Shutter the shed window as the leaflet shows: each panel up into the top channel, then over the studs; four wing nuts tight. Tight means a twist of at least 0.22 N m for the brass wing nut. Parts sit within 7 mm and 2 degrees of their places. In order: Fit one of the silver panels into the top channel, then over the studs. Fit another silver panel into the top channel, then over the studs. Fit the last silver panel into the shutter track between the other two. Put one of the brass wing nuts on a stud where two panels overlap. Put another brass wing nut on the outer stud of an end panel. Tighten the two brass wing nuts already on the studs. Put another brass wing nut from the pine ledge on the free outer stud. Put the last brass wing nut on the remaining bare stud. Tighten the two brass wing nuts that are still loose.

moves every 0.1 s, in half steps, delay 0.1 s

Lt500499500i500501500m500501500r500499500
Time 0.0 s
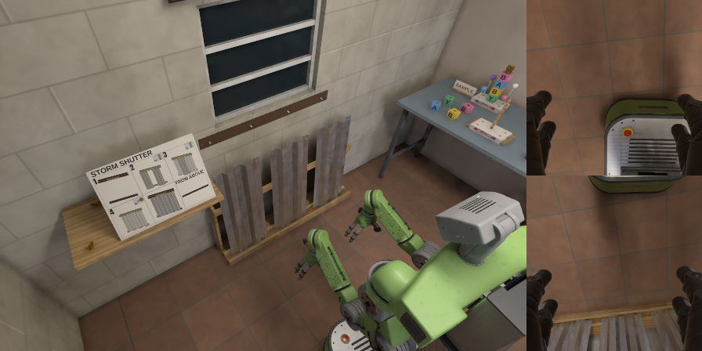C546 R613815464500600500410500456126t518426647i518574647m482574647r482426647e661777409 L551833425500600500590500544126t518574647i518426647m482426647r482574647e582788357

R501512523508486493500t500506500i500494500m500494500r500506500 L496498507t500494500i500506500m500506500r500494500
R501530562518464483500t500512500i500489500m500489500r500511500 L492498519502502501500t500488500i500512500m500512500r500488500e492490516
R499546590523446474500t500511500i500489500m500489500r500511500 L489500537507508504500t500489500i500512500m500511500r500489500
R500550602527436467500t500509499i500489499m500489499r500510499 L490502558514518508500t500491500i500511500m500511500r500489500
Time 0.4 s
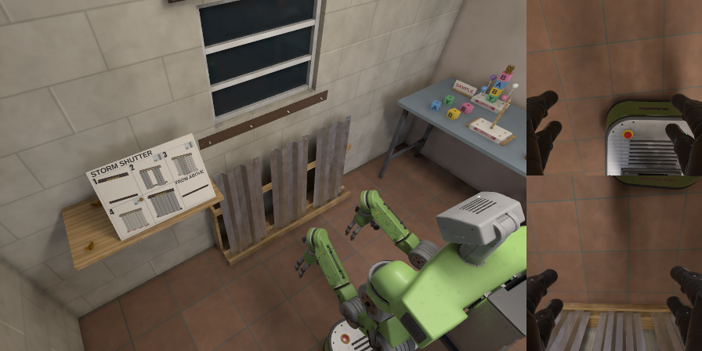C546 R614821475510599511423514438111t518437647i518563647m482563647r482437647e656779413 L549833429499600502591500542110t518563647i518437647m482437647r482563647e581787360

R503550606529428463500t500506500i500489500m500489500r500511500 L497504569525532513500t500494500i500511500m500511500r500489500
R502548607531422460500t500505500i500489500m500489500r500511500 L508504574537544520500t500495500i500511500m500511500r500489500
R507542610531420455500t500505500i500489500m500489500r500512500 L514506576544552528500t500495500i500511500m500511500r500489500
R517536613529420450500t500507500i500496500m500496500r500504500 L516506576546556533500t500493500i500504500m500504500r500496500
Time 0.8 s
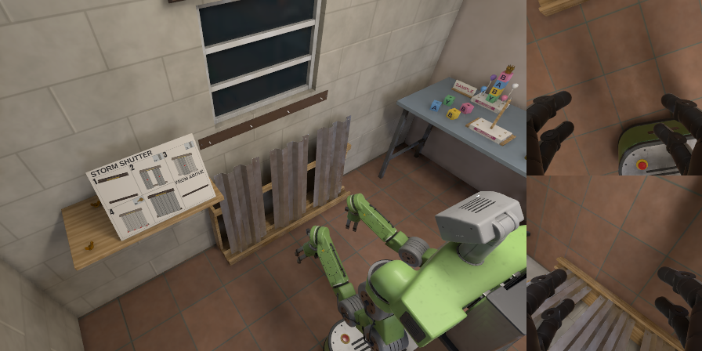C546 R615831499525589539474545414090t518444647i518550647m482550647r482450647e651784418 L550834445490596526599506514089t518555647i518450647m482450647r482550647e582795360

R531532612527420444500t500508500i500496500m500496500r500504500 L516506576544556537500t500492500i500504500m500504500r500496500
R539530609526418439500i500499500m500499500r500501500 L515508574541552538500i500500499m500500499r500500499
R545524599526418434500t500504500i500486499m500486499r500514499 L514506567540550540500t500496500i500514499m500514499r500486499
R547518586525420432500t500499500i500498500m500498500r500502500 L514506559539548541500t500501500i500502500m500502500r500498500
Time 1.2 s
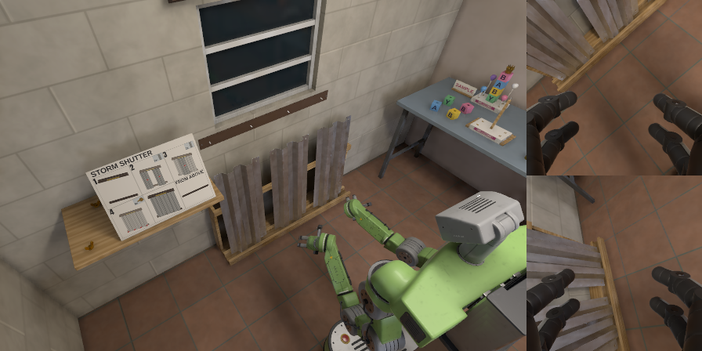C546 R622837523528568568545553428077t518452647i518545647m482545647r482455647e652789420 L552836462483581557593533482076t518548647i518455646m482455646r482545646e584802354

R545514569525420427500t500500499i500499500m500499500r500501500 L511506540539546541500t500500499i500501500m500502500r500499500
R543512555524420425500t500502500i500505500m500505500r500495500 L508504518538546543500t500498499i500495500m500495500r500505500
R539512537525420423500t500503500 L507504499537544545500t500497500i500497500
R533508520528420422500 L506502489537542545500m500498500
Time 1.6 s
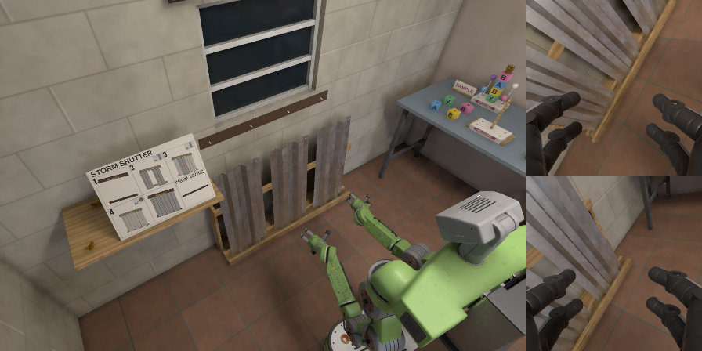C546 R631839537512543589595521477075t518454647i518545647m482545647r482455647e661795416 L554836468485557580569565467075t518546646i518455646m482455646r482545646e587806345

R527508501532422424500 L503502486536538539500
R523508487535424426500 L499502488531534535500
R517510473537428427500 L500502491529528531500
R511510458539432430500 L499502493524526527500
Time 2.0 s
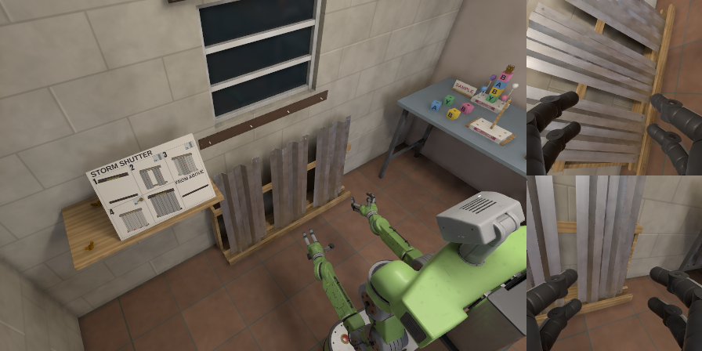C546 R634840535479523595590467528075t518454647i518545646m482545646r482455646e670800407 L555836467495535594541586470075t518545647i518455647m482455646r482546646e591809339

R506502451542438434500 L499500493522522523500
R502486449547446437500 L500498496519520519500
R499476447553454442500 L500500496517516518500
R496474444553464447500 L500498496516512517500
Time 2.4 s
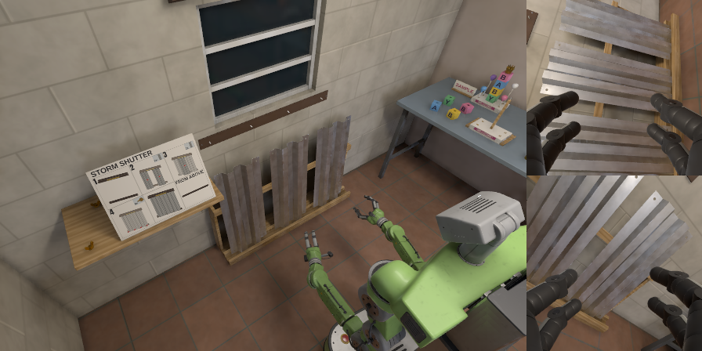C546 R634839525451510586549422538075t518454647i518545646m482545646r482455646e674811397 L555836466504521598524595478074t518545647i518455647m482455646r482546646e592811340

R487478434551468450500 L502500496513506514500
R474484421550470452500 L504500497514500512500
R470492412548470457500 L505502496513496514500
R475498407542470464500 L505500496513490514500
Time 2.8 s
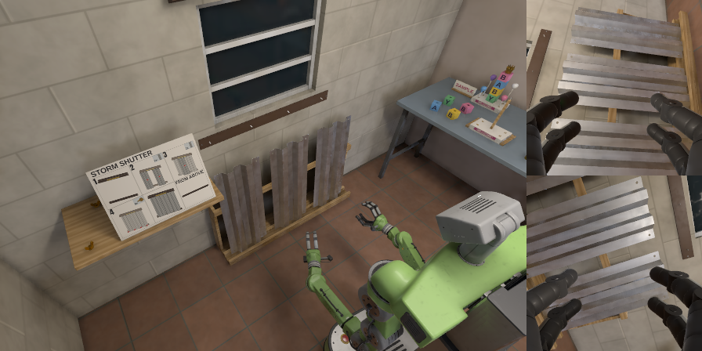C546 R629836509435502576512402513075t518454647i518545646m482545646r482455646e675812388 L555836465504512599514598488074t518545647i518455647m482455646r482546646e592811339

R486502429529476475500 L504498497512488516500
R496502466515488490500 L503500495514486516500
L502500496512488516500
L502502496510490512500
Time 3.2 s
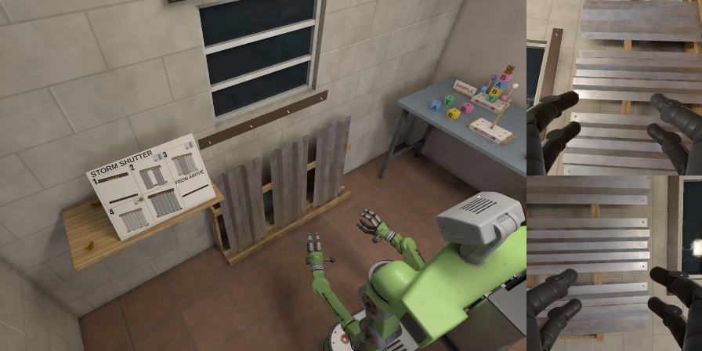C546 R627836499428500569500400500075t518454647i518545646m482545646r482455646e675812383 L556836465494503600504600498074t518545647i518455647m482455646r482546646e592811336

R499498497500498500500 L501500498505494507500
R499498497
hold
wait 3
L501498498
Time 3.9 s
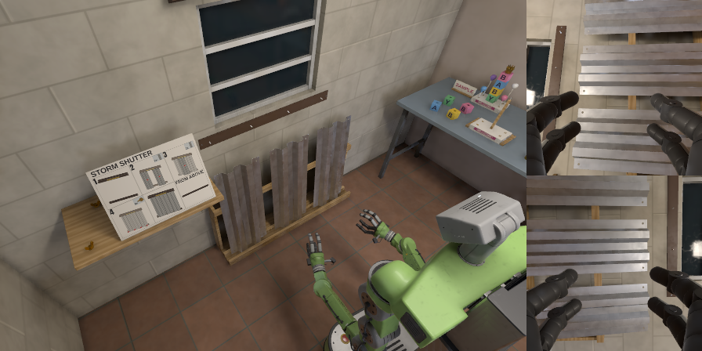C546 R627836499427500568500400500075t518454647i518545646m482545646r482455646e675812383 L556836465491500600500600500074t518545647i518455647m482455646r482546646e592812336

R501496498
L501498498
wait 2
B501500500
B506502501
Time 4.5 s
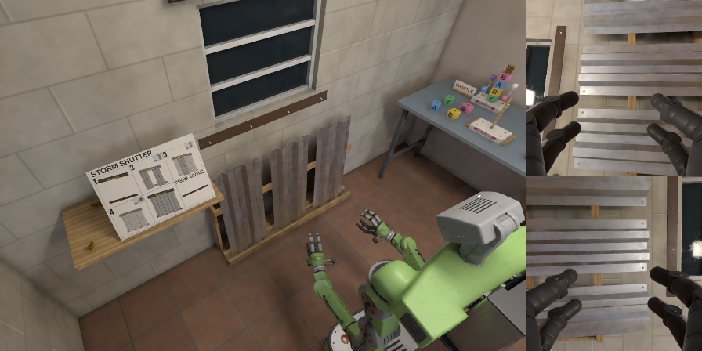C546 R627836499427500568500400500075t518454647i518545646m482545646r482455646e675812383 L556836465491500600500600500074t518545647i518455647m482455646r482546646e592812336

B514506503
B524510505
B533514507
B542518509
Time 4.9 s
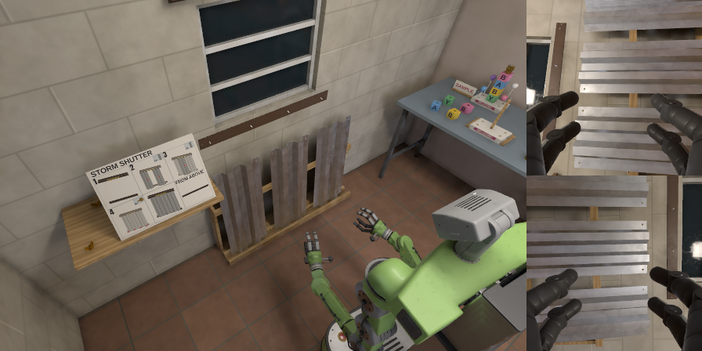C546 R620835504426500568500400500075t518454647i518545646m482545646r482455646e667812390 L549835469490500600500600500074t518545647i518455647m482455646r482546646e585812342

B549521511
B555523512
B559524512
B562526513
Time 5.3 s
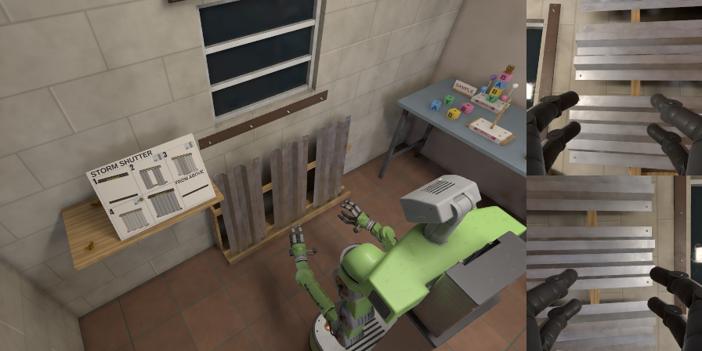C546 R597836519424500565500400500075t518454647i518545646m482545646r482455646e647812407 L528836481487500599500600500074t518545647i518455647m482455646r482546646e567812356

B564527514
B564527514
B563527513
B559525513
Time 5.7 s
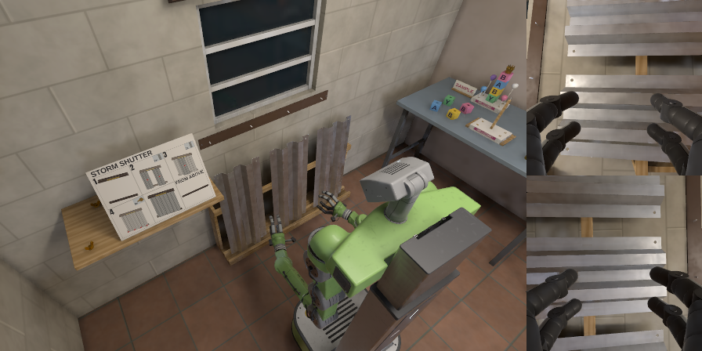C546 R568836536422500562500400500075t518454647i518545646m482545646r482455646e623812426 L500836496483500599501600500074t518545647i518455647m482455646r482546646e544812372

B555523512
B549520511
B542518509
B534514507
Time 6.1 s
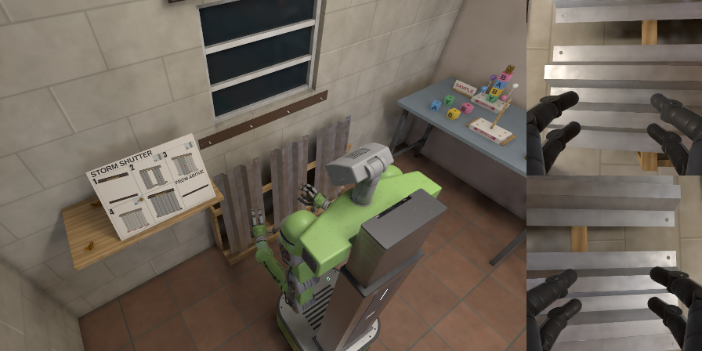C546 R543836549420500559500400500075t518454647i518545646m482545646r482455646e603812441 L477836507480500598501600500074t518545647i518455647m482455646r482546646e526812384

B524510505
B515506503
hold
hold
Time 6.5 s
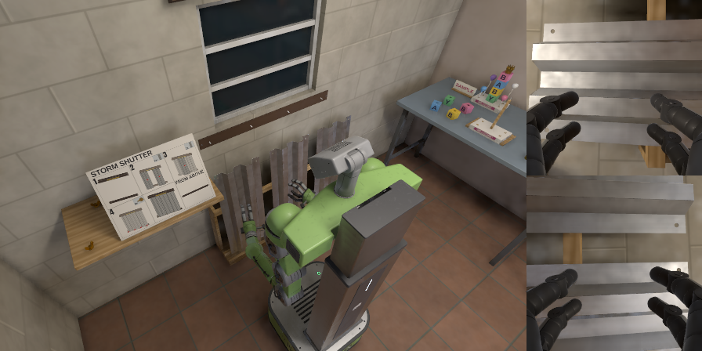C546 R533836555419500558500400500075t518454647i518545646m482545646r482455646e596812446 L467836511479500598501600500074t518545647i518455647m482455646r482546646e520811388

B500500500
R500504500 L500504500
R499516502e499516502 L499516502e499516502
R500528500e500532500 L500530500e500532500
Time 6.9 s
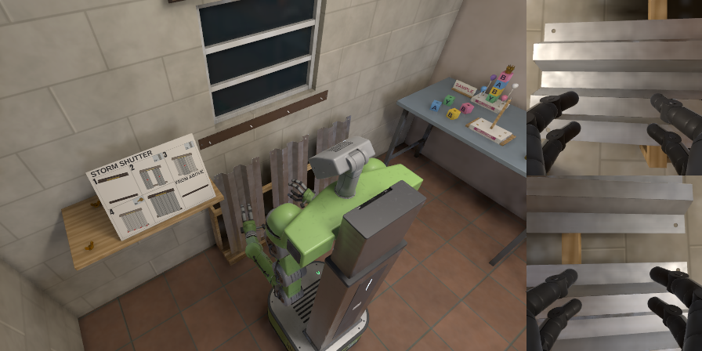C546 R533836555419500558500400500075t518454647i518545646m482545646r482455646e596813446 L467837511478500598500600500074t518545647i518455647m482455646r482546646e520813388

R501540498e500542500 L501542498e500542500
R501550498e500542503 L501550498e499542502
R500552500e499542504 L501550498e498542503
R500542500e500542500 L500540500e500542500
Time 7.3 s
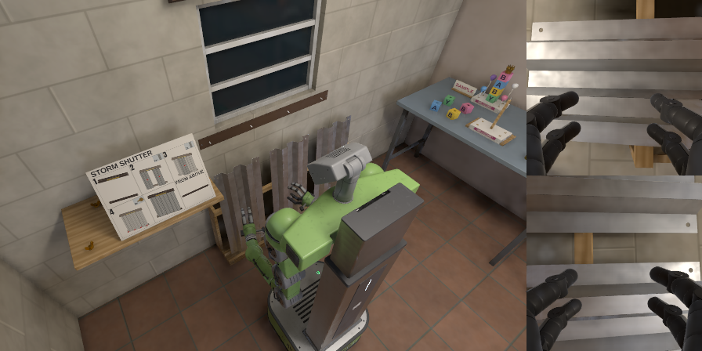C546 R533846555419500558500400500075t518454647i518545646m482545646r482455646e596822447 L467846511478500598501600500074t518545647i518455647m482455646r482546646e520821389

R500538500e501542498 L500540500e500542500
R501540498e501542498 L501540498e500542500
R501540498e500542500 L501540498e501542498
R501540498e501542498 L500540500e500542500
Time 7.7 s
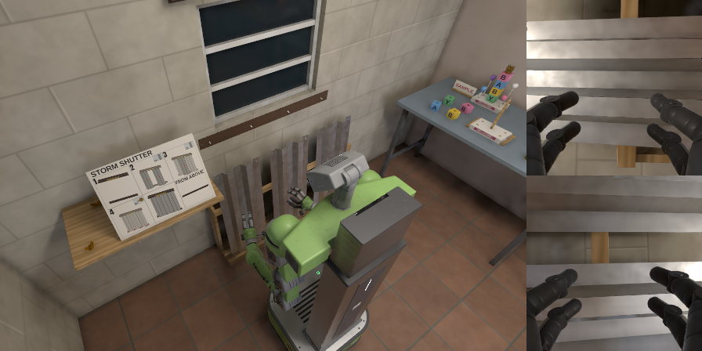C546 R533855555419500558500400500075t518454647i518545646m482545646r482455646e596831446 L467855511478500598500600500074t518545647i518455647m482455646r482546646e520830389

R500540500e500542500 L500540500e500542500
R500540500e500542500 L501540498e500542500
R498538499e501542498 L501538498e501542498
R500528497e501542496 L498528499e502542497
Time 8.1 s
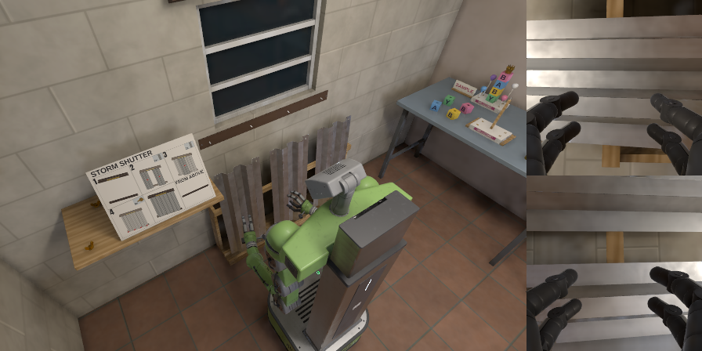C546 R533864555419500558500400500075t518454647i518545646m482545646r482455646e596840446 L468864511478500598501600500074t518545647i518455647m482455646r482546646e520839389

R501512498 L498514499
L501502498
R500498500
hold
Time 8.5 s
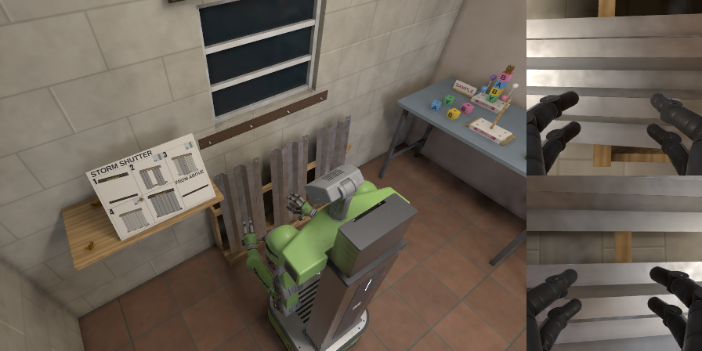C546 R533866555419500558500400500075t518454647i518545646m482545646r482455646e596843446 L467867511478500598500600500074t518545647i518455647m482455646r482546646e520842388

hold
hold
E499486
E498459
E497424
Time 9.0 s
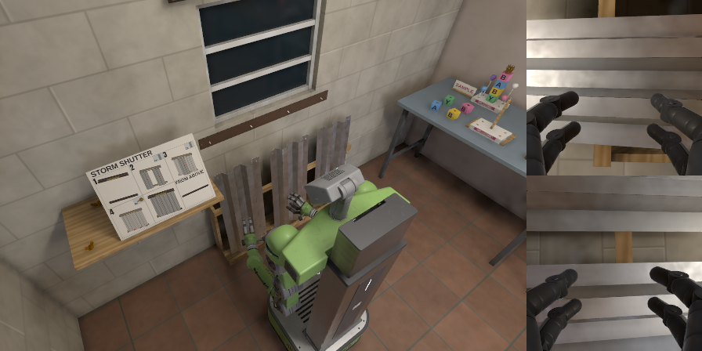C546 R533867555419500558500400500075t518454647i518545646m482545646r482455646e596843446 L467867511478500598501600500074t518545647i518455647m482455646r482546646e520842388

E496395
E495380
E495382
E496403
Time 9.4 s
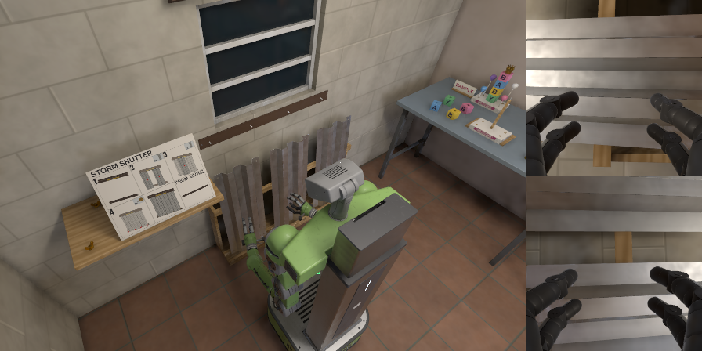C546 R533867555419500558500400500075t518454647i518545646m482545646r482455646e596843446 L467867511478500598501600500074t518545647i518455647m482455646r482546646e520842388

E497437
hold
hold
hold
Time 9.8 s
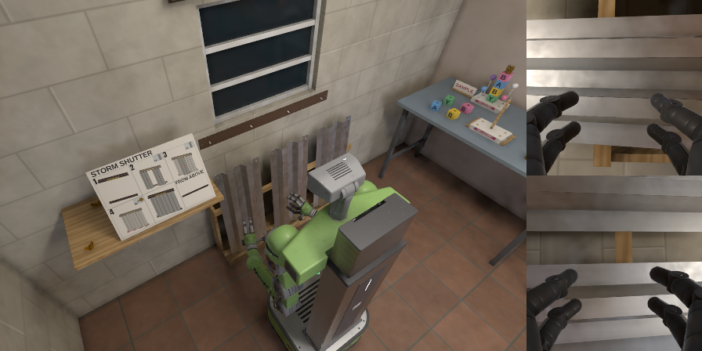C546 R533867555419500558500400500075t518454647i518545646m482545646r482455646e596843446 L467867511478500598500600500074t518545647i518455647m482455646r482546646e520842388

hold
hold
hold
R489508498 L488508499
R473520497498500499500 L477520499498500499500
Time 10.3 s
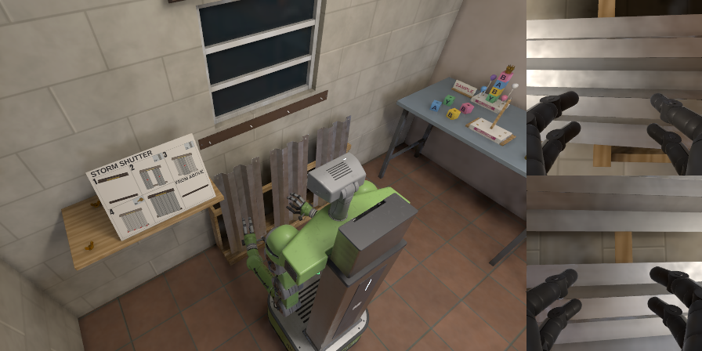C546 R533867555419500558500400500075t518454647i518545646m482545646r482455646e596843446 L467868511479500598500600500074t518545647i518455647m482455646r482546646e520843389

R450538493495500497500 L455538499495500497500
R429552491493500496500 L438552499493500496500
R419560492493500496500 L428560500493500496500
R415562494493500496500 L424562502493500496500
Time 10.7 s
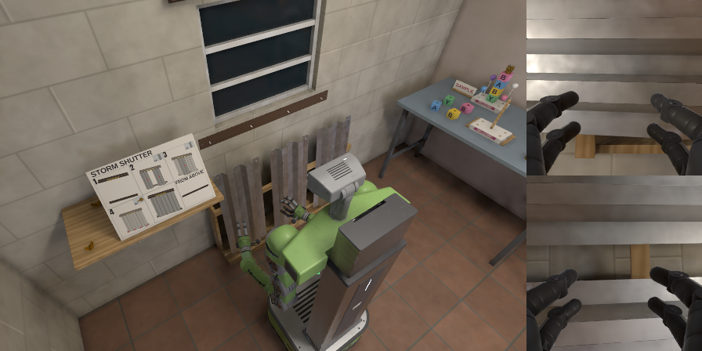C546 R521876554419504558498400504075t518454647i518545646m482545646r482455646e597843450 L457876511479504598503600497074t518545647i518455647m482455646r482546646e517843395

R413560500493500496500 L424558509493500496500
R419552506493500496500 L428552514493500496500
R438538507496500495500 L446538512492498497500
R461524505496500495500 L466522508
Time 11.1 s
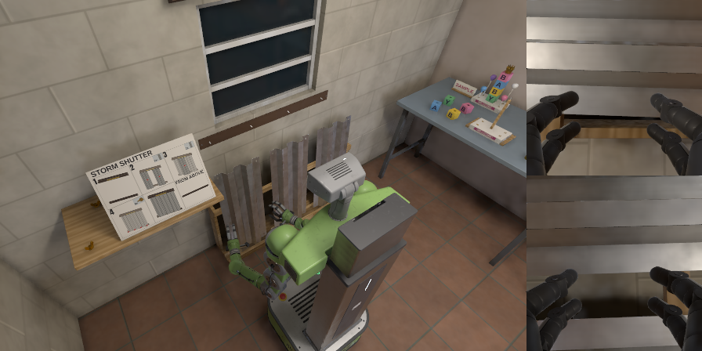C546 R503889555419508558495400508075t518454647i518545646m482545646r482455646e590843463 L440889514479508597506600493074t518545647i518455647m482455646r482546646e502843409

R482512502 L485510504
R494504501 L494502501498500499500
hold
hold
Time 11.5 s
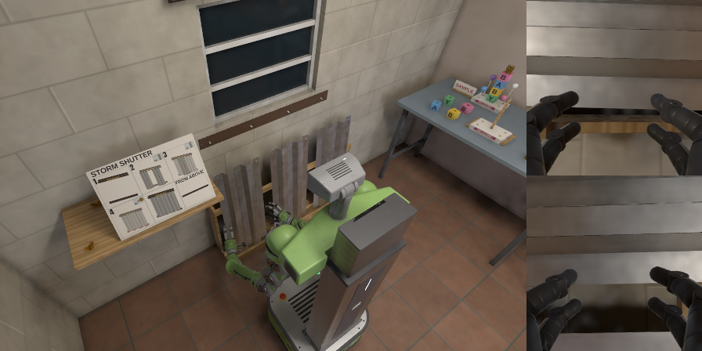C546 R500890555419510558494401509075t518454647i518545646m482545646r482455646e588843465 L438891514479510597506599491074t518545647i518455647m482455646r482546646e500842411

R487498520 L489498519
R473498537500498500500 L477498538
R468500544 L473500544
R474504536500500500500 L479504539
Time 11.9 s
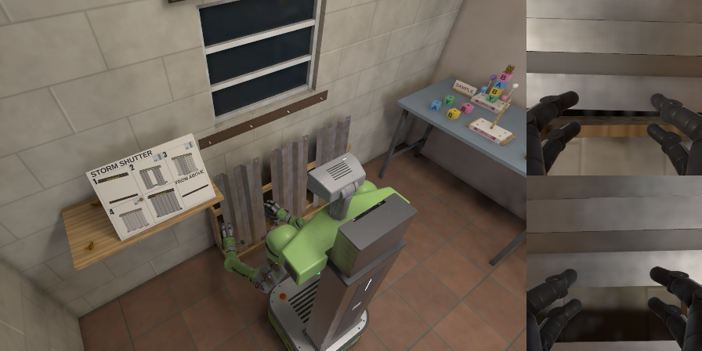C546 R497890560419510558494401509075t518454647i518545646m482545646r482455646e585842469 L435891519479510597506599491074t518545647i518455647m482455646r482546646e496841415

R479500524 L486502529
R482500512 L496500521
R483500501 L506498516
R481500492 L514498514
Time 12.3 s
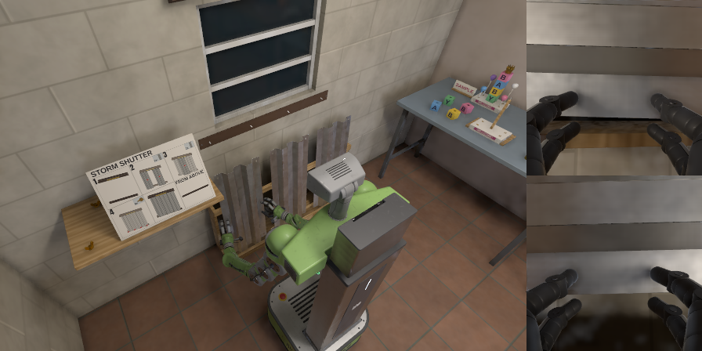C546 R492891564419510558494401509076t518454647i518546646m482545646r482455646e579839478 L433891525479510597506599492075t518545647i518454646m482455646r482546646e490838422

R481498489 L515498517
R481498489 L513498516
R481498489 L516496516
R480494487i500499501 L516494516
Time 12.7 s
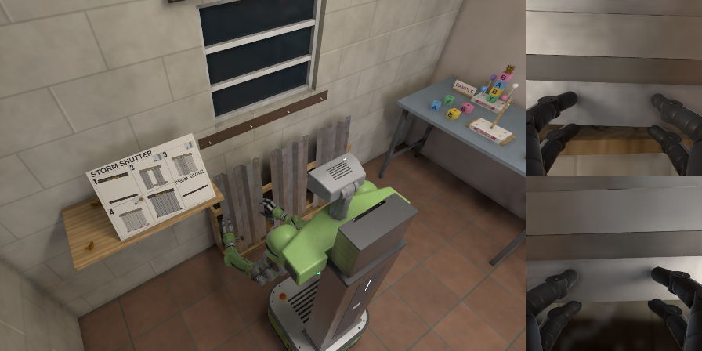C546 R491891564420509559495401509076t518455646i518546646m482546646r482455646e578839477 L435891526478510597506599492075t518546647i518454646m482455646r482546646e491838422

R481486485502496501500 L518488512502502501500
R484476484503496502500 L519478511503502502500i500500502r500499501
R485460483 L523462508
R486446481505498503500t500502500i500502501 L524448507505504503500t500497500
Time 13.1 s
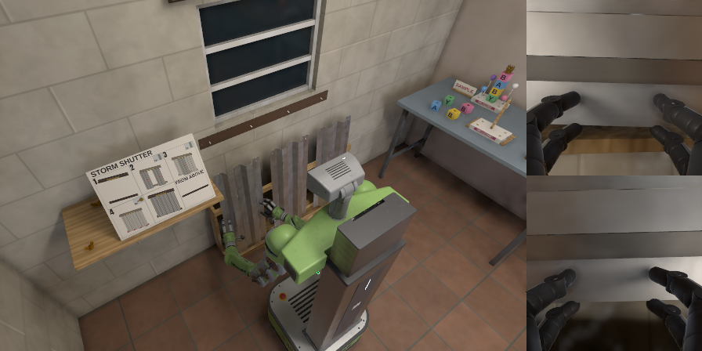C546 R491889563420509559495400509075t519453646i518543646m482543646r482452646e580840474 L435888526477509597506600492074t519548647i518457647m482458646r482549647e494840419

R486440481507496504500m500503501r500503501 L523442506507504504500i500497501m500495501r500495500
R484442484507496504500m500504501r500504501 L522448507t500496500i500496501r500494500
R483458489t500503501i500503502 L521464512m500494500r500493500
R483476489506496502500i500504501m500504500r500505500 L521482512503504502500i500496500m500494500r500493500
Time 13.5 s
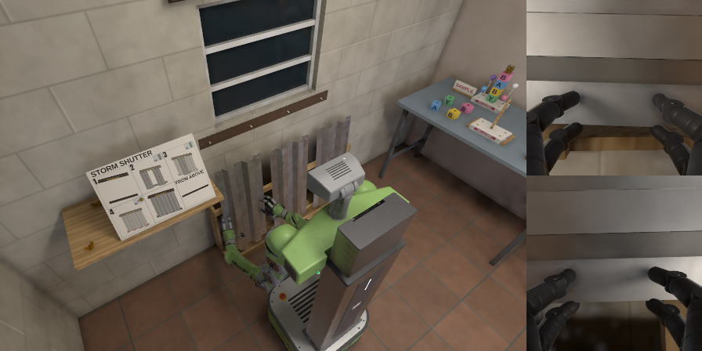C546 R492880562420507559497400507074t519454646i518544647m482544647r482453647e584842469 L435880525477507597504600494074t519546646i518456647m482457647r482548647e498841414

R481486489i500504501m500504500 Lm500494500r500493500
R481488489m500505500 Lt499497500m500494500r500493500
Rt499503500i500504500r500505500 Lm500494500
R484484487i500504500 L523488513m500493500r500493500
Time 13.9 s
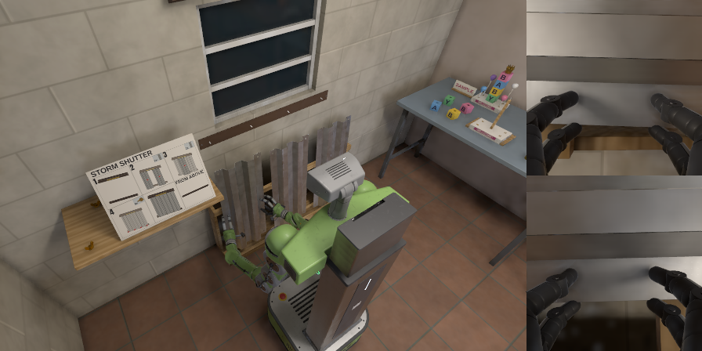C546 R492880562420506559497400506074t519455647i518544647m482545647r482454647e584842469 L435880525476506597504600495075t518545646i518454647m482456646r482547647e499841414

R498478482i500504500 L534480506503504502500i500498499r500493500
R517466475506496502500m500504500 L554470498505504503500
R542450466509496504500t500501499 L581454487507504504500t500499500r500493500
R560434463511496505500 L598438486508504506500t500499501i500499500
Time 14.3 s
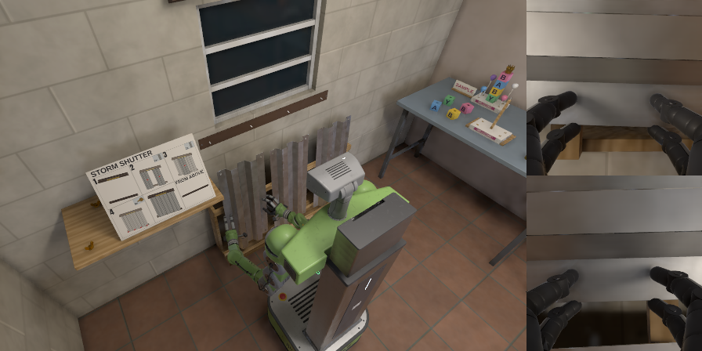C546 R499875559420504559498400504074t518455647i518546647m482545647r482454647e590843463 L442875522476504597503600497075t518544646i518453646m482455647r482546647e505843408

R563422474508496506500 L602426498508504506500i500501500
R554414495507496504500i500503499 L593416516508504506500i500501501
R543410512 L580410534t499500500
R531406518t500500501m500504499 L569404541t499501500i500502501
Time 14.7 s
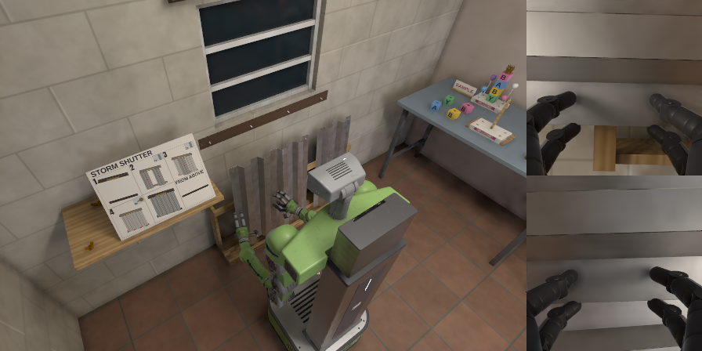C546 R514860558419500559500400500074t518455646i518545646m482545647r482454647e596842453 L458861521475501597501600500075t518544647i518452646m482454647r482545647e514843398

R515398517i500504500 L554394538
R501392510 L538390533i500503500
R486386503i500503501 L526384527t500501500
R479386498m500506500r500505500 L517382521
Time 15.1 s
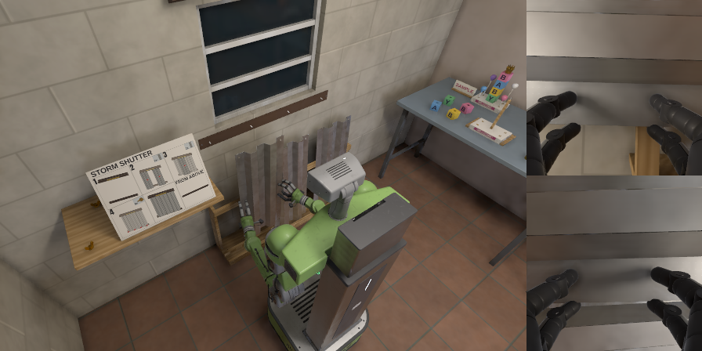C546 R519839563419500559500400500075t518455647i518546646m482544646r482454647e595840453 L463840526476500597501600500075t518545647i518453646m482454647r482546647e514838397

R475382498 L513380521t500502500
R473384497502496501500 L513382521i500503501
R474384495r500506500 L513382521i500504501
R474384495i500502501 L511384519t501501500
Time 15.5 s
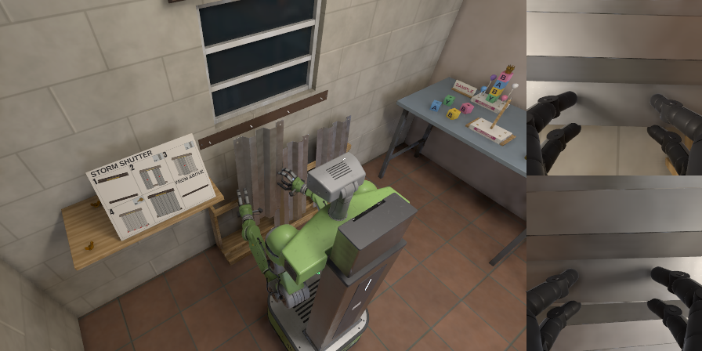C546 R518817565419500559500400500075t518455647i518546646m482545646r482454647e594837458 L462817528476500597500600500075t518545646i518454646m482455647r482546647e513829400

R474382495t500499500m500506501 L511382519r500493500
R474382495 L511384519t501501501
R474382495i500502501m500506501 L513382521i500504501m500493500
R474380495i500502501 L514380519
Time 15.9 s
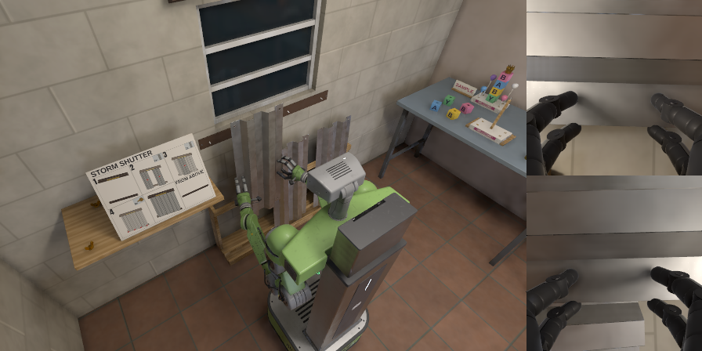C546 R517794567419500559500400500075t518455647i518546647m482545647r482454646e590832467 L460795530476500597501600500076t519546647i518454647m482455647r482546647e510822406

R474382495 L514382519r500492500
R474380495 L512380518
R474380495i500501501r500506500 L512380518
R476378493 L515380517e470466564
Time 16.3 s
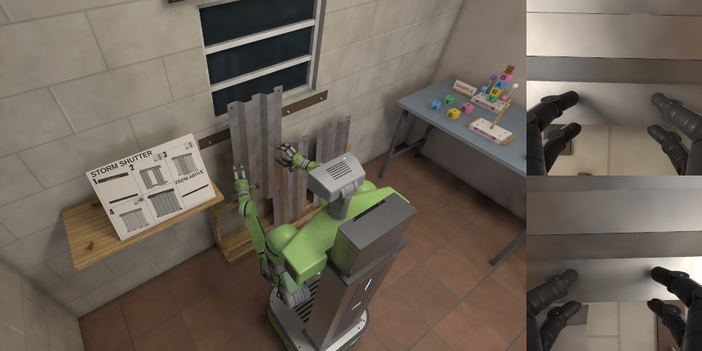C546 R515772569419500559500400500075t519455647i518546647m482545647r482454646e586824479 L459773532476500597500600500075t519546647i518455647m482455647r482546647e505814414

R477380492m500507499e477468538 L515380517t499500500e467466567
R477380492 L515380517i500502500m500492501
R476376493r500507500 L514380514
R477378492t499498500 L514380514e463450577
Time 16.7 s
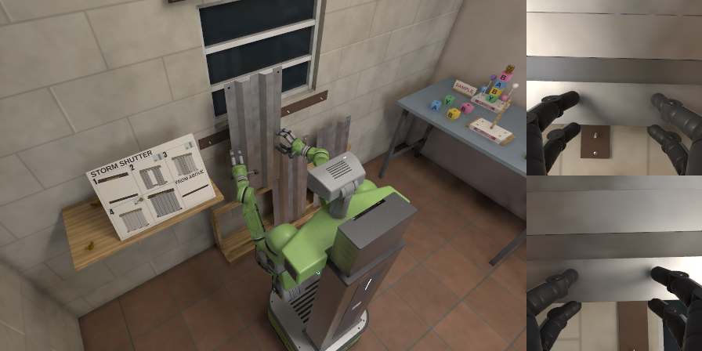C546 R514750572419500559500400500075t519455647i518546647m482545647r482454646e581811492 L458750534476500597501600500073t519545647i518456647m482454647r482545647e498805426

R477380492 L514380514t499501500i500501500m500493500r500492500
R477378492e475452534 L514378514e465438575
R478378490i500500499 L516380513i500500499m500493499
R474378488 L513380513
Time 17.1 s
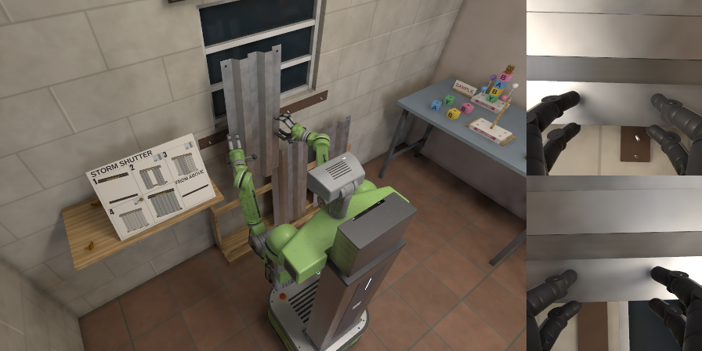C546 R512727574419500559500400500077t518454646i518547647m482546646r482455647e576795503 L456727536476500597500600500073t518546647i518456647m482454647r482545647e491793440

R466382487i500499500 L503386514t500500499
R454386486m500506500 L489388512i500499501r500493500
R438392485t500500501 L474396509m500494499
R426396485t501500501i500498501r500505501 L464398507
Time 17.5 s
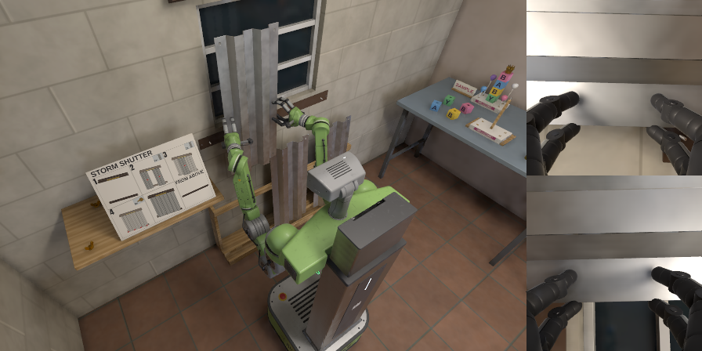C546 R506706575419501559500400501077t518454647i518547646m482546646r482455647e570776510 L450707538476500597500600500074t518545646i518455646m482454647r482545647e484774447

R422398484m500505500 L458400508
R423402485 L460404509t500501501i500499501
R426414489t500501499i500497500m500499500 L462414513
R428430496502496501500t500505499i500492500m500492500r500509499 L465430520502504501500m500495500r500494500
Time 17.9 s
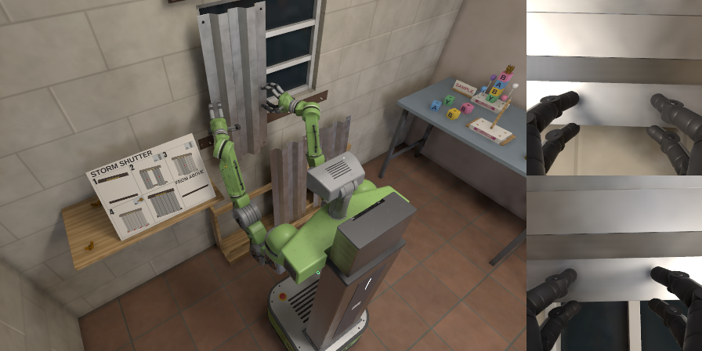C546 R495690577419501559499400501077t519454647i518546647m482545646r482454647e563762511 L439691539476500597501600500074t518545646i518455647m482454646r482545647e477760449

R433452503t500509499i500487499m500488499r500513498 L470452528
R440472508i500491500m500493500r500511499 L477468531503504499500i500498500
R452486504t500503500i500497500m500500501r500504499 L491478528m500495500
R466488494t499500500i500502500m500505501r500499500 L504478519i500496500
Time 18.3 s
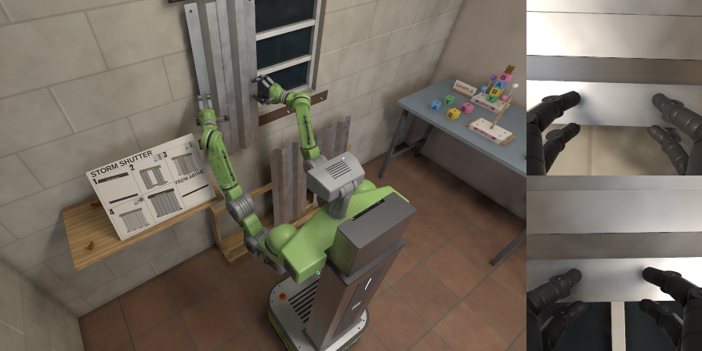C546 R483683582419501559499400501062t519459646i518537646m482535646r482461646e556749512 L427685545477502597501600498075t518547647i518456647m482454646r482546647e470747450

R478490486t500498500i500504500m500506501r500498500 Lt500498500
Ri500505501m500507501r500498501 L523482506r500493499
Rt500497501i500506501r500498501
Rm500507501r500497500 Li500496500
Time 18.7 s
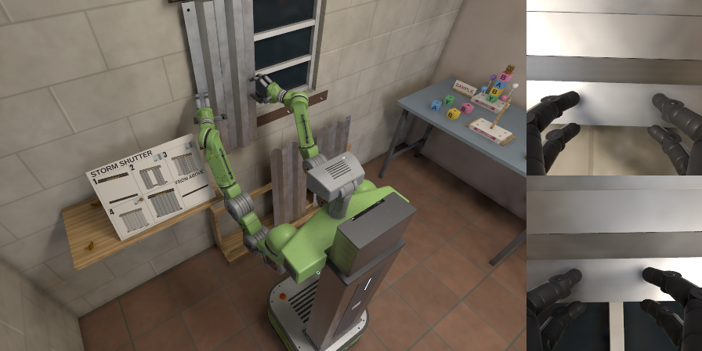C546 R483683582419501559500400501063t519459646i518538646m482536646r482459647e556748512 L426684545476501597500600499075t519547647i518456646m482454646r482546646e469746450

R483490486i500506501 L523482508t500497500i500496501r500492500
R479482491501496498500m500508500 L521476512502502497500
R479476496 L520470513i500496501m500495501
R480476494501496498500t500497500r500497500 L520470513502504497500
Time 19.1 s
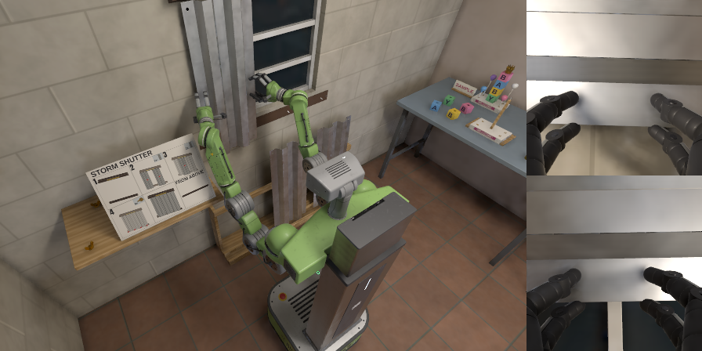C546 R481681584419502559499400502066t519458646i518540646m482536646r482458647e555745513 L425683546475502597501600498075t519545647i518454647m482454646r482547646e470744451

R480478494501496498500i500505500 L520472513501504496500r500491500
R479478491501496498500 L520474513i500498500m500495500
R482478491501496498500 L520470513t499499500
R482472488i500503501 L521464512t500501500r500490501
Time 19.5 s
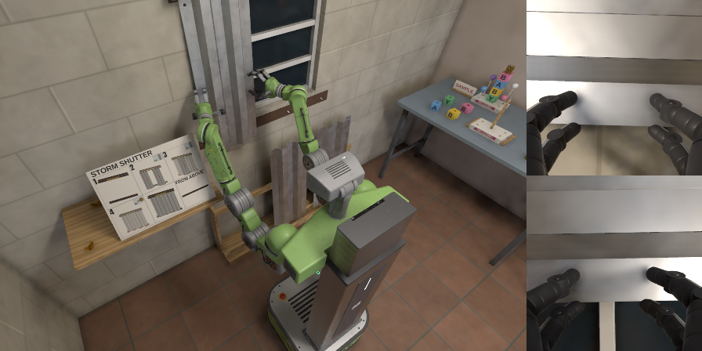C546 R480678585419504558497400503069t519456646i518541645m482535646r482458646e555740513 L424680548475503597502600497075t518544647i518453647m482455647r482546646e469740452

R483464486 L523458508i500499500
R485462483502496501500i500505501m500511501r500498500 L524458507i500502500
R486466481t499499500i500506502m500513501r500497500 L524462507
R485478483i500507501m500515500r500496500 L524472507
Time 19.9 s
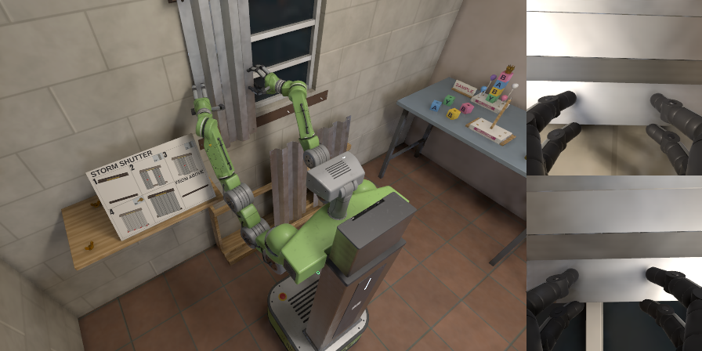C546 R480673586419503558497400501070t519456646i518541646m482536646r482457647e556734513 L424674548475504597503600497076t518545647i518453647m482455647r482544647e470734452

Ri500508501m500516500 Lm500493500r500493500
Rt500499500i500508501m500517500r500495500 Li500502500
Ri500509501m500517500 Li500502499
Ri500510501m500516499r500494500 L526484505r500494500
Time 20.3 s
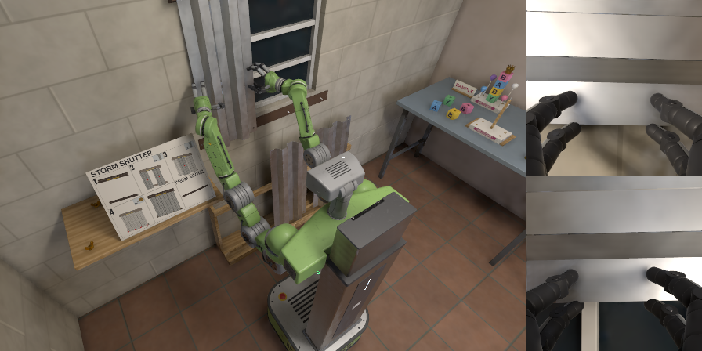C546 R480672586419503558497400501071t518455646i518542646m482543647r482457647e556733513 L424674548475503597503600497075t518545647i518454647m482455647r482544647e470733452

R487488484501498503500i500511502 L526480505503504502500m500493500
Rt500499501m500513499r500493500 L524478507505506503500
R484490487501496503500i500510501 L522482510505506503500r500495500
R481492489502496501500i500510501r500493500 L521486512
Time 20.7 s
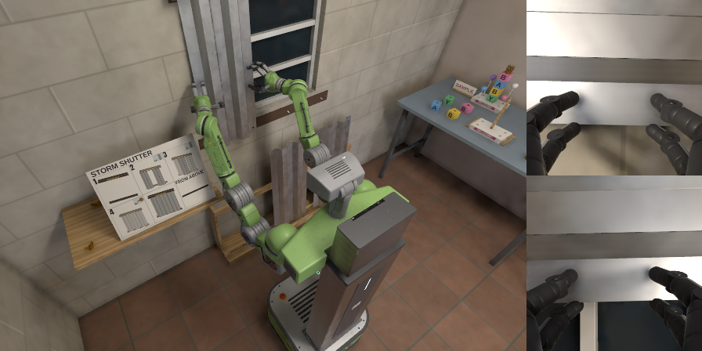C546 R480671586419502558499400501076t518454647i518545647m482547647r482456647e556734513 L424673549475503597502600498074t518545647i518455646m482455647r482545647e469732452

R479494491502498501500r500493500 L520486513505504503500
R481492489503498502500i500507500 L520486513m500492500
R481492489m500509499r500493500 L521486512506506502500
L522486510
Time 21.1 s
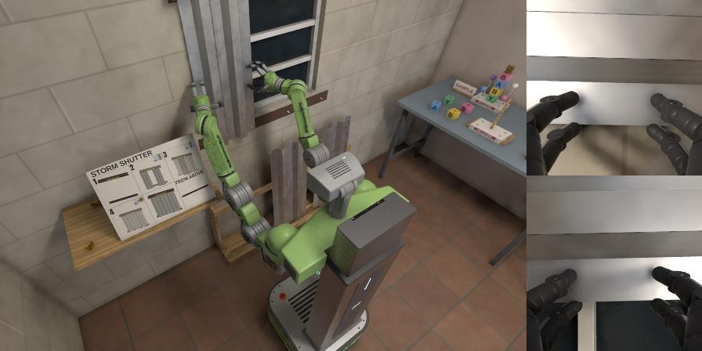C546 R479671588419500558500400499079t518453647i518549647m482548647r482455647e555734514 L423673550474501597501600499074t518545647i518455646m482455647r482545647e469733452

Rt500501499i500504500m500508499
R486494486i500503500r500493499 Lr500494500
Rt500502499m500508499 Lm500491500
Ri500502500m500507499 L523488508
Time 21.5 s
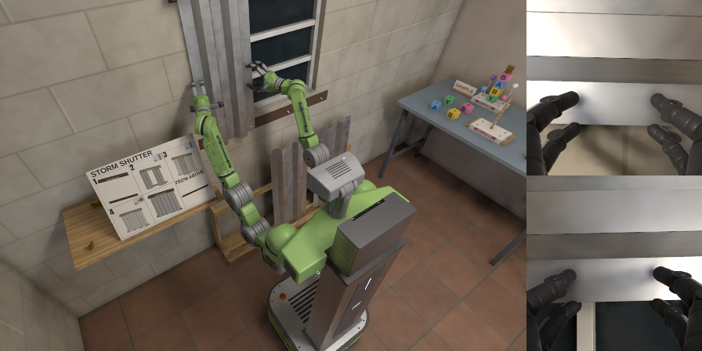C546 R479671588419500558500400499079t518454646i518549647m482547647r482454647e555734514 L423673550475500597501600500074t518545647i518455646m482455647r482546646e469733453

Rt500502500i500501500
R487498484 L523492508
R487502484500498500500r500495499 L522496507503504502500m500491500
R491510489500506500500i500500501 L516502506502498501500i500499500
R493516493500512500500t500502501i500499501m500507500r500496500 L508506503500494500500
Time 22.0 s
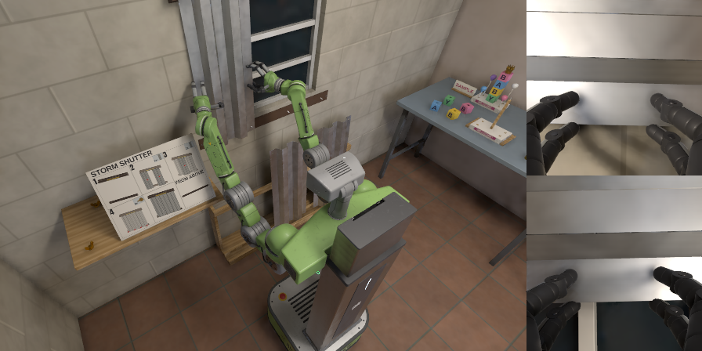C546 R479672588420499560501400499079t519456646i518550646m482548646r482453646e555735513 L423674550473500596500600500074t518545647i518455646m482452647r482543646e470734453

R498520496498516499500i500496501m500505500 L500510500500490500500
R498520499498520499500t500499501i500495500m500501500r500497500 L497512501500486500500m500497500r500499501
R494514498498528499500t500498500i500495500m500498500r500499500 L502510504500476500500m500500499r500501501
R488506497500534500500m500496500 L506504509500468500500i500500501m500503500r500503500
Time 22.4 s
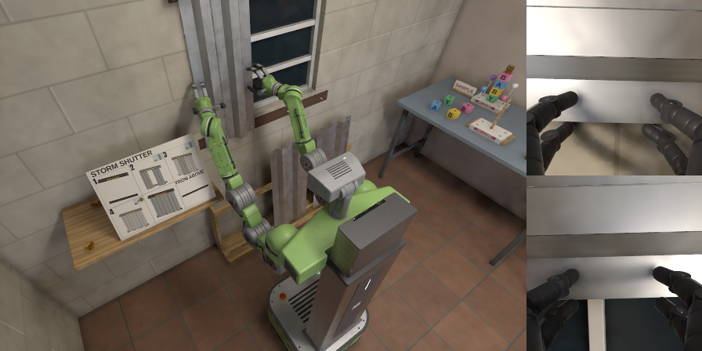C546 R479675587430500571500400500076t519456647i518547647m482553646r482451646e550740510 L423676550463500593500600500075t519545647i518454646m482447646r482541647e473737455

R486502496500534500500i500496500m500494501r500501501 L507502512500466500500m500506500r500504500
R487502498500528500500m500494501r500502501 L507502512500472500500i500501501m500506500r500504499
R489502498500516500500m500494500r500503500 L503502509500484500500m500505500r500504500
Lm500504500r500504499
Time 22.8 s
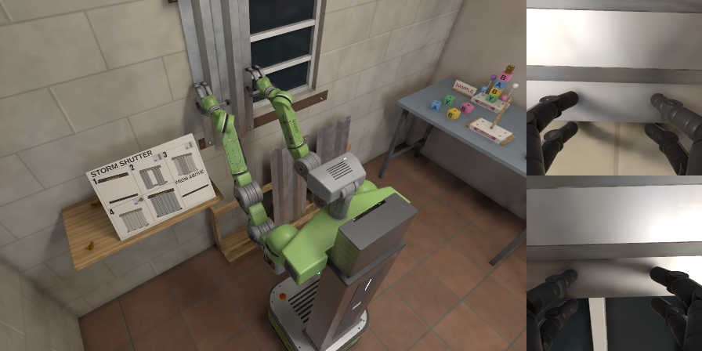C546 R478675587445499583501400499075t519454647i518545646m482548647r482451647e544739505 L423675551446499584500600501074t519546647i518455646m482453646r482544647e479738459

R492504502498500499500m500496500r500504500
Rm500499500r500505500 Lm500503500
Li500499501r500503500
R494506501497498501500m500501500r500506500 L501506506m500504500
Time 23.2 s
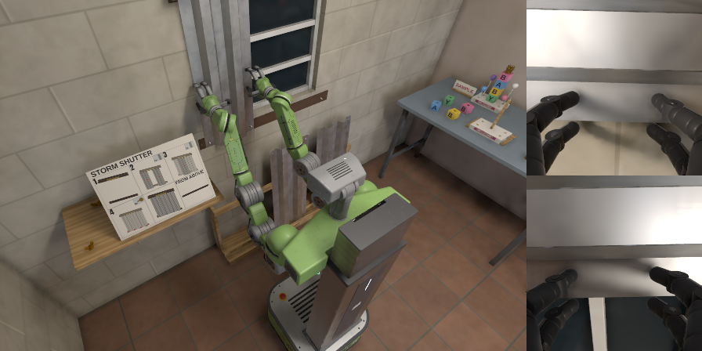C546 R478675587445499584500400499074t519455647i518545646m482545646r482451647e543739505 L423675551445499584499600501074t519546647i518456646m482453646r482545646e479738459

R502504497497496501500r500507500 L504506498498504499500i500498501
R513504487497490501500 L507506486498510499500m500502500
R533502472497484501500 L517504463499516497500m500499500
R557502461499478502500i500501500r500501500 L532500445501522498500
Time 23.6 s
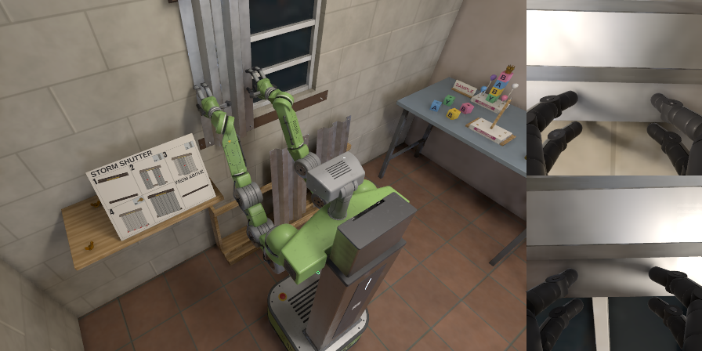C546 R481677585440500580500400500073t519455647i518544647m482546646r482457647e546742506 L425677548451500587500600500076t519546647i518454647m482456646r482547646e478741457

R572510457500472500500r500498500 L554508445500528500500i500501499m500498500r500499500
R580524459500468500500r500497500 L571522458498530499500
R584540464498470499500 L584534472498530499500
R578556470498480499500 L584546479500526500500
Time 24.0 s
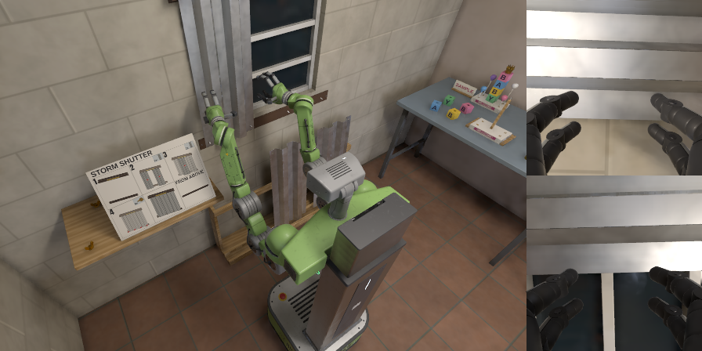C546 R496681576425500566500400500074t519455647i518545647m482546646r482455647e559753509 L439681539469500595500600500075t519546647i518455646m482455646r482546646e478750450

R560574478500496500500 L575564485500518500500
R542590487498508499500 L560582492498512499500
R529600493498518499500 L549594499
R524604497498520499500 L541600503
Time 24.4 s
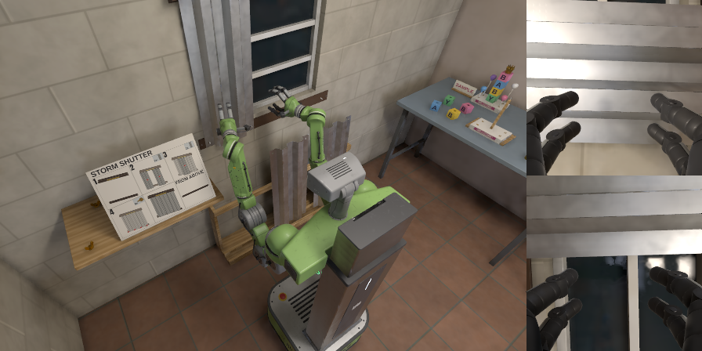C546 R506699572427499568501400500074t519455647i518545647m482546646r482455647e566771506 L453697537478500598501600500075t519546647i518455646m482455646r482546646e484766447

R518606495498518499500 L534604503
R515606496500512500500 L528606502
R509610494 L517610497
R506610494 L509612494
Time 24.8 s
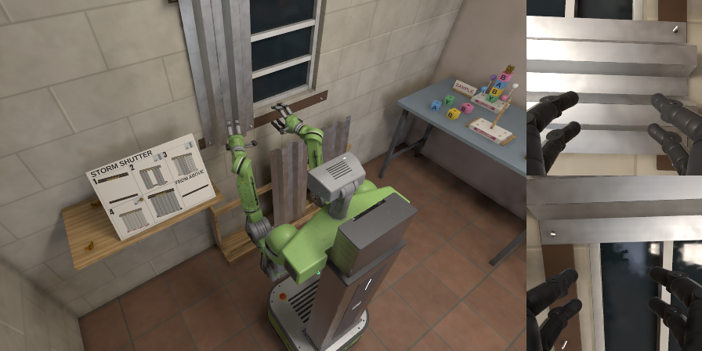C546 R509719572433499574501400500074t519455647i518545647m482546646r482455647e567787499 L458717538478500598501600500075t519546647i518455646m482455646r482546646e489781444

R504610493498502499500 L504612493
R503610495 L503610495
R503608495 L503610495
R503606495 L503610495
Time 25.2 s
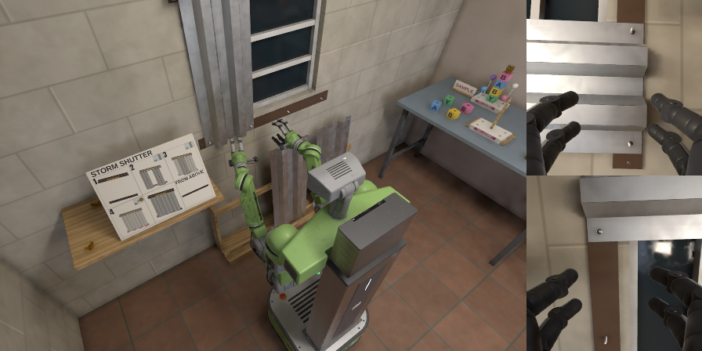C546 R510745571434500575500400501074t519455647i518545647m482546646r482455647e575809487 L459743537479500598501600500075t519546647i518455646m482455646r482546646e496803432

R504606493 L503610492
R504608493 L503610492
R504608493 L503610495
R503608495 L503610495
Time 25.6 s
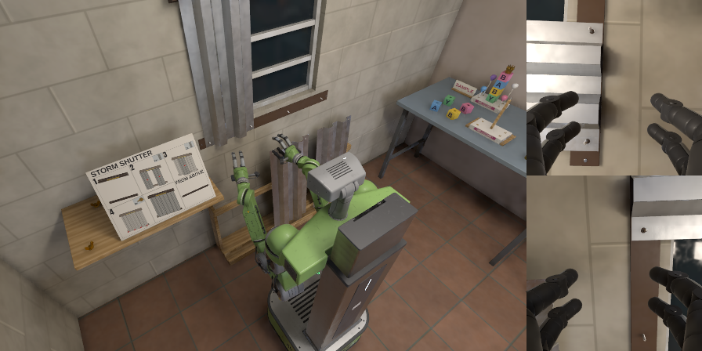C546 R511768569434500575500400501074t519455647i518545647m482546646r482455647e582821475 L460767535479500598501600500075t519546647i518455646m482455646r482546646e501815421

R503606495 L504610493
R504606493 L504608493
R504606493 L504608493
R507608493502498501500 L504610491
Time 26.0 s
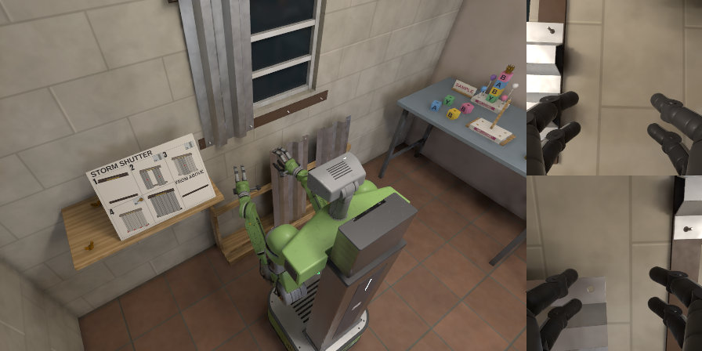C546 R511791568434500575500400501074t519455647i518545647m482546646r482455647e589829465 L461790534479500598501600500075t519546647i518455646m482455646r482546646e506824412

R513606487502496501500 L504608483
R521604483500494500500 L504604476
R526598479500492500500e516512477 L505602467e522550459
R530600477500490500500 L507602461
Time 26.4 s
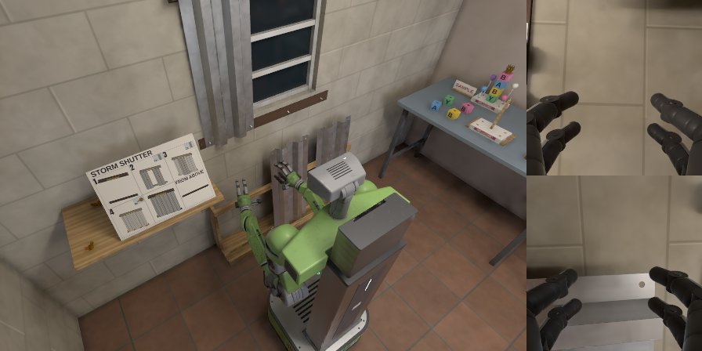C546 R515814565431500572500400501074t519455647i518545647m482546646r482455647e595834455 L462813529479500598501600500075t519546647i518455646m482455646r482546646e511832403

R531600475500490500500 L505602460
R529598474503490499500 L505600460
R528602476501490498500 L505604460
R530602477500490500500 L505602460
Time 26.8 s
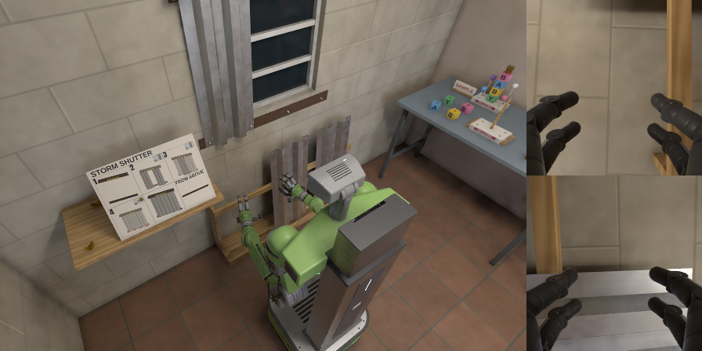C546 R521835560426500567500400500074t519455647i518545647m482546646r482455647e598840447 L463835521479500598501600500075t519546647i518455646m482455646r482546646e516839394

R530600477500488500500 L505602460
R530596477502490501500 L507600461
R528594476502490501500 L506598463
R526586479500492500500 L503588466
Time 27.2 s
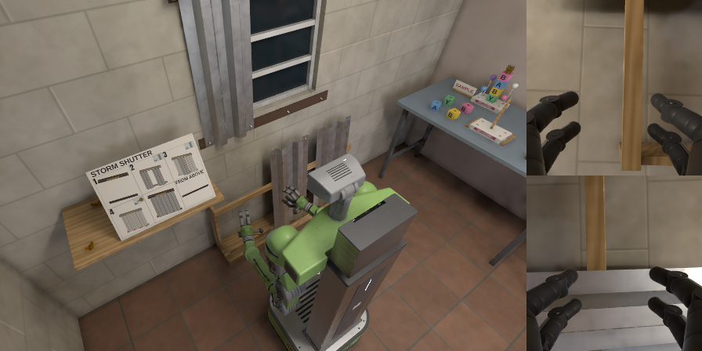C546 R527857555421500561500400500074t519455647i518545647m482546646r482455647e598843444 L464856513479500598501600500075t519546647i518455646m482455646r482546646e520843389

R520562484500494500500 L502564475
R511536491500496500500 L504540483
R505516496 L503516492
R501504498
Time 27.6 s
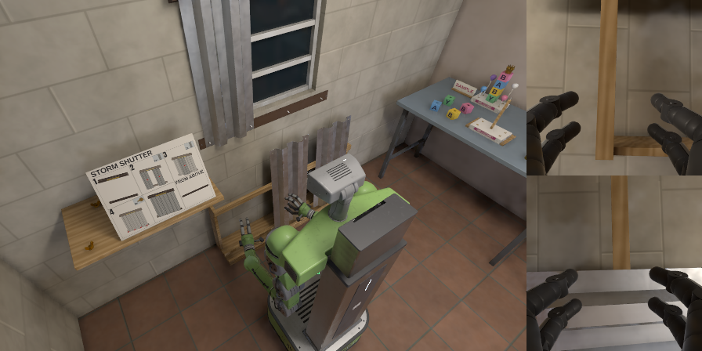C546 R530866552419500559500400500074t519455647i518545647m482546646r482455647e597843444 L464866509479500598501600500075t519546647i518455646m482455646r482546646e521843389

L500498500
hold
B500499500
B500496500
B500489500
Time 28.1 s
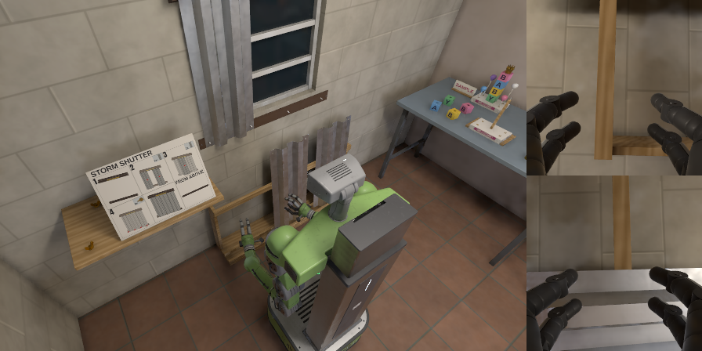C546 R530866553419500559500400500074t519455647i518545647m482546646r482455647e598843444 L464866509479500598501600500075t519546647i518455646m482455646r482546646e522843389

B500482500
B500474500
B500468500
B500462500
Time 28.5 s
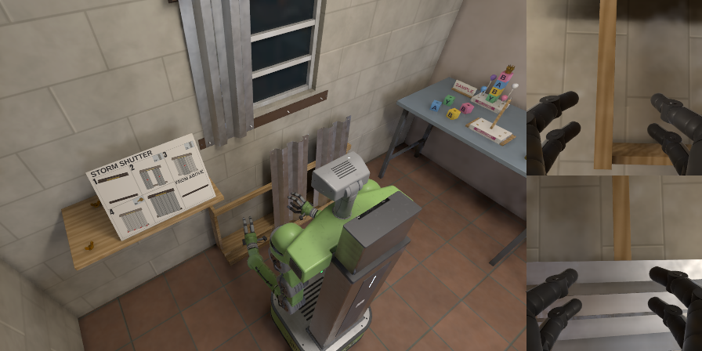C546 R537866557419500559500400500074t519455647i518545647m482546646r482455647e606843450 L471866514479500598501600500075t519546647i518455646m482455646r482546646e530843395

B500456500
B501450500
B501445500
B500440500
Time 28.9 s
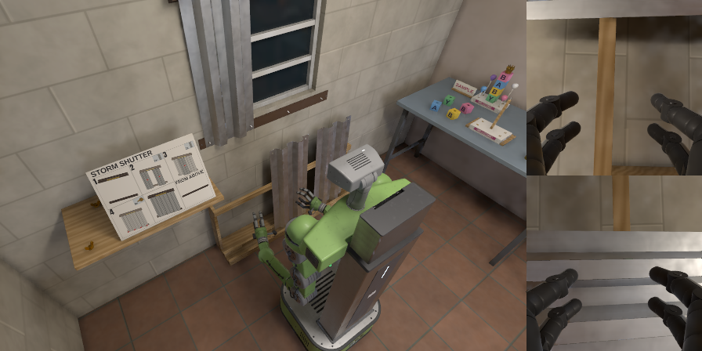C546 R554866568419500559500400500074t519455647i518545647m482546646r482455647e623843461 L487866525479500598501600500075t519546647i518455646m482455646r482546646e547843406

B500437501
L501498498 B500433501
B500430500
B500428500
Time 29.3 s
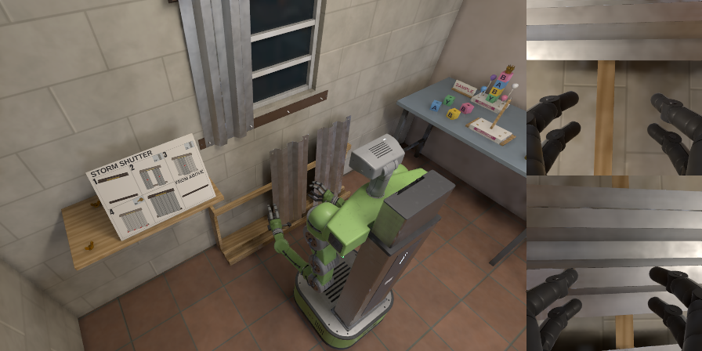C546 R576866583419500559500400500074t519455647i518545647m482546646r482455647e647843477 L510866540478500598501600500075t519546647i518455646m482455646r482546646e571843421

B501427500
B501426500
B501426500
B500426501
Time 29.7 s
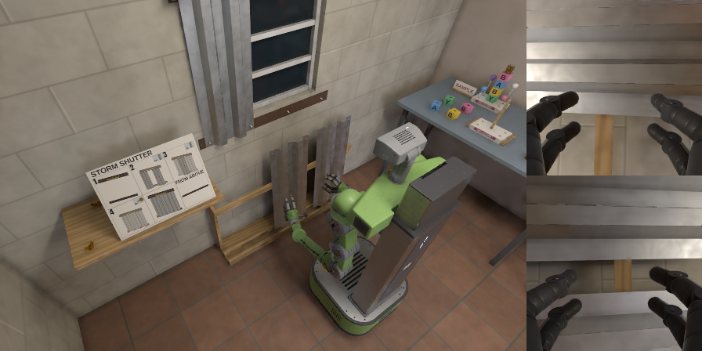C546 R602866601419500559500400500074t519455647i518545647m482546646r482455647e673843495 L536866557478500598501600500075t519546647i518455646m482455646r482546646e597843439

B500427500
B500429500
B501432500
B501436501
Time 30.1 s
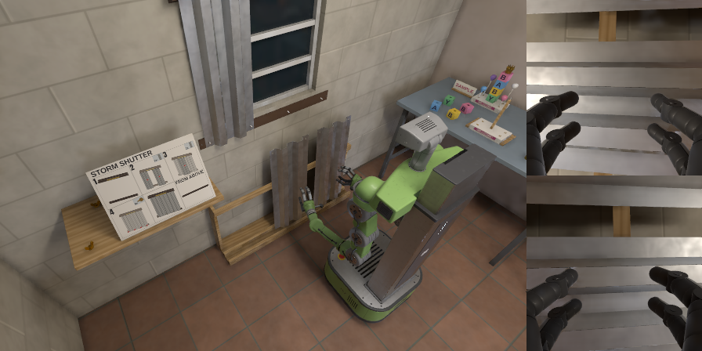C546 R628866618419500558500400500074t519455647i518545647m482546646r482455647e698843512 L562866574478500598501600500075t519546647i518455646m482455646r482546646e622843456

B500439500
B500443500
B500448500
B500454500
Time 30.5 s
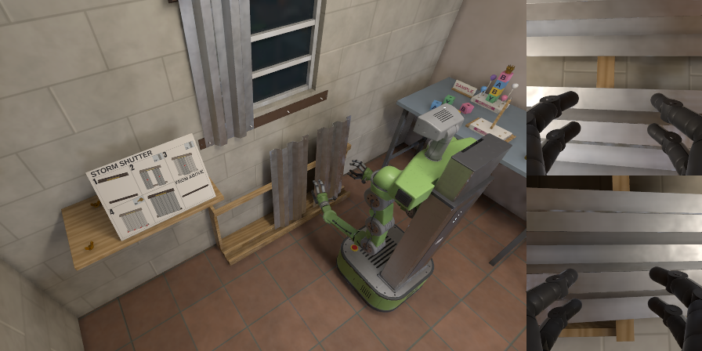C546 R649866632419500558500400500074t519455647i518545647m482546646r482455647e718843525 L583866588478500598501600500075t519546647i518455646m482455646r482546646e642843470

B500460500
B500466500
B500472500
B500479500
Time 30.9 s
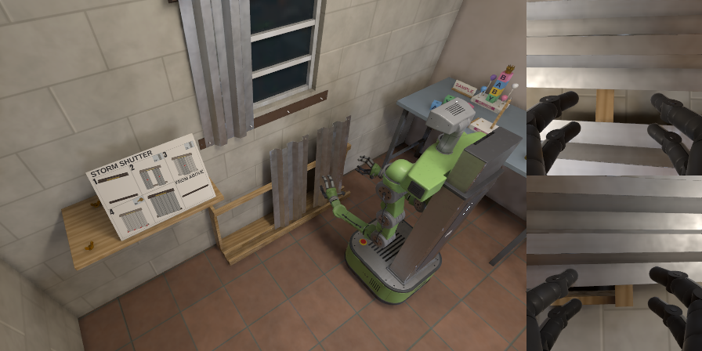C546 R662866641419500558500400500074t519455647i518545647m482546646r482455647e731843534 L596866597478500598501600500075t519546647i518455646m482455646r482546646e655843478

B500486500
hold
hold
hold
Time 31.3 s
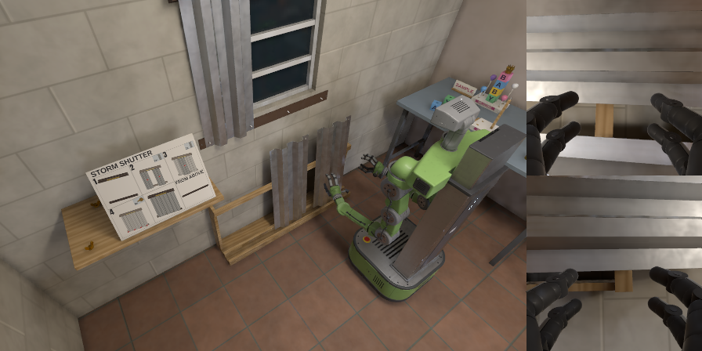C546 R666866644419500558500400500074t519455647i518545647m482546646r482455647e734843535 L600866600478500598501600500075t519546647i518455646m482455646r482546646e658843480

hold
hold
R496508502 L498508503
R490520508498500499500 L493520510498500499500
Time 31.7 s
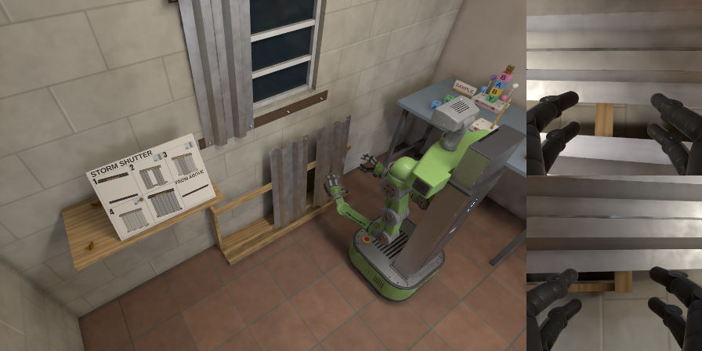C546 R666866644419500558500400500074t519455647i518545647m482546646r482455647e733843536 L600866600478500598501600500075t519546647i518455646m482455646r482546646e657843480

R481540514495500497500 L487538520495500497500
R472554520493500496500 L482554527493500496500
R469564525493500496500 L479562532493500496500
R467564528493500496500 L478564536493500496500
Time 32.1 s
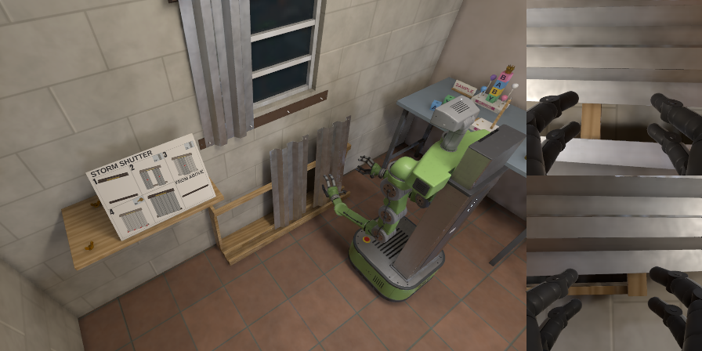C546 R661876647419503558498400503074t519455647i518545647m482546646r482455647e732844544 L597876605478504598503600497075t519546647i518455646m482455646r482546646e652845487

R464558532492500494500 L476558539493500496500
R463550533493500496500 L475550541493500496500
R472534527495500497500 L479536532492500497500
R483522518 L487522520
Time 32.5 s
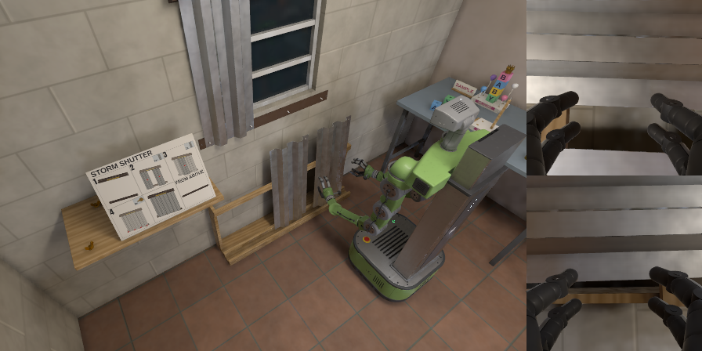C546 R654888654419508558496400508074t519455647i518545647m482546646r482455647e727844556 L592888613479508597506600493075t519546647i518455646m482455646r482546646e644844499

R493510507 L494510508
R497502501499500497500
hold
L500498500
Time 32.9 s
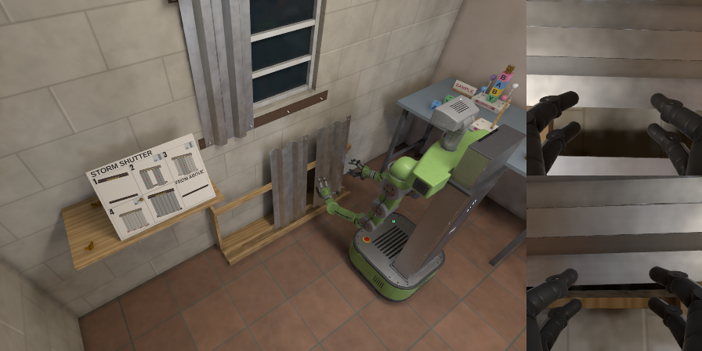C546 R652890656419510558494401509074t519455647i518545647m482546646r482455647e727844558 L590890615479510597506599491075t519546647i518455646m482455646r482546646e642844500

hold
hold
R488498518 L488498521
R473498537 L476498539
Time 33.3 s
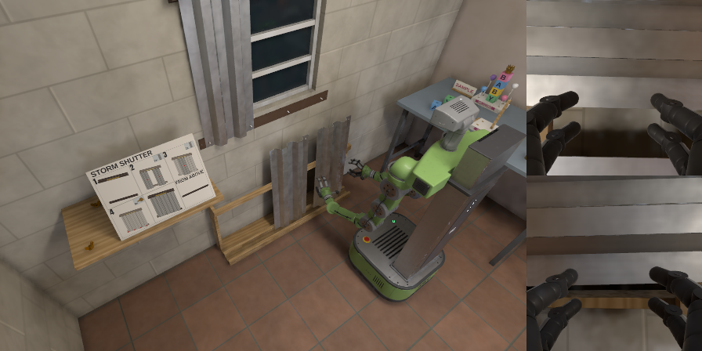C546 R651890657419510558494401509074t519455647i518545647m482546646r482455647e726844560 L589890616479510597506599491075t519546647i518455646m482455646r482546646e641844502

R468500544 L473500544
R474502535 L477504538
R479500524 L486500529
R482500512 L496500521
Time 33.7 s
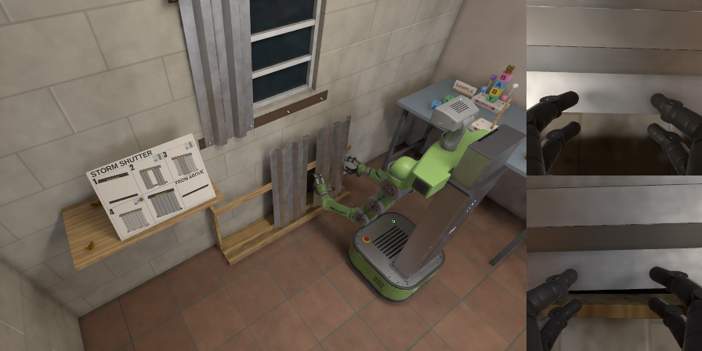C546 R646890665419509558495401509074t519455647i518545647m482546646r482455647e721841570 L585890625479510597506599492075t519546647i518455646m482455646r482546646e635841511

R483500501 L506502516
R481500492 L513498516
R482498491 L516498516
R481498489500500500500 L514498514i500500501
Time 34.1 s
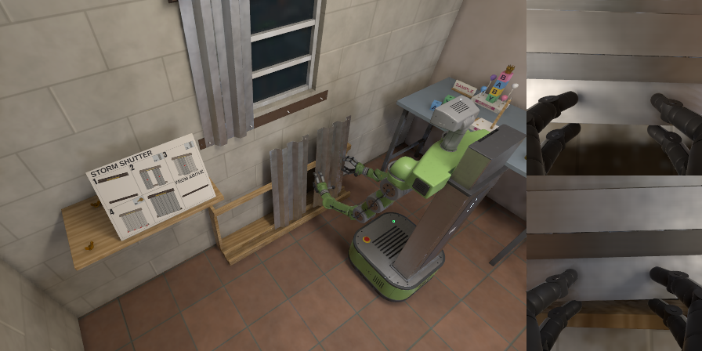C546 R643891665420509559495401509075t519455647i518545646m482546646r482454647e720841570 L586891627478510597506599492075t519546647i518454646m482455646r482546646e635841513

R481498489 L514496514
R482496488i500501501 L517494514500502500500
R483488486502496501500 L518486512i500501502
R485478483 L519476511502504501500r500499501
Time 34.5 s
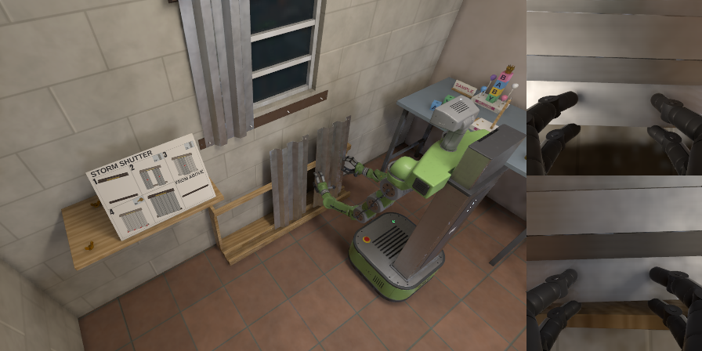C546 R643890665420509560495400508074t519454647i518544646m482544646r482453647e720841569 L587890627478510597506599492075t519546647i518455646m482455646r482547646e635841512

R486464481503496502500 L520460509503504502500
R486448481505496503500i500501500r500504500 L522446507505502503500
R483442482507496504500t499503500m500505501r500505500 L522440507507502504500i500497501m500497501r500495500
R485446483507496504500r500506500 L521444509507504504500t499498500i500496501m500496501r500494500
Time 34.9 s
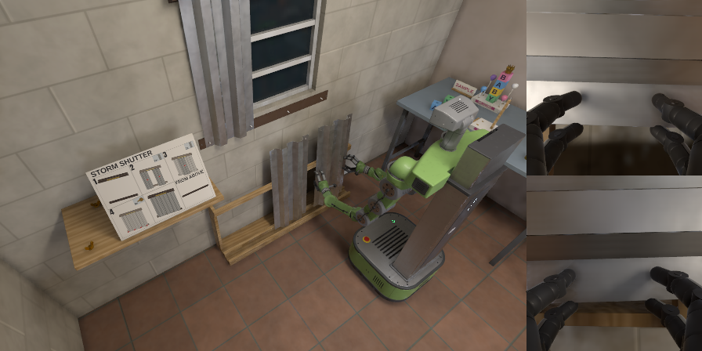C546 R644883663420507560496400507077t519452647i518546647m482542646r482451646e723842563 L587883626477507597505600494073t519547647i518458647m482458646r482549647e639843507

R483462486m500506501r500507500 L519460511i500495500m500495501r500493500
Rt499503500m500507501r500507500 L518478512i500495500r500493500
Rt499503500r500507500 Lt500498500i500495500m500495500r500493500
Rt499504500i500499499m500507500r500508500 Li500495500m500495500r500493500
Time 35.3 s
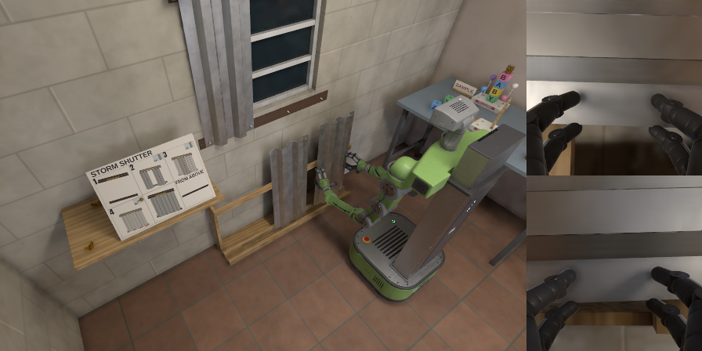C546 R644879663420506560497400506077t518454646i518547647m482544647r482452646e724843562 L588879626477506597504600495073t518545646i518456647m482456647r482547647e640843506

R480490487i500498500 L517486511i500495500m500495500r500493500
R482478481m500507500r500508501 L517476507i500495500m500495500r500493500
R482462473505496503500t500502501 L517460499503504502500
R480434462508496503500 L517434485505504503500t500500501r500493500
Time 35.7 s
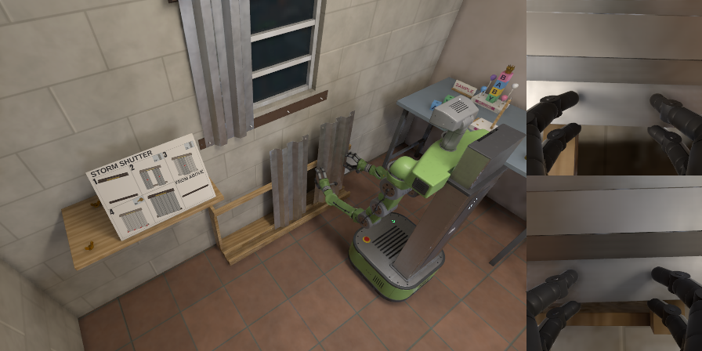C546 R644876661420505560498400505075t518455646i518546646m482545647r482454647e725843559 L587876624477505597504600495074t518544646i518454647m482455647r482546647e641843504

R477412451508494503500i500497500 L515410474507502504500
R477396444508494506500r500507500 L516394470507502504500
R478392447508494506500 L517390471508504506500t500501500
R479390459507494504500m500506499 L517388482
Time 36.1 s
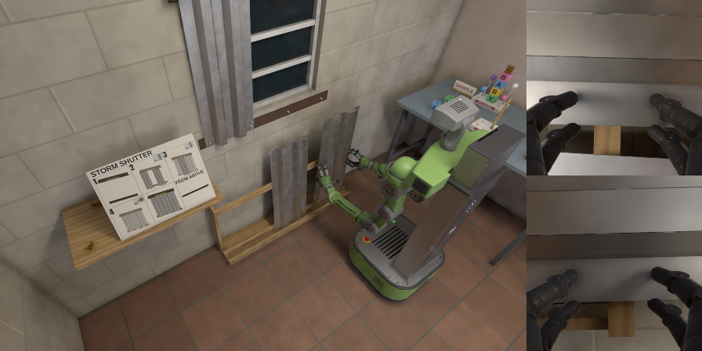C546 R643858653420502560499400502074t518456647i518546646m482545647r482454647e730843549 L587858616477502597501600499074t518544647i518454647m482455647r482546647e647844494

R480388469t500501500 L515388496
R480386479505496503500i500498501 L516386506
R480386487t499500500 L517386511t500502501
R481386489m500506500 L518386512t500502501r500493500
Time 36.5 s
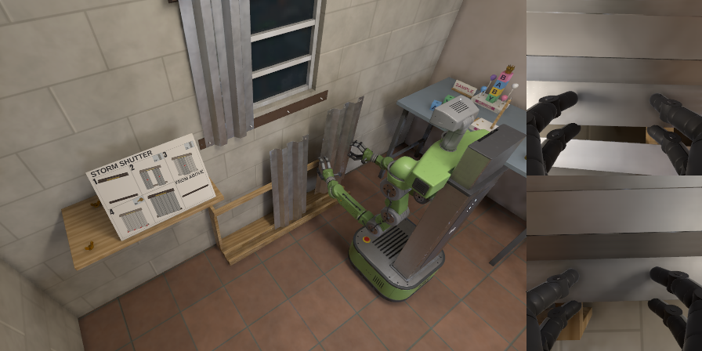C546 R643836651420500560500400500073t518456647i518545647m482546646r482454647e731840546 L587836614477500597500600500074t518544647i518454646m482455647r482546647e648841492

R481386489 L517384514t500502500
R482386488t500499500 L517386514i500497501
R482386488 L517386514
R482386488r500507499 L518386512503502499500t500502500
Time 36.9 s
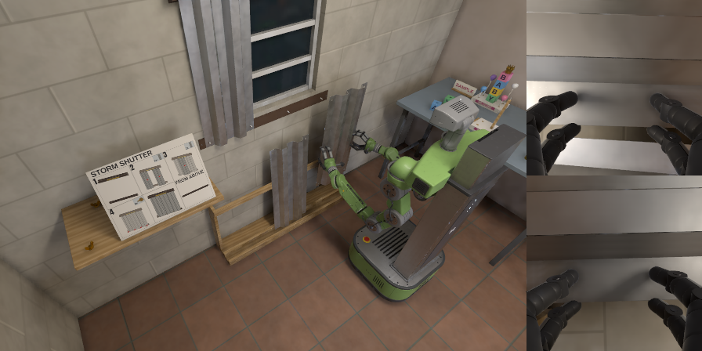C546 R643814651420499560501400500073t518455647i518544647m482546646r482454647e730835549 L587814614477500597500600500075t519545647i518454646m482455647r482546647e646836495

R479386488m500506501 L518384512m500496499
R479386488i500500499 L517384511
R476386486 L512386511t499502500
R467388480t500498501i500501500 L504386508m500495500
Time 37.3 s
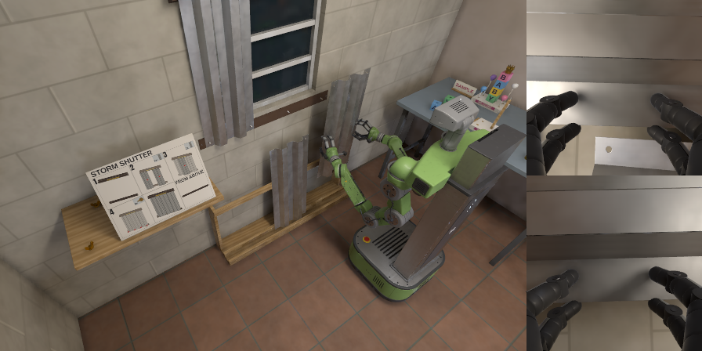C546 R642792652420500560500400500072t518456646i518544646m482546647r482455646e726829555 L586792614477500597500600500075t519545647i518454647m482455646r482546647e642831501

R460390478 L496390502i500498500
R452390475m500505500 L489390498
R447390472t500497500r500506500 L483390496t500501500
R445392470i500501500r500506501 L481390497
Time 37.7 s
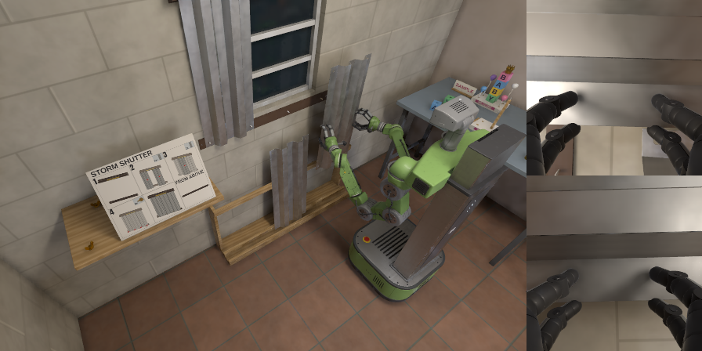C546 R636772650420500560500400500074t518455647i518545647m482546647r482455646e719821563 L580772612477500597500600500076t518546646i518454646m482454646r482546647e633824509

R446392469i500501500 L482390495
R448392470 L483390496i500498501m500496501
R448390470 L483388496
R448392470r500507500 L484388494t501500500
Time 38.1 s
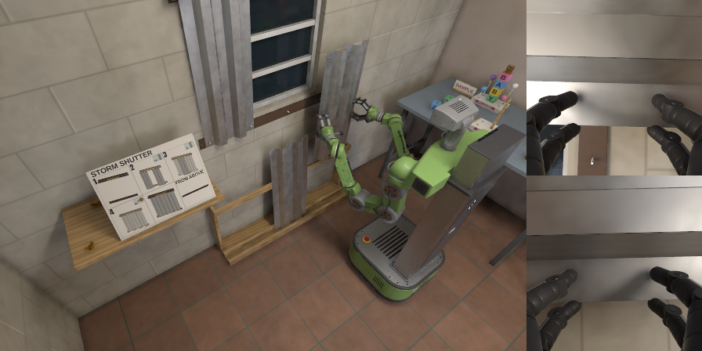C546 R628751647420500560500400500075t519454647i518545647m482545647r482454647e710810571 L572752610477500597501600500076t518547646i518454646m482455647r482546647e621812517

R449394468 L484390494r500492499
R449392468 L484388494t500499500
R449392468 L484388494i500499501
R449392468t500499500 L486388493r500493500
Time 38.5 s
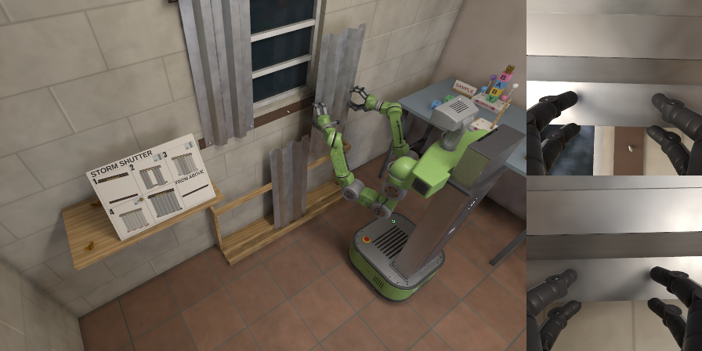C546 R619731644420500560500400500076t519454647i518546647m482545647r482454647e699796577 L563731607477500597501600500077t519546646i518454647m482454647r482545646e610797521

R448394470 L484390494m500496500
R444396472 L481390497t500499501
R440400474 L477394502
R436402481 L471396507i500500501
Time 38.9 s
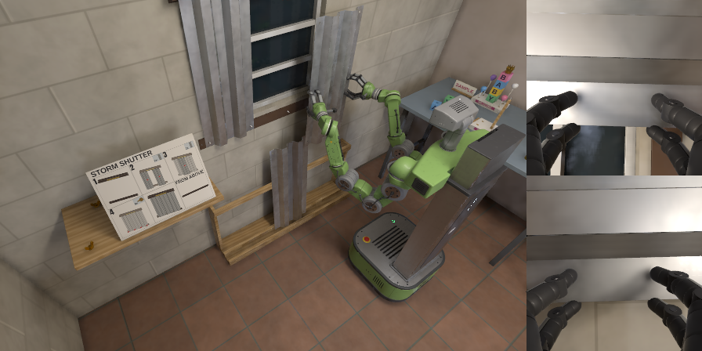C546 R610711642420500560500400500076t519454646i518546647m482545647r482454647e689778581 L554712605477500597501600500076t519546647i518453647m482454647r482545646e599779523

R431404485 L467398509t500499500r500494500
R428406485 L465398513
R430408486501494503500 L465400513r500494501
R433416492 L469408518i500501500m500497499
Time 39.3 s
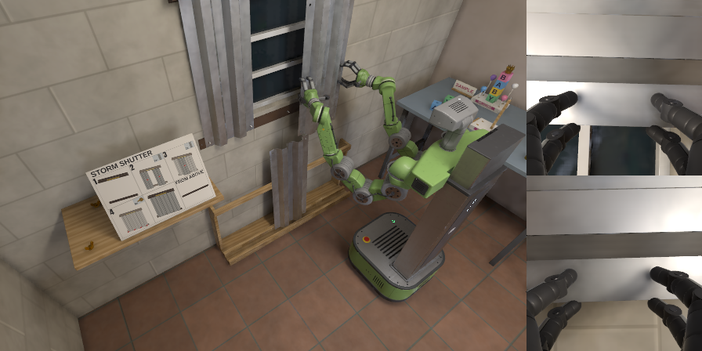C546 R598693643420500560500400500076t519454646i518546647m482545647r482454647e680759583 L541694605477501597502600500076t519546647i518453647m482454647r482545646e591759524

R438430499t499500500r500508499 L476420525
R446452512501496503500 L482442538501502503500t499499500
R454470522 L490460547r500494500
R464482517499496502500 L502472544
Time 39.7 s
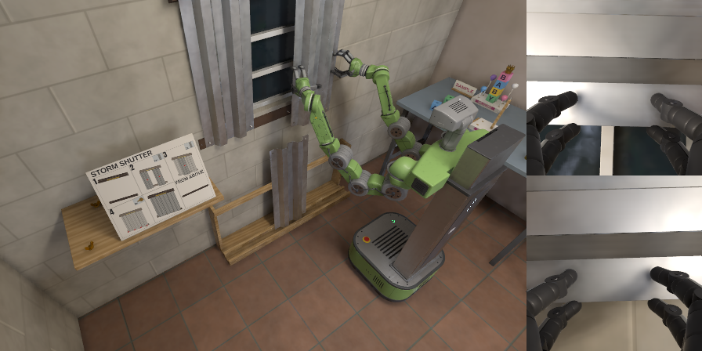C546 R588683648420501560499400500076t518454646i518546647m482545647r482455646e676745585 L532684611477501597502600499076t518546647i518454646m482455646r482545647e587744526

R475488505r500507500 L510478531t500499500i500501501
R484490492t500501500 L519480518i500502501r500495500
Ri500499500m500506499
Lr500495499
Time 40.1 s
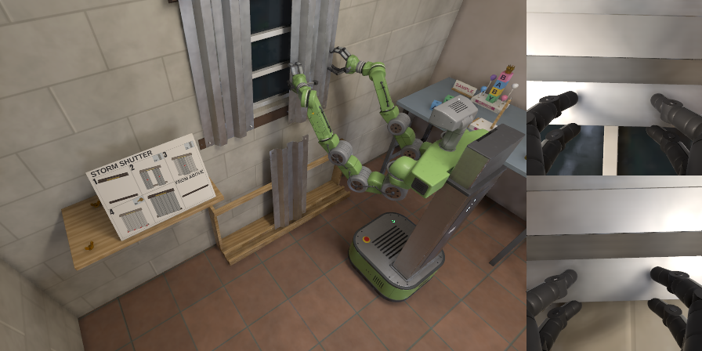C546 R586682651420501560499400501076t518454646i518546647m482546647r482455646e675742586 L530683614477501597502600499076t518546647i518454647m482455646r482545647e587742527

R488494485
Rt500501501m500506500 L524486511m500496500
R488490489 L522482517499504502500m500496501
R486486493498496503500r500507501 L522476522t500498500
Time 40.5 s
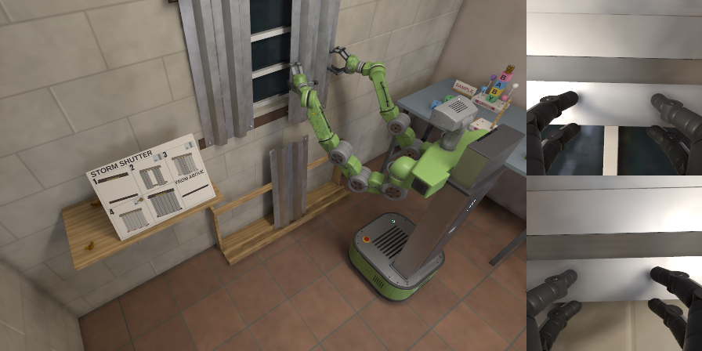C546 R586682652420501560499400501076t518454647i518545647m482546646r482455646e675742586 L530683614477501597502600499075t518546647i518454647m482455646r482545646e587741528

R487484494 L522474522499504502500
R487486491499496502500t501502500r500507501 L523476520499504502500t500498499
R487482491499496502500m500505501 L521476519497504501500i500502500
R485480490497496501500 L521472519
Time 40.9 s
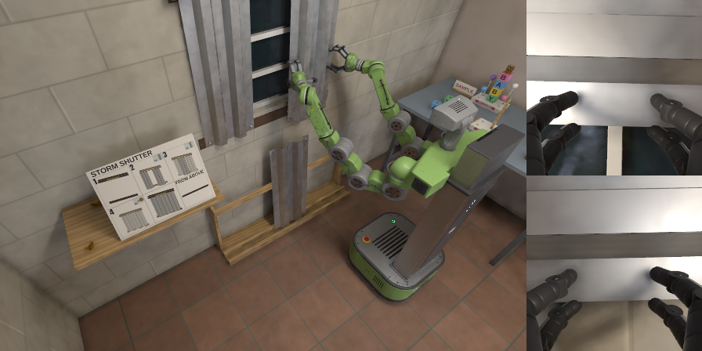C546 R585681654420503560498400502075t519454647i518545647m482546646r482455647e675738587 L529681617478503597502600497074t518544646i518454647m482455647r482545646e587736528

R486472488 L523464516t501500500r500495500
R487466487501496503500i500501500 L523458513t500502501
R488466485 L524456511
R488468485501496503500r500507499 L525460512502502501500i500501501
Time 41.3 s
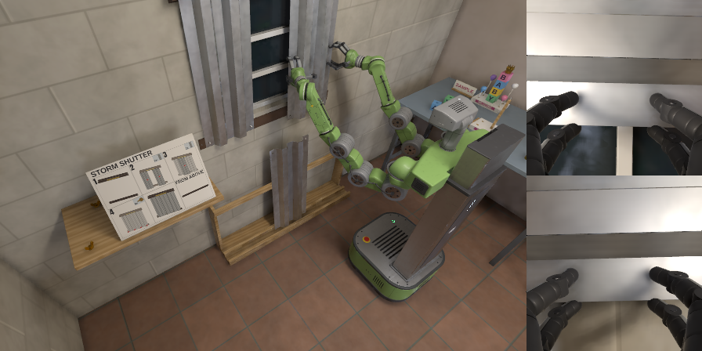C546 R585676655420503560499400503074t519455647i518545646m482545647r482455647e676732587 L528676617478503597502600497074t519545647i518455646m482455647r482546646e588730528

R488476485t499500499 L527470511
Rm500506500
R490494483 L525484509m500495499
Ri500501501
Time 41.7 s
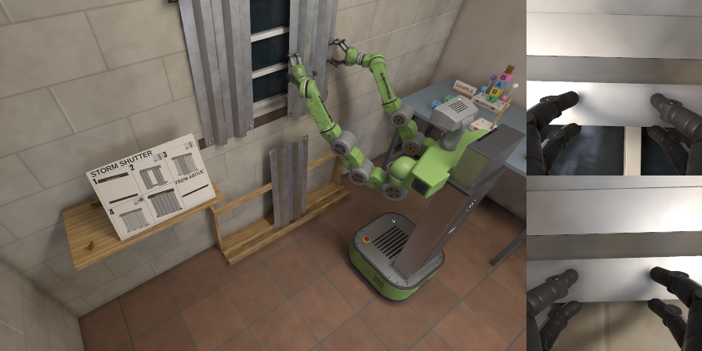C546 R585673655420502560499400502074t518455646i518545646m482545647r482455646e676730587 L528674618478503597502600498074t518545647i518455646m482455647r482546646e588728528

Rt499499501r500506500
R490494483501496503500 Lm500494500r500494501
R488492485t500499501 L525482509502504504500i500500501
R487494487501496503500 L523482513
R486494488i500499500r500506500 L523484516502502504500m500494500r500493500
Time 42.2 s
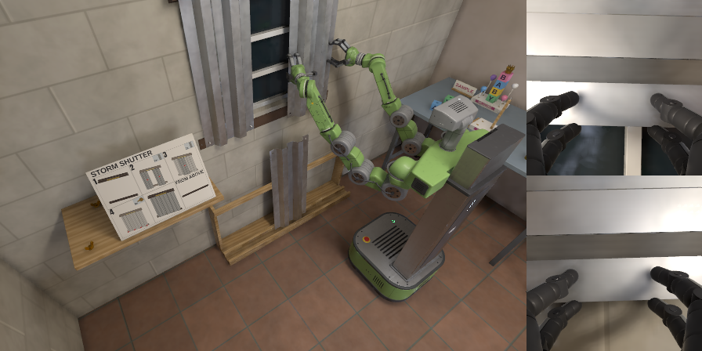C546 R584673655420501560499400501076t518455647i518546647m482545647r482455646e676730587 L528674618478502598501600498074t518545647i518455646m482455646r482546647e588727528

R487494491502496504500 L522486517502502504500i500500501
R484494492 L522484517
R485494490502496504500t500499500 L520484516502504504500t500501500i500500501m500494500
R486494488 L522486514
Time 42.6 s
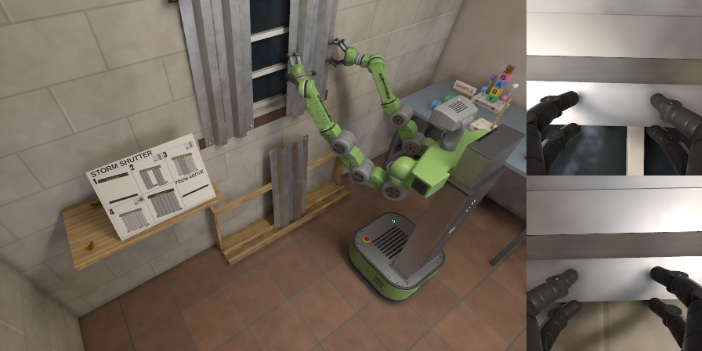C546 R584673656420500561500400500075t518455647i518546647m482545647r482455646e675731587 L527673619478501597500600499074t518545647i518455647m482455646r482546647e588727529

hold
L525486512502502501500
R488494485m500507500 Lm500493500r500493499
Ri500500499
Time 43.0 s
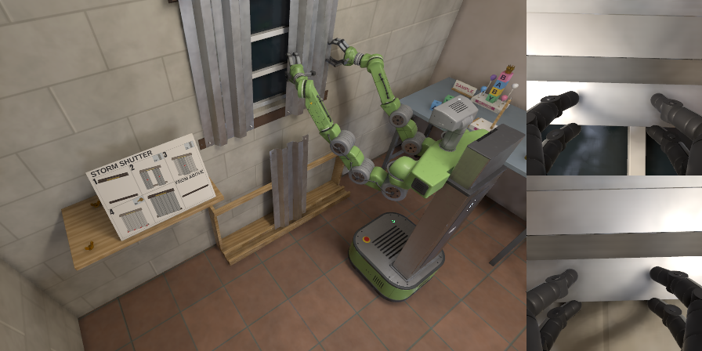C546 R583673657421499561501400500075t518454647i518546647m482545647r482454646e675731588 L527674620478500597500600500075t518546647i518455647m482455646r482546647e588728529

R488494485501494503500
R488498485 L525488509i500499500
R488502485501496503500 L525494509r500494500
R491506489500502500500m500508500 L519498508500496500500m500494500
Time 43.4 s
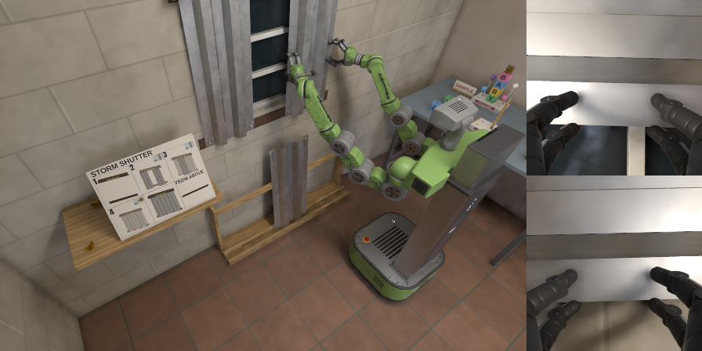C546 R583674657420499561501400500075t518455647i518545646m482545647r482455646e675732588 L527674620478500597500600500075t518545647i518454647m482454647r482545646e588729529

R496506492500508500500 L512498503500490500500
R499506497500512500500 L504500501500486500500r500495500
R503506499500516500500m500504500r500503500 L500504500500484500500i500502501m500496500r500497500
R498506499500524500500m500501500r500501500 L502506504500476500500m500498500
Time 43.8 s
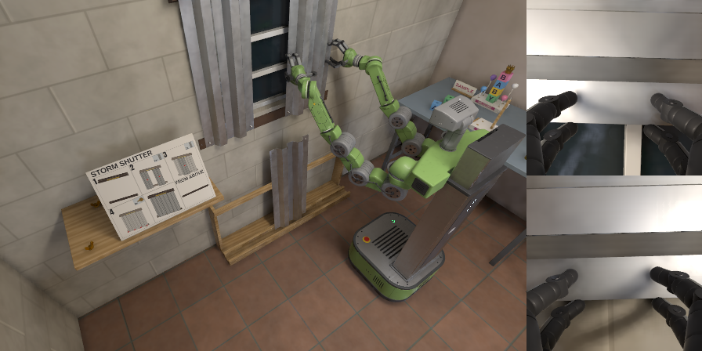C546 R584675657426500567500400500075t518454647i518545646m482551647r482460647e673732585 L527675619469500595500600500077t519546647i518453647m482450647r482541647e589732531

R491504499500532500500t500499499m500499500r500499500 L507504507498468499500i500502500m500501500r500500499
R488502497500534500500m500495500r500496500 L510502514498466499500m500504500r500503500
R489502498500530500500i500500501m500494500r500495500 L510500514500470500500t500497500i500504500r500500501
R493502500500518500500t500501500m500494500r500495500 L507502512500480500500t500499500i500501500m500504500r500505501
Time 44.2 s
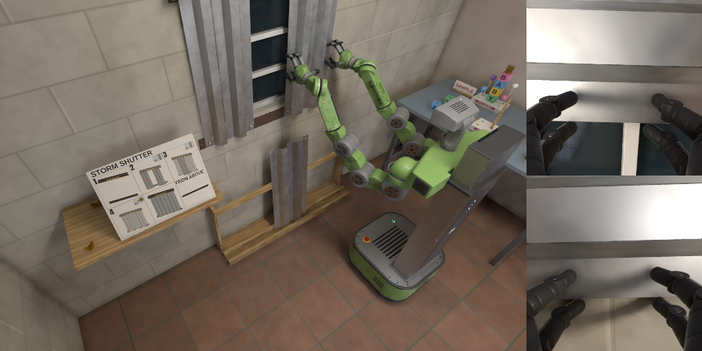C546 R582675656443500582500400500075t518454646i518545646m482549647r482458647e667729579 L527675620448500586500600501075t518545647i518454646m482452647r482542647e595737536

R494504501t500501501m500495500r500496500 Lm500503500r500505500
Ri500502501m500496500r500496500 Lt500501500m500503500r500506500
Ri500503501 Lm500503500
R496506502 L503504507r500505500
R501506498498496499500i500504501m500497500 L504504501499504497500m500504500
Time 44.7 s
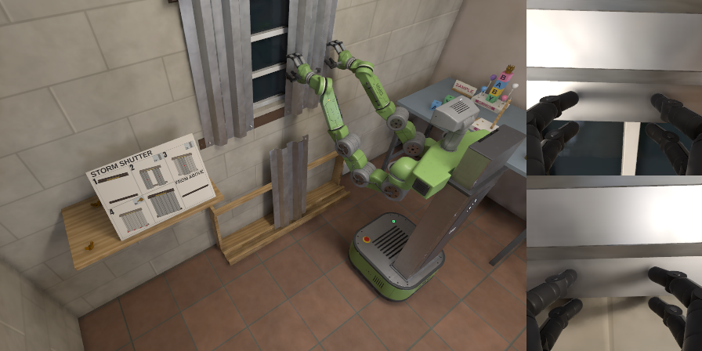C546 R582675656445499583501400499073t518454647i518543646m482546647r482455647e667729579 L527675620445499584500600501075t518546647i518455646m482453647r482544647e596737537

R511508491498492499500r500497500 L508504488499510497500r500504499
R531506475497484501500i500503500m500499500r500496500 L520502467500516500500m500502500
R553504461499478502500i500500499m500501500r500498500 L533500447500522500500m500499500r500504499
R566510448502472501500r500501500 L552506444502528501500r500499500
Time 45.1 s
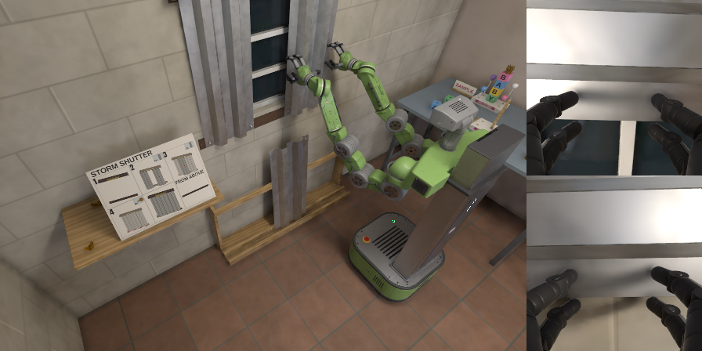C546 R585677653438500578500400500077t518455647i518547647m482544647r482453647e670737579 L529677616452500588500600500075t518546647i518455647m482456647r482548646e594740533

R568526442503468502500i500499500r500502500 L569520450503532502500r500497500
R561546445505468503500i500499500m500501500 L578538463502530504500m500499500
R554564452505472503500 L581550472502528504500
R541584465506482502500 L573568484505520503500
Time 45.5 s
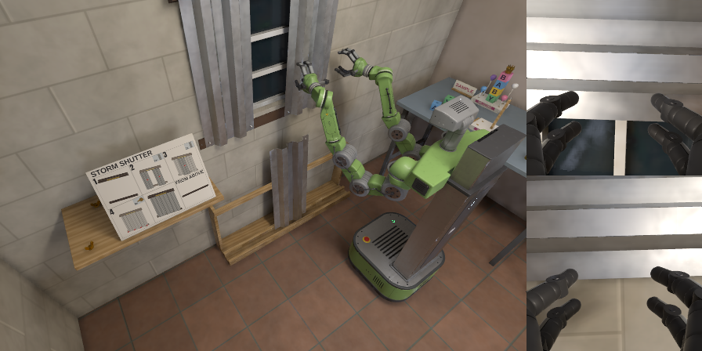C546 R597682642424496565502400497076t518455647i518546647m482545647r482454647e677751580 L542681607469497595499600502075t518546647i518455647m482455647r482546646e593749527

R528598476508492503500 L560584492507512504500
R522610486507498504500 L549598499507508504500
R522612493507500504500 L542604502507504504500
R524612500505500503500 L538606504505502503500
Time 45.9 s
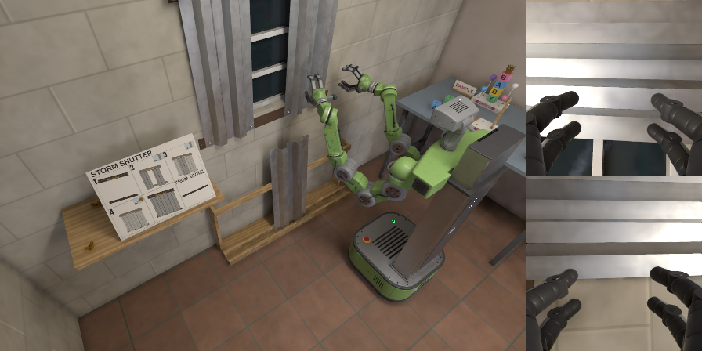C546 R603705635419490558506401492075t518455647i518546647m482545647r482454647e686781577 L556700605478491597496600508075t518546647i518455647m482455647r482546646e600777524

R528610505503500502500 L538606508504502505500
R530608508503500502500 L534606511
R530608513 L531608511502500501500
R532610514 L531608511502500501500
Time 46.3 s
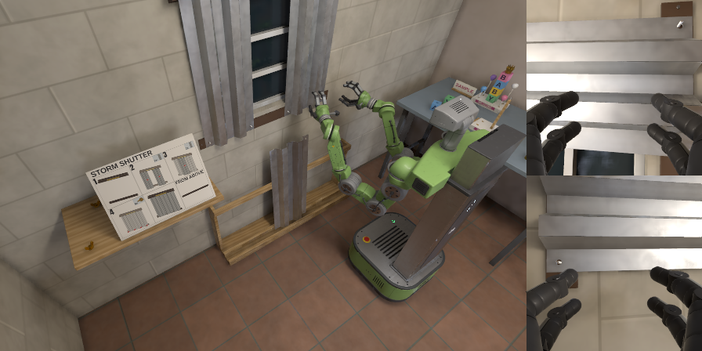C546 R609728636419487558508401489075t518455647i518546647m482545647r482454647e697800572 L563723607479488597493599511075t518546647i518455647m482455647r482546646e611797521

R532612514502502501500 L531608511
R532610514 L530608513
R530610513502500501500 L530606513502502501500
R531608511 L531606511
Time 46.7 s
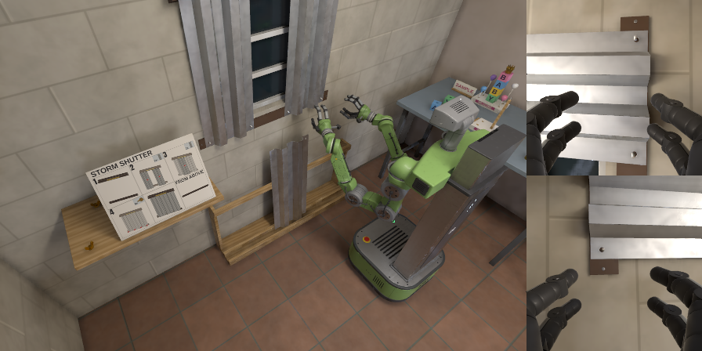C546 R615751639420486558508401488075t518455647i518546647m482545647r482454647e709815566 L569746609479487597493599511075t518546647i518455647m482455647r482546646e622814515

R531608511502500501500 L529608510
R530608513 L528606512502500501500
R530610513501500503500 L530606513
R528608512 L530606513502500501500
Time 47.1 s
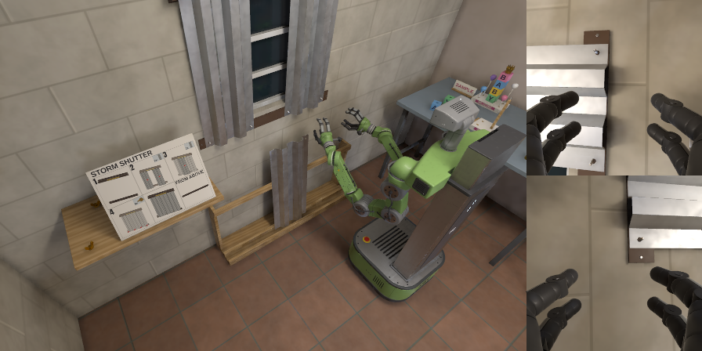C546 R621774641419486557509401487075t518455647i518546647m482545647r482454647e719825558 L575769612479486597492599513075t518546647i518455647m482455647r482546646e633825507

R531608511502502501500 L529606510502502501500
R532606510 L529606510502502501500
R535604509 L529606510
R542600506498500499500 L528604502
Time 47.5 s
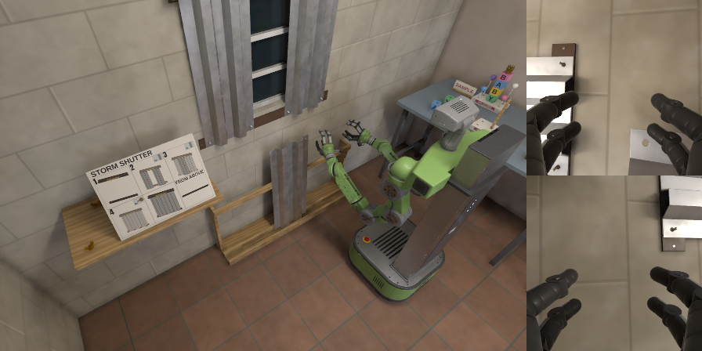C546 R627797643420485558509401487075t518455647i518546647m482545647r482454647e726834552 L581791614479485597492599514075t518546647i518455647m482455647r482546646e641833500

R549598502497500498500 L528604495498500499500
R553596500495500497500 L527602485497500498500
R556594499495500497500 L527604477493500496500
R556594499495500497500 L527604475493500496500
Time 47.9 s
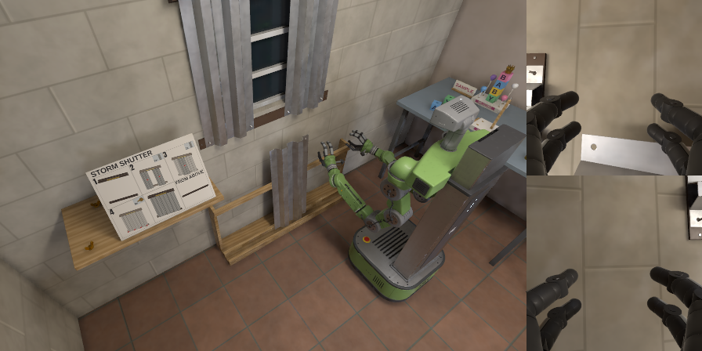C546 R638818644420488558507401490075t518455647i518546647m482545647r482454647e732840544 L587814612479487597493599512075t518546647i518455647m482455647r482546646e649838492

R556596499495500497500 L527604477493500496500
R556594499493500496500 L527604477493500496500
R556596499493500496500 L526602476493500496500
R556594499495500497500 L527602475493502496500
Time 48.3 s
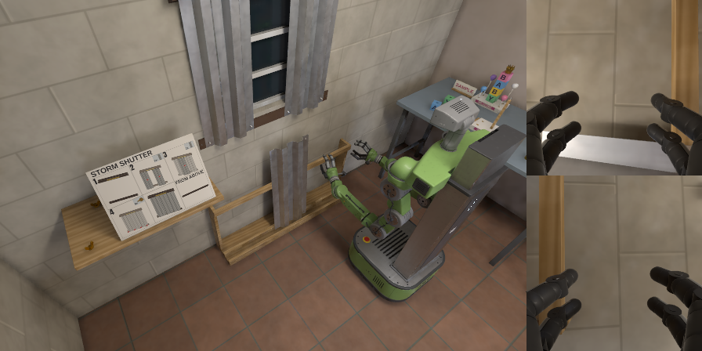C546 R650839644419493559504400494075t518455647i518546647m482545647r482454647e735843538 L593837607478493597497600507075t518546647i518455647m482455647r482546646e654841485

R556594499495500497500 L526602476493502496500
R556592499493500496500 L526602476493500496500
R550586500493500496500 L524594478494500498500
R538564501 L519570482494500498500
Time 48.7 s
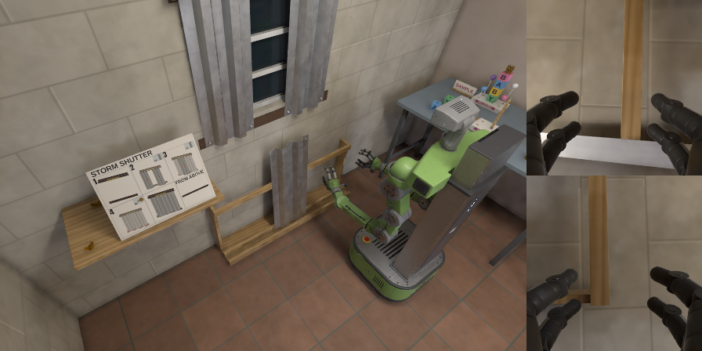C546 R662859644419498559502400498075t518455647i518546647m482545647r482454647e734843535 L598858602479498598500600502075t518546647i518455647m482455647r482546646e657843481

R524540500497500498500 L512544489
R511518498 L506520494
R503506499 L501506498
R500500500 L500500500
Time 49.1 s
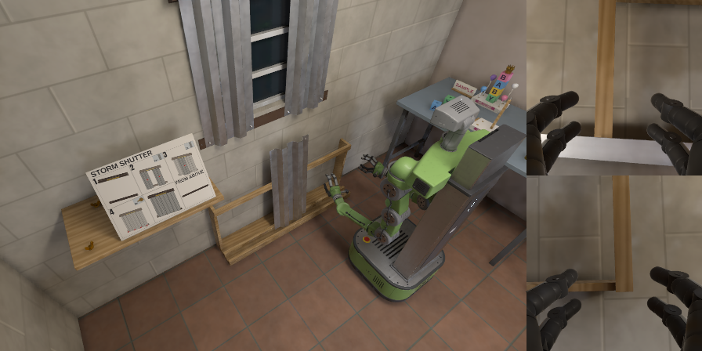C546 R666867644419500559501400500075t518455647i518546647m482545647r482454647e733844536 L600867600479500598500600500075t518546647i518455647m482455647r482546646e657843480

hold
hold
B500505500
B500515500
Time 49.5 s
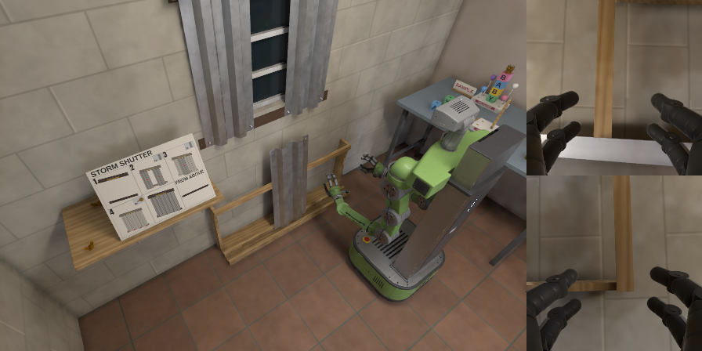C546 R666867644419500559501400500075t518455647i518546647m482545647r482454647e733844535 L600867600479500598500600500075t518546647i518455647m482455647r482546646e657843480

B500526500
B500536500
B499544500
B499552500
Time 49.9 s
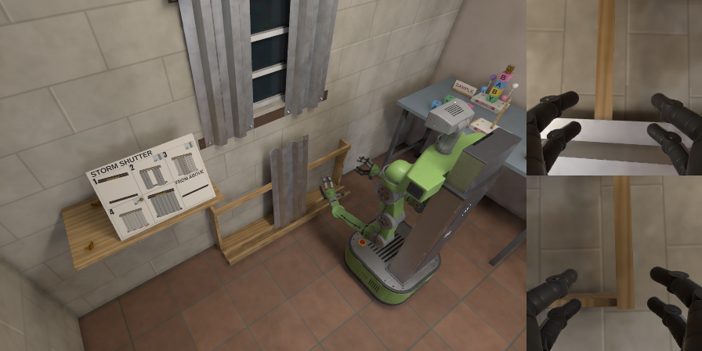C546 R654867636419500559500400500075t518455647i518546647m482545647r482454647e721844527 L588867592479500598500600500075t518546647i518455647m482455647r482546646e645843472

B499559500
B500564500
B500567500
B499569500
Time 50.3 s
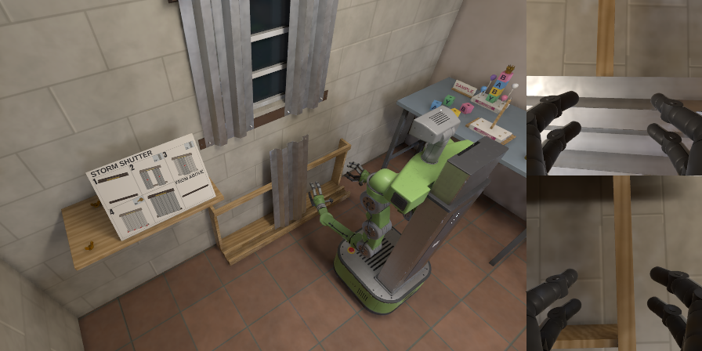C546 R632867621419500559500400500075t518455647i518546647m482545647r482454647e699844513 L566867577479500598500600500075t518546647i518455647m482455647r482546646e623843457

B499570500
B499568500
B499564500
B499559500
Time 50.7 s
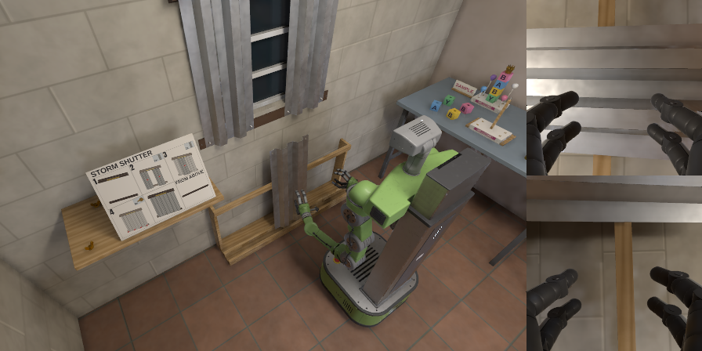C546 R608867604419500559500400500075t518455647i518546647m482545647r482454647e676844496 L542867561479500598501600500075t518546647i518455647m482455647r482546646e599843441

B500553500
B500545500
B500535500
B500526500
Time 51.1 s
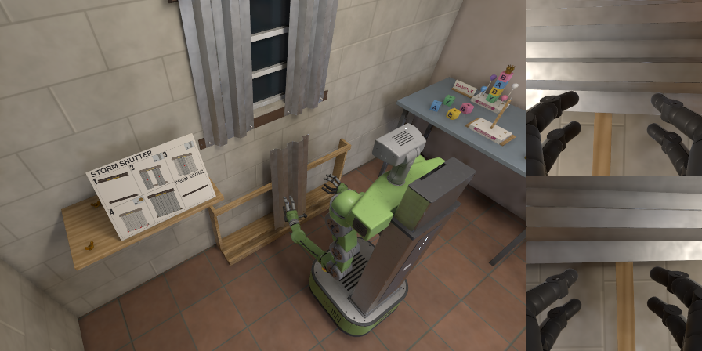C546 R592867593419500559500400500075t518455647i518546647m482545647r482454647e659844485 L526867550479500598501600500075t518546647i518455647m482455647r482546646e583843430

B500516500
hold
hold
hold
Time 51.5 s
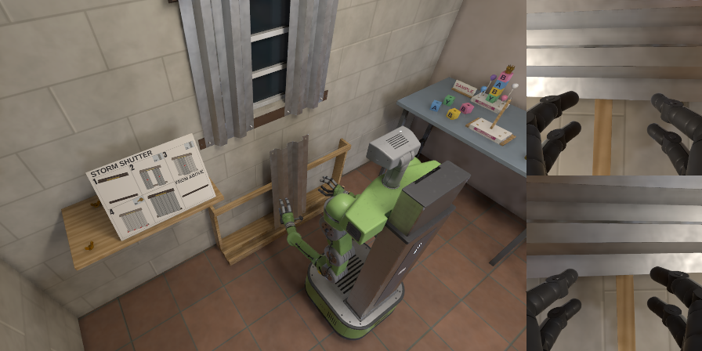C546 R589867591419500559500400500075t518455647i518546647m482545647r482454647e656844483 L523867548479500598500600500075t518546647i518455647m482455647r482546646e580843428

hold
hold
R495508504 L498508503
R492520509498500499500 L495520511498500499500
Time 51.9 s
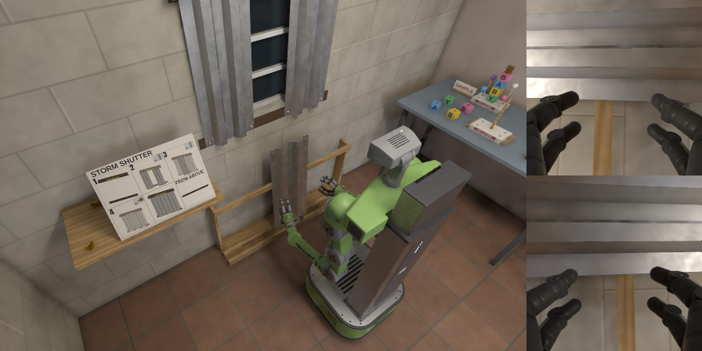C546 R589868592419500559500400500075t518455647i518546647m482545647r482454647e656844484 L523868548479500598500600500075t518546647i518455647m482455647r482546646e579843428

R483538518495500497500 L490538522495500497500
R475552527493500496500 L486552532493500496500
R470562530493500496500 L482562538493500496500
R468562534493500496500 L479564542493500496500
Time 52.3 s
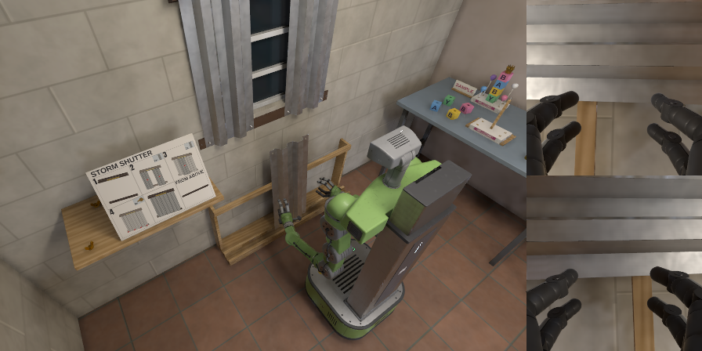C546 R584878597419504558498400504075t518455647i518546647m482545647r482454647e654845492 L520878554479504598503600496075t518546647i518455647m482455647r482546646e574844436

R466558537492500494500 L477558545493500496500
R467548538494500494500 L477548545493498496500
R474534531496500495500 L482534534492498497500
R484522520 L488522521
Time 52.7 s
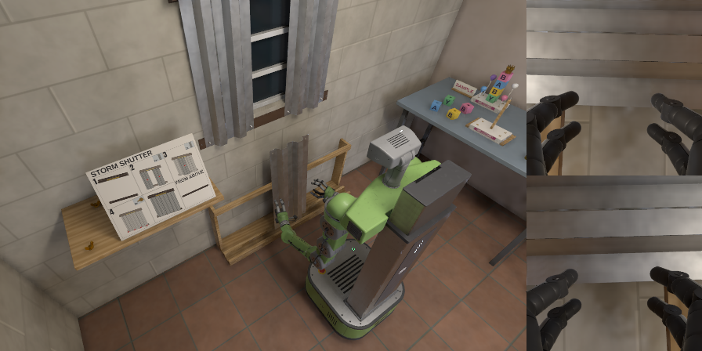C546 R577889605419508558495400508075t518455647i518546647m482545647r482454647e649844506 L515889563478509597506600492075t518546647i518455647m482455647r482546646e566844447

R492508509 L493510510
R497502501498500499500
hold
hold
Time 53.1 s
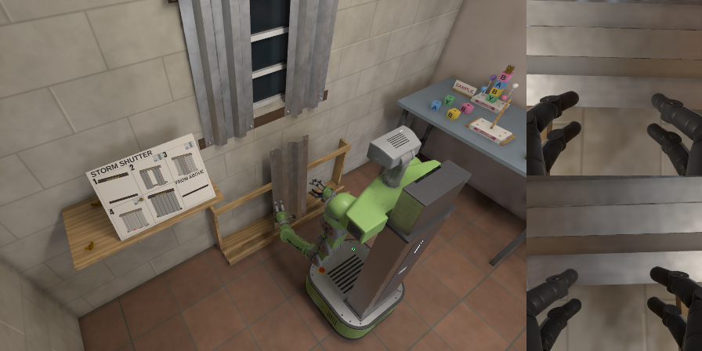C546 R576890606419509558495401509075t518455647i518546647m482545647r482454647e649844508 L514890564478510597506599491075t518546647i518455647m482455647r482546646e565844449

R488500518 L489500519
R475504537 L476502539
R469504542 L473504544
R472506534 L479506539
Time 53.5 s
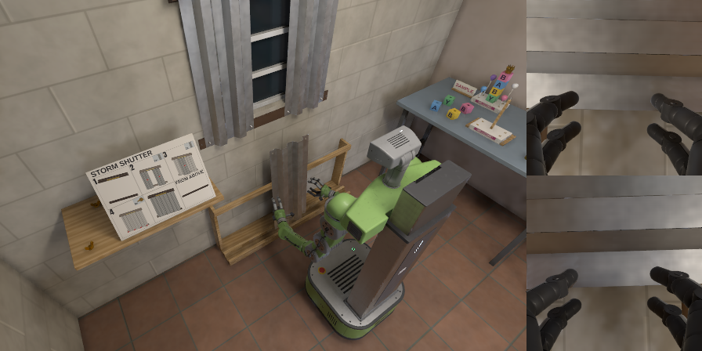C546 R572891612419509558495400509075t518455647i518546647m482545647r482454647e645842516 L510891571478510597506599491075t518546647i518455647m482455647r482546646e560842457

R479500524 L487502530
R484500513 L494500520
R483500501 L506500513
R481500492 L513498516
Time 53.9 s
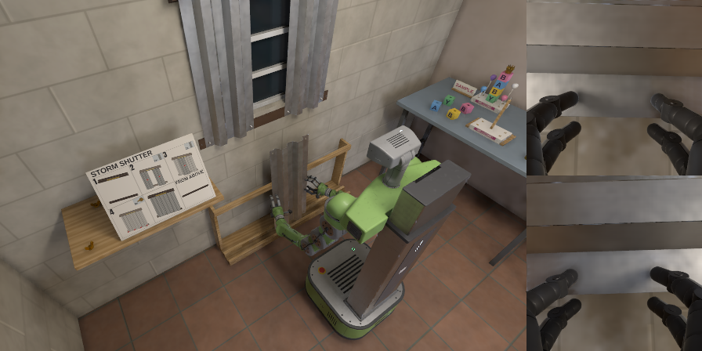C546 R568892615419509558495400509076t518455647i518546646m482545647r482454647e642839522 L509892576478510597506599492075t518546647i518455646m482455647r482546646e556840462

R479498491 L515498517
R479498491 L513498516
R479496491 L514496514500502500500t500499500
R479494488i500499501 L516494516r500500501
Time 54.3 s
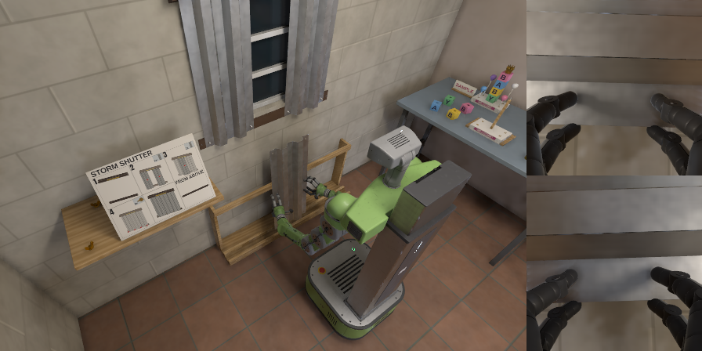C546 R567892614420509559495401509076t518454647i518546646m482545647r482454647e642840521 L511892577478509597506599492076t518546647i518454646m482454647r482545646e557840463

R480486487502496501500m500501500 L518486512502502501500i500501501
R482476483503496502500t500501500r500501500 L519474511503502502500
R485462483505496503500 L521460509505504503500
R486448481507496504500m500504500r500504500 L522444507507504504500i500499501m500498500
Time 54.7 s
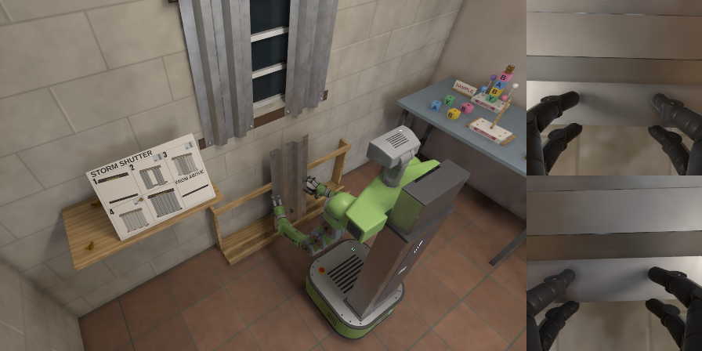C546 R567889613420508559495400508075t518452647i518543646m482543647r482451646e643841517 L511889576477508597506600493074t519547647i518457646m482457647r482548647e559841460

R486442481t500504500i500503501 L523438506i500498501m500497500
R483446482504496505500m500505500r500505500 L520444506504504505500t500498500i500497501m500496500r500497500
R481462485t500504500i500504501m500506500r500506500 L518460509504504505500r500496500
R482480488503496502500t500504500 Lt499498500i500496501m500495500
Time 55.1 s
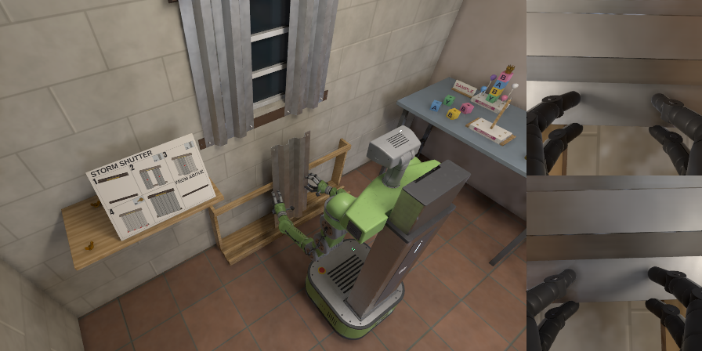C546 R568880612420506560497400506075t519453646i518544647m482543646r482452646e646842511 L511880575477506597504600495073t519546646i518456647m482457646r482547647e562843455

Rt500504500i500504500m500507500r500507500 L518488512r500496500
Ri500504500 Lm500495500r500495500
R480488487t500504500 L517486511t500498500i500497500
R479478481503496502500i500503500m500506500r500506500 L516476506503504502500i500497500m500495500
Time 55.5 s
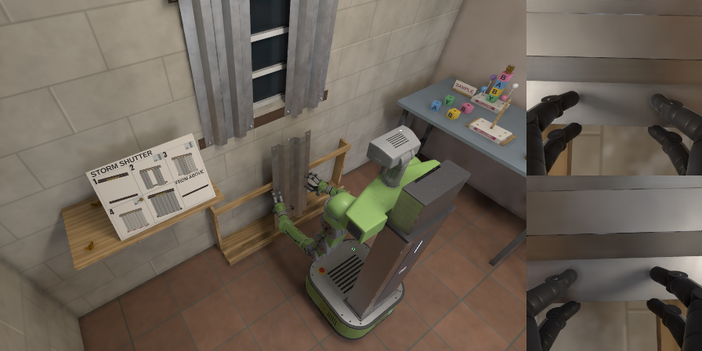C546 R568880612420506560497400505075t519455646i518546647m482545646r482453646e646843511 L512880575477506597504600495074t518545646i518455647m482456646r482547647e562843454

R477462473505496503500m500506500r500506500 L514460497i500497500m500495500
R475436459505496503500 L512434482504504505500r500495500
R472412448507496504500t499503501r500506501 L510410471507504507500i500497500
R472398441508496506500 L509398465508504506500t500500501
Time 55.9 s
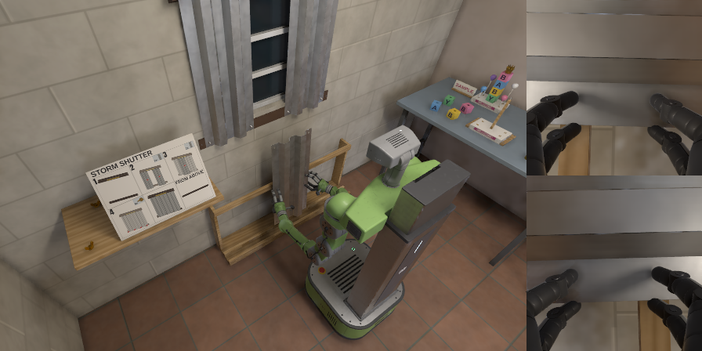C546 R567870607420504560498400503076t519456646i518547647m482545646r482454646e649844503 L511869569477504597502600497074t518545646i518454647m482455646r482546647e566844447

R473392443508494506500t499502501m500506501 L508392470508504506500m500495501
R474390456507494504500i500500499r500506500 L511388481
R476386467t499501500 L513386492504504505500i500498500r500495500
R478384478505496503500i500499500 L515384503m500495500
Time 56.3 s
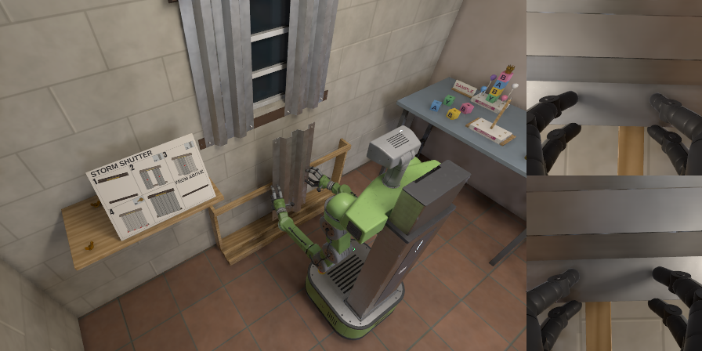C546 R565849600420500560500400501076t518456647i518548646m482546647r482455647e653843495 L509848562477500597500600500074t518544647i518454647m482455647r482546646e570842440

R480384487t499500500i500498501 L518384509
R479384488 L518384512
R481384489502496501500i500497501m500505499 L517386514502502501500t500501499
R482384488t500499500 L517386514m500494499
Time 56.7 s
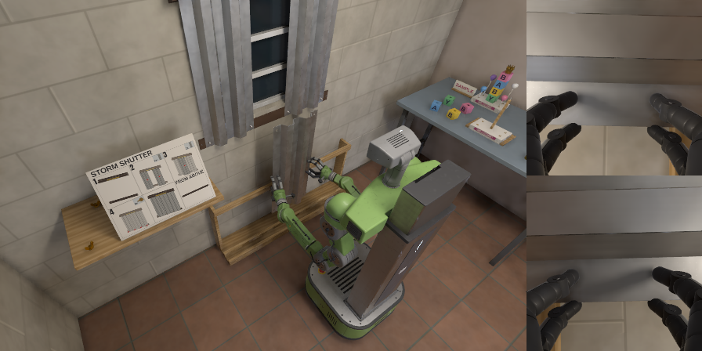C546 R565829599420499560501400500076t518456647i518548646m482546647r482455647e653840495 L509829562477500597500600500075t518545647i518454646m482455647r482546646e570838440

R482382488i500497501 L518384512
R482382488i500497500r500506499 L518384512t500501500
R481384489e488486518 L518384512i500499500e483464525
R481384489i500497500r500507499 L518384512i500499501
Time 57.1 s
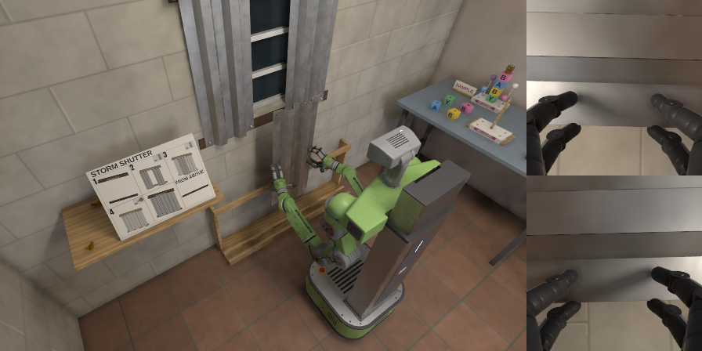C546 R565804600420499559501400500076t518455647i518546646m482544646r482453646e650834500 L508804562476499597500600500075t519545646i518454646m482455646r482546646e567831444

R479384488i500497501m500507500 L515384513t499502501r500494500
R475384488 L511384512
R470382487i500496501m500508500r500508500 L507382512i500499501
R468382486 L505384511
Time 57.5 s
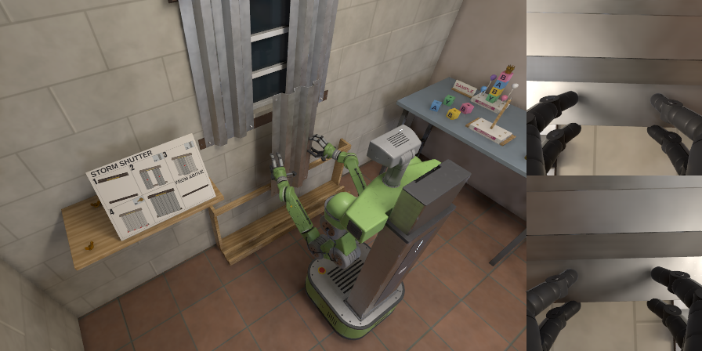C546 R563782600420499559501400500076t518455647i518546647m482545646r482454646e645828509 L507782563476500597500600500075t518545647i518454647m482455646r482546646e562824451

R467382485 L503382509
R467382485 L503382509t500501500
R467382485r500508501 L503382509m500493500
R467382485i500496501 L503382509i500499500
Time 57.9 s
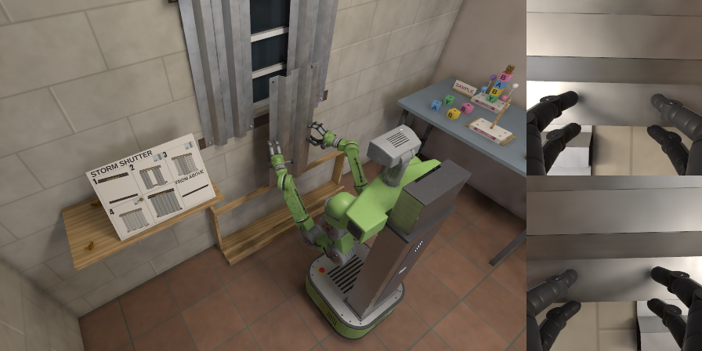C546 R559760601420500560501400500076t518455647i518546647m482545647r482454646e637818520 L503760563476500597500600500075t518546647i518454647m482455646r482546646e553814460

R467384485m500508500 L503382509
R468382483i500495500r500509500 L504382508m500493501
R468382483 L504382508
R469382482m500508500 L506380506
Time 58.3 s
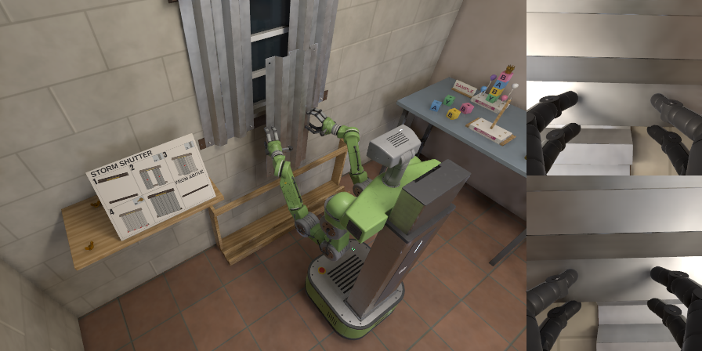C546 R555738601420500560500400500074t518455647i518545647m482545647r482454647e629804530 L499738564476500597500600500076t518546647i518454647m482454647r482546646e544800469

R468382483 L504380508
R467384485t500499500 L503382509
R465386488m500509499 L501384513i500500501
R460388492i500498500 L495386518
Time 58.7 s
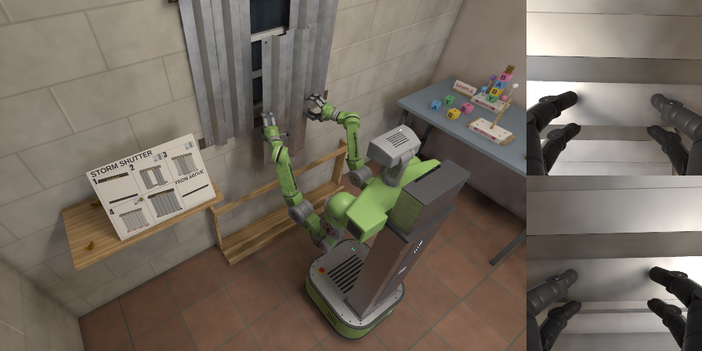C546 R551716602420500560500400500074t518455647i518544646m482545647r482454647e621786537 L495716565476500597500600500076t518546647i518454646m482454647r482546646e536783476

R455390499 L492388523m500494499
R450390503i500498501 L487388527i500501500
R449392504i500499501 L484392530
R451404508m500508500 L487402534
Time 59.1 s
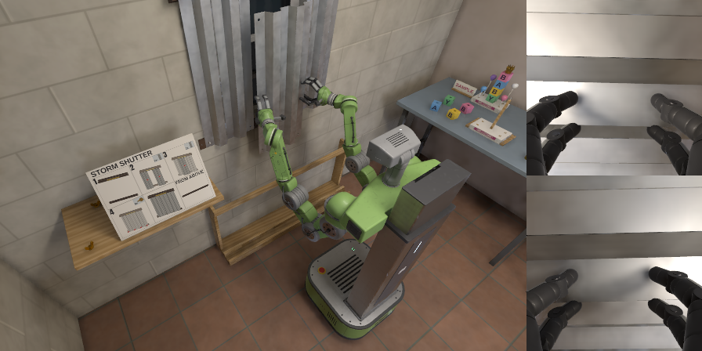C546 R543696606420500560500400500074t518455646i518544647m482546646r482454647e615765543 L487696569476501597500600499076t518546647i518454646m482455647r482546647e529762481

R452418514r500509499 L489416538t500501500
R453442519501496503500 L490438544502504501500
R457462522i500500501m500507501r500508499 L493458546i500501501
R464478514499496502500i500501500m500506501 L500476539
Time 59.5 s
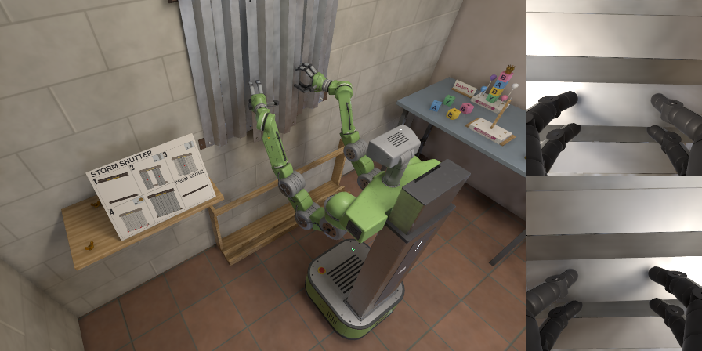C546 R536685614420500560500400500074t519455646i518544647m482547646r482456646e611751546 L480685577477502597501600499076t518546647i518454646m482455647r482546646e525748485

R473484504t500499501 L509482530
R481486492m500505501 L517484518t501500500
Rm500505500r500506500 Lr500494501
Rm500505500
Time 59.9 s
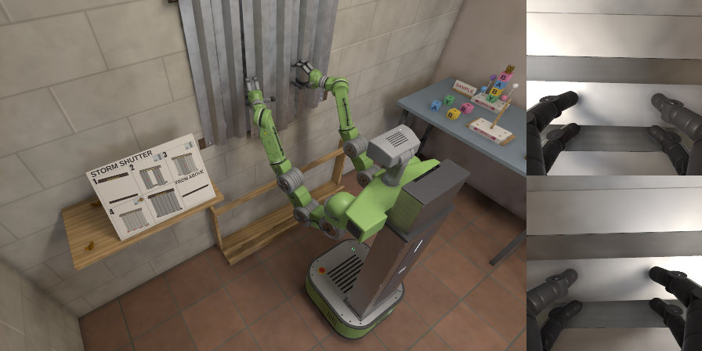C546 R534684617420501560500400501075t519454647i518545647m482547647r482456646e611748547 L478684580477501597501600499076t519546647i518454647m482455647r482546647e525746486

Rm500505500
Rr500505500 Lt499499500i500501500r500494500
R487490484i500501499m500505499 L523486508
R485486487500496500500t499500499m500504499 L520482513498504499500
R482484491497496498500i500502499 L517480518497504498500i500502501
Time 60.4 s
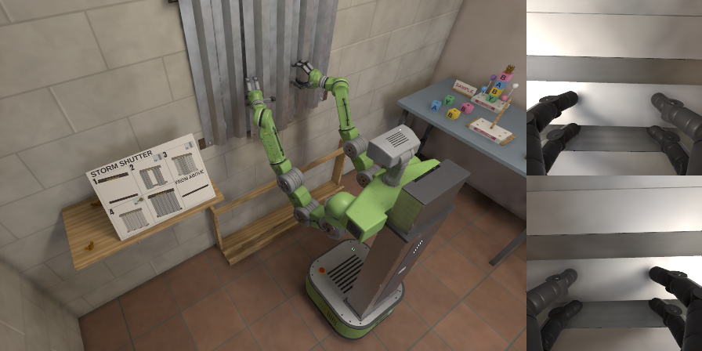C546 R534684617420501560500400501075t519454647i518545647m482546647r482456646e610748547 L478684580477501597501600499075t519546646i518454646m482455647r482545647e525745486

R482484491496496499500i500501500r500504501 L515480520497504498500m500493500
R485484490497496501500t500501500 L519480518498504499500
R485478490 L522476514
R486472486i500501501 L521470512r500495499
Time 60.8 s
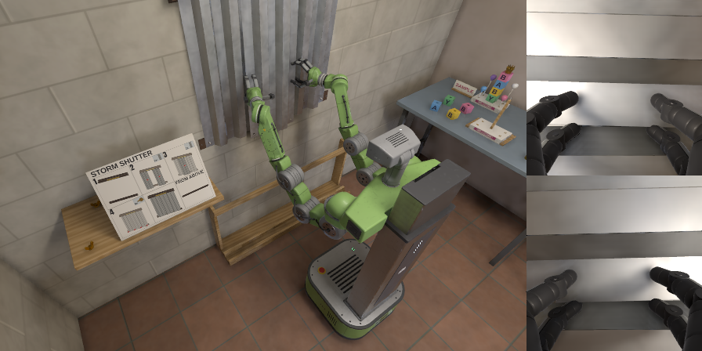C546 R533682619420504560498400504075t518454646i518545646m482546646r482455647e610743548 L477682582478504597502600497075t518545646i518454646m482455647r482545647e524740487

R484466484 L521464512
R484464484501496503500m500505501 L522460510
R487464484505496503500r500505500 L522460510503502502500
R487468484i500502501 L523466508505502503500
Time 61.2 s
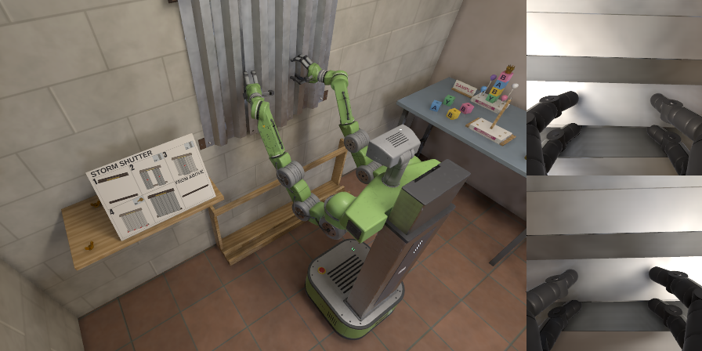C546 R533677620420503561499400503074t518455646i518544646m482545646r482455647e610739548 L477677582478503597501600497075t518545646i518455646m482455647r482545646e524735487

R487478484502496504500 L523474508
hold
R488490482502494501500i500502500m500506500r500505499 L523486508502504501500
Lr500495500
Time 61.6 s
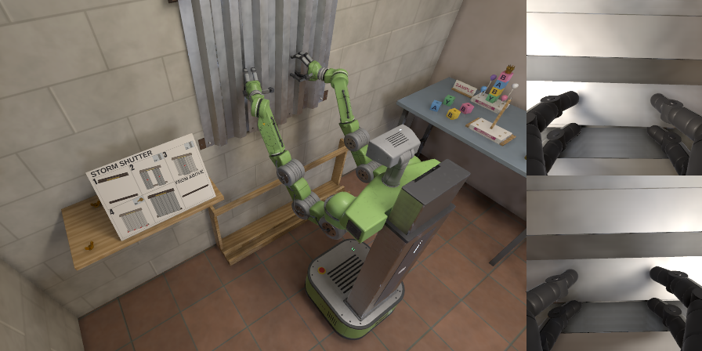C546 R533675620421501561500400501075t518455646i518546647m482545647r482455647e610738548 L476675583477502597501600498074t518545646i518455647m482455647r482545646e524734487

Rm500507500 L524488507
hold
Rt501500500 Li500501500
Ri500500499
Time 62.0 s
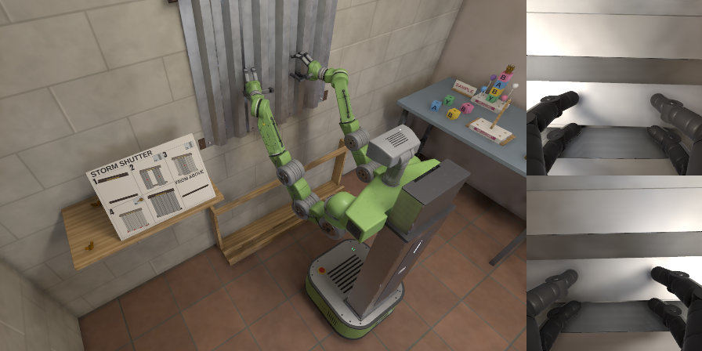C546 R533675620420501560500400501076t519455646i518547647m482545646r482455646e610737548 L476675583478502597501600499074t518545646i518455647m482455647r482545646e524734487

R488490482i500499499
R489486481502496501500 L524484507t500500501m500492500
Ri500499500m500508500
R488488482503496502500t500500501r500505501 L523484508503502502500
R486490486 L521486512i500500501
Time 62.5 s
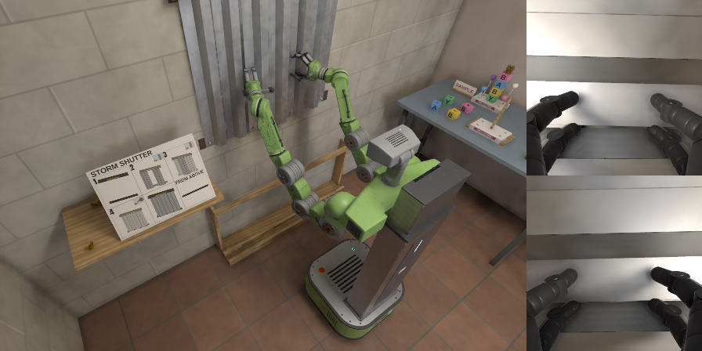C546 R533674620421501561500400501076t519454646i518546646m482545647r482454646e610737547 L476675583477502597501600499074t518545647i518455647m482455647r482546646e524734487

R483490489505494503500t499500501 L519488515505504503500
R482490491t499500500 L519488515r500495501
L519488515505504503500
R483492489503496502500
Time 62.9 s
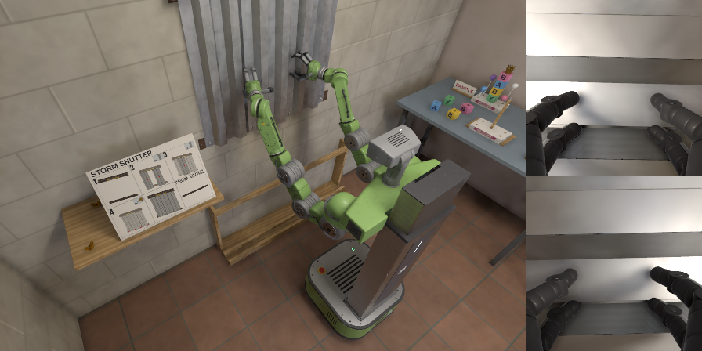C546 R532674620420499560501400500076t519454647i518546646m482545647r482454647e610737548 L476674583477500597500600500075t518546647i518455647m482456647r482547647e524734487

Rm500509500 Lm500490500
Li500500499
Rr500506500 Lt500500499r500493500
hold
R483494489503500502500r500507500 L520490516503500502500t500499500
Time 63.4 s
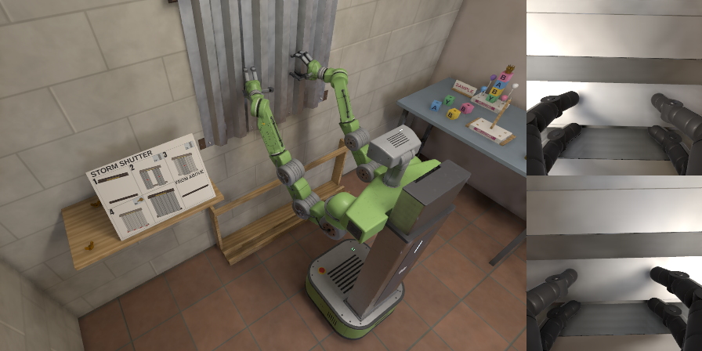C546 R532674620420499561501400500076t519454647i518546646m482545647r482454646e610737548 L476674583477500597500600500075t519546646i518455646m482456647r482547647e524734488

R482494488503508502500 L521490519503492502500m500489499
R480494487503514502500t499501499m500509500 L521492519503486502500r500492500
R480496487503514502500 L521496519503486502500i500499500
R482500488503510502500t499501500 L519498515503490502500
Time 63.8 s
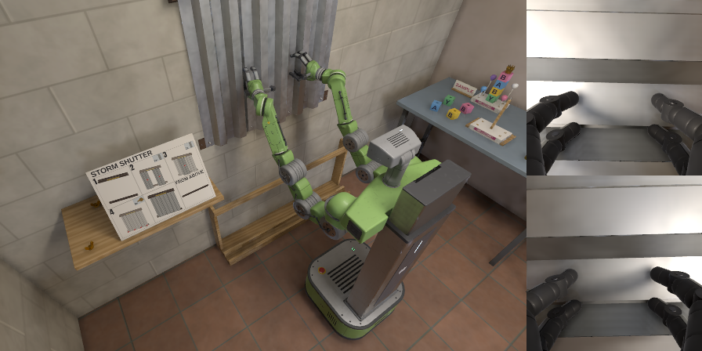C546 R532674621427500569500400500076t518455646i518546646m482546647r482455646e607738545 L476674584467500594500600500075t519546646i518454646m482454647r482545646e527736490

R484502492503508502500 L513500513503492502500i500500501
R486504496502506501500i500499502 L509500511503492502500i500501502m500491499
R488506499502506501500i500498502r500504500 L503504509502492501500m500492499r500495500
R489508502502512501500t499499502i500497503 L501504510503488499500i500502503r500496500
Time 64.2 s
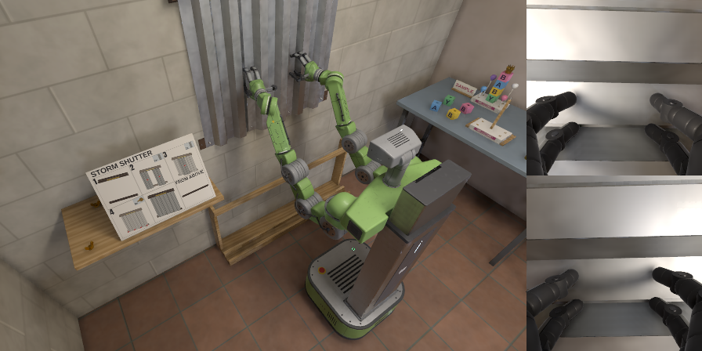C546 R532675621431500572500400500076t518456646i518547646m482548648r482457647e605738544 L476675584462502592500600498076t519545646i518453645m482453647r482543647e529736491

R484506502502520501500r500502500 L500504514504482501500r500497501
R486502500500522500500t501499500i500499500m500504499 L503500514502476501500i500501500m500495499r500500501
R484502499500524500500m500502499r500499500 L503502514500474500500m500497500r500501501
R486502500500522500500m500501499r500499500 L504502512500478500500m500499500r500501500
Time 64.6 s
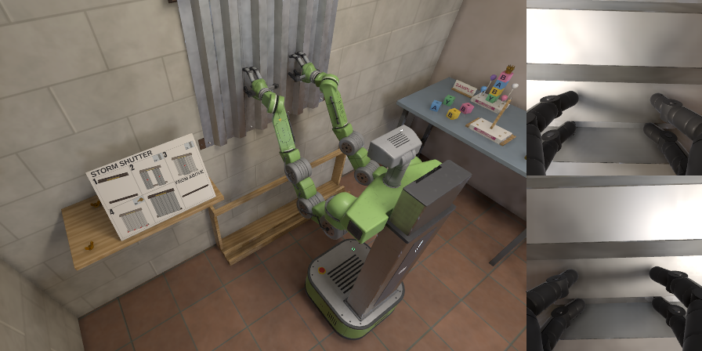C546 R531675621443499582501400499075t518454647i518545646m482551646r482458647e600738540 L476675585447500585500600500074t519545647i518455646m482448646r482542647e534737495

R488504499500514500500m500499500r500498500 L503504509500488500500m500501500r500501499
Rt500501500i500501500m500495500 Lm500505500r500502499
R492504502497500501500r500498499 Lm500506501
Ri500502500m500496500r500497499 Lr500503500
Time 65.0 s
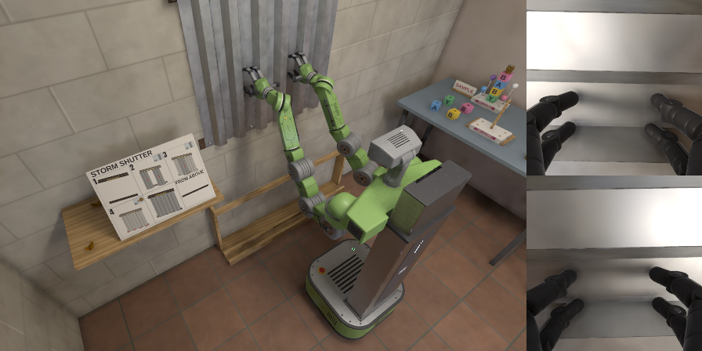C546 R531675621448499586500400499075t519454646i518545646m482549646r482458647e598738539 L476675585442499582499600500074t519545647i518455646m482450646r482543647e536738496

R492504502r500496499 Li500500501
R498504503497498501500i500501501r500498500 L499504504t500501500r500504500
R507504500499494502500i500501501 L502504497499506497500m500501500
R521504490500488500500 L505504482499512497500r500505500
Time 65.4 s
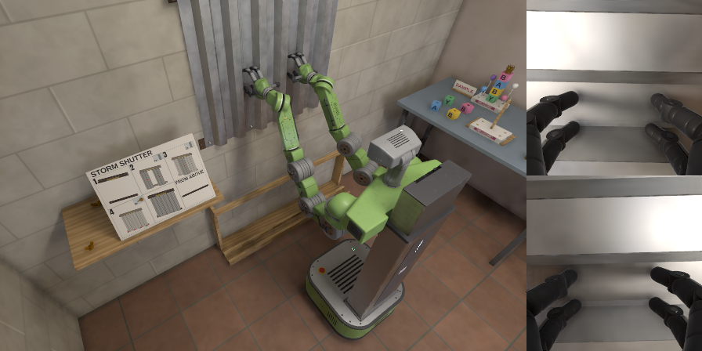C546 R530676620446499584501400500076t518455646i518547647m482546646r482454646e599738539 L476676585444500583500600500076t519546647i518454647m482454647r482545647e535738495

R539502473500480500500 L512500457501520498500r500502500
R556500453500472500500i500499500 L520500434500528500500r500499500
R564506437500466500500 L535506420500534500500r500499500
R566518431498464499500 L540518419498534499500
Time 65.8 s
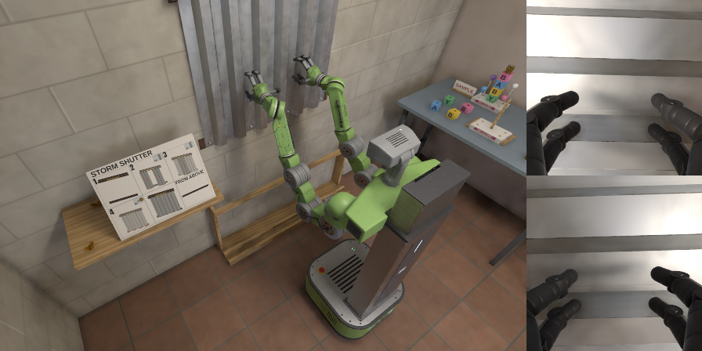C546 R539677612431499573501400499076t518455646i518546647m482546646r482454646e607746541 L480677574460500592500600500075t519546647i518455647m482454647r482546647e531744487

R564536437495470497500 L541532421496530499500t500499500
R561552449493478493500 L533546429492524497500
R554570469489490488500 L520566441487514494500
R552584487486498486500 L509582451483504493500
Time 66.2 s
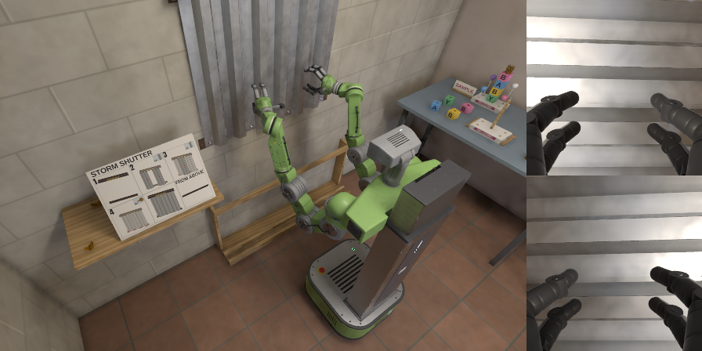C546 R551688601421505561497400503075t518455646i518546647m482546646r482454646e617757541 L487687559475505597502600496074t519545647i518455647m482454647r482546647e528753476

R550592497485504483500 L501592460478496493500
R549596502483506482500 L498596463477494492500
R549596502483508482500 L498594463477494492500
R550598500483508482500 L497598462477494492500
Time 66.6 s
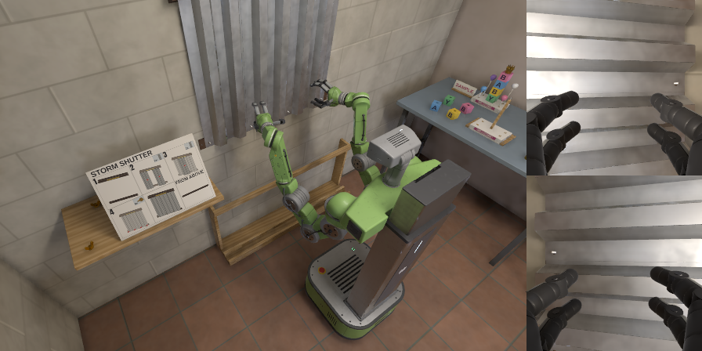C546 R560705600424518563487402513075t518455646i518546647m482546646r482454646e622764539 L487705552473518595507598483074t519545647i518455647m482454647r482546647e530761472

R550596500483508482500 L497596462477494492500
R549596502482506481500 L497598462475492491500
R551598503482506481500e516516494 L497598462475492491500e465570520
R551598503482508481500e510518499 L496598463477494492500e465570520
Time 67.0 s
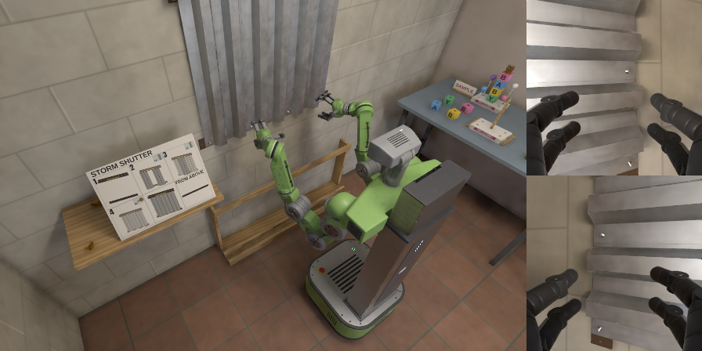C546 R572729600432537563474407526075t518455646i518546647m482546646r482454646e630776534 L487728543469536588514593467074t519545647i518455647m482454647r482546647e530776469

R548598503483508482500e507520500 L494598462476494493500e494554498
R549598502485506483500e509524497 L497598462475494491500e511544488
R552598498485506483500e513524494 L498596463475492491500e514542486
R550598500485506483500e513522492 L496596463477494492500e520540485
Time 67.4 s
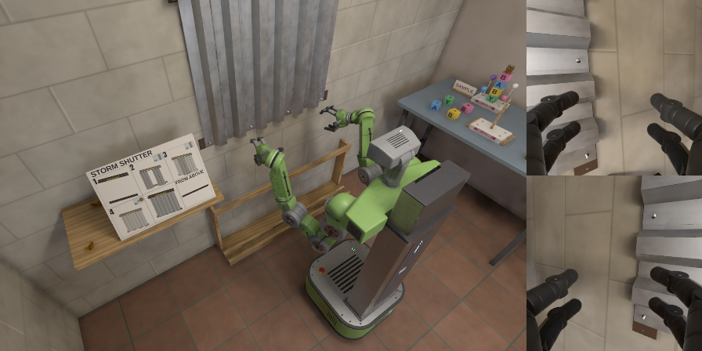C546 R582750601441552561464415538075t518455646i518546647m482546646r482454646e635786532 L485749535467552579521586453074t519545647i518455647m482454647r482546647e531787467

R549598502484506484500e512520489 L496596463477494492500e523538480
R549598502484506484500e515520488 L496596463477494492500e525536481
R548596501485506483500e513518487 L497596464477494492500e527534482
R548598501485506483500e511516488 L497596464475494491500e527534482
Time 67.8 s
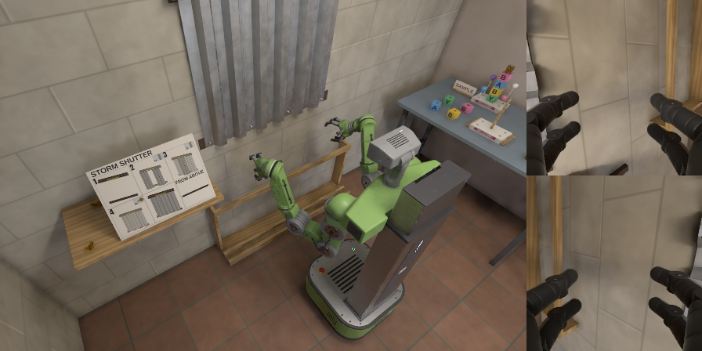C546 R593771601450566556456425549075t518455646i518546647m482546646r482454646e640794528 L484770527468565568528576441074t519545647i518455647m482454647r482546647e536796462

R548596501485506483500e512518486 L497596464475494491500e524532482
R549596502485506483500 L496596463478494490500
R549596499485506483500 L496596463478494490500
R548594501485506483500 L497594464477496492500
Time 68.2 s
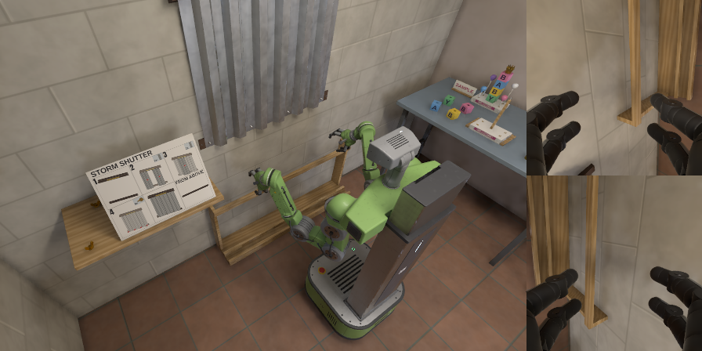C546 R602789601460576551450435557075t518455646i518546647m482546646r482454646e643799524 L483789520470576557534565432074t519545647i518455647m482454647r482546647e540802459

R545592501484506484500 L496592466478496493500
R540580501486506486500 L497580469481496492500
R529558500489504488500 L498558477487496494500
R517532499493502493500 L499534487491498496500
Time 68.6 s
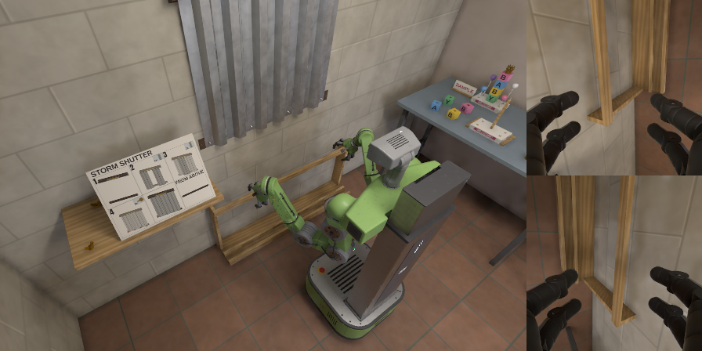C546 R611808601471585543446448566075t518455646i518546647m482546646r482454646e646806519 L483809513473586544540552424074t519545647i518455647m482454647r482546647e545809455

R508514498
R503504499 L501502498
hold
hold
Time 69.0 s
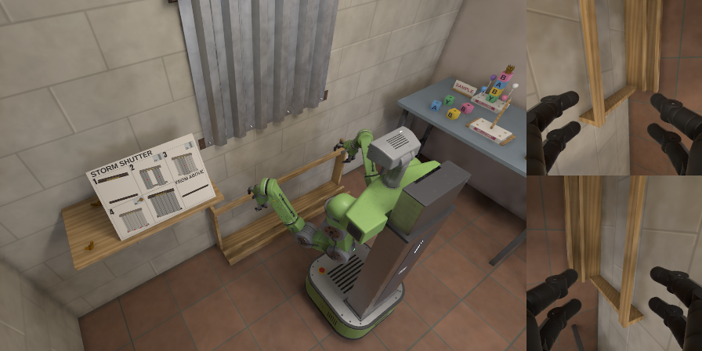C546 R612811602472586542445450567075t518455646i518546647m482546646r482454646e646806519 L483811512473587542541550423074t519545647i518455647m482454647r482546647e546809455

R501496498
R501490498e500494500 L501492498e500494500
R501484498e500484500 L501482498e500486500
R501474498e500476500 L501474498e500476500
R501466498e500468500 L501466498e500468500
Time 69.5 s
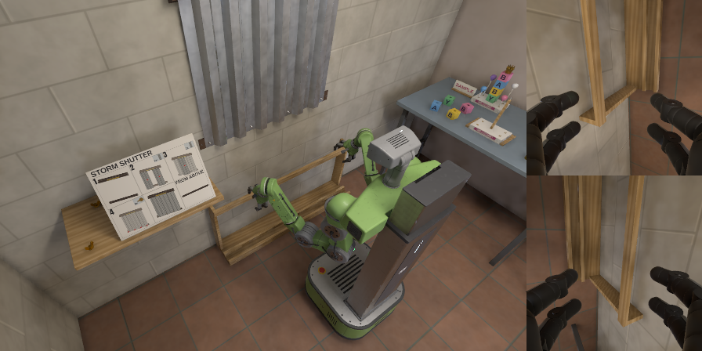C546 R612809601472586542445450567075t518455646i518546647m482546646r482454646e646805519 L483809512473587542541550423074t519545647i518455647m482454647r482546647e546808455

R500458500e499460502 L501458498e500460500
R500452500e499454502 L500450500e499454502
R501444498e498448503 L500444500e499448502
R501446498e499450502 L503446499e499450502
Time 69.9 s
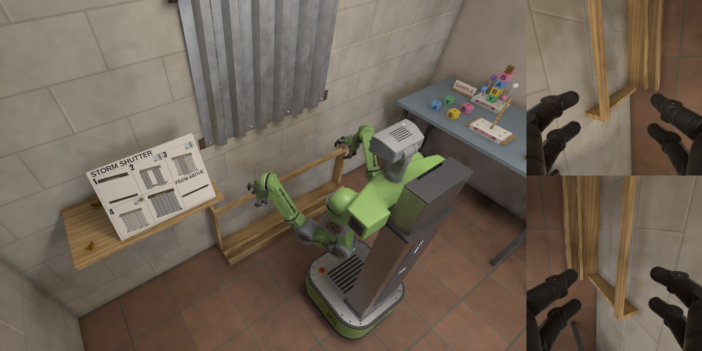C546 R612799602472586542445450567075t518455646i518546647m482546646r482454646e646794519 L482799512473587542541550423074t519545647i518455647m482454647r482546647e545797456

R501450498e499452502 L501450498e500454500
R501456498e500456500 L501454498e500456500
R501456498e500456500 L501456498e500456500
R501456498e500456500 L501456498e500458500
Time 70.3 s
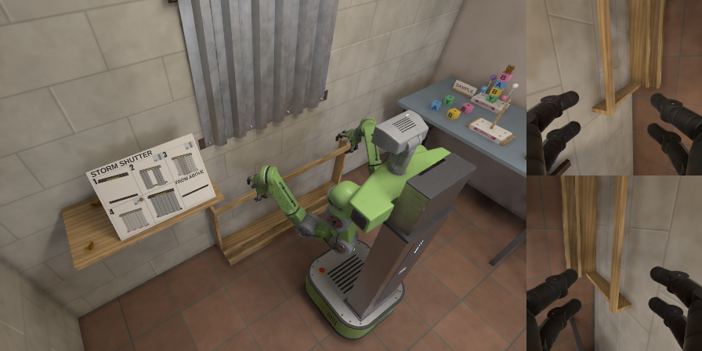C546 R612789601472586542445450567075t518455646i518546647m482546646r482454646e646784519 L483789512473587542541550423074t519545647i518455647m482454647r482546647e545787456

R501452498e499454502 L500454500e500456500
R501452498e499454502 L500452500e500454500
R500452500e499454502 L503452499e500454500
R500454500e499454502 L501452498e500456500
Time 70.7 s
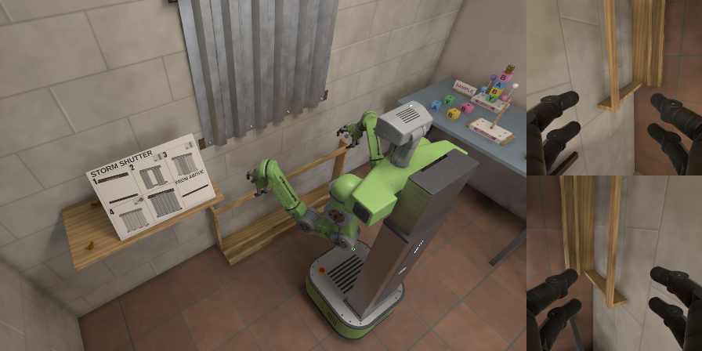C546 R612779601472586542445450567075t518455646i518546647m482546646r482454646e646774520 L482779512473587542541550423074t519545647i518455647m482454647r482546647e545777456

R501456498e500456500 L501456498e500458500
R501456498e500456500 L501456498e500458500
R503454499e500456500 L501454498e500458500
R503452499e499456502 L501452498e500456500
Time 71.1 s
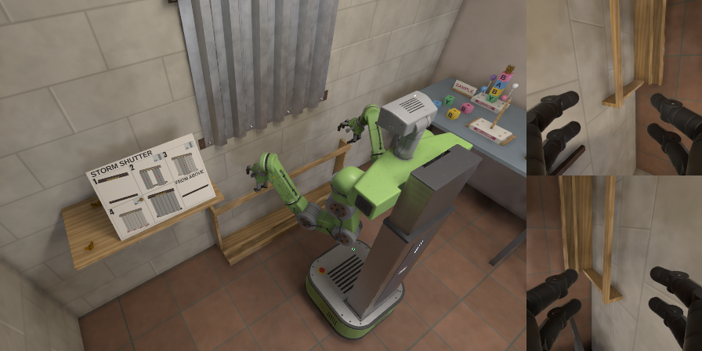C546 R612769602472586542445450567075t518455646i518546647m482546646r482454646e646764519 L483769512473587542541550423074t519545647i518455647m482454647r482546647e545768456

R501456498e500458500 L501456498e500458500
R501460498e500460500 L501458498e500460500
R501460498e500460500 L501458498e500460500
R501458498e500460500 L501458498e500460500
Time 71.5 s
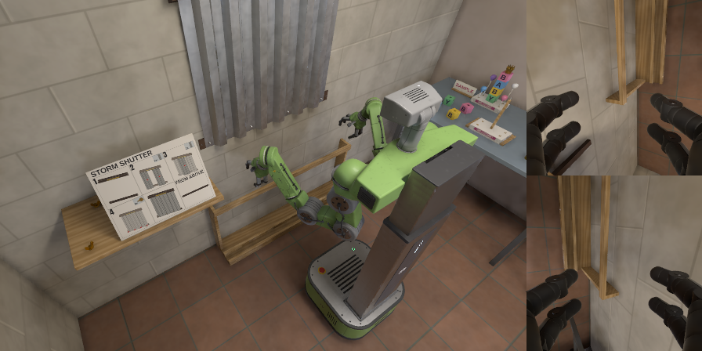C546 R612760602472586542445450567075t518455646i518546647m482546646r482454646e646756519 L483760512473587542541550423074t519545647i518455647m482454647r482546647e545759456

R501456498e499458502 L501458498e500460500
R501458498e499460502 L501458498e500460500
R501460498e500460500 L500458500e500460500
R501460498e500460500 L501460498e500460500
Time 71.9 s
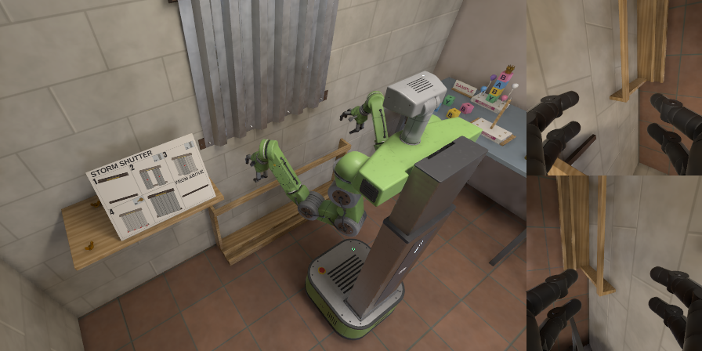C546 R612752602472586542445450567075t518455646i518546647m482546646r482454646e646747519 L483752512473587542541550423074t519545647i518455647m482454647r482546647e545750456

R501458498e499460502 L503458499e500462500
R501462498e499462502 L501462498e500464500
R501470498e501468498 L501470498e503470499
R501478498e501476496 L501480498e504478498
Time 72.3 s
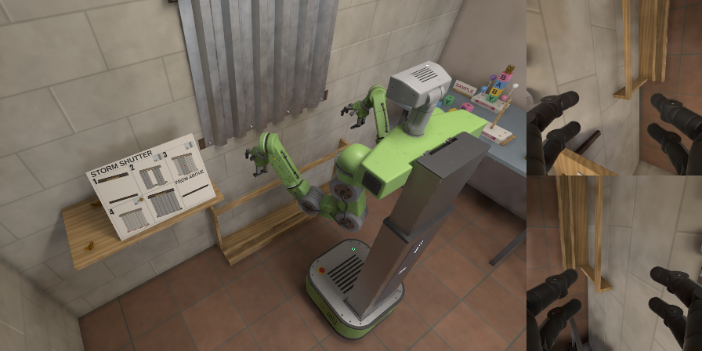C546 R612744602472586542445450567075t518455646i518546647m482546646r482454646e646739519 L483744512473587542541550423074t519545647i518455647m482454647r482546647e546742455

R501488498e499486497 L501488498e503488499
Re499498502 Le499498502
Re499500502 Le499500502
hold
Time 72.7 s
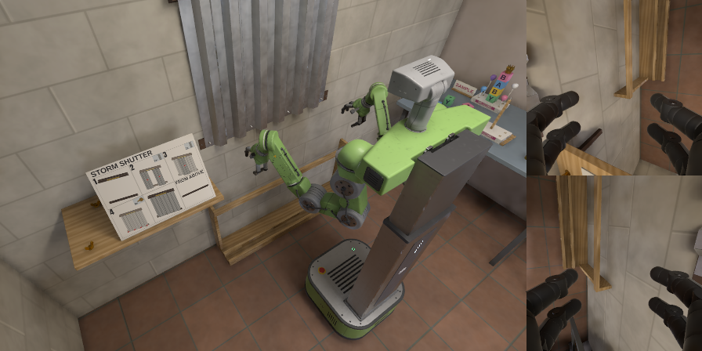C546 R612742601472586542445450567075t518455646i518546647m482546646r482454646e646738519 L483742512473587542541550423074t519545647i518455647m482454647r482546647e546741455

hold
hold
R501496498e499498502 L501496498e502498501
R501488498e499490502 L501490498e502492501
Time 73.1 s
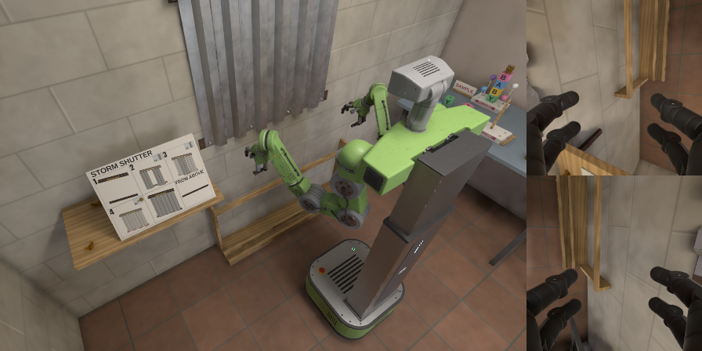C546 R612742601472586542445450567075t518455646i518546647m482546646r482454646e646737519 L483742512473587542541550423074t519545647i518455647m482454647r482546647e546740455

R501480498e499482502 L503480499e502484501
R501472498e499476502 L501470498e499474502
R501464498e499468504 L501462498e496468502
R501458498e499464504 L501460498e498464503
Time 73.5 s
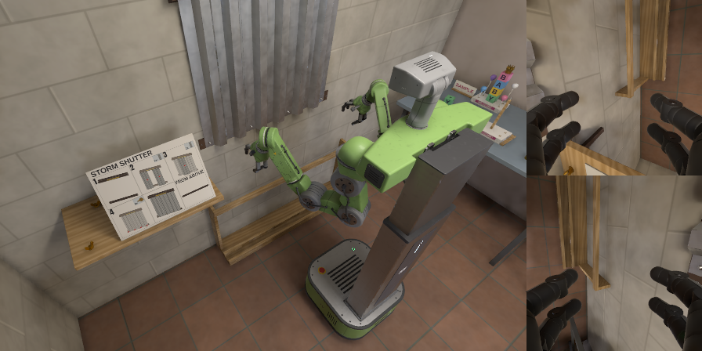C546 R612736601472586542445450567075t518455646i518546647m482546646r482454646e646732519 L483736512473587542541550423074t519545647i518455647m482454647r482546647e546735456

R503460499e499462502 L501460498e499464502
R503460499e499462502 L501460498e499462502
R501460498e499462502 L501460498e500462500
R501460498e500462500 L503460499e500462500
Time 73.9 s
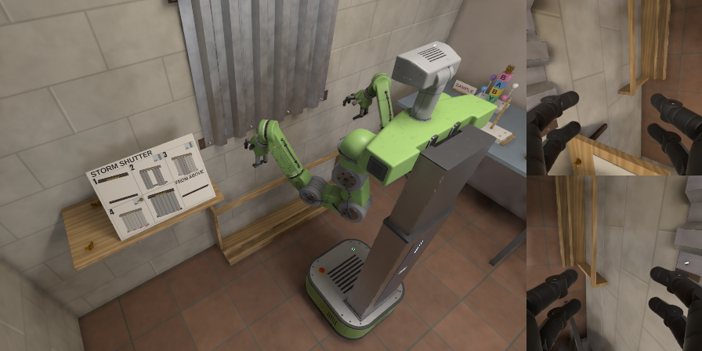C546 R612728602472586542445450567075t518455646i518546647m482546646r482454646e646724520 L482728512473587542541550423074t519545647i518455647m482454647r482546647e545727456

R501460498e500460500 L501458498e500462500
R501462498e500462500 L501460498e500462500
R501464498e500464500 L501462498e500464500
R501462498e500464500 L501462498e500466500
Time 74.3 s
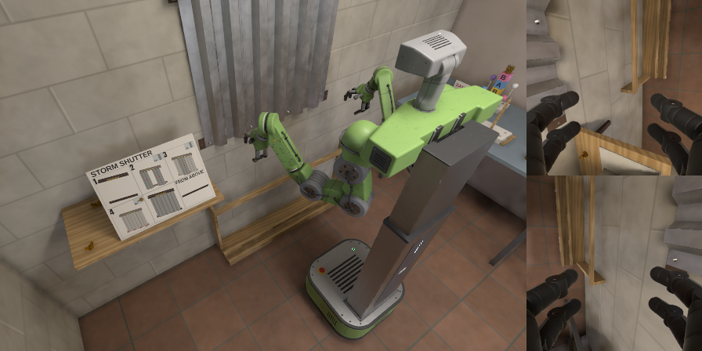C546 R612720602472586542445450567075t518455646i518546647m482546646r482454646e646716519 L483720512473587542541550423074t519545647i518455647m482454647r482546647e545719456

R501460498e499464502 L501462498e500464500
R501462498e499464502 L501462498e500464500
R501462498e500462500 L501460498e499464502
R502464497e500464500 L501462498e500464500
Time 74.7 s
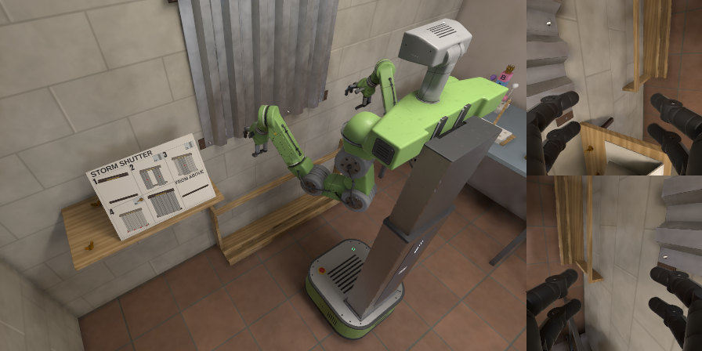C546 R612712602472586542445450567075t518455646i518546647m482546646r482454646e646708519 L482712512473587542541550423074t519545647i518455647m482454647r482546647e545711456

R502462497e499464502 L501462498e502464501
R501460498e499462502 L503462499e500464500
R501462498e499462502 L503462499e500466500
R501464498e499464502 L501464498e500466500
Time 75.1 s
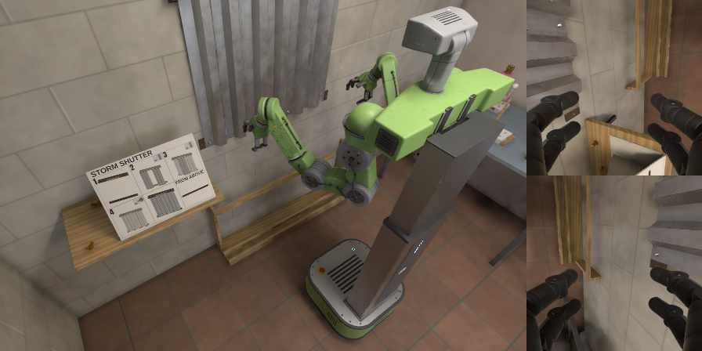C546 R612704602472586542445450567075t518455646i518546647m482546646r482454646e646700519 L483704512473587542541550423074t519545647i518455647m482454647r482546647e545703456

R503466499e500466500 L501466498e500468500
R501464498e499466502 L501464498e500466500
R501466498e499468502 L502464497e500468500
R501466498e499468502 L502466497e500470500
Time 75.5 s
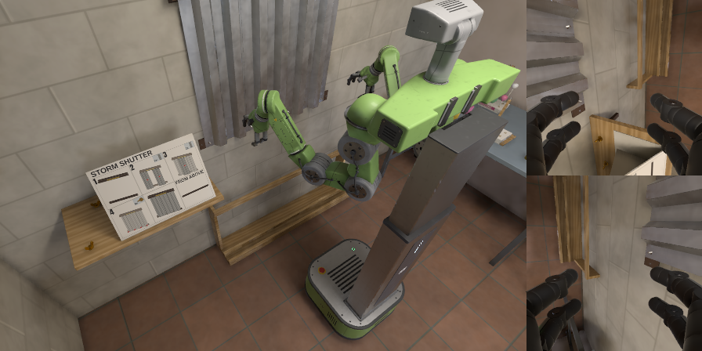C546 R612697602472586542445450567075t518455646i518546647m482546646r482454646e646693519 L483697512473587542541550423074t519545647i518455647m482454647r482546647e545696456

R502466497e500468500 L501466498e500468500
R502464497e500466500 L501464498e499466502
R501464498e499466502 L501464498e499466502
R501466498e499466502 L501466498e500468500
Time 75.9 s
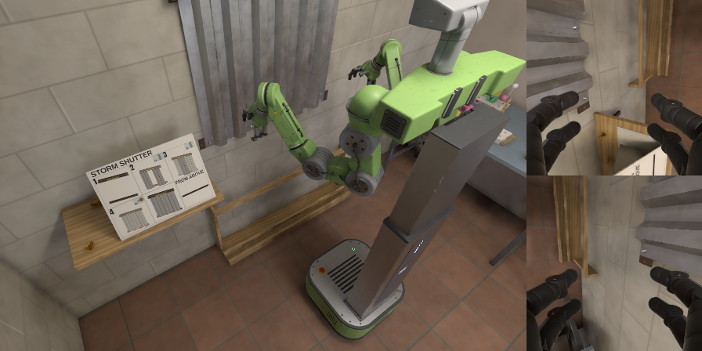C546 R612690602472586542445450567075t518455646i518546647m482546646r482454646e646686519 L483690512473587542541550423074t519545647i518455647m482454647r482546647e545689456

R501466498e500468500 L501466498e500468500
R501468498e500468500 L501468498e500470500
R503468499e499468502 L501468498e500470500
R503468499e499468502 L501466498e500470500
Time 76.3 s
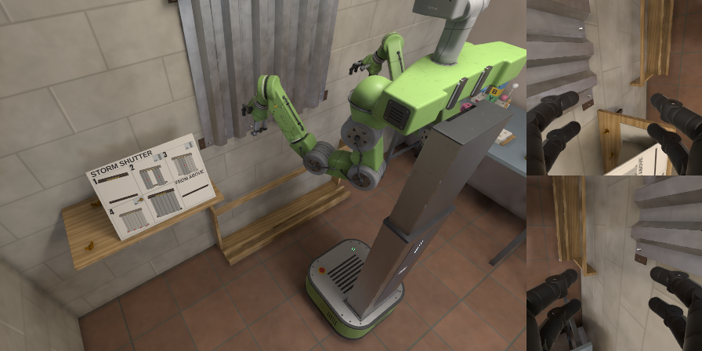C546 R612683602472586542445450567075t518455646i518546647m482546646r482454646e646679519 L482683512473587542541550423074t519545647i518455647m482454647r482546647e545682456

R501466498e499468502 L504466498e500468500
R502466497e499468502 L504466498e500468500
R502466497e500470500 L501468498e500470500
R501472498e500472500 L501470498e502472501
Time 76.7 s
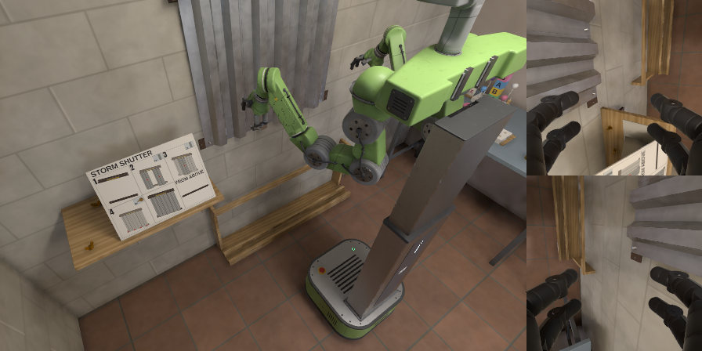C546 R612676602472586542445450567075t518455646i518546647m482546646r482454646e646672519 L483676512473587542541550423074t519545647i518455647m482454647r482546647e545675456

R501478498e499474497 L501476498e503476499
R501486498e499482497 L501486498e503484499
Re500494500 Le500496500
Re499500502 Le500500500
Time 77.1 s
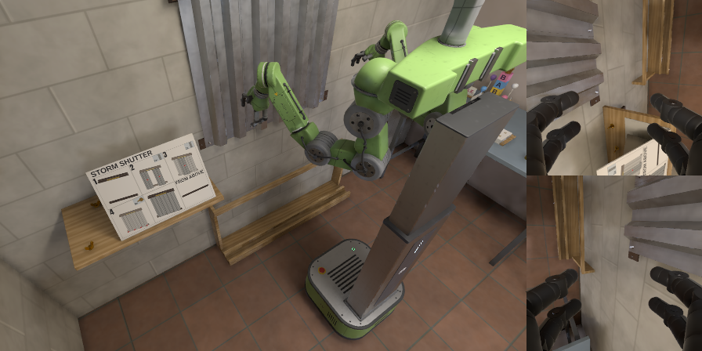C546 R612673602472586542445450567075t518455646i518546647m482546646r482454646e646669519 L483673512473587542541550423074t519545647i518455647m482454647r482546647e546672455

L501496498
hold
hold
E500505
E500524
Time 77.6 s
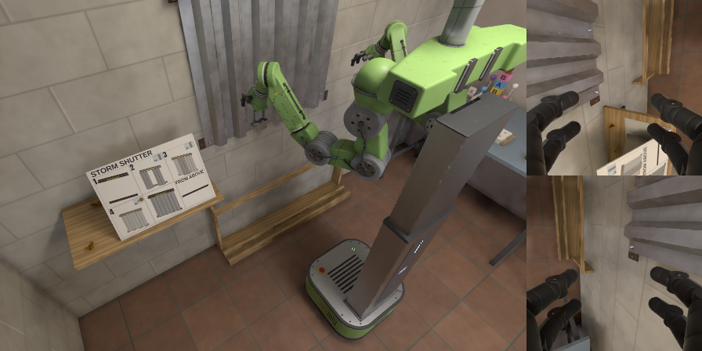C546 R612673602472586542445450567075t518455646i518546647m482546646r482454646e646669519 L482673512473587542541550423074t519545647i518455647m482454647r482546647e546672455

E500555
E500590
E500618
E500633
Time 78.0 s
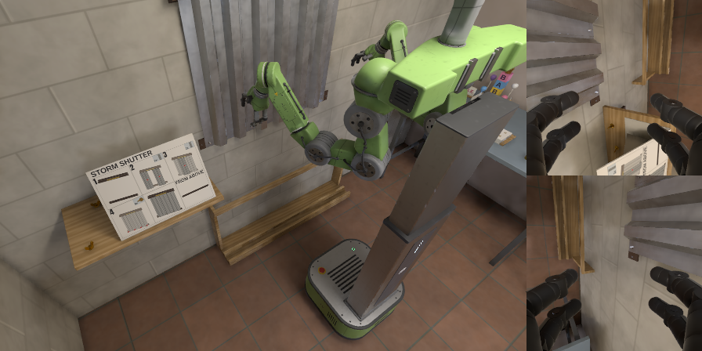C546 R612673602472586542445450567075t518455646i518546647m482546646r482454646e646669519 L482673512473587542541550423074t519545647i518455647m482454647r482546647e546672455

E500634
E500619
E500590
E500554
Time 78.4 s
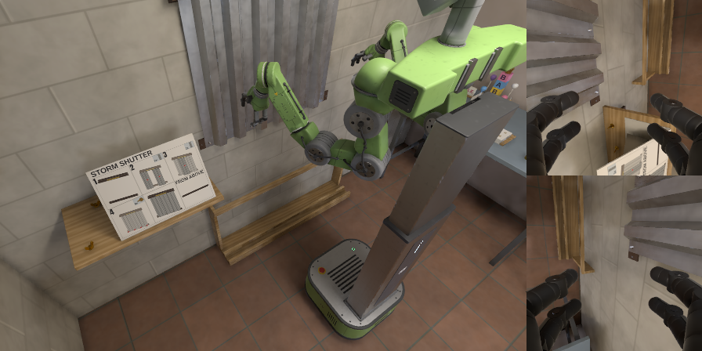C546 R612673602472586542445450567075t518455646i518546647m482546646r482454646e646669519 L482673512473587542541550423074t519545647i518455647m482454647r482546647e546672455

hold
hold
hold
hold
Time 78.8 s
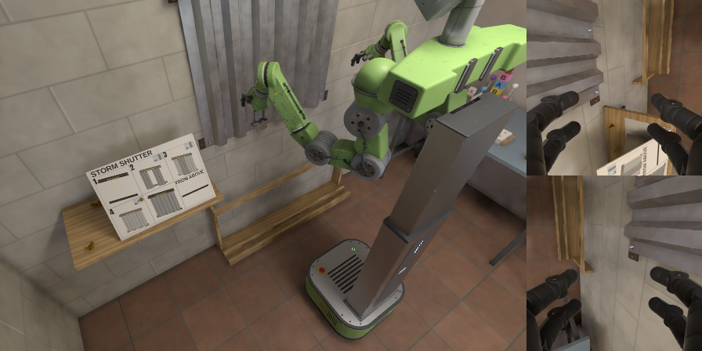C546 R612673602472586542445450567075t518455646i518546647m482546646r482454646e646669519 L482673512473587542541550423074t519545647i518455647m482454647r482546647e546672455

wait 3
B500503500
B501508500
B501515500
B501521500
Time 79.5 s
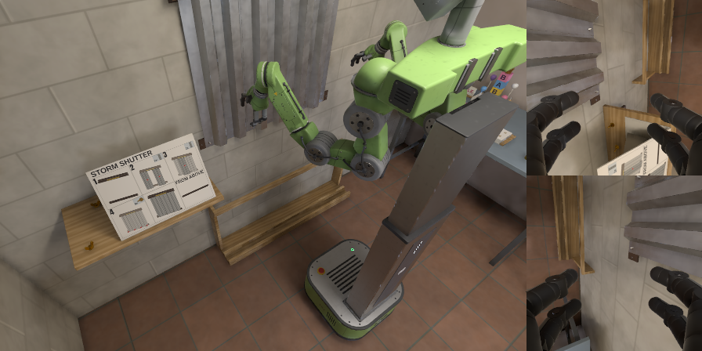C546 R610673601472586542446450567075t518455646i518546647m482546646r482454646e643669517 L481673511473587542540550423074t519545647i518455647m482454647r482546647e543672454

B501527500
B502532500
B503537500
B503541501
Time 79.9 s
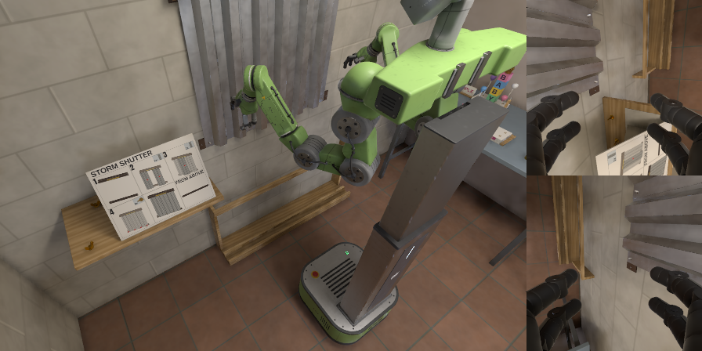C546 R598673593472586542445450567075t518455646i518546647m482546646r482454646e632669511 L469673504473587542541550423074t519545647i518455647m482454647r482546647e532672447

B503546501
B503550500
B504554500
B504557500
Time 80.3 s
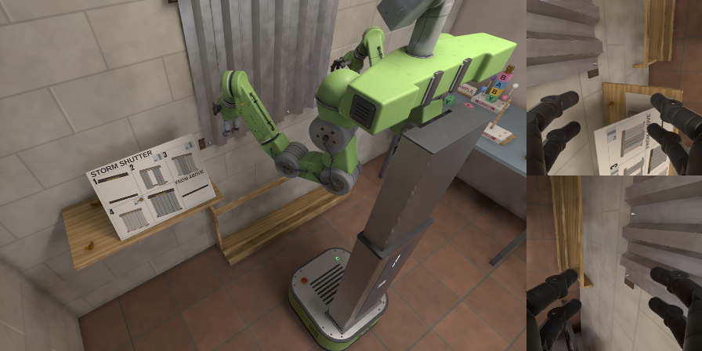C546 R580673583472586542445450567075t518455646i518546647m482546646r482454646e614669500 L451673494473587542541550423074t519545647i518455647m482454647r482546647e514672437

B504560500
B504563500
B504565501
B504566501
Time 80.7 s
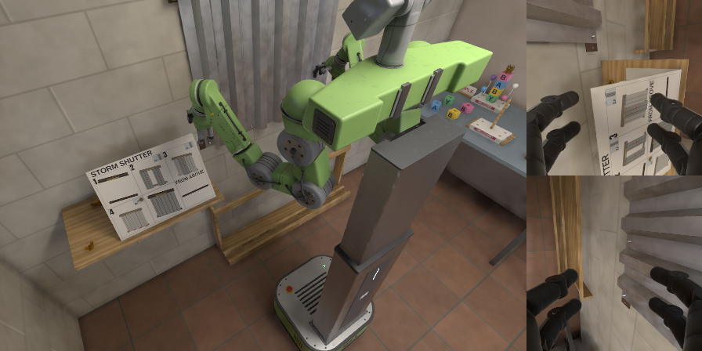C546 R557673570472586542445450567075t518455646i518546647m482546646r482454646e591669487 L427673480473587542541550423074t519545647i518455647m482454647r482546647e491672423

B504567501
B505568500
B505568500
B504567500
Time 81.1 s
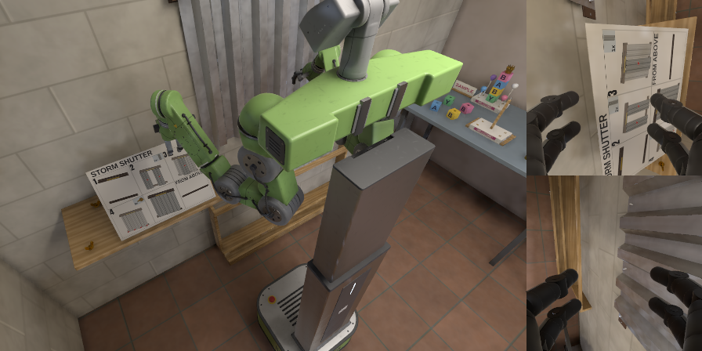C546 R535673557472586542445450567075t518455646i518546647m482546646r482454646e572669476 L405673467473587542541550423074t519545647i518455647m482454647r482546647e472672412

B504565501
B504563501
B504562500
B504559500
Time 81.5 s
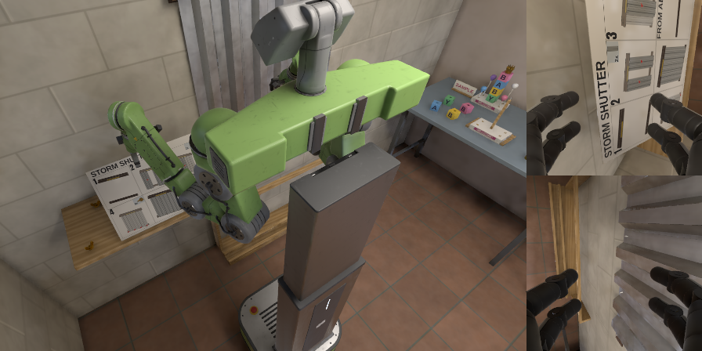C546 R508673541472586542445450567075t518455646i518546647m482546646r482454646e542669459 L378673451473587542541550423074t519545647i518455647m482454647r482546647e442672395

B504556500
B503552501
B503548500
B503543500
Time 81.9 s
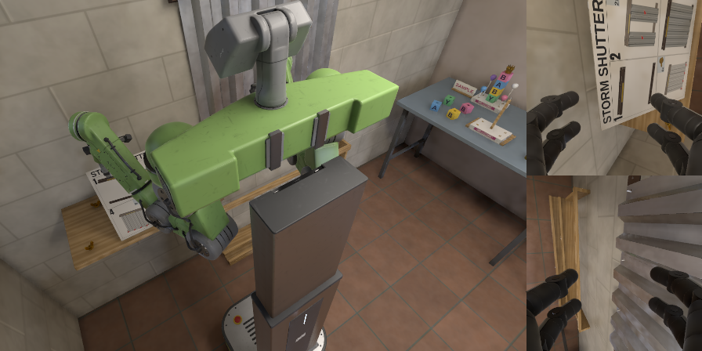C546 R488673530472586542445450567075t518455646i518546647m482546646r482454646e523669448 L358673440473587542541550423074t519545647i518455647m482454647r482546647e423672384

B503539500
B502534501
B502529500
B501523500
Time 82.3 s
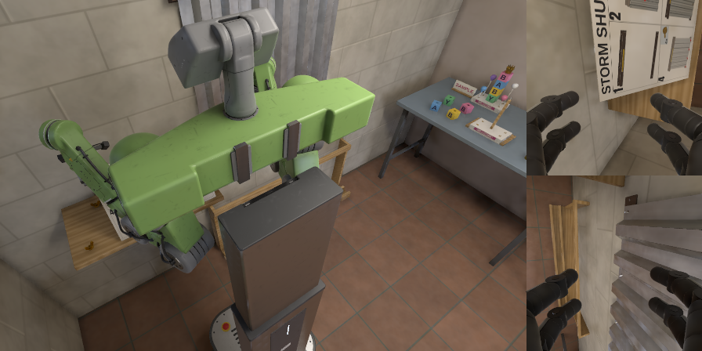C546 R475673523472586542445450567075t518455646i518546647m482546646r482454646e510669440 L346673432473587542541550423074t519545647i518455647m482454647r482546647e410672376

B501517500
B501511500
B501506500
hold
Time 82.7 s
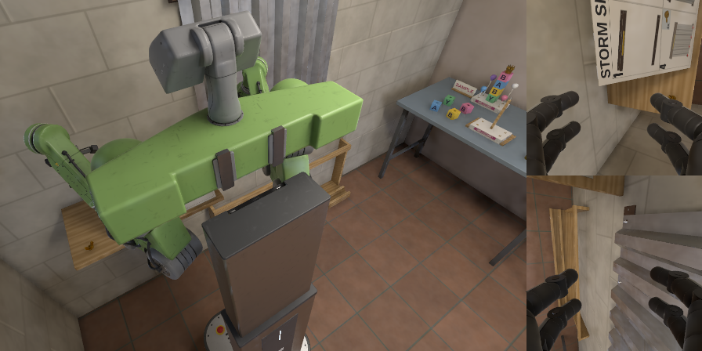C546 R470673520472586542445450567075t518455646i518546647m482546646r482454646e505669438 L341673429473587542541550424074t519545647i518455647m482454647r482546647e405672373

hold
hold
hold
hold
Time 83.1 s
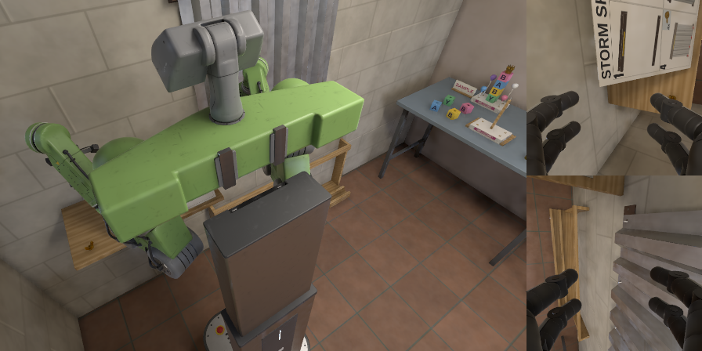C546 R471673520472586542445450567075t518455646i518546647m482546646r482454646e505669438 L342673430473587542541550423074t519545647i518455647m482454647r482546647e405672373

R489498488503490495500t500501500i500499500m500498500r500501500 L494512491499498494500t500499500r500499500
R479498478508478488500t500507500i500494500m500493500r500507500e491518503 L490528486493494488500t500493500i500506500m500506500r500494500e496496499
R460498463513458480500t500512500i500488500m500487500r500512500 L481554478487486479500t500488500i500511500m500511500r500488500e486492503
R443496452518442474500t500512500i500488500m500488500r500512500 L473574469481482470500t500488500i500511500m500512500r500488500e478490504
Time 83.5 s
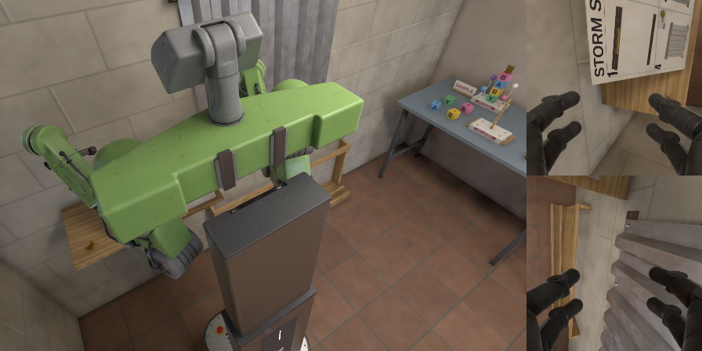C546 R466673516472586542431451554064t518461647i518541647m482540646r482460646e503672437 L339679427479591536549542424063t519539647i518459647m482459647r482541647e404671373

R433496442521432469500t500512500i500488500m500488500r500512500e473518489 L466586465479478467500t500488500i500512500m500512500r500488500e483490503
R429496437524428465500t500512500i500488500m500488500r500512500 L465592462476476467500t500488500i500512500m500512500r500488500e466486508
R427496436524426465500t500507500i500492500m500492500r500508500 L465594462474474468500t500495500i500512500m500512500r500488500e462484510
R429496437522426464500t500507498i500488497m500489498r500512497e472502484 L465592462473474472500t500495500i500506500m500506500r500494500e458484512
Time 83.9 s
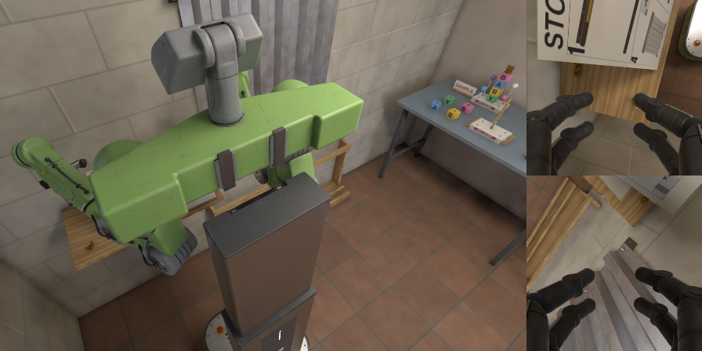C546 R451672504472586543405468503035t518475647i518527647m482526646r482474647e498675434 L332699419498598518569514429035t519525647i518474647m482473647r482526647e396667375

R431496438521428466500t500502500i500498500m500499500r500501500e474496482 L468594461479472478500i500503499m500502499r500498499e463502509
R431496438522428467500t500502500i500496500m500497500r500503500e474494482 L469594460483470486500t500493499i500508498m500507498r500493498e466518504
R434496441522430467500t500511497i500485496m500485496r500515496e476490481 L471594461490470493500t500499500i500502500m500501500r500499500e476534496
R439496444520434470500t500500501i500499501m500500501r500501501 L471594464496470499500m500501500r500499500
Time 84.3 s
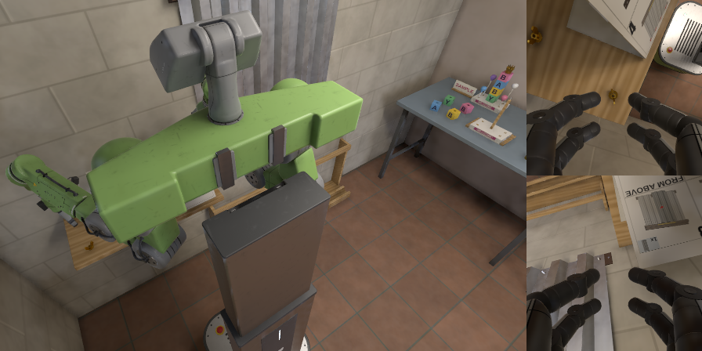C546 R435672491472586542413496450023t518481645i518519646m482520645r482481645e492674430 L325719411509599506583495444024t519520646i518480646m482479646r482520646e389669376

R455498455513450477500i500503501m500502501 L480592472499478502500
R473498472510468485500t500494502 L489588480501484503500i500499500
R489498488504484493500m500503501 L498568492
L503544499
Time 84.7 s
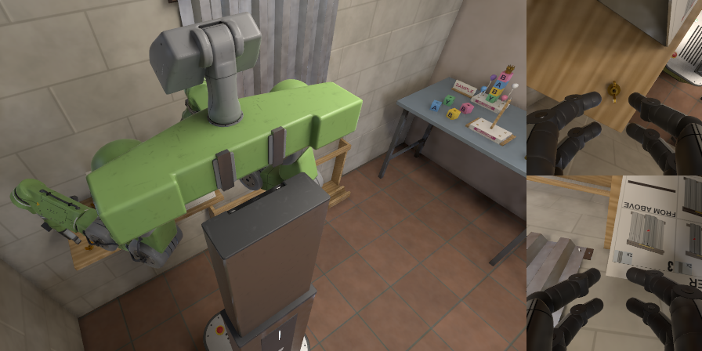C546 R428671484472586542429511430027t518478647i518521646m482521646r482479647e489674429 L322736407510599506589494455027t519522647i518478647m482478646r482522646e388676374

R504500501 L503520502
hold
L503498499499500502500
hold
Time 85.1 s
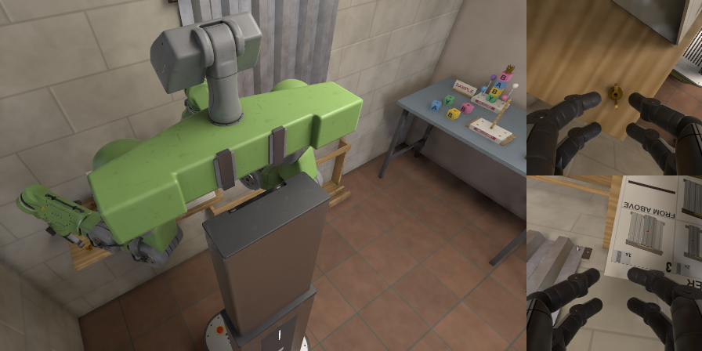C546 R428671485472587541430511429028t518478647i518522647m482522647r482479647e489674429 L322740407508599506589495455027t519522647i518478647m482478646r482522646e389679374

hold
hold
hold
R506500499 L504496501
R507500500
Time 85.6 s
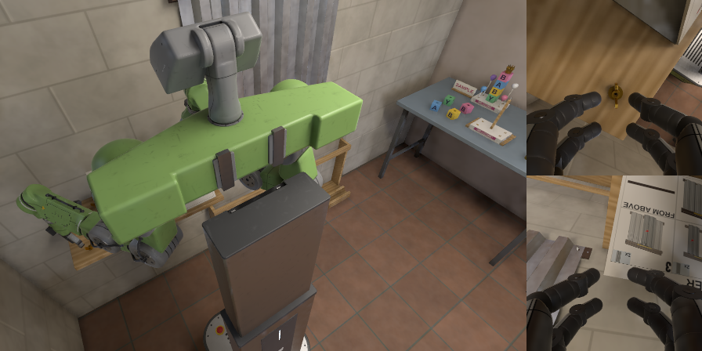C546 R428671484472587541430511429028t518478647i518522647m482522647r482479647e489674429 L322741407508600506589495455027t519522647i518478647m482478646r482522646e389679374

hold
hold
hold
L509524501499498502500t500495500i500505500m500504501r500496501e504500501
L513548502499496502500
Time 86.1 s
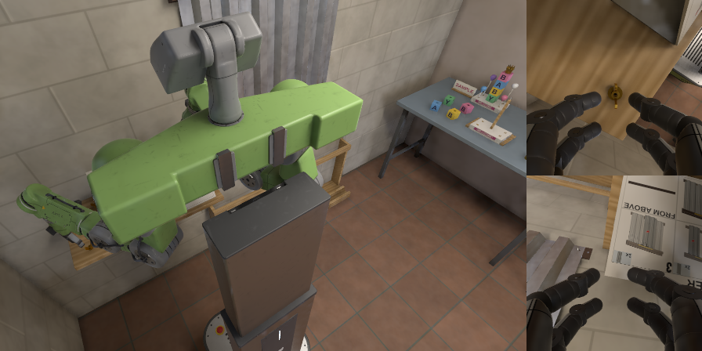C546 R428672485472587541430511429028t518478647i518522647m482522647r482479647e489674429 L322741407508600506589495455027t519522647i518478647m482478646r482522646e389679374

L513552502499496502500t500495500i500505500m500505500r500496500
L509542501t500495500i500506500m500506500r500494500
L504528501t500495500i500505500m500506500r500494500
L503516499t500495500i500506500m500506500r500495500
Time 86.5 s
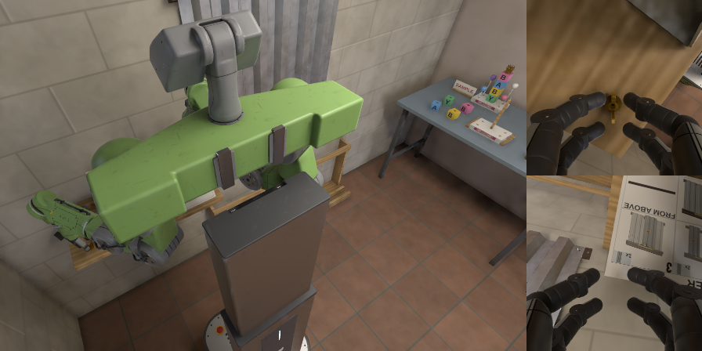C546 R428672485472587541430511429028t518478647i518522647m482522647r482479647e489674429 L324750407508600505590495457016t519516647i518484647m482483647r482517647e390681374

L503506499t500495500i500506500m500506500r500494500
Lt500495500i500506500m500506500r500494500
Lt500495500i500506500m500506500r500494500
Lt500497500i500503500m500506500r500494500
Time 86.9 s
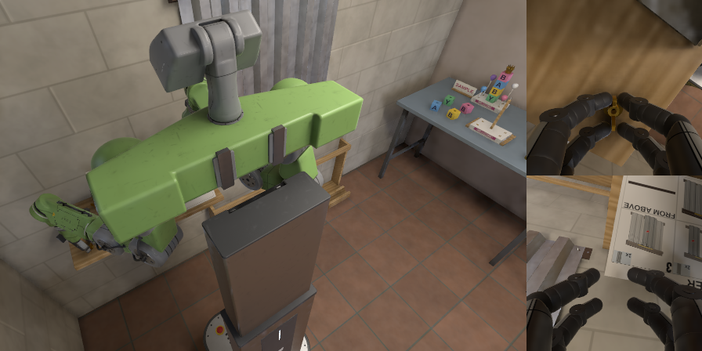C546 R428672485472587541430511429028t518478647i518522647m482522647r482479647e489674429 L324753408507600505590496457002t519509647i518491647m482491647r482509647e390682374

Lt500490495i500516492m500515492r500485493
Lt500480488i500530481m500529481r500471482
L503490499t500472481i500539470m500539470r500462470
L501474498t500476485i500535476m500535476r500466476
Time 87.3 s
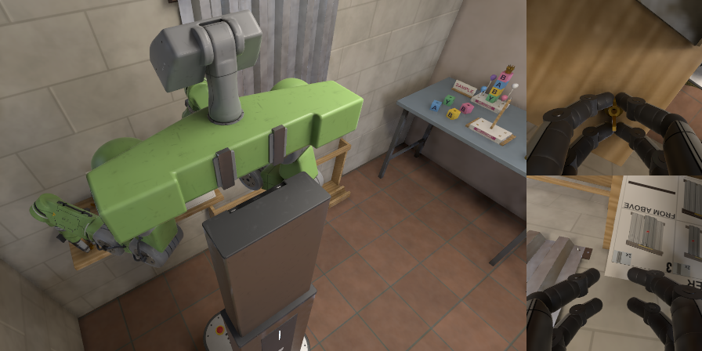C546 R428672485472587541430511429028t518478647i518522647m482522647r482479647e489674429 L324753408507600505590496457000t519507646i518493646m482493646r482507646e390682374

L499450497t500482490i500528483m500527484r500474484
L498428496500504500500
L500412500500508500500t499481489i500530481m500529482r500472483
L505404506500512500500t499478487i500533478m500532479r500469479
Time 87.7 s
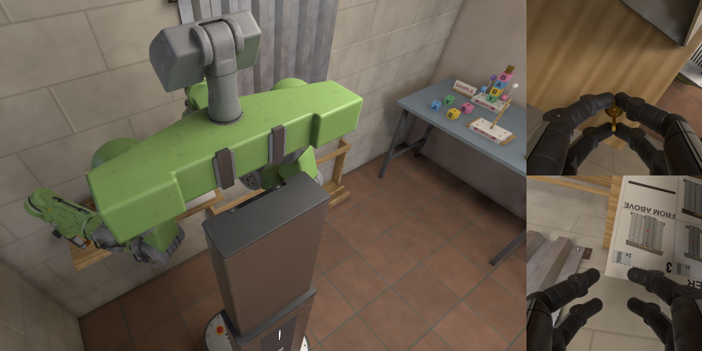C546 R428672485472587541430511429028t518478647i518522647m482522647r482479647e489674429 L323741407507600505589496455000t519507646i518493646m482494646r482507646e391677374

L518404517500518500500t499475484i500536474m500535475r500465475e500464510
L529408529501522498500t500474484i500538473m500537474r500464474e507468512
L539414539503524499500
L545416545503524502500i500538472
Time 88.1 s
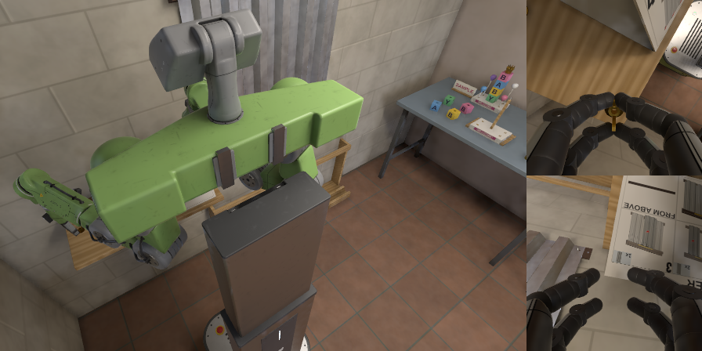C546 R428671485472586541430511429028t518478647i518522647m482522647r482479647e489674429 L327722412507600505583497444000t519506646i518493646m482494646r482506646e393670376

L551420547507524504500
L551418547510524510500
L552418545516522516500
L550418544521520519500
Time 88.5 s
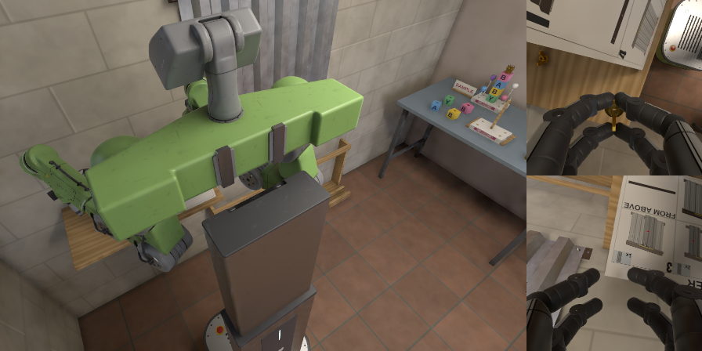C546 R428672485472587541430511429028t518478647i518522647m482522647r482479647e489674428 L337705421501599510572506431000t519506646i518493646m482494646r482506646e400665376

L548420543521518522500
L548422543520516523500
L548422543520516523500
L547424541519518525500
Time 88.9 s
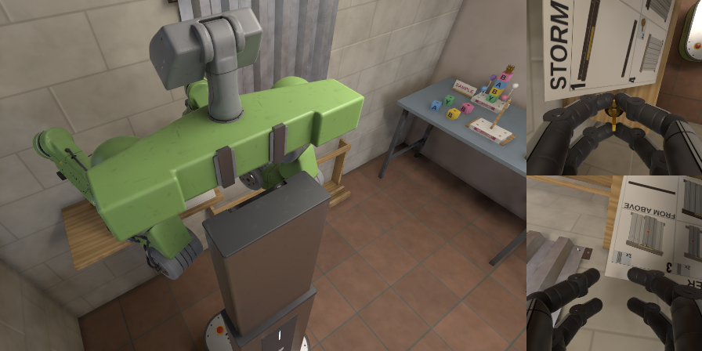C546 R428672485472587541430511429028t518478647i518522647m482522647r482479647e489674429 L346688431486596526560529425000t519506646i518493646m482494646r482506646e409665374

L543430539518516524500
L540438534517512521500
L529456525512508515500t499477486i500535476m500533477r500467478
L517472514506506509500t499482490i500528483m500526484r500474485
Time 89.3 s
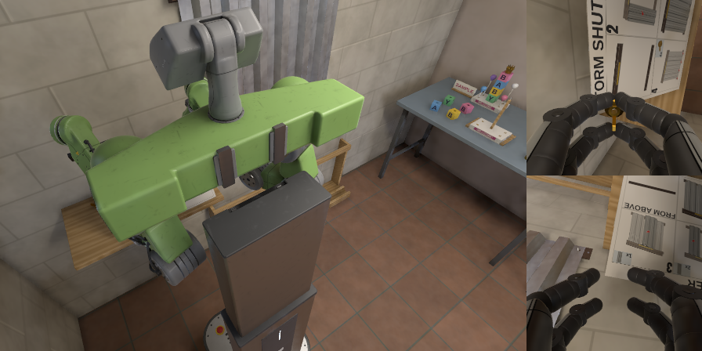C546 R428672485472587541430511429028t518478647i518522647m482522647r482479647e489674429 L354674439474588539545547425000t519506646i518493646m482494646r482506646e414667373

L508488506r500474484
L503496499502502501500
hold
hold
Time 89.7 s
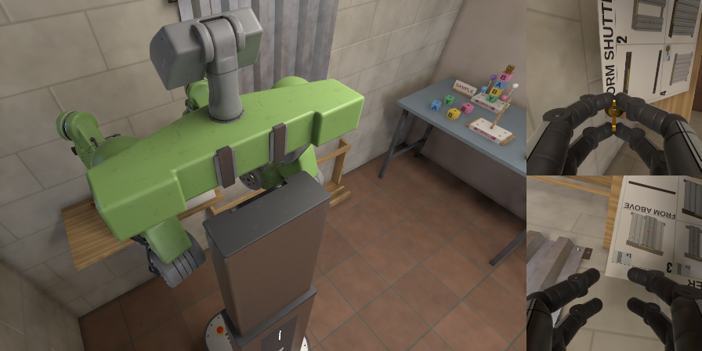C546 R428672485471587541430511429028t518478647i518522647m482522647r482479647e489674429 L355672441472587542542550424000t519507646i518493646m482493646r482507646e414668373

L503498499
hold
B500499502
B500494508
B499488517
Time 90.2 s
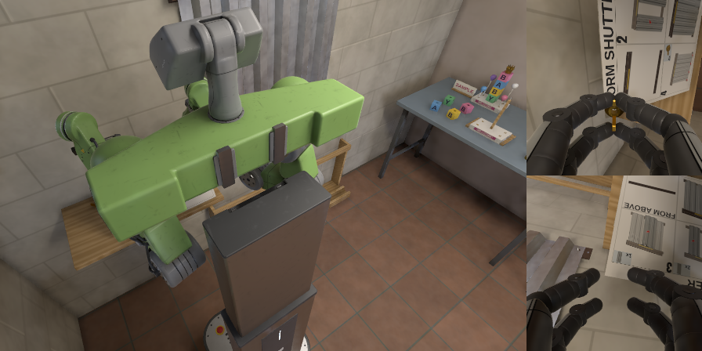C546 R428672484471587541430511429028t518478647i518522647m482522647r482479647e490674429 L355672440472587542543550425000t519507646i518493646m482493646r482507646e415668373

B499481526
B498475534
B498469543
B498464551
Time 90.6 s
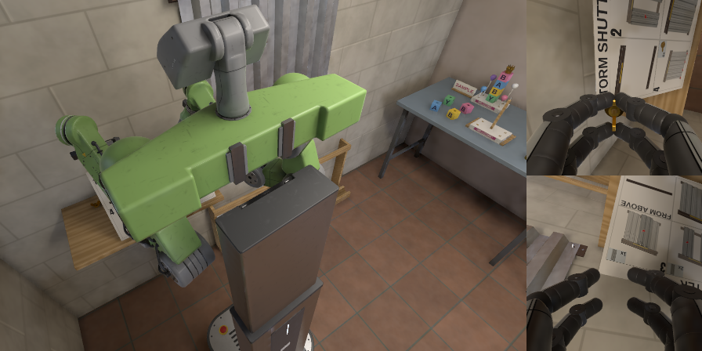C546 R426672484468587539436511424028t518478647i518522647m482522647r482479647e492674435 L357672434469587539549550428000t519507646i518493646m482493646r482507646e424668372

B499459558
B499455564
B499451570
B499447575
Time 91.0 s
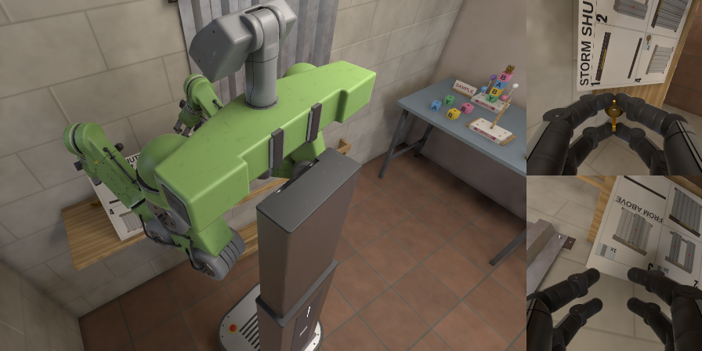C546 R421672482462587532451511414028t518478647i518522647m482522647r482479647e495674446 L362672420463587533561550438000t519507646i518493646m482493646r482507646e439668371

B499444579
B499443581
B499442583
B499440585
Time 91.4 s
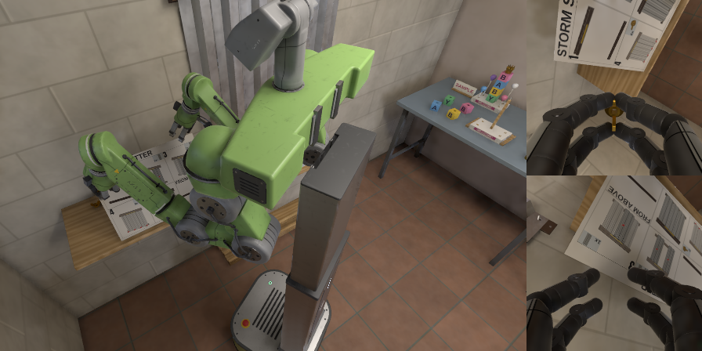C546 R416671478455586523472511405028t518478647i518522647m482522647r482479647e496674461 L373672405456587523573550454000t519507646i518493646m482493646r482507646e459668375

B499441584
B500441582
B500443580
Li500529482 B499445577
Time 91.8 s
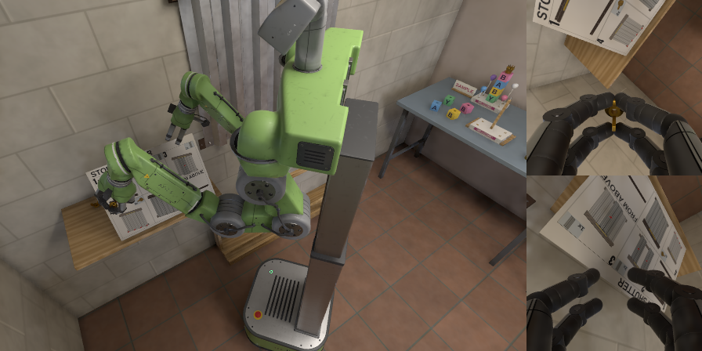C546 R411671473451586511497511401028t518478647i518522647m482522647r482479647e493674476 L388672392451587512582550473000t519507646i518493646m482493646r482507646e478668384

B499448574
B499452568
B499456562
B498461555
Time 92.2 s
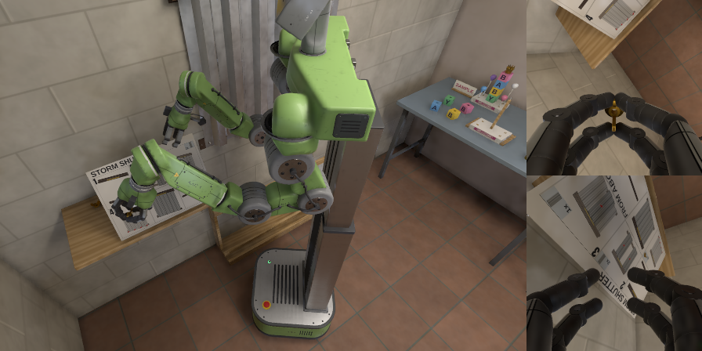C546 R408672469450587500518510402028t518478647i518522647m482522647r482479647e488674487 L402672384450587501586550491000t519507646i518493646m482494646r482507646e492668394

B498466549
B498472541
B499478532
B499483523
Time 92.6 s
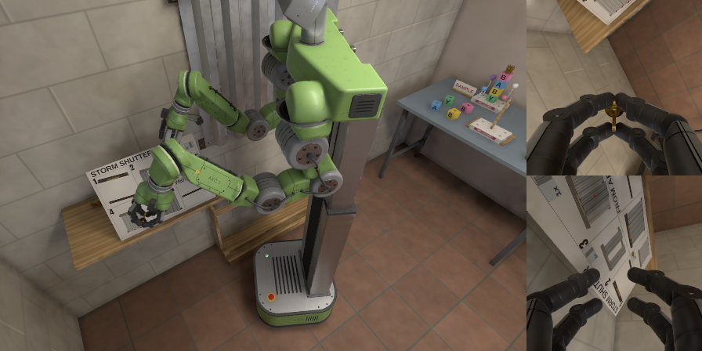C546 R407672465450587493531510405028t518478647i518522647m482522647r482479647e484674494 L412672380450587494587550503000t519507646i518493646m482494646r482507646e500668402

B499490514
hold
hold
hold
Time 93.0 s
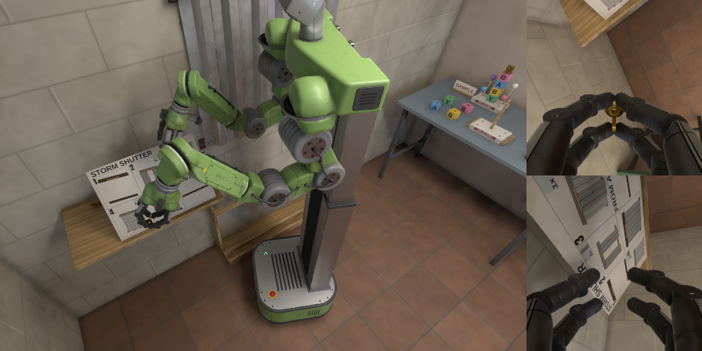C546 R406672464451587492534510407028t518478647i518522647m482522647r482479647e483674495 L415672380451587493587550506000t519507646i518493646m482494646r482507646e501668404

B498499499
B496496496
B495495495
hold
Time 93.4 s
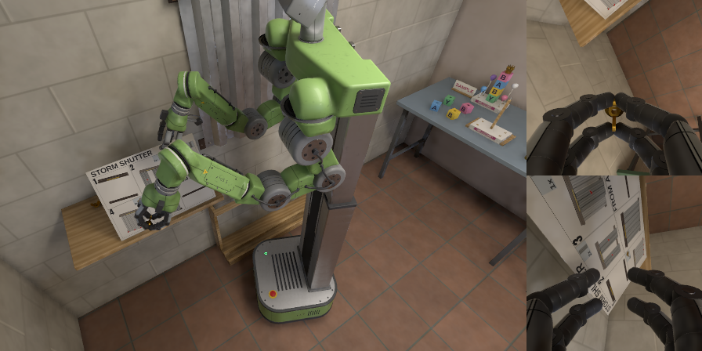C546 R407672465451587492533511406028t518478647i518522647m482522647r482479647e485674497 L415672380451587493587550506000t519507646i518493646m482494646r482507646e502668405

hold
hold
hold
hold
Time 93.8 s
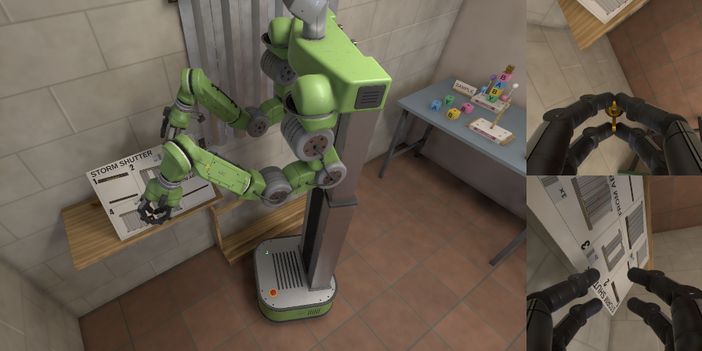C546 R408672467450586492533510406028t518478647i518522647m482522647r482479647e485674497 L416672382451587493587550505000t519507646i518493646m482494646r482507646e502668405

hold
hold
hold
hold
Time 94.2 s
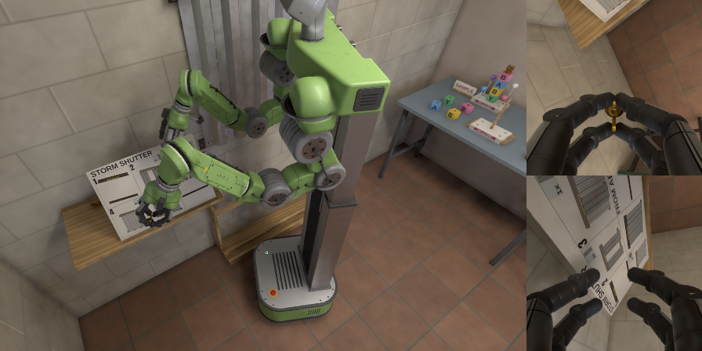C546 R408672466450587492533511406028t518478647i518522647m482522647r482479647e485674497 L416672381451587493587550505000t519507646i518493646m482494646r482507646e502668405

hold
R489500508502494500500
R473500520504486501500e485496508
R450498537506472501500e473488516
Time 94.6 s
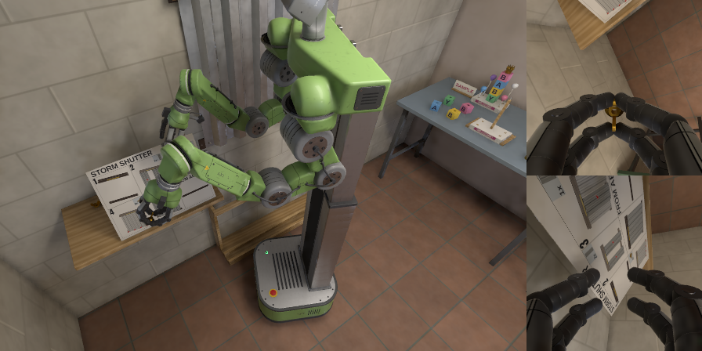C546 R406672468451587492536511407028t518478647i518522647m482522647r482479647e483673498 L416672382451587493587550505000t519507646i518493646m482494646r482507646e502667405

R432498552510462501500e459484520 Le500500500
R420500563510458501500
R413500568510458503500
R411498568505464505500
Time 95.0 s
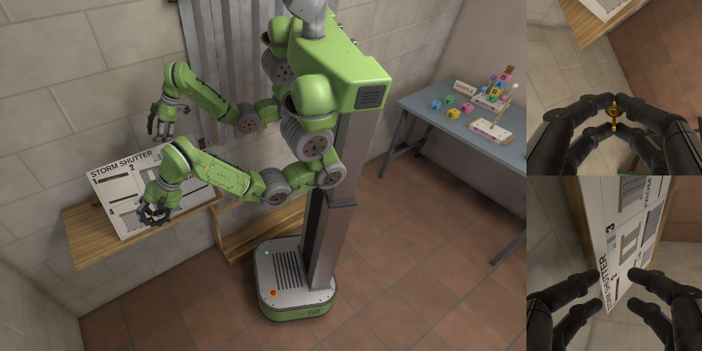C546 R391672478454588484559517421028t518478647i518522647m482522647r482479647e472670503 L416672382450587493586550505000t519507646i518493646m482494646r482507646e502668405

R413498566500472502500
R416500562496482499500
R422506559496492497500
R441528546499508490500
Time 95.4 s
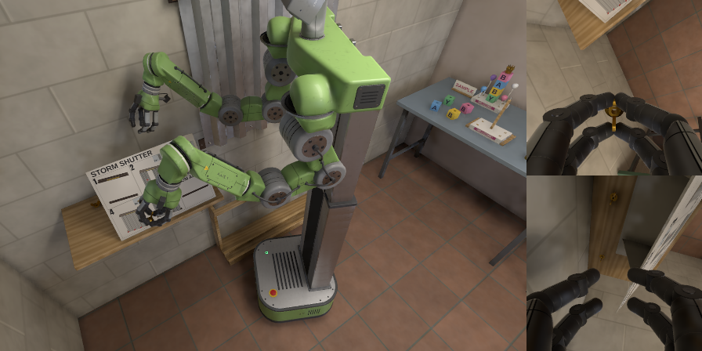C546 R372673491459588476573516434028t518478647i518522647m482522647r482479647e457664510 L415672382450587493587550505000t519507646i518493646m482494646r482507646e502668405

R461554529505522481500
R480582511510534471500
R494598499514540464500
R499606494514542460500
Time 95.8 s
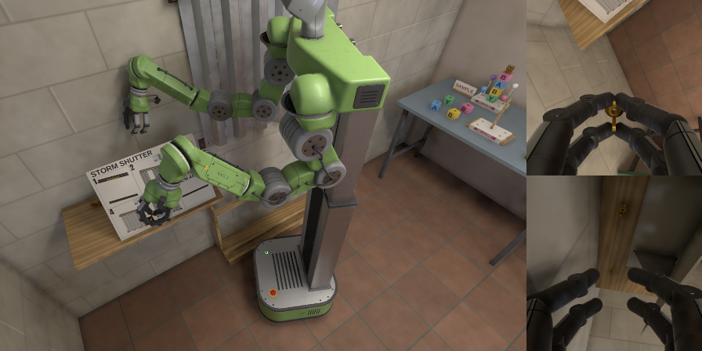C546 R365686497472595485563507423028t518478647i518522647m482522647r482479647e450662508 L416672382450587493587550505000t519507646i518493646m482494646r482507646e502667405

R499608496514542462500e457492477
R500608498513534470500
R502608498507526477500
R502604500504516486500
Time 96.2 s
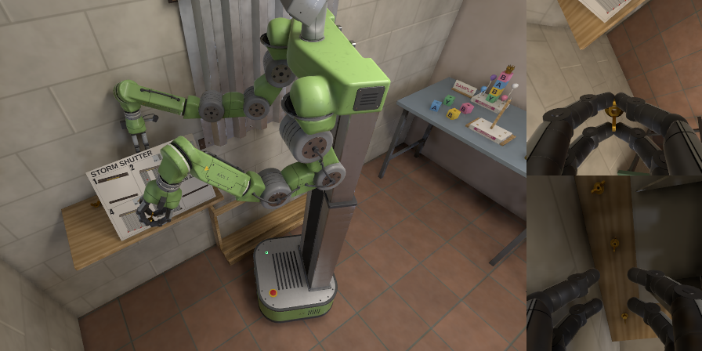C546 R364710497496600498541500409028t518478647i518522647m482522647r482479647e443661505 L415672381451587493587550505000t519507646i518493646m482494646r482507646e502668405

R504606501
R506604499502502500500
R506596499
R502572498500502502500
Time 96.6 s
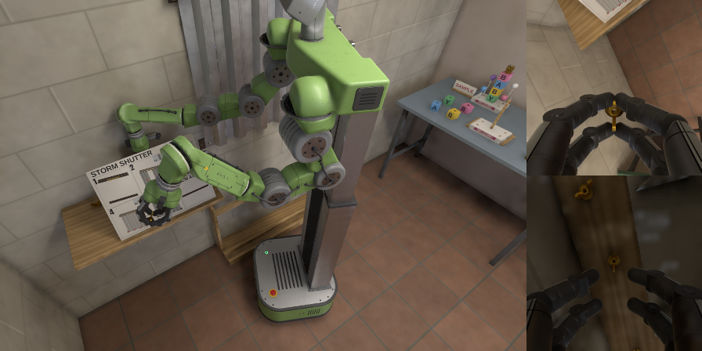C546 R365732497501600500536499407028t518478647i518522647m482522647r482479647e441667504 L416672382451587493587550505000t519507646i518493646m482494646r482507646e502668405

R502548500
R502522500
hold
hold
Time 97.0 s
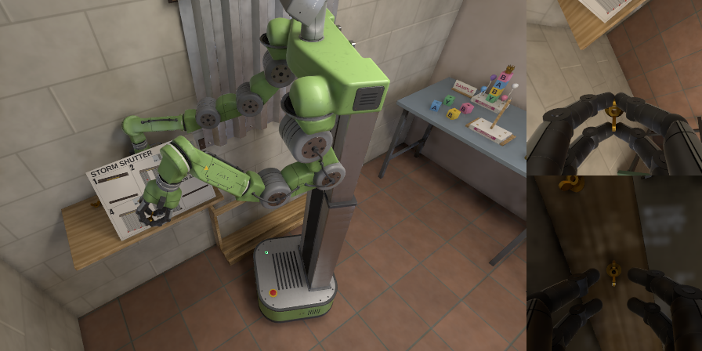C546 R365741497501600499535499407028t518478647i518522647m482522647r482479647e441668505 L415672382451587493587550505000t519507646i518493646m482494646r482507646e502668405

hold
hold
hold
R502498498 Li500530481r500474485
hold
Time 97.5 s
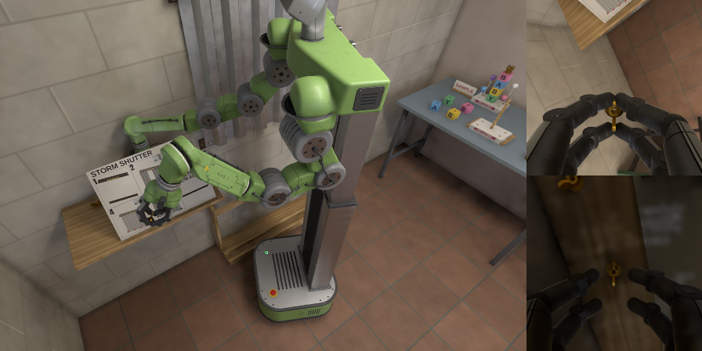C546 R365741497500600499535499407028t518478647i518522647m482522647r482479647e441668504 L416672382451587493587550505000t519507646i518493646m482494646r482507646e502668405

R504498499
hold
L504498501
hold
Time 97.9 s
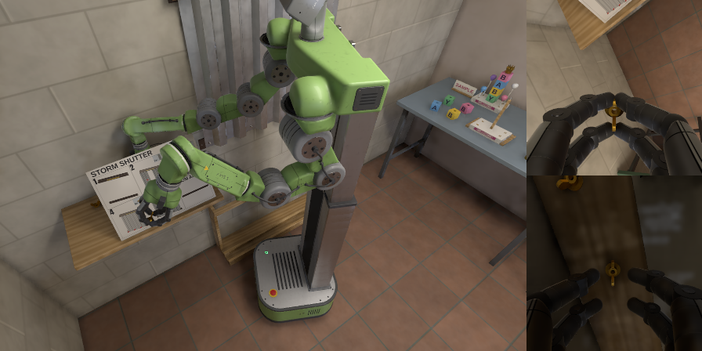C546 R365741496500600499535499407028t518478647i518522647m482522647r482479647e441668504 L416672382451587493587550505000t519507646i518493646m482494646r482507646e502668405

R502510500500502500500t500505500i500495500m500495500r500505500
R500532502500504502500
R498544502502504502500t500505500i500495500m500495500r500506500
R500544502t500505500i500495500m500495500r500506500
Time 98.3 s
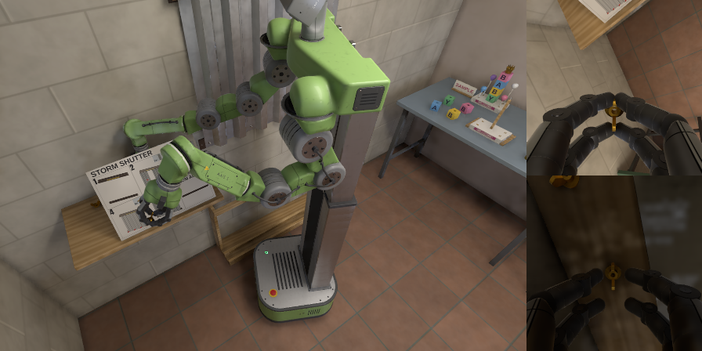C546 R364747497500600500533500406019t518483647i518518647m482517647r482483647e440668504 L416672382451587493587550505000t519507646i518493646m482494646r482507646e502668405

R502534500t500505500i500495500m500495500r500506500
R504522501t500505500i500495500m500495500r500506500
R504510501t500505500i500495500m500494500r500506500
Rt500505500i500495500m500495500r500506500
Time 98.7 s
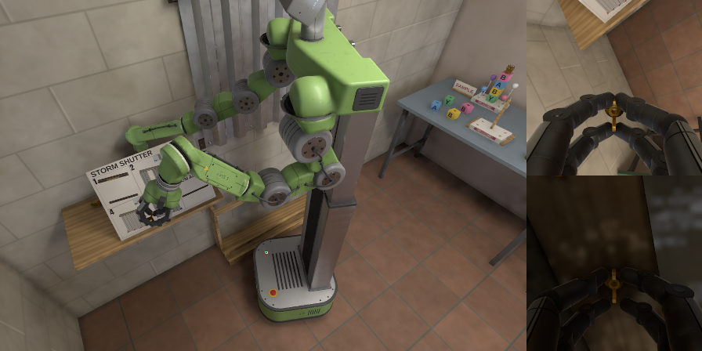C546 R364752497500600500533500406007t518489647i518512647m482512647r482490647e438668504 L415672382451587493587550505000t519507646i518493646m482494646r482507646e502668405

Rt500505500i500495500m500494500r500506500
Rt500505500i500495500m500494500
Rt500505498i500493497m500492497r500508496
Rt500515492i500478488m500477487r500524487
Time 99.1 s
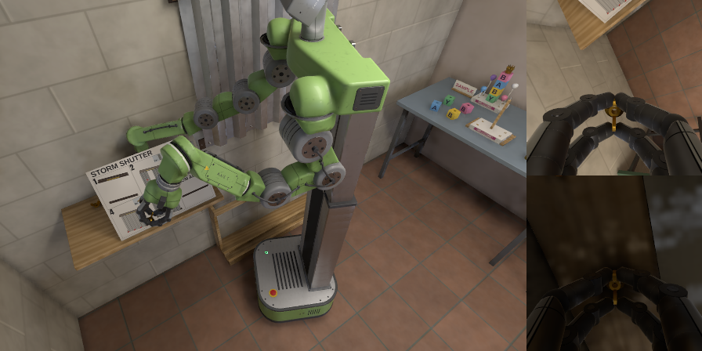C546 R364752497499600500533500406001t519493647i518509647m482509648r482493648e439668504 L416672382451587493587550505000t519507646i518493646m482494646r482507646e502668405

R504494501t500524484i500465476m500465475r500536474
R502484500t500527482i500462472m500462471r500539470
R504464501t500526483m500464473r500538472
R504440501t499520488i500469480m500472482r500527482
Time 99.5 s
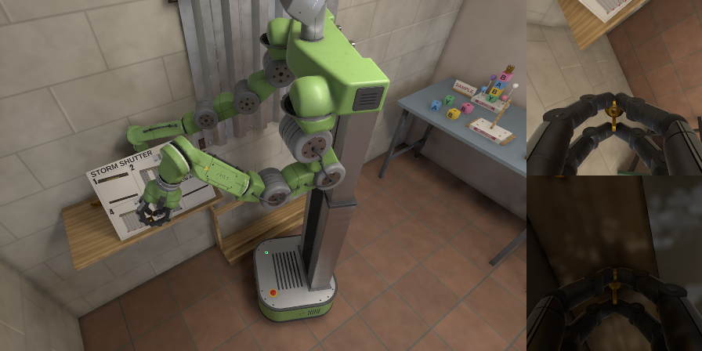C546 R364749497499600500533500406000t520495646i518508646m482504644r482497645e440668504 L415672382451587493587550505000t519507646i518493646m482494646r482507646e502668405

R504418499498498500500t498518489i500470482m500474484r500527483
R505400497t498521487i500467478m500471480r500531479
R504390499500496500500t498524485i500464475m500467477r500534475
R504388499502494500500t499525484i500463473m500466475r500536473
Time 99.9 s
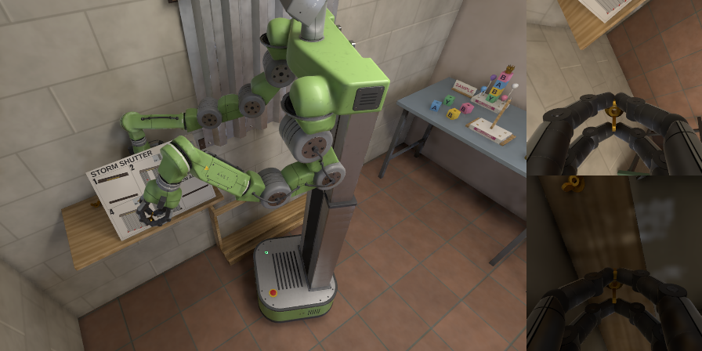C546 R364730496498600500535500406000t519494646i518508646m482505645r482496646e443666504 L416672382451587493587550505000t519507646i518493646m482494646r482507646e502668405

R505386497502492502500e498470498
R507386497501490508500
R507386497502484516500
R509386497502478525500
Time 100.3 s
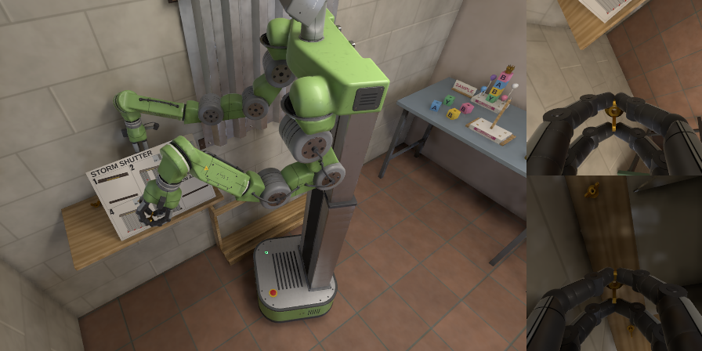C546 R365706496491600500542504409000t520495645i518508646m482505645r482496645e445662504 L415672382451587493587550505000t519507646i518493646m482494646r482507646e502668405

R509386497503472535500
R510388498504468541500
R513394494500474540500
R520404491495486536500
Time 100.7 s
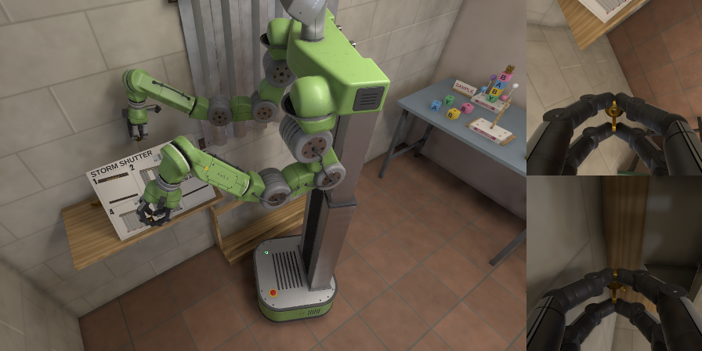C546 R366683495463593498556520420000t520495645i518508646m482505645r482496645e454665504 L416672382451587493587550505000t519507646i518493646m482494646r482507646e502668405

R531426482486508526500
R547452471476532515500i501463473
R563476459467552503500i501463473
R576490449462566496500i501463473
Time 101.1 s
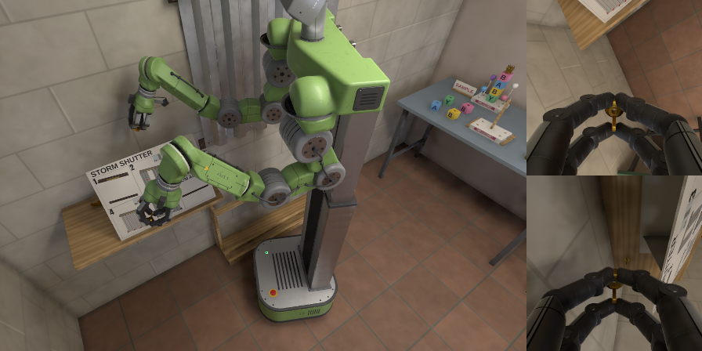C546 R374671489450586492537513408000t520495645i518508646m482505645r482496645e464667503 L415672382451587493587550505000t519507646i518493646m482494646r482507646e502668405

R581498445458572494500i502463473e559506483
R583500446459574492500i502463473e557508484
R583502446459572492500t498524484i502463473
R581502447459572492500i502463473e552504490
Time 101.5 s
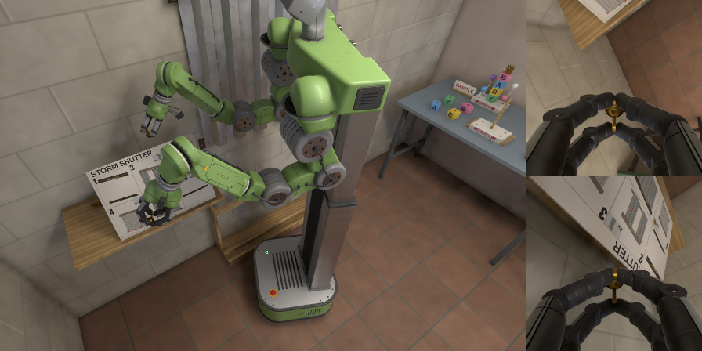C546 R391671477449586493485484402000t519495645i518508646m482505645r482496645e477669500 L416672382451587493587550505000t519507646i518493646m482494646r482507646e502668405

R576504451459568492500i502463473e544506490
R565502457465560493500i502463473e536506491
R551502467473546494500i502463473e525502494
R534500479482530495500i502463473e515500494
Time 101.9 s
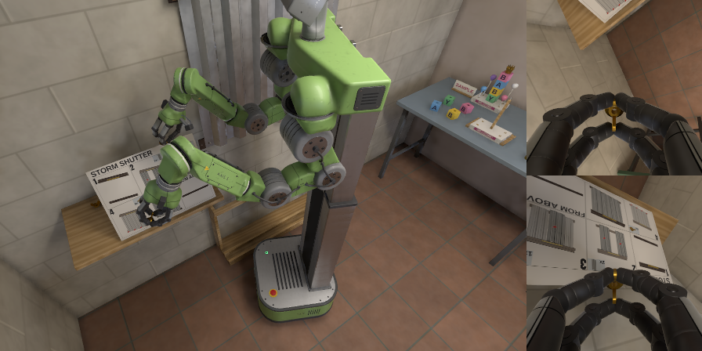C546 R405671468449586493447462424000t519495645i518508646m482505645r482496645e486671498 L416672382451587493587550505000t519507646i518493646m482494646r482507646e502668405

R520502489490516497500i502463473e507500497
Ri502463473e500498498
Ri502463473
Ri502463473
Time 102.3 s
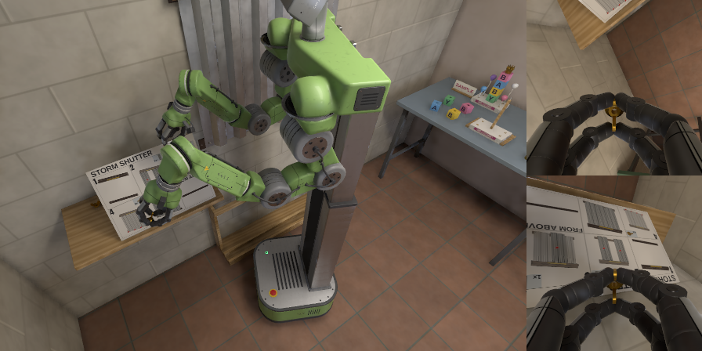C546 R407671466450586493441460430000t519495645i518508646m482505645r482496645e487671498 L416672382451587493587550505000t519507646i518493646m482494646r482507646e502668405

Ri502462473
Ri502462473 B500500498
Ri502462473 B498499492
Ri502462473 B495498483
R504498503i502462473 B493497474
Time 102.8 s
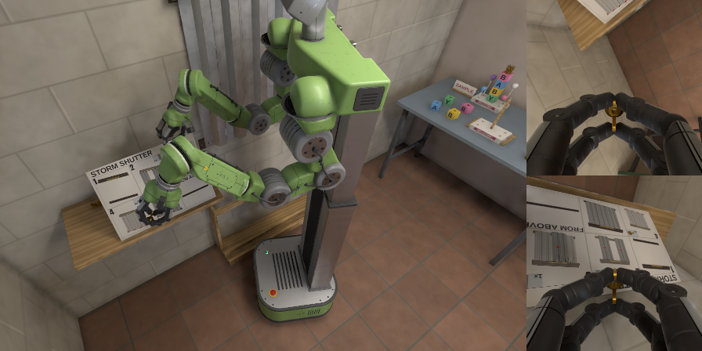C546 R407671468450587494440461431000t519495645i518508646m482505645r482496645e488671500 L415672383451587494587550504000t519507646i518493646m482494646r482507646e501668407

Ri503462473 B491497466
Ri503462473 B489496458
Rt498524485i503462473 B486495449
Ri503462473 B484494442
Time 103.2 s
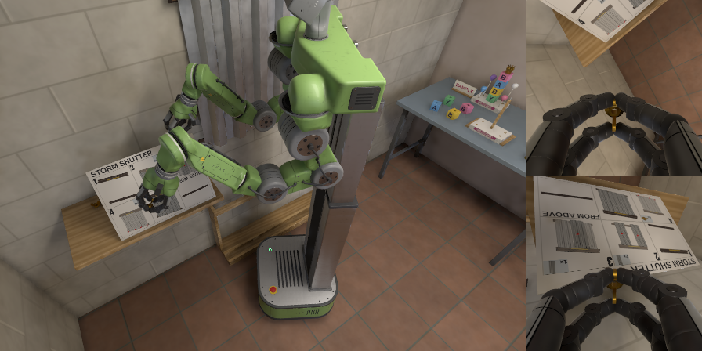C546 R413671484450586499433460438000t519495645i518508646m482505645r482496645e497671507 L411672399450587500587550495000t519507646i518493646m482494646r482507646e499668414

Ri503462473 B483494436
Ri503462473 B482493430
Rt499524485i503462473 B480493426
Ri503462473 B479493422
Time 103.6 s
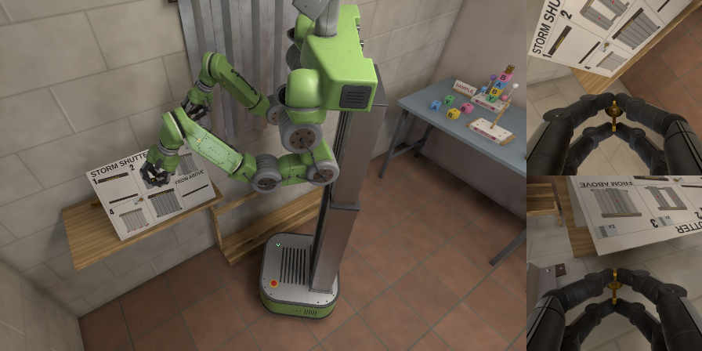C546 R426671512451586509422460452000t519494645i518508646m482505645r482496645e514671518 L407672429451587509584550478000t519507646i518493646m482494646r482507646e497668426

Ri503462473 B478493419
Ri503462472 B478493417
Ri503462472 B477492416
Ri503462472 B477492416
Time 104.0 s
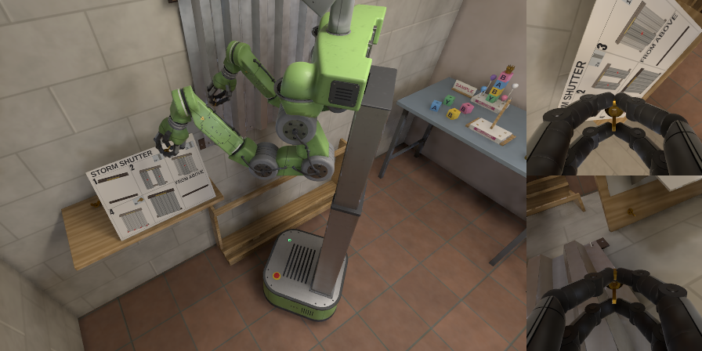C546 R446671537454586519414460469000t519495645i518508646m482505645r482496645e530671524 L410672460454587519577550461000t519507646i518493646m482494646r482507646e497668437

Ri503462472 B477492417
Ri503462472 B478493419
Ri503462472 B479493422
Ri503462472 B480494426
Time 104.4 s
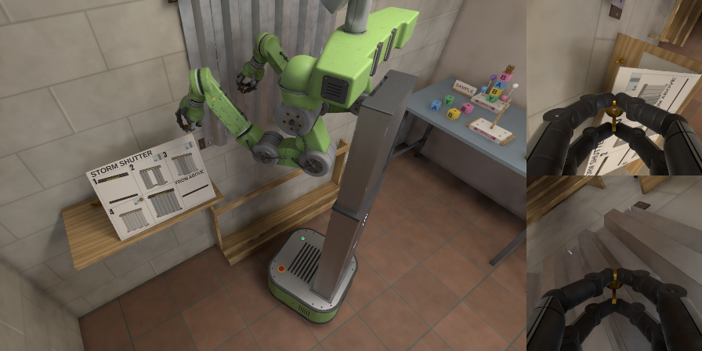C546 R479671564460586531408460494000t519495645i518508646m482505645r482496645e560671528 L424672499461587531564550441000t519507646i518493646m482494646r482507646e502668455

Rt498524485i503462472 B482494431
Ri503462472 B483494436
Ri503462472 B485494443
Ri503462472 B487495450
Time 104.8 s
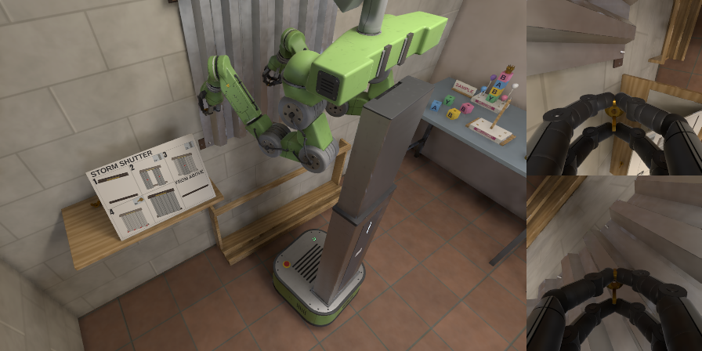C546 R507671576467586538409460512000t519494645i518508646m482505645r482496645e578671526 L440672524468587538551550430000t519507646i518493646m482494646r482507646e507668465

Ri503462472 B489496458
Ri503462472 B491497467
Ri504462472 B493497475
Ri504462472 B496498484
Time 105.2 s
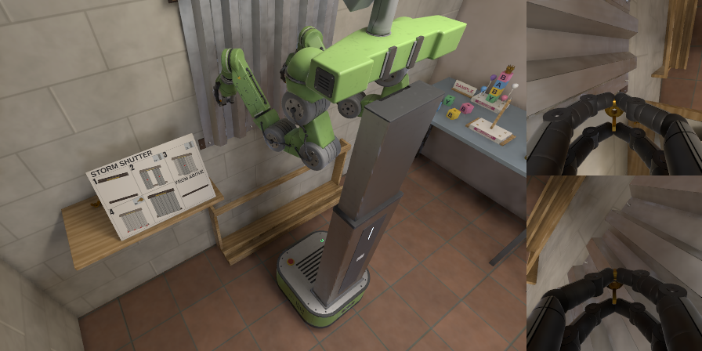C546 R525671581472586542411460523000t519494645i518508646m482505645r482496645e588671523 L452672537472587541542550424000t519507646i518493646m482494646r482507646e511668470

Ri504462472
Ri504462472
Ri504462472 Li500530480r500475485
Ri504462472
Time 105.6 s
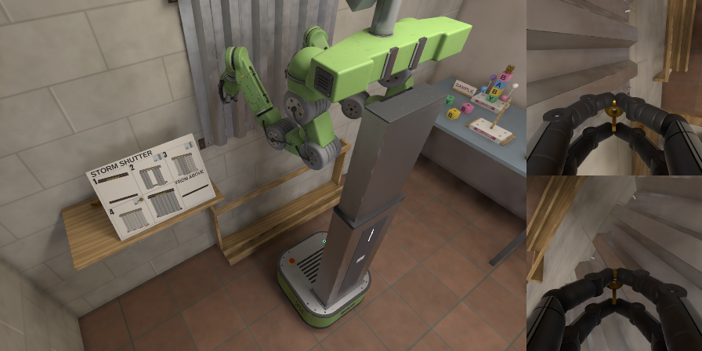C546 R527671582473586542412460524000t519494645i518508646m482505645r482496645e589671523 L454672539473587542541550424000t519507646i518493646m482494646r482507646e512668471

Ri504462472
Ri504462472
Ri504462472
Ri504462472
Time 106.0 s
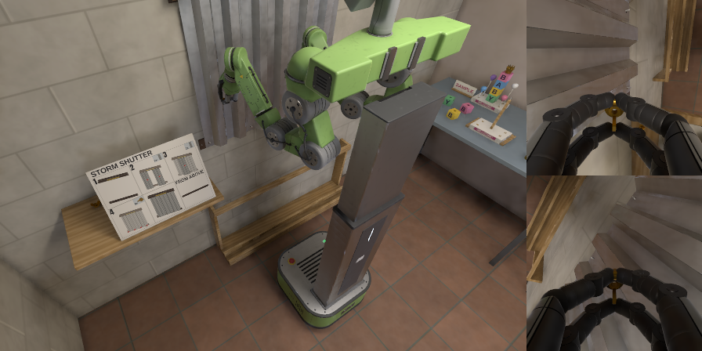C546 R527671582473586542411460524000t519494645i518508646m482505645r482496645e589671523 L454672539473587542541550424000t519507646i518493646m482494646r482507646e512668470

Ri504462472
Ri504462472
Ri504462472
R506502502i504462472 L506502502
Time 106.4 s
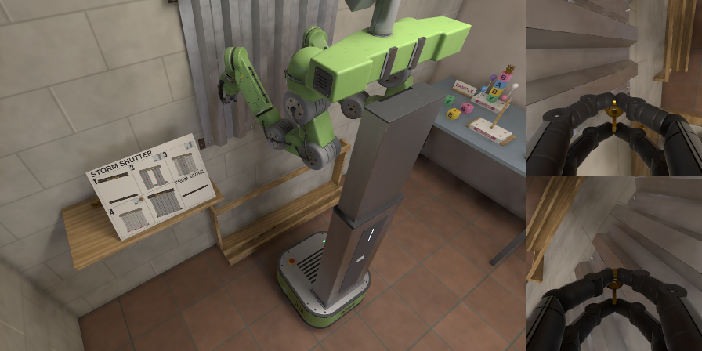C546 R527671582473586542411460524000t519494645i518508646m482505645r482496645e589671523 L454672539473587542541550424000t519507646i518493646m482494646r482507646e512668470

R518508509499502502500i504462472 L511512509499502502500
R532520524499504502500i504462472 L518530524501504503500
R547534545499508504500i504462472 L528550542501506506500
R553544566502510508500i504462472 L535562556508506510500
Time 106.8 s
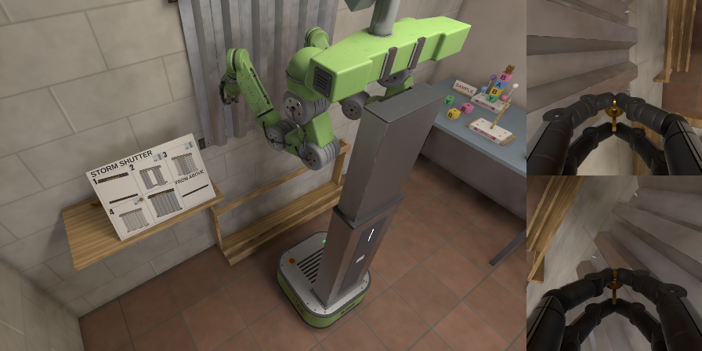C546 R531674585473586542412460526000t519494645i518508646m482505645r482496645e592674524 L456677542473586543539550423000t519507646i518493646m482494646r482507646e513672471

R550546581507510512500i504462472 L535564564515506514500t500481489i500532478m500528483r500473483
R549546582512508515500i504462472 L540566560520508520500t500478487i500535475m500531480r500469480
R559546574517510518500i504462472 L548568551525508524500t500475485i500537472m500534476r500466477
R569546562520510520500i504462472 L555568541529506526500t499474484i500539470m500536475r500465476
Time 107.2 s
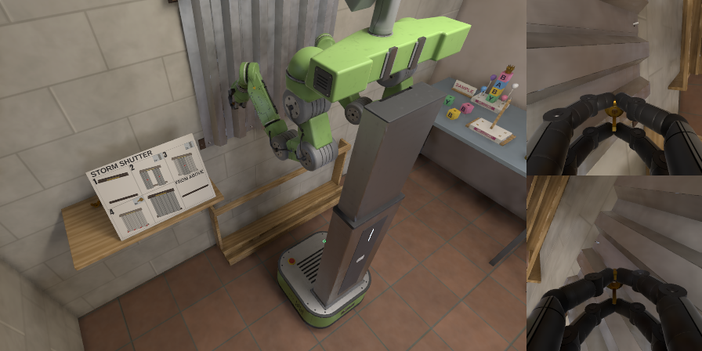C546 R542685603468582548418450530000t519494645i518508646m482505645r482496645e599684524 L464691556466578553529562427000t519507646i518494646m482494646r482507646e521686466

R579546554523508523500i504462472 L559566534530506527500
R586548551522508524500i504462472 L559566527530506527500
R589548551522508524500i504462472 L552572522529504526500
R586548551522508524500i504462472 L542576520526504526500
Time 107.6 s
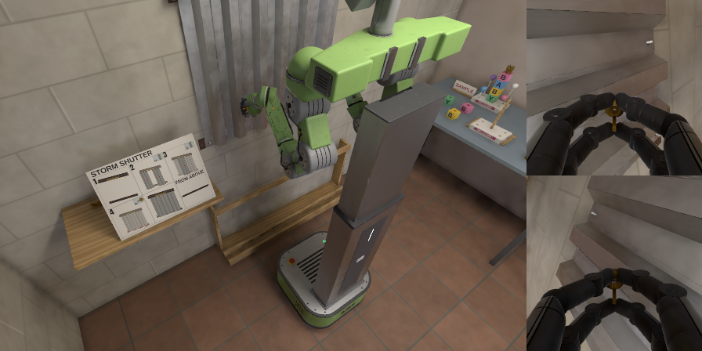C546 R558694615459567561430434526000t519494645i518508646m482505645r482496645e608694515 L475705563455558568513579440000t519507646i518494646m482494646r482507646e529696452

R584550550522508524500i504462472 L532576516524504525500
R581556548522508524500i504462472 L527574510523504523500
R575566542521508526500i504462472 L523568508522504521500
R569578538521506526500i504462472 L522560503520504520500
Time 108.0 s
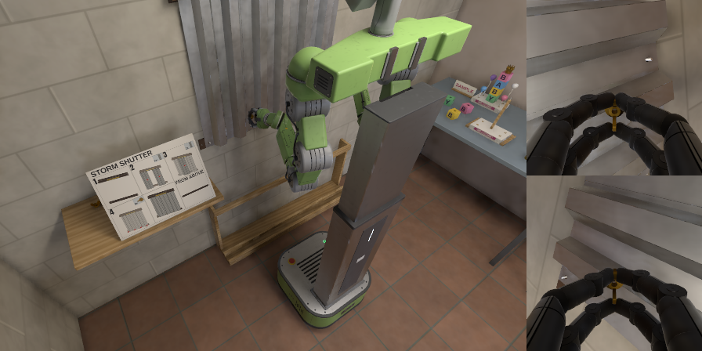C546 R576705626452549572444419518000t519494645i518508646m482505645r482496645e611700507 L482720567449538577497589454000t519507646i518494646m482494646r482507646e530701443

R561584531523506527500i504462472e499512490 L522552493518504516500e500528478
R555588519523506527500i504462472e498500492 L521546483515502514500e499524476
R548588500520506528500i504462472 L519542472513500513500t500479488i500533477m500529482r500471482
R541584489519506526500i505462472 L518542469513500513500t500482490i500529481m500525485r500475485
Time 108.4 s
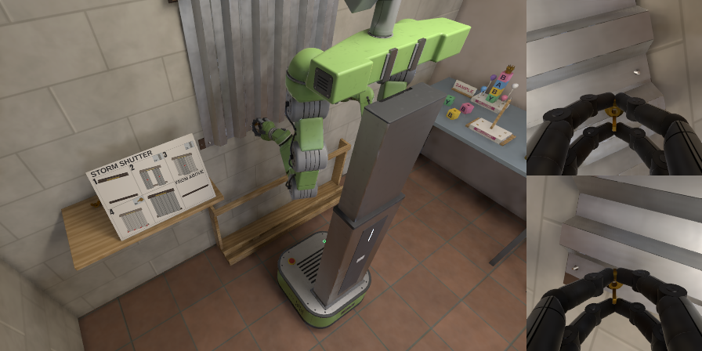C546 R588723632446528580461408506000t519495645i518508646m482505645r482496645e610702505 L486730566446523581486592465000t519507646i518494646m482494646r482507646e530705438

R536580485518504524500t498523486i505462472 L516542472513502513500
R533574493516502523500i505462471 L514544483515502514500
R530568505516502520500i505462471 L514548493513500516500
R526554512513502516500i505462472 L514542500515500514500
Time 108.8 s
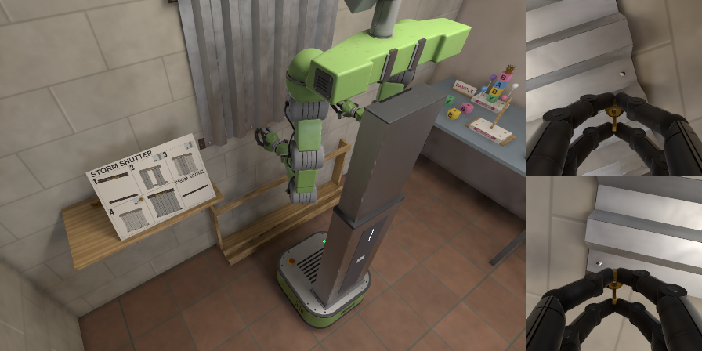C546 R595739630445508583478402495000t519494645i518507646m482505645r482496645e612707510 L489740561445510583477594474000t519507646i518494646m482494646r482507646e529707438

R518534512508502510500i505462472 L512530503512500510500
R510518507504500505500i505462472 L506518502507500507500
R504506501501500503500i505462472 Lt499481490
Ri505462472
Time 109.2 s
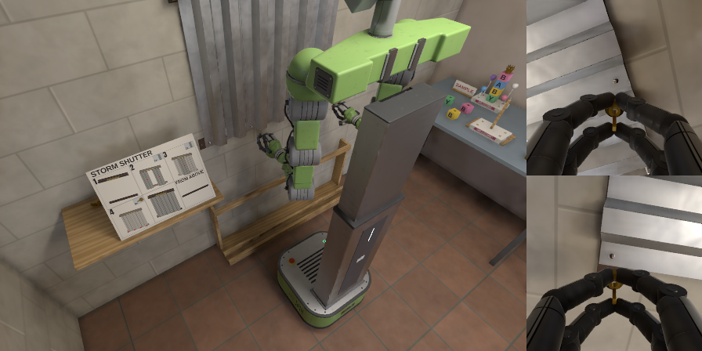C546 R599746633445500584485402490000t519494645i518507646m482505645r482496645e614707516 L491746562445500583470593480000t519507646i518494646m482494646r482507646e529708442

Ri505462472 L501498496
Ri505462472
Ri505462472
Ri505462472
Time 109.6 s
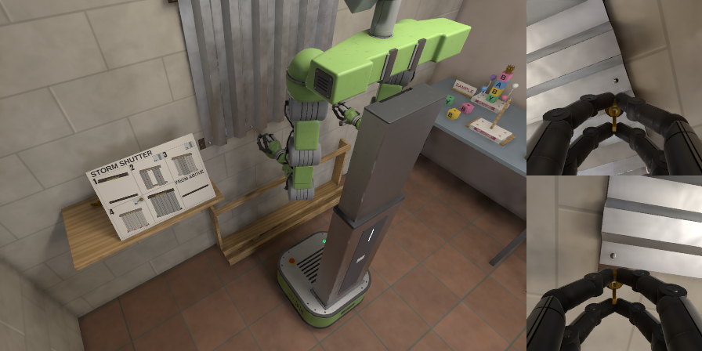C546 R599746633445500584485402491000t519494645i518507646m482505645r482496645e613707516 L491746561445500583470593480000t519507646i518494646m482494646r482507646e528708442

R498498499i505462472 L497500498
Ri505462472
Ri505462472
Ri505462472
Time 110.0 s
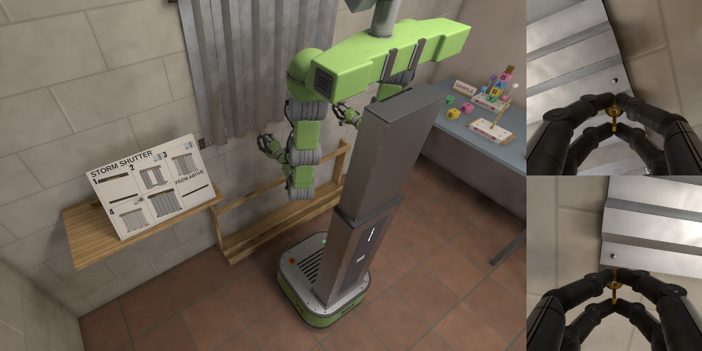C546 R599746633445500584485402491000t519494645i518507646m482505645r482496645e613707516 L491746562445500583470593480000t519507646i518494646m482494646r482507646e529708442

Ri505462472
R498498499i505462472 L498498499
R491498511i505462472 L493498510498504499500
R482498524502498501500i505462472 L484498525498506499500
R469498540500496500500i505462472 L473500545497508498500
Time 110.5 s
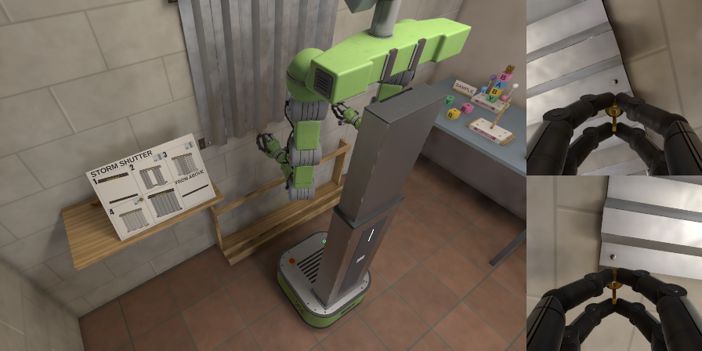C546 R597746635445500583486402490000t519494645i518507646m482505645r482496645e614707519 L489746564447501585470593480000t519507646i518494646m482494646r482507646e529709444

R459500555500496500500i505462472 L466500559495510497500
R458500556i505462472 L464500558495508497500t500478487i500533477m501528482r501471481
R464498548500498500500i505462472 L467498550497506498500t500476485i500536474m500532479r500467478
R475498531i505462472 L475498534t499474483i500538470m500535475r500464475
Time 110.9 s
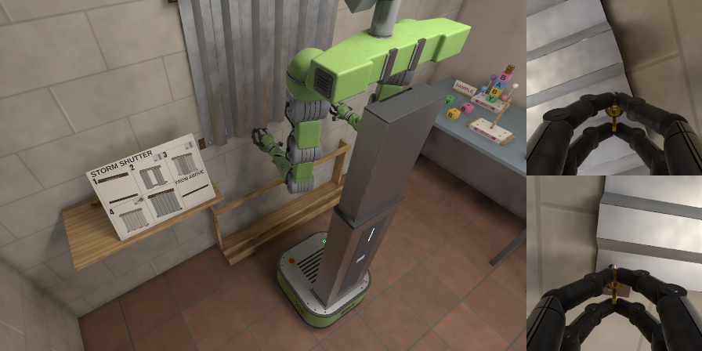C546 R588746647443499582486401490000t519494645i518507646m482505645r482496645e614705531 L482746577452504587470593479000t519507646i518494646m482494646r482507646e528709454

R485496519i505462472 L485498519
R493498507i505462472 L493498507t499476485i500536473m501533478r501467478
R497496501i505462472 Lt500482490i501529481m501525486r501475485
Ri505462472
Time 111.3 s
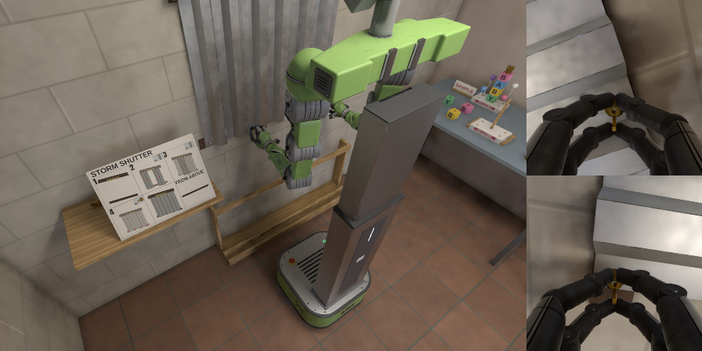C546 R586746650443500582486402490000t519494645i518507646m482505645r482496645e614704534 L480746580452505588470593479000t519507646i518494646m482494646r482507646e527709457

Ri505462472
Ri505462472
R498498499i505462472 L498500499
R498496503499500497500i505462472 L497500501
R497496505i505462472 L495500504
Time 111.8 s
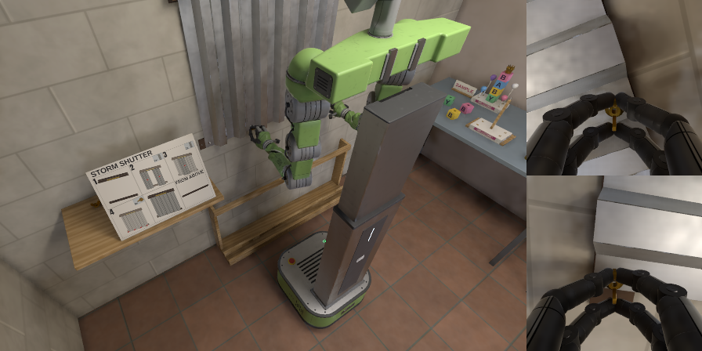C546 R586746650443500582486402490000t519494645i518507646m482505645r482496645e614704534 L480746580452505588470593479000t519507646i518494646m482494646r482507646e527709458

R495498504500500500500i505462471 L495498504
R493500503i505462471 L494498506
R494496506i505462472 L496498507
Ri505462472
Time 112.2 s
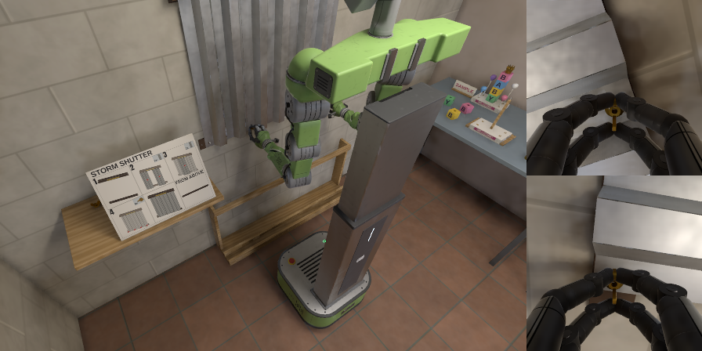C546 R585746652443500582485402490000t519494645i518507646m482505645r482496645e614703536 L479746582452505588470593479000t519507646i518494646m482494646r482507646e526709460

R498498499i505462472 L498500499501500498500
Ri505462471
Ri505462471
Ri505462471
Ri505462471
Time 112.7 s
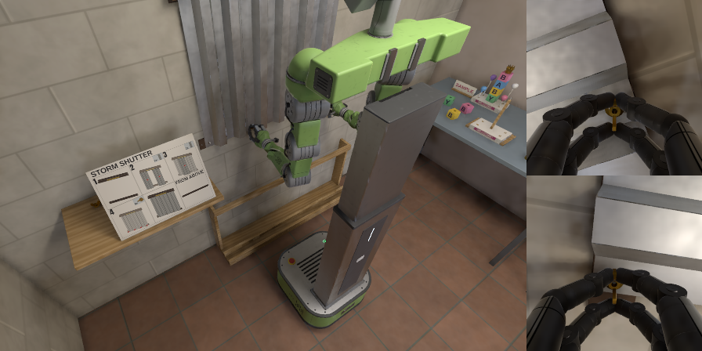C546 R585746652443500582485402490000t519494645i518507646m482505645r482496645e614703536 L479746582452505588471593479000t519507646i518494646m482494646r482507646e526709460

Ri505462471 L499498497
Ri505462471 L501498496
Ri505462471
R501496496i505462471
Ri505462471
Ri505462471
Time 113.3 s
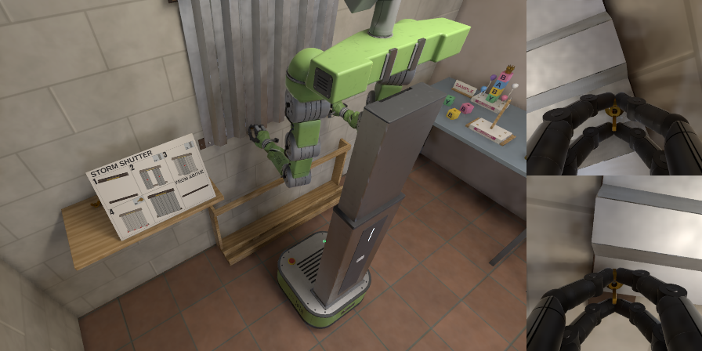C546 R585746652443500582485402490000t519494645i518507646m482505645r482496645e614704536 L479746582452505588471593479000t519507646i518494646m482494646r482507646e526709460

R497498501i505462471 L498498499
R494498506i505462471 L496498502
R493498507i505462471 L494498506
R493498507i505462471 L493498507
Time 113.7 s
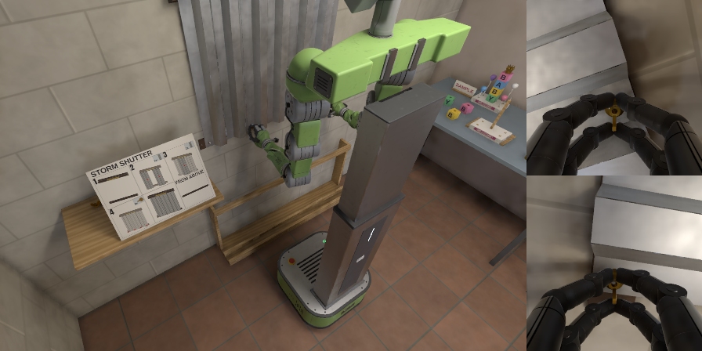C546 R584746653443500582485402490000t519494645i518507646m482505645r482496645e614703537 L479746582452505588471593479000t519507646i518494646m482494646r482507646e526709461

R494498506490500515500i505462471 L494498506489500517500
R496498502469500547500i505462471 L495496504469500547500t499480489i501531480m501527484r501473484
R496500502453500572500i505462472 L497496505453500572500t499477487i501534477m501530481r501470481
R496500502445500581500t498524485i505463472 L497496505445500584500t499475484i501537472m501533477r501466477
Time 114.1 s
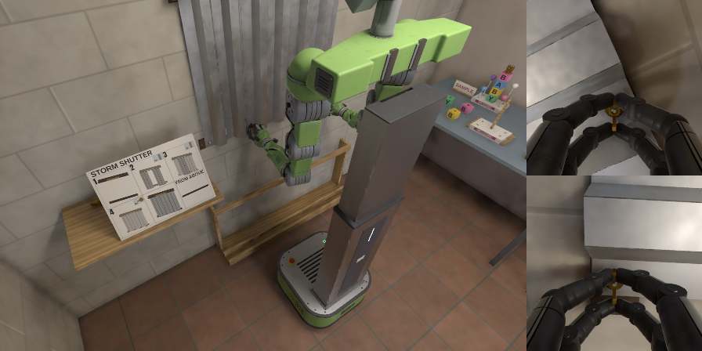C546 R584746654443500582508400505000t519494646i518507645m482505645r482496645e614702540 L478746583451506587452581467000t519507646i518494646m482494646r482507646e526709462

R494500501444500583500i505463472 L497498505442500584500t499474483i501538471m501535476r501465476
R496500499445500584500i506463472 L497498505444500583500i501538471m501535476r501465476
R494498501445500584500i506463472 L498498503444500583500t499474484i501538471m501534476r501465476
R493498500445500584500i506463472 L498500503442500584500
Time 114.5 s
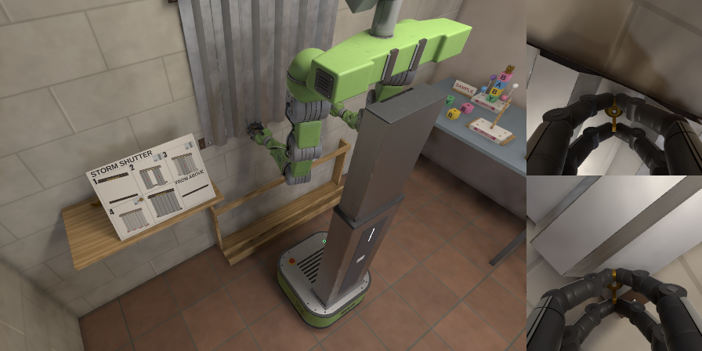C546 R583747654444498583561432540000t518494646i518507645m482505645r482496645e614702541 L479746584446509584419521445000t519506645i518493646m482494646r482506645e526708463

R494498498445500584500i505463472 L496500502444500585500
R493496500445500584500i505463472 L496502502444500585500
R493496500445500584500i505463472 L495502504442500584500
R494494498445500584500i505463472e497494501 L495502504444498583500
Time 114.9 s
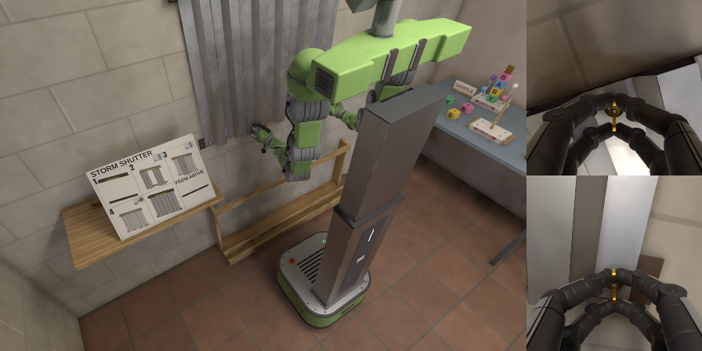C546 R583748653445498583583498555000t518494646i518507645m482505645r482496645e613701540 L479746584441507580428450452000t519506645i518493646m482494646r482506645e526707466

R494494501444500583500i505463472 L494502501445498584500
R494494501444500583500i505463472m500465475 L493502503444500585500
R496492499445502584500i505463473e498492499 L492502502442500584500e497500515
R494492501445502584500t499525485i505463473 L493502500442498584500
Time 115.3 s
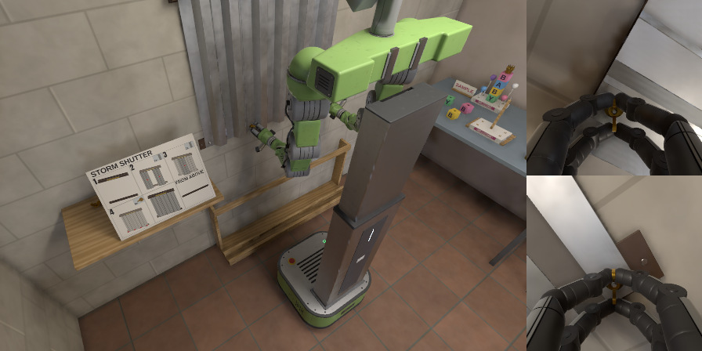C546 R582747653446499584563566542000t518494646i518507645m482505645r482496645e612700539 L479746584438502578475405482000t518507645i518493646m482494646r482506646e526706470

R496494502456500567500i505463473 L492500502455498569500
R499494502477500535500i505463473 L492500502476498537500
Ri505463473
Ri505463473
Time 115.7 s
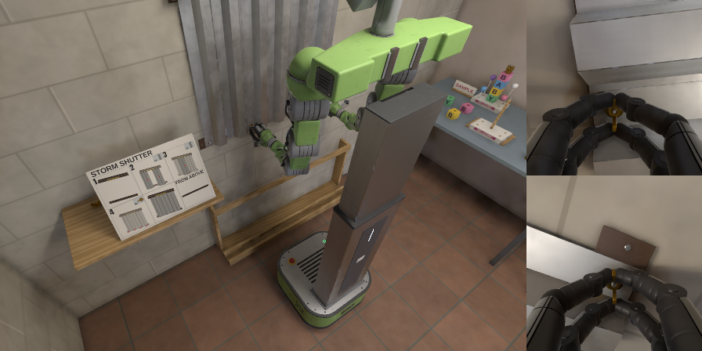C546 R582747653447499584531593521000t518494646i518507645m482505645r482496645e612699539 L479747584437498578513401508000t518507645i518494646m482494645r482507646e526705472

R498496503500500500500i505463473
Ri505463473
Ri505463473
R505496496t499514492i503478487m500479488r500522487 L497498491500504500500t500485492i500524487m501520489r501479489
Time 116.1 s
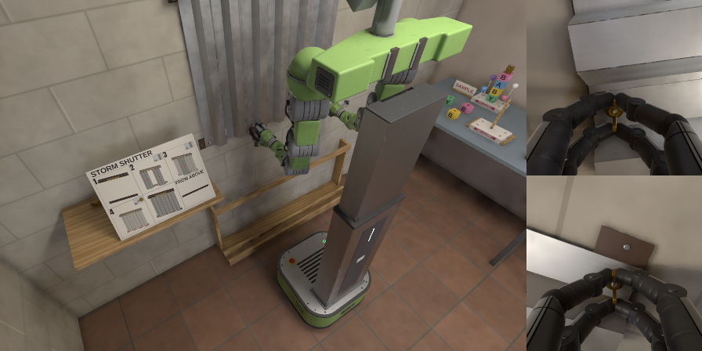C546 R582747653446499584531593520000t518494646i518507645m482505645r482496645e612699539 L479747584437498578513401508000t518507645i518494646m482494645r482506646e526705472

R519494482500498500500t500501499i500497499m500498499r500502499 L507496471497514498500t500499499i500503499m500502499r500498499
R528494473508496484500t500499500i500501500m500501500r500499500 L512496460507516483500t500501500i500499500m500499500r500501500
R526492474533498450500t500499500i500501500m500502500r500498500 L511496462533510450500t500501499r500501499
R519492482553500423500t500499499i500501499m500503500r500500499 L510496473553504423500t500500499i500498499m500500499r500500499
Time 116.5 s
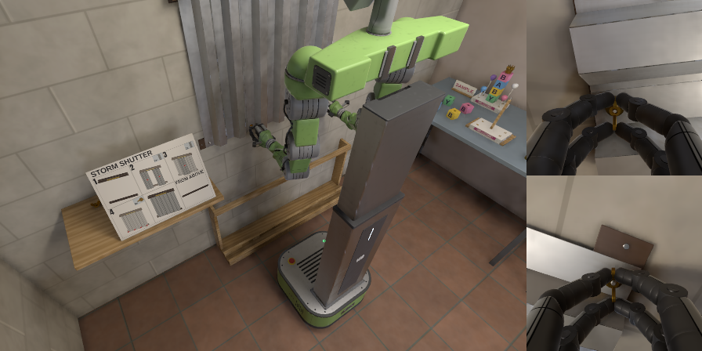C546 R583747651444501583538589525002t518492646i518509646m482505645r482493646e613700535 L480747581444501583504400503000t518509646i518493646m482492646r482509647e527707462

R507496493561500411500t500497500i500502500m500504501r500498500 L505494492562500414500t500502500i500496500m500497500r500503500
R499500502561500411500m500504500r500495500 L501500503560500412500t500503501i500496500m500496500
R495504504560500412500t500498501i500503501m500504501r500495501 L497504505558500411500i500496501m500496501r500503501
R496502502559500410500t500498501 L496502502559500410500t500502501
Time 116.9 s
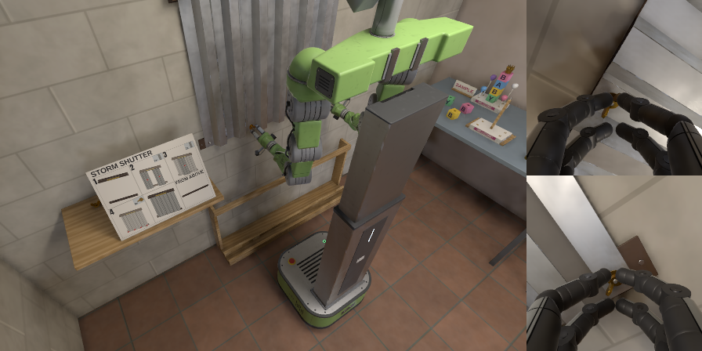C546 R586746649445500583579532553005t518489646i518510646m482510646r482491646e614702534 L482746579445500584445424464005t518511646i518489646m482490646r482511646e527707461

R499498497559500410500i500502501m500502501 L497500498559500410500
R502494494561500411500r500499500 L501496496561500411500m500499500r500501500
R502496494560500412500r500499500 L502496494560500412500m500499500
R502496497560500412500m500501500 L502496497560500412500
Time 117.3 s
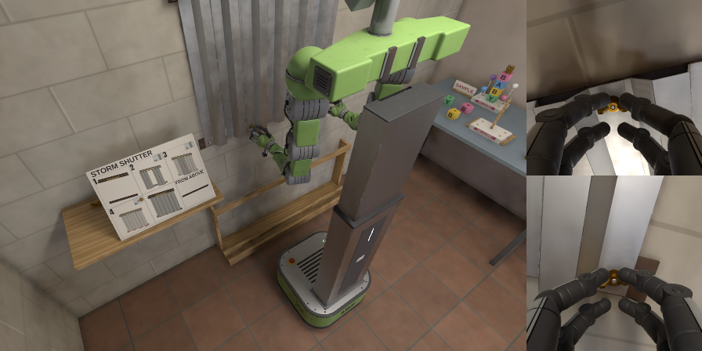C546 R585746649445500583574455550009t518488647i518512647m482512646r482488647e613703533 L481746579445500583417493445008t518512646i518488646m482488647r482512647e527708461

R500498500561500411500 L499500497561500411500
R498500499559500410500 L498500499561500411500
R498498499558500411500 L498498499558500411500
R499498497558500411500 L499498497558500411500
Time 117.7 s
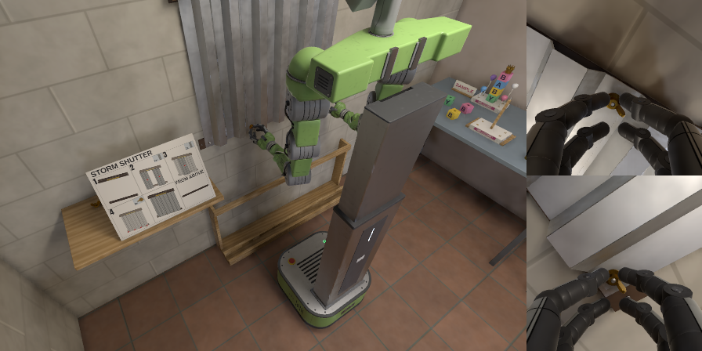C546 R585746649445500583526405518009t518488647i518512647m482513646r482488647e613704532 L481746579445500583437566458008t518512646i518488646m482487647r482512647e527708461

R501498496561500411500 L501500496561500411500
R496498502550500427500 L497498505550500427500
R486498517525500462500 L488498518527500463500
R482498524497500505500 L483500522497500505500
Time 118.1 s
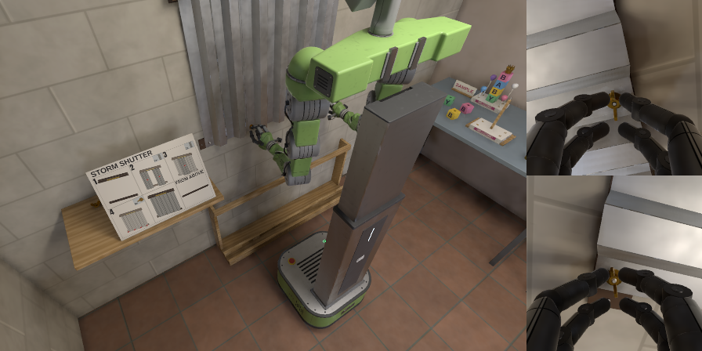C546 R585746650445500583471406481009t518488647i518512647m482513646r482488647e613704534 L481746580445500583485598490008t518512646i518488646m482487647r482512647e526708463

R488500514465500549500 L488500514465500549500
R496498502447500578500 L496498502447500578500
R501496496442500589500 L501498496440500588500
R502496494442500589500 L501498496442500589500
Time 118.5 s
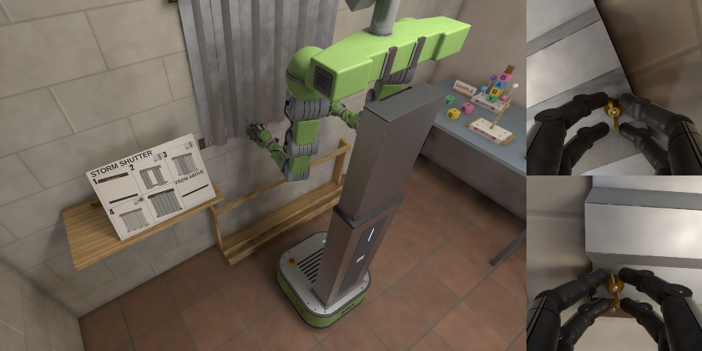C546 R583746653445500583509401506010t518486647i518512647m482514647r482488647e613703537 L479746583445500583450580467011t518512646i518486647m482487647r482513647e526708465

R499496497442500589500m500498500 L499498497441500590500
R499498497441500590500t500502499 L499500497439500589500i500503499
R499498497441500590500 L499500497440500588500i500504499
R499498497440500588500t500503499m500497499 L501500496440500588500
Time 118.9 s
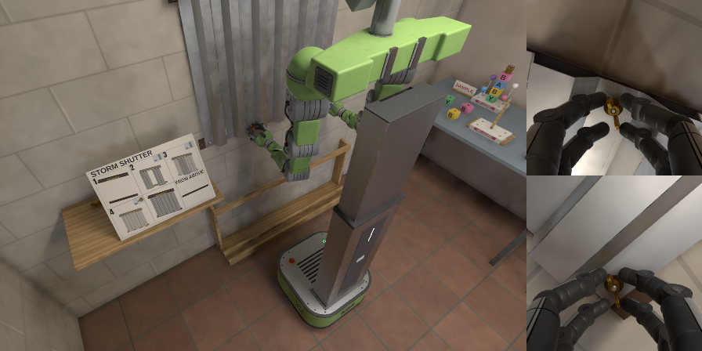C546 R583746653445500583565438543011t518486647i518512647m482514647r482488647e613702537 L479746583445500583417514445011t518512646i518485647m482487647r482514647e526707465

R499496497440500588500 L498500496440500588500r500498499
R499496497441500590500t500503499e501490510 L499500497442500589500i500505498e499500502
R499498497441500590500 L499498497441500590500
R499498497442500589500 L499496497441500590500i500505498
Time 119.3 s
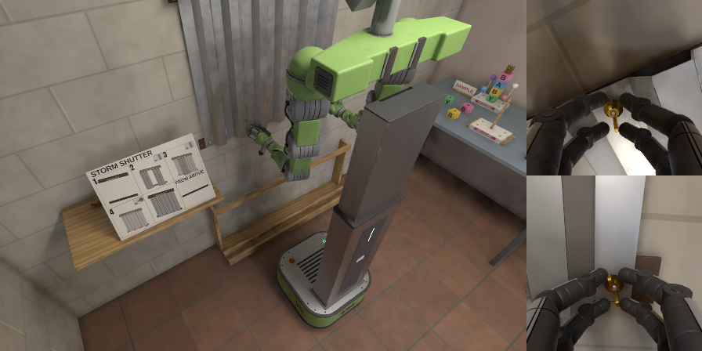C546 R583746653445500583583511555010t518487647i518512647m482513647r482488647e613701538 L479747583445500584433440456010t518512647i518486647m482487647r482513647e526707465

R502498497442500589500t500503499m500497499 L499498497442500589500i500505498
R501496496442500589500 L499498497442500589500r500498500
R499498497439500589500e501486510 L499498497441498590500e499500502
R504498491450500573500 L504498491452498574500i500505499
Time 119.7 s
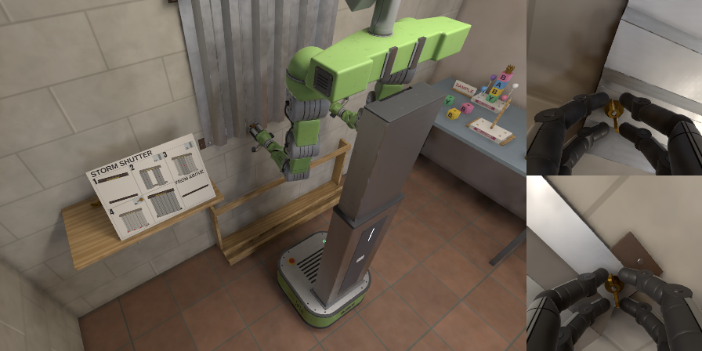C546 R583746653445500583552578535009t518488647i518512647m482513647r482488647e613699539 L479746583445500583488401492009t518512647i518487646m482487647r482513647e526707465

R513498477475500538500t500502499 L514498478475500538500
R516498472504500493500 L518498473504500493500
R510496481537500448500t500501499 L510498481535500446500i500503499
R504496493556500417500t500499500m500501500 L503496492556500417500i500498501r500500499
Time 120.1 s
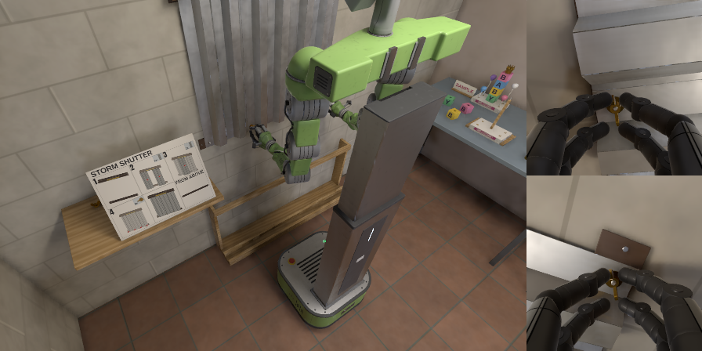C546 R585746649445500583539588526007t518489646i518512647m482511646r482488647e614700535 L481746580444500583504400503005t518512647i518491646m482487647r482512647e527708461

R500498500563500407500t500498501 L498498499563500407500i500496501r500501500
R499500502564500406500 L499500502564500406500
R498500499564500406500 L500500500564500406500
R499496497564500406500 L499500497564500406500
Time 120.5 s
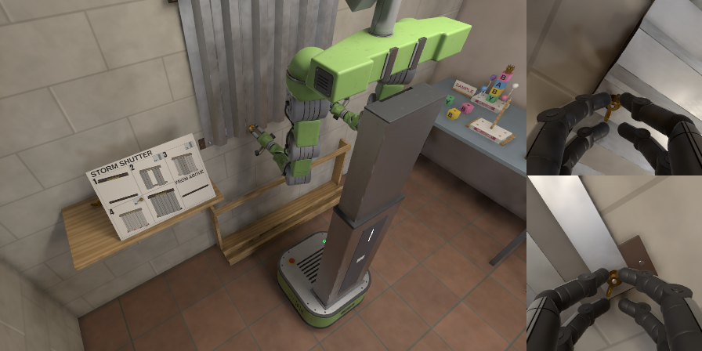C546 R585746649445500583580527553009t518488647i518512647m482512646r482488647e614702534 L481746579445500583442428461008t518512647i518488647m482487647r482512646e527708461

R501496496562500405500 L501498496564500406500
R501496496561500406500 L501498496563502407500
R499498497563500407500 L499498497563502407500
R500498500564500406500 L498498499562500405500
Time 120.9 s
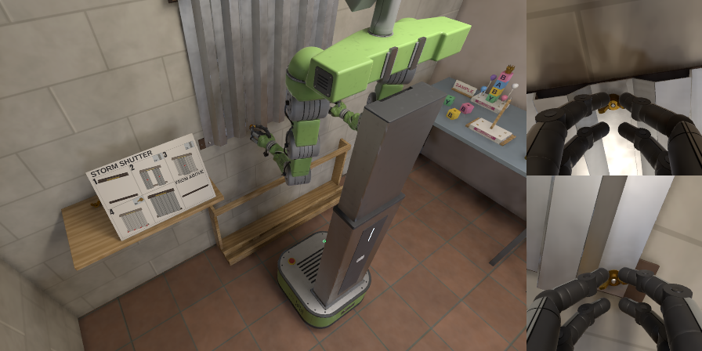C546 R585746649445500583570447547009t518487647i518512647m482512646r482488647e613703533 L481746579445500583417503445009t518512647i518487647m482487647r482512647e527708461

R498498499562500405500 L498500499562500405500
R499498497562500405500 L501498498564500406500
R499498497564500406500 L499498497564500406500
R499498497564500406500 L499498497564500406500
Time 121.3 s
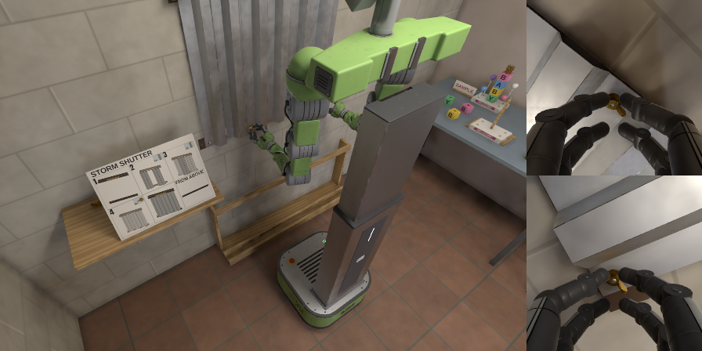C546 R585746649445500583514402510009t518487647i518512647m482512646r482488647e613704532 L481746579445500583446576464009t518512647i518487647m482487647r482512647e527708461

R499498497562500405500 L499498497564500406500
R495498504550500423500 L496500502552500424500
R486498517527500458500 L486500517527500458500
R483496522497500505500 L483498522497500505500
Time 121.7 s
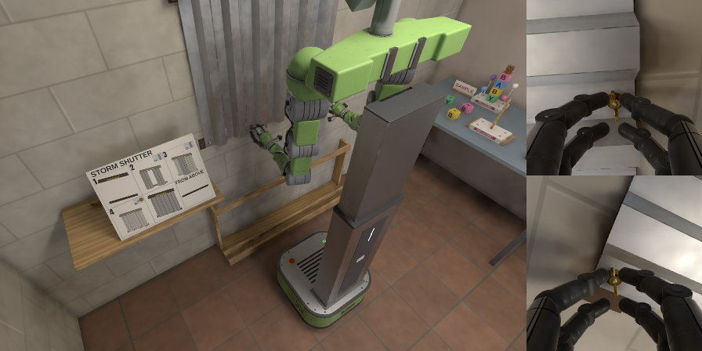C546 R585746650445500583457414472009t518487647i518512647m482512646r482488647e613704534 L481747580444500583501600501009t518512647i518487647m482487647r482512647e526708463

R490498512465500554500 L490498515465500554500
R498500503444500583500 L496500502444500583500
R501496498437500593500 L499498497437500593500
R501496496438500595500 L501498496436500594500
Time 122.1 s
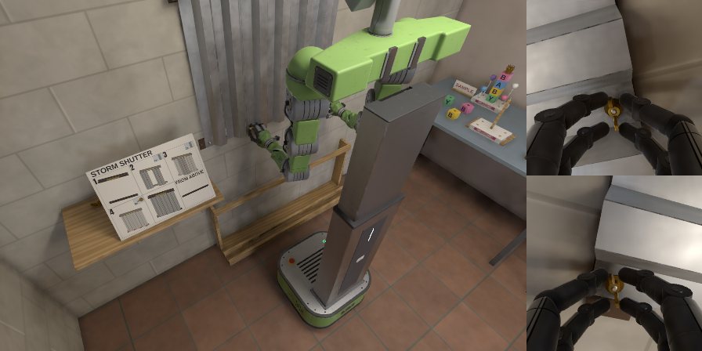C546 R583746653445501583495400498010t518487647i518512647m482513646r482488647e613703537 L479746583445500583462589475010t518512647i518486647m482487647r482513647e526708465

R499498497438500595500m500499500 L501498496436500594500i500502499
R499498497438500595500t500502499 L499500497436500594500i500503499
R499498497438500595500 L499500497436500594500i500504499
R499496497438500595500t500503499 L499500497438500595500r500498499
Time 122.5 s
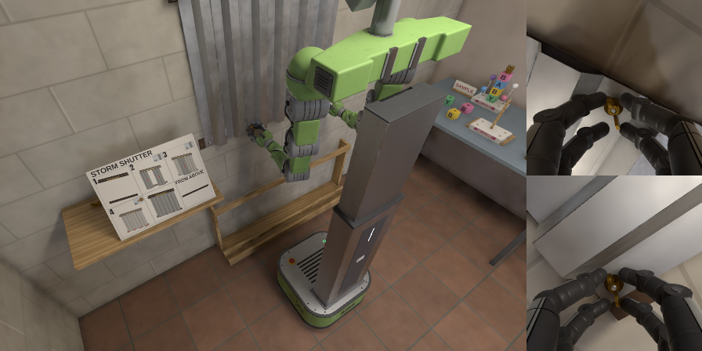C546 R583746653445500583559429539011t518486647i518512647m482514647r482488647e613702537 L479746583445500583419526447011t518512647i518485647m482487647r482514647e526708465

R499496497436500594500 L499500497438500595500i500505498
R499496497436500594500t500503499m500498500e501488510 L498500496436500594500e499502504
R499498497438500595500 L499498497437500593500i500505498r500499500
R499498497439500594500 L499496497439500594500
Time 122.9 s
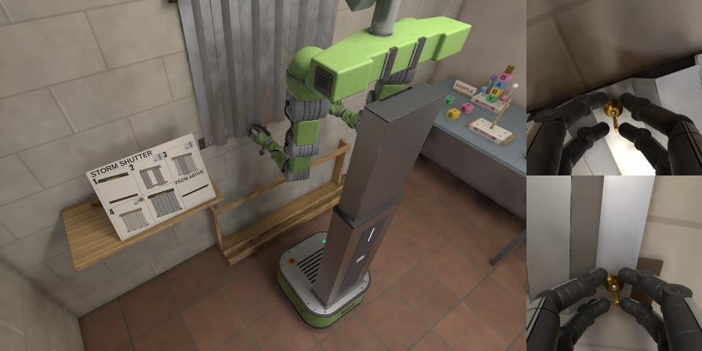C546 R583746653445500583583505555010t518487647i518512647m482514647r482488647e613700539 L479747583445500584430446454010t518512647i518486647m482487647r482513646e526708465

R499498497439500594500t500503499 L499498497438500595500i500505499
R501498496438500595500m500498499 L499498497438500595500
R499496497436500594500 L499498497438500595500
R499496497448500576500m500497499 L499498497450498577500
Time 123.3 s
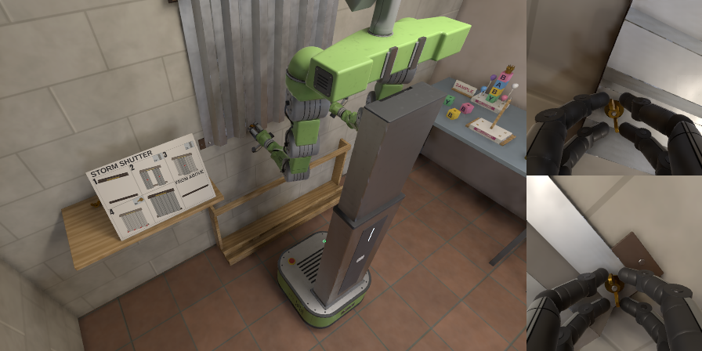C546 R583746653445499583559570540009t518487647i518512647m482513647r482488647e613700539 L479747583445500584478404486009t518512647i518487647m482487647r482513647e526707465

R499498497474500540500t500502499 L499498497474498540500
Rm500497499 L499498497492500512500
R499498497499500502500 Lr500498499
L499498497500500500500
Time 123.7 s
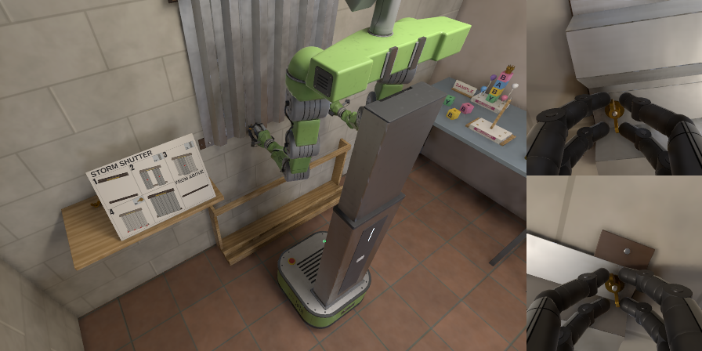C546 R583746653445500583530593520009t518488646i518512647m482513647r482488647e613699540 L479746583445500583513401509008t518512647i518488647m482487647r482513647e526707466

hold
Rt500501499 Li500502499
hold
R506498487 L508498488
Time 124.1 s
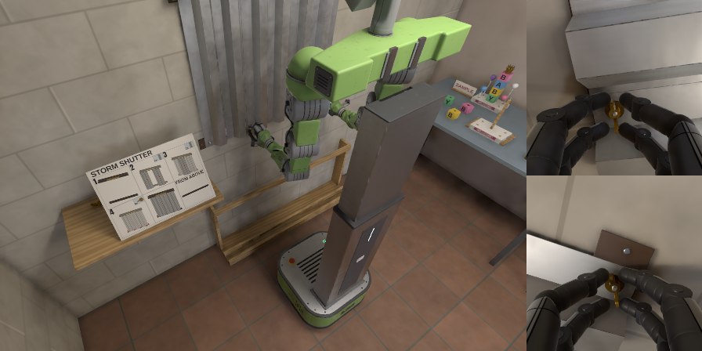C546 R583746653445500583530593520009t518488646i518512647m482513647r482488647e613699540 L479746583445500583513401509008t518512647i518488647m482487647r482513646e526707466

R515498474 L516498475
R514496471515500477500t500501500m500498499 L516498472515500477500i500502499
R507496483542500439500 L508498484542500439500i500500499
R502498494559500414500t500499501m500501500 L501498496559500414500i500498500r500501500
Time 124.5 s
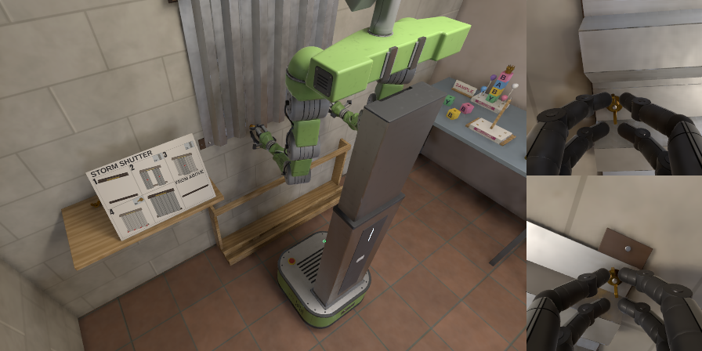C546 R585746649445500583548582532008t518489646i518512647m482511646r482488647e613701534 L481746579445500583493400495006t518512647i518490646m482487647r482512646e527708461

R499498502564500406500m500502501 L499500502564500406500i500498501
R499500502564500406500 L499500502564500406500i500498501
R500498500563500407500 L501500498563500407500
R501498496564500406500 L501498496564500406500
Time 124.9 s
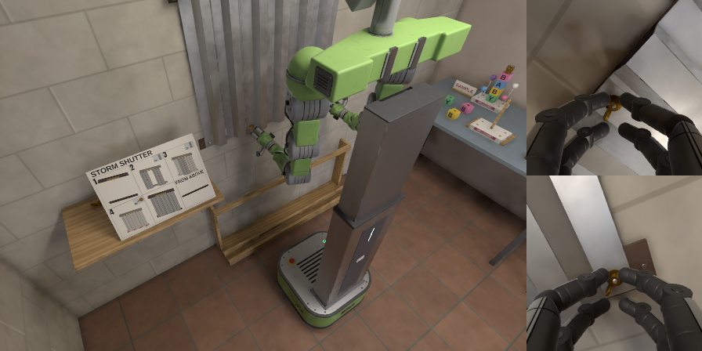C546 R585746649445500583581523554009t518488647i518512647m482512647r482488647e613702534 L481747580444500583440431460008t518512647i518488646m482487647r482513646e527708461

R501496496564500406500 L501498496564500406500
R501496496564500406500 L499496497564502406500
R499498497562500405500 L499498497564502406500
R499500497561500406500 L499500497562500405500
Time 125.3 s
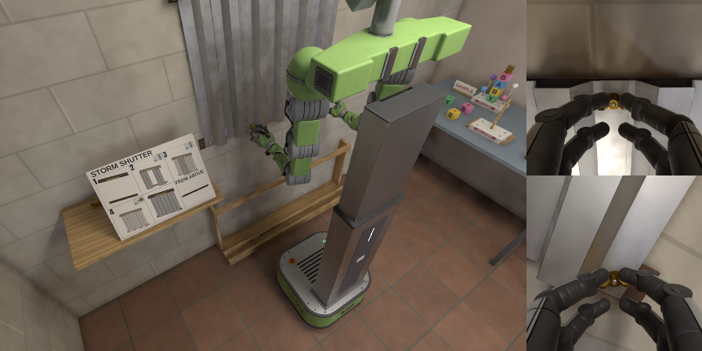C546 R585746649445500583563435542009t518488647i518512647m482513647r482488647e613703533 L481746579445500583418518446009t518512647i518487646m482487647r482513646e527708461

R498498499564500406500 L499500497562500405500
R501498498564500406500 L498498499563500407500
R501496498564500406500 L499498497564500406500
R499498497562500405500 L499498497564500406500
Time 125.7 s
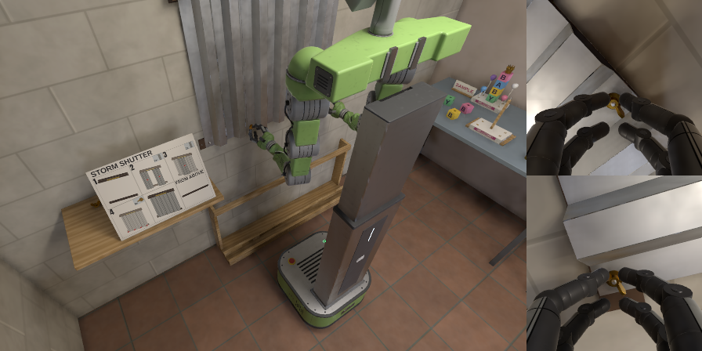C546 R585746649444500583511401507009t518488647i518512647m482513647r482488647e613704533 L481746580445500583449579466009t518512647i518487646m482487647r482513646e527708461

R499496497562500405500 L499498497564500406500
R494498506546500430500 L493498507548500431500
R484498521524500468500 L484500521522500467500
R483498522490500515500 L486500522490500515500
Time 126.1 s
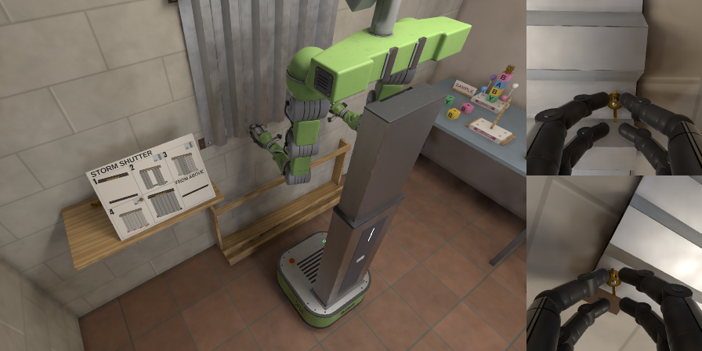C546 R584746651445500583456415471009t518488647i518512647m482513647r482488647e613704535 L480746581444500583502600502009t518512647i518487646m482487647r482513646e526708464

R490498512458500561500 L492500512459500559500
R498500499440500588500 L497498501441500586500
R501496496439500594500 L499498494436500594500
R501496496439500594500 L501498496438500595500r500499500
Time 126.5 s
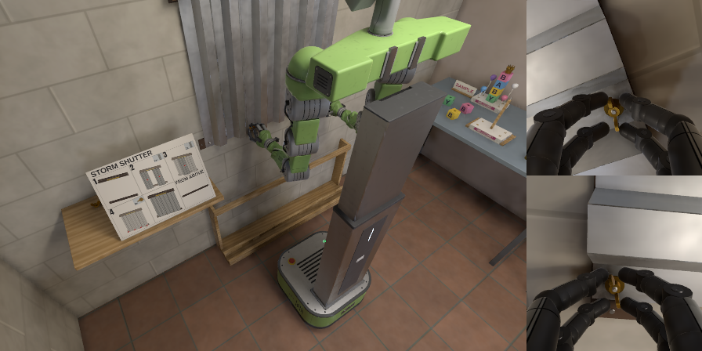C546 R582746653444500583507400505010t518486647i518512647m482514647r482488647e613703537 L479746583445500583452581468011t518512647i518485647m482487647r482514646e526708465

R499496497438500595500m500498499 L499498497436500594500
R499498497436500594500 L499500497436500594500i500504499
R499498497436500594500 L499500497436500594500r500498500
R499498497436500594500t500502499m500497499e500492507 L499500497436500594500i500505499
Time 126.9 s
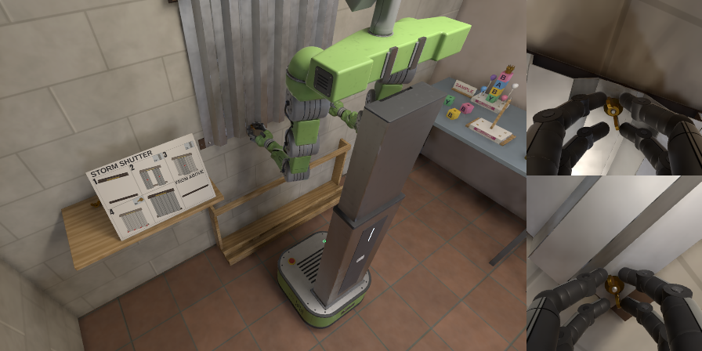C546 R582746653444500583566440545010t518486647i518512647m482515647r482488647e613702537 L479746583445500583417511445011t518512647i518485647m482487647r482513647e526707465

R499498497438500595500m500496498 L499500497436500594500e500500500
R499498497438500595500e499490509 L499498497438500595500i500505498e501504498
R499500497436500594500m500496498 L499498497438500595500i500505498
R501498496436500594500 L498496496439500594500i500505498r500498500
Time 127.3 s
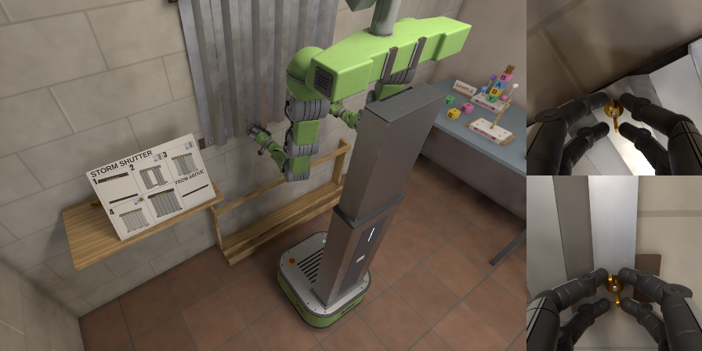C546 R582746653444500583582519555009t518487646i518512647m482514647r482488647e613701539 L479746583445500583437434459010t518512647i518486647m482487647r482513647e526708465

R501498496438500595500m500496499 L499498497439500594500
R501496496438500595500m500496499 L499498497438500595500
R498496496437500593500r500499500 L501498496436500594500
R505496489452500569500t500502500m500496499 L506498487453498572500r500499499
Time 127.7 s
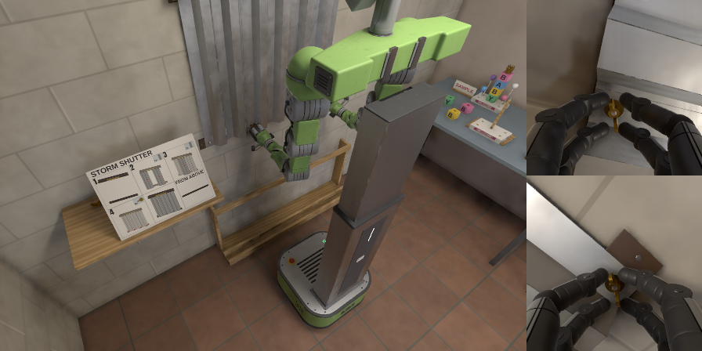C546 R583746653445500583543585529009t518487647i518512647m482513647r482488647e613700539 L479746583445500584498400499009t518512647i518487647m482487647r482513647e526707465

R515496474478500533500m500496499 L515498474478500533500
R516496472510500485500 L515498474511500483500
R508496484542500439500m500498500 L510498485542500439500i500501500
R502496497559500414500t500499500m500502501 L502498497559500414500i500498501r500501500
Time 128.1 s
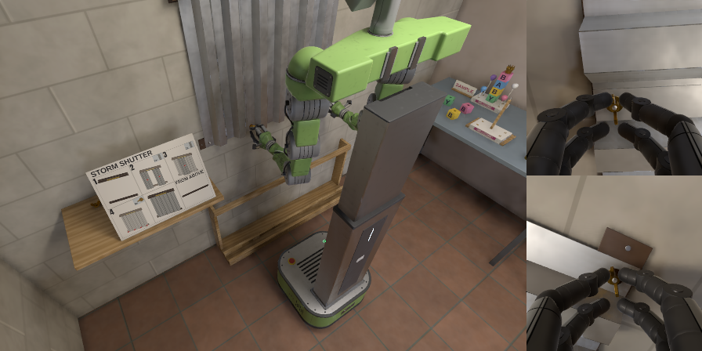C546 R585746649445500583548582532008t518489647i518512647m482510646r482487647e613701534 L481746579445500583492400495006t518512647i518490645m482487647r482512646e527708461

R499500502563500407500 L499498502563500407500i500497501r500501500
R497500501564500406500 L498500499561500406500
R499498497564500406500 L499500497564500406500
R501498496564500406500m500501500 L501498496564500406500
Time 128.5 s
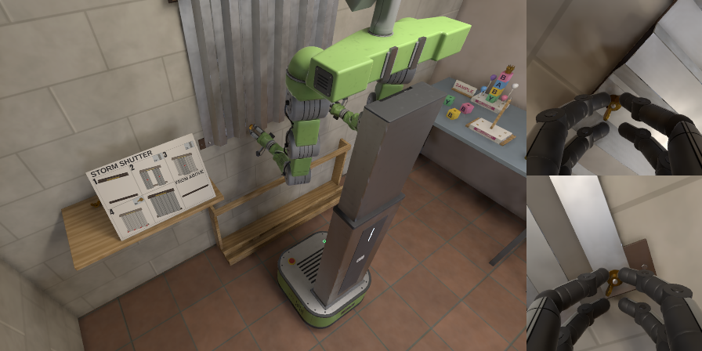C546 R585746649445500583583512555009t518488647i518512647m482512647r482487647e613702533 L481746580445500583434439456008t518512647i518488646m482487647r482513646e527708461

R501496496564500406500 L501498496564500406500
R499496497564500406500 L499498497564500406500
R499498497561500406500 L500498500563500407500
R500498500561500406500 L500498500561500406500
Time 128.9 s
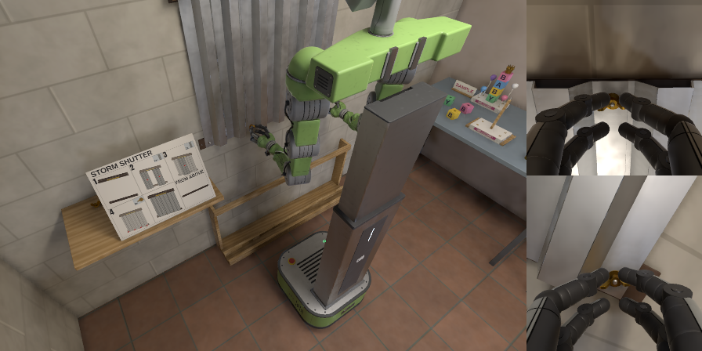C546 R585746649445500583563435542009t518488647i518512647m482513647r482487647e613704533 L481746580445500583418518445008t518512647i518488646m482487647r482513646e527708461

R500498500564500406500 L499500497562502405500
R499498497564500406500 L499500497564500406500
R501500496564500406500 L499500497564500406500
R499498497564500406500 L499498497564500406500
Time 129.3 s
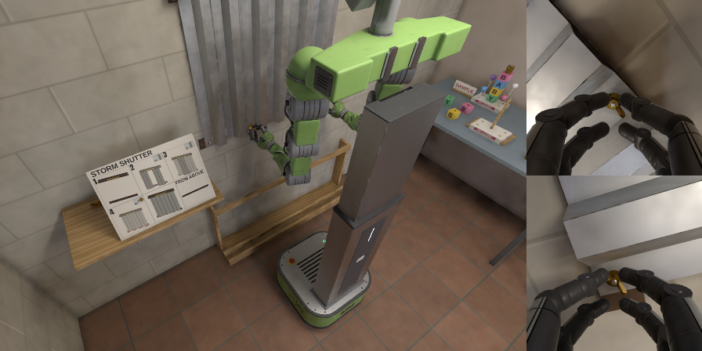C546 R585746649445500583503400502009t518488647i518512647m482513647r482487647e613704532 L481746580445500583456585471008t518512647i518488646m482487647r482513646e527708461

R499496497561500406500 L499498497564500406500
R494498506546500430500 L494498506548500431500
R484498521522500467500 L484498521522500467500
R483498522490500515500 L483500522489500517500
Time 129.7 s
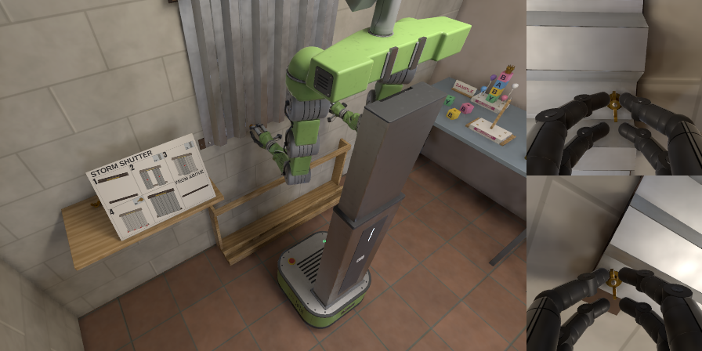C546 R584746650445500583456415471009t518488647i518512647m482513647r482487647e613704533 L480746581445500583502600501008t518512647i518488646m482487647r482513646e527708462

R491500511458500561500 L492500512459500562500
R497498501441500586500 L498500499441500586500
R501496496438500595500 L501498496437500593500
R501496496438500595500 L501498496437500593500r500499500
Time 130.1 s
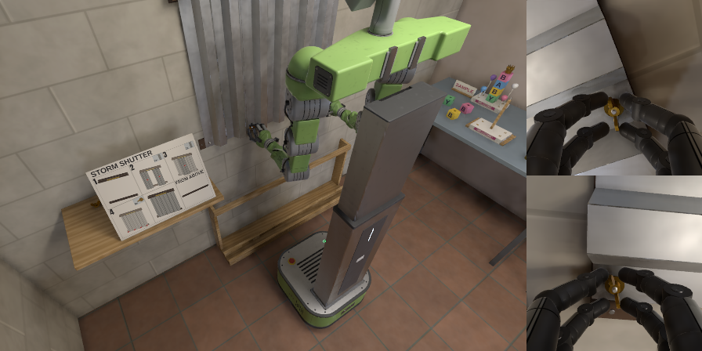C546 R582746653444500583508400505010t518486647i518512647m482514647r482487647e613703537 L479746583445500583451581468011t518512647i518485647m482487647r482514647e526708465

R501496498436500594500 L499498497436500594500
R501498498436500594500m500498499 L499500497436500594500i500503499r500498500
R499498497439500594500m500497499e501492510 L499500497438500595500i500504499
R499498497439500594500t500502499 L499500497438500595500e499500502
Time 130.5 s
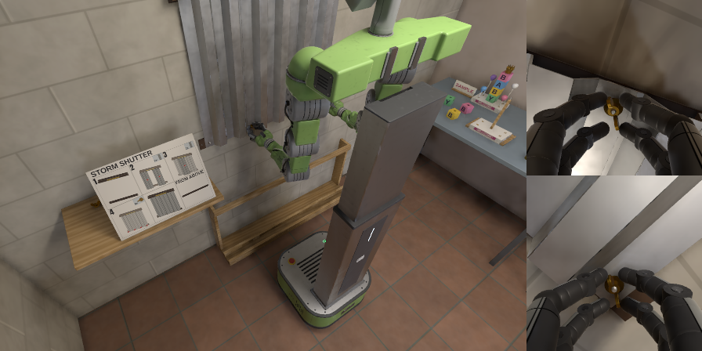C546 R582746653444500583561432541010t519486647i518512647m482514647r482487647e613702537 L479746583445500583419522446011t518512647i518485647m482487647r482513647e526708465

R499498497436500594500e500490507 L499500497436500594500i500505499e500506500
R499500497436500594500t500502499m500496499 L499500497437500593500
R501498496438500595500 L499496497439500594500i500505498r500498499
R499498497438500595500 L499496497438500595500
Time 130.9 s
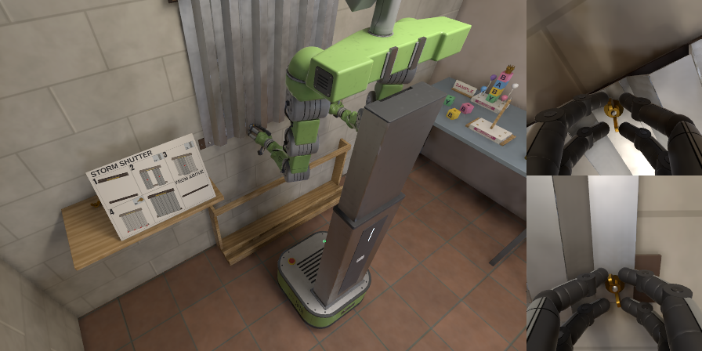C546 R582746653445500583582519555009t519487646i518512647m482514647r482487647e613700539 L479747583445500584437435459010t518512647i518486647m482487647r482513647e526708465

R499498497436500594500m500496498 L499496497438500595500
R498498496437500593500m500496498 L499498497438500595500
R499498494437500593500 L499498497438500595500
R499496497454500570500 L499498497453500572500
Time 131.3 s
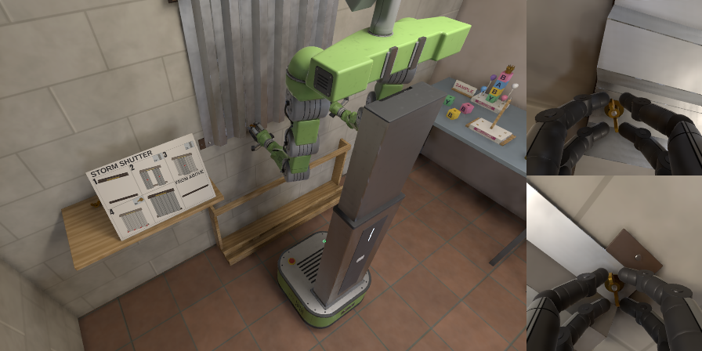C546 R582746653445500583551579534009t519487646i518512647m482513646r482488646e613699539 L479746583445500584490401493009t518512647i518487647m482487647r482513647e526708465

R499496497478500533500 L501498496478500533500
hold
hold
R502496494 L501498496
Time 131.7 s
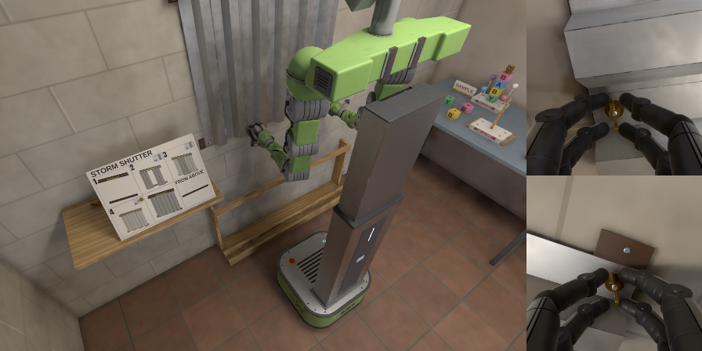C546 R582746653445500583530593520009t519488646i518512647m482513646r482487646e613699540 L479746583445500584513401509009t518512647i518487646m482487647r482513647e526708465

R509496482 L508498484500498500500
R516496472503502495500m500497499 L518496473504498493500r500498499
R513496477527500463500t500500501m500497500 L515496477527500463500
R505496489550500427500m500501501 L507498490550500427500i500499500r500499500
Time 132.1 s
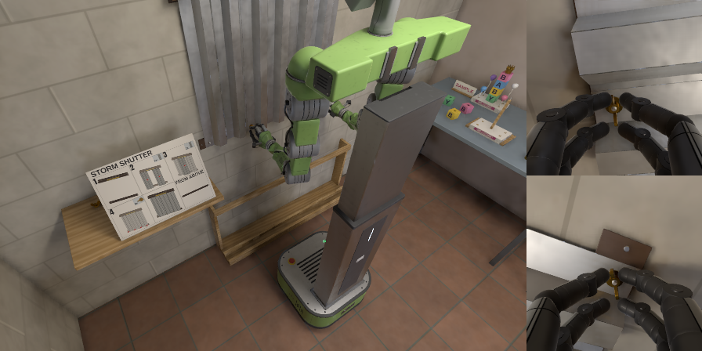C546 R585746649445500583540588527008t519488646i518512647m482510646r482487646e613700535 L481746580444500583502400501006t518512647i518490645m482487647r482512646e527708461

R501498498561500411500t500499500m500502501 L500500500561500411500i500497501r500501500
R498502499561500406500 L499500502564500406500r500501501
R500500500564500406500m500502500 L498500499562500405500
R500496500564500406500 L499498497562500405500
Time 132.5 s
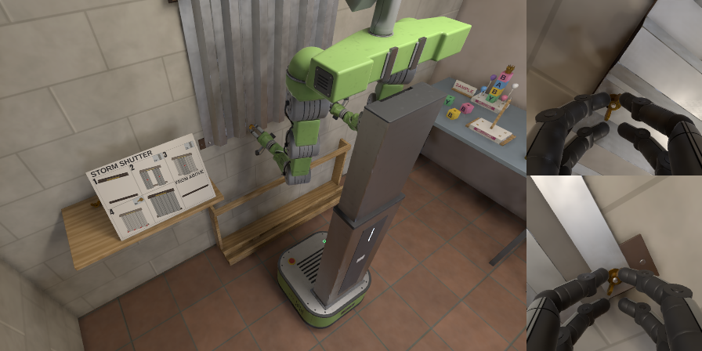C546 R585746650445500583581525553009t519487646i518512647m482512646r482487646e613702534 L481746580444501583441430461008t518512647i518488646m482487647r482512647e527708461

R501496496564500406500 L501498496564500406500
R501496496564500406500 L501496496564500406500
R499498497562500405500 L499498497564500406500
R498498499562500405500 L499500497563500407500
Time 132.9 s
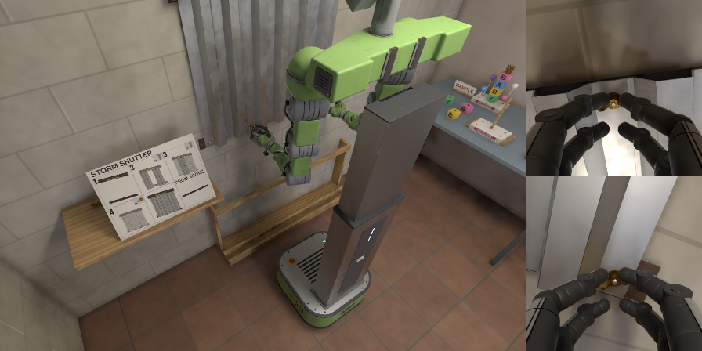C546 R585746649445499583574454549009t519487646i518512647m482513646r482487646e613703533 L481746580445501583417495445009t518512647i518487646m482487647r482512647e527708461

R499500497562500405500 L498500499564500406500
R501498498564500406500 L498500499562500405500
R501498498564500406500 L499498497564500406500
R499496497564500406500 L501498496564500406500
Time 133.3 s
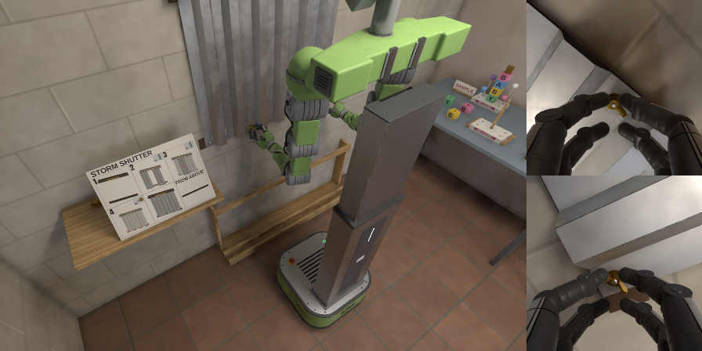C546 R585746649445500583513401509009t519487646i518512647m482513646r482487646e613704533 L481746580445501583447577464009t518512647i518487646m482487647r482512647e527708461

R499496497562500405500 L501498498564502406500
R497498501558500411500 L497498501560500412500
R490498512537500443500 L490498512539500444500
R483498522510500485500 L483498522510500485500
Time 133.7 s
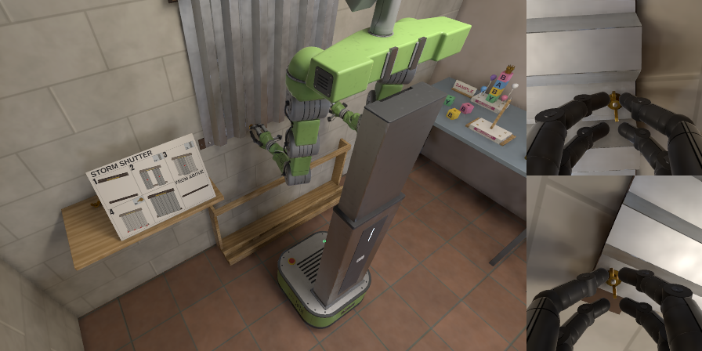C546 R585746650445500583459413473009t519487646i518512647m482513646r482487646e613704532 L481746580445500583499600499009t518512647i518487646m482487647r482512647e527708461

R485498519477500535500 L486500517475500534500
R494500506449500574500 L496498507452500574500
R499498497438500591500 L499498497440500592500
R502496494438500595500t500501500m500499500 L501496496436500594500r500499499
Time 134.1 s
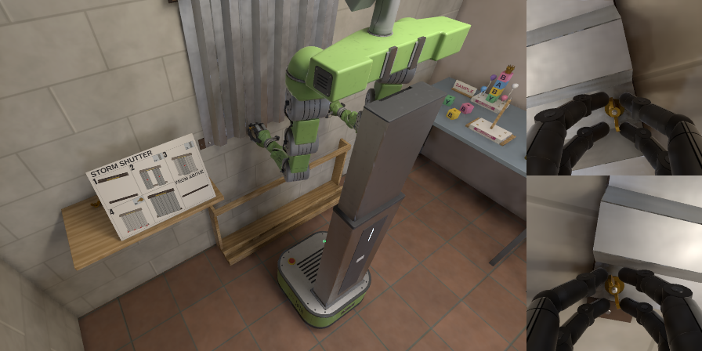C546 R582746653445501583498400499010t519486647i518512647m482514647r482487646e613703537 L479746584445500584460588474010t518512647i518486647m482487647r482514647e526708465

R501496496438500595500 L499498497436500594500
R501498498438500595500m500498500e502492508 L501498498436500594500
R501498498438500595500t500502500m500497500 L499500497436500594500i500503500r500497499
R499498497438500595500t500503500m500496499 L499500497438500595500i500503499r500497499
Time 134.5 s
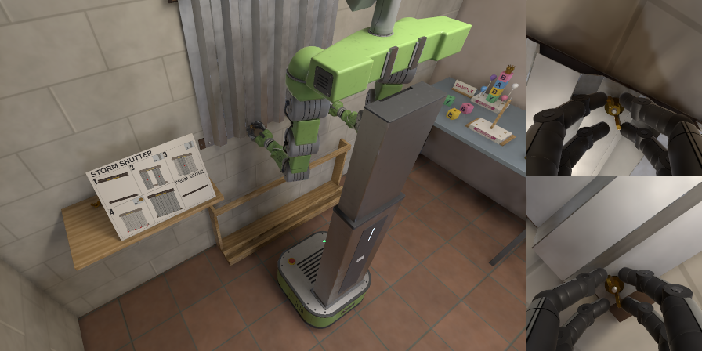C546 R582746653445500583560431540011t519486647i518512647m482515647r482487646e613702538 L479746584445501583419523446011t518512647i518485647m482487647r482514647e526707466

R499498497437500593500e500492507 L499500497438500595500i500504499e499502504
R499498497437500593500t500503499m500496498 L499500497437500593500r500497499
R499498497436500594500m500496498 L498498499436500594500i500505499
R499500497438500595500m500495498 L499498497438500595500i500505498
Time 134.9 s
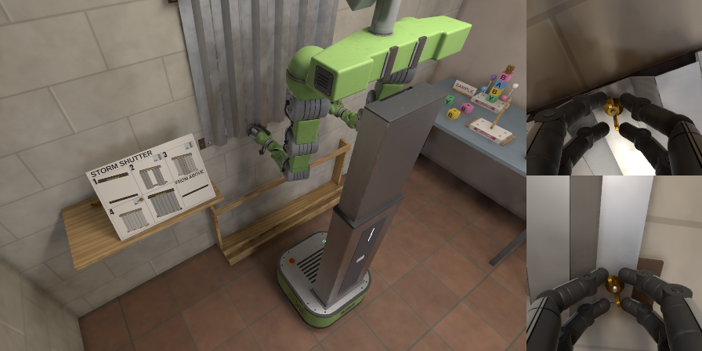C546 R582746653445500583583506555009t519488647i518512647m482514647r482487646e613700539 L479746584445501583431444455011t518512647i518486647m482487647r482513646e526707466

R499500497438500595500t499501499 L499500497438500595500
R499498497436500594500 L499498497439500594500
R498496496436500594500e500488507 L498498496438498595500e499502502
R500496493442500589500 L500498493442498589500i500504499
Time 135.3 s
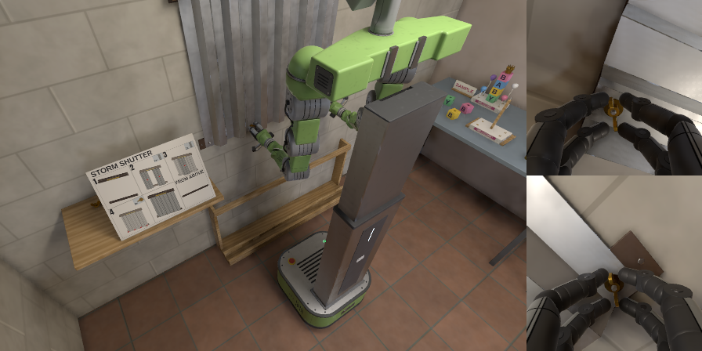C546 R582746653445500583552579534009t518487647i518512647m482512646r482488646e613699540 L479746584444500583488401492009t518512647i518487647m482487647r482512646e526707466

R508496481463500557500 L509498482463500557500
R516496472490500515500 L518496473490500515500r500499500
R514496478523500465500 L515498477523500465500
R505496489550500427500t501500500m500501500 L505498489550500427500i500499500r500501500
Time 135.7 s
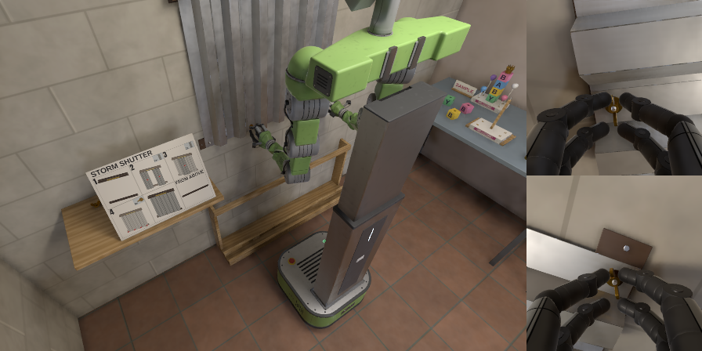C546 R585746649445500583540588526008t518488646i518512647m482510645r482487646e613699536 L481746580444500583502400502006t518512647i518490646m482487647r482511646e527708462

R501496498562500409500t501499500m500502501 L499500497562500409500
R499500502564500406500m500503501 L499500502564500406500i500497501
R500500500564500406500 L500500500562500405500
R499498497564500406500 L499498497562500405500
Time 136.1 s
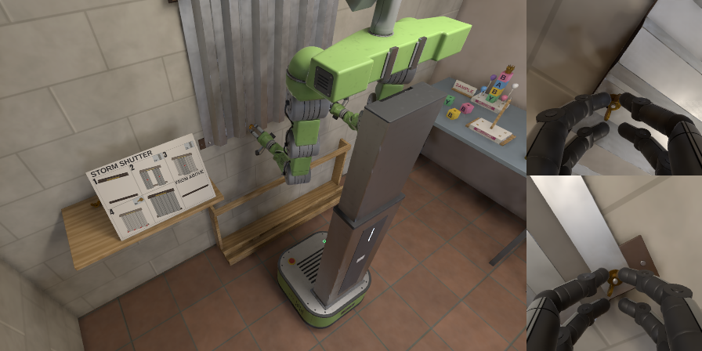C546 R585746650445500583581526553009t519487646i518512647m482512646r482487646e613701535 L481746580444501583441429461008t518512647i518488647m482487647r482512646e527708462

R501496496564500406500 L499498494564500406500
R501496496564500406500 L501498496564500406500
R499496497564500406500 L499498497563500407500
R498498499562500405500 L498498499564500406500
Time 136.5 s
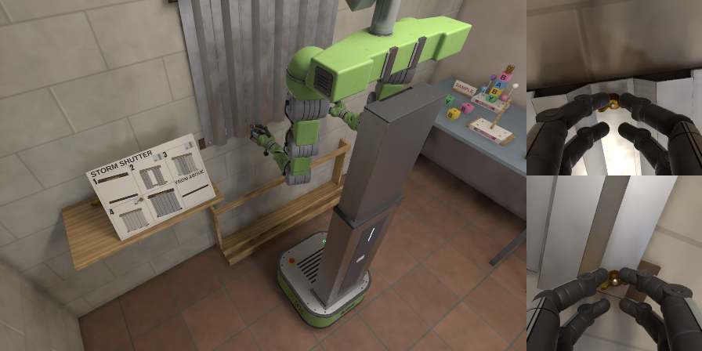C546 R585746649445499583570445546009t519487646i518512647m482513646r482487646e613703534 L481746580445501583417505445009t518512647i518487647m482487647r482513646e527708461

R498500499562500405500 L498500499564500406500
R499498497564500406500 L501500498564500406500
R501496498564500406500 L501498498564500406500
R501498498562500405500 L499498497564502406500
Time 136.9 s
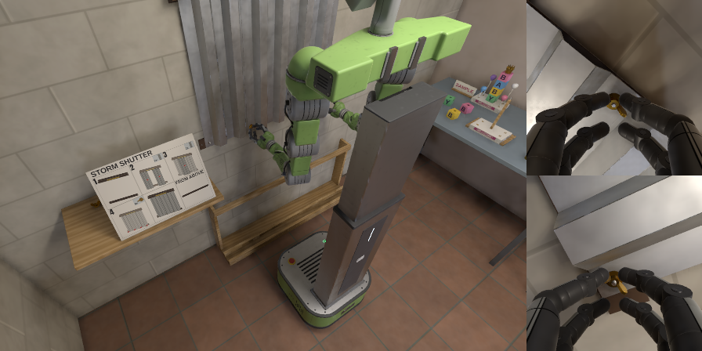C546 R585746650444500583513401509009t519487646i518512647m482513646r482487646e613704533 L481746580445500583447577465009t518512647i518487647m482487647r482513646e527708461

R499498497562500405500 L499498497564502406500
R498498499560500412500 L498498499560500412500
R490498512539500444500 L490498512537500443500
R482498524510500485500 L482500524510500485500
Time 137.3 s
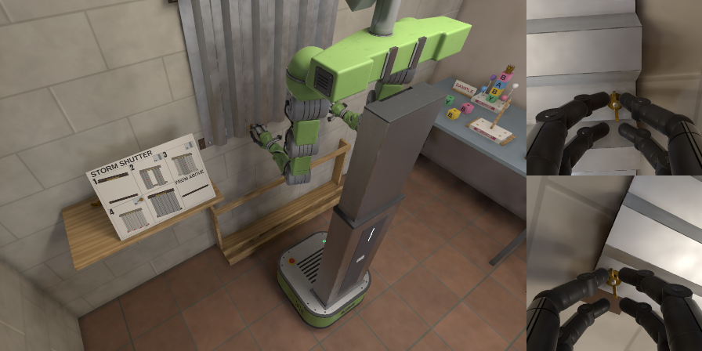C546 R584746651445500583457414471009t519487646i518512647m482513646r482487646e613704534 L480746581445500584501600501009t518512647i518487647m482487647r482513646e526708463

R486498517475500534500 L485500519477500535500
R494498506450500573500 L494498506452500574500
R499498497440500592500 L499496497438500591500
R501496496438500595500m500499500 L501496496436500594500
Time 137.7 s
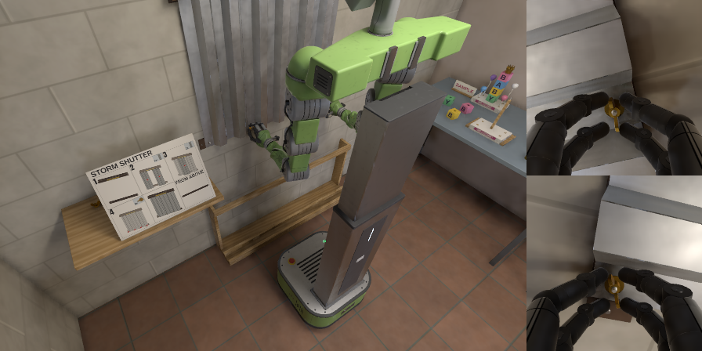C546 R582746653444500583497400498010t519487646i518512647m482514647r482487646e613702537 L478746584445500584460588473010t518512647i518486647m482487647r482514647e526708465

R501496496436500594500t499501500 L501498496438500595500
R499498497436500594500 L499500497438500595500i500502499
R499498497438500595500m500497499 L499500497436500594500r500497500
R499498497438500595500t500502500e501490510 L499500497436500594500
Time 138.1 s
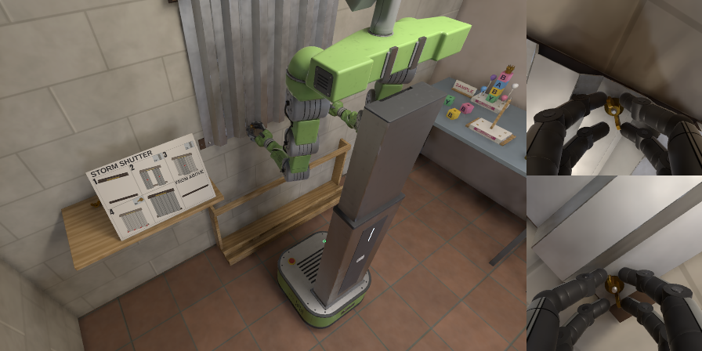C546 R582746653444500583560431540010t518486647i518512647m482515647r482487646e613702538 L478746584445501584419523447011t518512647i518485647m482487647r482514647e526707465

R499498497436500594500t500503500 L499498497439500594500i500504498e501500503
R499498497436500594500m500496499e499490509 L499500497438498595500i500505498r500497499e498504499
R499498497438500595500 L499500497436498594500
R499498497439500594500t500502499m500496499 L499498497437500593500i500505498
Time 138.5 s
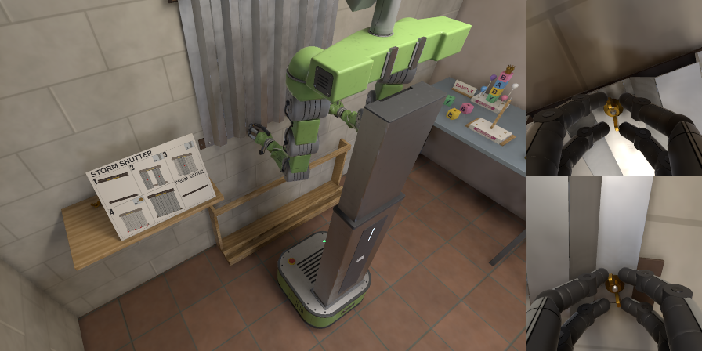C546 R582746653445500583583507555009t518487647i518512647m482514647r482487646e613700539 L479746584444501583431444454011t518512647i518485647m482487647r482512647e526708466

R499498497437500593500m500496499 L499498497436500594500i500506498
R499498497436500594500 L499498497438500595500
R498498496438500595500m500496499 L499498497438500595500
R498496496442500589500 L498498496442500589500r500499499
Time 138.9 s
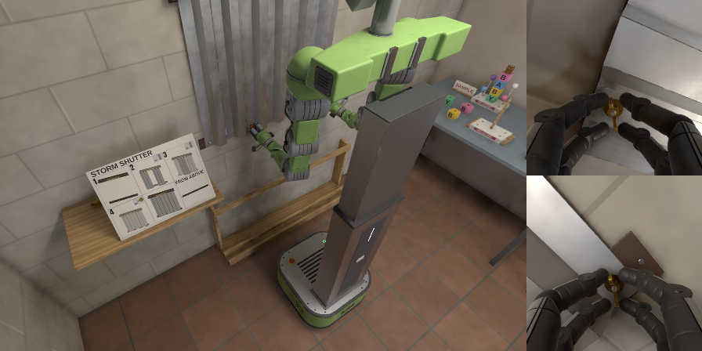C546 R582746653445500583551578535009t518488647i518512647m482513647r482488646e613699540 L479746584444500583488401492009t518512647i518487646m482487647r482512647e526708466

R499496497461500556500m500497498 L499498497463500557500
hold
Rt501500499 L501498496498500503500
Li500504499r500499500
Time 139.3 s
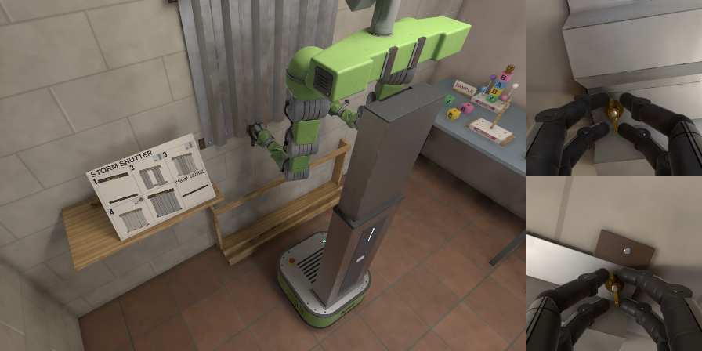C546 R582746653445500583530593520008t519488646i518512647m482512646r482487646e613698541 L478746584444500583514401509009t518512647i518488646m482487647r482512646e526707466

Rm500497499 Lr500500501
R502498494 L502498494
R508498481502500501500t499499501 L509496482
R515496469505500496500 L518496473506500494500
R514496475527500463500m500499500e503502478 L514496478527500463500r500500499
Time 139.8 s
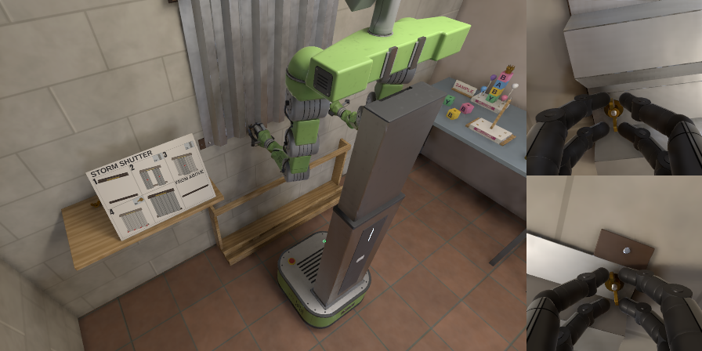C546 R583747651445500583530593520009t519487646i518512647m482511646r482487646e613699537 L480746582444500583513401509007t518512647i518489646m482487647r482512647e526708463

R505496489550500427500m500502501e500504493 L507498490550500427500i500499500e502500494
R501498498562500409500e499506497 L499500497562500409500i500497501r500501500e499498502
R499500502564500406500 L497502501562500405500
R499498502564500406500 L497498501562500405500
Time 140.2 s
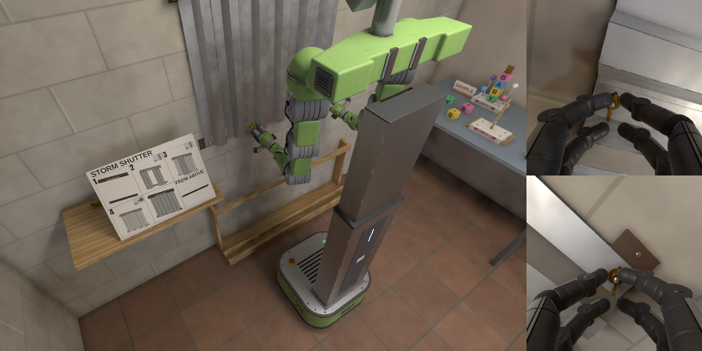C546 R585746649445500583570554547009t518487647i518512647m482512646r482487646e614700536 L481746580444500583462411475007t518512647i518489646m482487647r482512646e527708462

R499498497564500406500 L501496498564500406500
R501496496563500407500 L501498496564500406500i500499500
R501498496564500406500 L501498496564500406500
R499498497564500406500 L499498497564500406500
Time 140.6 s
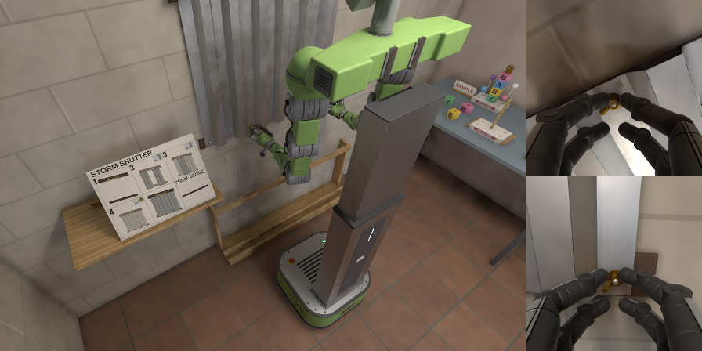C546 R585746649444500583580474554009t518487647i518512647m482512646r482487646e613702534 L481746580444500583420474446008t518512647i518488646m482487647r482513647e527708461

R499498497564500406500 L501500498564500406500
R499498497562500405500 L498500499564500406500
R499498497561500406500 L499500497563500407500
R501496498563500407500 L499498497563500407500
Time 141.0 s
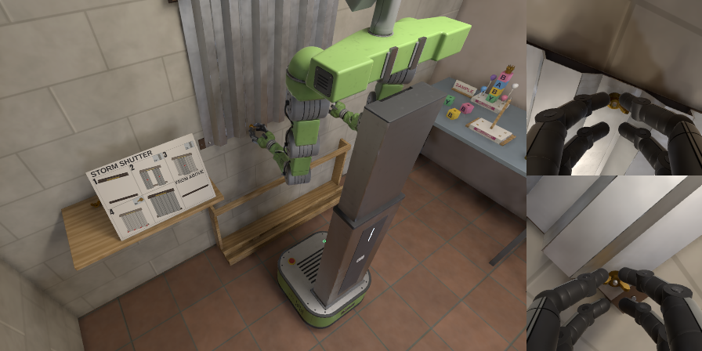C546 R585746649444500583537411526009t518487647i518512647m482512646r482487646e613703533 L481746580444500583430554453009t518512647i518487646m482487647r482513647e527708462

R499498497564500406500 L499498497564502406500
R499498497564500406500 L499498497564502406500
R497498501560500412500 L498498499558500411500
R490498512537500443500 L490498512537500443500
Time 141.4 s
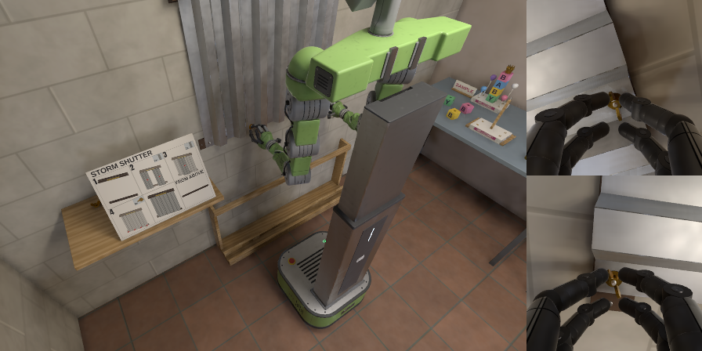C546 R585746649444500583471406481009t518487647i518512647m482512646r482487646e613704533 L481746580445500583486599490009t518512647i518487646m482487647r482513647e527708461

R482496524510500485500 L482498524510500485500
R486498517477500535500 L485500519477500535500
R496498507450500573500 L496500507452500574500
R499498497438500591500 L501498496440500592500
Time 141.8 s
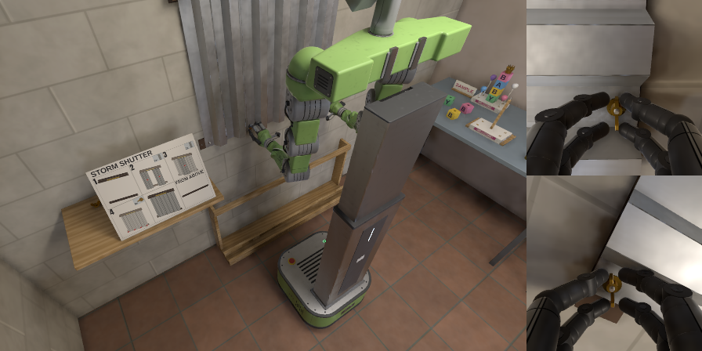C546 R582746653444500583472406482009t518487647i518512647m482512646r482487646e613702537 L478746584445500583484598489009t518512647i518487646m482487647r482513647e526708466

R501496496436500594500 L502496494436500594500
R501498496438500595500 L501498496436500594500i500501500r500497499
R501498498438500595500t500502499 L501500498436500594500
R499498497436500594500e499492509 L498500499438500595500i500503499r500496498
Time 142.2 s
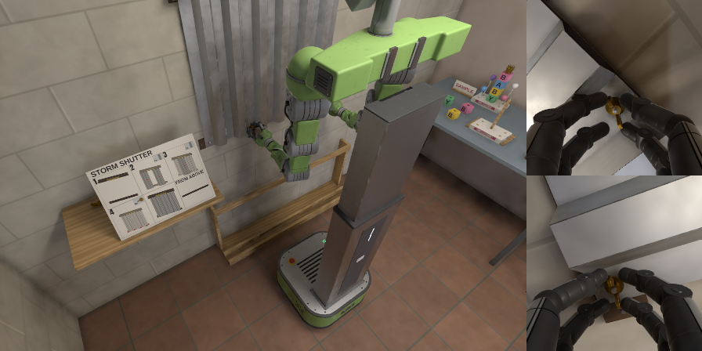C546 R582746653444500583540412526010t518486647i518512647m482514647r482487646e613702538 L479746584445501583429552453012t518512647i518485647m482487647r482515648e526708466

R499498497437500593500t501502499 L499498497439500594500i500504499r500496498e499500502
R499500497436500594500m500497499e500490507 L499500497436500594500e502504497
R499500497436500594500 L499500497436500594500i500505499r500496499
R501496496438500595500m500496499 L499498497438500595500i500505498
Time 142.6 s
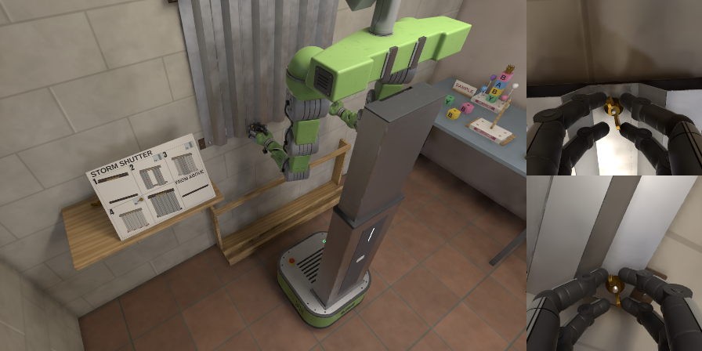C546 R582746653444500583581476554009t519487646i518512647m482515647r482487646e613700539 L479746584445501583420472447011t518512647i518485647m482487647r482514646e526708466

R499498497438502595500 L499498497438498595500i500506498
R499498497436500594500m500495498 L499500497438498595500i500507498
R498498496436500594500t500502500m500495498 L498498496436500594500i500507498
R498496496438500595500m500495498e499488509 L498498496436500594500e498500499
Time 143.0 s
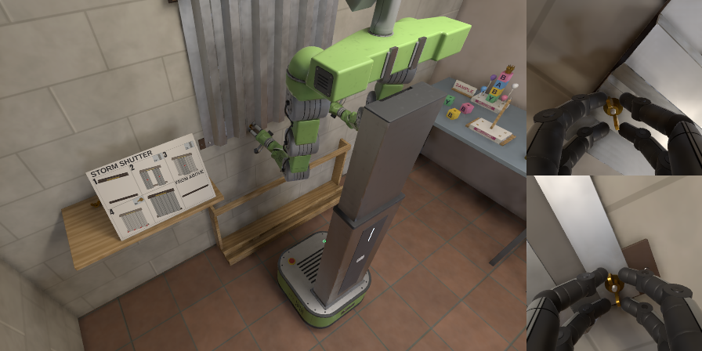C546 R582746653445500583569556546010t519486647i518512647m482514647r482489646e613699540 L479746584444500583464410475011t518512647i518485647m482487647r482513647e526707466

R500496493442500589500r500498501 L499498494442500589500i500507497
R508496481464500555500t499502499m500495498 L508498484463500557500i500507497
R516498472490500515500t499502499 L516496472490500515500
R515496477523500465500 L515496474525500466500
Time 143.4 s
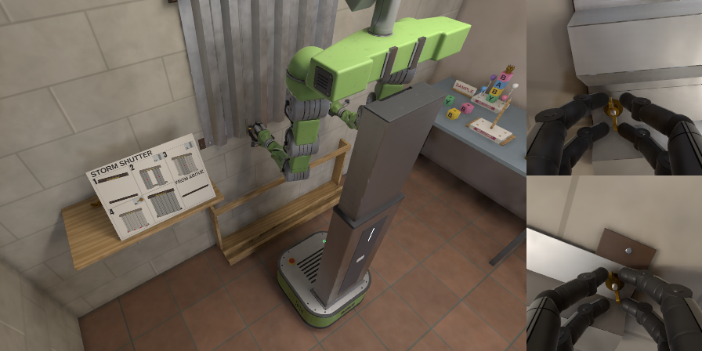C546 R583746651445500583530593520009t519487647i518512647m482512646r482487647e613698538 L479746582444500583513401509008t518512647i518488646m482487647r482512646e526708463

R506496487550500428500t500501500m500500501 L508496488550500428500i500501500r500501500
R501496498562500409500t500499500m500503501 L501498498562500409500i500497502
R499500502564500406500m500503501 L499502502564500406500i500496502r500502501
R499500502564500406500 L497502501564500406500i500496501
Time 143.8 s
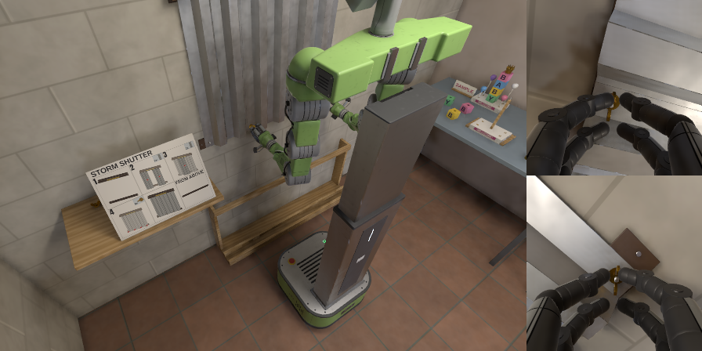C546 R585746649445499583570554547008t518488646i518512647m482511646r482487647e613701535 L481746580444500583462411474006t518512647i518490646m482487647r482512646e527708462

R498498499564500406500 L498498499562500405500
R499494497564500406500 L501498496562500405500
R501496496564500406500 L502498494564500406500
R501498496564500406500 L501498496564500406500
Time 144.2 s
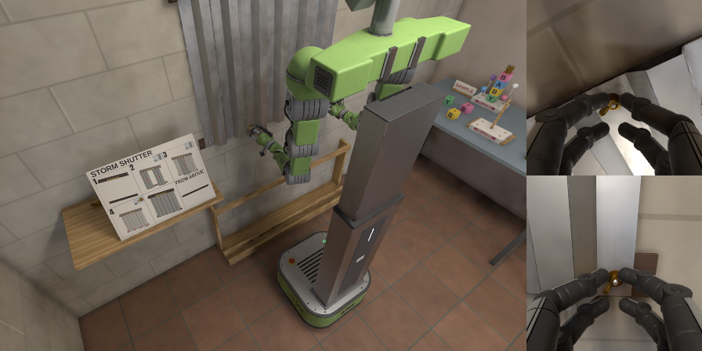C546 R584746650444500583580474554009t518488646i518512647m482512646r482487647e613702534 L481746580444501583420474446009t518512647i518487646m482487647r482513647e527708461

R499498497562500405500 L498498499564500406500
R499498497562500405500 L498500499564500406500
R499498497563500407500 L499500497563500407500
R501498498564500406500 L499498497564500406500
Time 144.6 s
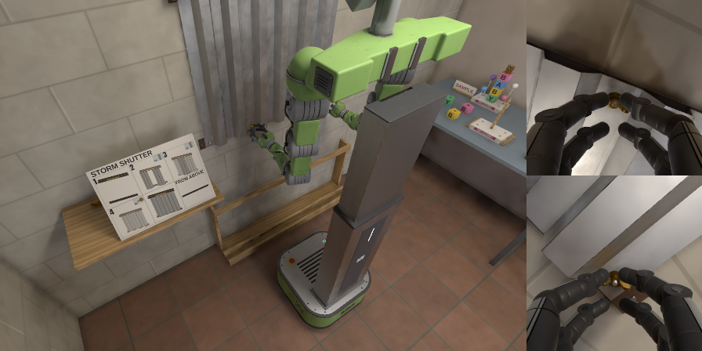C546 R584746649444500583537411526009t518488646i518512647m482512646r482487647e613703533 L481746580444500583430554453009t518512647i518487646m482487647r482513647e527708461

R501498498564500406500 L501498498564502406500
R499498497564500406500 L501498498564502406500
R497498501558500411500 L497498501560500412500
R490498512537500443500 L490498512537500443500
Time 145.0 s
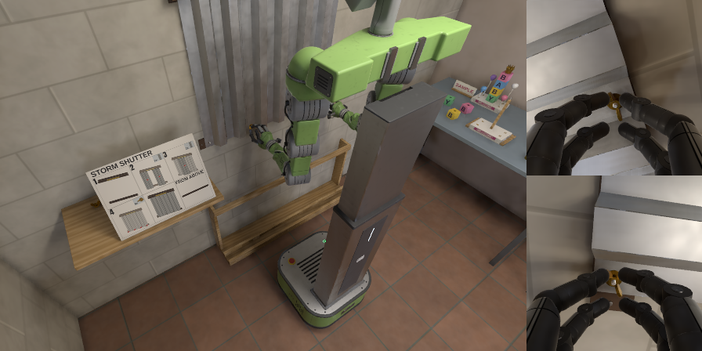C546 R585746649444500583471406481009t518488646i518512647m482512646r482487647e613704533 L481746580445500584486599490009t518512647i518487646m482487647r482513647e527708462

R482496524 L483498522514500478500
R485498519 L486500517
hold
hold
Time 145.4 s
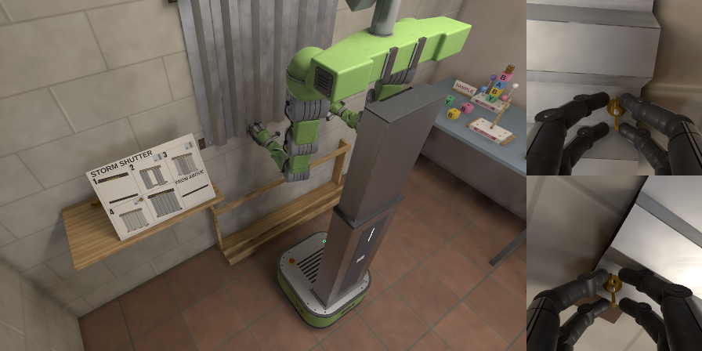C546 R582746654444500583456415471009t518487646i518512647m482512646r482487647e613703537 L478746584445500583503600502009t518512647i518487646m482487647r482513647e526708466

hold
hold
hold
Rt500499500i500495500m500496500r500506500 L498500499t500495500i500505500m500505500r500494500
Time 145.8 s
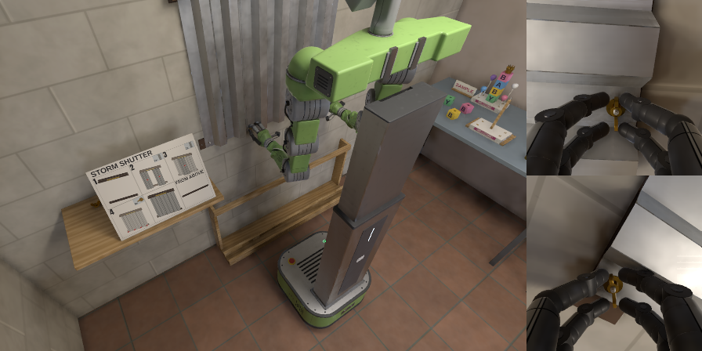C546 R582746653444500583456415471009t518487646i518512647m482512646r482487647e613703537 L479746584445500583503600502009t518512647i518487646m482487647r482513647e526708465

R498498499501502498500 L497500501
Ri500494499m500495500r500506499 Lt500495500m500505500r500494500
R499498497i500495499m500498500r500506499 L499496497501500503500t500501500i500505500m500505500r500500499
Rt500507497i500491495m500490495r500510495 L499496497t500494497i500509496m500508496r500490495
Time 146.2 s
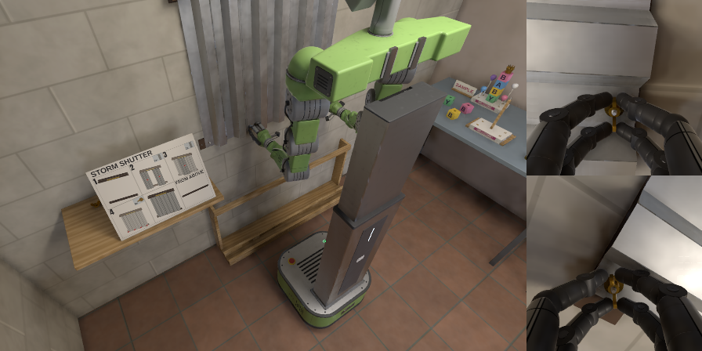C546 R582746653445501584455415471005t518486646i518507646m482510647r482492647e613703537 L478746584445500583503600501002t518508647i518491647m482491647r482509648e526708466

Rt500516493i500479488m500477488r500523487 Lt500483491i500523487m500522487r500474485
Rt500524487i500467477m500465477r500535475 Lt500473484i500533477m500533477r500461474
R501498496499500504500t500524486i500465475m500463474r500537473 L499498497498500503500t500472482i500535474m500535475r500460471
R501498496484500525500i500466475 L501498496485500523500t500473483r500461472
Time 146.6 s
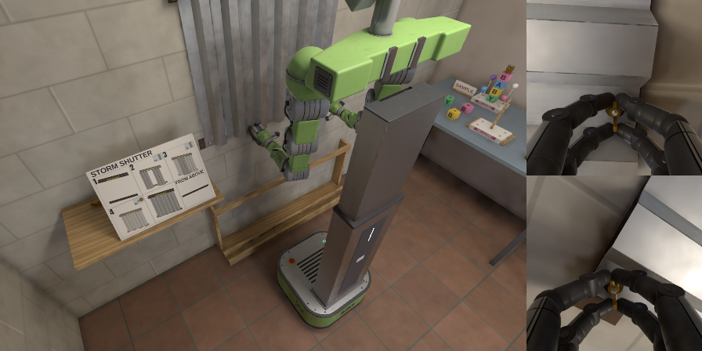C546 R582746654445500584455415471000t518490645i518504645m482508646r482494646e613703537 L478746584445500584502600501000t519507646i518493646m482494645r482508646e526708466

R501498496469500547500i500467476 L501498496470500545500
R501498496463500557500 L501498496462500559500t500474484i500536475
R501498496462500559500 L501498496461500560500
R501498496461500560500 L501498496461500560500
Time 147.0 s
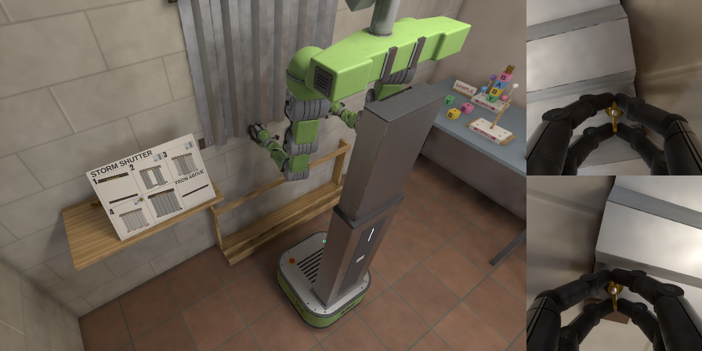C546 R582746654445500583486401491000t518491645i518504645m482508646r482494646e613702537 L478746584445500584469593480000t519506646i518493646m482495645r482508646e526708466

R501498496461500560500e500494507 L501498496461498560500
R501498496459500559500 L501498496462498559500
R501498496459500559500 L501498496460500557500
R502500494462500559500 L501498496460500557500
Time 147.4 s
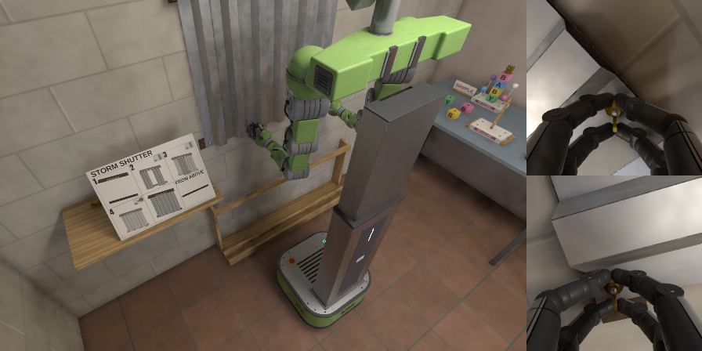C546 R582746654445500583529407520000t518491645i518504645m482508646r482494646e613702538 L478746584445500583435562457000t519506646i518493646m482495645r482508646e526707466

R502500494462500559500 L501500496461500560500
R501500496461500560500 L501500496461500560500
R499500494459500559500e500492507 L499500494461500560500e499502502
R500500493459500559500 L499500494461500560500
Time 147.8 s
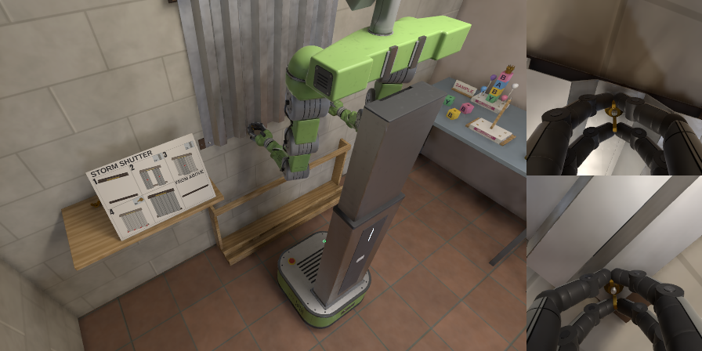C546 R582746654445500583565437543000t518491645i518504645m482508646r482495646e613701539 L478746584445500584417515446000t519505645i518492646m482495645r482508646e525707466

R500500493464500555500 L499500494464500555500
R500500493477500535500 L499500494477500535500t499477485i500538473r500461473
Rr500535475 L499500494490498515500
hold
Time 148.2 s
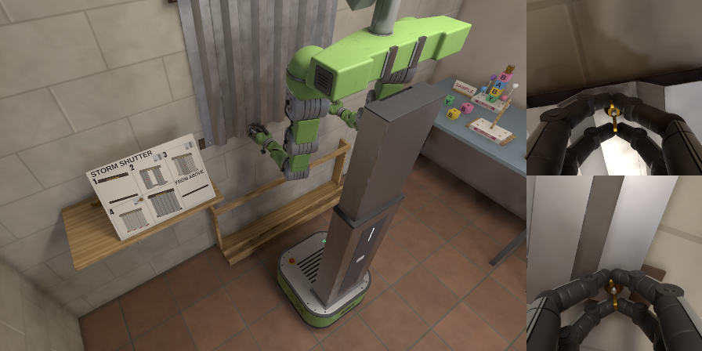C546 R582746654445500583579470553000t518490645i518504645m482508646r482495645e613700539 L478746584445500584418478447000t519504645i518490646m482496645r482509646e526707466

L499500494499500502500
hold
Lm500532476
R500500493498500503500 L499500494498500503500
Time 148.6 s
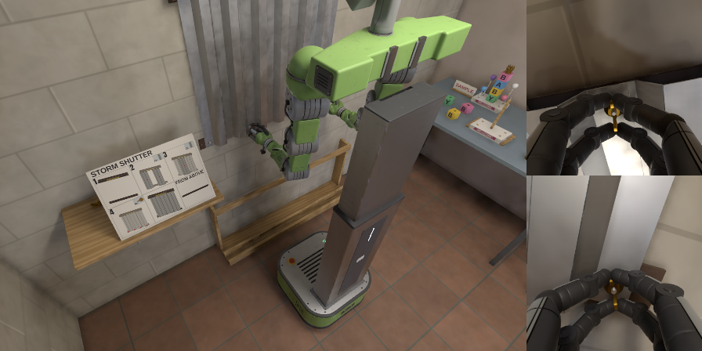C546 R582746654445500583579470553000t518490645i518504645m482508646r482495645e613700539 L478746584445500584419477447000t519504645i518490646m482496645r482509646e526707466

R500500493486500522500 L499500494490500515500
R500500493472500539500 L499500494482500527500
R500500493465500549500 L499500494478500533500
R500500493468500549500t500524486i500468477r500533476 L499500494478498533500
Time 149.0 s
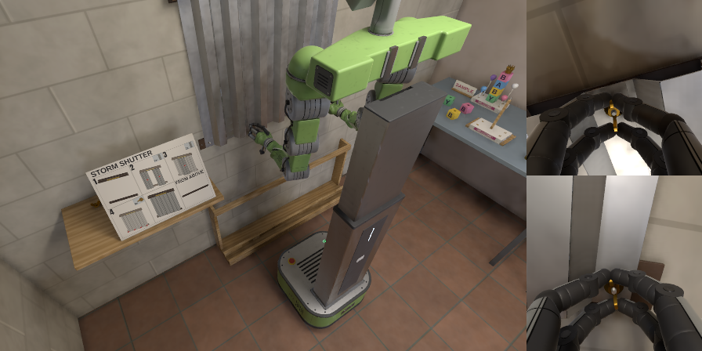C546 R582746654445500583583492555000t518490645i518503644m482509646r482496645e613700539 L478746584445500584422464449000t519503645i518490646m482496645r482509647e526707466

R498500492479500532500 L499500494486498522500
L499500494493500510500t499479486i500540472m500532477r500460472
Ri500470478m500461472r500531477
hold
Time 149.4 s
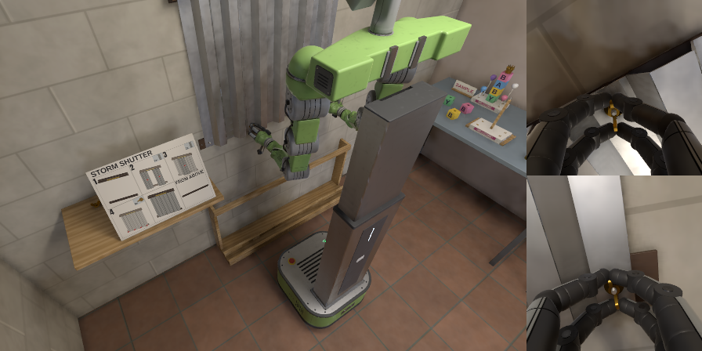C546 R582746654445500583583514555000t519489645i518502644m482510646r482497645e613700539 L478746584445500584428449453000t519504645i518490646m482496645r482509647e526707466

L499500494498500503500
L499500494490500515500
L499500494481500528500
L499500494476500537500
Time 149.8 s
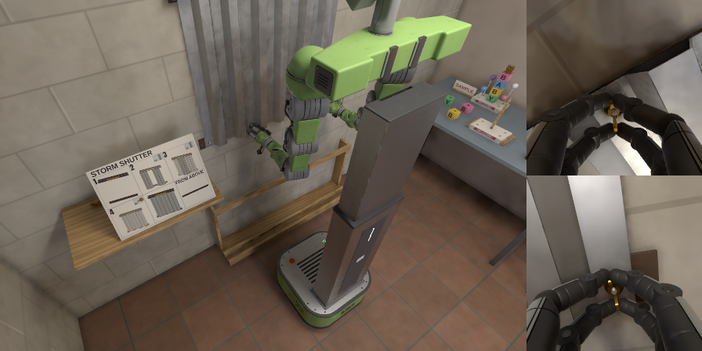C546 R582746654445500583583513555000t519489645i518502644m482510646r482497645e613700539 L478746585445500584432443455000t519504645i518490646m482496645r482509647e526707466

Rt500525485r500531478 L499500494476500537500
L499500494485498523500
hold
L497500493498500503500
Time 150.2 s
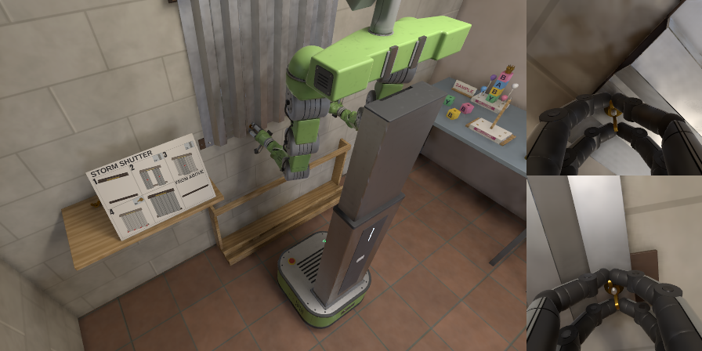C546 R582746654445500583583513555000t519489645i518502644m482510646r482497645e613700539 L478746585445500583445425463000t519503645i518490646m482496645r482509647e526707467

Lt499480487i500541471m500531478r500460471
R498502492t498521488i500470477m500462475r500534475
hold
hold
R499502490r500533475 L500500493t500485491i500533480m500525485r500468480
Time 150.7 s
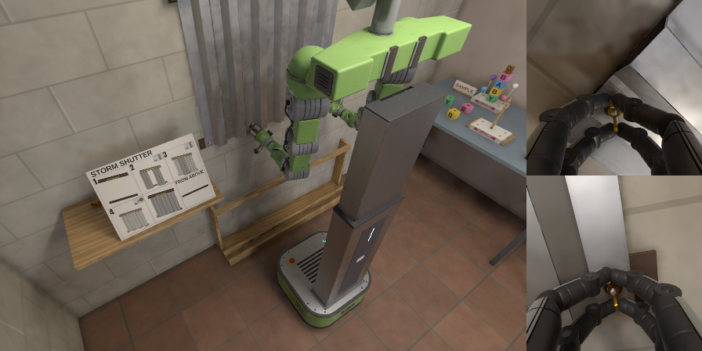C546 R582746654445500584583515554000t521492644i518501644m482510646r482496645e613699540 L478746585445500584445425464000t518503645i518490646m482496645r482509647e525707466

R503502485t498514492i500480486m500472484r500523484 L502500489t500495497i500512495m500509496r500488495
R510502473t499499499i500502498m500494496r500501496 L507498478t500501500i500500501m500499500r500500501
R520502455t499488502i500518502m500510500r500484501 L516498465t500501500i500499500r500501500
R532502437t499486502i500520503m500512500r500481501 L530500448t500502500i500500499m500499499r500501499
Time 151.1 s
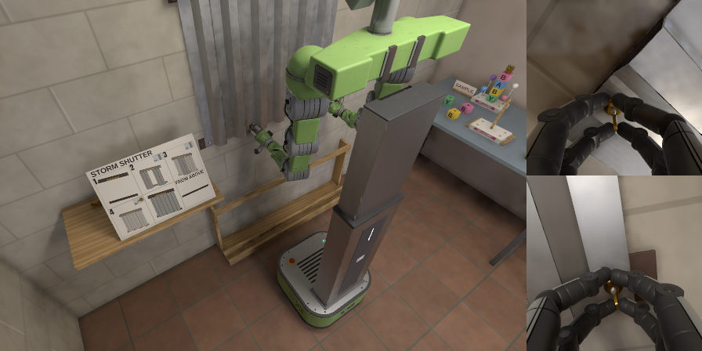C546 R584747651445501583582515555001t520489644i518505643m482511645r482494644e613701535 L480746582445500583445424464001t519505645i518487648m482494646r482511648e526707463

R537492436t498487503m500513501r500482503 L538496439t500503500i500499499m500499499r500501499
R540480450504498491500t499495501m500507501r500492501 L535488444501500496500t500509501i500493500m500491501r500507500
R539472463504498479500t499500500m500502500 L524482456500500488500t500515501i500489500m500485501r500511500
R536450481509498461500i500501500 L508474469500498478500t500513501i500492500
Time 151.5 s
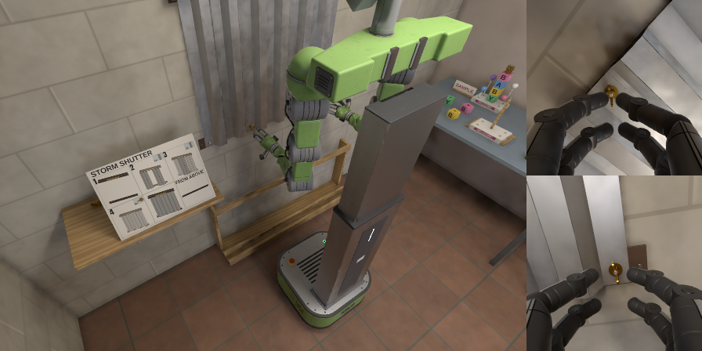C546 R592743639444503583583508555029t519477647i518522647m482523646r482477646e614702522 L487744570445503583442426464015t519514646i518483647m482487646r482516647e528708450

R539428492512496446500r500501500e497474460 L497462479501498472500t500508501m500491501e504498472
R544408498515492433500e499464473 L493456486500498471500e506496461
R547402497514488428500 L493458488499498473500
R550396497513482425500 L493460493500498474500
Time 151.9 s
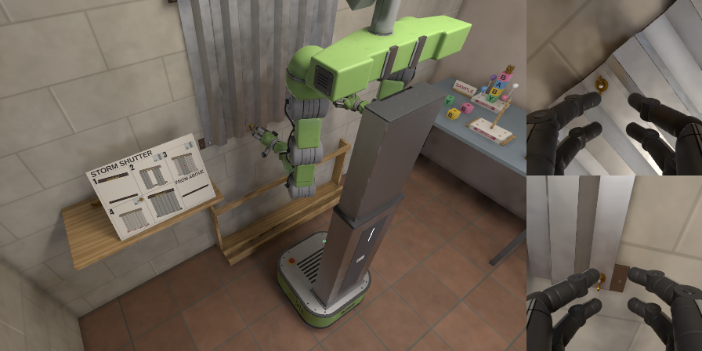C546 R601727639445521581574466558028t518478646i518522647m482522646r482478646e613696516 L486737567445515582429439464027t519522647i518478647m482479647r482522647e530707442

R547394497514478423500 L490462501501496477500
R532402495514474423500 L489464510499496476500
R511414490513472425500 L487464516499496476500
R473432482510466426500 L485460519500494474500
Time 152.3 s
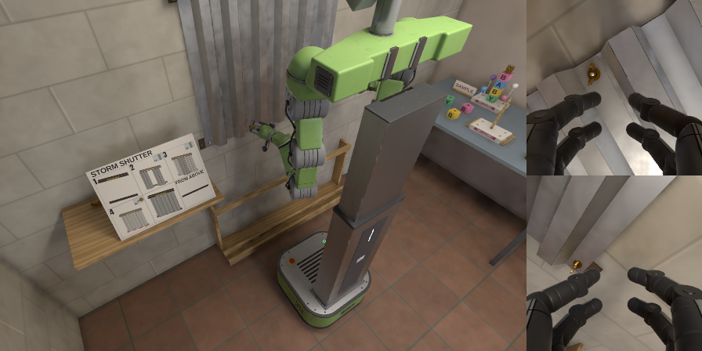C546 R609707637450543575533429562028t518478646i518522647m482522646r482478646e614690518 L483729569446524581421453462027t519522647i518478647m482479647r482522647e530706443

R439444477509460427500 L484460518499492473500
R418454472508456429500 L482452512498492467500
R406458472507454431500 L481446504498490463500
R402460467505452434500 L481438492497488460500
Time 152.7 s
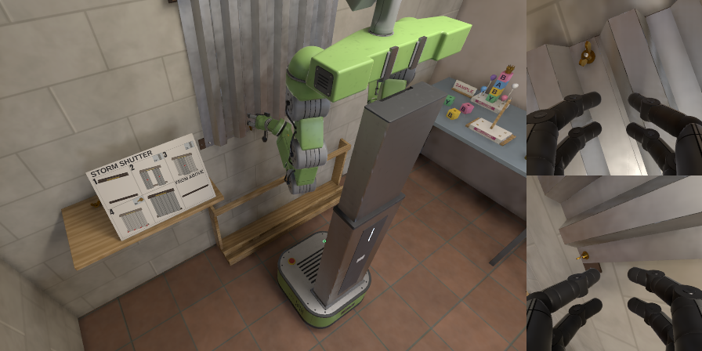C546 R593697632457563565474423558028t518478646i518522647m482522646r482478646e612686520 L480720572448537577415471457027t519522647i518478647m482479647r482522647e529704449

R403460458503448440500 L481432485497484457500
R407462449500448445500 L479430481496482455500
R409464442500448450500 L474432478495480453500
R410466436500448452500 L465434473493476452500
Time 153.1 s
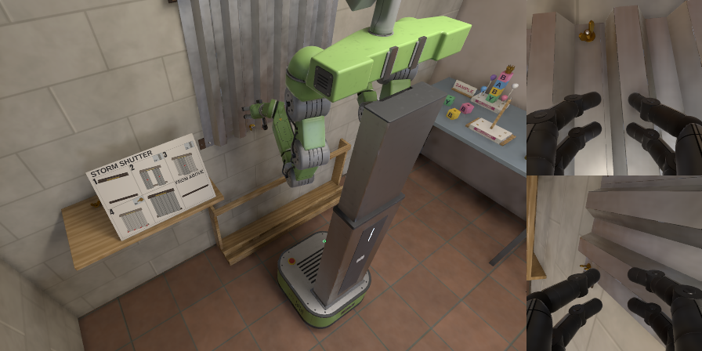C546 R574690622466579552427444538028t518478646i518522647m482522646r482478646e607681525 L475706568454555570416498446027t519522647i518478647m482479647r482522647e527701457

R413468431500446457500 L457436467493472452500
R413468431504444462500 L453438462492470454500
R411466435509442465500 L451438458491468456500
R413468436512440467500 L455438452490466457500
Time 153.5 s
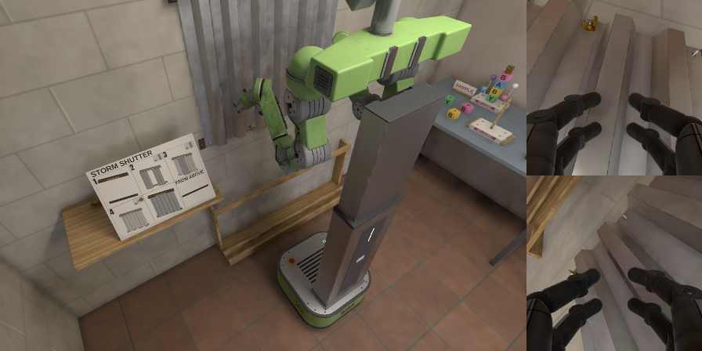C546 R556683608473586544405469502028t518478646i518522647m482522646r482478646e601675526 L466693561462572558431520430027t519522647i518478647m482479647r482522647e519693469

R414468434514440471500 L463440443489466459500
R424468426516440472500 L471440435492464461500
R433468420518440473500 L476440434494462465500
R438468419518440473500e467502495 L474440438498460470500
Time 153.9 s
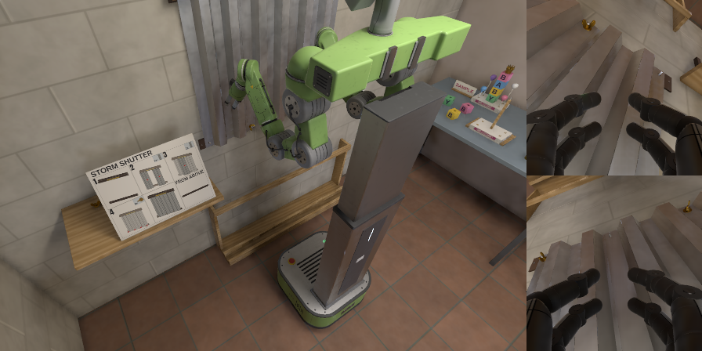C546 R539676594473586543409493458028t518478646i518522647m482522646r482478646e596673524 L460681548471584546458532415027t519522647i518478647m482479647r482522647e512680474

R440468427516444475500 L471442445505460474500
R452476449510456481500 L476456460507468483500
R466488471506472487500 L485472476505478489500
R484494487503486495500 L493486488
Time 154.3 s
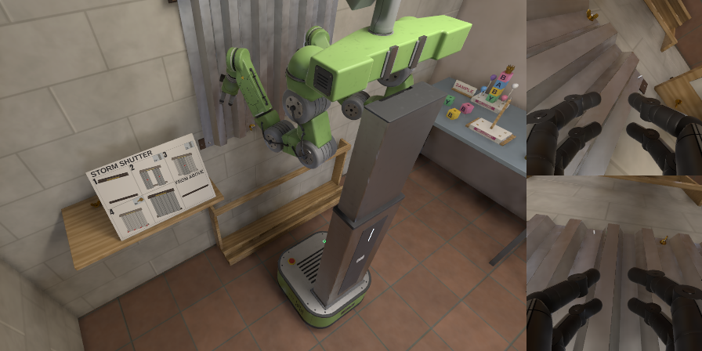C546 R528671582473586542428511432028t518478646i518522647m482522646r482478646e589672523 L454672539473586542483539410027t519522647i518478647m482479647r482522647e510671473

hold
R503498499
R503498499500500500500
hold
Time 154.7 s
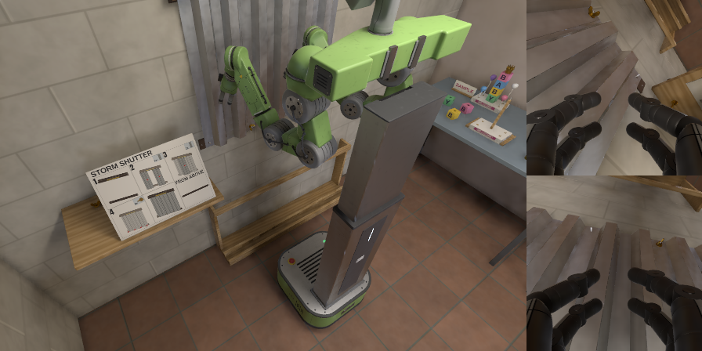C546 R528671582473586542429512430028t518478646i518522647m482522646r482478646e589672523 L454671539473587542484539409027t519522647i518478647m482479647r482522647e510670473

hold
hold
L503498499
R503500499 L504498501
hold
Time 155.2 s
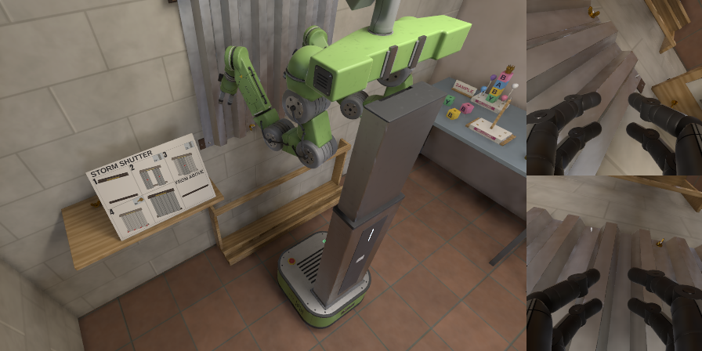C546 R528671582473587542429512430028t518478646i518522647m482522646r482478646e589672523 L454671539473587542484539409027t519522647i518478647m482479647r482522647e510670473

hold
hold
hold
B500503500
B500508500
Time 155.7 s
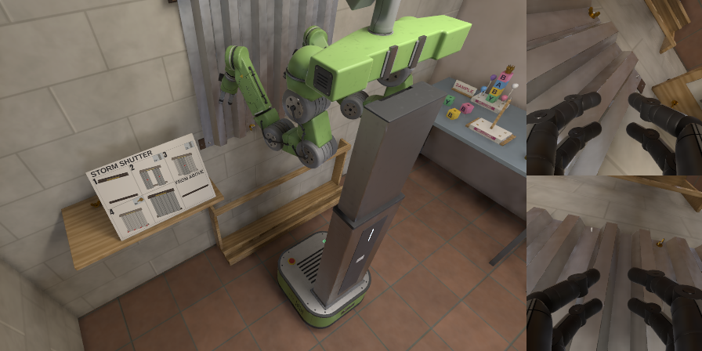C546 R528671582473587542429512430028t518478646i518522647m482522646r482478646e589672523 L454671539473587542484539409027t519522647i518478647m482479647r482522647e509670473

B500514500
B499519500
B499525500
B499530500
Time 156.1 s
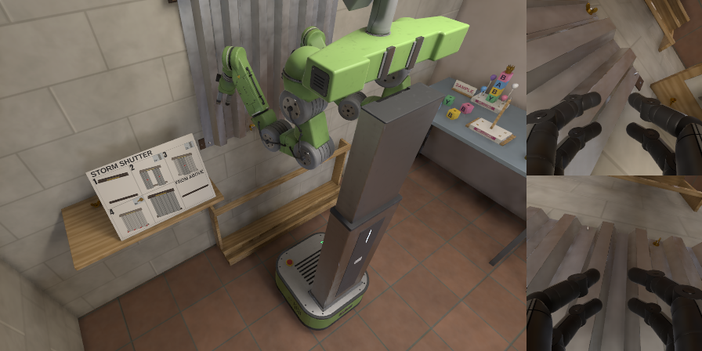C546 R523672579473587542429511430028t518478646i518522647m482522646r482478646e582672519 L450671536473587542484539409027t519522647i518478647m482478647r482522647e503670468

R499498494 B499536501
B499540501
B499545500
B499548500
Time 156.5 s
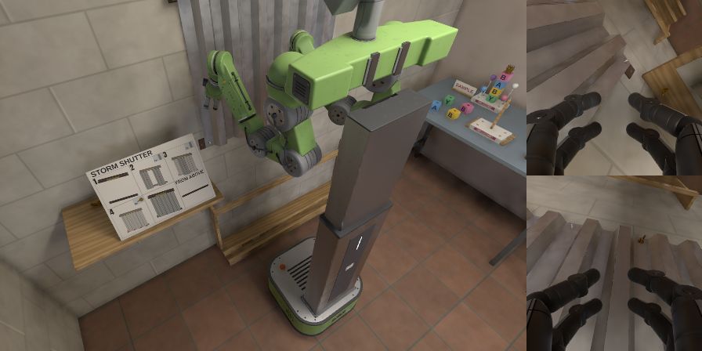C546 R510671570473586542429511430028t518478646i518522647m482522646r482478646e569672509 L436671527473587542484539409027t519522647i518478647m482478647r482522647e489670459

B499552501
B499556501
B499559500
B498561500
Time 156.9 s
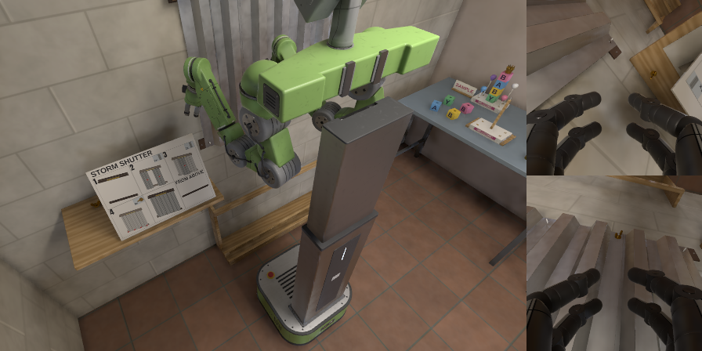C546 R491671557472587542429511430028t518478646i518522647m482522646r482478646e549672496 L418671514473587542484539409027t519522647i518478647m482479647r482522647e470670446

B498563501
B498565501
B499566500
B499566500
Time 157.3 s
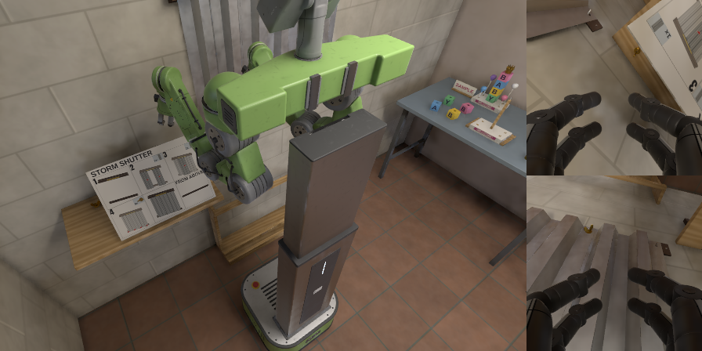C546 R468671541473586542430512430028t518478646i518522647m482522646r482478646e527672481 L395671498473587542484539409027t519522647i518478647m482479647r482522647e448670430

B498566501
B498565501
B498565501
B499563500
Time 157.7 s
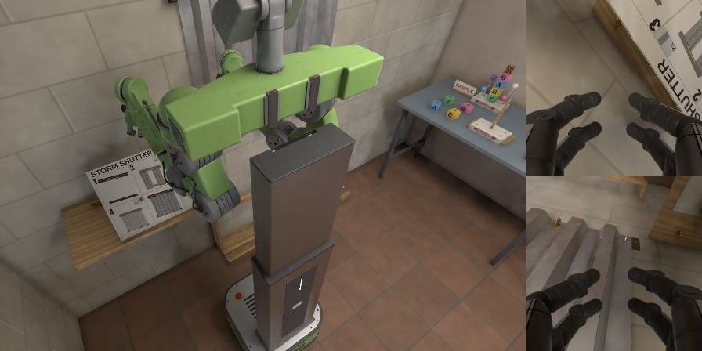C546 R445671525473587542430512430028t518478646i518522647m482522646r482478646e504672465 L372671482473587542485539409027t519522647i518478647m482479647r482522647e425670414

B499561500
B499558500
B498555501
B498552501
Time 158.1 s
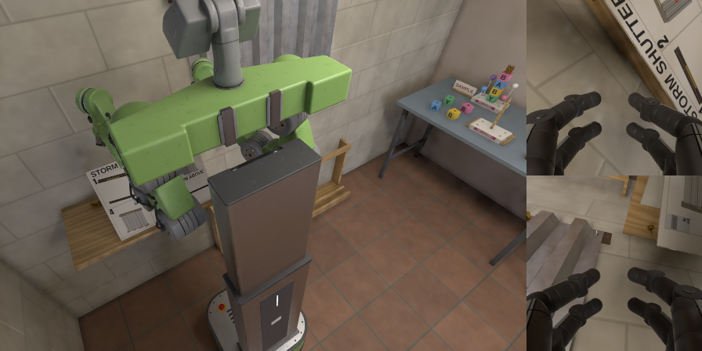C546 R424671510473587542430512430028t518478646i518522647m482522646r482478646e483672451 L350671467473587542485539409027t519522647i518478647m482479647r482522647e404670400

B499548501
B499544500
B499539500
B499535500
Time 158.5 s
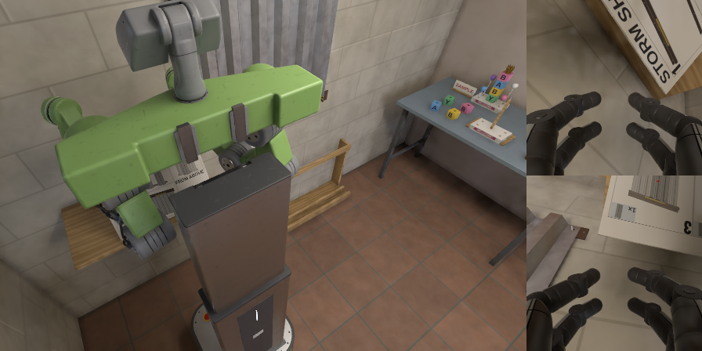C546 R407671499473586542430512430028t518478646i518522647m482522646r482478646e468672440 L334671455473587542485539409027t519522647i518478647m482479647r482522647e389670389

B499530500
B500524500
B500518500
B500513501
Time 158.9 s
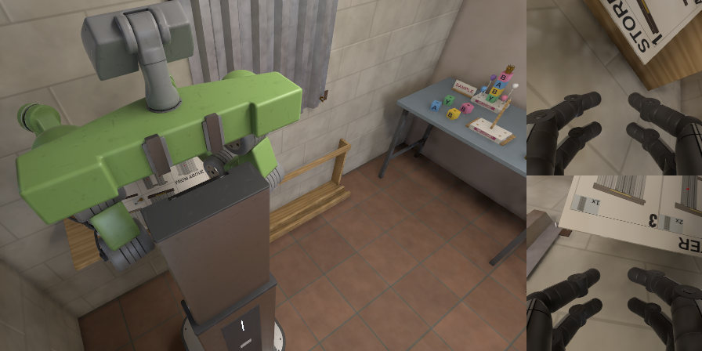C546 R397671492473586542430512430028t518478646i518522647m482522646r482478646e459672434 L324671448473587542485539409027t519522647i518478647m482479647r482522647e380670382

B499507500
hold
hold
hold
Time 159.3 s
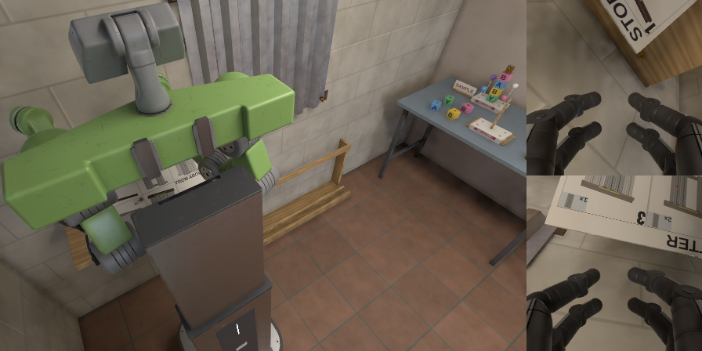C546 R395671490473587542430512430028t518478646i518522647m482522646r482478646e457672433 L322671447473587542485539409027t519522647i518478647m482479647r482522647e378670381

hold
hold
hold
hold
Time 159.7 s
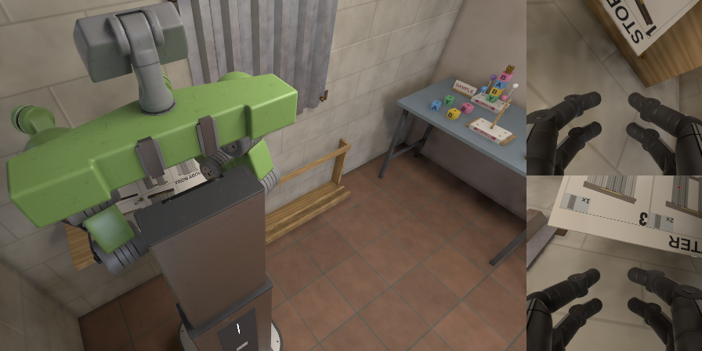C546 R396671491472587542430512430028t518478646i518522647m482522646r482478646e457672433 L323671447472587542485539409027t519522647i518478647m482479647r482522647e378670381

hold
hold
L496510499501496496500
L484528499498490489500
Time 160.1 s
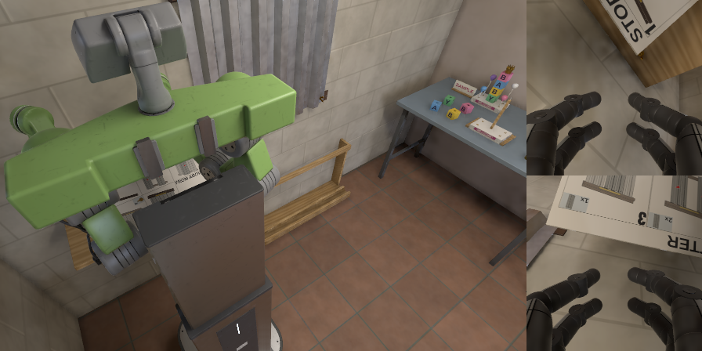C546 R396671491472586542430512430028t518478646i518522647m482522646r482478646e457672433 L322671447473587542485539409027t519522647i518478647m482478647r482522647e378671381

L466552497496482481500
L453572495495474475500
L446586495493468471500
L447590496491464470500
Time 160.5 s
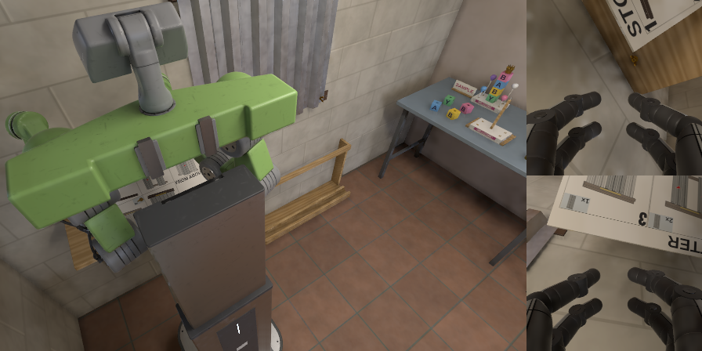C546 R396671491472586542430512430028t518478646i518522647m482522646r482478646e457672433 L315684447481592535505537407027t519522647i518478647m482478647r482522647e373671383

L457590503490464472500
L470594509489464473500
L488598518490466479500
L502600526494470484500
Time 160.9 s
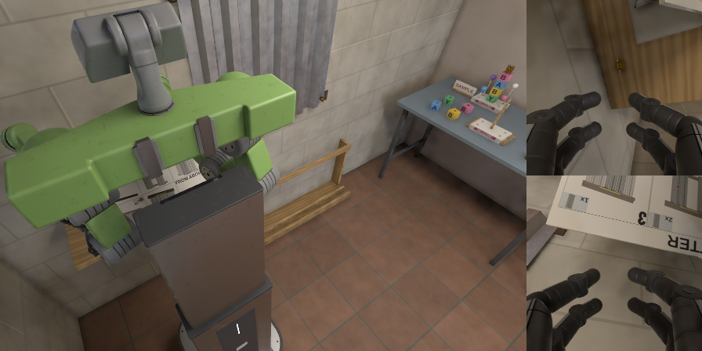C546 R395671491472586542430512430028t518478646i518522647m482522646r482478646e457672433 L307702447493597525533526409027t519522647i518478647m482479647r482522647e367670387

L510602528498478492500
L512602529499486497500
L511600527
L509592526
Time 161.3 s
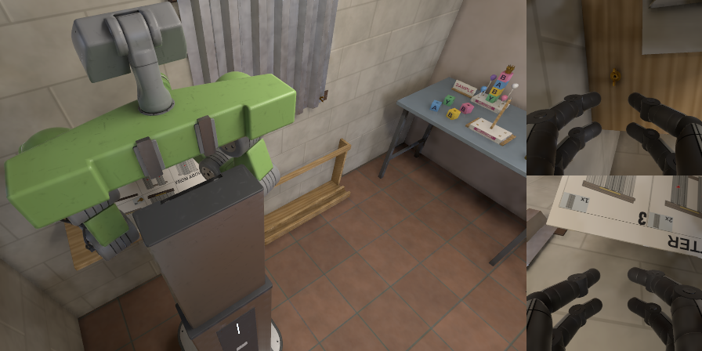C546 R396671491472586542430512430028t518478646i518522647m482522646r482478646e457672432 L308726454498598520550519415027t519522647i518478647m482478647r482522647e366678390

L507572519
L502544511
Re499498502 L502520504e502518501
hold
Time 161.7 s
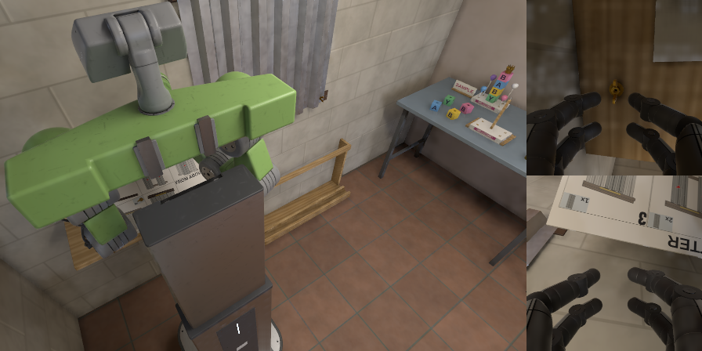C546 R396671491472587542430512430028t518478646i518522647m482522646r482478646e457672432 L308740457497598520550519415027t519522647i518478647m482478647r482522647e366682391

hold
hold
hold
hold
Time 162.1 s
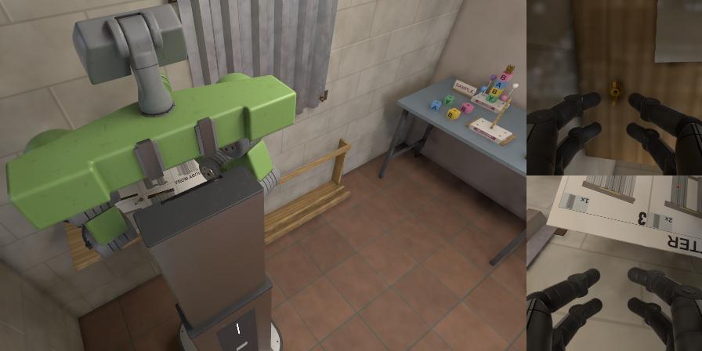C546 R396671491472587542430512430028t518478646i518522647m482522646r482478646e457671432 L308740457497598521550520415027t519522647i518478647m482478647r482522647e367683391

L504524508t500495500i500505500m500505500r500494500
L510548514
L508554513t500495500i500505500m500505500
L503542509501498503500t500495500i500506500m500505500r500494500
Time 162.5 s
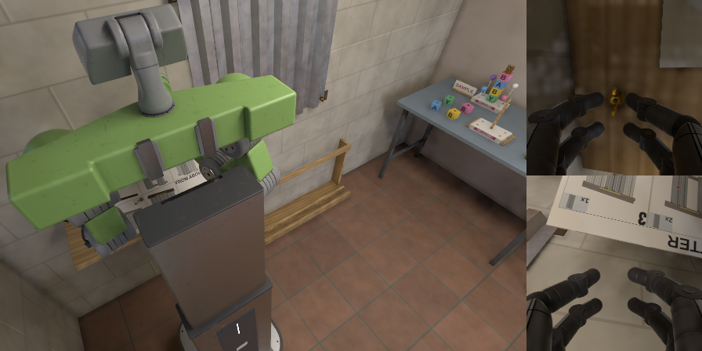C546 R396671491472587542430512430028t518478646i518522647m482522646r482478646e457672432 L309748459497598520550519415018t519517647i518483647m482483647r482517647e366684392

L502528504t500495500i500506500m500505500r500494500
L502516501t500495500i500506500m500505500r500494500
L502506501t500495500i500506500m500505500r500494500
Lt500495500i500506500m500505500r500494500
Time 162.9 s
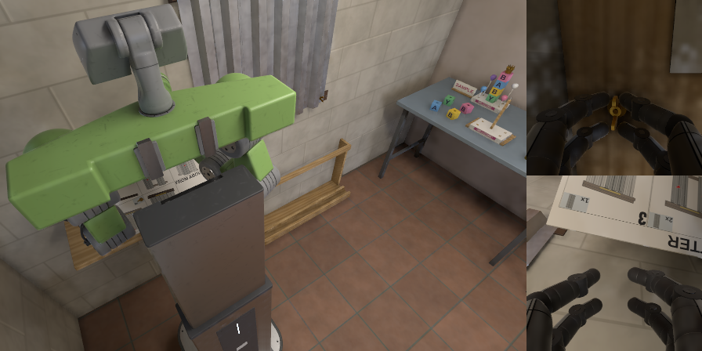C546 R396671491472586542430512430028t518478646i518522647m482522646r482478646e458672432 L309753460496598521550520416005t519511647i518489647m482488647r482510647e366685393

Lt500495500i500506500m500505500r500494500
Lt500499500i500501500m500506500r500499500
Lt500490495i500516492m500515493r500484492
L502498497t500480488i500530481m500529482r500470481
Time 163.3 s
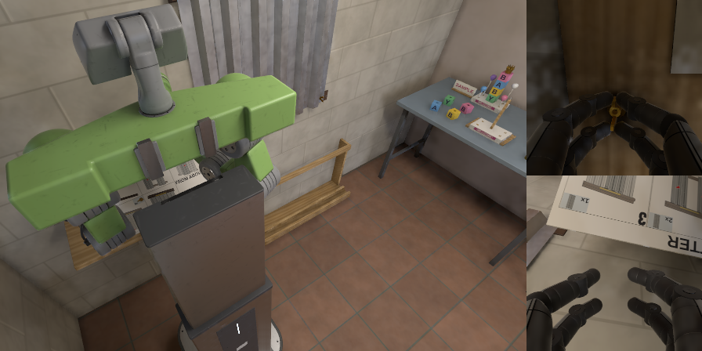C546 R396671491472587542430512430028t518478646i518522647m482522646r482478646e458672432 L309753460496598521550520416000t519508647i518492647m482492648r482508647e366685393

L502490497t500472482i500539471m500538471r500460470
L502476494i500538472m500536473r500461471
L501452488m500536474
L501430481i500537473r500462472
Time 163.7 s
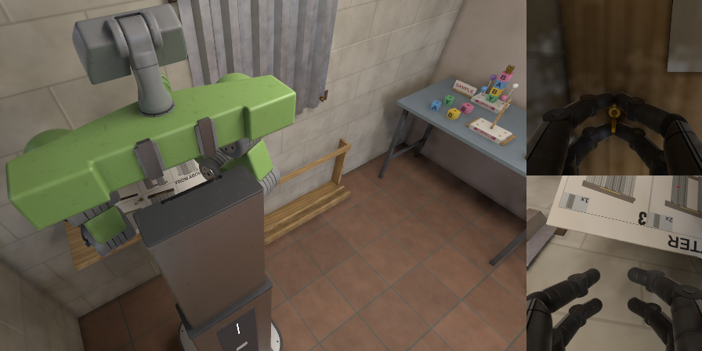C546 R396671491472587542430512430028t518478646i518522647m482522646r482478646e458672432 L309748459496598521550520416000t519506646i518493646m482493646r482507646e367684392

L501412477
L499402473499498497500
L496400473501488496500
L496402473500476493500
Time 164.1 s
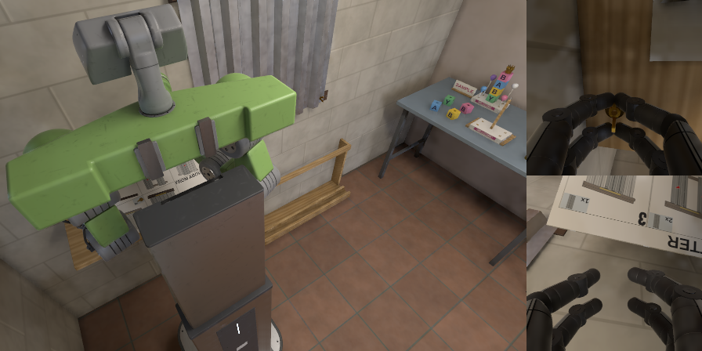C546 R396671491472587542430512430028t518478646i518522647m482522646r482478646e458672432 L309728454496598521553520418000t519506646i518493646m482493646r482507646e368679389

L496404473501458491500
L498404474503442488500
L501408474509432487500e502462487
L504410476512426489500e507472486
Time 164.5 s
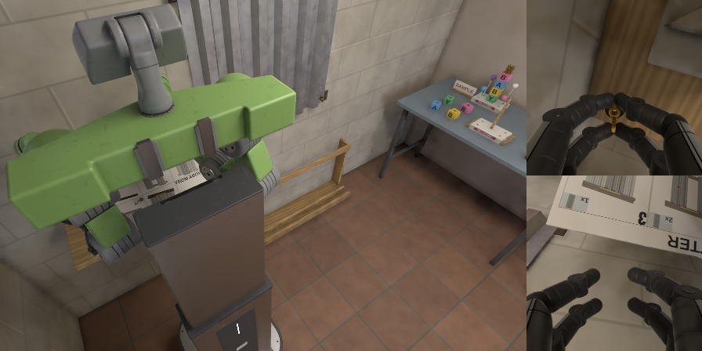C546 R396671491472587542430512430028t518478646i518522647m482522646r482478646e458671432 L308709449494597523581518445000t519506646i518493646m482493646r482507646e368671387

Re500500500 L512416482516424491500e518474481
L521420487520426492500e523486484
L532422492523428491500e524500485
L538426497524430489500e525506488
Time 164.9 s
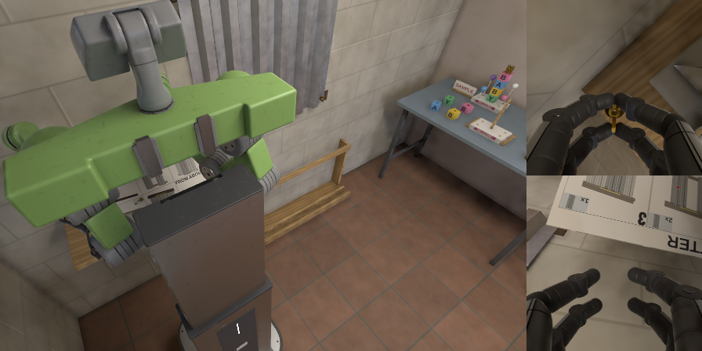C546 R396672490472587542430512430028t518478646i518522647m482522646r482478646e457672432 L311692446485594531599516498000t519506646i518493646m482493646r482507646e373669382

L542426502525432488500
L542428502525434488500
L539436499523442487500
L534446499522450488500
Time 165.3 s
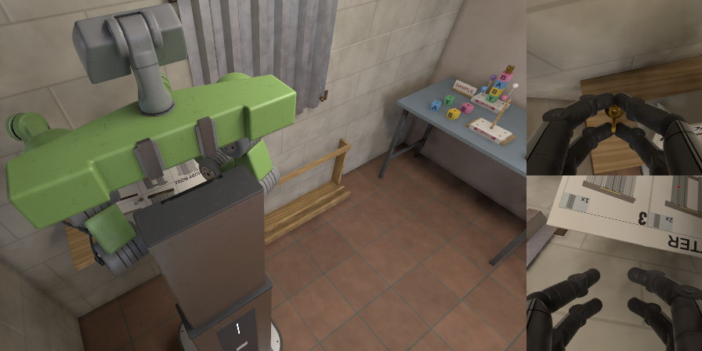C546 R396671491472587542430512430028t518478646i518522647m482522646r482478646e457672433 L319677447476589539589504545000t519506646i518493646m482493646r482507646e379666379

L524460499516464491500
L514476500509478494500
L507490500
Le486526514
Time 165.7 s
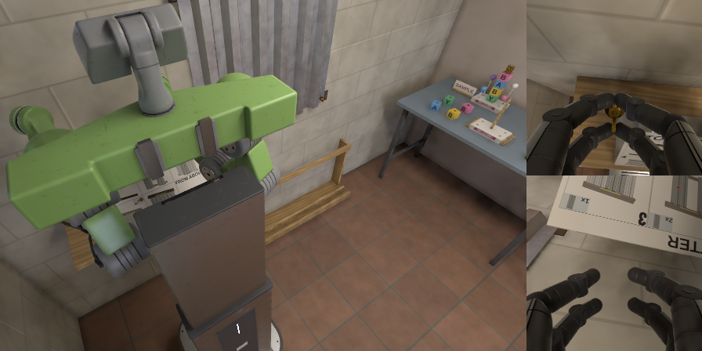C546 R396671491472587542430512430028t518478646i518522647m482522646r482478646e457672433 L322671447472587541579496561000t519506646i518493646m482493646r482507646e380667379

L501498498500500500500
Le487522513
Le489518509
hold
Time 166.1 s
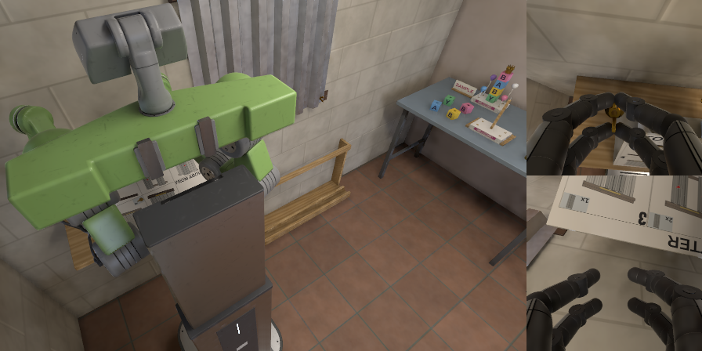C546 R396671491472587542430512430028t518478646i518522647m482522646r482478646e457672433 L322671447472587541579496561000t519506646i518493646m482493646r482507646e379669381

hold
hold
B499497504
B497491510
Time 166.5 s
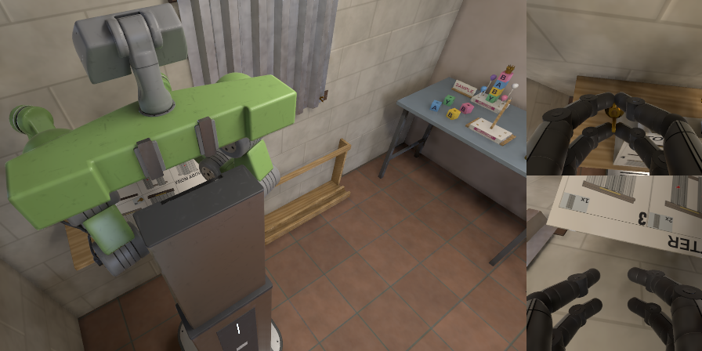C546 R395671491472587542430512429028t518478646i518522647m482522646r482478646e457672433 L322671446472587541579496562000t519506646i518493646m482493646r482507646e379669381

B494484517
B491477524
B489471531
B487465538
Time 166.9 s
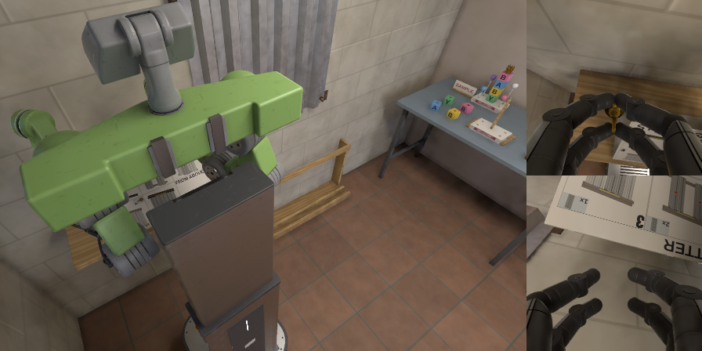C546 R397671489470587540435512425028t518478646i518522647m482522646r482478646e463672435 L326672440470587539574496567000t519506646i518493646m482493646r482507646e388669378

B486459544
B484454550
B483449556
B481445561
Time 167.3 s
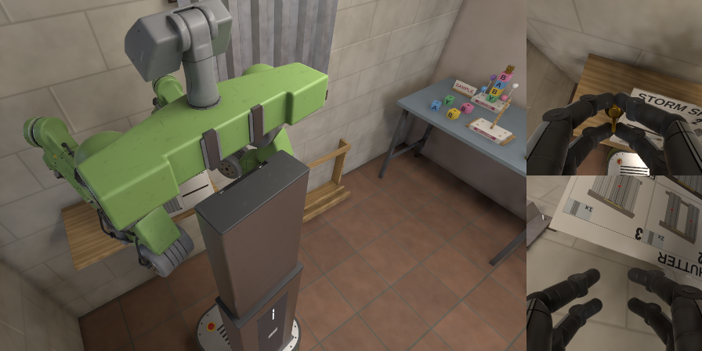C546 R400671485464587535447512416028t518478646i518522647m482522646r482478646e473672442 L338671427465587534564496577000t519506646i518493646m482493646r482507646e407669375

B480440565
B479437568
B479434571
B478432574
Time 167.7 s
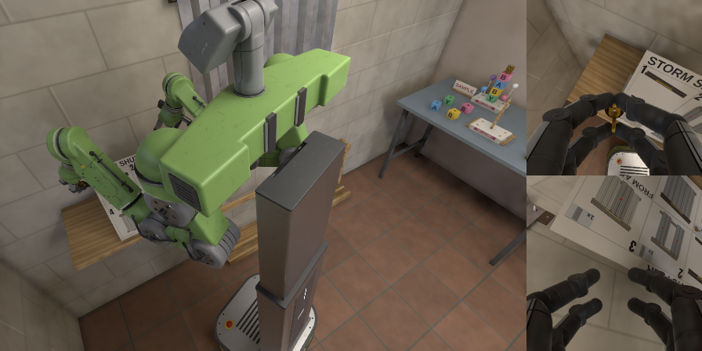C546 R405671482458586527464512407028t518478646i518522647m482522646r482478646e485672454 L356671412458587527547496588000t519506646i518493646m482493646r482507646e434669375

B477431575
L501500502 B477430576
B477429577
B478430576
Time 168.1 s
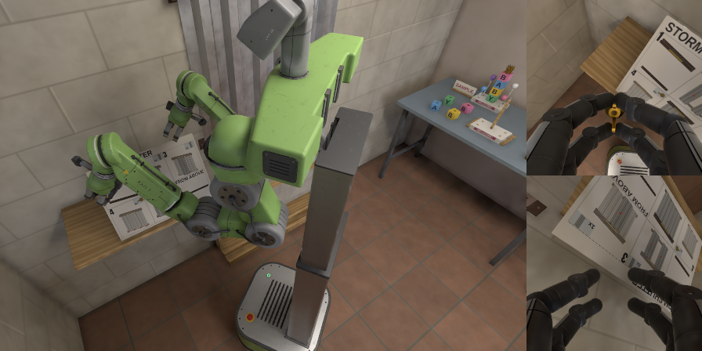C546 R412671479453586517486512402028t518478646i518522647m482522646r482478646e496672470 L379671400453587517527496596000t519506646i518493646m482493646r482507646e464669381

B478431574
B478432573
B479435570
B480439566
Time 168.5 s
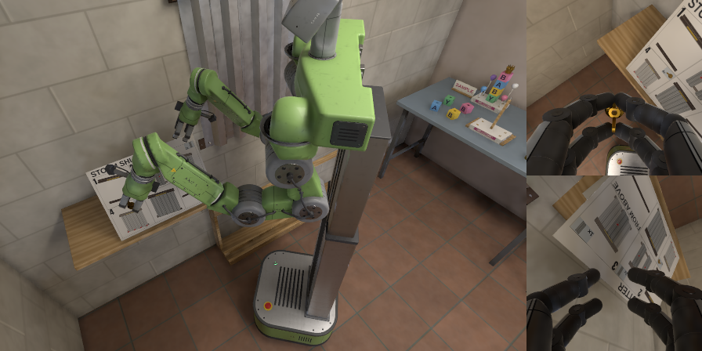C546 R419671478450586507507512401028t518478646i518522647m482522646r482478646e503672487 L404671394451587506505496600000t519506646i518493646m482493646r482507646e490669393

B481442563
B482446559
B483451553
B484456548
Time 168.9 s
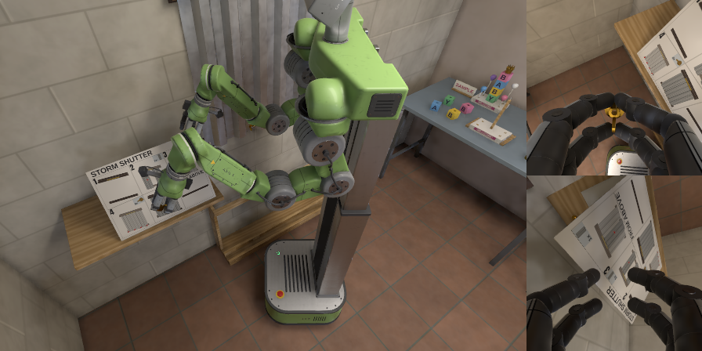C546 R424671479450586498524512404028t518478646i518522647m482522646r482478646e505672501 L424671393451587497488496599000t519506646i518493646m482493646r482507646e510669407

B486462542
B488468535
Li500537474r500461471 B490474528
B493480522
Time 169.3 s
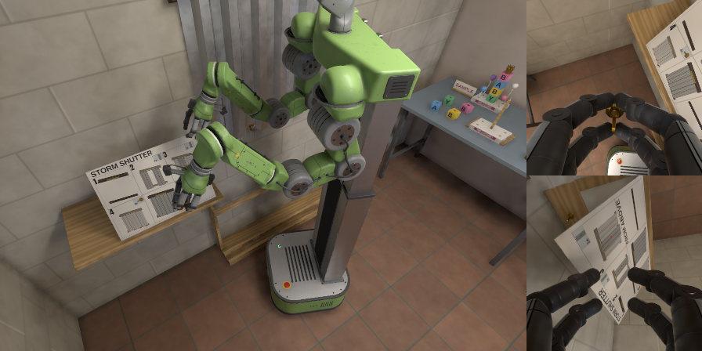C546 R428671480450586492535511407028t518478646i518522647m482522646r482478646e506672511 L437671394451587492477496597000t519506646i518493646m482493646r482507646e520669418

B495487515
B498494507
hold
hold
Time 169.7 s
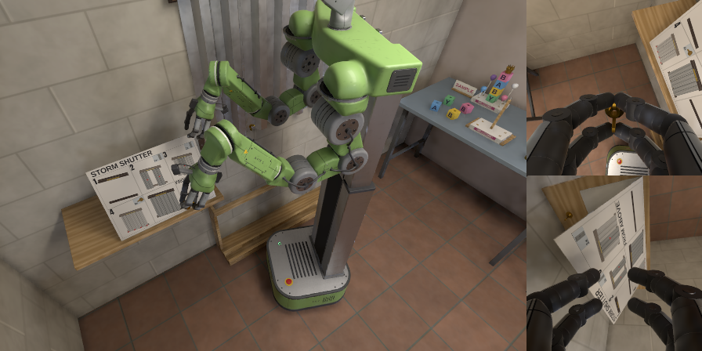C546 R428671480451586491537511408028t518478646i518522647m482522646r482478646e505672513 L440671395451587491475496597000t519506646i518493646m482493646r482507646e523669420

hold
hold
hold
hold
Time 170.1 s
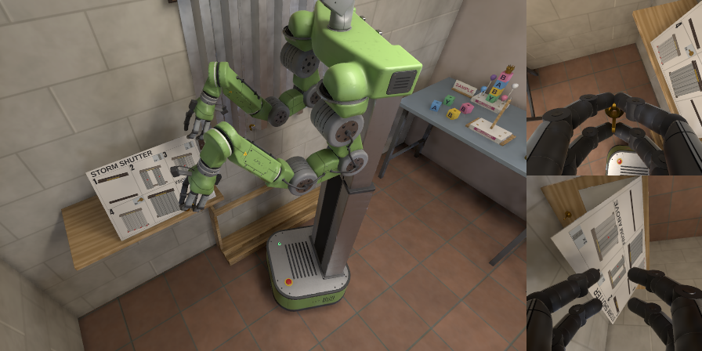C546 R428671479451587491537512408028t518478646i518522647m482522646r482478646e506672513 L440672394451587491475496597000t519506646i518493646m482493646r482507646e523669420

hold
hold
hold
hold
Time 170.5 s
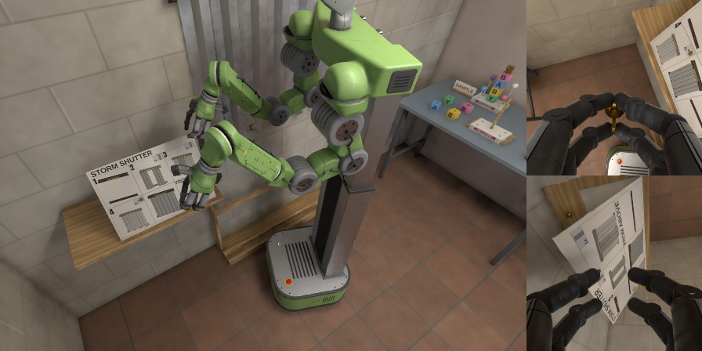C546 R428671479451587491537512408028t518478646i518522647m482522646r482478646e506672513 L440671394452587491475496597000t519506646i518493646m482493646r482507646e523669420

B499501498
B493503492
B487505485
B487505485
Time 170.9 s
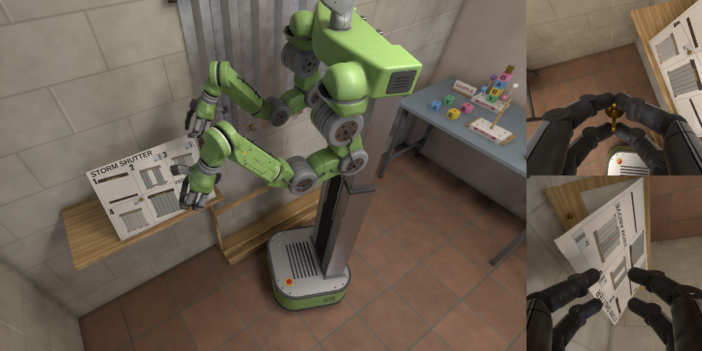C546 R430672481451587492535512407028t518478646i518522647m482522646r482478646e509672513 L439672396452587492477496597000t519506646i518493646m482493646r482507646e524669421

hold
hold
hold
hold
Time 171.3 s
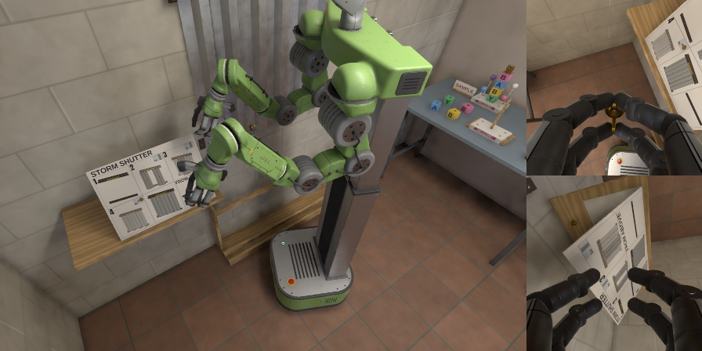C546 R434671482450586493534512407028t518478646i518522647m482522646r482478646e511672514 L442671397451587493478496597000t519506646i518493646m482493646r482507646e525669421

hold
hold
hold
hold
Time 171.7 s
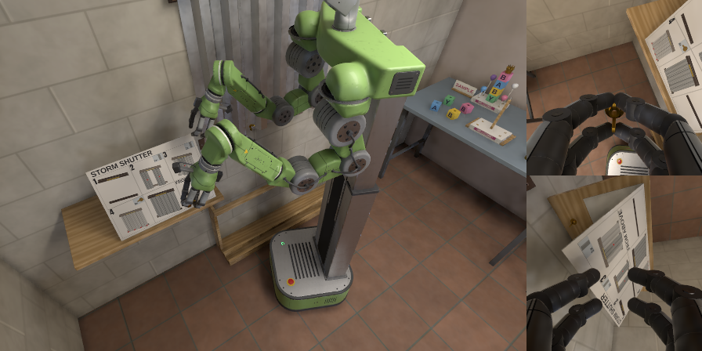C546 R432672483450587493534512407028t518478646i518522647m482522646r482478646e511672514 L441672397451587493478496597000t519506646i518493646m482493646r482507646e525669421

hold
hold
R486502510502494500500
R472500522508488501500
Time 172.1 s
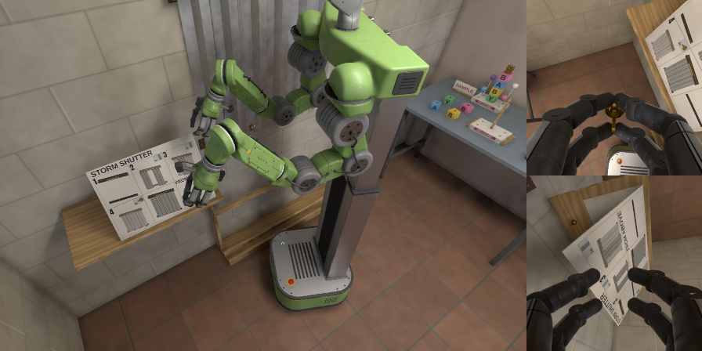C546 R432672483450586492535512407028t518478646i518522647m482522646r482478646e511672514 L441672397451587493478496597000t519506646i518493646m482493646r482507646e525669421

R451498541514478502500
R435498557518470503500e454496511
R421500567520466503500e447492516
R416500570520466503500e441490517
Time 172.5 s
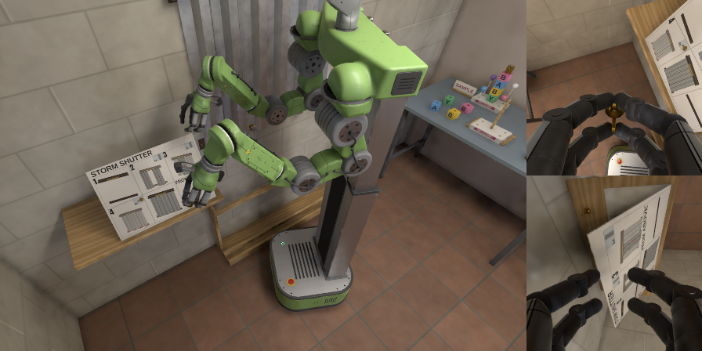C546 R418672493451587493553523418028t518478646i518522647m482522646r482478646e502671516 L441671397451587493478496597000t519506646i518493646m482493646r482507646e525669421

R414500572516472504500
R415500570510482503500
R419504565506494501500
R426516560505502497500 L504498501
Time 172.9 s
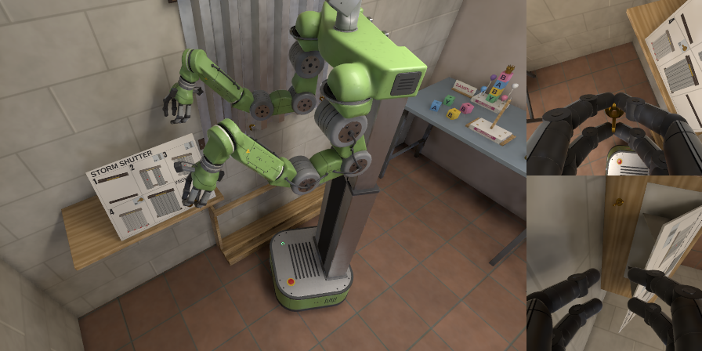C546 R400673508452588493564529429028t518478646i518522647m482522646r482478646e488668520 L441671397451587493478496597000t519506646i518493646m482493646r482507646e525669421

R447542544504514488500
R468568527503526478500
R484590514503534470500
R491604507503538464500
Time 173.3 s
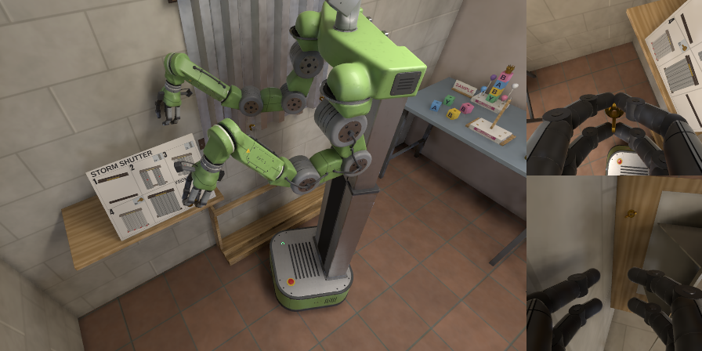C546 R391686515466594501556521420028t518478646i518522647m482522646r482478646e480665521 L441671397451587492478496597000t519506646i518493646m482493646r482507646e525669421

R495610503501536464500
R495610503501532466500
R497608506502526476500
R499606506500522486500
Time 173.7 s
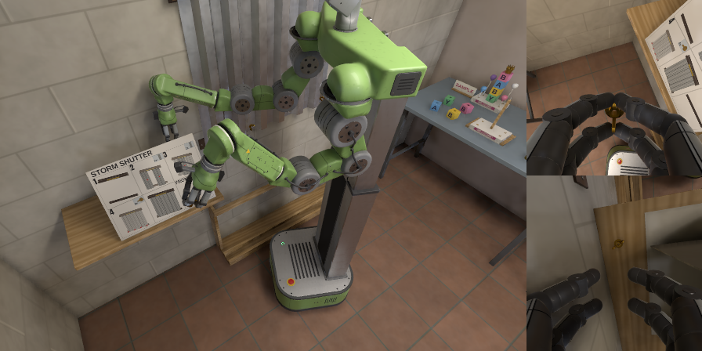C546 R390710516492599507540510409028t518478646i518522647m482522646r482478646e471662520 L441671397451587492478496597000t519506646i518493646m482493646r482507646e525669421

R501598506499528494500
R501586506498540502500
R501574504497560506500
R502564502497576508500 Li500536475m500535475r500461470
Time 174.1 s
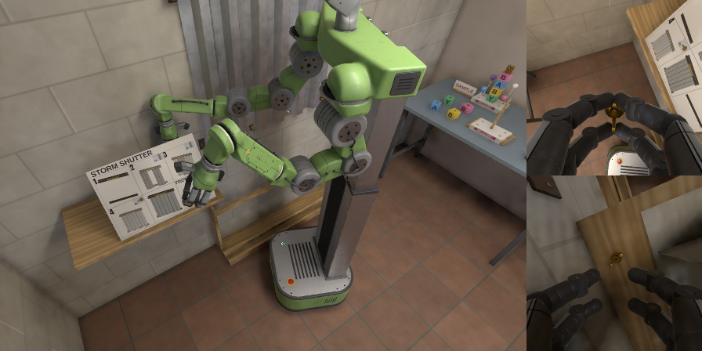C546 R390729517496600507512508401028t518478646i518522647m482522646r482478646e470666520 L441671397451587492478496597000t519506646i518493646m482493646r482507646e525669421

R500556502497580508500
R501550504497574508500
R501536504497558506500
R502522502497536504500
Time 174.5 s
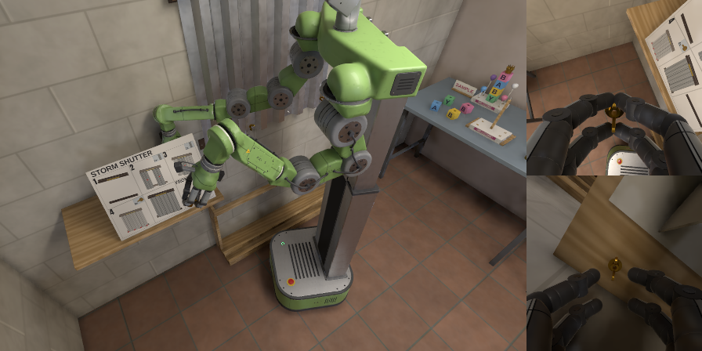C546 R390739518496600507460505408028t518478646i518522647m482522646r482478646e469667521 L441671397451587493478496597000t519506646i518493646m482493646r482506646e525669421

R502508500499518504500
hold
hold
hold
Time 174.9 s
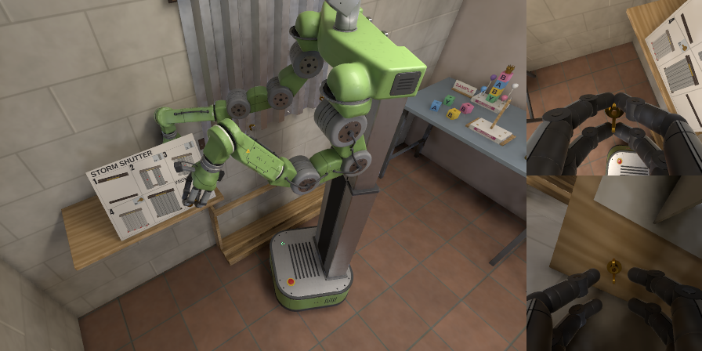C546 R389741518495600508453504412028t518478646i518522647m482522646r482478646e469668521 L441671397451587493478496597000t519506646i518493646m482493646r482506646e525669421

hold
R502522502t500502500i500497500m500498500r500502500
R502546502500502500500t500504500i500495500m500496500r500504500
R503552505t500504500r500504500
R501540504t500504500i500495500m500496500r500504500
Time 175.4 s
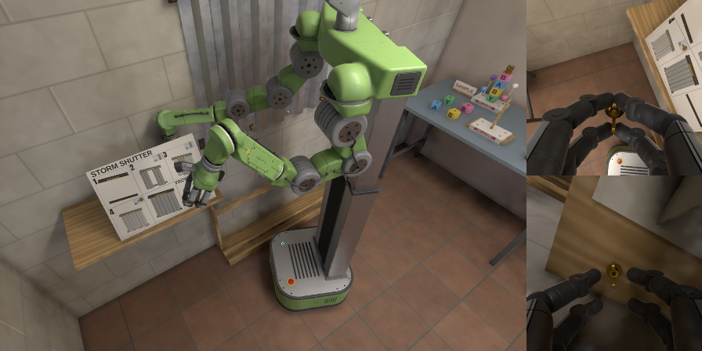C546 R389747518496600508452504412022t518481646i518519647m482520646r482481646e467668521 L441671397451587493478496597000t519506646i518493646m482493646r482506646e525669421

R502528502t500504500i500495500m500496500r500504500
R502516502t500504500i500495500m500496500r500504500
R502506500t500504500i500495500m500496500r500504500
Rt500504500i500495500m500496500r500504500
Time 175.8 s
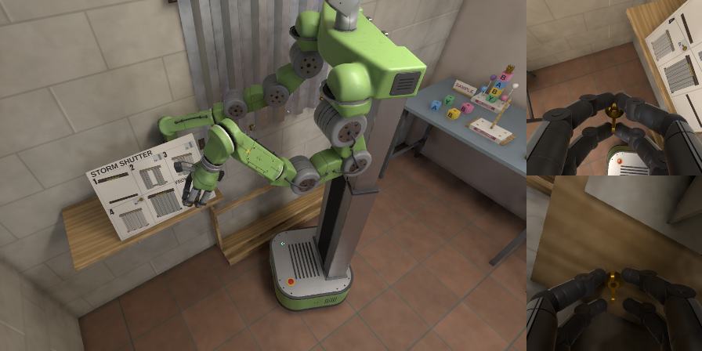C546 R389753519495600508452505412012t518486646i518513647m482516646r482485646e466668521 L441671397451587493478496597000t519506646i518493646m482493646r482506646e525669421

Rt500504500i500495500m500496500r500504500
Rt500504500i500495500m500496500r500504500
Rt500504500i500495500m500496500r500504500
R504496501t500502500i500498500m500496500r500505500
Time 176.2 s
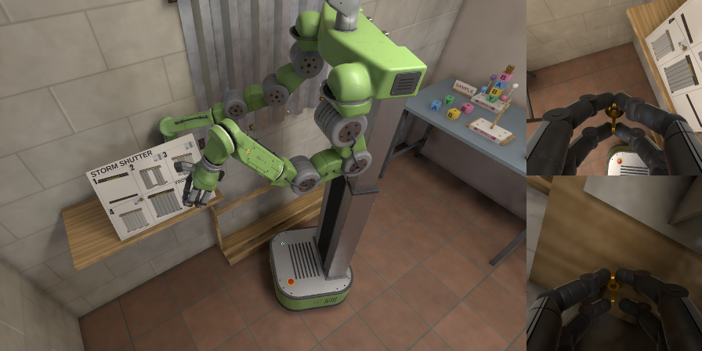C546 R389753519495600508452504412002t518490646i518508647m482511646r482490646e466668521 L441671397451587493478496597000t519506646i518493646m482493646r482506646e525669421

R504488501t500499500i500500499m500496500r500505500
R504478499m500496500r500505500e506506501
R507456497500490500500t500511495i500483492m500486493r500514493
R509438495500478498500t500522489i500469482m500472483r500528482
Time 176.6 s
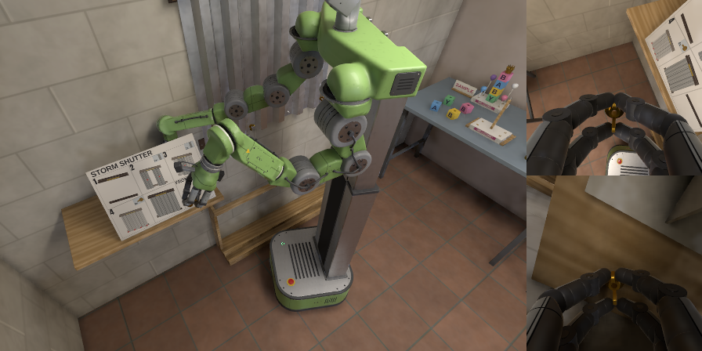C546 R389750518495600508453504412003t518490647i518508646m482509647r482492647e468670521 L441671397451587493478496597000t519506646i518493646m482493646r482506646e525669421

R507426495503460496500t500526485i500464476m500465476r500535475
R507424495503442494500t500528483i500462473m500464474r500536473
R507426495503430494500m500465475r500535475
R507432495503426492500m500466476r500534475
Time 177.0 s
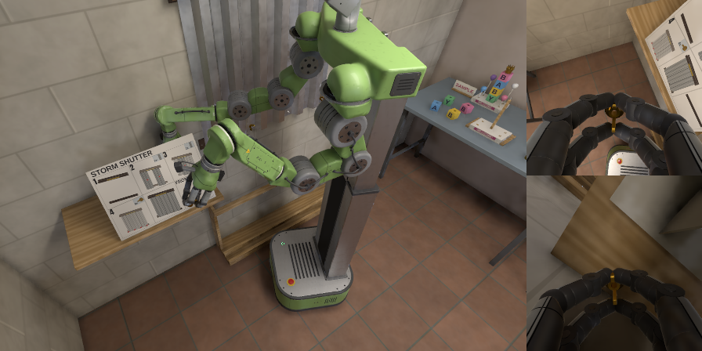C546 R390735517495600507484506401000t519492646i518506646m482504644r482497644e471668520 L441671397451587493478496597000t519506646i518493646m482493646r482506646e525669421

R507428493503430494500
R505418493503442496500
R507406491504456501500e501480494
R509396491503466507500e509480495
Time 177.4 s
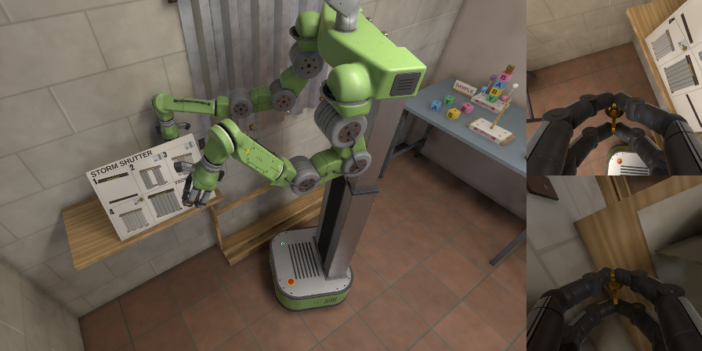C546 R391719516494600507530509405000t519492646i518506646m482505644r482496645e472665520 L441671397451587493478496597000t519506646i518493646m482493646r482506646e525669421

R511392492502472516500e521490497
R513392492500472524500e528498500
R516394490499470530500e534508501
R516396488499468532500
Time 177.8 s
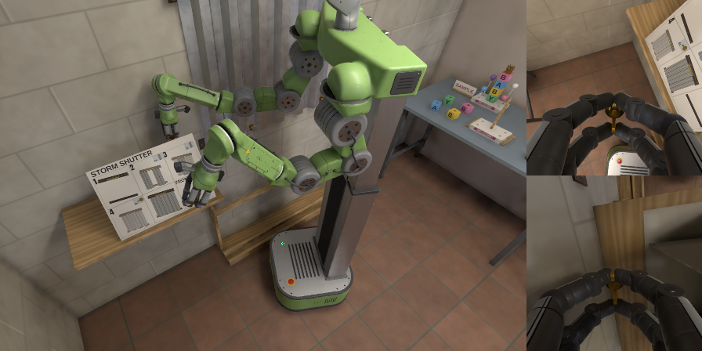C546 R392696514478597505548516414000t519492646i518506646m482505644r482496645e479665520 L441671397451587493478496597000t519506646i518493646m482493646r482506646e525669421

R527410482497470530500
R538426473498476526500
R557450458497484518500
R573466444497494510500
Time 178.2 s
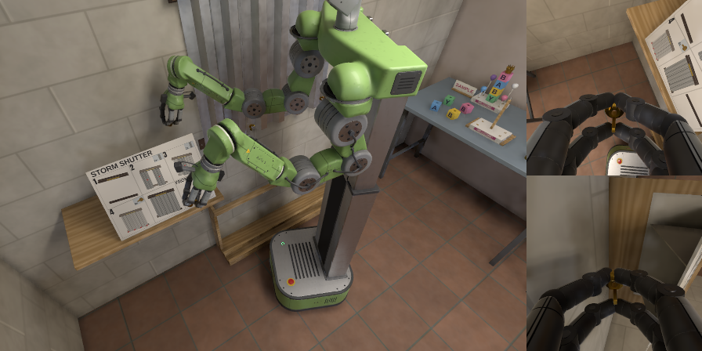C546 R398679509457590498560527424000t519492646i518506646m482505644r482496645e488668519 L441671397451587493478496597000t519506646i518493646m482493646r482506646e525669421

R582478438493504505500
R587484434490512502500
R587486434486520502500
R587486436482526501500
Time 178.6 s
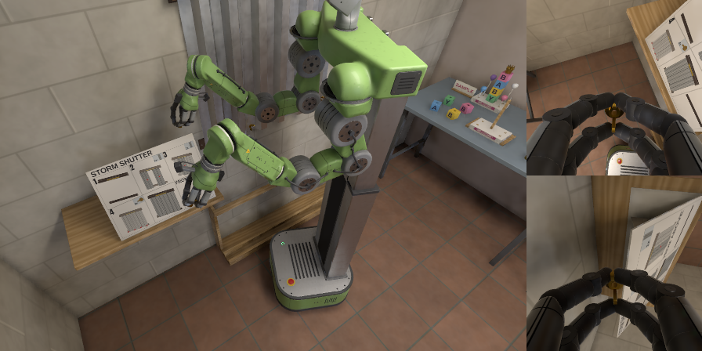C546 R415674496453588495555525420000t519492646i518506646m482505644r482496645e502671516 L441671397451587493478496597000t519506646i518493646m482493646r482506646e525669421

R579488443482526499500
R568490450484522500500i501463474
R548494463488516498500i501463474
R530496478492510499500i501463474
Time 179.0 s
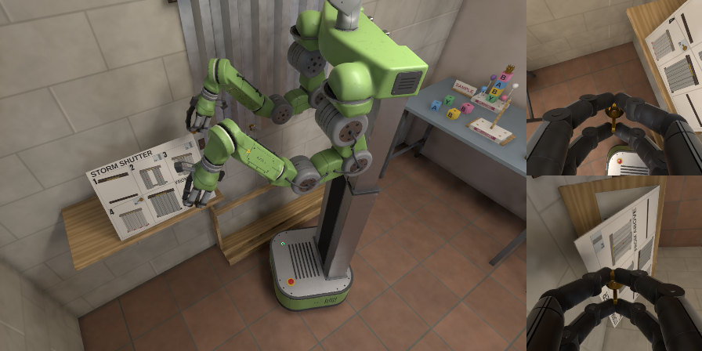C546 R430672484450586493540516410000t519492646i518506646m482505644r482496645e511670514 L441671397451587493478496597000t519506646i518493646m482493646r482506646e525669421

R516498490t499525485i502465477m500469480r500531479
R506500499498502498500t499520489i502472483m500476486r500524485
Ri502472483
Ri502472483
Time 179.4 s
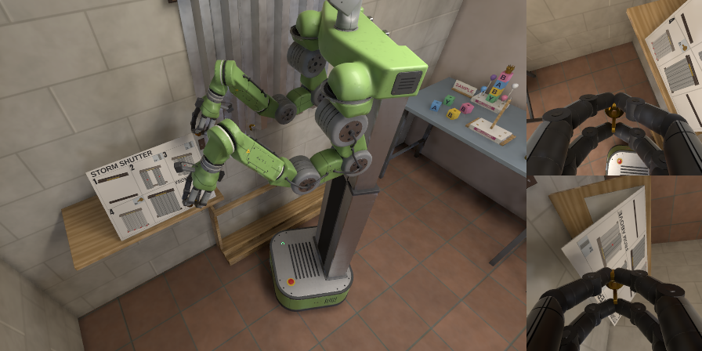C546 R433672482451587493537513408000t519492646i518506646m482506645r482496645e513670514 L441671397451587493478496597000t519506646i518493646m482493646r482506646e525669421

Ri502472483
Ri502472483 B499500496
Ri502472483 B497499488
Ri502472483 B494498478
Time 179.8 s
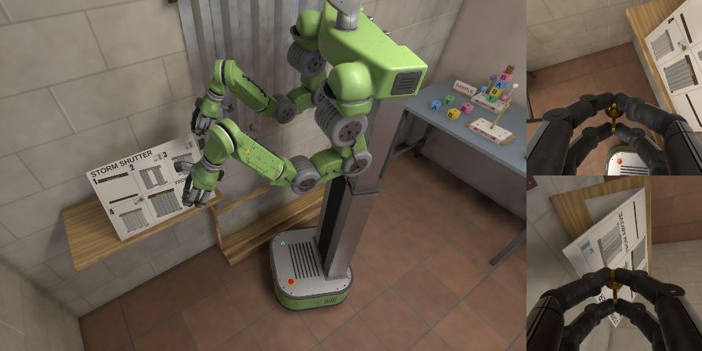C546 R433672484451587494536513408000t519492646i518506646m482506645r482496645e514670515 L440672399451587493479496598000t519506646i518493646m482493646r482506646e525669421

Ri502472483 B492498469
Ri503472483 B490497460
Ri503472483 B488496452
Ri503472483 B486496445
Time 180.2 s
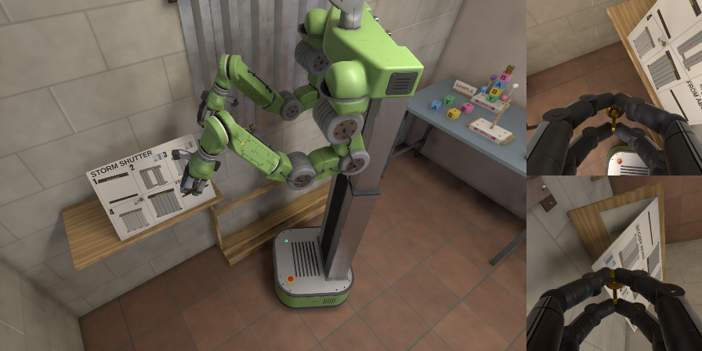C546 R438672500451587499525513404000t519492646i518506646m482506645r482496645e522670522 L436671415451587499491496599000t519506646i518493646m482493646r482506646e522669428

Ri503472483 B485496439
Rt498520489i503472483 B483496433
Ri503472483 B482495428
Ri503472483 B481495423
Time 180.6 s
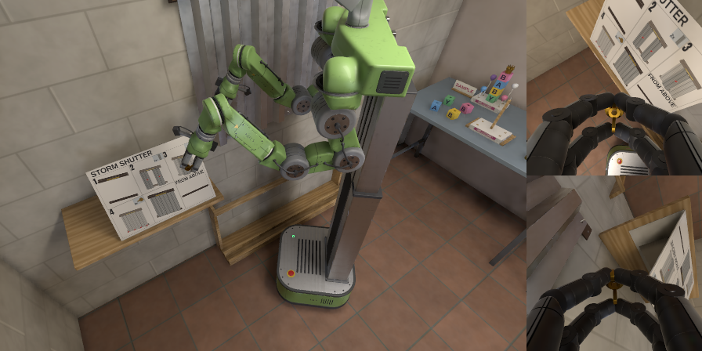C546 R451672526451587509506513401000t519492646i518506646m482506645r482496645e537670532 L432671443451587508510496599000t519506646i518493646m482493646r482506646e519669439

Rt499520489i503472483 B480495419
Ri503472483 B479495417
Ri503472483 B479495416
Ri503472483 B479495416
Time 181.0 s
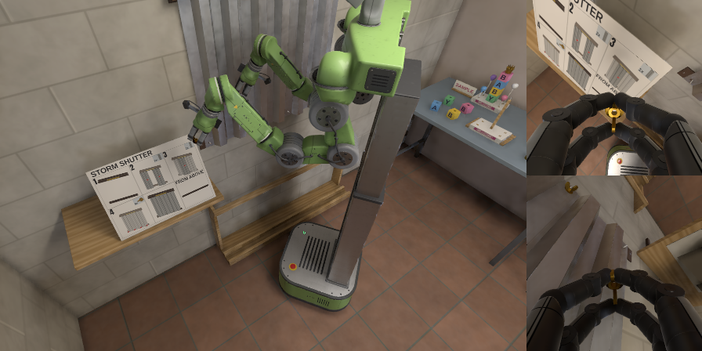C546 R474672555455587520482513403000t519492646i518506646m482506645r482496645e559670539 L435671479455587520534496594000t519506646i518493646m482493646r482506646e519669454

Ri503472483 B479495417
R501498497i503472483 B479495418
Ri503472483 B480495422
Ri503472483 B481495425
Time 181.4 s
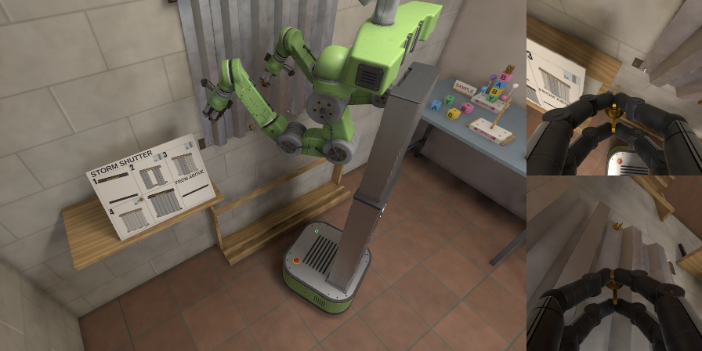C546 R499672575460587529462513409000t519492646i518506646m482506645r482496645e576670541 L445671509460587529553496585000t519506646i518493646m482493646r482506646e521669464

Ri503472483 B483495430
Ri503472483 B484496436
Ri503472483 B485496442
Ri503472483 B487496449
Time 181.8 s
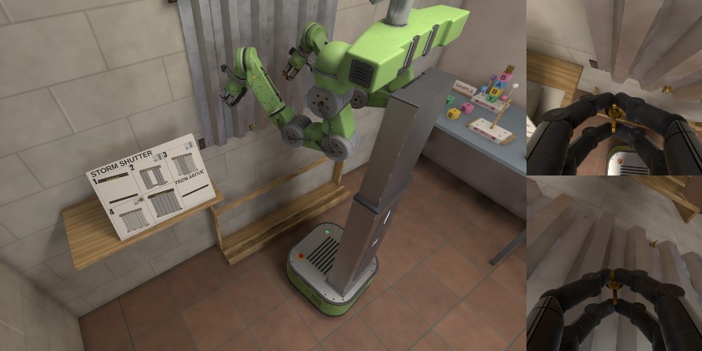C546 R529672589467587537442513419000t519492646i518506646m482506645r482496645e599670539 L462671537467587537570496571000t519506646i518493646m482493646r482506646e527669478

Ri503472483 B489497457
Ri503472483 B491498465
Ri503472483 B494498474
Ri503472483 B496498483
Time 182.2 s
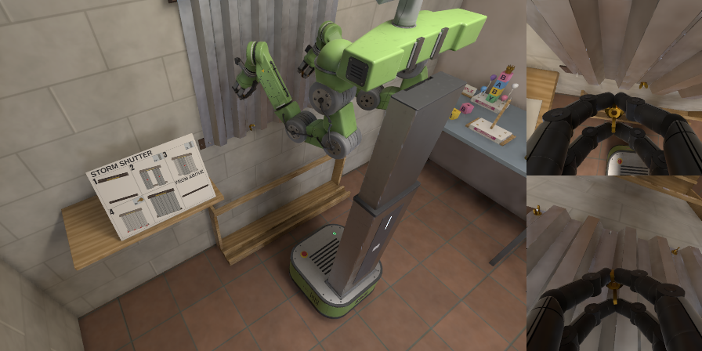C546 R545671594472587541434513426000t519492646i518506646m482506645r482496645e609670537 L473671548471587540578496563000t519506646i518493646m482493646r482506646e530669484

Ri503472483 B498499492
Ri503472483
Ri503472483
Ri504472483
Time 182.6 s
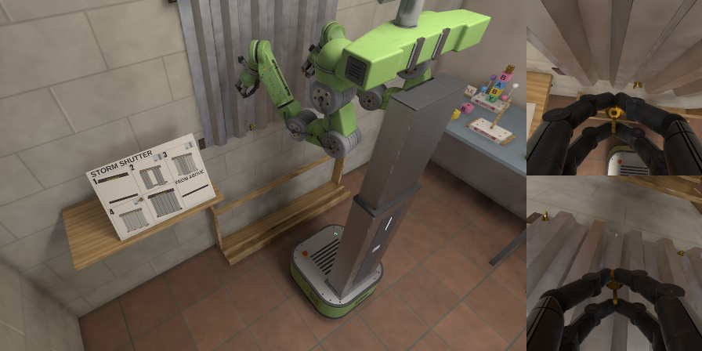C546 R547672594472587541433513427000t519492646i518506646m482506645r482496645e610670536 L474671550472587541578496562000t519506646i518493646m482493646r482506646e531669484

Ri504472483
Ri504472483
Ri504472483
Ri504472483
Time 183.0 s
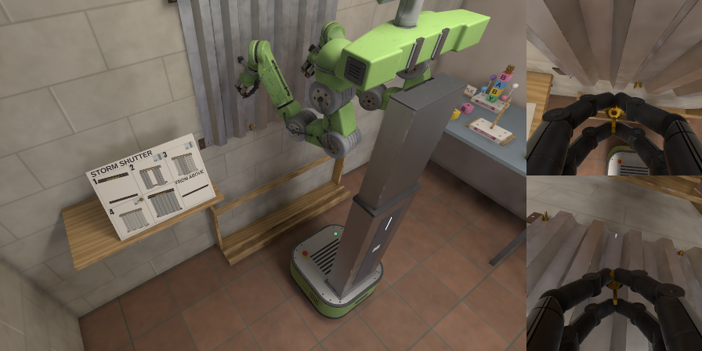C546 R547671594472587541433513427000t519492646i518506646m482506645r482496645e610670536 L474671550472587541578496562000t519506646i518493646m482493646r482506646e531669484

Ri504472483
Ri504472483
Ri504472483
R501504498501498498500i504472483 L499502497
R501516498502494497500i504472483 L493510496501498498500
R501534498505488496500i504472483 L482522490502494497500
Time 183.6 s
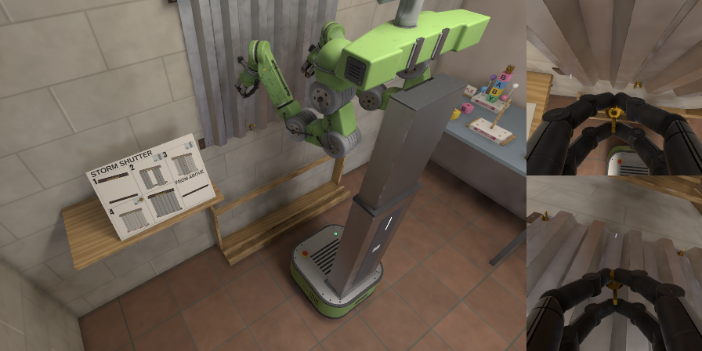C546 R546672594473587541434514426000t519492646i518506646m482506645r482496645e610671536 L473672550472587541578496562000t519506646i518493646m482493646r482506646e531670484

R501558498510480492500i504472483 L471540483505488496500
R498570499517476492500i504472483 L461552479509486497500
R497568498524476497500i504472483 L453556480514486500500
R499564497528478502500i504472483 L448556484519486504500
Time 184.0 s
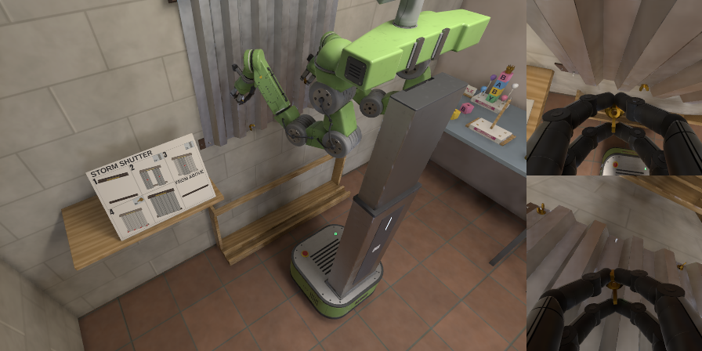C546 R546685594470584545446524419000t519492646i518506646m482506645r482496645e615683532 L466681547472586543573490568000t519506646i518493646m482493646r482506646e530677481

R498562499532480503500t499523487i504469480m500472482r500528482 L445554485524488507500
R493564503535480502500t499525485i504465477m500469479r500531479 L444554486529488507500
R486566507537480503500t499528482i503463473m500466475r500534475 L442556482530486509500
R480568508537482503500i503463473 L443560478532486510500
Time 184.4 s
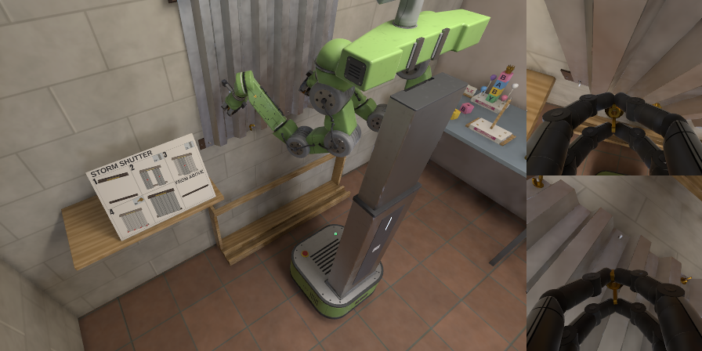C546 R544698595462572558458542420000t519492646i518506646m482506645r482496645e625695525 L454693544465576554567480572000t519506646i518493646m482493646r482506646e533687476

R476568510539484503500i503463473m500466476 L448564474535488509500
R476568510540484501500i503463473 L455566470536488508500
R480572508542484499500t499527483i503463473e525512488 L466572472538488509500e537550474
R489572502542486499500i504463473 L475576476538490509500i500536476m500536474
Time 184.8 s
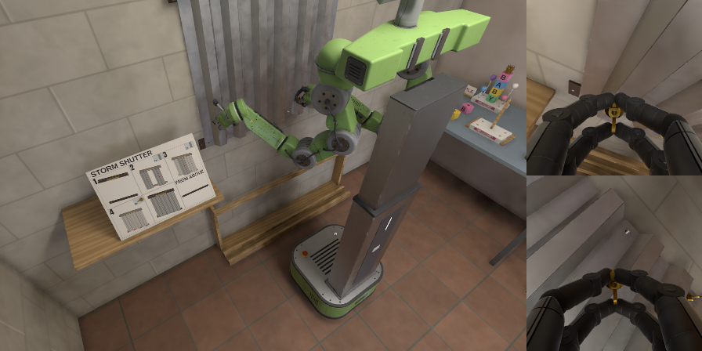C546 R538712598454554571467564430000t519492646i518506646m482505645r482496645e634700520 L442706539456559568562465571000t519506646i518493646m482493646r482506646e539696470

R506570495542488499500i504463473 L484580477539490507500
R520562489539490500500i504463473 L493580478540490505500
R529558486534492499500i504463473 L509578477537492506500
R529552486530492499500i504463473 L521574476534494504500
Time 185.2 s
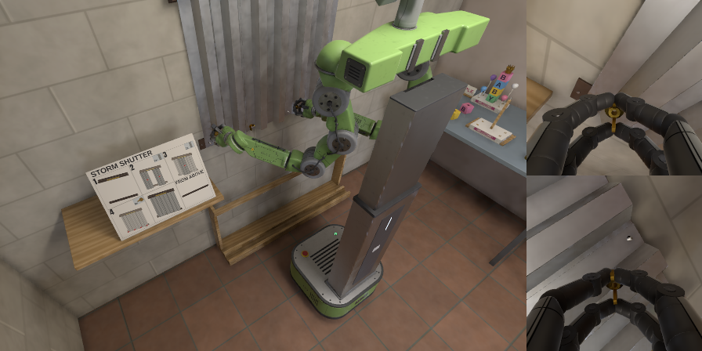C546 R540726598449533579474582449000t519492646i518506646m482505645r482496645e643703516 L439723535449537578559449562000t519506646i518493646m482493646r482506646e546703467

R522546489528494497500i504463473 L526566479531494504500
R514544493528496497500t499523486i504468479m500471481r500529481 L521560483529496503500
R508544498528498497500t499520489i504472484m500476486r500524485 L512558486528498502500
R504544501528498497500i504472484 L500554490525498502500
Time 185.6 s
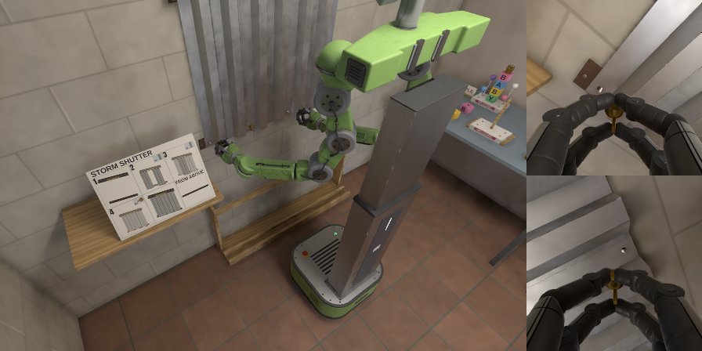C546 R544735596446518582478591466000t519492646i518506646m482506645r482496645e646705515 L443736531446518582558437552000t519506646i518493646m482493646r482506646e550706466

R500546500528498497500i504472483 L493552493525498502500
R498542499526498498500i504472483 L490544493522498503500
R500530500520498499500i504472483 L495528494515498503500
R501516498513498499500i504472483 L498516496507500500500
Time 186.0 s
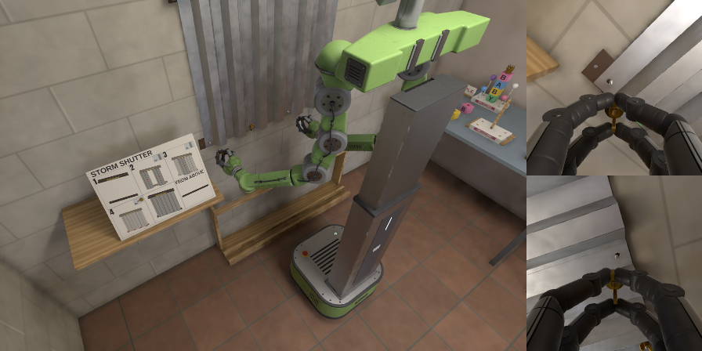C546 R543744596445503584480597483000t519492646i518506646m482506645r482496645e641708517 L441746530445503583559430541000t519506646i518493646m482493646r482506646e542707467

R503506499i504472483 L501506498503500499500
Ri504472483
R503498499i504472483
Ri504472483
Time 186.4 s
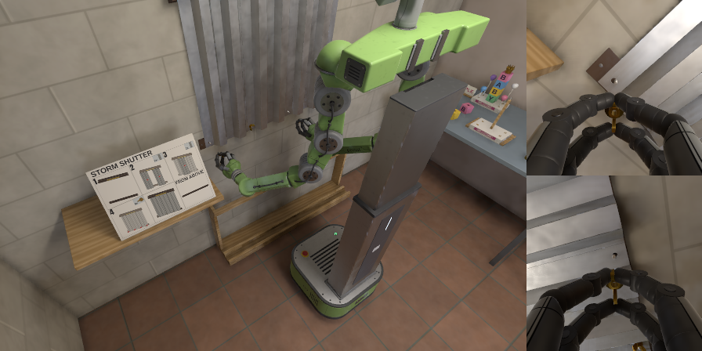C546 R543746596445500583480597487000t519492646i518506646m482506645r482496645e640708518 L441748529445501583559429540000t519506646i518493646m482493646r482506646e541707467

Ri504472483
Ri504472483
R495498511i505472483 L494496508502498501500
R488498525i505472483 L485494522503496502500
R476500546502500501500i505472483 L473494540505494503500
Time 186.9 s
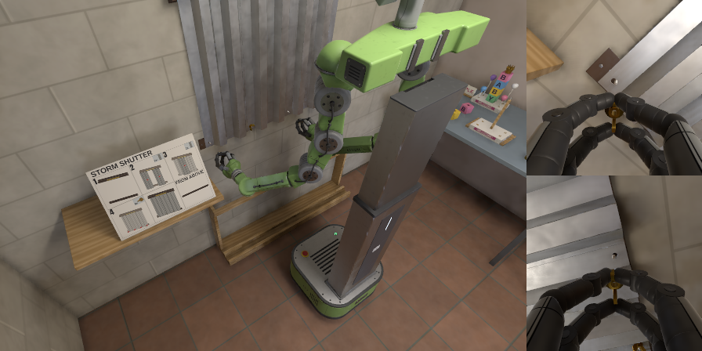C546 R542746597445500583480597487000t519492646i518506646m482506645r482496645e638708518 L440747531444500583559429540000t519506646i518493646m482493646r482506646e540707468

R467502560i505472483 L464496553505490503500
R463500562502500501500t499521488i505470481m500474484r500526483 L461496553503490502500e452486525
R468500554t499524486i504467478m500471481r500529480 L467496548503494502500
R477500538t499526484i504464474m500467477r500532477 L476494535
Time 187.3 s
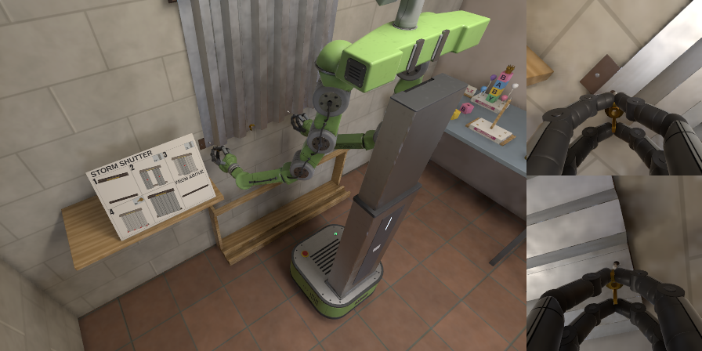C546 R535746610445498583479597488000t519492646i518506646m482506645r482496645e626708525 L432747541439496579558429541000t519506646i518493646m482493646r482506646e530705473

R487500523t499527483i504462473m500466476r500534476 L488498521
R495496511t499526484i504464474m500467477r500532477 L496496509
Rt499520489i505471483m500475485r500525485 L501494503
Ri505472483m500476485r500524485
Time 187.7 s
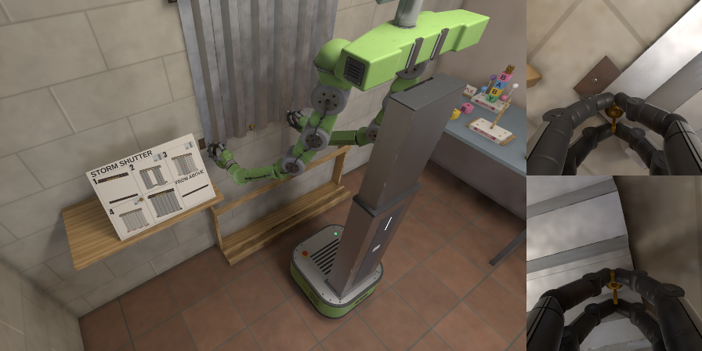C546 R532746614445498583480597488000t519492646i518506646m482506645r482496645e623707527 L429747546439495579558429541000t519506646i518493646m482493646r482506646e526704475

Ri505472483
Ri505472483
R501500503i505472483 L502500501
R499500504i505472483 L499500504498498499500
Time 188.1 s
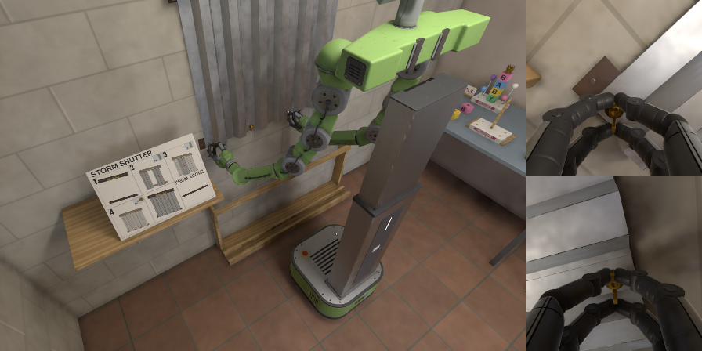C546 R532746614445499583480597488000t519492646i518506646m482506645r482496645e623707527 L429747546439496579558429541000t519506646i518493646m482493646r482506646e526704475

R498498506i505472483 L498498506
R498498506i505472483 L498496506
R498498506i505472483 L498498506
R497500508i505472483 L497498508
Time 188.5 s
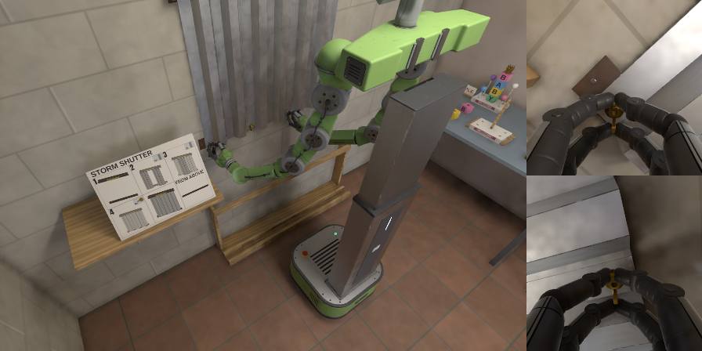C546 R531746616445498583480597488000t519492646i518506646m482506645r482496645e621707528 L429747547438496578557429542000t519506646i518493646m482493646r482506646e526704475

Ri505472483 L498498506
Ri505472483
Ri505472483
Ri505472483
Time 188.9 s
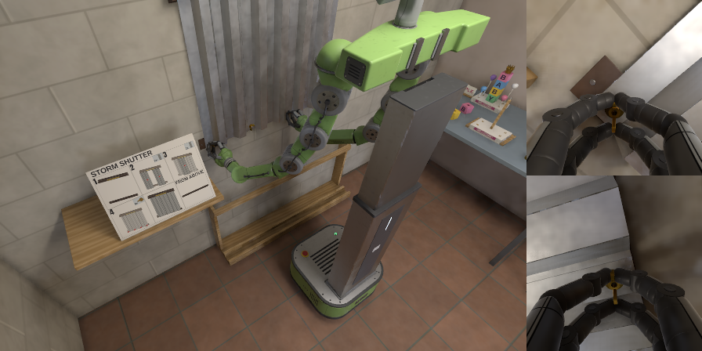C546 R530746617445499583480597488000t519492646i518506646m482506645r482496645e621707528 L428747548438496578557429542000t519506646i518493646m482493646r482506646e525703476

Ri505472483
Ri505472483
Ri505472483
Ri505472483
Ri505472483
Ri505472483
Ri505472483
Ri505472483
R502498501i505472483 L502498501
R499498504i505472483 L498498506
R497498508i505472483 L496498509
R495498511i505472482 L495498511
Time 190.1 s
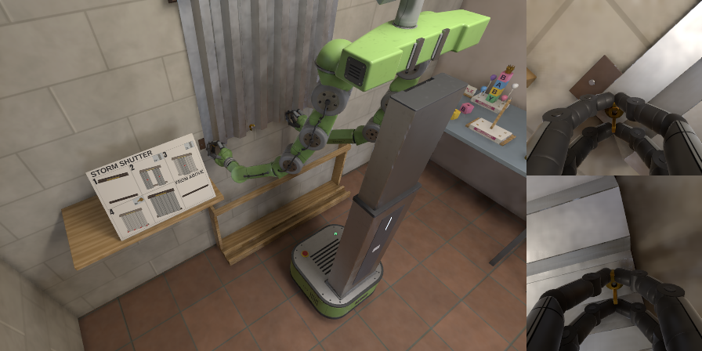C546 R530746617445498583480597488000t519492646i518506646m482506645r482496645e620707529 L427747549438496578557429542000t519506646i518493646m482493646r482506646e524703476

R496500509492500512500i505472482 L496498509491500513500
R497498508471500543500t499523487i505468480m500472483r500528482 L498500506470500545500
R497498508452500571500t499525485i505465477m500469480r500531479 L497500505452500571500
R498498506444502583500t499528483i505463473m500466476r500534476 L497500505445500581500
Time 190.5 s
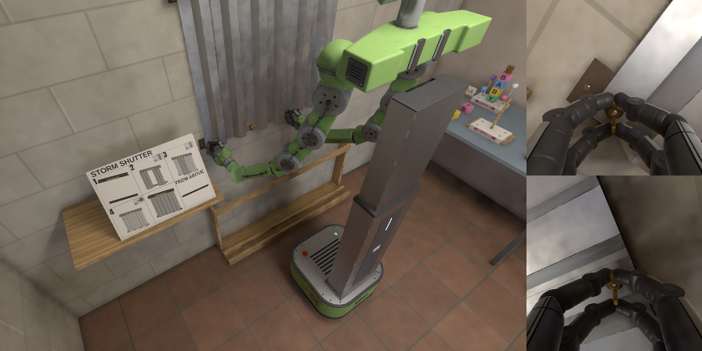C546 R530746618445498583454584471000t519492646i518505646m482506645r482496645e619707530 L427747549440494579573457552000t519506646i518493646m482493646r482506646e520702478

R498500506443502584500i505463473 L497500505444500585500
R498500506443500584500i505463473 L495500504444500585500
R498500506444500585500i505463473 L495498504443500584500
R498502506443500584500i505463474 L494498505443500584500
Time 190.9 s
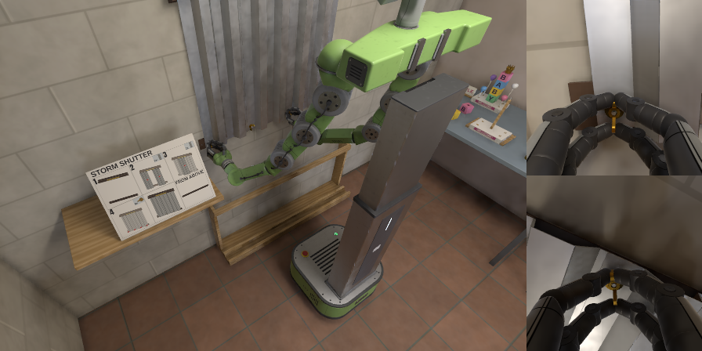C546 R530745618446499584419527449000t519492646i518505646m482506644r482496645e619707529 L427747549444491583578528556000t519506646i518493646m482493646r482506646e514699479

R498502506443500584500i505463474 L494498505443500584500
R496502507443500584500i505463474 L494496505444500583500
R496504507443500584500i505463473 L494496505443502584500
R496504507443498584500i505463474 L494494505443502584500
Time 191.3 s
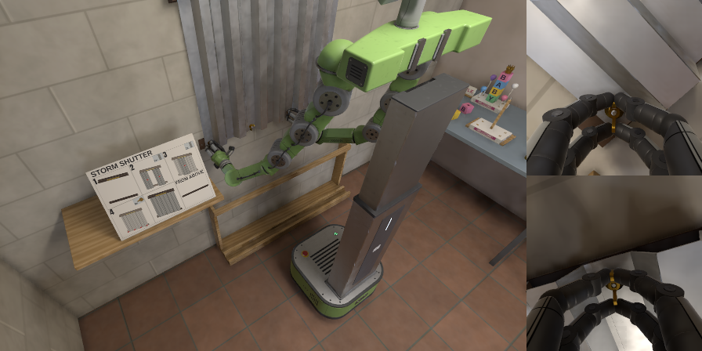C546 R531745619447500585424455453000t518492646i518505646m482506644r482496645e620707529 L427747549449493586543585531000t519506646i518493646m482493646r482506646e511698478

R494504505444498586500i505463474 L496494507444500586500
R495504504444500586500i505463474 L496494507444500586500
R492502504443500584500i505463474 L496494507443502584500
R492502504443498584500i505463473 L496492507443500584500
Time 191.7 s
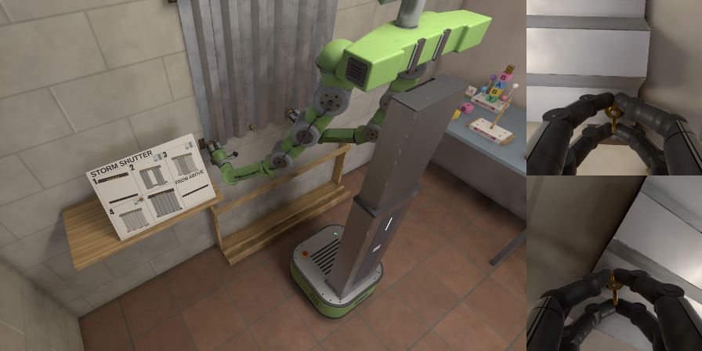C546 R531746619446501584469407482000t518492646i518505646m482506644r482496645e620707529 L427746549452499588484598492000t519506646i518493646m482493645r482506646e514700477

R491502503452498571500i505463474 L496492507453500572500
R491500503472500541500i505463474 L496494507474502542500
Ri505463474r500533476
Ri505463474
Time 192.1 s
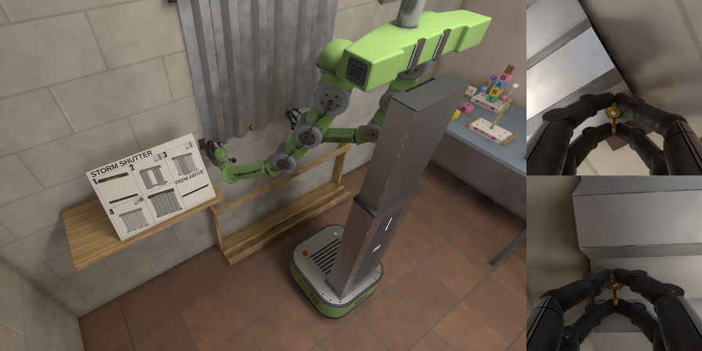C546 R532746619446502584501400503000t518492646i518505646m482506645r482496644e621707529 L426746549452502588453584472000t519506646i518493646m482493645r482506646e516701476

Ri505463474
R495498494503498499500t499517490i503476486m500478487r500522487 L503496499502496501500t499484491i500523488m500523487r500474485
R505498475509498494500t500503498i501495498m500496498r500504498 L516496484503488502500t500497498i500504498m500505498r500495498
R513498463519498479500t500499500i500501500m500501500r500499500 L524498475512484489500t500501500i500499500m500499500r500501500
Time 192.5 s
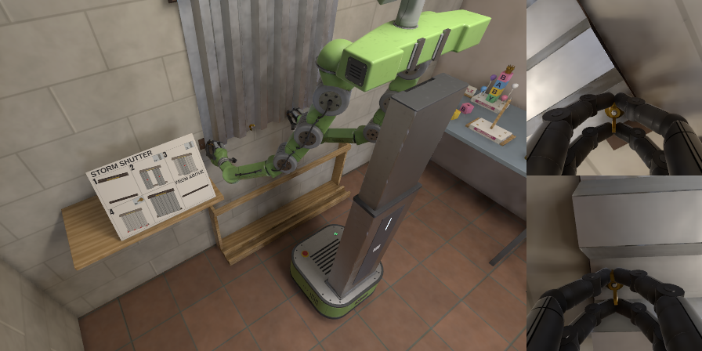C546 R532746619446501584499400501000t518491646i518506646m482506645r482496645e622707528 L427746549449501586454584471000t518508646i518493646m482493646r482508647e520702475

R512498465536498447500t500499500 L522498474533488455500t500501500i500499500m500499500
R509498472553498422500t500498500i500500499m500500499r500499499 L517496478552496424500t500500499i500498500m500499499r500501499
R503496485560498412500t500497500i500499499m500501500r500498500 L506494487561500413500t500502500i500497500m500500499r500503500
R499500497561500411500i500504500m500502500r500496500 L500498500561500411500t500503500i500496500m500497500r500504500
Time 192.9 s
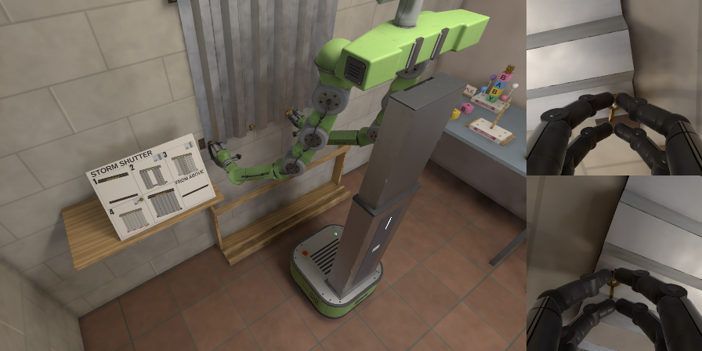C546 R533746613445500583453417469003t518489646i518508646m482509645r482493645e624708526 L430746545445500583499600500002t518509646i518491646m482491646r482509646e526704473

R499502504559500410500m500503501r500496501 L498502506559500410500
R501502506559500410500t500499500r500496501 L501502506560500412500t500502500r500502500
R503500502560500412500i500502500m500502501r500497501 L503498502560500412500t500501501m500498501
R504498498560500412500m500502501 L504496498560500412500i500499500
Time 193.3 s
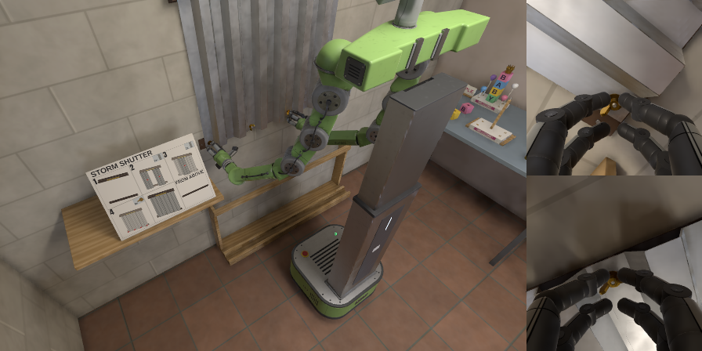C546 R533747615445500583418482446008t518488646i518512646m482511646r482489646e624708526 L429747546445500583558572539008t518512646i518488646m482488646r482512646e525704474

R503496495560500412500r500498501 L503496495560500412500r500501500
R502498497560500412500 L503496495560500412500t500501500
R501498498561500411500 L503498499561500411500
R502500501559500410500 L502498501561500411500
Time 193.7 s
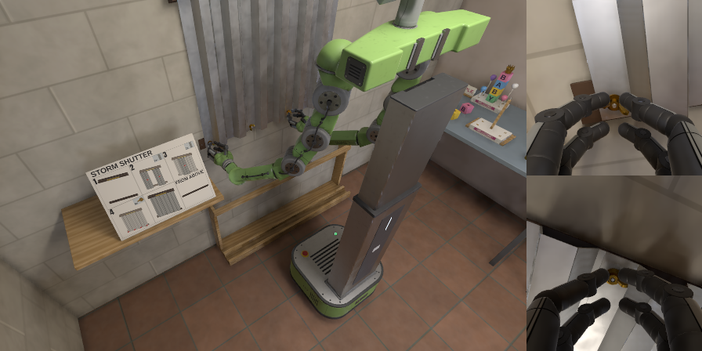C546 R533746614445500583431557455009t518488646i518512646m482512646r482487647e624707526 L429746545445500583583501555009t518513647i518487646m482487647r482513646e525704474

R502500501558500411500 L502500501560500412500
R502498501560500412500 L503498499558500411500
R503498499560500412500 L503496499558500411500
R501498503551500426500 L499496504551500426500
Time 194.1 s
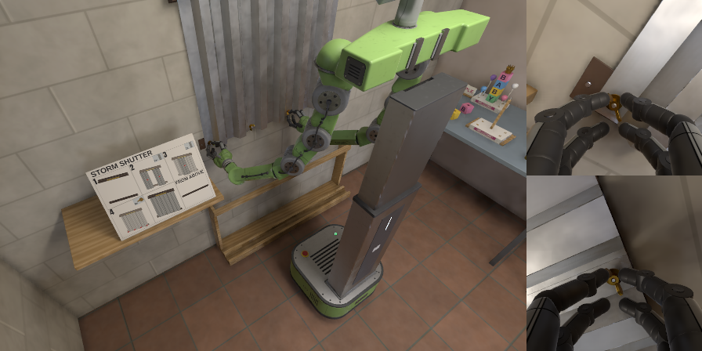C546 R533746614445500583485598490009t518488646i518512646m482512646r482487647e624707526 L429746546445501583559430540010t518513647i518487646m482487647r482513646e525703474

R492498516528500459500 L490498518528500459500
R485498526500500500500 L486498524500500500500
R489500517470500545500 L489500517470500545500
R497500505450500577500 L497498505448500576500
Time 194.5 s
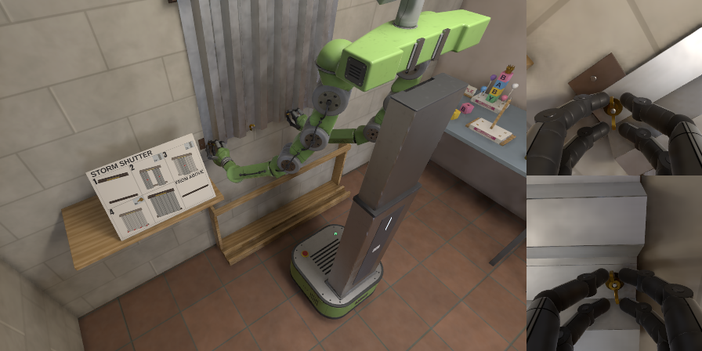C546 R530746618445500583489599493010t518487646i518512646m482513647r482487647e620706529 L427746549445500583556426538010t518513647i518487646m482487647r482513646e521702476

R503498499442500589500 L503496499442500589500
R506498499439500589500t500501500 L506498499441500590500i500501500r500499500
R503500499439500589500t500502500 L503498499439500589500
R503500499439500589500 L503498499439500589500
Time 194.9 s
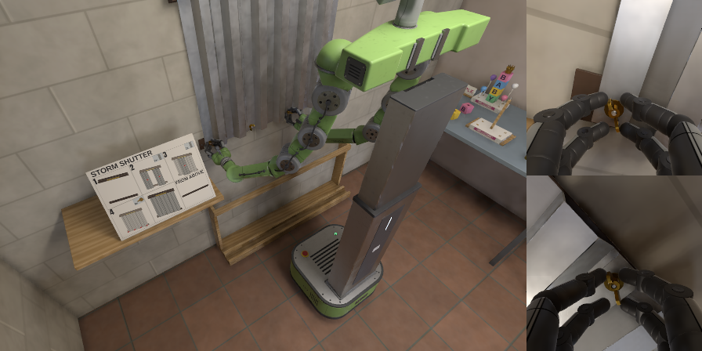C546 R530746618445500583434561457011t518485647i518512646m482514647r482487647e620707529 L427746549445500583583495555011t518513647i518485647m482487647r482514647e521702476

R503500499439500589500t501503500 L503498499441500590500r500497500
R503500499440500588500t501503499 L503498499442500589500i500503500
R501500498442500589500t501504499 L503498499440500588500
R501498498441500590500 L501498498439500589500i500504499r500497499
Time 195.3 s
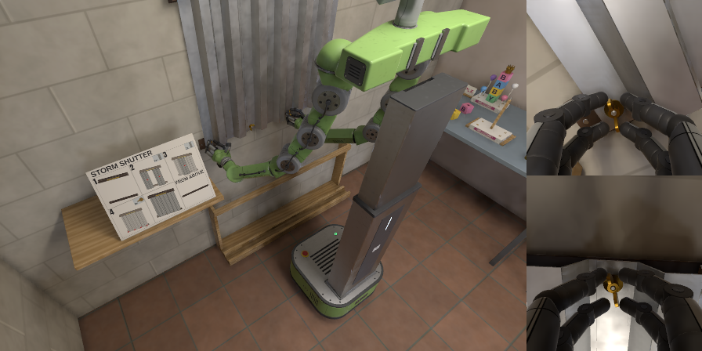C546 R531746618445500584417488445011t519486647i518512646m482513647r482487647e621707529 L427746549445500583562567541011t518513647i518486648m482487647r482514647e522703476

R501498498439500589500 L501498498441500590500r500497499
R500496500439500589500 L501498498441500590500
R501498498442500589500t499503498 L501496498439500589500
R501498498441500590500 L503498499439500589500i500503499r500496499
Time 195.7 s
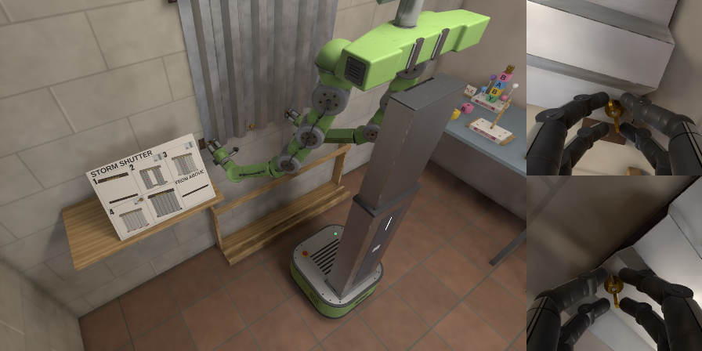C546 R531746618445501583442427463010t519487647i518512646m482513647r482487647e621707528 L427746549445500583512599508010t518513647i518487647m482487647r482514647e521703476

R501496498441500590500 L503498499442500589500r500496498
R506496495450500577500t500503499 L506496495451500576500i500503499
R515498481474500542500 L513496480471500543500
R520498475501500498500 L521498473500500500500i500503498
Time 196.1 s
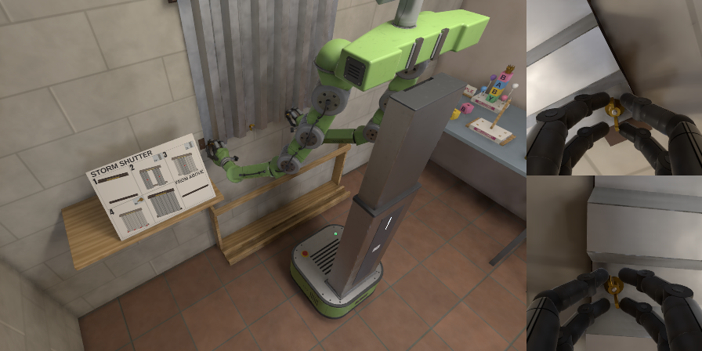C546 R531746617445500583496400497009t518487646i518512646m482514647r482487647e622707527 L428746548445500583455585471009t518513647i518488647m482487647r482512646e523704475

R515498481533500452500 L515496481533500452500
R507498493554500421500t500499500 L506496495554500421500i500499500r500501501
R503500499563500407500t500498501 L502498501563500407500r500502501
R501502503562500405500 L502502501564500406500i500497501
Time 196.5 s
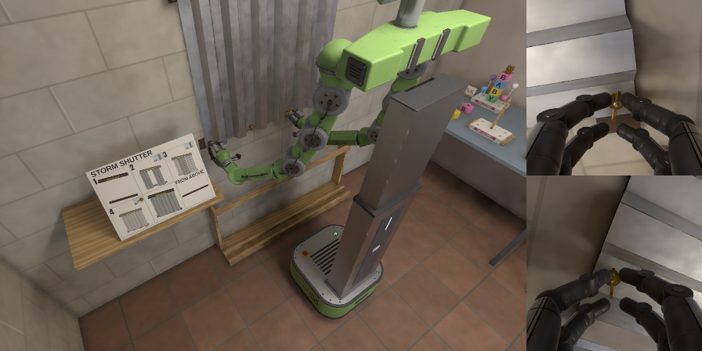C546 R533746614445500583451420467008t518489646i518512646m482513647r482487647e624708526 L429746546445500583502600501008t518513647i518489646m482487647r482511646e525704474

R502500501562500405500 L502500501564500406500i500498501
R501498498563500407500t500499500 L503498499563500407500r500501500
R502498497564500406500 L504496498564500406500
R504498498563500407500 L504496498564500406500
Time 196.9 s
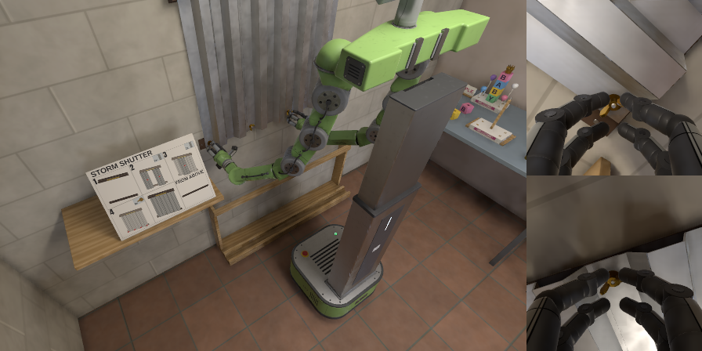C546 R533746614445500583417490445009t518487647i518512646m482513647r482487647e624707526 L429746546444500583563566542010t518513647i518487647m482487647r482512646e526704474

R503498499562500405500 L503496499564500406500
R503500499562500405500 L503498499564500406500
R500498500563500407500 L500498500563500407500
R503500499564500406500 L501498498561500406500
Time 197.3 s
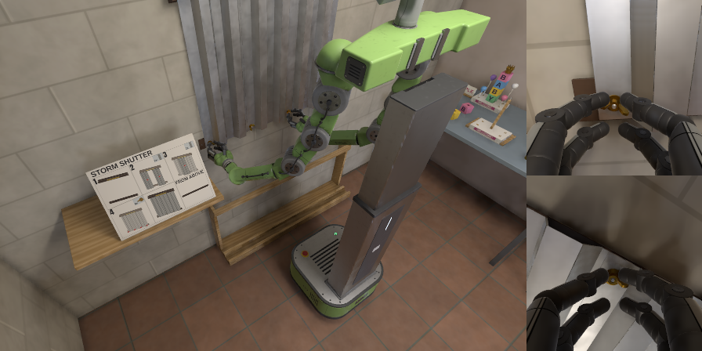C546 R533746614445500583438567459009t518487646i518512646m482513647r482487647e624707526 L429746546444500583582488555010t518513647i518487647m482487647r482513646e525704474

R503498499564500406500 L503496499564500406500
R504498498563500407500 L503498499564500406500
R503498499563500407500e499502502 L503498499563500407500
R498498506554500421500 L499498504554500421500
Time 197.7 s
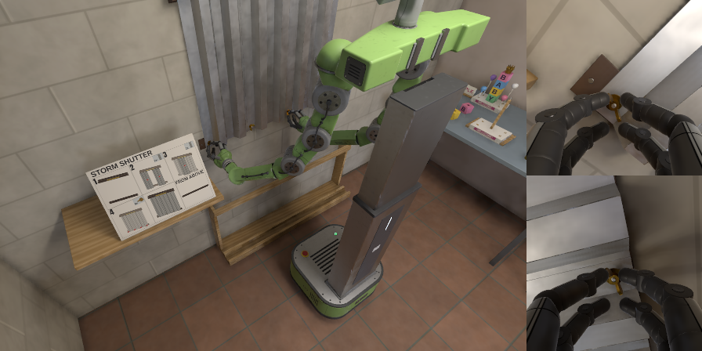C546 R533746614445500583500600500009t518487646i518512646m482513647r482487647e624707526 L429746546445500583548419532010t518513647i518487647m482487647r482513646e525703474

R489498519530500455500 L490498518530500455500
R483496525500500500500 L485496526500500500500
R490500515467500548500 L489498517467500548500
R499500504445500581500 L498498503445500581500
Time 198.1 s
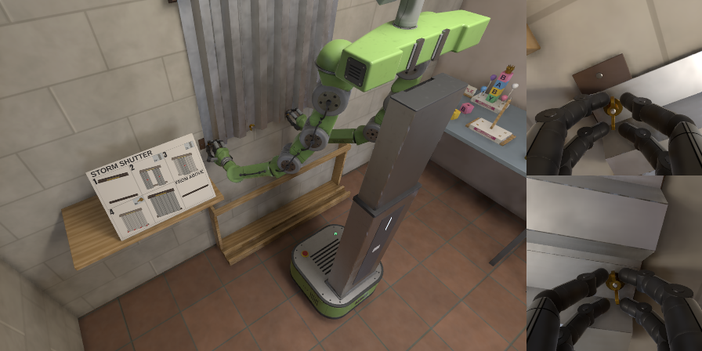C546 R530746618445500583504600503010t518487647i518512646m482513647r482487647e620707529 L427746550445500583544415530010t518513647i518487647m482487647r482513646e521702476

R504498498437500593500 L504498498436500594500
R504498498436500594500 L504496498436500594500
R503500499436500594500t500502500 L504498501436500594500
R504500501436502594500t500503499 L502498501438500595500i500502499
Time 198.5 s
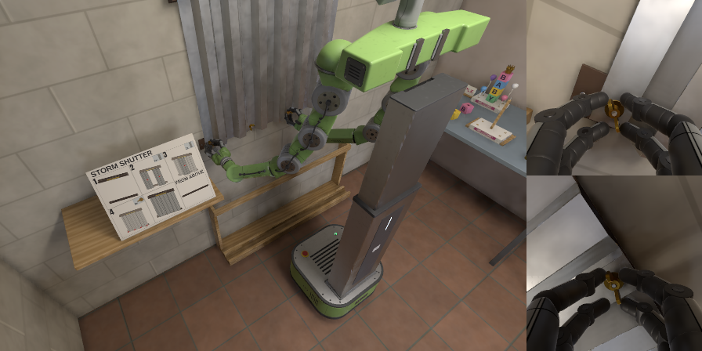C546 R530746618444500583442571461012t518485647i518512646m482513647r482487647e620707529 L427746549444500583582482555011t518513647i518486647m482487647r482515647e522703476

R503500499436502594500t500504499 L503500499438500595500r500497499
R501500498438500595500 L501498498436500594500i500503499
R501500498438500595500t500504499 L503498499436500594500i500503499
R503500499438500595500 L503498499436500594500r500496499
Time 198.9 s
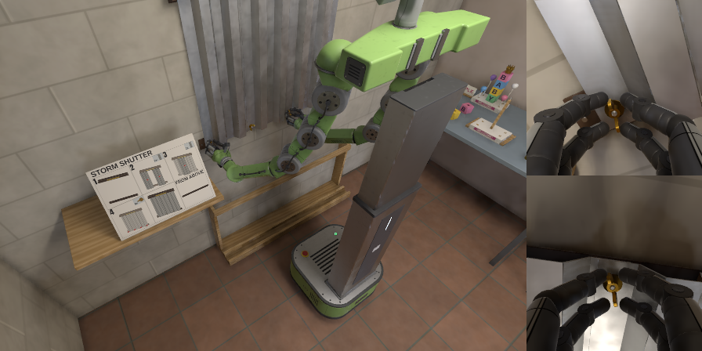C546 R530746618445500584416496445010t518486647i518512646m482513647r482487647e621707529 L427746550444500583566561544011t518513647i518486647m482487647r482515647e522703476

R501500498436500594500 L503498499438500595500i500503499
R500496500436500594500 L501498498438500595500i500504499r500496499
R501496498438500595500t501503498 L501498498436500594500r500496499
R501496498438500595500 L501498498436500594500
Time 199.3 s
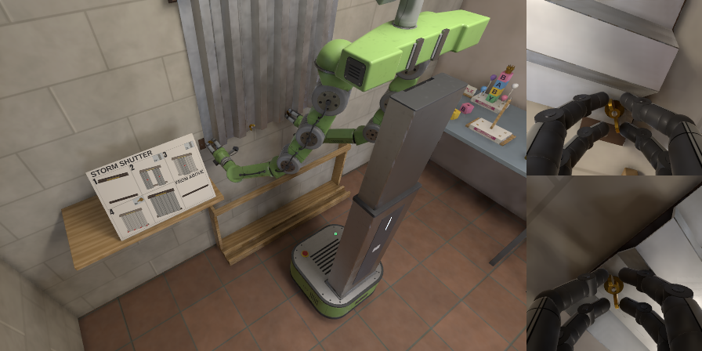C546 R531746618445501584446423465009t518487647i518512646m482513647r482487647e621707528 L427746550445500583507600505010t518513647i518487647m482487647r482513647e522703476

R501496498438500595500 L501496498436500594500
R503498499448500581500 L501496498446500579500
R503498499471500546500 L503498499470500545500
hold
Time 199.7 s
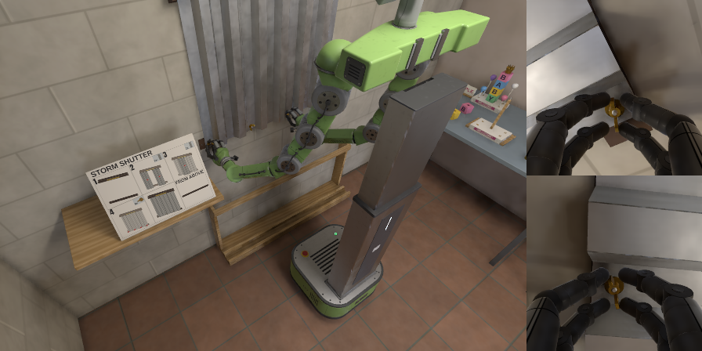C546 R530746618445500583496400497009t519488646i518512646m482513647r482487647e621707528 L427746550445500583455584470009t518513647i518488646m482487647r482512647e522703476

Rt500502500 Lr500497499
R503498499500500500500t499502500
R506498495 L506496492i500501499
R515498481m500499500 L515496478
R520498475510500485500 L519498472509500487500
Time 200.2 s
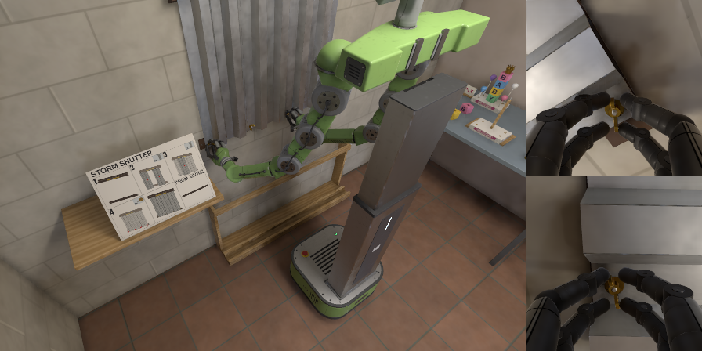C546 R531746617445500583496400498009t518487647i518512646m482513647r482487647e622708527 L427746549445500583455584470009t518513647i518488646m482487647r482512647e524704475

R515498481534500450500 L513496480535500452500r500499499
R506498492554500421500t500499500 L506496495556500422500i500499501r500502500
R500500500562500409500t500498500 L502500501563500407500
R501502503561500406500 L502500501561500406500r500502501
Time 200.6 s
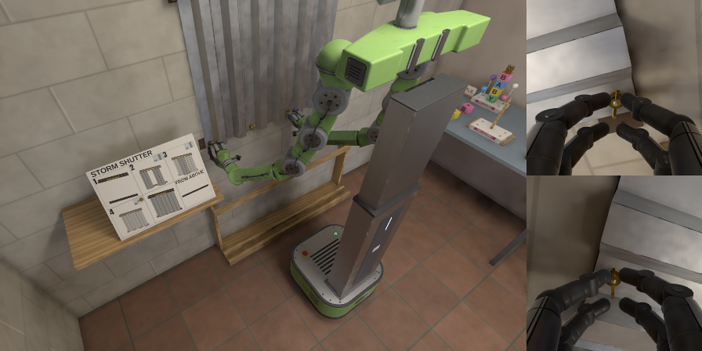C546 R533746614445500583458414472008t518489646i518512646m482512647r482487647e624708526 L429746545445500583493600496009t518513647i518488646m482487647r482511646e525705474

R502500501562500405500 L502498501564500406500
R504498498564500406500 L503496499564500406500
R504496498563500407500 L504496498563500407500
R503498499562500405500 L504496498564500406500
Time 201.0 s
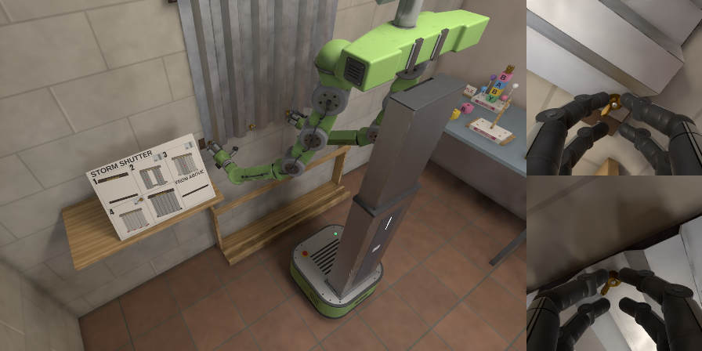C546 R533746614445500583418480446009t518487646i518512646m482512647r482487647e624708526 L429746546444500583557573538009t518513647i518488647m482487647r482513647e526704474

R501498498562500405500 L503498499564500406500
R501500498564500406500 L503500499564500406500
R500498500564500406500 L500498500563500407500
R503500499564500406500 L501498498563500407500
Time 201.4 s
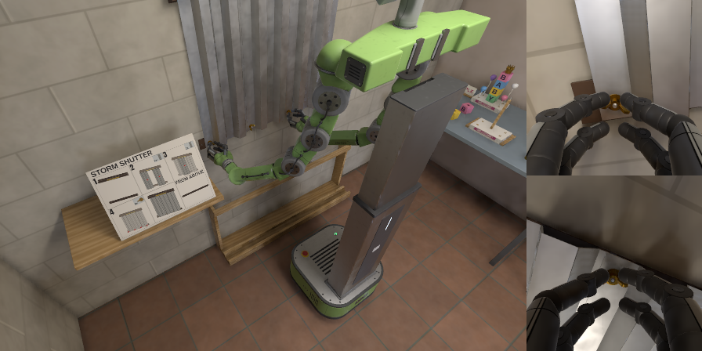C546 R533746614445500583433559456009t518487646i518512646m482512647r482487647e624707526 L429746545444500583583498556009t518513647i518488647m482487647r482513647e526704474

R503498499563500407500 L503496499564500406500
R504500498561500406500 L503496499564500406500
R503498499563500407500 L503498499563500407500
R499498504554500421500 L499498504554500421500
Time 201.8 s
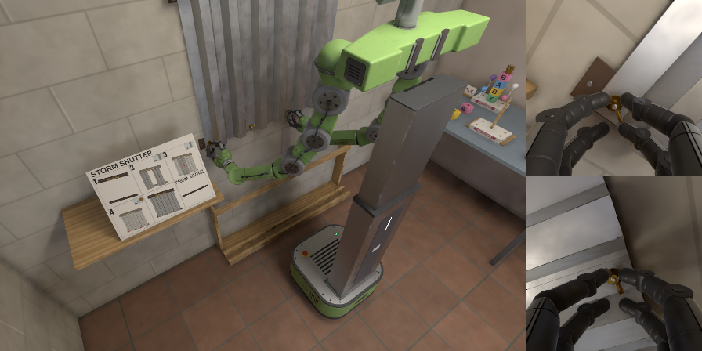C546 R533746614445500583482598488009t518487646i518512646m482512647r482487647e624707526 L429746546445500583561432541009t518513647i518488647m482487647r482513647e525704474

R490498518530500455500 L490498518530500455500
R483498525500500500500 L483496525500500500500
R490500518467500548500 L490498515467500548500
R499500504445500581500 L499500504445500581500
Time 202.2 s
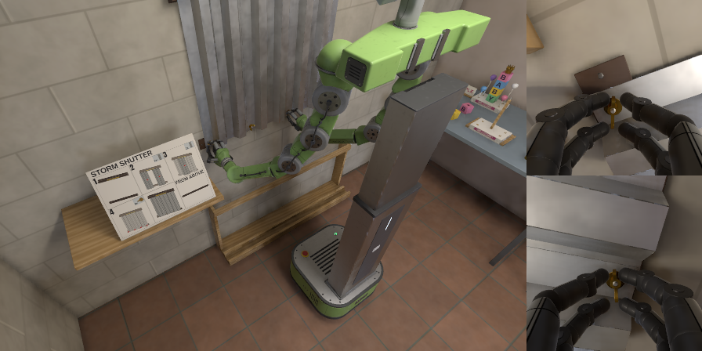C546 R530746618445500583511599508009t518487646i518512646m482512647r482487647e620706529 L427746549445500583538411525009t518513647i518488647m482487647r482513647e521702476

R504498498437500593500 L504498498436500594500
R504498498436500594500t500501500 L506498499436500594500
R503498499436500594500 L503498499436500594500r500498499
R503500499436500594500t501502500 L503498499436500594500
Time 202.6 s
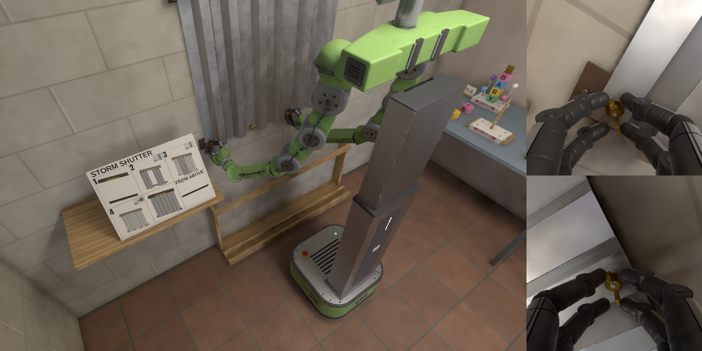C546 R530746618445500583448578465011t518485647i518512646m482513647r482487647e620707529 L427746549445500583580472553011t518513647i518486647m482487647r482515647e522703476

R503500499438500595500t501503500 L501498498438500595500r500497499
R503500499436500597500m500500499 L501498498438500595500
R500498500436500594500t500504499 L501498498436500594500i500502499r500496499
R501500498436500594500 L501498498436500594500r500495498
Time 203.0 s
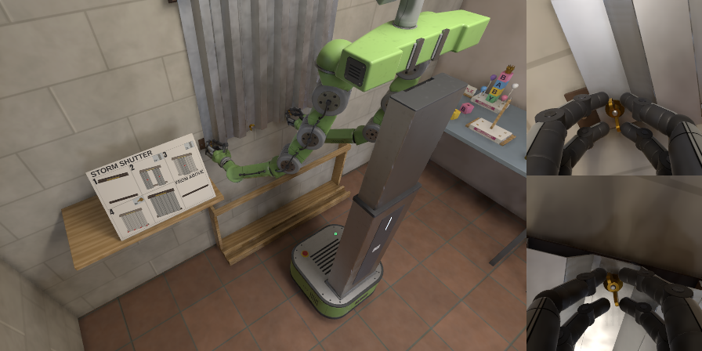C546 R530746618445500583417506445011t519486648i518512646m482513646r482487647e621707529 L427746549445500583571552547010t518513647i518486647m482487647r482515647e522703476

R501498498436500594500 L501498498438500595500
R501498498438500595500t500503498 L501498498438500595500r500495498
R501498498438500595500 L501498498436500594500
R501498498438500595500t500503498 L501498498436500594500
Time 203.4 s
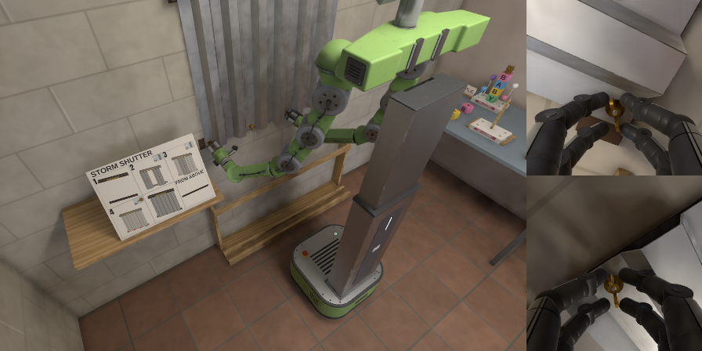C546 R530746618445500583440430461010t518487647i518512646m482513646r482487647e621707529 L427746549445500583515598511010t518513647i518487647m482487647r482513647e522703476

R501496498436500594500 L501496498438500595500
R504496493446500579500t500503499m500499500 L506496495448500581500
R515498481471500546500 L515496481470500545500r500496499
R520498475502500501500 L521498473500500500500i500502499
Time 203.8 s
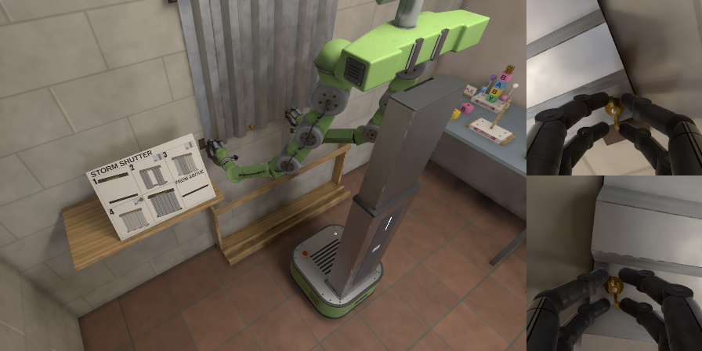C546 R530746617445501583494400497009t519487646i518512646m482514646r482487647e622708527 L427746549445499583457586472010t518513647i518487647m482487647r482513646e523704475

R517498482533500452500 L515498481533500452500
R507498493554500421500t500499501m500499500 L508496496554500421500i500501500r500502501
R500500500563500407500t500498501 L502498501563500407500i500499501r500503501
R499502502562500405500t500498501 L502502501562500405500
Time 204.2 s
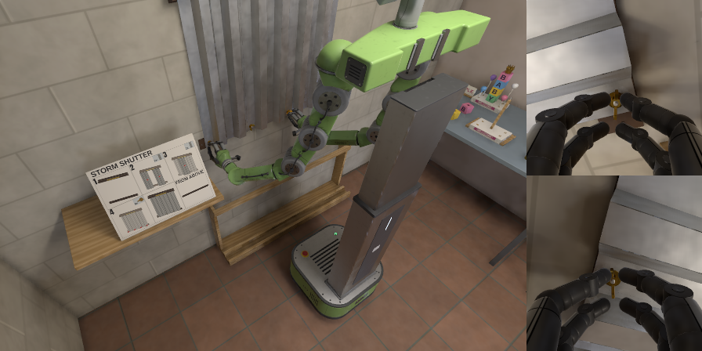C546 R533746614445500583458414472007t519489646i518512646m482513646r482487647e624708526 L429746545445500583493600496008t518513647i518488646m482487647r482510646e526705474

R502498501562500405500 L502500501564500406500
R504498498564500406500t500499500 L503496499563500407500r500501500
R504498498564500406500 L504496498564500406500
R504498498564500406500 L504496498564500406500
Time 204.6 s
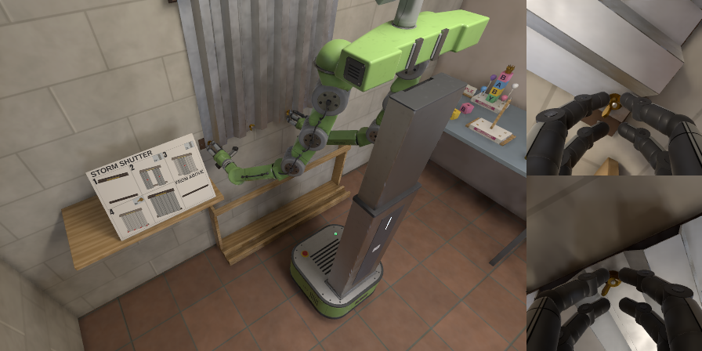C546 R533746614445500583418480446009t519488647i518512646m482512646r482487647e624708526 L429746546445500583557573538009t518513647i518487647m482487647r482512647e526704474

R503498499561500406500 L503498499564500406500
R500498500561500406500 L503500499563500407500
R500500500564500406500 L501498498564500406500
R503500499564500406500 L501496498564500406500
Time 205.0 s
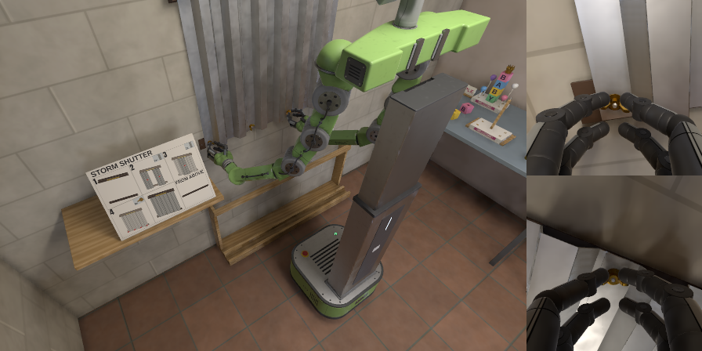C546 R533746614445500583433559455009t519487646i518512646m482512646r482487647e624707526 L429746546444500583583499556009t518513647i518487647m482487647r482513646e526704474

R503498499563500407500 L503498499563500407500
R503498499563500407500 L503498499563500407500
R503498499564500406500 L503498499562500405500
R499500504555500419500e496504502 L499496504552500419500e500496500
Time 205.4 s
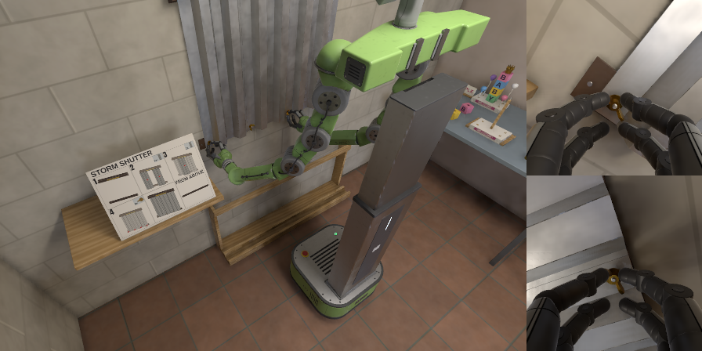C546 R533746614445500583490599494009t519487646i518512646m482512646r482487647e623707526 L429746546445500583555425537009t518513647i518487647m482487647r482513646e525704474

R490498518530500455500 L490498518530500455500
R486498524500500500500 L485498526502500501500
R489498517467500548500 L489498517467500548500
R497498505445500581500 L498498503446500579500
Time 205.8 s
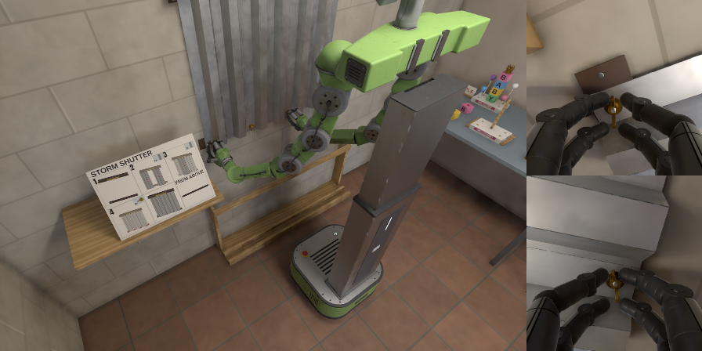C546 R530746618445500583511599508009t519487647i518512646m482513647r482487647e620707529 L427746549445500583539411525010t518513647i518487647m482487647r482513647e521703476

R503498499437500593500 L504496498437500593500
R504498498438500595500 L504496498436500597500
R504500498438502595500 L503498499438500595500i500501499e493492503
R503500499436500594500t500502499 L502500501436500594500r500497499
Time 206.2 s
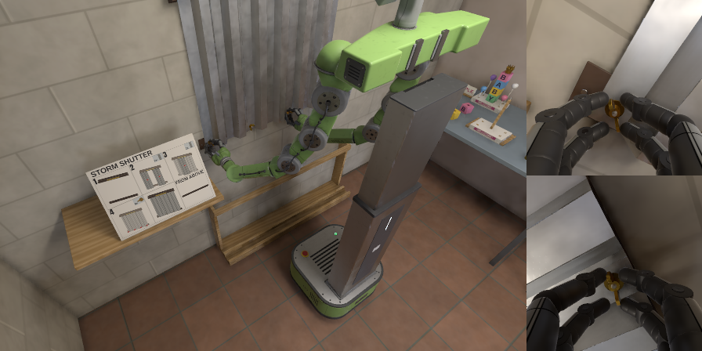C546 R530746618445499583448578466011t518485647i518512646m482513647r482487647e620707529 L427746549445500583580472553011t518513647i518486647m482487647r482515647e521703476

R503500499435500596500t500503499 L502500501436500594500i500502499
R503500499436500594500t500504499 L501498498436500594500r500496499
R501500498436500594500 L501498498438500595500r500496499
R501500498436500594500t500504499 L501498498438500595500r500495499
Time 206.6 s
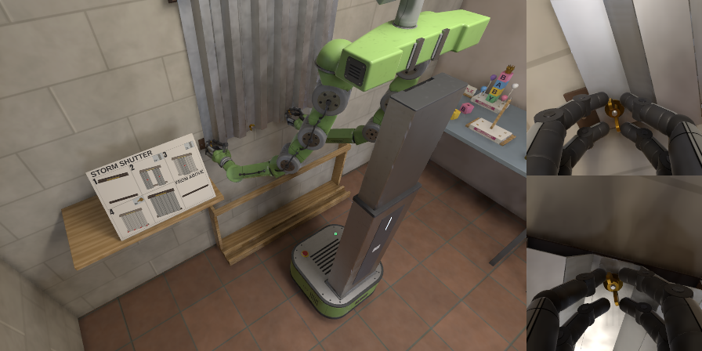C546 R530746618445500584417506445011t518486647i518512646m482513647r482487647e620707529 L427746549445500583571552547011t518513647i518486647m482487647r482515647e521703476

R501498498438500595500 L501498498436500594500i500502499
R501498498438500595500 L501498498436500594500i500502499
R501498498439500594500t500503499 L501496498438500595500
R501496498438500595500 L501496498438500595500r500496498
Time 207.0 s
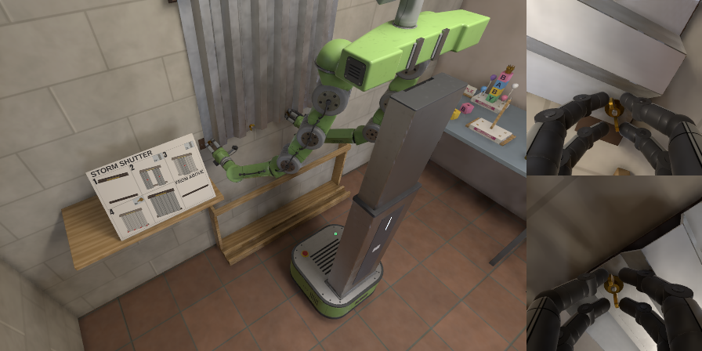C546 R530746618445501583440430461009t518487647i518512646m482513647r482487647e620707529 L427746550445500583516598510010t518513647i518487646m482487647r482513647e522703476

R501496498438500595500 L501496498436500594500
R503498499447500582500 L501498498446500579500i500501500
R503498499470500545500 L504498498470500545500i500500501
hold
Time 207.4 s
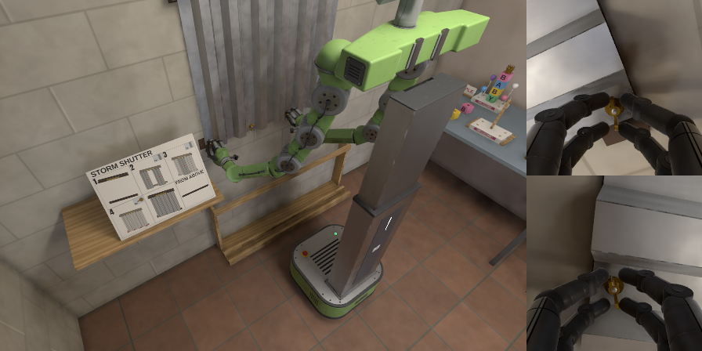C546 R530746618445500583494400496009t518488647i518512646m482513647r482487647e621707529 L426746549445500583457586472010t518513647i518487646m482487647r482512646e522703476

Li500501500
hold
Rt501502499 Lr500498499
hold
R503496499
R504496501 Lr500498500
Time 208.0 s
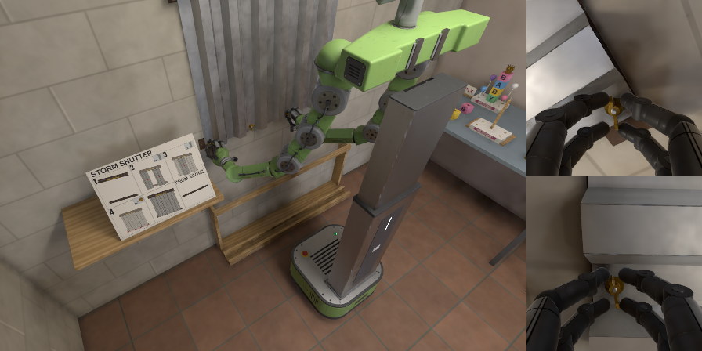C546 R530746618445501583496400498009t519488646i518512646m482513647r482487647e621707528 L426746549445500583455584470010t518513647i518487647m482487647r482512646e522703476

Li500501499
Rt499502499
hold
R504498498t499502499 Li500502499
R511498488501500503500 L510496490
R521500476502500501500 L519496476503500499500r500499499
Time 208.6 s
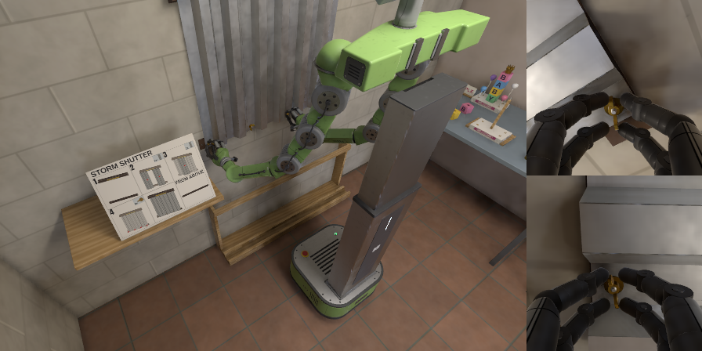C546 R530746618445501583496400498010t519487647i518512646m482513647r482487647e622707528 L427746549445500583455584470010t518513647i518487646m482487647r482512647e523703475

R520500477522500471500 L519498479522500471500
R511498488545498434500t500501500 L511496491545500434500i500501500r500501500
R502498497560498412500t500499501 L503496499560500412500i500499501
R500500500564500406500t500498501 L500500500563500407500
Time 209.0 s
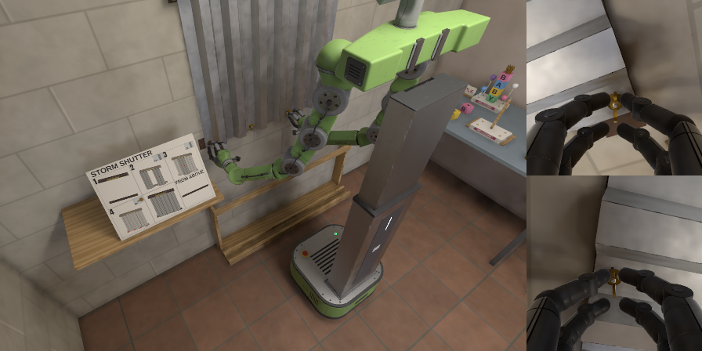C546 R533746614444500583466409477007t518489646i518512646m482513647r482487647e624708526 L429746546445500583484598490009t518513647i518488646m482487647r482511646e525704474

R502500501564500406500 L500500500564500406500
R503500499561500406500 L503498499564500406500
R504498498564500406500 L503496499564500406500
R504496498564500406500 L504496498563500407500
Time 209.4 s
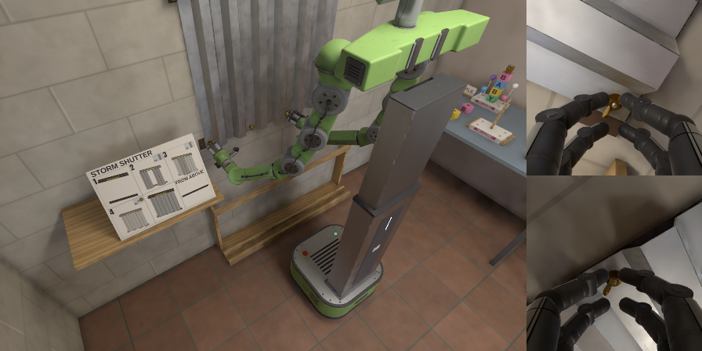C546 R533746615444500583424459449009t518487647i518512646m482513647r482487647e624708526 L429746546444500583543586529010t518513647i518487647m482487647r482512646e525704474

R503498499564500406500 L504498498564500406500
R500500500563500407500 L503498499564500406500
R500500500563500407500 L502498501564500406500
R501498498564500406500 L500496500563500407500
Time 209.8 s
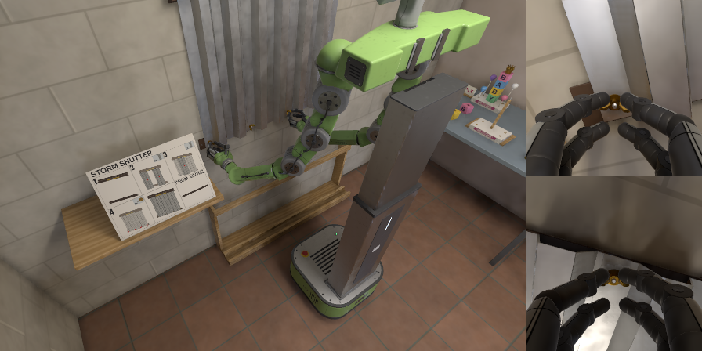C546 R533746615444500583428549451009t518487647i518512646m482513647r482487647e624707526 L429746546444500583583509555010t518513647i518487647m482487647r482512646e525704474

R504498498564502406500 L503498499564500406500
R503498499564502406500 L504498498564500406500
R503498499564500406500 L504498498564500406500
R503500499560500408500e499502502 L500496500562500409500
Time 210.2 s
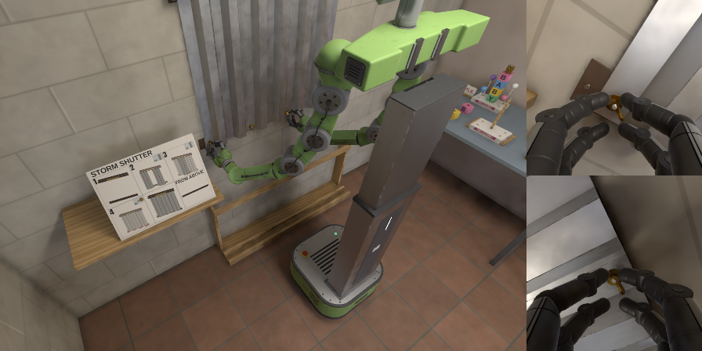C546 R533746615445500583482598488009t518487647i518512646m482513647r482487647e624707526 L429746546444500583561432541010t518513647i518487647m482487647r482512646e525703474

R495498511540500438500 L494498513542500439500
R484498523 L486498524
R485498522485500526500 L487498523482500526500
R495500511456500569500 L494498508454500568500
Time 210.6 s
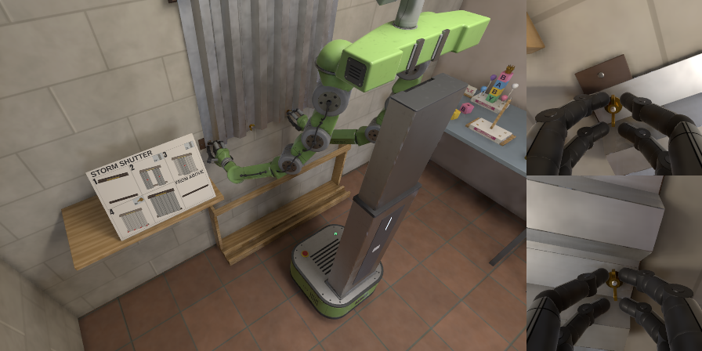C546 R531746618445501583516598510009t518487647i518512646m482513647r482487647e621707529 L427746549445500583534409522010t518513647i518487647m482487647r482512646e521702476

R502498501439500589500 L502498501439500589500
R506498499436500594500 L504496498436500594500
R506500499436500594500 L506498499436500594500
R502500501436500594500t500502499 L503500499436500594500
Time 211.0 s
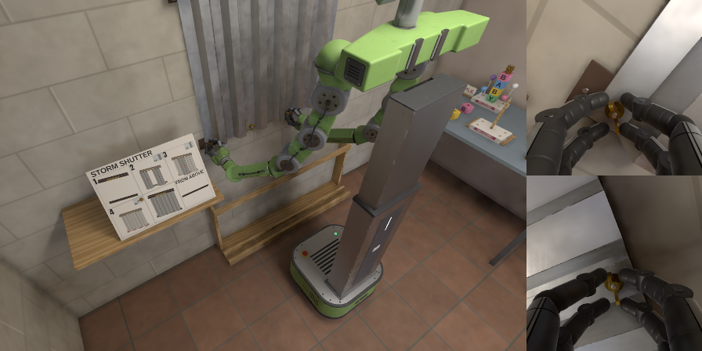C546 R531746618445501583455584469011t518486647i518512646m482514647r482487647e621707528 L426746549445500583577463551011t518513647i518486647m482487647r482514647e522703476

R502500501436500594500 L502500501436500594500
R503500499438500595500 L502500501438500595500i500502499r500497499
R501500498438500595500t500503499m500498499 L501498498438500595500
R501498498436500594500m500497499 L501498498436500594500r500496499
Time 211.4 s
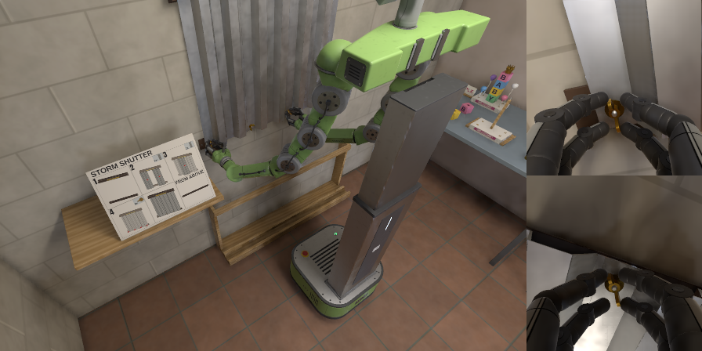C546 R531746618444500583418516445010t518486647i518512646m482514647r482487647e621707529 L427746550445500583575544550011t518513647i518486647m482487647r482515647e521703476

R501498498436500594500 L501498498436500594500
R503498499438500595500t501503499 L503498499438500595500i500502499r500496499
R501498498438500595500 L501496498438500595500i500503499r500496499
R501498498436500594500 L501496498437500593500
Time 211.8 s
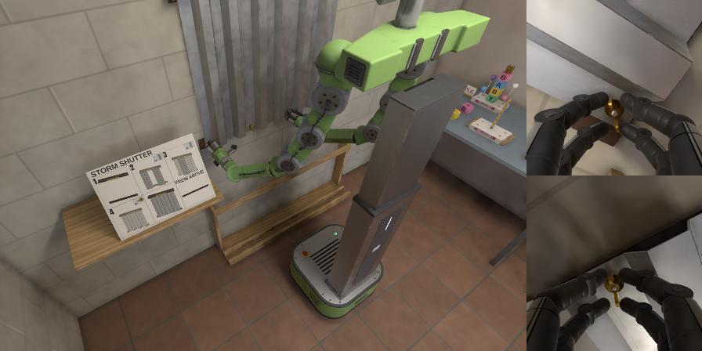C546 R531746618444500583435438456009t519487647i518512646m482513647r482487647e621708529 L427746550445499583523596516010t518513647i518487647m482487647r482514647e521703476

R501498498436500594500 L501498498436500594500r500496499
R504498498440500592500m500498499 L502498497439500594500r500496499
R511498488459500564500 L509496487458500566500
R520498475t499502499 L519496476483500525500
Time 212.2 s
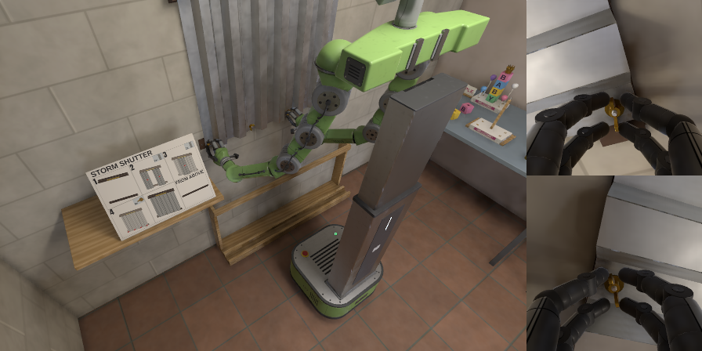C546 R531746618445500583491401494009t519487647i518512646m482513647r482487647e621708528 L426746549445499583459587474009t518513647i518487646m482487647r482513647e522703475

R519498476517500475500m500498500 L520498477517500475500
R511498488545500434500t499500500m500499500 L511496488546500432500i500501500r500499499
R502498497561500411500t500499501m500501501 L504496498561500411500i500499501r500502500
R500500500564500406500t500498501 L502500501562500405500
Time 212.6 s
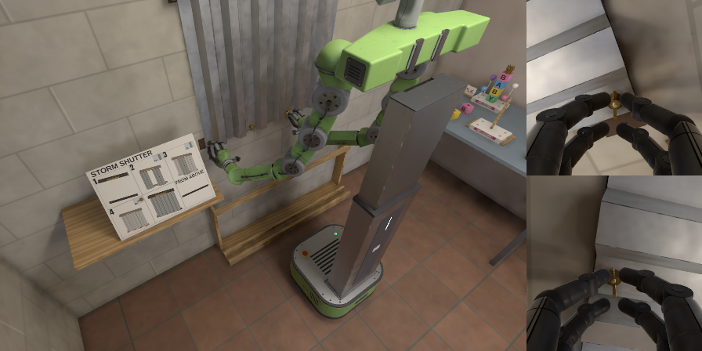C546 R533746614445500583467409477008t518489646i518512646m482511646r482487647e624708526 L429746546445499583484598490008t518513647i518489646m482487647r482510646e525705474

R501500503564500406500 L502500501564500406500
R503500499562500405500 L502498501564500406500
R504498498562500405500 L503498499564500406500
R504496498564500406500 L504496498564500406500
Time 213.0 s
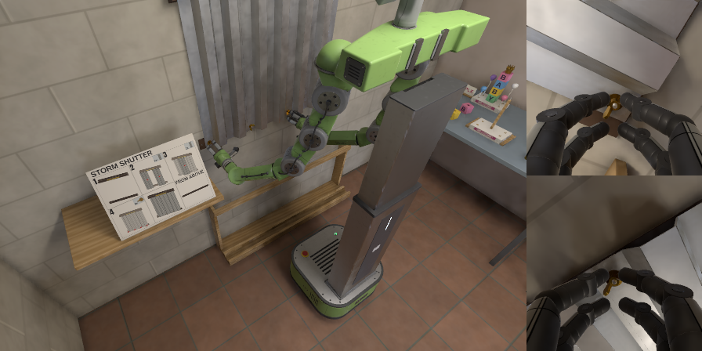C546 R533746615444500583421469447009t518487647i518512646m482512647r482487647e624708526 L429746546445500583550580533009t518513647i518488647m482487647r482512646e525704474

R503498499564500406500 L504496498564500406500
R502498501563500407500 L503498499563500407500
R500500500563500407500 L500498500563500407500
R501498498564500406500 L502500501564500406500
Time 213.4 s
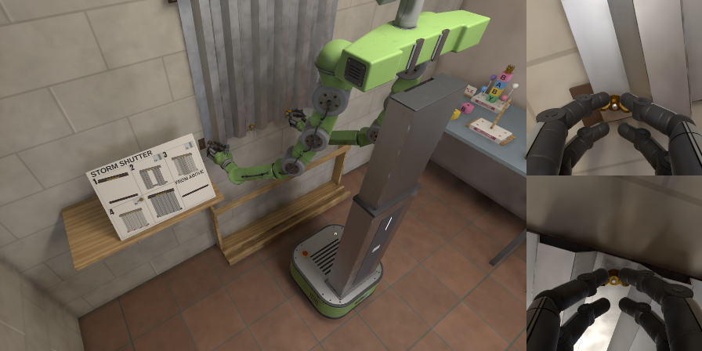C546 R533746615444500583428549451009t518487647i518512646m482512647r482487647e624708526 L429746546444500583583509555009t518513647i518488647m482487647r482512646e525704474

R503500499562500405500 L503498499564500406500
R503498499562500405500 L503496499564500406500
R503496499563500407500 L502498497561500406500
R503498499562500409500 L503498499560500408500
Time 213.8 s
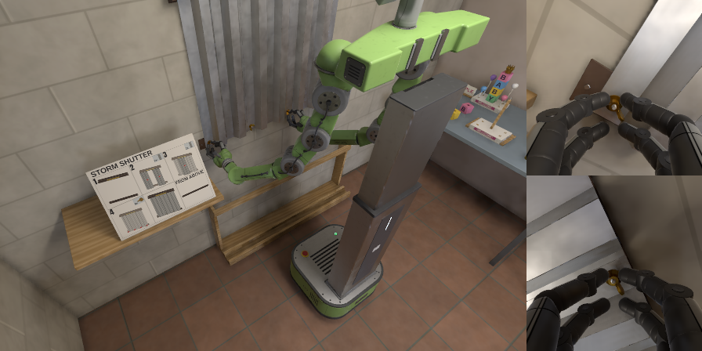C546 R533746615445501583482598487009t518487647i518512646m482512647r482487647e624707526 L429746546445500583561432541009t518513647i518488647m482487647r482512646e525704474

R495500511543500437500 L495498511543500437500
R484498523 L486496524
R485500522482500526500 L485498522483500525500
R495500511454500568500 L493500510454500568500
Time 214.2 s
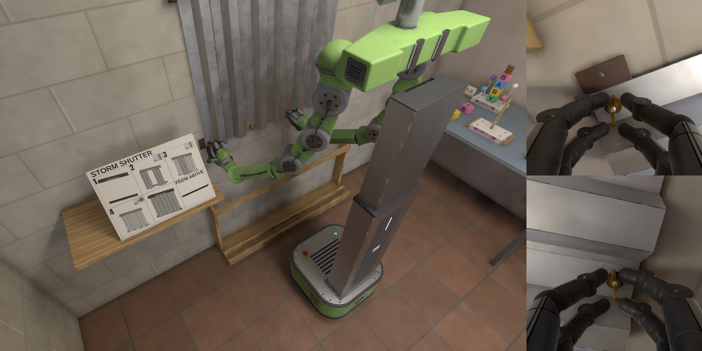C546 R531746618445501583516598510009t518487647i518512646m482512647r482487647e620706529 L427746549445500583534408522009t518513647i518488647m482487647r482512646e521702476

R502498501441500590500 L502498501439500589500
R504498498438500595500 L504496498436500594500
R504498498436500594500t500502499m500499499 L506498499436500594500r500499500
R504498501436500594500 L504498501438500595500i500500499
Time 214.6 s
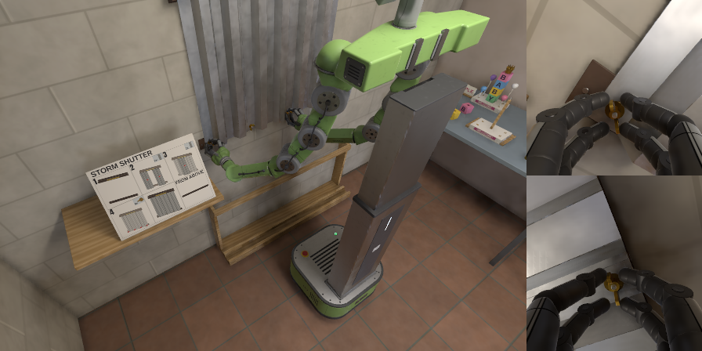C546 R530746618444500583455584470011t518485647i518512646m482514647r482487647e621707529 L426746550445501583577462551010t518513647i518487647m482487647r482514647e522703476

R503500499436500594500 L502500501438500595500
R503500499436500594500t501503499 L500498500438500595500
R501500498436500594500m500497499 L501498498436500594500r500497499
R501500498436500594500 L501498498436500594500i500502499
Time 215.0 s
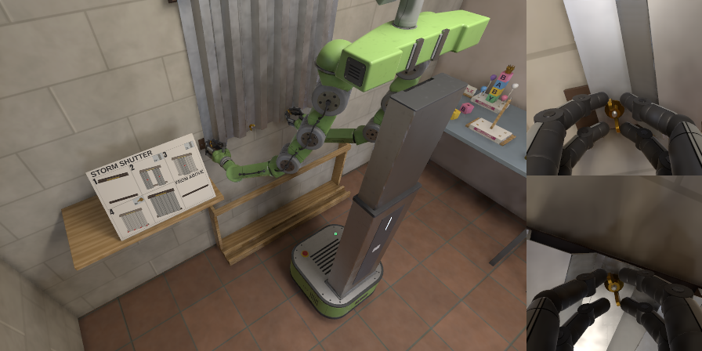C546 R531746618444500583418516445010t518486647i518512646m482514647r482487647e621707529 L426746550445500583575543550011t518513647i518486647m482487647r482515647e521703476

R501500498438500595500 L501498498438500595500r500496499
R503498499438500595500t500503499 L501496498436500597500
R501498498437500593500 L501498498436500594500i500502500
R501498498436500594500 L503498499436500594500r500495499
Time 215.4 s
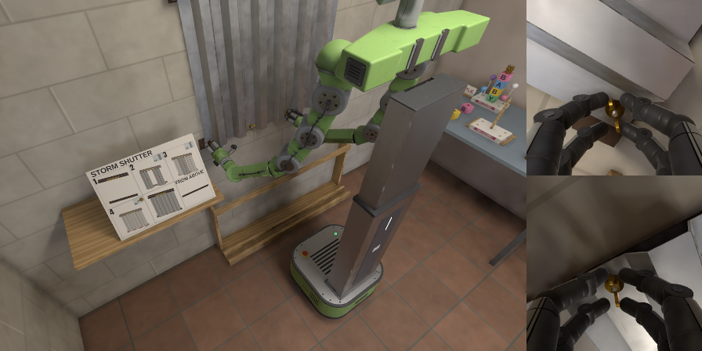C546 R531746618444500583435438456009t519487647i518512646m482513647r482487647e621708529 L426746550445500583523596516010t518513647i518487646m482487647r482514647e521703476

R503498499438500595500 L503496499438500595500
R503498499439500594500 L501496498439500594500
R503498499459500564500t499502499 L501496498457500563500r500496498
R503498499482500526500m500497499 L503496499482500526500
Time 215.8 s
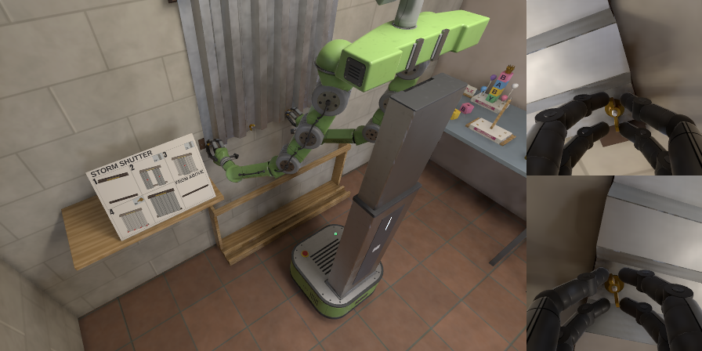C546 R530746618444500583492401494009t519488646i518512646m482513647r482487647e621708529 L426746550445500584459587474010t518513647i518487647m482487647r482513647e521703476

hold
R504498498t500502500
hold
hold
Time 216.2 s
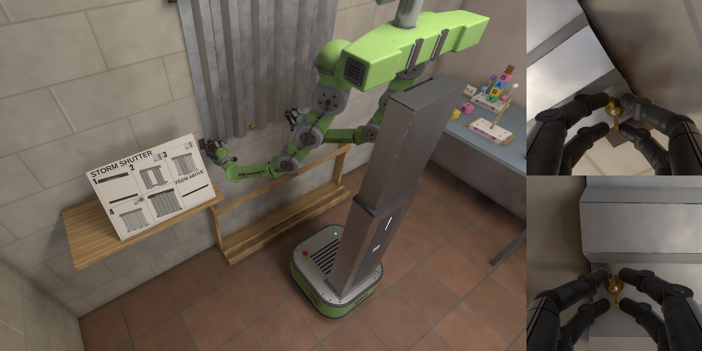C546 R530746618444500583497400498009t518488647i518512646m482513646r482487647e621708529 L426746550445500584455584470010t518513647i518487647m482487647r482512647e521703476

R513498485 L513498485
R521498473503500495500t500501499m500498500 L522498471504498493500
R517498478526500462500 L520498477526498462500
R508496491551500428500t500499500m500501500 L510496490549500427500r500501500
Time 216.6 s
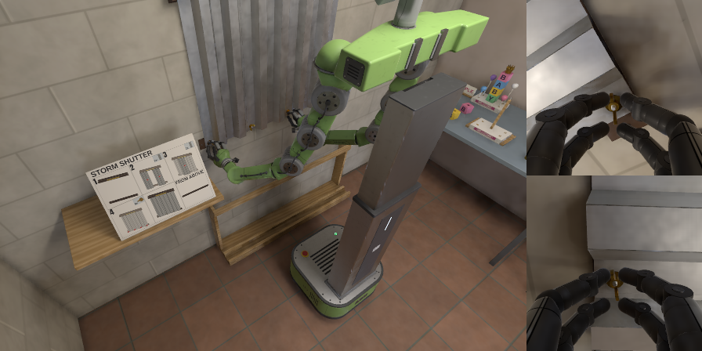C546 R533746615444500583486401491008t518489646i518512646m482511646r482487647e624708526 L429746546444500583465591477009t518513647i518488647m482487647r482510645e526705474

R503498499561500411500 L501498498561500411500i500499500r500502501
R499502502562500405500t500498501 L502502501564500406500r500503501
R500502500562500405500 L502500501564500406500
R503498499564500406500t500499500 L503496499564500406500
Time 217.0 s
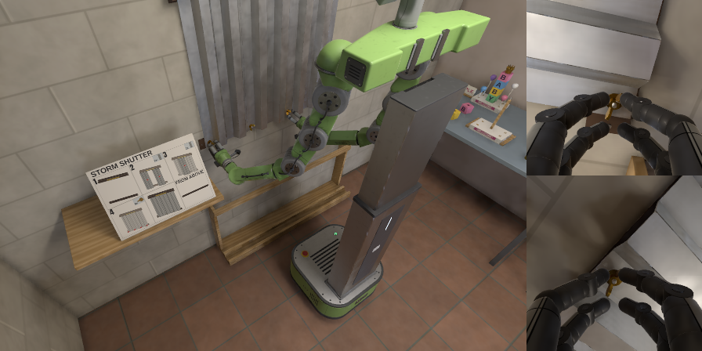C546 R533746615444500583431445454009t518487647i518512646m482512646r482487647e624708526 L429747546444500583531593520010t518513647i518487647m482487647r482512646e526705474

R504498498563500407500 L503496499563500407500
R503496499563500407500 L504496498563500407500
R503498499564500406500 L503498499564500406500
R503498499564500406500 L503500499564500406500
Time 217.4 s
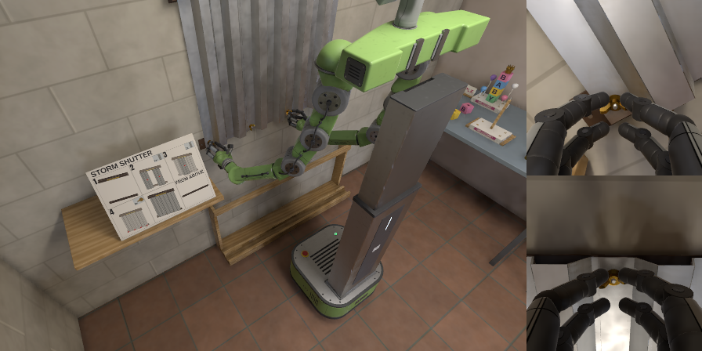C546 R533746615444500583419524446010t518487646i518512646m482512646r482487647e624708526 L429746546444500583578535552010t518513647i518487647m482487647r482513646e526704474

R501500498562500405500 L500498500564500406500
R501500498562500405500 L501498498564500406500
R503498499564500406500 L503498499564500406500
R503496499563500407500 L503496499563500407500
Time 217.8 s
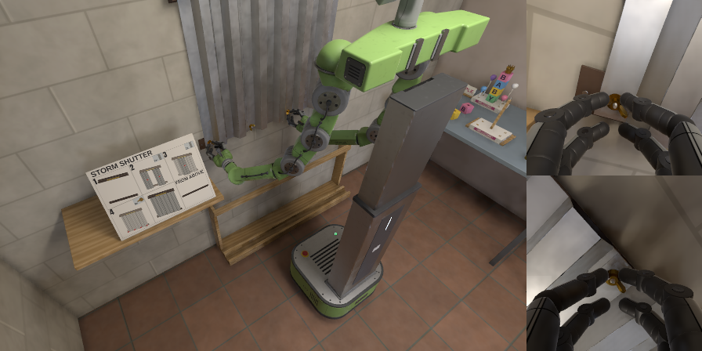C546 R533746615445501583461588474010t518487646i518512646m482512646r482487647e624707526 L429746546445500583574454549010t518513647i518487647m482487647r482513646e525704474

R503500499563500407500 L503496499563500407500
R501500503560500412500e496504502 L502498501560500412500e499496502
R493498514538500444500 L493498514538500444500
R484498523510500485500 L485498526510500485500
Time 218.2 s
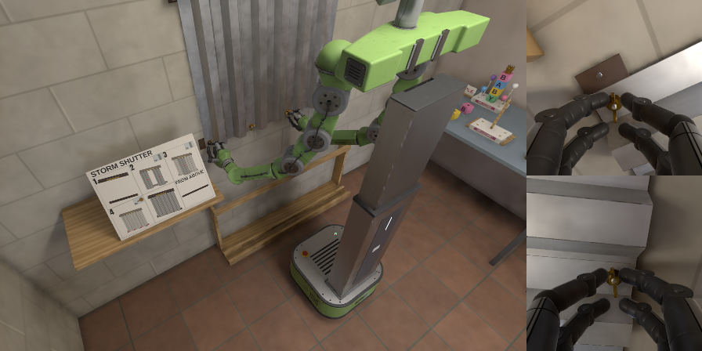C546 R532746616445500583518598511010t518487646i518512646m482512646r482487647e623707527 L428746547445500583532408521010t518513647i518487647m482487647r482513646e524703475

R487498520476500535500 L487496520475500536500
R497500508451500573500 L497500505449500574500
R504498501438500591500 L503498499438500591500
R504498498435500596500t500501500 L504496498436500594500i500501500
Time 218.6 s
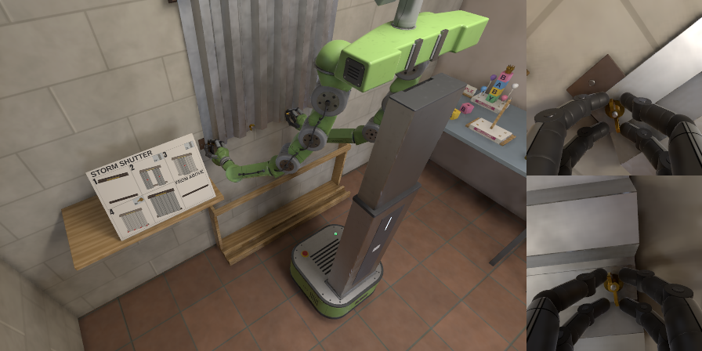C546 R530746618445501583476595483011t518486647i518512646m482513646r482487647e621707528 L426746550445500583566439544010t518513647i518487647m482487647r482514647e521703476

R503498499436500594500m500499500 L504498501436500594500r500498500
R503500499436500594500t500502500 L503500502436500594500
R503500499436500594500t500503499 L502500501438500595500r500497499e496492502
R503500499438500595500 L503500499438500595500r500496499
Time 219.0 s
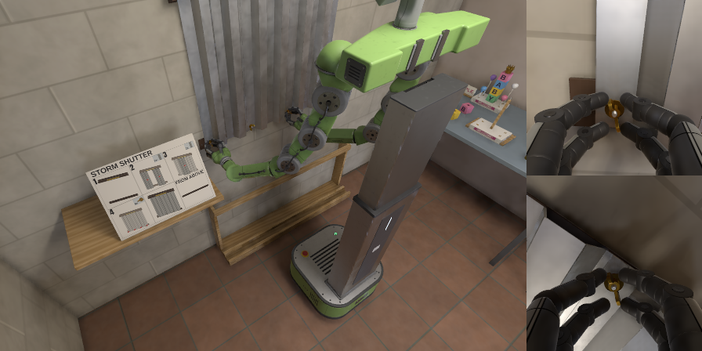C546 R531746618444501583425542449011t518486647i518512646m482514647r482487647e621708528 L426746550445500583582517554011t518513647i518486647m482487647r482515647e521703476

R502500501438500595500m500498500 L501498498436500594500
R501500498436500594500t501503499 L501498498436500594500i500502499
R501498498436500594500 L501498498436500594500r500496499
R501498498435500596500m500497499 L501498498438500595500r500496498
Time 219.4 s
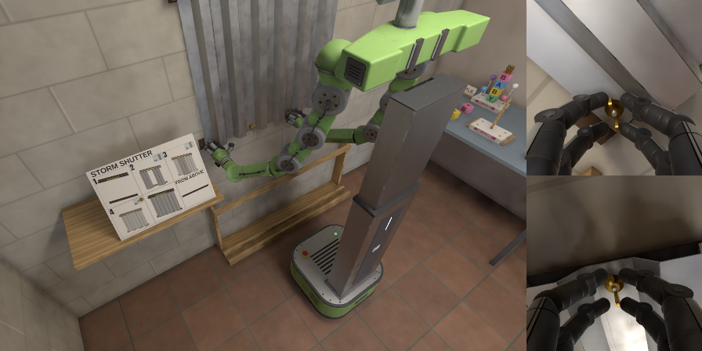C546 R531746618444500583424461449010t519487647i518512646m482513647r482487647e621707529 L426746550444500583545585529011t518513647i518486647m482487647r482514647e522703476

R503498499436500594500t500503499 L501496498438500595500i500502499
R501498498438500595500 L501496498436500594500i500503499
R501498498438500595500 L501496498436500594500
R505498496442500589500 L505498496442500589500
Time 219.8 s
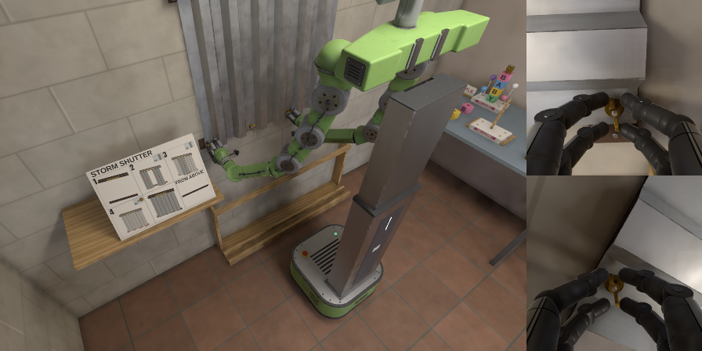C546 R530746618444500583473406481009t519487647i518512646m482513647r482487647e620707529 L426746550445500583478596485010t518513647i518487646m482487647r482513646e522703476

R513498485462500556500 L513498485463500557500
R520498475490500515500t499502499 L520498475490500515500
R517498478524500465500 L517496478524500465500
R508498491549500427500t500499500m500499500 L510496490549500427500i500501500r500501501
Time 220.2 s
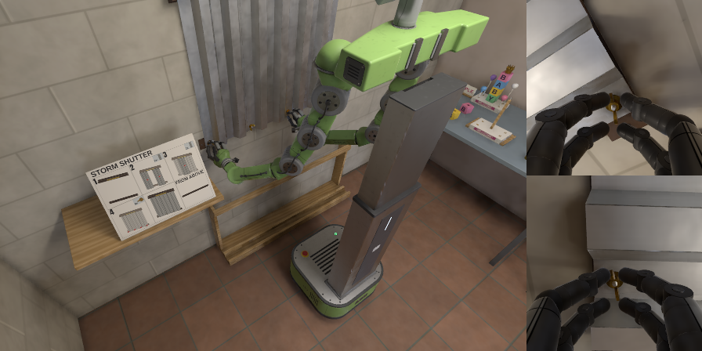C546 R533746615445500583486401491007t518489646i518512646m482511646r482487647e624708526 L429746546445500583465591477008t518513647i518489646m482487647r482510645e525704474

R501498498561500411500t500498501m500501500 L503498499561500411500i500499501r500502501
R499500502564500406500 L501500503561500406500
R502500501564500406500 L501500503562500405500
R503498499562500405500 L503498499564500406500
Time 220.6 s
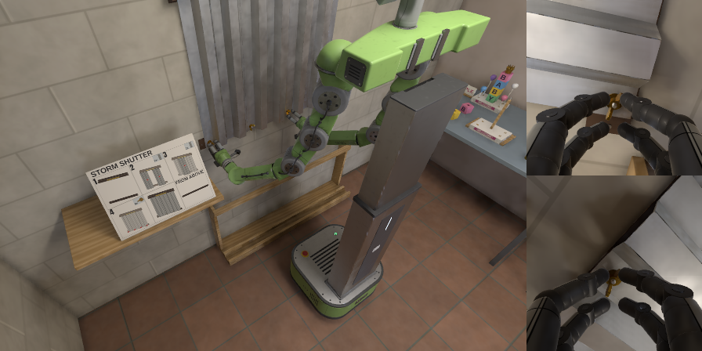C546 R533746615444500583431444454009t518487647i518512646m482512646r482487647e624708526 L429746546444501583531593520009t518513647i518488647m482487647r482512646e525704474

R504498498562500405500 L504496498564500406500
R503496499564500406500 L504496498564500406500
R503498499563500407500 L501496498563500407500
R503500499563500407500 L503500499564500406500
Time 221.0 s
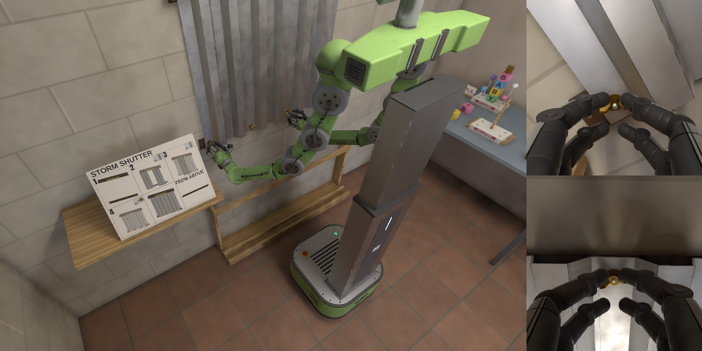C546 R533746615444500583419524446009t518487647i518512646m482512646r482487647e624708526 L429746546445500583578536551009t518513647i518488647m482487647r482512646e525704474

R501500498564500406500 L502498501564500406500
R500498500564500406500 L503498499564500406500
R503498499562500405500 L503498499564500406500
R504498498562500405500 L501496498564500406500
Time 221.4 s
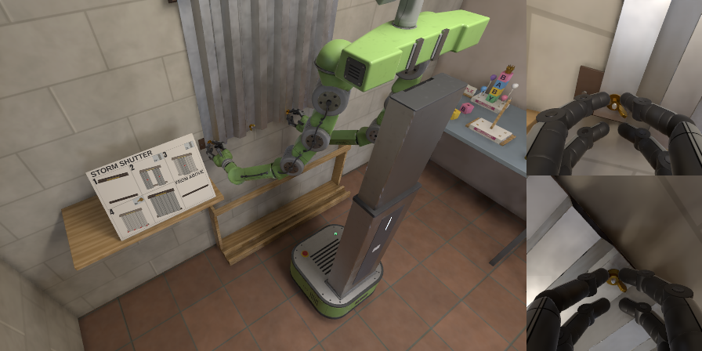C546 R533746615444501583461588473009t518487647i518512646m482512646r482487647e624707526 L429746546445500583574454549009t518513647i518488647m482487647r482512646e525703474

R504498498564500406500 L503498499561500406500
R501498503560500412500 L502498501557500413500
R493500514538500444500 L493498514538500444500
R485500526 L483496525515500478500
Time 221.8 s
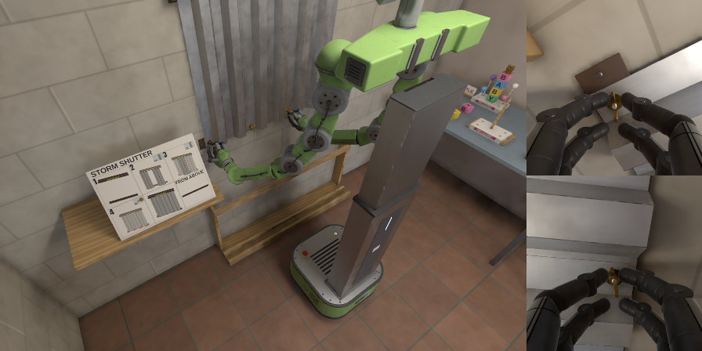C546 R532746616445501583518598511009t518487647i518512646m482512646r482487647e622707527 L428746547445500584533408521009t518513647i518488647m482487647r482512646e523702475

R487500520 L487498520
hold
hold
hold
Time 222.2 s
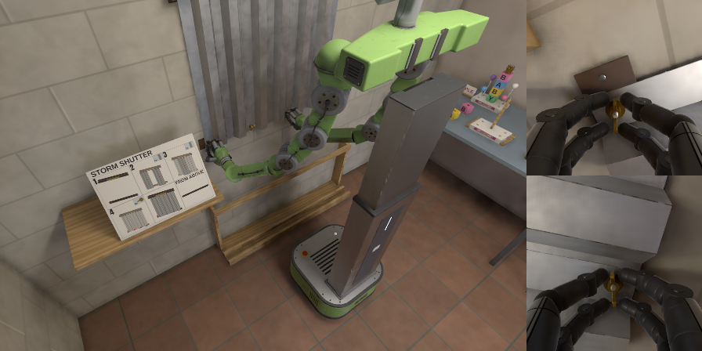C546 R530747619445501583519597512009t518487647i518512646m482512646r482487647e620706529 L426747550445501584531407521009t518513647i518488647m482487647r482512646e520701476

hold
hold
Rt500505500i500496500m500495500r500505500 L502498501t500495500i500506500m500506500r500496500
R501498503503500499500 L503498502502498501500
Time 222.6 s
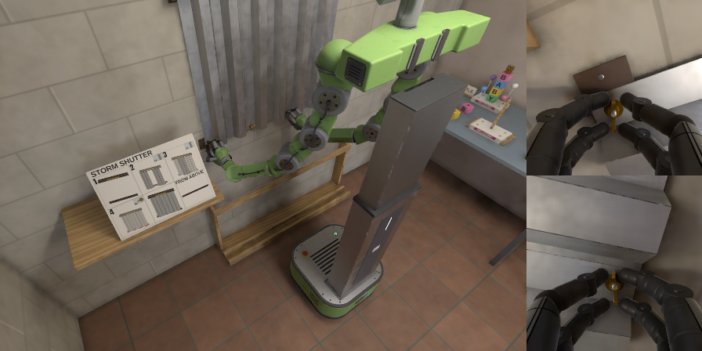C546 R530746618445501583519598512008t518488647i518512646m482512646r482488647e620706529 L426746550445500584531407521008t518512647i518488647m482488647r482512646e520701476

R502498501t500505500i500496500r500505500 Lt500495500i500506499m500506499r500495500
Rt500500499i500495500m500500499r500506500 Lt500495500i500501499m500505499r500495500
Ri500498500 L503496499t500495498i500510496m500509496r500492497
Rt500512495i500485493m500484493r500515493 Lt500485492i500526486m500524487r500477487
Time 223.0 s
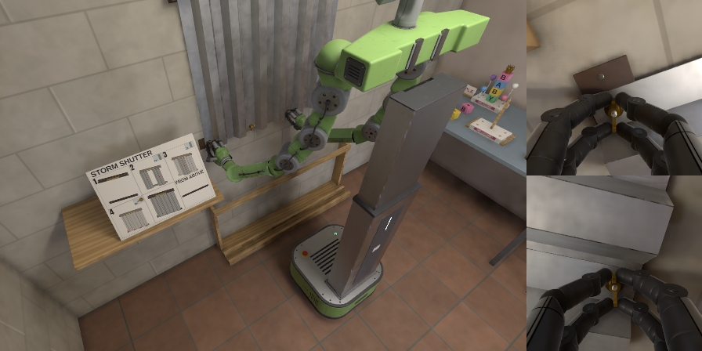C546 R530746619445500583519597513002t518491646i518509647m482511646r482493648e620706529 L426746550444500583531407520001t518507647i518490647m482492647r482508647e521702476

Rt500522489i500471482m500469483r500528481 Lt500476485i500539474m500537475r500466476
R503498499497500505500t500528483i500462472m500460473r500537471 L503498499498500503500t500475483i500541471m500539471r500463473
R504498498483500525500i500463473 L504496498484500523500i500540471m500538472
R504498498469500546500r500536473 L504496498469500546500
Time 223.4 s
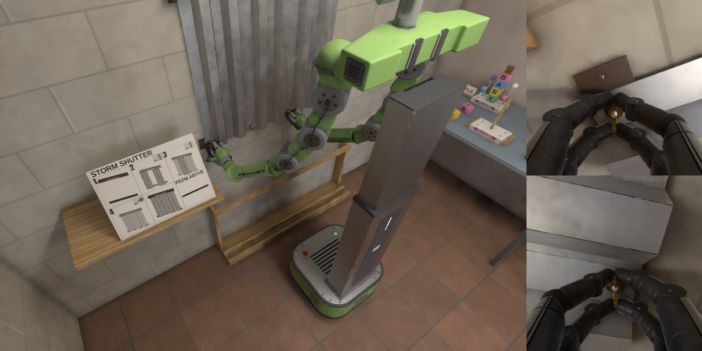C546 R530746619445500583512599508000t518494646i518507646m482508646r482495646e620706529 L426746550444500583537410525000t518506646i518492647m482494646r482507646e521702476

R504500498462500556500 L504496498461500558500
R504500498461500558500m500462474 L504496498461500561500i500539472
R504500498460500560500 L504498498461502561500
R504500498461500561500 L504498498460502560500
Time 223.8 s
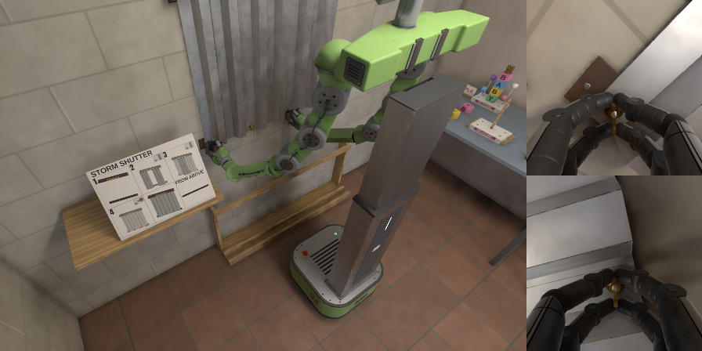C546 R530746619445500584470593480000t518494646i518507646m482508646r482495646e620707529 L426746550445500583569444546000t518506645i518492647m482494646r482507646e520702476

R504500498461500561500 L504498498460500560500
R504500498460500560500 L504498498461500558500
R504500498460500560500 L504498498462500559500
R502500497461500558500 L504498498461500561500
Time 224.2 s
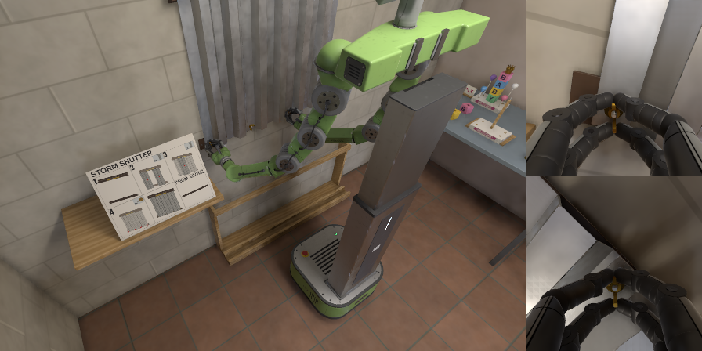C546 R530746619445500584435563457000t518494646i518507646m482508646r482495646e620707529 L426746550445500583583493555000t518506645i518492647m482494646r482507646e521702476

R502500497461500558500 L504498498460500560500
R502500497460498560500 L504496498461500558500
R502500497461498561500 L504498498461500558500
R502500497463500555500 L502498497462500556500
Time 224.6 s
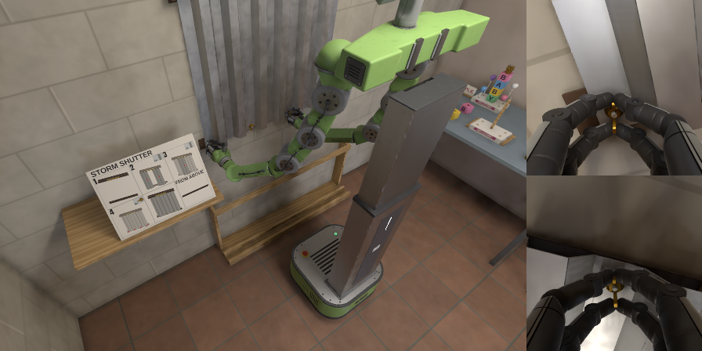C546 R530746619445500583418515445000t518494646i518507646m482508646r482495646e620707529 L426746550445500583575543550000t518505645i518492647m482494646r482507646e521703476

R501500496476500535500 L502496497475502536500
hold
hold
Rt500527483i500464475m500462473r500535474 L504498498t500477485m500536474
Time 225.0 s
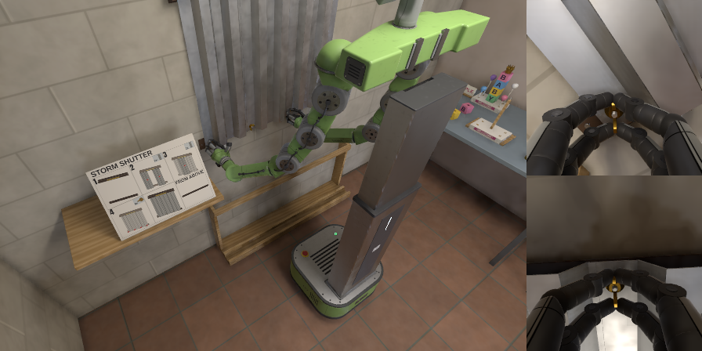C546 R530746619445500583417497445000t518494646i518507646m482508646r482495646e620707529 L426746550445500584567560544000t519505645i518492647m482495646r482508646e521703476

hold
R501500496498500503500 L504498498498500503500
R501500496484500523500 L504498498488500518500
R501500496471500543500 L504498498476500535500
R501500496464500553500 L502498497471500543500
R501500496463500557500 L502498497472500541500
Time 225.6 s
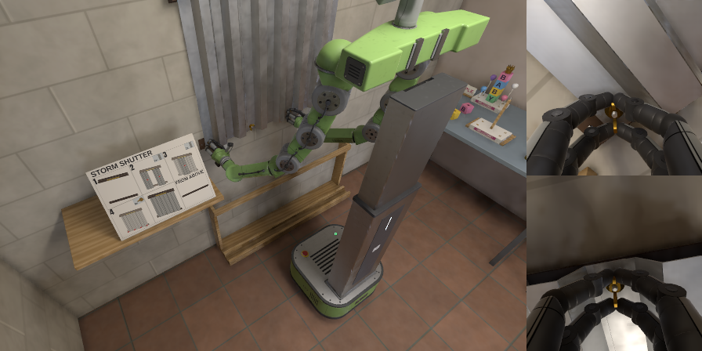C546 R530746619445501584420472448000t518494646i518507646m482508646r482495646e620707529 L426746550445500584556574537000t519505645i518492647m482496646r482509646e521703476

R501498496463498557500 L502498497482500526500
R501498496466498554500 Lm500533475r500461472
R501498496476500535500
hold
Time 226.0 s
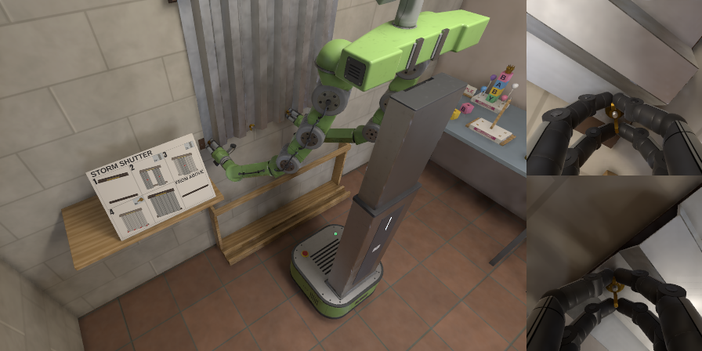C546 R531746619445500583439432459000t518493646i518507646m482508646r482495646e620707529 L426746550445500584544585529000t519505645i518492647m482497645r482510646e521703476

hold
R501498496488500521500 L502498497489500517500
R501498496477500538500 L502498497481500528500
R501498496481500528500t500528482i500465476r500534476 L502498497484500523500
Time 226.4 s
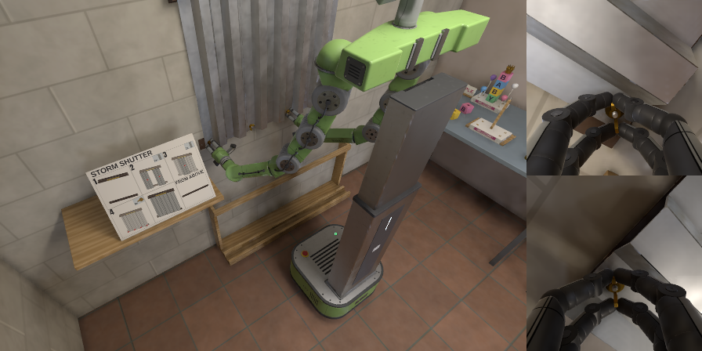C546 R530746619445500583447423465000t518493646i518506646m482508646r482495646e620707529 L426746550445501584539589525000t519505645i518491647m482497645r482511646e521703476

R501498496492500512500 Lt500478487m500532477r500459472
hold
hold
R503498492t501522487i500473484m500469481r500526483 L504498493t500484491i500533481m500525484r500467481
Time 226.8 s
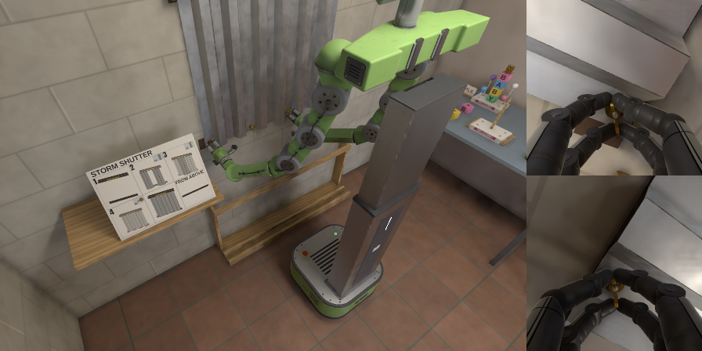C546 R530746619445500583453417470000t518493646i518506646m482509646r482495646e620707529 L426746550445501584533592521000t519504645i518491647m482497645r482511647e521703476

R505498489t500508496i500490495m500488495r500510495 L507498490t500494497i500512495m500509495r500488495
R514498476t500499500i500501500m500500501r500499500 L516498477t500501500i500500501m500499500r500500501
R526496458t500499500i500501500m500501500r500499500 L527498460i500499500r500501500
R542494434t500499499i500502499m500501499r500499499 L544496435t500502499i500499499m500498499r500501499
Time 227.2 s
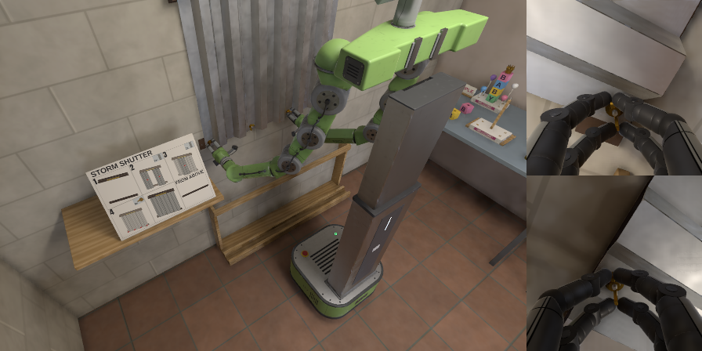C546 R532747616445501583454417470000t518491646i518507646m482510647r482494646e624708526 L428746547445501584533592520000t519505645i518489648m482496646r482512648e526704474

R553488422t500497500i500504500m500503499r500496500 L554488421501500503500t500504500i500498499m500496500r500503499
R557488420t500491500i500510500m500509500r500488500 L558486418t500511501i500492499m500487501r500508500
R555488423t500489501i500513501m500512501r500485501 L553488425t500514501i500489499m500484501r500511500
R541492443i500511501m500509501 L541492443t500512501m500487501r500507500
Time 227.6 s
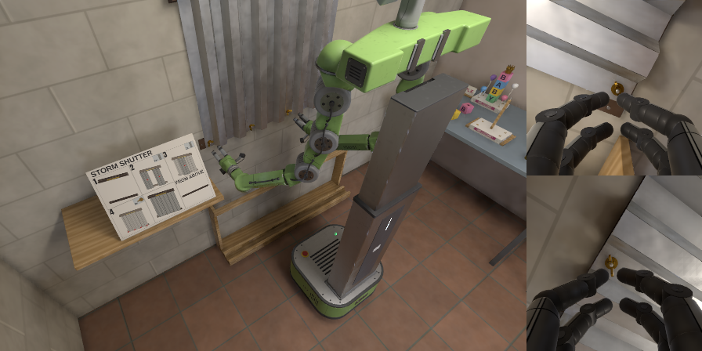C546 R544744598445501583454417470016t518483646i518515646m482517646r482485646e640708517 L440744530445501584532593520016t519515646i518483647m482486646r482519647e541707467

R525494464t500495500m500505500 L525494464
R510496482 L512496482
Lm500498500
hold
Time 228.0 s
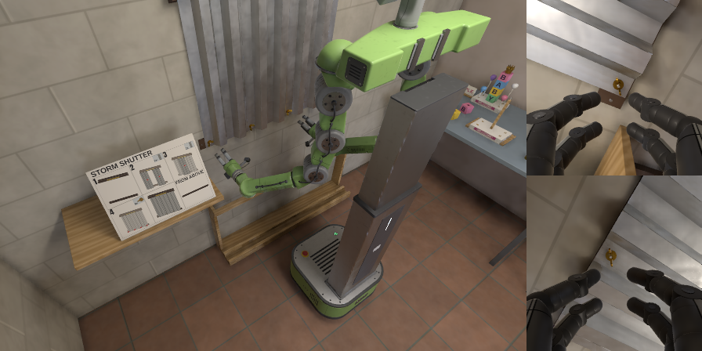C546 R547744594445501583454417470027t518478646i518521646m482522647r482478647e645707516 L443744525445501584532593520028t519522646i518478646m482479646r482522647e546708466

hold
R503498499
hold
hold
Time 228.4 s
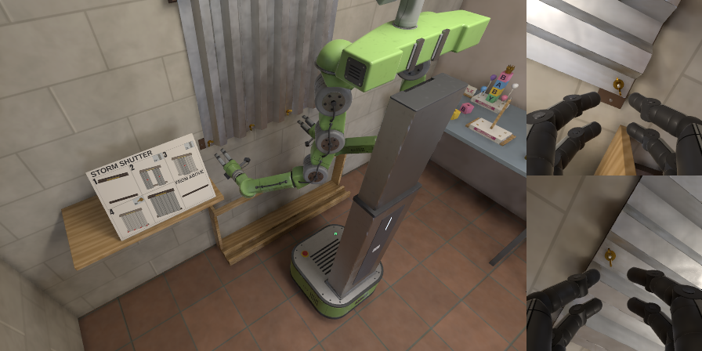C546 R547744594445500583454417470027t518478646i518522647m482522647r482478647e645707516 L443744525445500584532593521028t519522646i518478646m482478646r482522647e545708466

hold
hold
hold
hold
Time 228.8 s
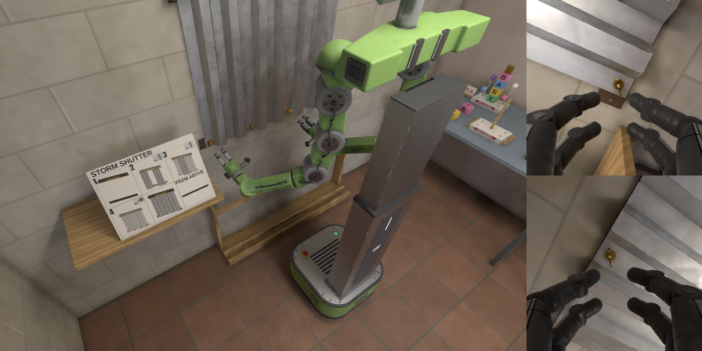C546 R547744594445500583454417470027t518478646i518522647m482522647r482478647e645707516 L443744525445500584532593521028t519522646i518478646m482478646r482522647e545708466

done
